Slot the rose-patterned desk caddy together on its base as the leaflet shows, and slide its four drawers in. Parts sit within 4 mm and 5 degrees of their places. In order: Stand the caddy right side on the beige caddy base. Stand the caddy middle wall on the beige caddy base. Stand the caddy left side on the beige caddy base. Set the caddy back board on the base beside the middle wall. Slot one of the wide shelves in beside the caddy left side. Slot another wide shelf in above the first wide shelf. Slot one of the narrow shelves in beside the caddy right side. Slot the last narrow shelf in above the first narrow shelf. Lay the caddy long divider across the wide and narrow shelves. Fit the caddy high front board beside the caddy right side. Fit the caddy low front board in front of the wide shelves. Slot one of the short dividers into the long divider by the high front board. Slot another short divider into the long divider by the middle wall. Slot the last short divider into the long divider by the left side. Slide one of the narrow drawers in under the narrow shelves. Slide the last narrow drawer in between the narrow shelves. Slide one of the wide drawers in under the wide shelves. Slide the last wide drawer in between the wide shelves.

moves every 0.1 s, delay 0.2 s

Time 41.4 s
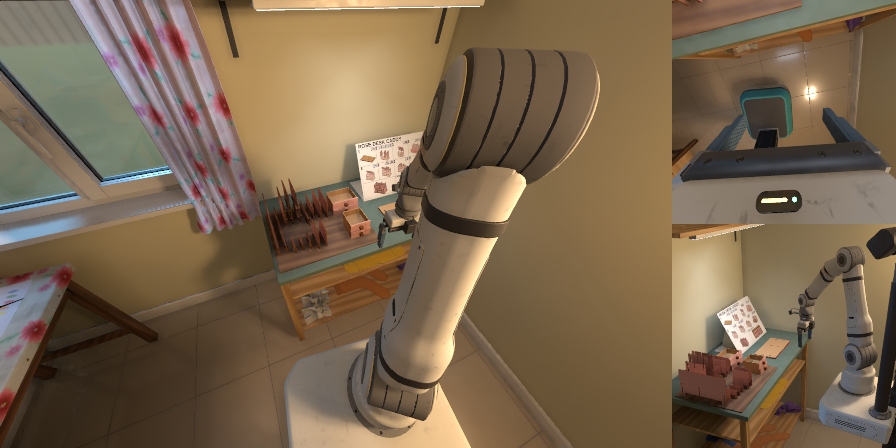C545 R550639365500600499597500526110e533517299 E485546

hold
R500497500
R500491500e500491500
R500483500e500482501
R500477500e500478500
R500473500e499478496
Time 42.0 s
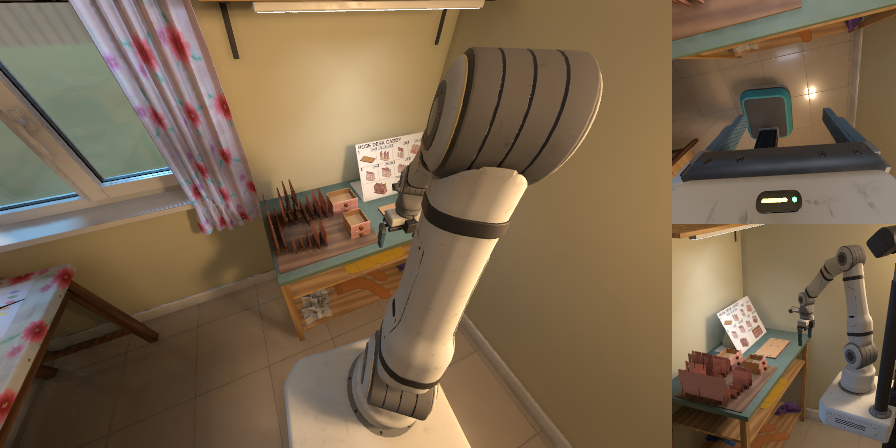C546 R550638365500600499597500526110e533519299 E485546

R500476500e499479498
R500480500e500480500
R500481500e500480501
R500480500e500479500
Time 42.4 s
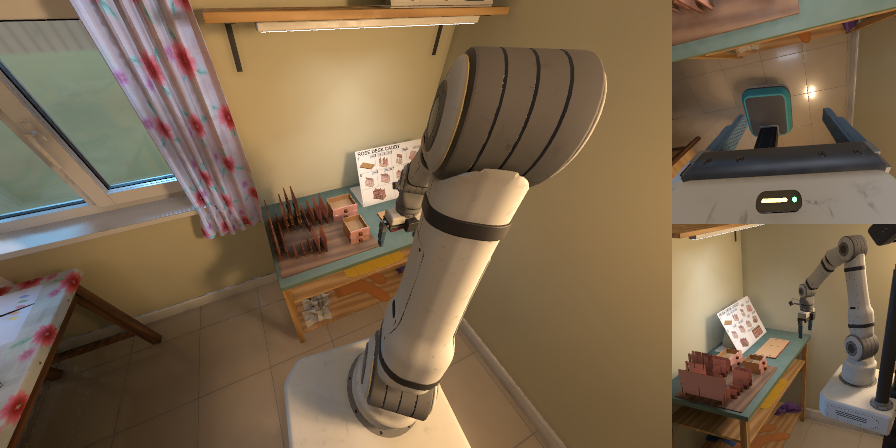C545 R550637365500600499597500526110e533518298 E485546

R500483500e501480503
R500490500e501485505
hold
hold
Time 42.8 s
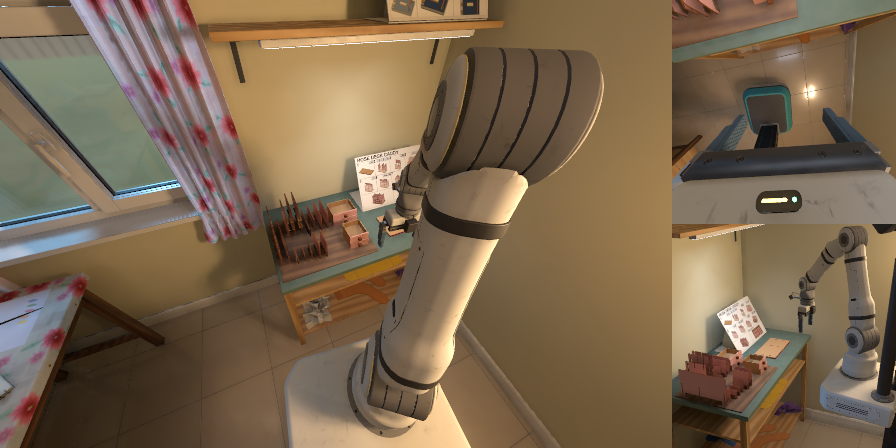C545 R550638366500600500597500526110e533518299 E485546

hold
hold
hold
B501500496
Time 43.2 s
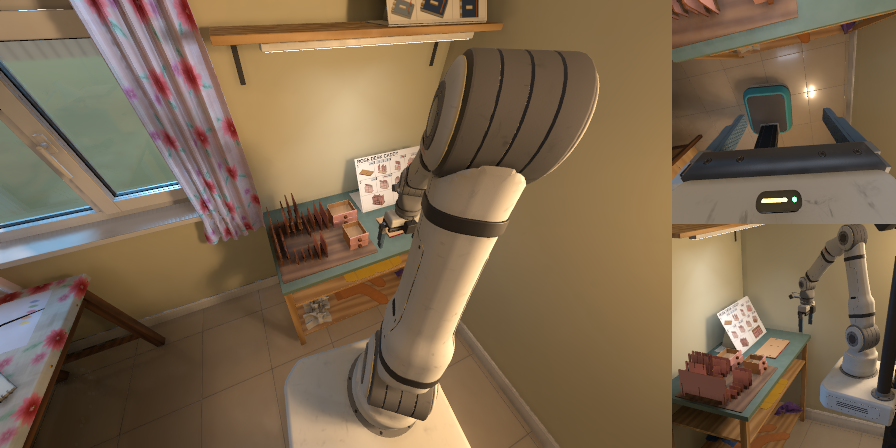C545 R550639365500600499597500526110e533517299 E485546

B505500487
B511500472
R501501501 B516500455
B520499439
B525498423
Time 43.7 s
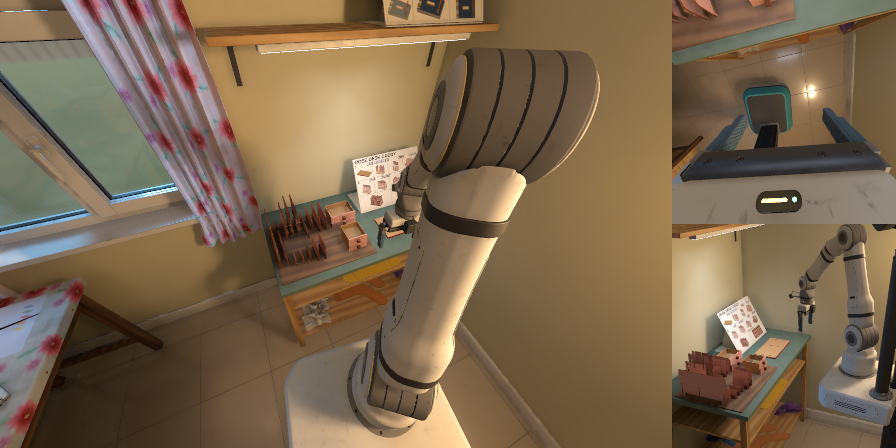C545 R550639366500600500597500526110e533517300 E485546

B528497412
R501501502 B530497402
B531496394
R501499498 B533492394
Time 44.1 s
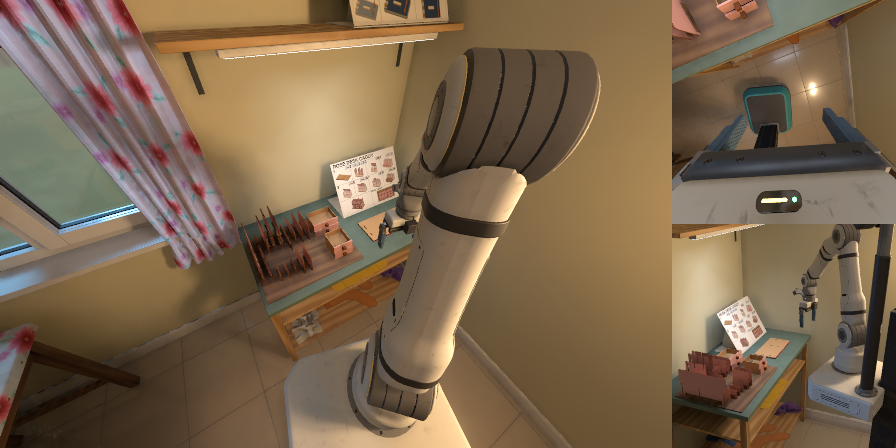C546 R550639365500600499597500526110e533517299 E485546

B532492397
B527495407
R497497495 B524492419
B523486445
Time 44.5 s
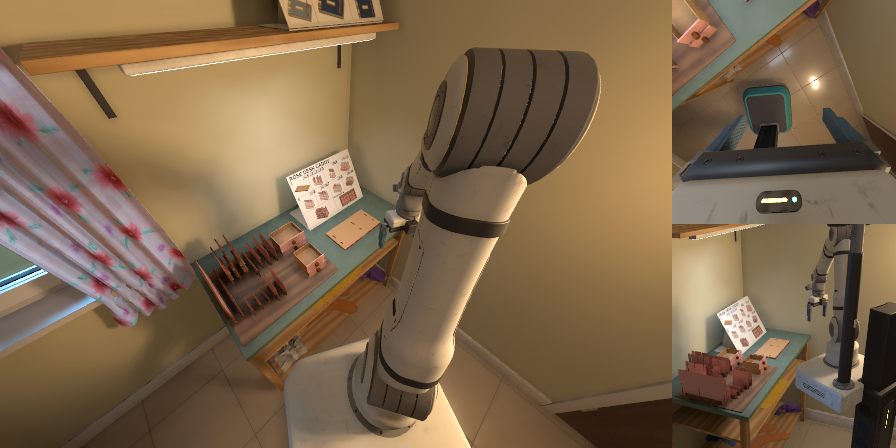C546 R550640365500600499597500526110e532518297 E484546

B517487459
R498499498 B511488470
B507485488
R500500501
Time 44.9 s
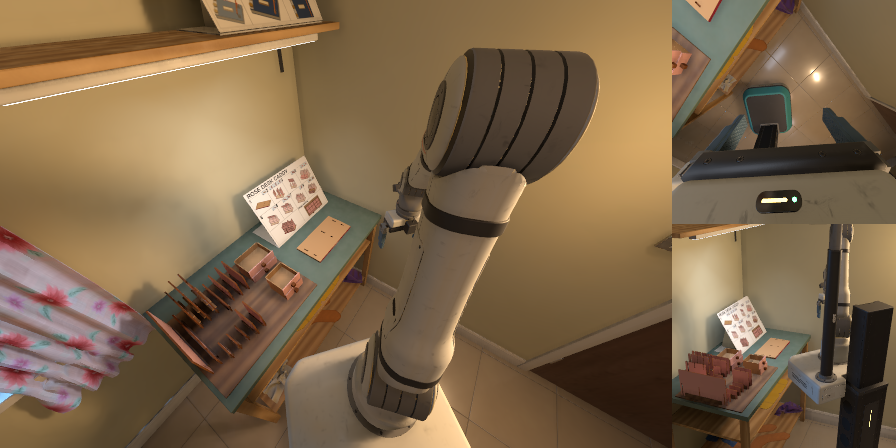C546 R550640365500600499597500526110e532518297 E484546

hold
hold
hold
hold
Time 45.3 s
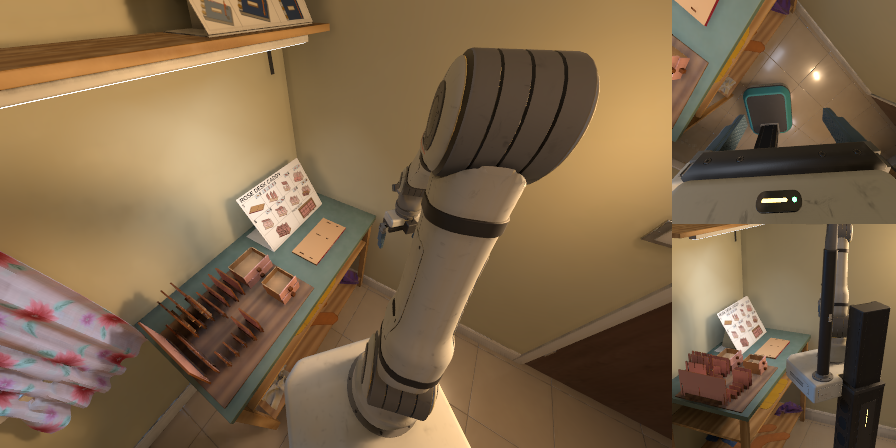C546 R550639365500600499597500526110e533517299 E484546

hold
hold
R500500500
hold
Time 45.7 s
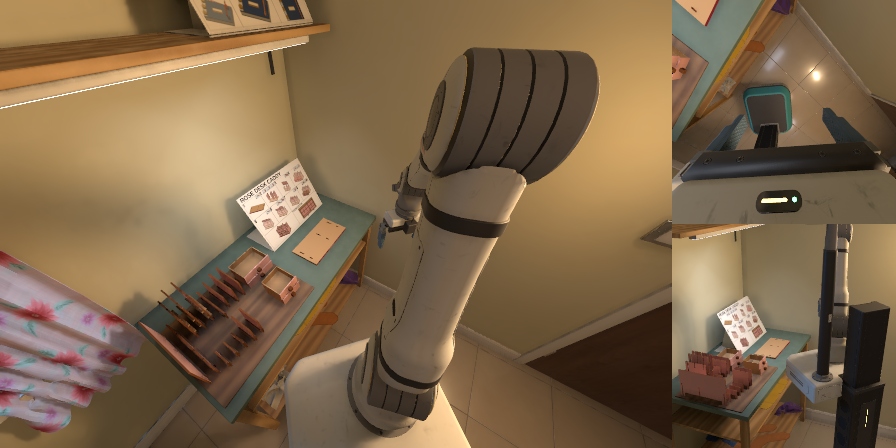C545 R550639365500600499597500526110e533517299 E485546

hold
B500500500 E506500
E527500
E558500
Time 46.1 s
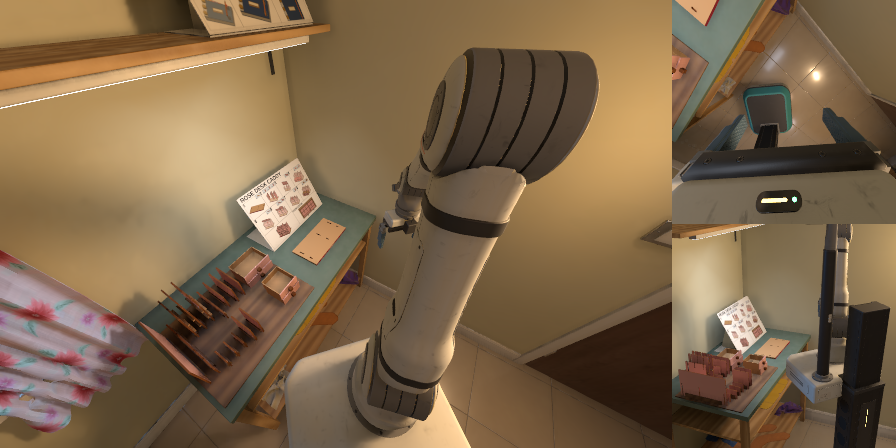C545 R550639365500600499597500526110e533517299 E485546

E588500
E604500
E599500
E574500
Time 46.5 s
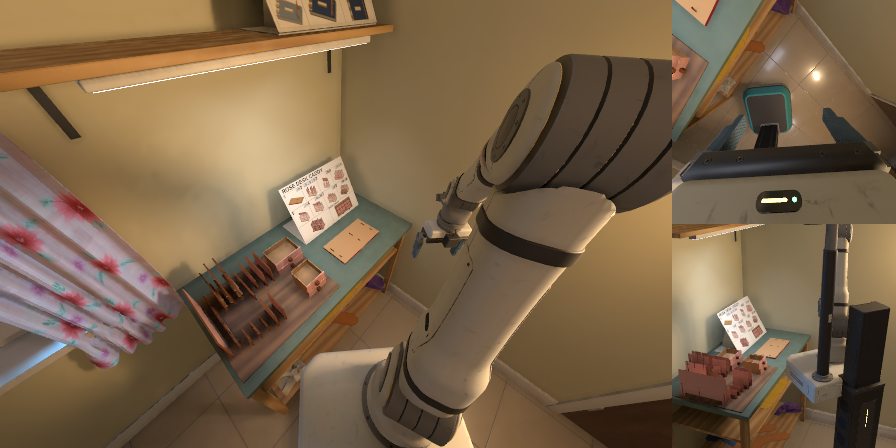C545 R582639348500600499600500501110e549517288 E499546

hold
hold
hold
hold
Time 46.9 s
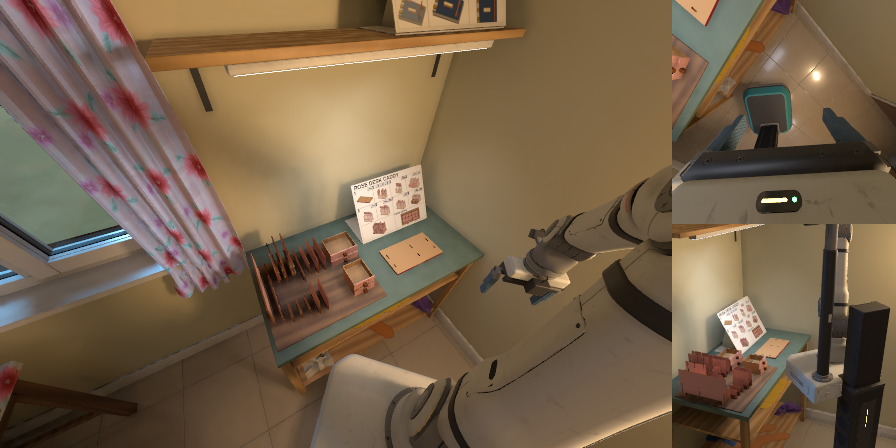C545 R614639317500600499596500471110e564517271 E517546

hold
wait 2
R489501504500499500500
R477502509501497500500
R464502514501495500500
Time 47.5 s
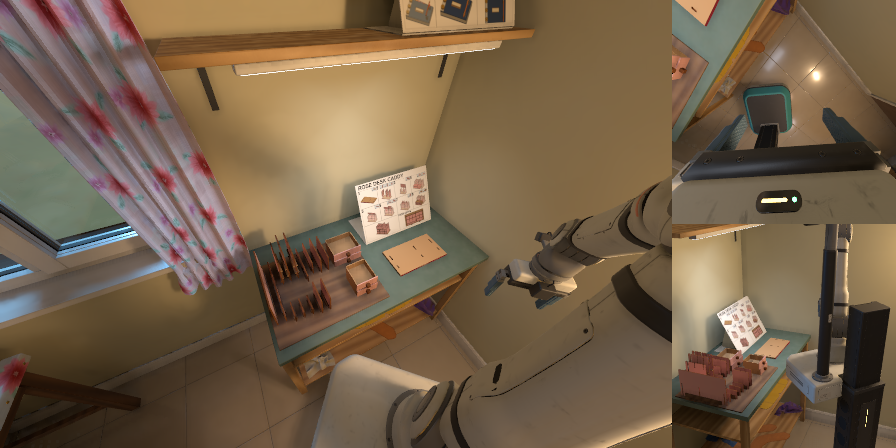C545 R615639316500600499595500469110e565517270 E517546

R456503517501494500460
R451504520501494501460
R450504521502494501460
R449504520502494501500
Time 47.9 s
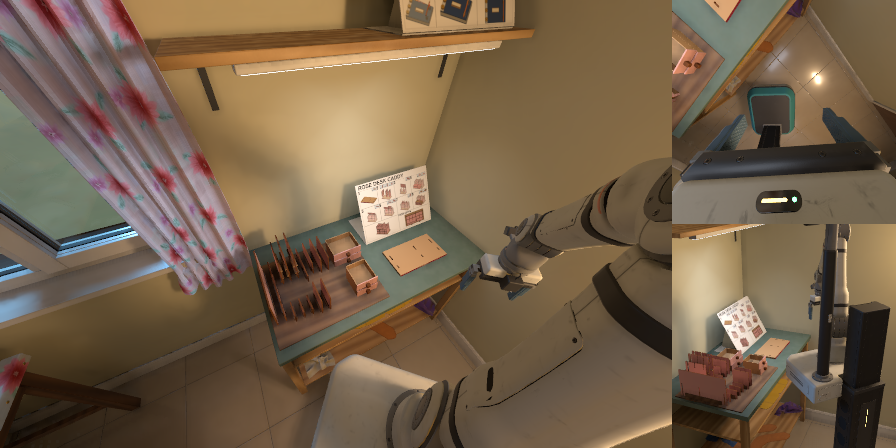C545 R599640323500600501597500477110e559516270 E517546

R449503520502493501460
R449503521502493501460
R449504521502493501460
R448504520501494501460
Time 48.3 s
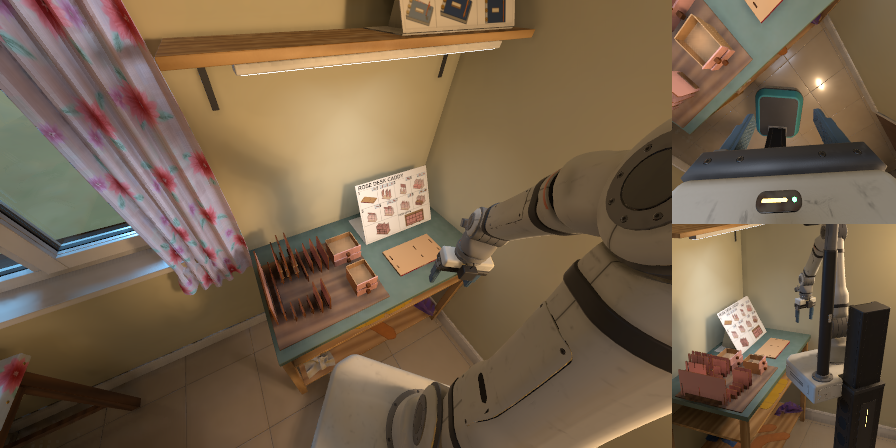C545 R577642332500600503599500486079e553516271 E517546

R448504520501494501460
R449504521502493501463
R449504521502493501500
R449504521502494501500
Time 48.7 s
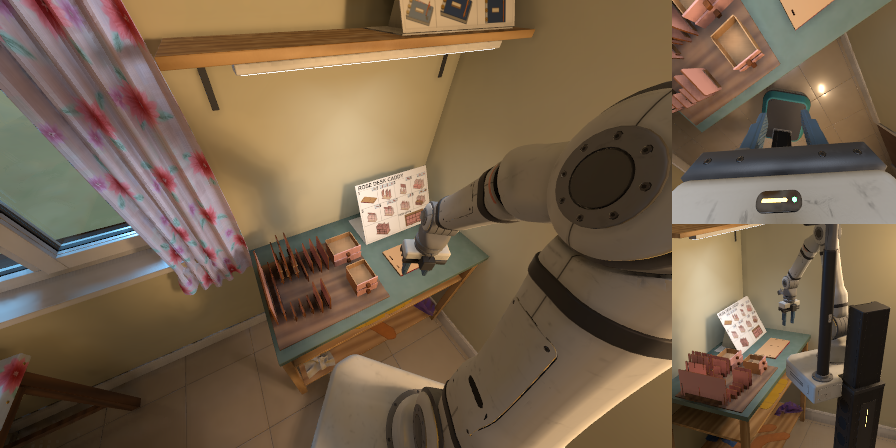C545 R555644341500600504600500496043e548517275 E517546

R449504521502494501500
R449504521501493501500
R449503521501493501500
R448504521502493501500
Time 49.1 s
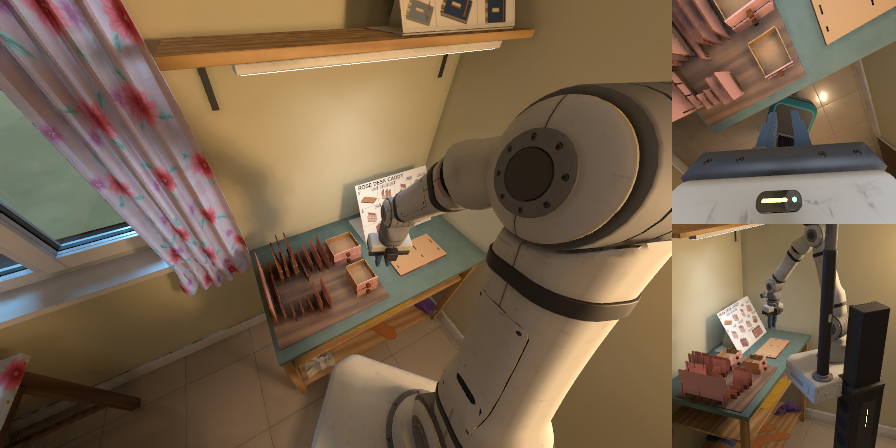C545 R534646350499600507600501505019e542519282 E517546

R448504520502493501500
R449504520501494501500
R449504521501494501500
R449504522502493501500
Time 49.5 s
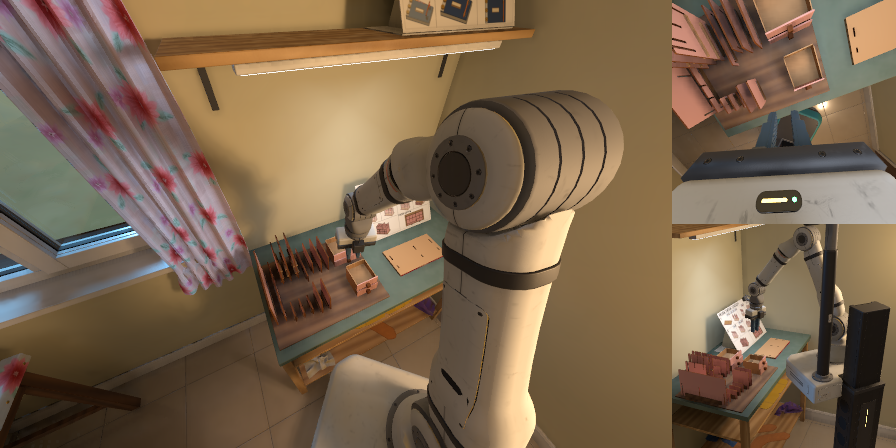C545 R512647359498600509599501516019e533522290 E517546

R449503521502493501500
R449503520502493501500
R449504521502494501500
R449504521501494501500
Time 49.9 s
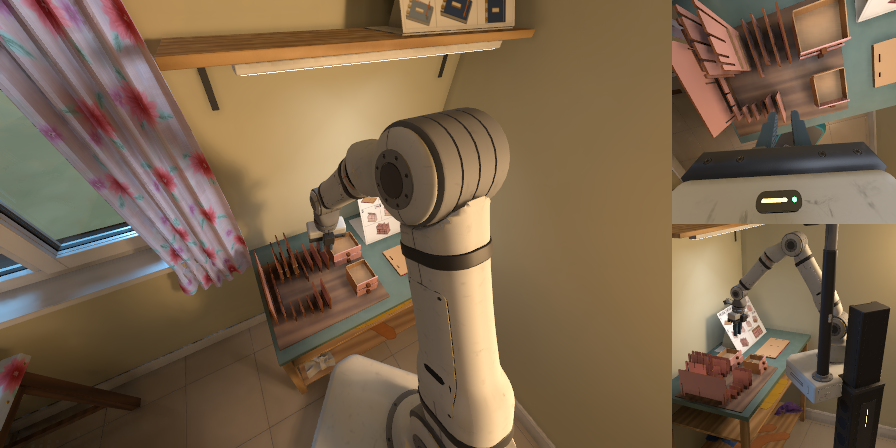C545 R490649369497599510597501525019e523528298 E517546

R449504521501493501500
R450504520502493501500
R450505519502493500500
R452508519502494500500
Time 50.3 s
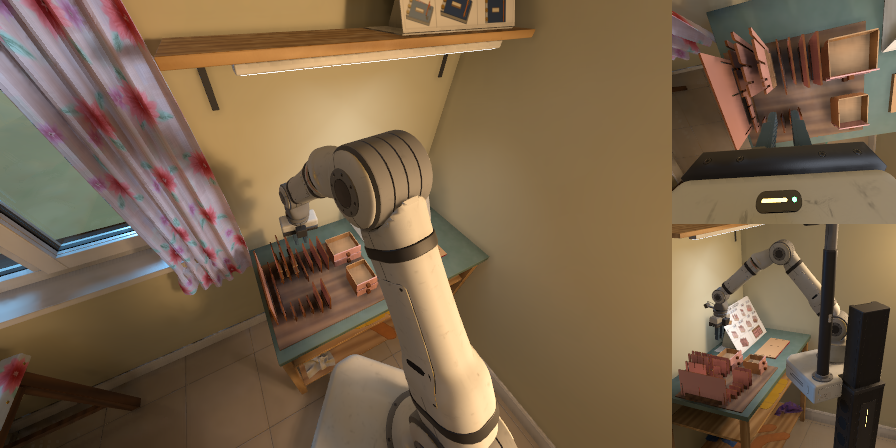C545 R468651378495599512594501534019e512537306 E517546

R458513517501495501500
R474518511501497501500
R489520505501498501500
R497513501
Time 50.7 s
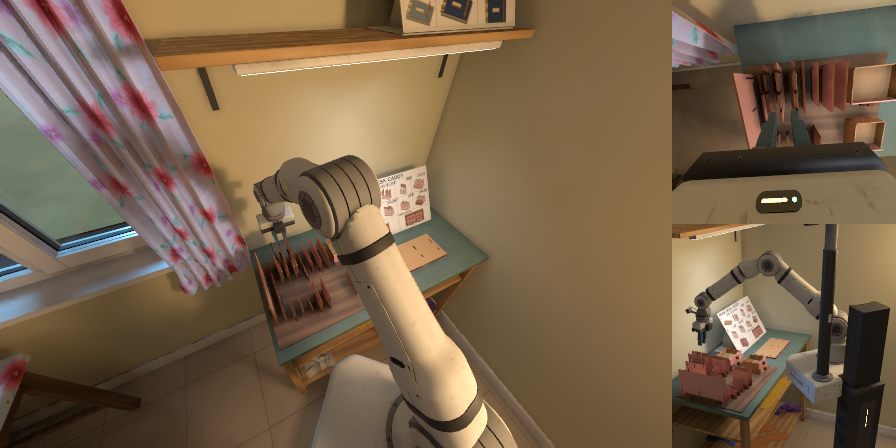C546 R449655386494599513591500542019e500548312 E517546

hold
hold
hold
hold
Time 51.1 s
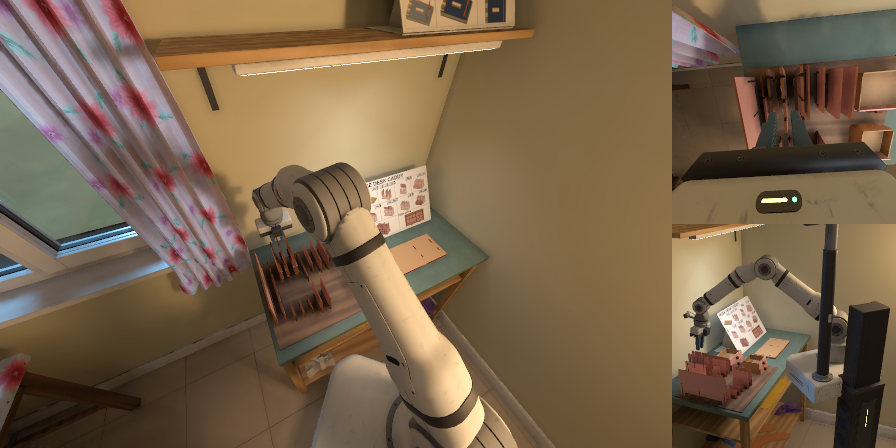C545 R447660386494599513590500543019e498552315 E517546

R500507501
R500516501
R499523502
R500526502
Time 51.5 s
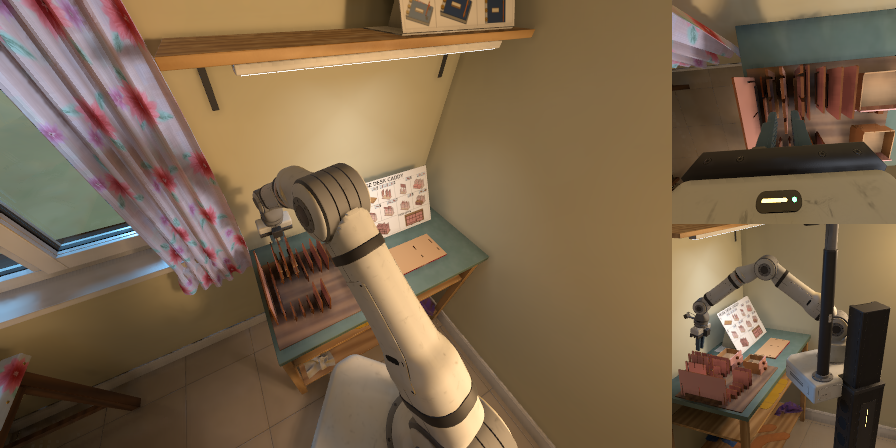C545 R447662387493599513590500543019e497553315 E517546

R501524502
R502522501
R501517501
R501513500
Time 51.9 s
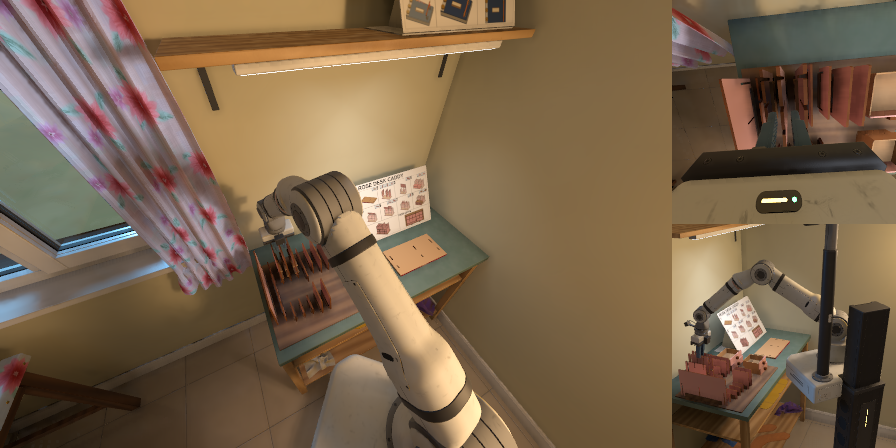C545 R447672387493599513590500543019e495558318 E517546

R500506500
hold
hold
R500500500500501500481
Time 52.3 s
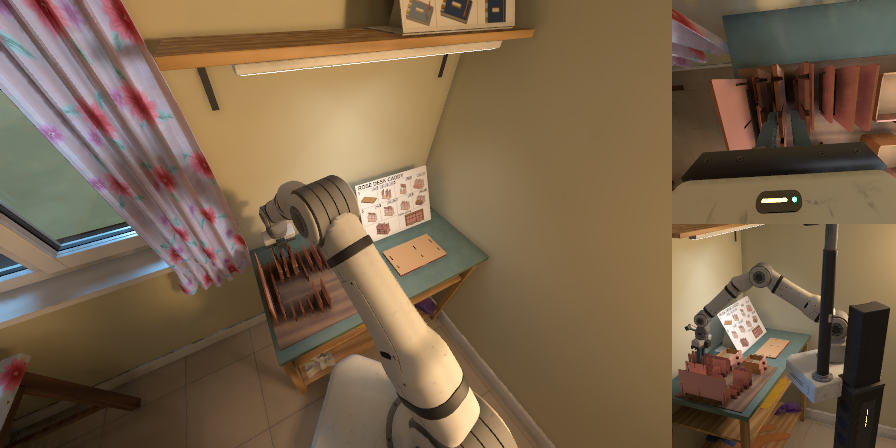C545 R448677388493599513590500543019e494561320 E517546

hold
hold
hold
hold
hold
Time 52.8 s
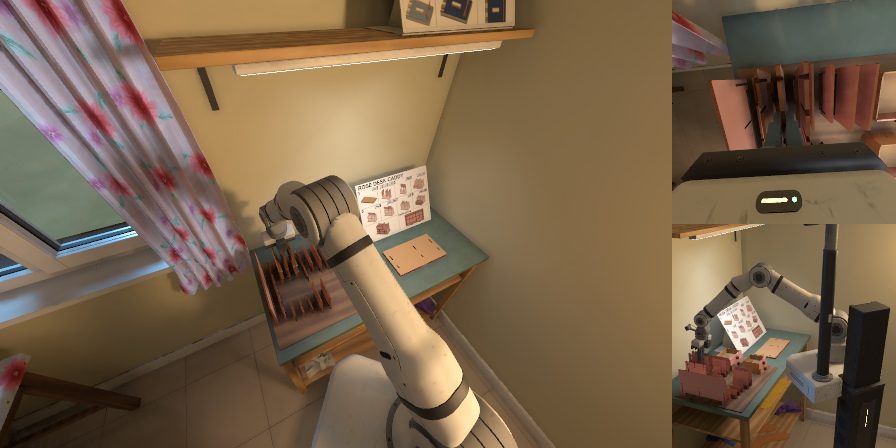C545 R448677388493599513591500542005e494562320 E517546

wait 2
R500487499
R501474498
R506464489
R511462477
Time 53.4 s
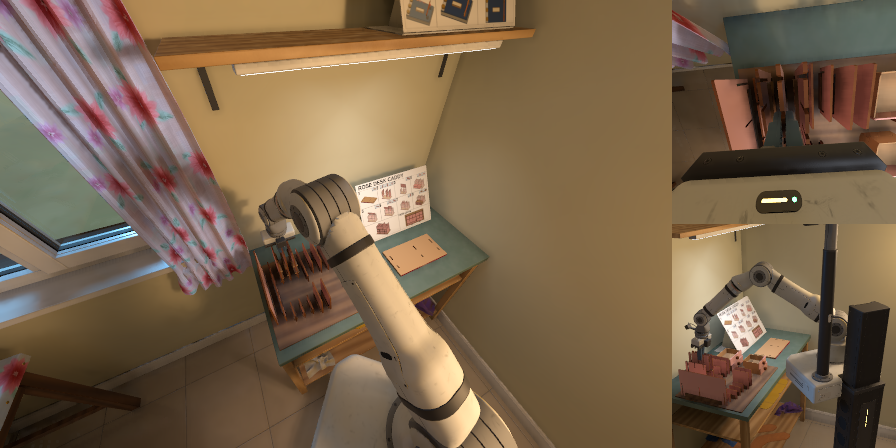C546 R448674387494599513591500542005e495560319 E517546

R516465465
R521471457
R523474455
R525475457
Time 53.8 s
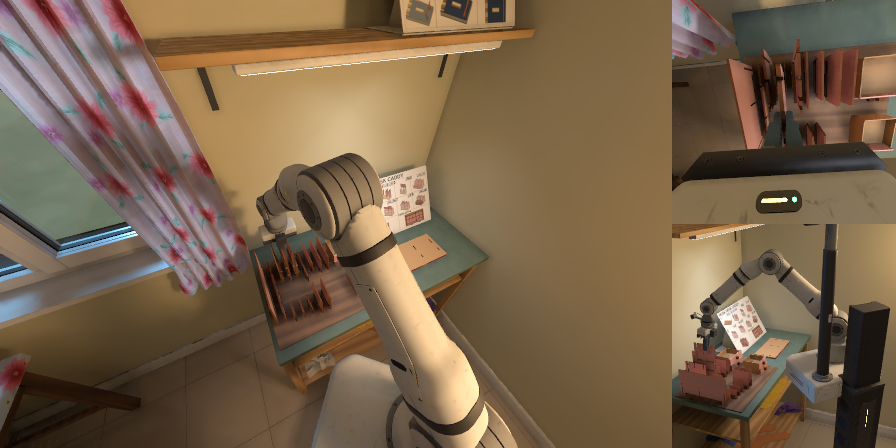C545 R453659376493599514591500542005e500546310 E517546

R533478465
R542482476
R549489494
R553495511
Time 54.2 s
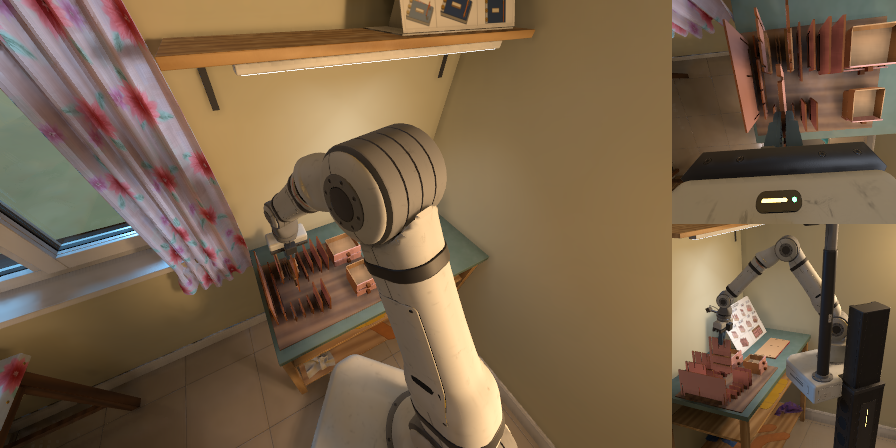C545 R466649360493599514591500542005e510531296 E517546

R554499520500500499500
R553501522
R552501522
R552500523
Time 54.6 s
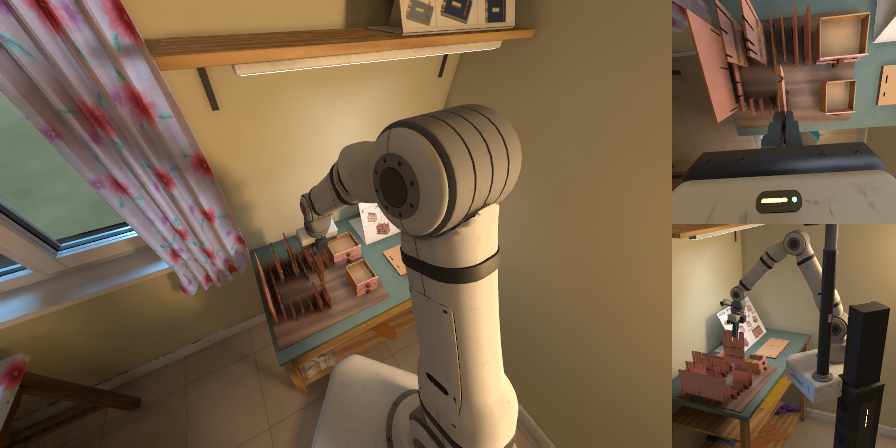C546 R488647363493599513590500543005e522526293 E517546

R553500523
R553500523
R552501522
R552501522
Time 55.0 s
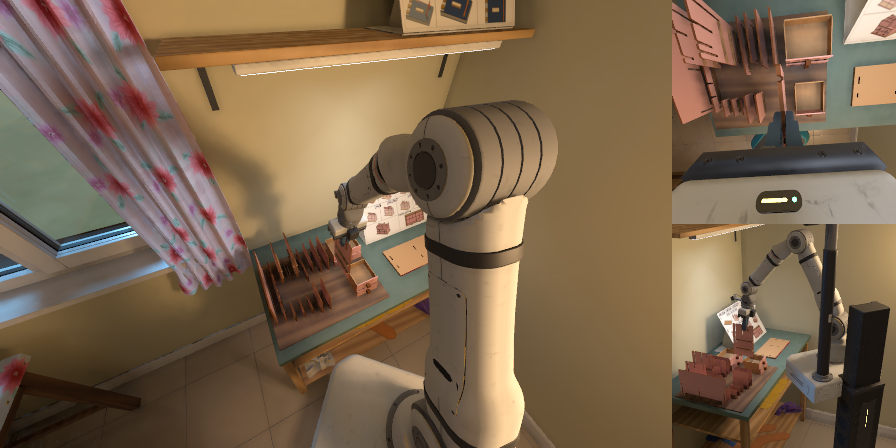C545 R511647373493599513590500543005e531526298 E517546

R552501522
R552501522
R552502523
R552503523
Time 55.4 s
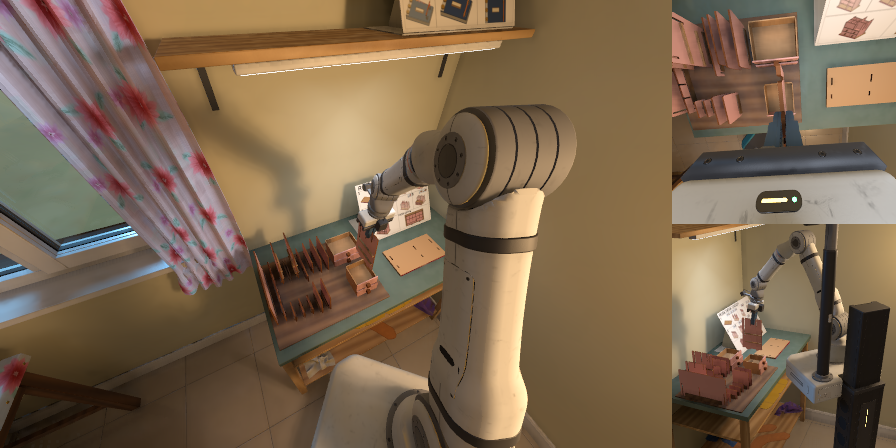C545 R533648382493599513590501543005e540528303 E517546

R551505523
R550506523
R551507523
R551508523
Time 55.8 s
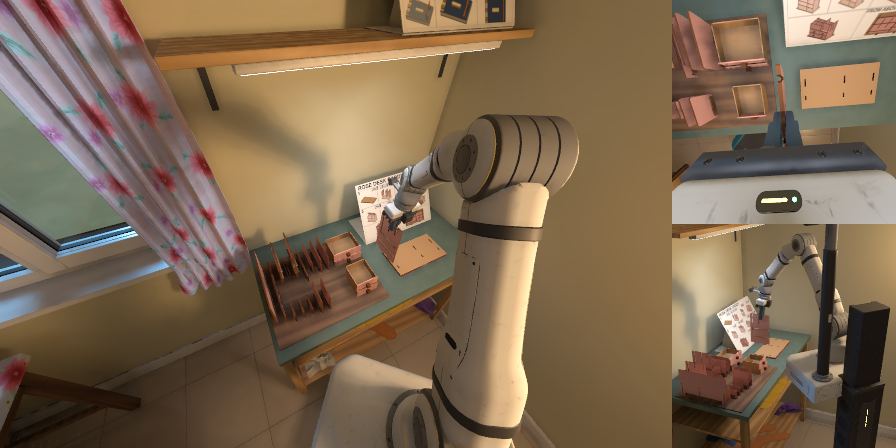C545 R555650392493599513590501543005e550533310 E517546

R550509524
R549510524
R549511524501500500500
R549511524
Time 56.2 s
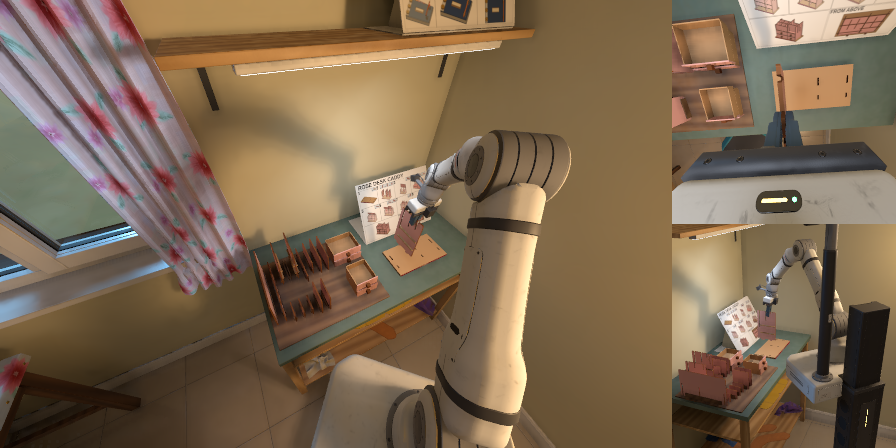C545 R577653402493599513590501543005e561541319 E517546

R549511524
R549511524501500499500
R550512524
R549512523
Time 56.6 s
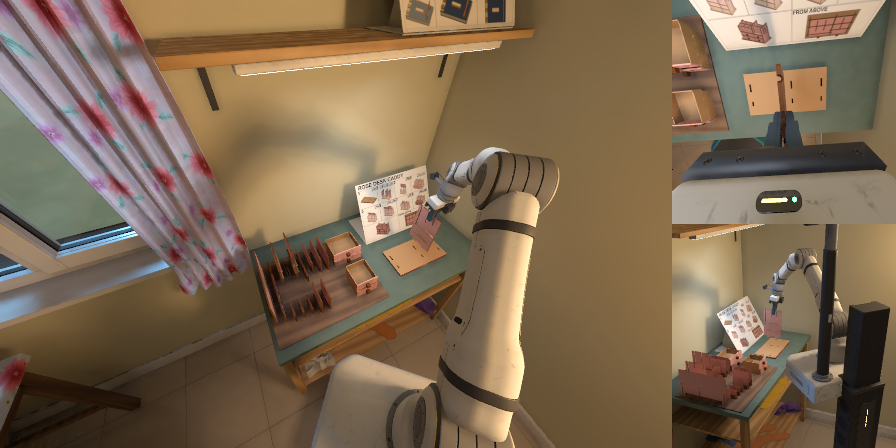C546 R599659412493599513590501543005e572554327 E517546

R546515522
R541519520
R527522513
R512522506
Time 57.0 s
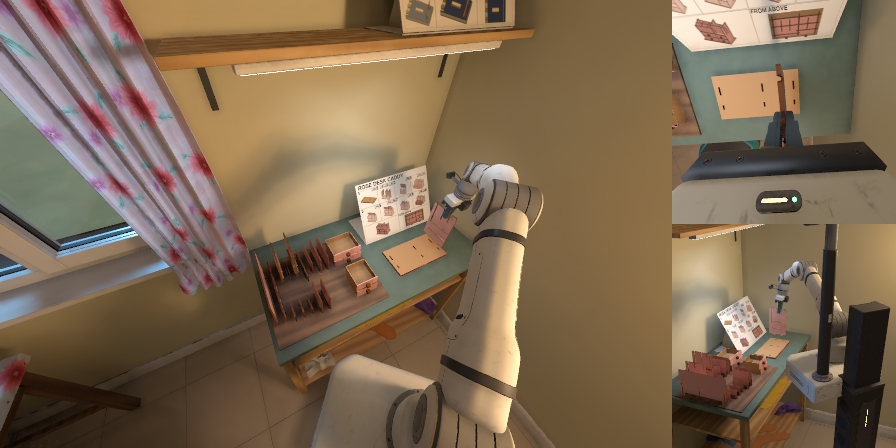C546 R620665421493599514590500543005e584573334 E517546

R502513501
hold
hold
hold
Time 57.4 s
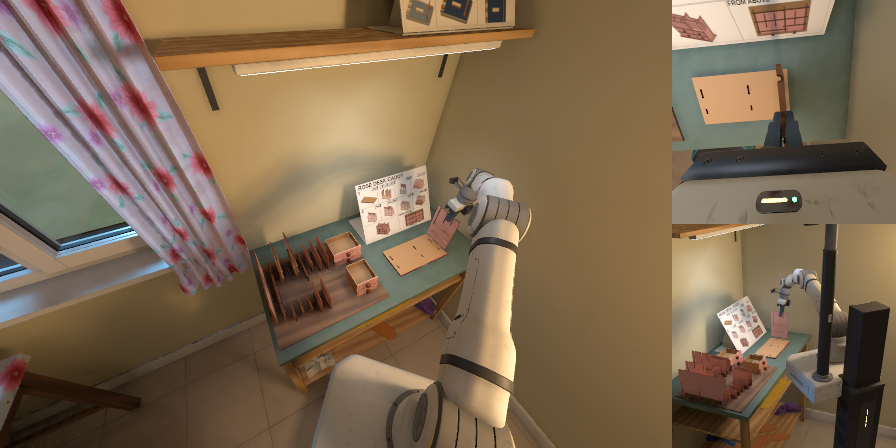C546 R625672424494599514590500543005e588585337 E517546

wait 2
R499500499
R498501497
R498502496
R499503497
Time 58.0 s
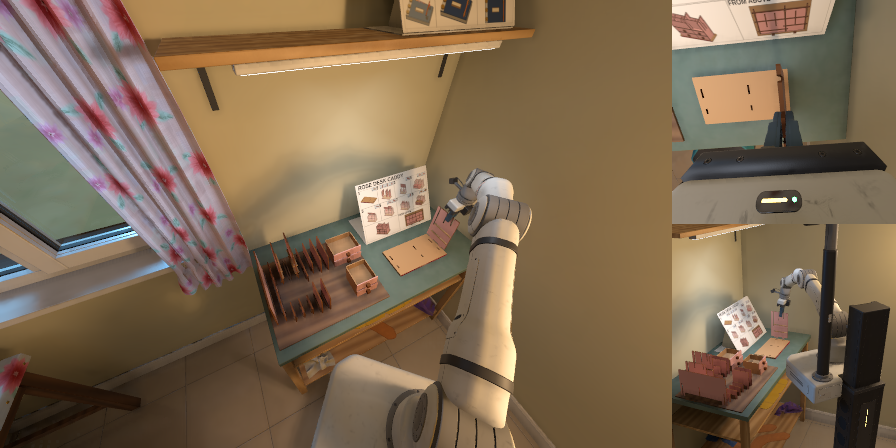C546 R625673424494599514590500543005e588585337 E517546

R500504499
R500504500
R500504500
R500504500
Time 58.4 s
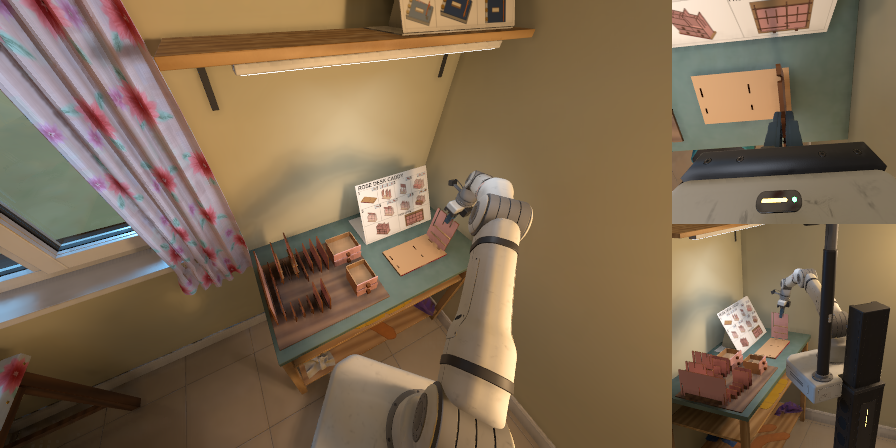C546 R624674423494599514590500543005e588584337 E517546

R500505500
R500505500
R500504500
R500504500
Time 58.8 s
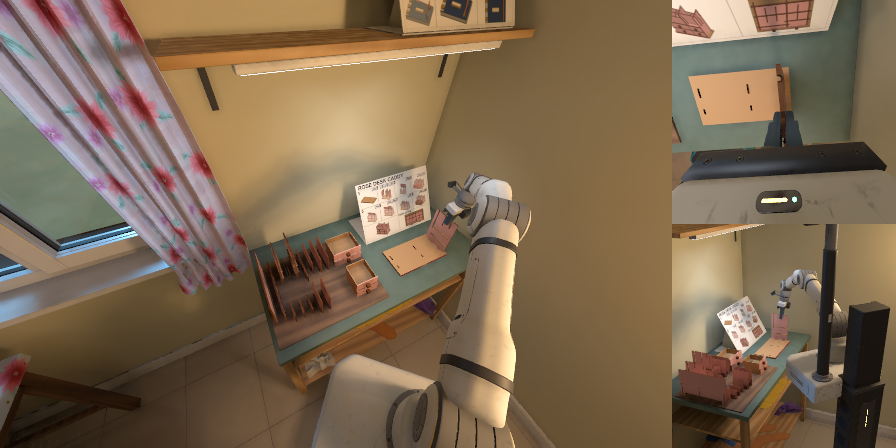C546 R624677423494599514590500543005e588585337 E517546

R500504500
hold
R500501499500500500510
R500501499500500500505
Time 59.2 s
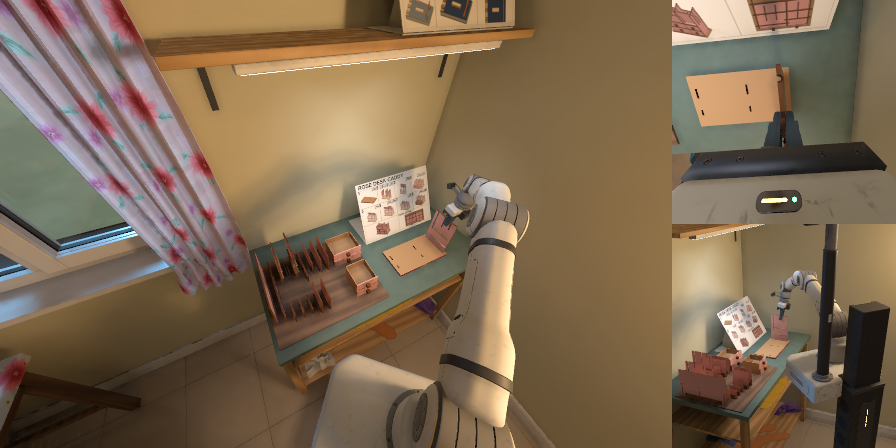C545 R624678423494599514590500543005e588587337 E517546

hold
hold
hold
hold
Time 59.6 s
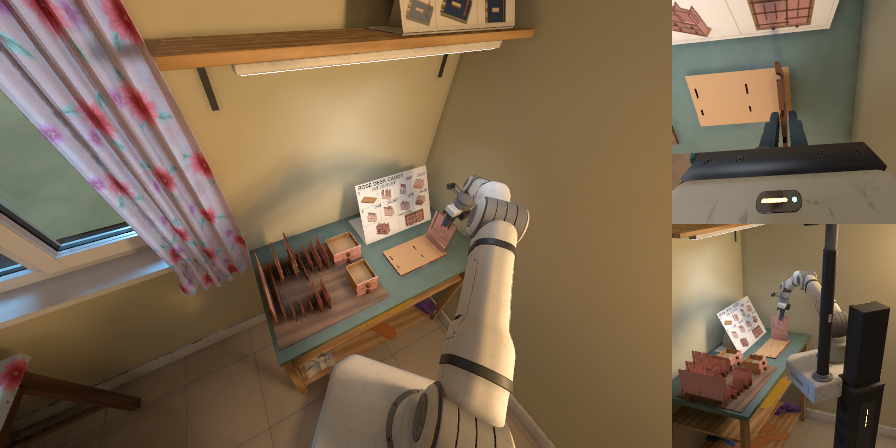C546 R624678423494599514590500543009e588587337 E517546

hold
hold
hold
hold
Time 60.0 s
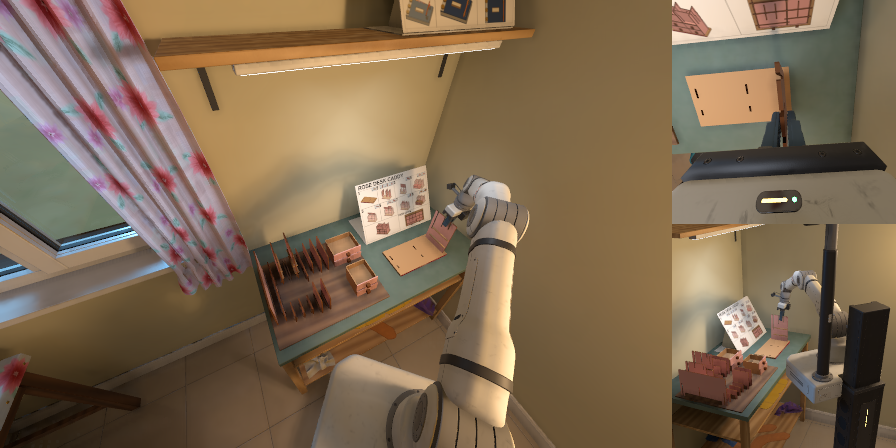C545 R624678423494599514590500543009e588587337 E517546

hold
R500490500
R500480500
R500472500
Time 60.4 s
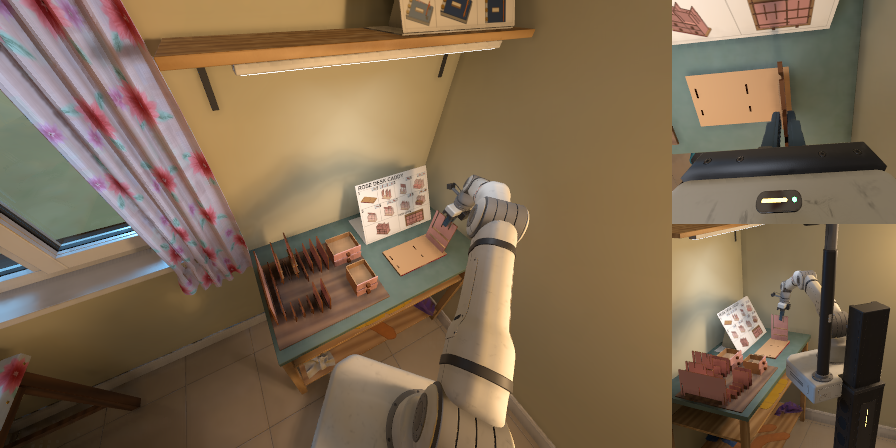C546 R624678423494599514590500543009e588587337 E517546

R497471499500500500510
R486471497
R472474493499499500500
R458483491
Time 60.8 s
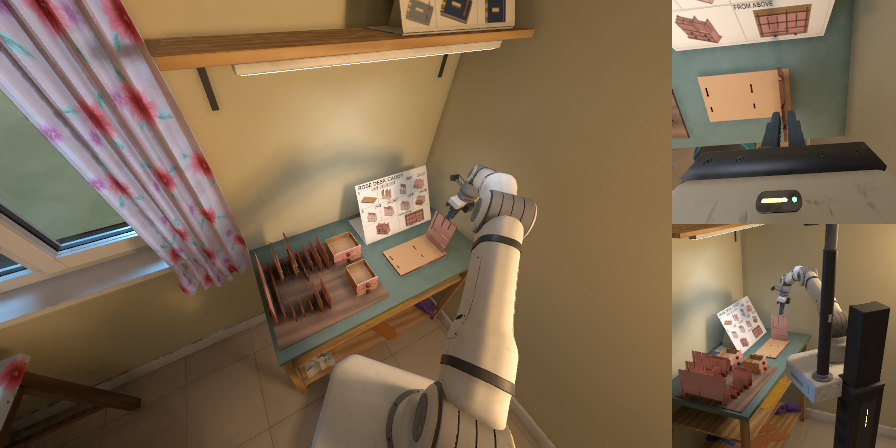C546 R623667423494599514591500542009e587581336 E517546

R450494490498500500500
R447500489
R447500489499500499500
R447499488499500499500
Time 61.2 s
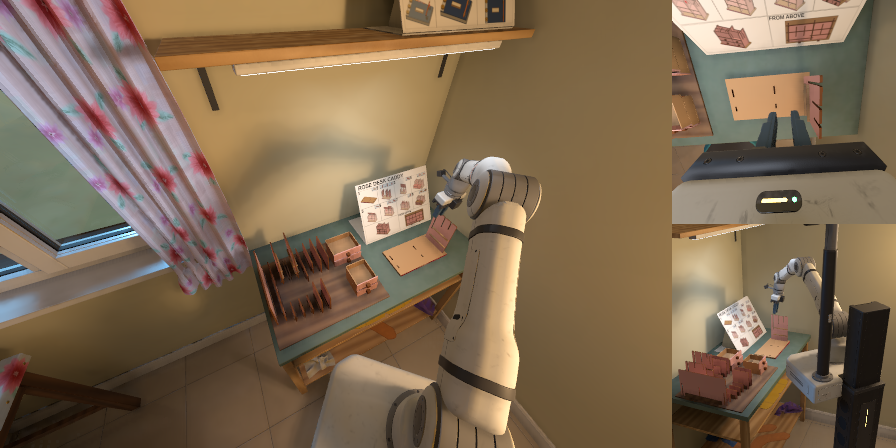C545 R605661419494599512590500543019e578566333 E517546

R447499488498500500500
R447500489498500500500
R447500490
R446500489498500500500
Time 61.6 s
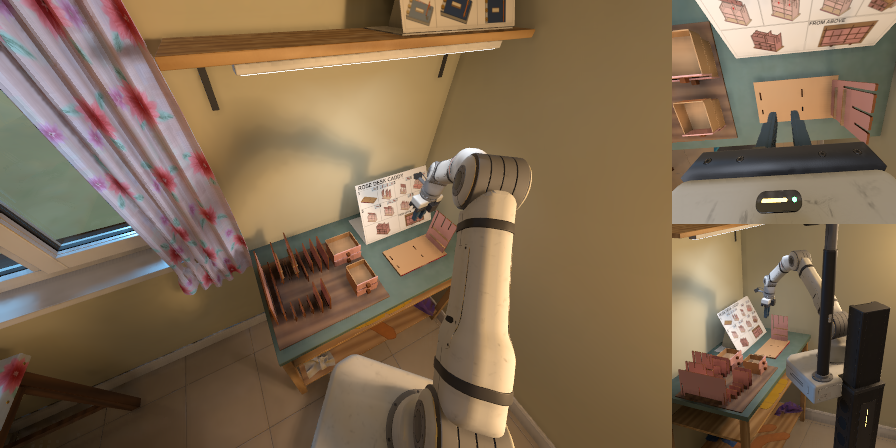C545 R582661414495599511590500543019e566556331 E517546

R447500488
R447500489498500499500
R447500489
R446499489499500500500
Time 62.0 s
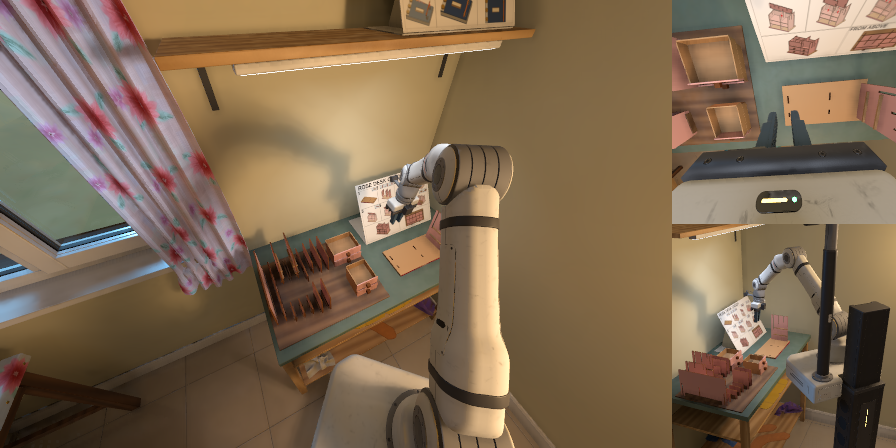C546 R558661410496600509590500543019e554551328 E517546

R447499488499500500500
R447500488498500500500
R447500489
R447500489499500500500
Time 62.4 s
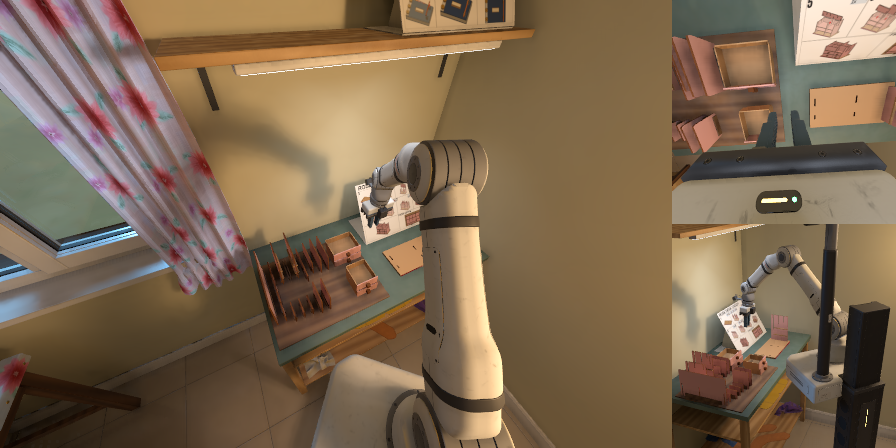C545 R535661406497600507590499543019e542548326 E517546

R447499489498500500500
R447500489
R447500489499500500500
R447500488499500499500
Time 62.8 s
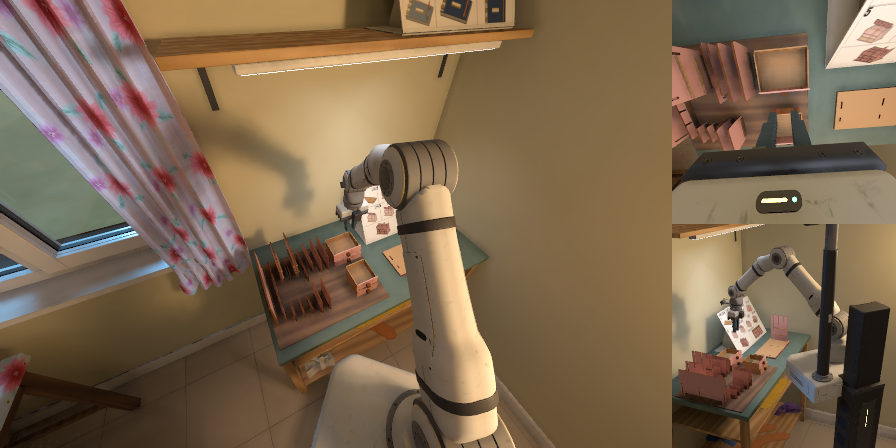C545 R512661401498600505590500543019e530547325 E517546

R446499488
R446500489498500500500
R447500489
R447500488498500500500
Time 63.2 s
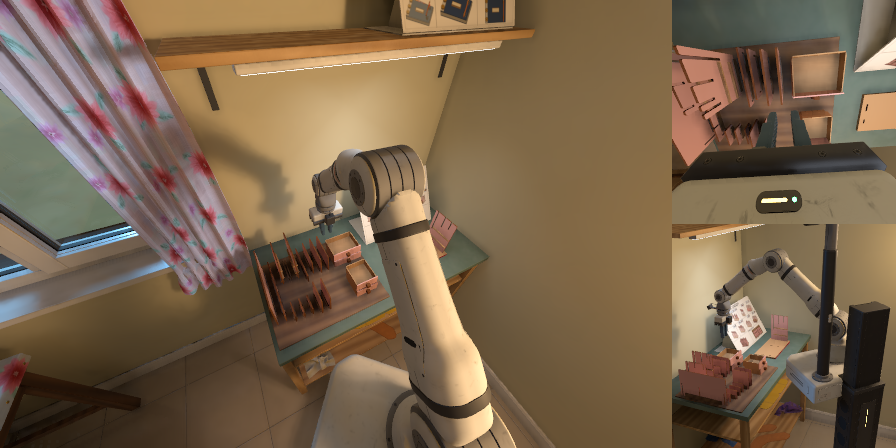C545 R489661397499600504590499543019e518549323 E517546

R447500488
R449502489499499500500
R454506490499499500500
R469513494499500500500
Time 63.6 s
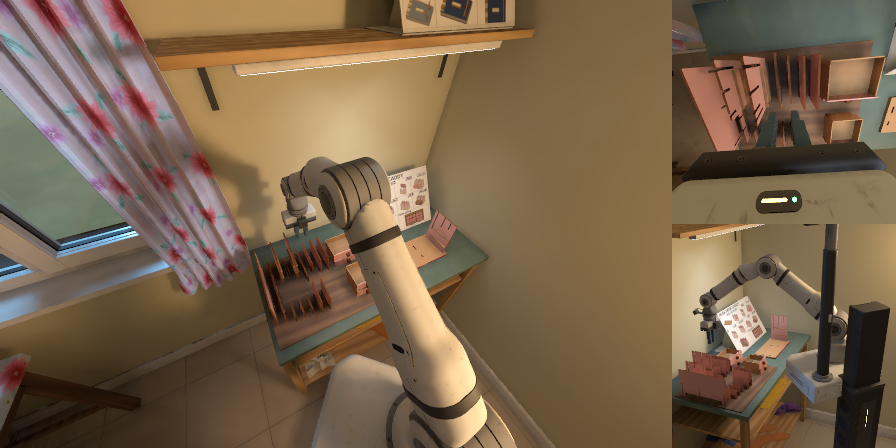C545 R466661392500600501590500543019e507554322 E517546

R486517497
R496512499
hold
R500500500
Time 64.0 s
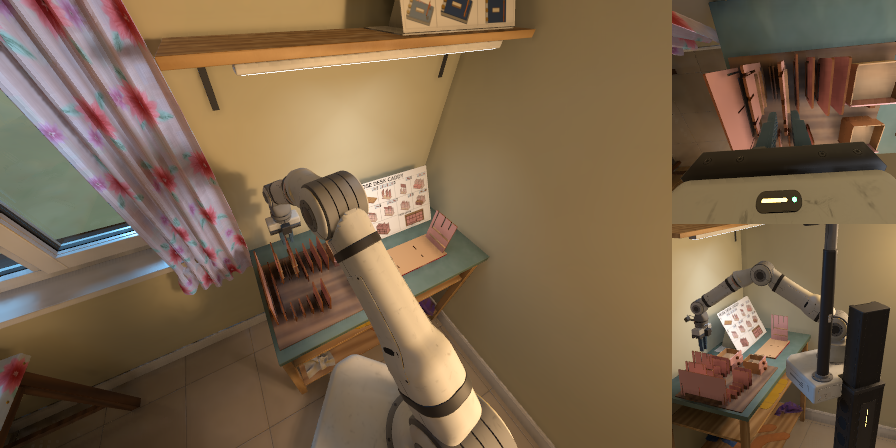C546 R455667390500600500590500543019e498560322 E517546

hold
hold
hold
R501507500
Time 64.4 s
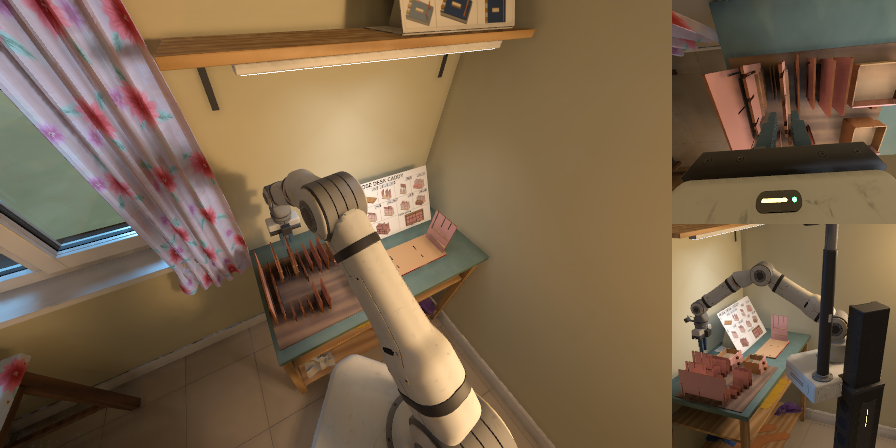C546 R455667390500600500590500543019e498561322 E517546

R501514500
R501519501
R501518501
R502515501
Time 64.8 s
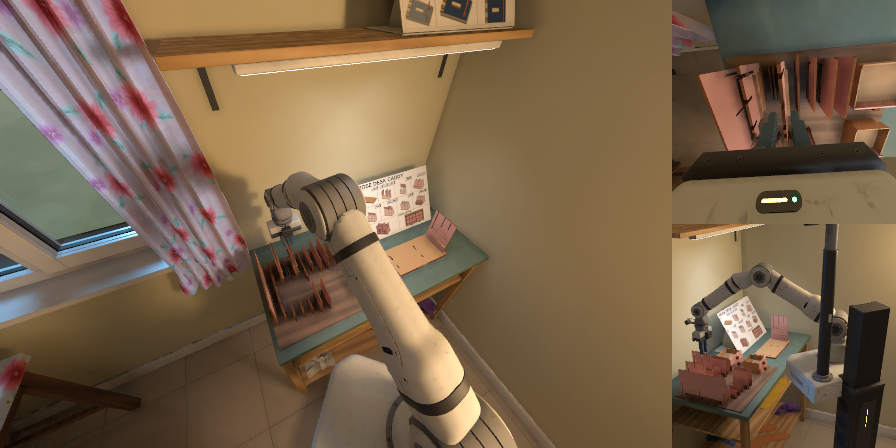C546 R455671390500600500590500543019e498562323 E517546

R502511501
R501506500
hold
hold
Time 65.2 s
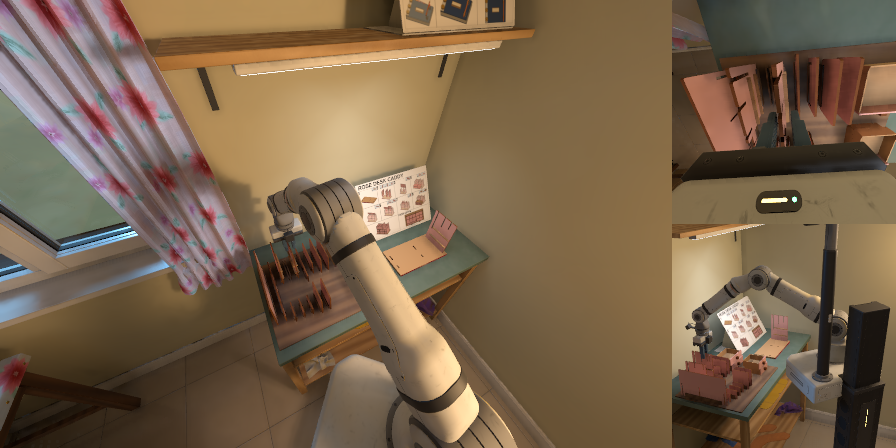C546 R456677390500600500590500543019e497566325 E517546

R500499500500500500481
hold
hold
hold
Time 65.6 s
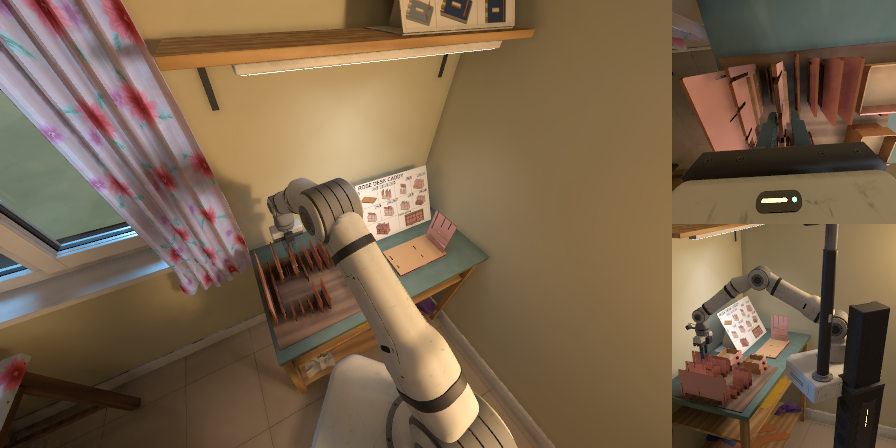C545 R456677390500600500590500543019e497566325 E517546

hold
hold
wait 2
R500489500
R500476500
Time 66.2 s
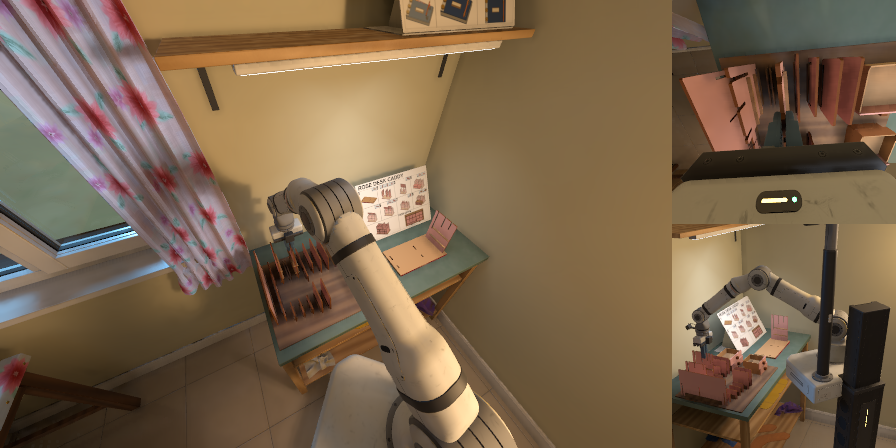C545 R456677390500600500590500543005e497566325 E517546

R500461500
R501453499
R507450500
R516452500
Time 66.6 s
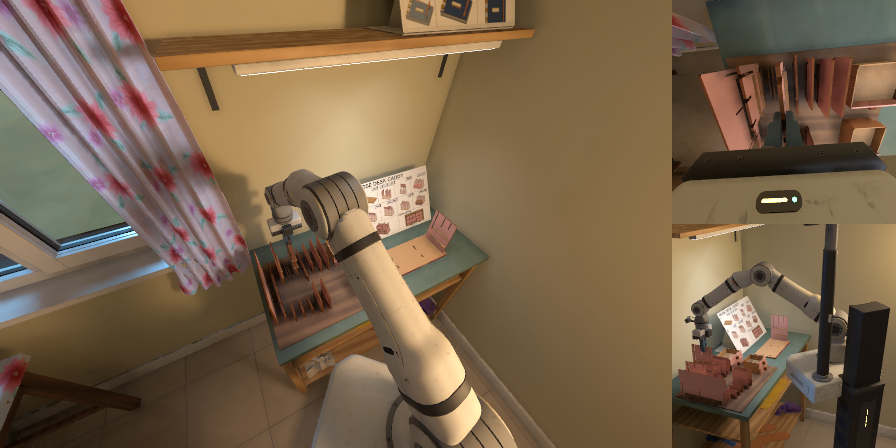C546 R456665390500600500590500543005e499561323 E517546

R530464501
R543478501
R551491502
R553497502
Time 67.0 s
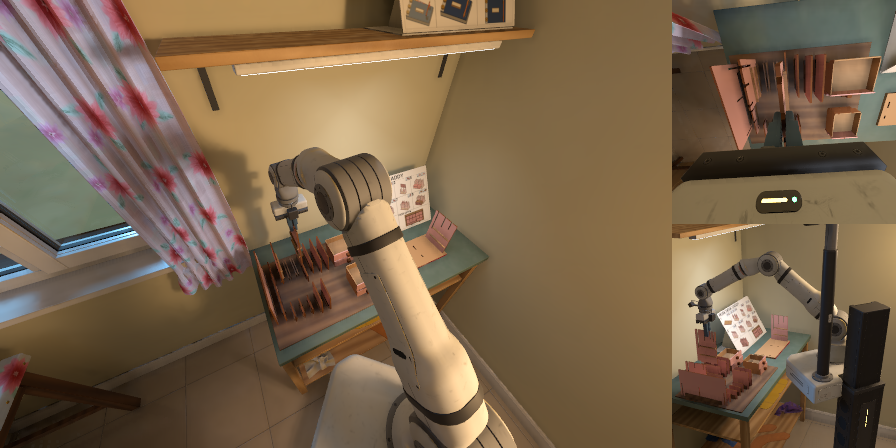C545 R465648391500600500590500543005e505550318 E517546

R553501501
R553501502
R554501502
R554501501
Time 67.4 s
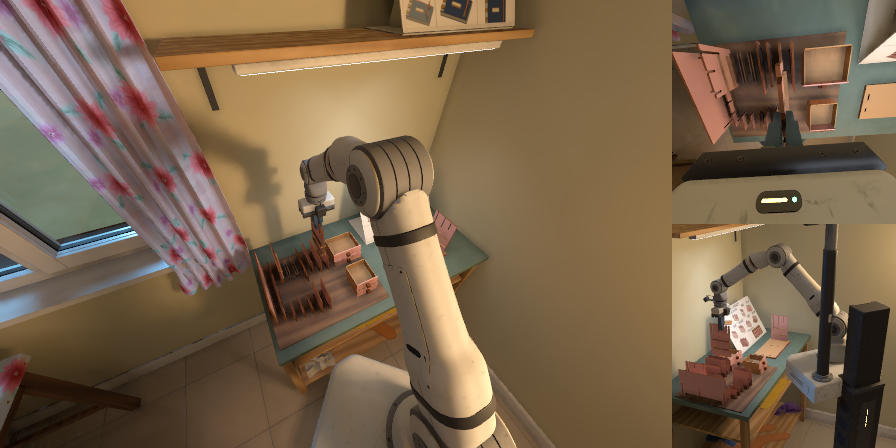C545 R488647391500600500590500543005e517542316 E517546

R553501501
R553501501
R553501502
R554501502
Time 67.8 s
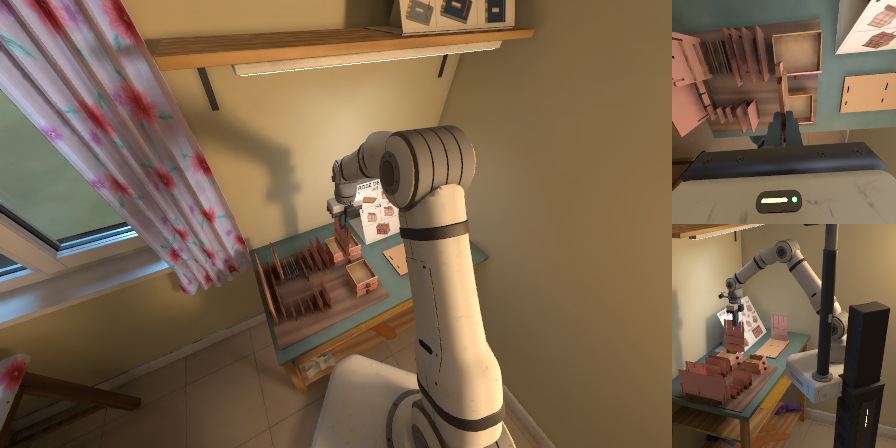C545 R511647391499600500590501543005e528538315 E517546

R553503503
R553504504
R552506507
R552507509
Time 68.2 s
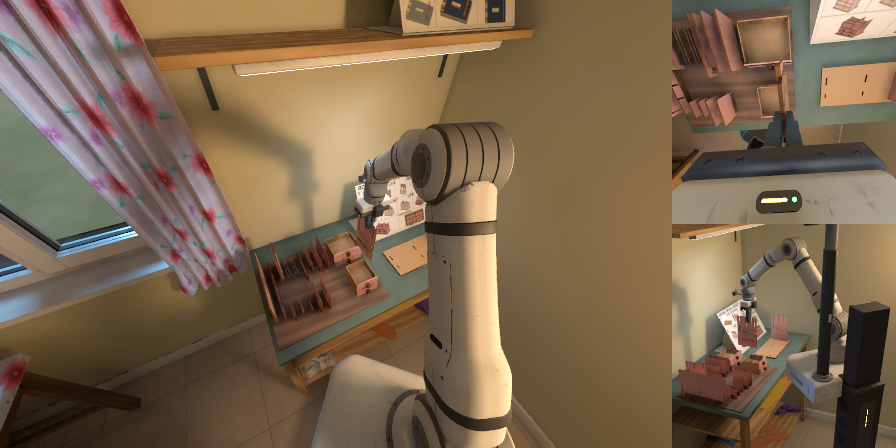C545 R534648392499600500590501543005e539537315 E517546

R551510512501500499500
R550512514
R549513516
R548514517
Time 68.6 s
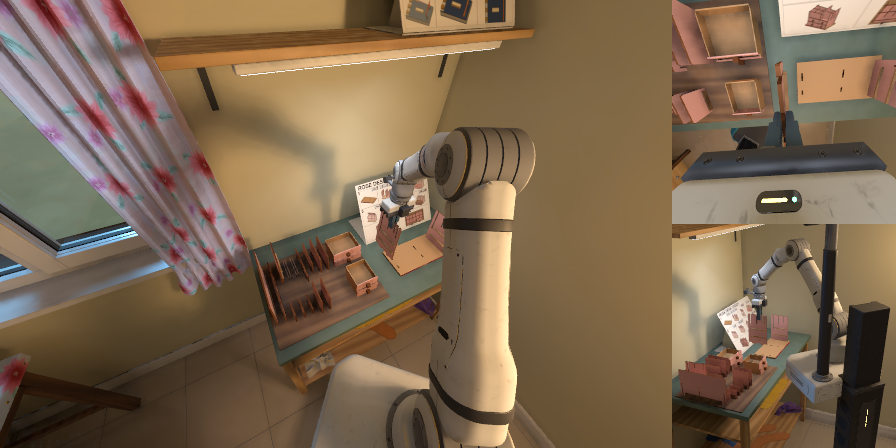C545 R557652396500600500590500543005e549540319 E517546

R548515517
R548514517
R548514517
R548515516
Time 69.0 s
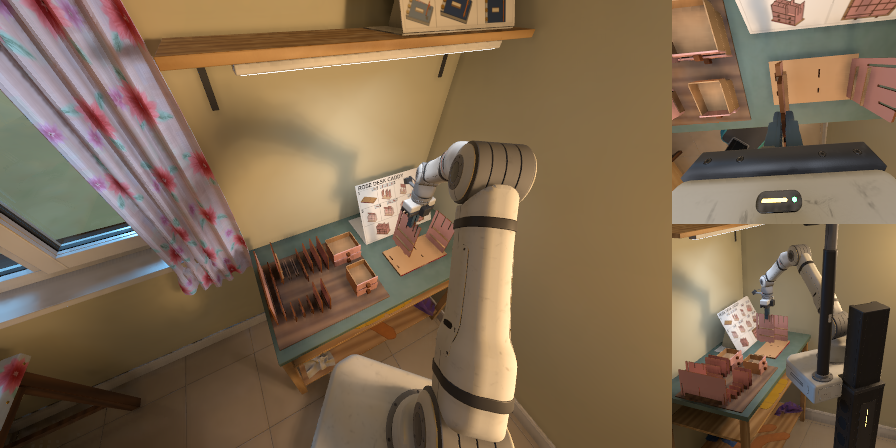C546 R578659403500600500590500543005e559548326 E517546

R544518515
R538521513
R524523509
R510522504
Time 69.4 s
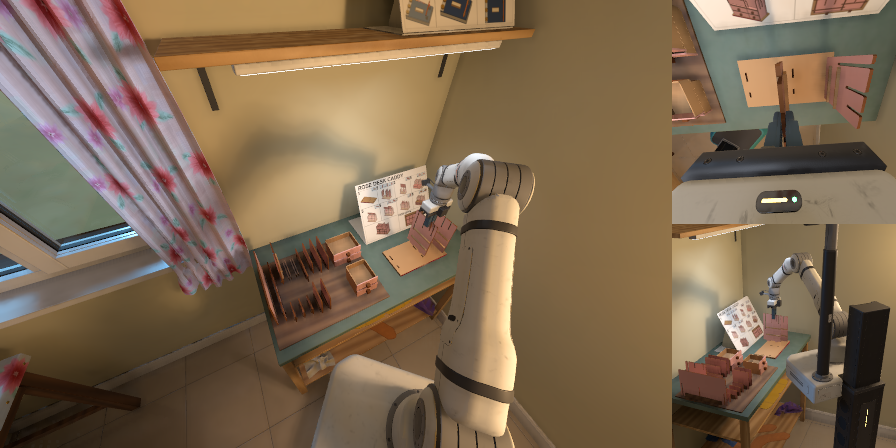C546 R597666410500600500590500543005e570560332 E517546

R502513500
hold
hold
hold
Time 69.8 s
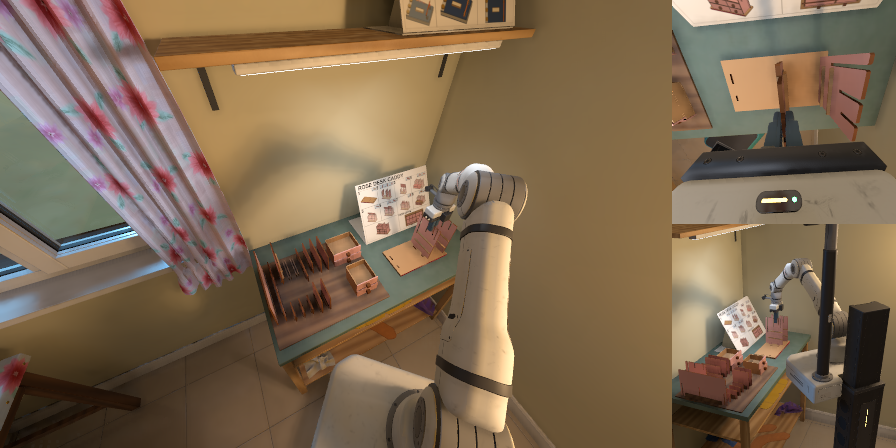C546 R602674411500600500590500543005e575568335 E517546

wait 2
R500500500
R499502501
R499504501
R500504500
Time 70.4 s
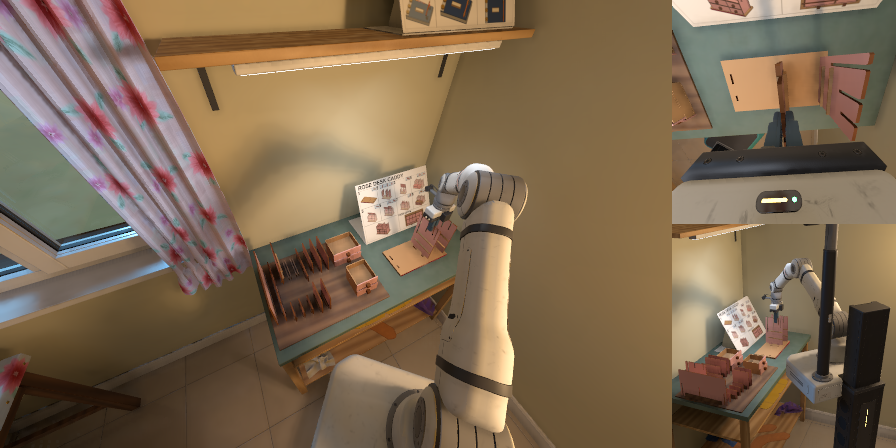C545 R602674411500600500590500543005e575568335 E517546

R500504500
R500504500
R500504500
R500503499
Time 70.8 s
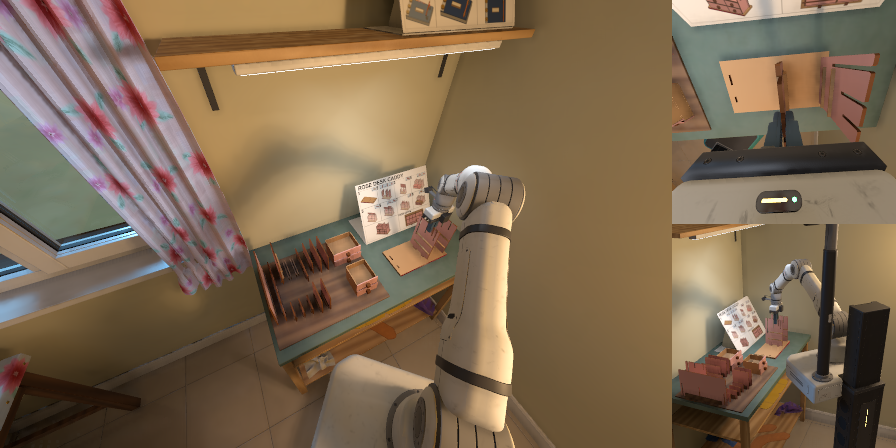C545 R602676412500600500590500543005e575569336 E517546

R500503499
R500504500
hold
R500501500
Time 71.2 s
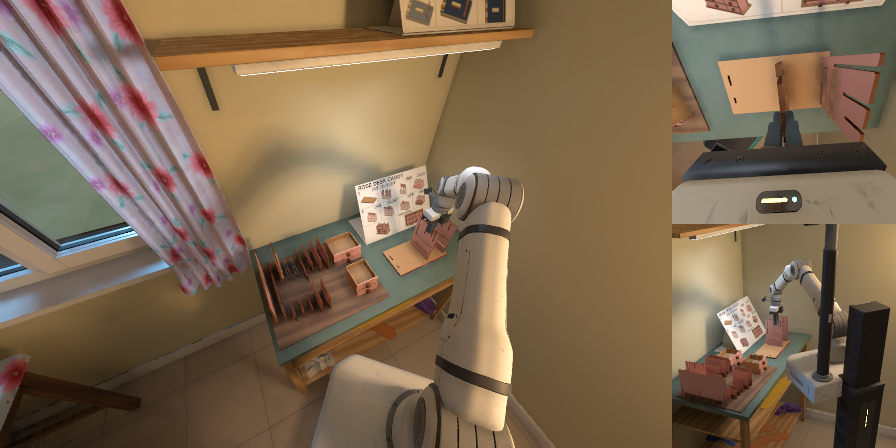C545 R602677412500600501590500543005e575570336 E517546

R500501499500500500510
R500501499500500500505
hold
hold
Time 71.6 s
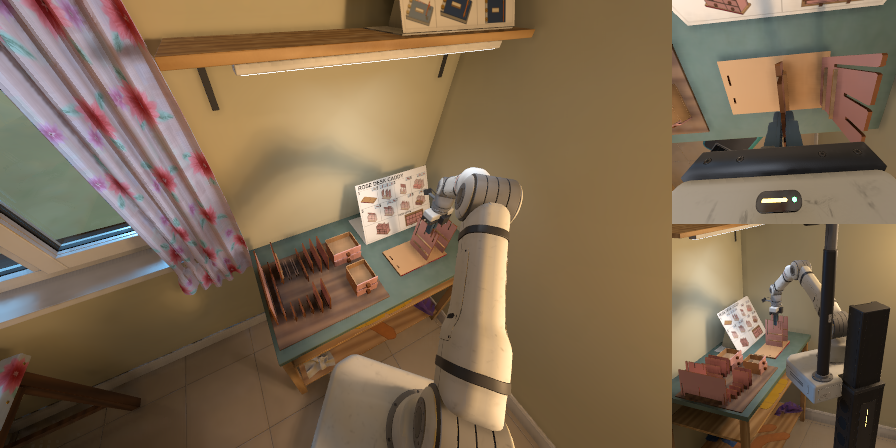C545 R602678412500600500590500543008e575571337 E517546

R500499500
hold
hold
hold
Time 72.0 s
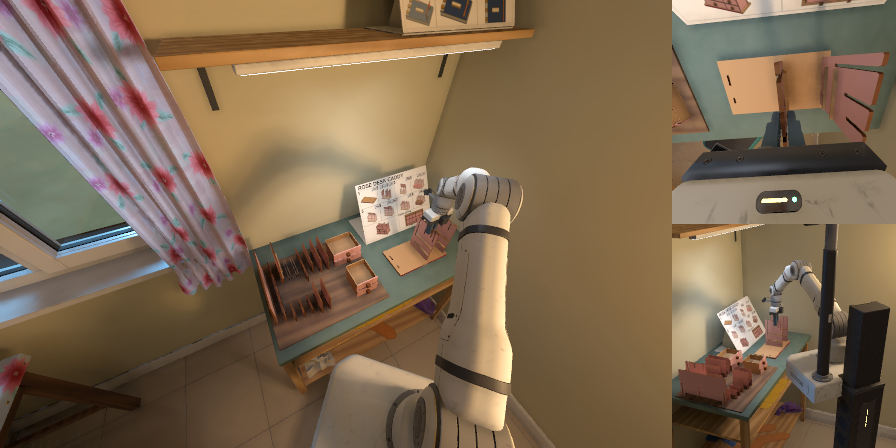C545 R602678411500600500590500543009e575571337 E517546

hold
hold
R500490500
R500479500
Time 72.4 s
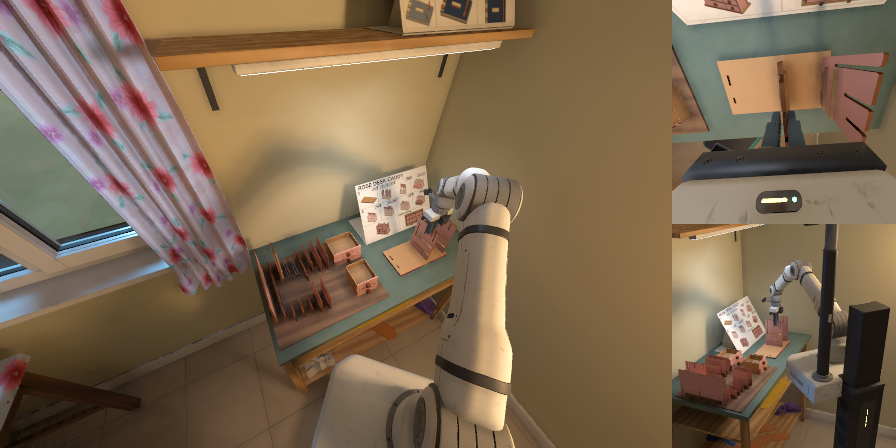C545 R602678411500600500590500543009e575571337 E517546

R500472500
R497471499500500500510
R485472497
R470476494
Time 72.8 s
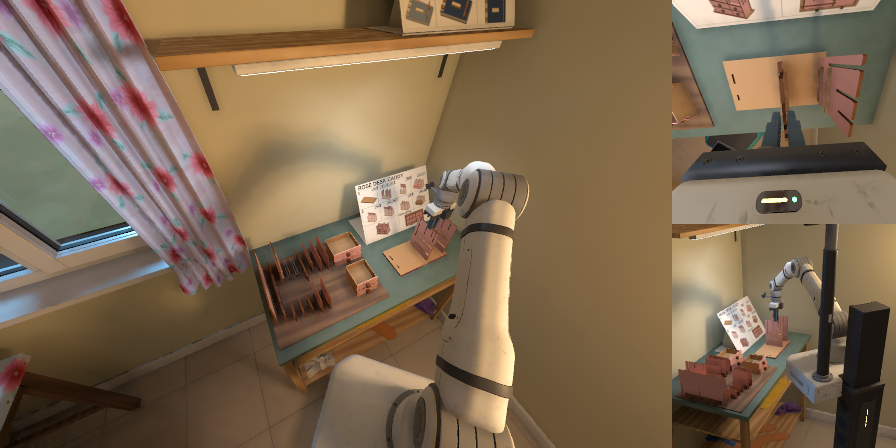C545 R602669412500600501590500543009e574567335 E517546

R456486491
R449497490
R446502490
R445503490
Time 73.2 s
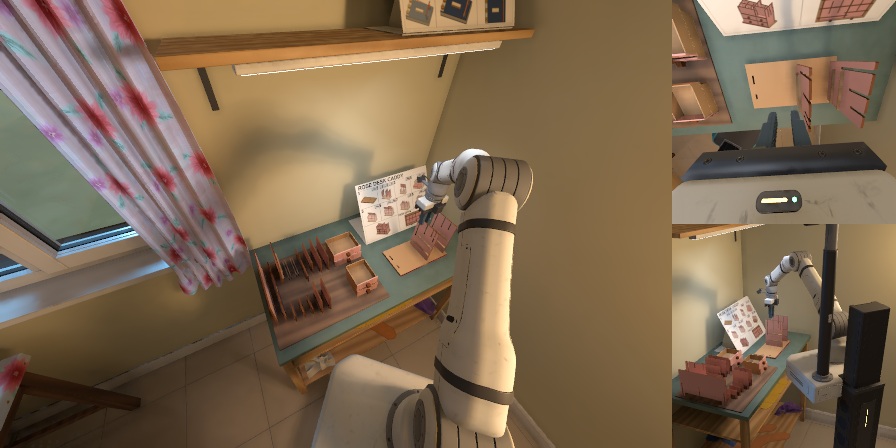C545 R587661409500600501590499543019e567557331 E517546

R445502490
R446502489
R446502489
R446502490
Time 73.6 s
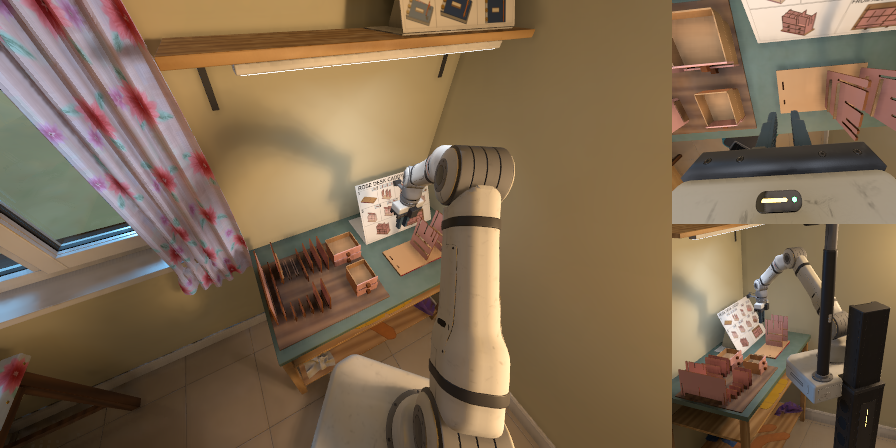C545 R564663405501600501590499543019e555551329 E517546

R446502490
R446503490
R446503489
R446502490
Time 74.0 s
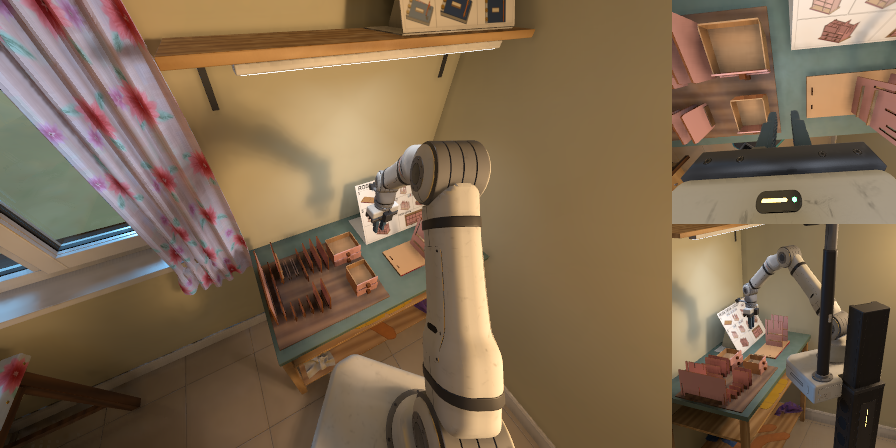C545 R540664401501600501590499543019e544548327 E517546

R446502490
R446502490
R446502489499500501500
R446502489
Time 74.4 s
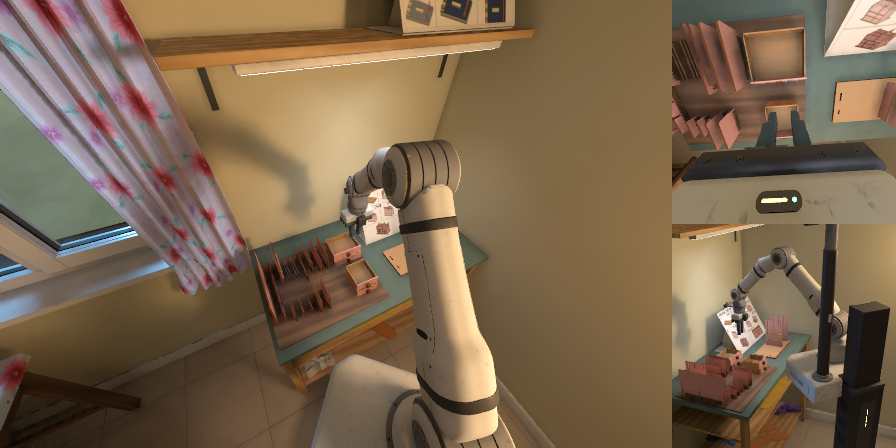C545 R517665397501600501590499543019e532548325 E517546

R446502490
R446503490
R446503489
R446502489
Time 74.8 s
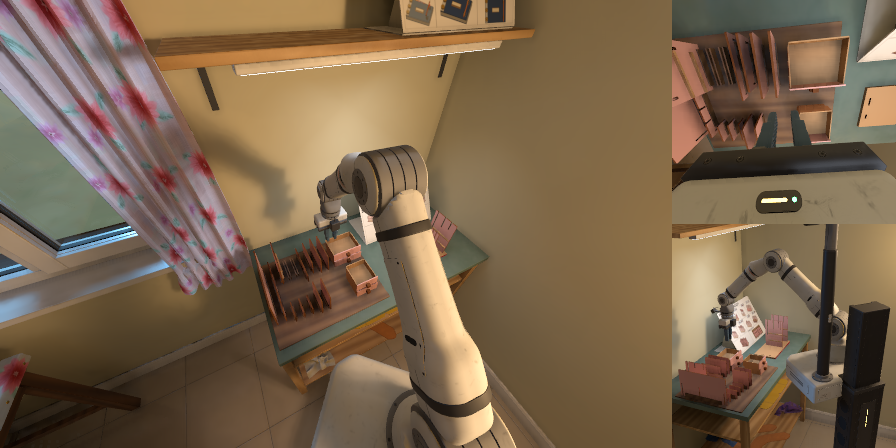C545 R493666393500600500590500543019e520549324 E517546

R446502490
R446502490
R446502489
R446502490
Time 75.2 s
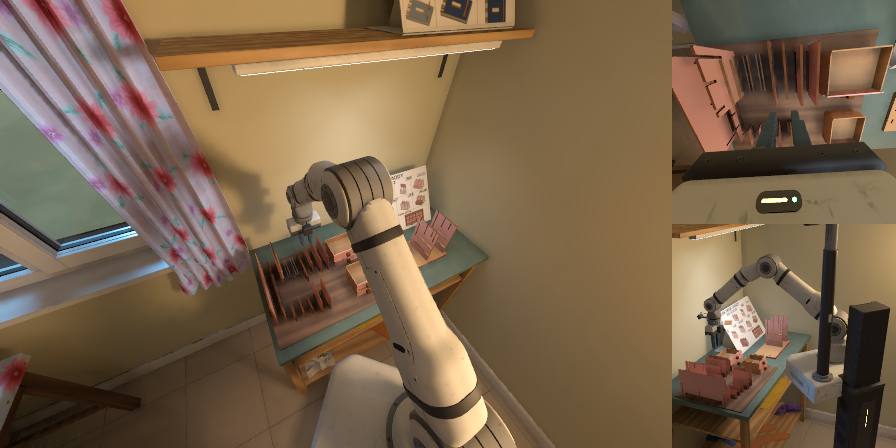C545 R470667389500600500590500543019e507554322 E517546

R448505490
R453508491
R469514494
R486518497
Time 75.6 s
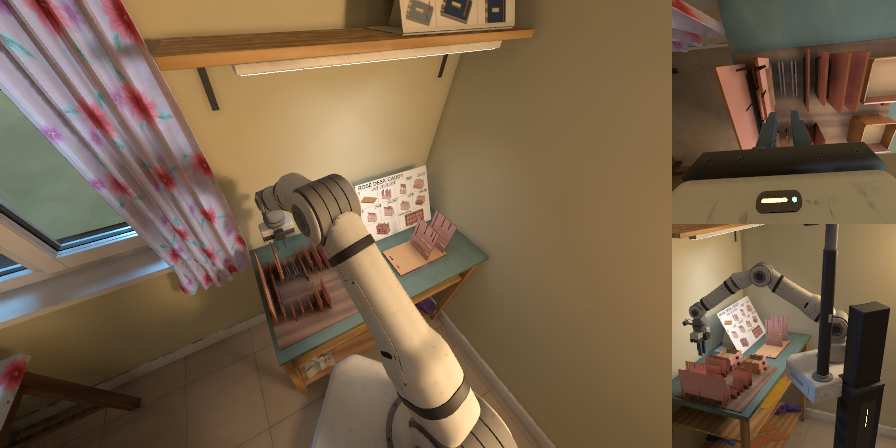C545 R447669385501600500590500543019e495561320 E517546

R496513499
hold
hold
hold
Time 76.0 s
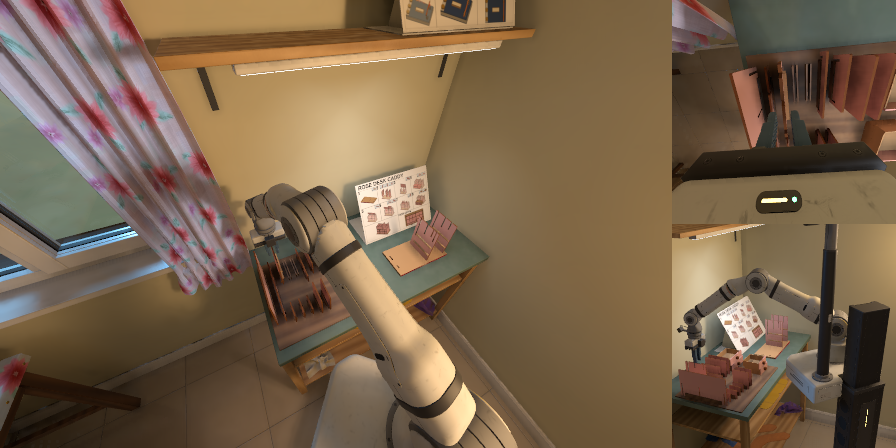C546 R441674383500600500590500543019e490567320 E517546

hold
hold
R500507500
R500514500
R499519500
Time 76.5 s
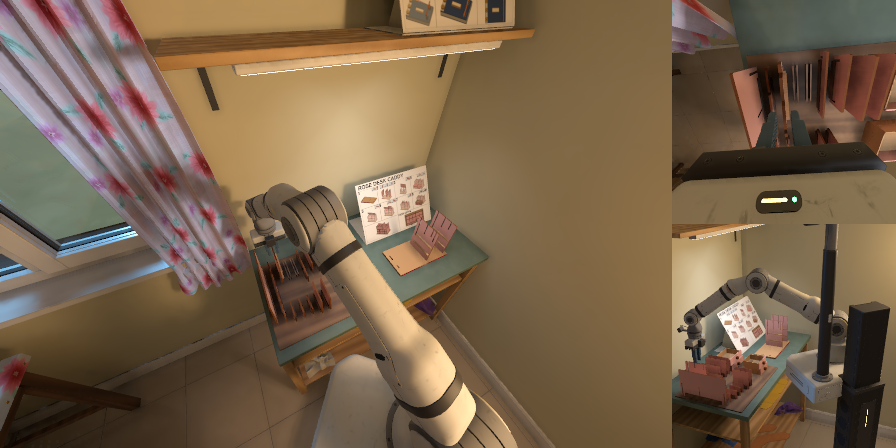C545 R441674384500600500590500543019e490567321 E517546

R498518500
R499516499
R499511500
R500506500
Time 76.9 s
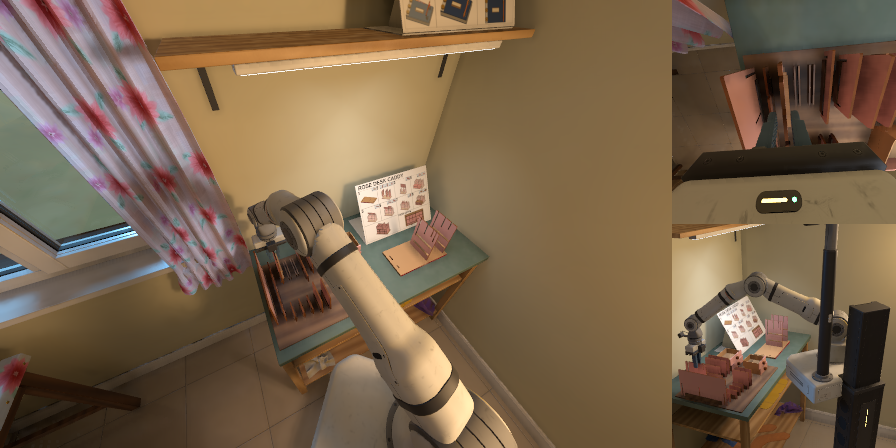C545 R440682383500600500590500543019e488571322 E517546

hold
R500500499
R500499499500500500481
hold
R500500500
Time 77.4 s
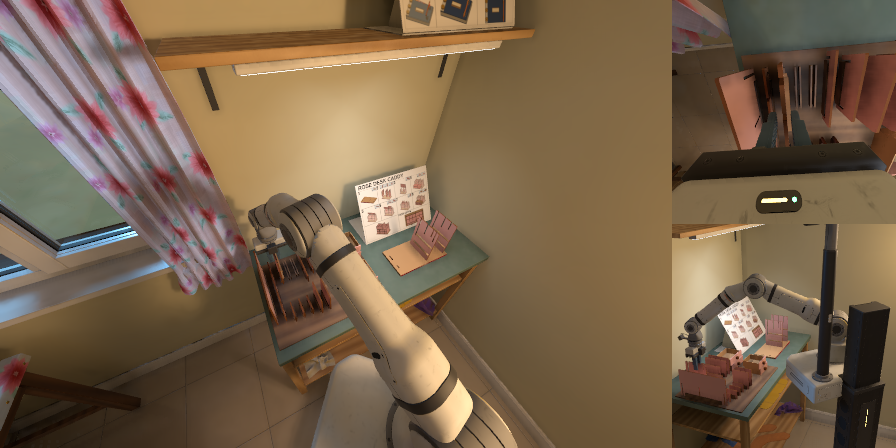C545 R440685383500600500590500543019e488573323 E517546

hold
hold
hold
hold
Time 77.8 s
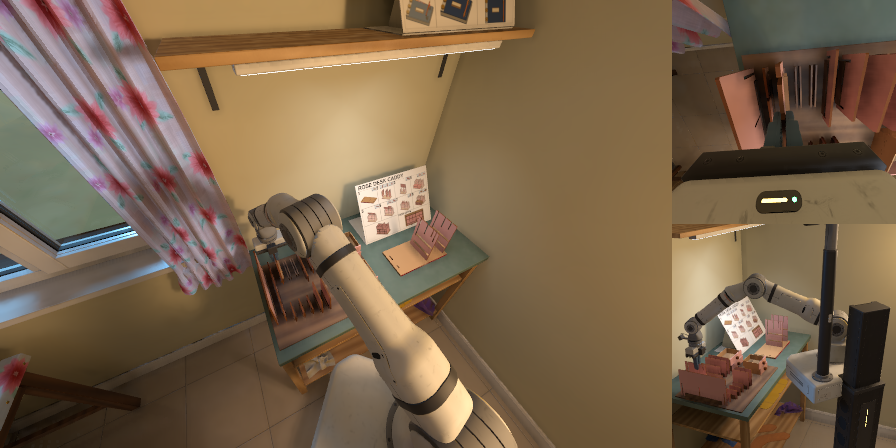C545 R440685383500600500590500543005e488573323 E517546

hold
R500488500
R500475500
R501460500
R503452500
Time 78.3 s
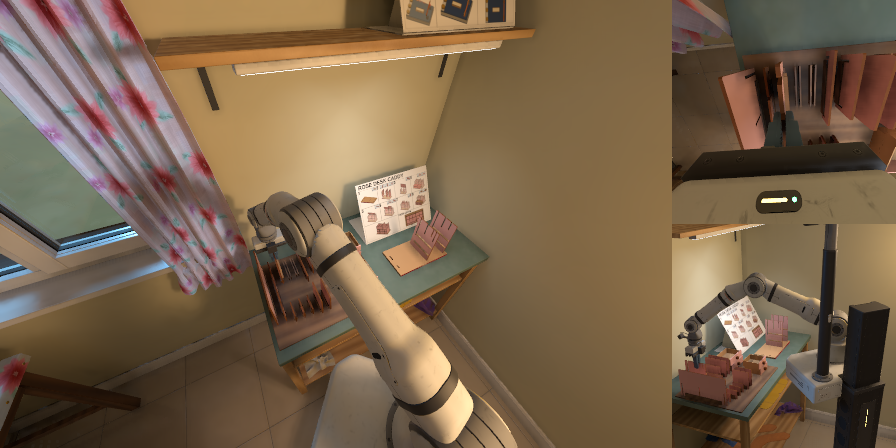C546 R440681383500600500590500543004e488572322 E517546

R512450501
R524455502
R538470503
R549485505
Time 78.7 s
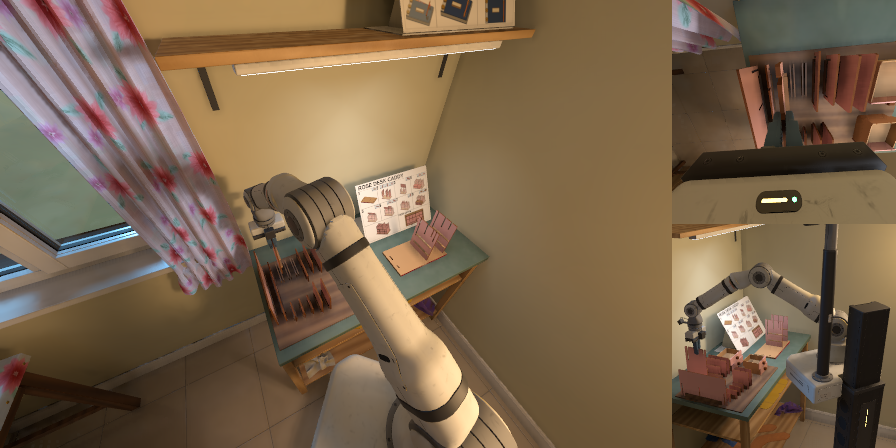C545 R444662384500600500590500543004e493561318 E517546

R554494506
R555498505
R555500505
R554500505
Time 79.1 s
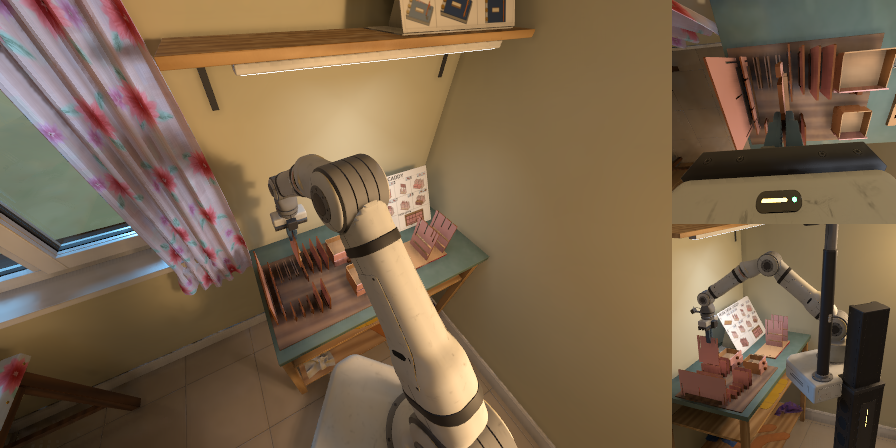C546 R465656385500600500590500543004e504550316 E517546

R554499505
R555499505
R555500505
R555499506
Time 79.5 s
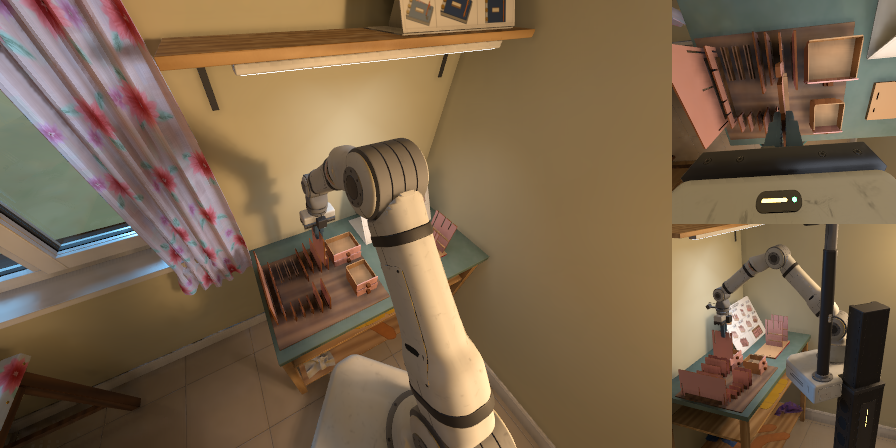C545 R488656387500600500590500543004e516544317 E517546

R555499505
R555500505
R555500505
R554500505
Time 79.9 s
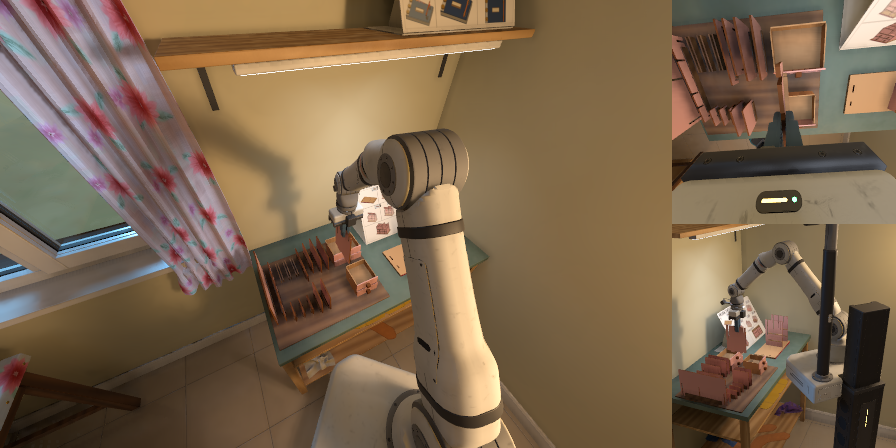C545 R512656389499600500590501543004e528540317 E517546

R554502506
R554507506
R553513507501501499500
R551518508
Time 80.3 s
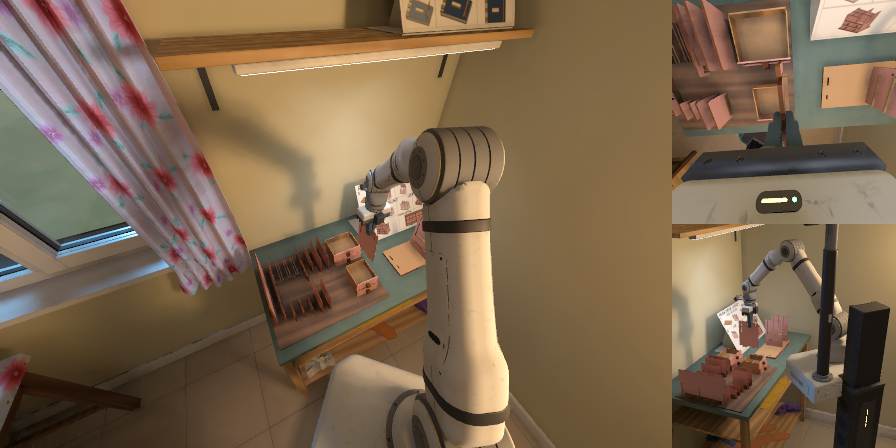C545 R536656391499600500590501543004e539540318 E517546

R548522508
R546527508
R541531508
R535533507
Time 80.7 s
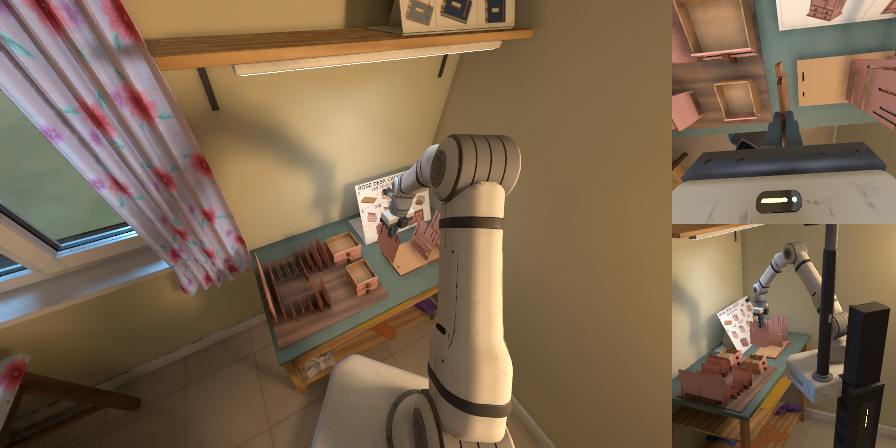C545 R558665394500600500591500542004e550544323 E517546

R522531504
R509525502
R502513500
R500503500
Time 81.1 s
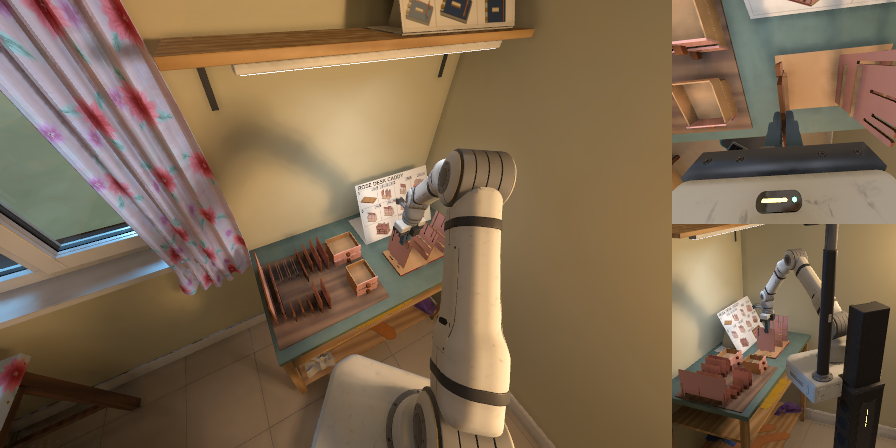C546 R570679396500600500591500542004e558554330 E517546

hold
hold
hold
R499501500
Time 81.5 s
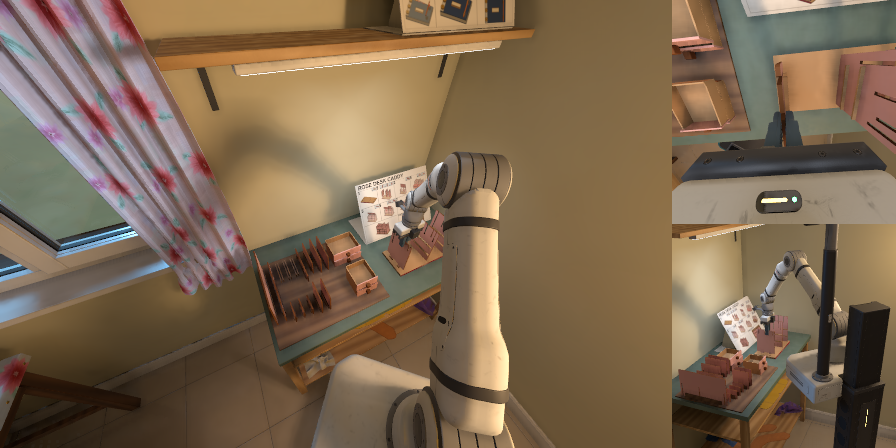C545 R570681397500600500591500542004e559556332 E517546

R499503500
R499505500
R500504500
R500503500
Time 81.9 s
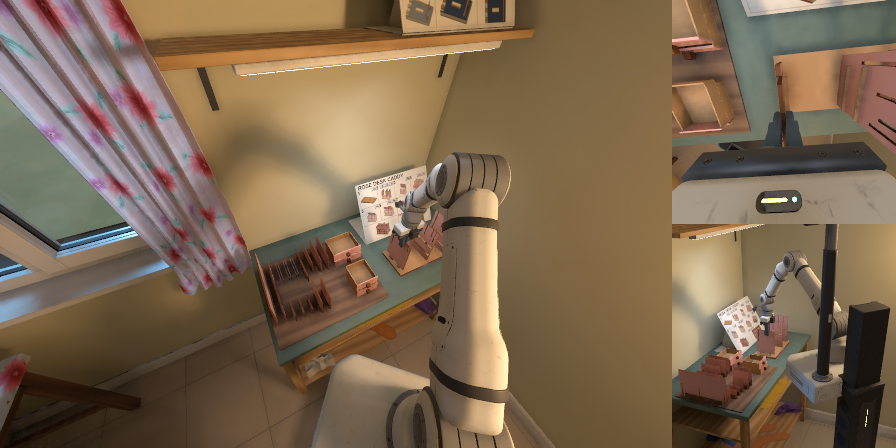C546 R570682397500600500591500542004e559556332 E517546

R500503500
R500504500
R500504500
R500504500
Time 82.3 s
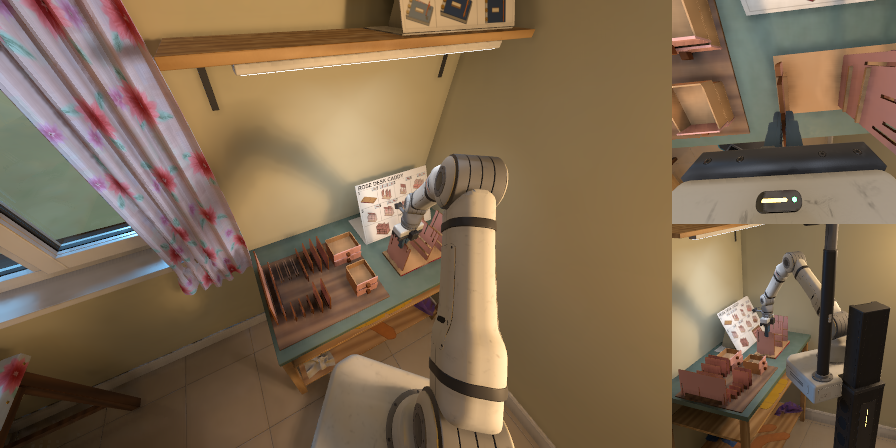C545 R570684397500600500591500542004e559558333 E517546

R500503500
R500502499
R500501499500500500510
R500501499500500500505
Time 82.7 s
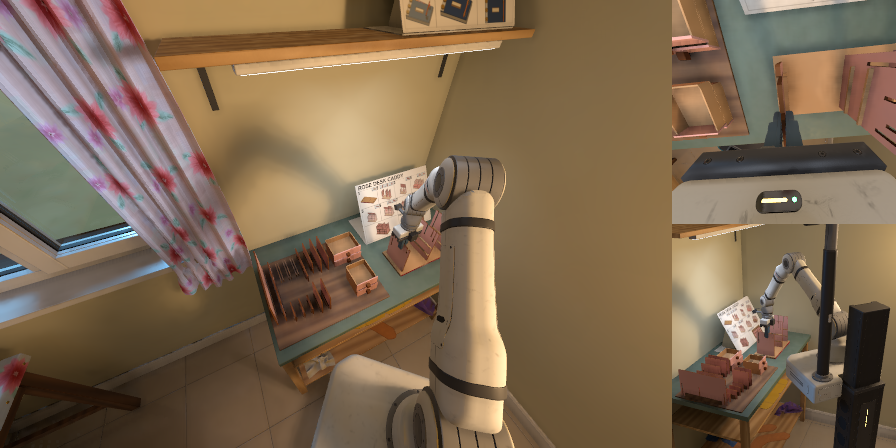C545 R570685397500600500591500542004e559559334 E517546

hold
hold
hold
hold
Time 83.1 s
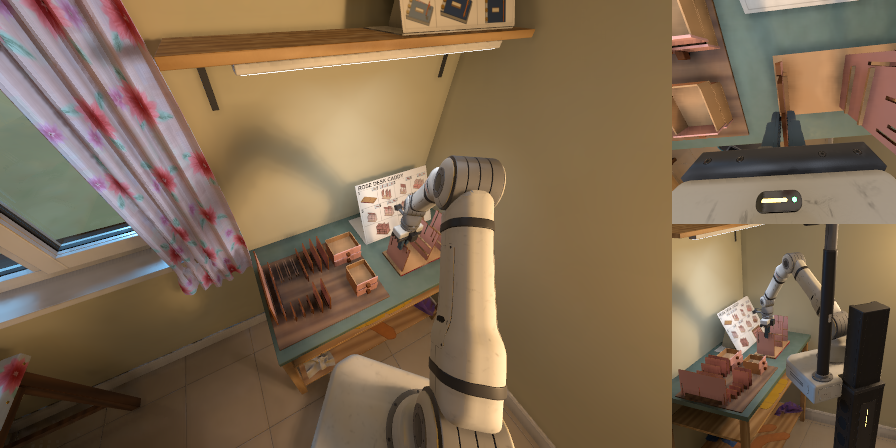C546 R570686397500600500591500542009e559559334 E517546

hold
hold
hold
hold
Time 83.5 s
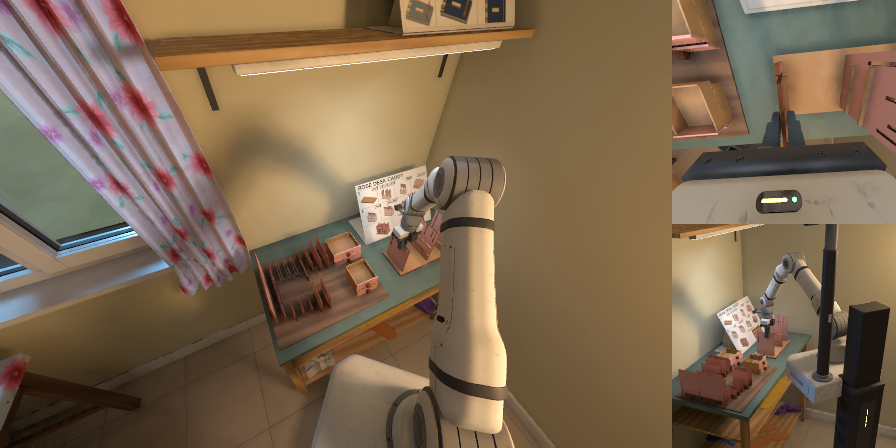C545 R570686397500600500591500542009e559559334 E517546

hold
hold
R500490500
R500479500
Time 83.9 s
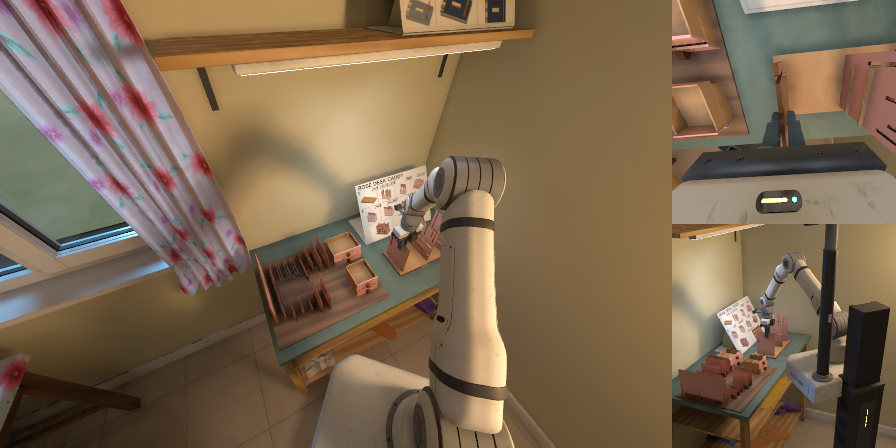C545 R570686397500600500591500542009e559559334 E517546

R500472499
R497470499500500500510
R485471495
R470475490
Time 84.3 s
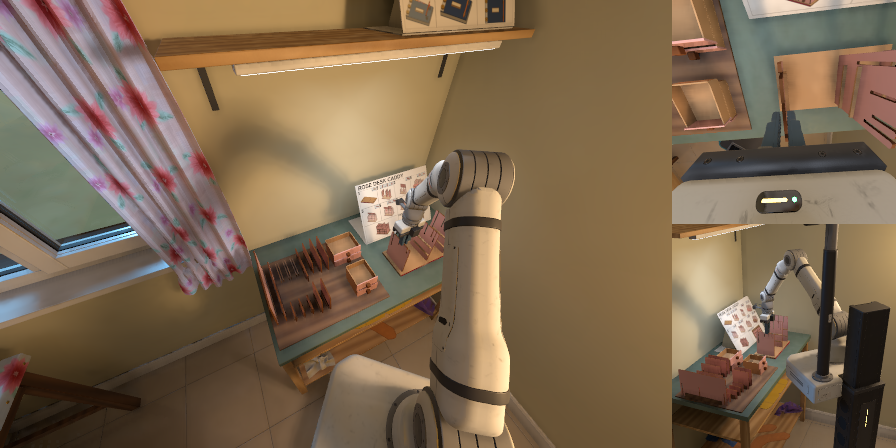C545 R570677397500600501591500542009e558554331 E517546

R456486486
R449496484
R447501483
R447501483
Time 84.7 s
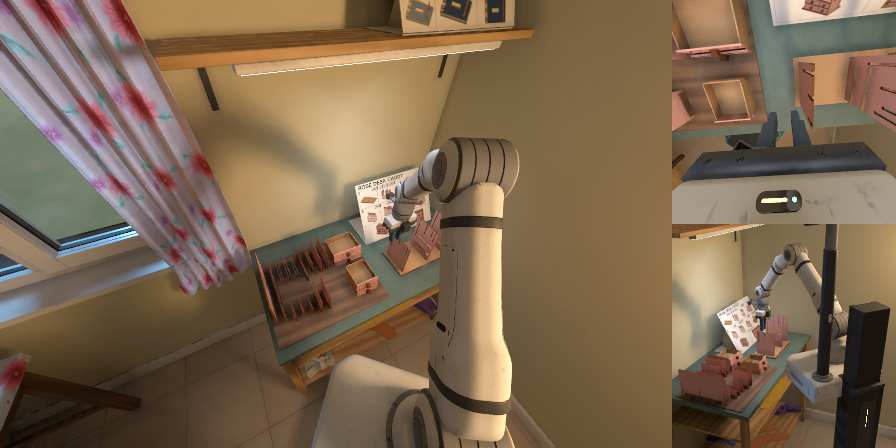C545 R556668392500600501591499542019e552546325 E517546

R447501482
R447501483
R447501483
R447501483
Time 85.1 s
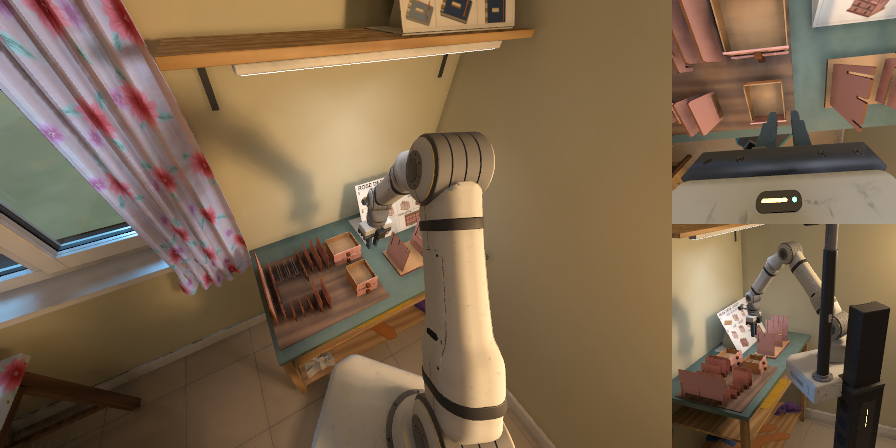C545 R533669385501600501591499542019e539543322 E517546

R447500483
R447501483499500501500
R447501483
R447501483
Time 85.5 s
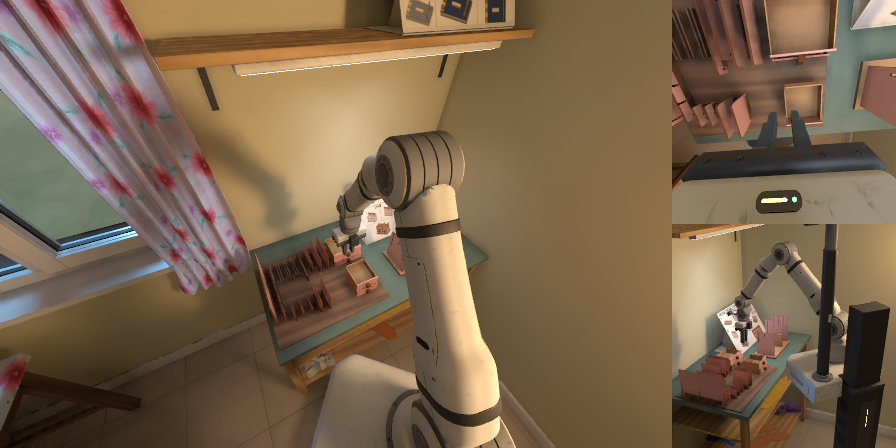C545 R510669378501600501591499542019e527541318 E517546

R447501482
R447501482
R447501483
R447500483
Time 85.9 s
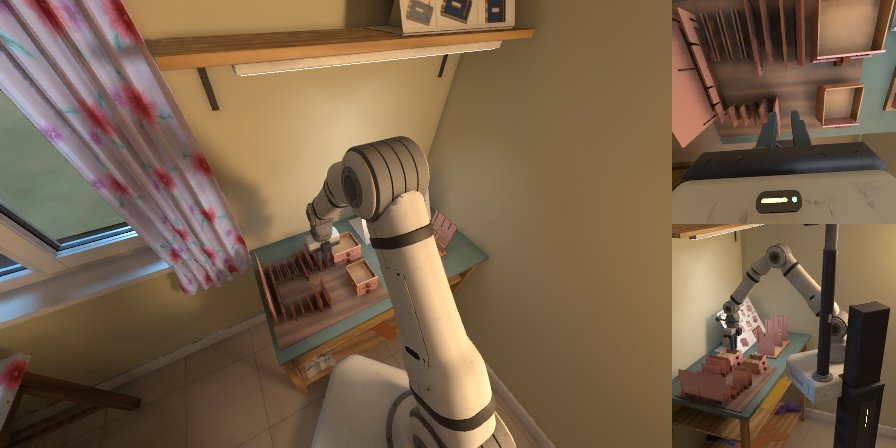C545 R487670371501600500591499542019e515542315 E517546

R447500483
R447501483
R447501483
R448501483
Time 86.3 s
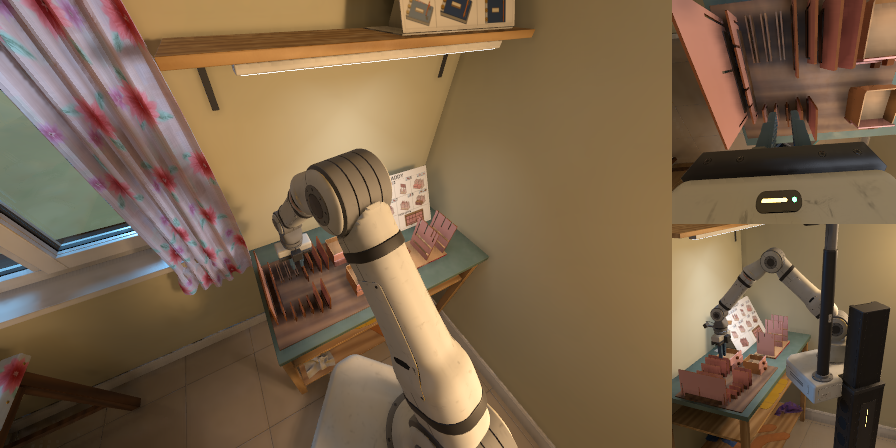C545 R463670364501600500591499542019e503545311 E517546

R449503483
R453506484
R469513490
R485518495
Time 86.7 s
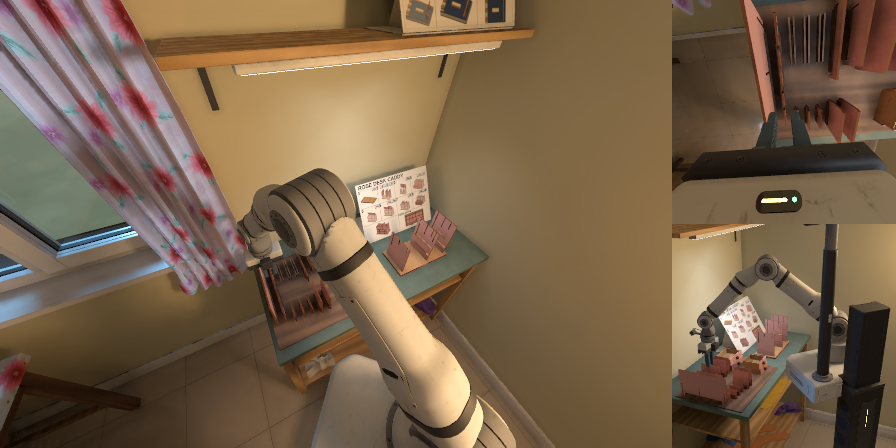C545 R441671357501600500591499542019e491550307 E517546

R496513499
hold
hold
hold
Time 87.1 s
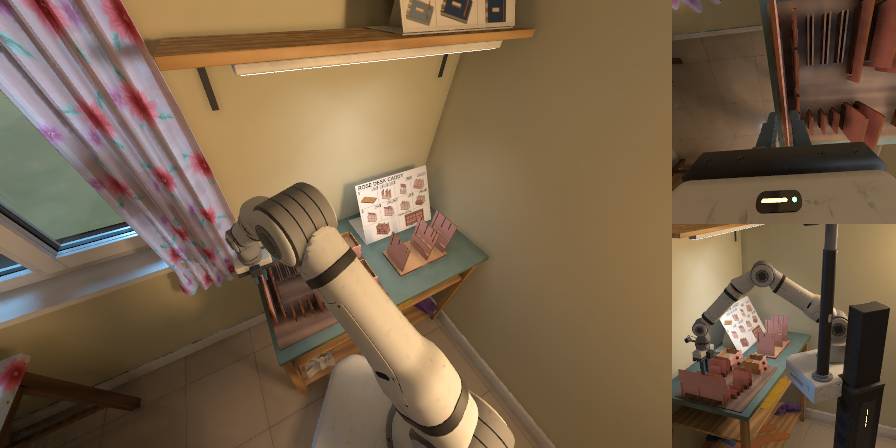C546 R435677355500600500591500542019e485556307 E517546

hold
R500507500500499500500
R500515500
R499519500
R499518500
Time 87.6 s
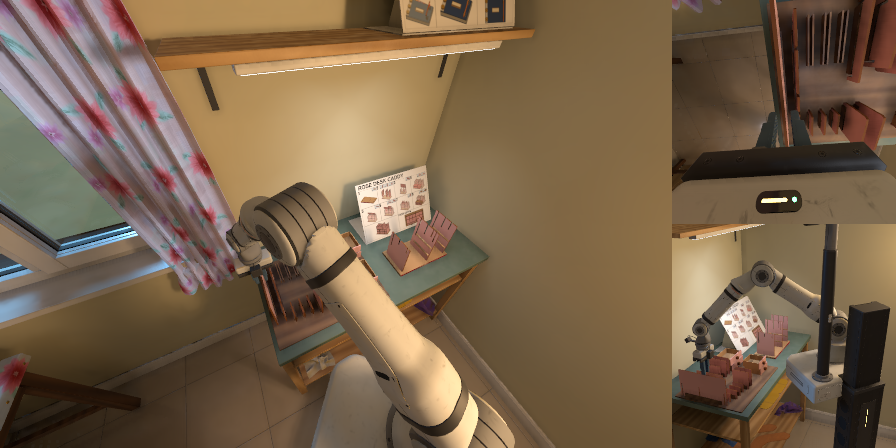C545 R435678355500600500590500543019e485557308 E517546

R500515500
R500511500
R501506500
hold
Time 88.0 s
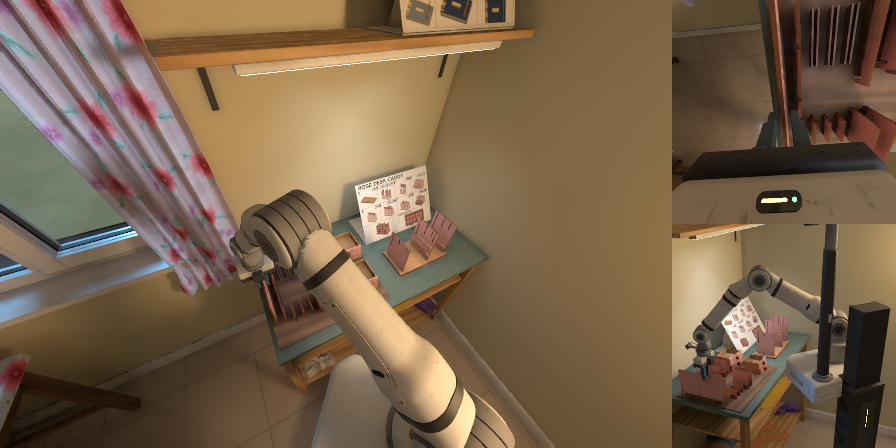C545 R435686355500600500590500543019e482561310 E517546

R500500500
R500500500500500500481
hold
hold
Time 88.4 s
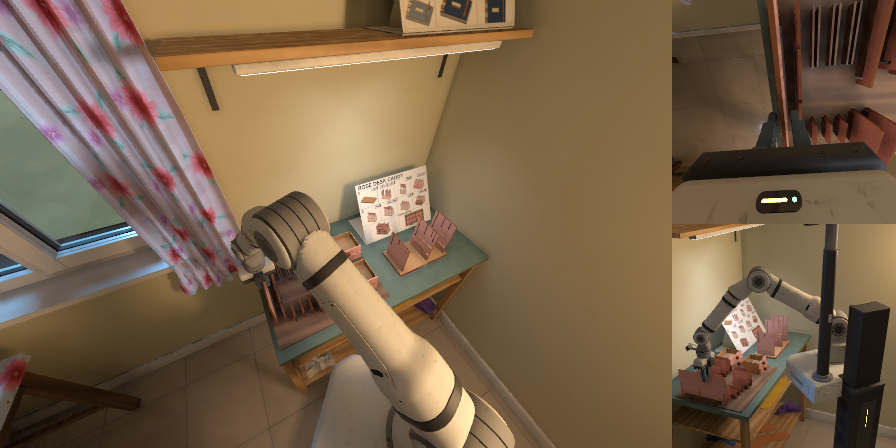C545 R435687355500600500590500543019e482562310 E517546

hold
hold
hold
hold
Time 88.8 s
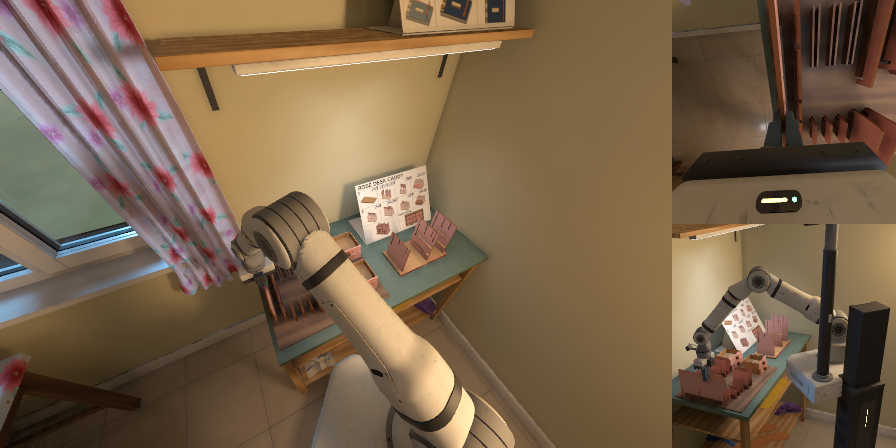C545 R435687355500600500590500543005e482562310 E517546

hold
R500488500
R500475500
R500461500
R501451500
R505447501500502500500
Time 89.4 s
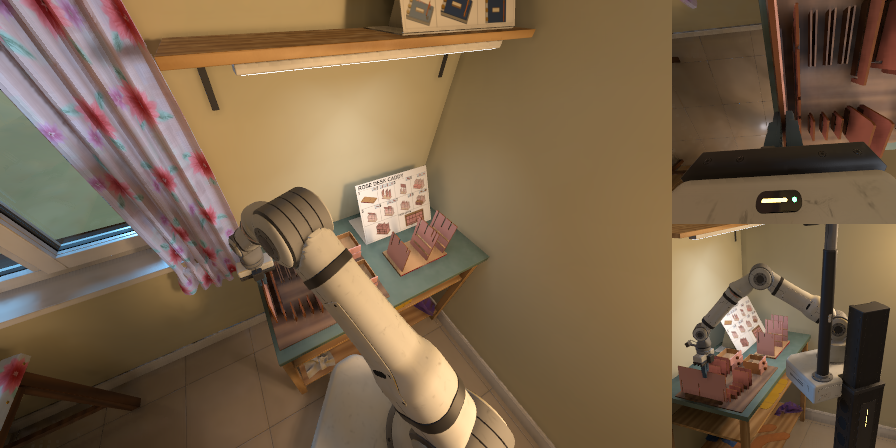C545 R435680355500600500590500543005e483559309 E517546

R513448503500504500500
R525455506500507500500
R536464509500510500500
R545474512500512500500
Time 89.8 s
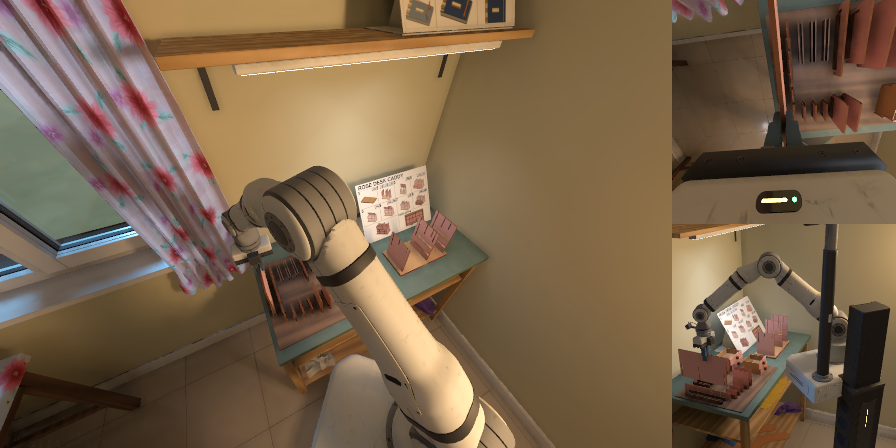C545 R439658356500600500592500539005e491547303 E517546

R550482513500513500500
R551487513500514500500
R552489513500515500500
R552489513500515499500
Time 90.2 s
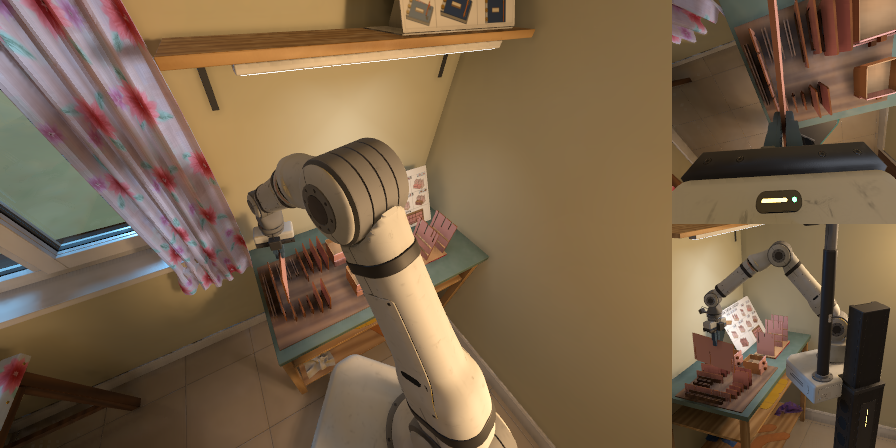C545 R458648361500600500598500521005e504537301 E517546

R552488513500514499500
R552488513500514500500
R552488513500515500500
R552488513500515499500
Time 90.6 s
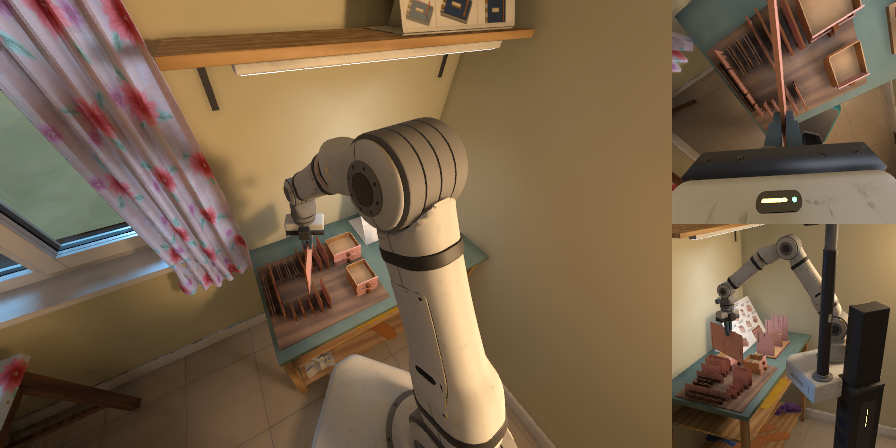C545 R481643366500600500600500500005e516531300 E517546

R551488514500514499500
R551490515500514500500
R551490517500515500500
R551491519500515499500
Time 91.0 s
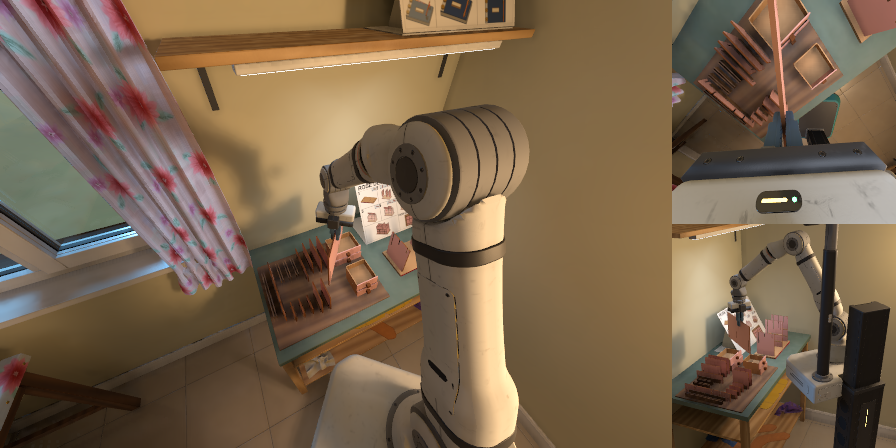C545 R503639372500600500597500478005e527528299 E517546

R550493522501514499500
R549495524501514499500
R548496526500515500500
R546497528500515500500
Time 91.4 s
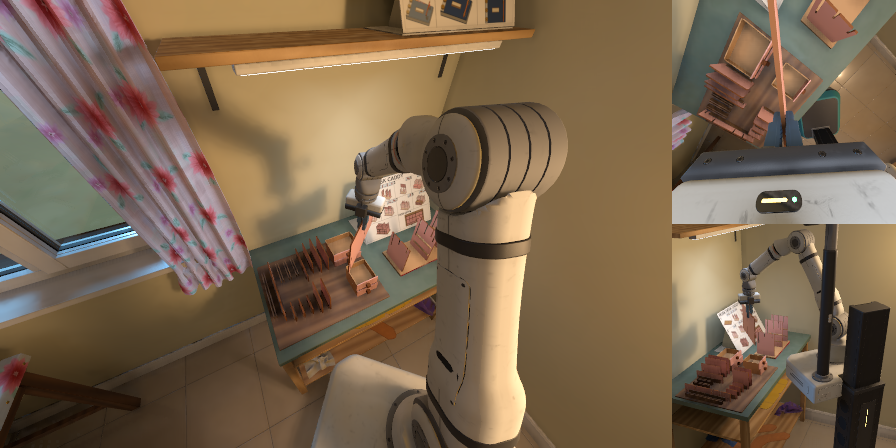C545 R525635380500600500590500457005e536527301 E517546

R545498530500515499500
R544499531501514499500
R544499531501514500500
R545499531500514500500
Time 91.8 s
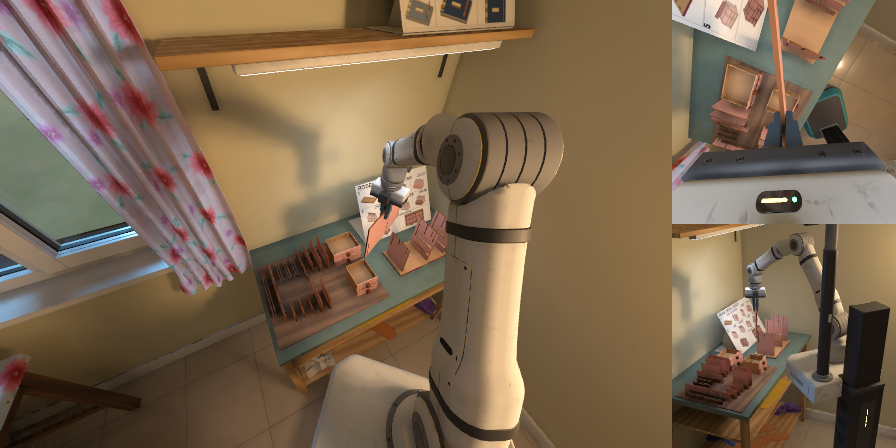C545 R545634392500600500578500437005e544532309 E517546

R545500532500514500500
R544500532501515499500
R543499531501515499500
R542499530501514500500
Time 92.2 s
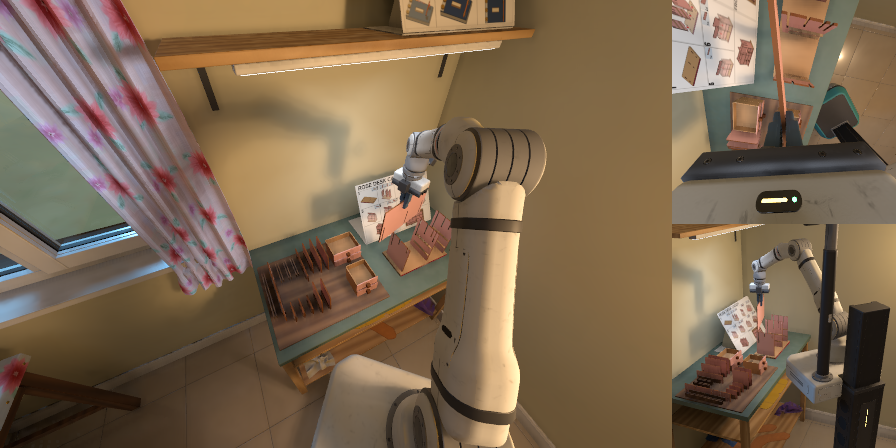C546 R565635406500600499563500422005e553540319 E517546

R540501528501512500500
R530506521500509500500
R517510512500506499500
R506507505
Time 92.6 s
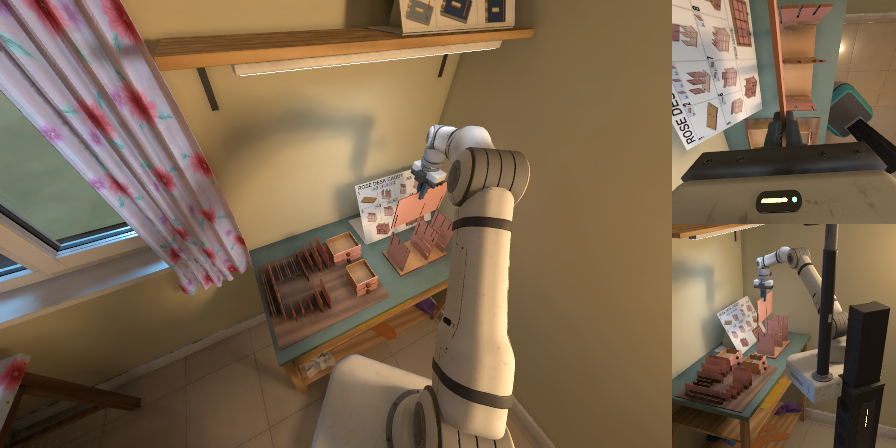C546 R583635418500600500546500411005e561553328 E517546

hold
hold
hold
hold
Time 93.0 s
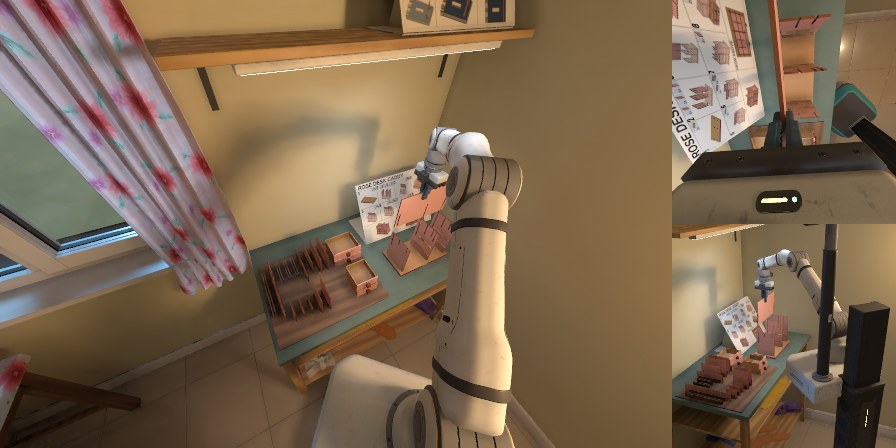C545 R586638420501600500543500410005e564558332 E517546

R500501500
R501503500
R501504500
R501505500
R500505500
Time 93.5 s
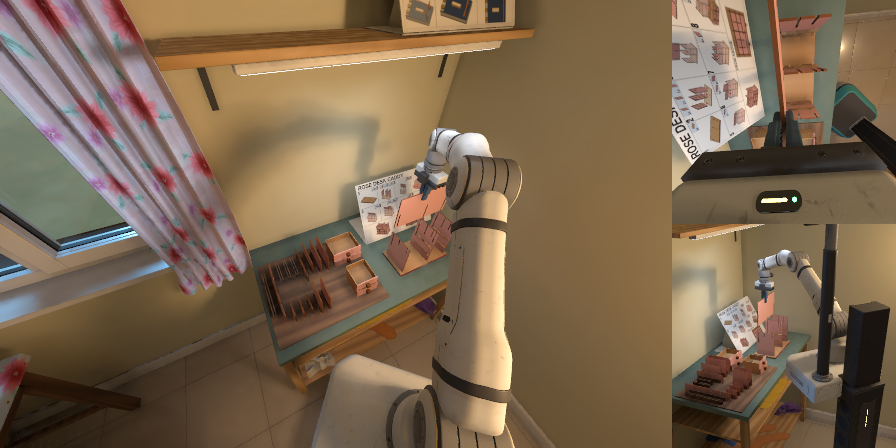C546 R586639420501600500543500410005e564558332 E517546

R500505500
R500505500
R500505499
R500505499
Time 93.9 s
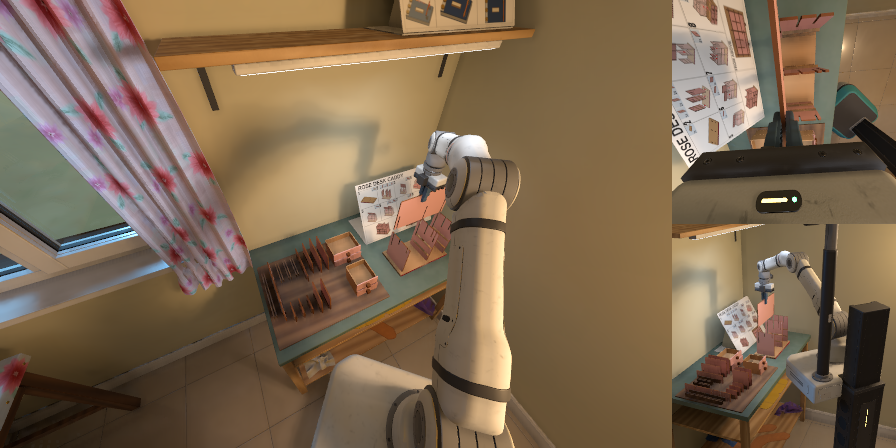C546 R586641420501600500543500410005e564559333 E517546

R500504500
R500505500
R500505500
R500505500
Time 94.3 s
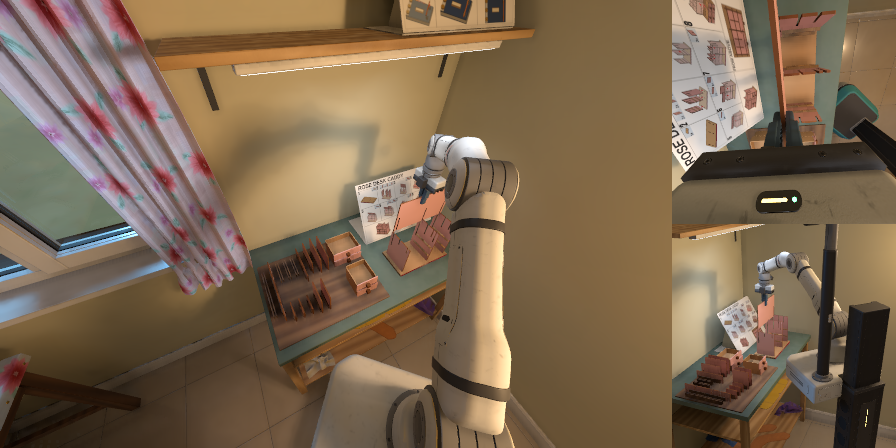C546 R586643420501600500543500410005e564559333 E517546

R500504500
R500504499
R500505499
R500505500
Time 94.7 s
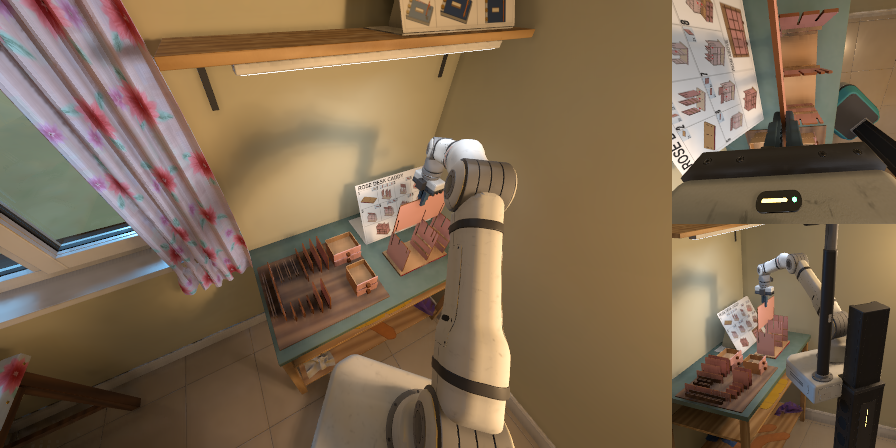C546 R586646420501600500543500410005e564560334 E517546

R500505500
R500505500
R500505499
R500504500
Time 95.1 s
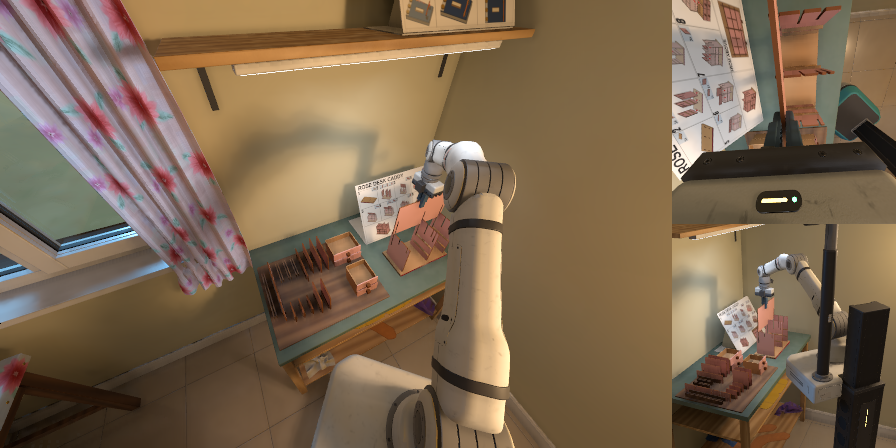C546 R586649420501600500543500410005e565561334 E517546

R500504500
R500505500
R500505499
R500505500
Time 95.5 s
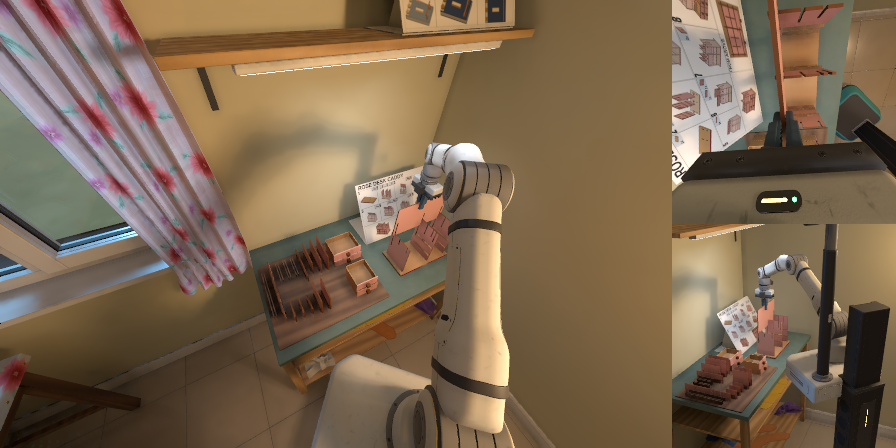C546 R586651420500600500543500410005e565562335 E517546

R500505500
R500505500
R500504499
R500504499
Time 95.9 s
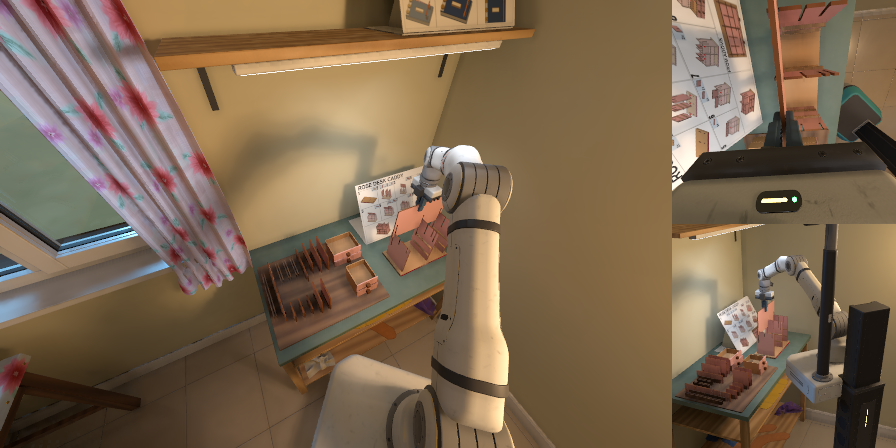C546 R586654420500600500543500410005e565563335 E517546

R500505499
R500505500
R500504500
R499502500
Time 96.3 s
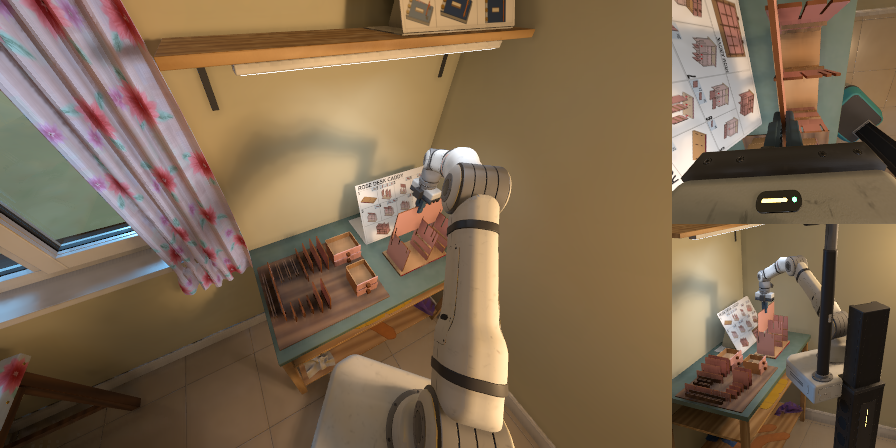C546 R586656420500600500543500410005e565564336 E517546

hold
hold
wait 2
R500502499
R500504499
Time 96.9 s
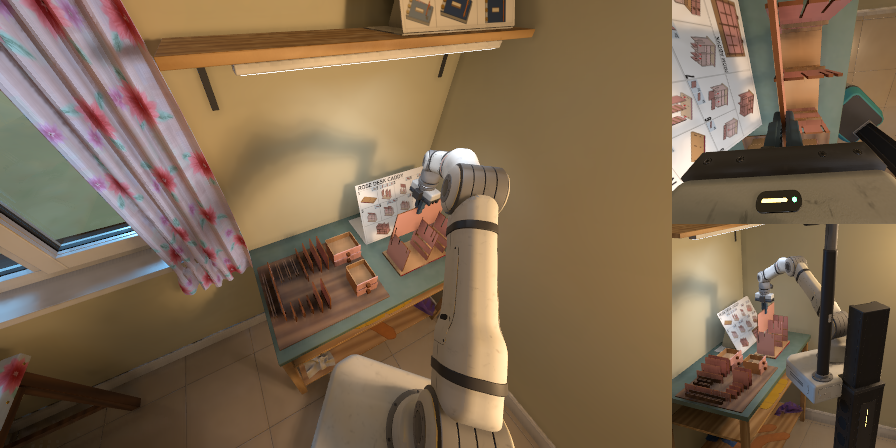C546 R586657420501600500543500410005e565564336 E517546

R501505500
R501504500
R500504500
R500504500
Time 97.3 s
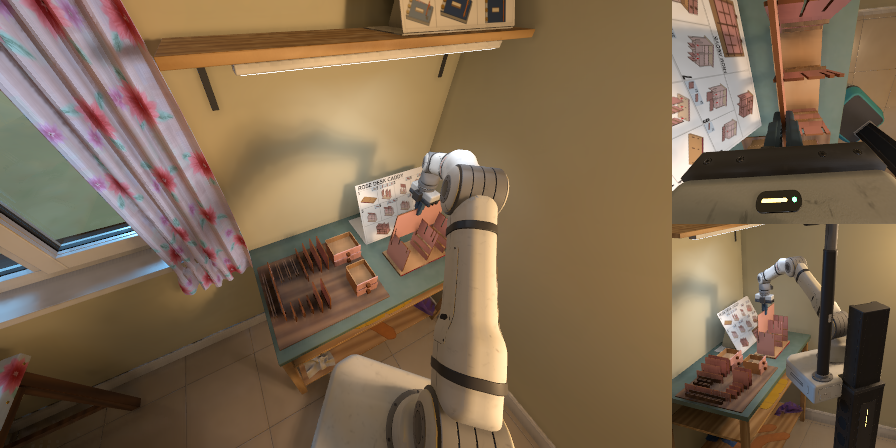C546 R586659420500600500543500410005e565565336 E517546

R500505500
R500505500
R500504499
R500504499
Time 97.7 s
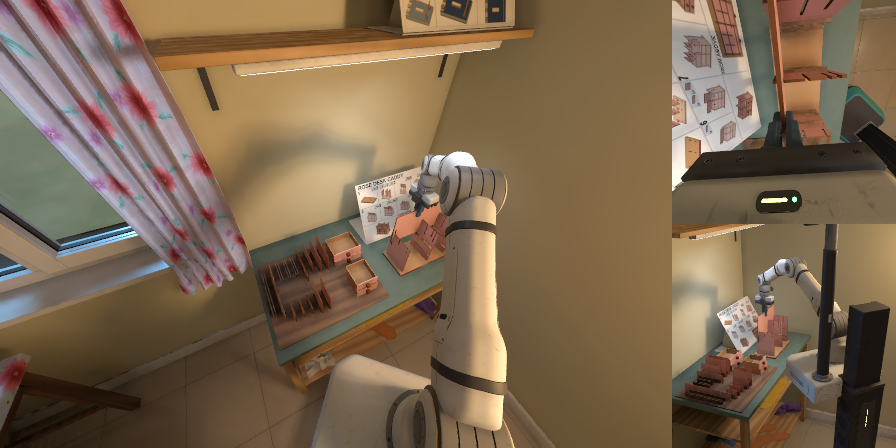C546 R586661420501600500543500410005e565566337 E517546

R500505500
R500505500
R500505500
R499505500
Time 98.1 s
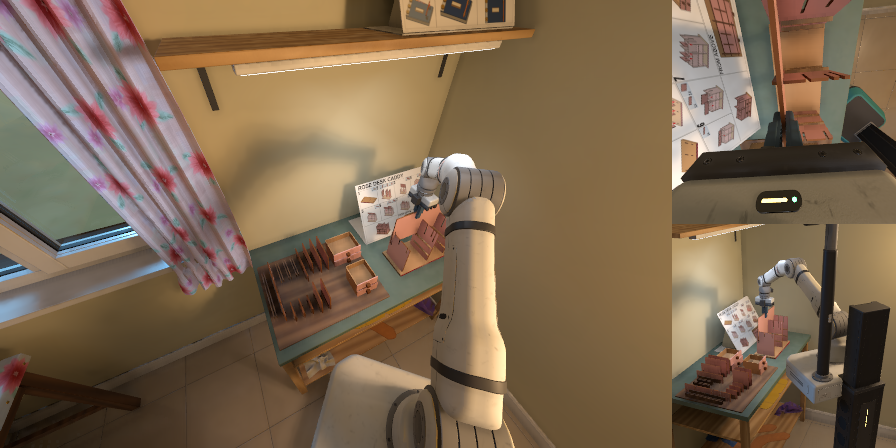C546 R586664420500600500543500410005e565567337 E517546

R500505500
R500504500
R500504500
R500504499
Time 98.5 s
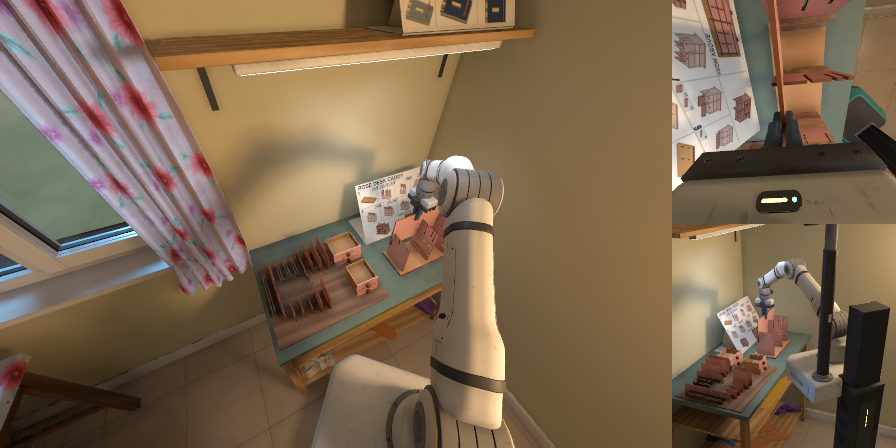C546 R586666420501600500543500410005e565568338 E517546

R500505500
R500505500
R500505500
R500505499
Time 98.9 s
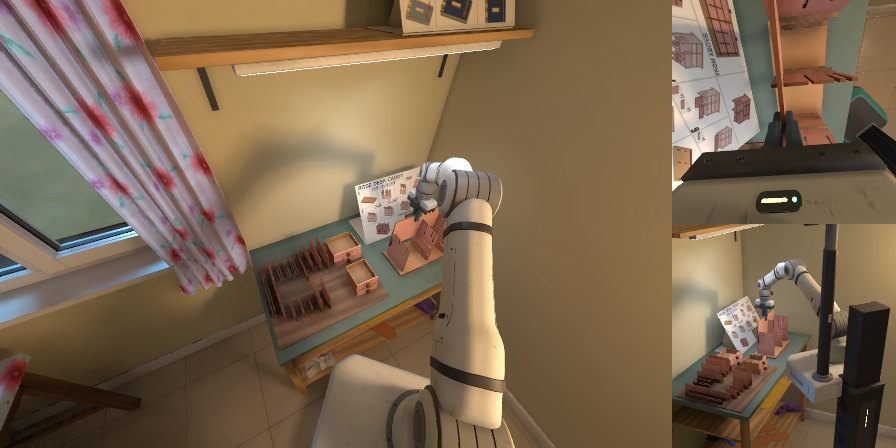C545 R586668420500600500543500410005e566569339 E517546

R500505499
R500505500
R500505500
R500504500
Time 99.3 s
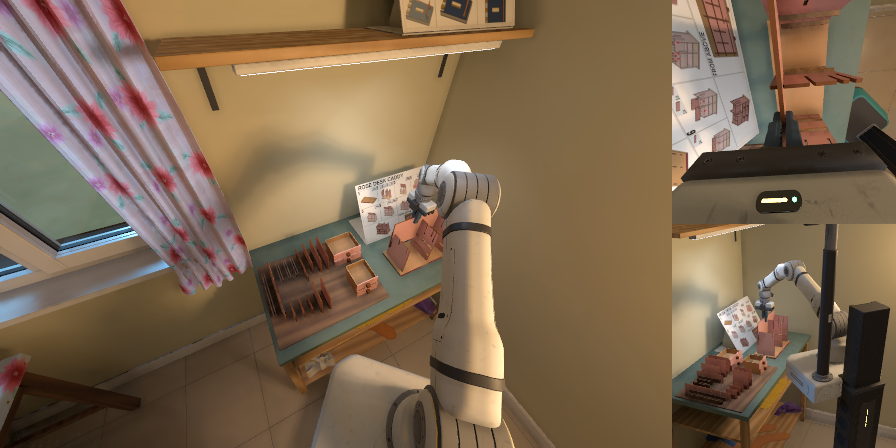C546 R586671420500600500543500410005e566570339 E517546

R500504500
R500505500
R500505499
R500505499
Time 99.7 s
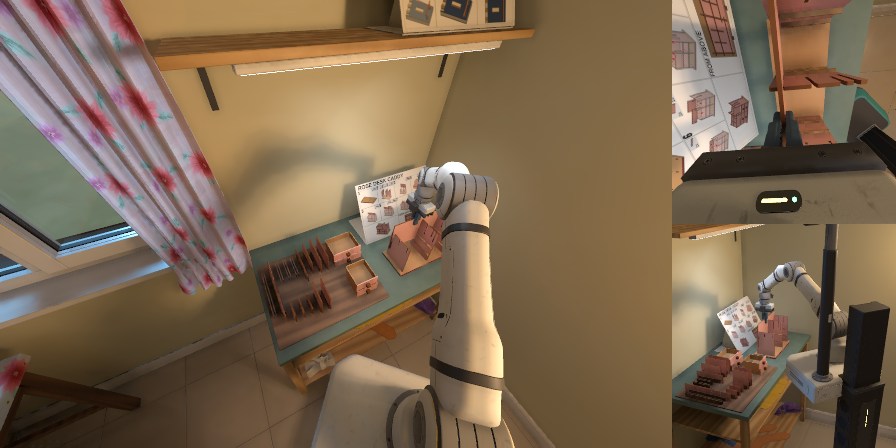C545 R586673420501600500543500410005e566572340 E517546

R500505500
R500505500
R500505500
R500505500
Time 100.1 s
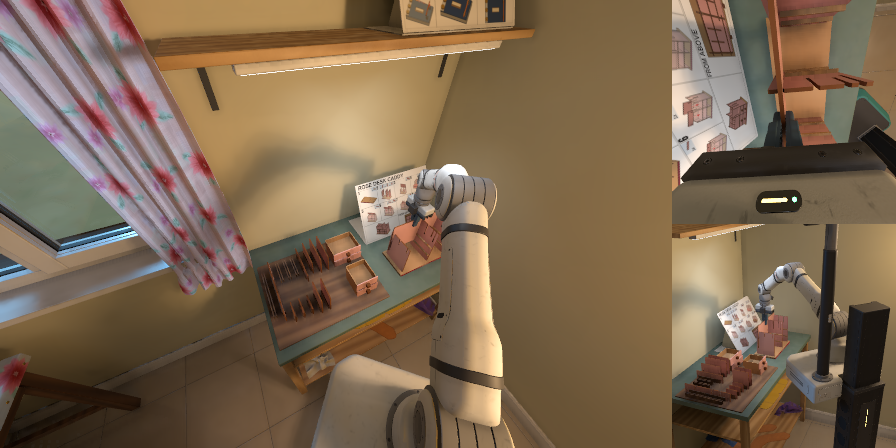C546 R586676420500600500543500410005e566573340 E517546

R500505500
R500505500
R500505499
R500505499
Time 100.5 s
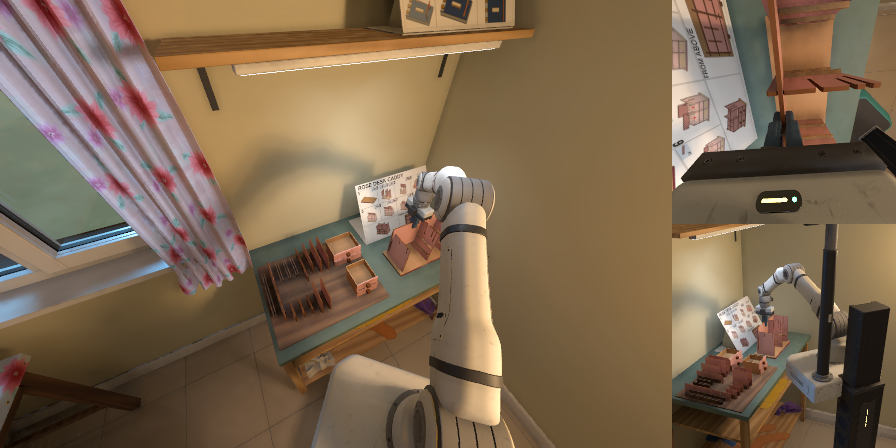C546 R586678420501600500543500410005e566575341 E517546

R500505500
R500505500
R500505500
R500505500
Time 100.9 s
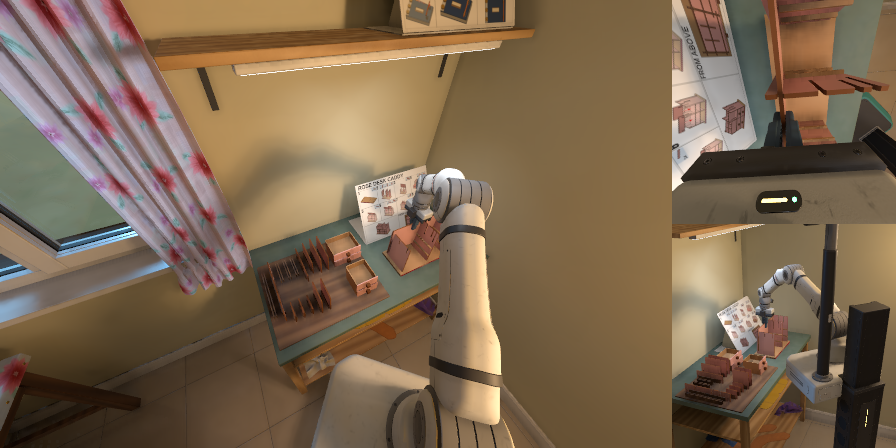C546 R586681420500600500543500410005e566576341 E517546

R500505500
R500504500
R500504499
R500505499
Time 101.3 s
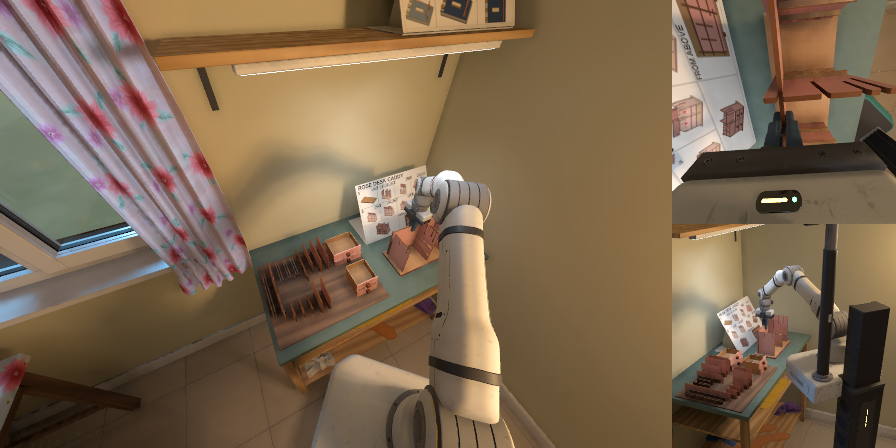C546 R586683420500600500543500410005e566578342 E517546

R500505500
R500505500
R500504499
hold
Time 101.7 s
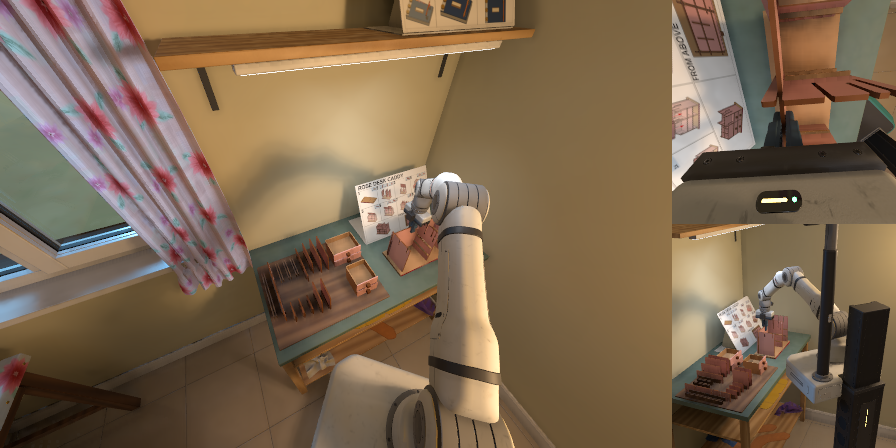C546 R586686420500600500543500410005e567579343 E517546

R500501500500500500514
hold
hold
R500501500
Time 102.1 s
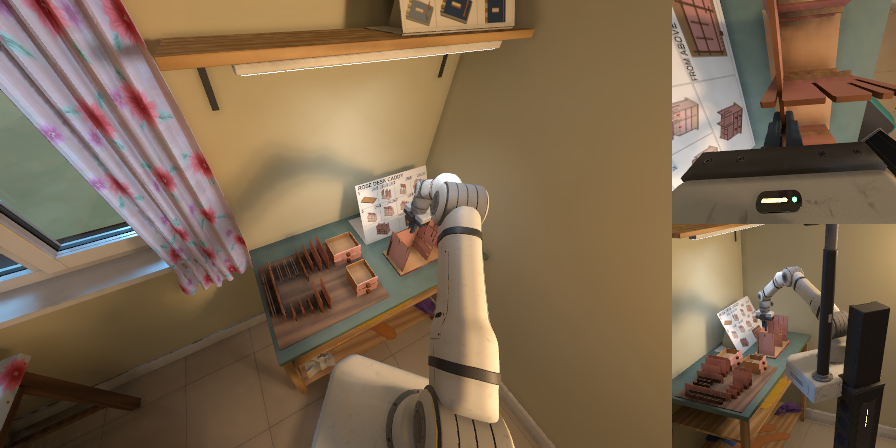C545 R586686420501600500543500410005e567579343 E517546

hold
hold
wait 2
R500488500
R498477499
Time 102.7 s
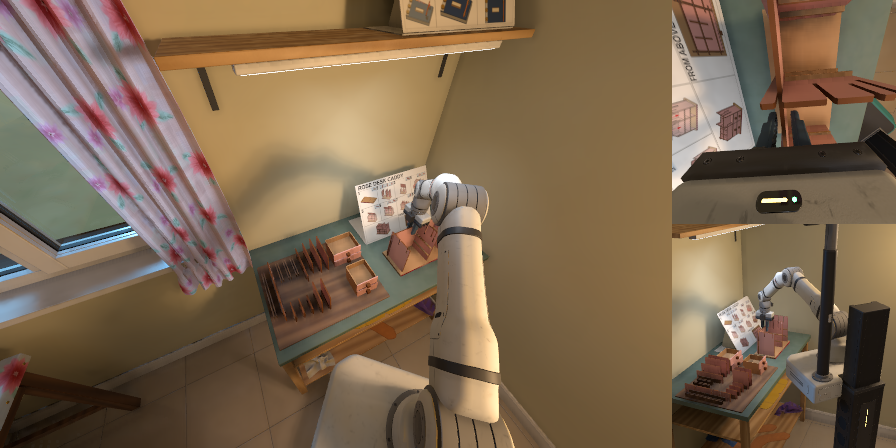C546 R586687420500600500543500410019e567580343 E517546

R491469495500496500500
R481470490500491500500
R471480487500487500500
R464492484500484500500
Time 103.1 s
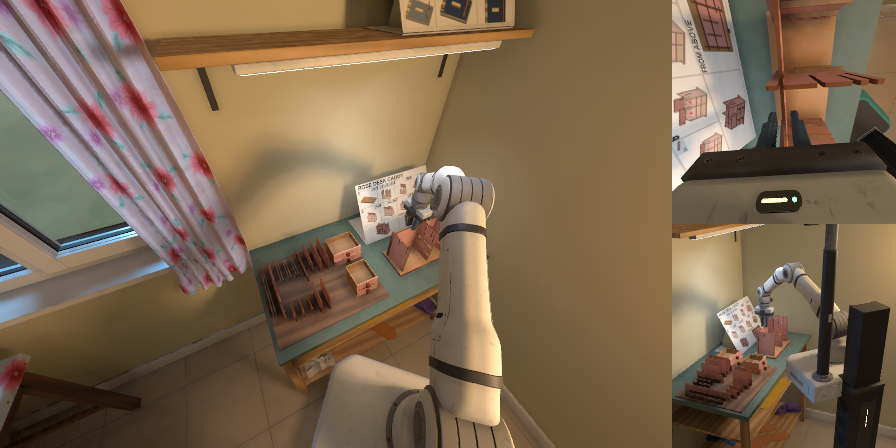C546 R583677419501600500547500412019e565574341 E517546

R462499482500482500500
R462499482499482500500
R462498482499482500500
R462499484500482500500
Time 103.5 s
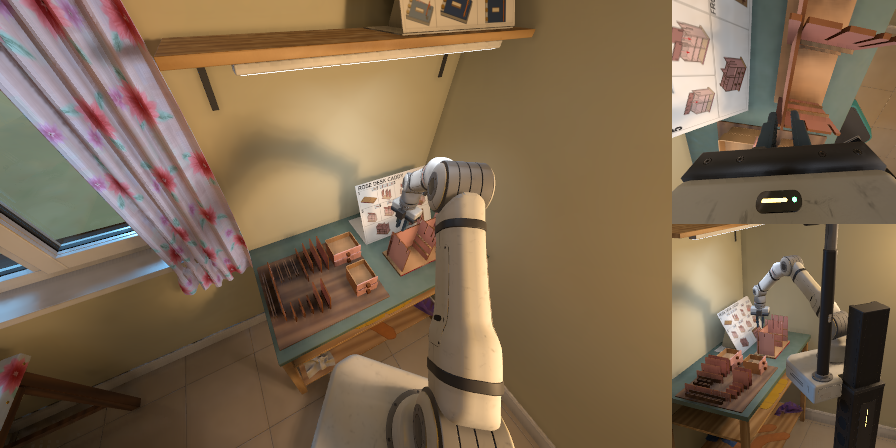C546 R568674412501600501567500426019e558563336 E517546

R462500485500482501500
R461501486500482501500
R461501489500483500500
R461502490499483500500
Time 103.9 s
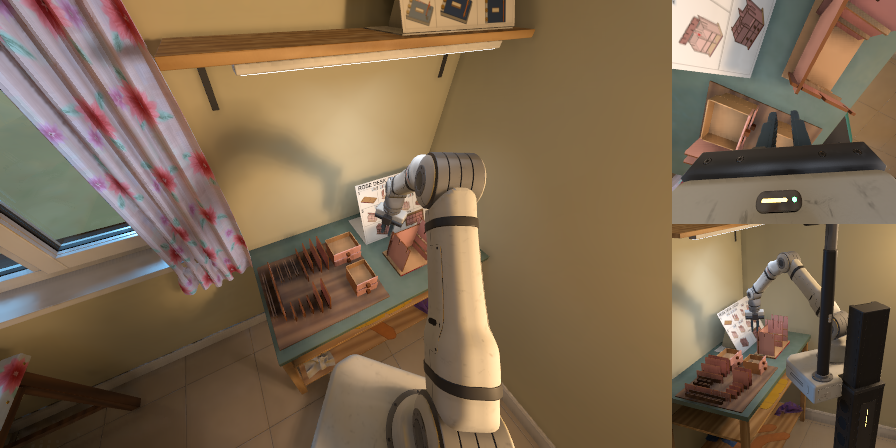C545 R552673406500600501584500446019e549557333 E517546

R461503493499482500500
R460503495500482500500
R460504497500482500500
R460505498500482500500
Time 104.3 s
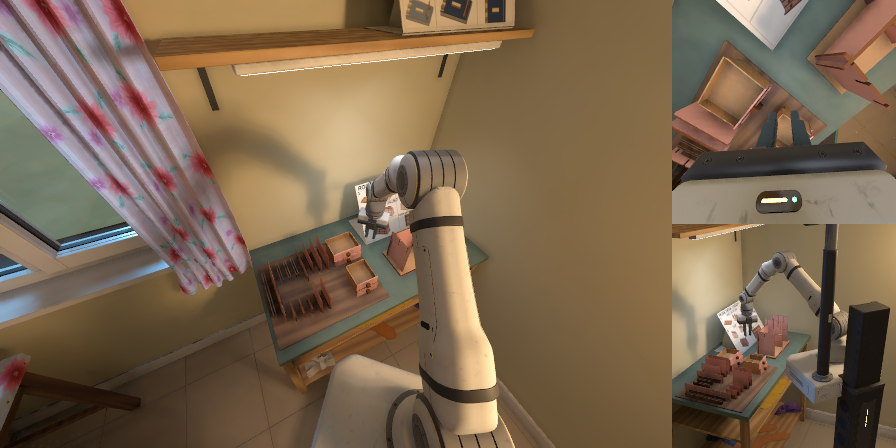C545 R535674402500600500596500471019e540555332 E517546

R460506500500483501500
R459507502500483501500
R459508503500482500500
R459507505500482500500
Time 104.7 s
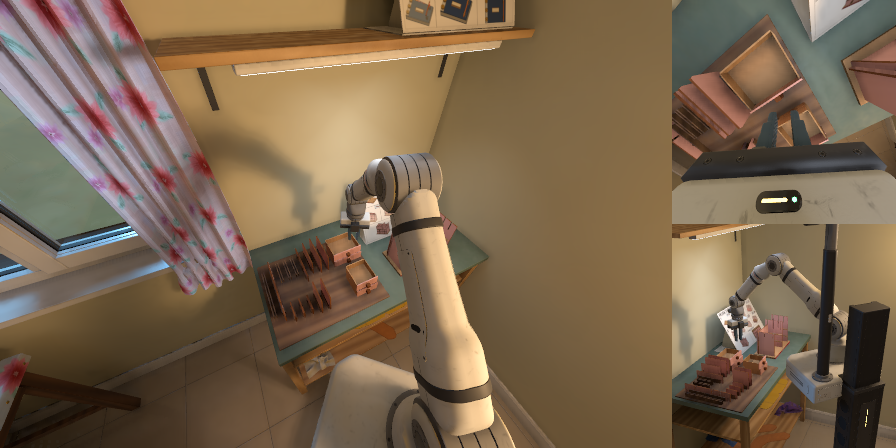C545 R517677402500600500600500497019e531557332 E517546

R459508504500482500500
R459508504500482501500
R460510504500483501500
R464513504500485500500
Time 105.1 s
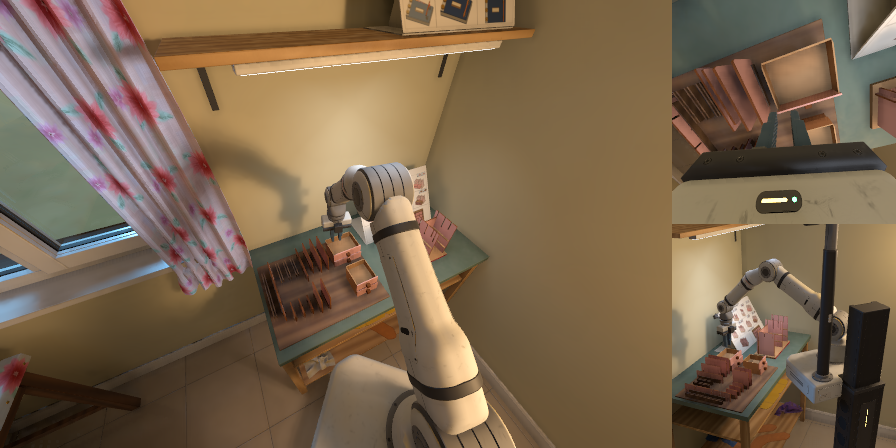C545 R499680404500600500597500524019e521563334 E517546

R475517503501489500500
R488519501
R497512500500499501500
hold
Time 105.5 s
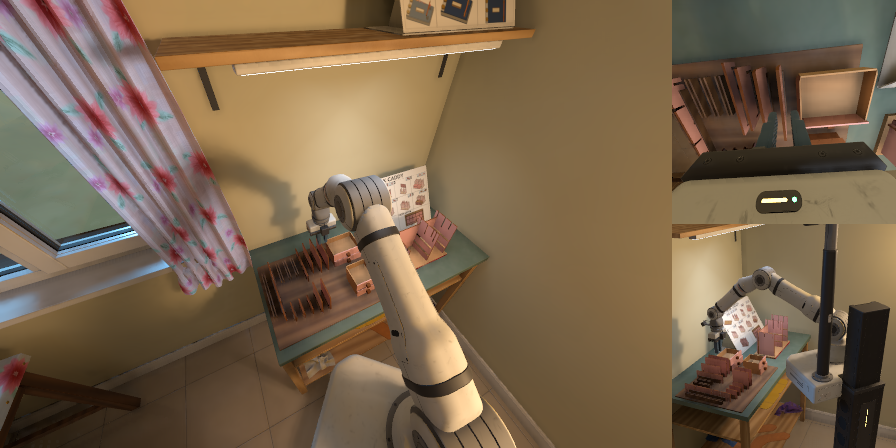C546 R486687406500600500590500543019e513571336 E517546

R500500500500500500500
hold
R500501500
R500509499
R501518498
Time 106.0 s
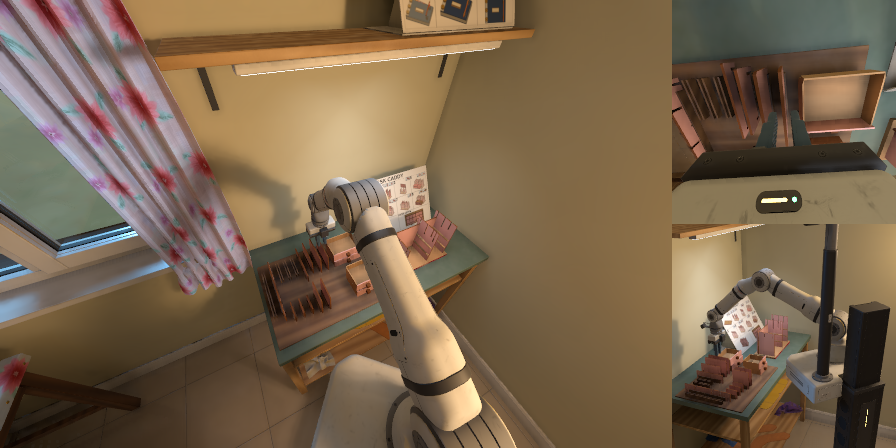C545 R486689406500600500590500543019e512573337 E517546

R501520498
R500516499
R500508500
hold
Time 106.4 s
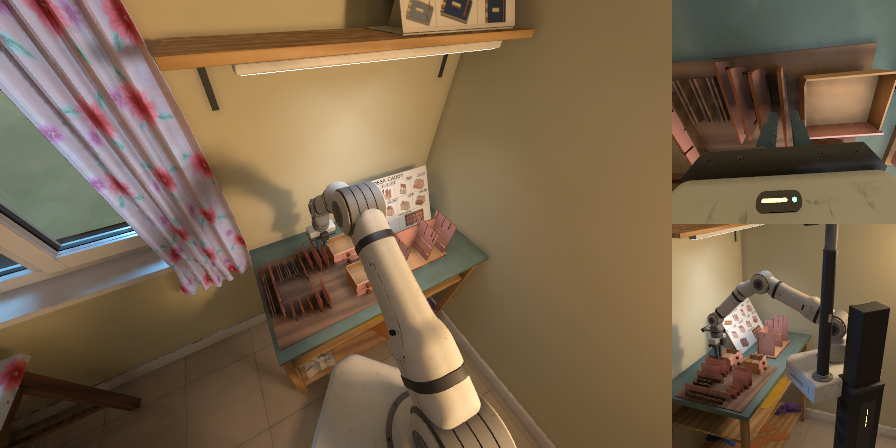C546 R486695405500600500590500543019e511577338 E517546

R500500500
R500500500500500500481
hold
hold
hold
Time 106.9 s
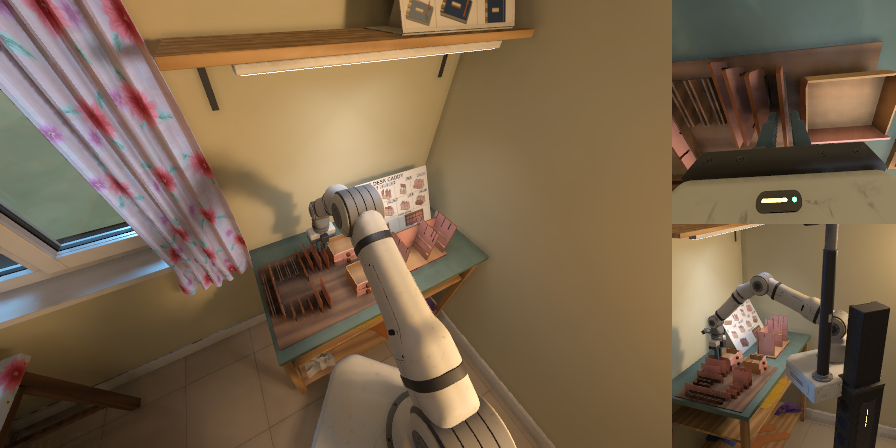C545 R486697405500600500590500543019e511579339 E517546

hold
hold
hold
hold
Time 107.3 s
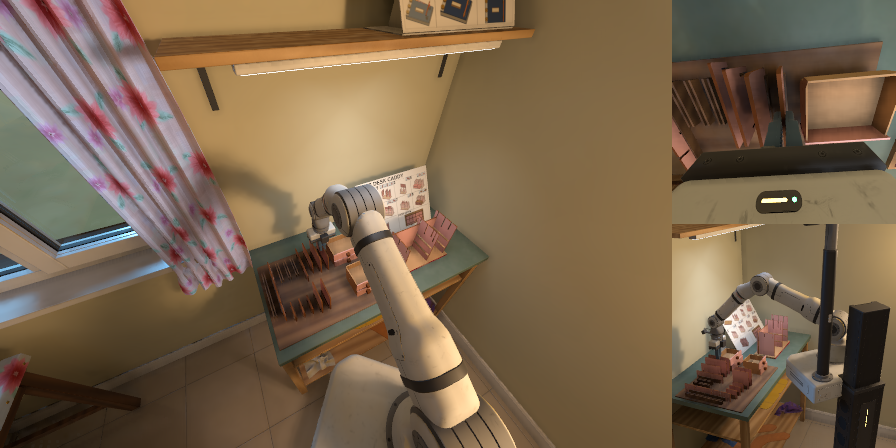C545 R486697405500600500590500543004e511579339 E517546

R500488499
R500475499
R502460498
R506453495499501502500
R516456488498504507500
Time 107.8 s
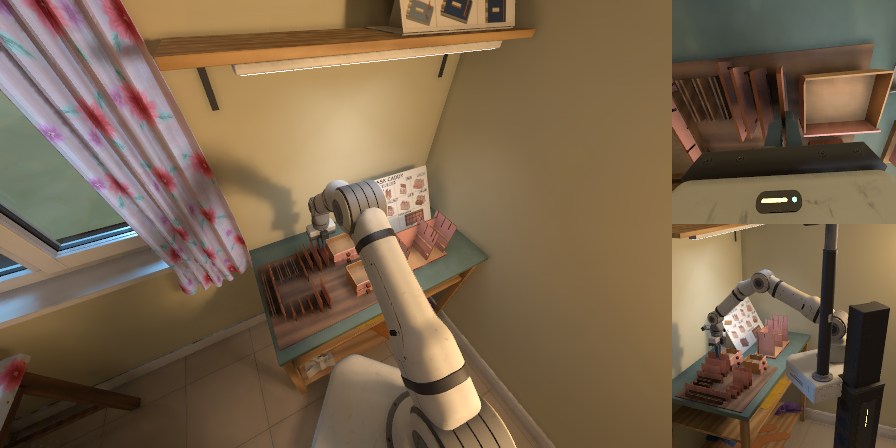C545 R486690405500600500590500543004e512575337 E517546

R527468479496506511500
R534482474495508514500
R537493472494509515500
R538498472494509516500
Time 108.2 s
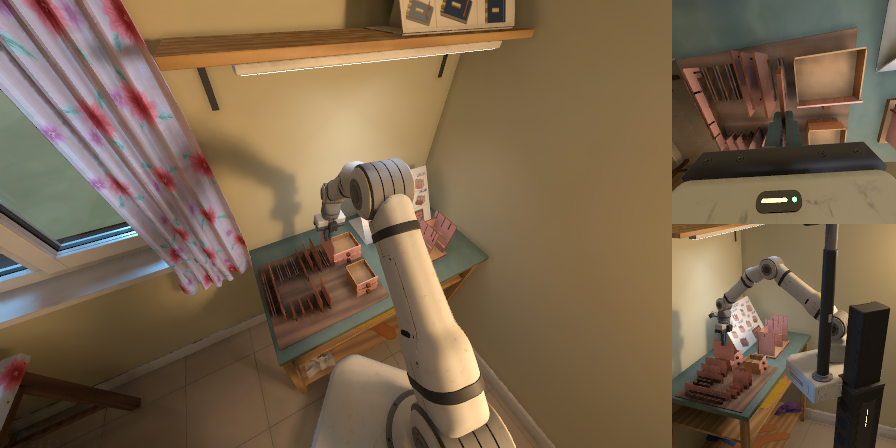C545 R494674399488599497592512537004e519559331 E517546

R538499472494509516500
R538499472494508515500
R538499471494508515500
R538498472494509516500
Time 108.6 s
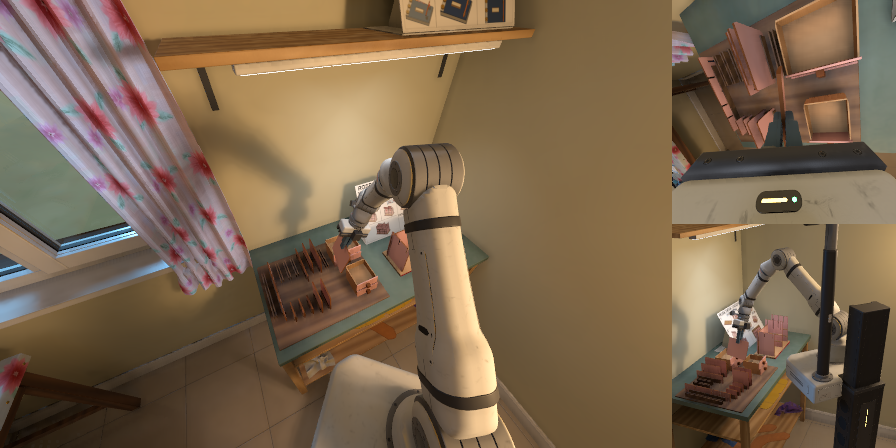C545 R510673386464593492590537522004e535550328 E517546

R538498472494509516500
R538498472494509515500
R539498472494509515500
R539497473494508515500
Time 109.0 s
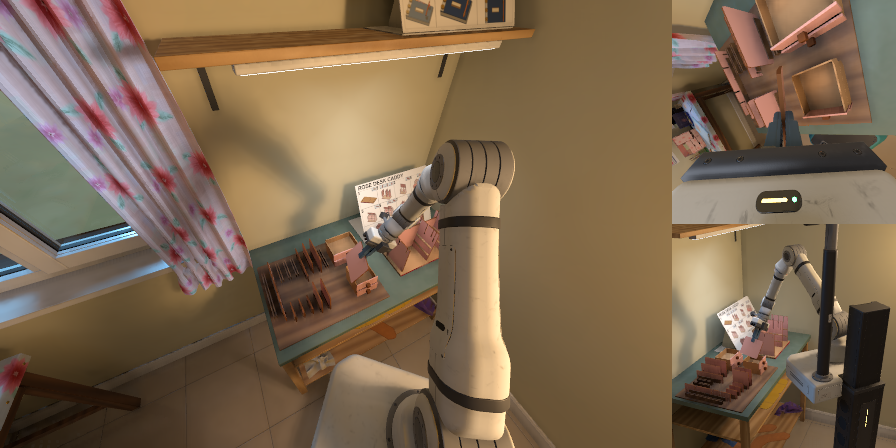C545 R526672373442581491581558506004e552548326 E517546

R539498473495508515500
R539499474495509515500
R538500476496510515500
R538502481498511514500
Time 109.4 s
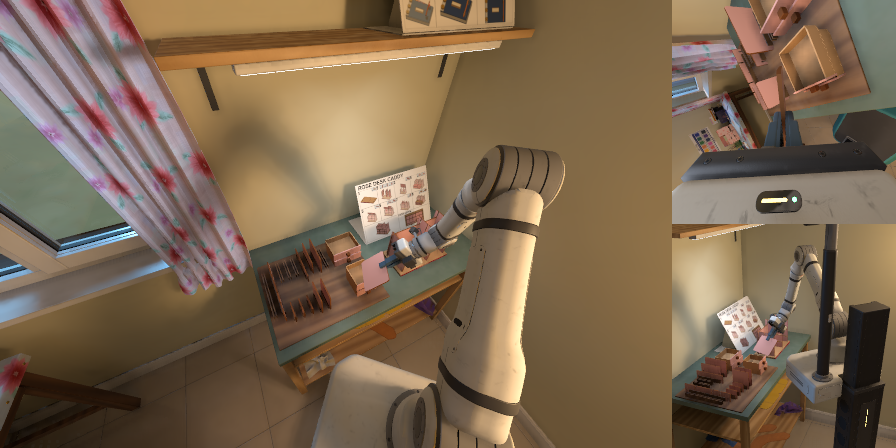C546 R543671361424565495565575491004e570550324 E517546

R537505486499513513500
R535508492501514511500
R534510496503515510500
R532512500504516508500
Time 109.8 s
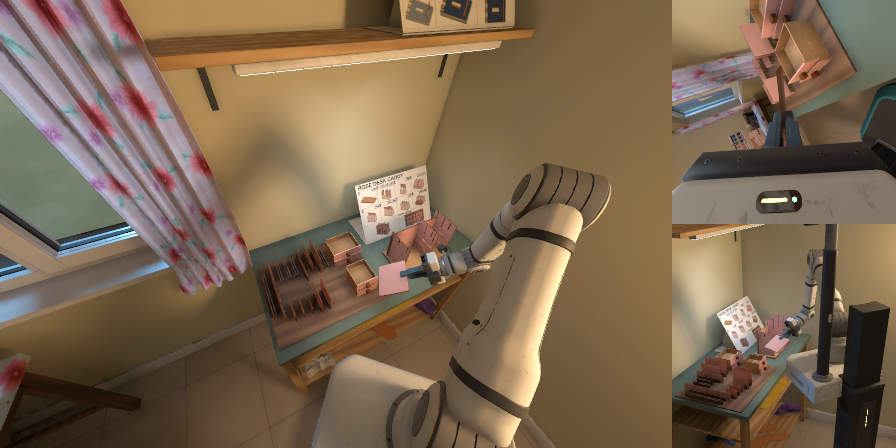C545 R559672354413548508545587479004e589557321 E517546

R530513504505516507500
R527514507506517506500
R526515509506517505500
R525515510507517504500
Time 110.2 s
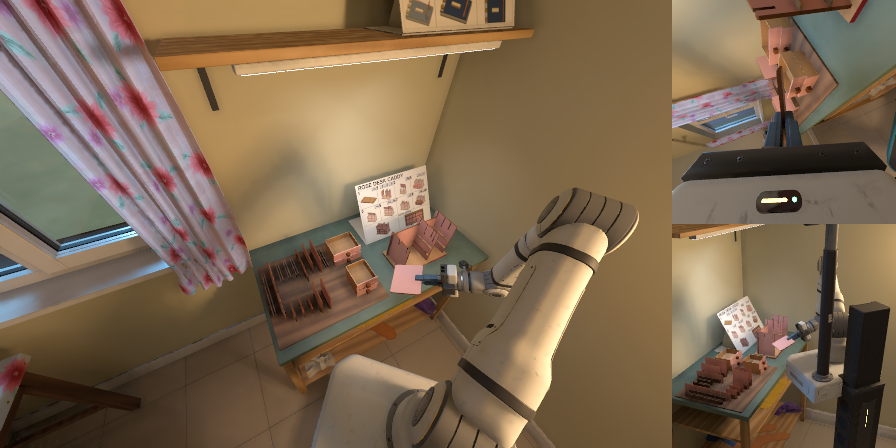C545 R573678354412536532529593476004e604566317 E517546

R524515511507517503500
R524516512507517503500
R524516512507517503500
R524515512507517504500
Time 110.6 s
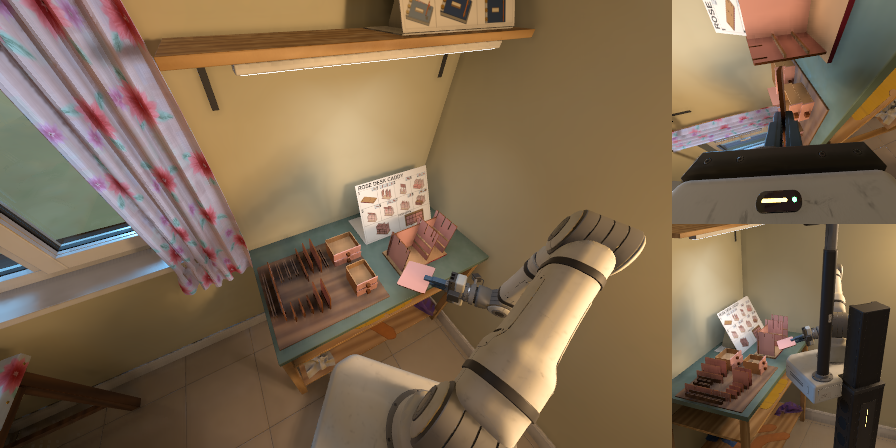C545 R583684359422526557518596480004e614576314 E517546

R524515512507518504500
R524515511507518503500
R524516511507517503500
R522519513507516503500
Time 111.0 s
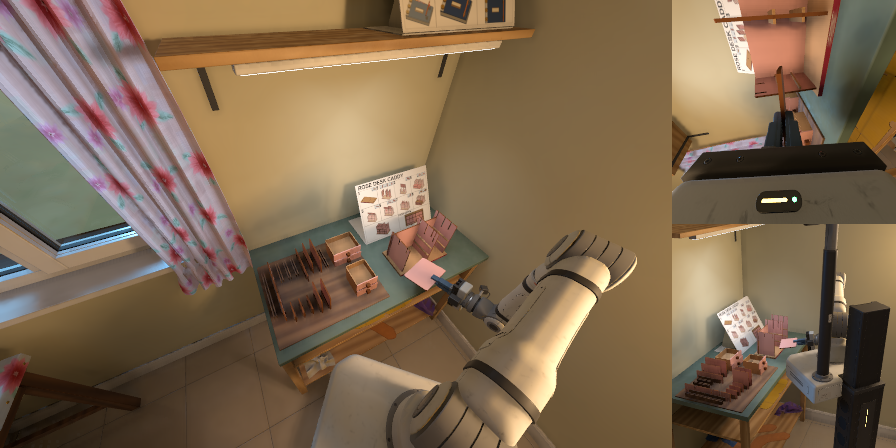C545 R594691364438515577508599487004e620588312 E517546

R517522515506514503500
R507520514504509502500
R499515512
R497508507
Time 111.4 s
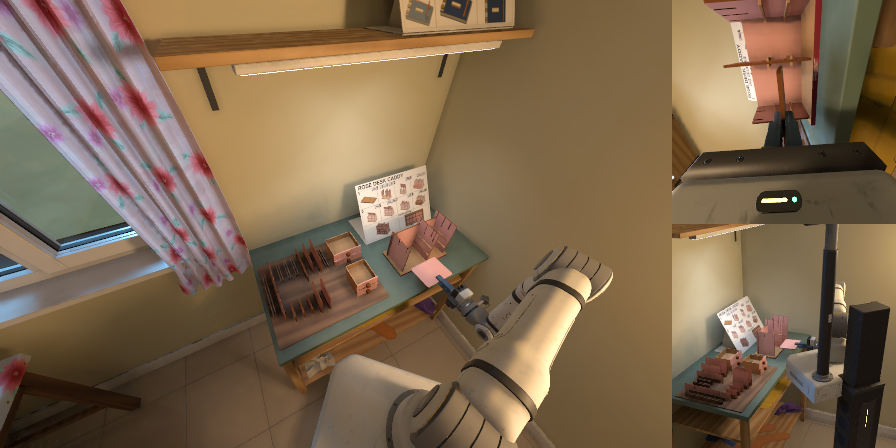C546 R602700370456505590502600495004e623602313 E517546

hold
hold
hold
hold
hold
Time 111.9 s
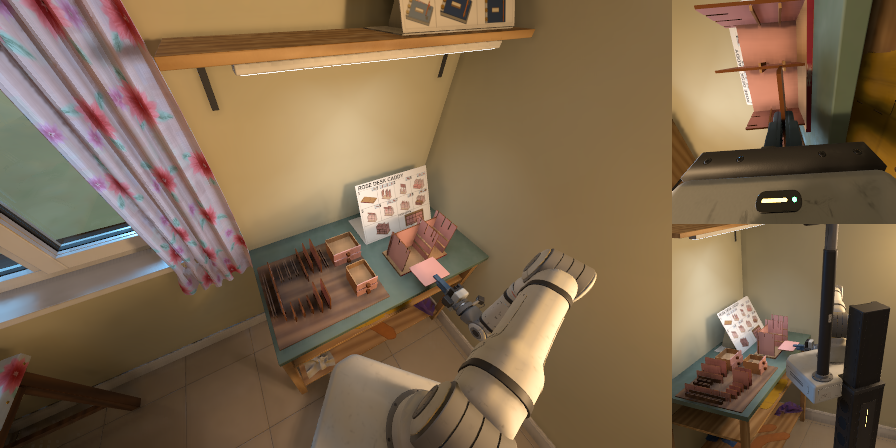C545 R602703372458505590502600496004e622607316 E517546

R498499500
R495499501
R494499502
R496499503
R497499504
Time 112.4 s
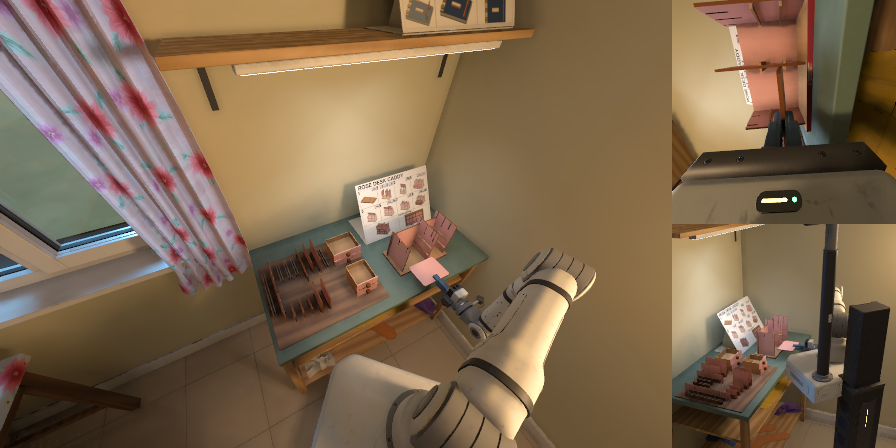C545 R601703373457505590502600496004e621607316 E517546

R497500505
R497500505
R498500505
R498499505
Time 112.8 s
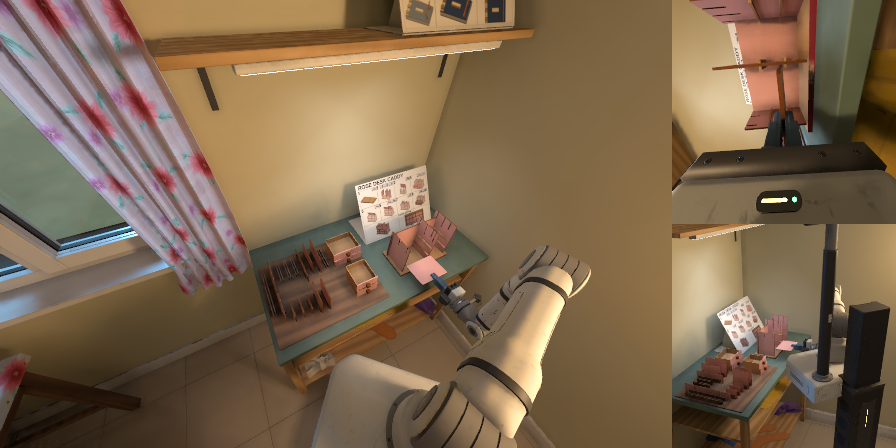C545 R599703374457505590502600496004e620607318 E517546

R497499505
R497500505
R498500505
R498500504
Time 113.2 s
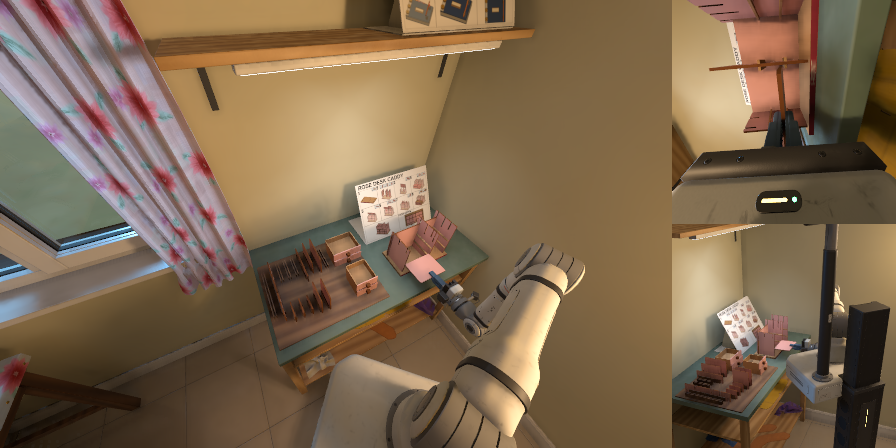C545 R598703377457505590502600496004e618607319 E517546

R498499503
hold
hold
hold
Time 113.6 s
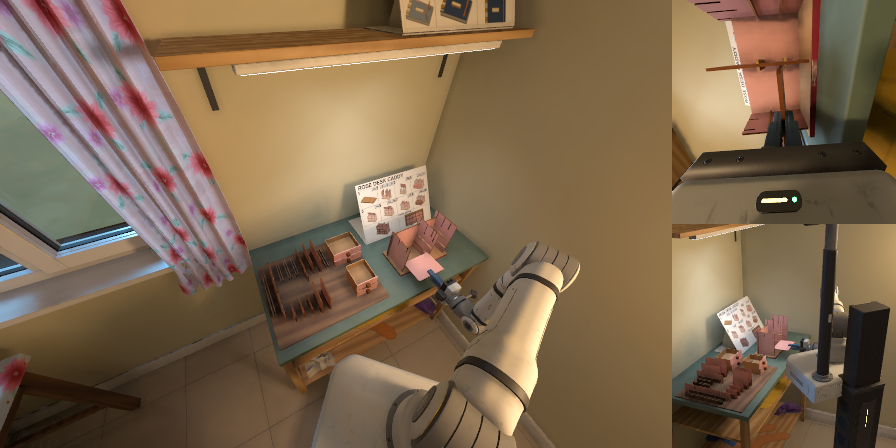C545 R597703378457505590502600496004e617607321 E517546

R496500509
R490500520
R486501526501500500500
R486501527
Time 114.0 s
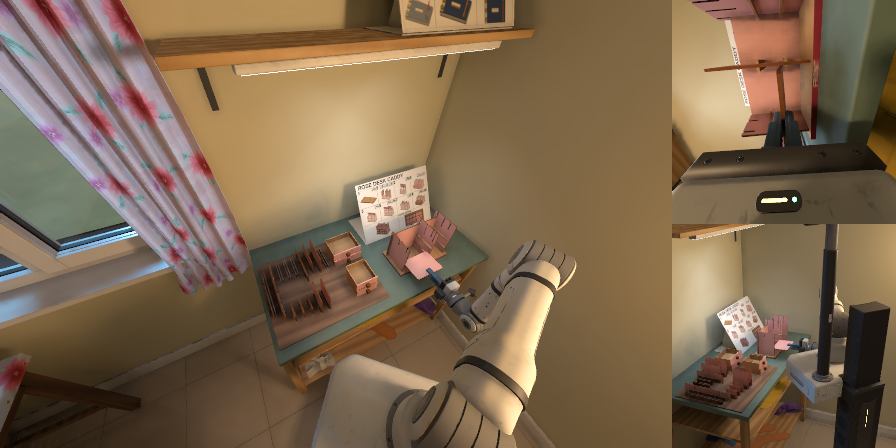C545 R596703381457505590502600496004e616607322 E517546

R486500528501500501500
R486500527501500501500
R489502521
R493502513
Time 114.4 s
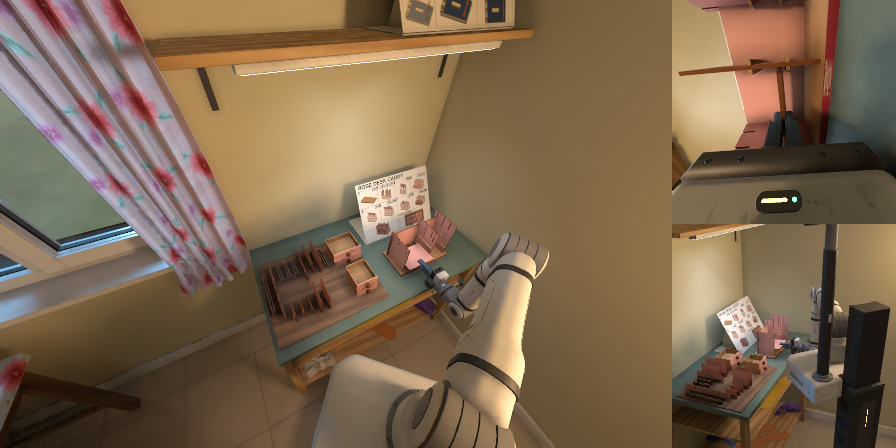C545 R590703393457503590501600497004e608609329 E517546

R497501506
R499500502500500500520
hold
hold
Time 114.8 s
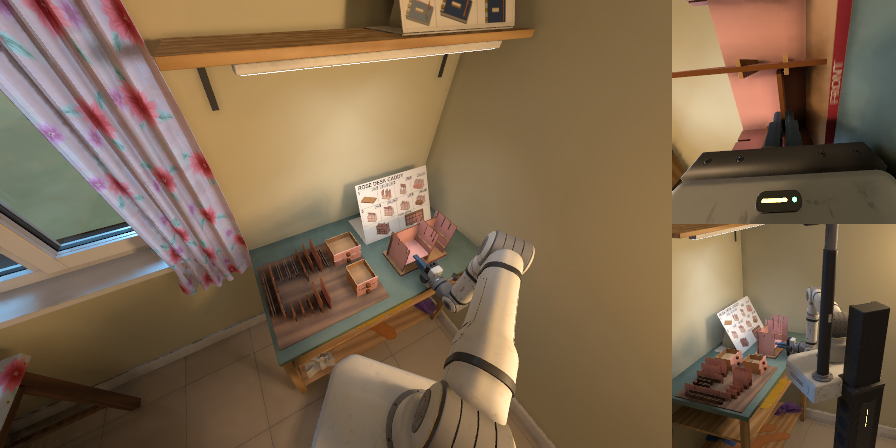C546 R588704399458503591501600497004e603610333 E517546

hold
hold
hold
hold
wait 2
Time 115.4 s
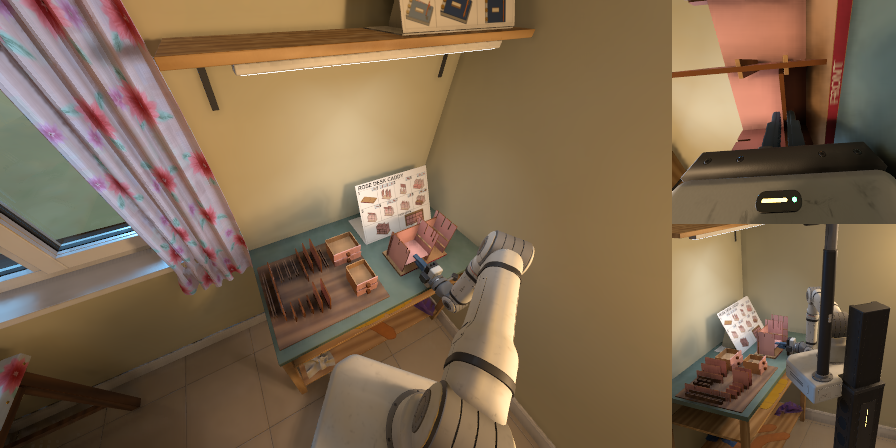C545 R588704399458503591501600497013e603610333 E517546

hold
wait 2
R504500491
R509499481
R511496473499498500500
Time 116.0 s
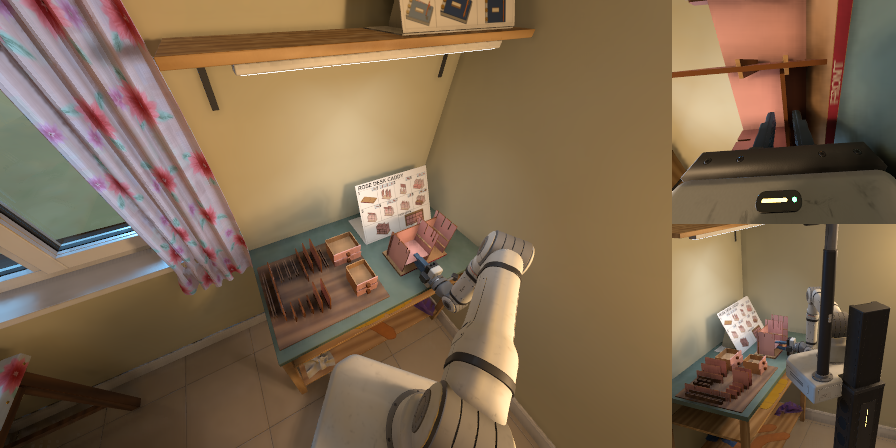C545 R588704399458503591501600497024e603610333 E517546

R508493470498496499495
R497490475496491498500
R486486481494486497500
R480485485493483497500
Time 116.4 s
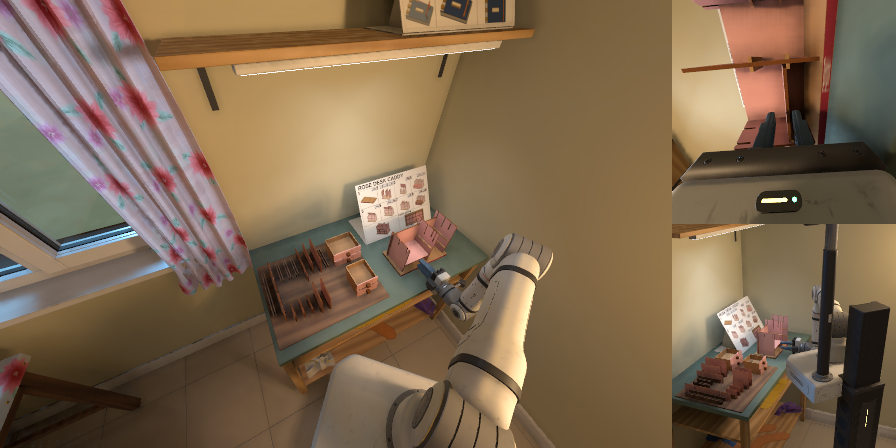C545 R591702388455505589502600496024e610607327 E517546

R479485485493483497500
R479485485493483497500
R478485486492482497500
R478485486492482497500
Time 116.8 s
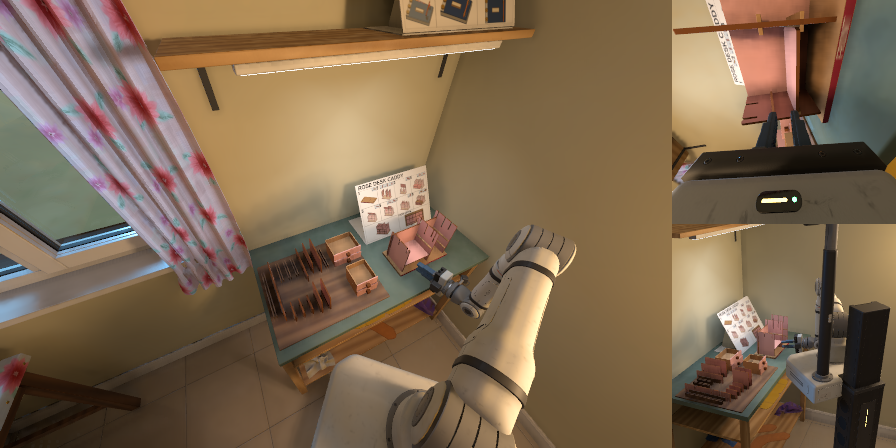C545 R584696381437515577508599488019e611596325 E517546

R479485485493483497500
R480485485493483496500
R479485485493483496500
R478485486493483496500
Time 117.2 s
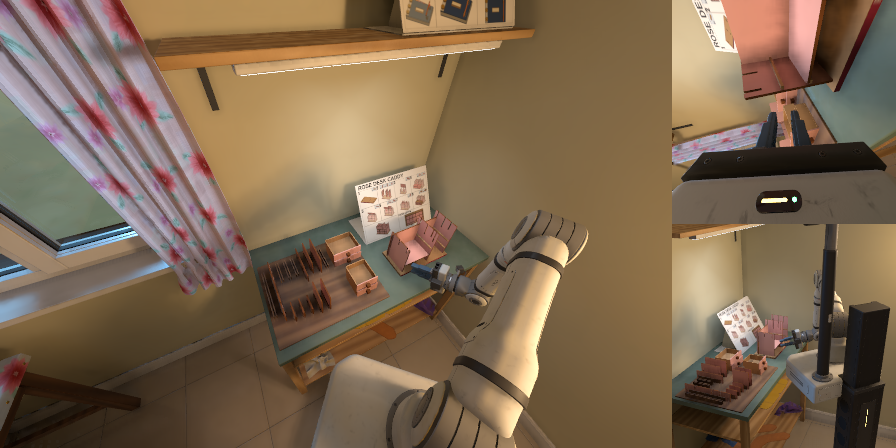C545 R575690374421525556516597480019e607585325 E517546

R477486488493483495500
R475487490494483494500
R473488491495484493500
R471489494496484491500
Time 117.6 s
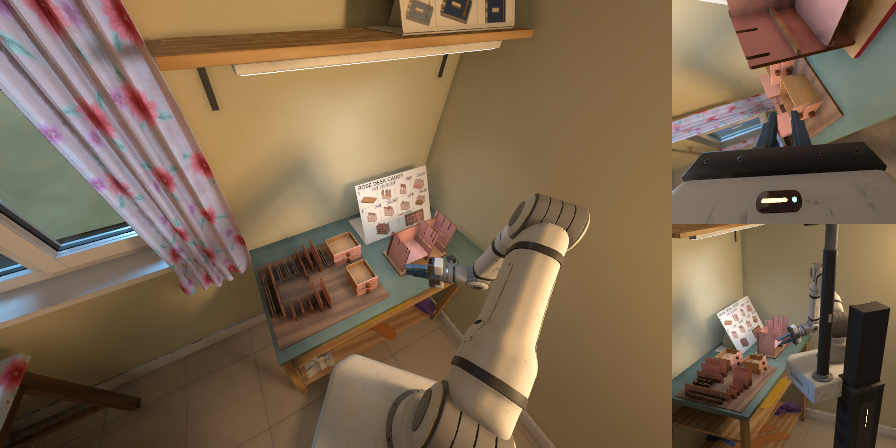C545 R566684368412536532528593475019e599575326 E517546

R469491497496485490500
R466493501498486489500
R464495504499486489500
R463497508501487487500
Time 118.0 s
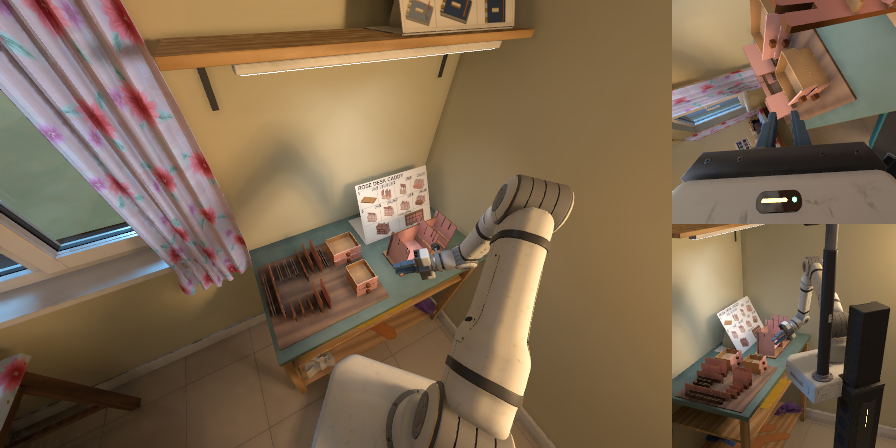C545 R554679366413548508546586478019e587565328 E517546

R462499512503489486500
R461501516504490486500
R461503518505491485500
R461504519506491485500
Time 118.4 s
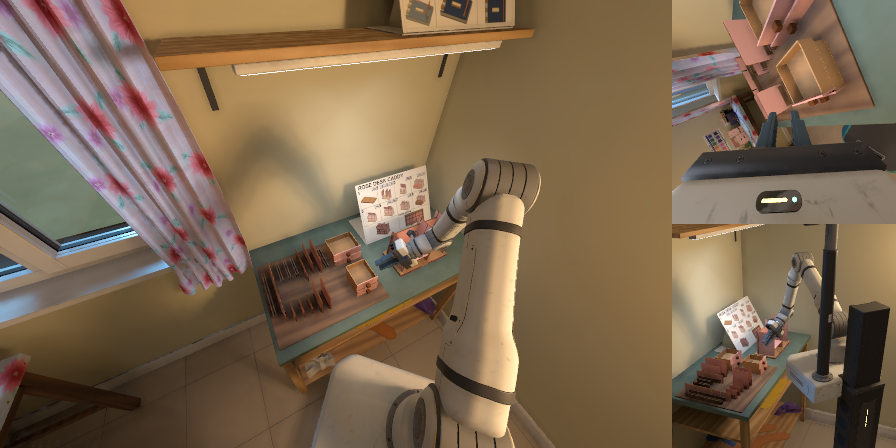C546 R538678369424564493564576489019e569558331 E517546

R461504519506492485500
R462503519506492485500
R462502519506491485500
R462502519506491485500
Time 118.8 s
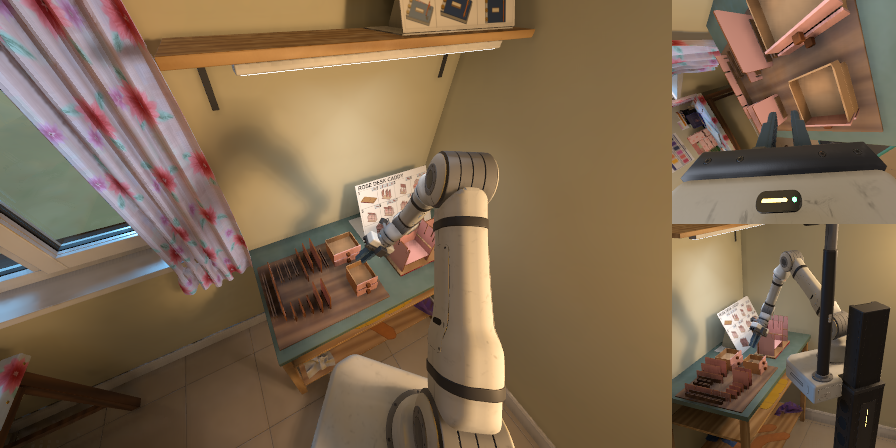C545 R521680378441580489580559504019e551555332 E517546

R462503519506492485500
R462503520506492485500
R462503520506491485500
R462502520506491485500
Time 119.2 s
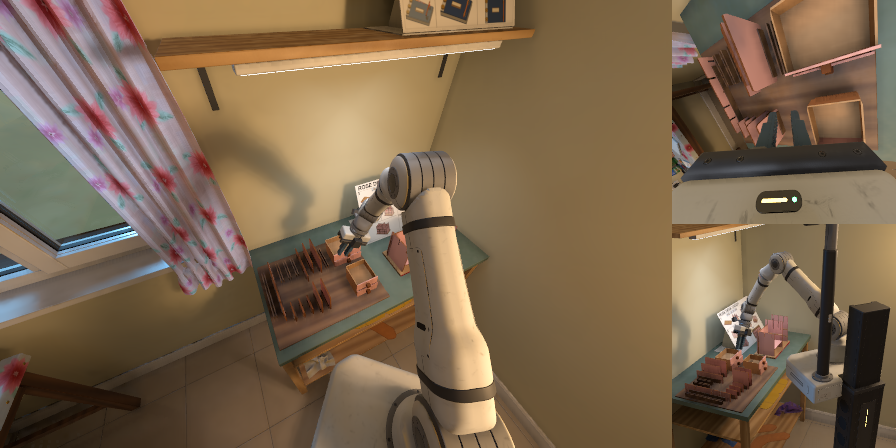C545 R505681386463592490590539520019e534556332 E517546

R462502520506491486500
R463504519506492486500
R466507518506492486500
R477513513504495490500
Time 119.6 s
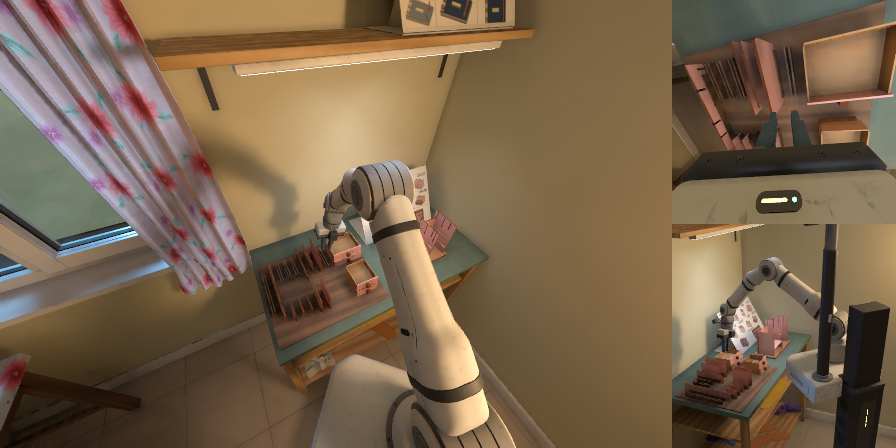C545 R489682396485599495592516535019e518562333 E517546

R489518506502498496500
R497513502501499499500
hold
hold
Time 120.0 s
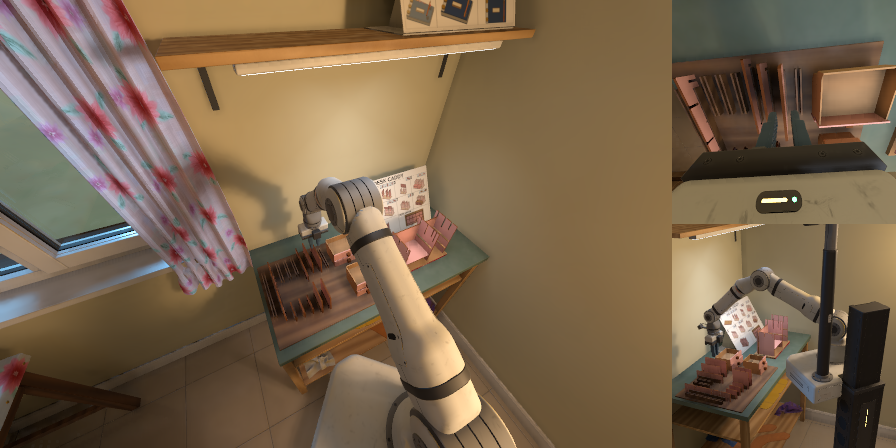C546 R479688401500600500591500542019e508572334 E517546

hold
hold
hold
R500510500
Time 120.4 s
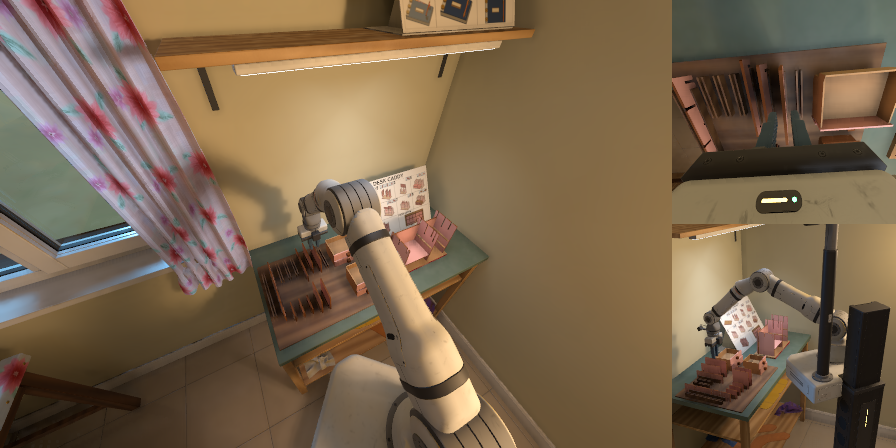C545 R478689402500600500590500543019e507572334 E517546

R500519500
R500521500
R500516500
R501509499
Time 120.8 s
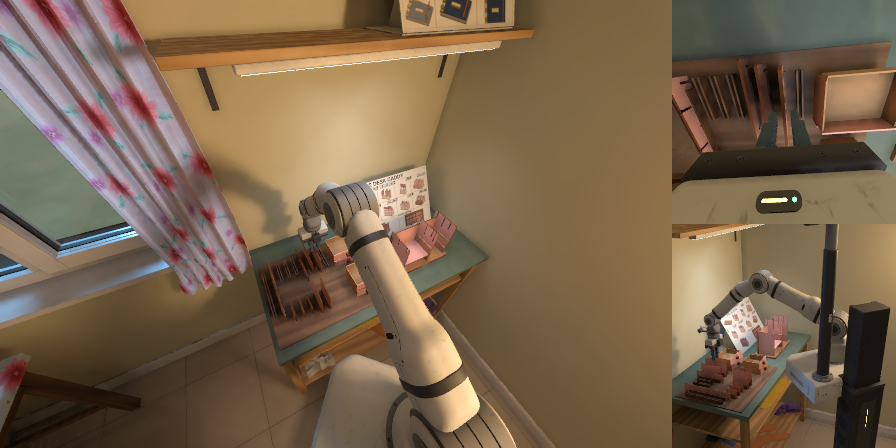C545 R478693402500600500590500543019e507575336 E517546

R500503500
hold
R500500500500500500481
hold
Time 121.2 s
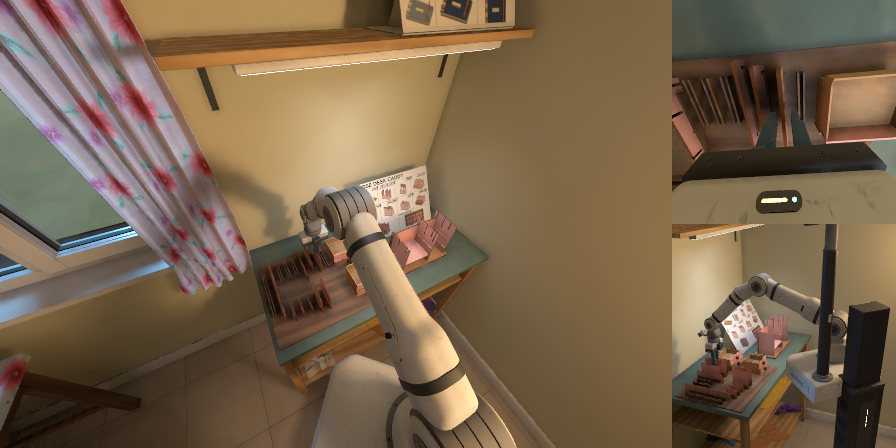C545 R478697402500600500590500543019e507578337 E517546

hold
hold
hold
hold
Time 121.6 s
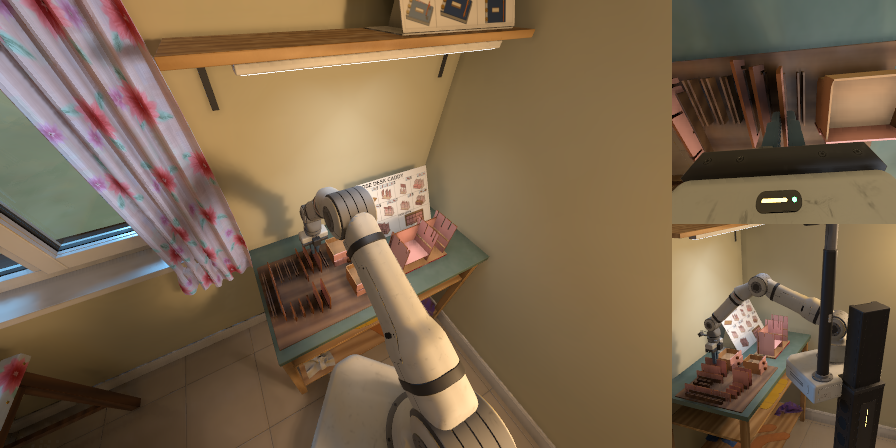C545 R478698402500600500590500543005e507578337 E517546

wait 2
R500487500
R500474499
R502459498500501501500
R506452495499501503500
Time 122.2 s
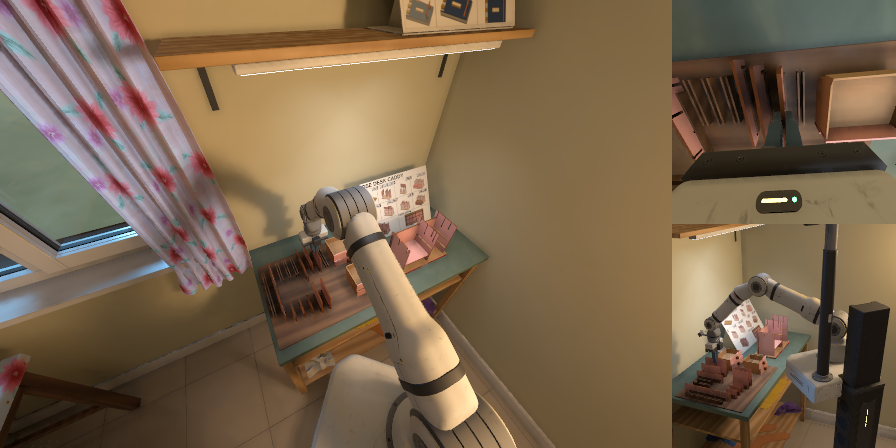C546 R478696402500600500590500543004e507577336 E517546

R518456488497504507500
R530468480495506511500
R538483475494508514500
R540493474493509515500
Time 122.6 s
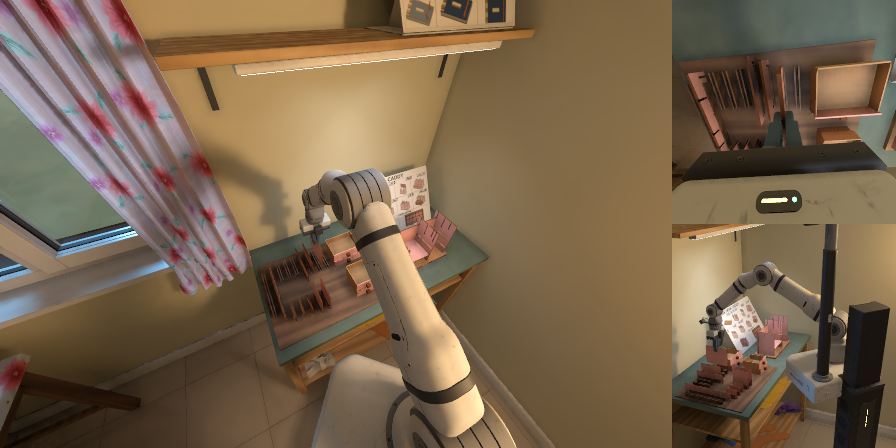C545 R482678399495600499591505540004e512563331 E517546

R541498473493509515500
R541499473494509516500
R541499473494509516500
R541498473494508515500
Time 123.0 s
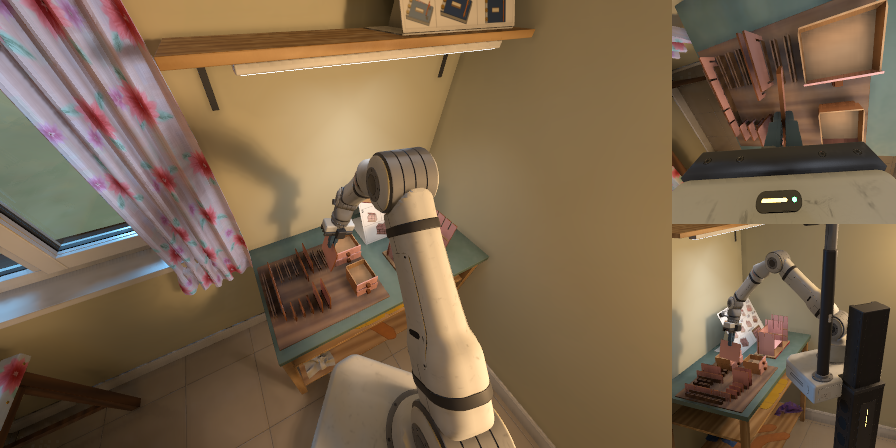C546 R498673388473596492592528527004e528551327 E517546

R542498474494508515500
R542498474493509516500
R542497474493509516500
R541498474494509515500
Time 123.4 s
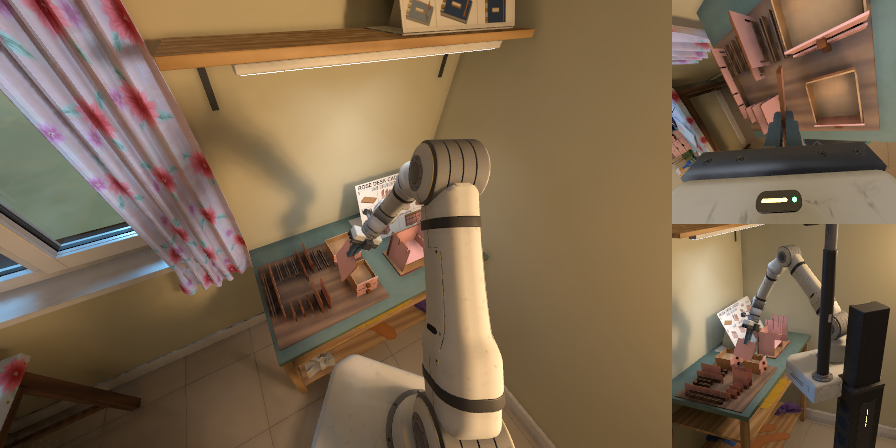C545 R516672376450586490585551512004e545547326 E517546

R541498473494508515500
R542497474494508516500
R543498476494509515500
R542499478495510515500
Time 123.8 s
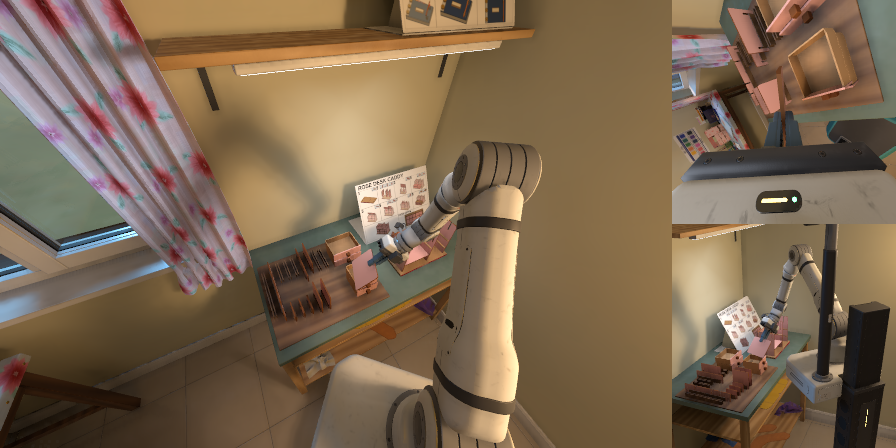C545 R534671364430571491571570496004e563549325 E517546

R540500482498512514500
R539502488500513513500
R537504493501514511500
R535506498503515510500
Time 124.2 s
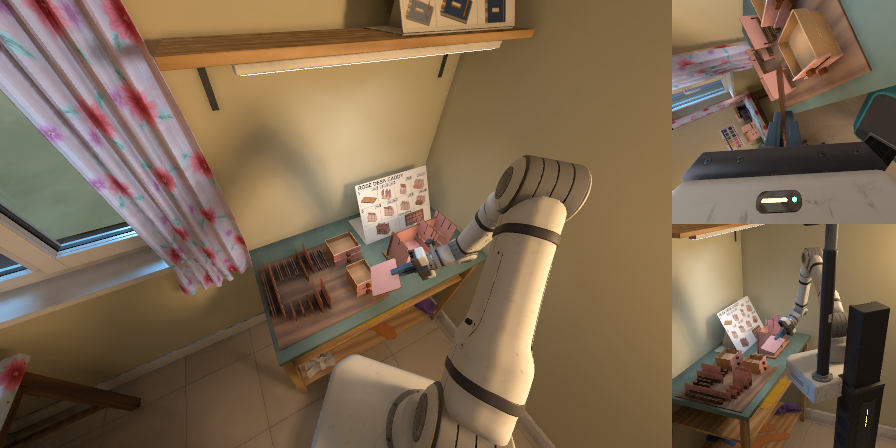C546 R551671355415552500551584481004e583554322 E517546

R532506502505516508500
R529507505505517507500
R527508507506517506500
R526509509507517505500
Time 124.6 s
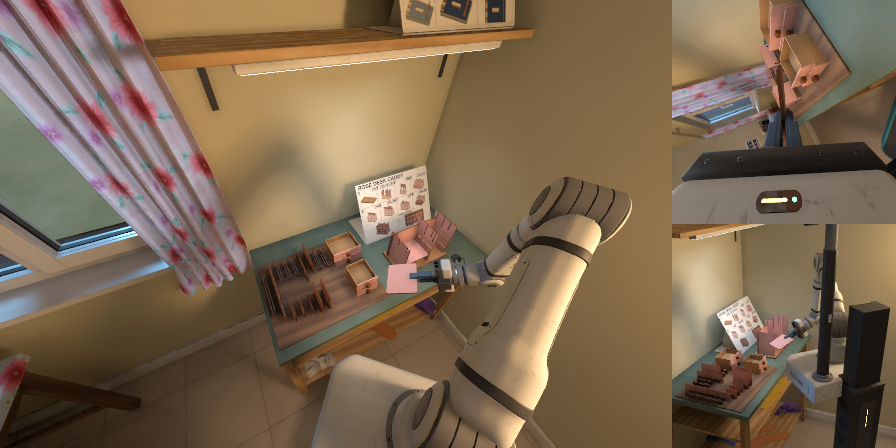C545 R567673353410538522533591476004e600562317 E517546

R525508511507517504500
R523509512507517503500
R523509513507518503500
R524509512508518503500
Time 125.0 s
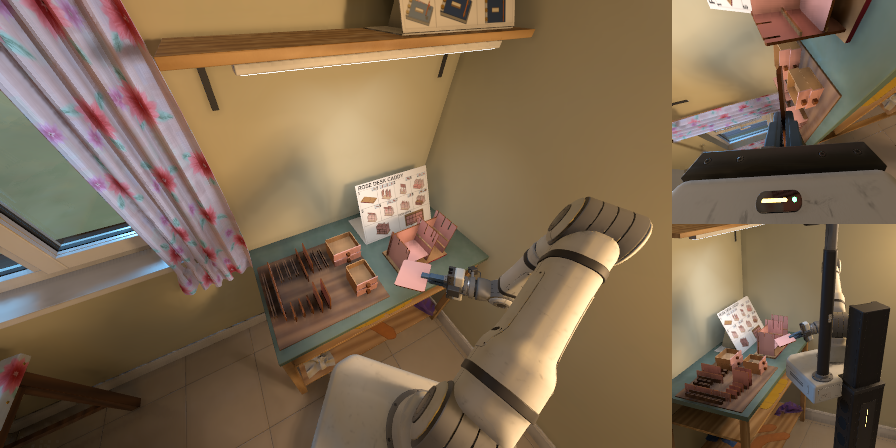C545 R578676357416528547520596478004e610570314 E517546

R524509511508517503500
R524508512507517503500
R524508512507518503500
R523509511508517503500
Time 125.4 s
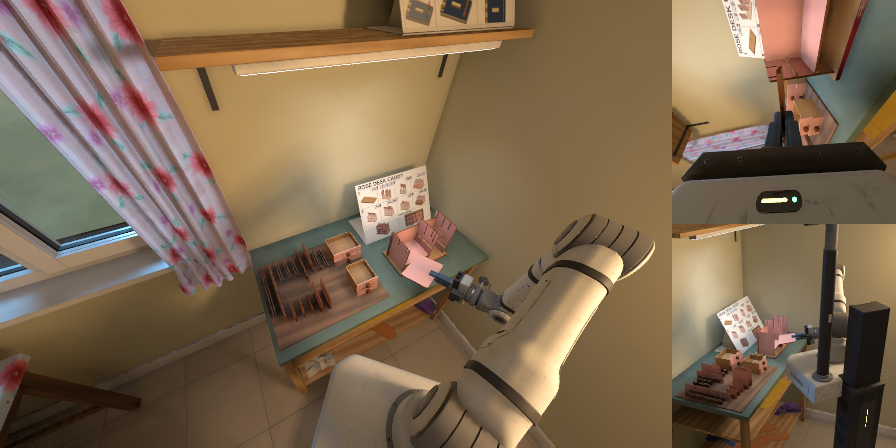C545 R588680362431518570510598485004e617578312 E517546

R521513513507516504500
R518516515506515503500
R509516514504510502500
R500514512
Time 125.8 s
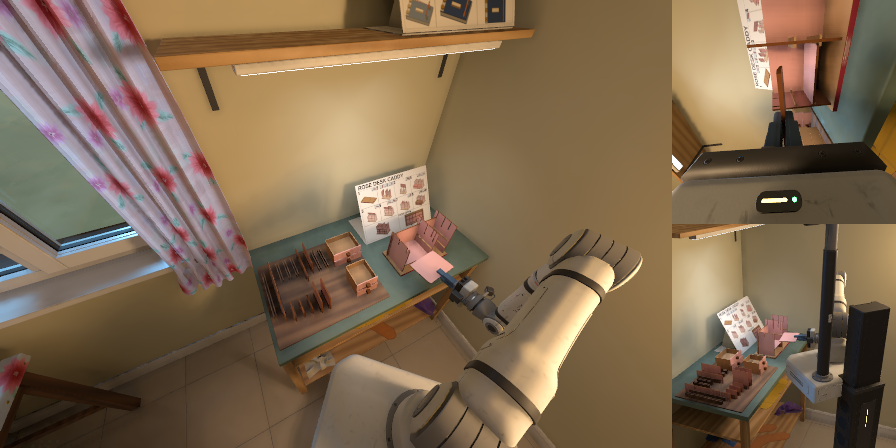C545 R598685368450507586503600494004e621588312 E517546

R497508507
hold
hold
hold
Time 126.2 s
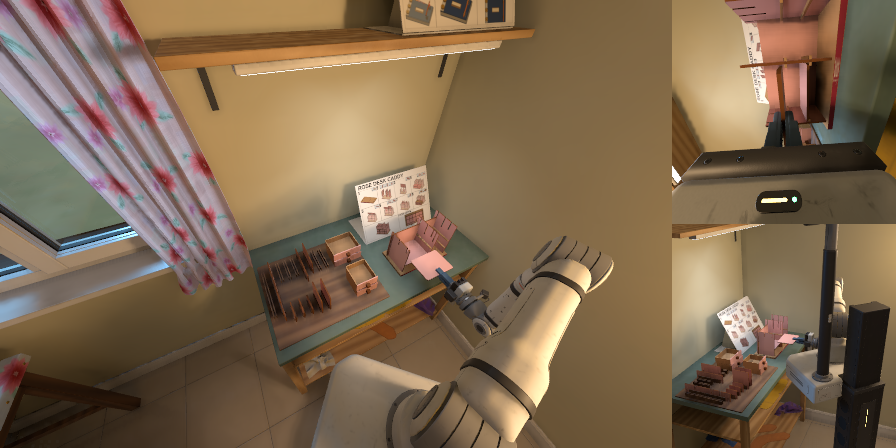C546 R600691372458503590501600498004e620596315 E517546

hold
R499500501
R498500502
R498500503
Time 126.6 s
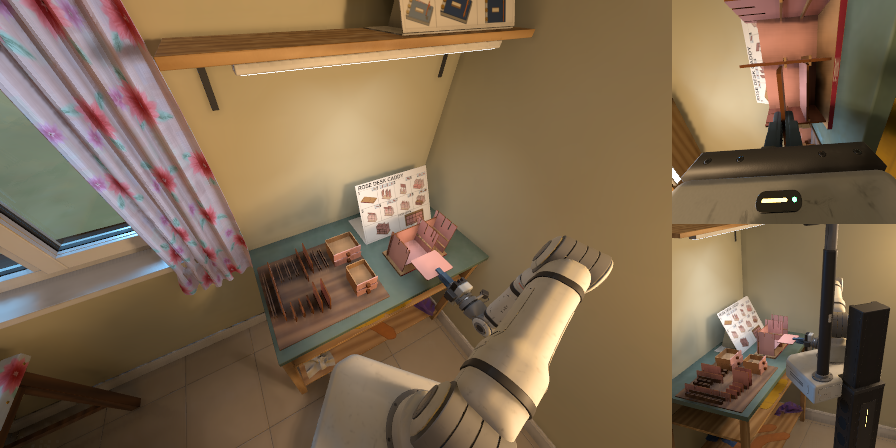C545 R600691373457503590501600497004e620596315 E517546

R498500504
R497500505
R497500505
R497500505
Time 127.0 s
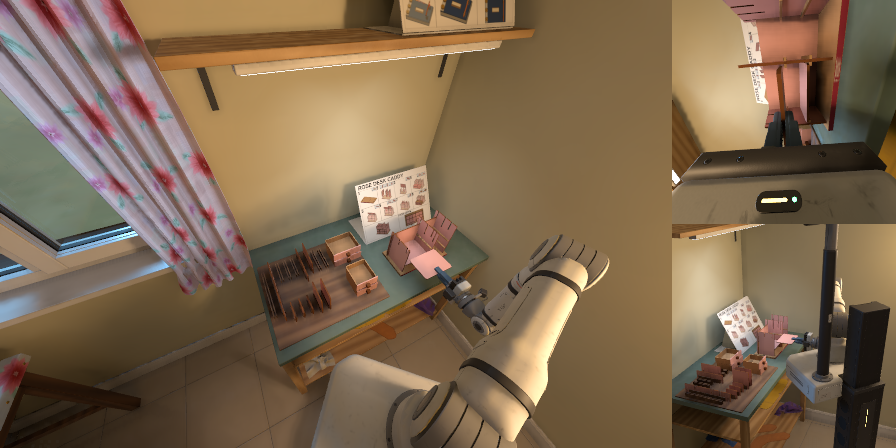C545 R599691374457503590501600497004e619596316 E517546

R498500504
R498499504
R497499505
R497500505
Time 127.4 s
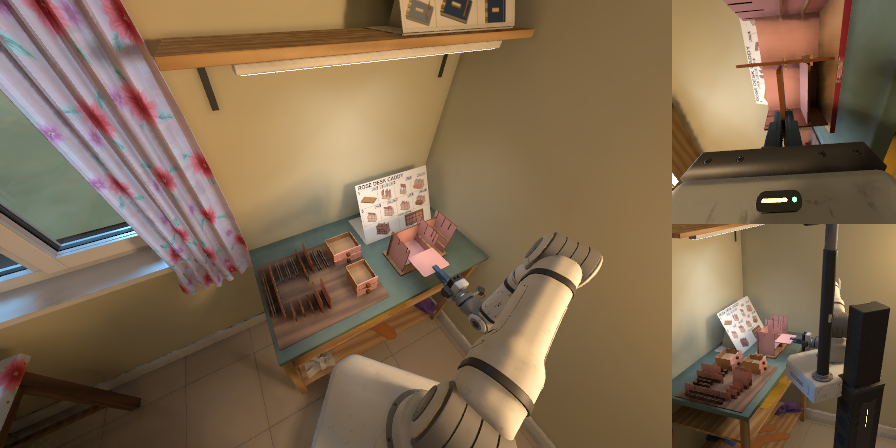C545 R598691376457503590501600497004e618596318 E517546

R497500505
R498499504
hold
hold
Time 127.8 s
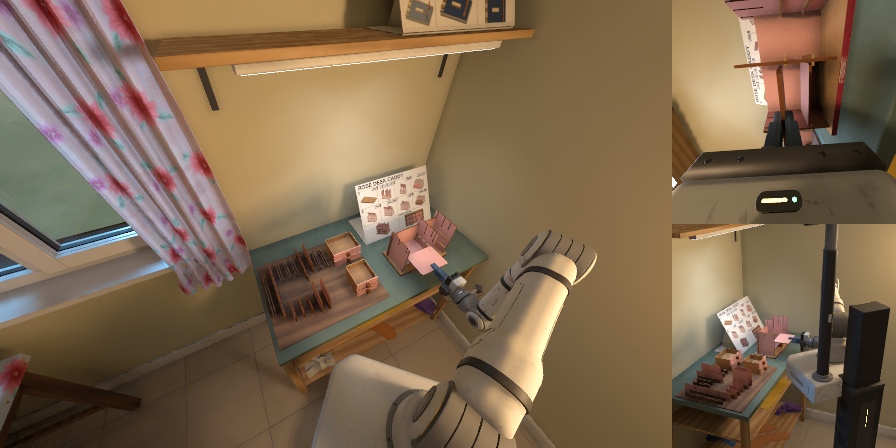C545 R597691378457503590501600497004e616597320 E517546

R500500500501500500500
hold
hold
R496500509
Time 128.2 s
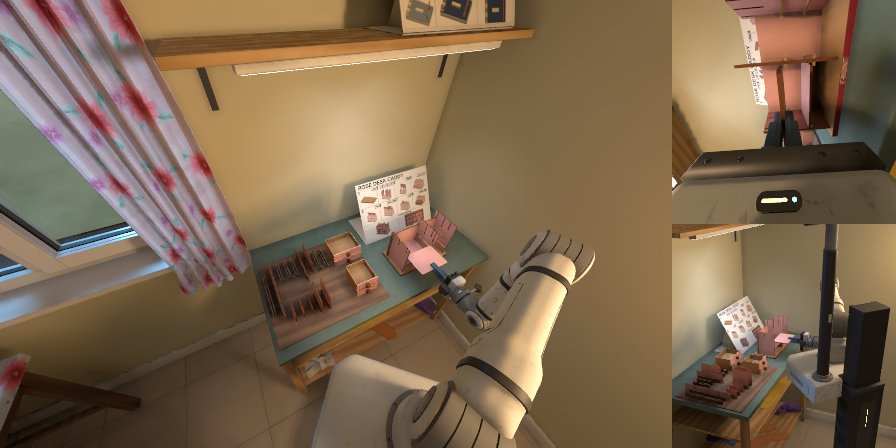C545 R597691379457502590501600498004e616597320 E517546

R490500519
R486501526
R486501528501501500500
R486500528
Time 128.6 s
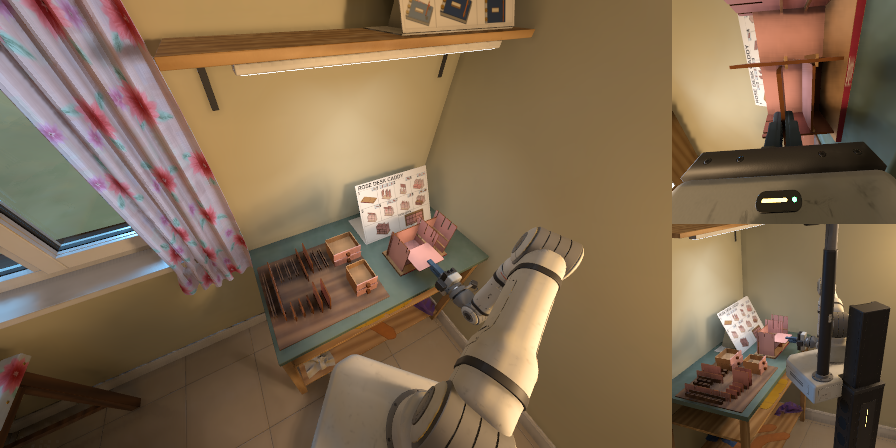C546 R594691384457502590501600498004e613597323 E517546

R486500527
R489500521500500501500
R493501513
R497501506
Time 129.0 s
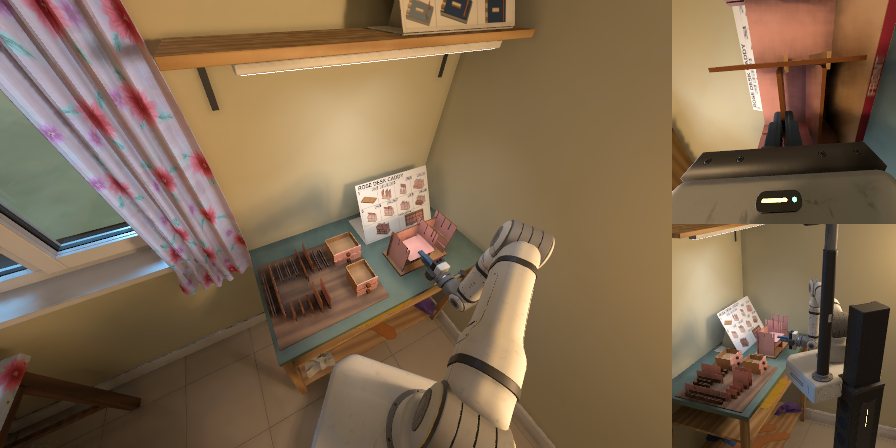C546 R589692396458502591501600499004e605599330 E517546

R499500502500500500520
hold
hold
hold
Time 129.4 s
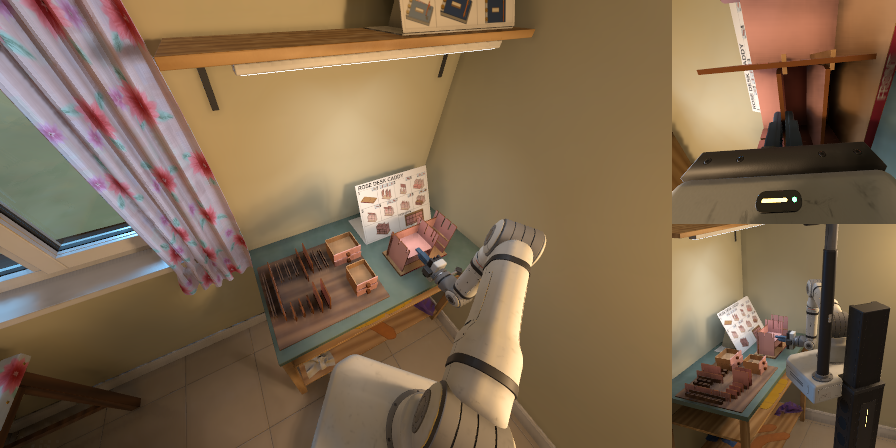C545 R588692399458501591500600499005e602600332 E517546

hold
hold
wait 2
R504500490
R509500480
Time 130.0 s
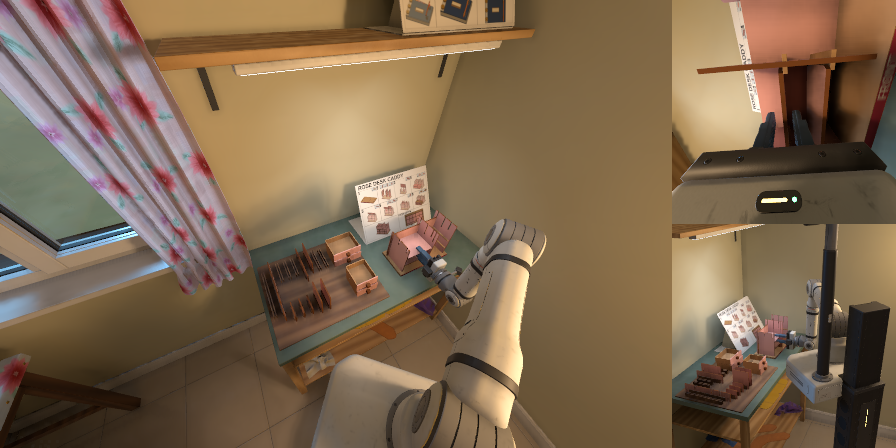C545 R588692399458501591500600499024e602600332 E517546

R511497473499499499500
R509494471498496499495
R498493475495491498500
R487493481492487497500
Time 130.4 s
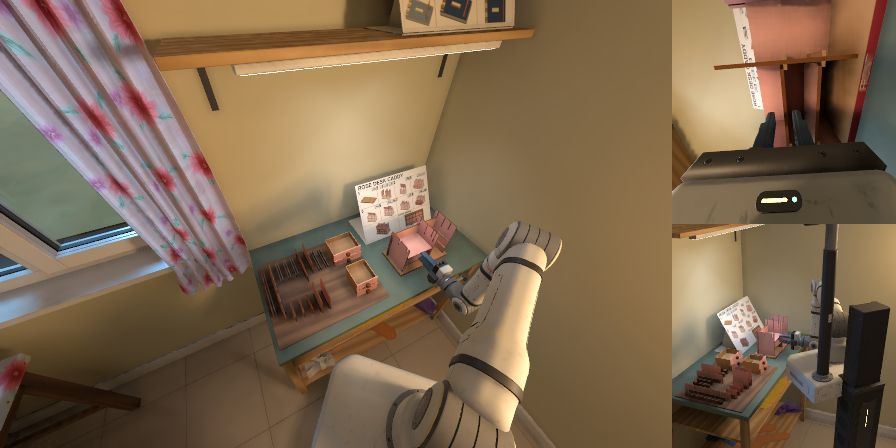C545 R591691390457503590501600498024e607598329 E517546

R481492486490485497500
R479493487489484497500
R480493486489484497500
R480493486490484496500
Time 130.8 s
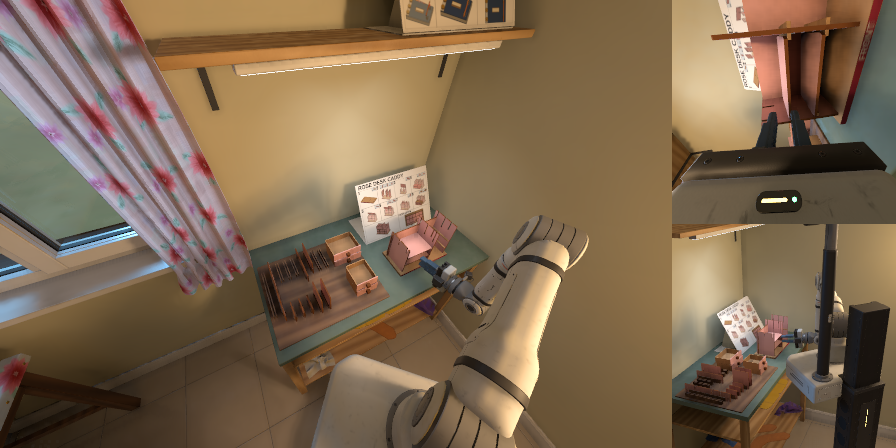C545 R586688382441515580506599486019e610589324 E517546

R481492486490484496500
R481492486489484497500
R481492485489485497500
R481492485490485496500
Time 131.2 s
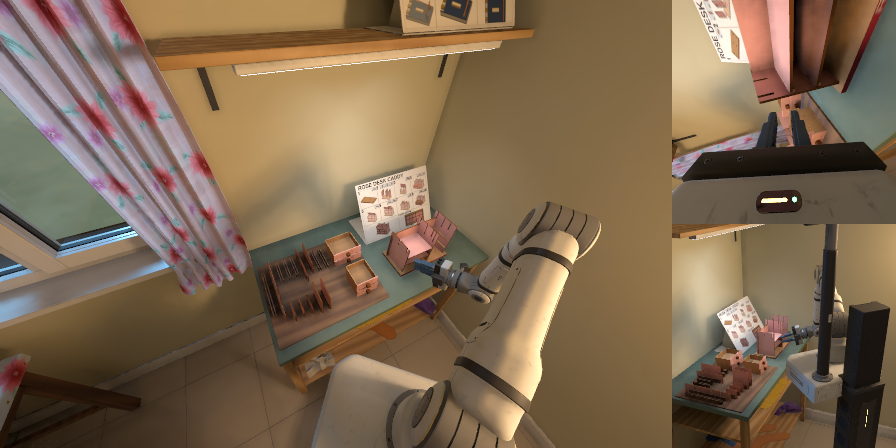C545 R577685376426529561516595474019e606579323 E517546

R480493485491484496500
R480493485491484496500
R478493485491484494500
R476494485492484493500
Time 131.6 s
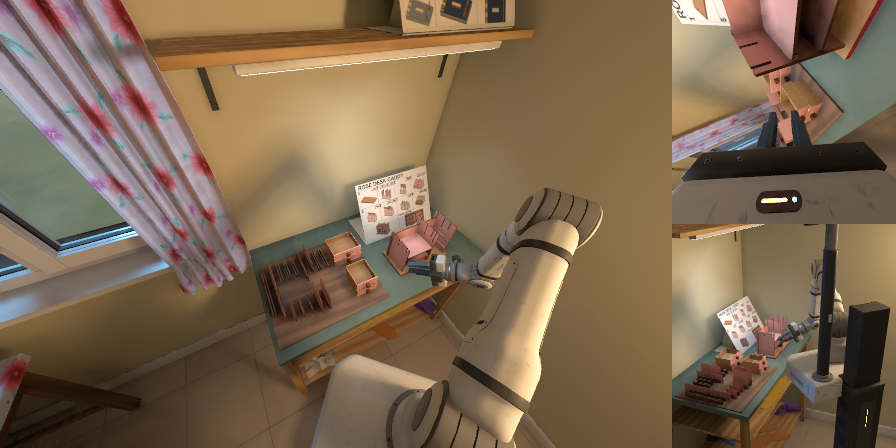C545 R569682369417541537528589465019e600571323 E517546

R474494486493484492500
R473495487494485491500
R471497488496485490500
R469498489498485489500
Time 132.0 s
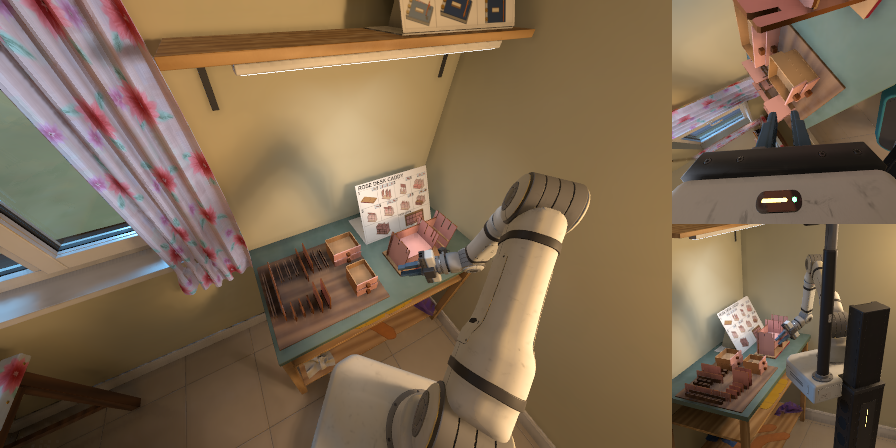C546 R558679363416553512546581464019e590563325 E517546

R468498490500486488500
R467499491501486488500
R467501492503487488500
R467502494504488487500
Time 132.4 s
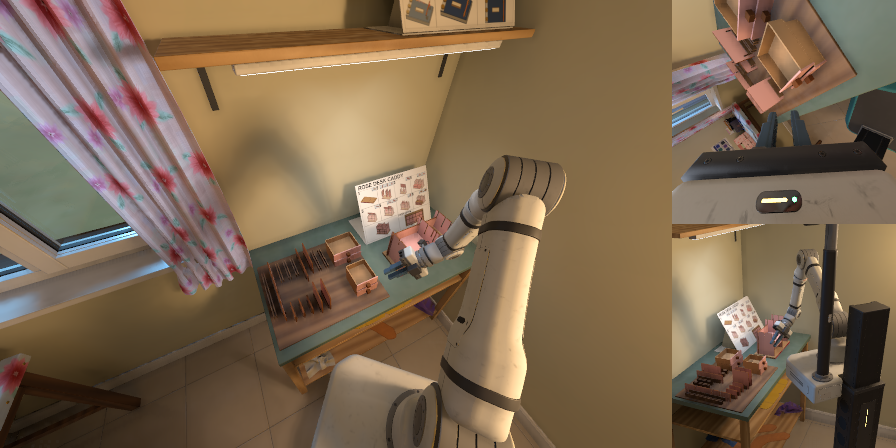C546 R545679359426567493566571474019e576556327 E517546

R467502495505489486500
R467503497507489486500
R467503497507489487500
R467503497507489487500
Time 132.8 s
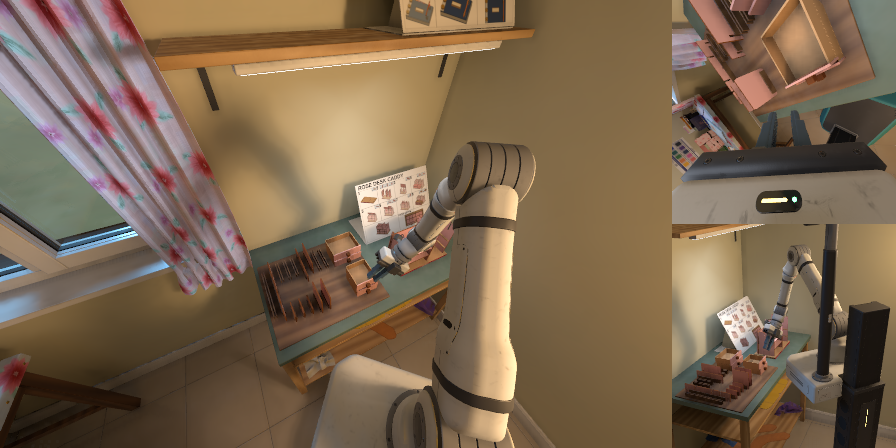C545 R531680357443581486582557492019e560549326 E517546

R467503498507489487500
R467502498507489487500
R468503498507489487500
R468502498507489487500
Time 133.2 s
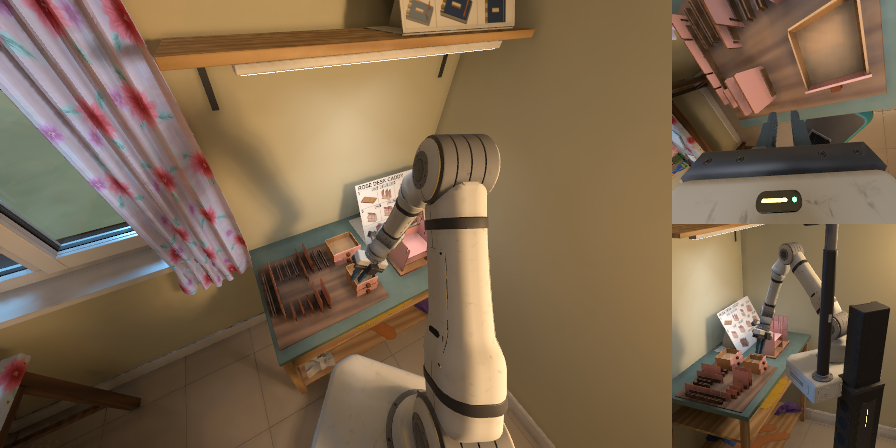C545 R516681356462592487591539512019e543544323 E517546

R467502498507490487500
R467502498507490487500
R468504498507489487500
R470507499507490487500
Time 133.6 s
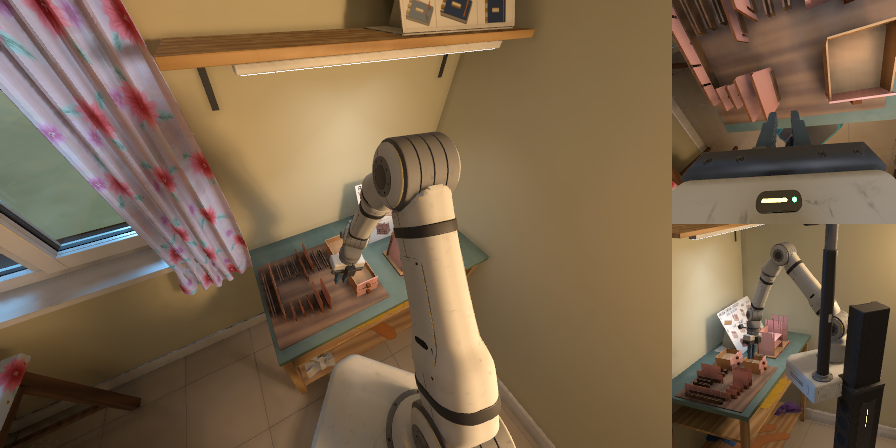C545 R502682355483598492594518530019e527542319 E517546

R478513499505493491500
R489518499502496496500
R497513500
hold
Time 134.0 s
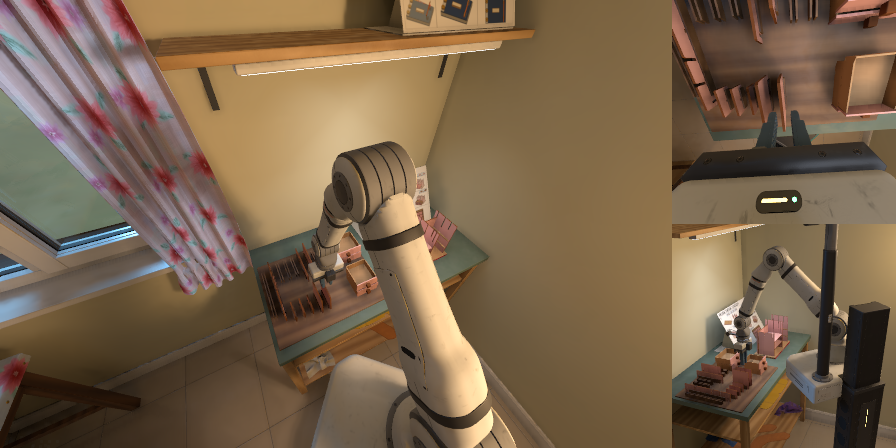C545 R492687355499600499591501543019e513545316 E517546

R500500499501500500500
hold
hold
R500509500
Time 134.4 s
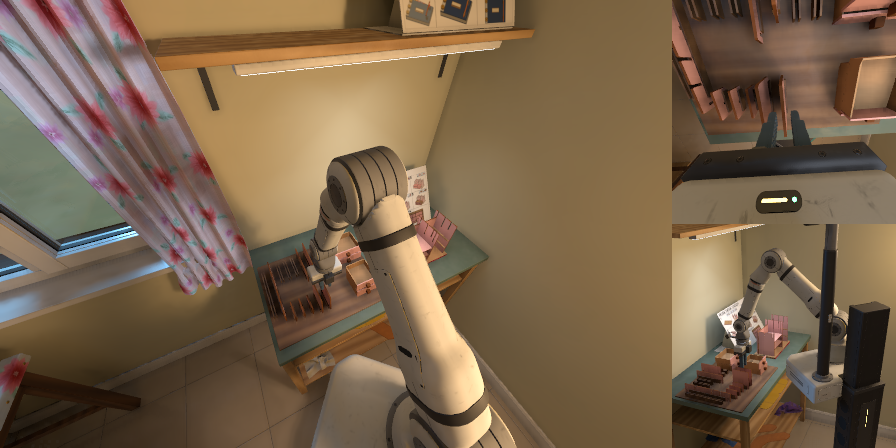C545 R491689355500600500590500543019e510547318 E517546

R499518500
R499520500
R500516500
R500508500500500500500
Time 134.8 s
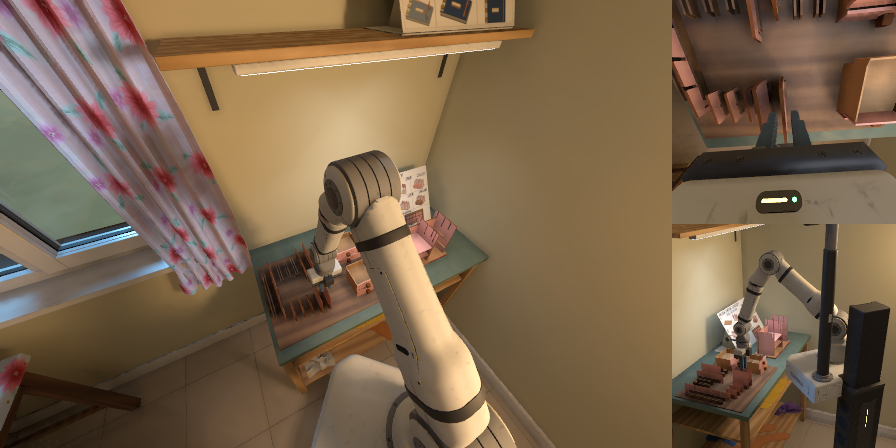C546 R491694355500600500590500543019e509550319 E517546

R500502500
hold
R500500499500500500481
hold
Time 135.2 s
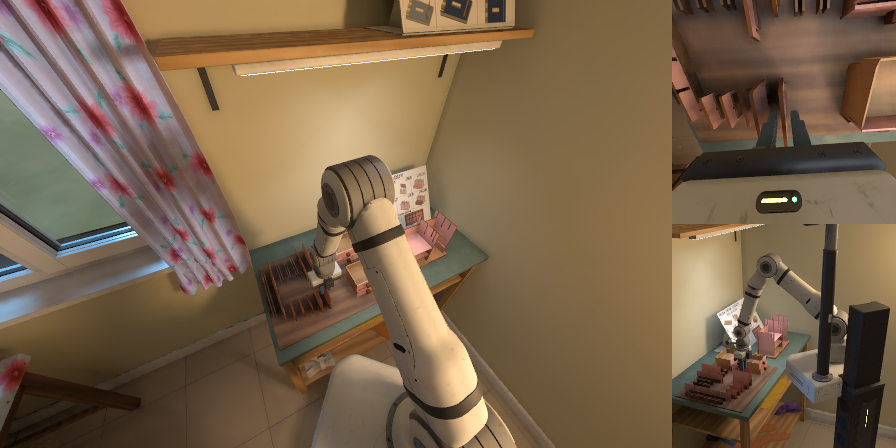C545 R491697355500600500590500543019e508553322 E517546

R500500500
hold
hold
hold
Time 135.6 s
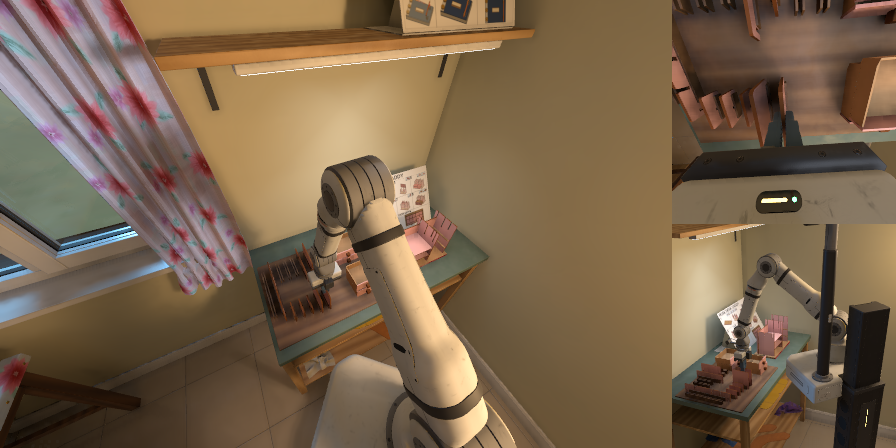C545 R491697355500600500590500543004e508553322 E517546

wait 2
R500488500
R501475500
R504462499499501501500
R509456498498503503500
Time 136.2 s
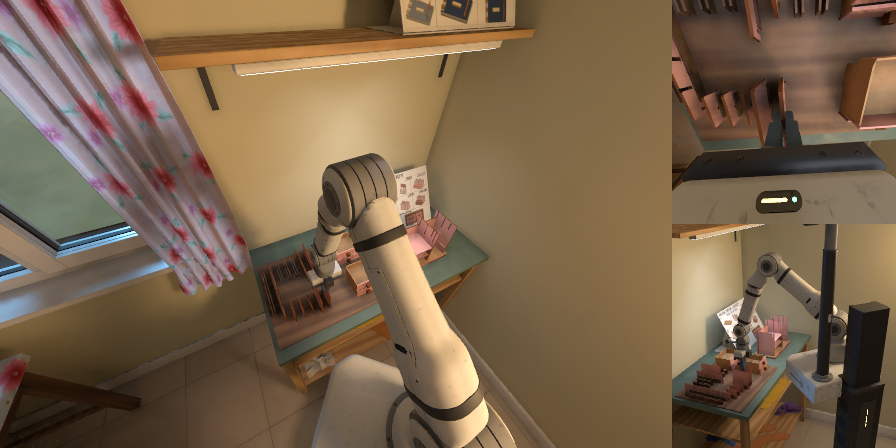C546 R491694355500600500590500543004e508552321 E517546

R519462498497507507500
R529473498495510511500
R534485499494512512500
R535494498494512512500
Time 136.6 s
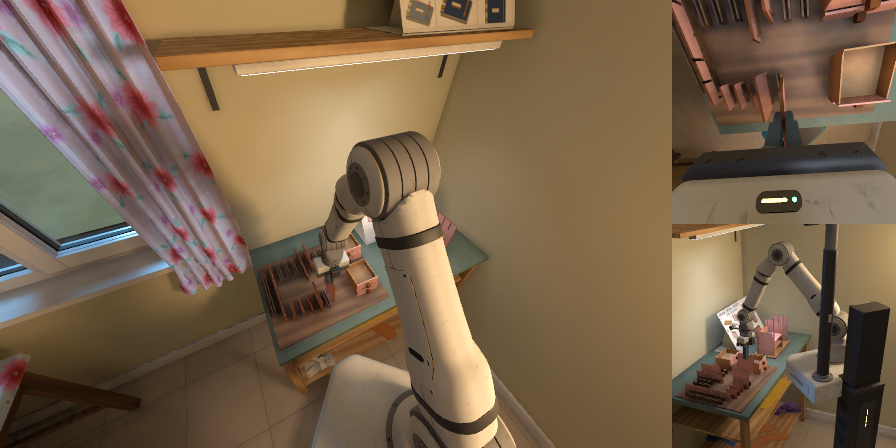C545 R497678354492600497593508536004e517540313 E517546

R534498497495512512500
R534498498495512513500
R535497498494512513500
R535497499494512512500
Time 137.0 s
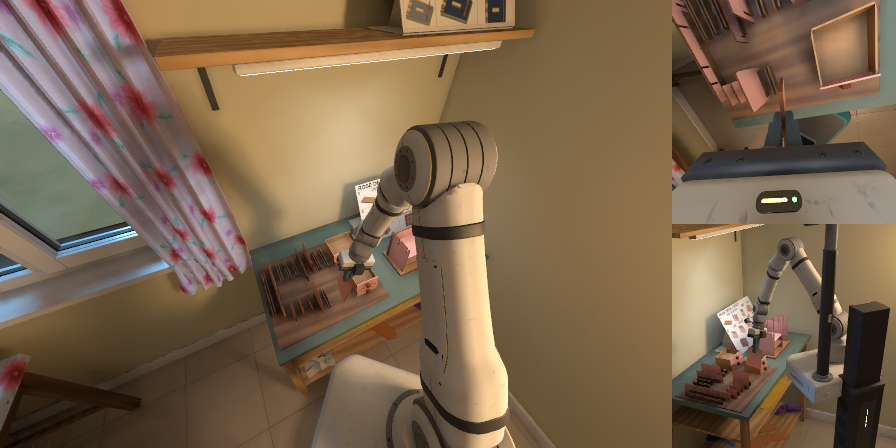C545 R512675353473596492594528517004e533536313 E517546

R534498499494512512500
R534498498495512512500
R535498499495512512500
R535497499495512512500
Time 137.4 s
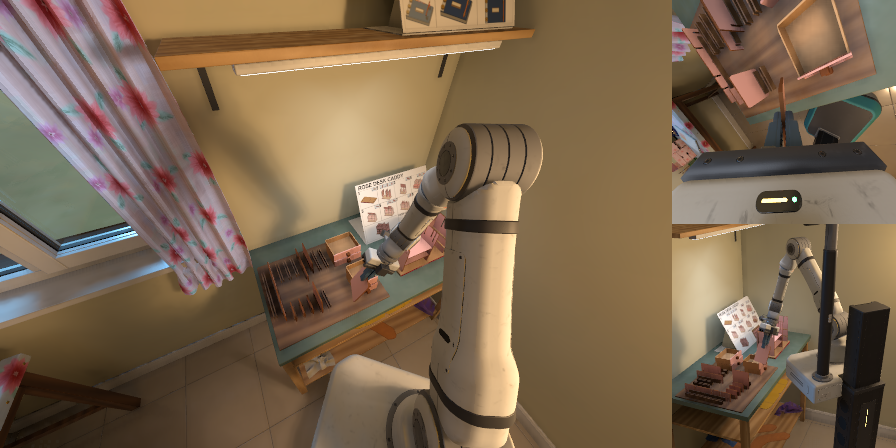C545 R526674352453588491588547497004e548538316 E517546

R536498500495512512500
R537499501496512513500
R538501503497513513500
R539502504499514512500
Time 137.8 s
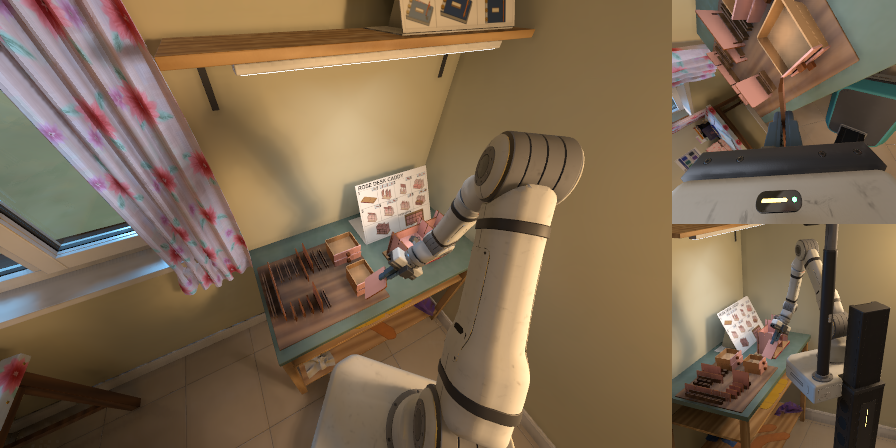C545 R542673352437577496576561478004e565542318 E517546

R540504506501514511500
R541505508502514511500
R541507510504514510500
R541509512505514509500
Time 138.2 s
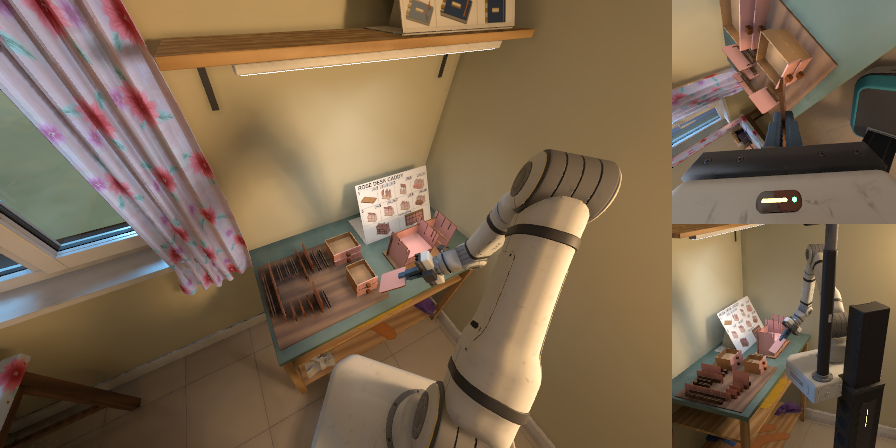C545 R559674354424564510557574464004e582549318 E517546

R541510514507515508500
R540512516509515507500
R539513516510515506500
R538514517510514505500
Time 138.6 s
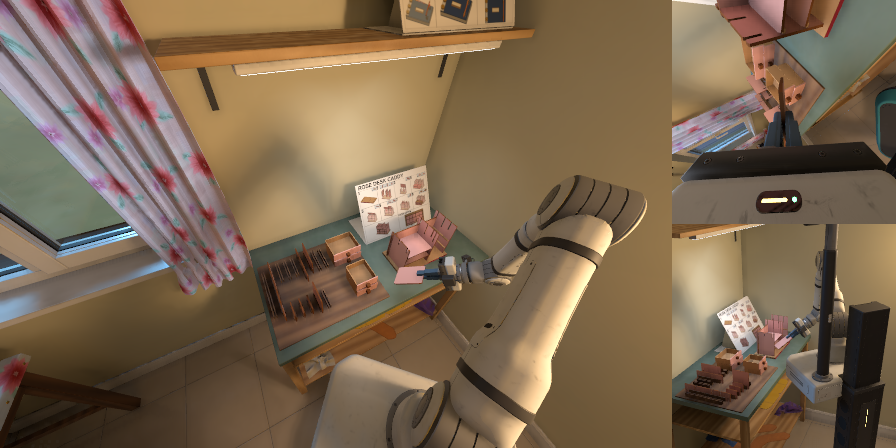C545 R576678359421552532538583460004e599559316 E517546

R538515517510514504500
R538515517511515504500
R538514517511515504500
R538514516511514504500
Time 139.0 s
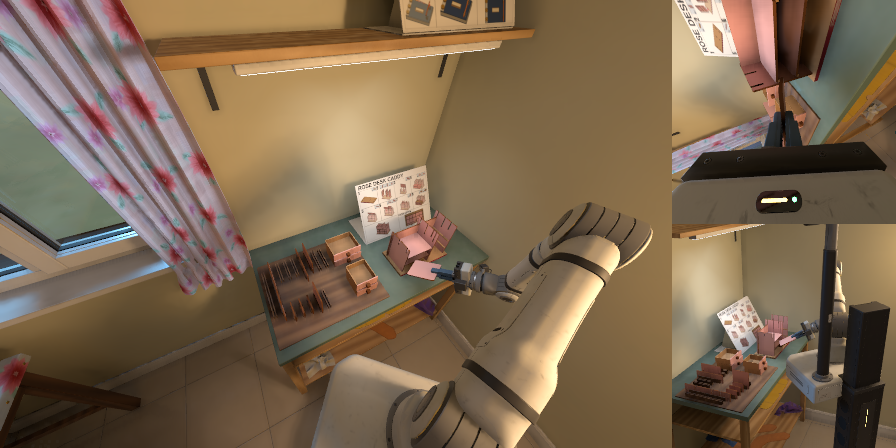C546 R593684366426539555524591467004e611572313 E517546

R538514516511514504500
R539514517511515504500
R539513516511515504500
R537514516511514505500
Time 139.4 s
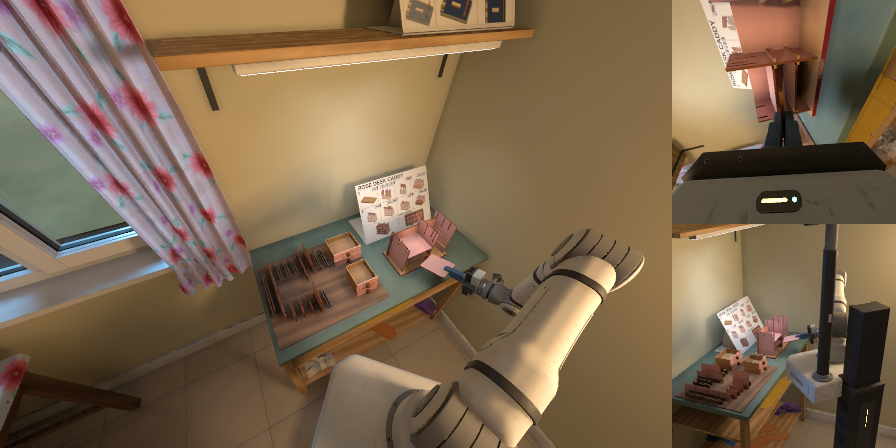C545 R610690373438524575513597479004e620586311 E517546

R533517518510513504500
R526520519508511503500
R513518517505507502500
R501514512502503501500
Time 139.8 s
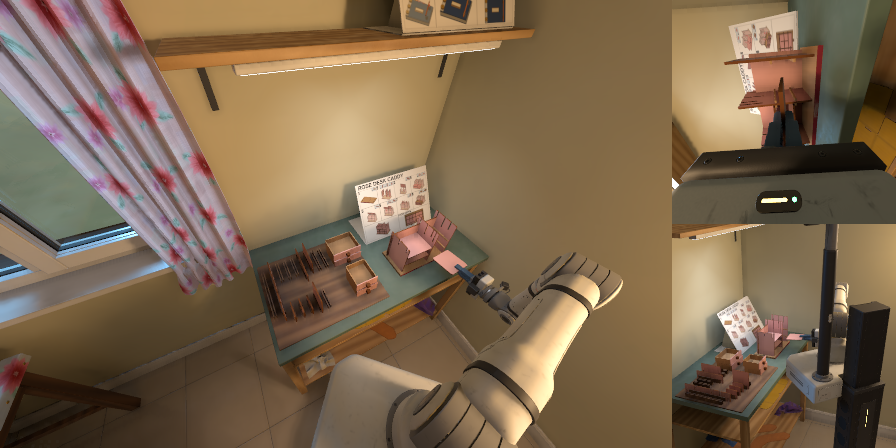C545 R625697381454509588504600492004e625603310 E517546

R497507507
R498502502
R499500500
hold
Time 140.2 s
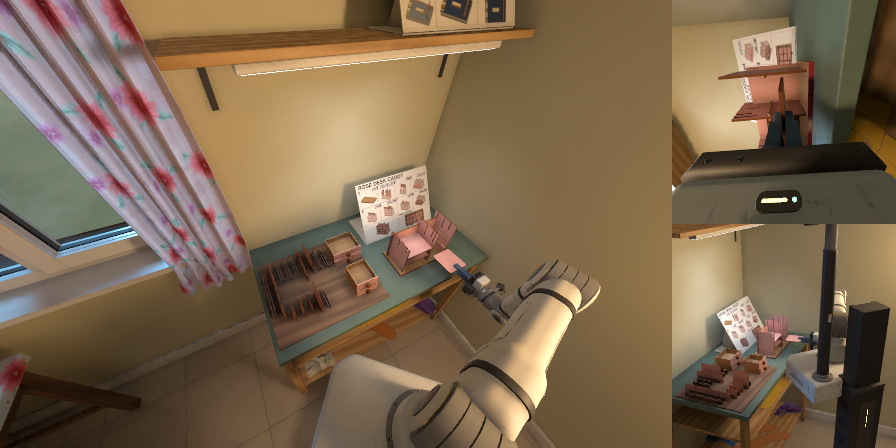C546 R627703385457505590502600495004e625613312 E517546

hold
R500500502
R499501505
R498501506
R498501505
R498500504
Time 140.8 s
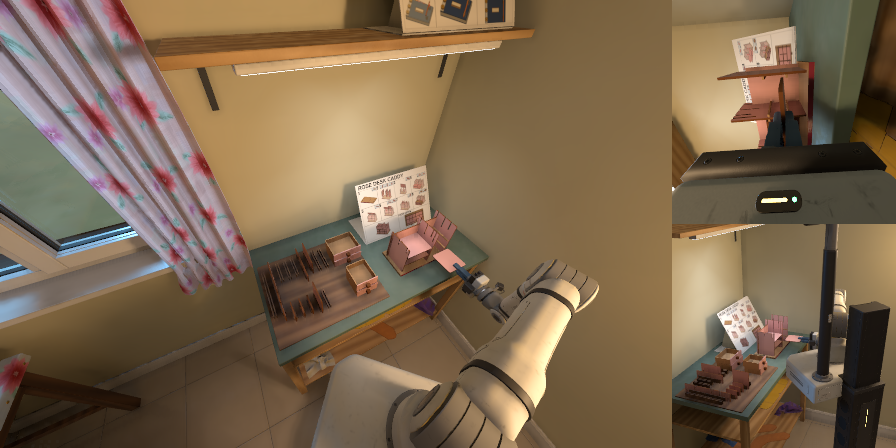C545 R627703386457505590503600495004e624613313 E517546

R497499504
R497499505
R497500505
R498500505
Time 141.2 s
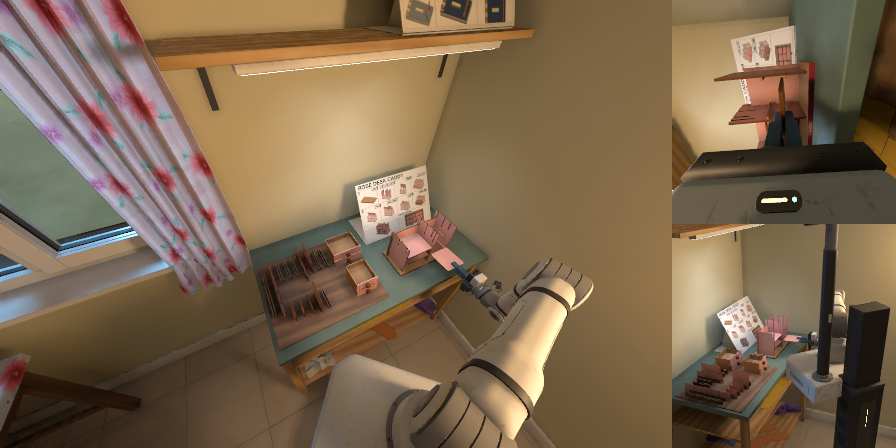C545 R626703388457505590502600495004e623614314 E517546

R498499505
R497499505
R497500505
hold
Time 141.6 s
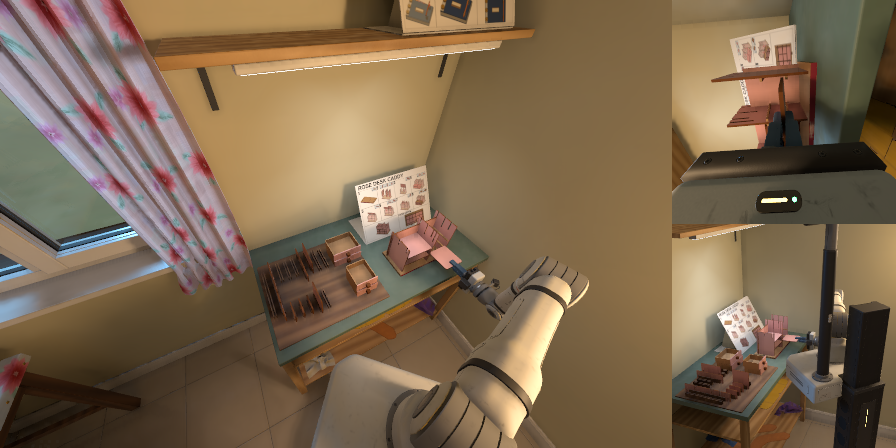C545 R625703390457505590502600495004e622614315 E517546

hold
hold
hold
R495499509
R490500520501500501500
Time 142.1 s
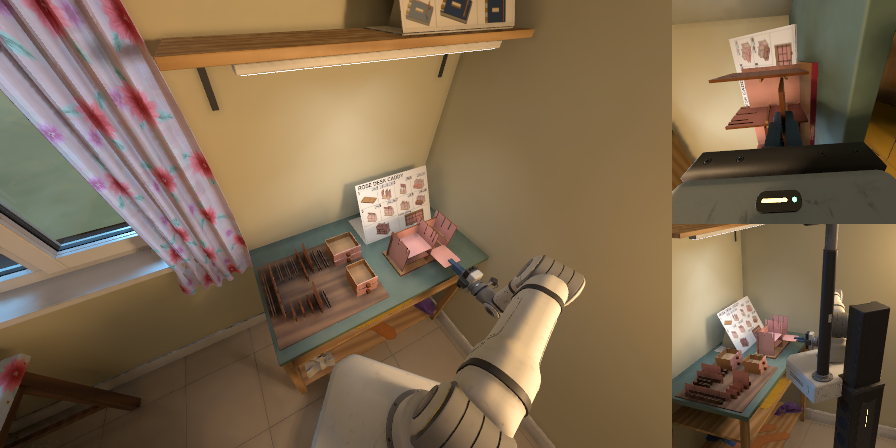C545 R624703392457505590503600495004e622614316 E517546

R487501526
R486501528
R486500528501500500500
R486501527
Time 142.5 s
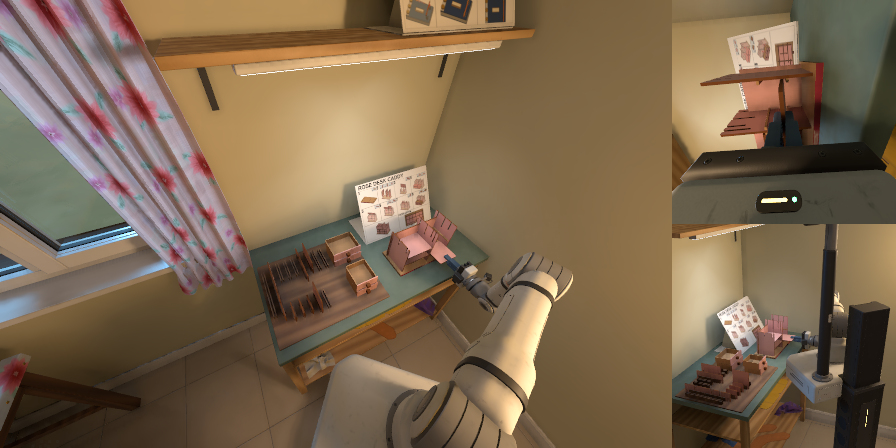C546 R621703399457504590502600496004e618616320 E517546

R489502521501500501500
R492502513
R496501506
R498500502500499500520
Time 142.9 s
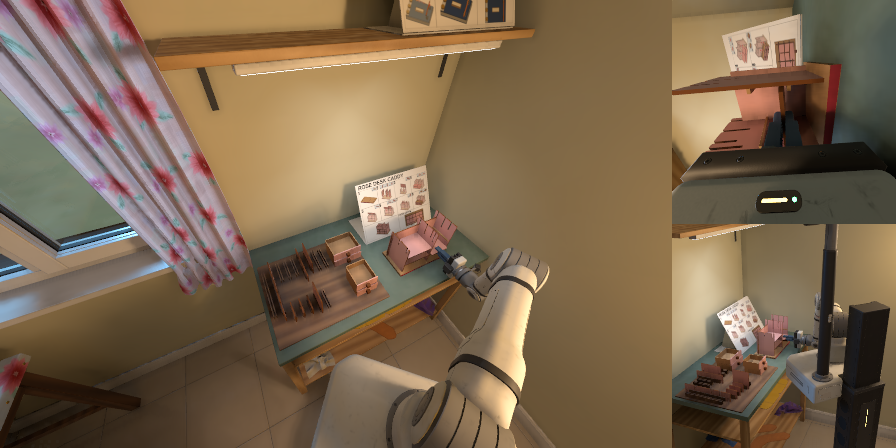C546 R616704410457503590501600497004e612619326 E517546

hold
hold
hold
hold
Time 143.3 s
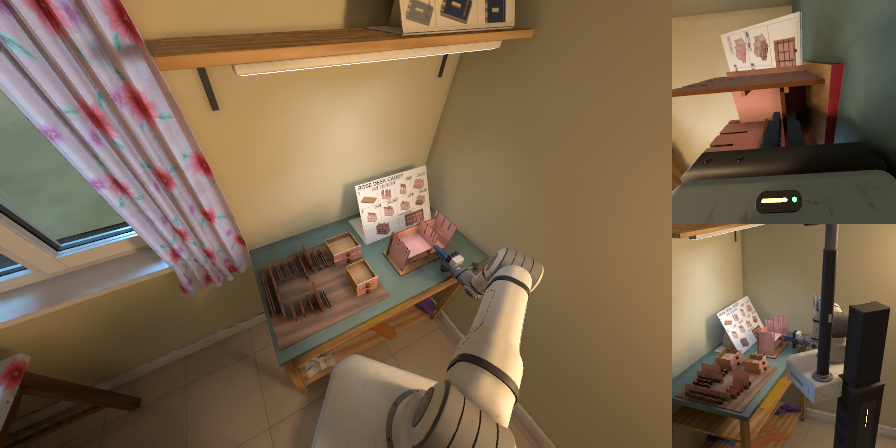C545 R614705412457503590501600497013e611620327 E517546

hold
hold
hold
R505499491
R509499481
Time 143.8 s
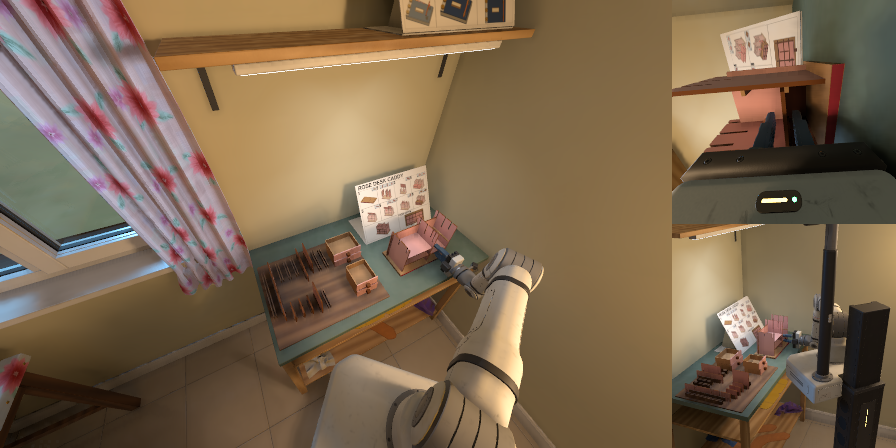C545 R615704412457503590501600497024e611620327 E517546

R511496472499499499500
R507494469498498499495
R491490471494493497500
R475488476491488496500
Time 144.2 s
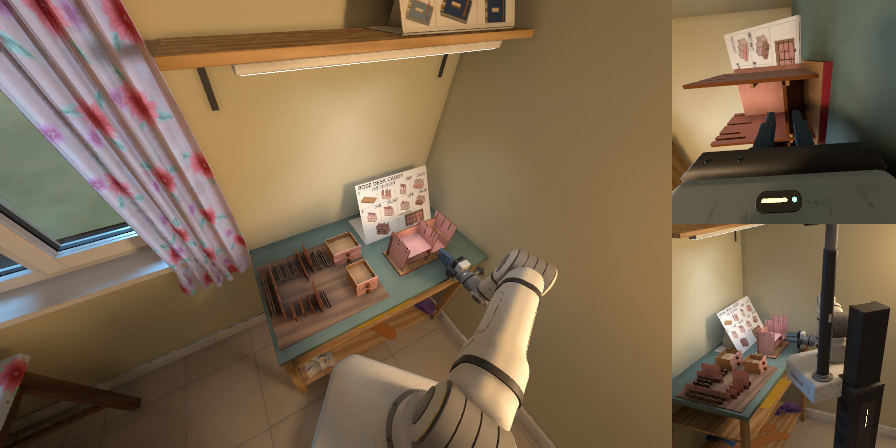C546 R618703403456504590502600496024e615618323 E517546

R467486479489486495500
R465487479488486495500
R465486478488486496500
R464486478489485496500
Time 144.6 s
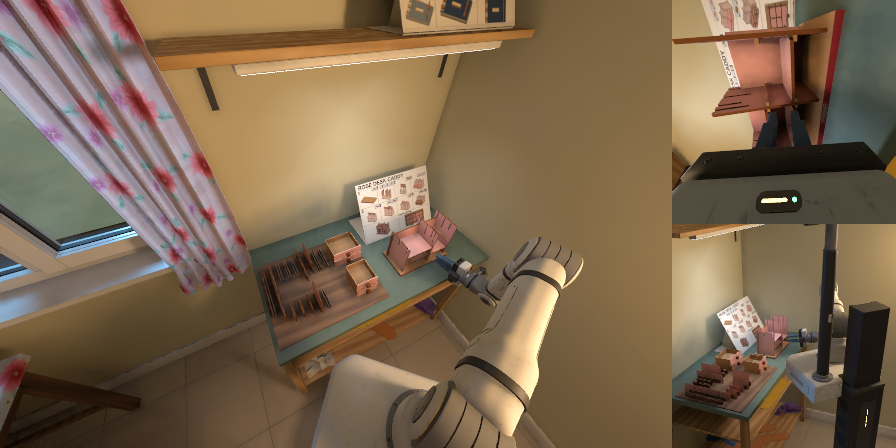C546 R608698392443518580509598484019e616603321 E517546

R465486479489485495500
R466486478488485495500
R466486478488485495500
R466486478488486495500
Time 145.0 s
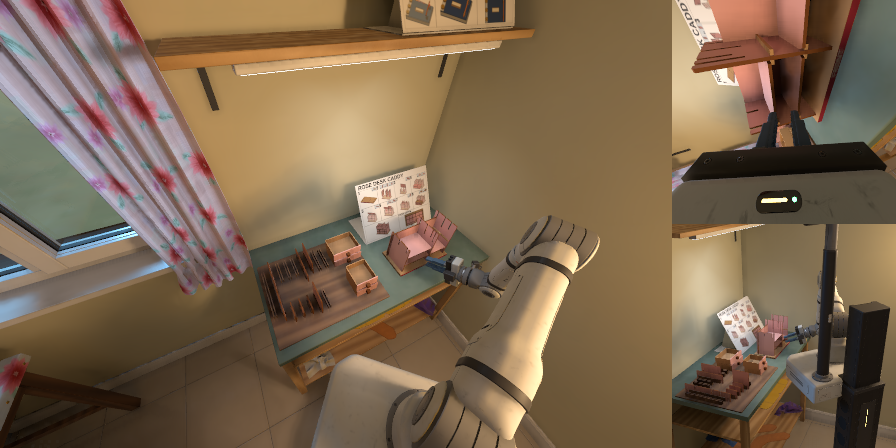C546 R593692383430535563520594471019e611587322 E517546

R465486478489486495500
R465486478489485495500
R464487478490485494500
R463488479491485493500
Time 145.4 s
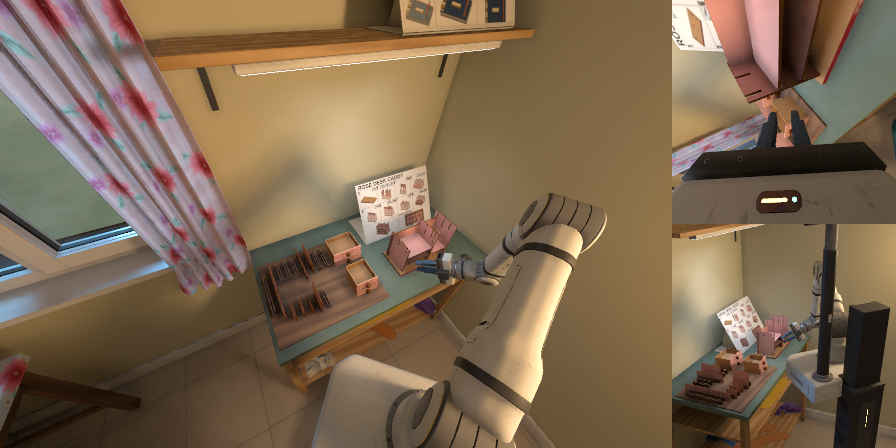C545 R578686374423548541533586461019e603573322 E517546

R461490480492485492500
R460491481494485491500
R460492482495485490500
R459494484497486489500
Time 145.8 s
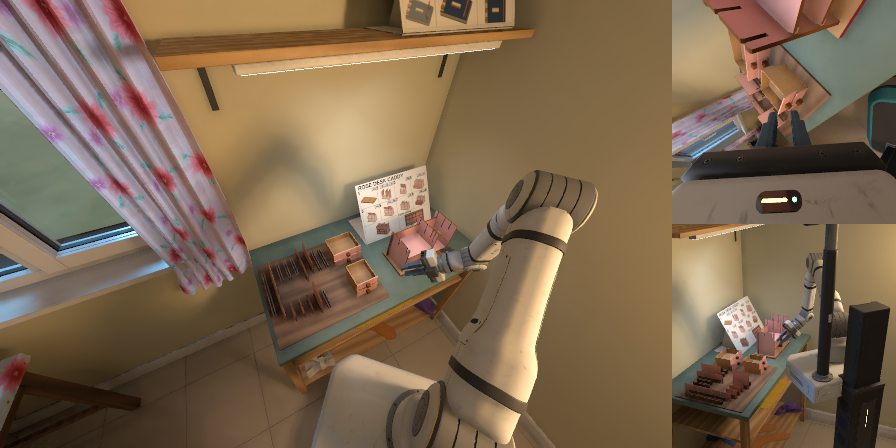C545 R562682365422561517551576460019e590561324 E517546

R459496487499486488500
R459498488501486488500
R461499490503487488500
R461501492504487488500
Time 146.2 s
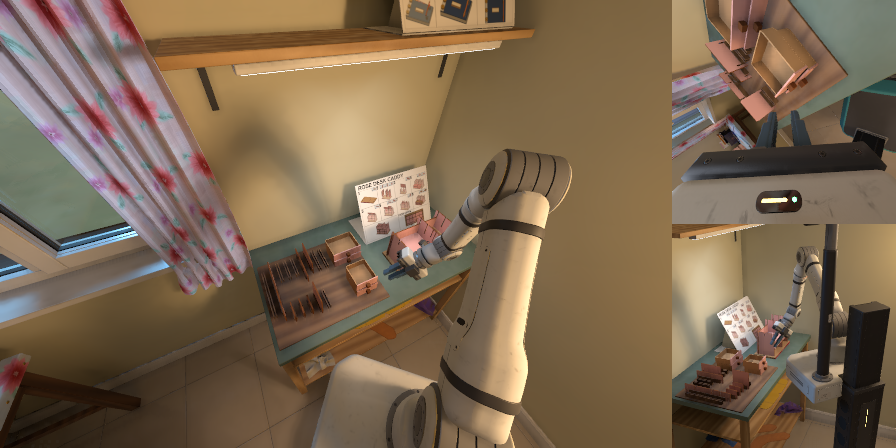C545 R545679359433574499571564471019e574552324 E517546

R462502494504487488500
R462502495505488488500
R462502495506488488500
R462502494506488488500
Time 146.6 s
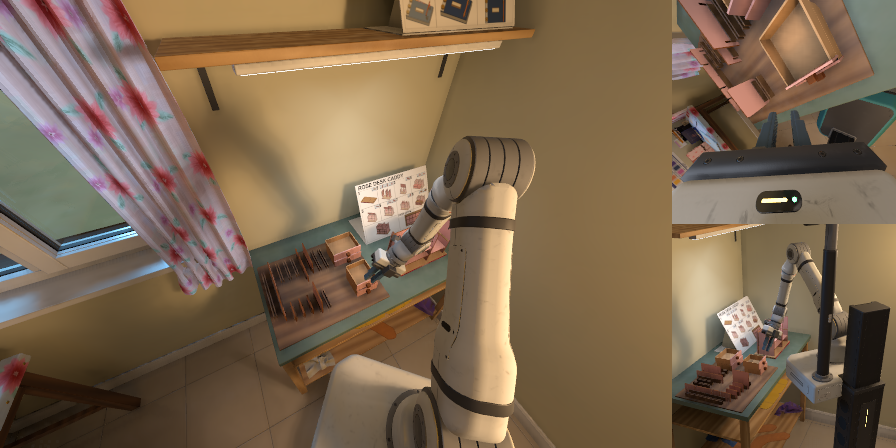C546 R528680355448585491585551489019e556545324 E517546

R463502495505488488500
R463502496505488488500
R463502496506488488500
R462501496506488489500
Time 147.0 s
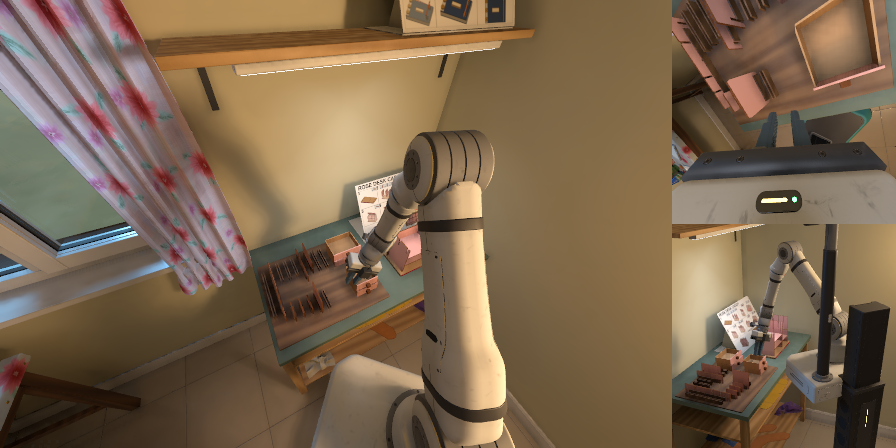C545 R512681354467594491593534509019e538542320 E517546

R462501496505488489500
R463502496505488488500
R464504496506488488500
R466507496505489489500
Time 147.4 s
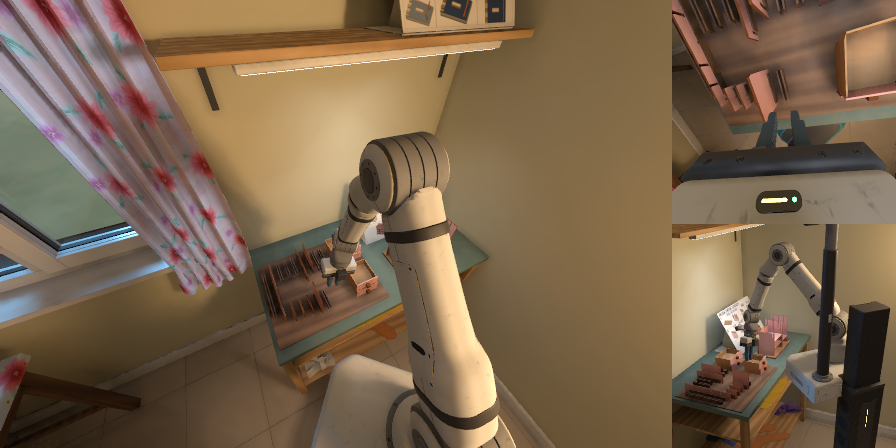C545 R496682352485599494594516529019e522541316 E517546

R477513497503492492500
R489517499502496496500
R497513500
hold
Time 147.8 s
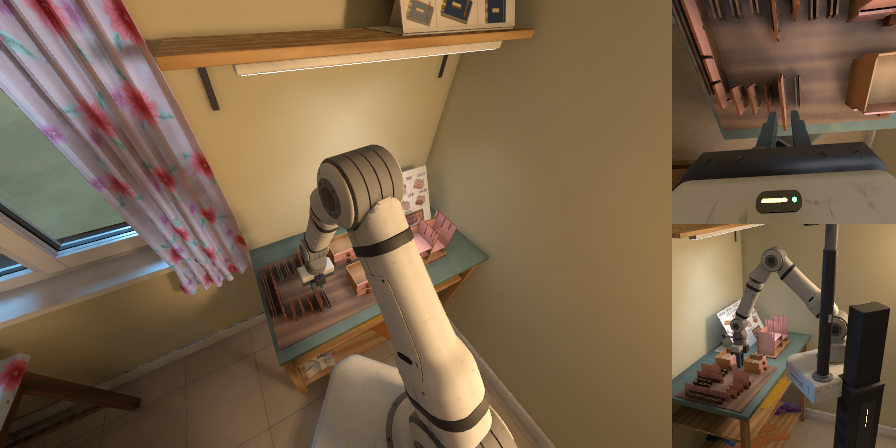C545 R484686351500600499590500543019e508545313 E517546

R500500499
hold
R500501500
R500509500
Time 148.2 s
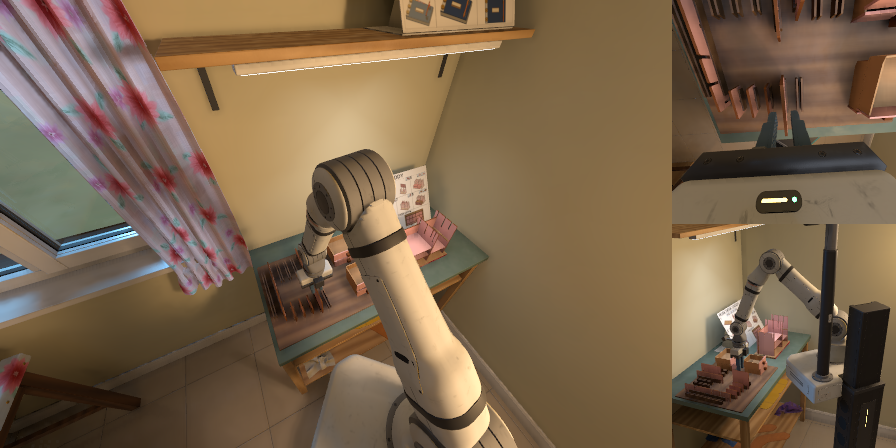C545 R483689351500600500590500543019e505547315 E517546

R500518500
R500520501
R500516501
R500509500
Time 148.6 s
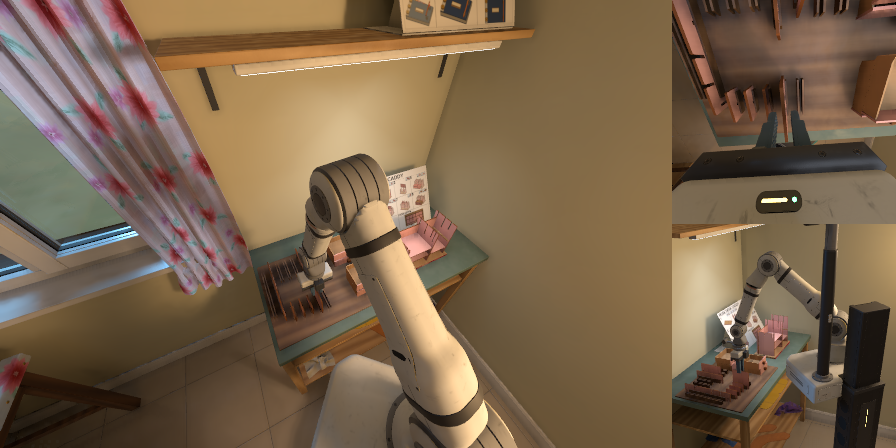C545 R483694351500600500590500543019e504550317 E517546

hold
hold
R500499500500500500481
hold
hold
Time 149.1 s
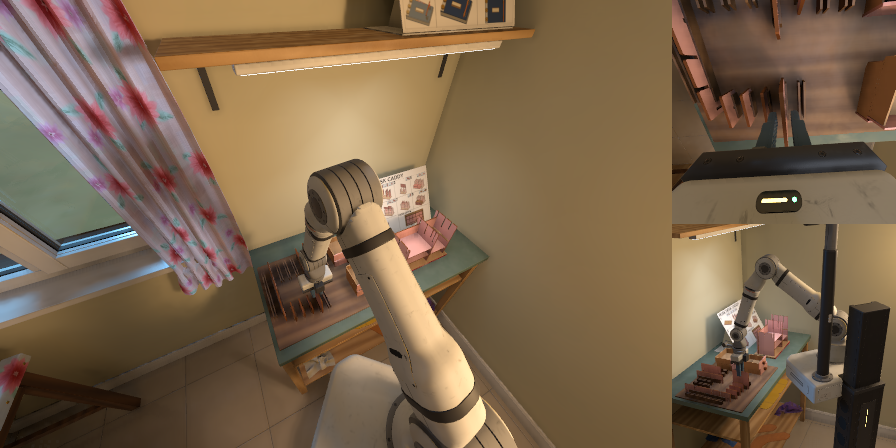C545 R483697351500600500590500543019e503553319 E517546

hold
hold
hold
hold
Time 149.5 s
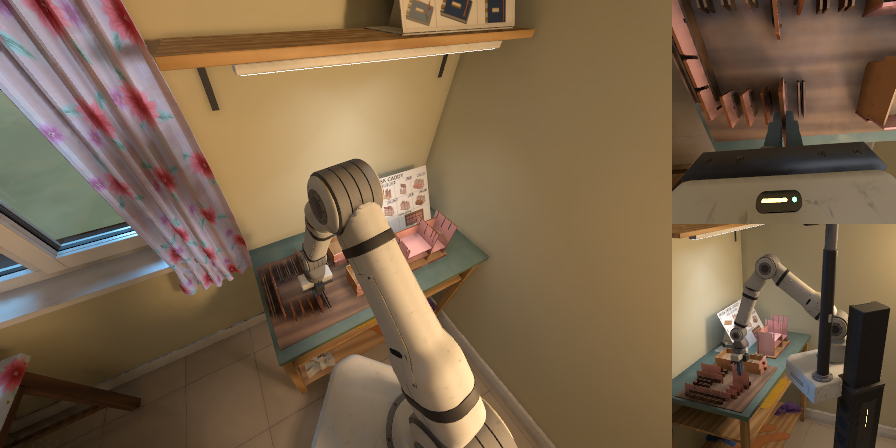C545 R483697351500600500590500543004e503553319 E517546

hold
R500488499
R501475499
R505462499499501501500
R511456500498503503500
R522462500497507507500
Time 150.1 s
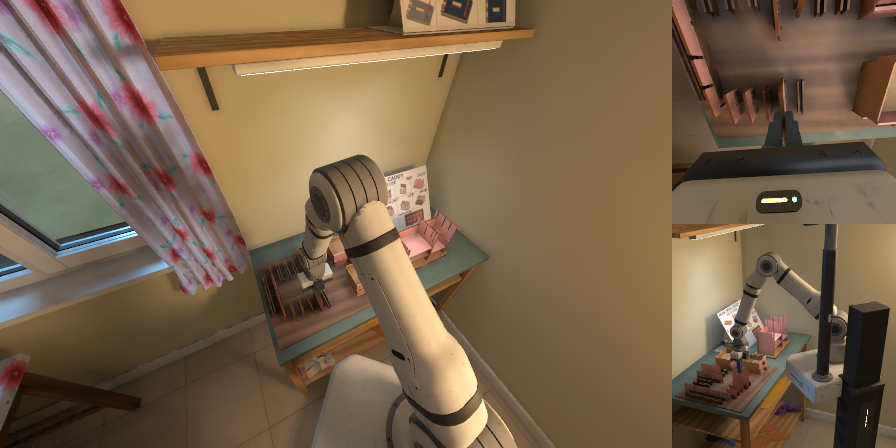C546 R483692351500600500590500543004e504549316 E517546

R532473499495510511500
R538486499494512512500
R539494500494512512500
R538498500494512513500
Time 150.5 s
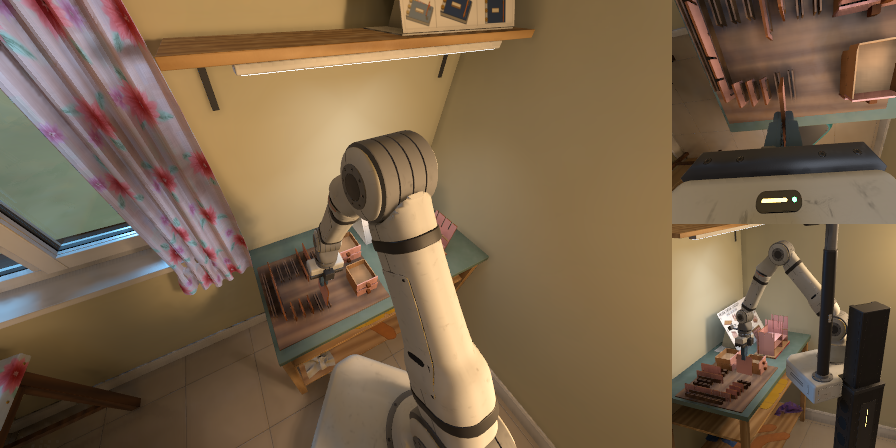C545 R492676351490599496593511534004e518538310 E517546

R538499500494512513500
R539499500494512512500
R539498500494512512500
R539497500494512512500
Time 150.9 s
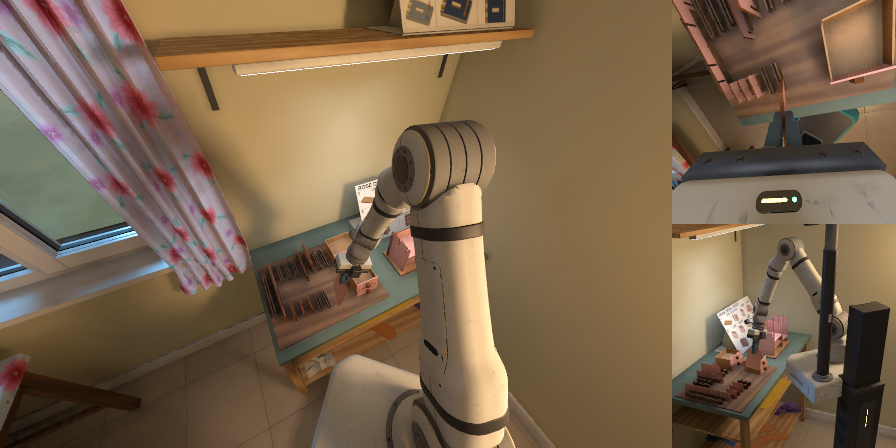C545 R508674350469595491594532515004e534536313 E517546

R539497501494512512500
R539498501494512512500
R539498501494512513500
R540498501495512513500
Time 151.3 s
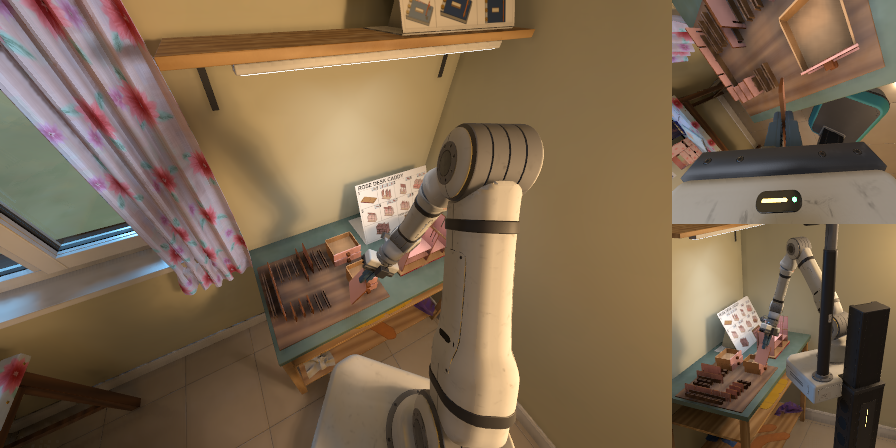C545 R525673350451587491587549494004e550538317 E517546

R541499502495512512500
R542500504497513512500
R542500506499514512500
R543501508500514512500
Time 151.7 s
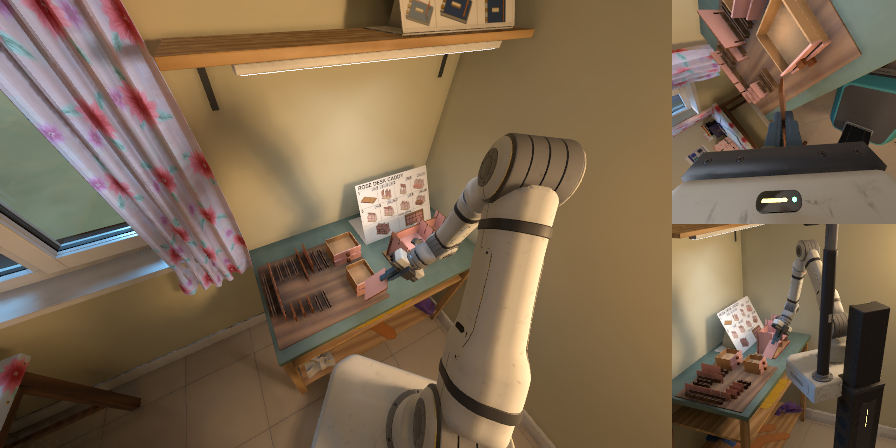C545 R542673351434575495573563475004e568543319 E517546

R544503510502514511500
R544504512504515510500
R543505513506515509500
R541506515508514507500
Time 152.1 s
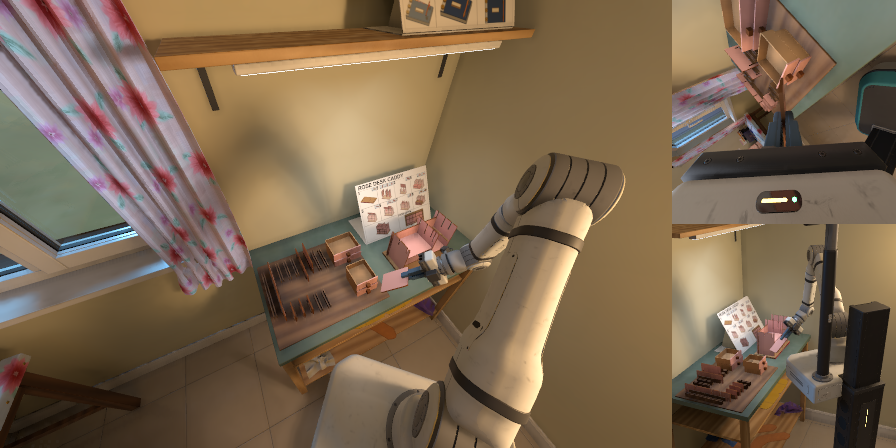C545 R561673354422562510554575462004e587551317 E517546

R541507516509515506500
R540507517510515506500
R538507517511514505500
R537508517511514505500
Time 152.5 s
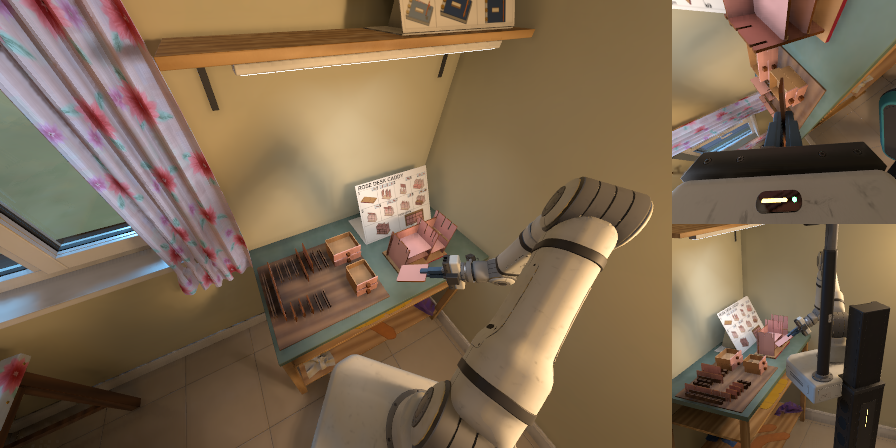C546 R579676360420550534536585461004e602561314 E517546

R537508517511515505500
R538508516511515504500
R538507516511515504500
R538507517511514504500
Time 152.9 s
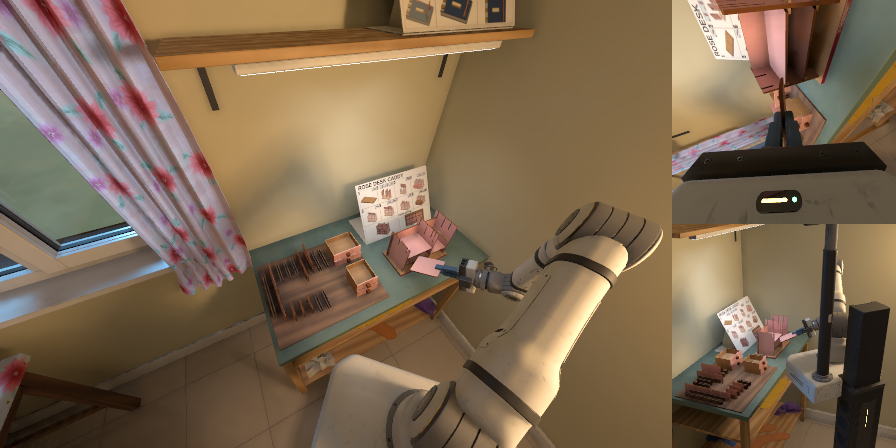C546 R596679368427536558521593469004e613571311 E517546

R538507517512514504500
R538507516512515505500
R537508516511515505500
R534511517510513504500
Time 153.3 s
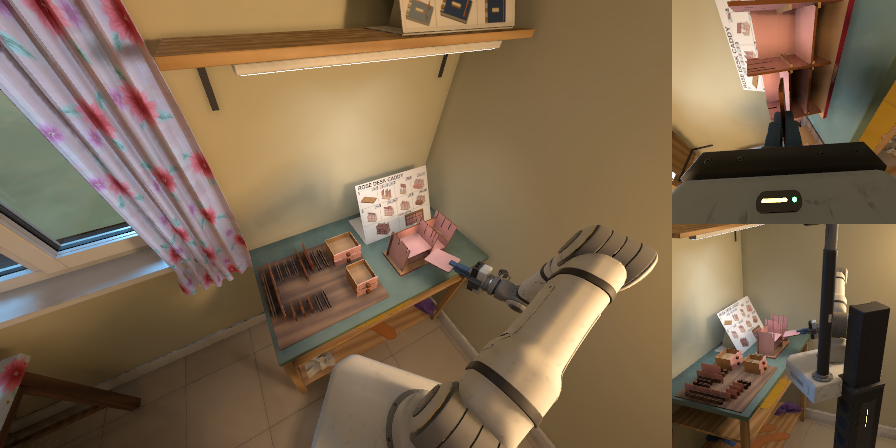C545 R613682375439521577510598482004e621584309 E517546

R527514519509511503500
R513516517506507502500
R501514513502503501500
R497508507
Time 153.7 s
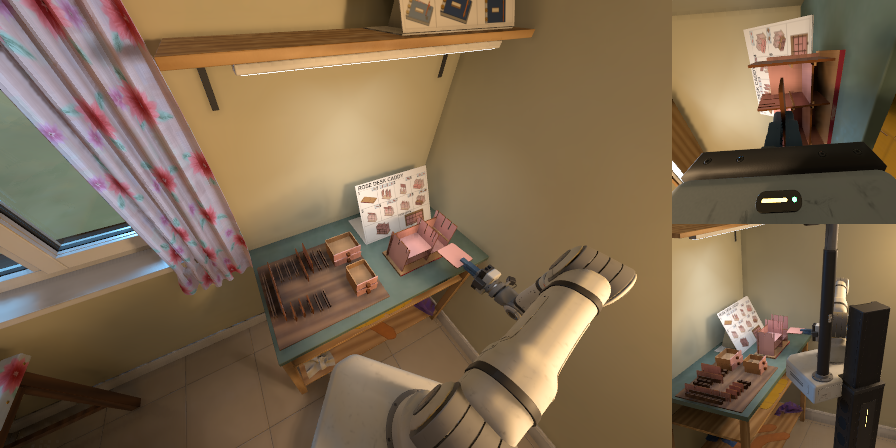C545 R627687382454505589502600496004e625598309 E517546

hold
hold
hold
hold
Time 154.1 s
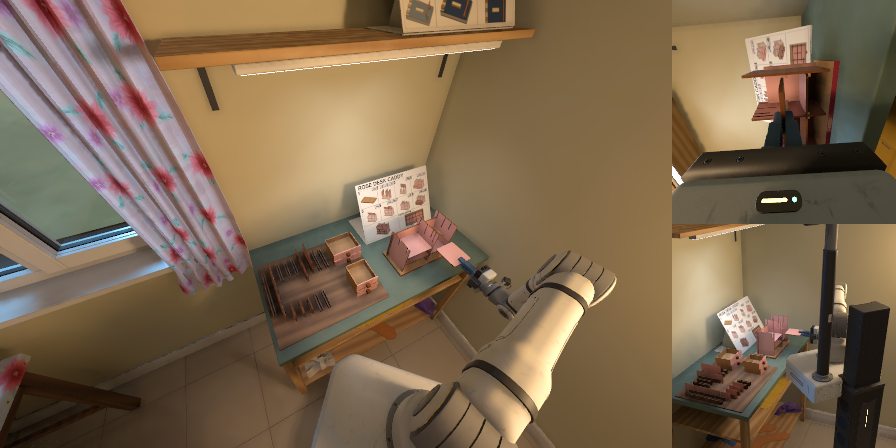C545 R628691385457503590501600498004e625604311 E517546

R499499501
R498499502
R497500503
R497500504
R497500505
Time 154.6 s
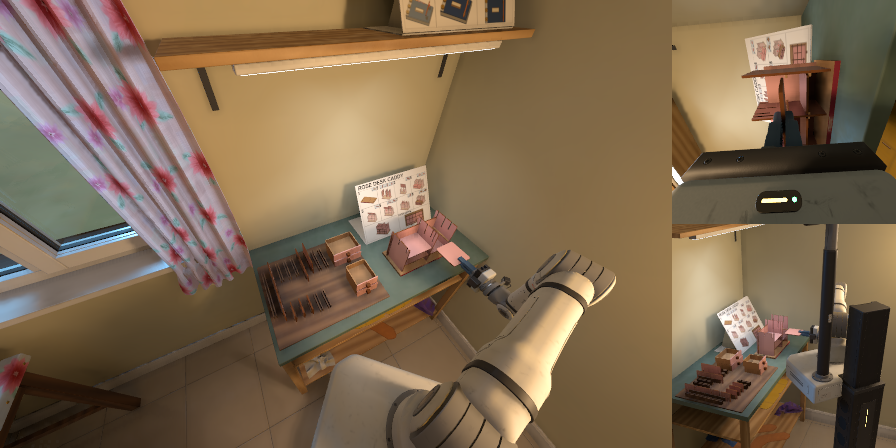C545 R627691386457503590501600497004e624603312 E517546

R497499505
R498499505
R498499505
R498500505
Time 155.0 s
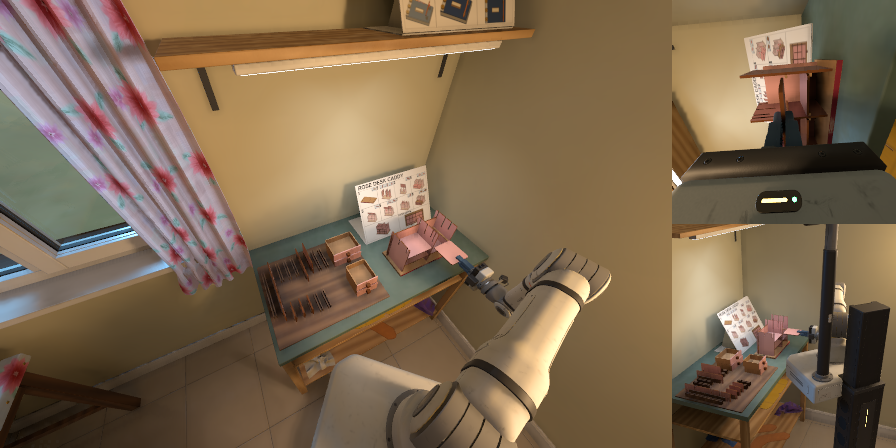C545 R626691388457503590501600497004e623603313 E517546

R498500505
R497500504
R497499504
hold
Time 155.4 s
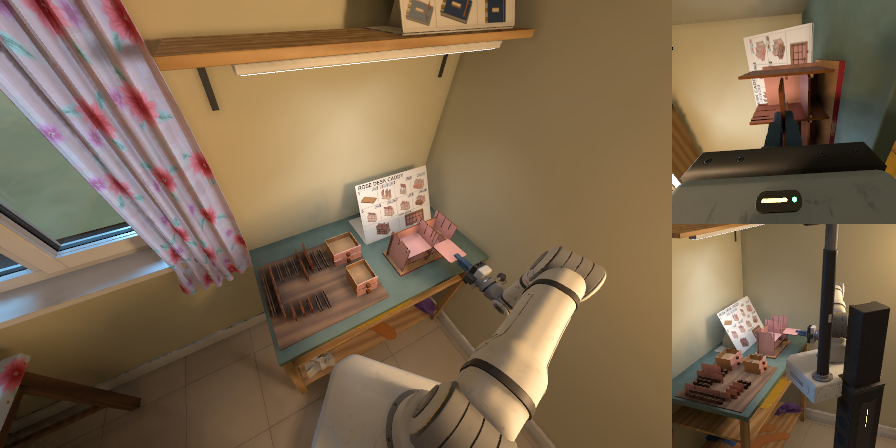C545 R625691390457503590501600497004e622604314 E517546

hold
R500500500
hold
R499500502
R495500510501501501500
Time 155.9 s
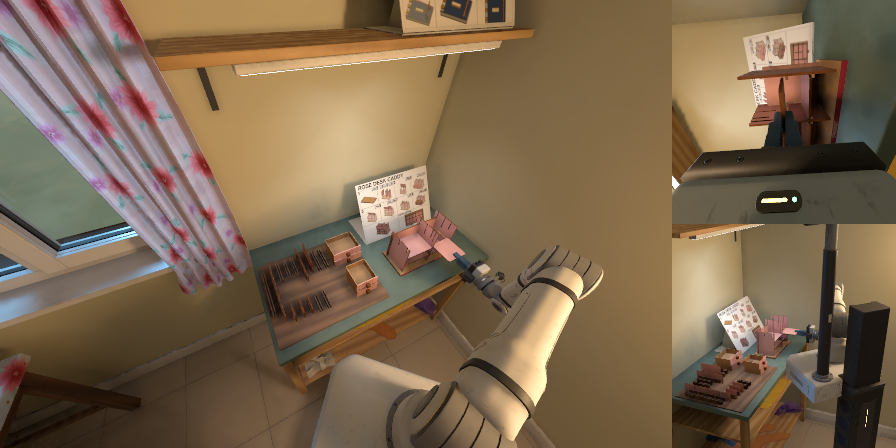C545 R625691391457503590501600497004e622604315 E517546

R490500519
R487501525
R486500527
R486500528
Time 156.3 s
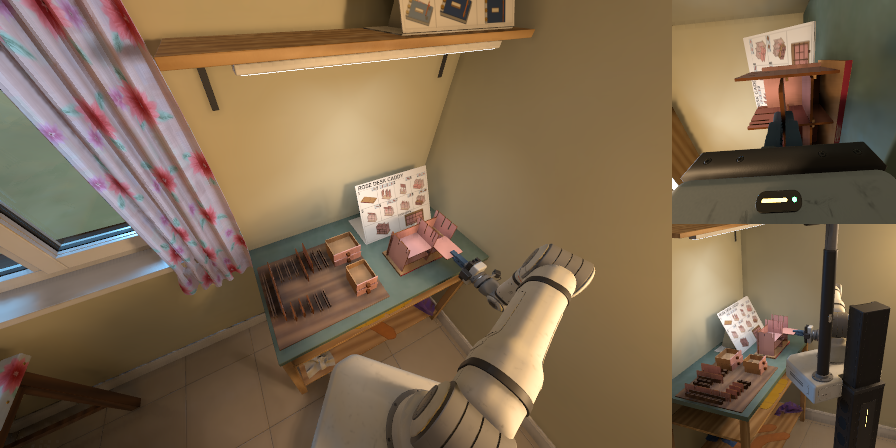C545 R623691396457502590501600498004e619605318 E517546

R487501527501501500500
R489502521
R493502514
R497501506
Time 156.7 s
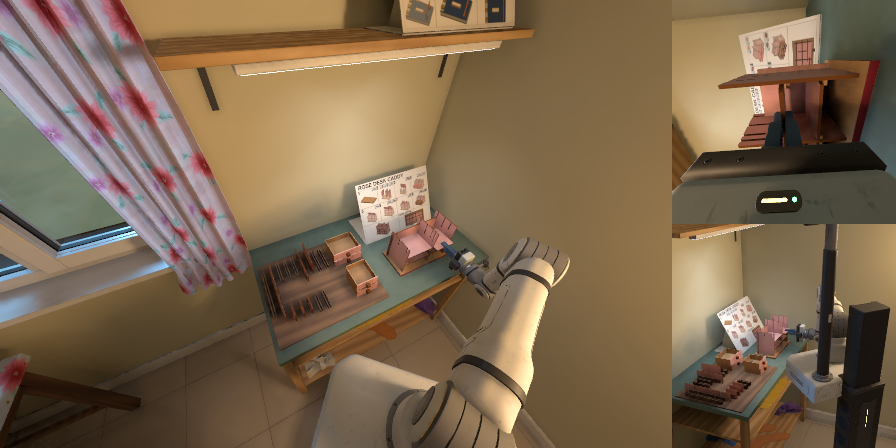C546 R617692408458501591501600499004e613608324 E517546

R499500501500500500520
hold
hold
hold
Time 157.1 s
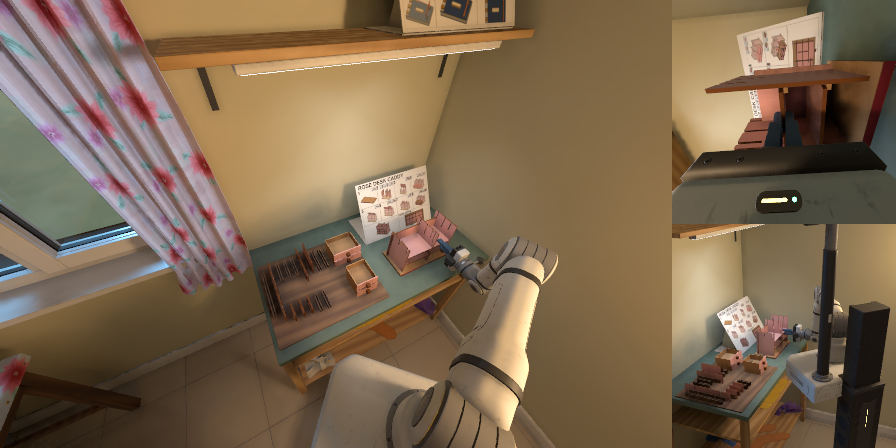C545 R615692411458501591501600499007e611609326 E517546

hold
hold
R504500491
R509499480
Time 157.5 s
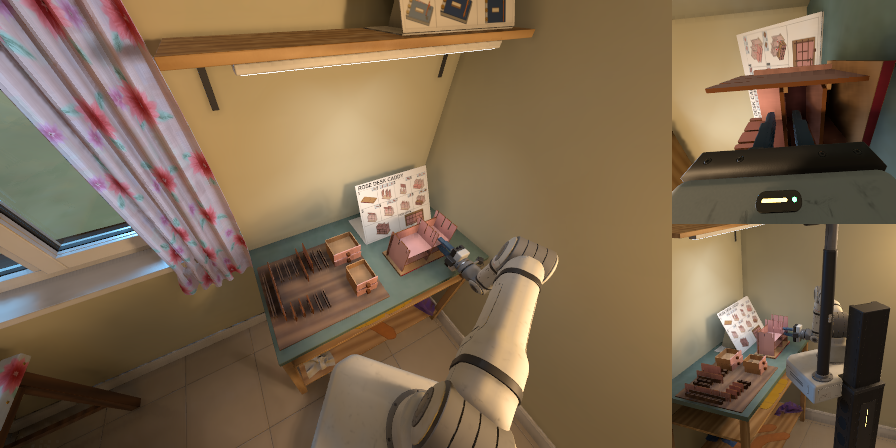C545 R615692411458501591501600499024e611609326 E517546

R510496471499498500500
R505494468497496499495
R489493472494492497500
R473493476491487496500
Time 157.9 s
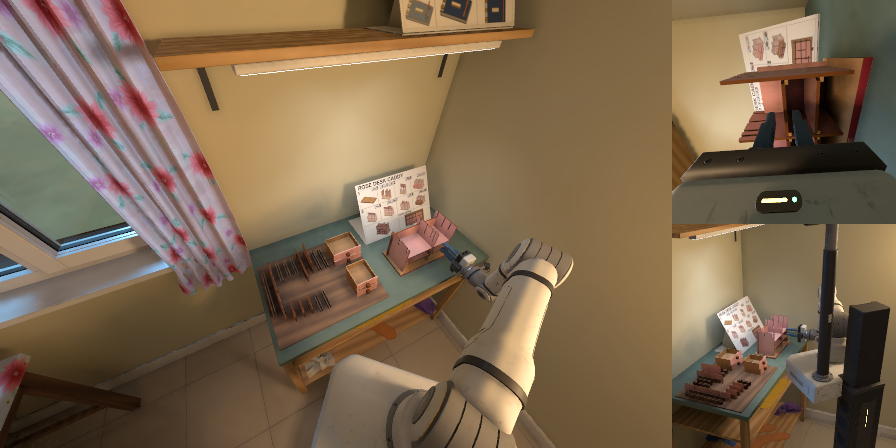C545 R618692402456502590501600498024e615607323 E517546

R466492479489485496500
R464493479489484496500
R464493479489484496500
R465493479489484496500
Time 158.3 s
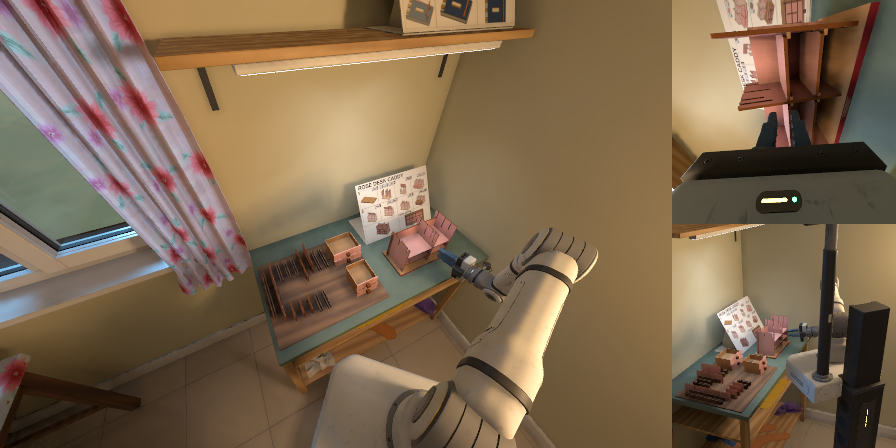C545 R607688392442516580508599485019e615595320 E517546

R465492479489484496500
R465492478489484496500
R465492478489484496500
R465493478489484496500
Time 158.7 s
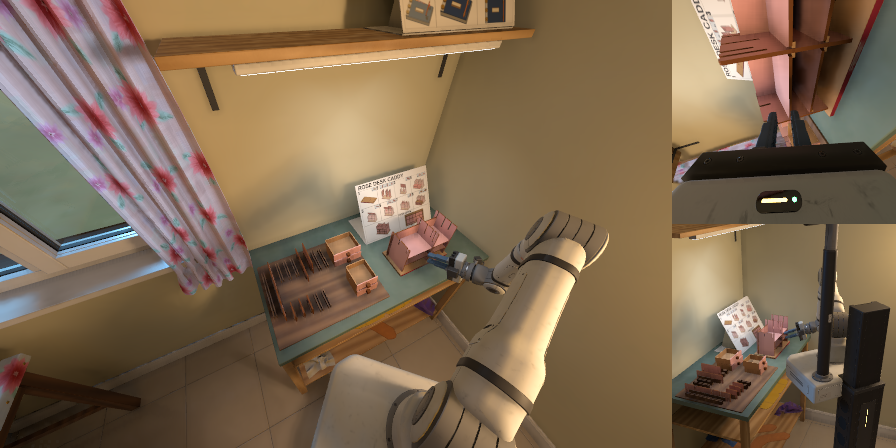C545 R592685383427531561518595473019e610583320 E517546

R465493478489484495500
R464493478489484495500
R461493478490484494500
R459494479491484493500
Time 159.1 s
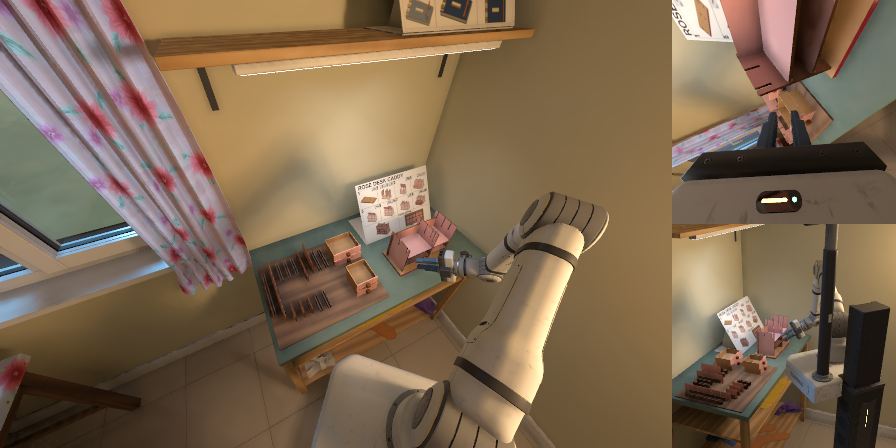C545 R577682373418544537531588464019e602572322 E517546

R456495481492484493500
R453497482493484492500
R450499485495485490500
R447501487498485489500
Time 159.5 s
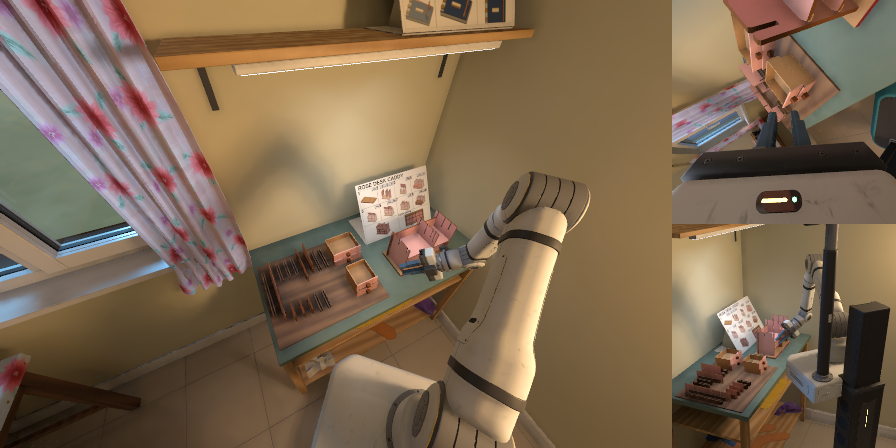C545 R559680365418556511548579462019e590563325 E517546

R446503491500486489500
R447505495502488489500
R447507498504489489500
R447508499506490489500
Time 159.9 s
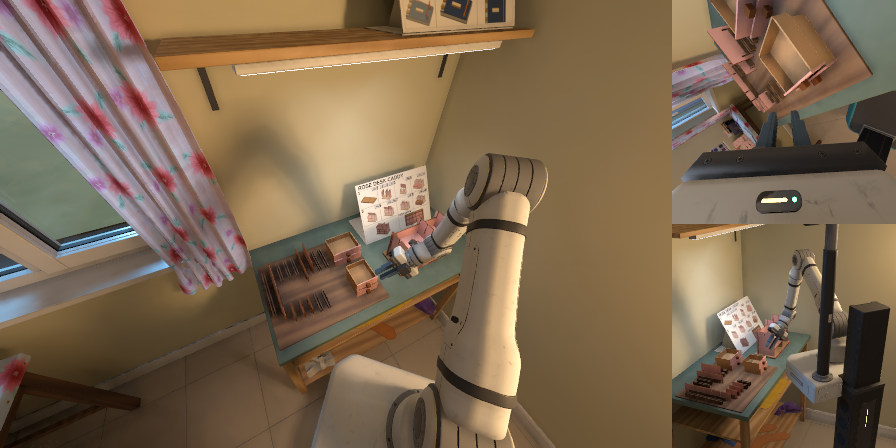C545 R536681360428569493568568472019e571556329 E517546

R447509500506490489500
R447508499506490489500
R447508500506490488500
R447508500506490488500
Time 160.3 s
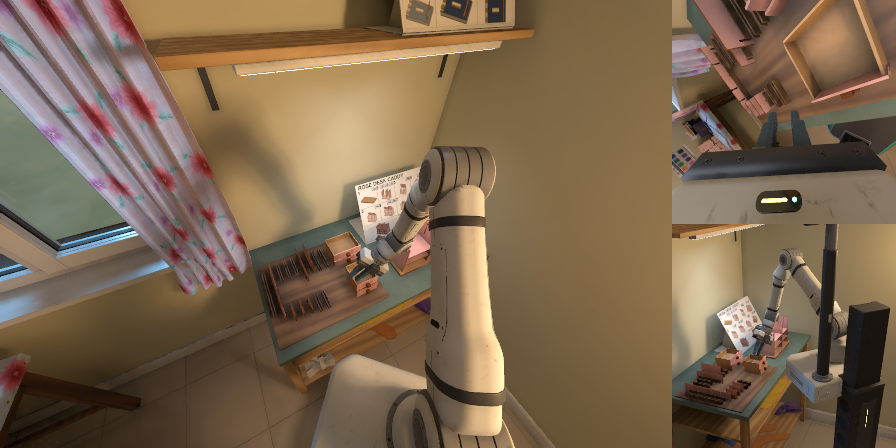C545 R514685360442581488582557489019e549552330 E517546

R447507500506490489500
R447507500506491489500
R447508500506490489500
R447508501506490489500
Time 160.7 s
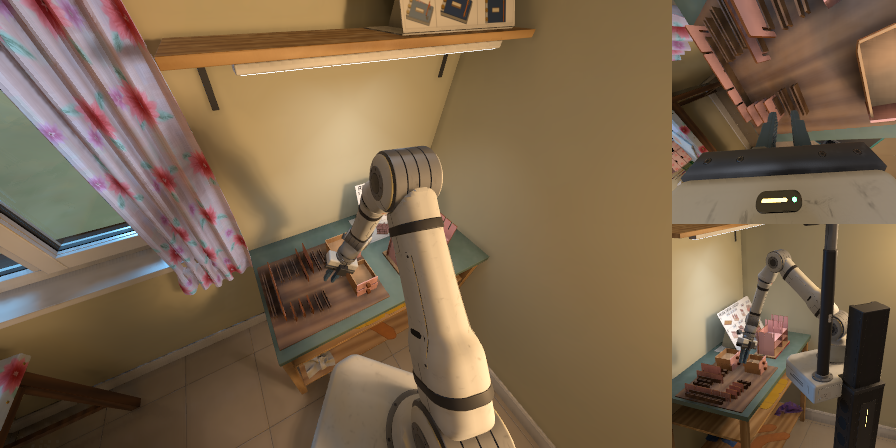C546 R491688360459591488591542507019e527551328 E517546

R448507501506490489500
R448507501506490488500
R448506501506490488500
R448507501506490489500
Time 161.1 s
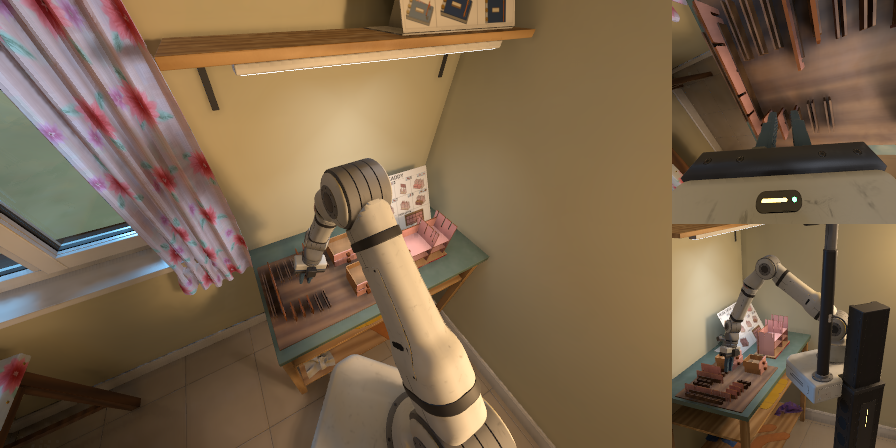C545 R468692361478597491594524524019e507555323 E517546

R450509501506491489500
R455511501505492490500
R470516501503494494500
R486519501502497497500
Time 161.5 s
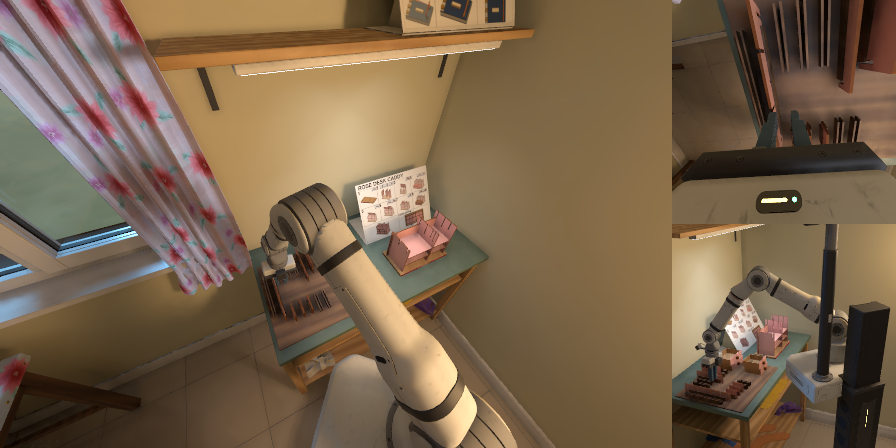C545 R446695362496600498592505539019e489564318 E517546

R496513500
hold
hold
R501500500
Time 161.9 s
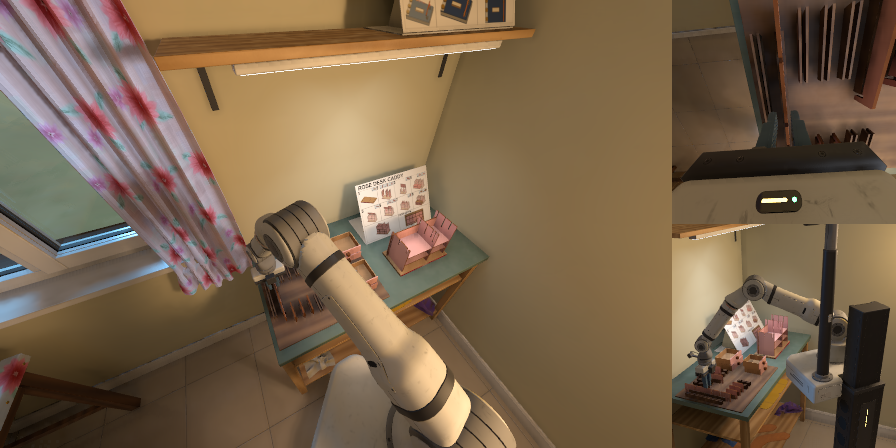C546 R440701362500600500590500543019e482573317 E517546

hold
hold
R501510501
R501520503
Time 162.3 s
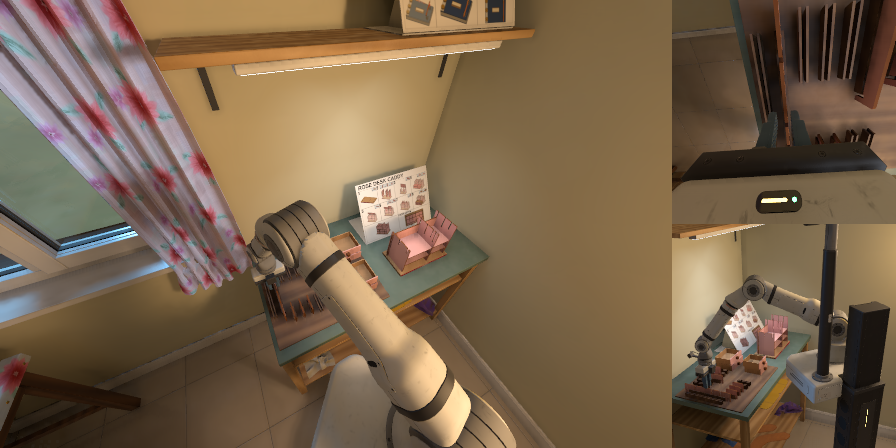C545 R440702362500600500590500543019e482573317 E517546

R500523503
R500518501
R500509499
R500503499
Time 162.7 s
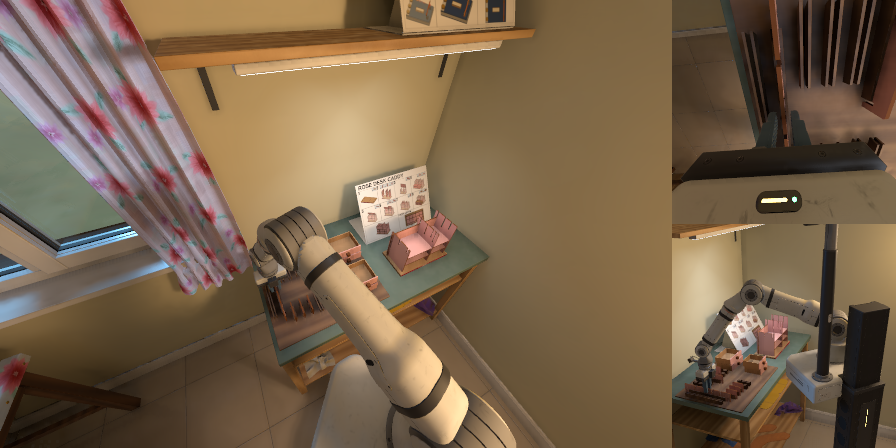C546 R440709363500600500590500543019e481578319 E517546

R500500500
R500500500500500500481
hold
hold
hold
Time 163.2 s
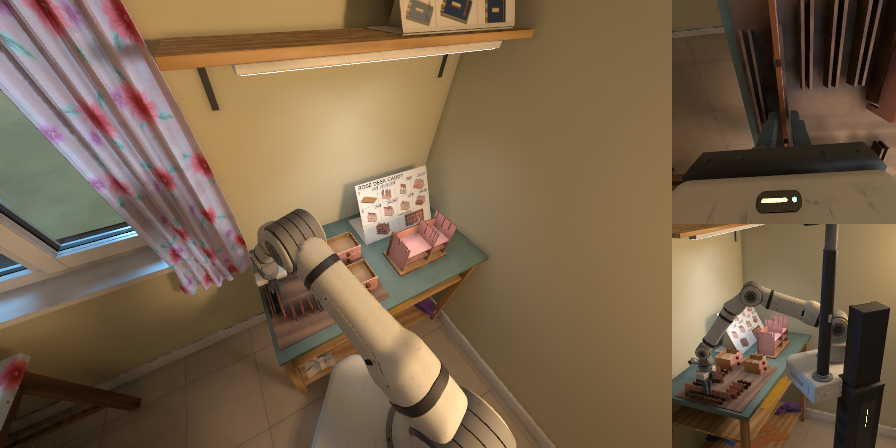C545 R440711363500600500590500543019e480580320 E517546

hold
hold
hold
hold
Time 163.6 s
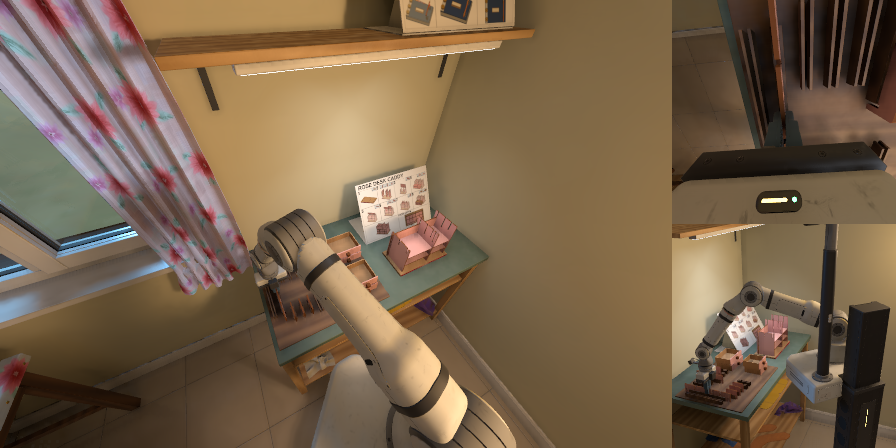C545 R440711363500600500590500543004e480580320 E517546

R500488500
R501474500
R503460500
R506452502500502500500
R516451505500505500500
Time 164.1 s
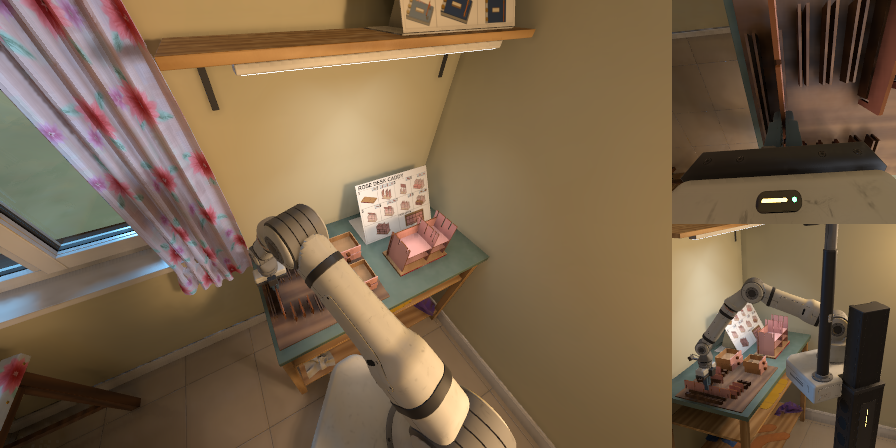C545 R440704363500600500590500543004e481576319 E517546

R527455507500508500500
R538464510499511500500
R545473513499513500500
R549480515500514499500
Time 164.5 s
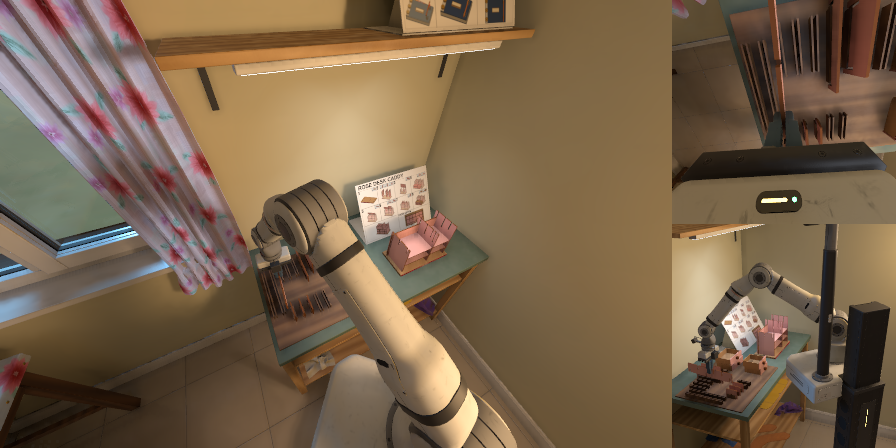C545 R449684366500600500594500535004e489560315 E517546

R551482514500515499500
R551483514500515500500
R551483514500515500500
R551484514500515499500
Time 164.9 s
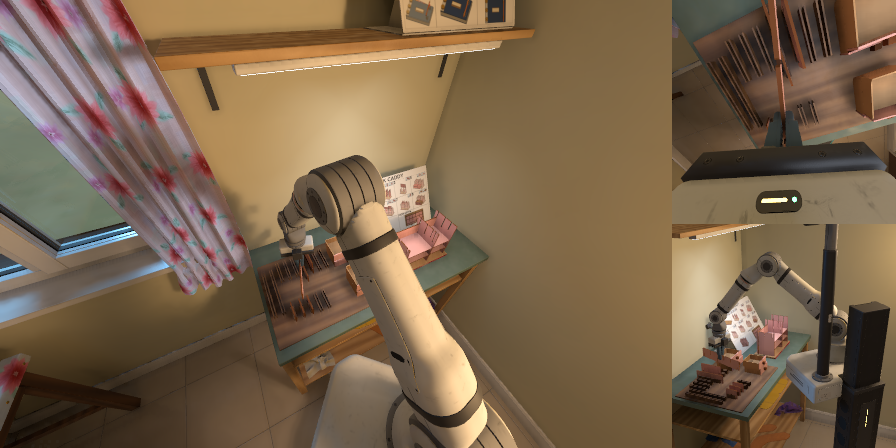C545 R470675371500600500599500513004e503550316 E517546

R551484515500515499500
R551484515500515500500
R552484515500515500500
R552485515500515499500
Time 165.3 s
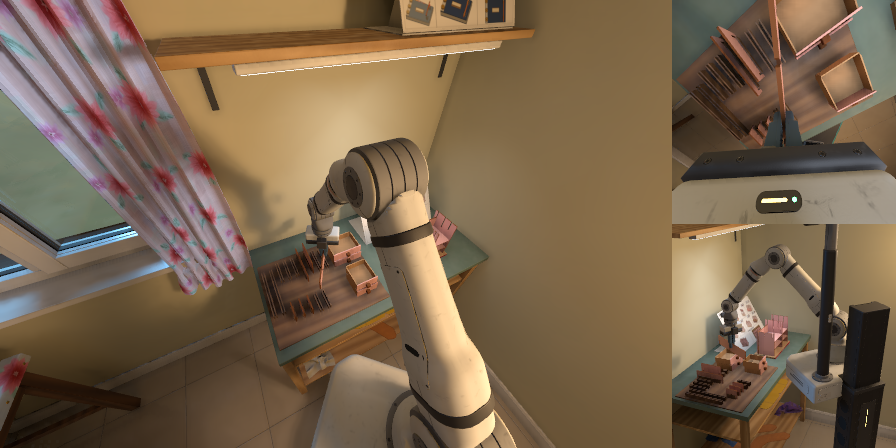C545 R492668377500600500600500491004e516544317 E517546

R551487515500515499500
R551489517500515499500
R552491517500515500500
R552493518500515500500
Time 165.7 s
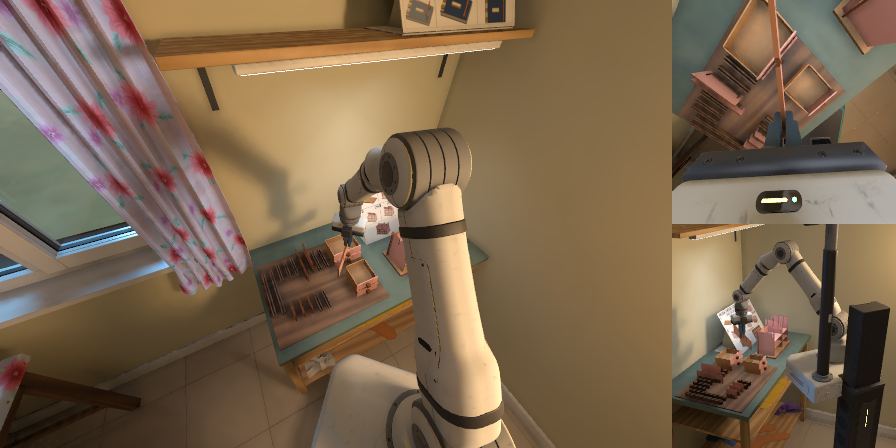C545 R515662384500600500595500468004e528540317 E517546

R552495519500515499500
R551498519500515499500
R551499520500515500500
R552499520500515500500
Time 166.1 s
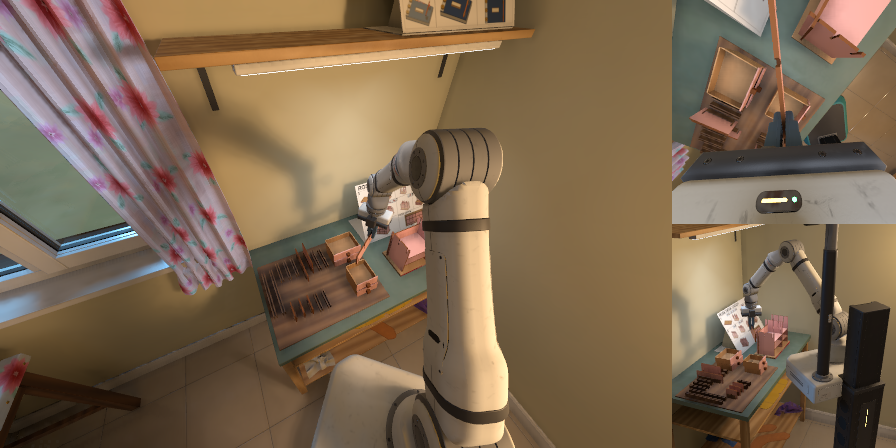C545 R537659391500600500585500448004e540541319 E517546

R552500520501515499500
R551500520501515499500
R551499520500515500500
R552499520500515500500
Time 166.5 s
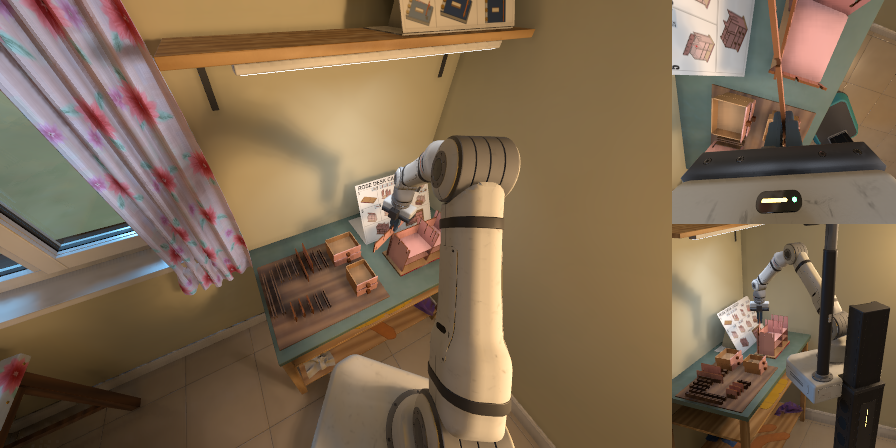C545 R560659400500600500571500430004e551545324 E517546

R552500520500515500500
R550500519500514499500
R546501518501513499500
R533505513501510500500
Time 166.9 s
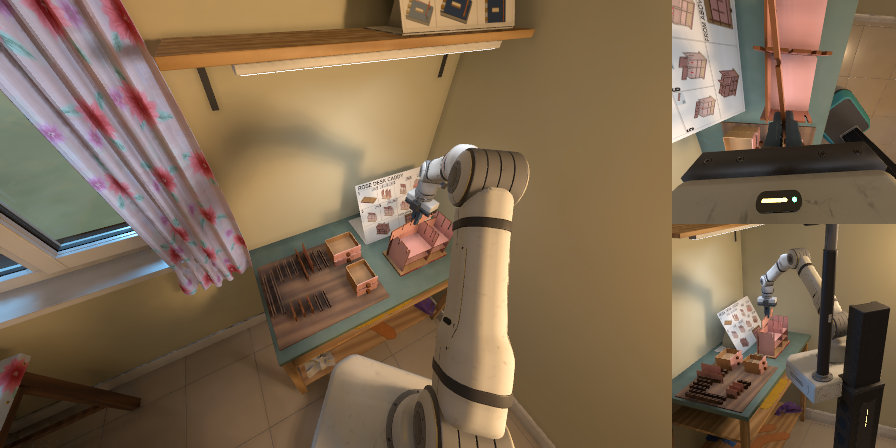C545 R582659408500600499553500415004e562553329 E517546

R520509507500506500500
R508507503
R502503501
hold
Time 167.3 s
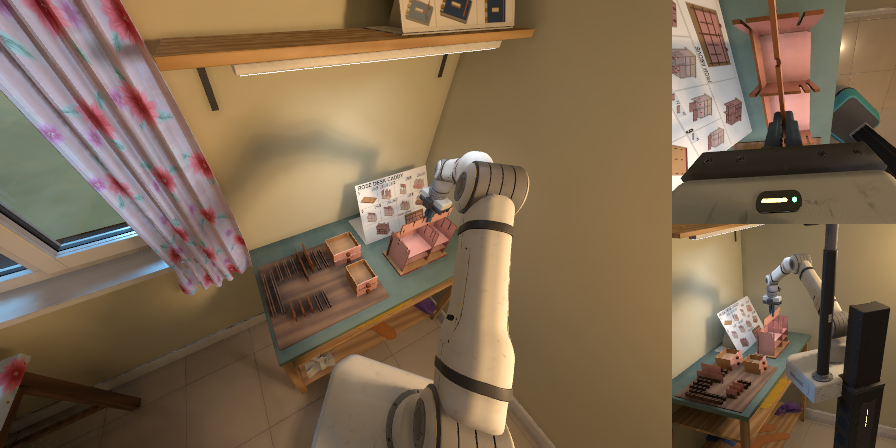C546 R595662413500600500542500409004e570562333 E517546

hold
R499500500
R498501501
R498503501
R499504500
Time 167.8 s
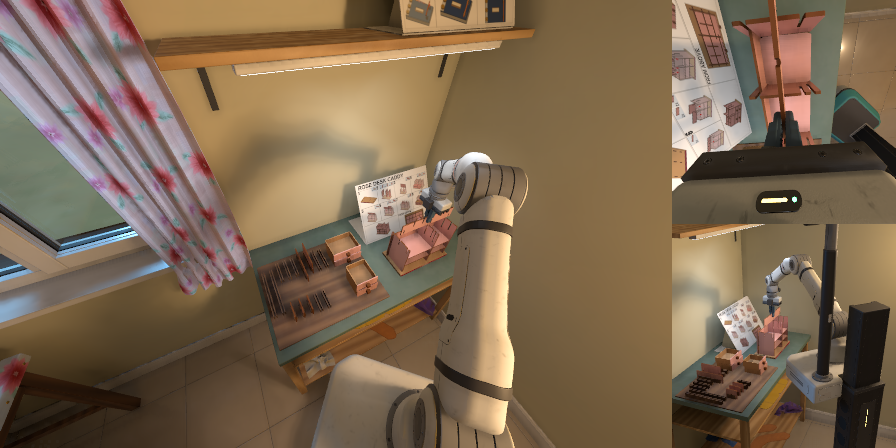C546 R595662413500600500542500409004e570562333 E517546

R500505500
R500505500
R500505500
R500505499
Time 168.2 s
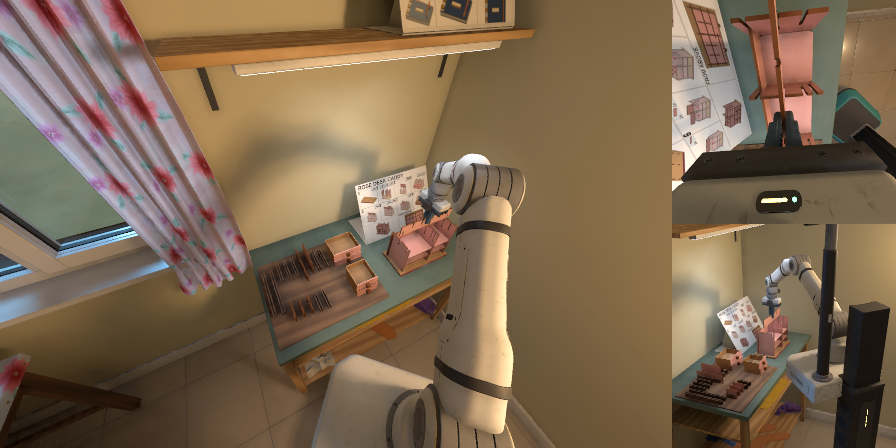C545 R595665413500600500543500409004e570563334 E517546

R500505499
R500506500
R500506500
R500505500
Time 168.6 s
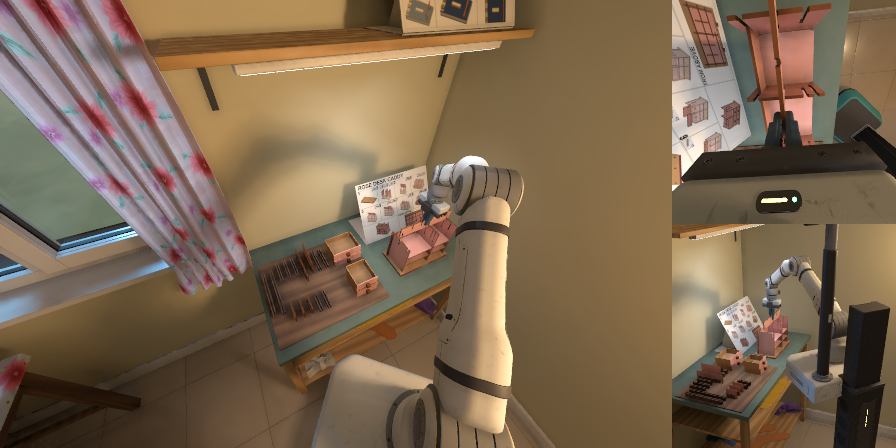C545 R595667413500600500543500409004e570564335 E517546

R500504500
R500505500
R500505500
R500505499
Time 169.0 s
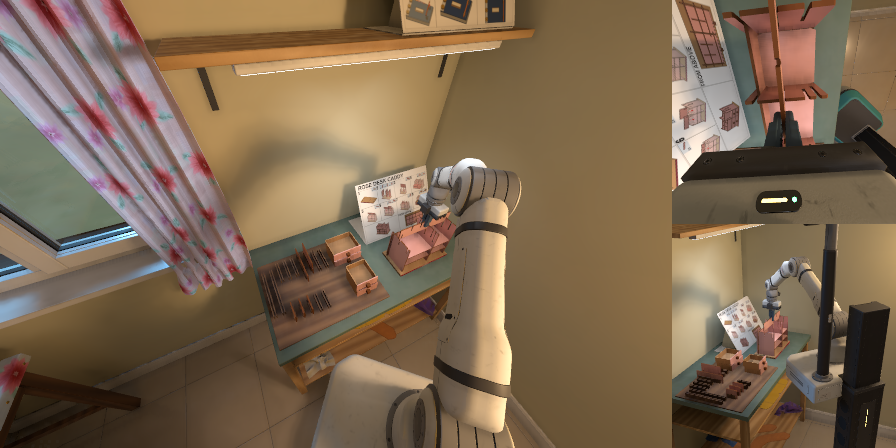C545 R595669413500600500543500409004e570566335 E517546

R500505499
R500506500
R500506500
R500505500
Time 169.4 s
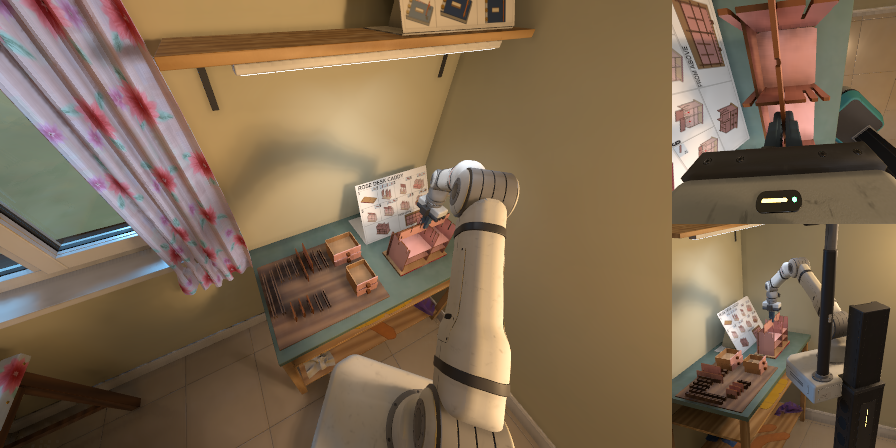C545 R595672413500600500543500409004e571567336 E517546

R500505500
R500505500
R500505500
R500505500
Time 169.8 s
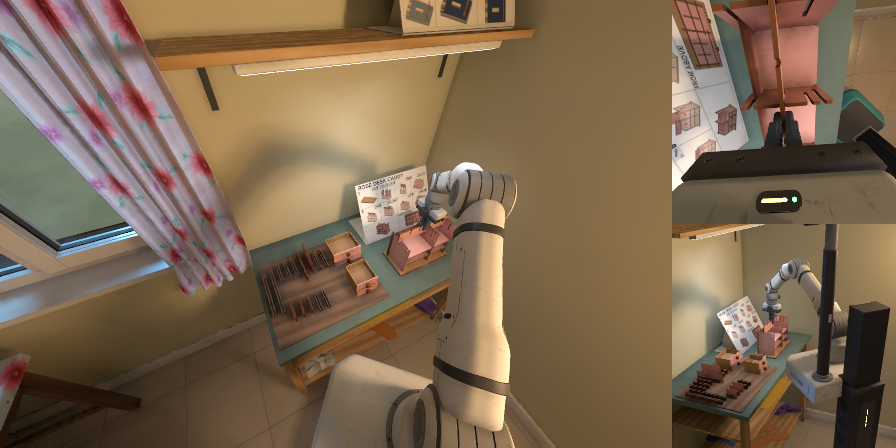C545 R595674413500600500543500409004e571568337 E517546

R500505500
R500505500
R500505500
R500506500
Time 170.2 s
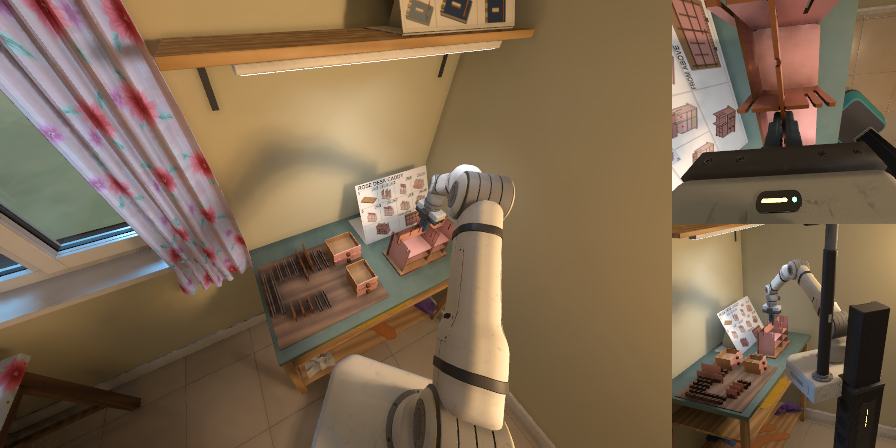C545 R595677413500600500542500409004e571570337 E517546

R500506500
R500505500
R500505500
R499505500
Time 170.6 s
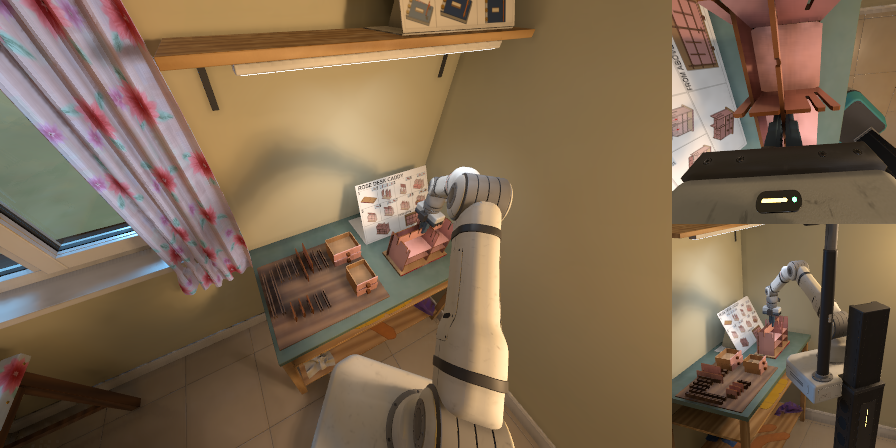C545 R595679413500600500543500410004e571571338 E517546

R499505500
R500505500
R500506500
R500506500
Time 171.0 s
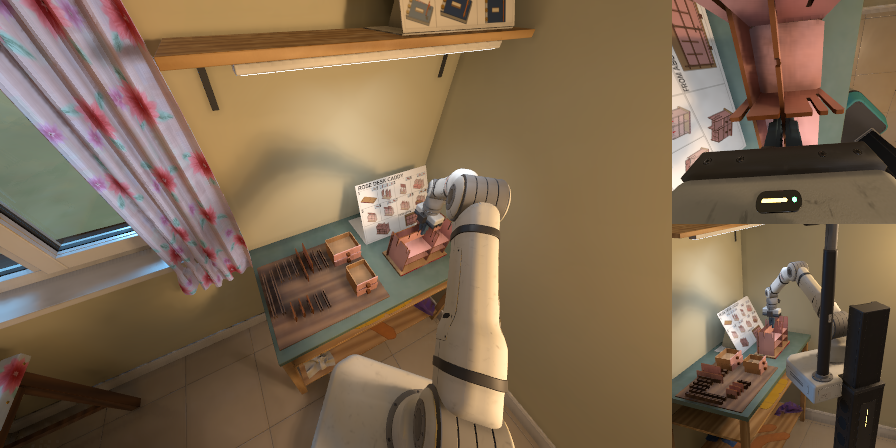C545 R595682413500600500543500410004e571572339 E517546

R500505500
R500505500
R500505500
R500505500
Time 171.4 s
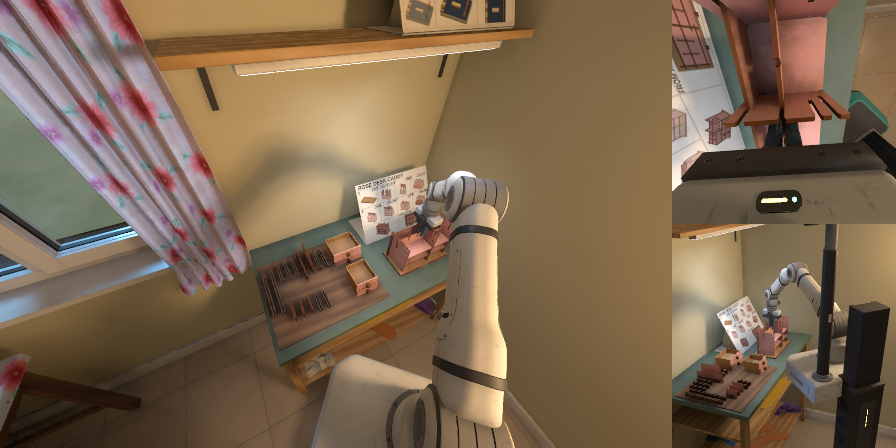C545 R595684413500600500543500410004e571574339 E517546

R500503500
hold
R500503500500500500515
hold
hold
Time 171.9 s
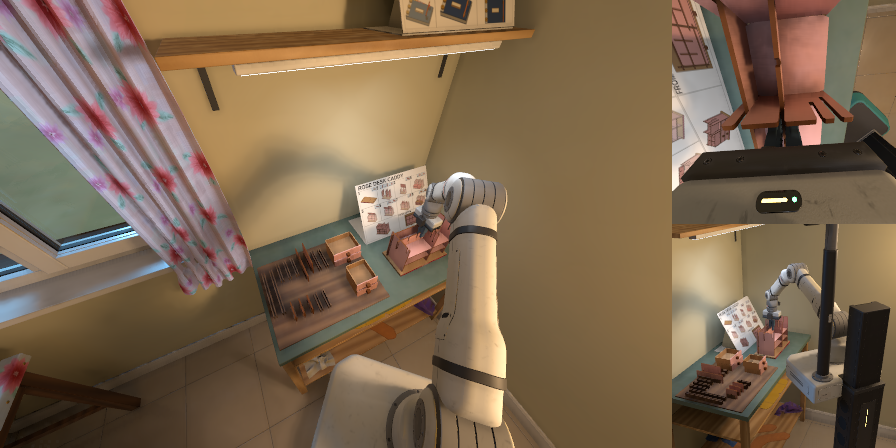C545 R595685413500600500543500410004e572575340 E517546

hold
hold
hold
hold
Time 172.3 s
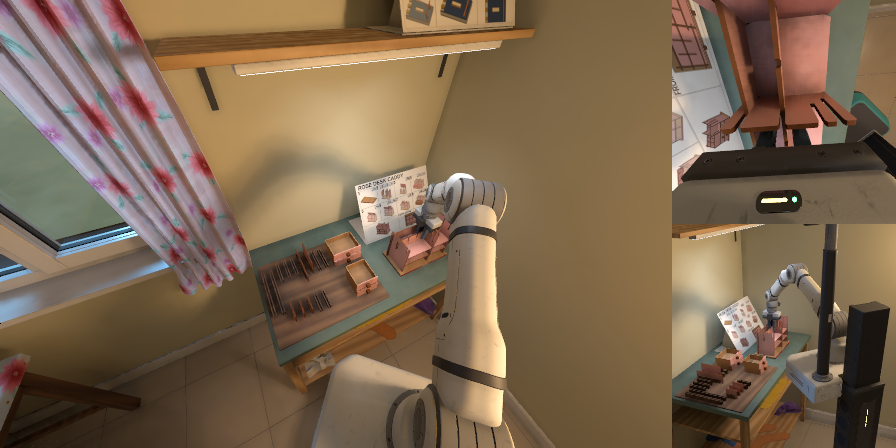C546 R595686413500600500543500410019e572575340 E517546

hold
R500488500
R498477499
R487470496500496500500
R474472493500491500500
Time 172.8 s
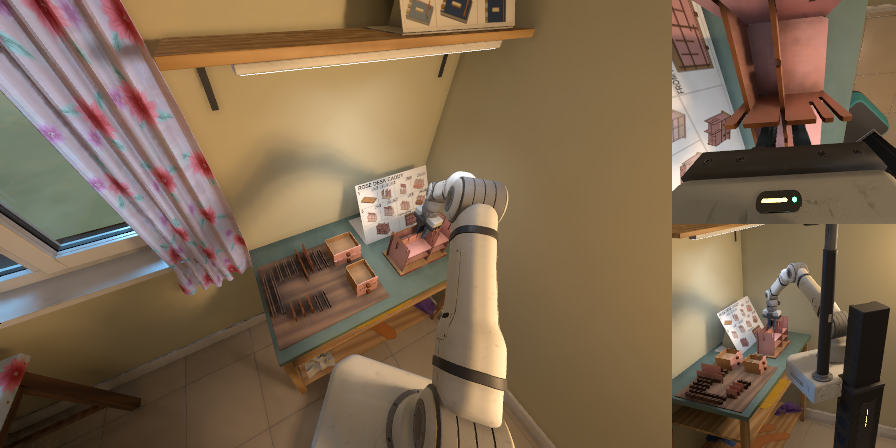C546 R595683413500600500543500410019e571574339 E517546

R461482490500486500500
R454493488500483500500
R451499487500482500500
R450499487500482500500
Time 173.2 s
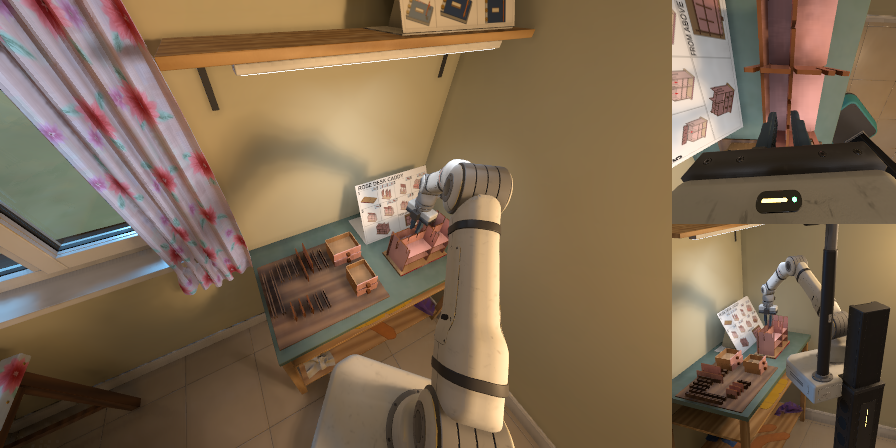C545 R582674410500600500556500417019e565564336 E517546

R450499487500482500500
R450499487499482500500
R451500489499482500500
R451502490500482501500
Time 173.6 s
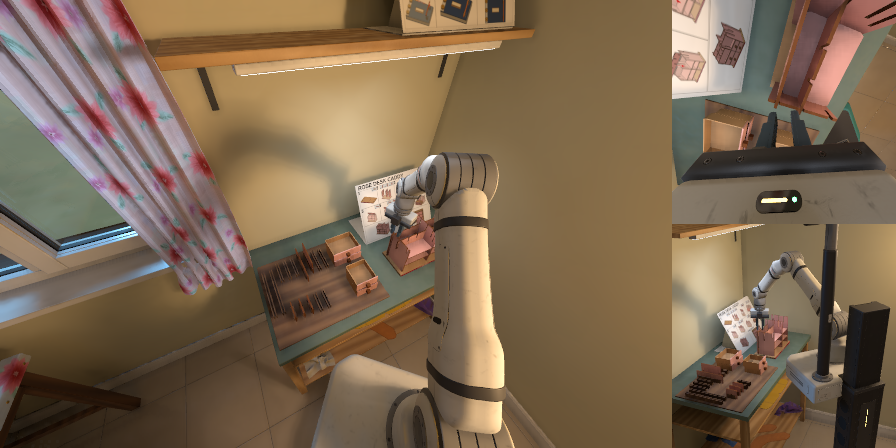C545 R560673405501600501576500436019e554557333 E517546

R450503492500482501500
R450504493500483500500
R450506494500483500500
R450507496500482501500
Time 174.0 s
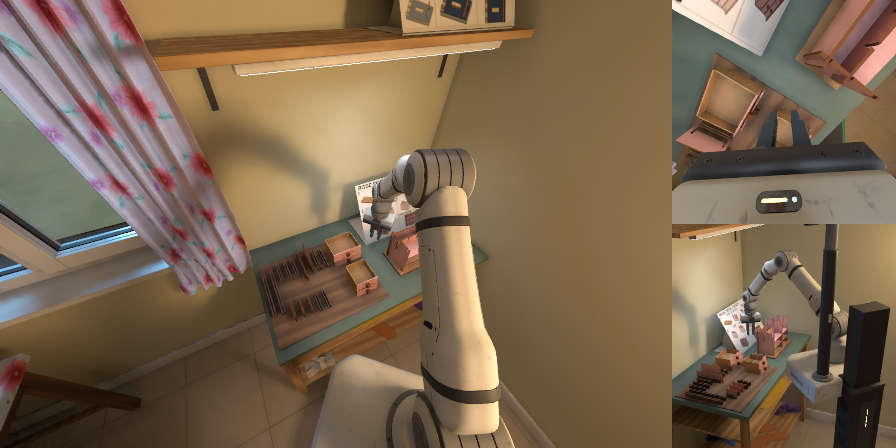C545 R539674401500600500591500458019e543554332 E517546

R451508498500482501500
R450509499500482500500
R450511499500482500500
R450511499500482500500
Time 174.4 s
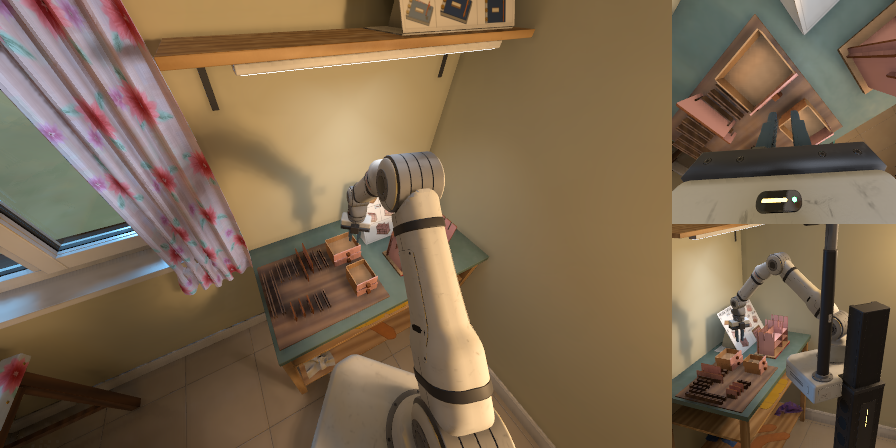C545 R517678400500600500599500484019e531556332 E517546

R451511500500482500500
R450510500500482501500
R450511500500482501500
R451511500500483500500
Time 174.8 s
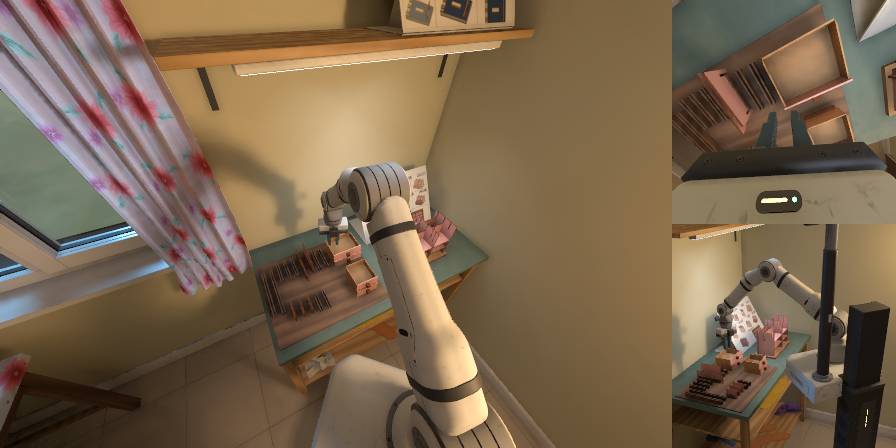C545 R496683400501600500599499512019e519562333 E517546

R453513500500483500500
R457515500500485501500
R472519500500490501500
R487520500
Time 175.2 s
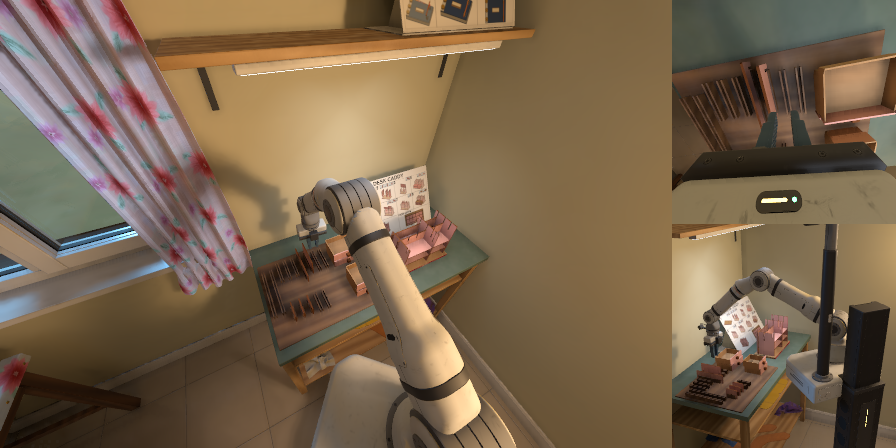C545 R475688401500600500593500537019e507571334 E517546

R497513500501499500500
hold
hold
hold
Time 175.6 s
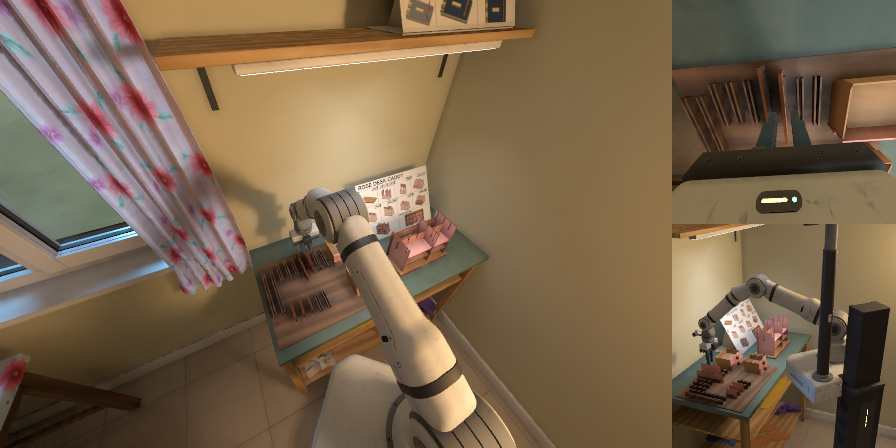C546 R469695401500600500590500543019e502579335 E517546

R500510500
R500519499
R500522499
R500517500
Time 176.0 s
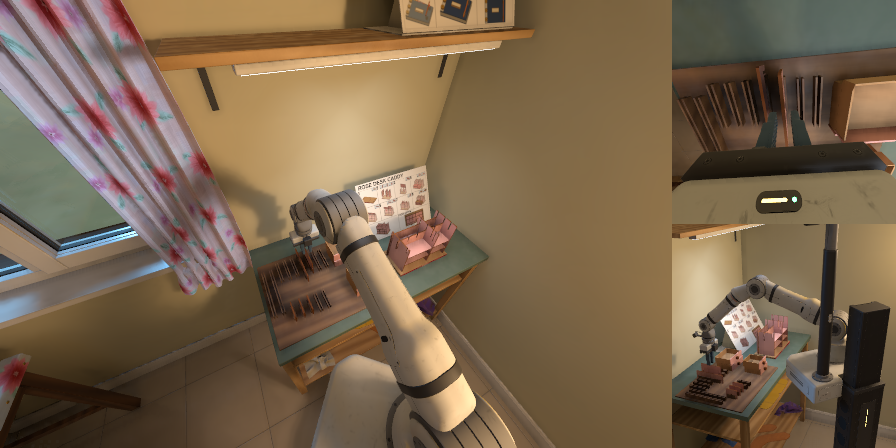C545 R469697401500600500590500543019e502580335 E517546

R501510499
hold
hold
R500499500500499500481
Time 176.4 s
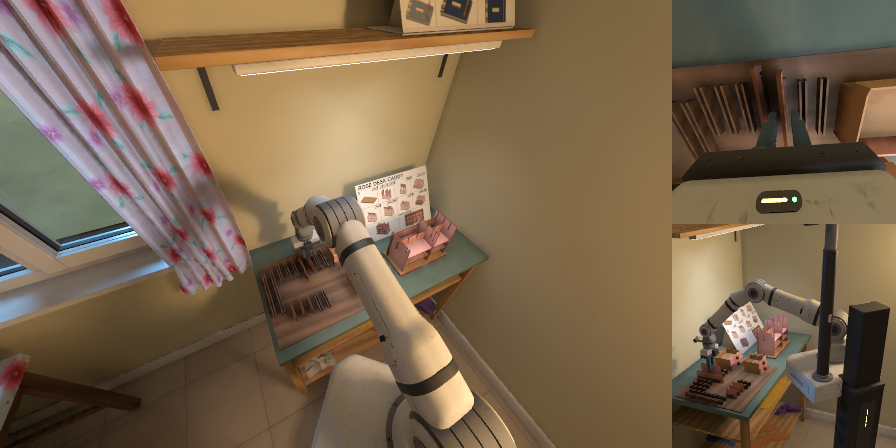C546 R470703400500600500590500543019e501584337 E517546

hold
hold
hold
hold
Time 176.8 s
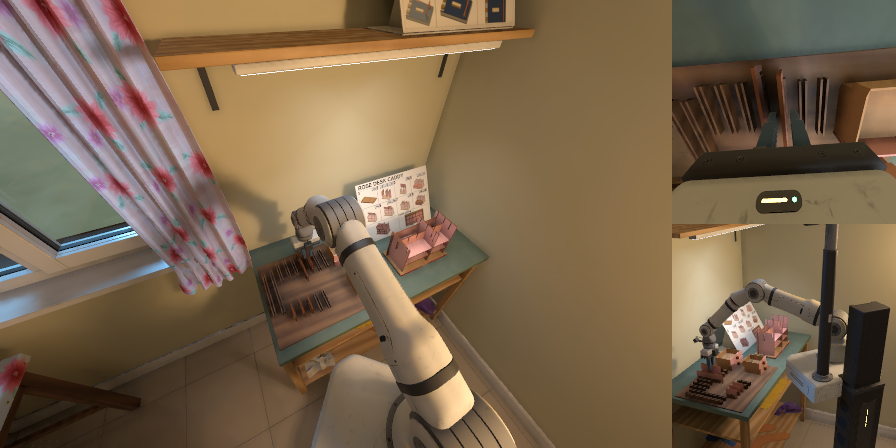C545 R470703400500600500590500543013e501584337 E517546

hold
hold
R500500500
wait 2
R500488500
R500474500
R502459499500501500500
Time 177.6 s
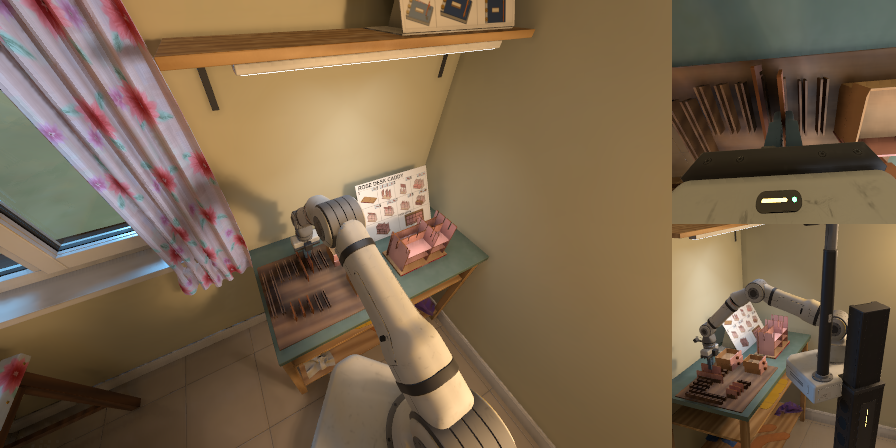C545 R470703400500600500590500543004e501584337 E517546

R506451497500502500500
R515449495500505500500
R524452492499508500500
R534459489499511500500
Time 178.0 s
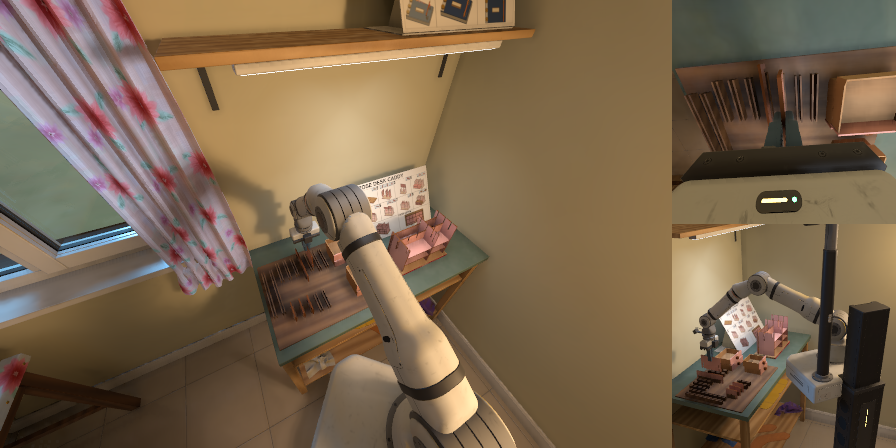C546 R471688400500600501591500542004e504573333 E517546

R542466487499514500500
R546471486500516500500
R548474485500516500500
R549476486499516499500
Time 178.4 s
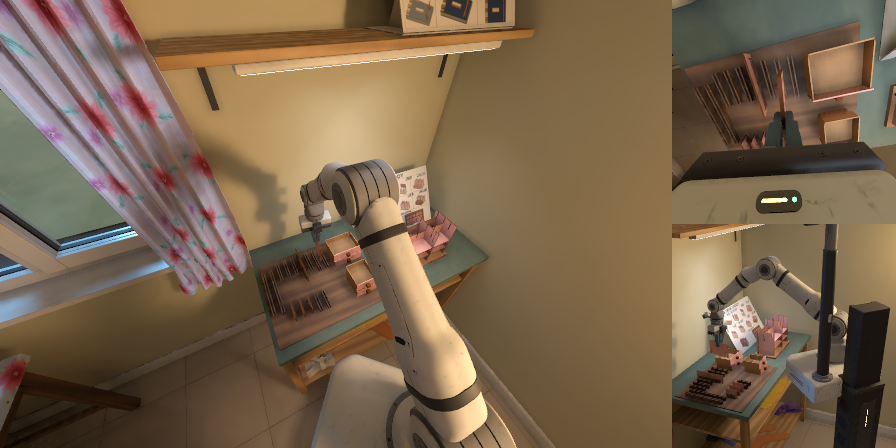C545 R484670395499600500596500527004e513555326 E517546

R550477488499516499500
R552479492500517500500
R554482495500517500500
R555486500500517499500
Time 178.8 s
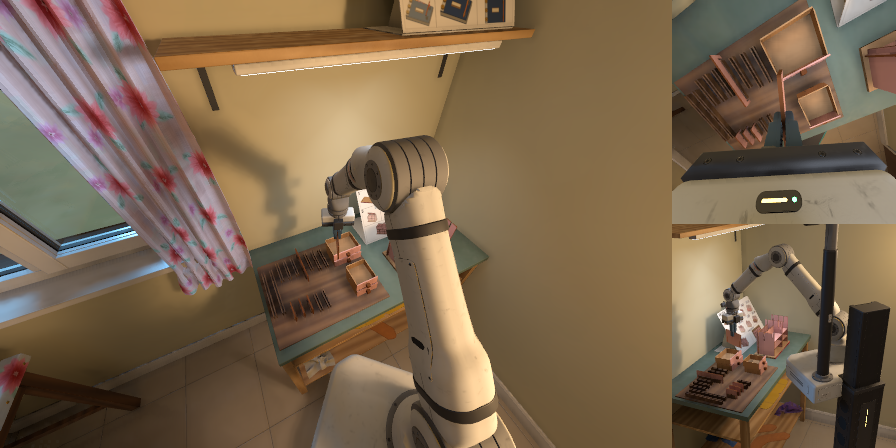C545 R505659389500600500600500503004e525542319 E517546

R555490504500517499500
R555493509500517500500
R555495512500517500500
R554498515500516499500
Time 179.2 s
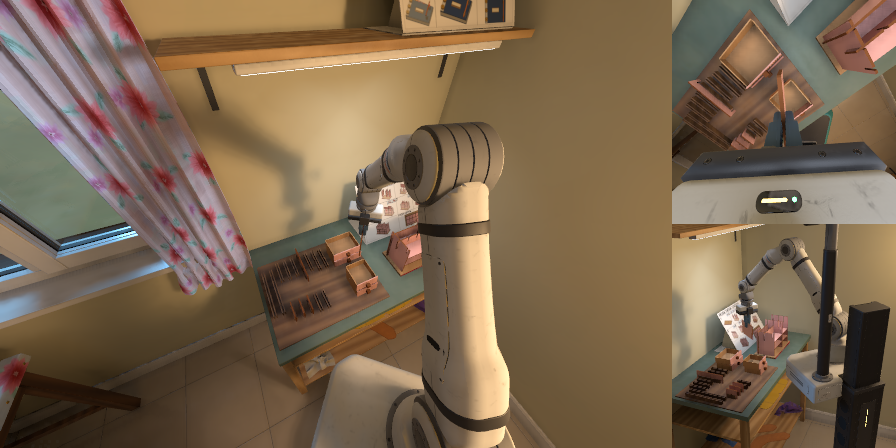C545 R529653389500600501597500477004e537537315 E517546

R553500516500516499500
R553500517500516500500
R554499517500516500500
R554500517500516499500
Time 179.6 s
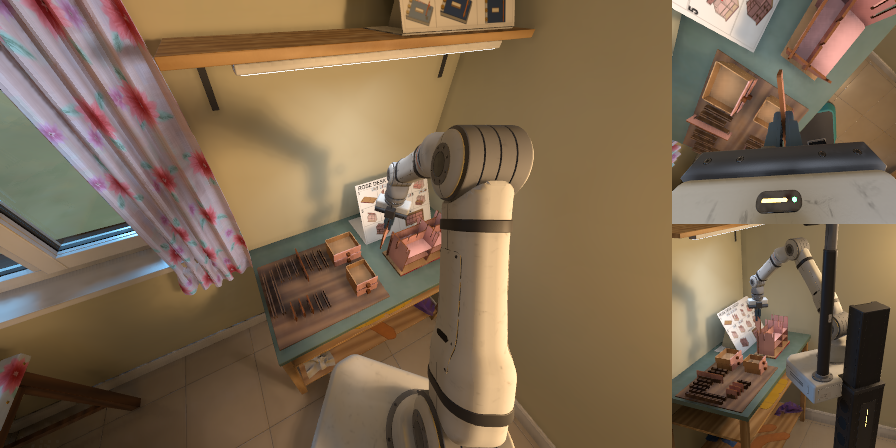C545 R552652394500600501589500454004e548539318 E517546

R554500517500516499500
R553500517500515500500
R553499516501515500500
R553499516501516499500
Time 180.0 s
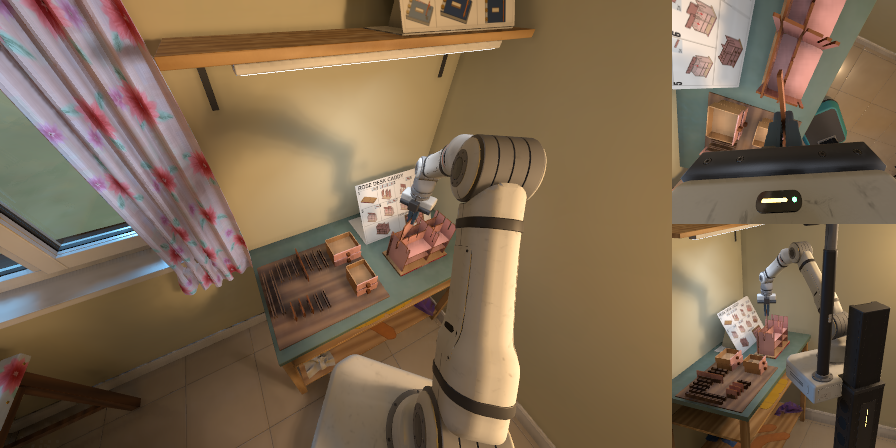C546 R576652401500600500575500434004e559545323 E517546

R553500517500516499500
R552500517500516500500
R549501515501514500500
R536505510501510500500
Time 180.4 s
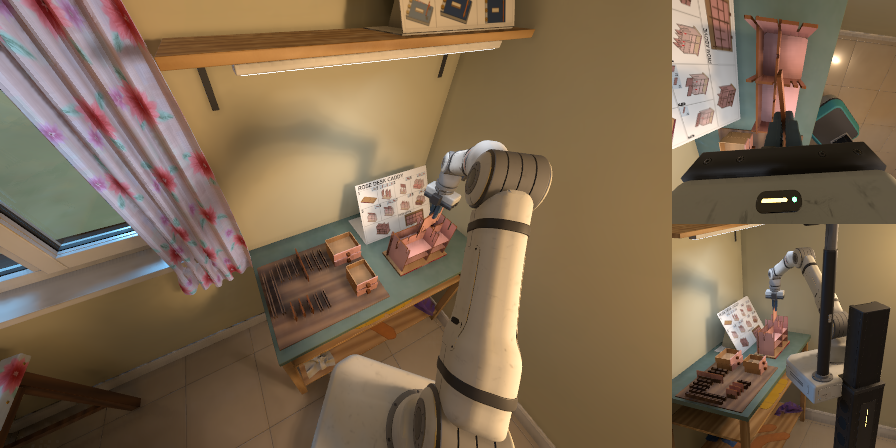C545 R599651408500600500557500418004e571555328 E517546

R521510506500506499500
R508508503500503499500
hold
hold
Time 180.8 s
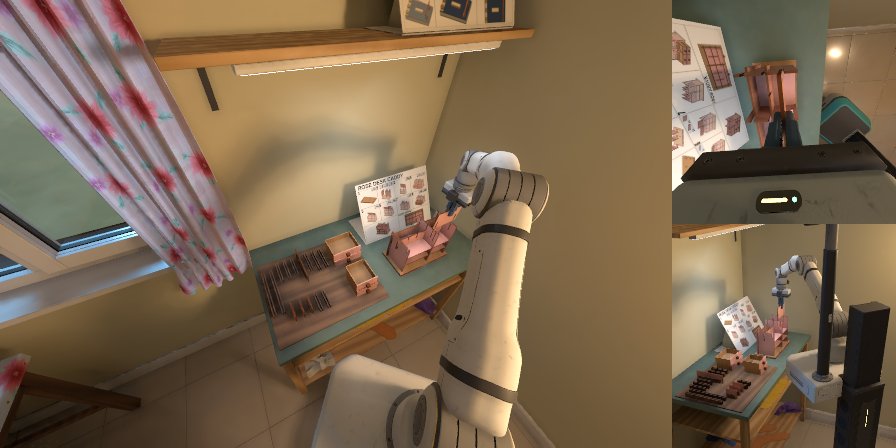C545 R615654413500600500544500410004e579565332 E517546

R500499500
hold
R500501500
R499502499
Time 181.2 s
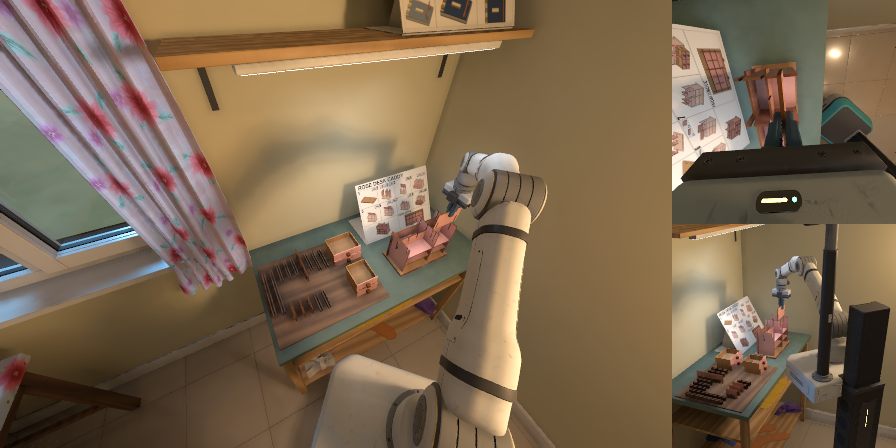C545 R615654413501600501543500410004e580566332 E517546

R499504500
R499505500
R500505500
R500505500
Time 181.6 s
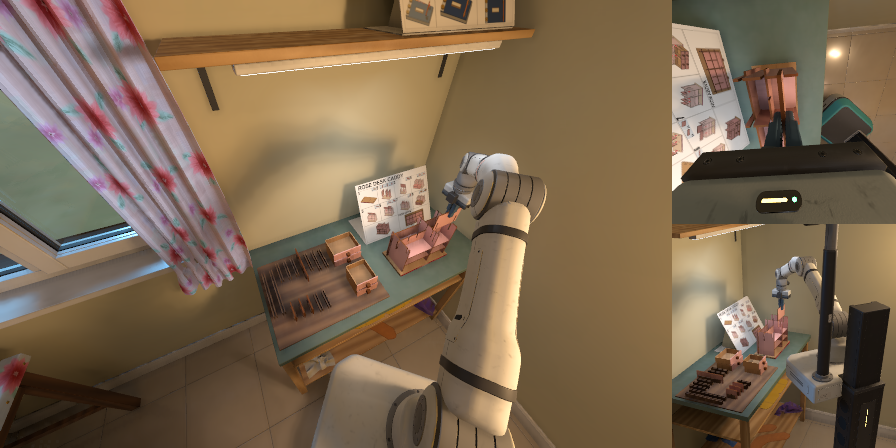C545 R615656413501600501543500410004e580566332 E517546

R500505500
R500505500
R500505500
R500505500
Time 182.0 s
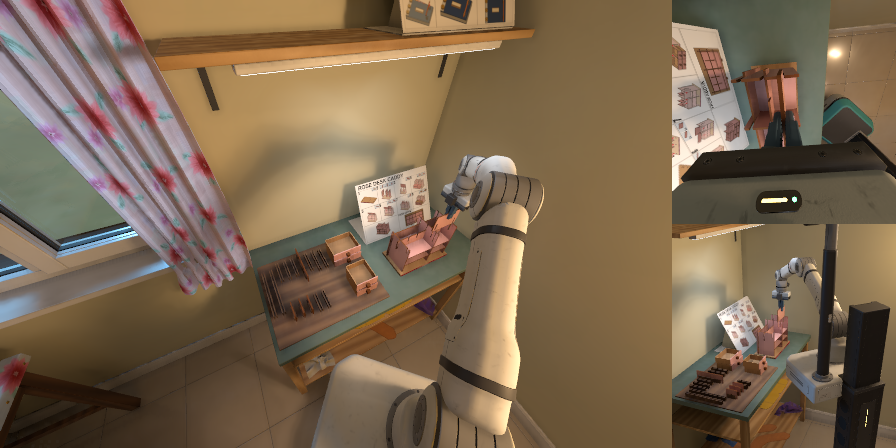C546 R615658413501600501543500410004e580567333 E517546

R500505499
R500504499
R500504500
R500505500
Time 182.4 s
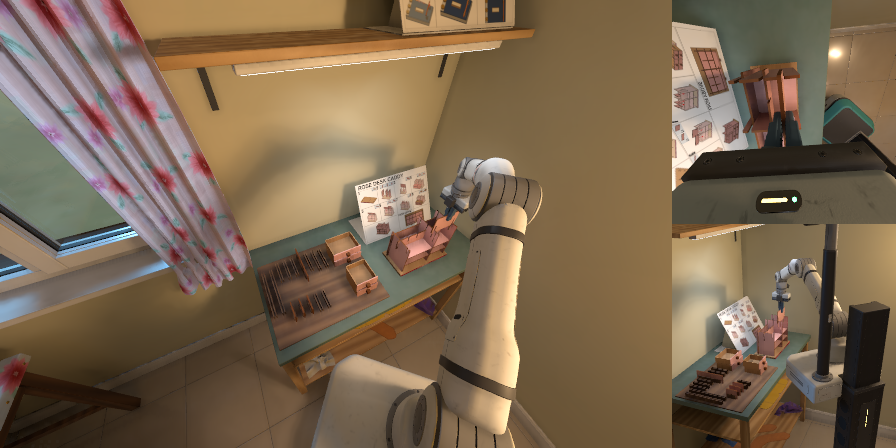C546 R615660413501600501543500410004e580568333 E517546

R500505500
R500505500
R500505500
R500505500
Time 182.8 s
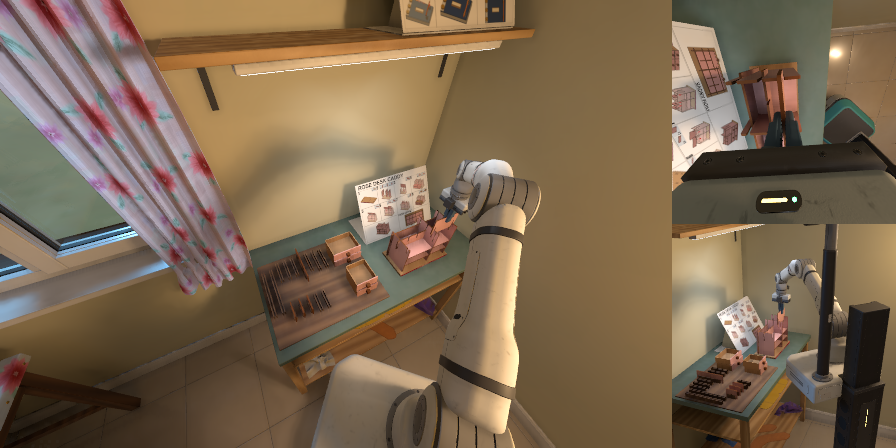C546 R615663413501600501543500410004e580569334 E517546

R500505499
R500505499
R500505500
R500505500
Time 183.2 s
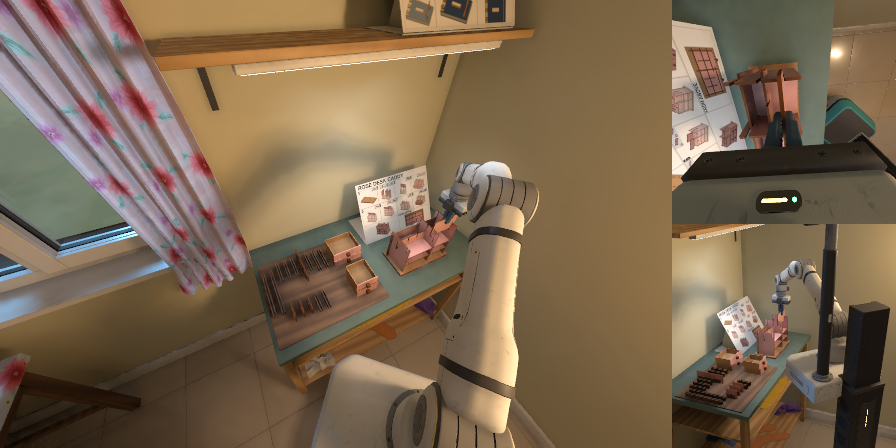C546 R615665413501600501543500410004e580570334 E517546

R500505500
R500505499
R500505500
R500505500
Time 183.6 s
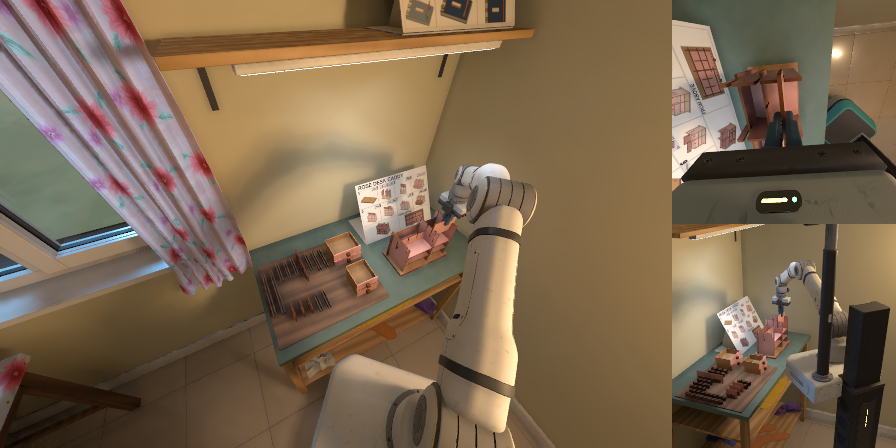C546 R615667413501600500543500410004e581571335 E517546

R500505500
R499505500
R499505500
R500505500
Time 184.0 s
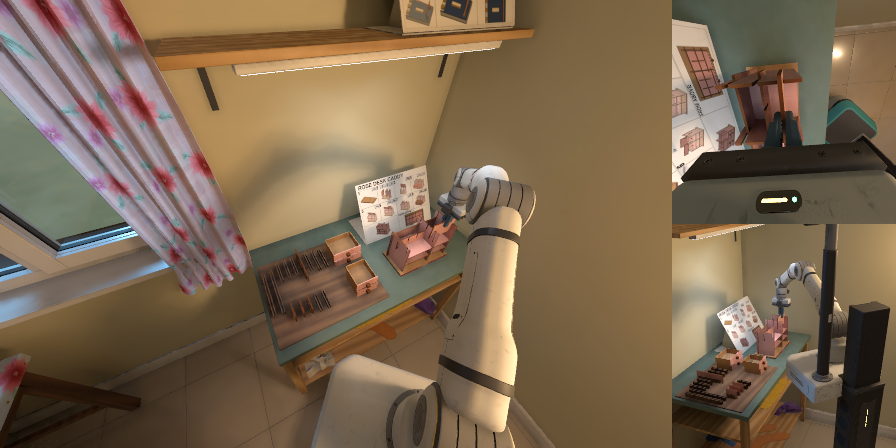C545 R615670413501600501543500410004e581573335 E517546

R500506500
R500505500
R500505500
R500505500
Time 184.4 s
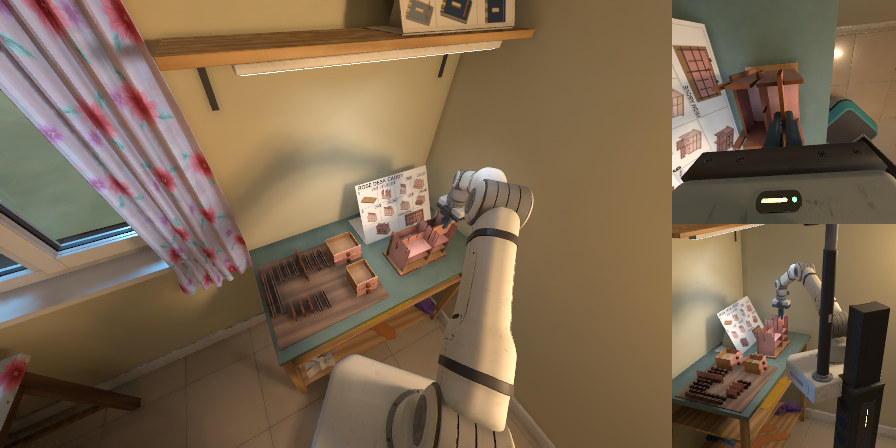C545 R615672413501600500543500410004e581574336 E517546

R500505500
R500505500
R500505500
R500505500
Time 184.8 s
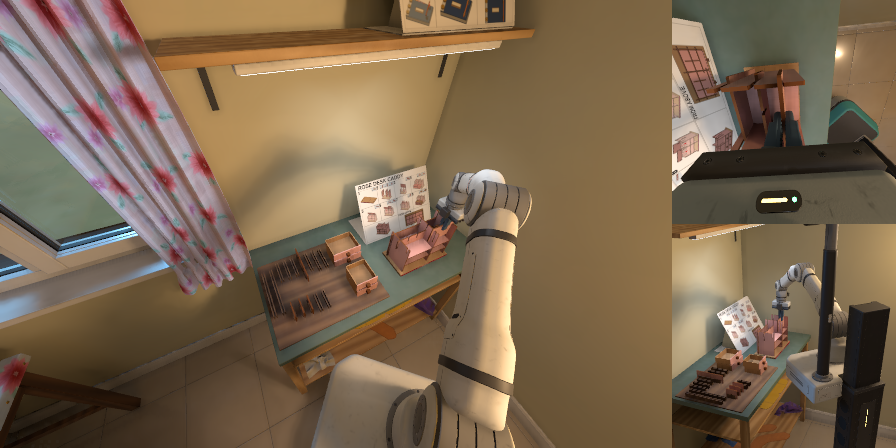C545 R615674413501600501543500410004e581575336 E517546

R500505500
R499505500
R499504500
hold
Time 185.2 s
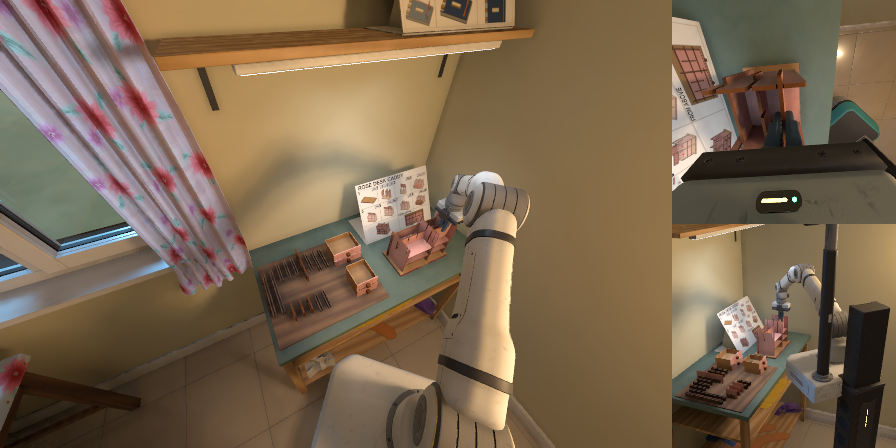C545 R615677413501600501543500410004e581576337 E517546

R500500500500500500515
hold
hold
R500500500
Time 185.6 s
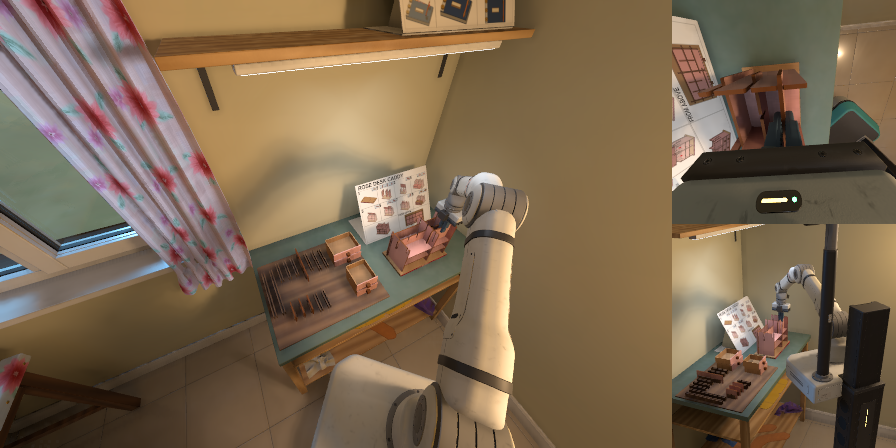C545 R615678413501600500543500410004e581577337 E517546

hold
hold
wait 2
R500488500
R497478499
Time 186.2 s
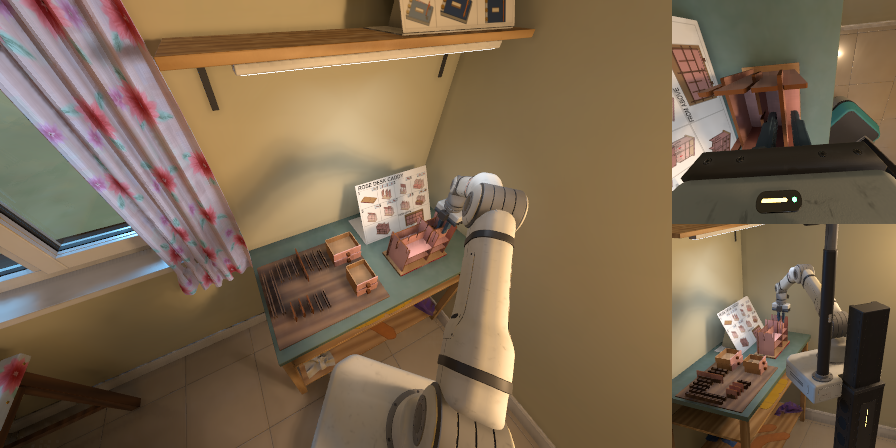C546 R615678413501600500543500410019e581577337 E517546

R485474496500496500500
R470478493500491500500
R458488491500488500500
R451499488500486500500
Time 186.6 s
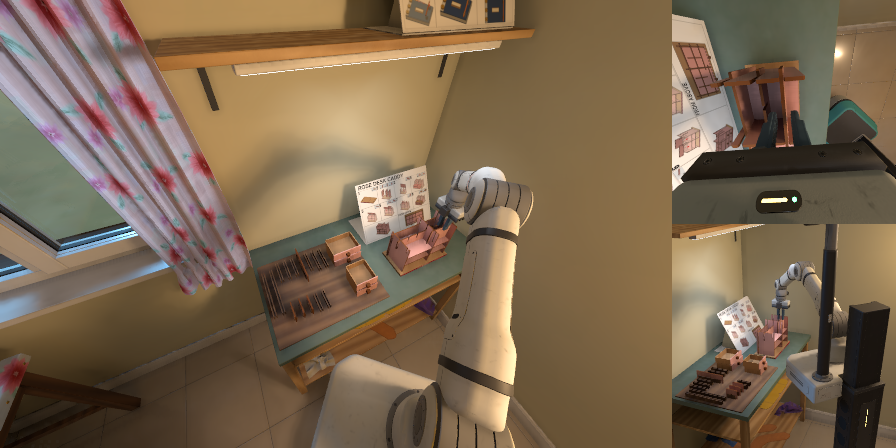C545 R612671413501600500545500411019e579571335 E517546

R449504487500485500500
R448503487500484500500
R448503488499485500500
R449504488499485501500
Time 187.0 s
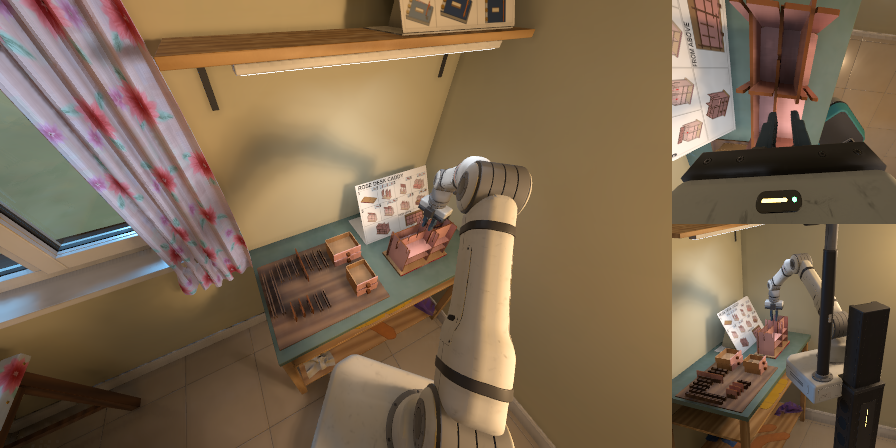C546 R593669408501600501562500422019e569560332 E517546

R449504488500485501500
R449504487500485500500
R448504488500485500500
R448506489500485500500
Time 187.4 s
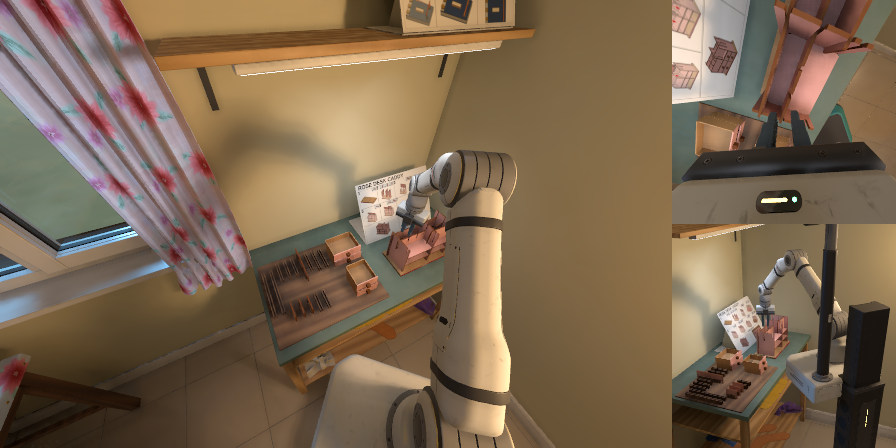C546 R570670403500600501578500438019e558554330 E517546

R448507490500485501500
R448508491499485501500
R448509493499485500500
R448511493500484500500
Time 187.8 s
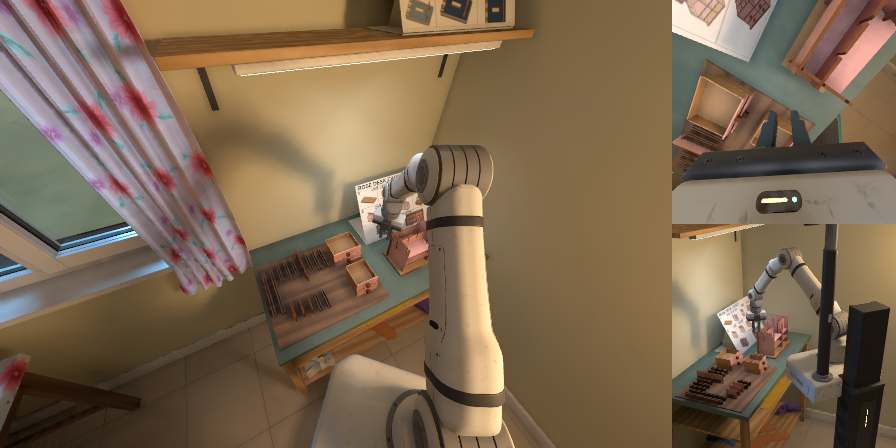C545 R548673399500600501590500457019e546551329 E517546

R449512494500484500500
R449513496500485501500
R449514498500485501500
R449515498500485500500
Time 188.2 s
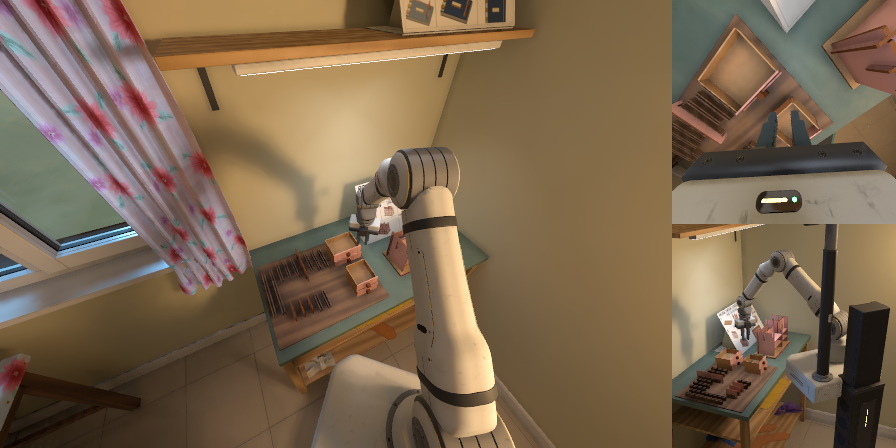C545 R525677396501600500598500480019e534553330 E517546

R449514498500485500500
R449515497500485501500
R449515498500485501500
R449515498500485500500
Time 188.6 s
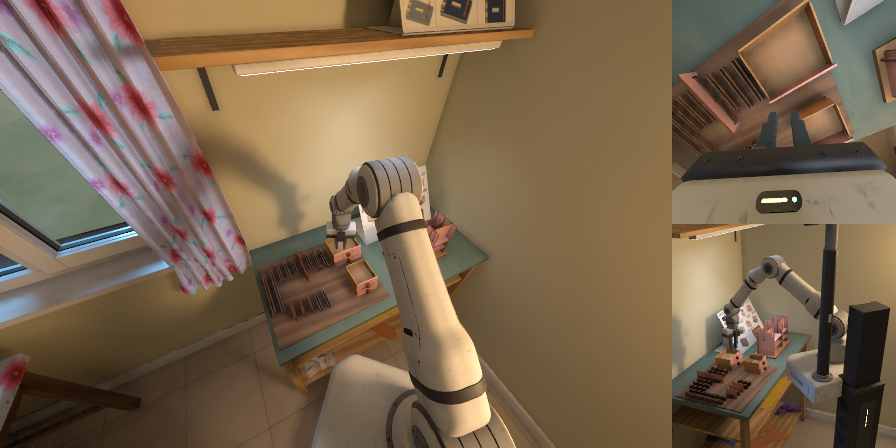C545 R503684396500600500600500502019e521559332 E517546

R449515498500485500500
R450515498500485501500
R453517498500486501500
R458519498500487500500
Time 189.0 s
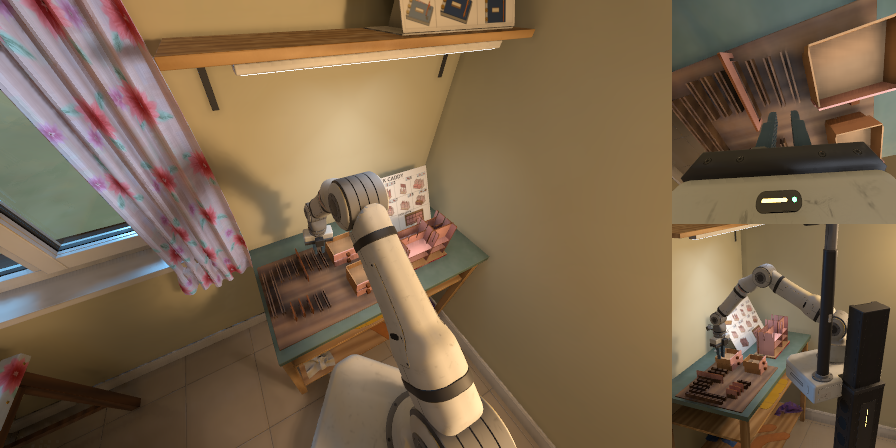C545 R481690395500600500597500525019e508568333 E517546

R472521498500491500500
R487520499
R497512500
R500504500501500501500
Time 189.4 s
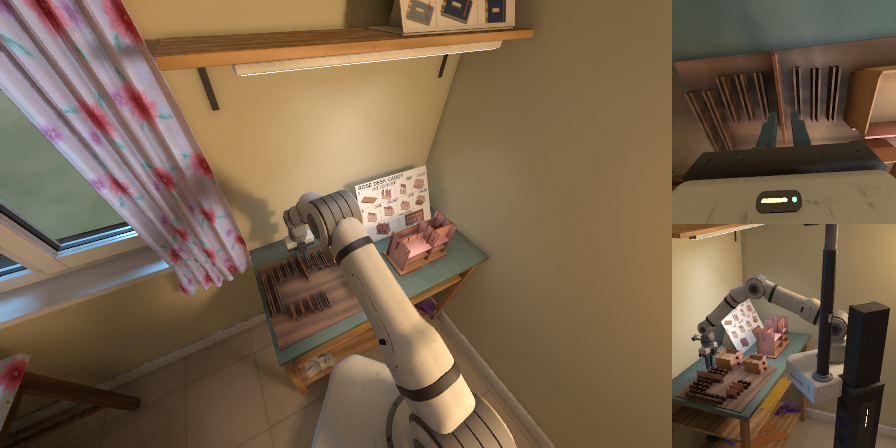C545 R464698395501600499591500542019e498579333 E517546

R500500500
hold
hold
hold
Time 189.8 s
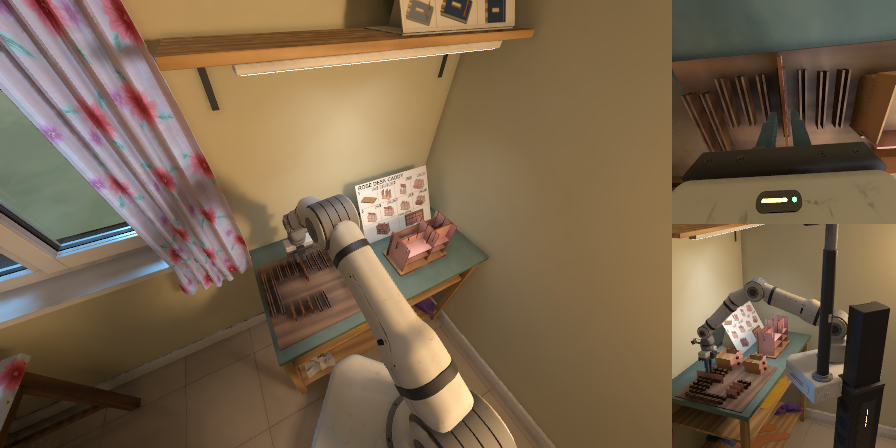C545 R463702395500600500590500543019e497582334 E517546

R500510499
R500520500
R500522500
R500517500
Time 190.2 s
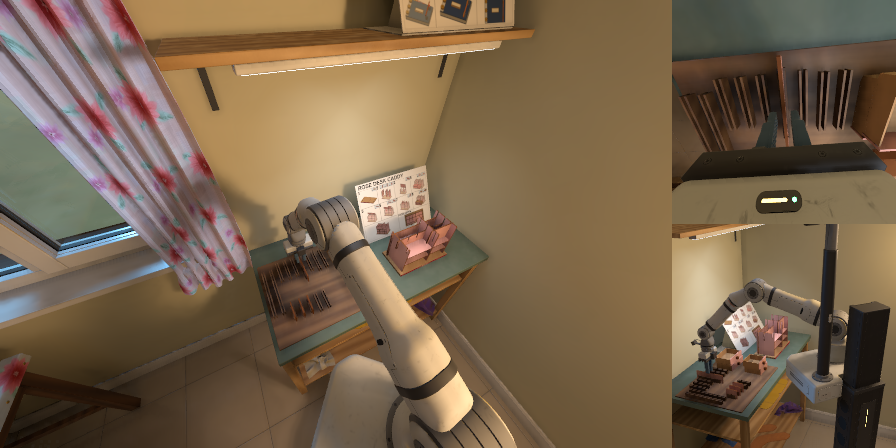C545 R463705395500600500590500543019e497583334 E517546

R500509500500500500500
hold
hold
R501499500500500500481
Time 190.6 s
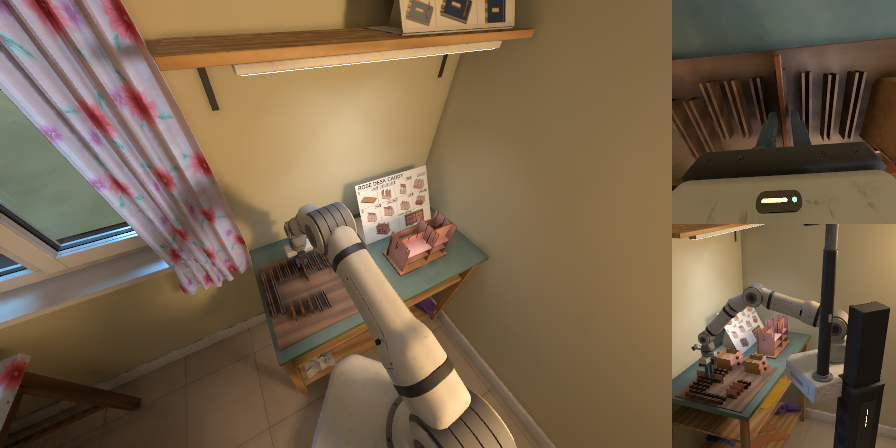C545 R463711395500600500590500543019e496588335 E517546

hold
hold
hold
hold
hold
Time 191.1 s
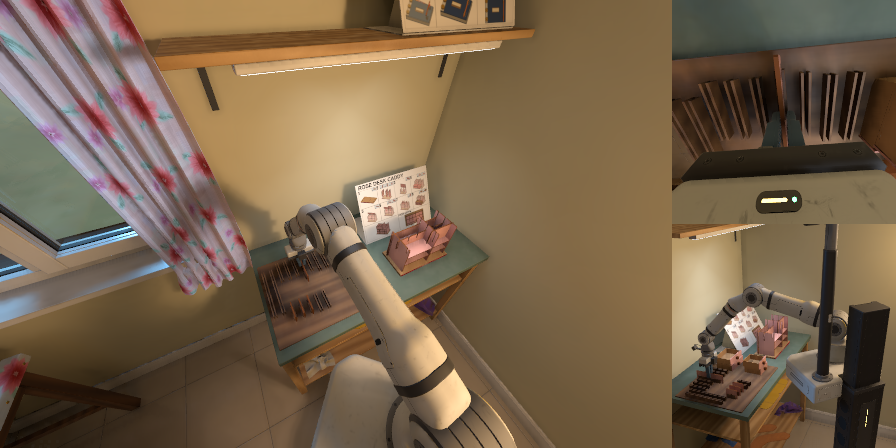C545 R463711395500600500590500543005e497589335 E517546

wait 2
R500489500
R500476500
R502462499
R505454498500502500500
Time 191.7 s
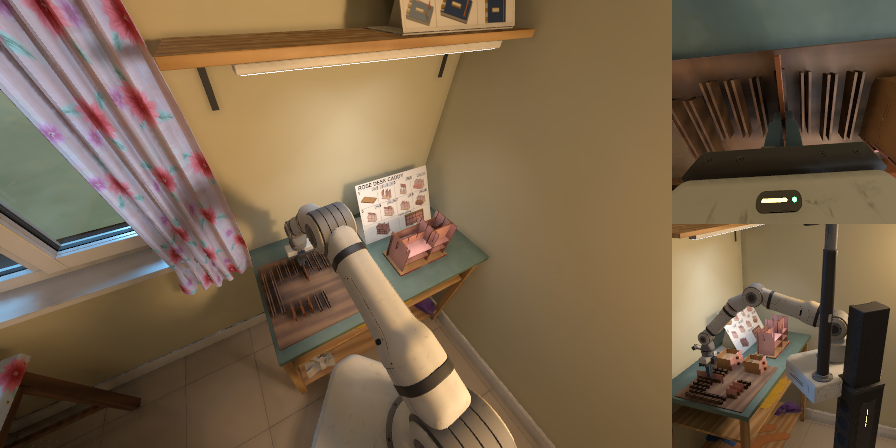C546 R463709394500600500590500543004e497587335 E517546

R513451497500505500500
R522453495500508500500
R532460493499512500500
R539468491499515499500
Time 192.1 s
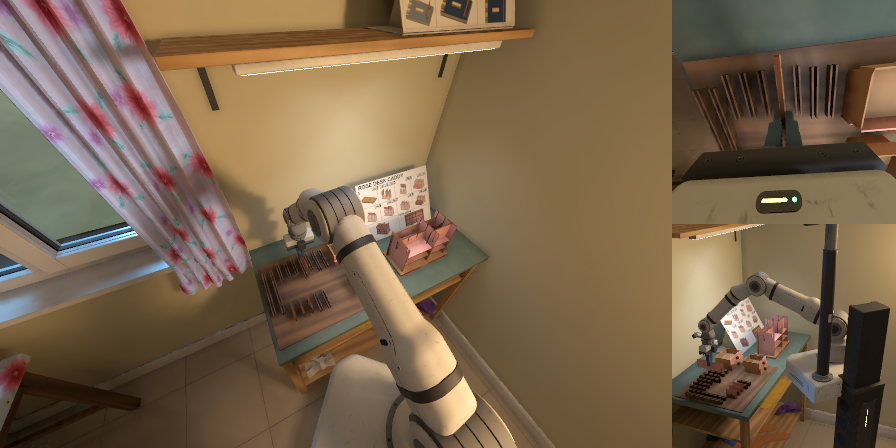C545 R466691394499600500592500540004e500573331 E517546

R544474490499516499500
R547477489500517500500
R548478489500518500500
R548479489500518499500
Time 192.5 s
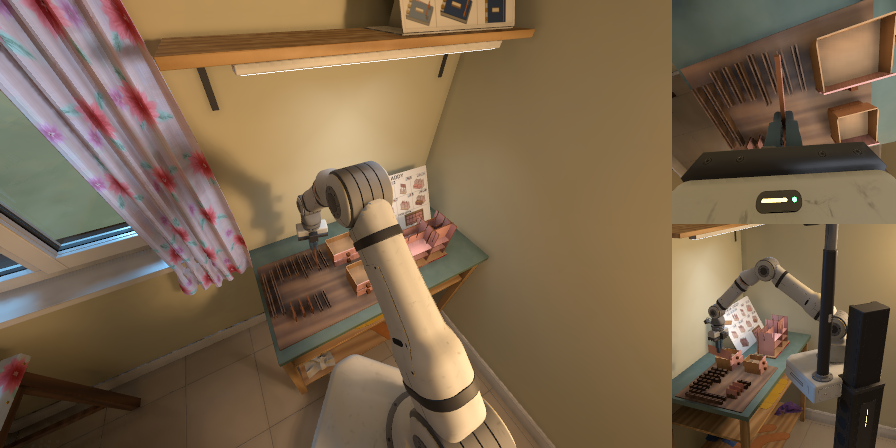C546 R482676390500600500598500520004e511556326 E517546

R548480490499518499500
R549481492499518500500
R550483495500518500500
R550486498500518499500
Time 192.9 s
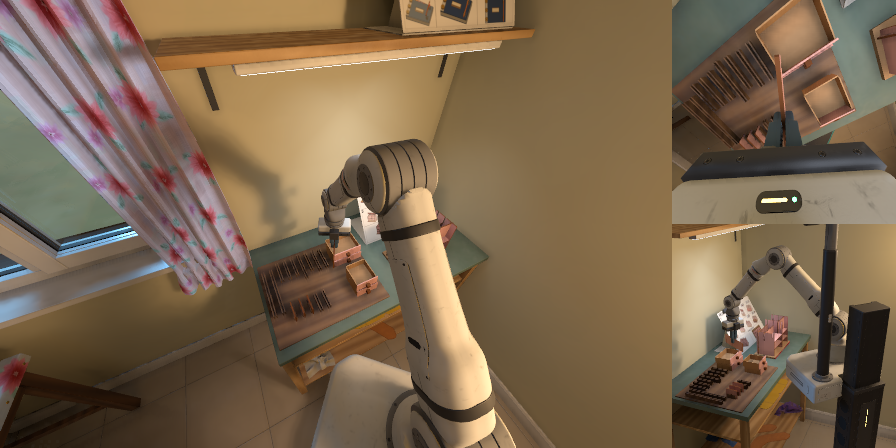C545 R502667385500600500600500493004e523545320 E517546

R550489500500518499500
R550491503500518500500
R551493506500518500500
R552496508499517499500
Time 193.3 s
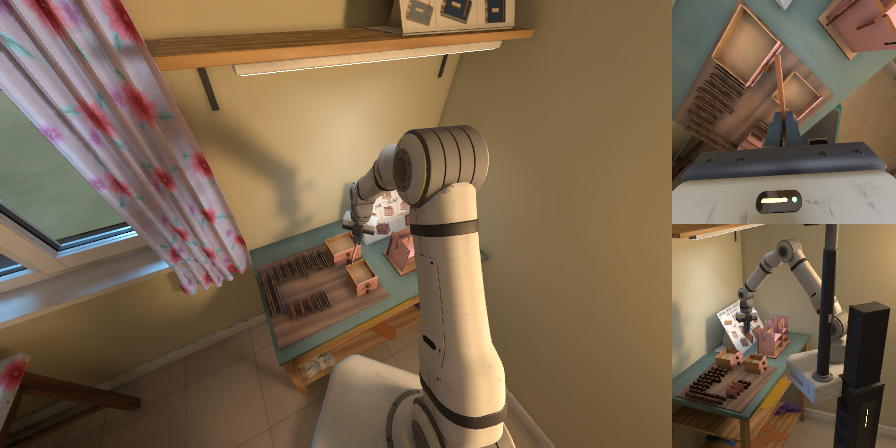C545 R524661384500600500594500466004e534538316 E517546

R552498510500517499500
R552499512500518500500
R552499513500518500500
R552500513500517499500
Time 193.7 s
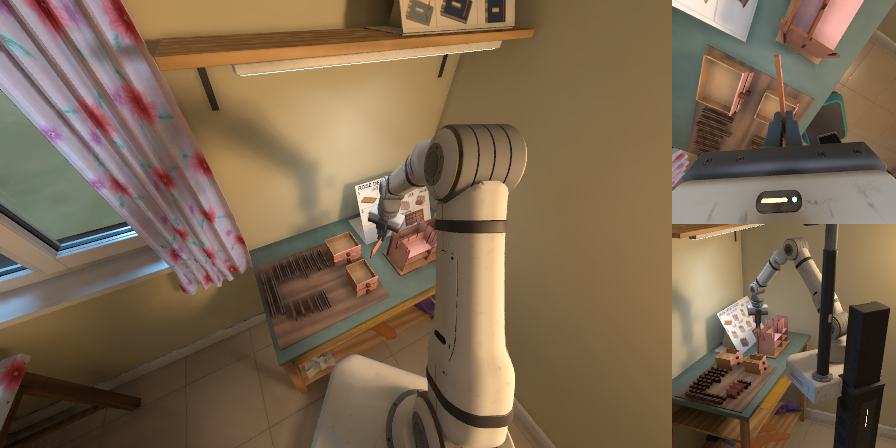C546 R546659387500600500582500443004e545538317 E517546

R552500512500517499500
R551500512500518500500
R550500512501517500500
R546501511501516499500
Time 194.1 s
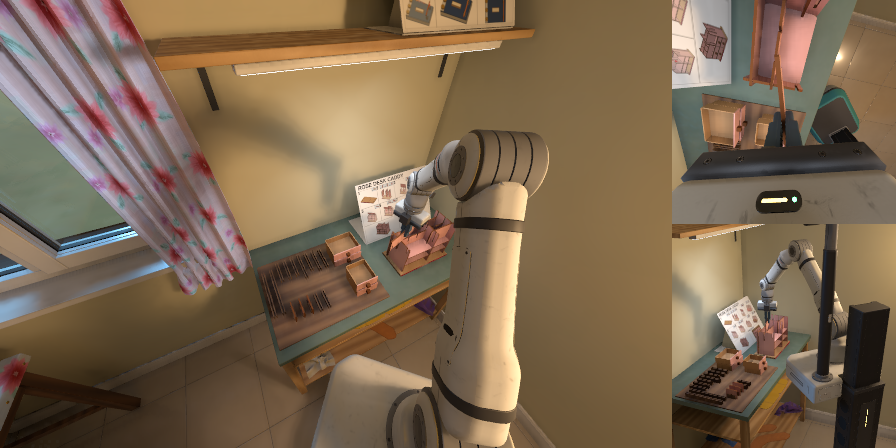C546 R569659392500600500564500423004e556542320 E517546

R533505508500511499500
R519509504500506500500
R508508502500503500500
hold
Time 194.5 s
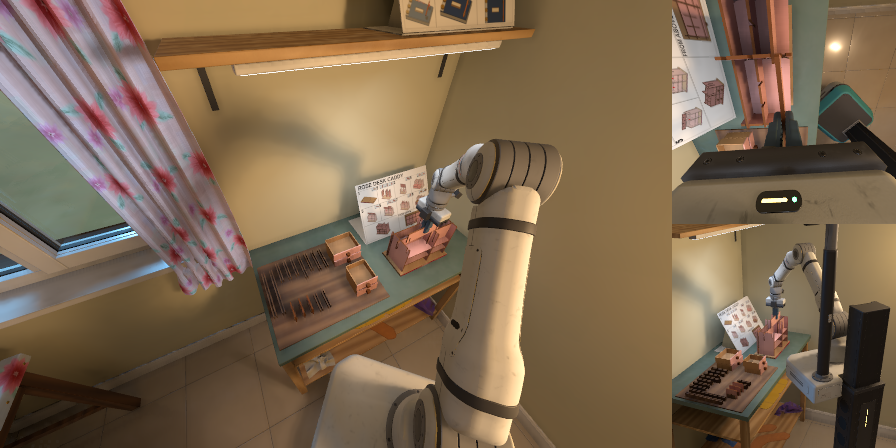C545 R588660396500600500545500411004e566547323 E517546

hold
hold
hold
hold
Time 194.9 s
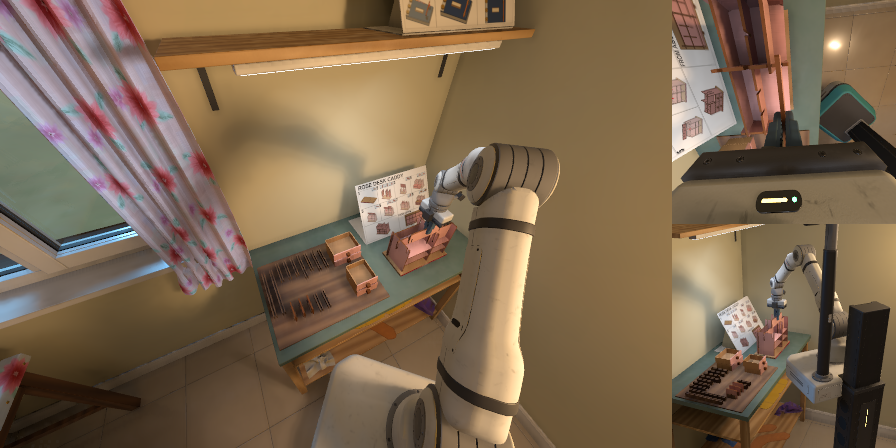C545 R590662397500600500543500410004e567549324 E517546

R500501500
R500503500
R500505500
R500505500
R500505500
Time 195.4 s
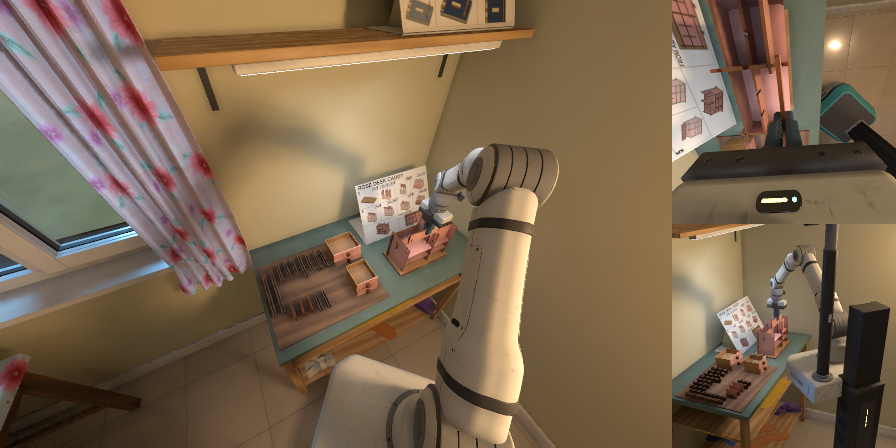C545 R590663397500600500543500410004e567549325 E517546

R500505500
R500505500
R500505500
R500505500
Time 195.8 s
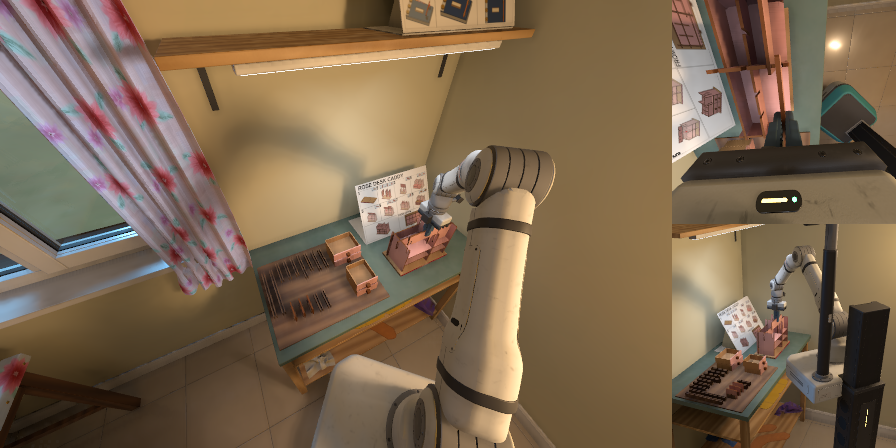C545 R590665397500600500543500410004e567551325 E517546

R500505500
R499505500
R499505500
R500505499
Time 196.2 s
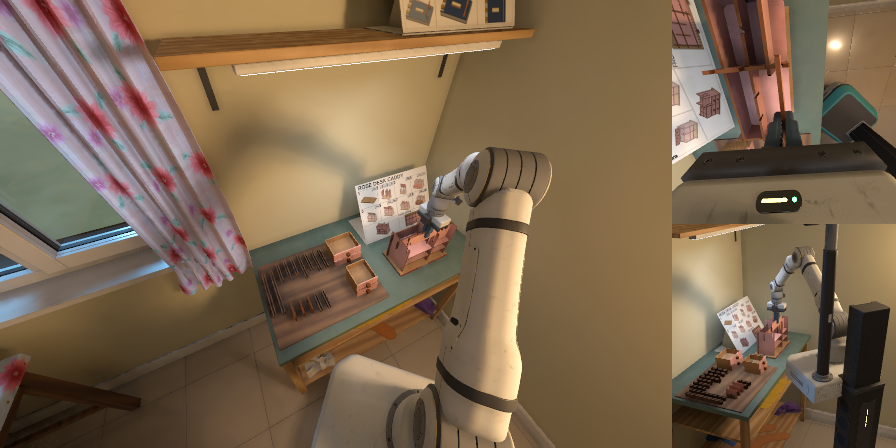C545 R590668397500600500543500410004e568552326 E517546

R500505499
R500505500
R500505500
R500505500
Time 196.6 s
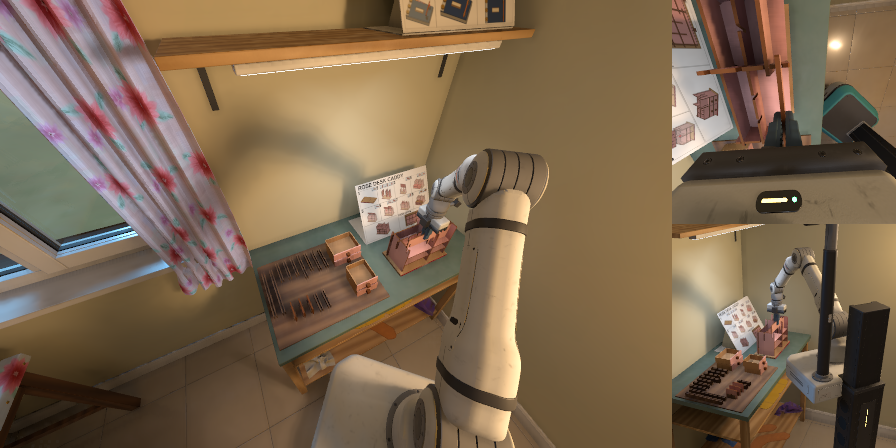C545 R590670397500600500543500410004e568553327 E517546

R500505500
R500505500
R500505500
R500505500
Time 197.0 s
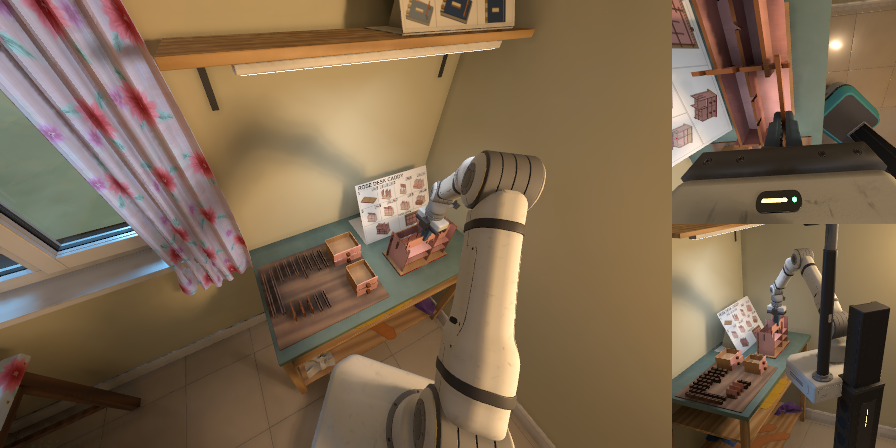C545 R590672397500600500543500410004e568554328 E517546

R500505500
R500505500
R500505500
R500505500
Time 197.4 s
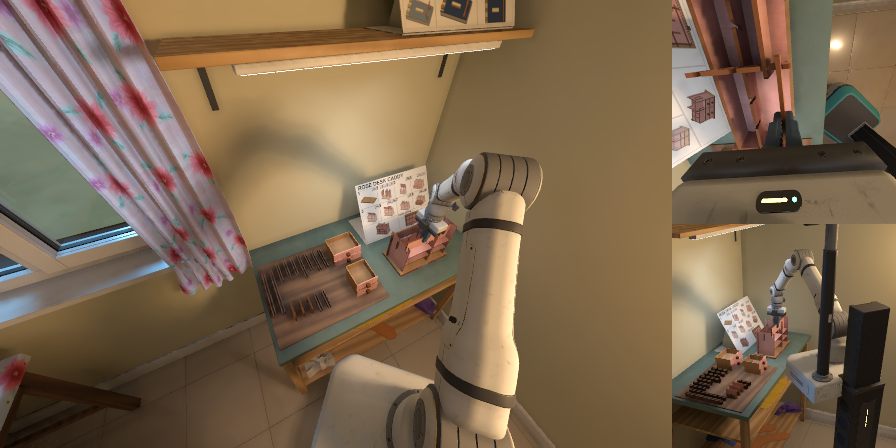C545 R590675397500600500543500410004e568555329 E517546

R500505500
R500505500
R500505500
R500505500
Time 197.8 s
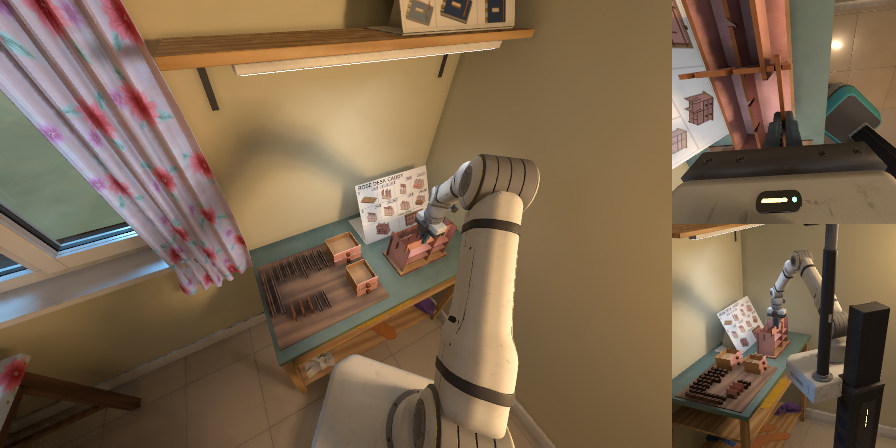C545 R590677397500600500543500410004e569557330 E517546

R500505500
R500505500
R500506500
R500505500
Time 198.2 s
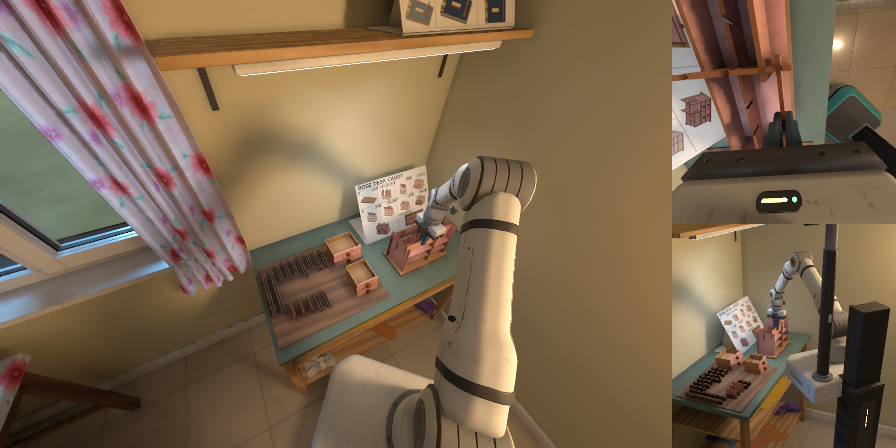C545 R590679397500600500543500410004e569558331 E517546

R499505500
R499505500
R500506500
R500505500
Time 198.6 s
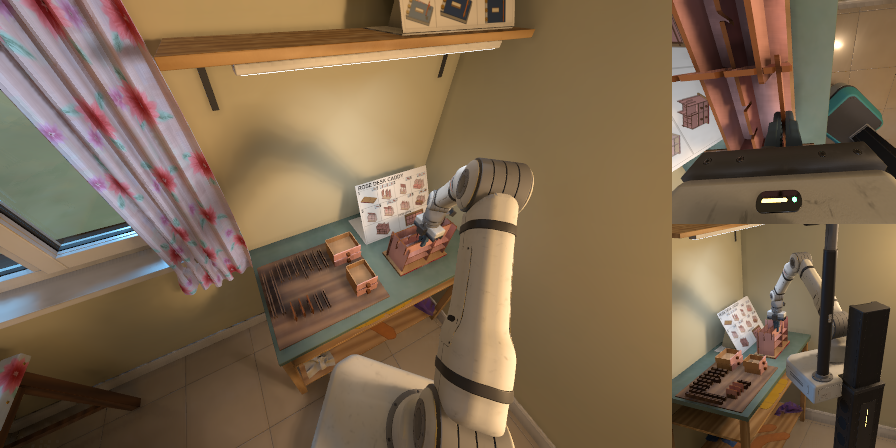C545 R590682397500600500543500410004e569559332 E517546

R500505500
R500505500
R500505500
hold
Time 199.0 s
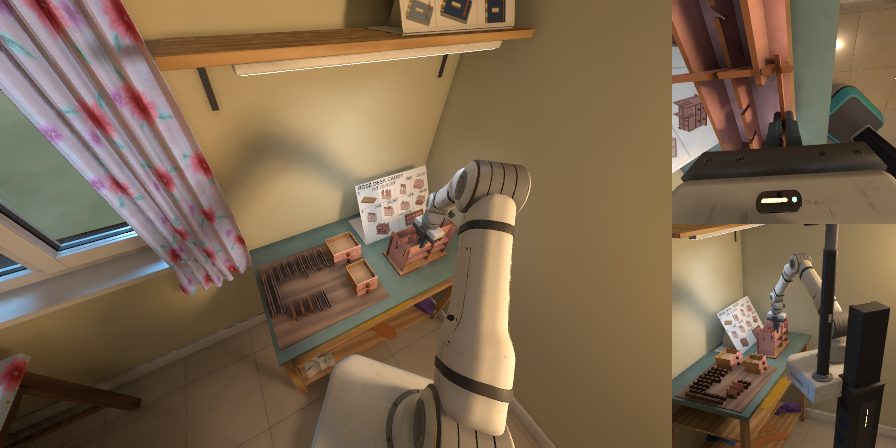C545 R590684397500600500543500410004e570561333 E517546

R500501500500500500515
hold
hold
hold
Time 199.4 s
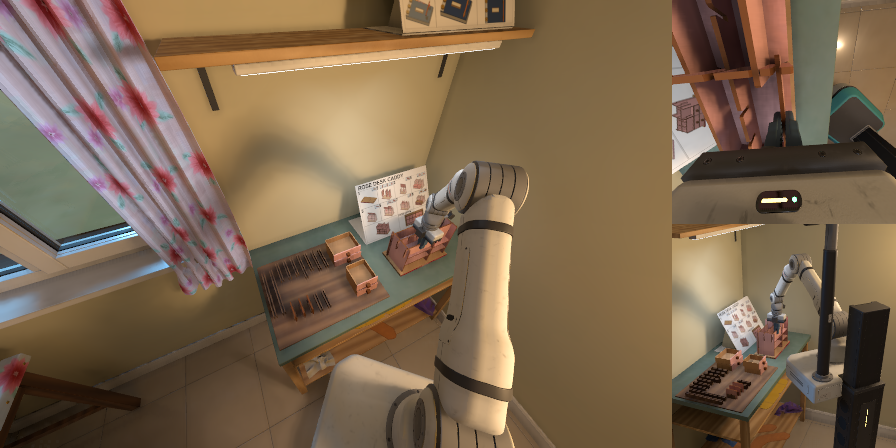C545 R590685397500600500543500410004e570562333 E517546

hold
hold
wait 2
R500488500
R498477499500499500500
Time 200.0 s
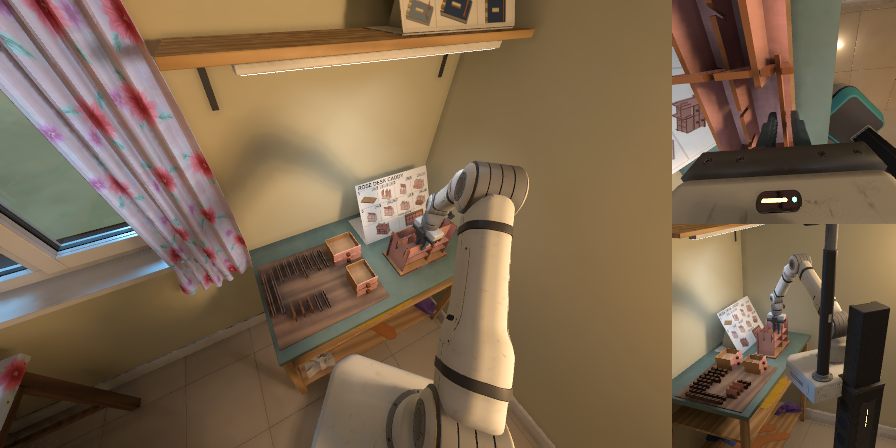C545 R590685397500600500543500410019e570562333 E517546

R487472494500495500500
R474474489500491500500
R462483486500486500500
R456493482500483500500
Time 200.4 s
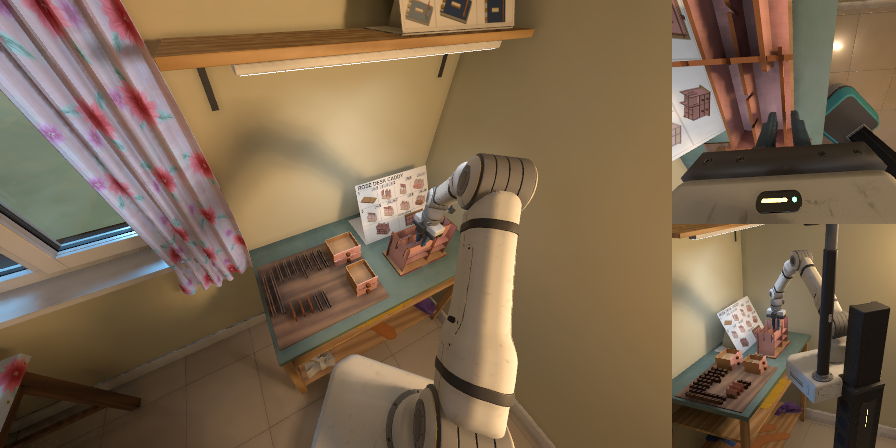C545 R586676395500600500547500412019e568556330 E517546

R453498481500482500500
R453499482500482500500
R453501481500482500500
R453503481500482500500
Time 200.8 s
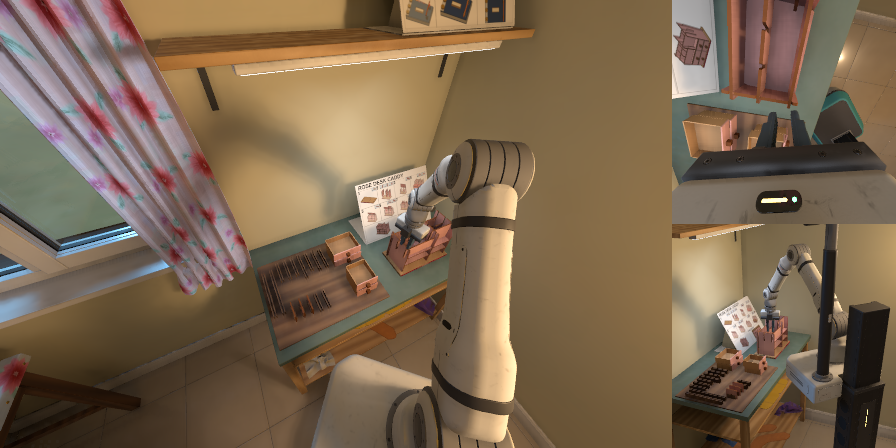C545 R567673388500600501568500426019e558547325 E517546

R454504481499483500500
R454506481499483500500
R454508482500482501500
R454509482500482501500
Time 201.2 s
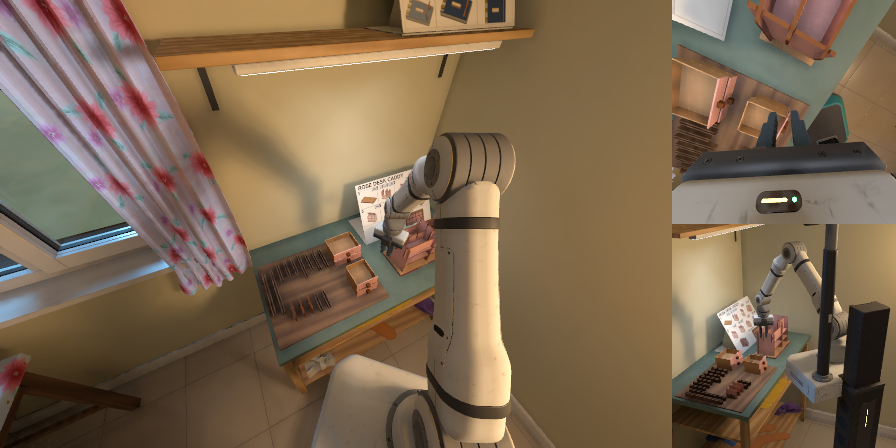C545 R547674380501600500585499447019e547543322 E517546

R455511482500482500500
R455513482500482500500
R454514482500482501500
R455514482500482501500
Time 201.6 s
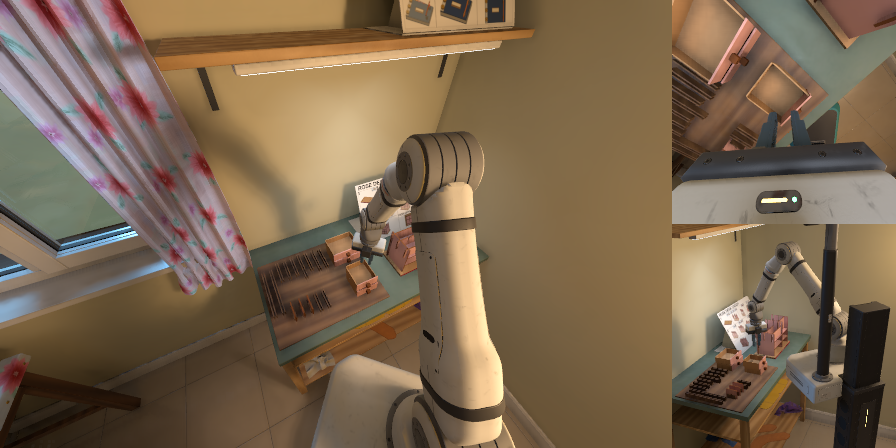C545 R527679373501600501596499472019e536543321 E517546

R455514482500483500500
R455514482500483500500
R455514482499482500500
R455514482499482501500
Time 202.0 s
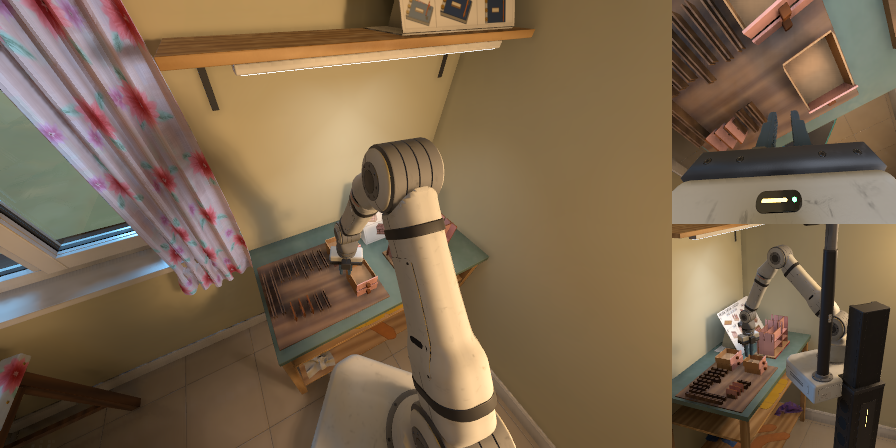C545 R507685365501600501600499498019e523545321 E517546

R454514481500482501500
R455514482500482500500
R457516483500483500500
R462518485500485501500
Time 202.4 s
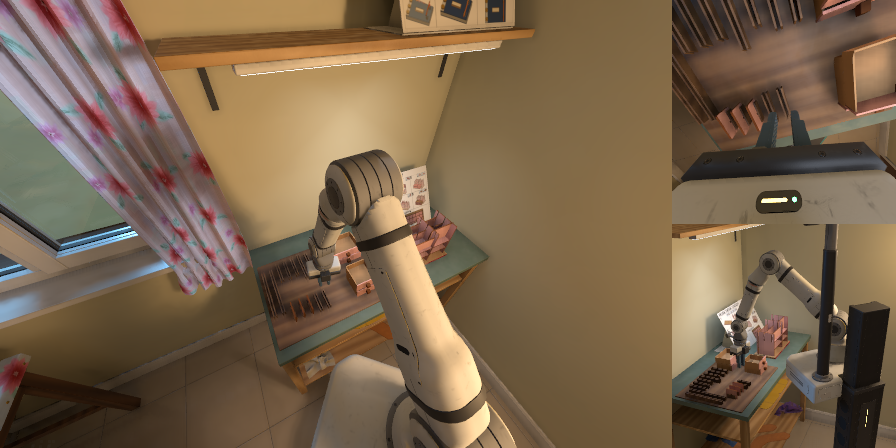C545 R488691357500600500597500525019e510549319 E517546

R475520490500490501500
R489520495
R497513499500499501500
hold
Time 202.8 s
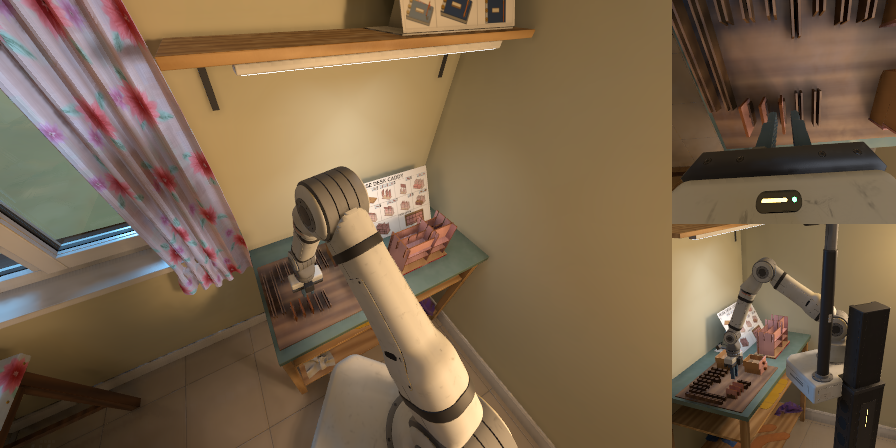C545 R474699352500600500590500543019e498556318 E517546

R500500500500500500500
hold
hold
R500509499
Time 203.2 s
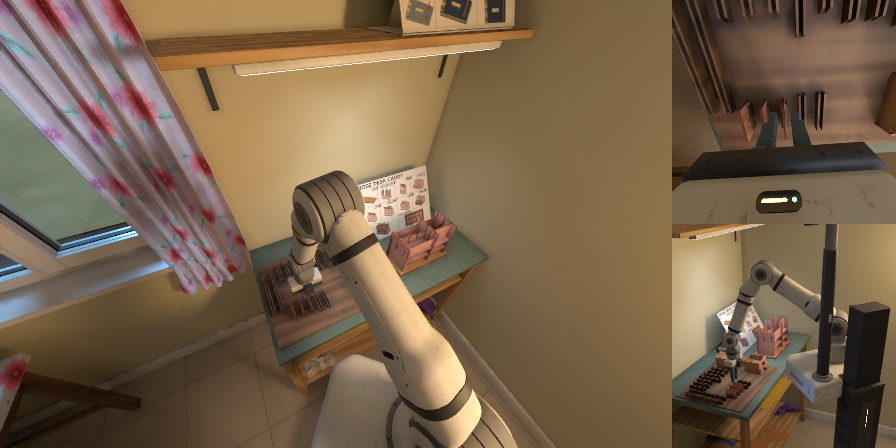C545 R473702352500600500590500543019e496559320 E517546

R500518498
R499520499
R499516500
R500508500
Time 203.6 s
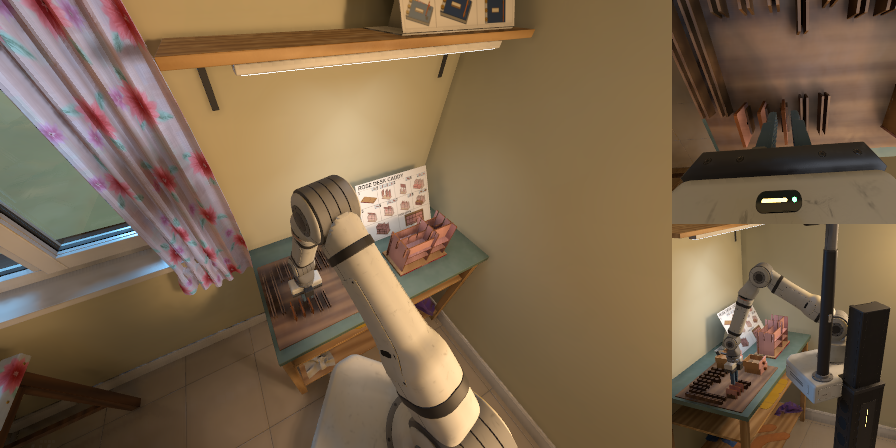C546 R473707352500600500590500543019e495562321 E517546

hold
hold
R500500500500500500481
hold
hold
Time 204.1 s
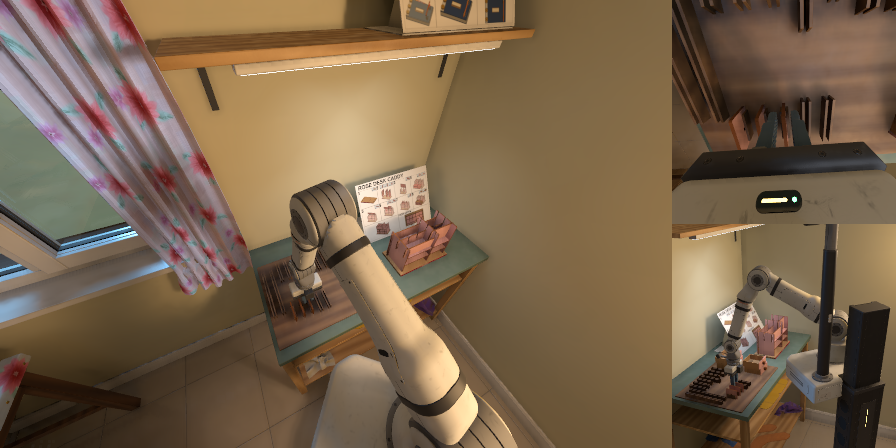C545 R473710352500600500590500543019e494565323 E517546

hold
hold
hold
hold
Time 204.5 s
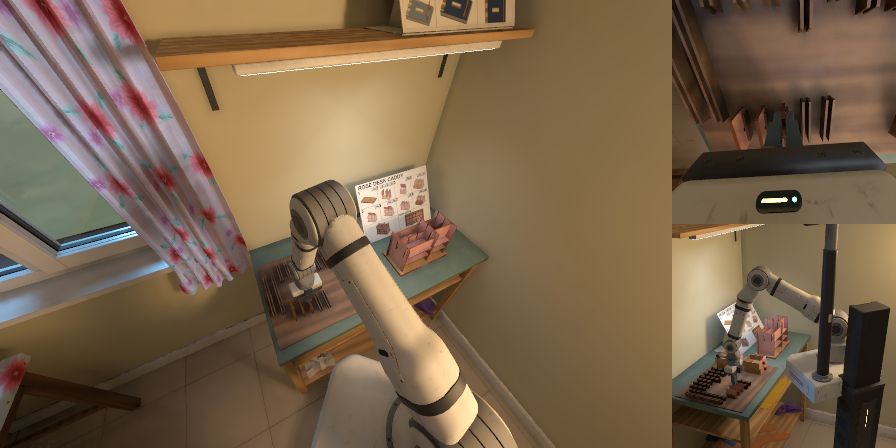C545 R473710352500600500590500543004e494565323 E517546

hold
R500488500
R501475500
R503461501
R506453503
R514451508
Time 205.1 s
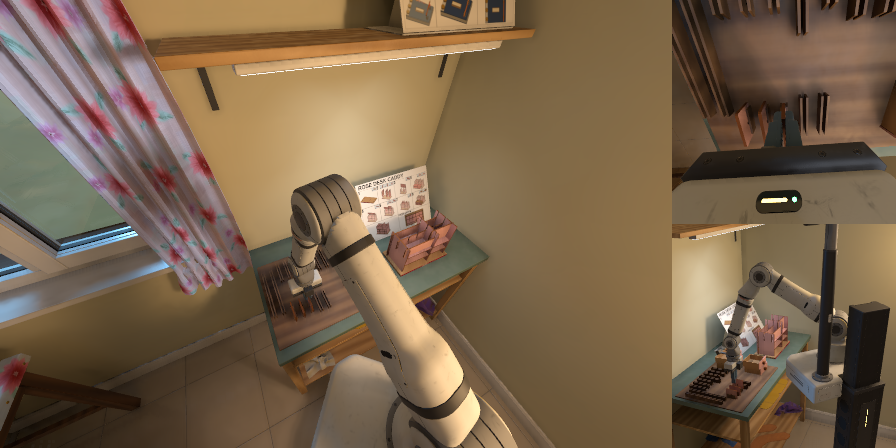C545 R474703352500600500590500543004e495561321 E517546

R524455513
R533465519
R540474524
R544481526
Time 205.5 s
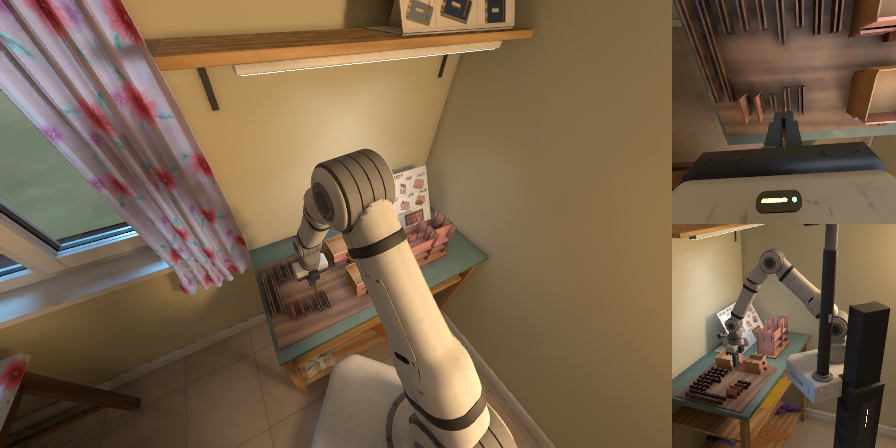C545 R481683357500600500590500543004e505547314 E517546

R546483527
R546484527
R545484527
R545485527
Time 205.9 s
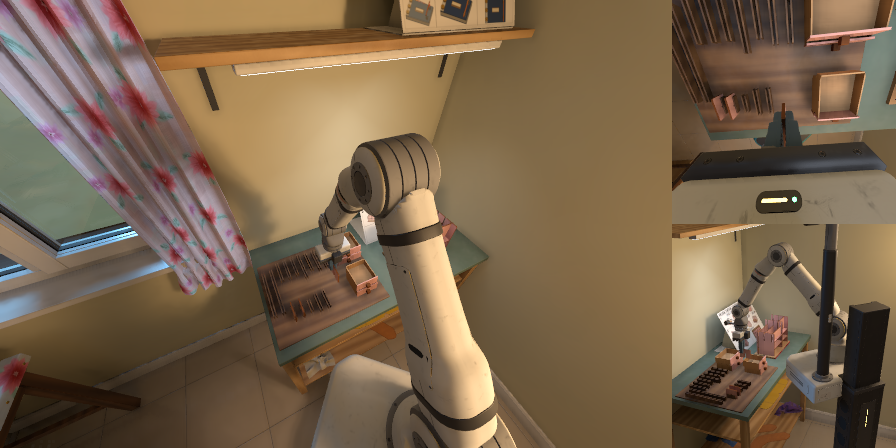C545 R500674367499600500590501543004e519541315 E517546

R546485527
R546485526
R546485526
R546486526
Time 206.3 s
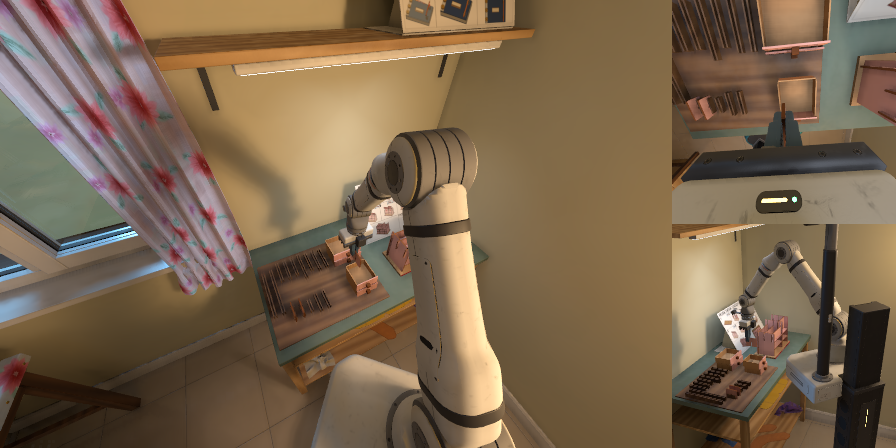C545 R520668379500600500590501543004e530540317 E517546

R546488527
R547490527
R547491527
R547493526
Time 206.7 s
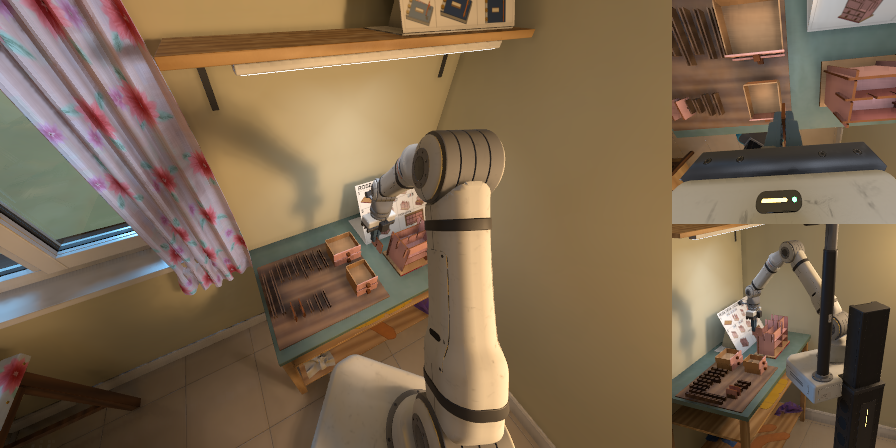C545 R540662390500600499590501543004e541541320 E517546

R548495526
R548498526
R548499526
R548499526
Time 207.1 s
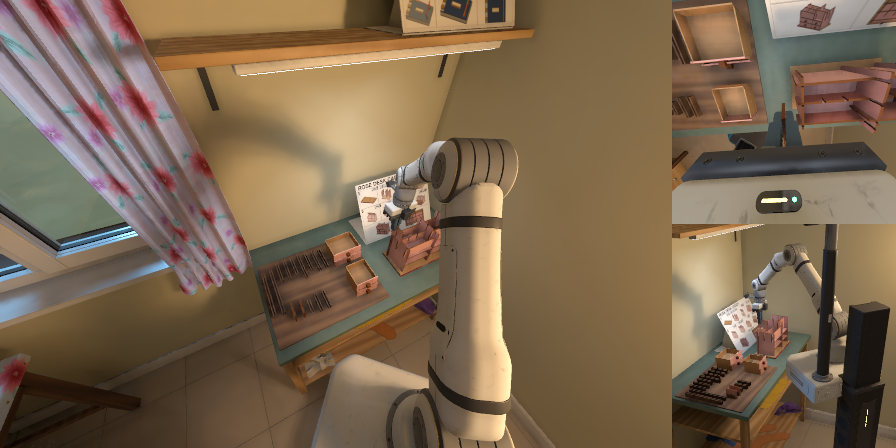C545 R561660401500600499590501543004e552547325 E517546

R549499526
R549500526
R548500526
R548500526
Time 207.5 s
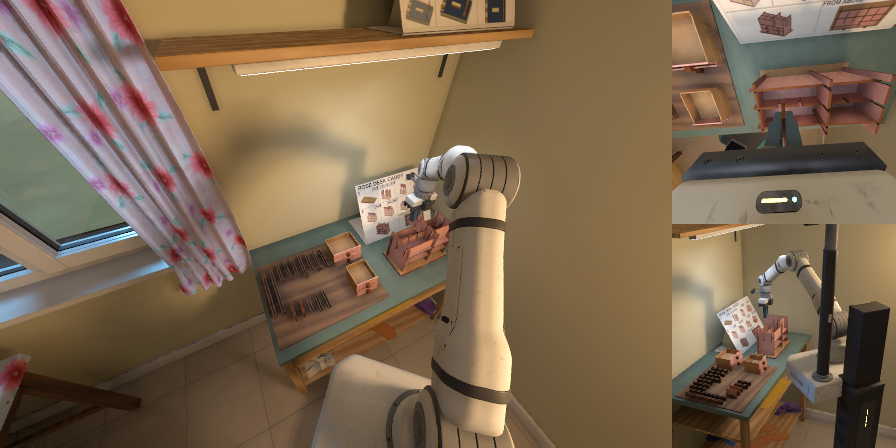C545 R582659412500600499590501543004e562556332 E517546

R547502525
R540512521501500500500
R530521516
R516523509
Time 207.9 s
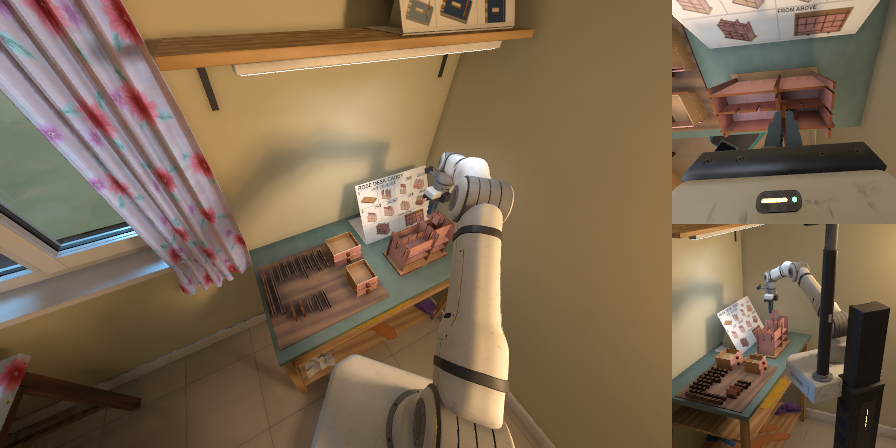C546 R603660423500600499590501543004e573573338 E517546

R505519503501500499500
R499510500
hold
R500500500
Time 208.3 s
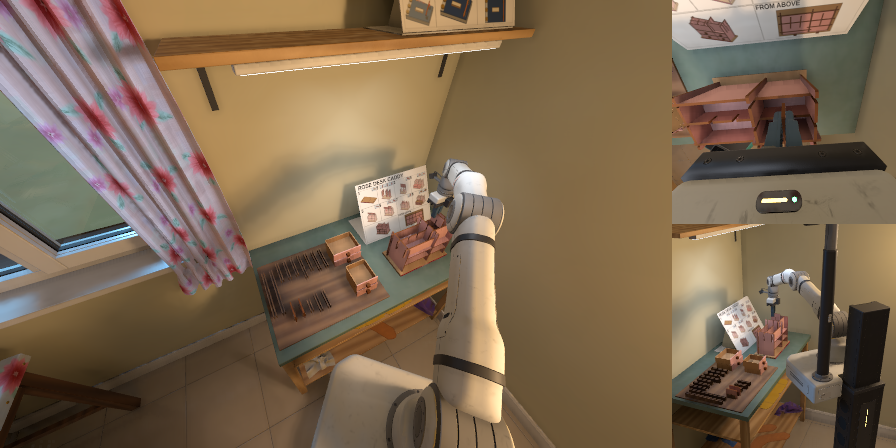C546 R609669426500600500590500543004e578587342 E517546

hold
hold
R500500498
R501502497
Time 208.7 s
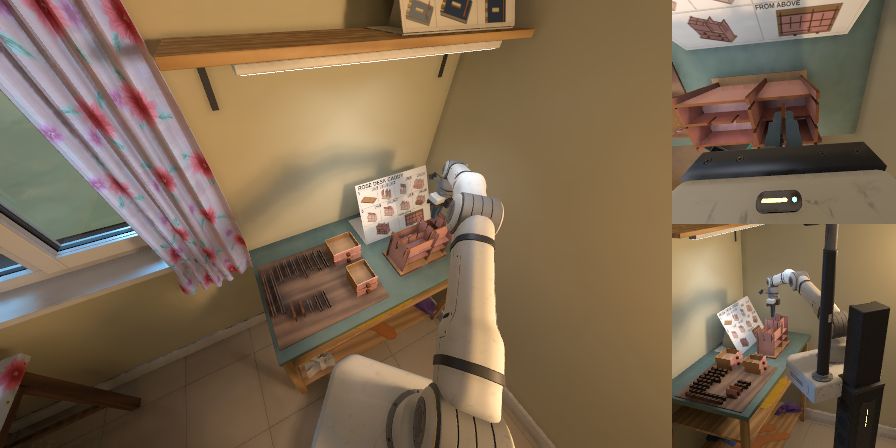C546 R609670426500600500590500543004e578587342 E517546

R502503498
R501504500
R500505500
R500505500
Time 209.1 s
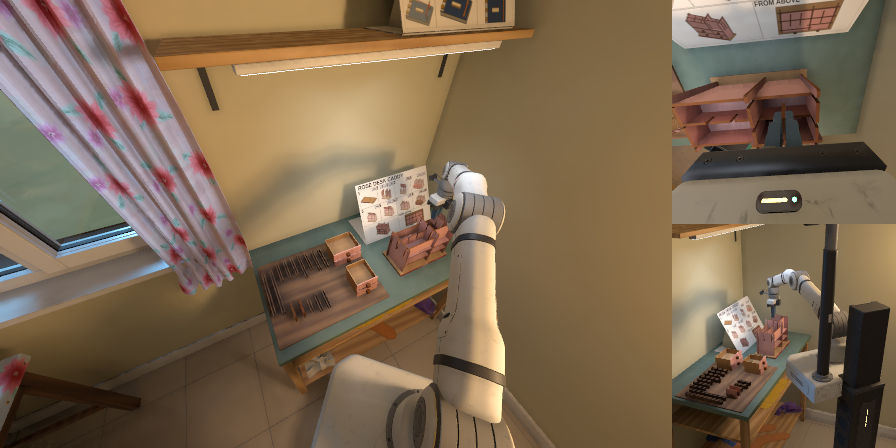C545 R609671426500600500590500543004e578586342 E517546

R500505499
R500505499
R500505500
R500505500
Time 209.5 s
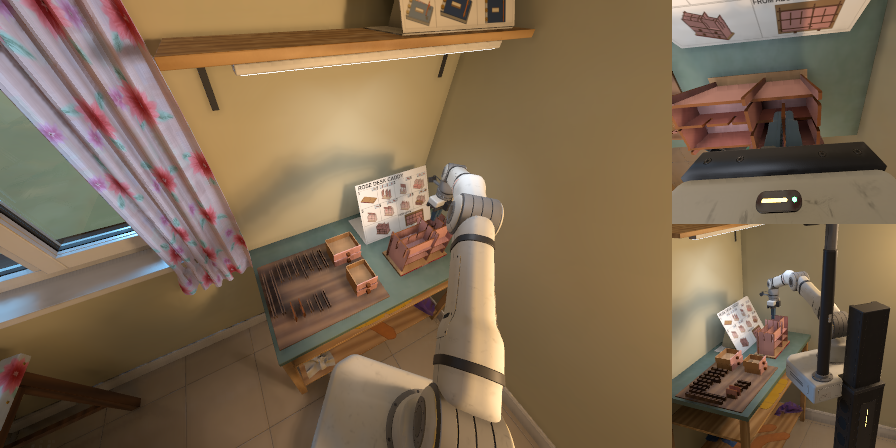C546 R609673426500600500590500543004e578587342 E517546

R500505500
R500505500
R500505500
R500505500
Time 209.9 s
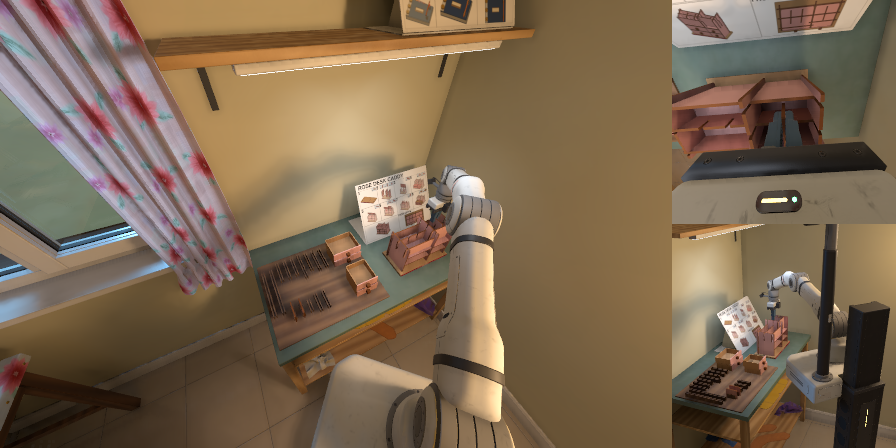C545 R609675426500600500590500543004e578589342 E517546

R500504500
R499504500
R499505500
R500506500
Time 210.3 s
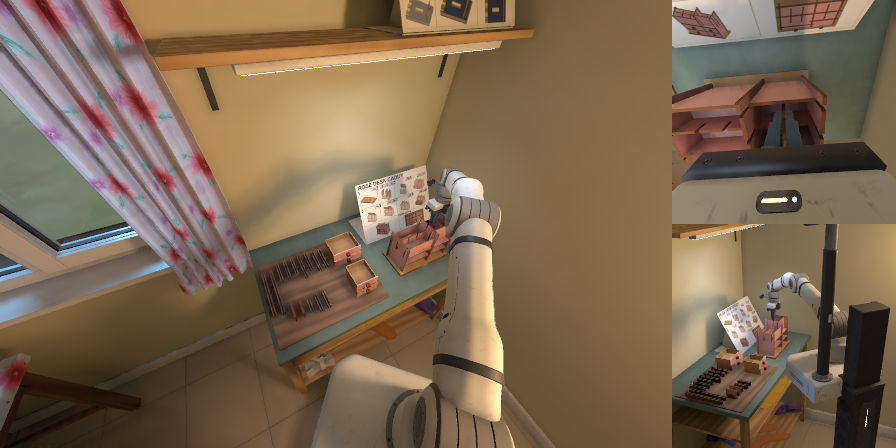C545 R610677426500600500590500543004e578590343 E517546

R500506500
R500505499
R500505500
R500505500
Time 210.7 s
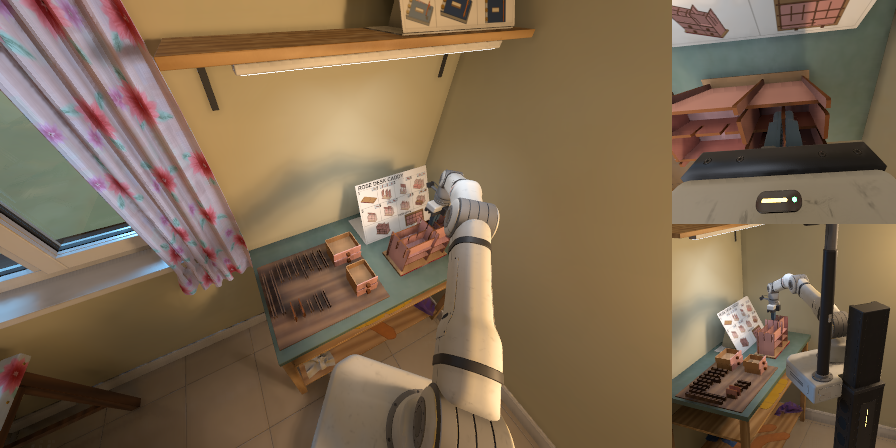C545 R609680426500600500590500543004e578591343 E517546

R500505500
R500504500
R500504500
R500505500
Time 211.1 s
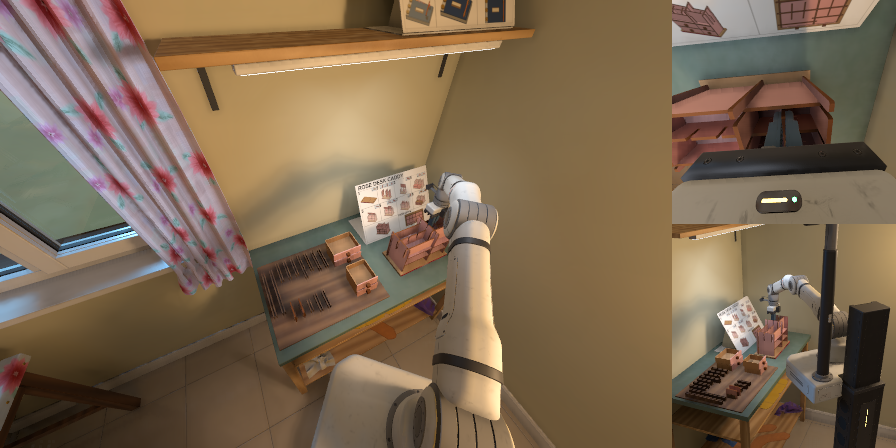C545 R609682426500600500590500543004e579593343 E517546

R500506500
R500505500
hold
R500501500500500500515
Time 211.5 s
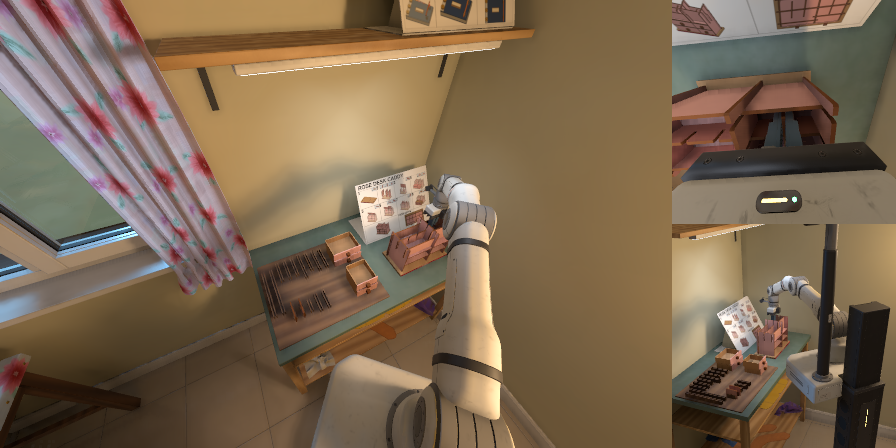C545 R609685426500600500590500543004e579594344 E517546

hold
hold
hold
hold
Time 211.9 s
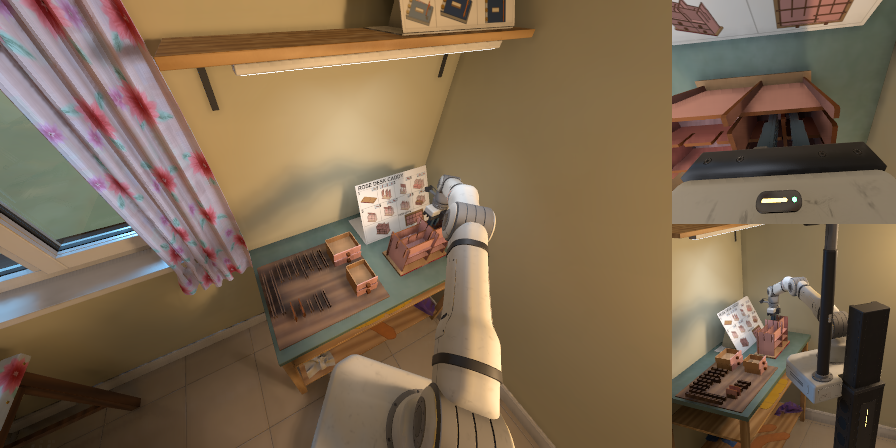C546 R609685426500600500590500543019e579595344 E517546

R500499499
hold
hold
hold
R499488500
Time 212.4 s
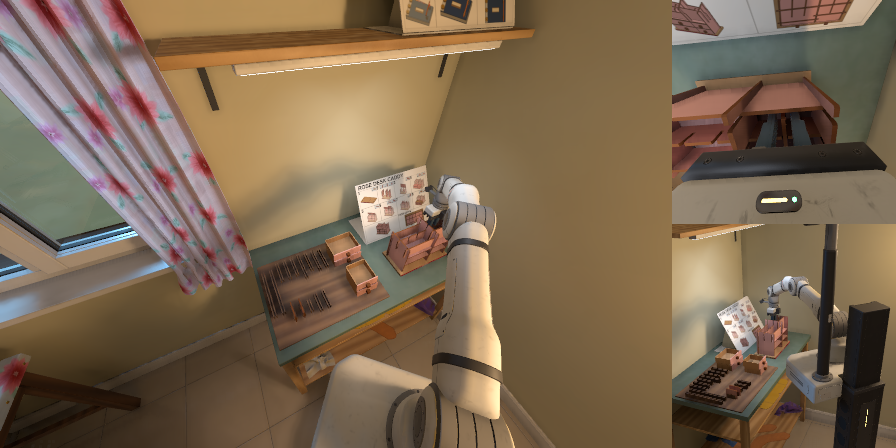C545 R609685426500600500590500543019e579595344 E517546

R499475500
R497462498
R492458495
R476470487
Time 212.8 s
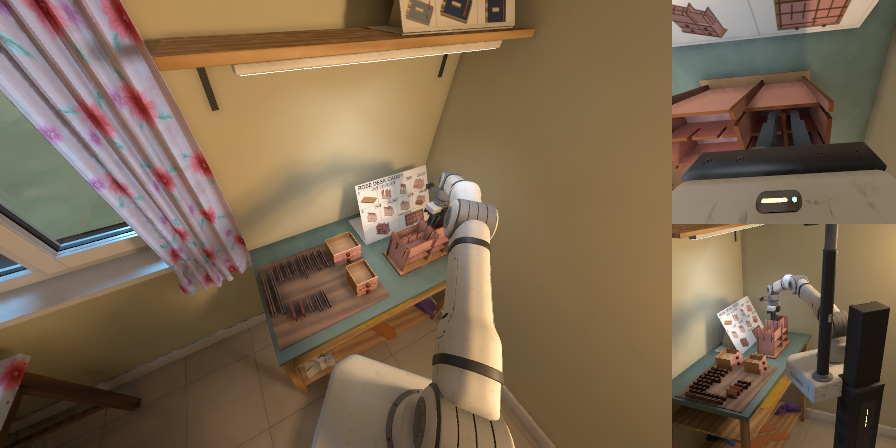C546 R609680426500600500590500543019e578591343 E517546

R461488479
R453499475
R452503474
R453504474
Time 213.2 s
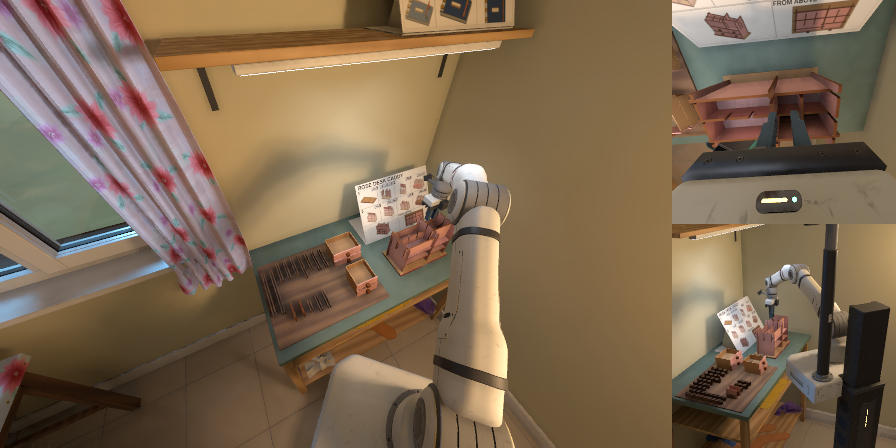C545 R600668421500600500590500543019e573574339 E517546

R453504474
R452503474
R452503475
R452504475
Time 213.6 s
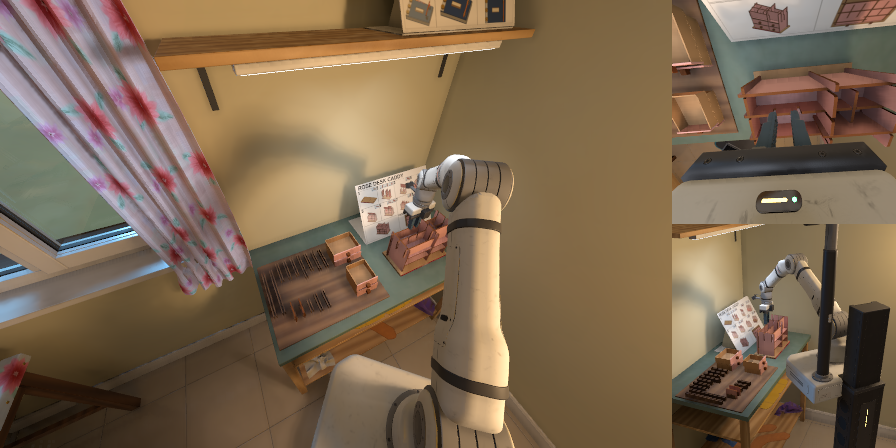C545 R579670410500600500590499543019e562559334 E517546

R453505474
R453506474
R453507474
R453508474
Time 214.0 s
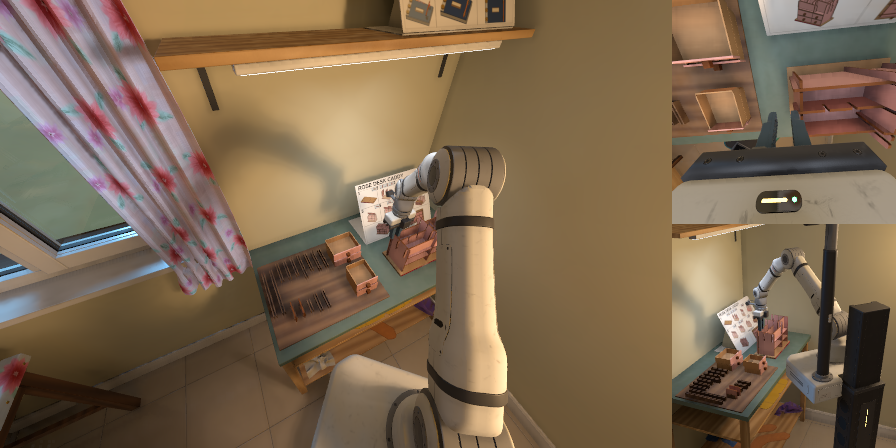C546 R558672399500600500590499543019e551551329 E517546

R453509474
R453510474
R453511474
R454512474
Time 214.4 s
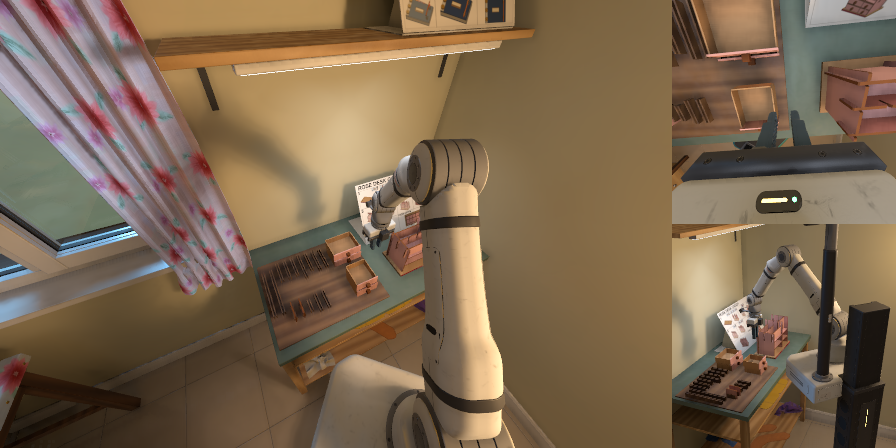C545 R538675388500600500590499543019e540547326 E517546

R454513474
R454513474
R454513474
R455514474
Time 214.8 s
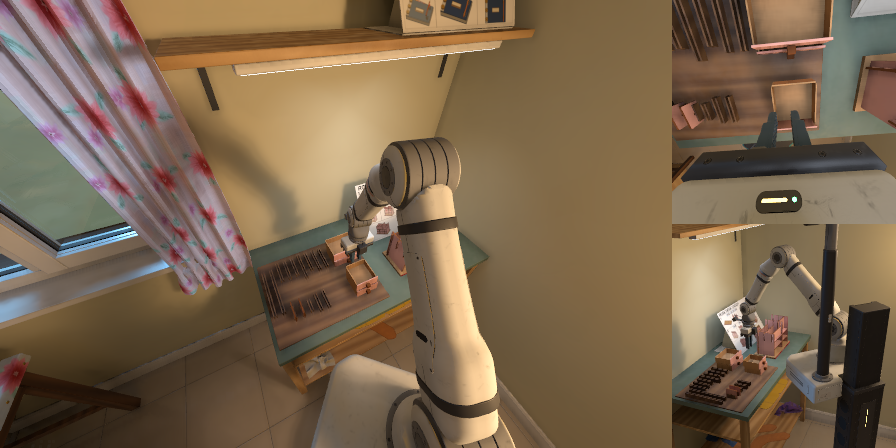C545 R517680377500600501590499543019e528546323 E517546

R455514474
R454513474
R454513474
R454514474
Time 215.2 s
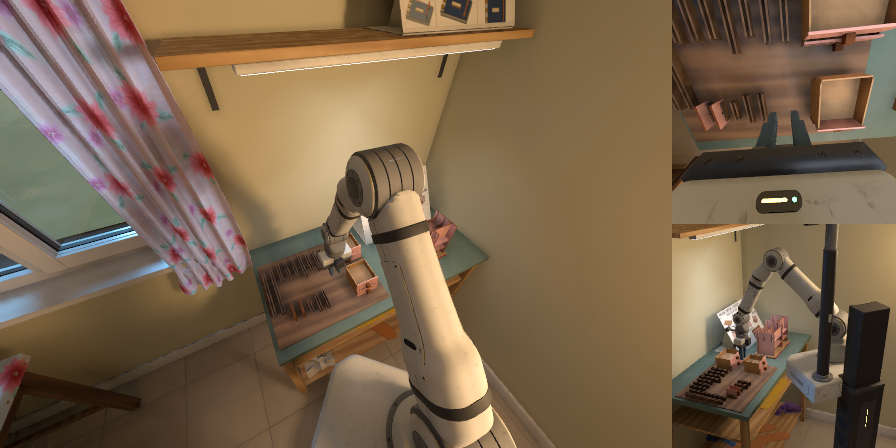C545 R497686366501600500590499543019e515548321 E517546

R455514474
R457515475
R461517477
R474520486
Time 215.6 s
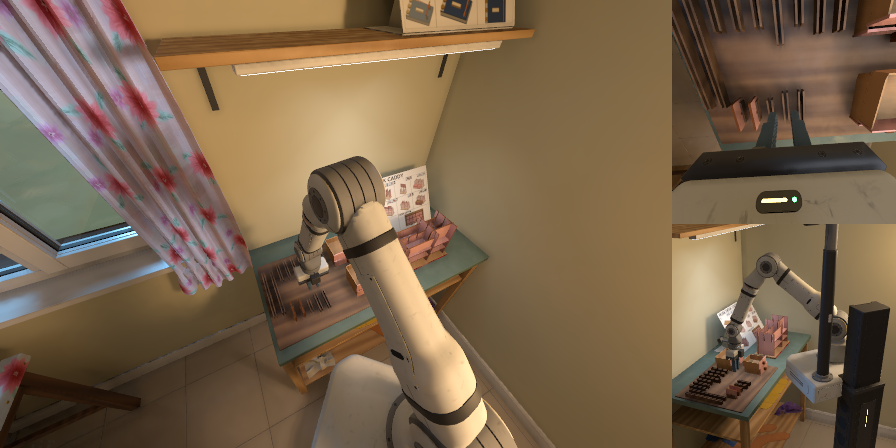C545 R477692355501600501590499543019e501552317 E517546

R488520494
R497513498
hold
R500500500
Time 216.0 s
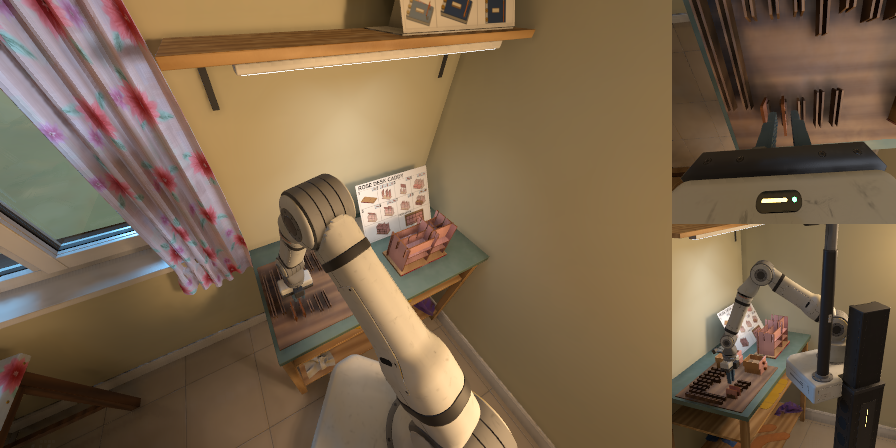C545 R466701349501600500590499543019e492559316 E517546

hold
hold
hold
R500509500
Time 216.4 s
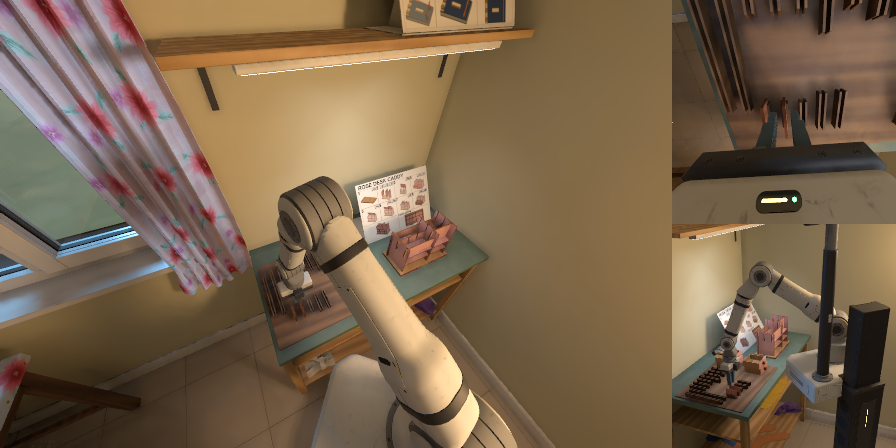C545 R466702348500600500590500543019e491559316 E517546

R500519500
R500521501
R500516500
R501508499
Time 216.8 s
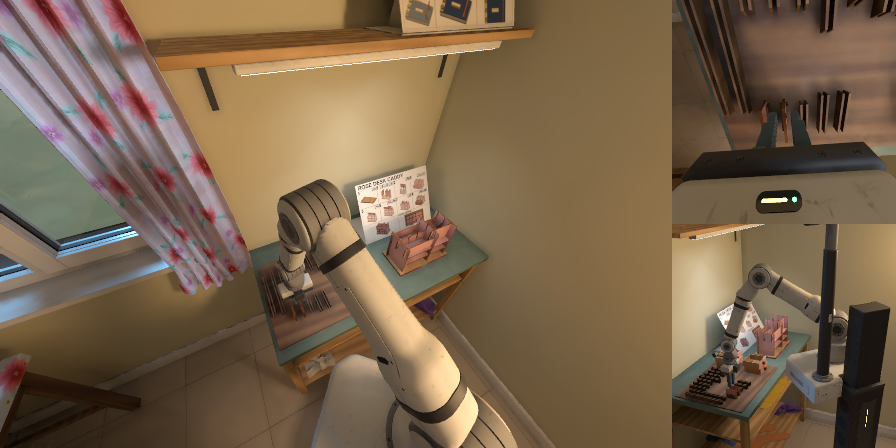C545 R466706349500600500590500543019e490563318 E517546

hold
R500500500
R500500500500500500481
hold
hold
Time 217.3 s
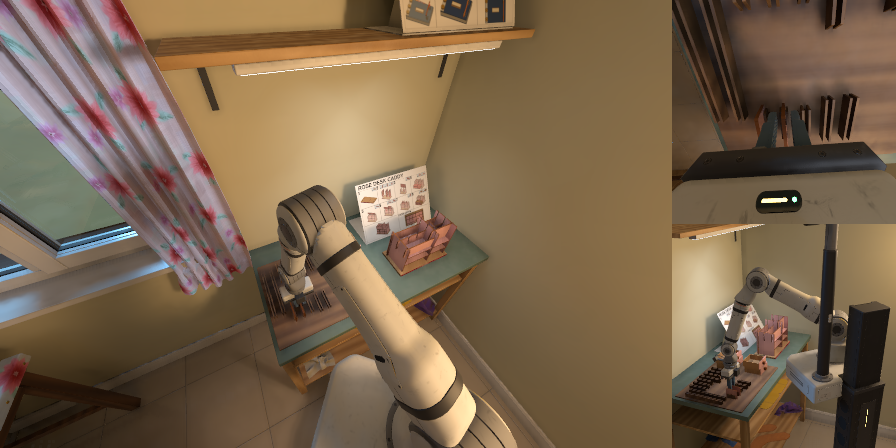C545 R466710348500600500590500543019e489566319 E517546

hold
hold
hold
hold
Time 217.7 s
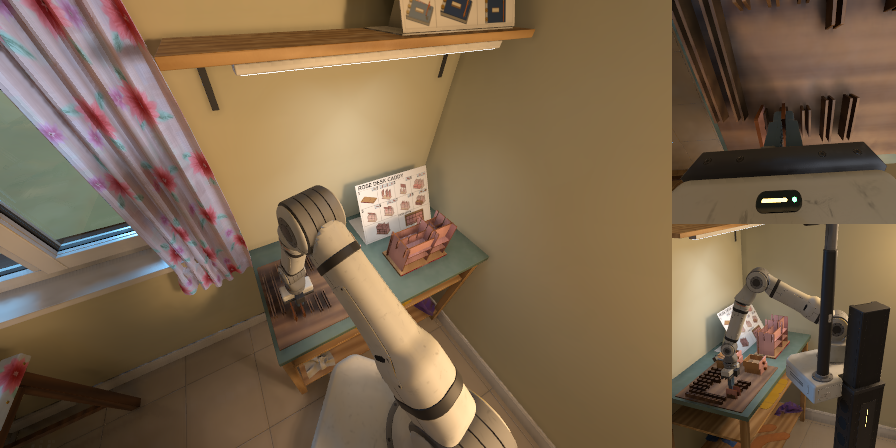C545 R466710348500600500590500543004e489566319 E517546

hold
R500488500
R500475500
R502462501
R506454503
R515452509499500500500
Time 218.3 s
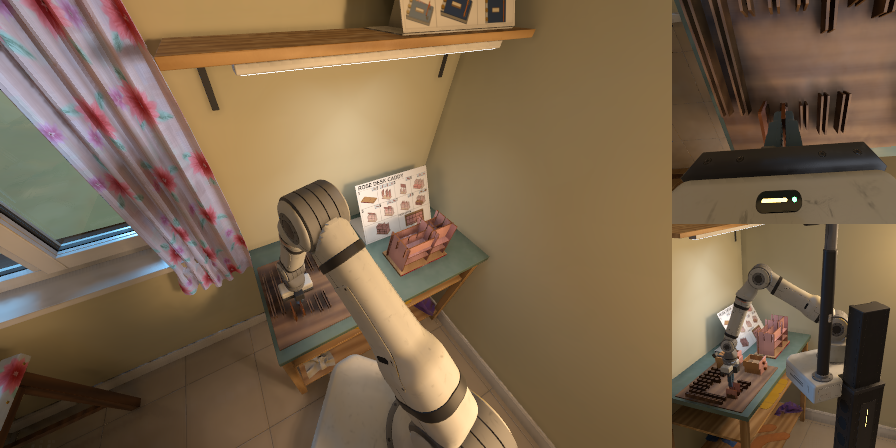C545 R466703349500600501590500543004e490562317 E517546

R525457514
R535469520
R542479524
R545486526
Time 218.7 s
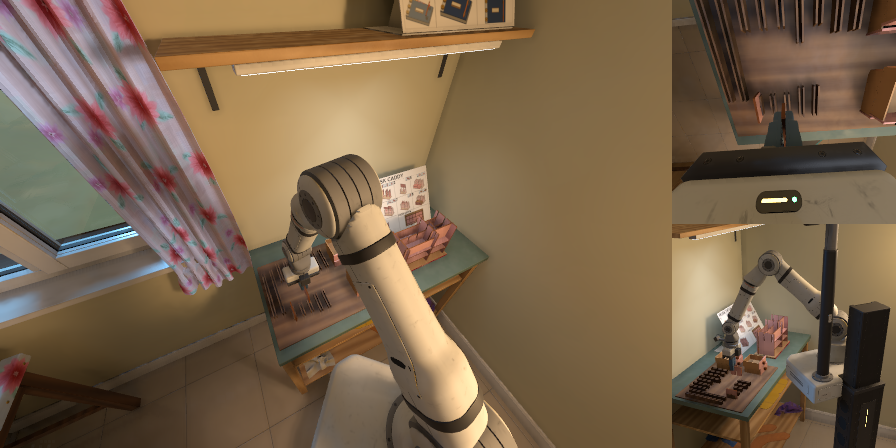C545 R474684353500600500590500543004e500548312 E517546

R546488526
R547490526
R547490527
R547490527
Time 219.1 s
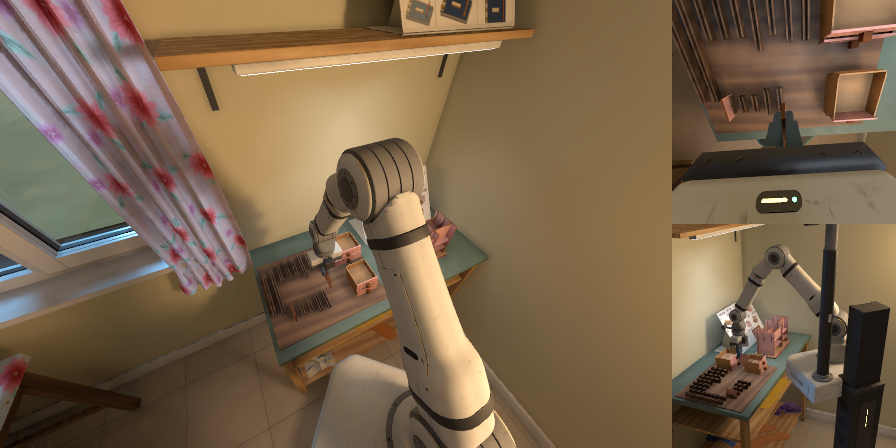C545 R493678364500600499590501543004e514543315 E517546

R547490526
R547490526
R546490526
R546490526
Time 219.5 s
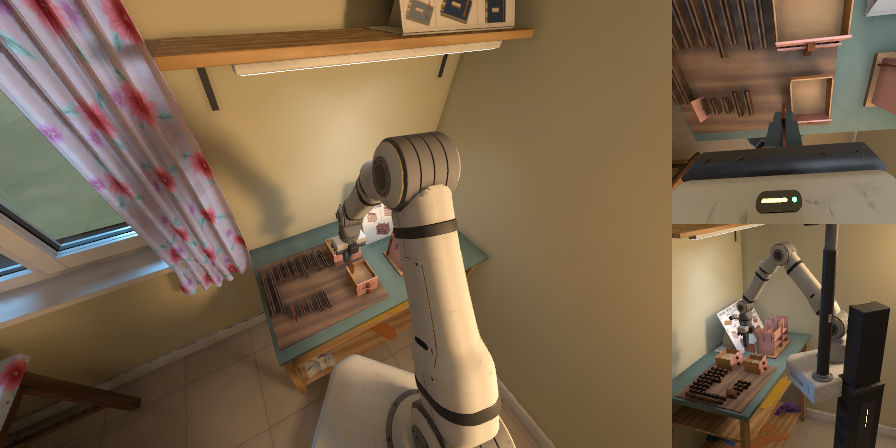C545 R514673375499600499590501543004e526542319 E517546

R547491526501500500500
R547492526
R547493527
R547494527
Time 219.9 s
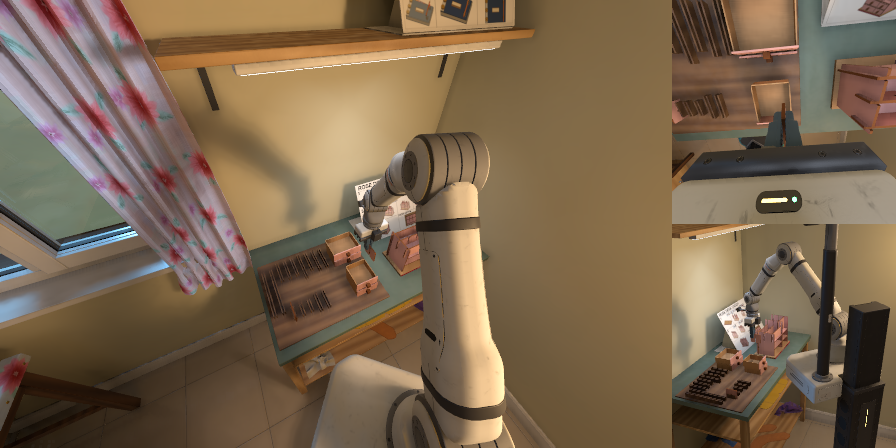C545 R534670386499600500590501543004e538543322 E517546

R547495526
R547496526
R547498526
R547499526
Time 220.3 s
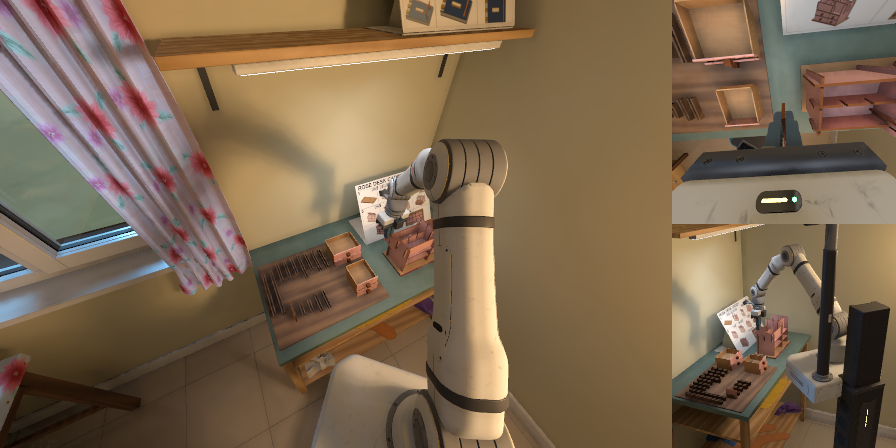C545 R555667397499600500590501543004e549547326 E517546

R548500526
R547500525
R543501523
R530505517
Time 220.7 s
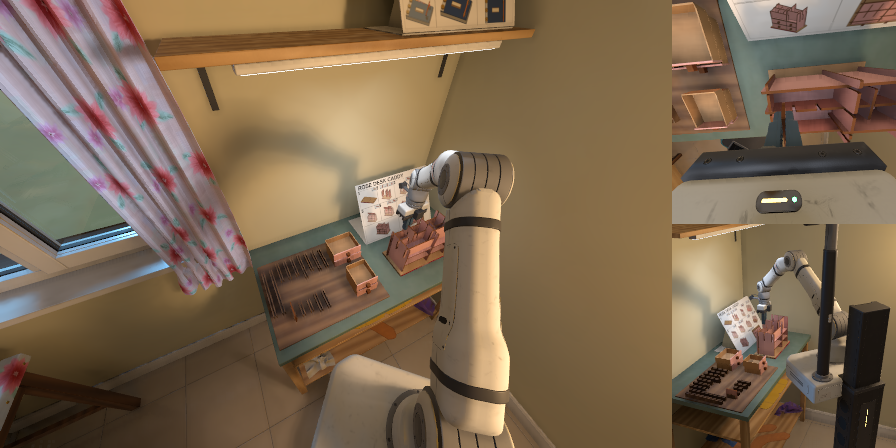C545 R576667409499600500590501543004e559556332 E517546

R517510510
R507508504
R502503501
hold
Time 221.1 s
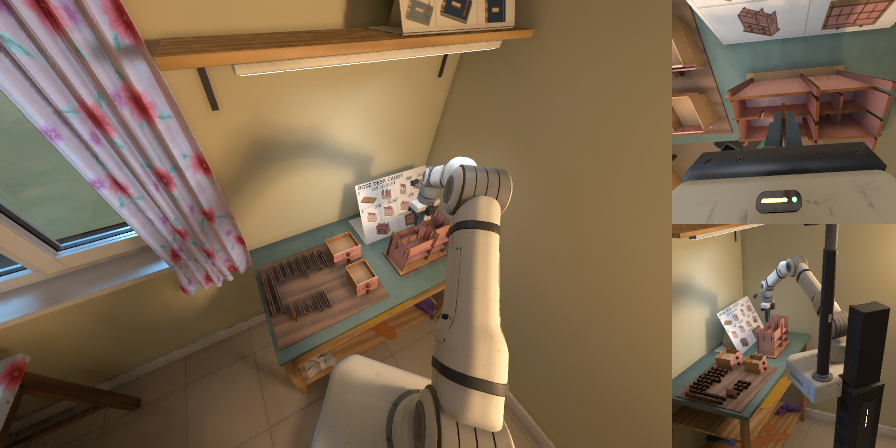C546 R587670415499600500590501543004e567565336 E517546

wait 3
R500500500
R499502500
R499505500
R500506500
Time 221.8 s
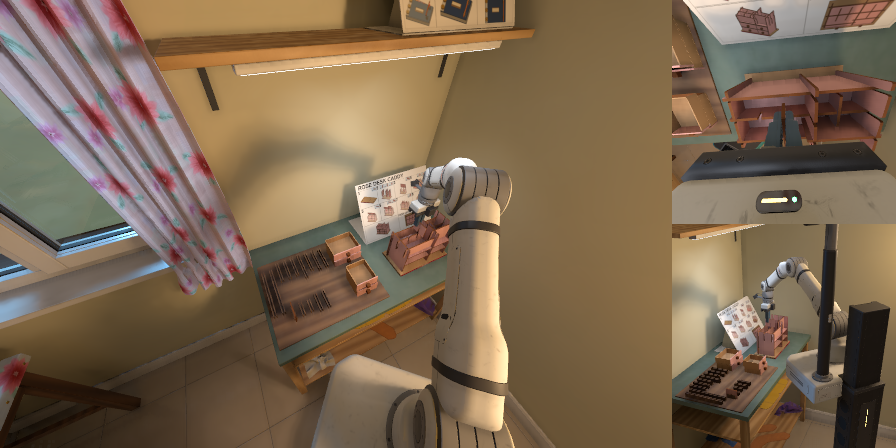C545 R587670415499600500590500543004e567566336 E517546

R500505500
R500505500
R500505499
R500505500
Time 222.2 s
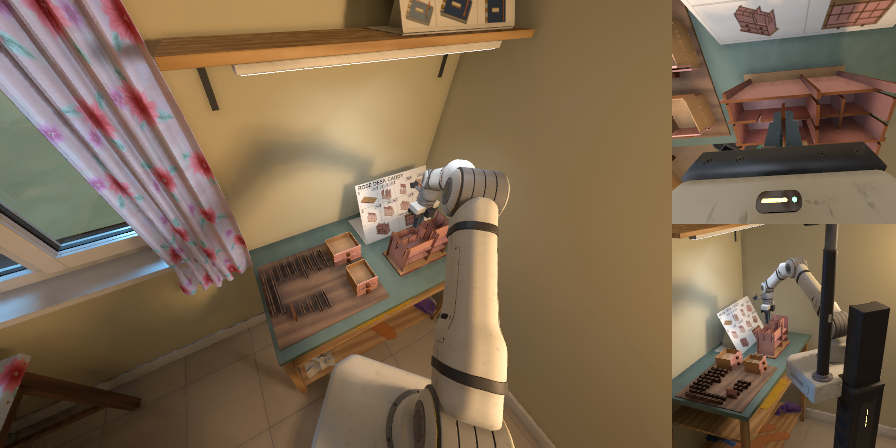C546 R587672415499600500590501543004e567567337 E517546

R500505500
R500505500
R500505499
R500505499
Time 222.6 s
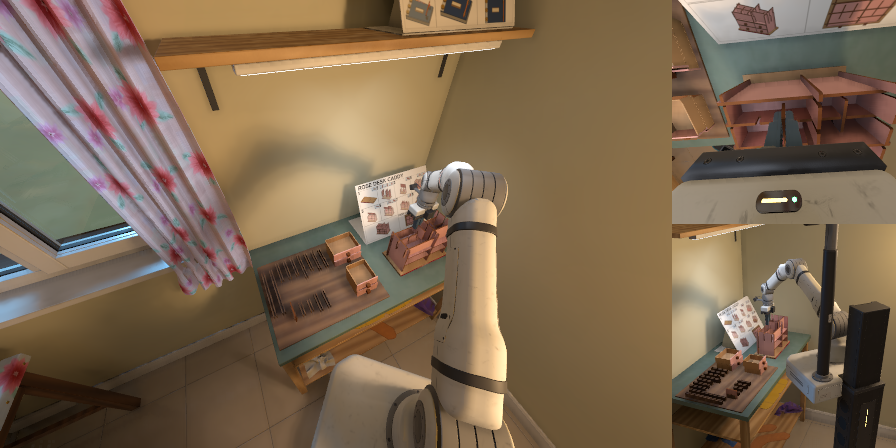C545 R587675415499600500590501543004e567568338 E517546

R500505500
R500505500
R500505500
R500505500
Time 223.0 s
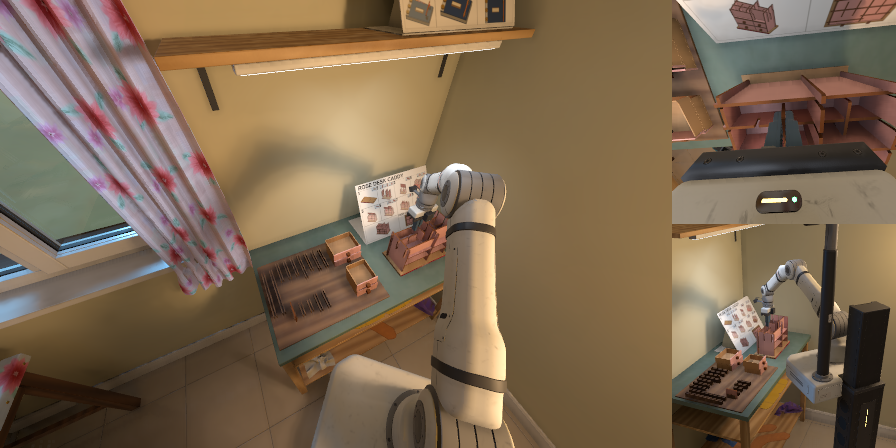C545 R587677415499600500590501543004e567570338 E517546

R500505500
R500505500
R500505500
R500505500
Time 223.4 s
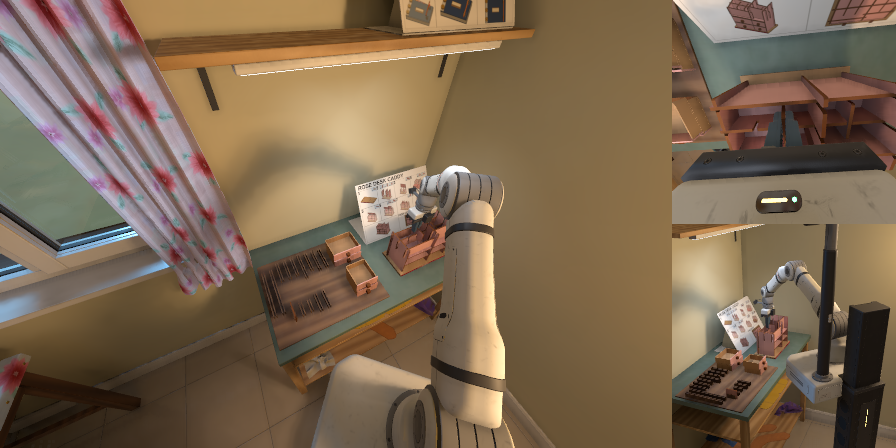C546 R587679415499600500590501543004e567571339 E517546

R500505500
R500505499
R500505499
R500505500
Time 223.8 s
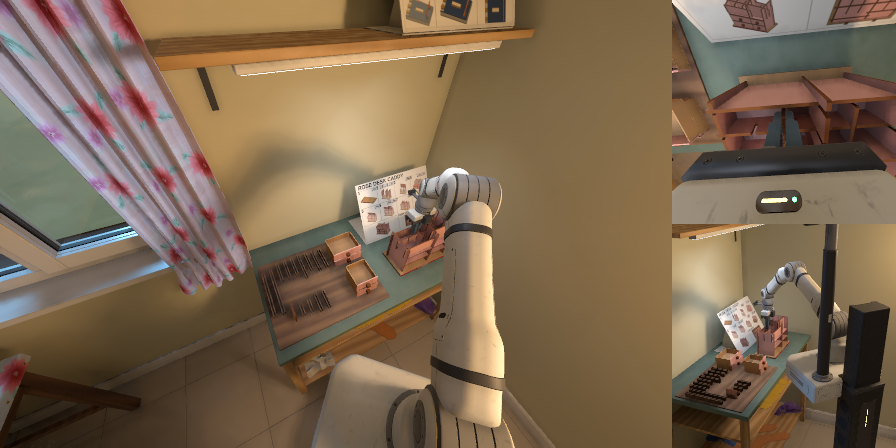C545 R587682415499600500590501543004e568572340 E517546

R500505500
R500505500
R500504500
hold
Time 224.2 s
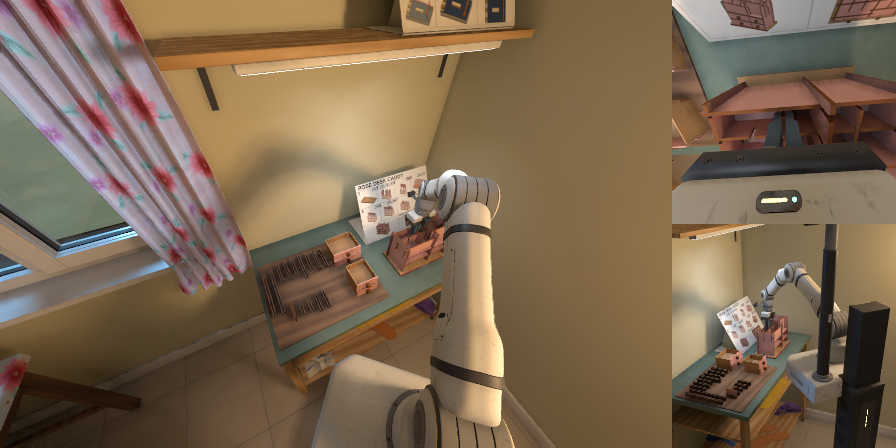C546 R587684415499600500590501543004e568574340 E517546

R500500500500500500515
hold
hold
hold
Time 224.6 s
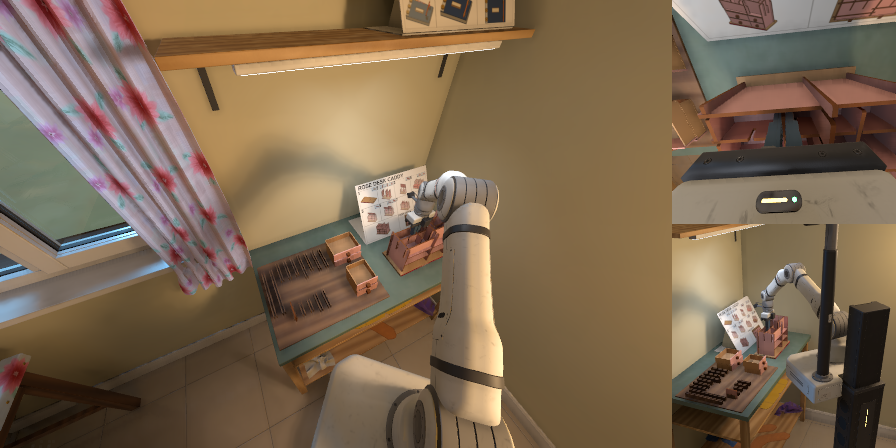C545 R587685415499600500590501543004e568574341 E517546

hold
hold
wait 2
R499488500
R497477498
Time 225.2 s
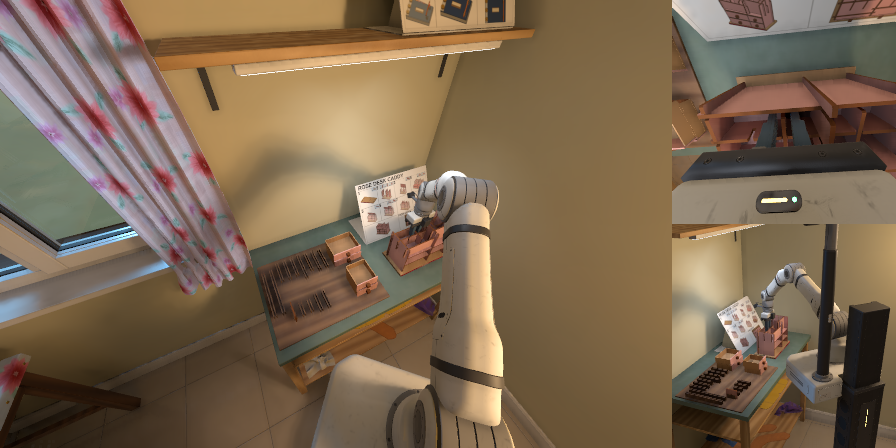C545 R587685415499600500590501543019e568574340 E517546

R486472492
R473476484
R462484478
R455494475
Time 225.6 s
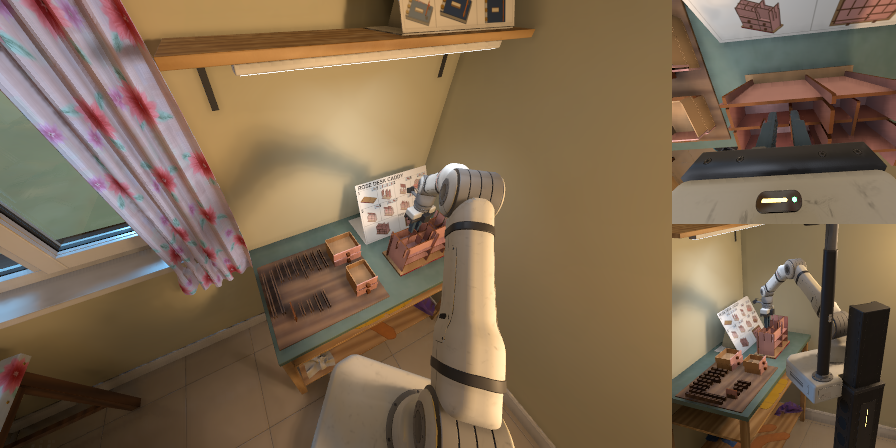C545 R583676413499600500590500543019e566568338 E517546

R453498474
R452499473
R453500473
R453502473
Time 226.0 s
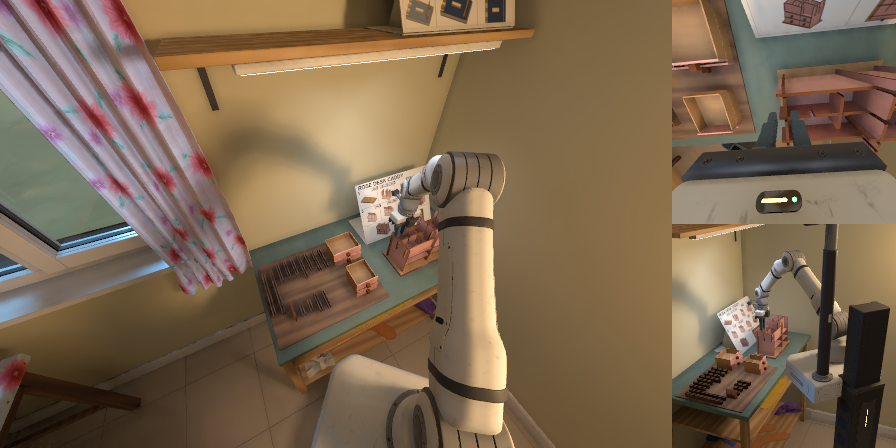C546 R564673402500600500590500543019e556556332 E517546

R453503474
R453505474
R453506474
R453508474
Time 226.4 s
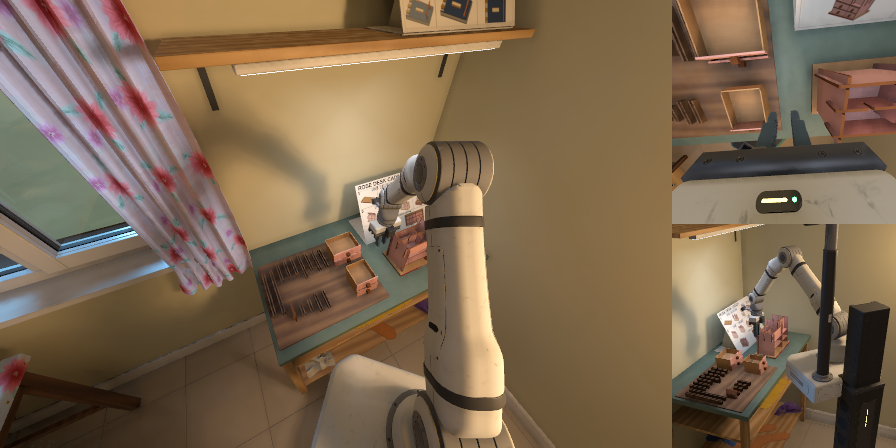C546 R543674391500600500590500543019e545549327 E517546

R453510474
R453511473
R454512474
R454512474
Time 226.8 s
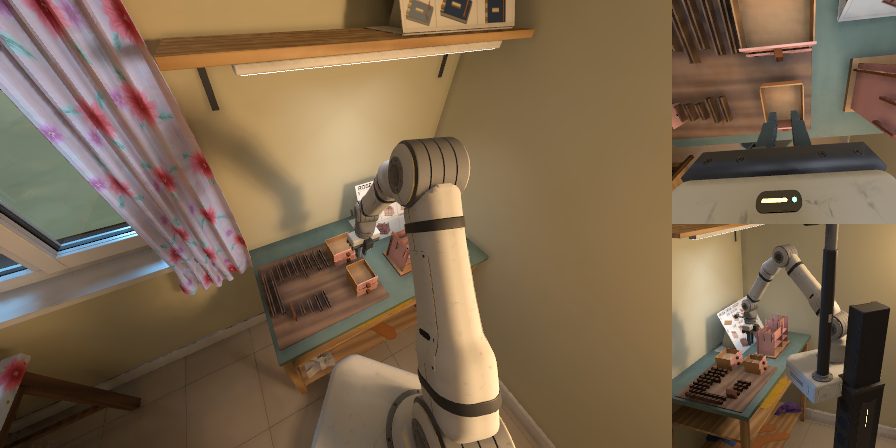C545 R523678380500600500590500543019e534546324 E517546

R454512474
R454513474
R454513474
R454513474
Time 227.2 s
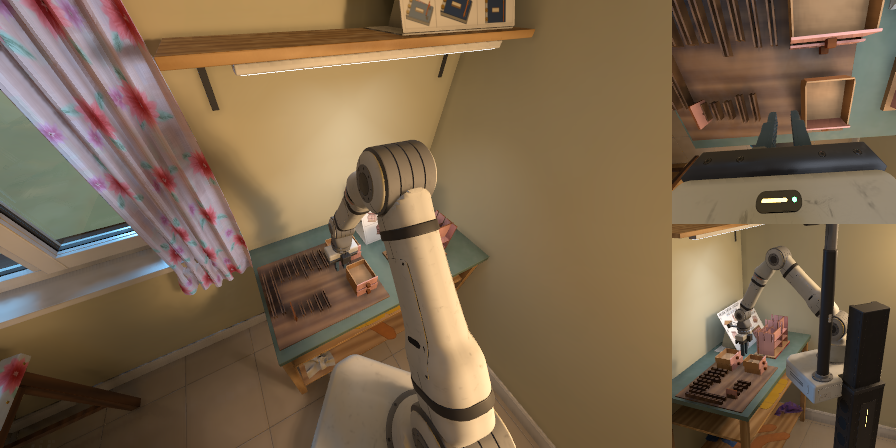C545 R503683369500600500590500543019e521546321 E517546

R453512474
R454512474
R454512474499500500500
R454512475
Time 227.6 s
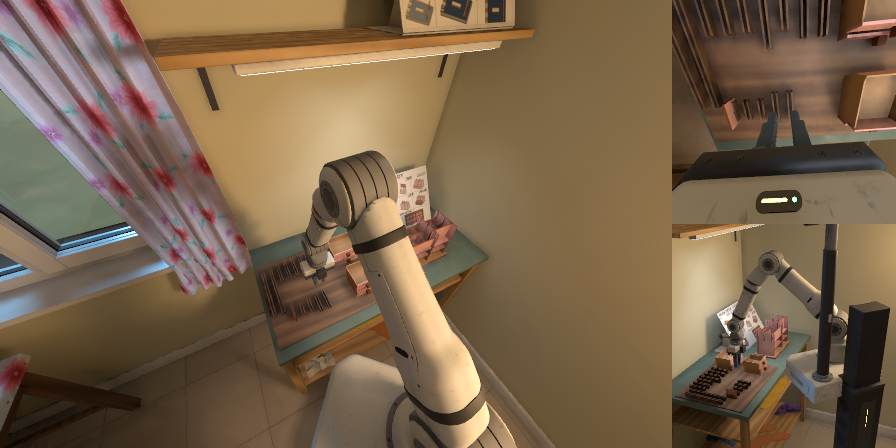C545 R482689358500600500590500543019e507549318 E517546

R456514475
R460516478
R474520485
R488520494
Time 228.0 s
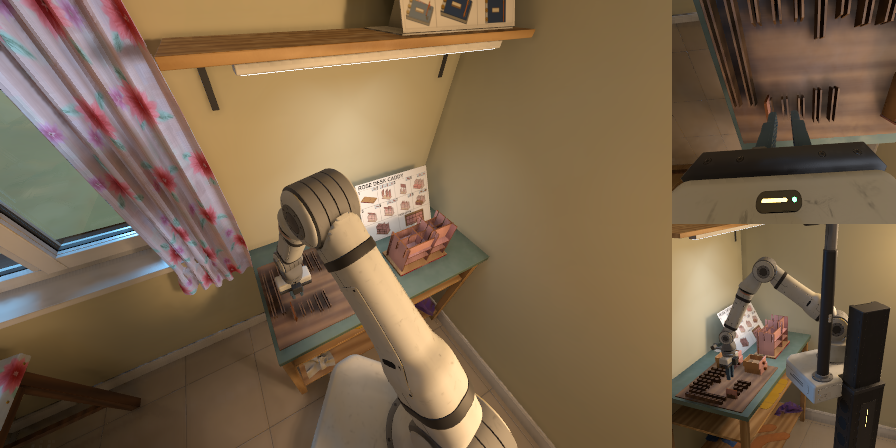C545 R463695348501600500590500543019e494554313 E517546

R498513498
R500504500
hold
hold
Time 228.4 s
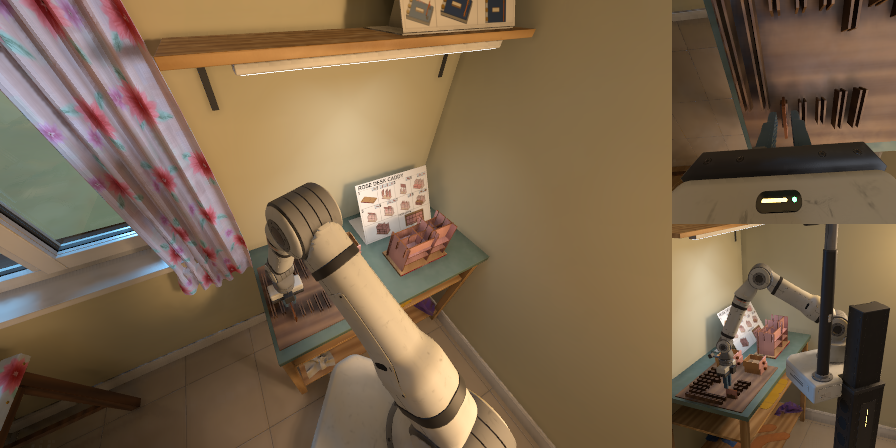C546 R458702345500600499590500543019e487560313 E517546

R500510500
R500519500
R500520500
R500516500
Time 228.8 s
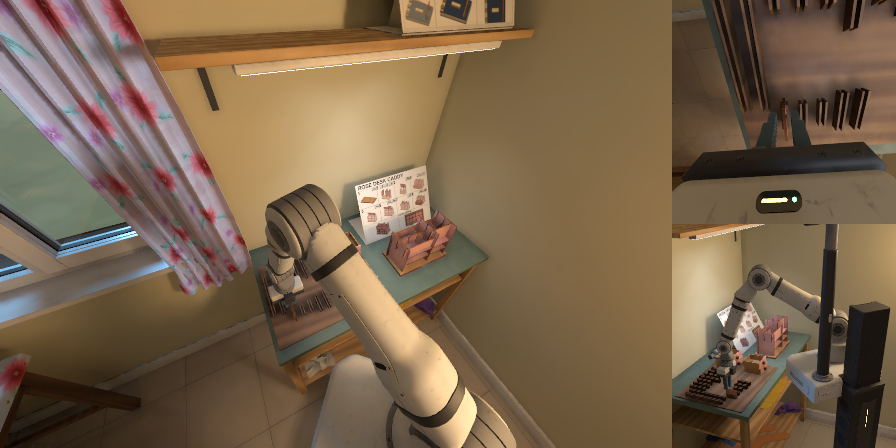C545 R458705345500600500590500543019e486562314 E517546

R501509500
hold
R500500500
R500500500500500500481
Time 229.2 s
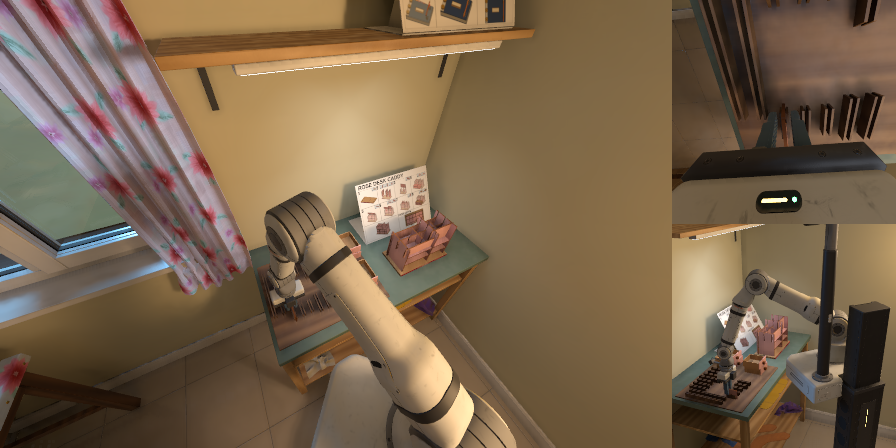C545 R458710345500600500590500543019e485567316 E517546

hold
hold
hold
hold
hold
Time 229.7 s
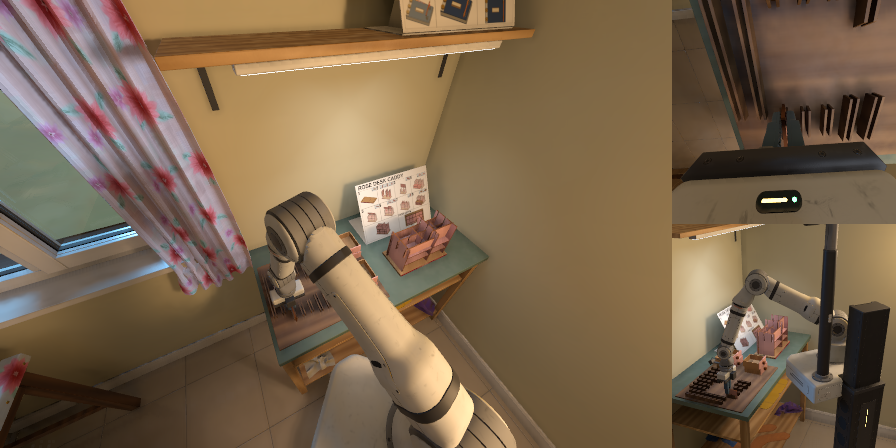C545 R458710345500600500590500543005e484567316 E517546

hold
hold
R500488499
R500476500
R502462501
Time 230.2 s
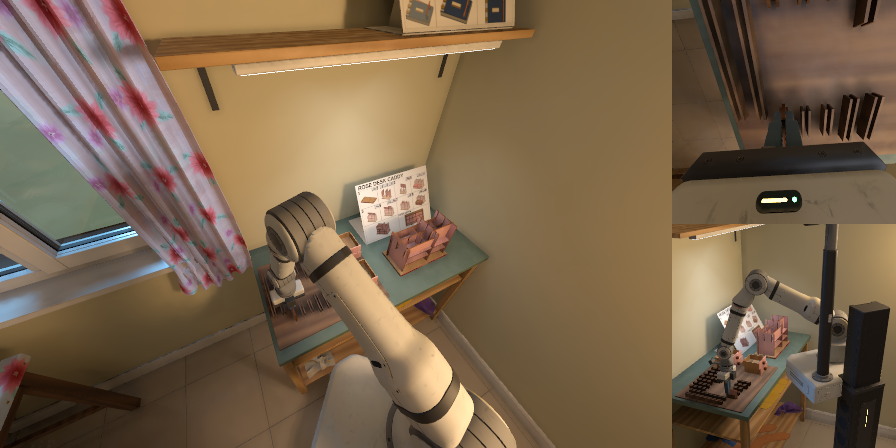C546 R458710345500600499590500543004e485567316 E517546

R506455502
R514453508
R524458513
R534469519500500500500
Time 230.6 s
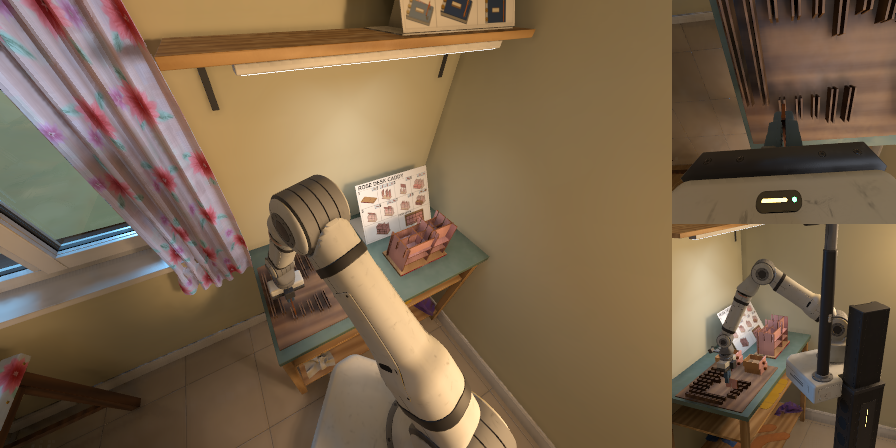C545 R460693346500600500590500543004e490556312 E517546

R541479523
R544486525
R545489526
R546491526
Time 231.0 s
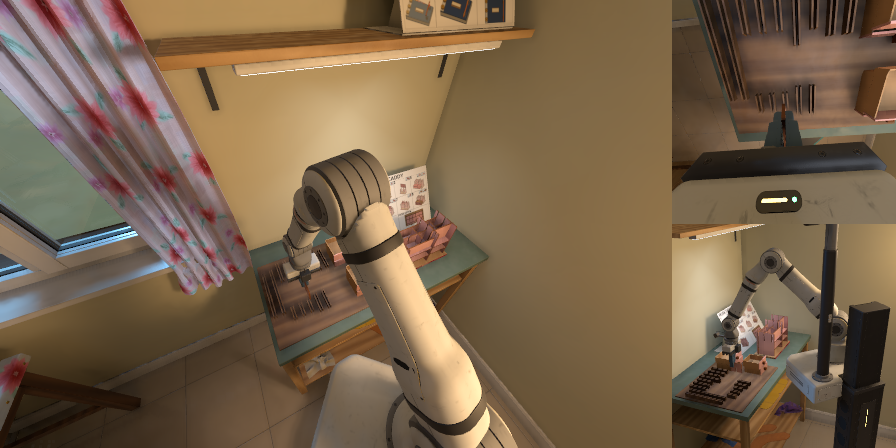C545 R475681354499600500590501543004e503545311 E517546

R546491526
R546490526
R546490526
R546491525
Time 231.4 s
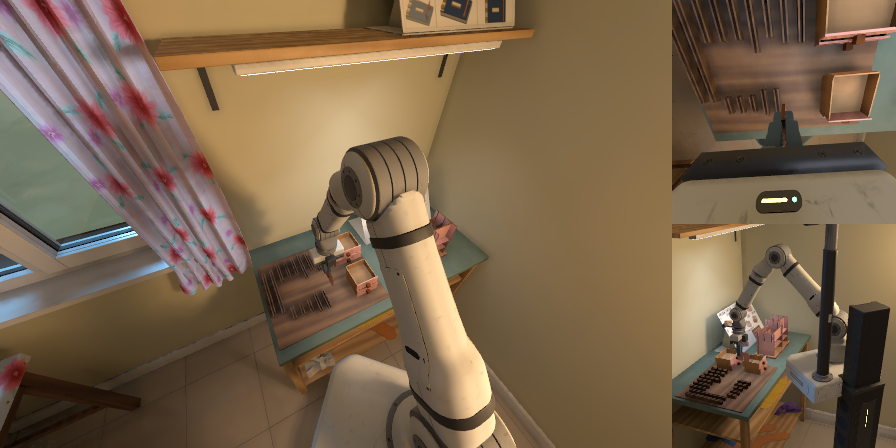C545 R495677365499600500590501543004e515542315 E517546

R546491525
R546491525
R546491526
R546491526
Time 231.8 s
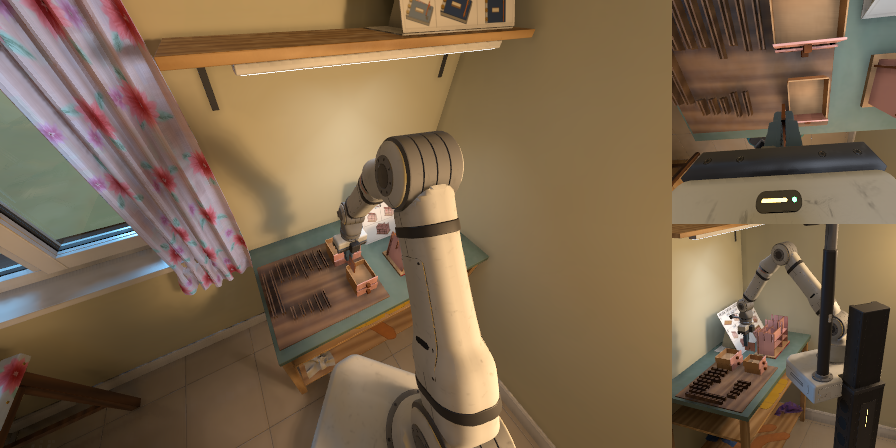C545 R515672376499600500590501543004e527542318 E517546

R546491525
R546492525
R546494526
R546495526
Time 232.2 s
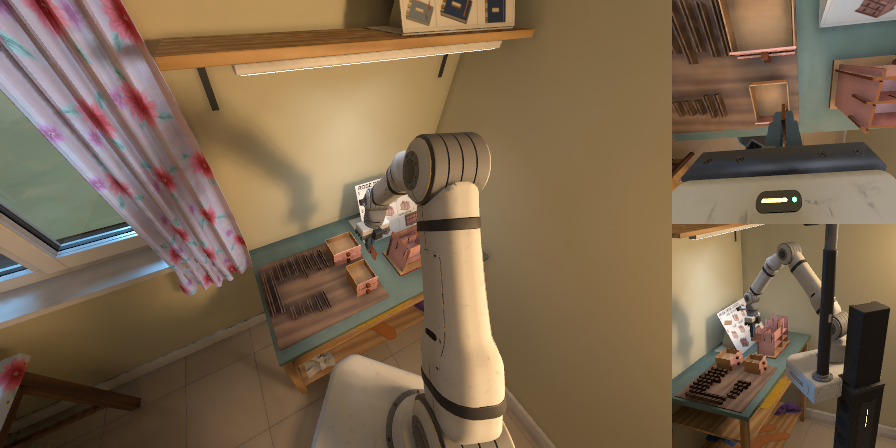C545 R535669387499600499590501543004e538543322 E517546

R546496526
R546497526
R545499527
R544500526
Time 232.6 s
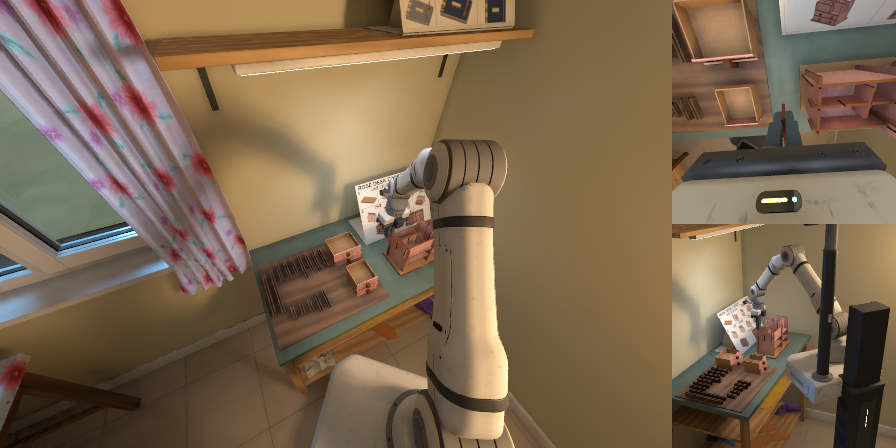C545 R555667398499600499590501543004e549548326 E517546

R541501524
R530506517
R517510510
R507507504
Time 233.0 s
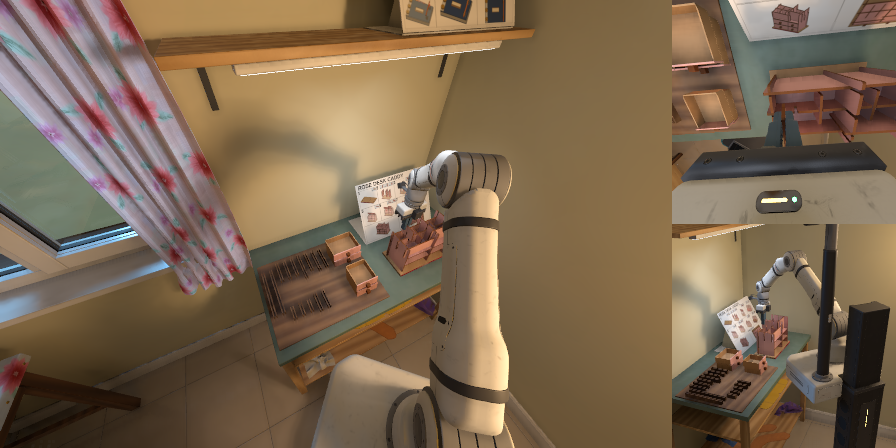C546 R574667408499600499590501543004e559556332 E517546

hold
hold
R499500500
hold
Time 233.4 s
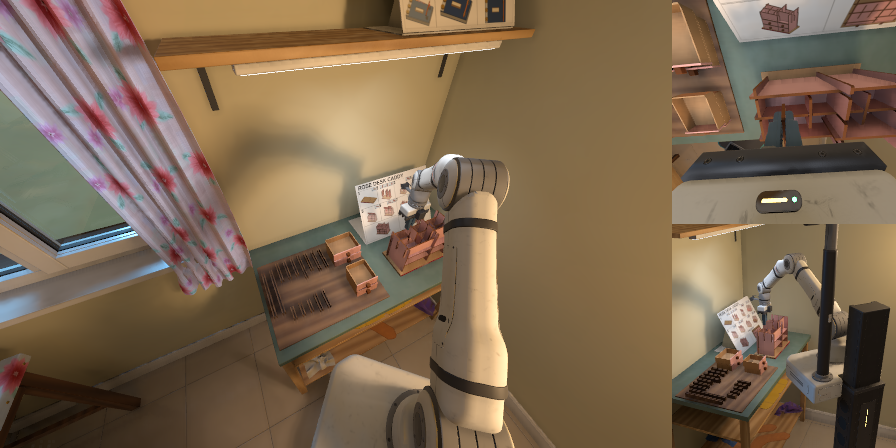C545 R577670410500600499590501543004e561560334 E517546

hold
R500500500
R500502500
R500504500
R500505500
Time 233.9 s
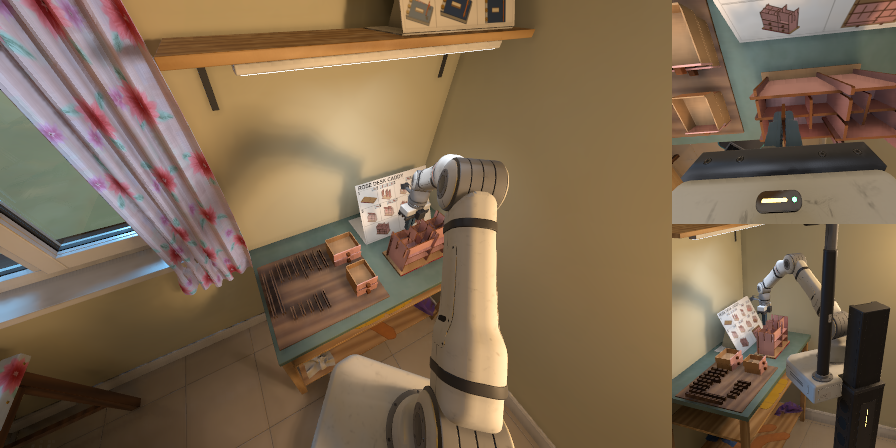C545 R577670410500600500590500543004e561560334 E517546

R500505500
R500505500
R500506500
R500506500
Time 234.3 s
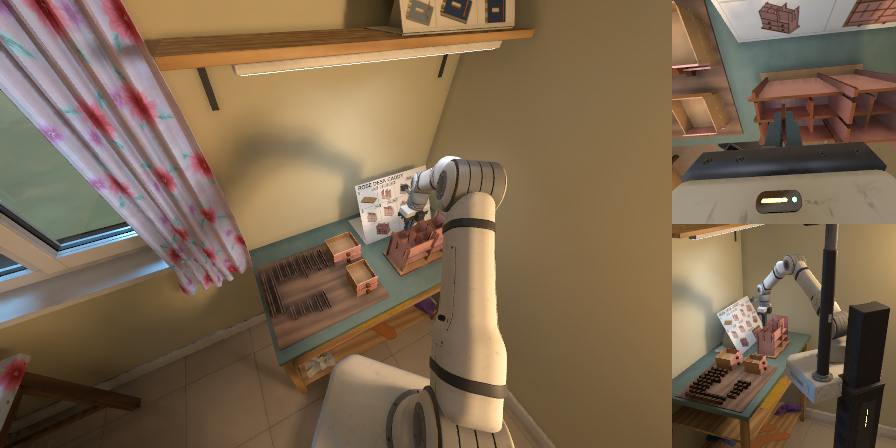C545 R577672410500600500590500543004e561561335 E517546

R500505499
R500505499
R500505500
R500505500
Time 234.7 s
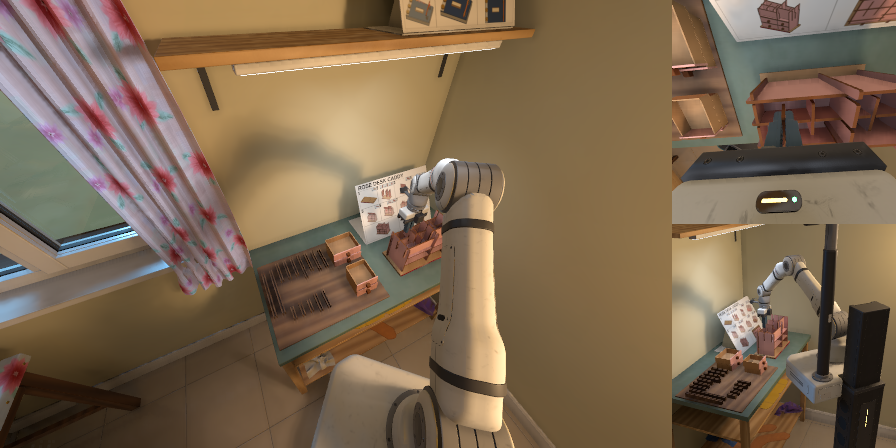C546 R577675410500600499590501543004e561563336 E517546

R500505500
R500505500
R500505500
R500505500
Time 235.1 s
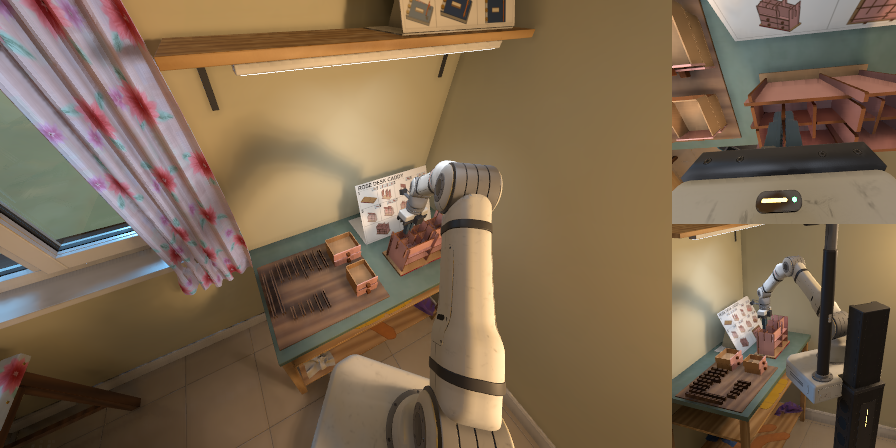C545 R577677410500600499590501543004e562564336 E517546

R500505499
R500505499
R500505500
R500505500
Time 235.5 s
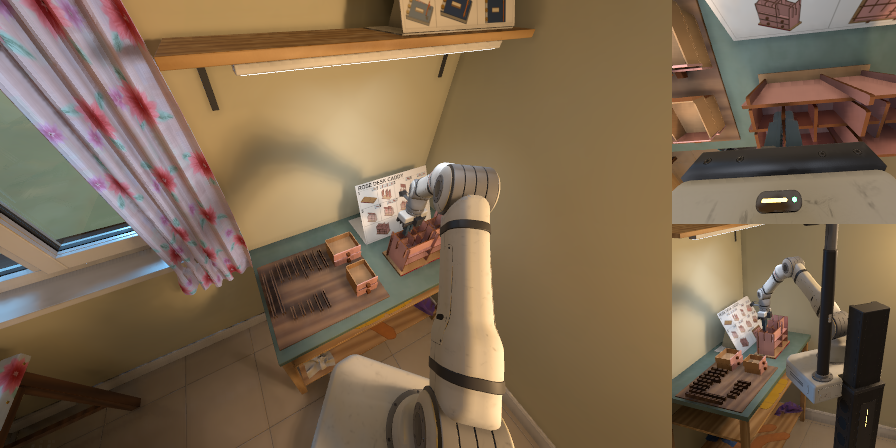C545 R577680410500600499590501543004e562565337 E517546

R500505500
R500506500
R500506500
R500505500
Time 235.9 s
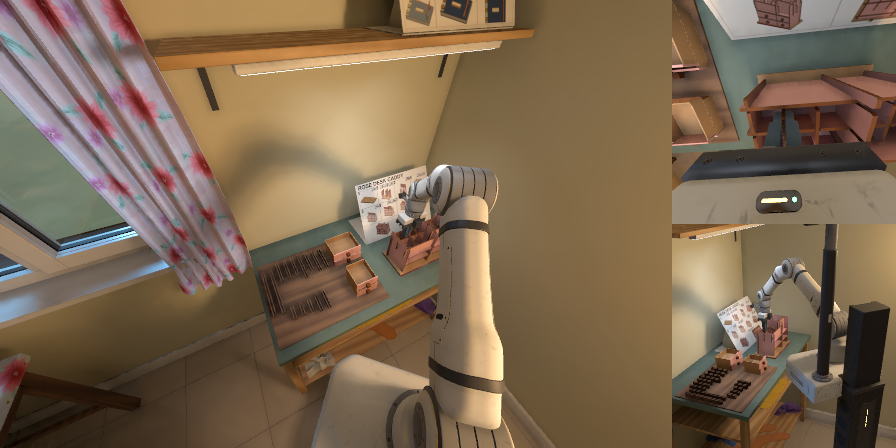C545 R577682410500600499590501543004e562567338 E517546

R500505500
R500505500
R500504499
hold
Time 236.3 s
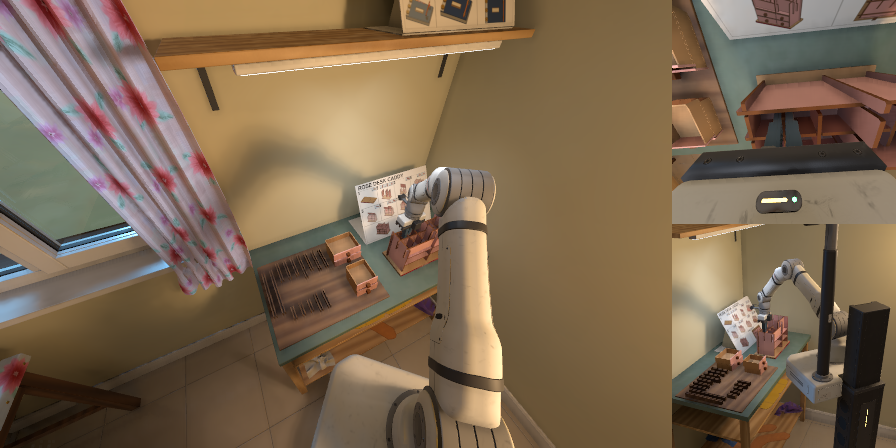C545 R577684410500600499590501543004e562568339 E517546

R500501499500500500515
R500501500
hold
hold
hold
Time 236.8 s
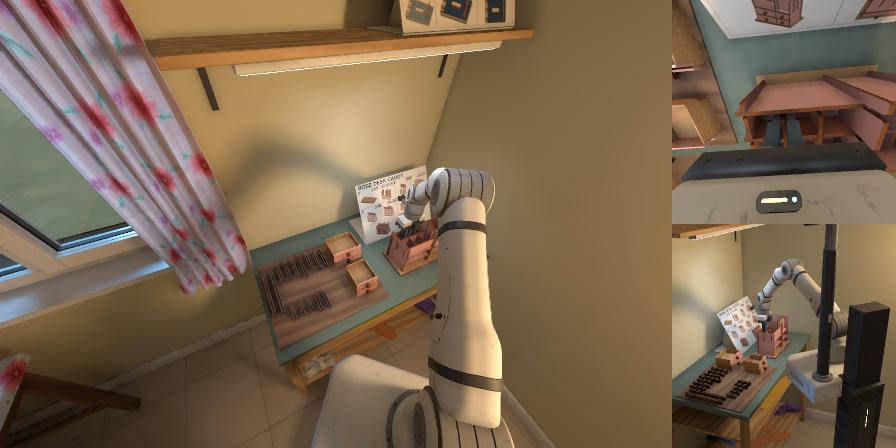C545 R577685410500600499590500543012e562569339 E517546

hold
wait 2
R500488500
R500475499
R499463498500501500500
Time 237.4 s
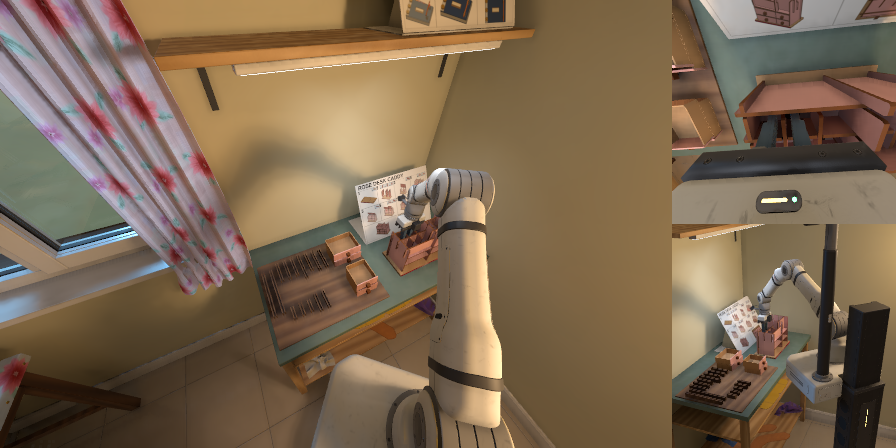C545 R577685410500600499590500543019e562569339 E517546

R498459497499502502515
R494468495498506506500
R491483491497511509500
R490494488496513511500
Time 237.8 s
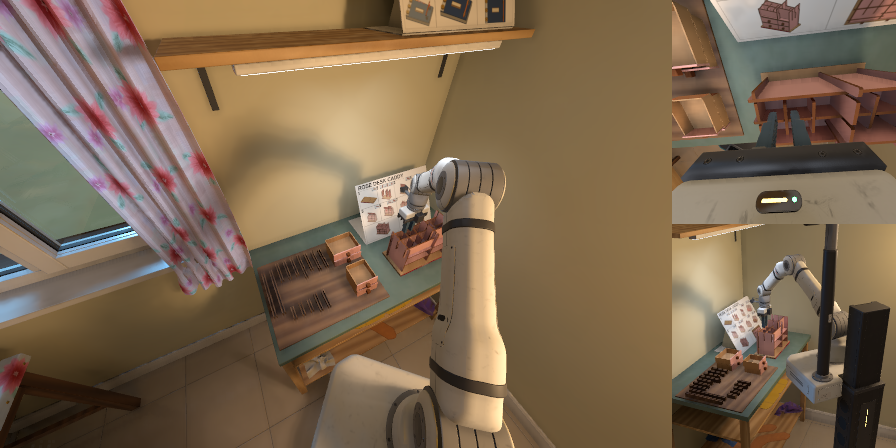C545 R576671410499600499591502542019e561561335 E517546

R490498488495514512500
R489499488495514512500
R489499489495514512500
R489498489496514512500
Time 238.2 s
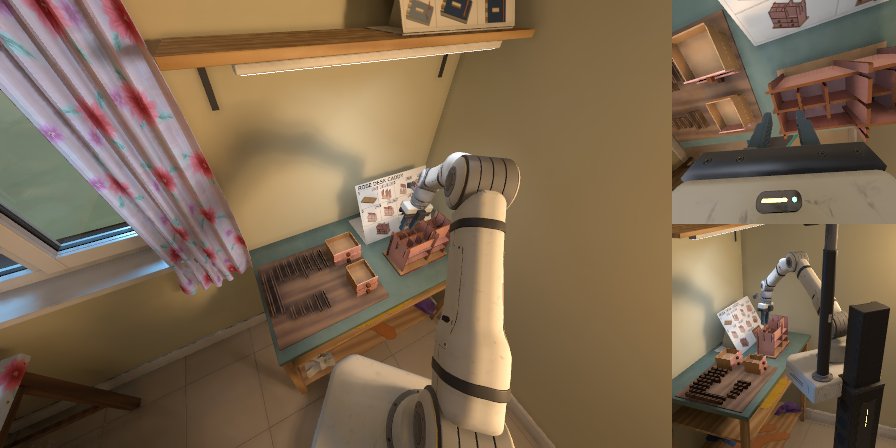C545 R572667405483598496596517524034e564558332 E517546

R490498489496513512500
R489499488496513512500
R489499489495514511500
R490499489495514511500
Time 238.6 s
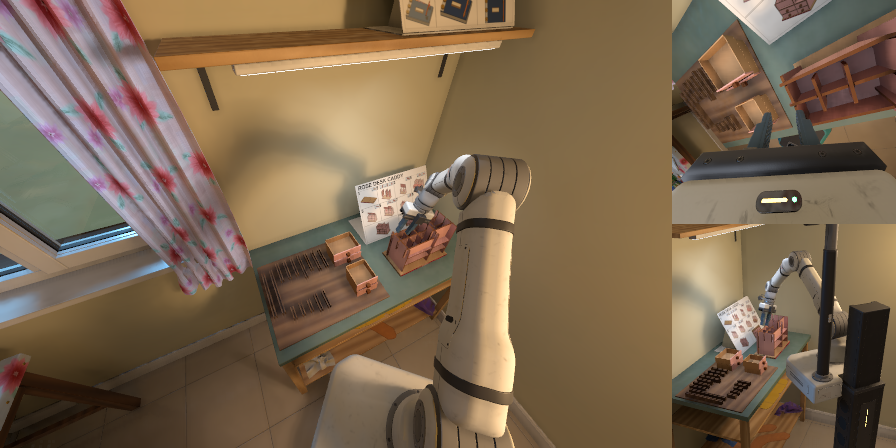C545 R567666401465594495594535502034e567557331 E517546

R490499489495514510500
R491499489495515509500
R491499490494515509500
R491500490494515509500
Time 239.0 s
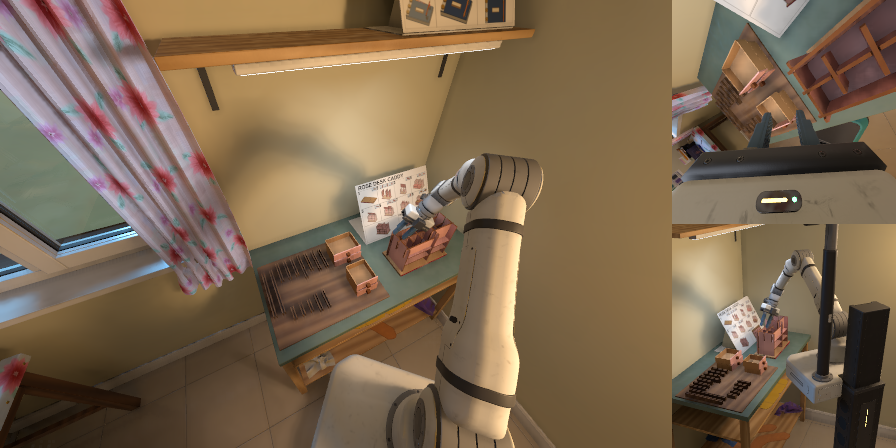C546 R562666396450586498585549480034e570556329 E517546

R491500490493515508500
R491499490493515508500
R491499490494515508500
R491500490494516508500
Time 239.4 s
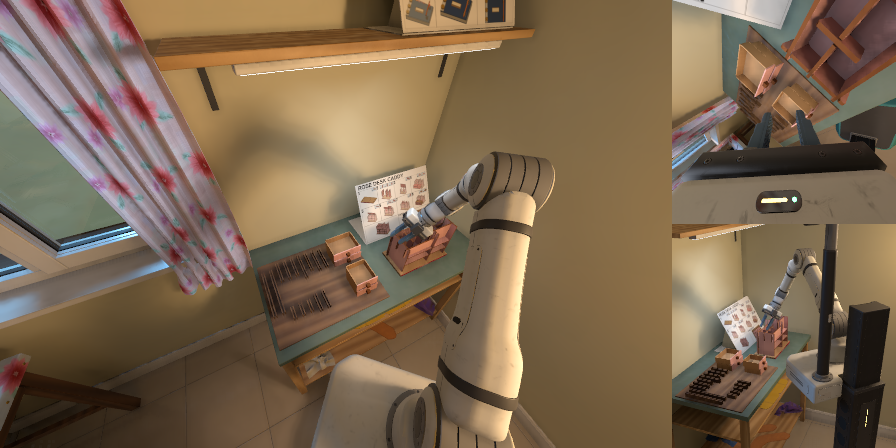C546 R558666391439579503571556457034e571554327 E517546

R491500490494515509500
R492500491494515508500
R492501491493515508500
R492502490493516507500
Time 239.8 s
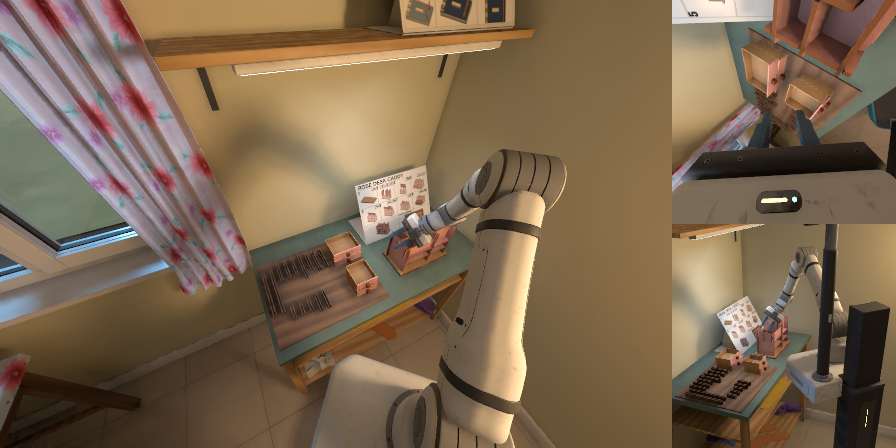C545 R554666387432572511551558437034e573552325 E517546

R492503491493516507500
R492504491493516506500
R493506491493516505500
R493507491493516505500
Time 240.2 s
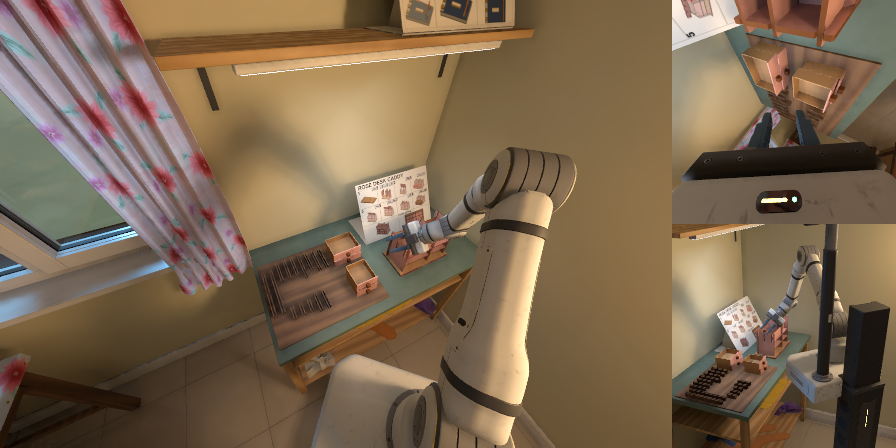C545 R551667383428566521528556422034e574550323 E517546

R493507490493515505500
R493507490493515505500
R493506491492516505500
R493507491492516505500
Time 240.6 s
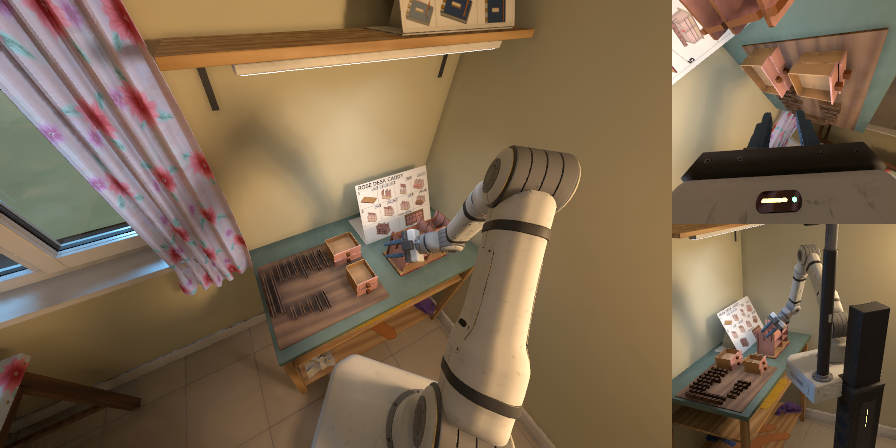C545 R547670379429563531504548412034e573549322 E517546

R493507491493516505500
R494508490493516505500
R494508490493516504500
R493508491493516504500
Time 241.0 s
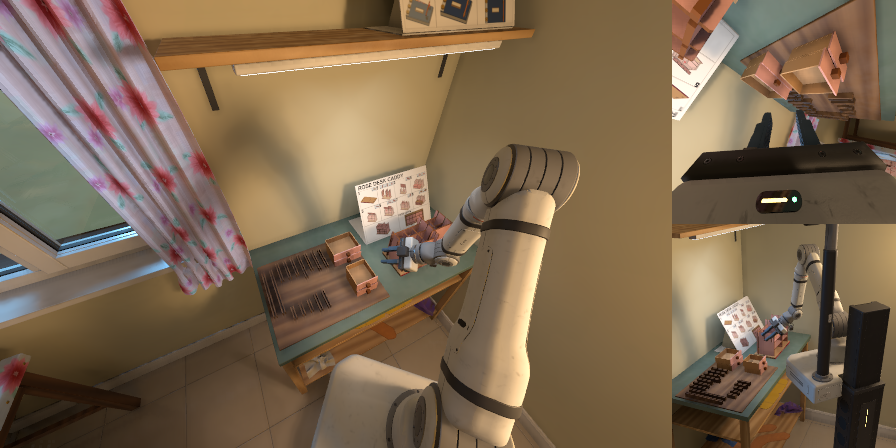C545 R544673376433562541479537410034e572549322 E517546

R493509491492517503500
R494510490492517503500
R495510490493517502500
R494511490493516502500
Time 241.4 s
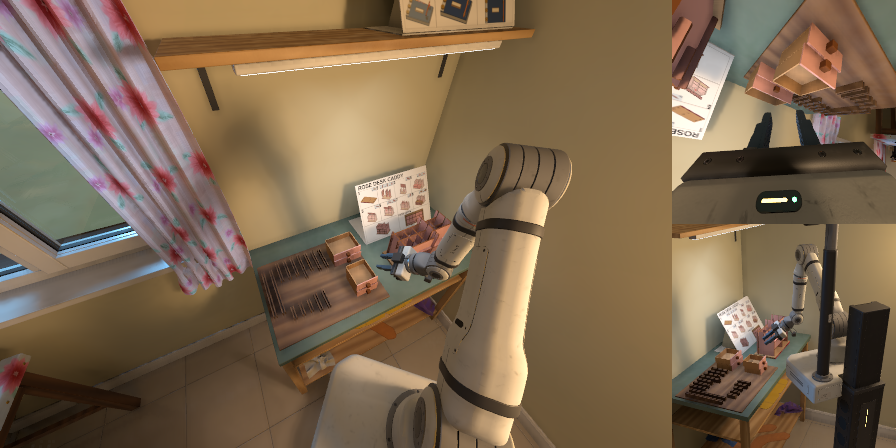C545 R541676371441563550455525414034e569548323 E517546

R494511490492516502500
R494511490492517502500
R495511490493517502500
R495511489493517501500
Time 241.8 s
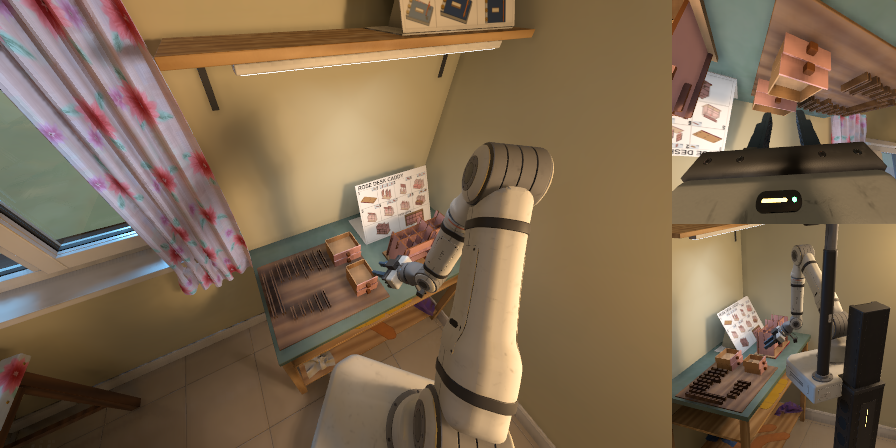C545 R539681367452568556434514426034e564549325 E517546

R494512489492516501500
R494515489492516502500
R495519491494515502500
R497520494496510501500
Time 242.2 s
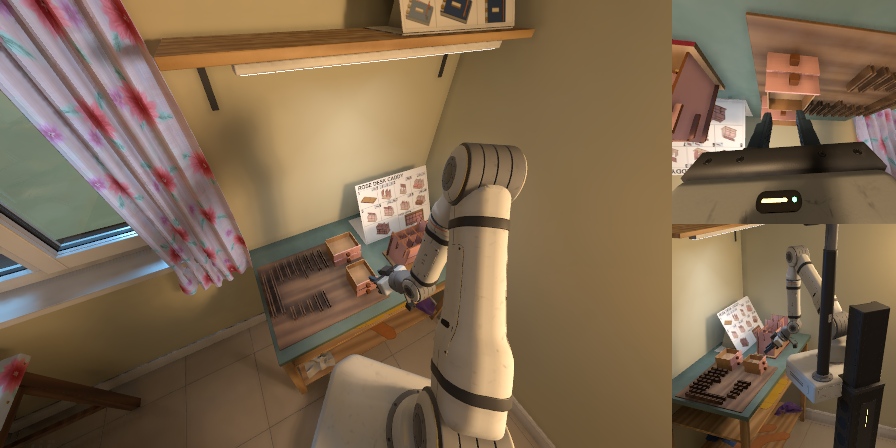C545 R536686363465573558417505444034e557550328 E517546

R499518497498504500500
R500511499
hold
hold
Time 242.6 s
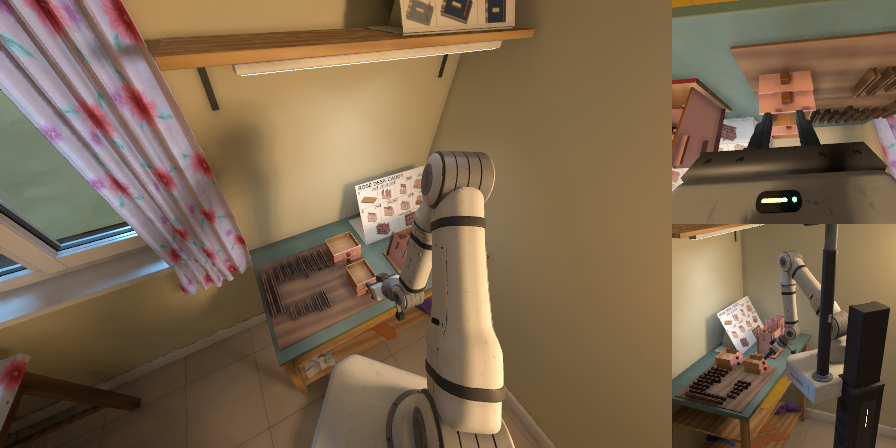C545 R535694360472576558410500457034e552556333 E517546

hold
hold
R499507498
R497515497
R496519500
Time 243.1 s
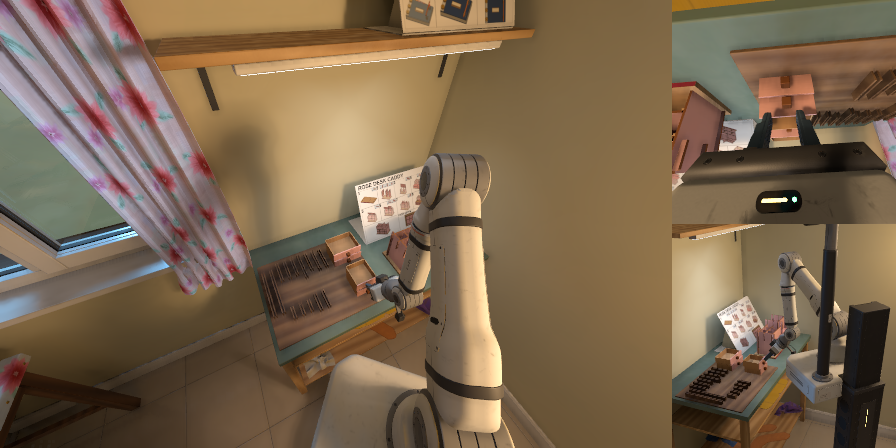C545 R535695360472577558410500457034e552557334 E517546

R495518504
R496514506
R496510506
R498505504
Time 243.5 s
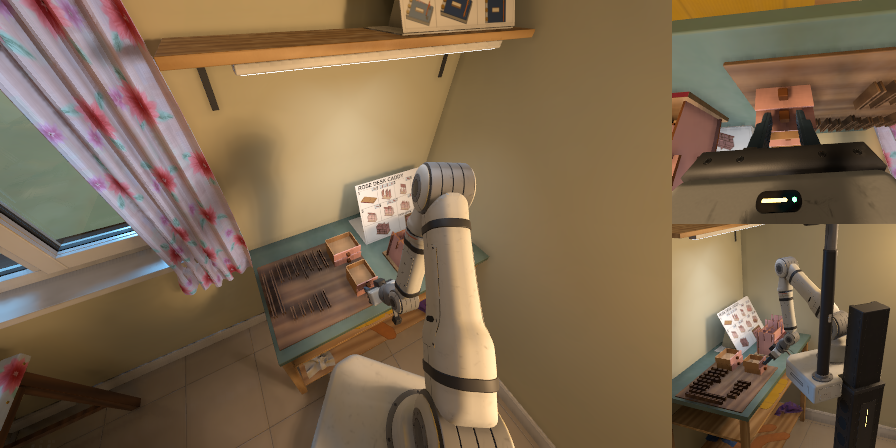C546 R534702360472576558410500457034e550565339 E517546

hold
hold
R500499499500500500466
hold
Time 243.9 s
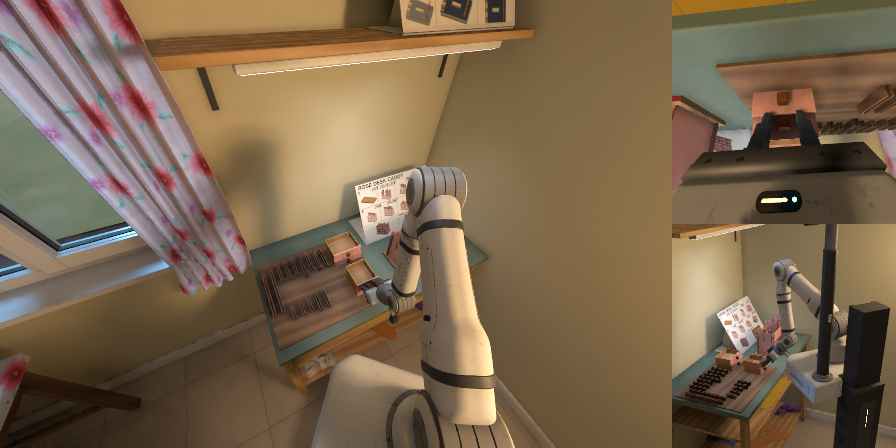C545 R533705362472577558410500457034e549568340 E517546

R500500500
hold
hold
hold
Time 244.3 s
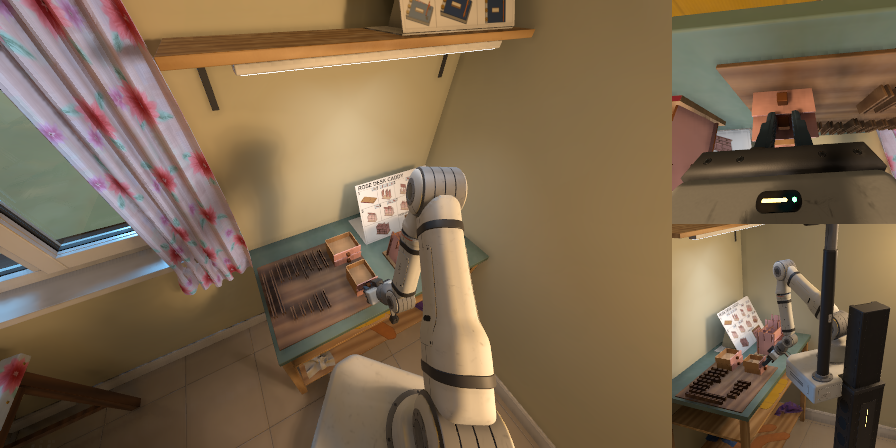C545 R533705362472577558410500457017e549568340 E517546

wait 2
R502489499
R507481497
R523485492
R539494486
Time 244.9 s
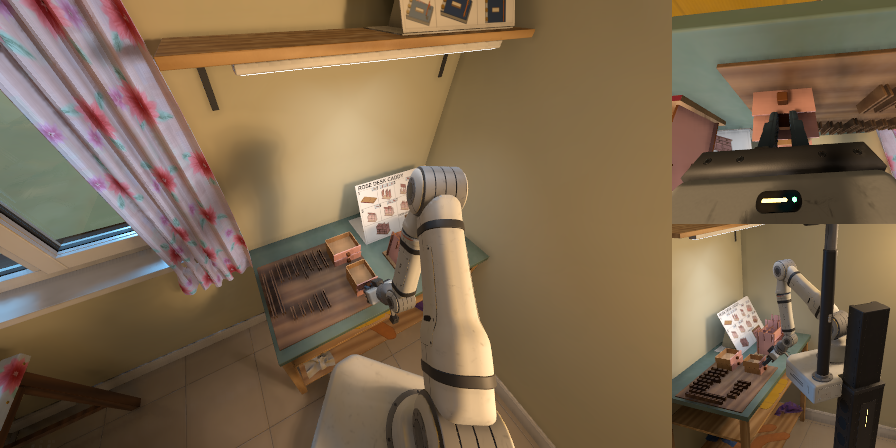C546 R533703361472577558410500457015e550566339 E517546

R549499484
R550500483
R550500484
R551501487
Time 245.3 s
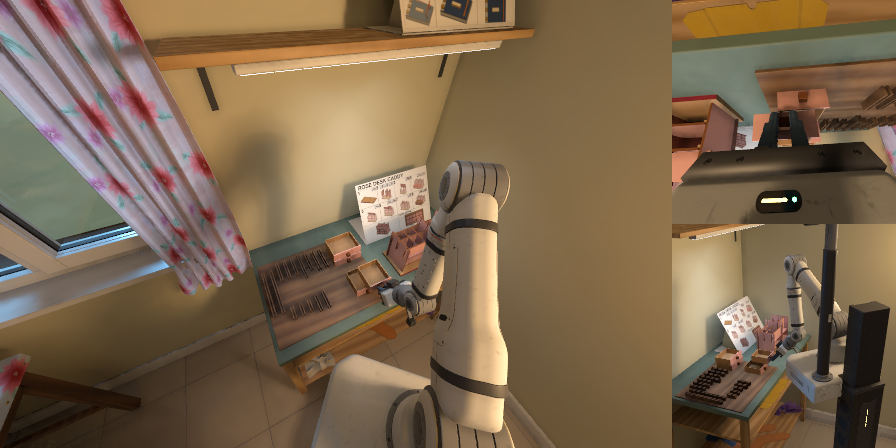C546 R547699356472576558410500457015e566562334 E517546

R552502494
R551504501
R550506511
R548508518
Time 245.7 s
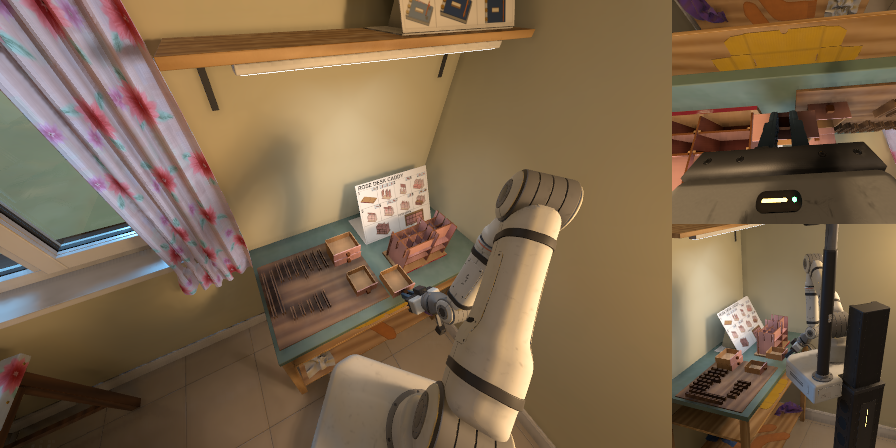C545 R569700351472576558410500457015e590562325 E517546

R547508522
R546508523
R546507523
R546508522
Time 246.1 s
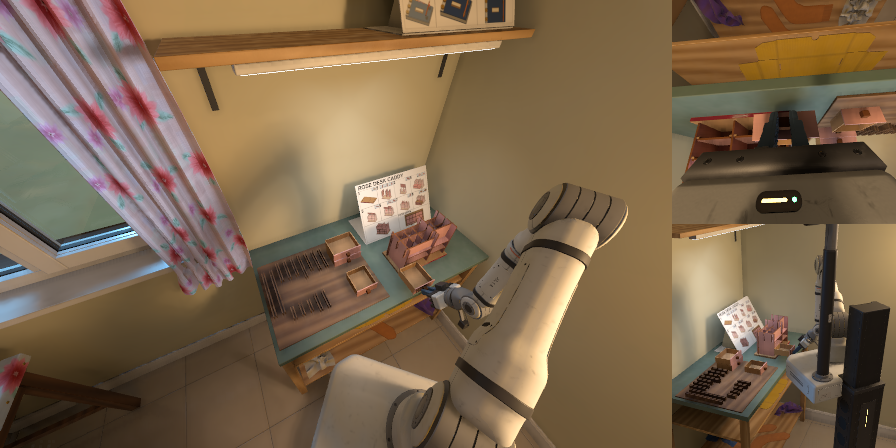C545 R590703358472576558410500457015e602566318 E517546

R547508522
R546508522
R545507522
R542507522
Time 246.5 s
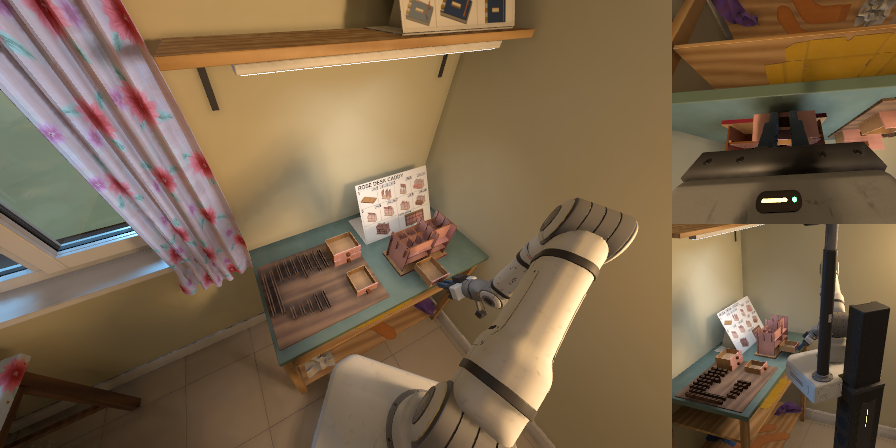C545 R610707367472576558410500457015e609572316 E517546

R532507521
R519506519
R508503511
R502500504
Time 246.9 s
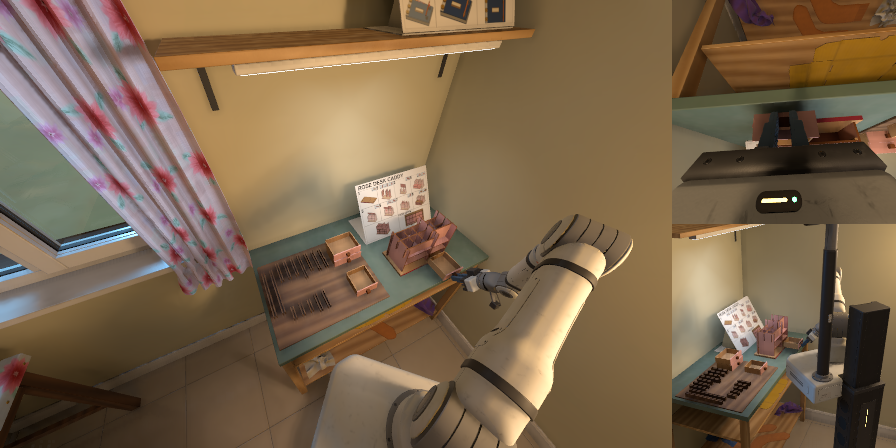C545 R628711376472577558410500457015e614582316 E517546

hold
hold
hold
R499501499
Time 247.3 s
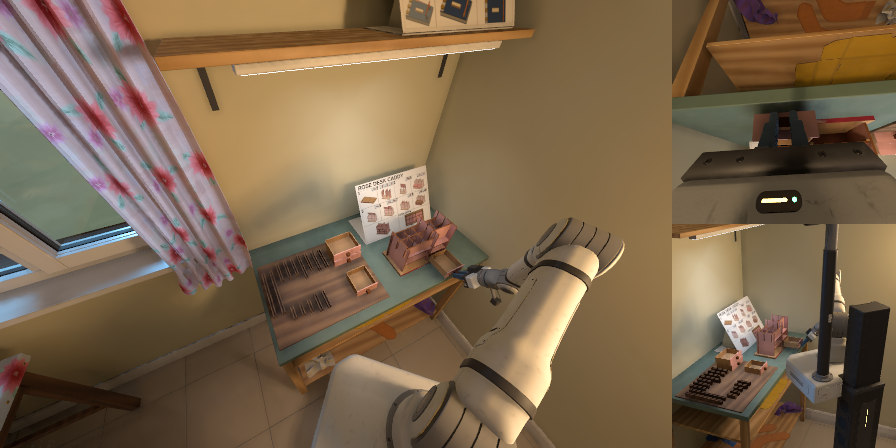C545 R630712379472577558410500457015e615584317 E517546

R499503500
R498504501
R498502503
R498501504
R497500505
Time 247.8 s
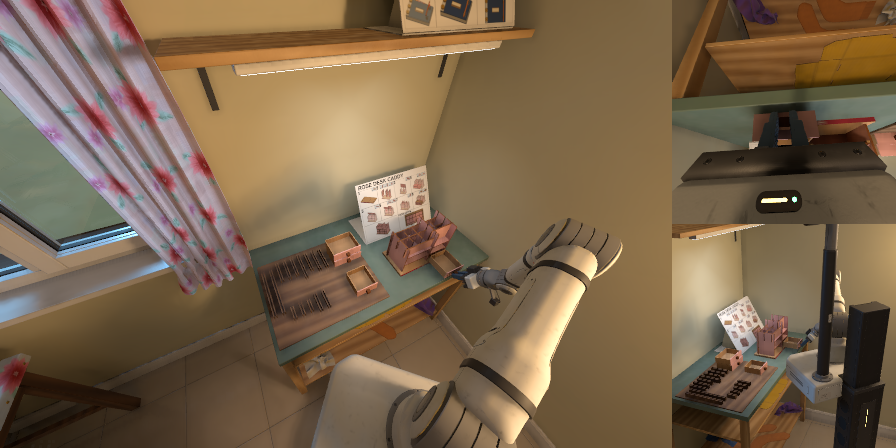C546 R630713380472577558410500457015e615585317 E517546

R497500505
R498499505
hold
hold
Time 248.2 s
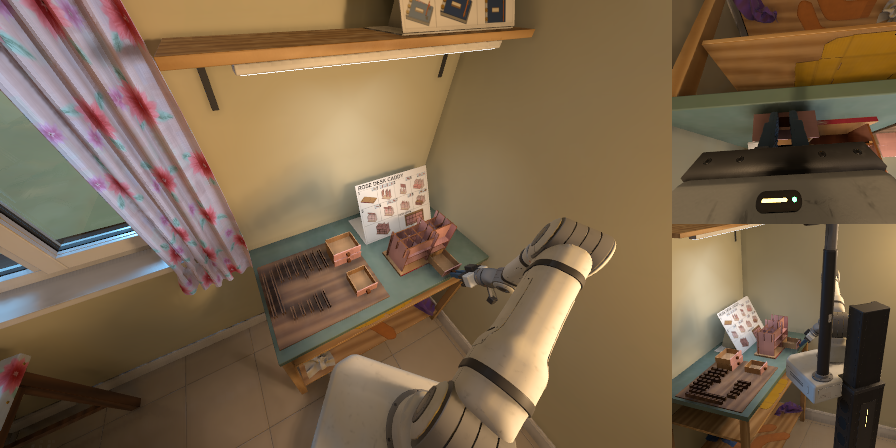C546 R629713382472577558410500457015e614585318 E517546

hold
R496499507
R492500515
R489500521501499500500
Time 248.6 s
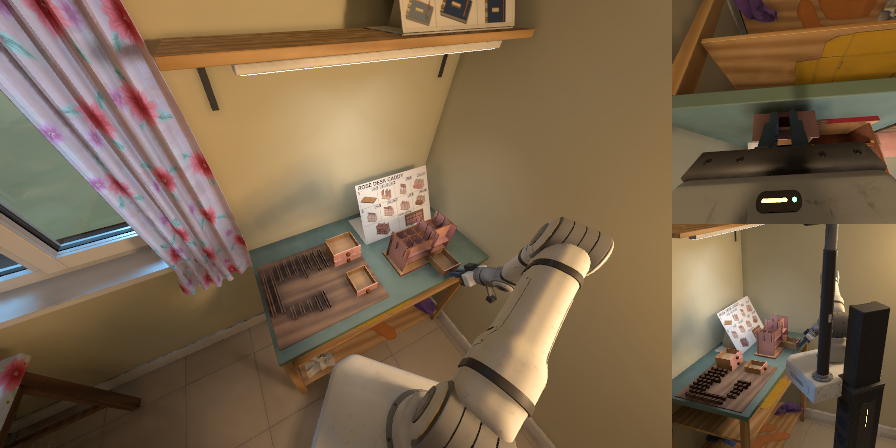C545 R628713382472577558410500457015e614586319 E517546

R489500523
R489500523
R488500523
R488499522
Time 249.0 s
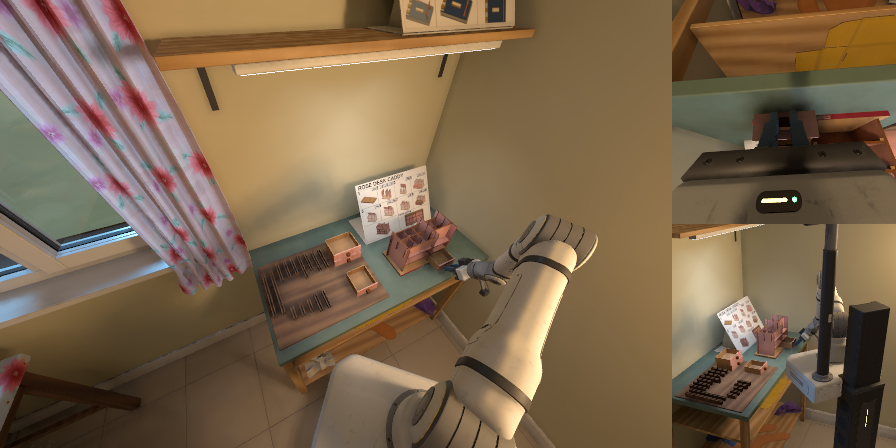C545 R625713391472576558410500456015e610587323 E517546

R490499520
R492500516
R495500510
R497500505
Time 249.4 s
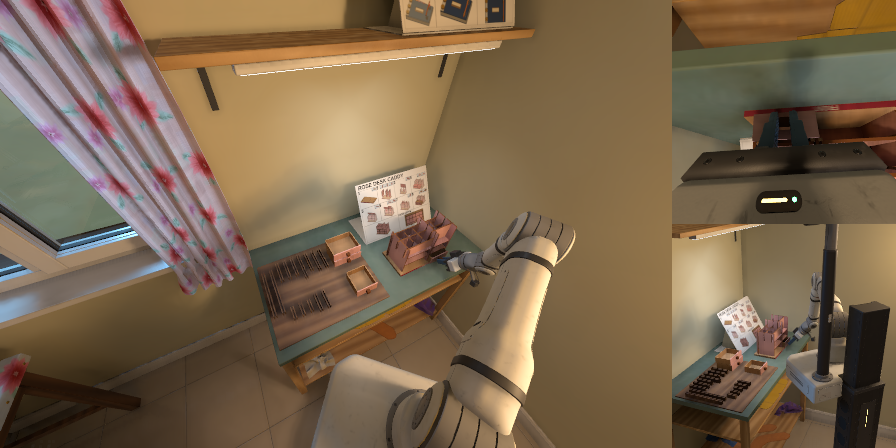C546 R620713400472576559410500457015e605590327 E517546

R499500501500500500519
hold
hold
R500500500
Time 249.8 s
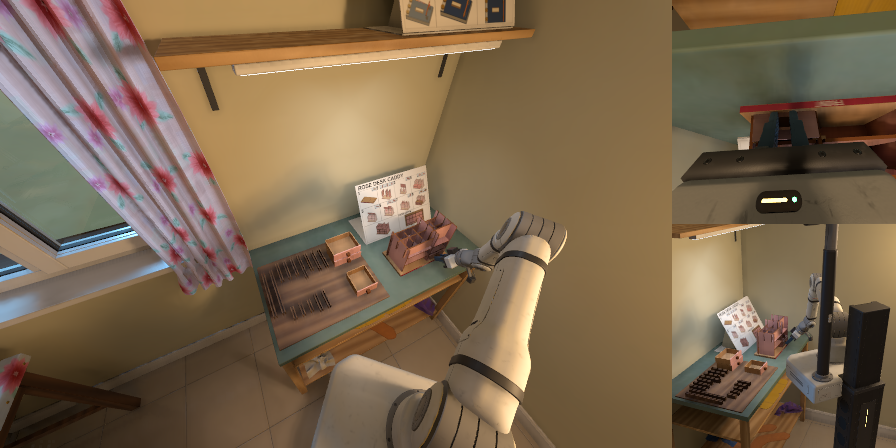C545 R619713403472576558410500457015e604591329 E517546

hold
hold
hold
hold
R503492492
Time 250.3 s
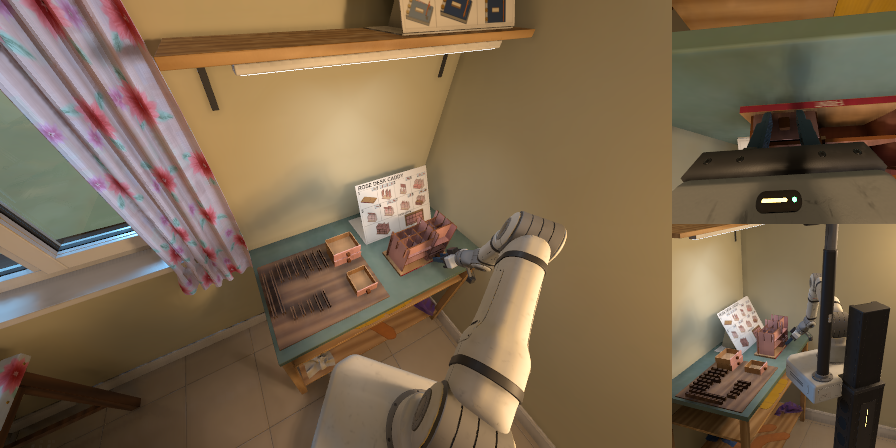C545 R619714403472576558410500456034e604591329 E517546

R504484484
R490482478
R472487474
R459493474
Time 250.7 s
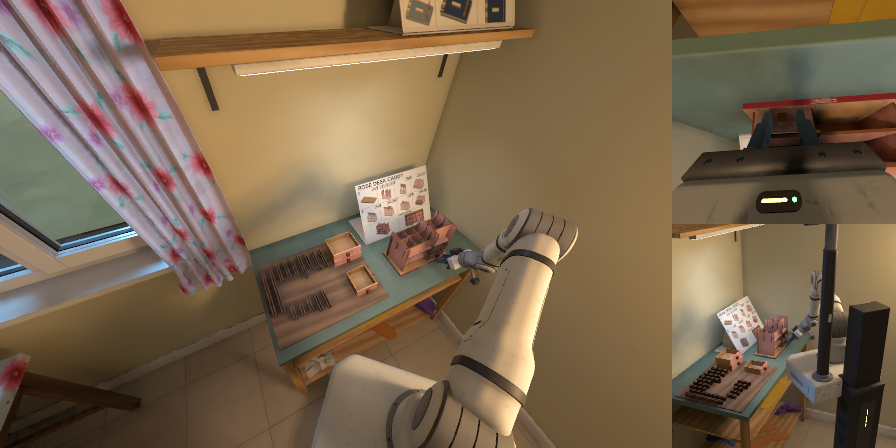C545 R619709399472576559410500457034e605587327 E517546

R454496476
R452497476
R451497476
R451497476
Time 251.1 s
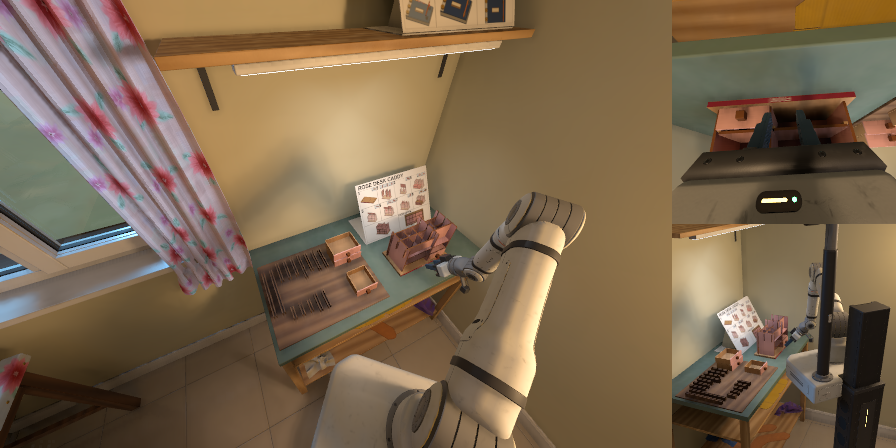C545 R601706388472576559410501457034e599576326 E517546

R452497477
R452497477
R451497476
R451497476
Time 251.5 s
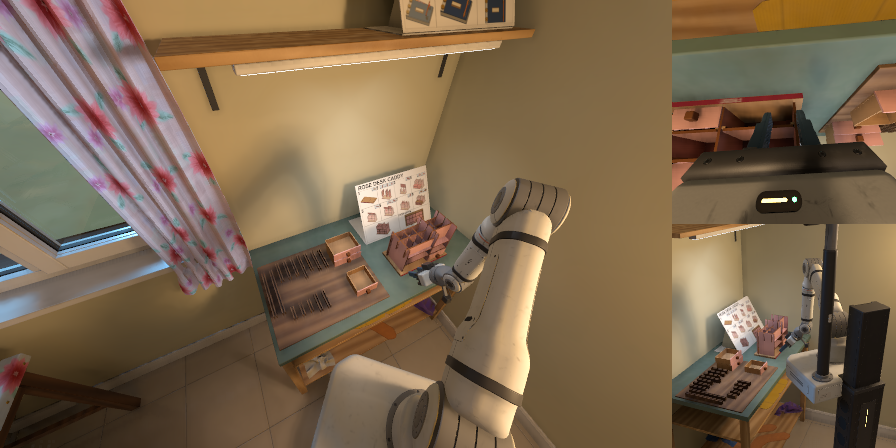C545 R580705378472576559410501457034e590569329 E517546

R451497477
R452496477
R452496477
R453498477500501500500
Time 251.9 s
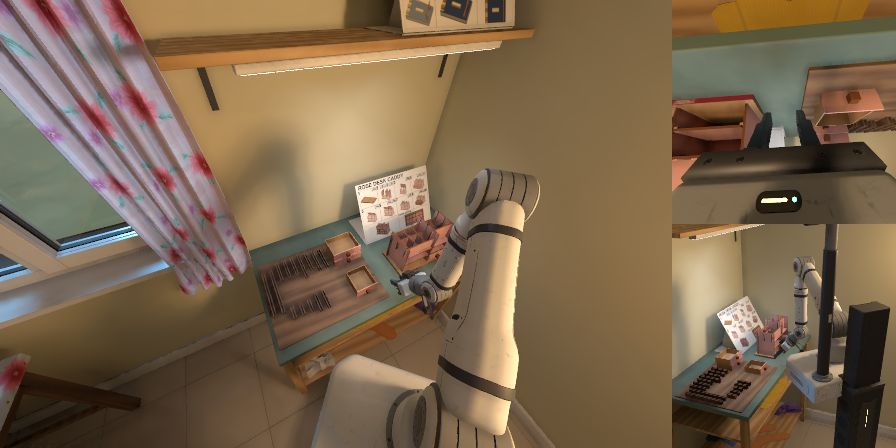C545 R559703368472576558410500456034e577566333 E517546

R455500479
R465504483
R477506488
R489505494
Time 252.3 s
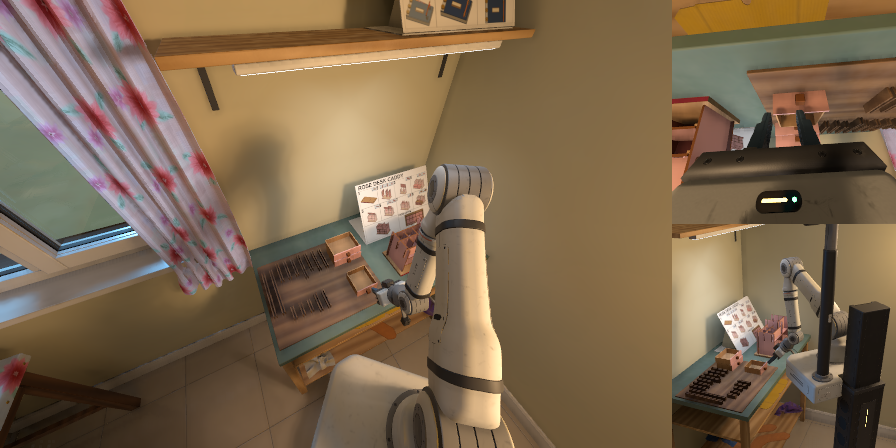C545 R540703359473576559410501457034e559565338 E517546

R496502498
hold
hold
R500507501
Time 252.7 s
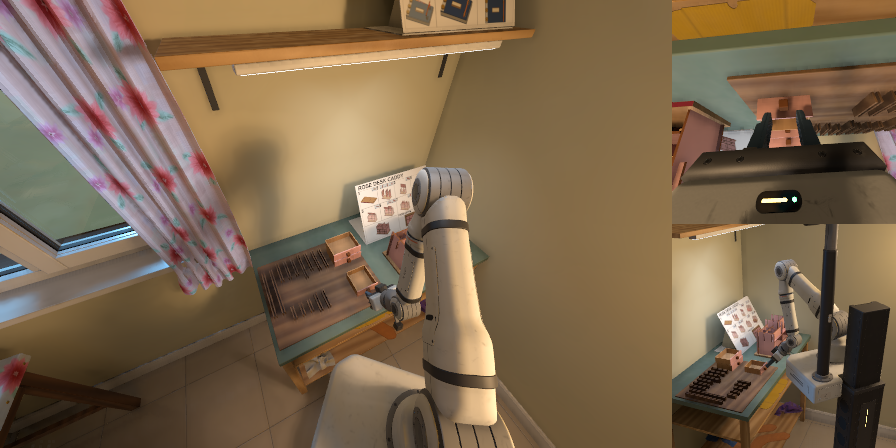C545 R535704356473576559410501457034e552568340 E517546

R499515502
R498518504
R497517507
R496514507
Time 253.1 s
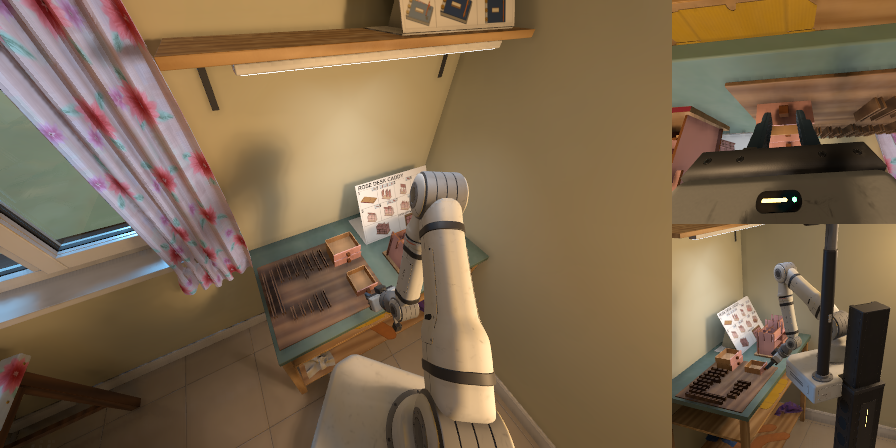C546 R535708357473576559410500457034e552572342 E517546

R497510506
R498505503
hold
hold
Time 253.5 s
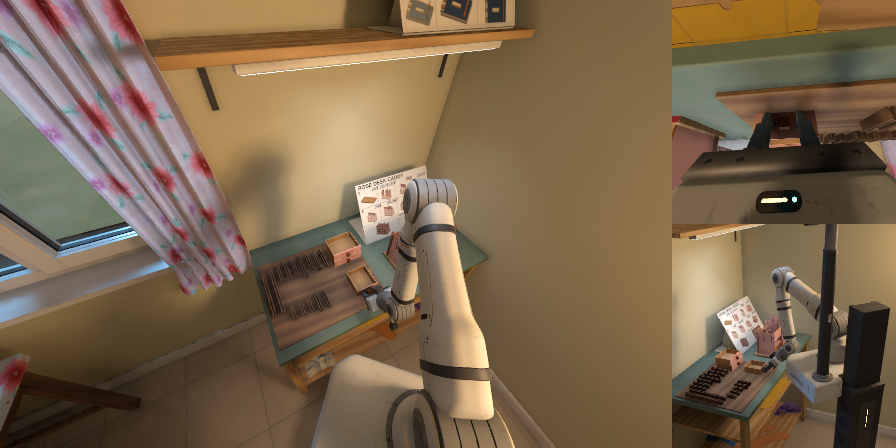C546 R534714360473576559410500457034e551578345 E517546

R500499500499499500466
hold
R500500500500500500500
R500500500
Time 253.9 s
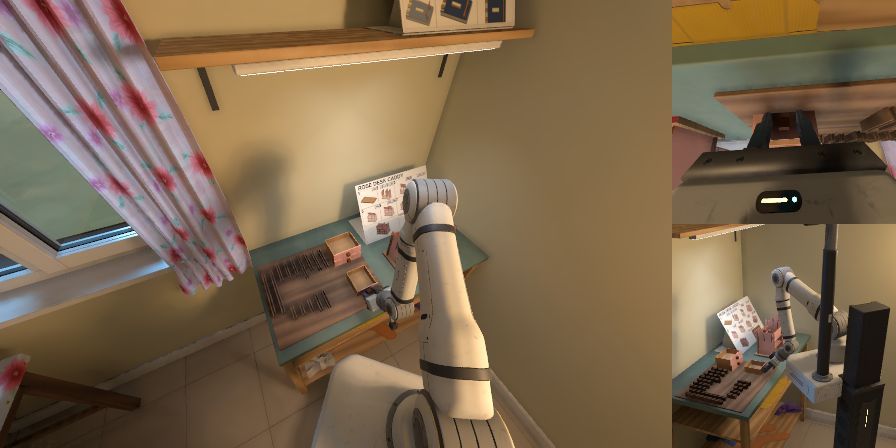C545 R533714360472577558410500457034e550578345 E517546

hold
hold
hold
hold
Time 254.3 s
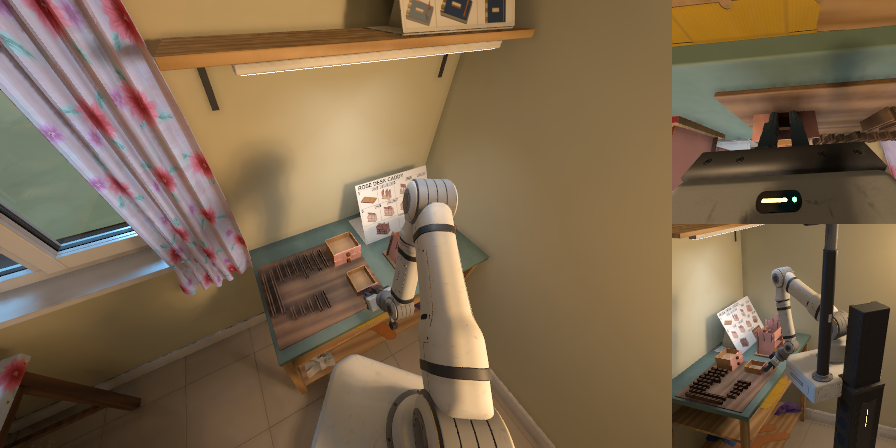C545 R533714360472577558410500457015e551578345 E517546

R504491499
R510482497
R525483492
R539490487
R547493485
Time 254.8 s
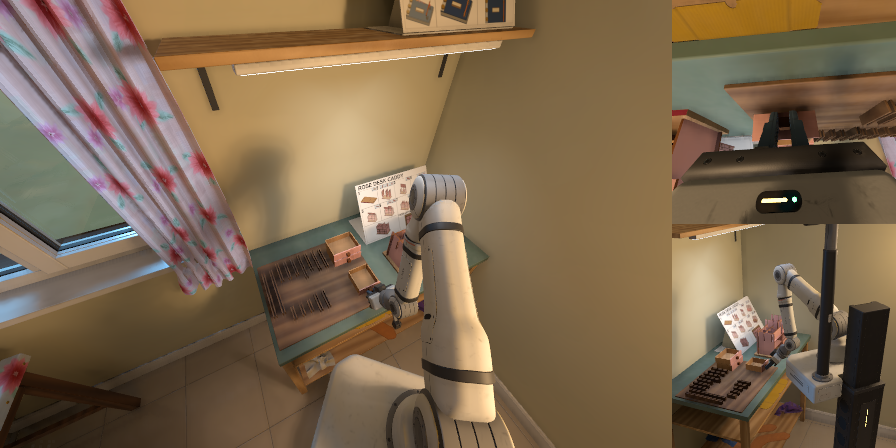C545 R537709359472577558410500457015e553574343 E517546

R549492484
R549492485
R550493488
R551494496
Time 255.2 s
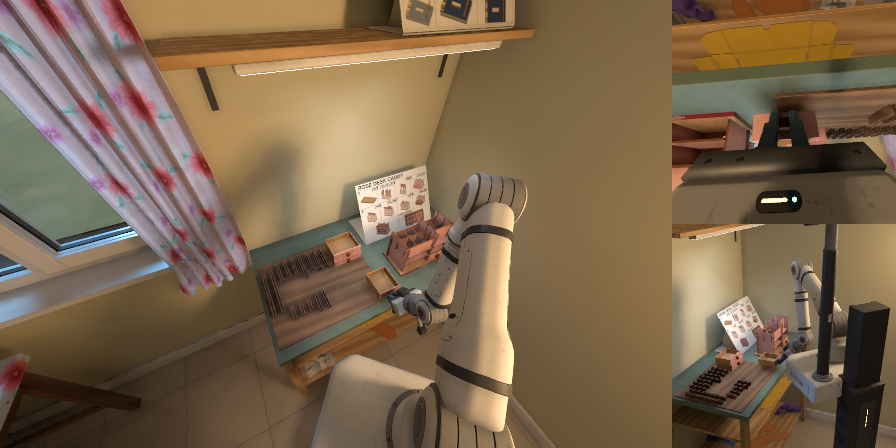C545 R556706352472576558410500457015e576570336 E517546

R550494504
R549495513
R547496519
R547496522
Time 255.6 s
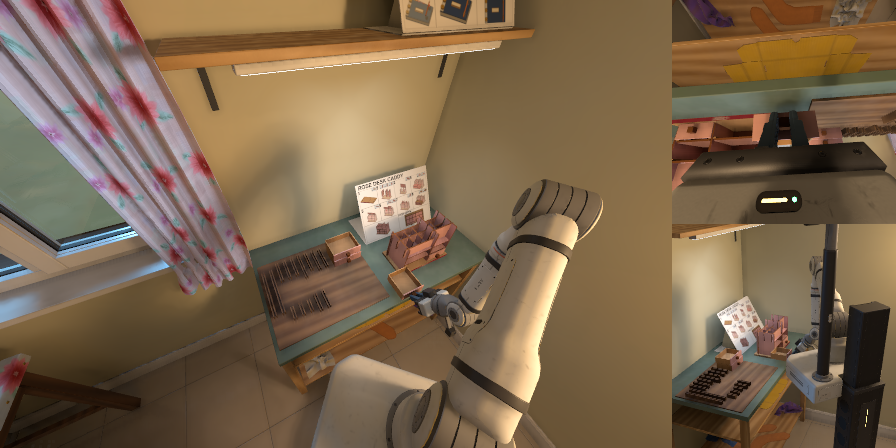C545 R578703352472576558410500457015e596566323 E517546

R546495522
R546495522500500500500
R546496523
R546496523
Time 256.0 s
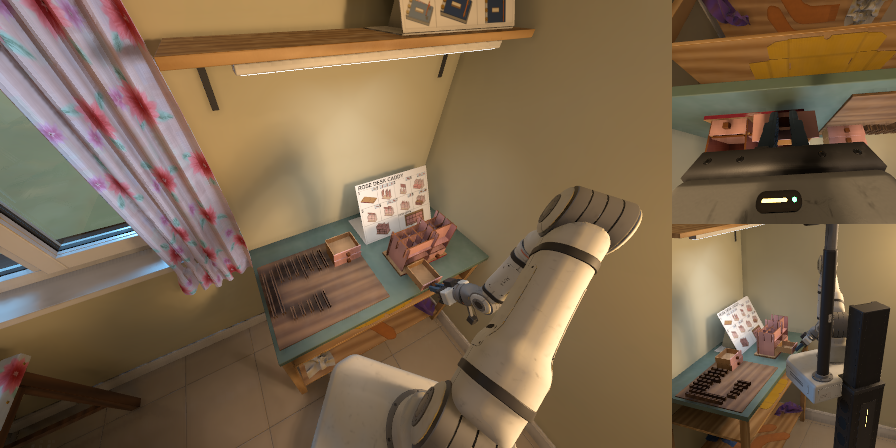C545 R598702361472577558410500456015e603565316 E517546

R545496522
R544496522
R542497522
R531499521
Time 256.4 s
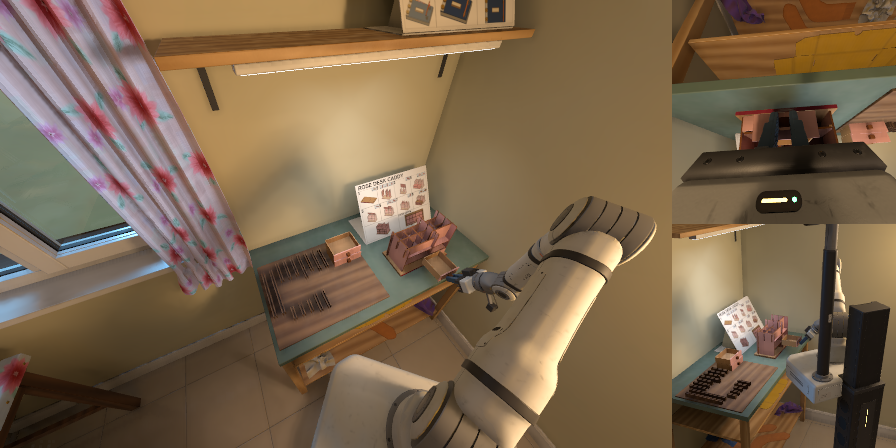C545 R618701370472577558410500456015e609568313 E517546

R519501518
R508501511
hold
hold
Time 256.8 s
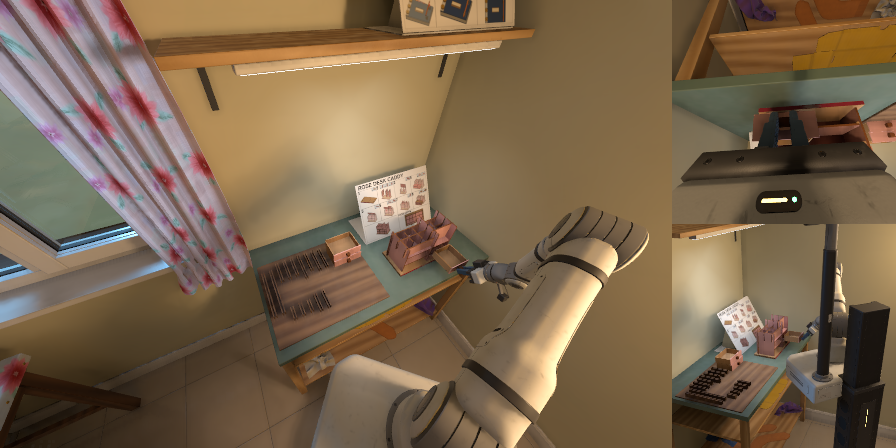C546 R630701378472577558410500456015e613574313 E517546

hold
hold
R499500501
R499499503
R498499504
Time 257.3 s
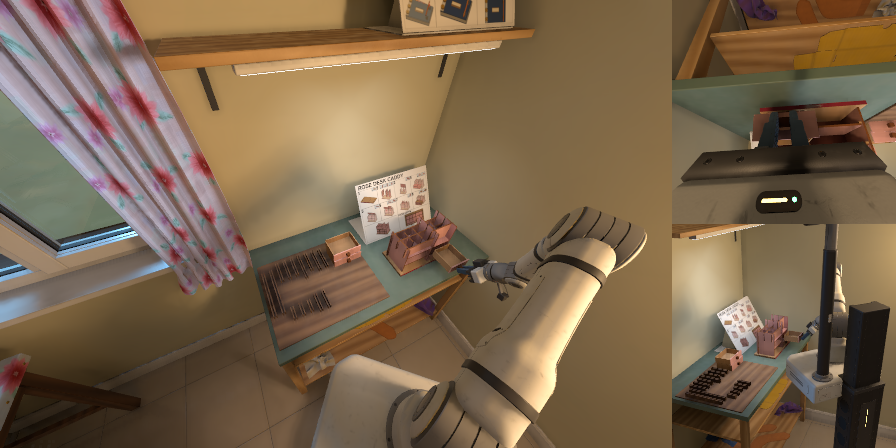C545 R630701379472577558410500457015e613575314 E517546

R498499504
R497500504
R497500505
R497500505
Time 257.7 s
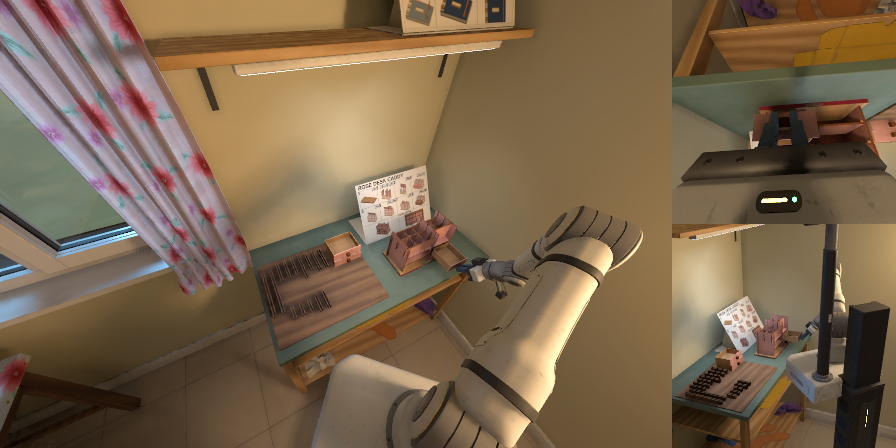C545 R630701380472577558410500457015e612575315 E517546

R498499504
R499499502
hold
hold
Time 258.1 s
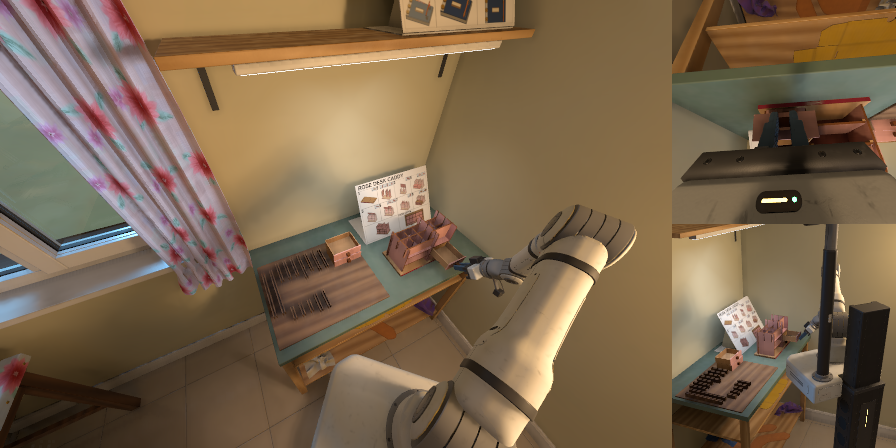C545 R629701382472577558410500457015e611575316 E517546

R495500510
R490500521501499500500
R486500527
R486500527
R486499528
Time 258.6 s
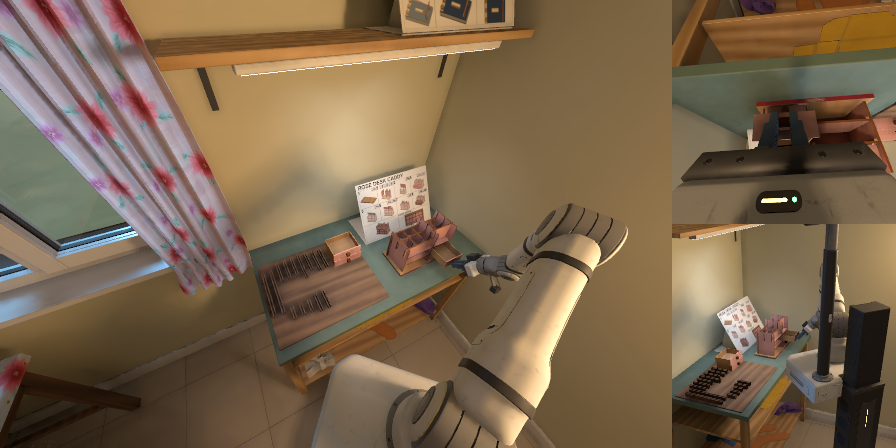C545 R626701387472576558410500456015e609576318 E517546

R486500528
R489500522
R492500514501500501500
R496499507
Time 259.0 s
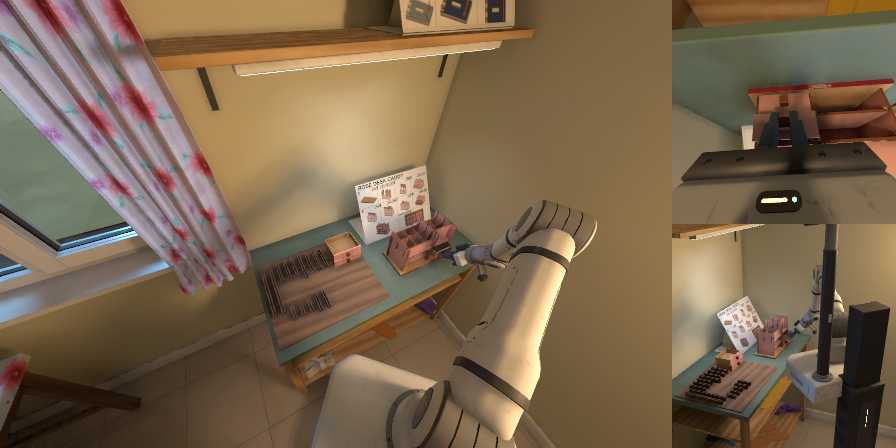C546 R621701399472576558410500456015e604579324 E517546

R499499502500500500519
R500499500
hold
hold
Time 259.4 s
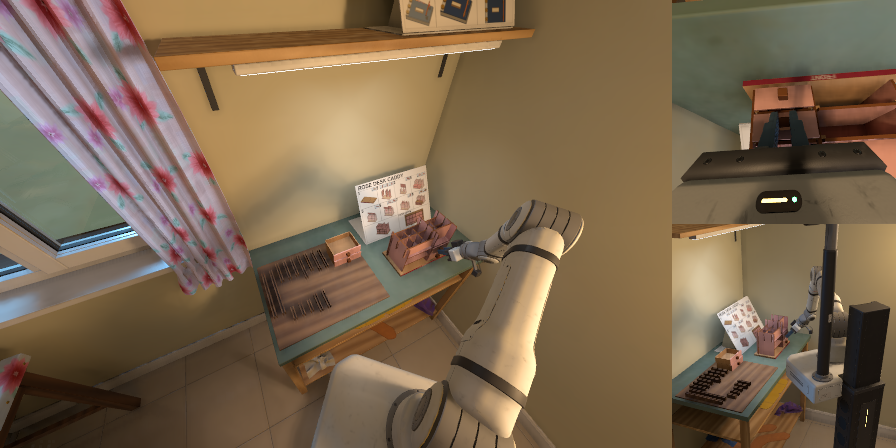C546 R619701403472576558410500456016e602580326 E517546

hold
hold
R503492492
R504486485
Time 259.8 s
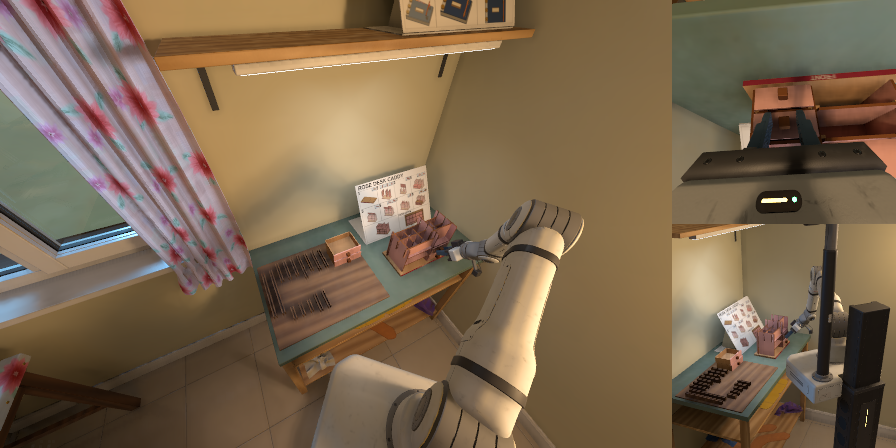C545 R619701403472576558410500456034e602580326 E517546

R491484478
R474489474
R461494475
R455498476
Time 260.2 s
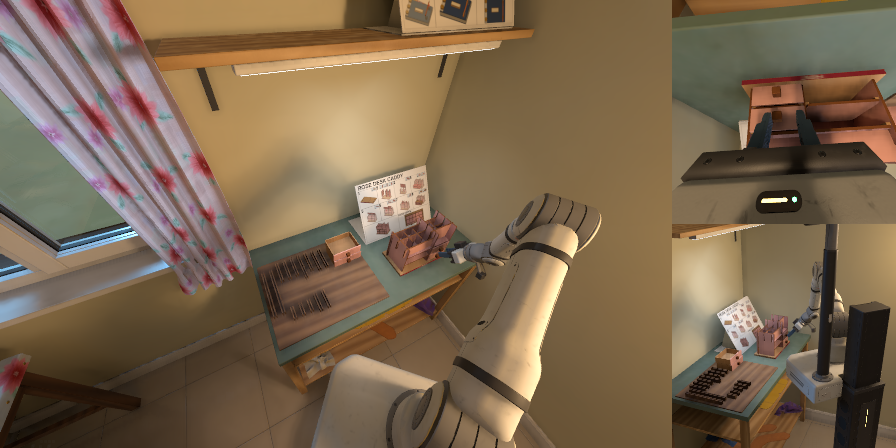C545 R616696396472576559410500456034e602574323 E517546

R453500477
R453501477
R453500477
R452500478
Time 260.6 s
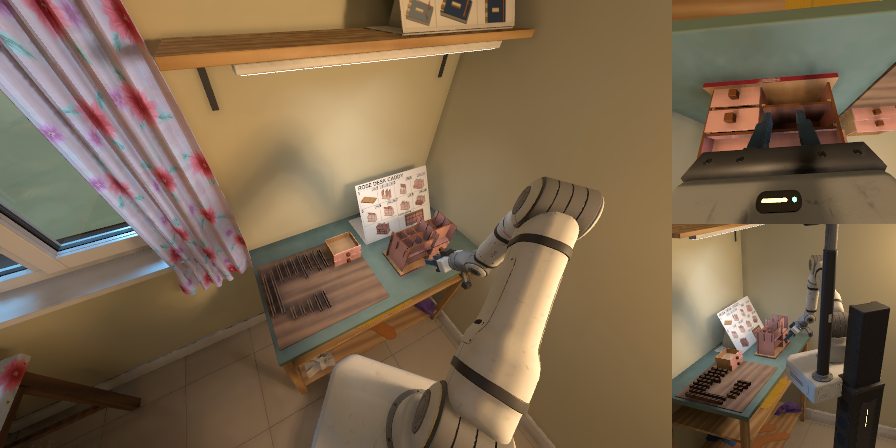C545 R597695386472576559410500457034e595565323 E517546

R451500482
R450499488
R449499499
R449499508
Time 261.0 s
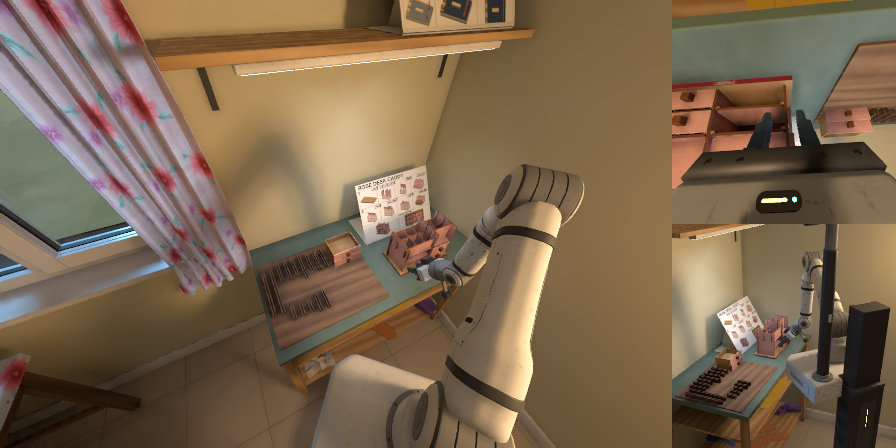C545 R576695378472576558410500456034e585559325 E517546

R450498516
R452497521
R452497523
R452498522500501500500
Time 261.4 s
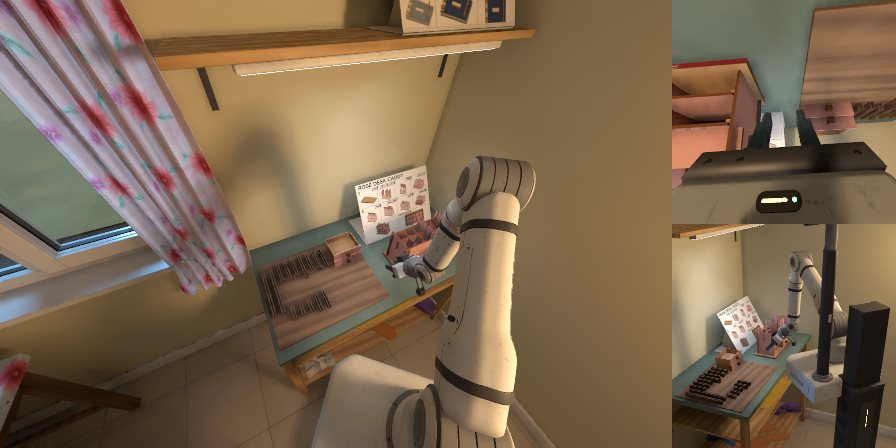C545 R555694382472576558410500456034e569558331 E517546

R452498522
R453498521
R454499519500500501500
R457500515
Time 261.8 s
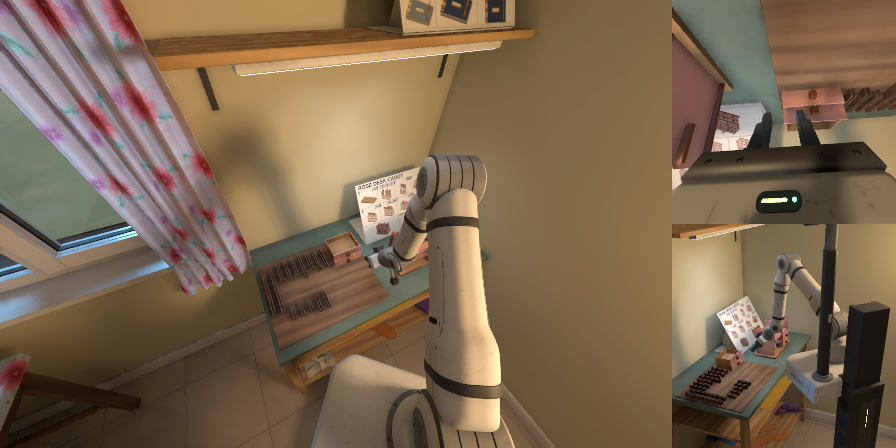C545 R534693392473576558410501457034e551558334 E517546

R466504507
R477506499
R489504497
hold
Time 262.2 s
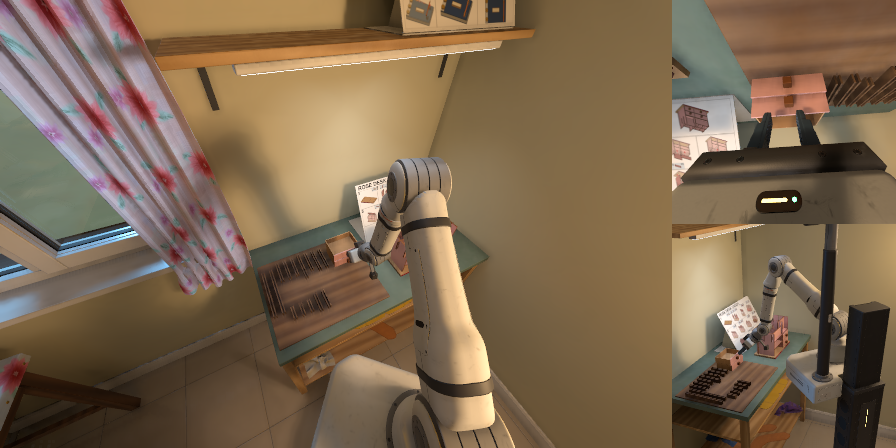C545 R518695397472576558410500457034e537560336 E517546

hold
R500500500
R500501500
R500508500
R501515501
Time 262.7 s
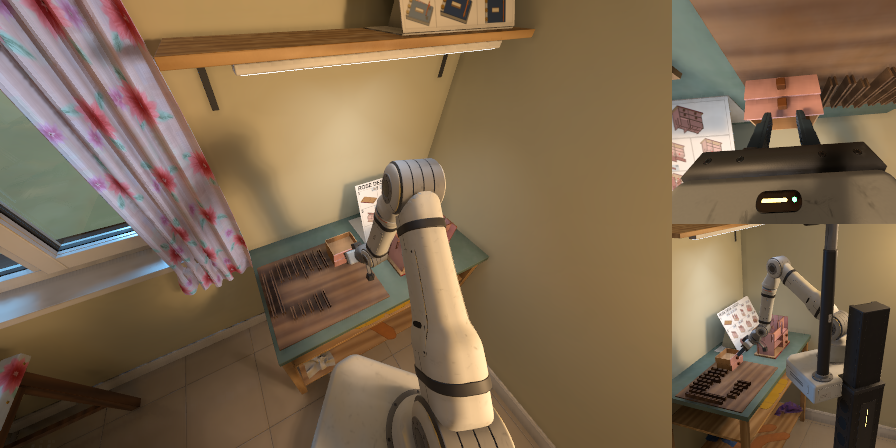C545 R516695397472576558410500457034e535561336 E517546

R500518504
R498517507
R497514508
R497510506
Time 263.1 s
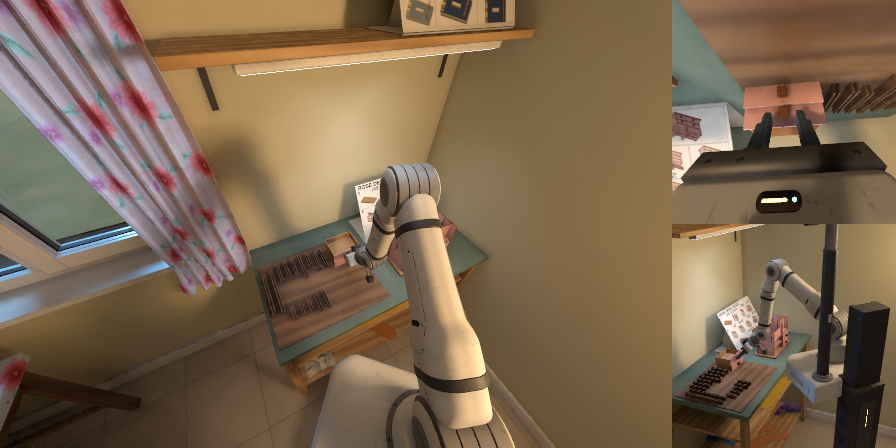C546 R516701397472576558410500457034e535566339 E517546

R498505504
hold
hold
R500499499500500500466
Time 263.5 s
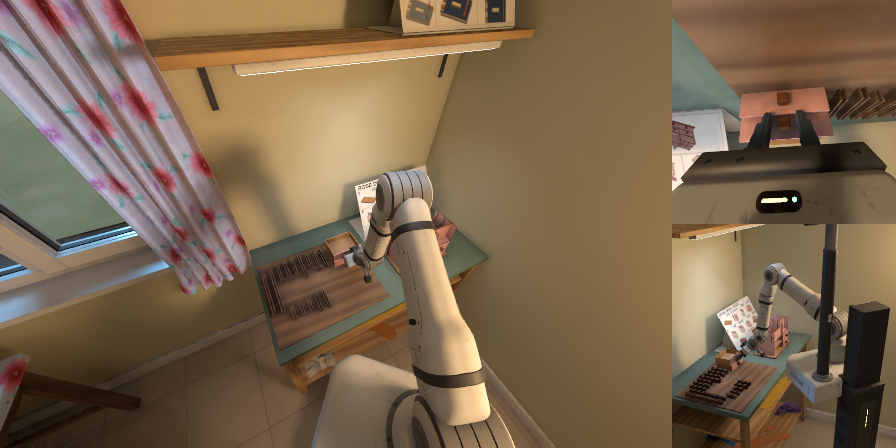C546 R515705400472576558410500457034e534571341 E517546

hold
R500500500
hold
hold
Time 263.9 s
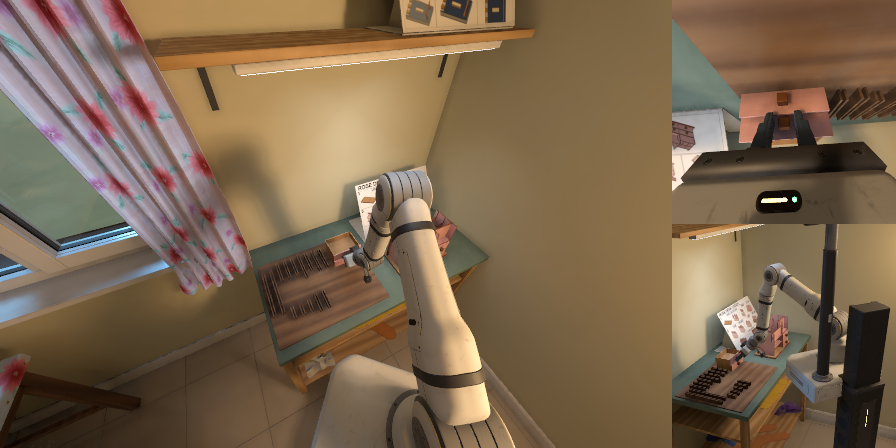C545 R515705400472576558410500457024e534571341 E517546

hold
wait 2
R502489498
R507481493
R519484480
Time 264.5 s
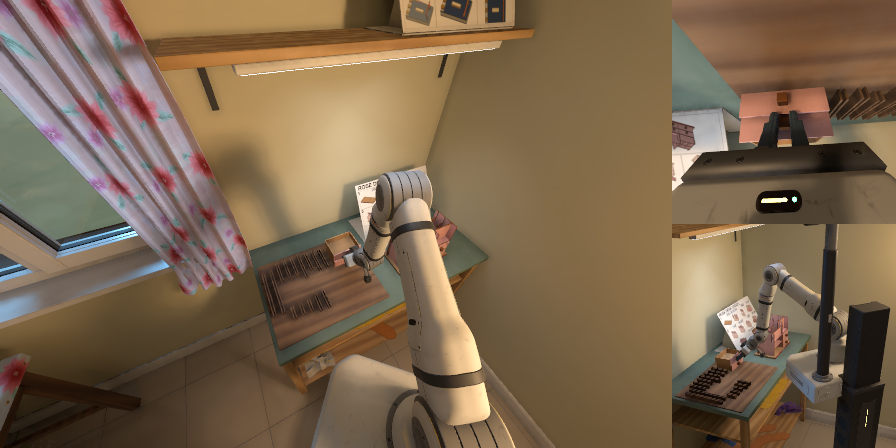C545 R515705400472576558410500457015e534571341 E517546

R531494467
R537499461
R538500459
R538500459
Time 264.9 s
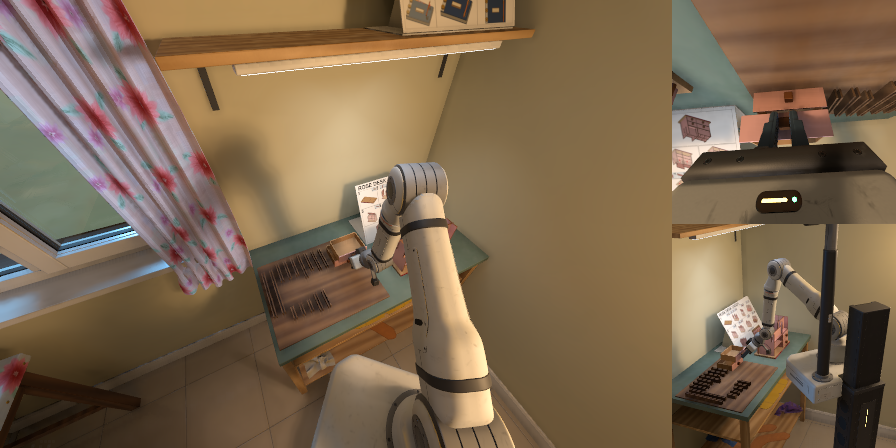C545 R523700392472576558410500457015e540564338 E517546

R538501460
R539502460
R539504461
R541507462500500499500
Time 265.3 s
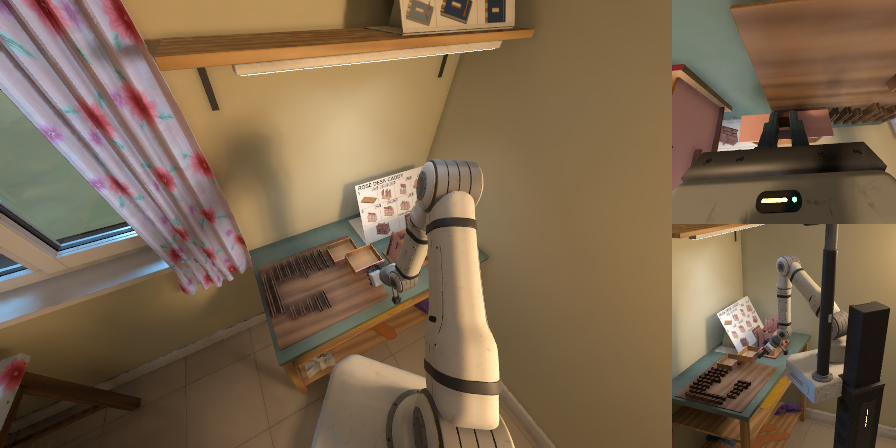C545 R539700374472576558410500457015e554562336 E517546

R542510464
R543512466
R545512471
R549511485
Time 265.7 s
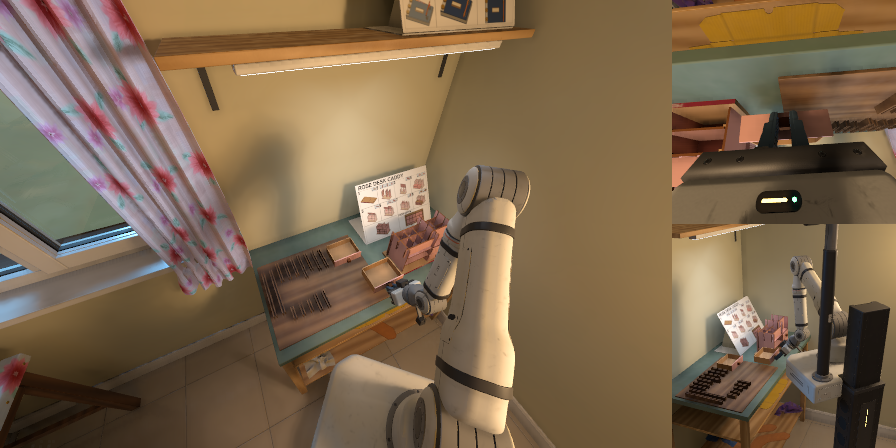C546 R556702357472576558410500457015e576565333 E517546

R551510501
R551508514
R550507521
R549506524
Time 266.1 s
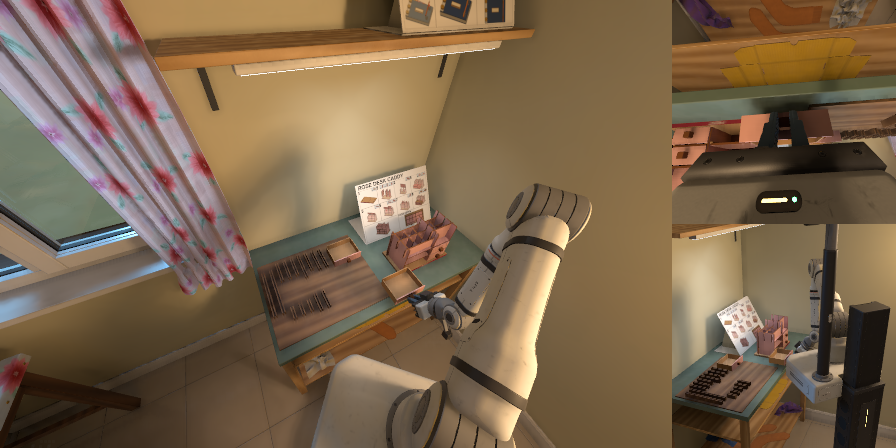C545 R576707351472576559410500457015e598570324 E517546

R546505524
R535505523
R522505521
R510503513
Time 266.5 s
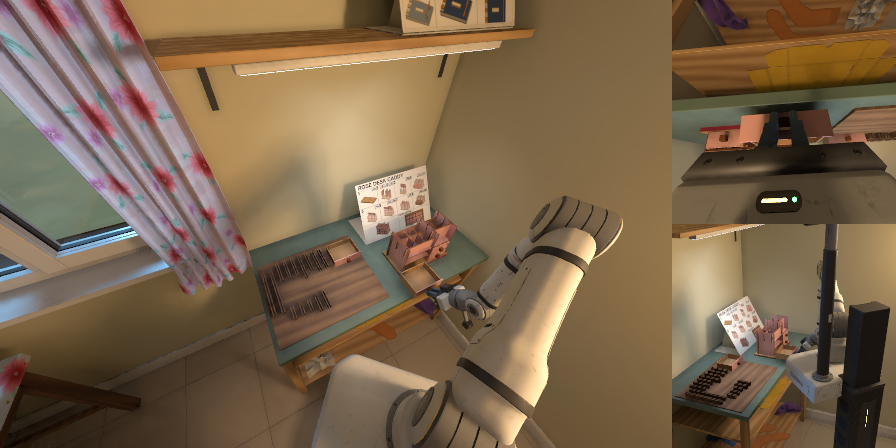C545 R597710360472576558410500457015e607573319 E517546

hold
hold
hold
hold
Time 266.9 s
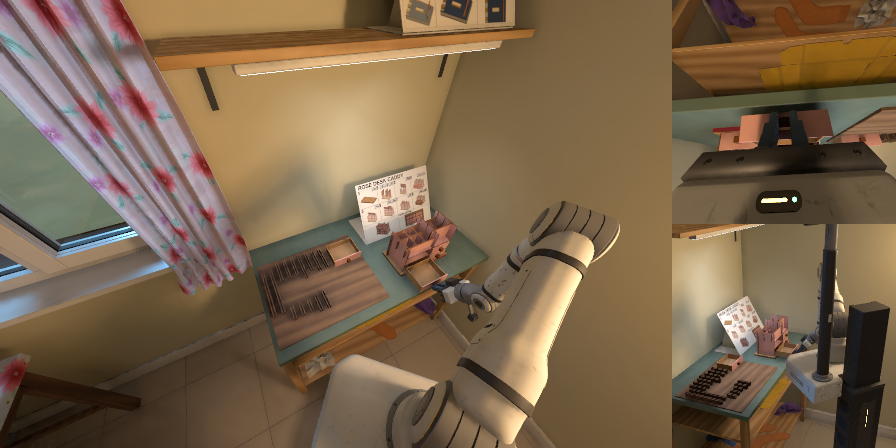C546 R603712366472576558410500457015e608576319 E517546

R499501502501500501500
R497502503
R497502504
R498501504
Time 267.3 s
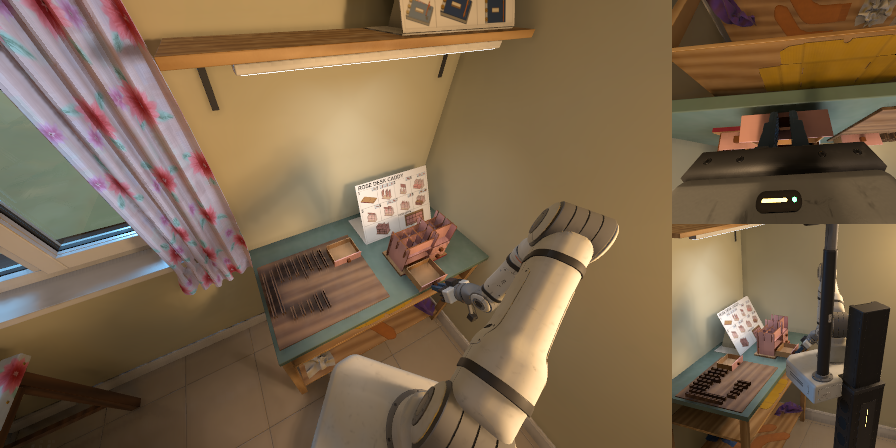C545 R603713366472576559410500457015e608576319 E517546

R498501504
R497500505
R497500505
R497500505
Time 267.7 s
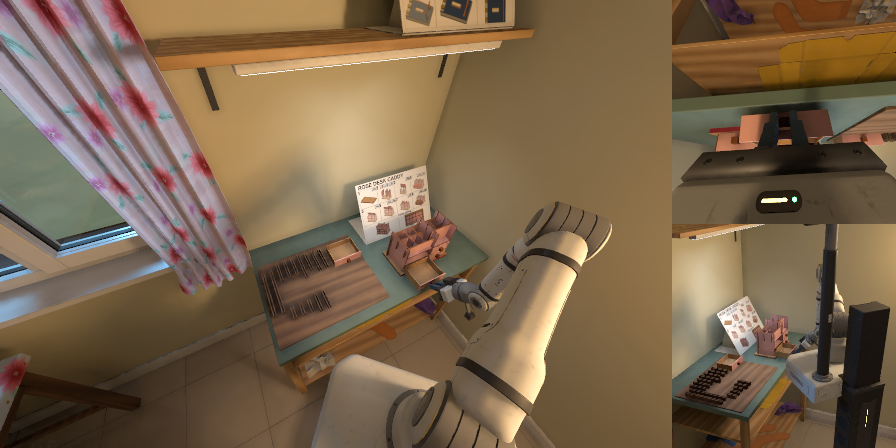C545 R602713368472576559410500457015e607577321 E517546

R498500503
hold
hold
R497499507
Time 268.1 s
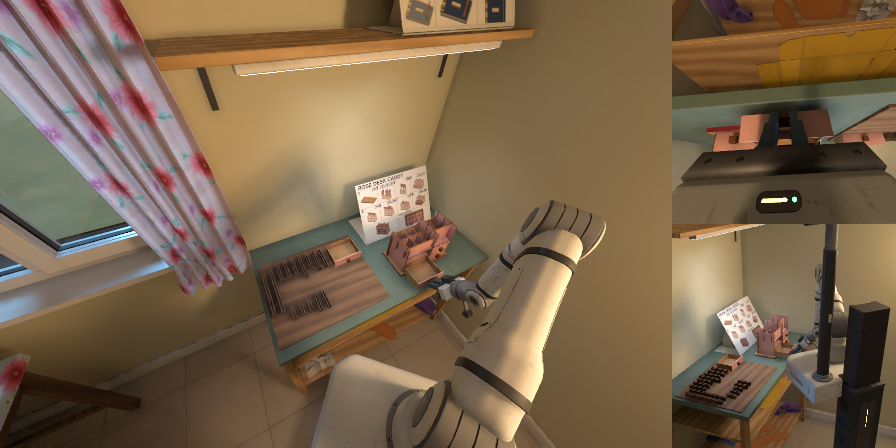C545 R601713370472576559410500457015e606577322 E517546

R493499515
R489500521
R488500523
R488500523
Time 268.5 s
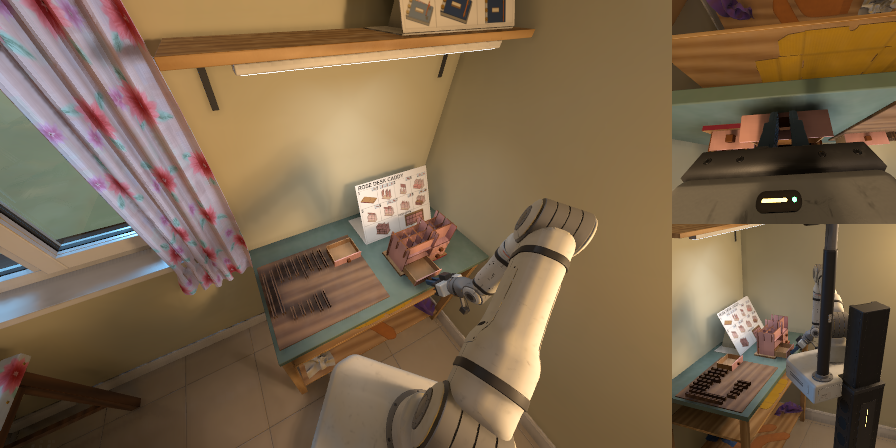C546 R599713374472576559410500457015e604578324 E517546

R488500523
R489500522
R489500520
R492500515
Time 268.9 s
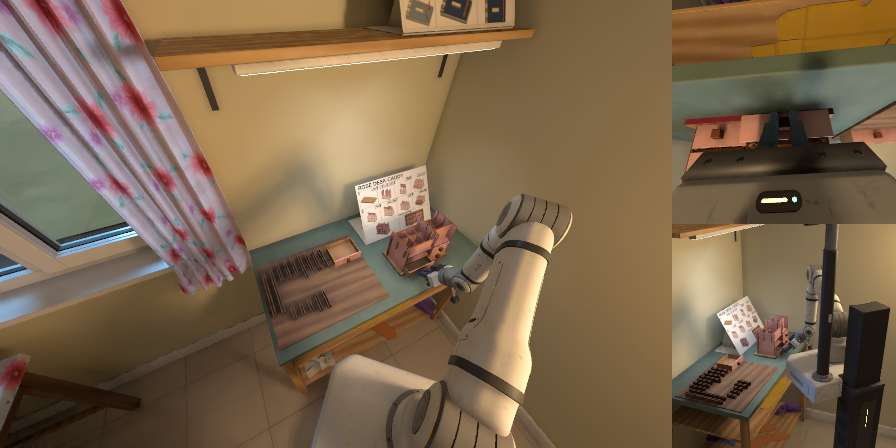C545 R594713384472576559410500457015e598579329 E517546

R494500510
R497500505501500500500
R499500502501500500519
hold
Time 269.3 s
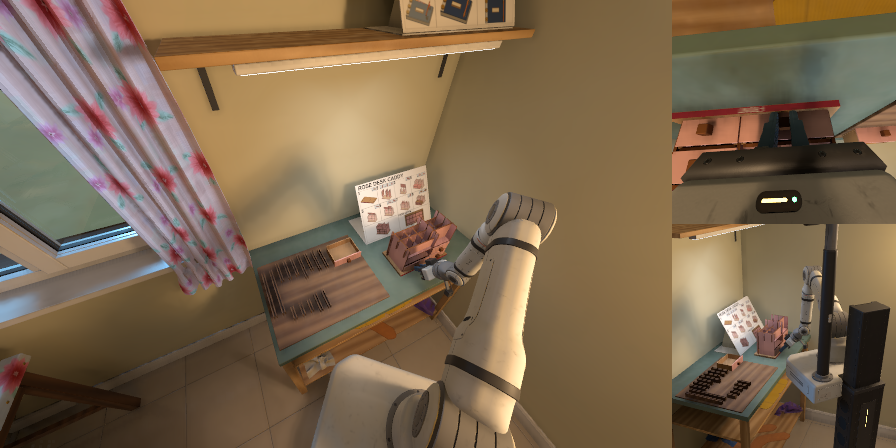C545 R592713390472576559410500457015e594580332 E517546

hold
hold
hold
hold
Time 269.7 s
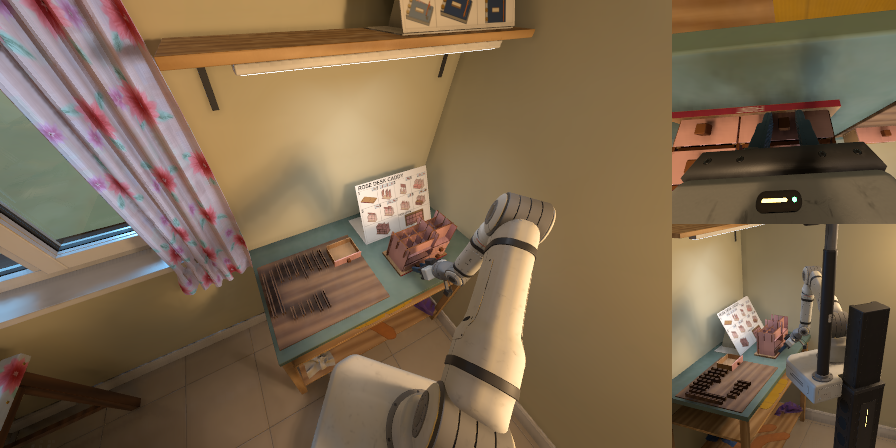C546 R591713390472575559410500457034e593580332 E517546

R500500500
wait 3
R503492492
R504484484
R491482478
R473486475
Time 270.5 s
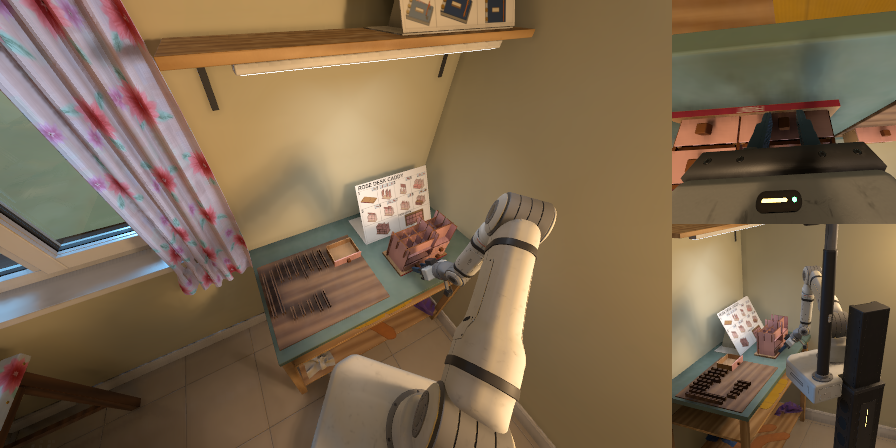C546 R592712389472575559410500457034e594579331 E517546

R458490477
R452493482
R449495491499500500500
R448496501
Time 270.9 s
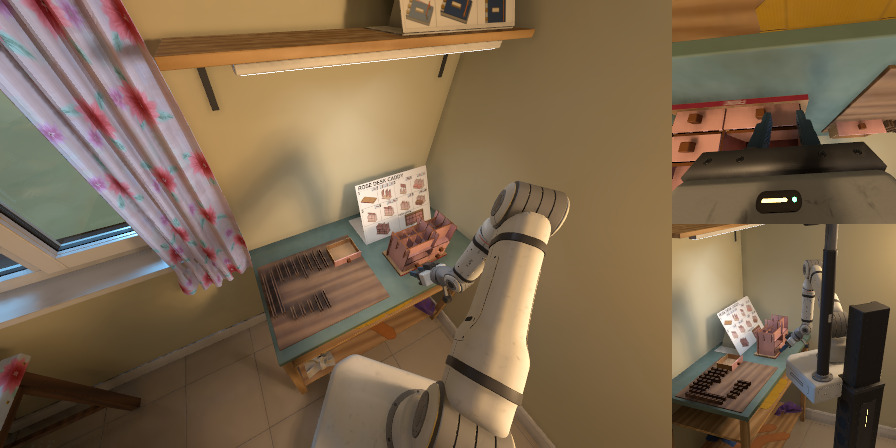C545 R582706379472575560409500457034e589570330 E517546

R448496512
R450497518
R451497521
R451497522
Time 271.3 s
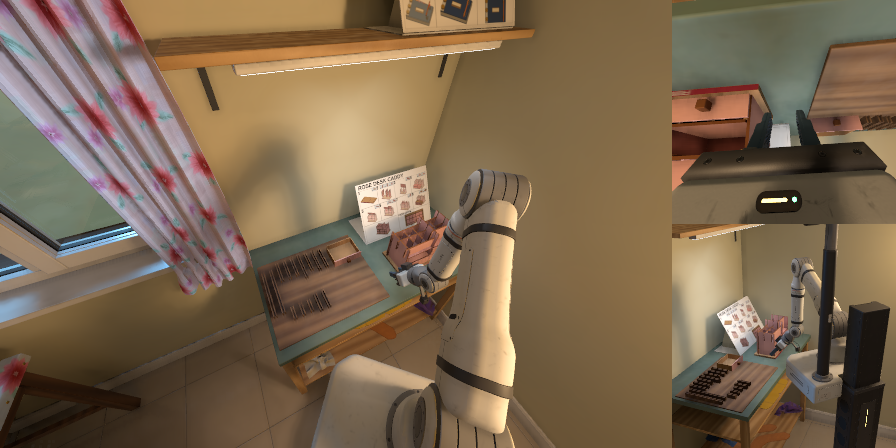C545 R560704380473576559409500458034e572567335 E517546

R451497522
R451497521499499500500
R452498519
R455500516
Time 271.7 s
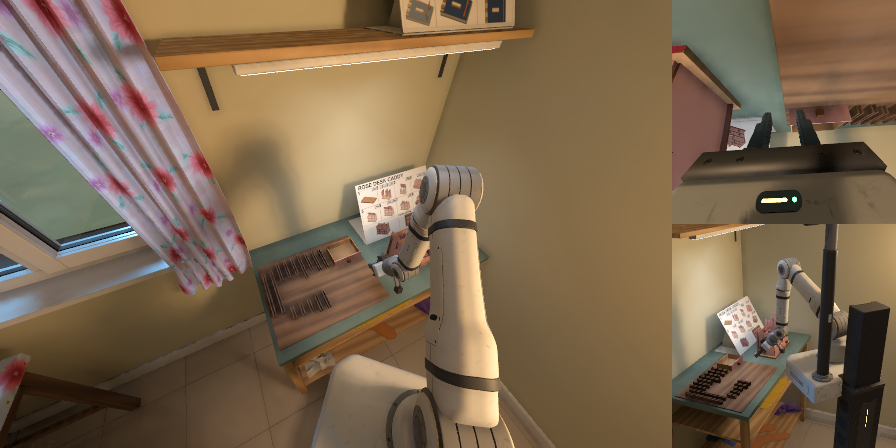C545 R539703389473576559409500458034e553566339 E517546

R465504507
R476506499
R488504496
hold
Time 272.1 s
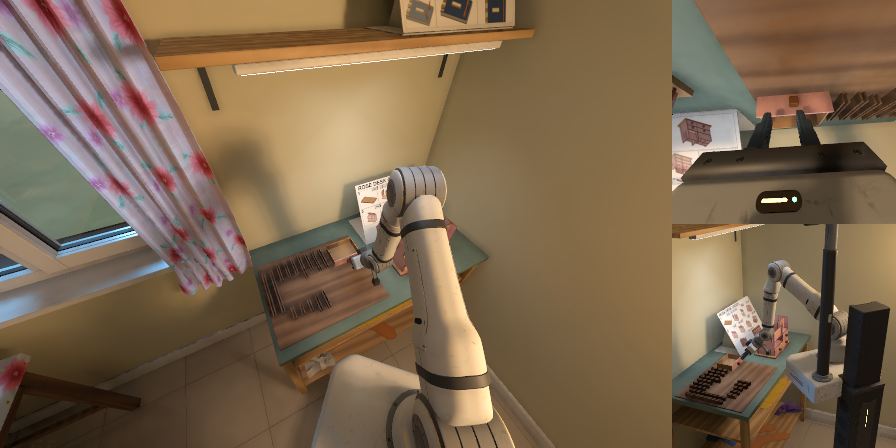C546 R521703396473577558410500457034e538568340 E517546

hold
hold
hold
R500508501
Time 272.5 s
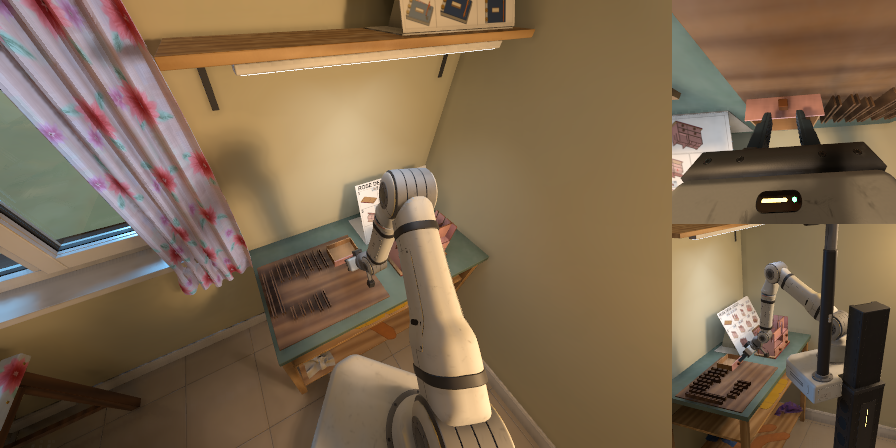C545 R517705395472577558410500457034e535569340 E517546

R500515502
R498518504
R497517506
R496514507
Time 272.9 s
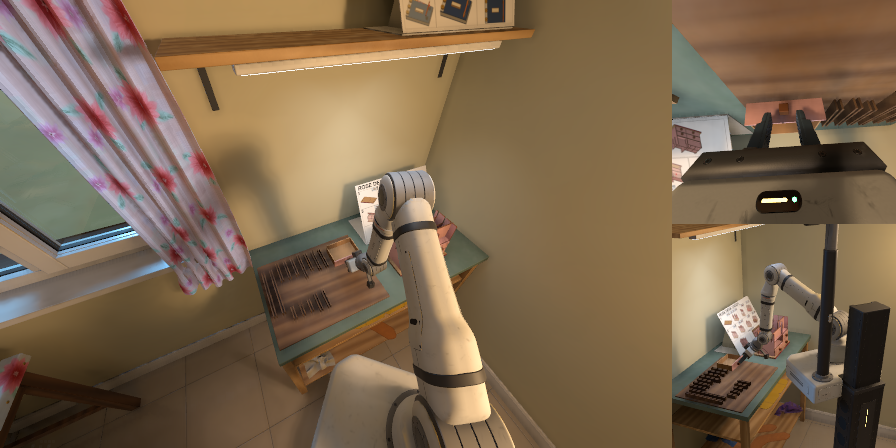C545 R517708395472577558410500457034e535572342 E517546

R497510506
R498505504
hold
hold
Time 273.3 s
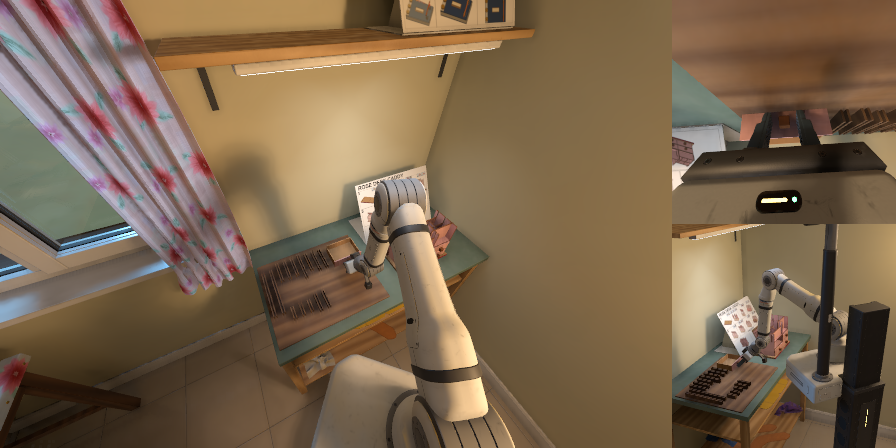C546 R516714398472577558410500457034e534578344 E517546

R500499500500500500466
hold
hold
hold
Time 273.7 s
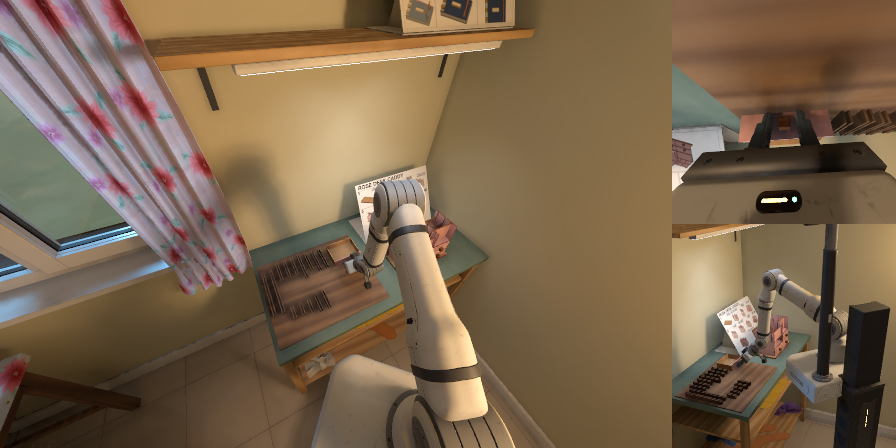C545 R516714399472577558410500457028e534578344 E517546

hold
hold
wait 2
R503491496
R508482491
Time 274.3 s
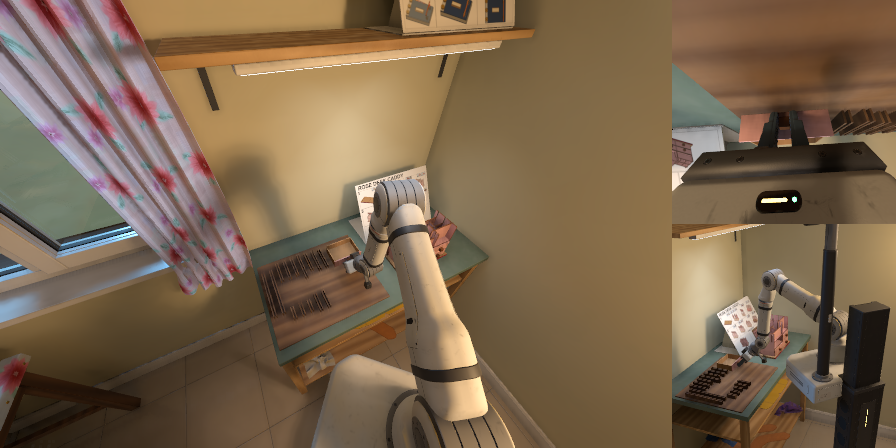C545 R516714399472577558410500457015e534578344 E517546

R520483479
R531490468
R536493463
R537493462
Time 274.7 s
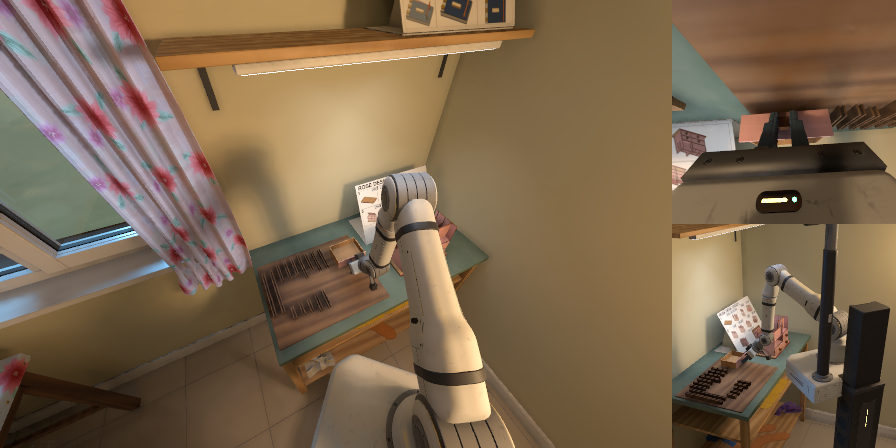C545 R522709392472577558410500457015e537573342 E517546

R537493461
R537493461
R538493462
R539494462
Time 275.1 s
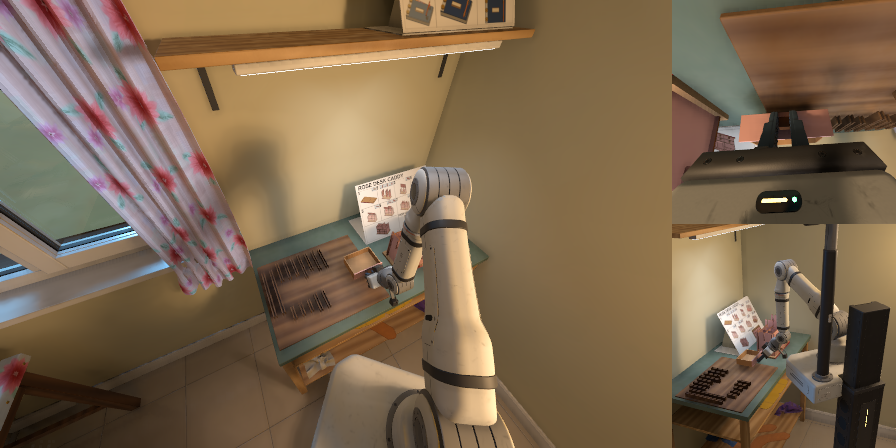C545 R537705375472576558410500457015e551568340 E517546

R540493464
R541493466
R543493468
R545493473
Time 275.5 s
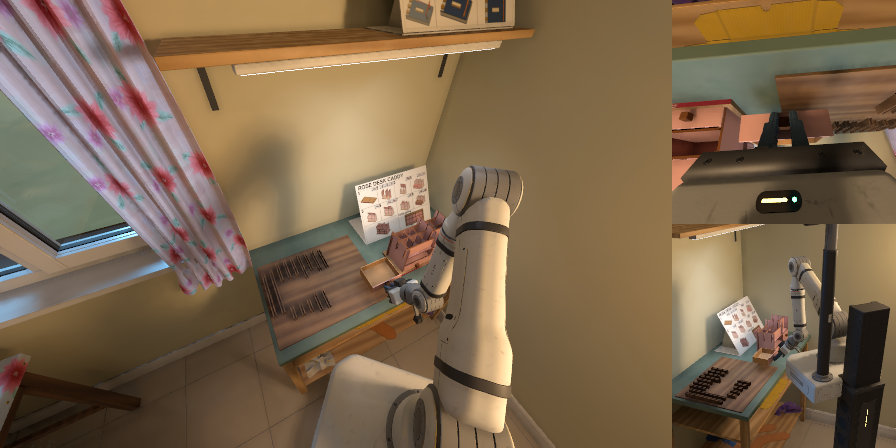C546 R554702359472576558410500457015e571565335 E517546

R548494487
R551496503
R551499516
R549500522
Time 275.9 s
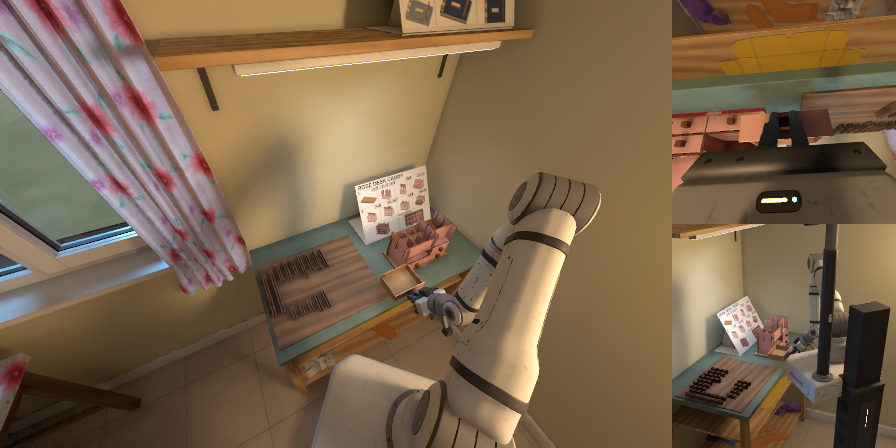C545 R574700350471576558410499457015e592562323 E517546

R547499524
R544499524
R534501522
R521502520
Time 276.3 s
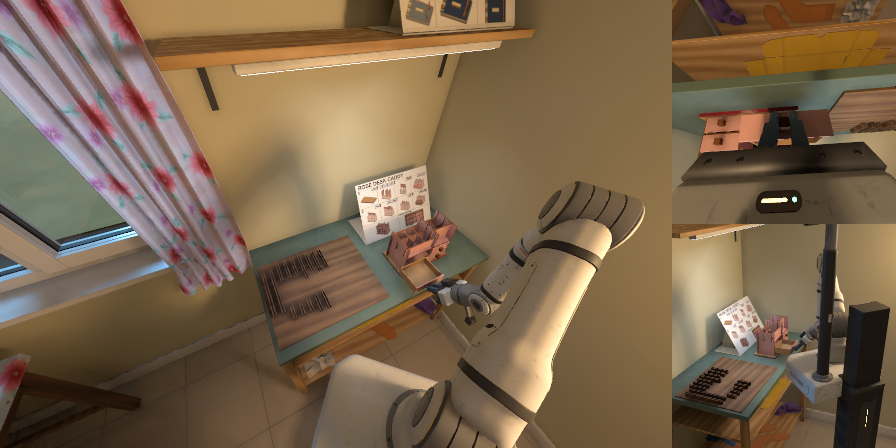C545 R595700359472576558410499457015e602562316 E517546

R509502512501501499500
R502500504
hold
R500499500
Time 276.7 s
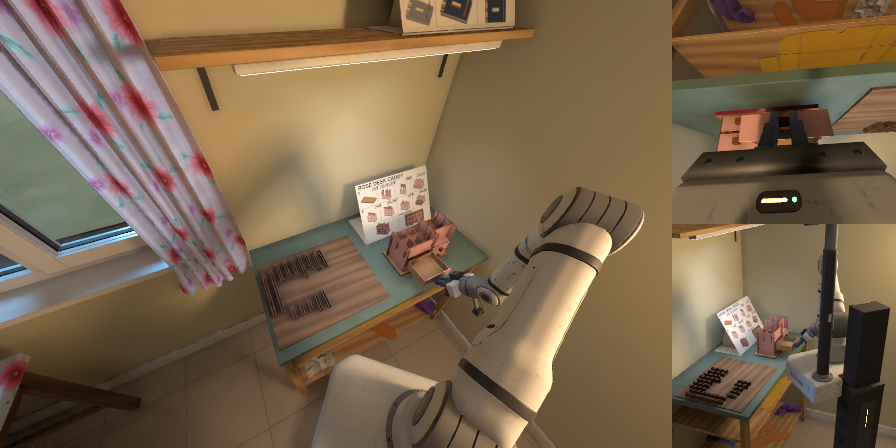C546 R603701366473576558410500457015e604565316 E517546

hold
R499500501
R498500503
R498500504
R498499504
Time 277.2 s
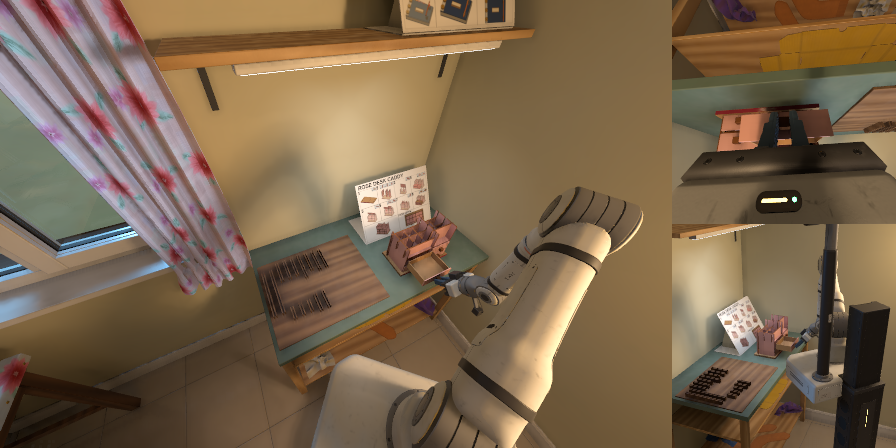C545 R603701366473576559410500457015e604565316 E517546

R498499504
R497499505
R497500505
R497500505
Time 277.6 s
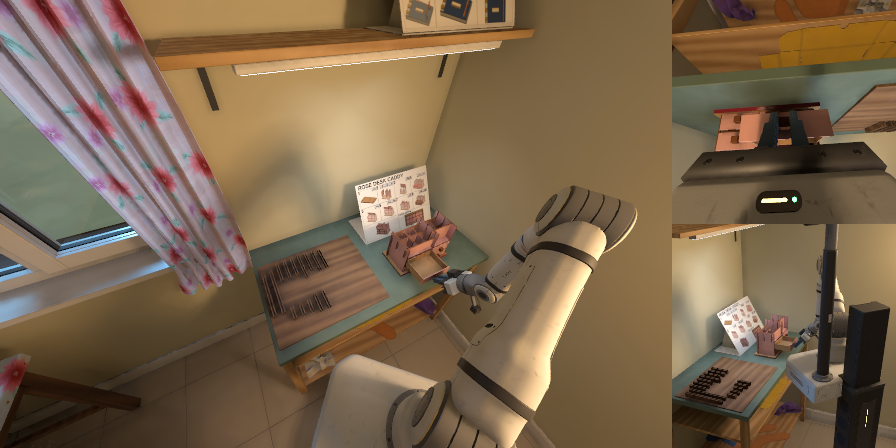C545 R602701368473576558410500457015e603565317 E517546

hold
hold
R500499500
hold
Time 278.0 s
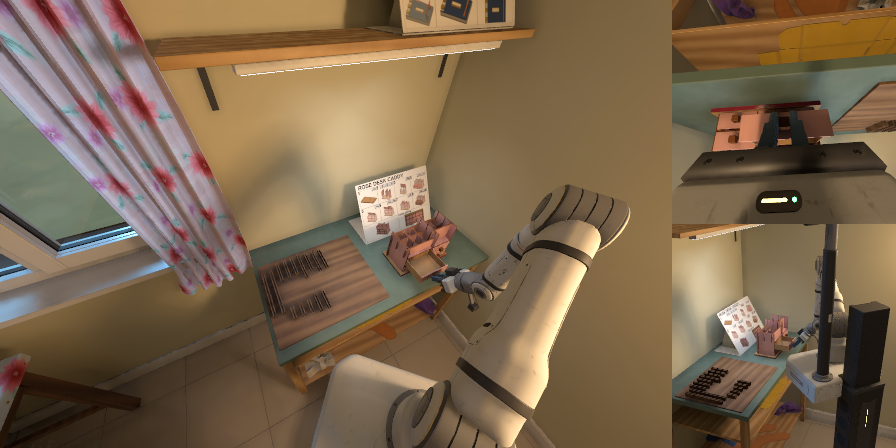C545 R601701370473576559410500457015e602566318 E517546

R499499501
R496499507
R493500515
R490500520
R489500522501500501500
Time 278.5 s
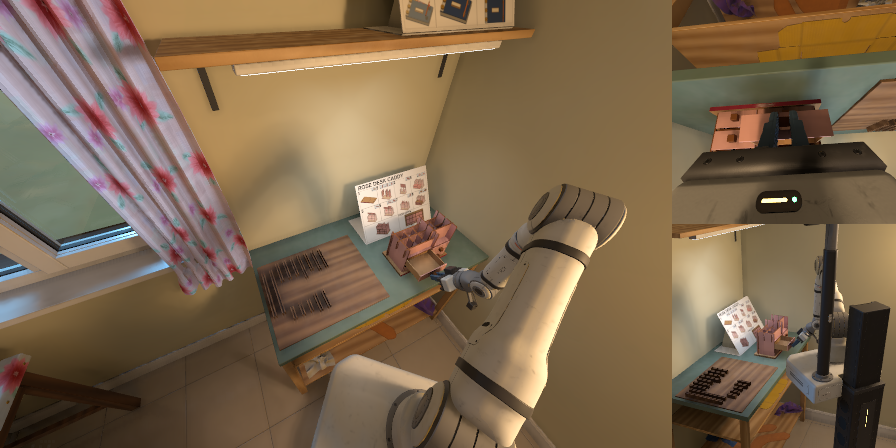C545 R600701372473576559410500457015e601566319 E517546

R489499523
R489499523
R489500522
R489500521
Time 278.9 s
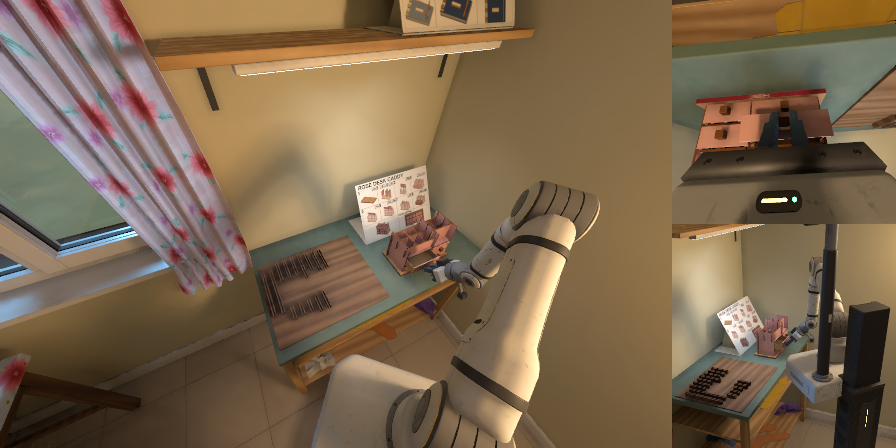C545 R595701382472576559410500457015e596567324 E517546

R492499516
R495499510
R498499504
R499499501500500500519
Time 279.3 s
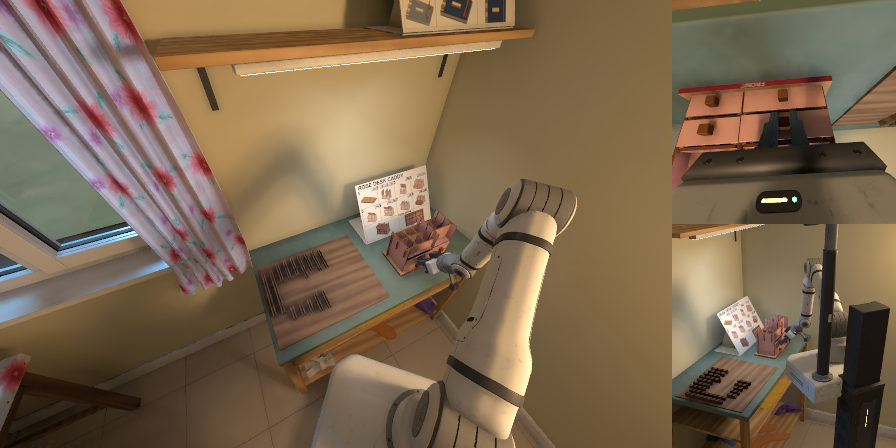C546 R592701390472576559410500457015e591569328 E517546

hold
hold
R500500500
hold
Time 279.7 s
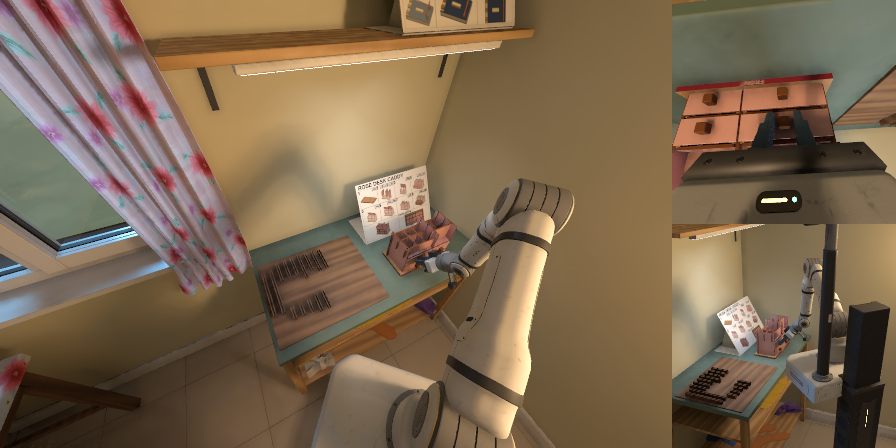C545 R591701390472576559410500457031e591569328 E517546

hold
R504493492
R508484483
R513472474
R515465470
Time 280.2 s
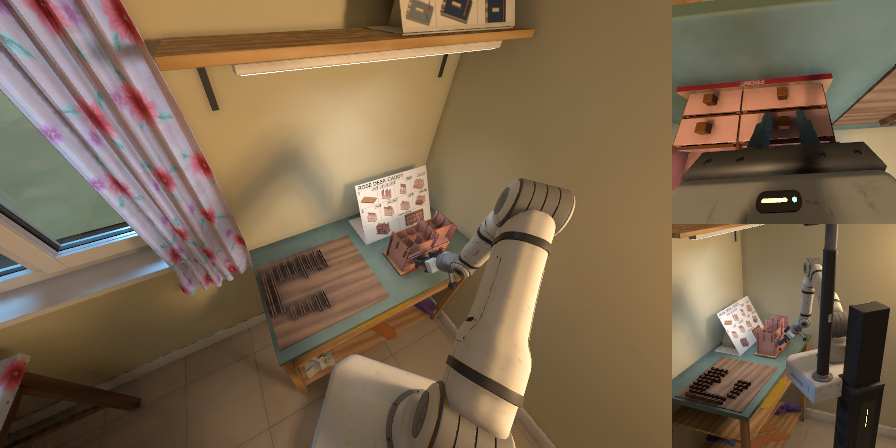C546 R592700389472576559410500457034e591568327 E517546

R514462471
R511464475
R508473482
R505482489
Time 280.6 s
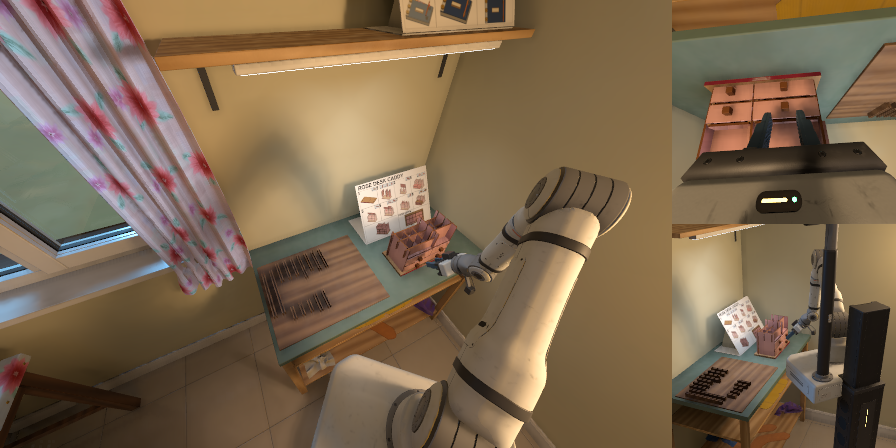C545 R597686378473576559409500458034e593555316 E517546

R503491495
hold
hold
hold
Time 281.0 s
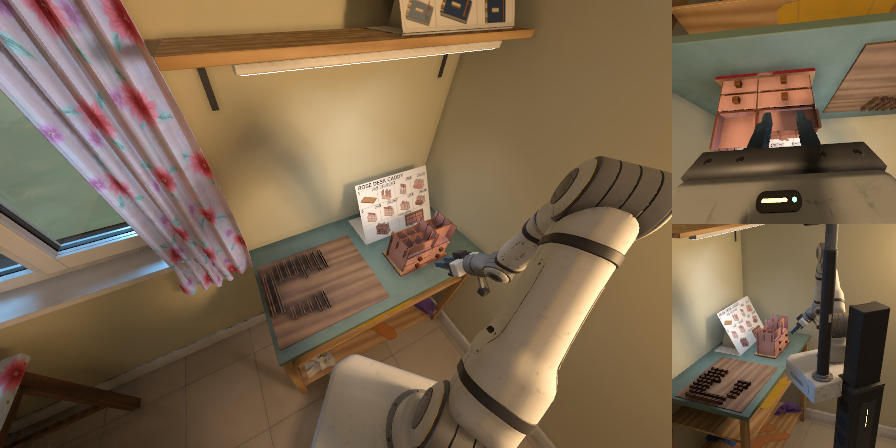C545 R600677372472576559409500458034e592547309 E517546

hold
hold
hold
hold
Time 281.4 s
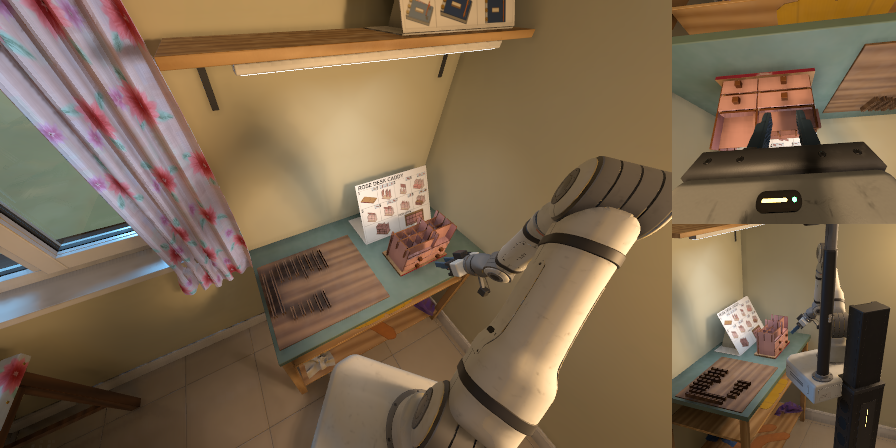C545 R600677372472576559410500457034e593547309 E517546

hold
hold
hold
hold
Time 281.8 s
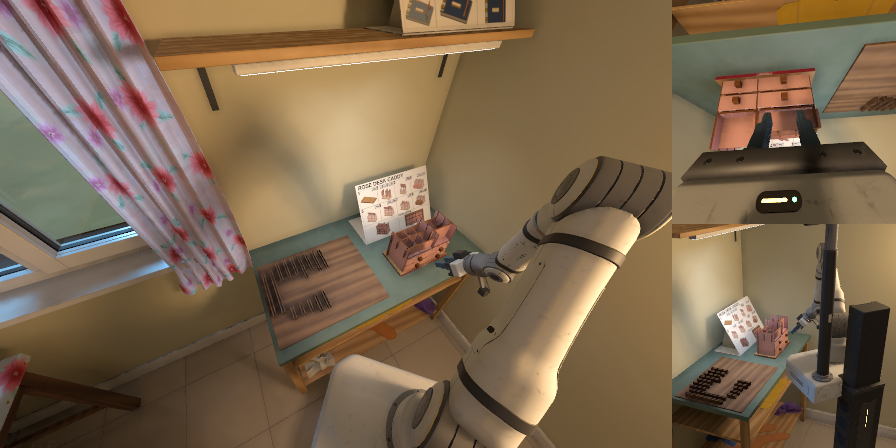C545 R600678372472576559410500457034e593547309 E517546

done
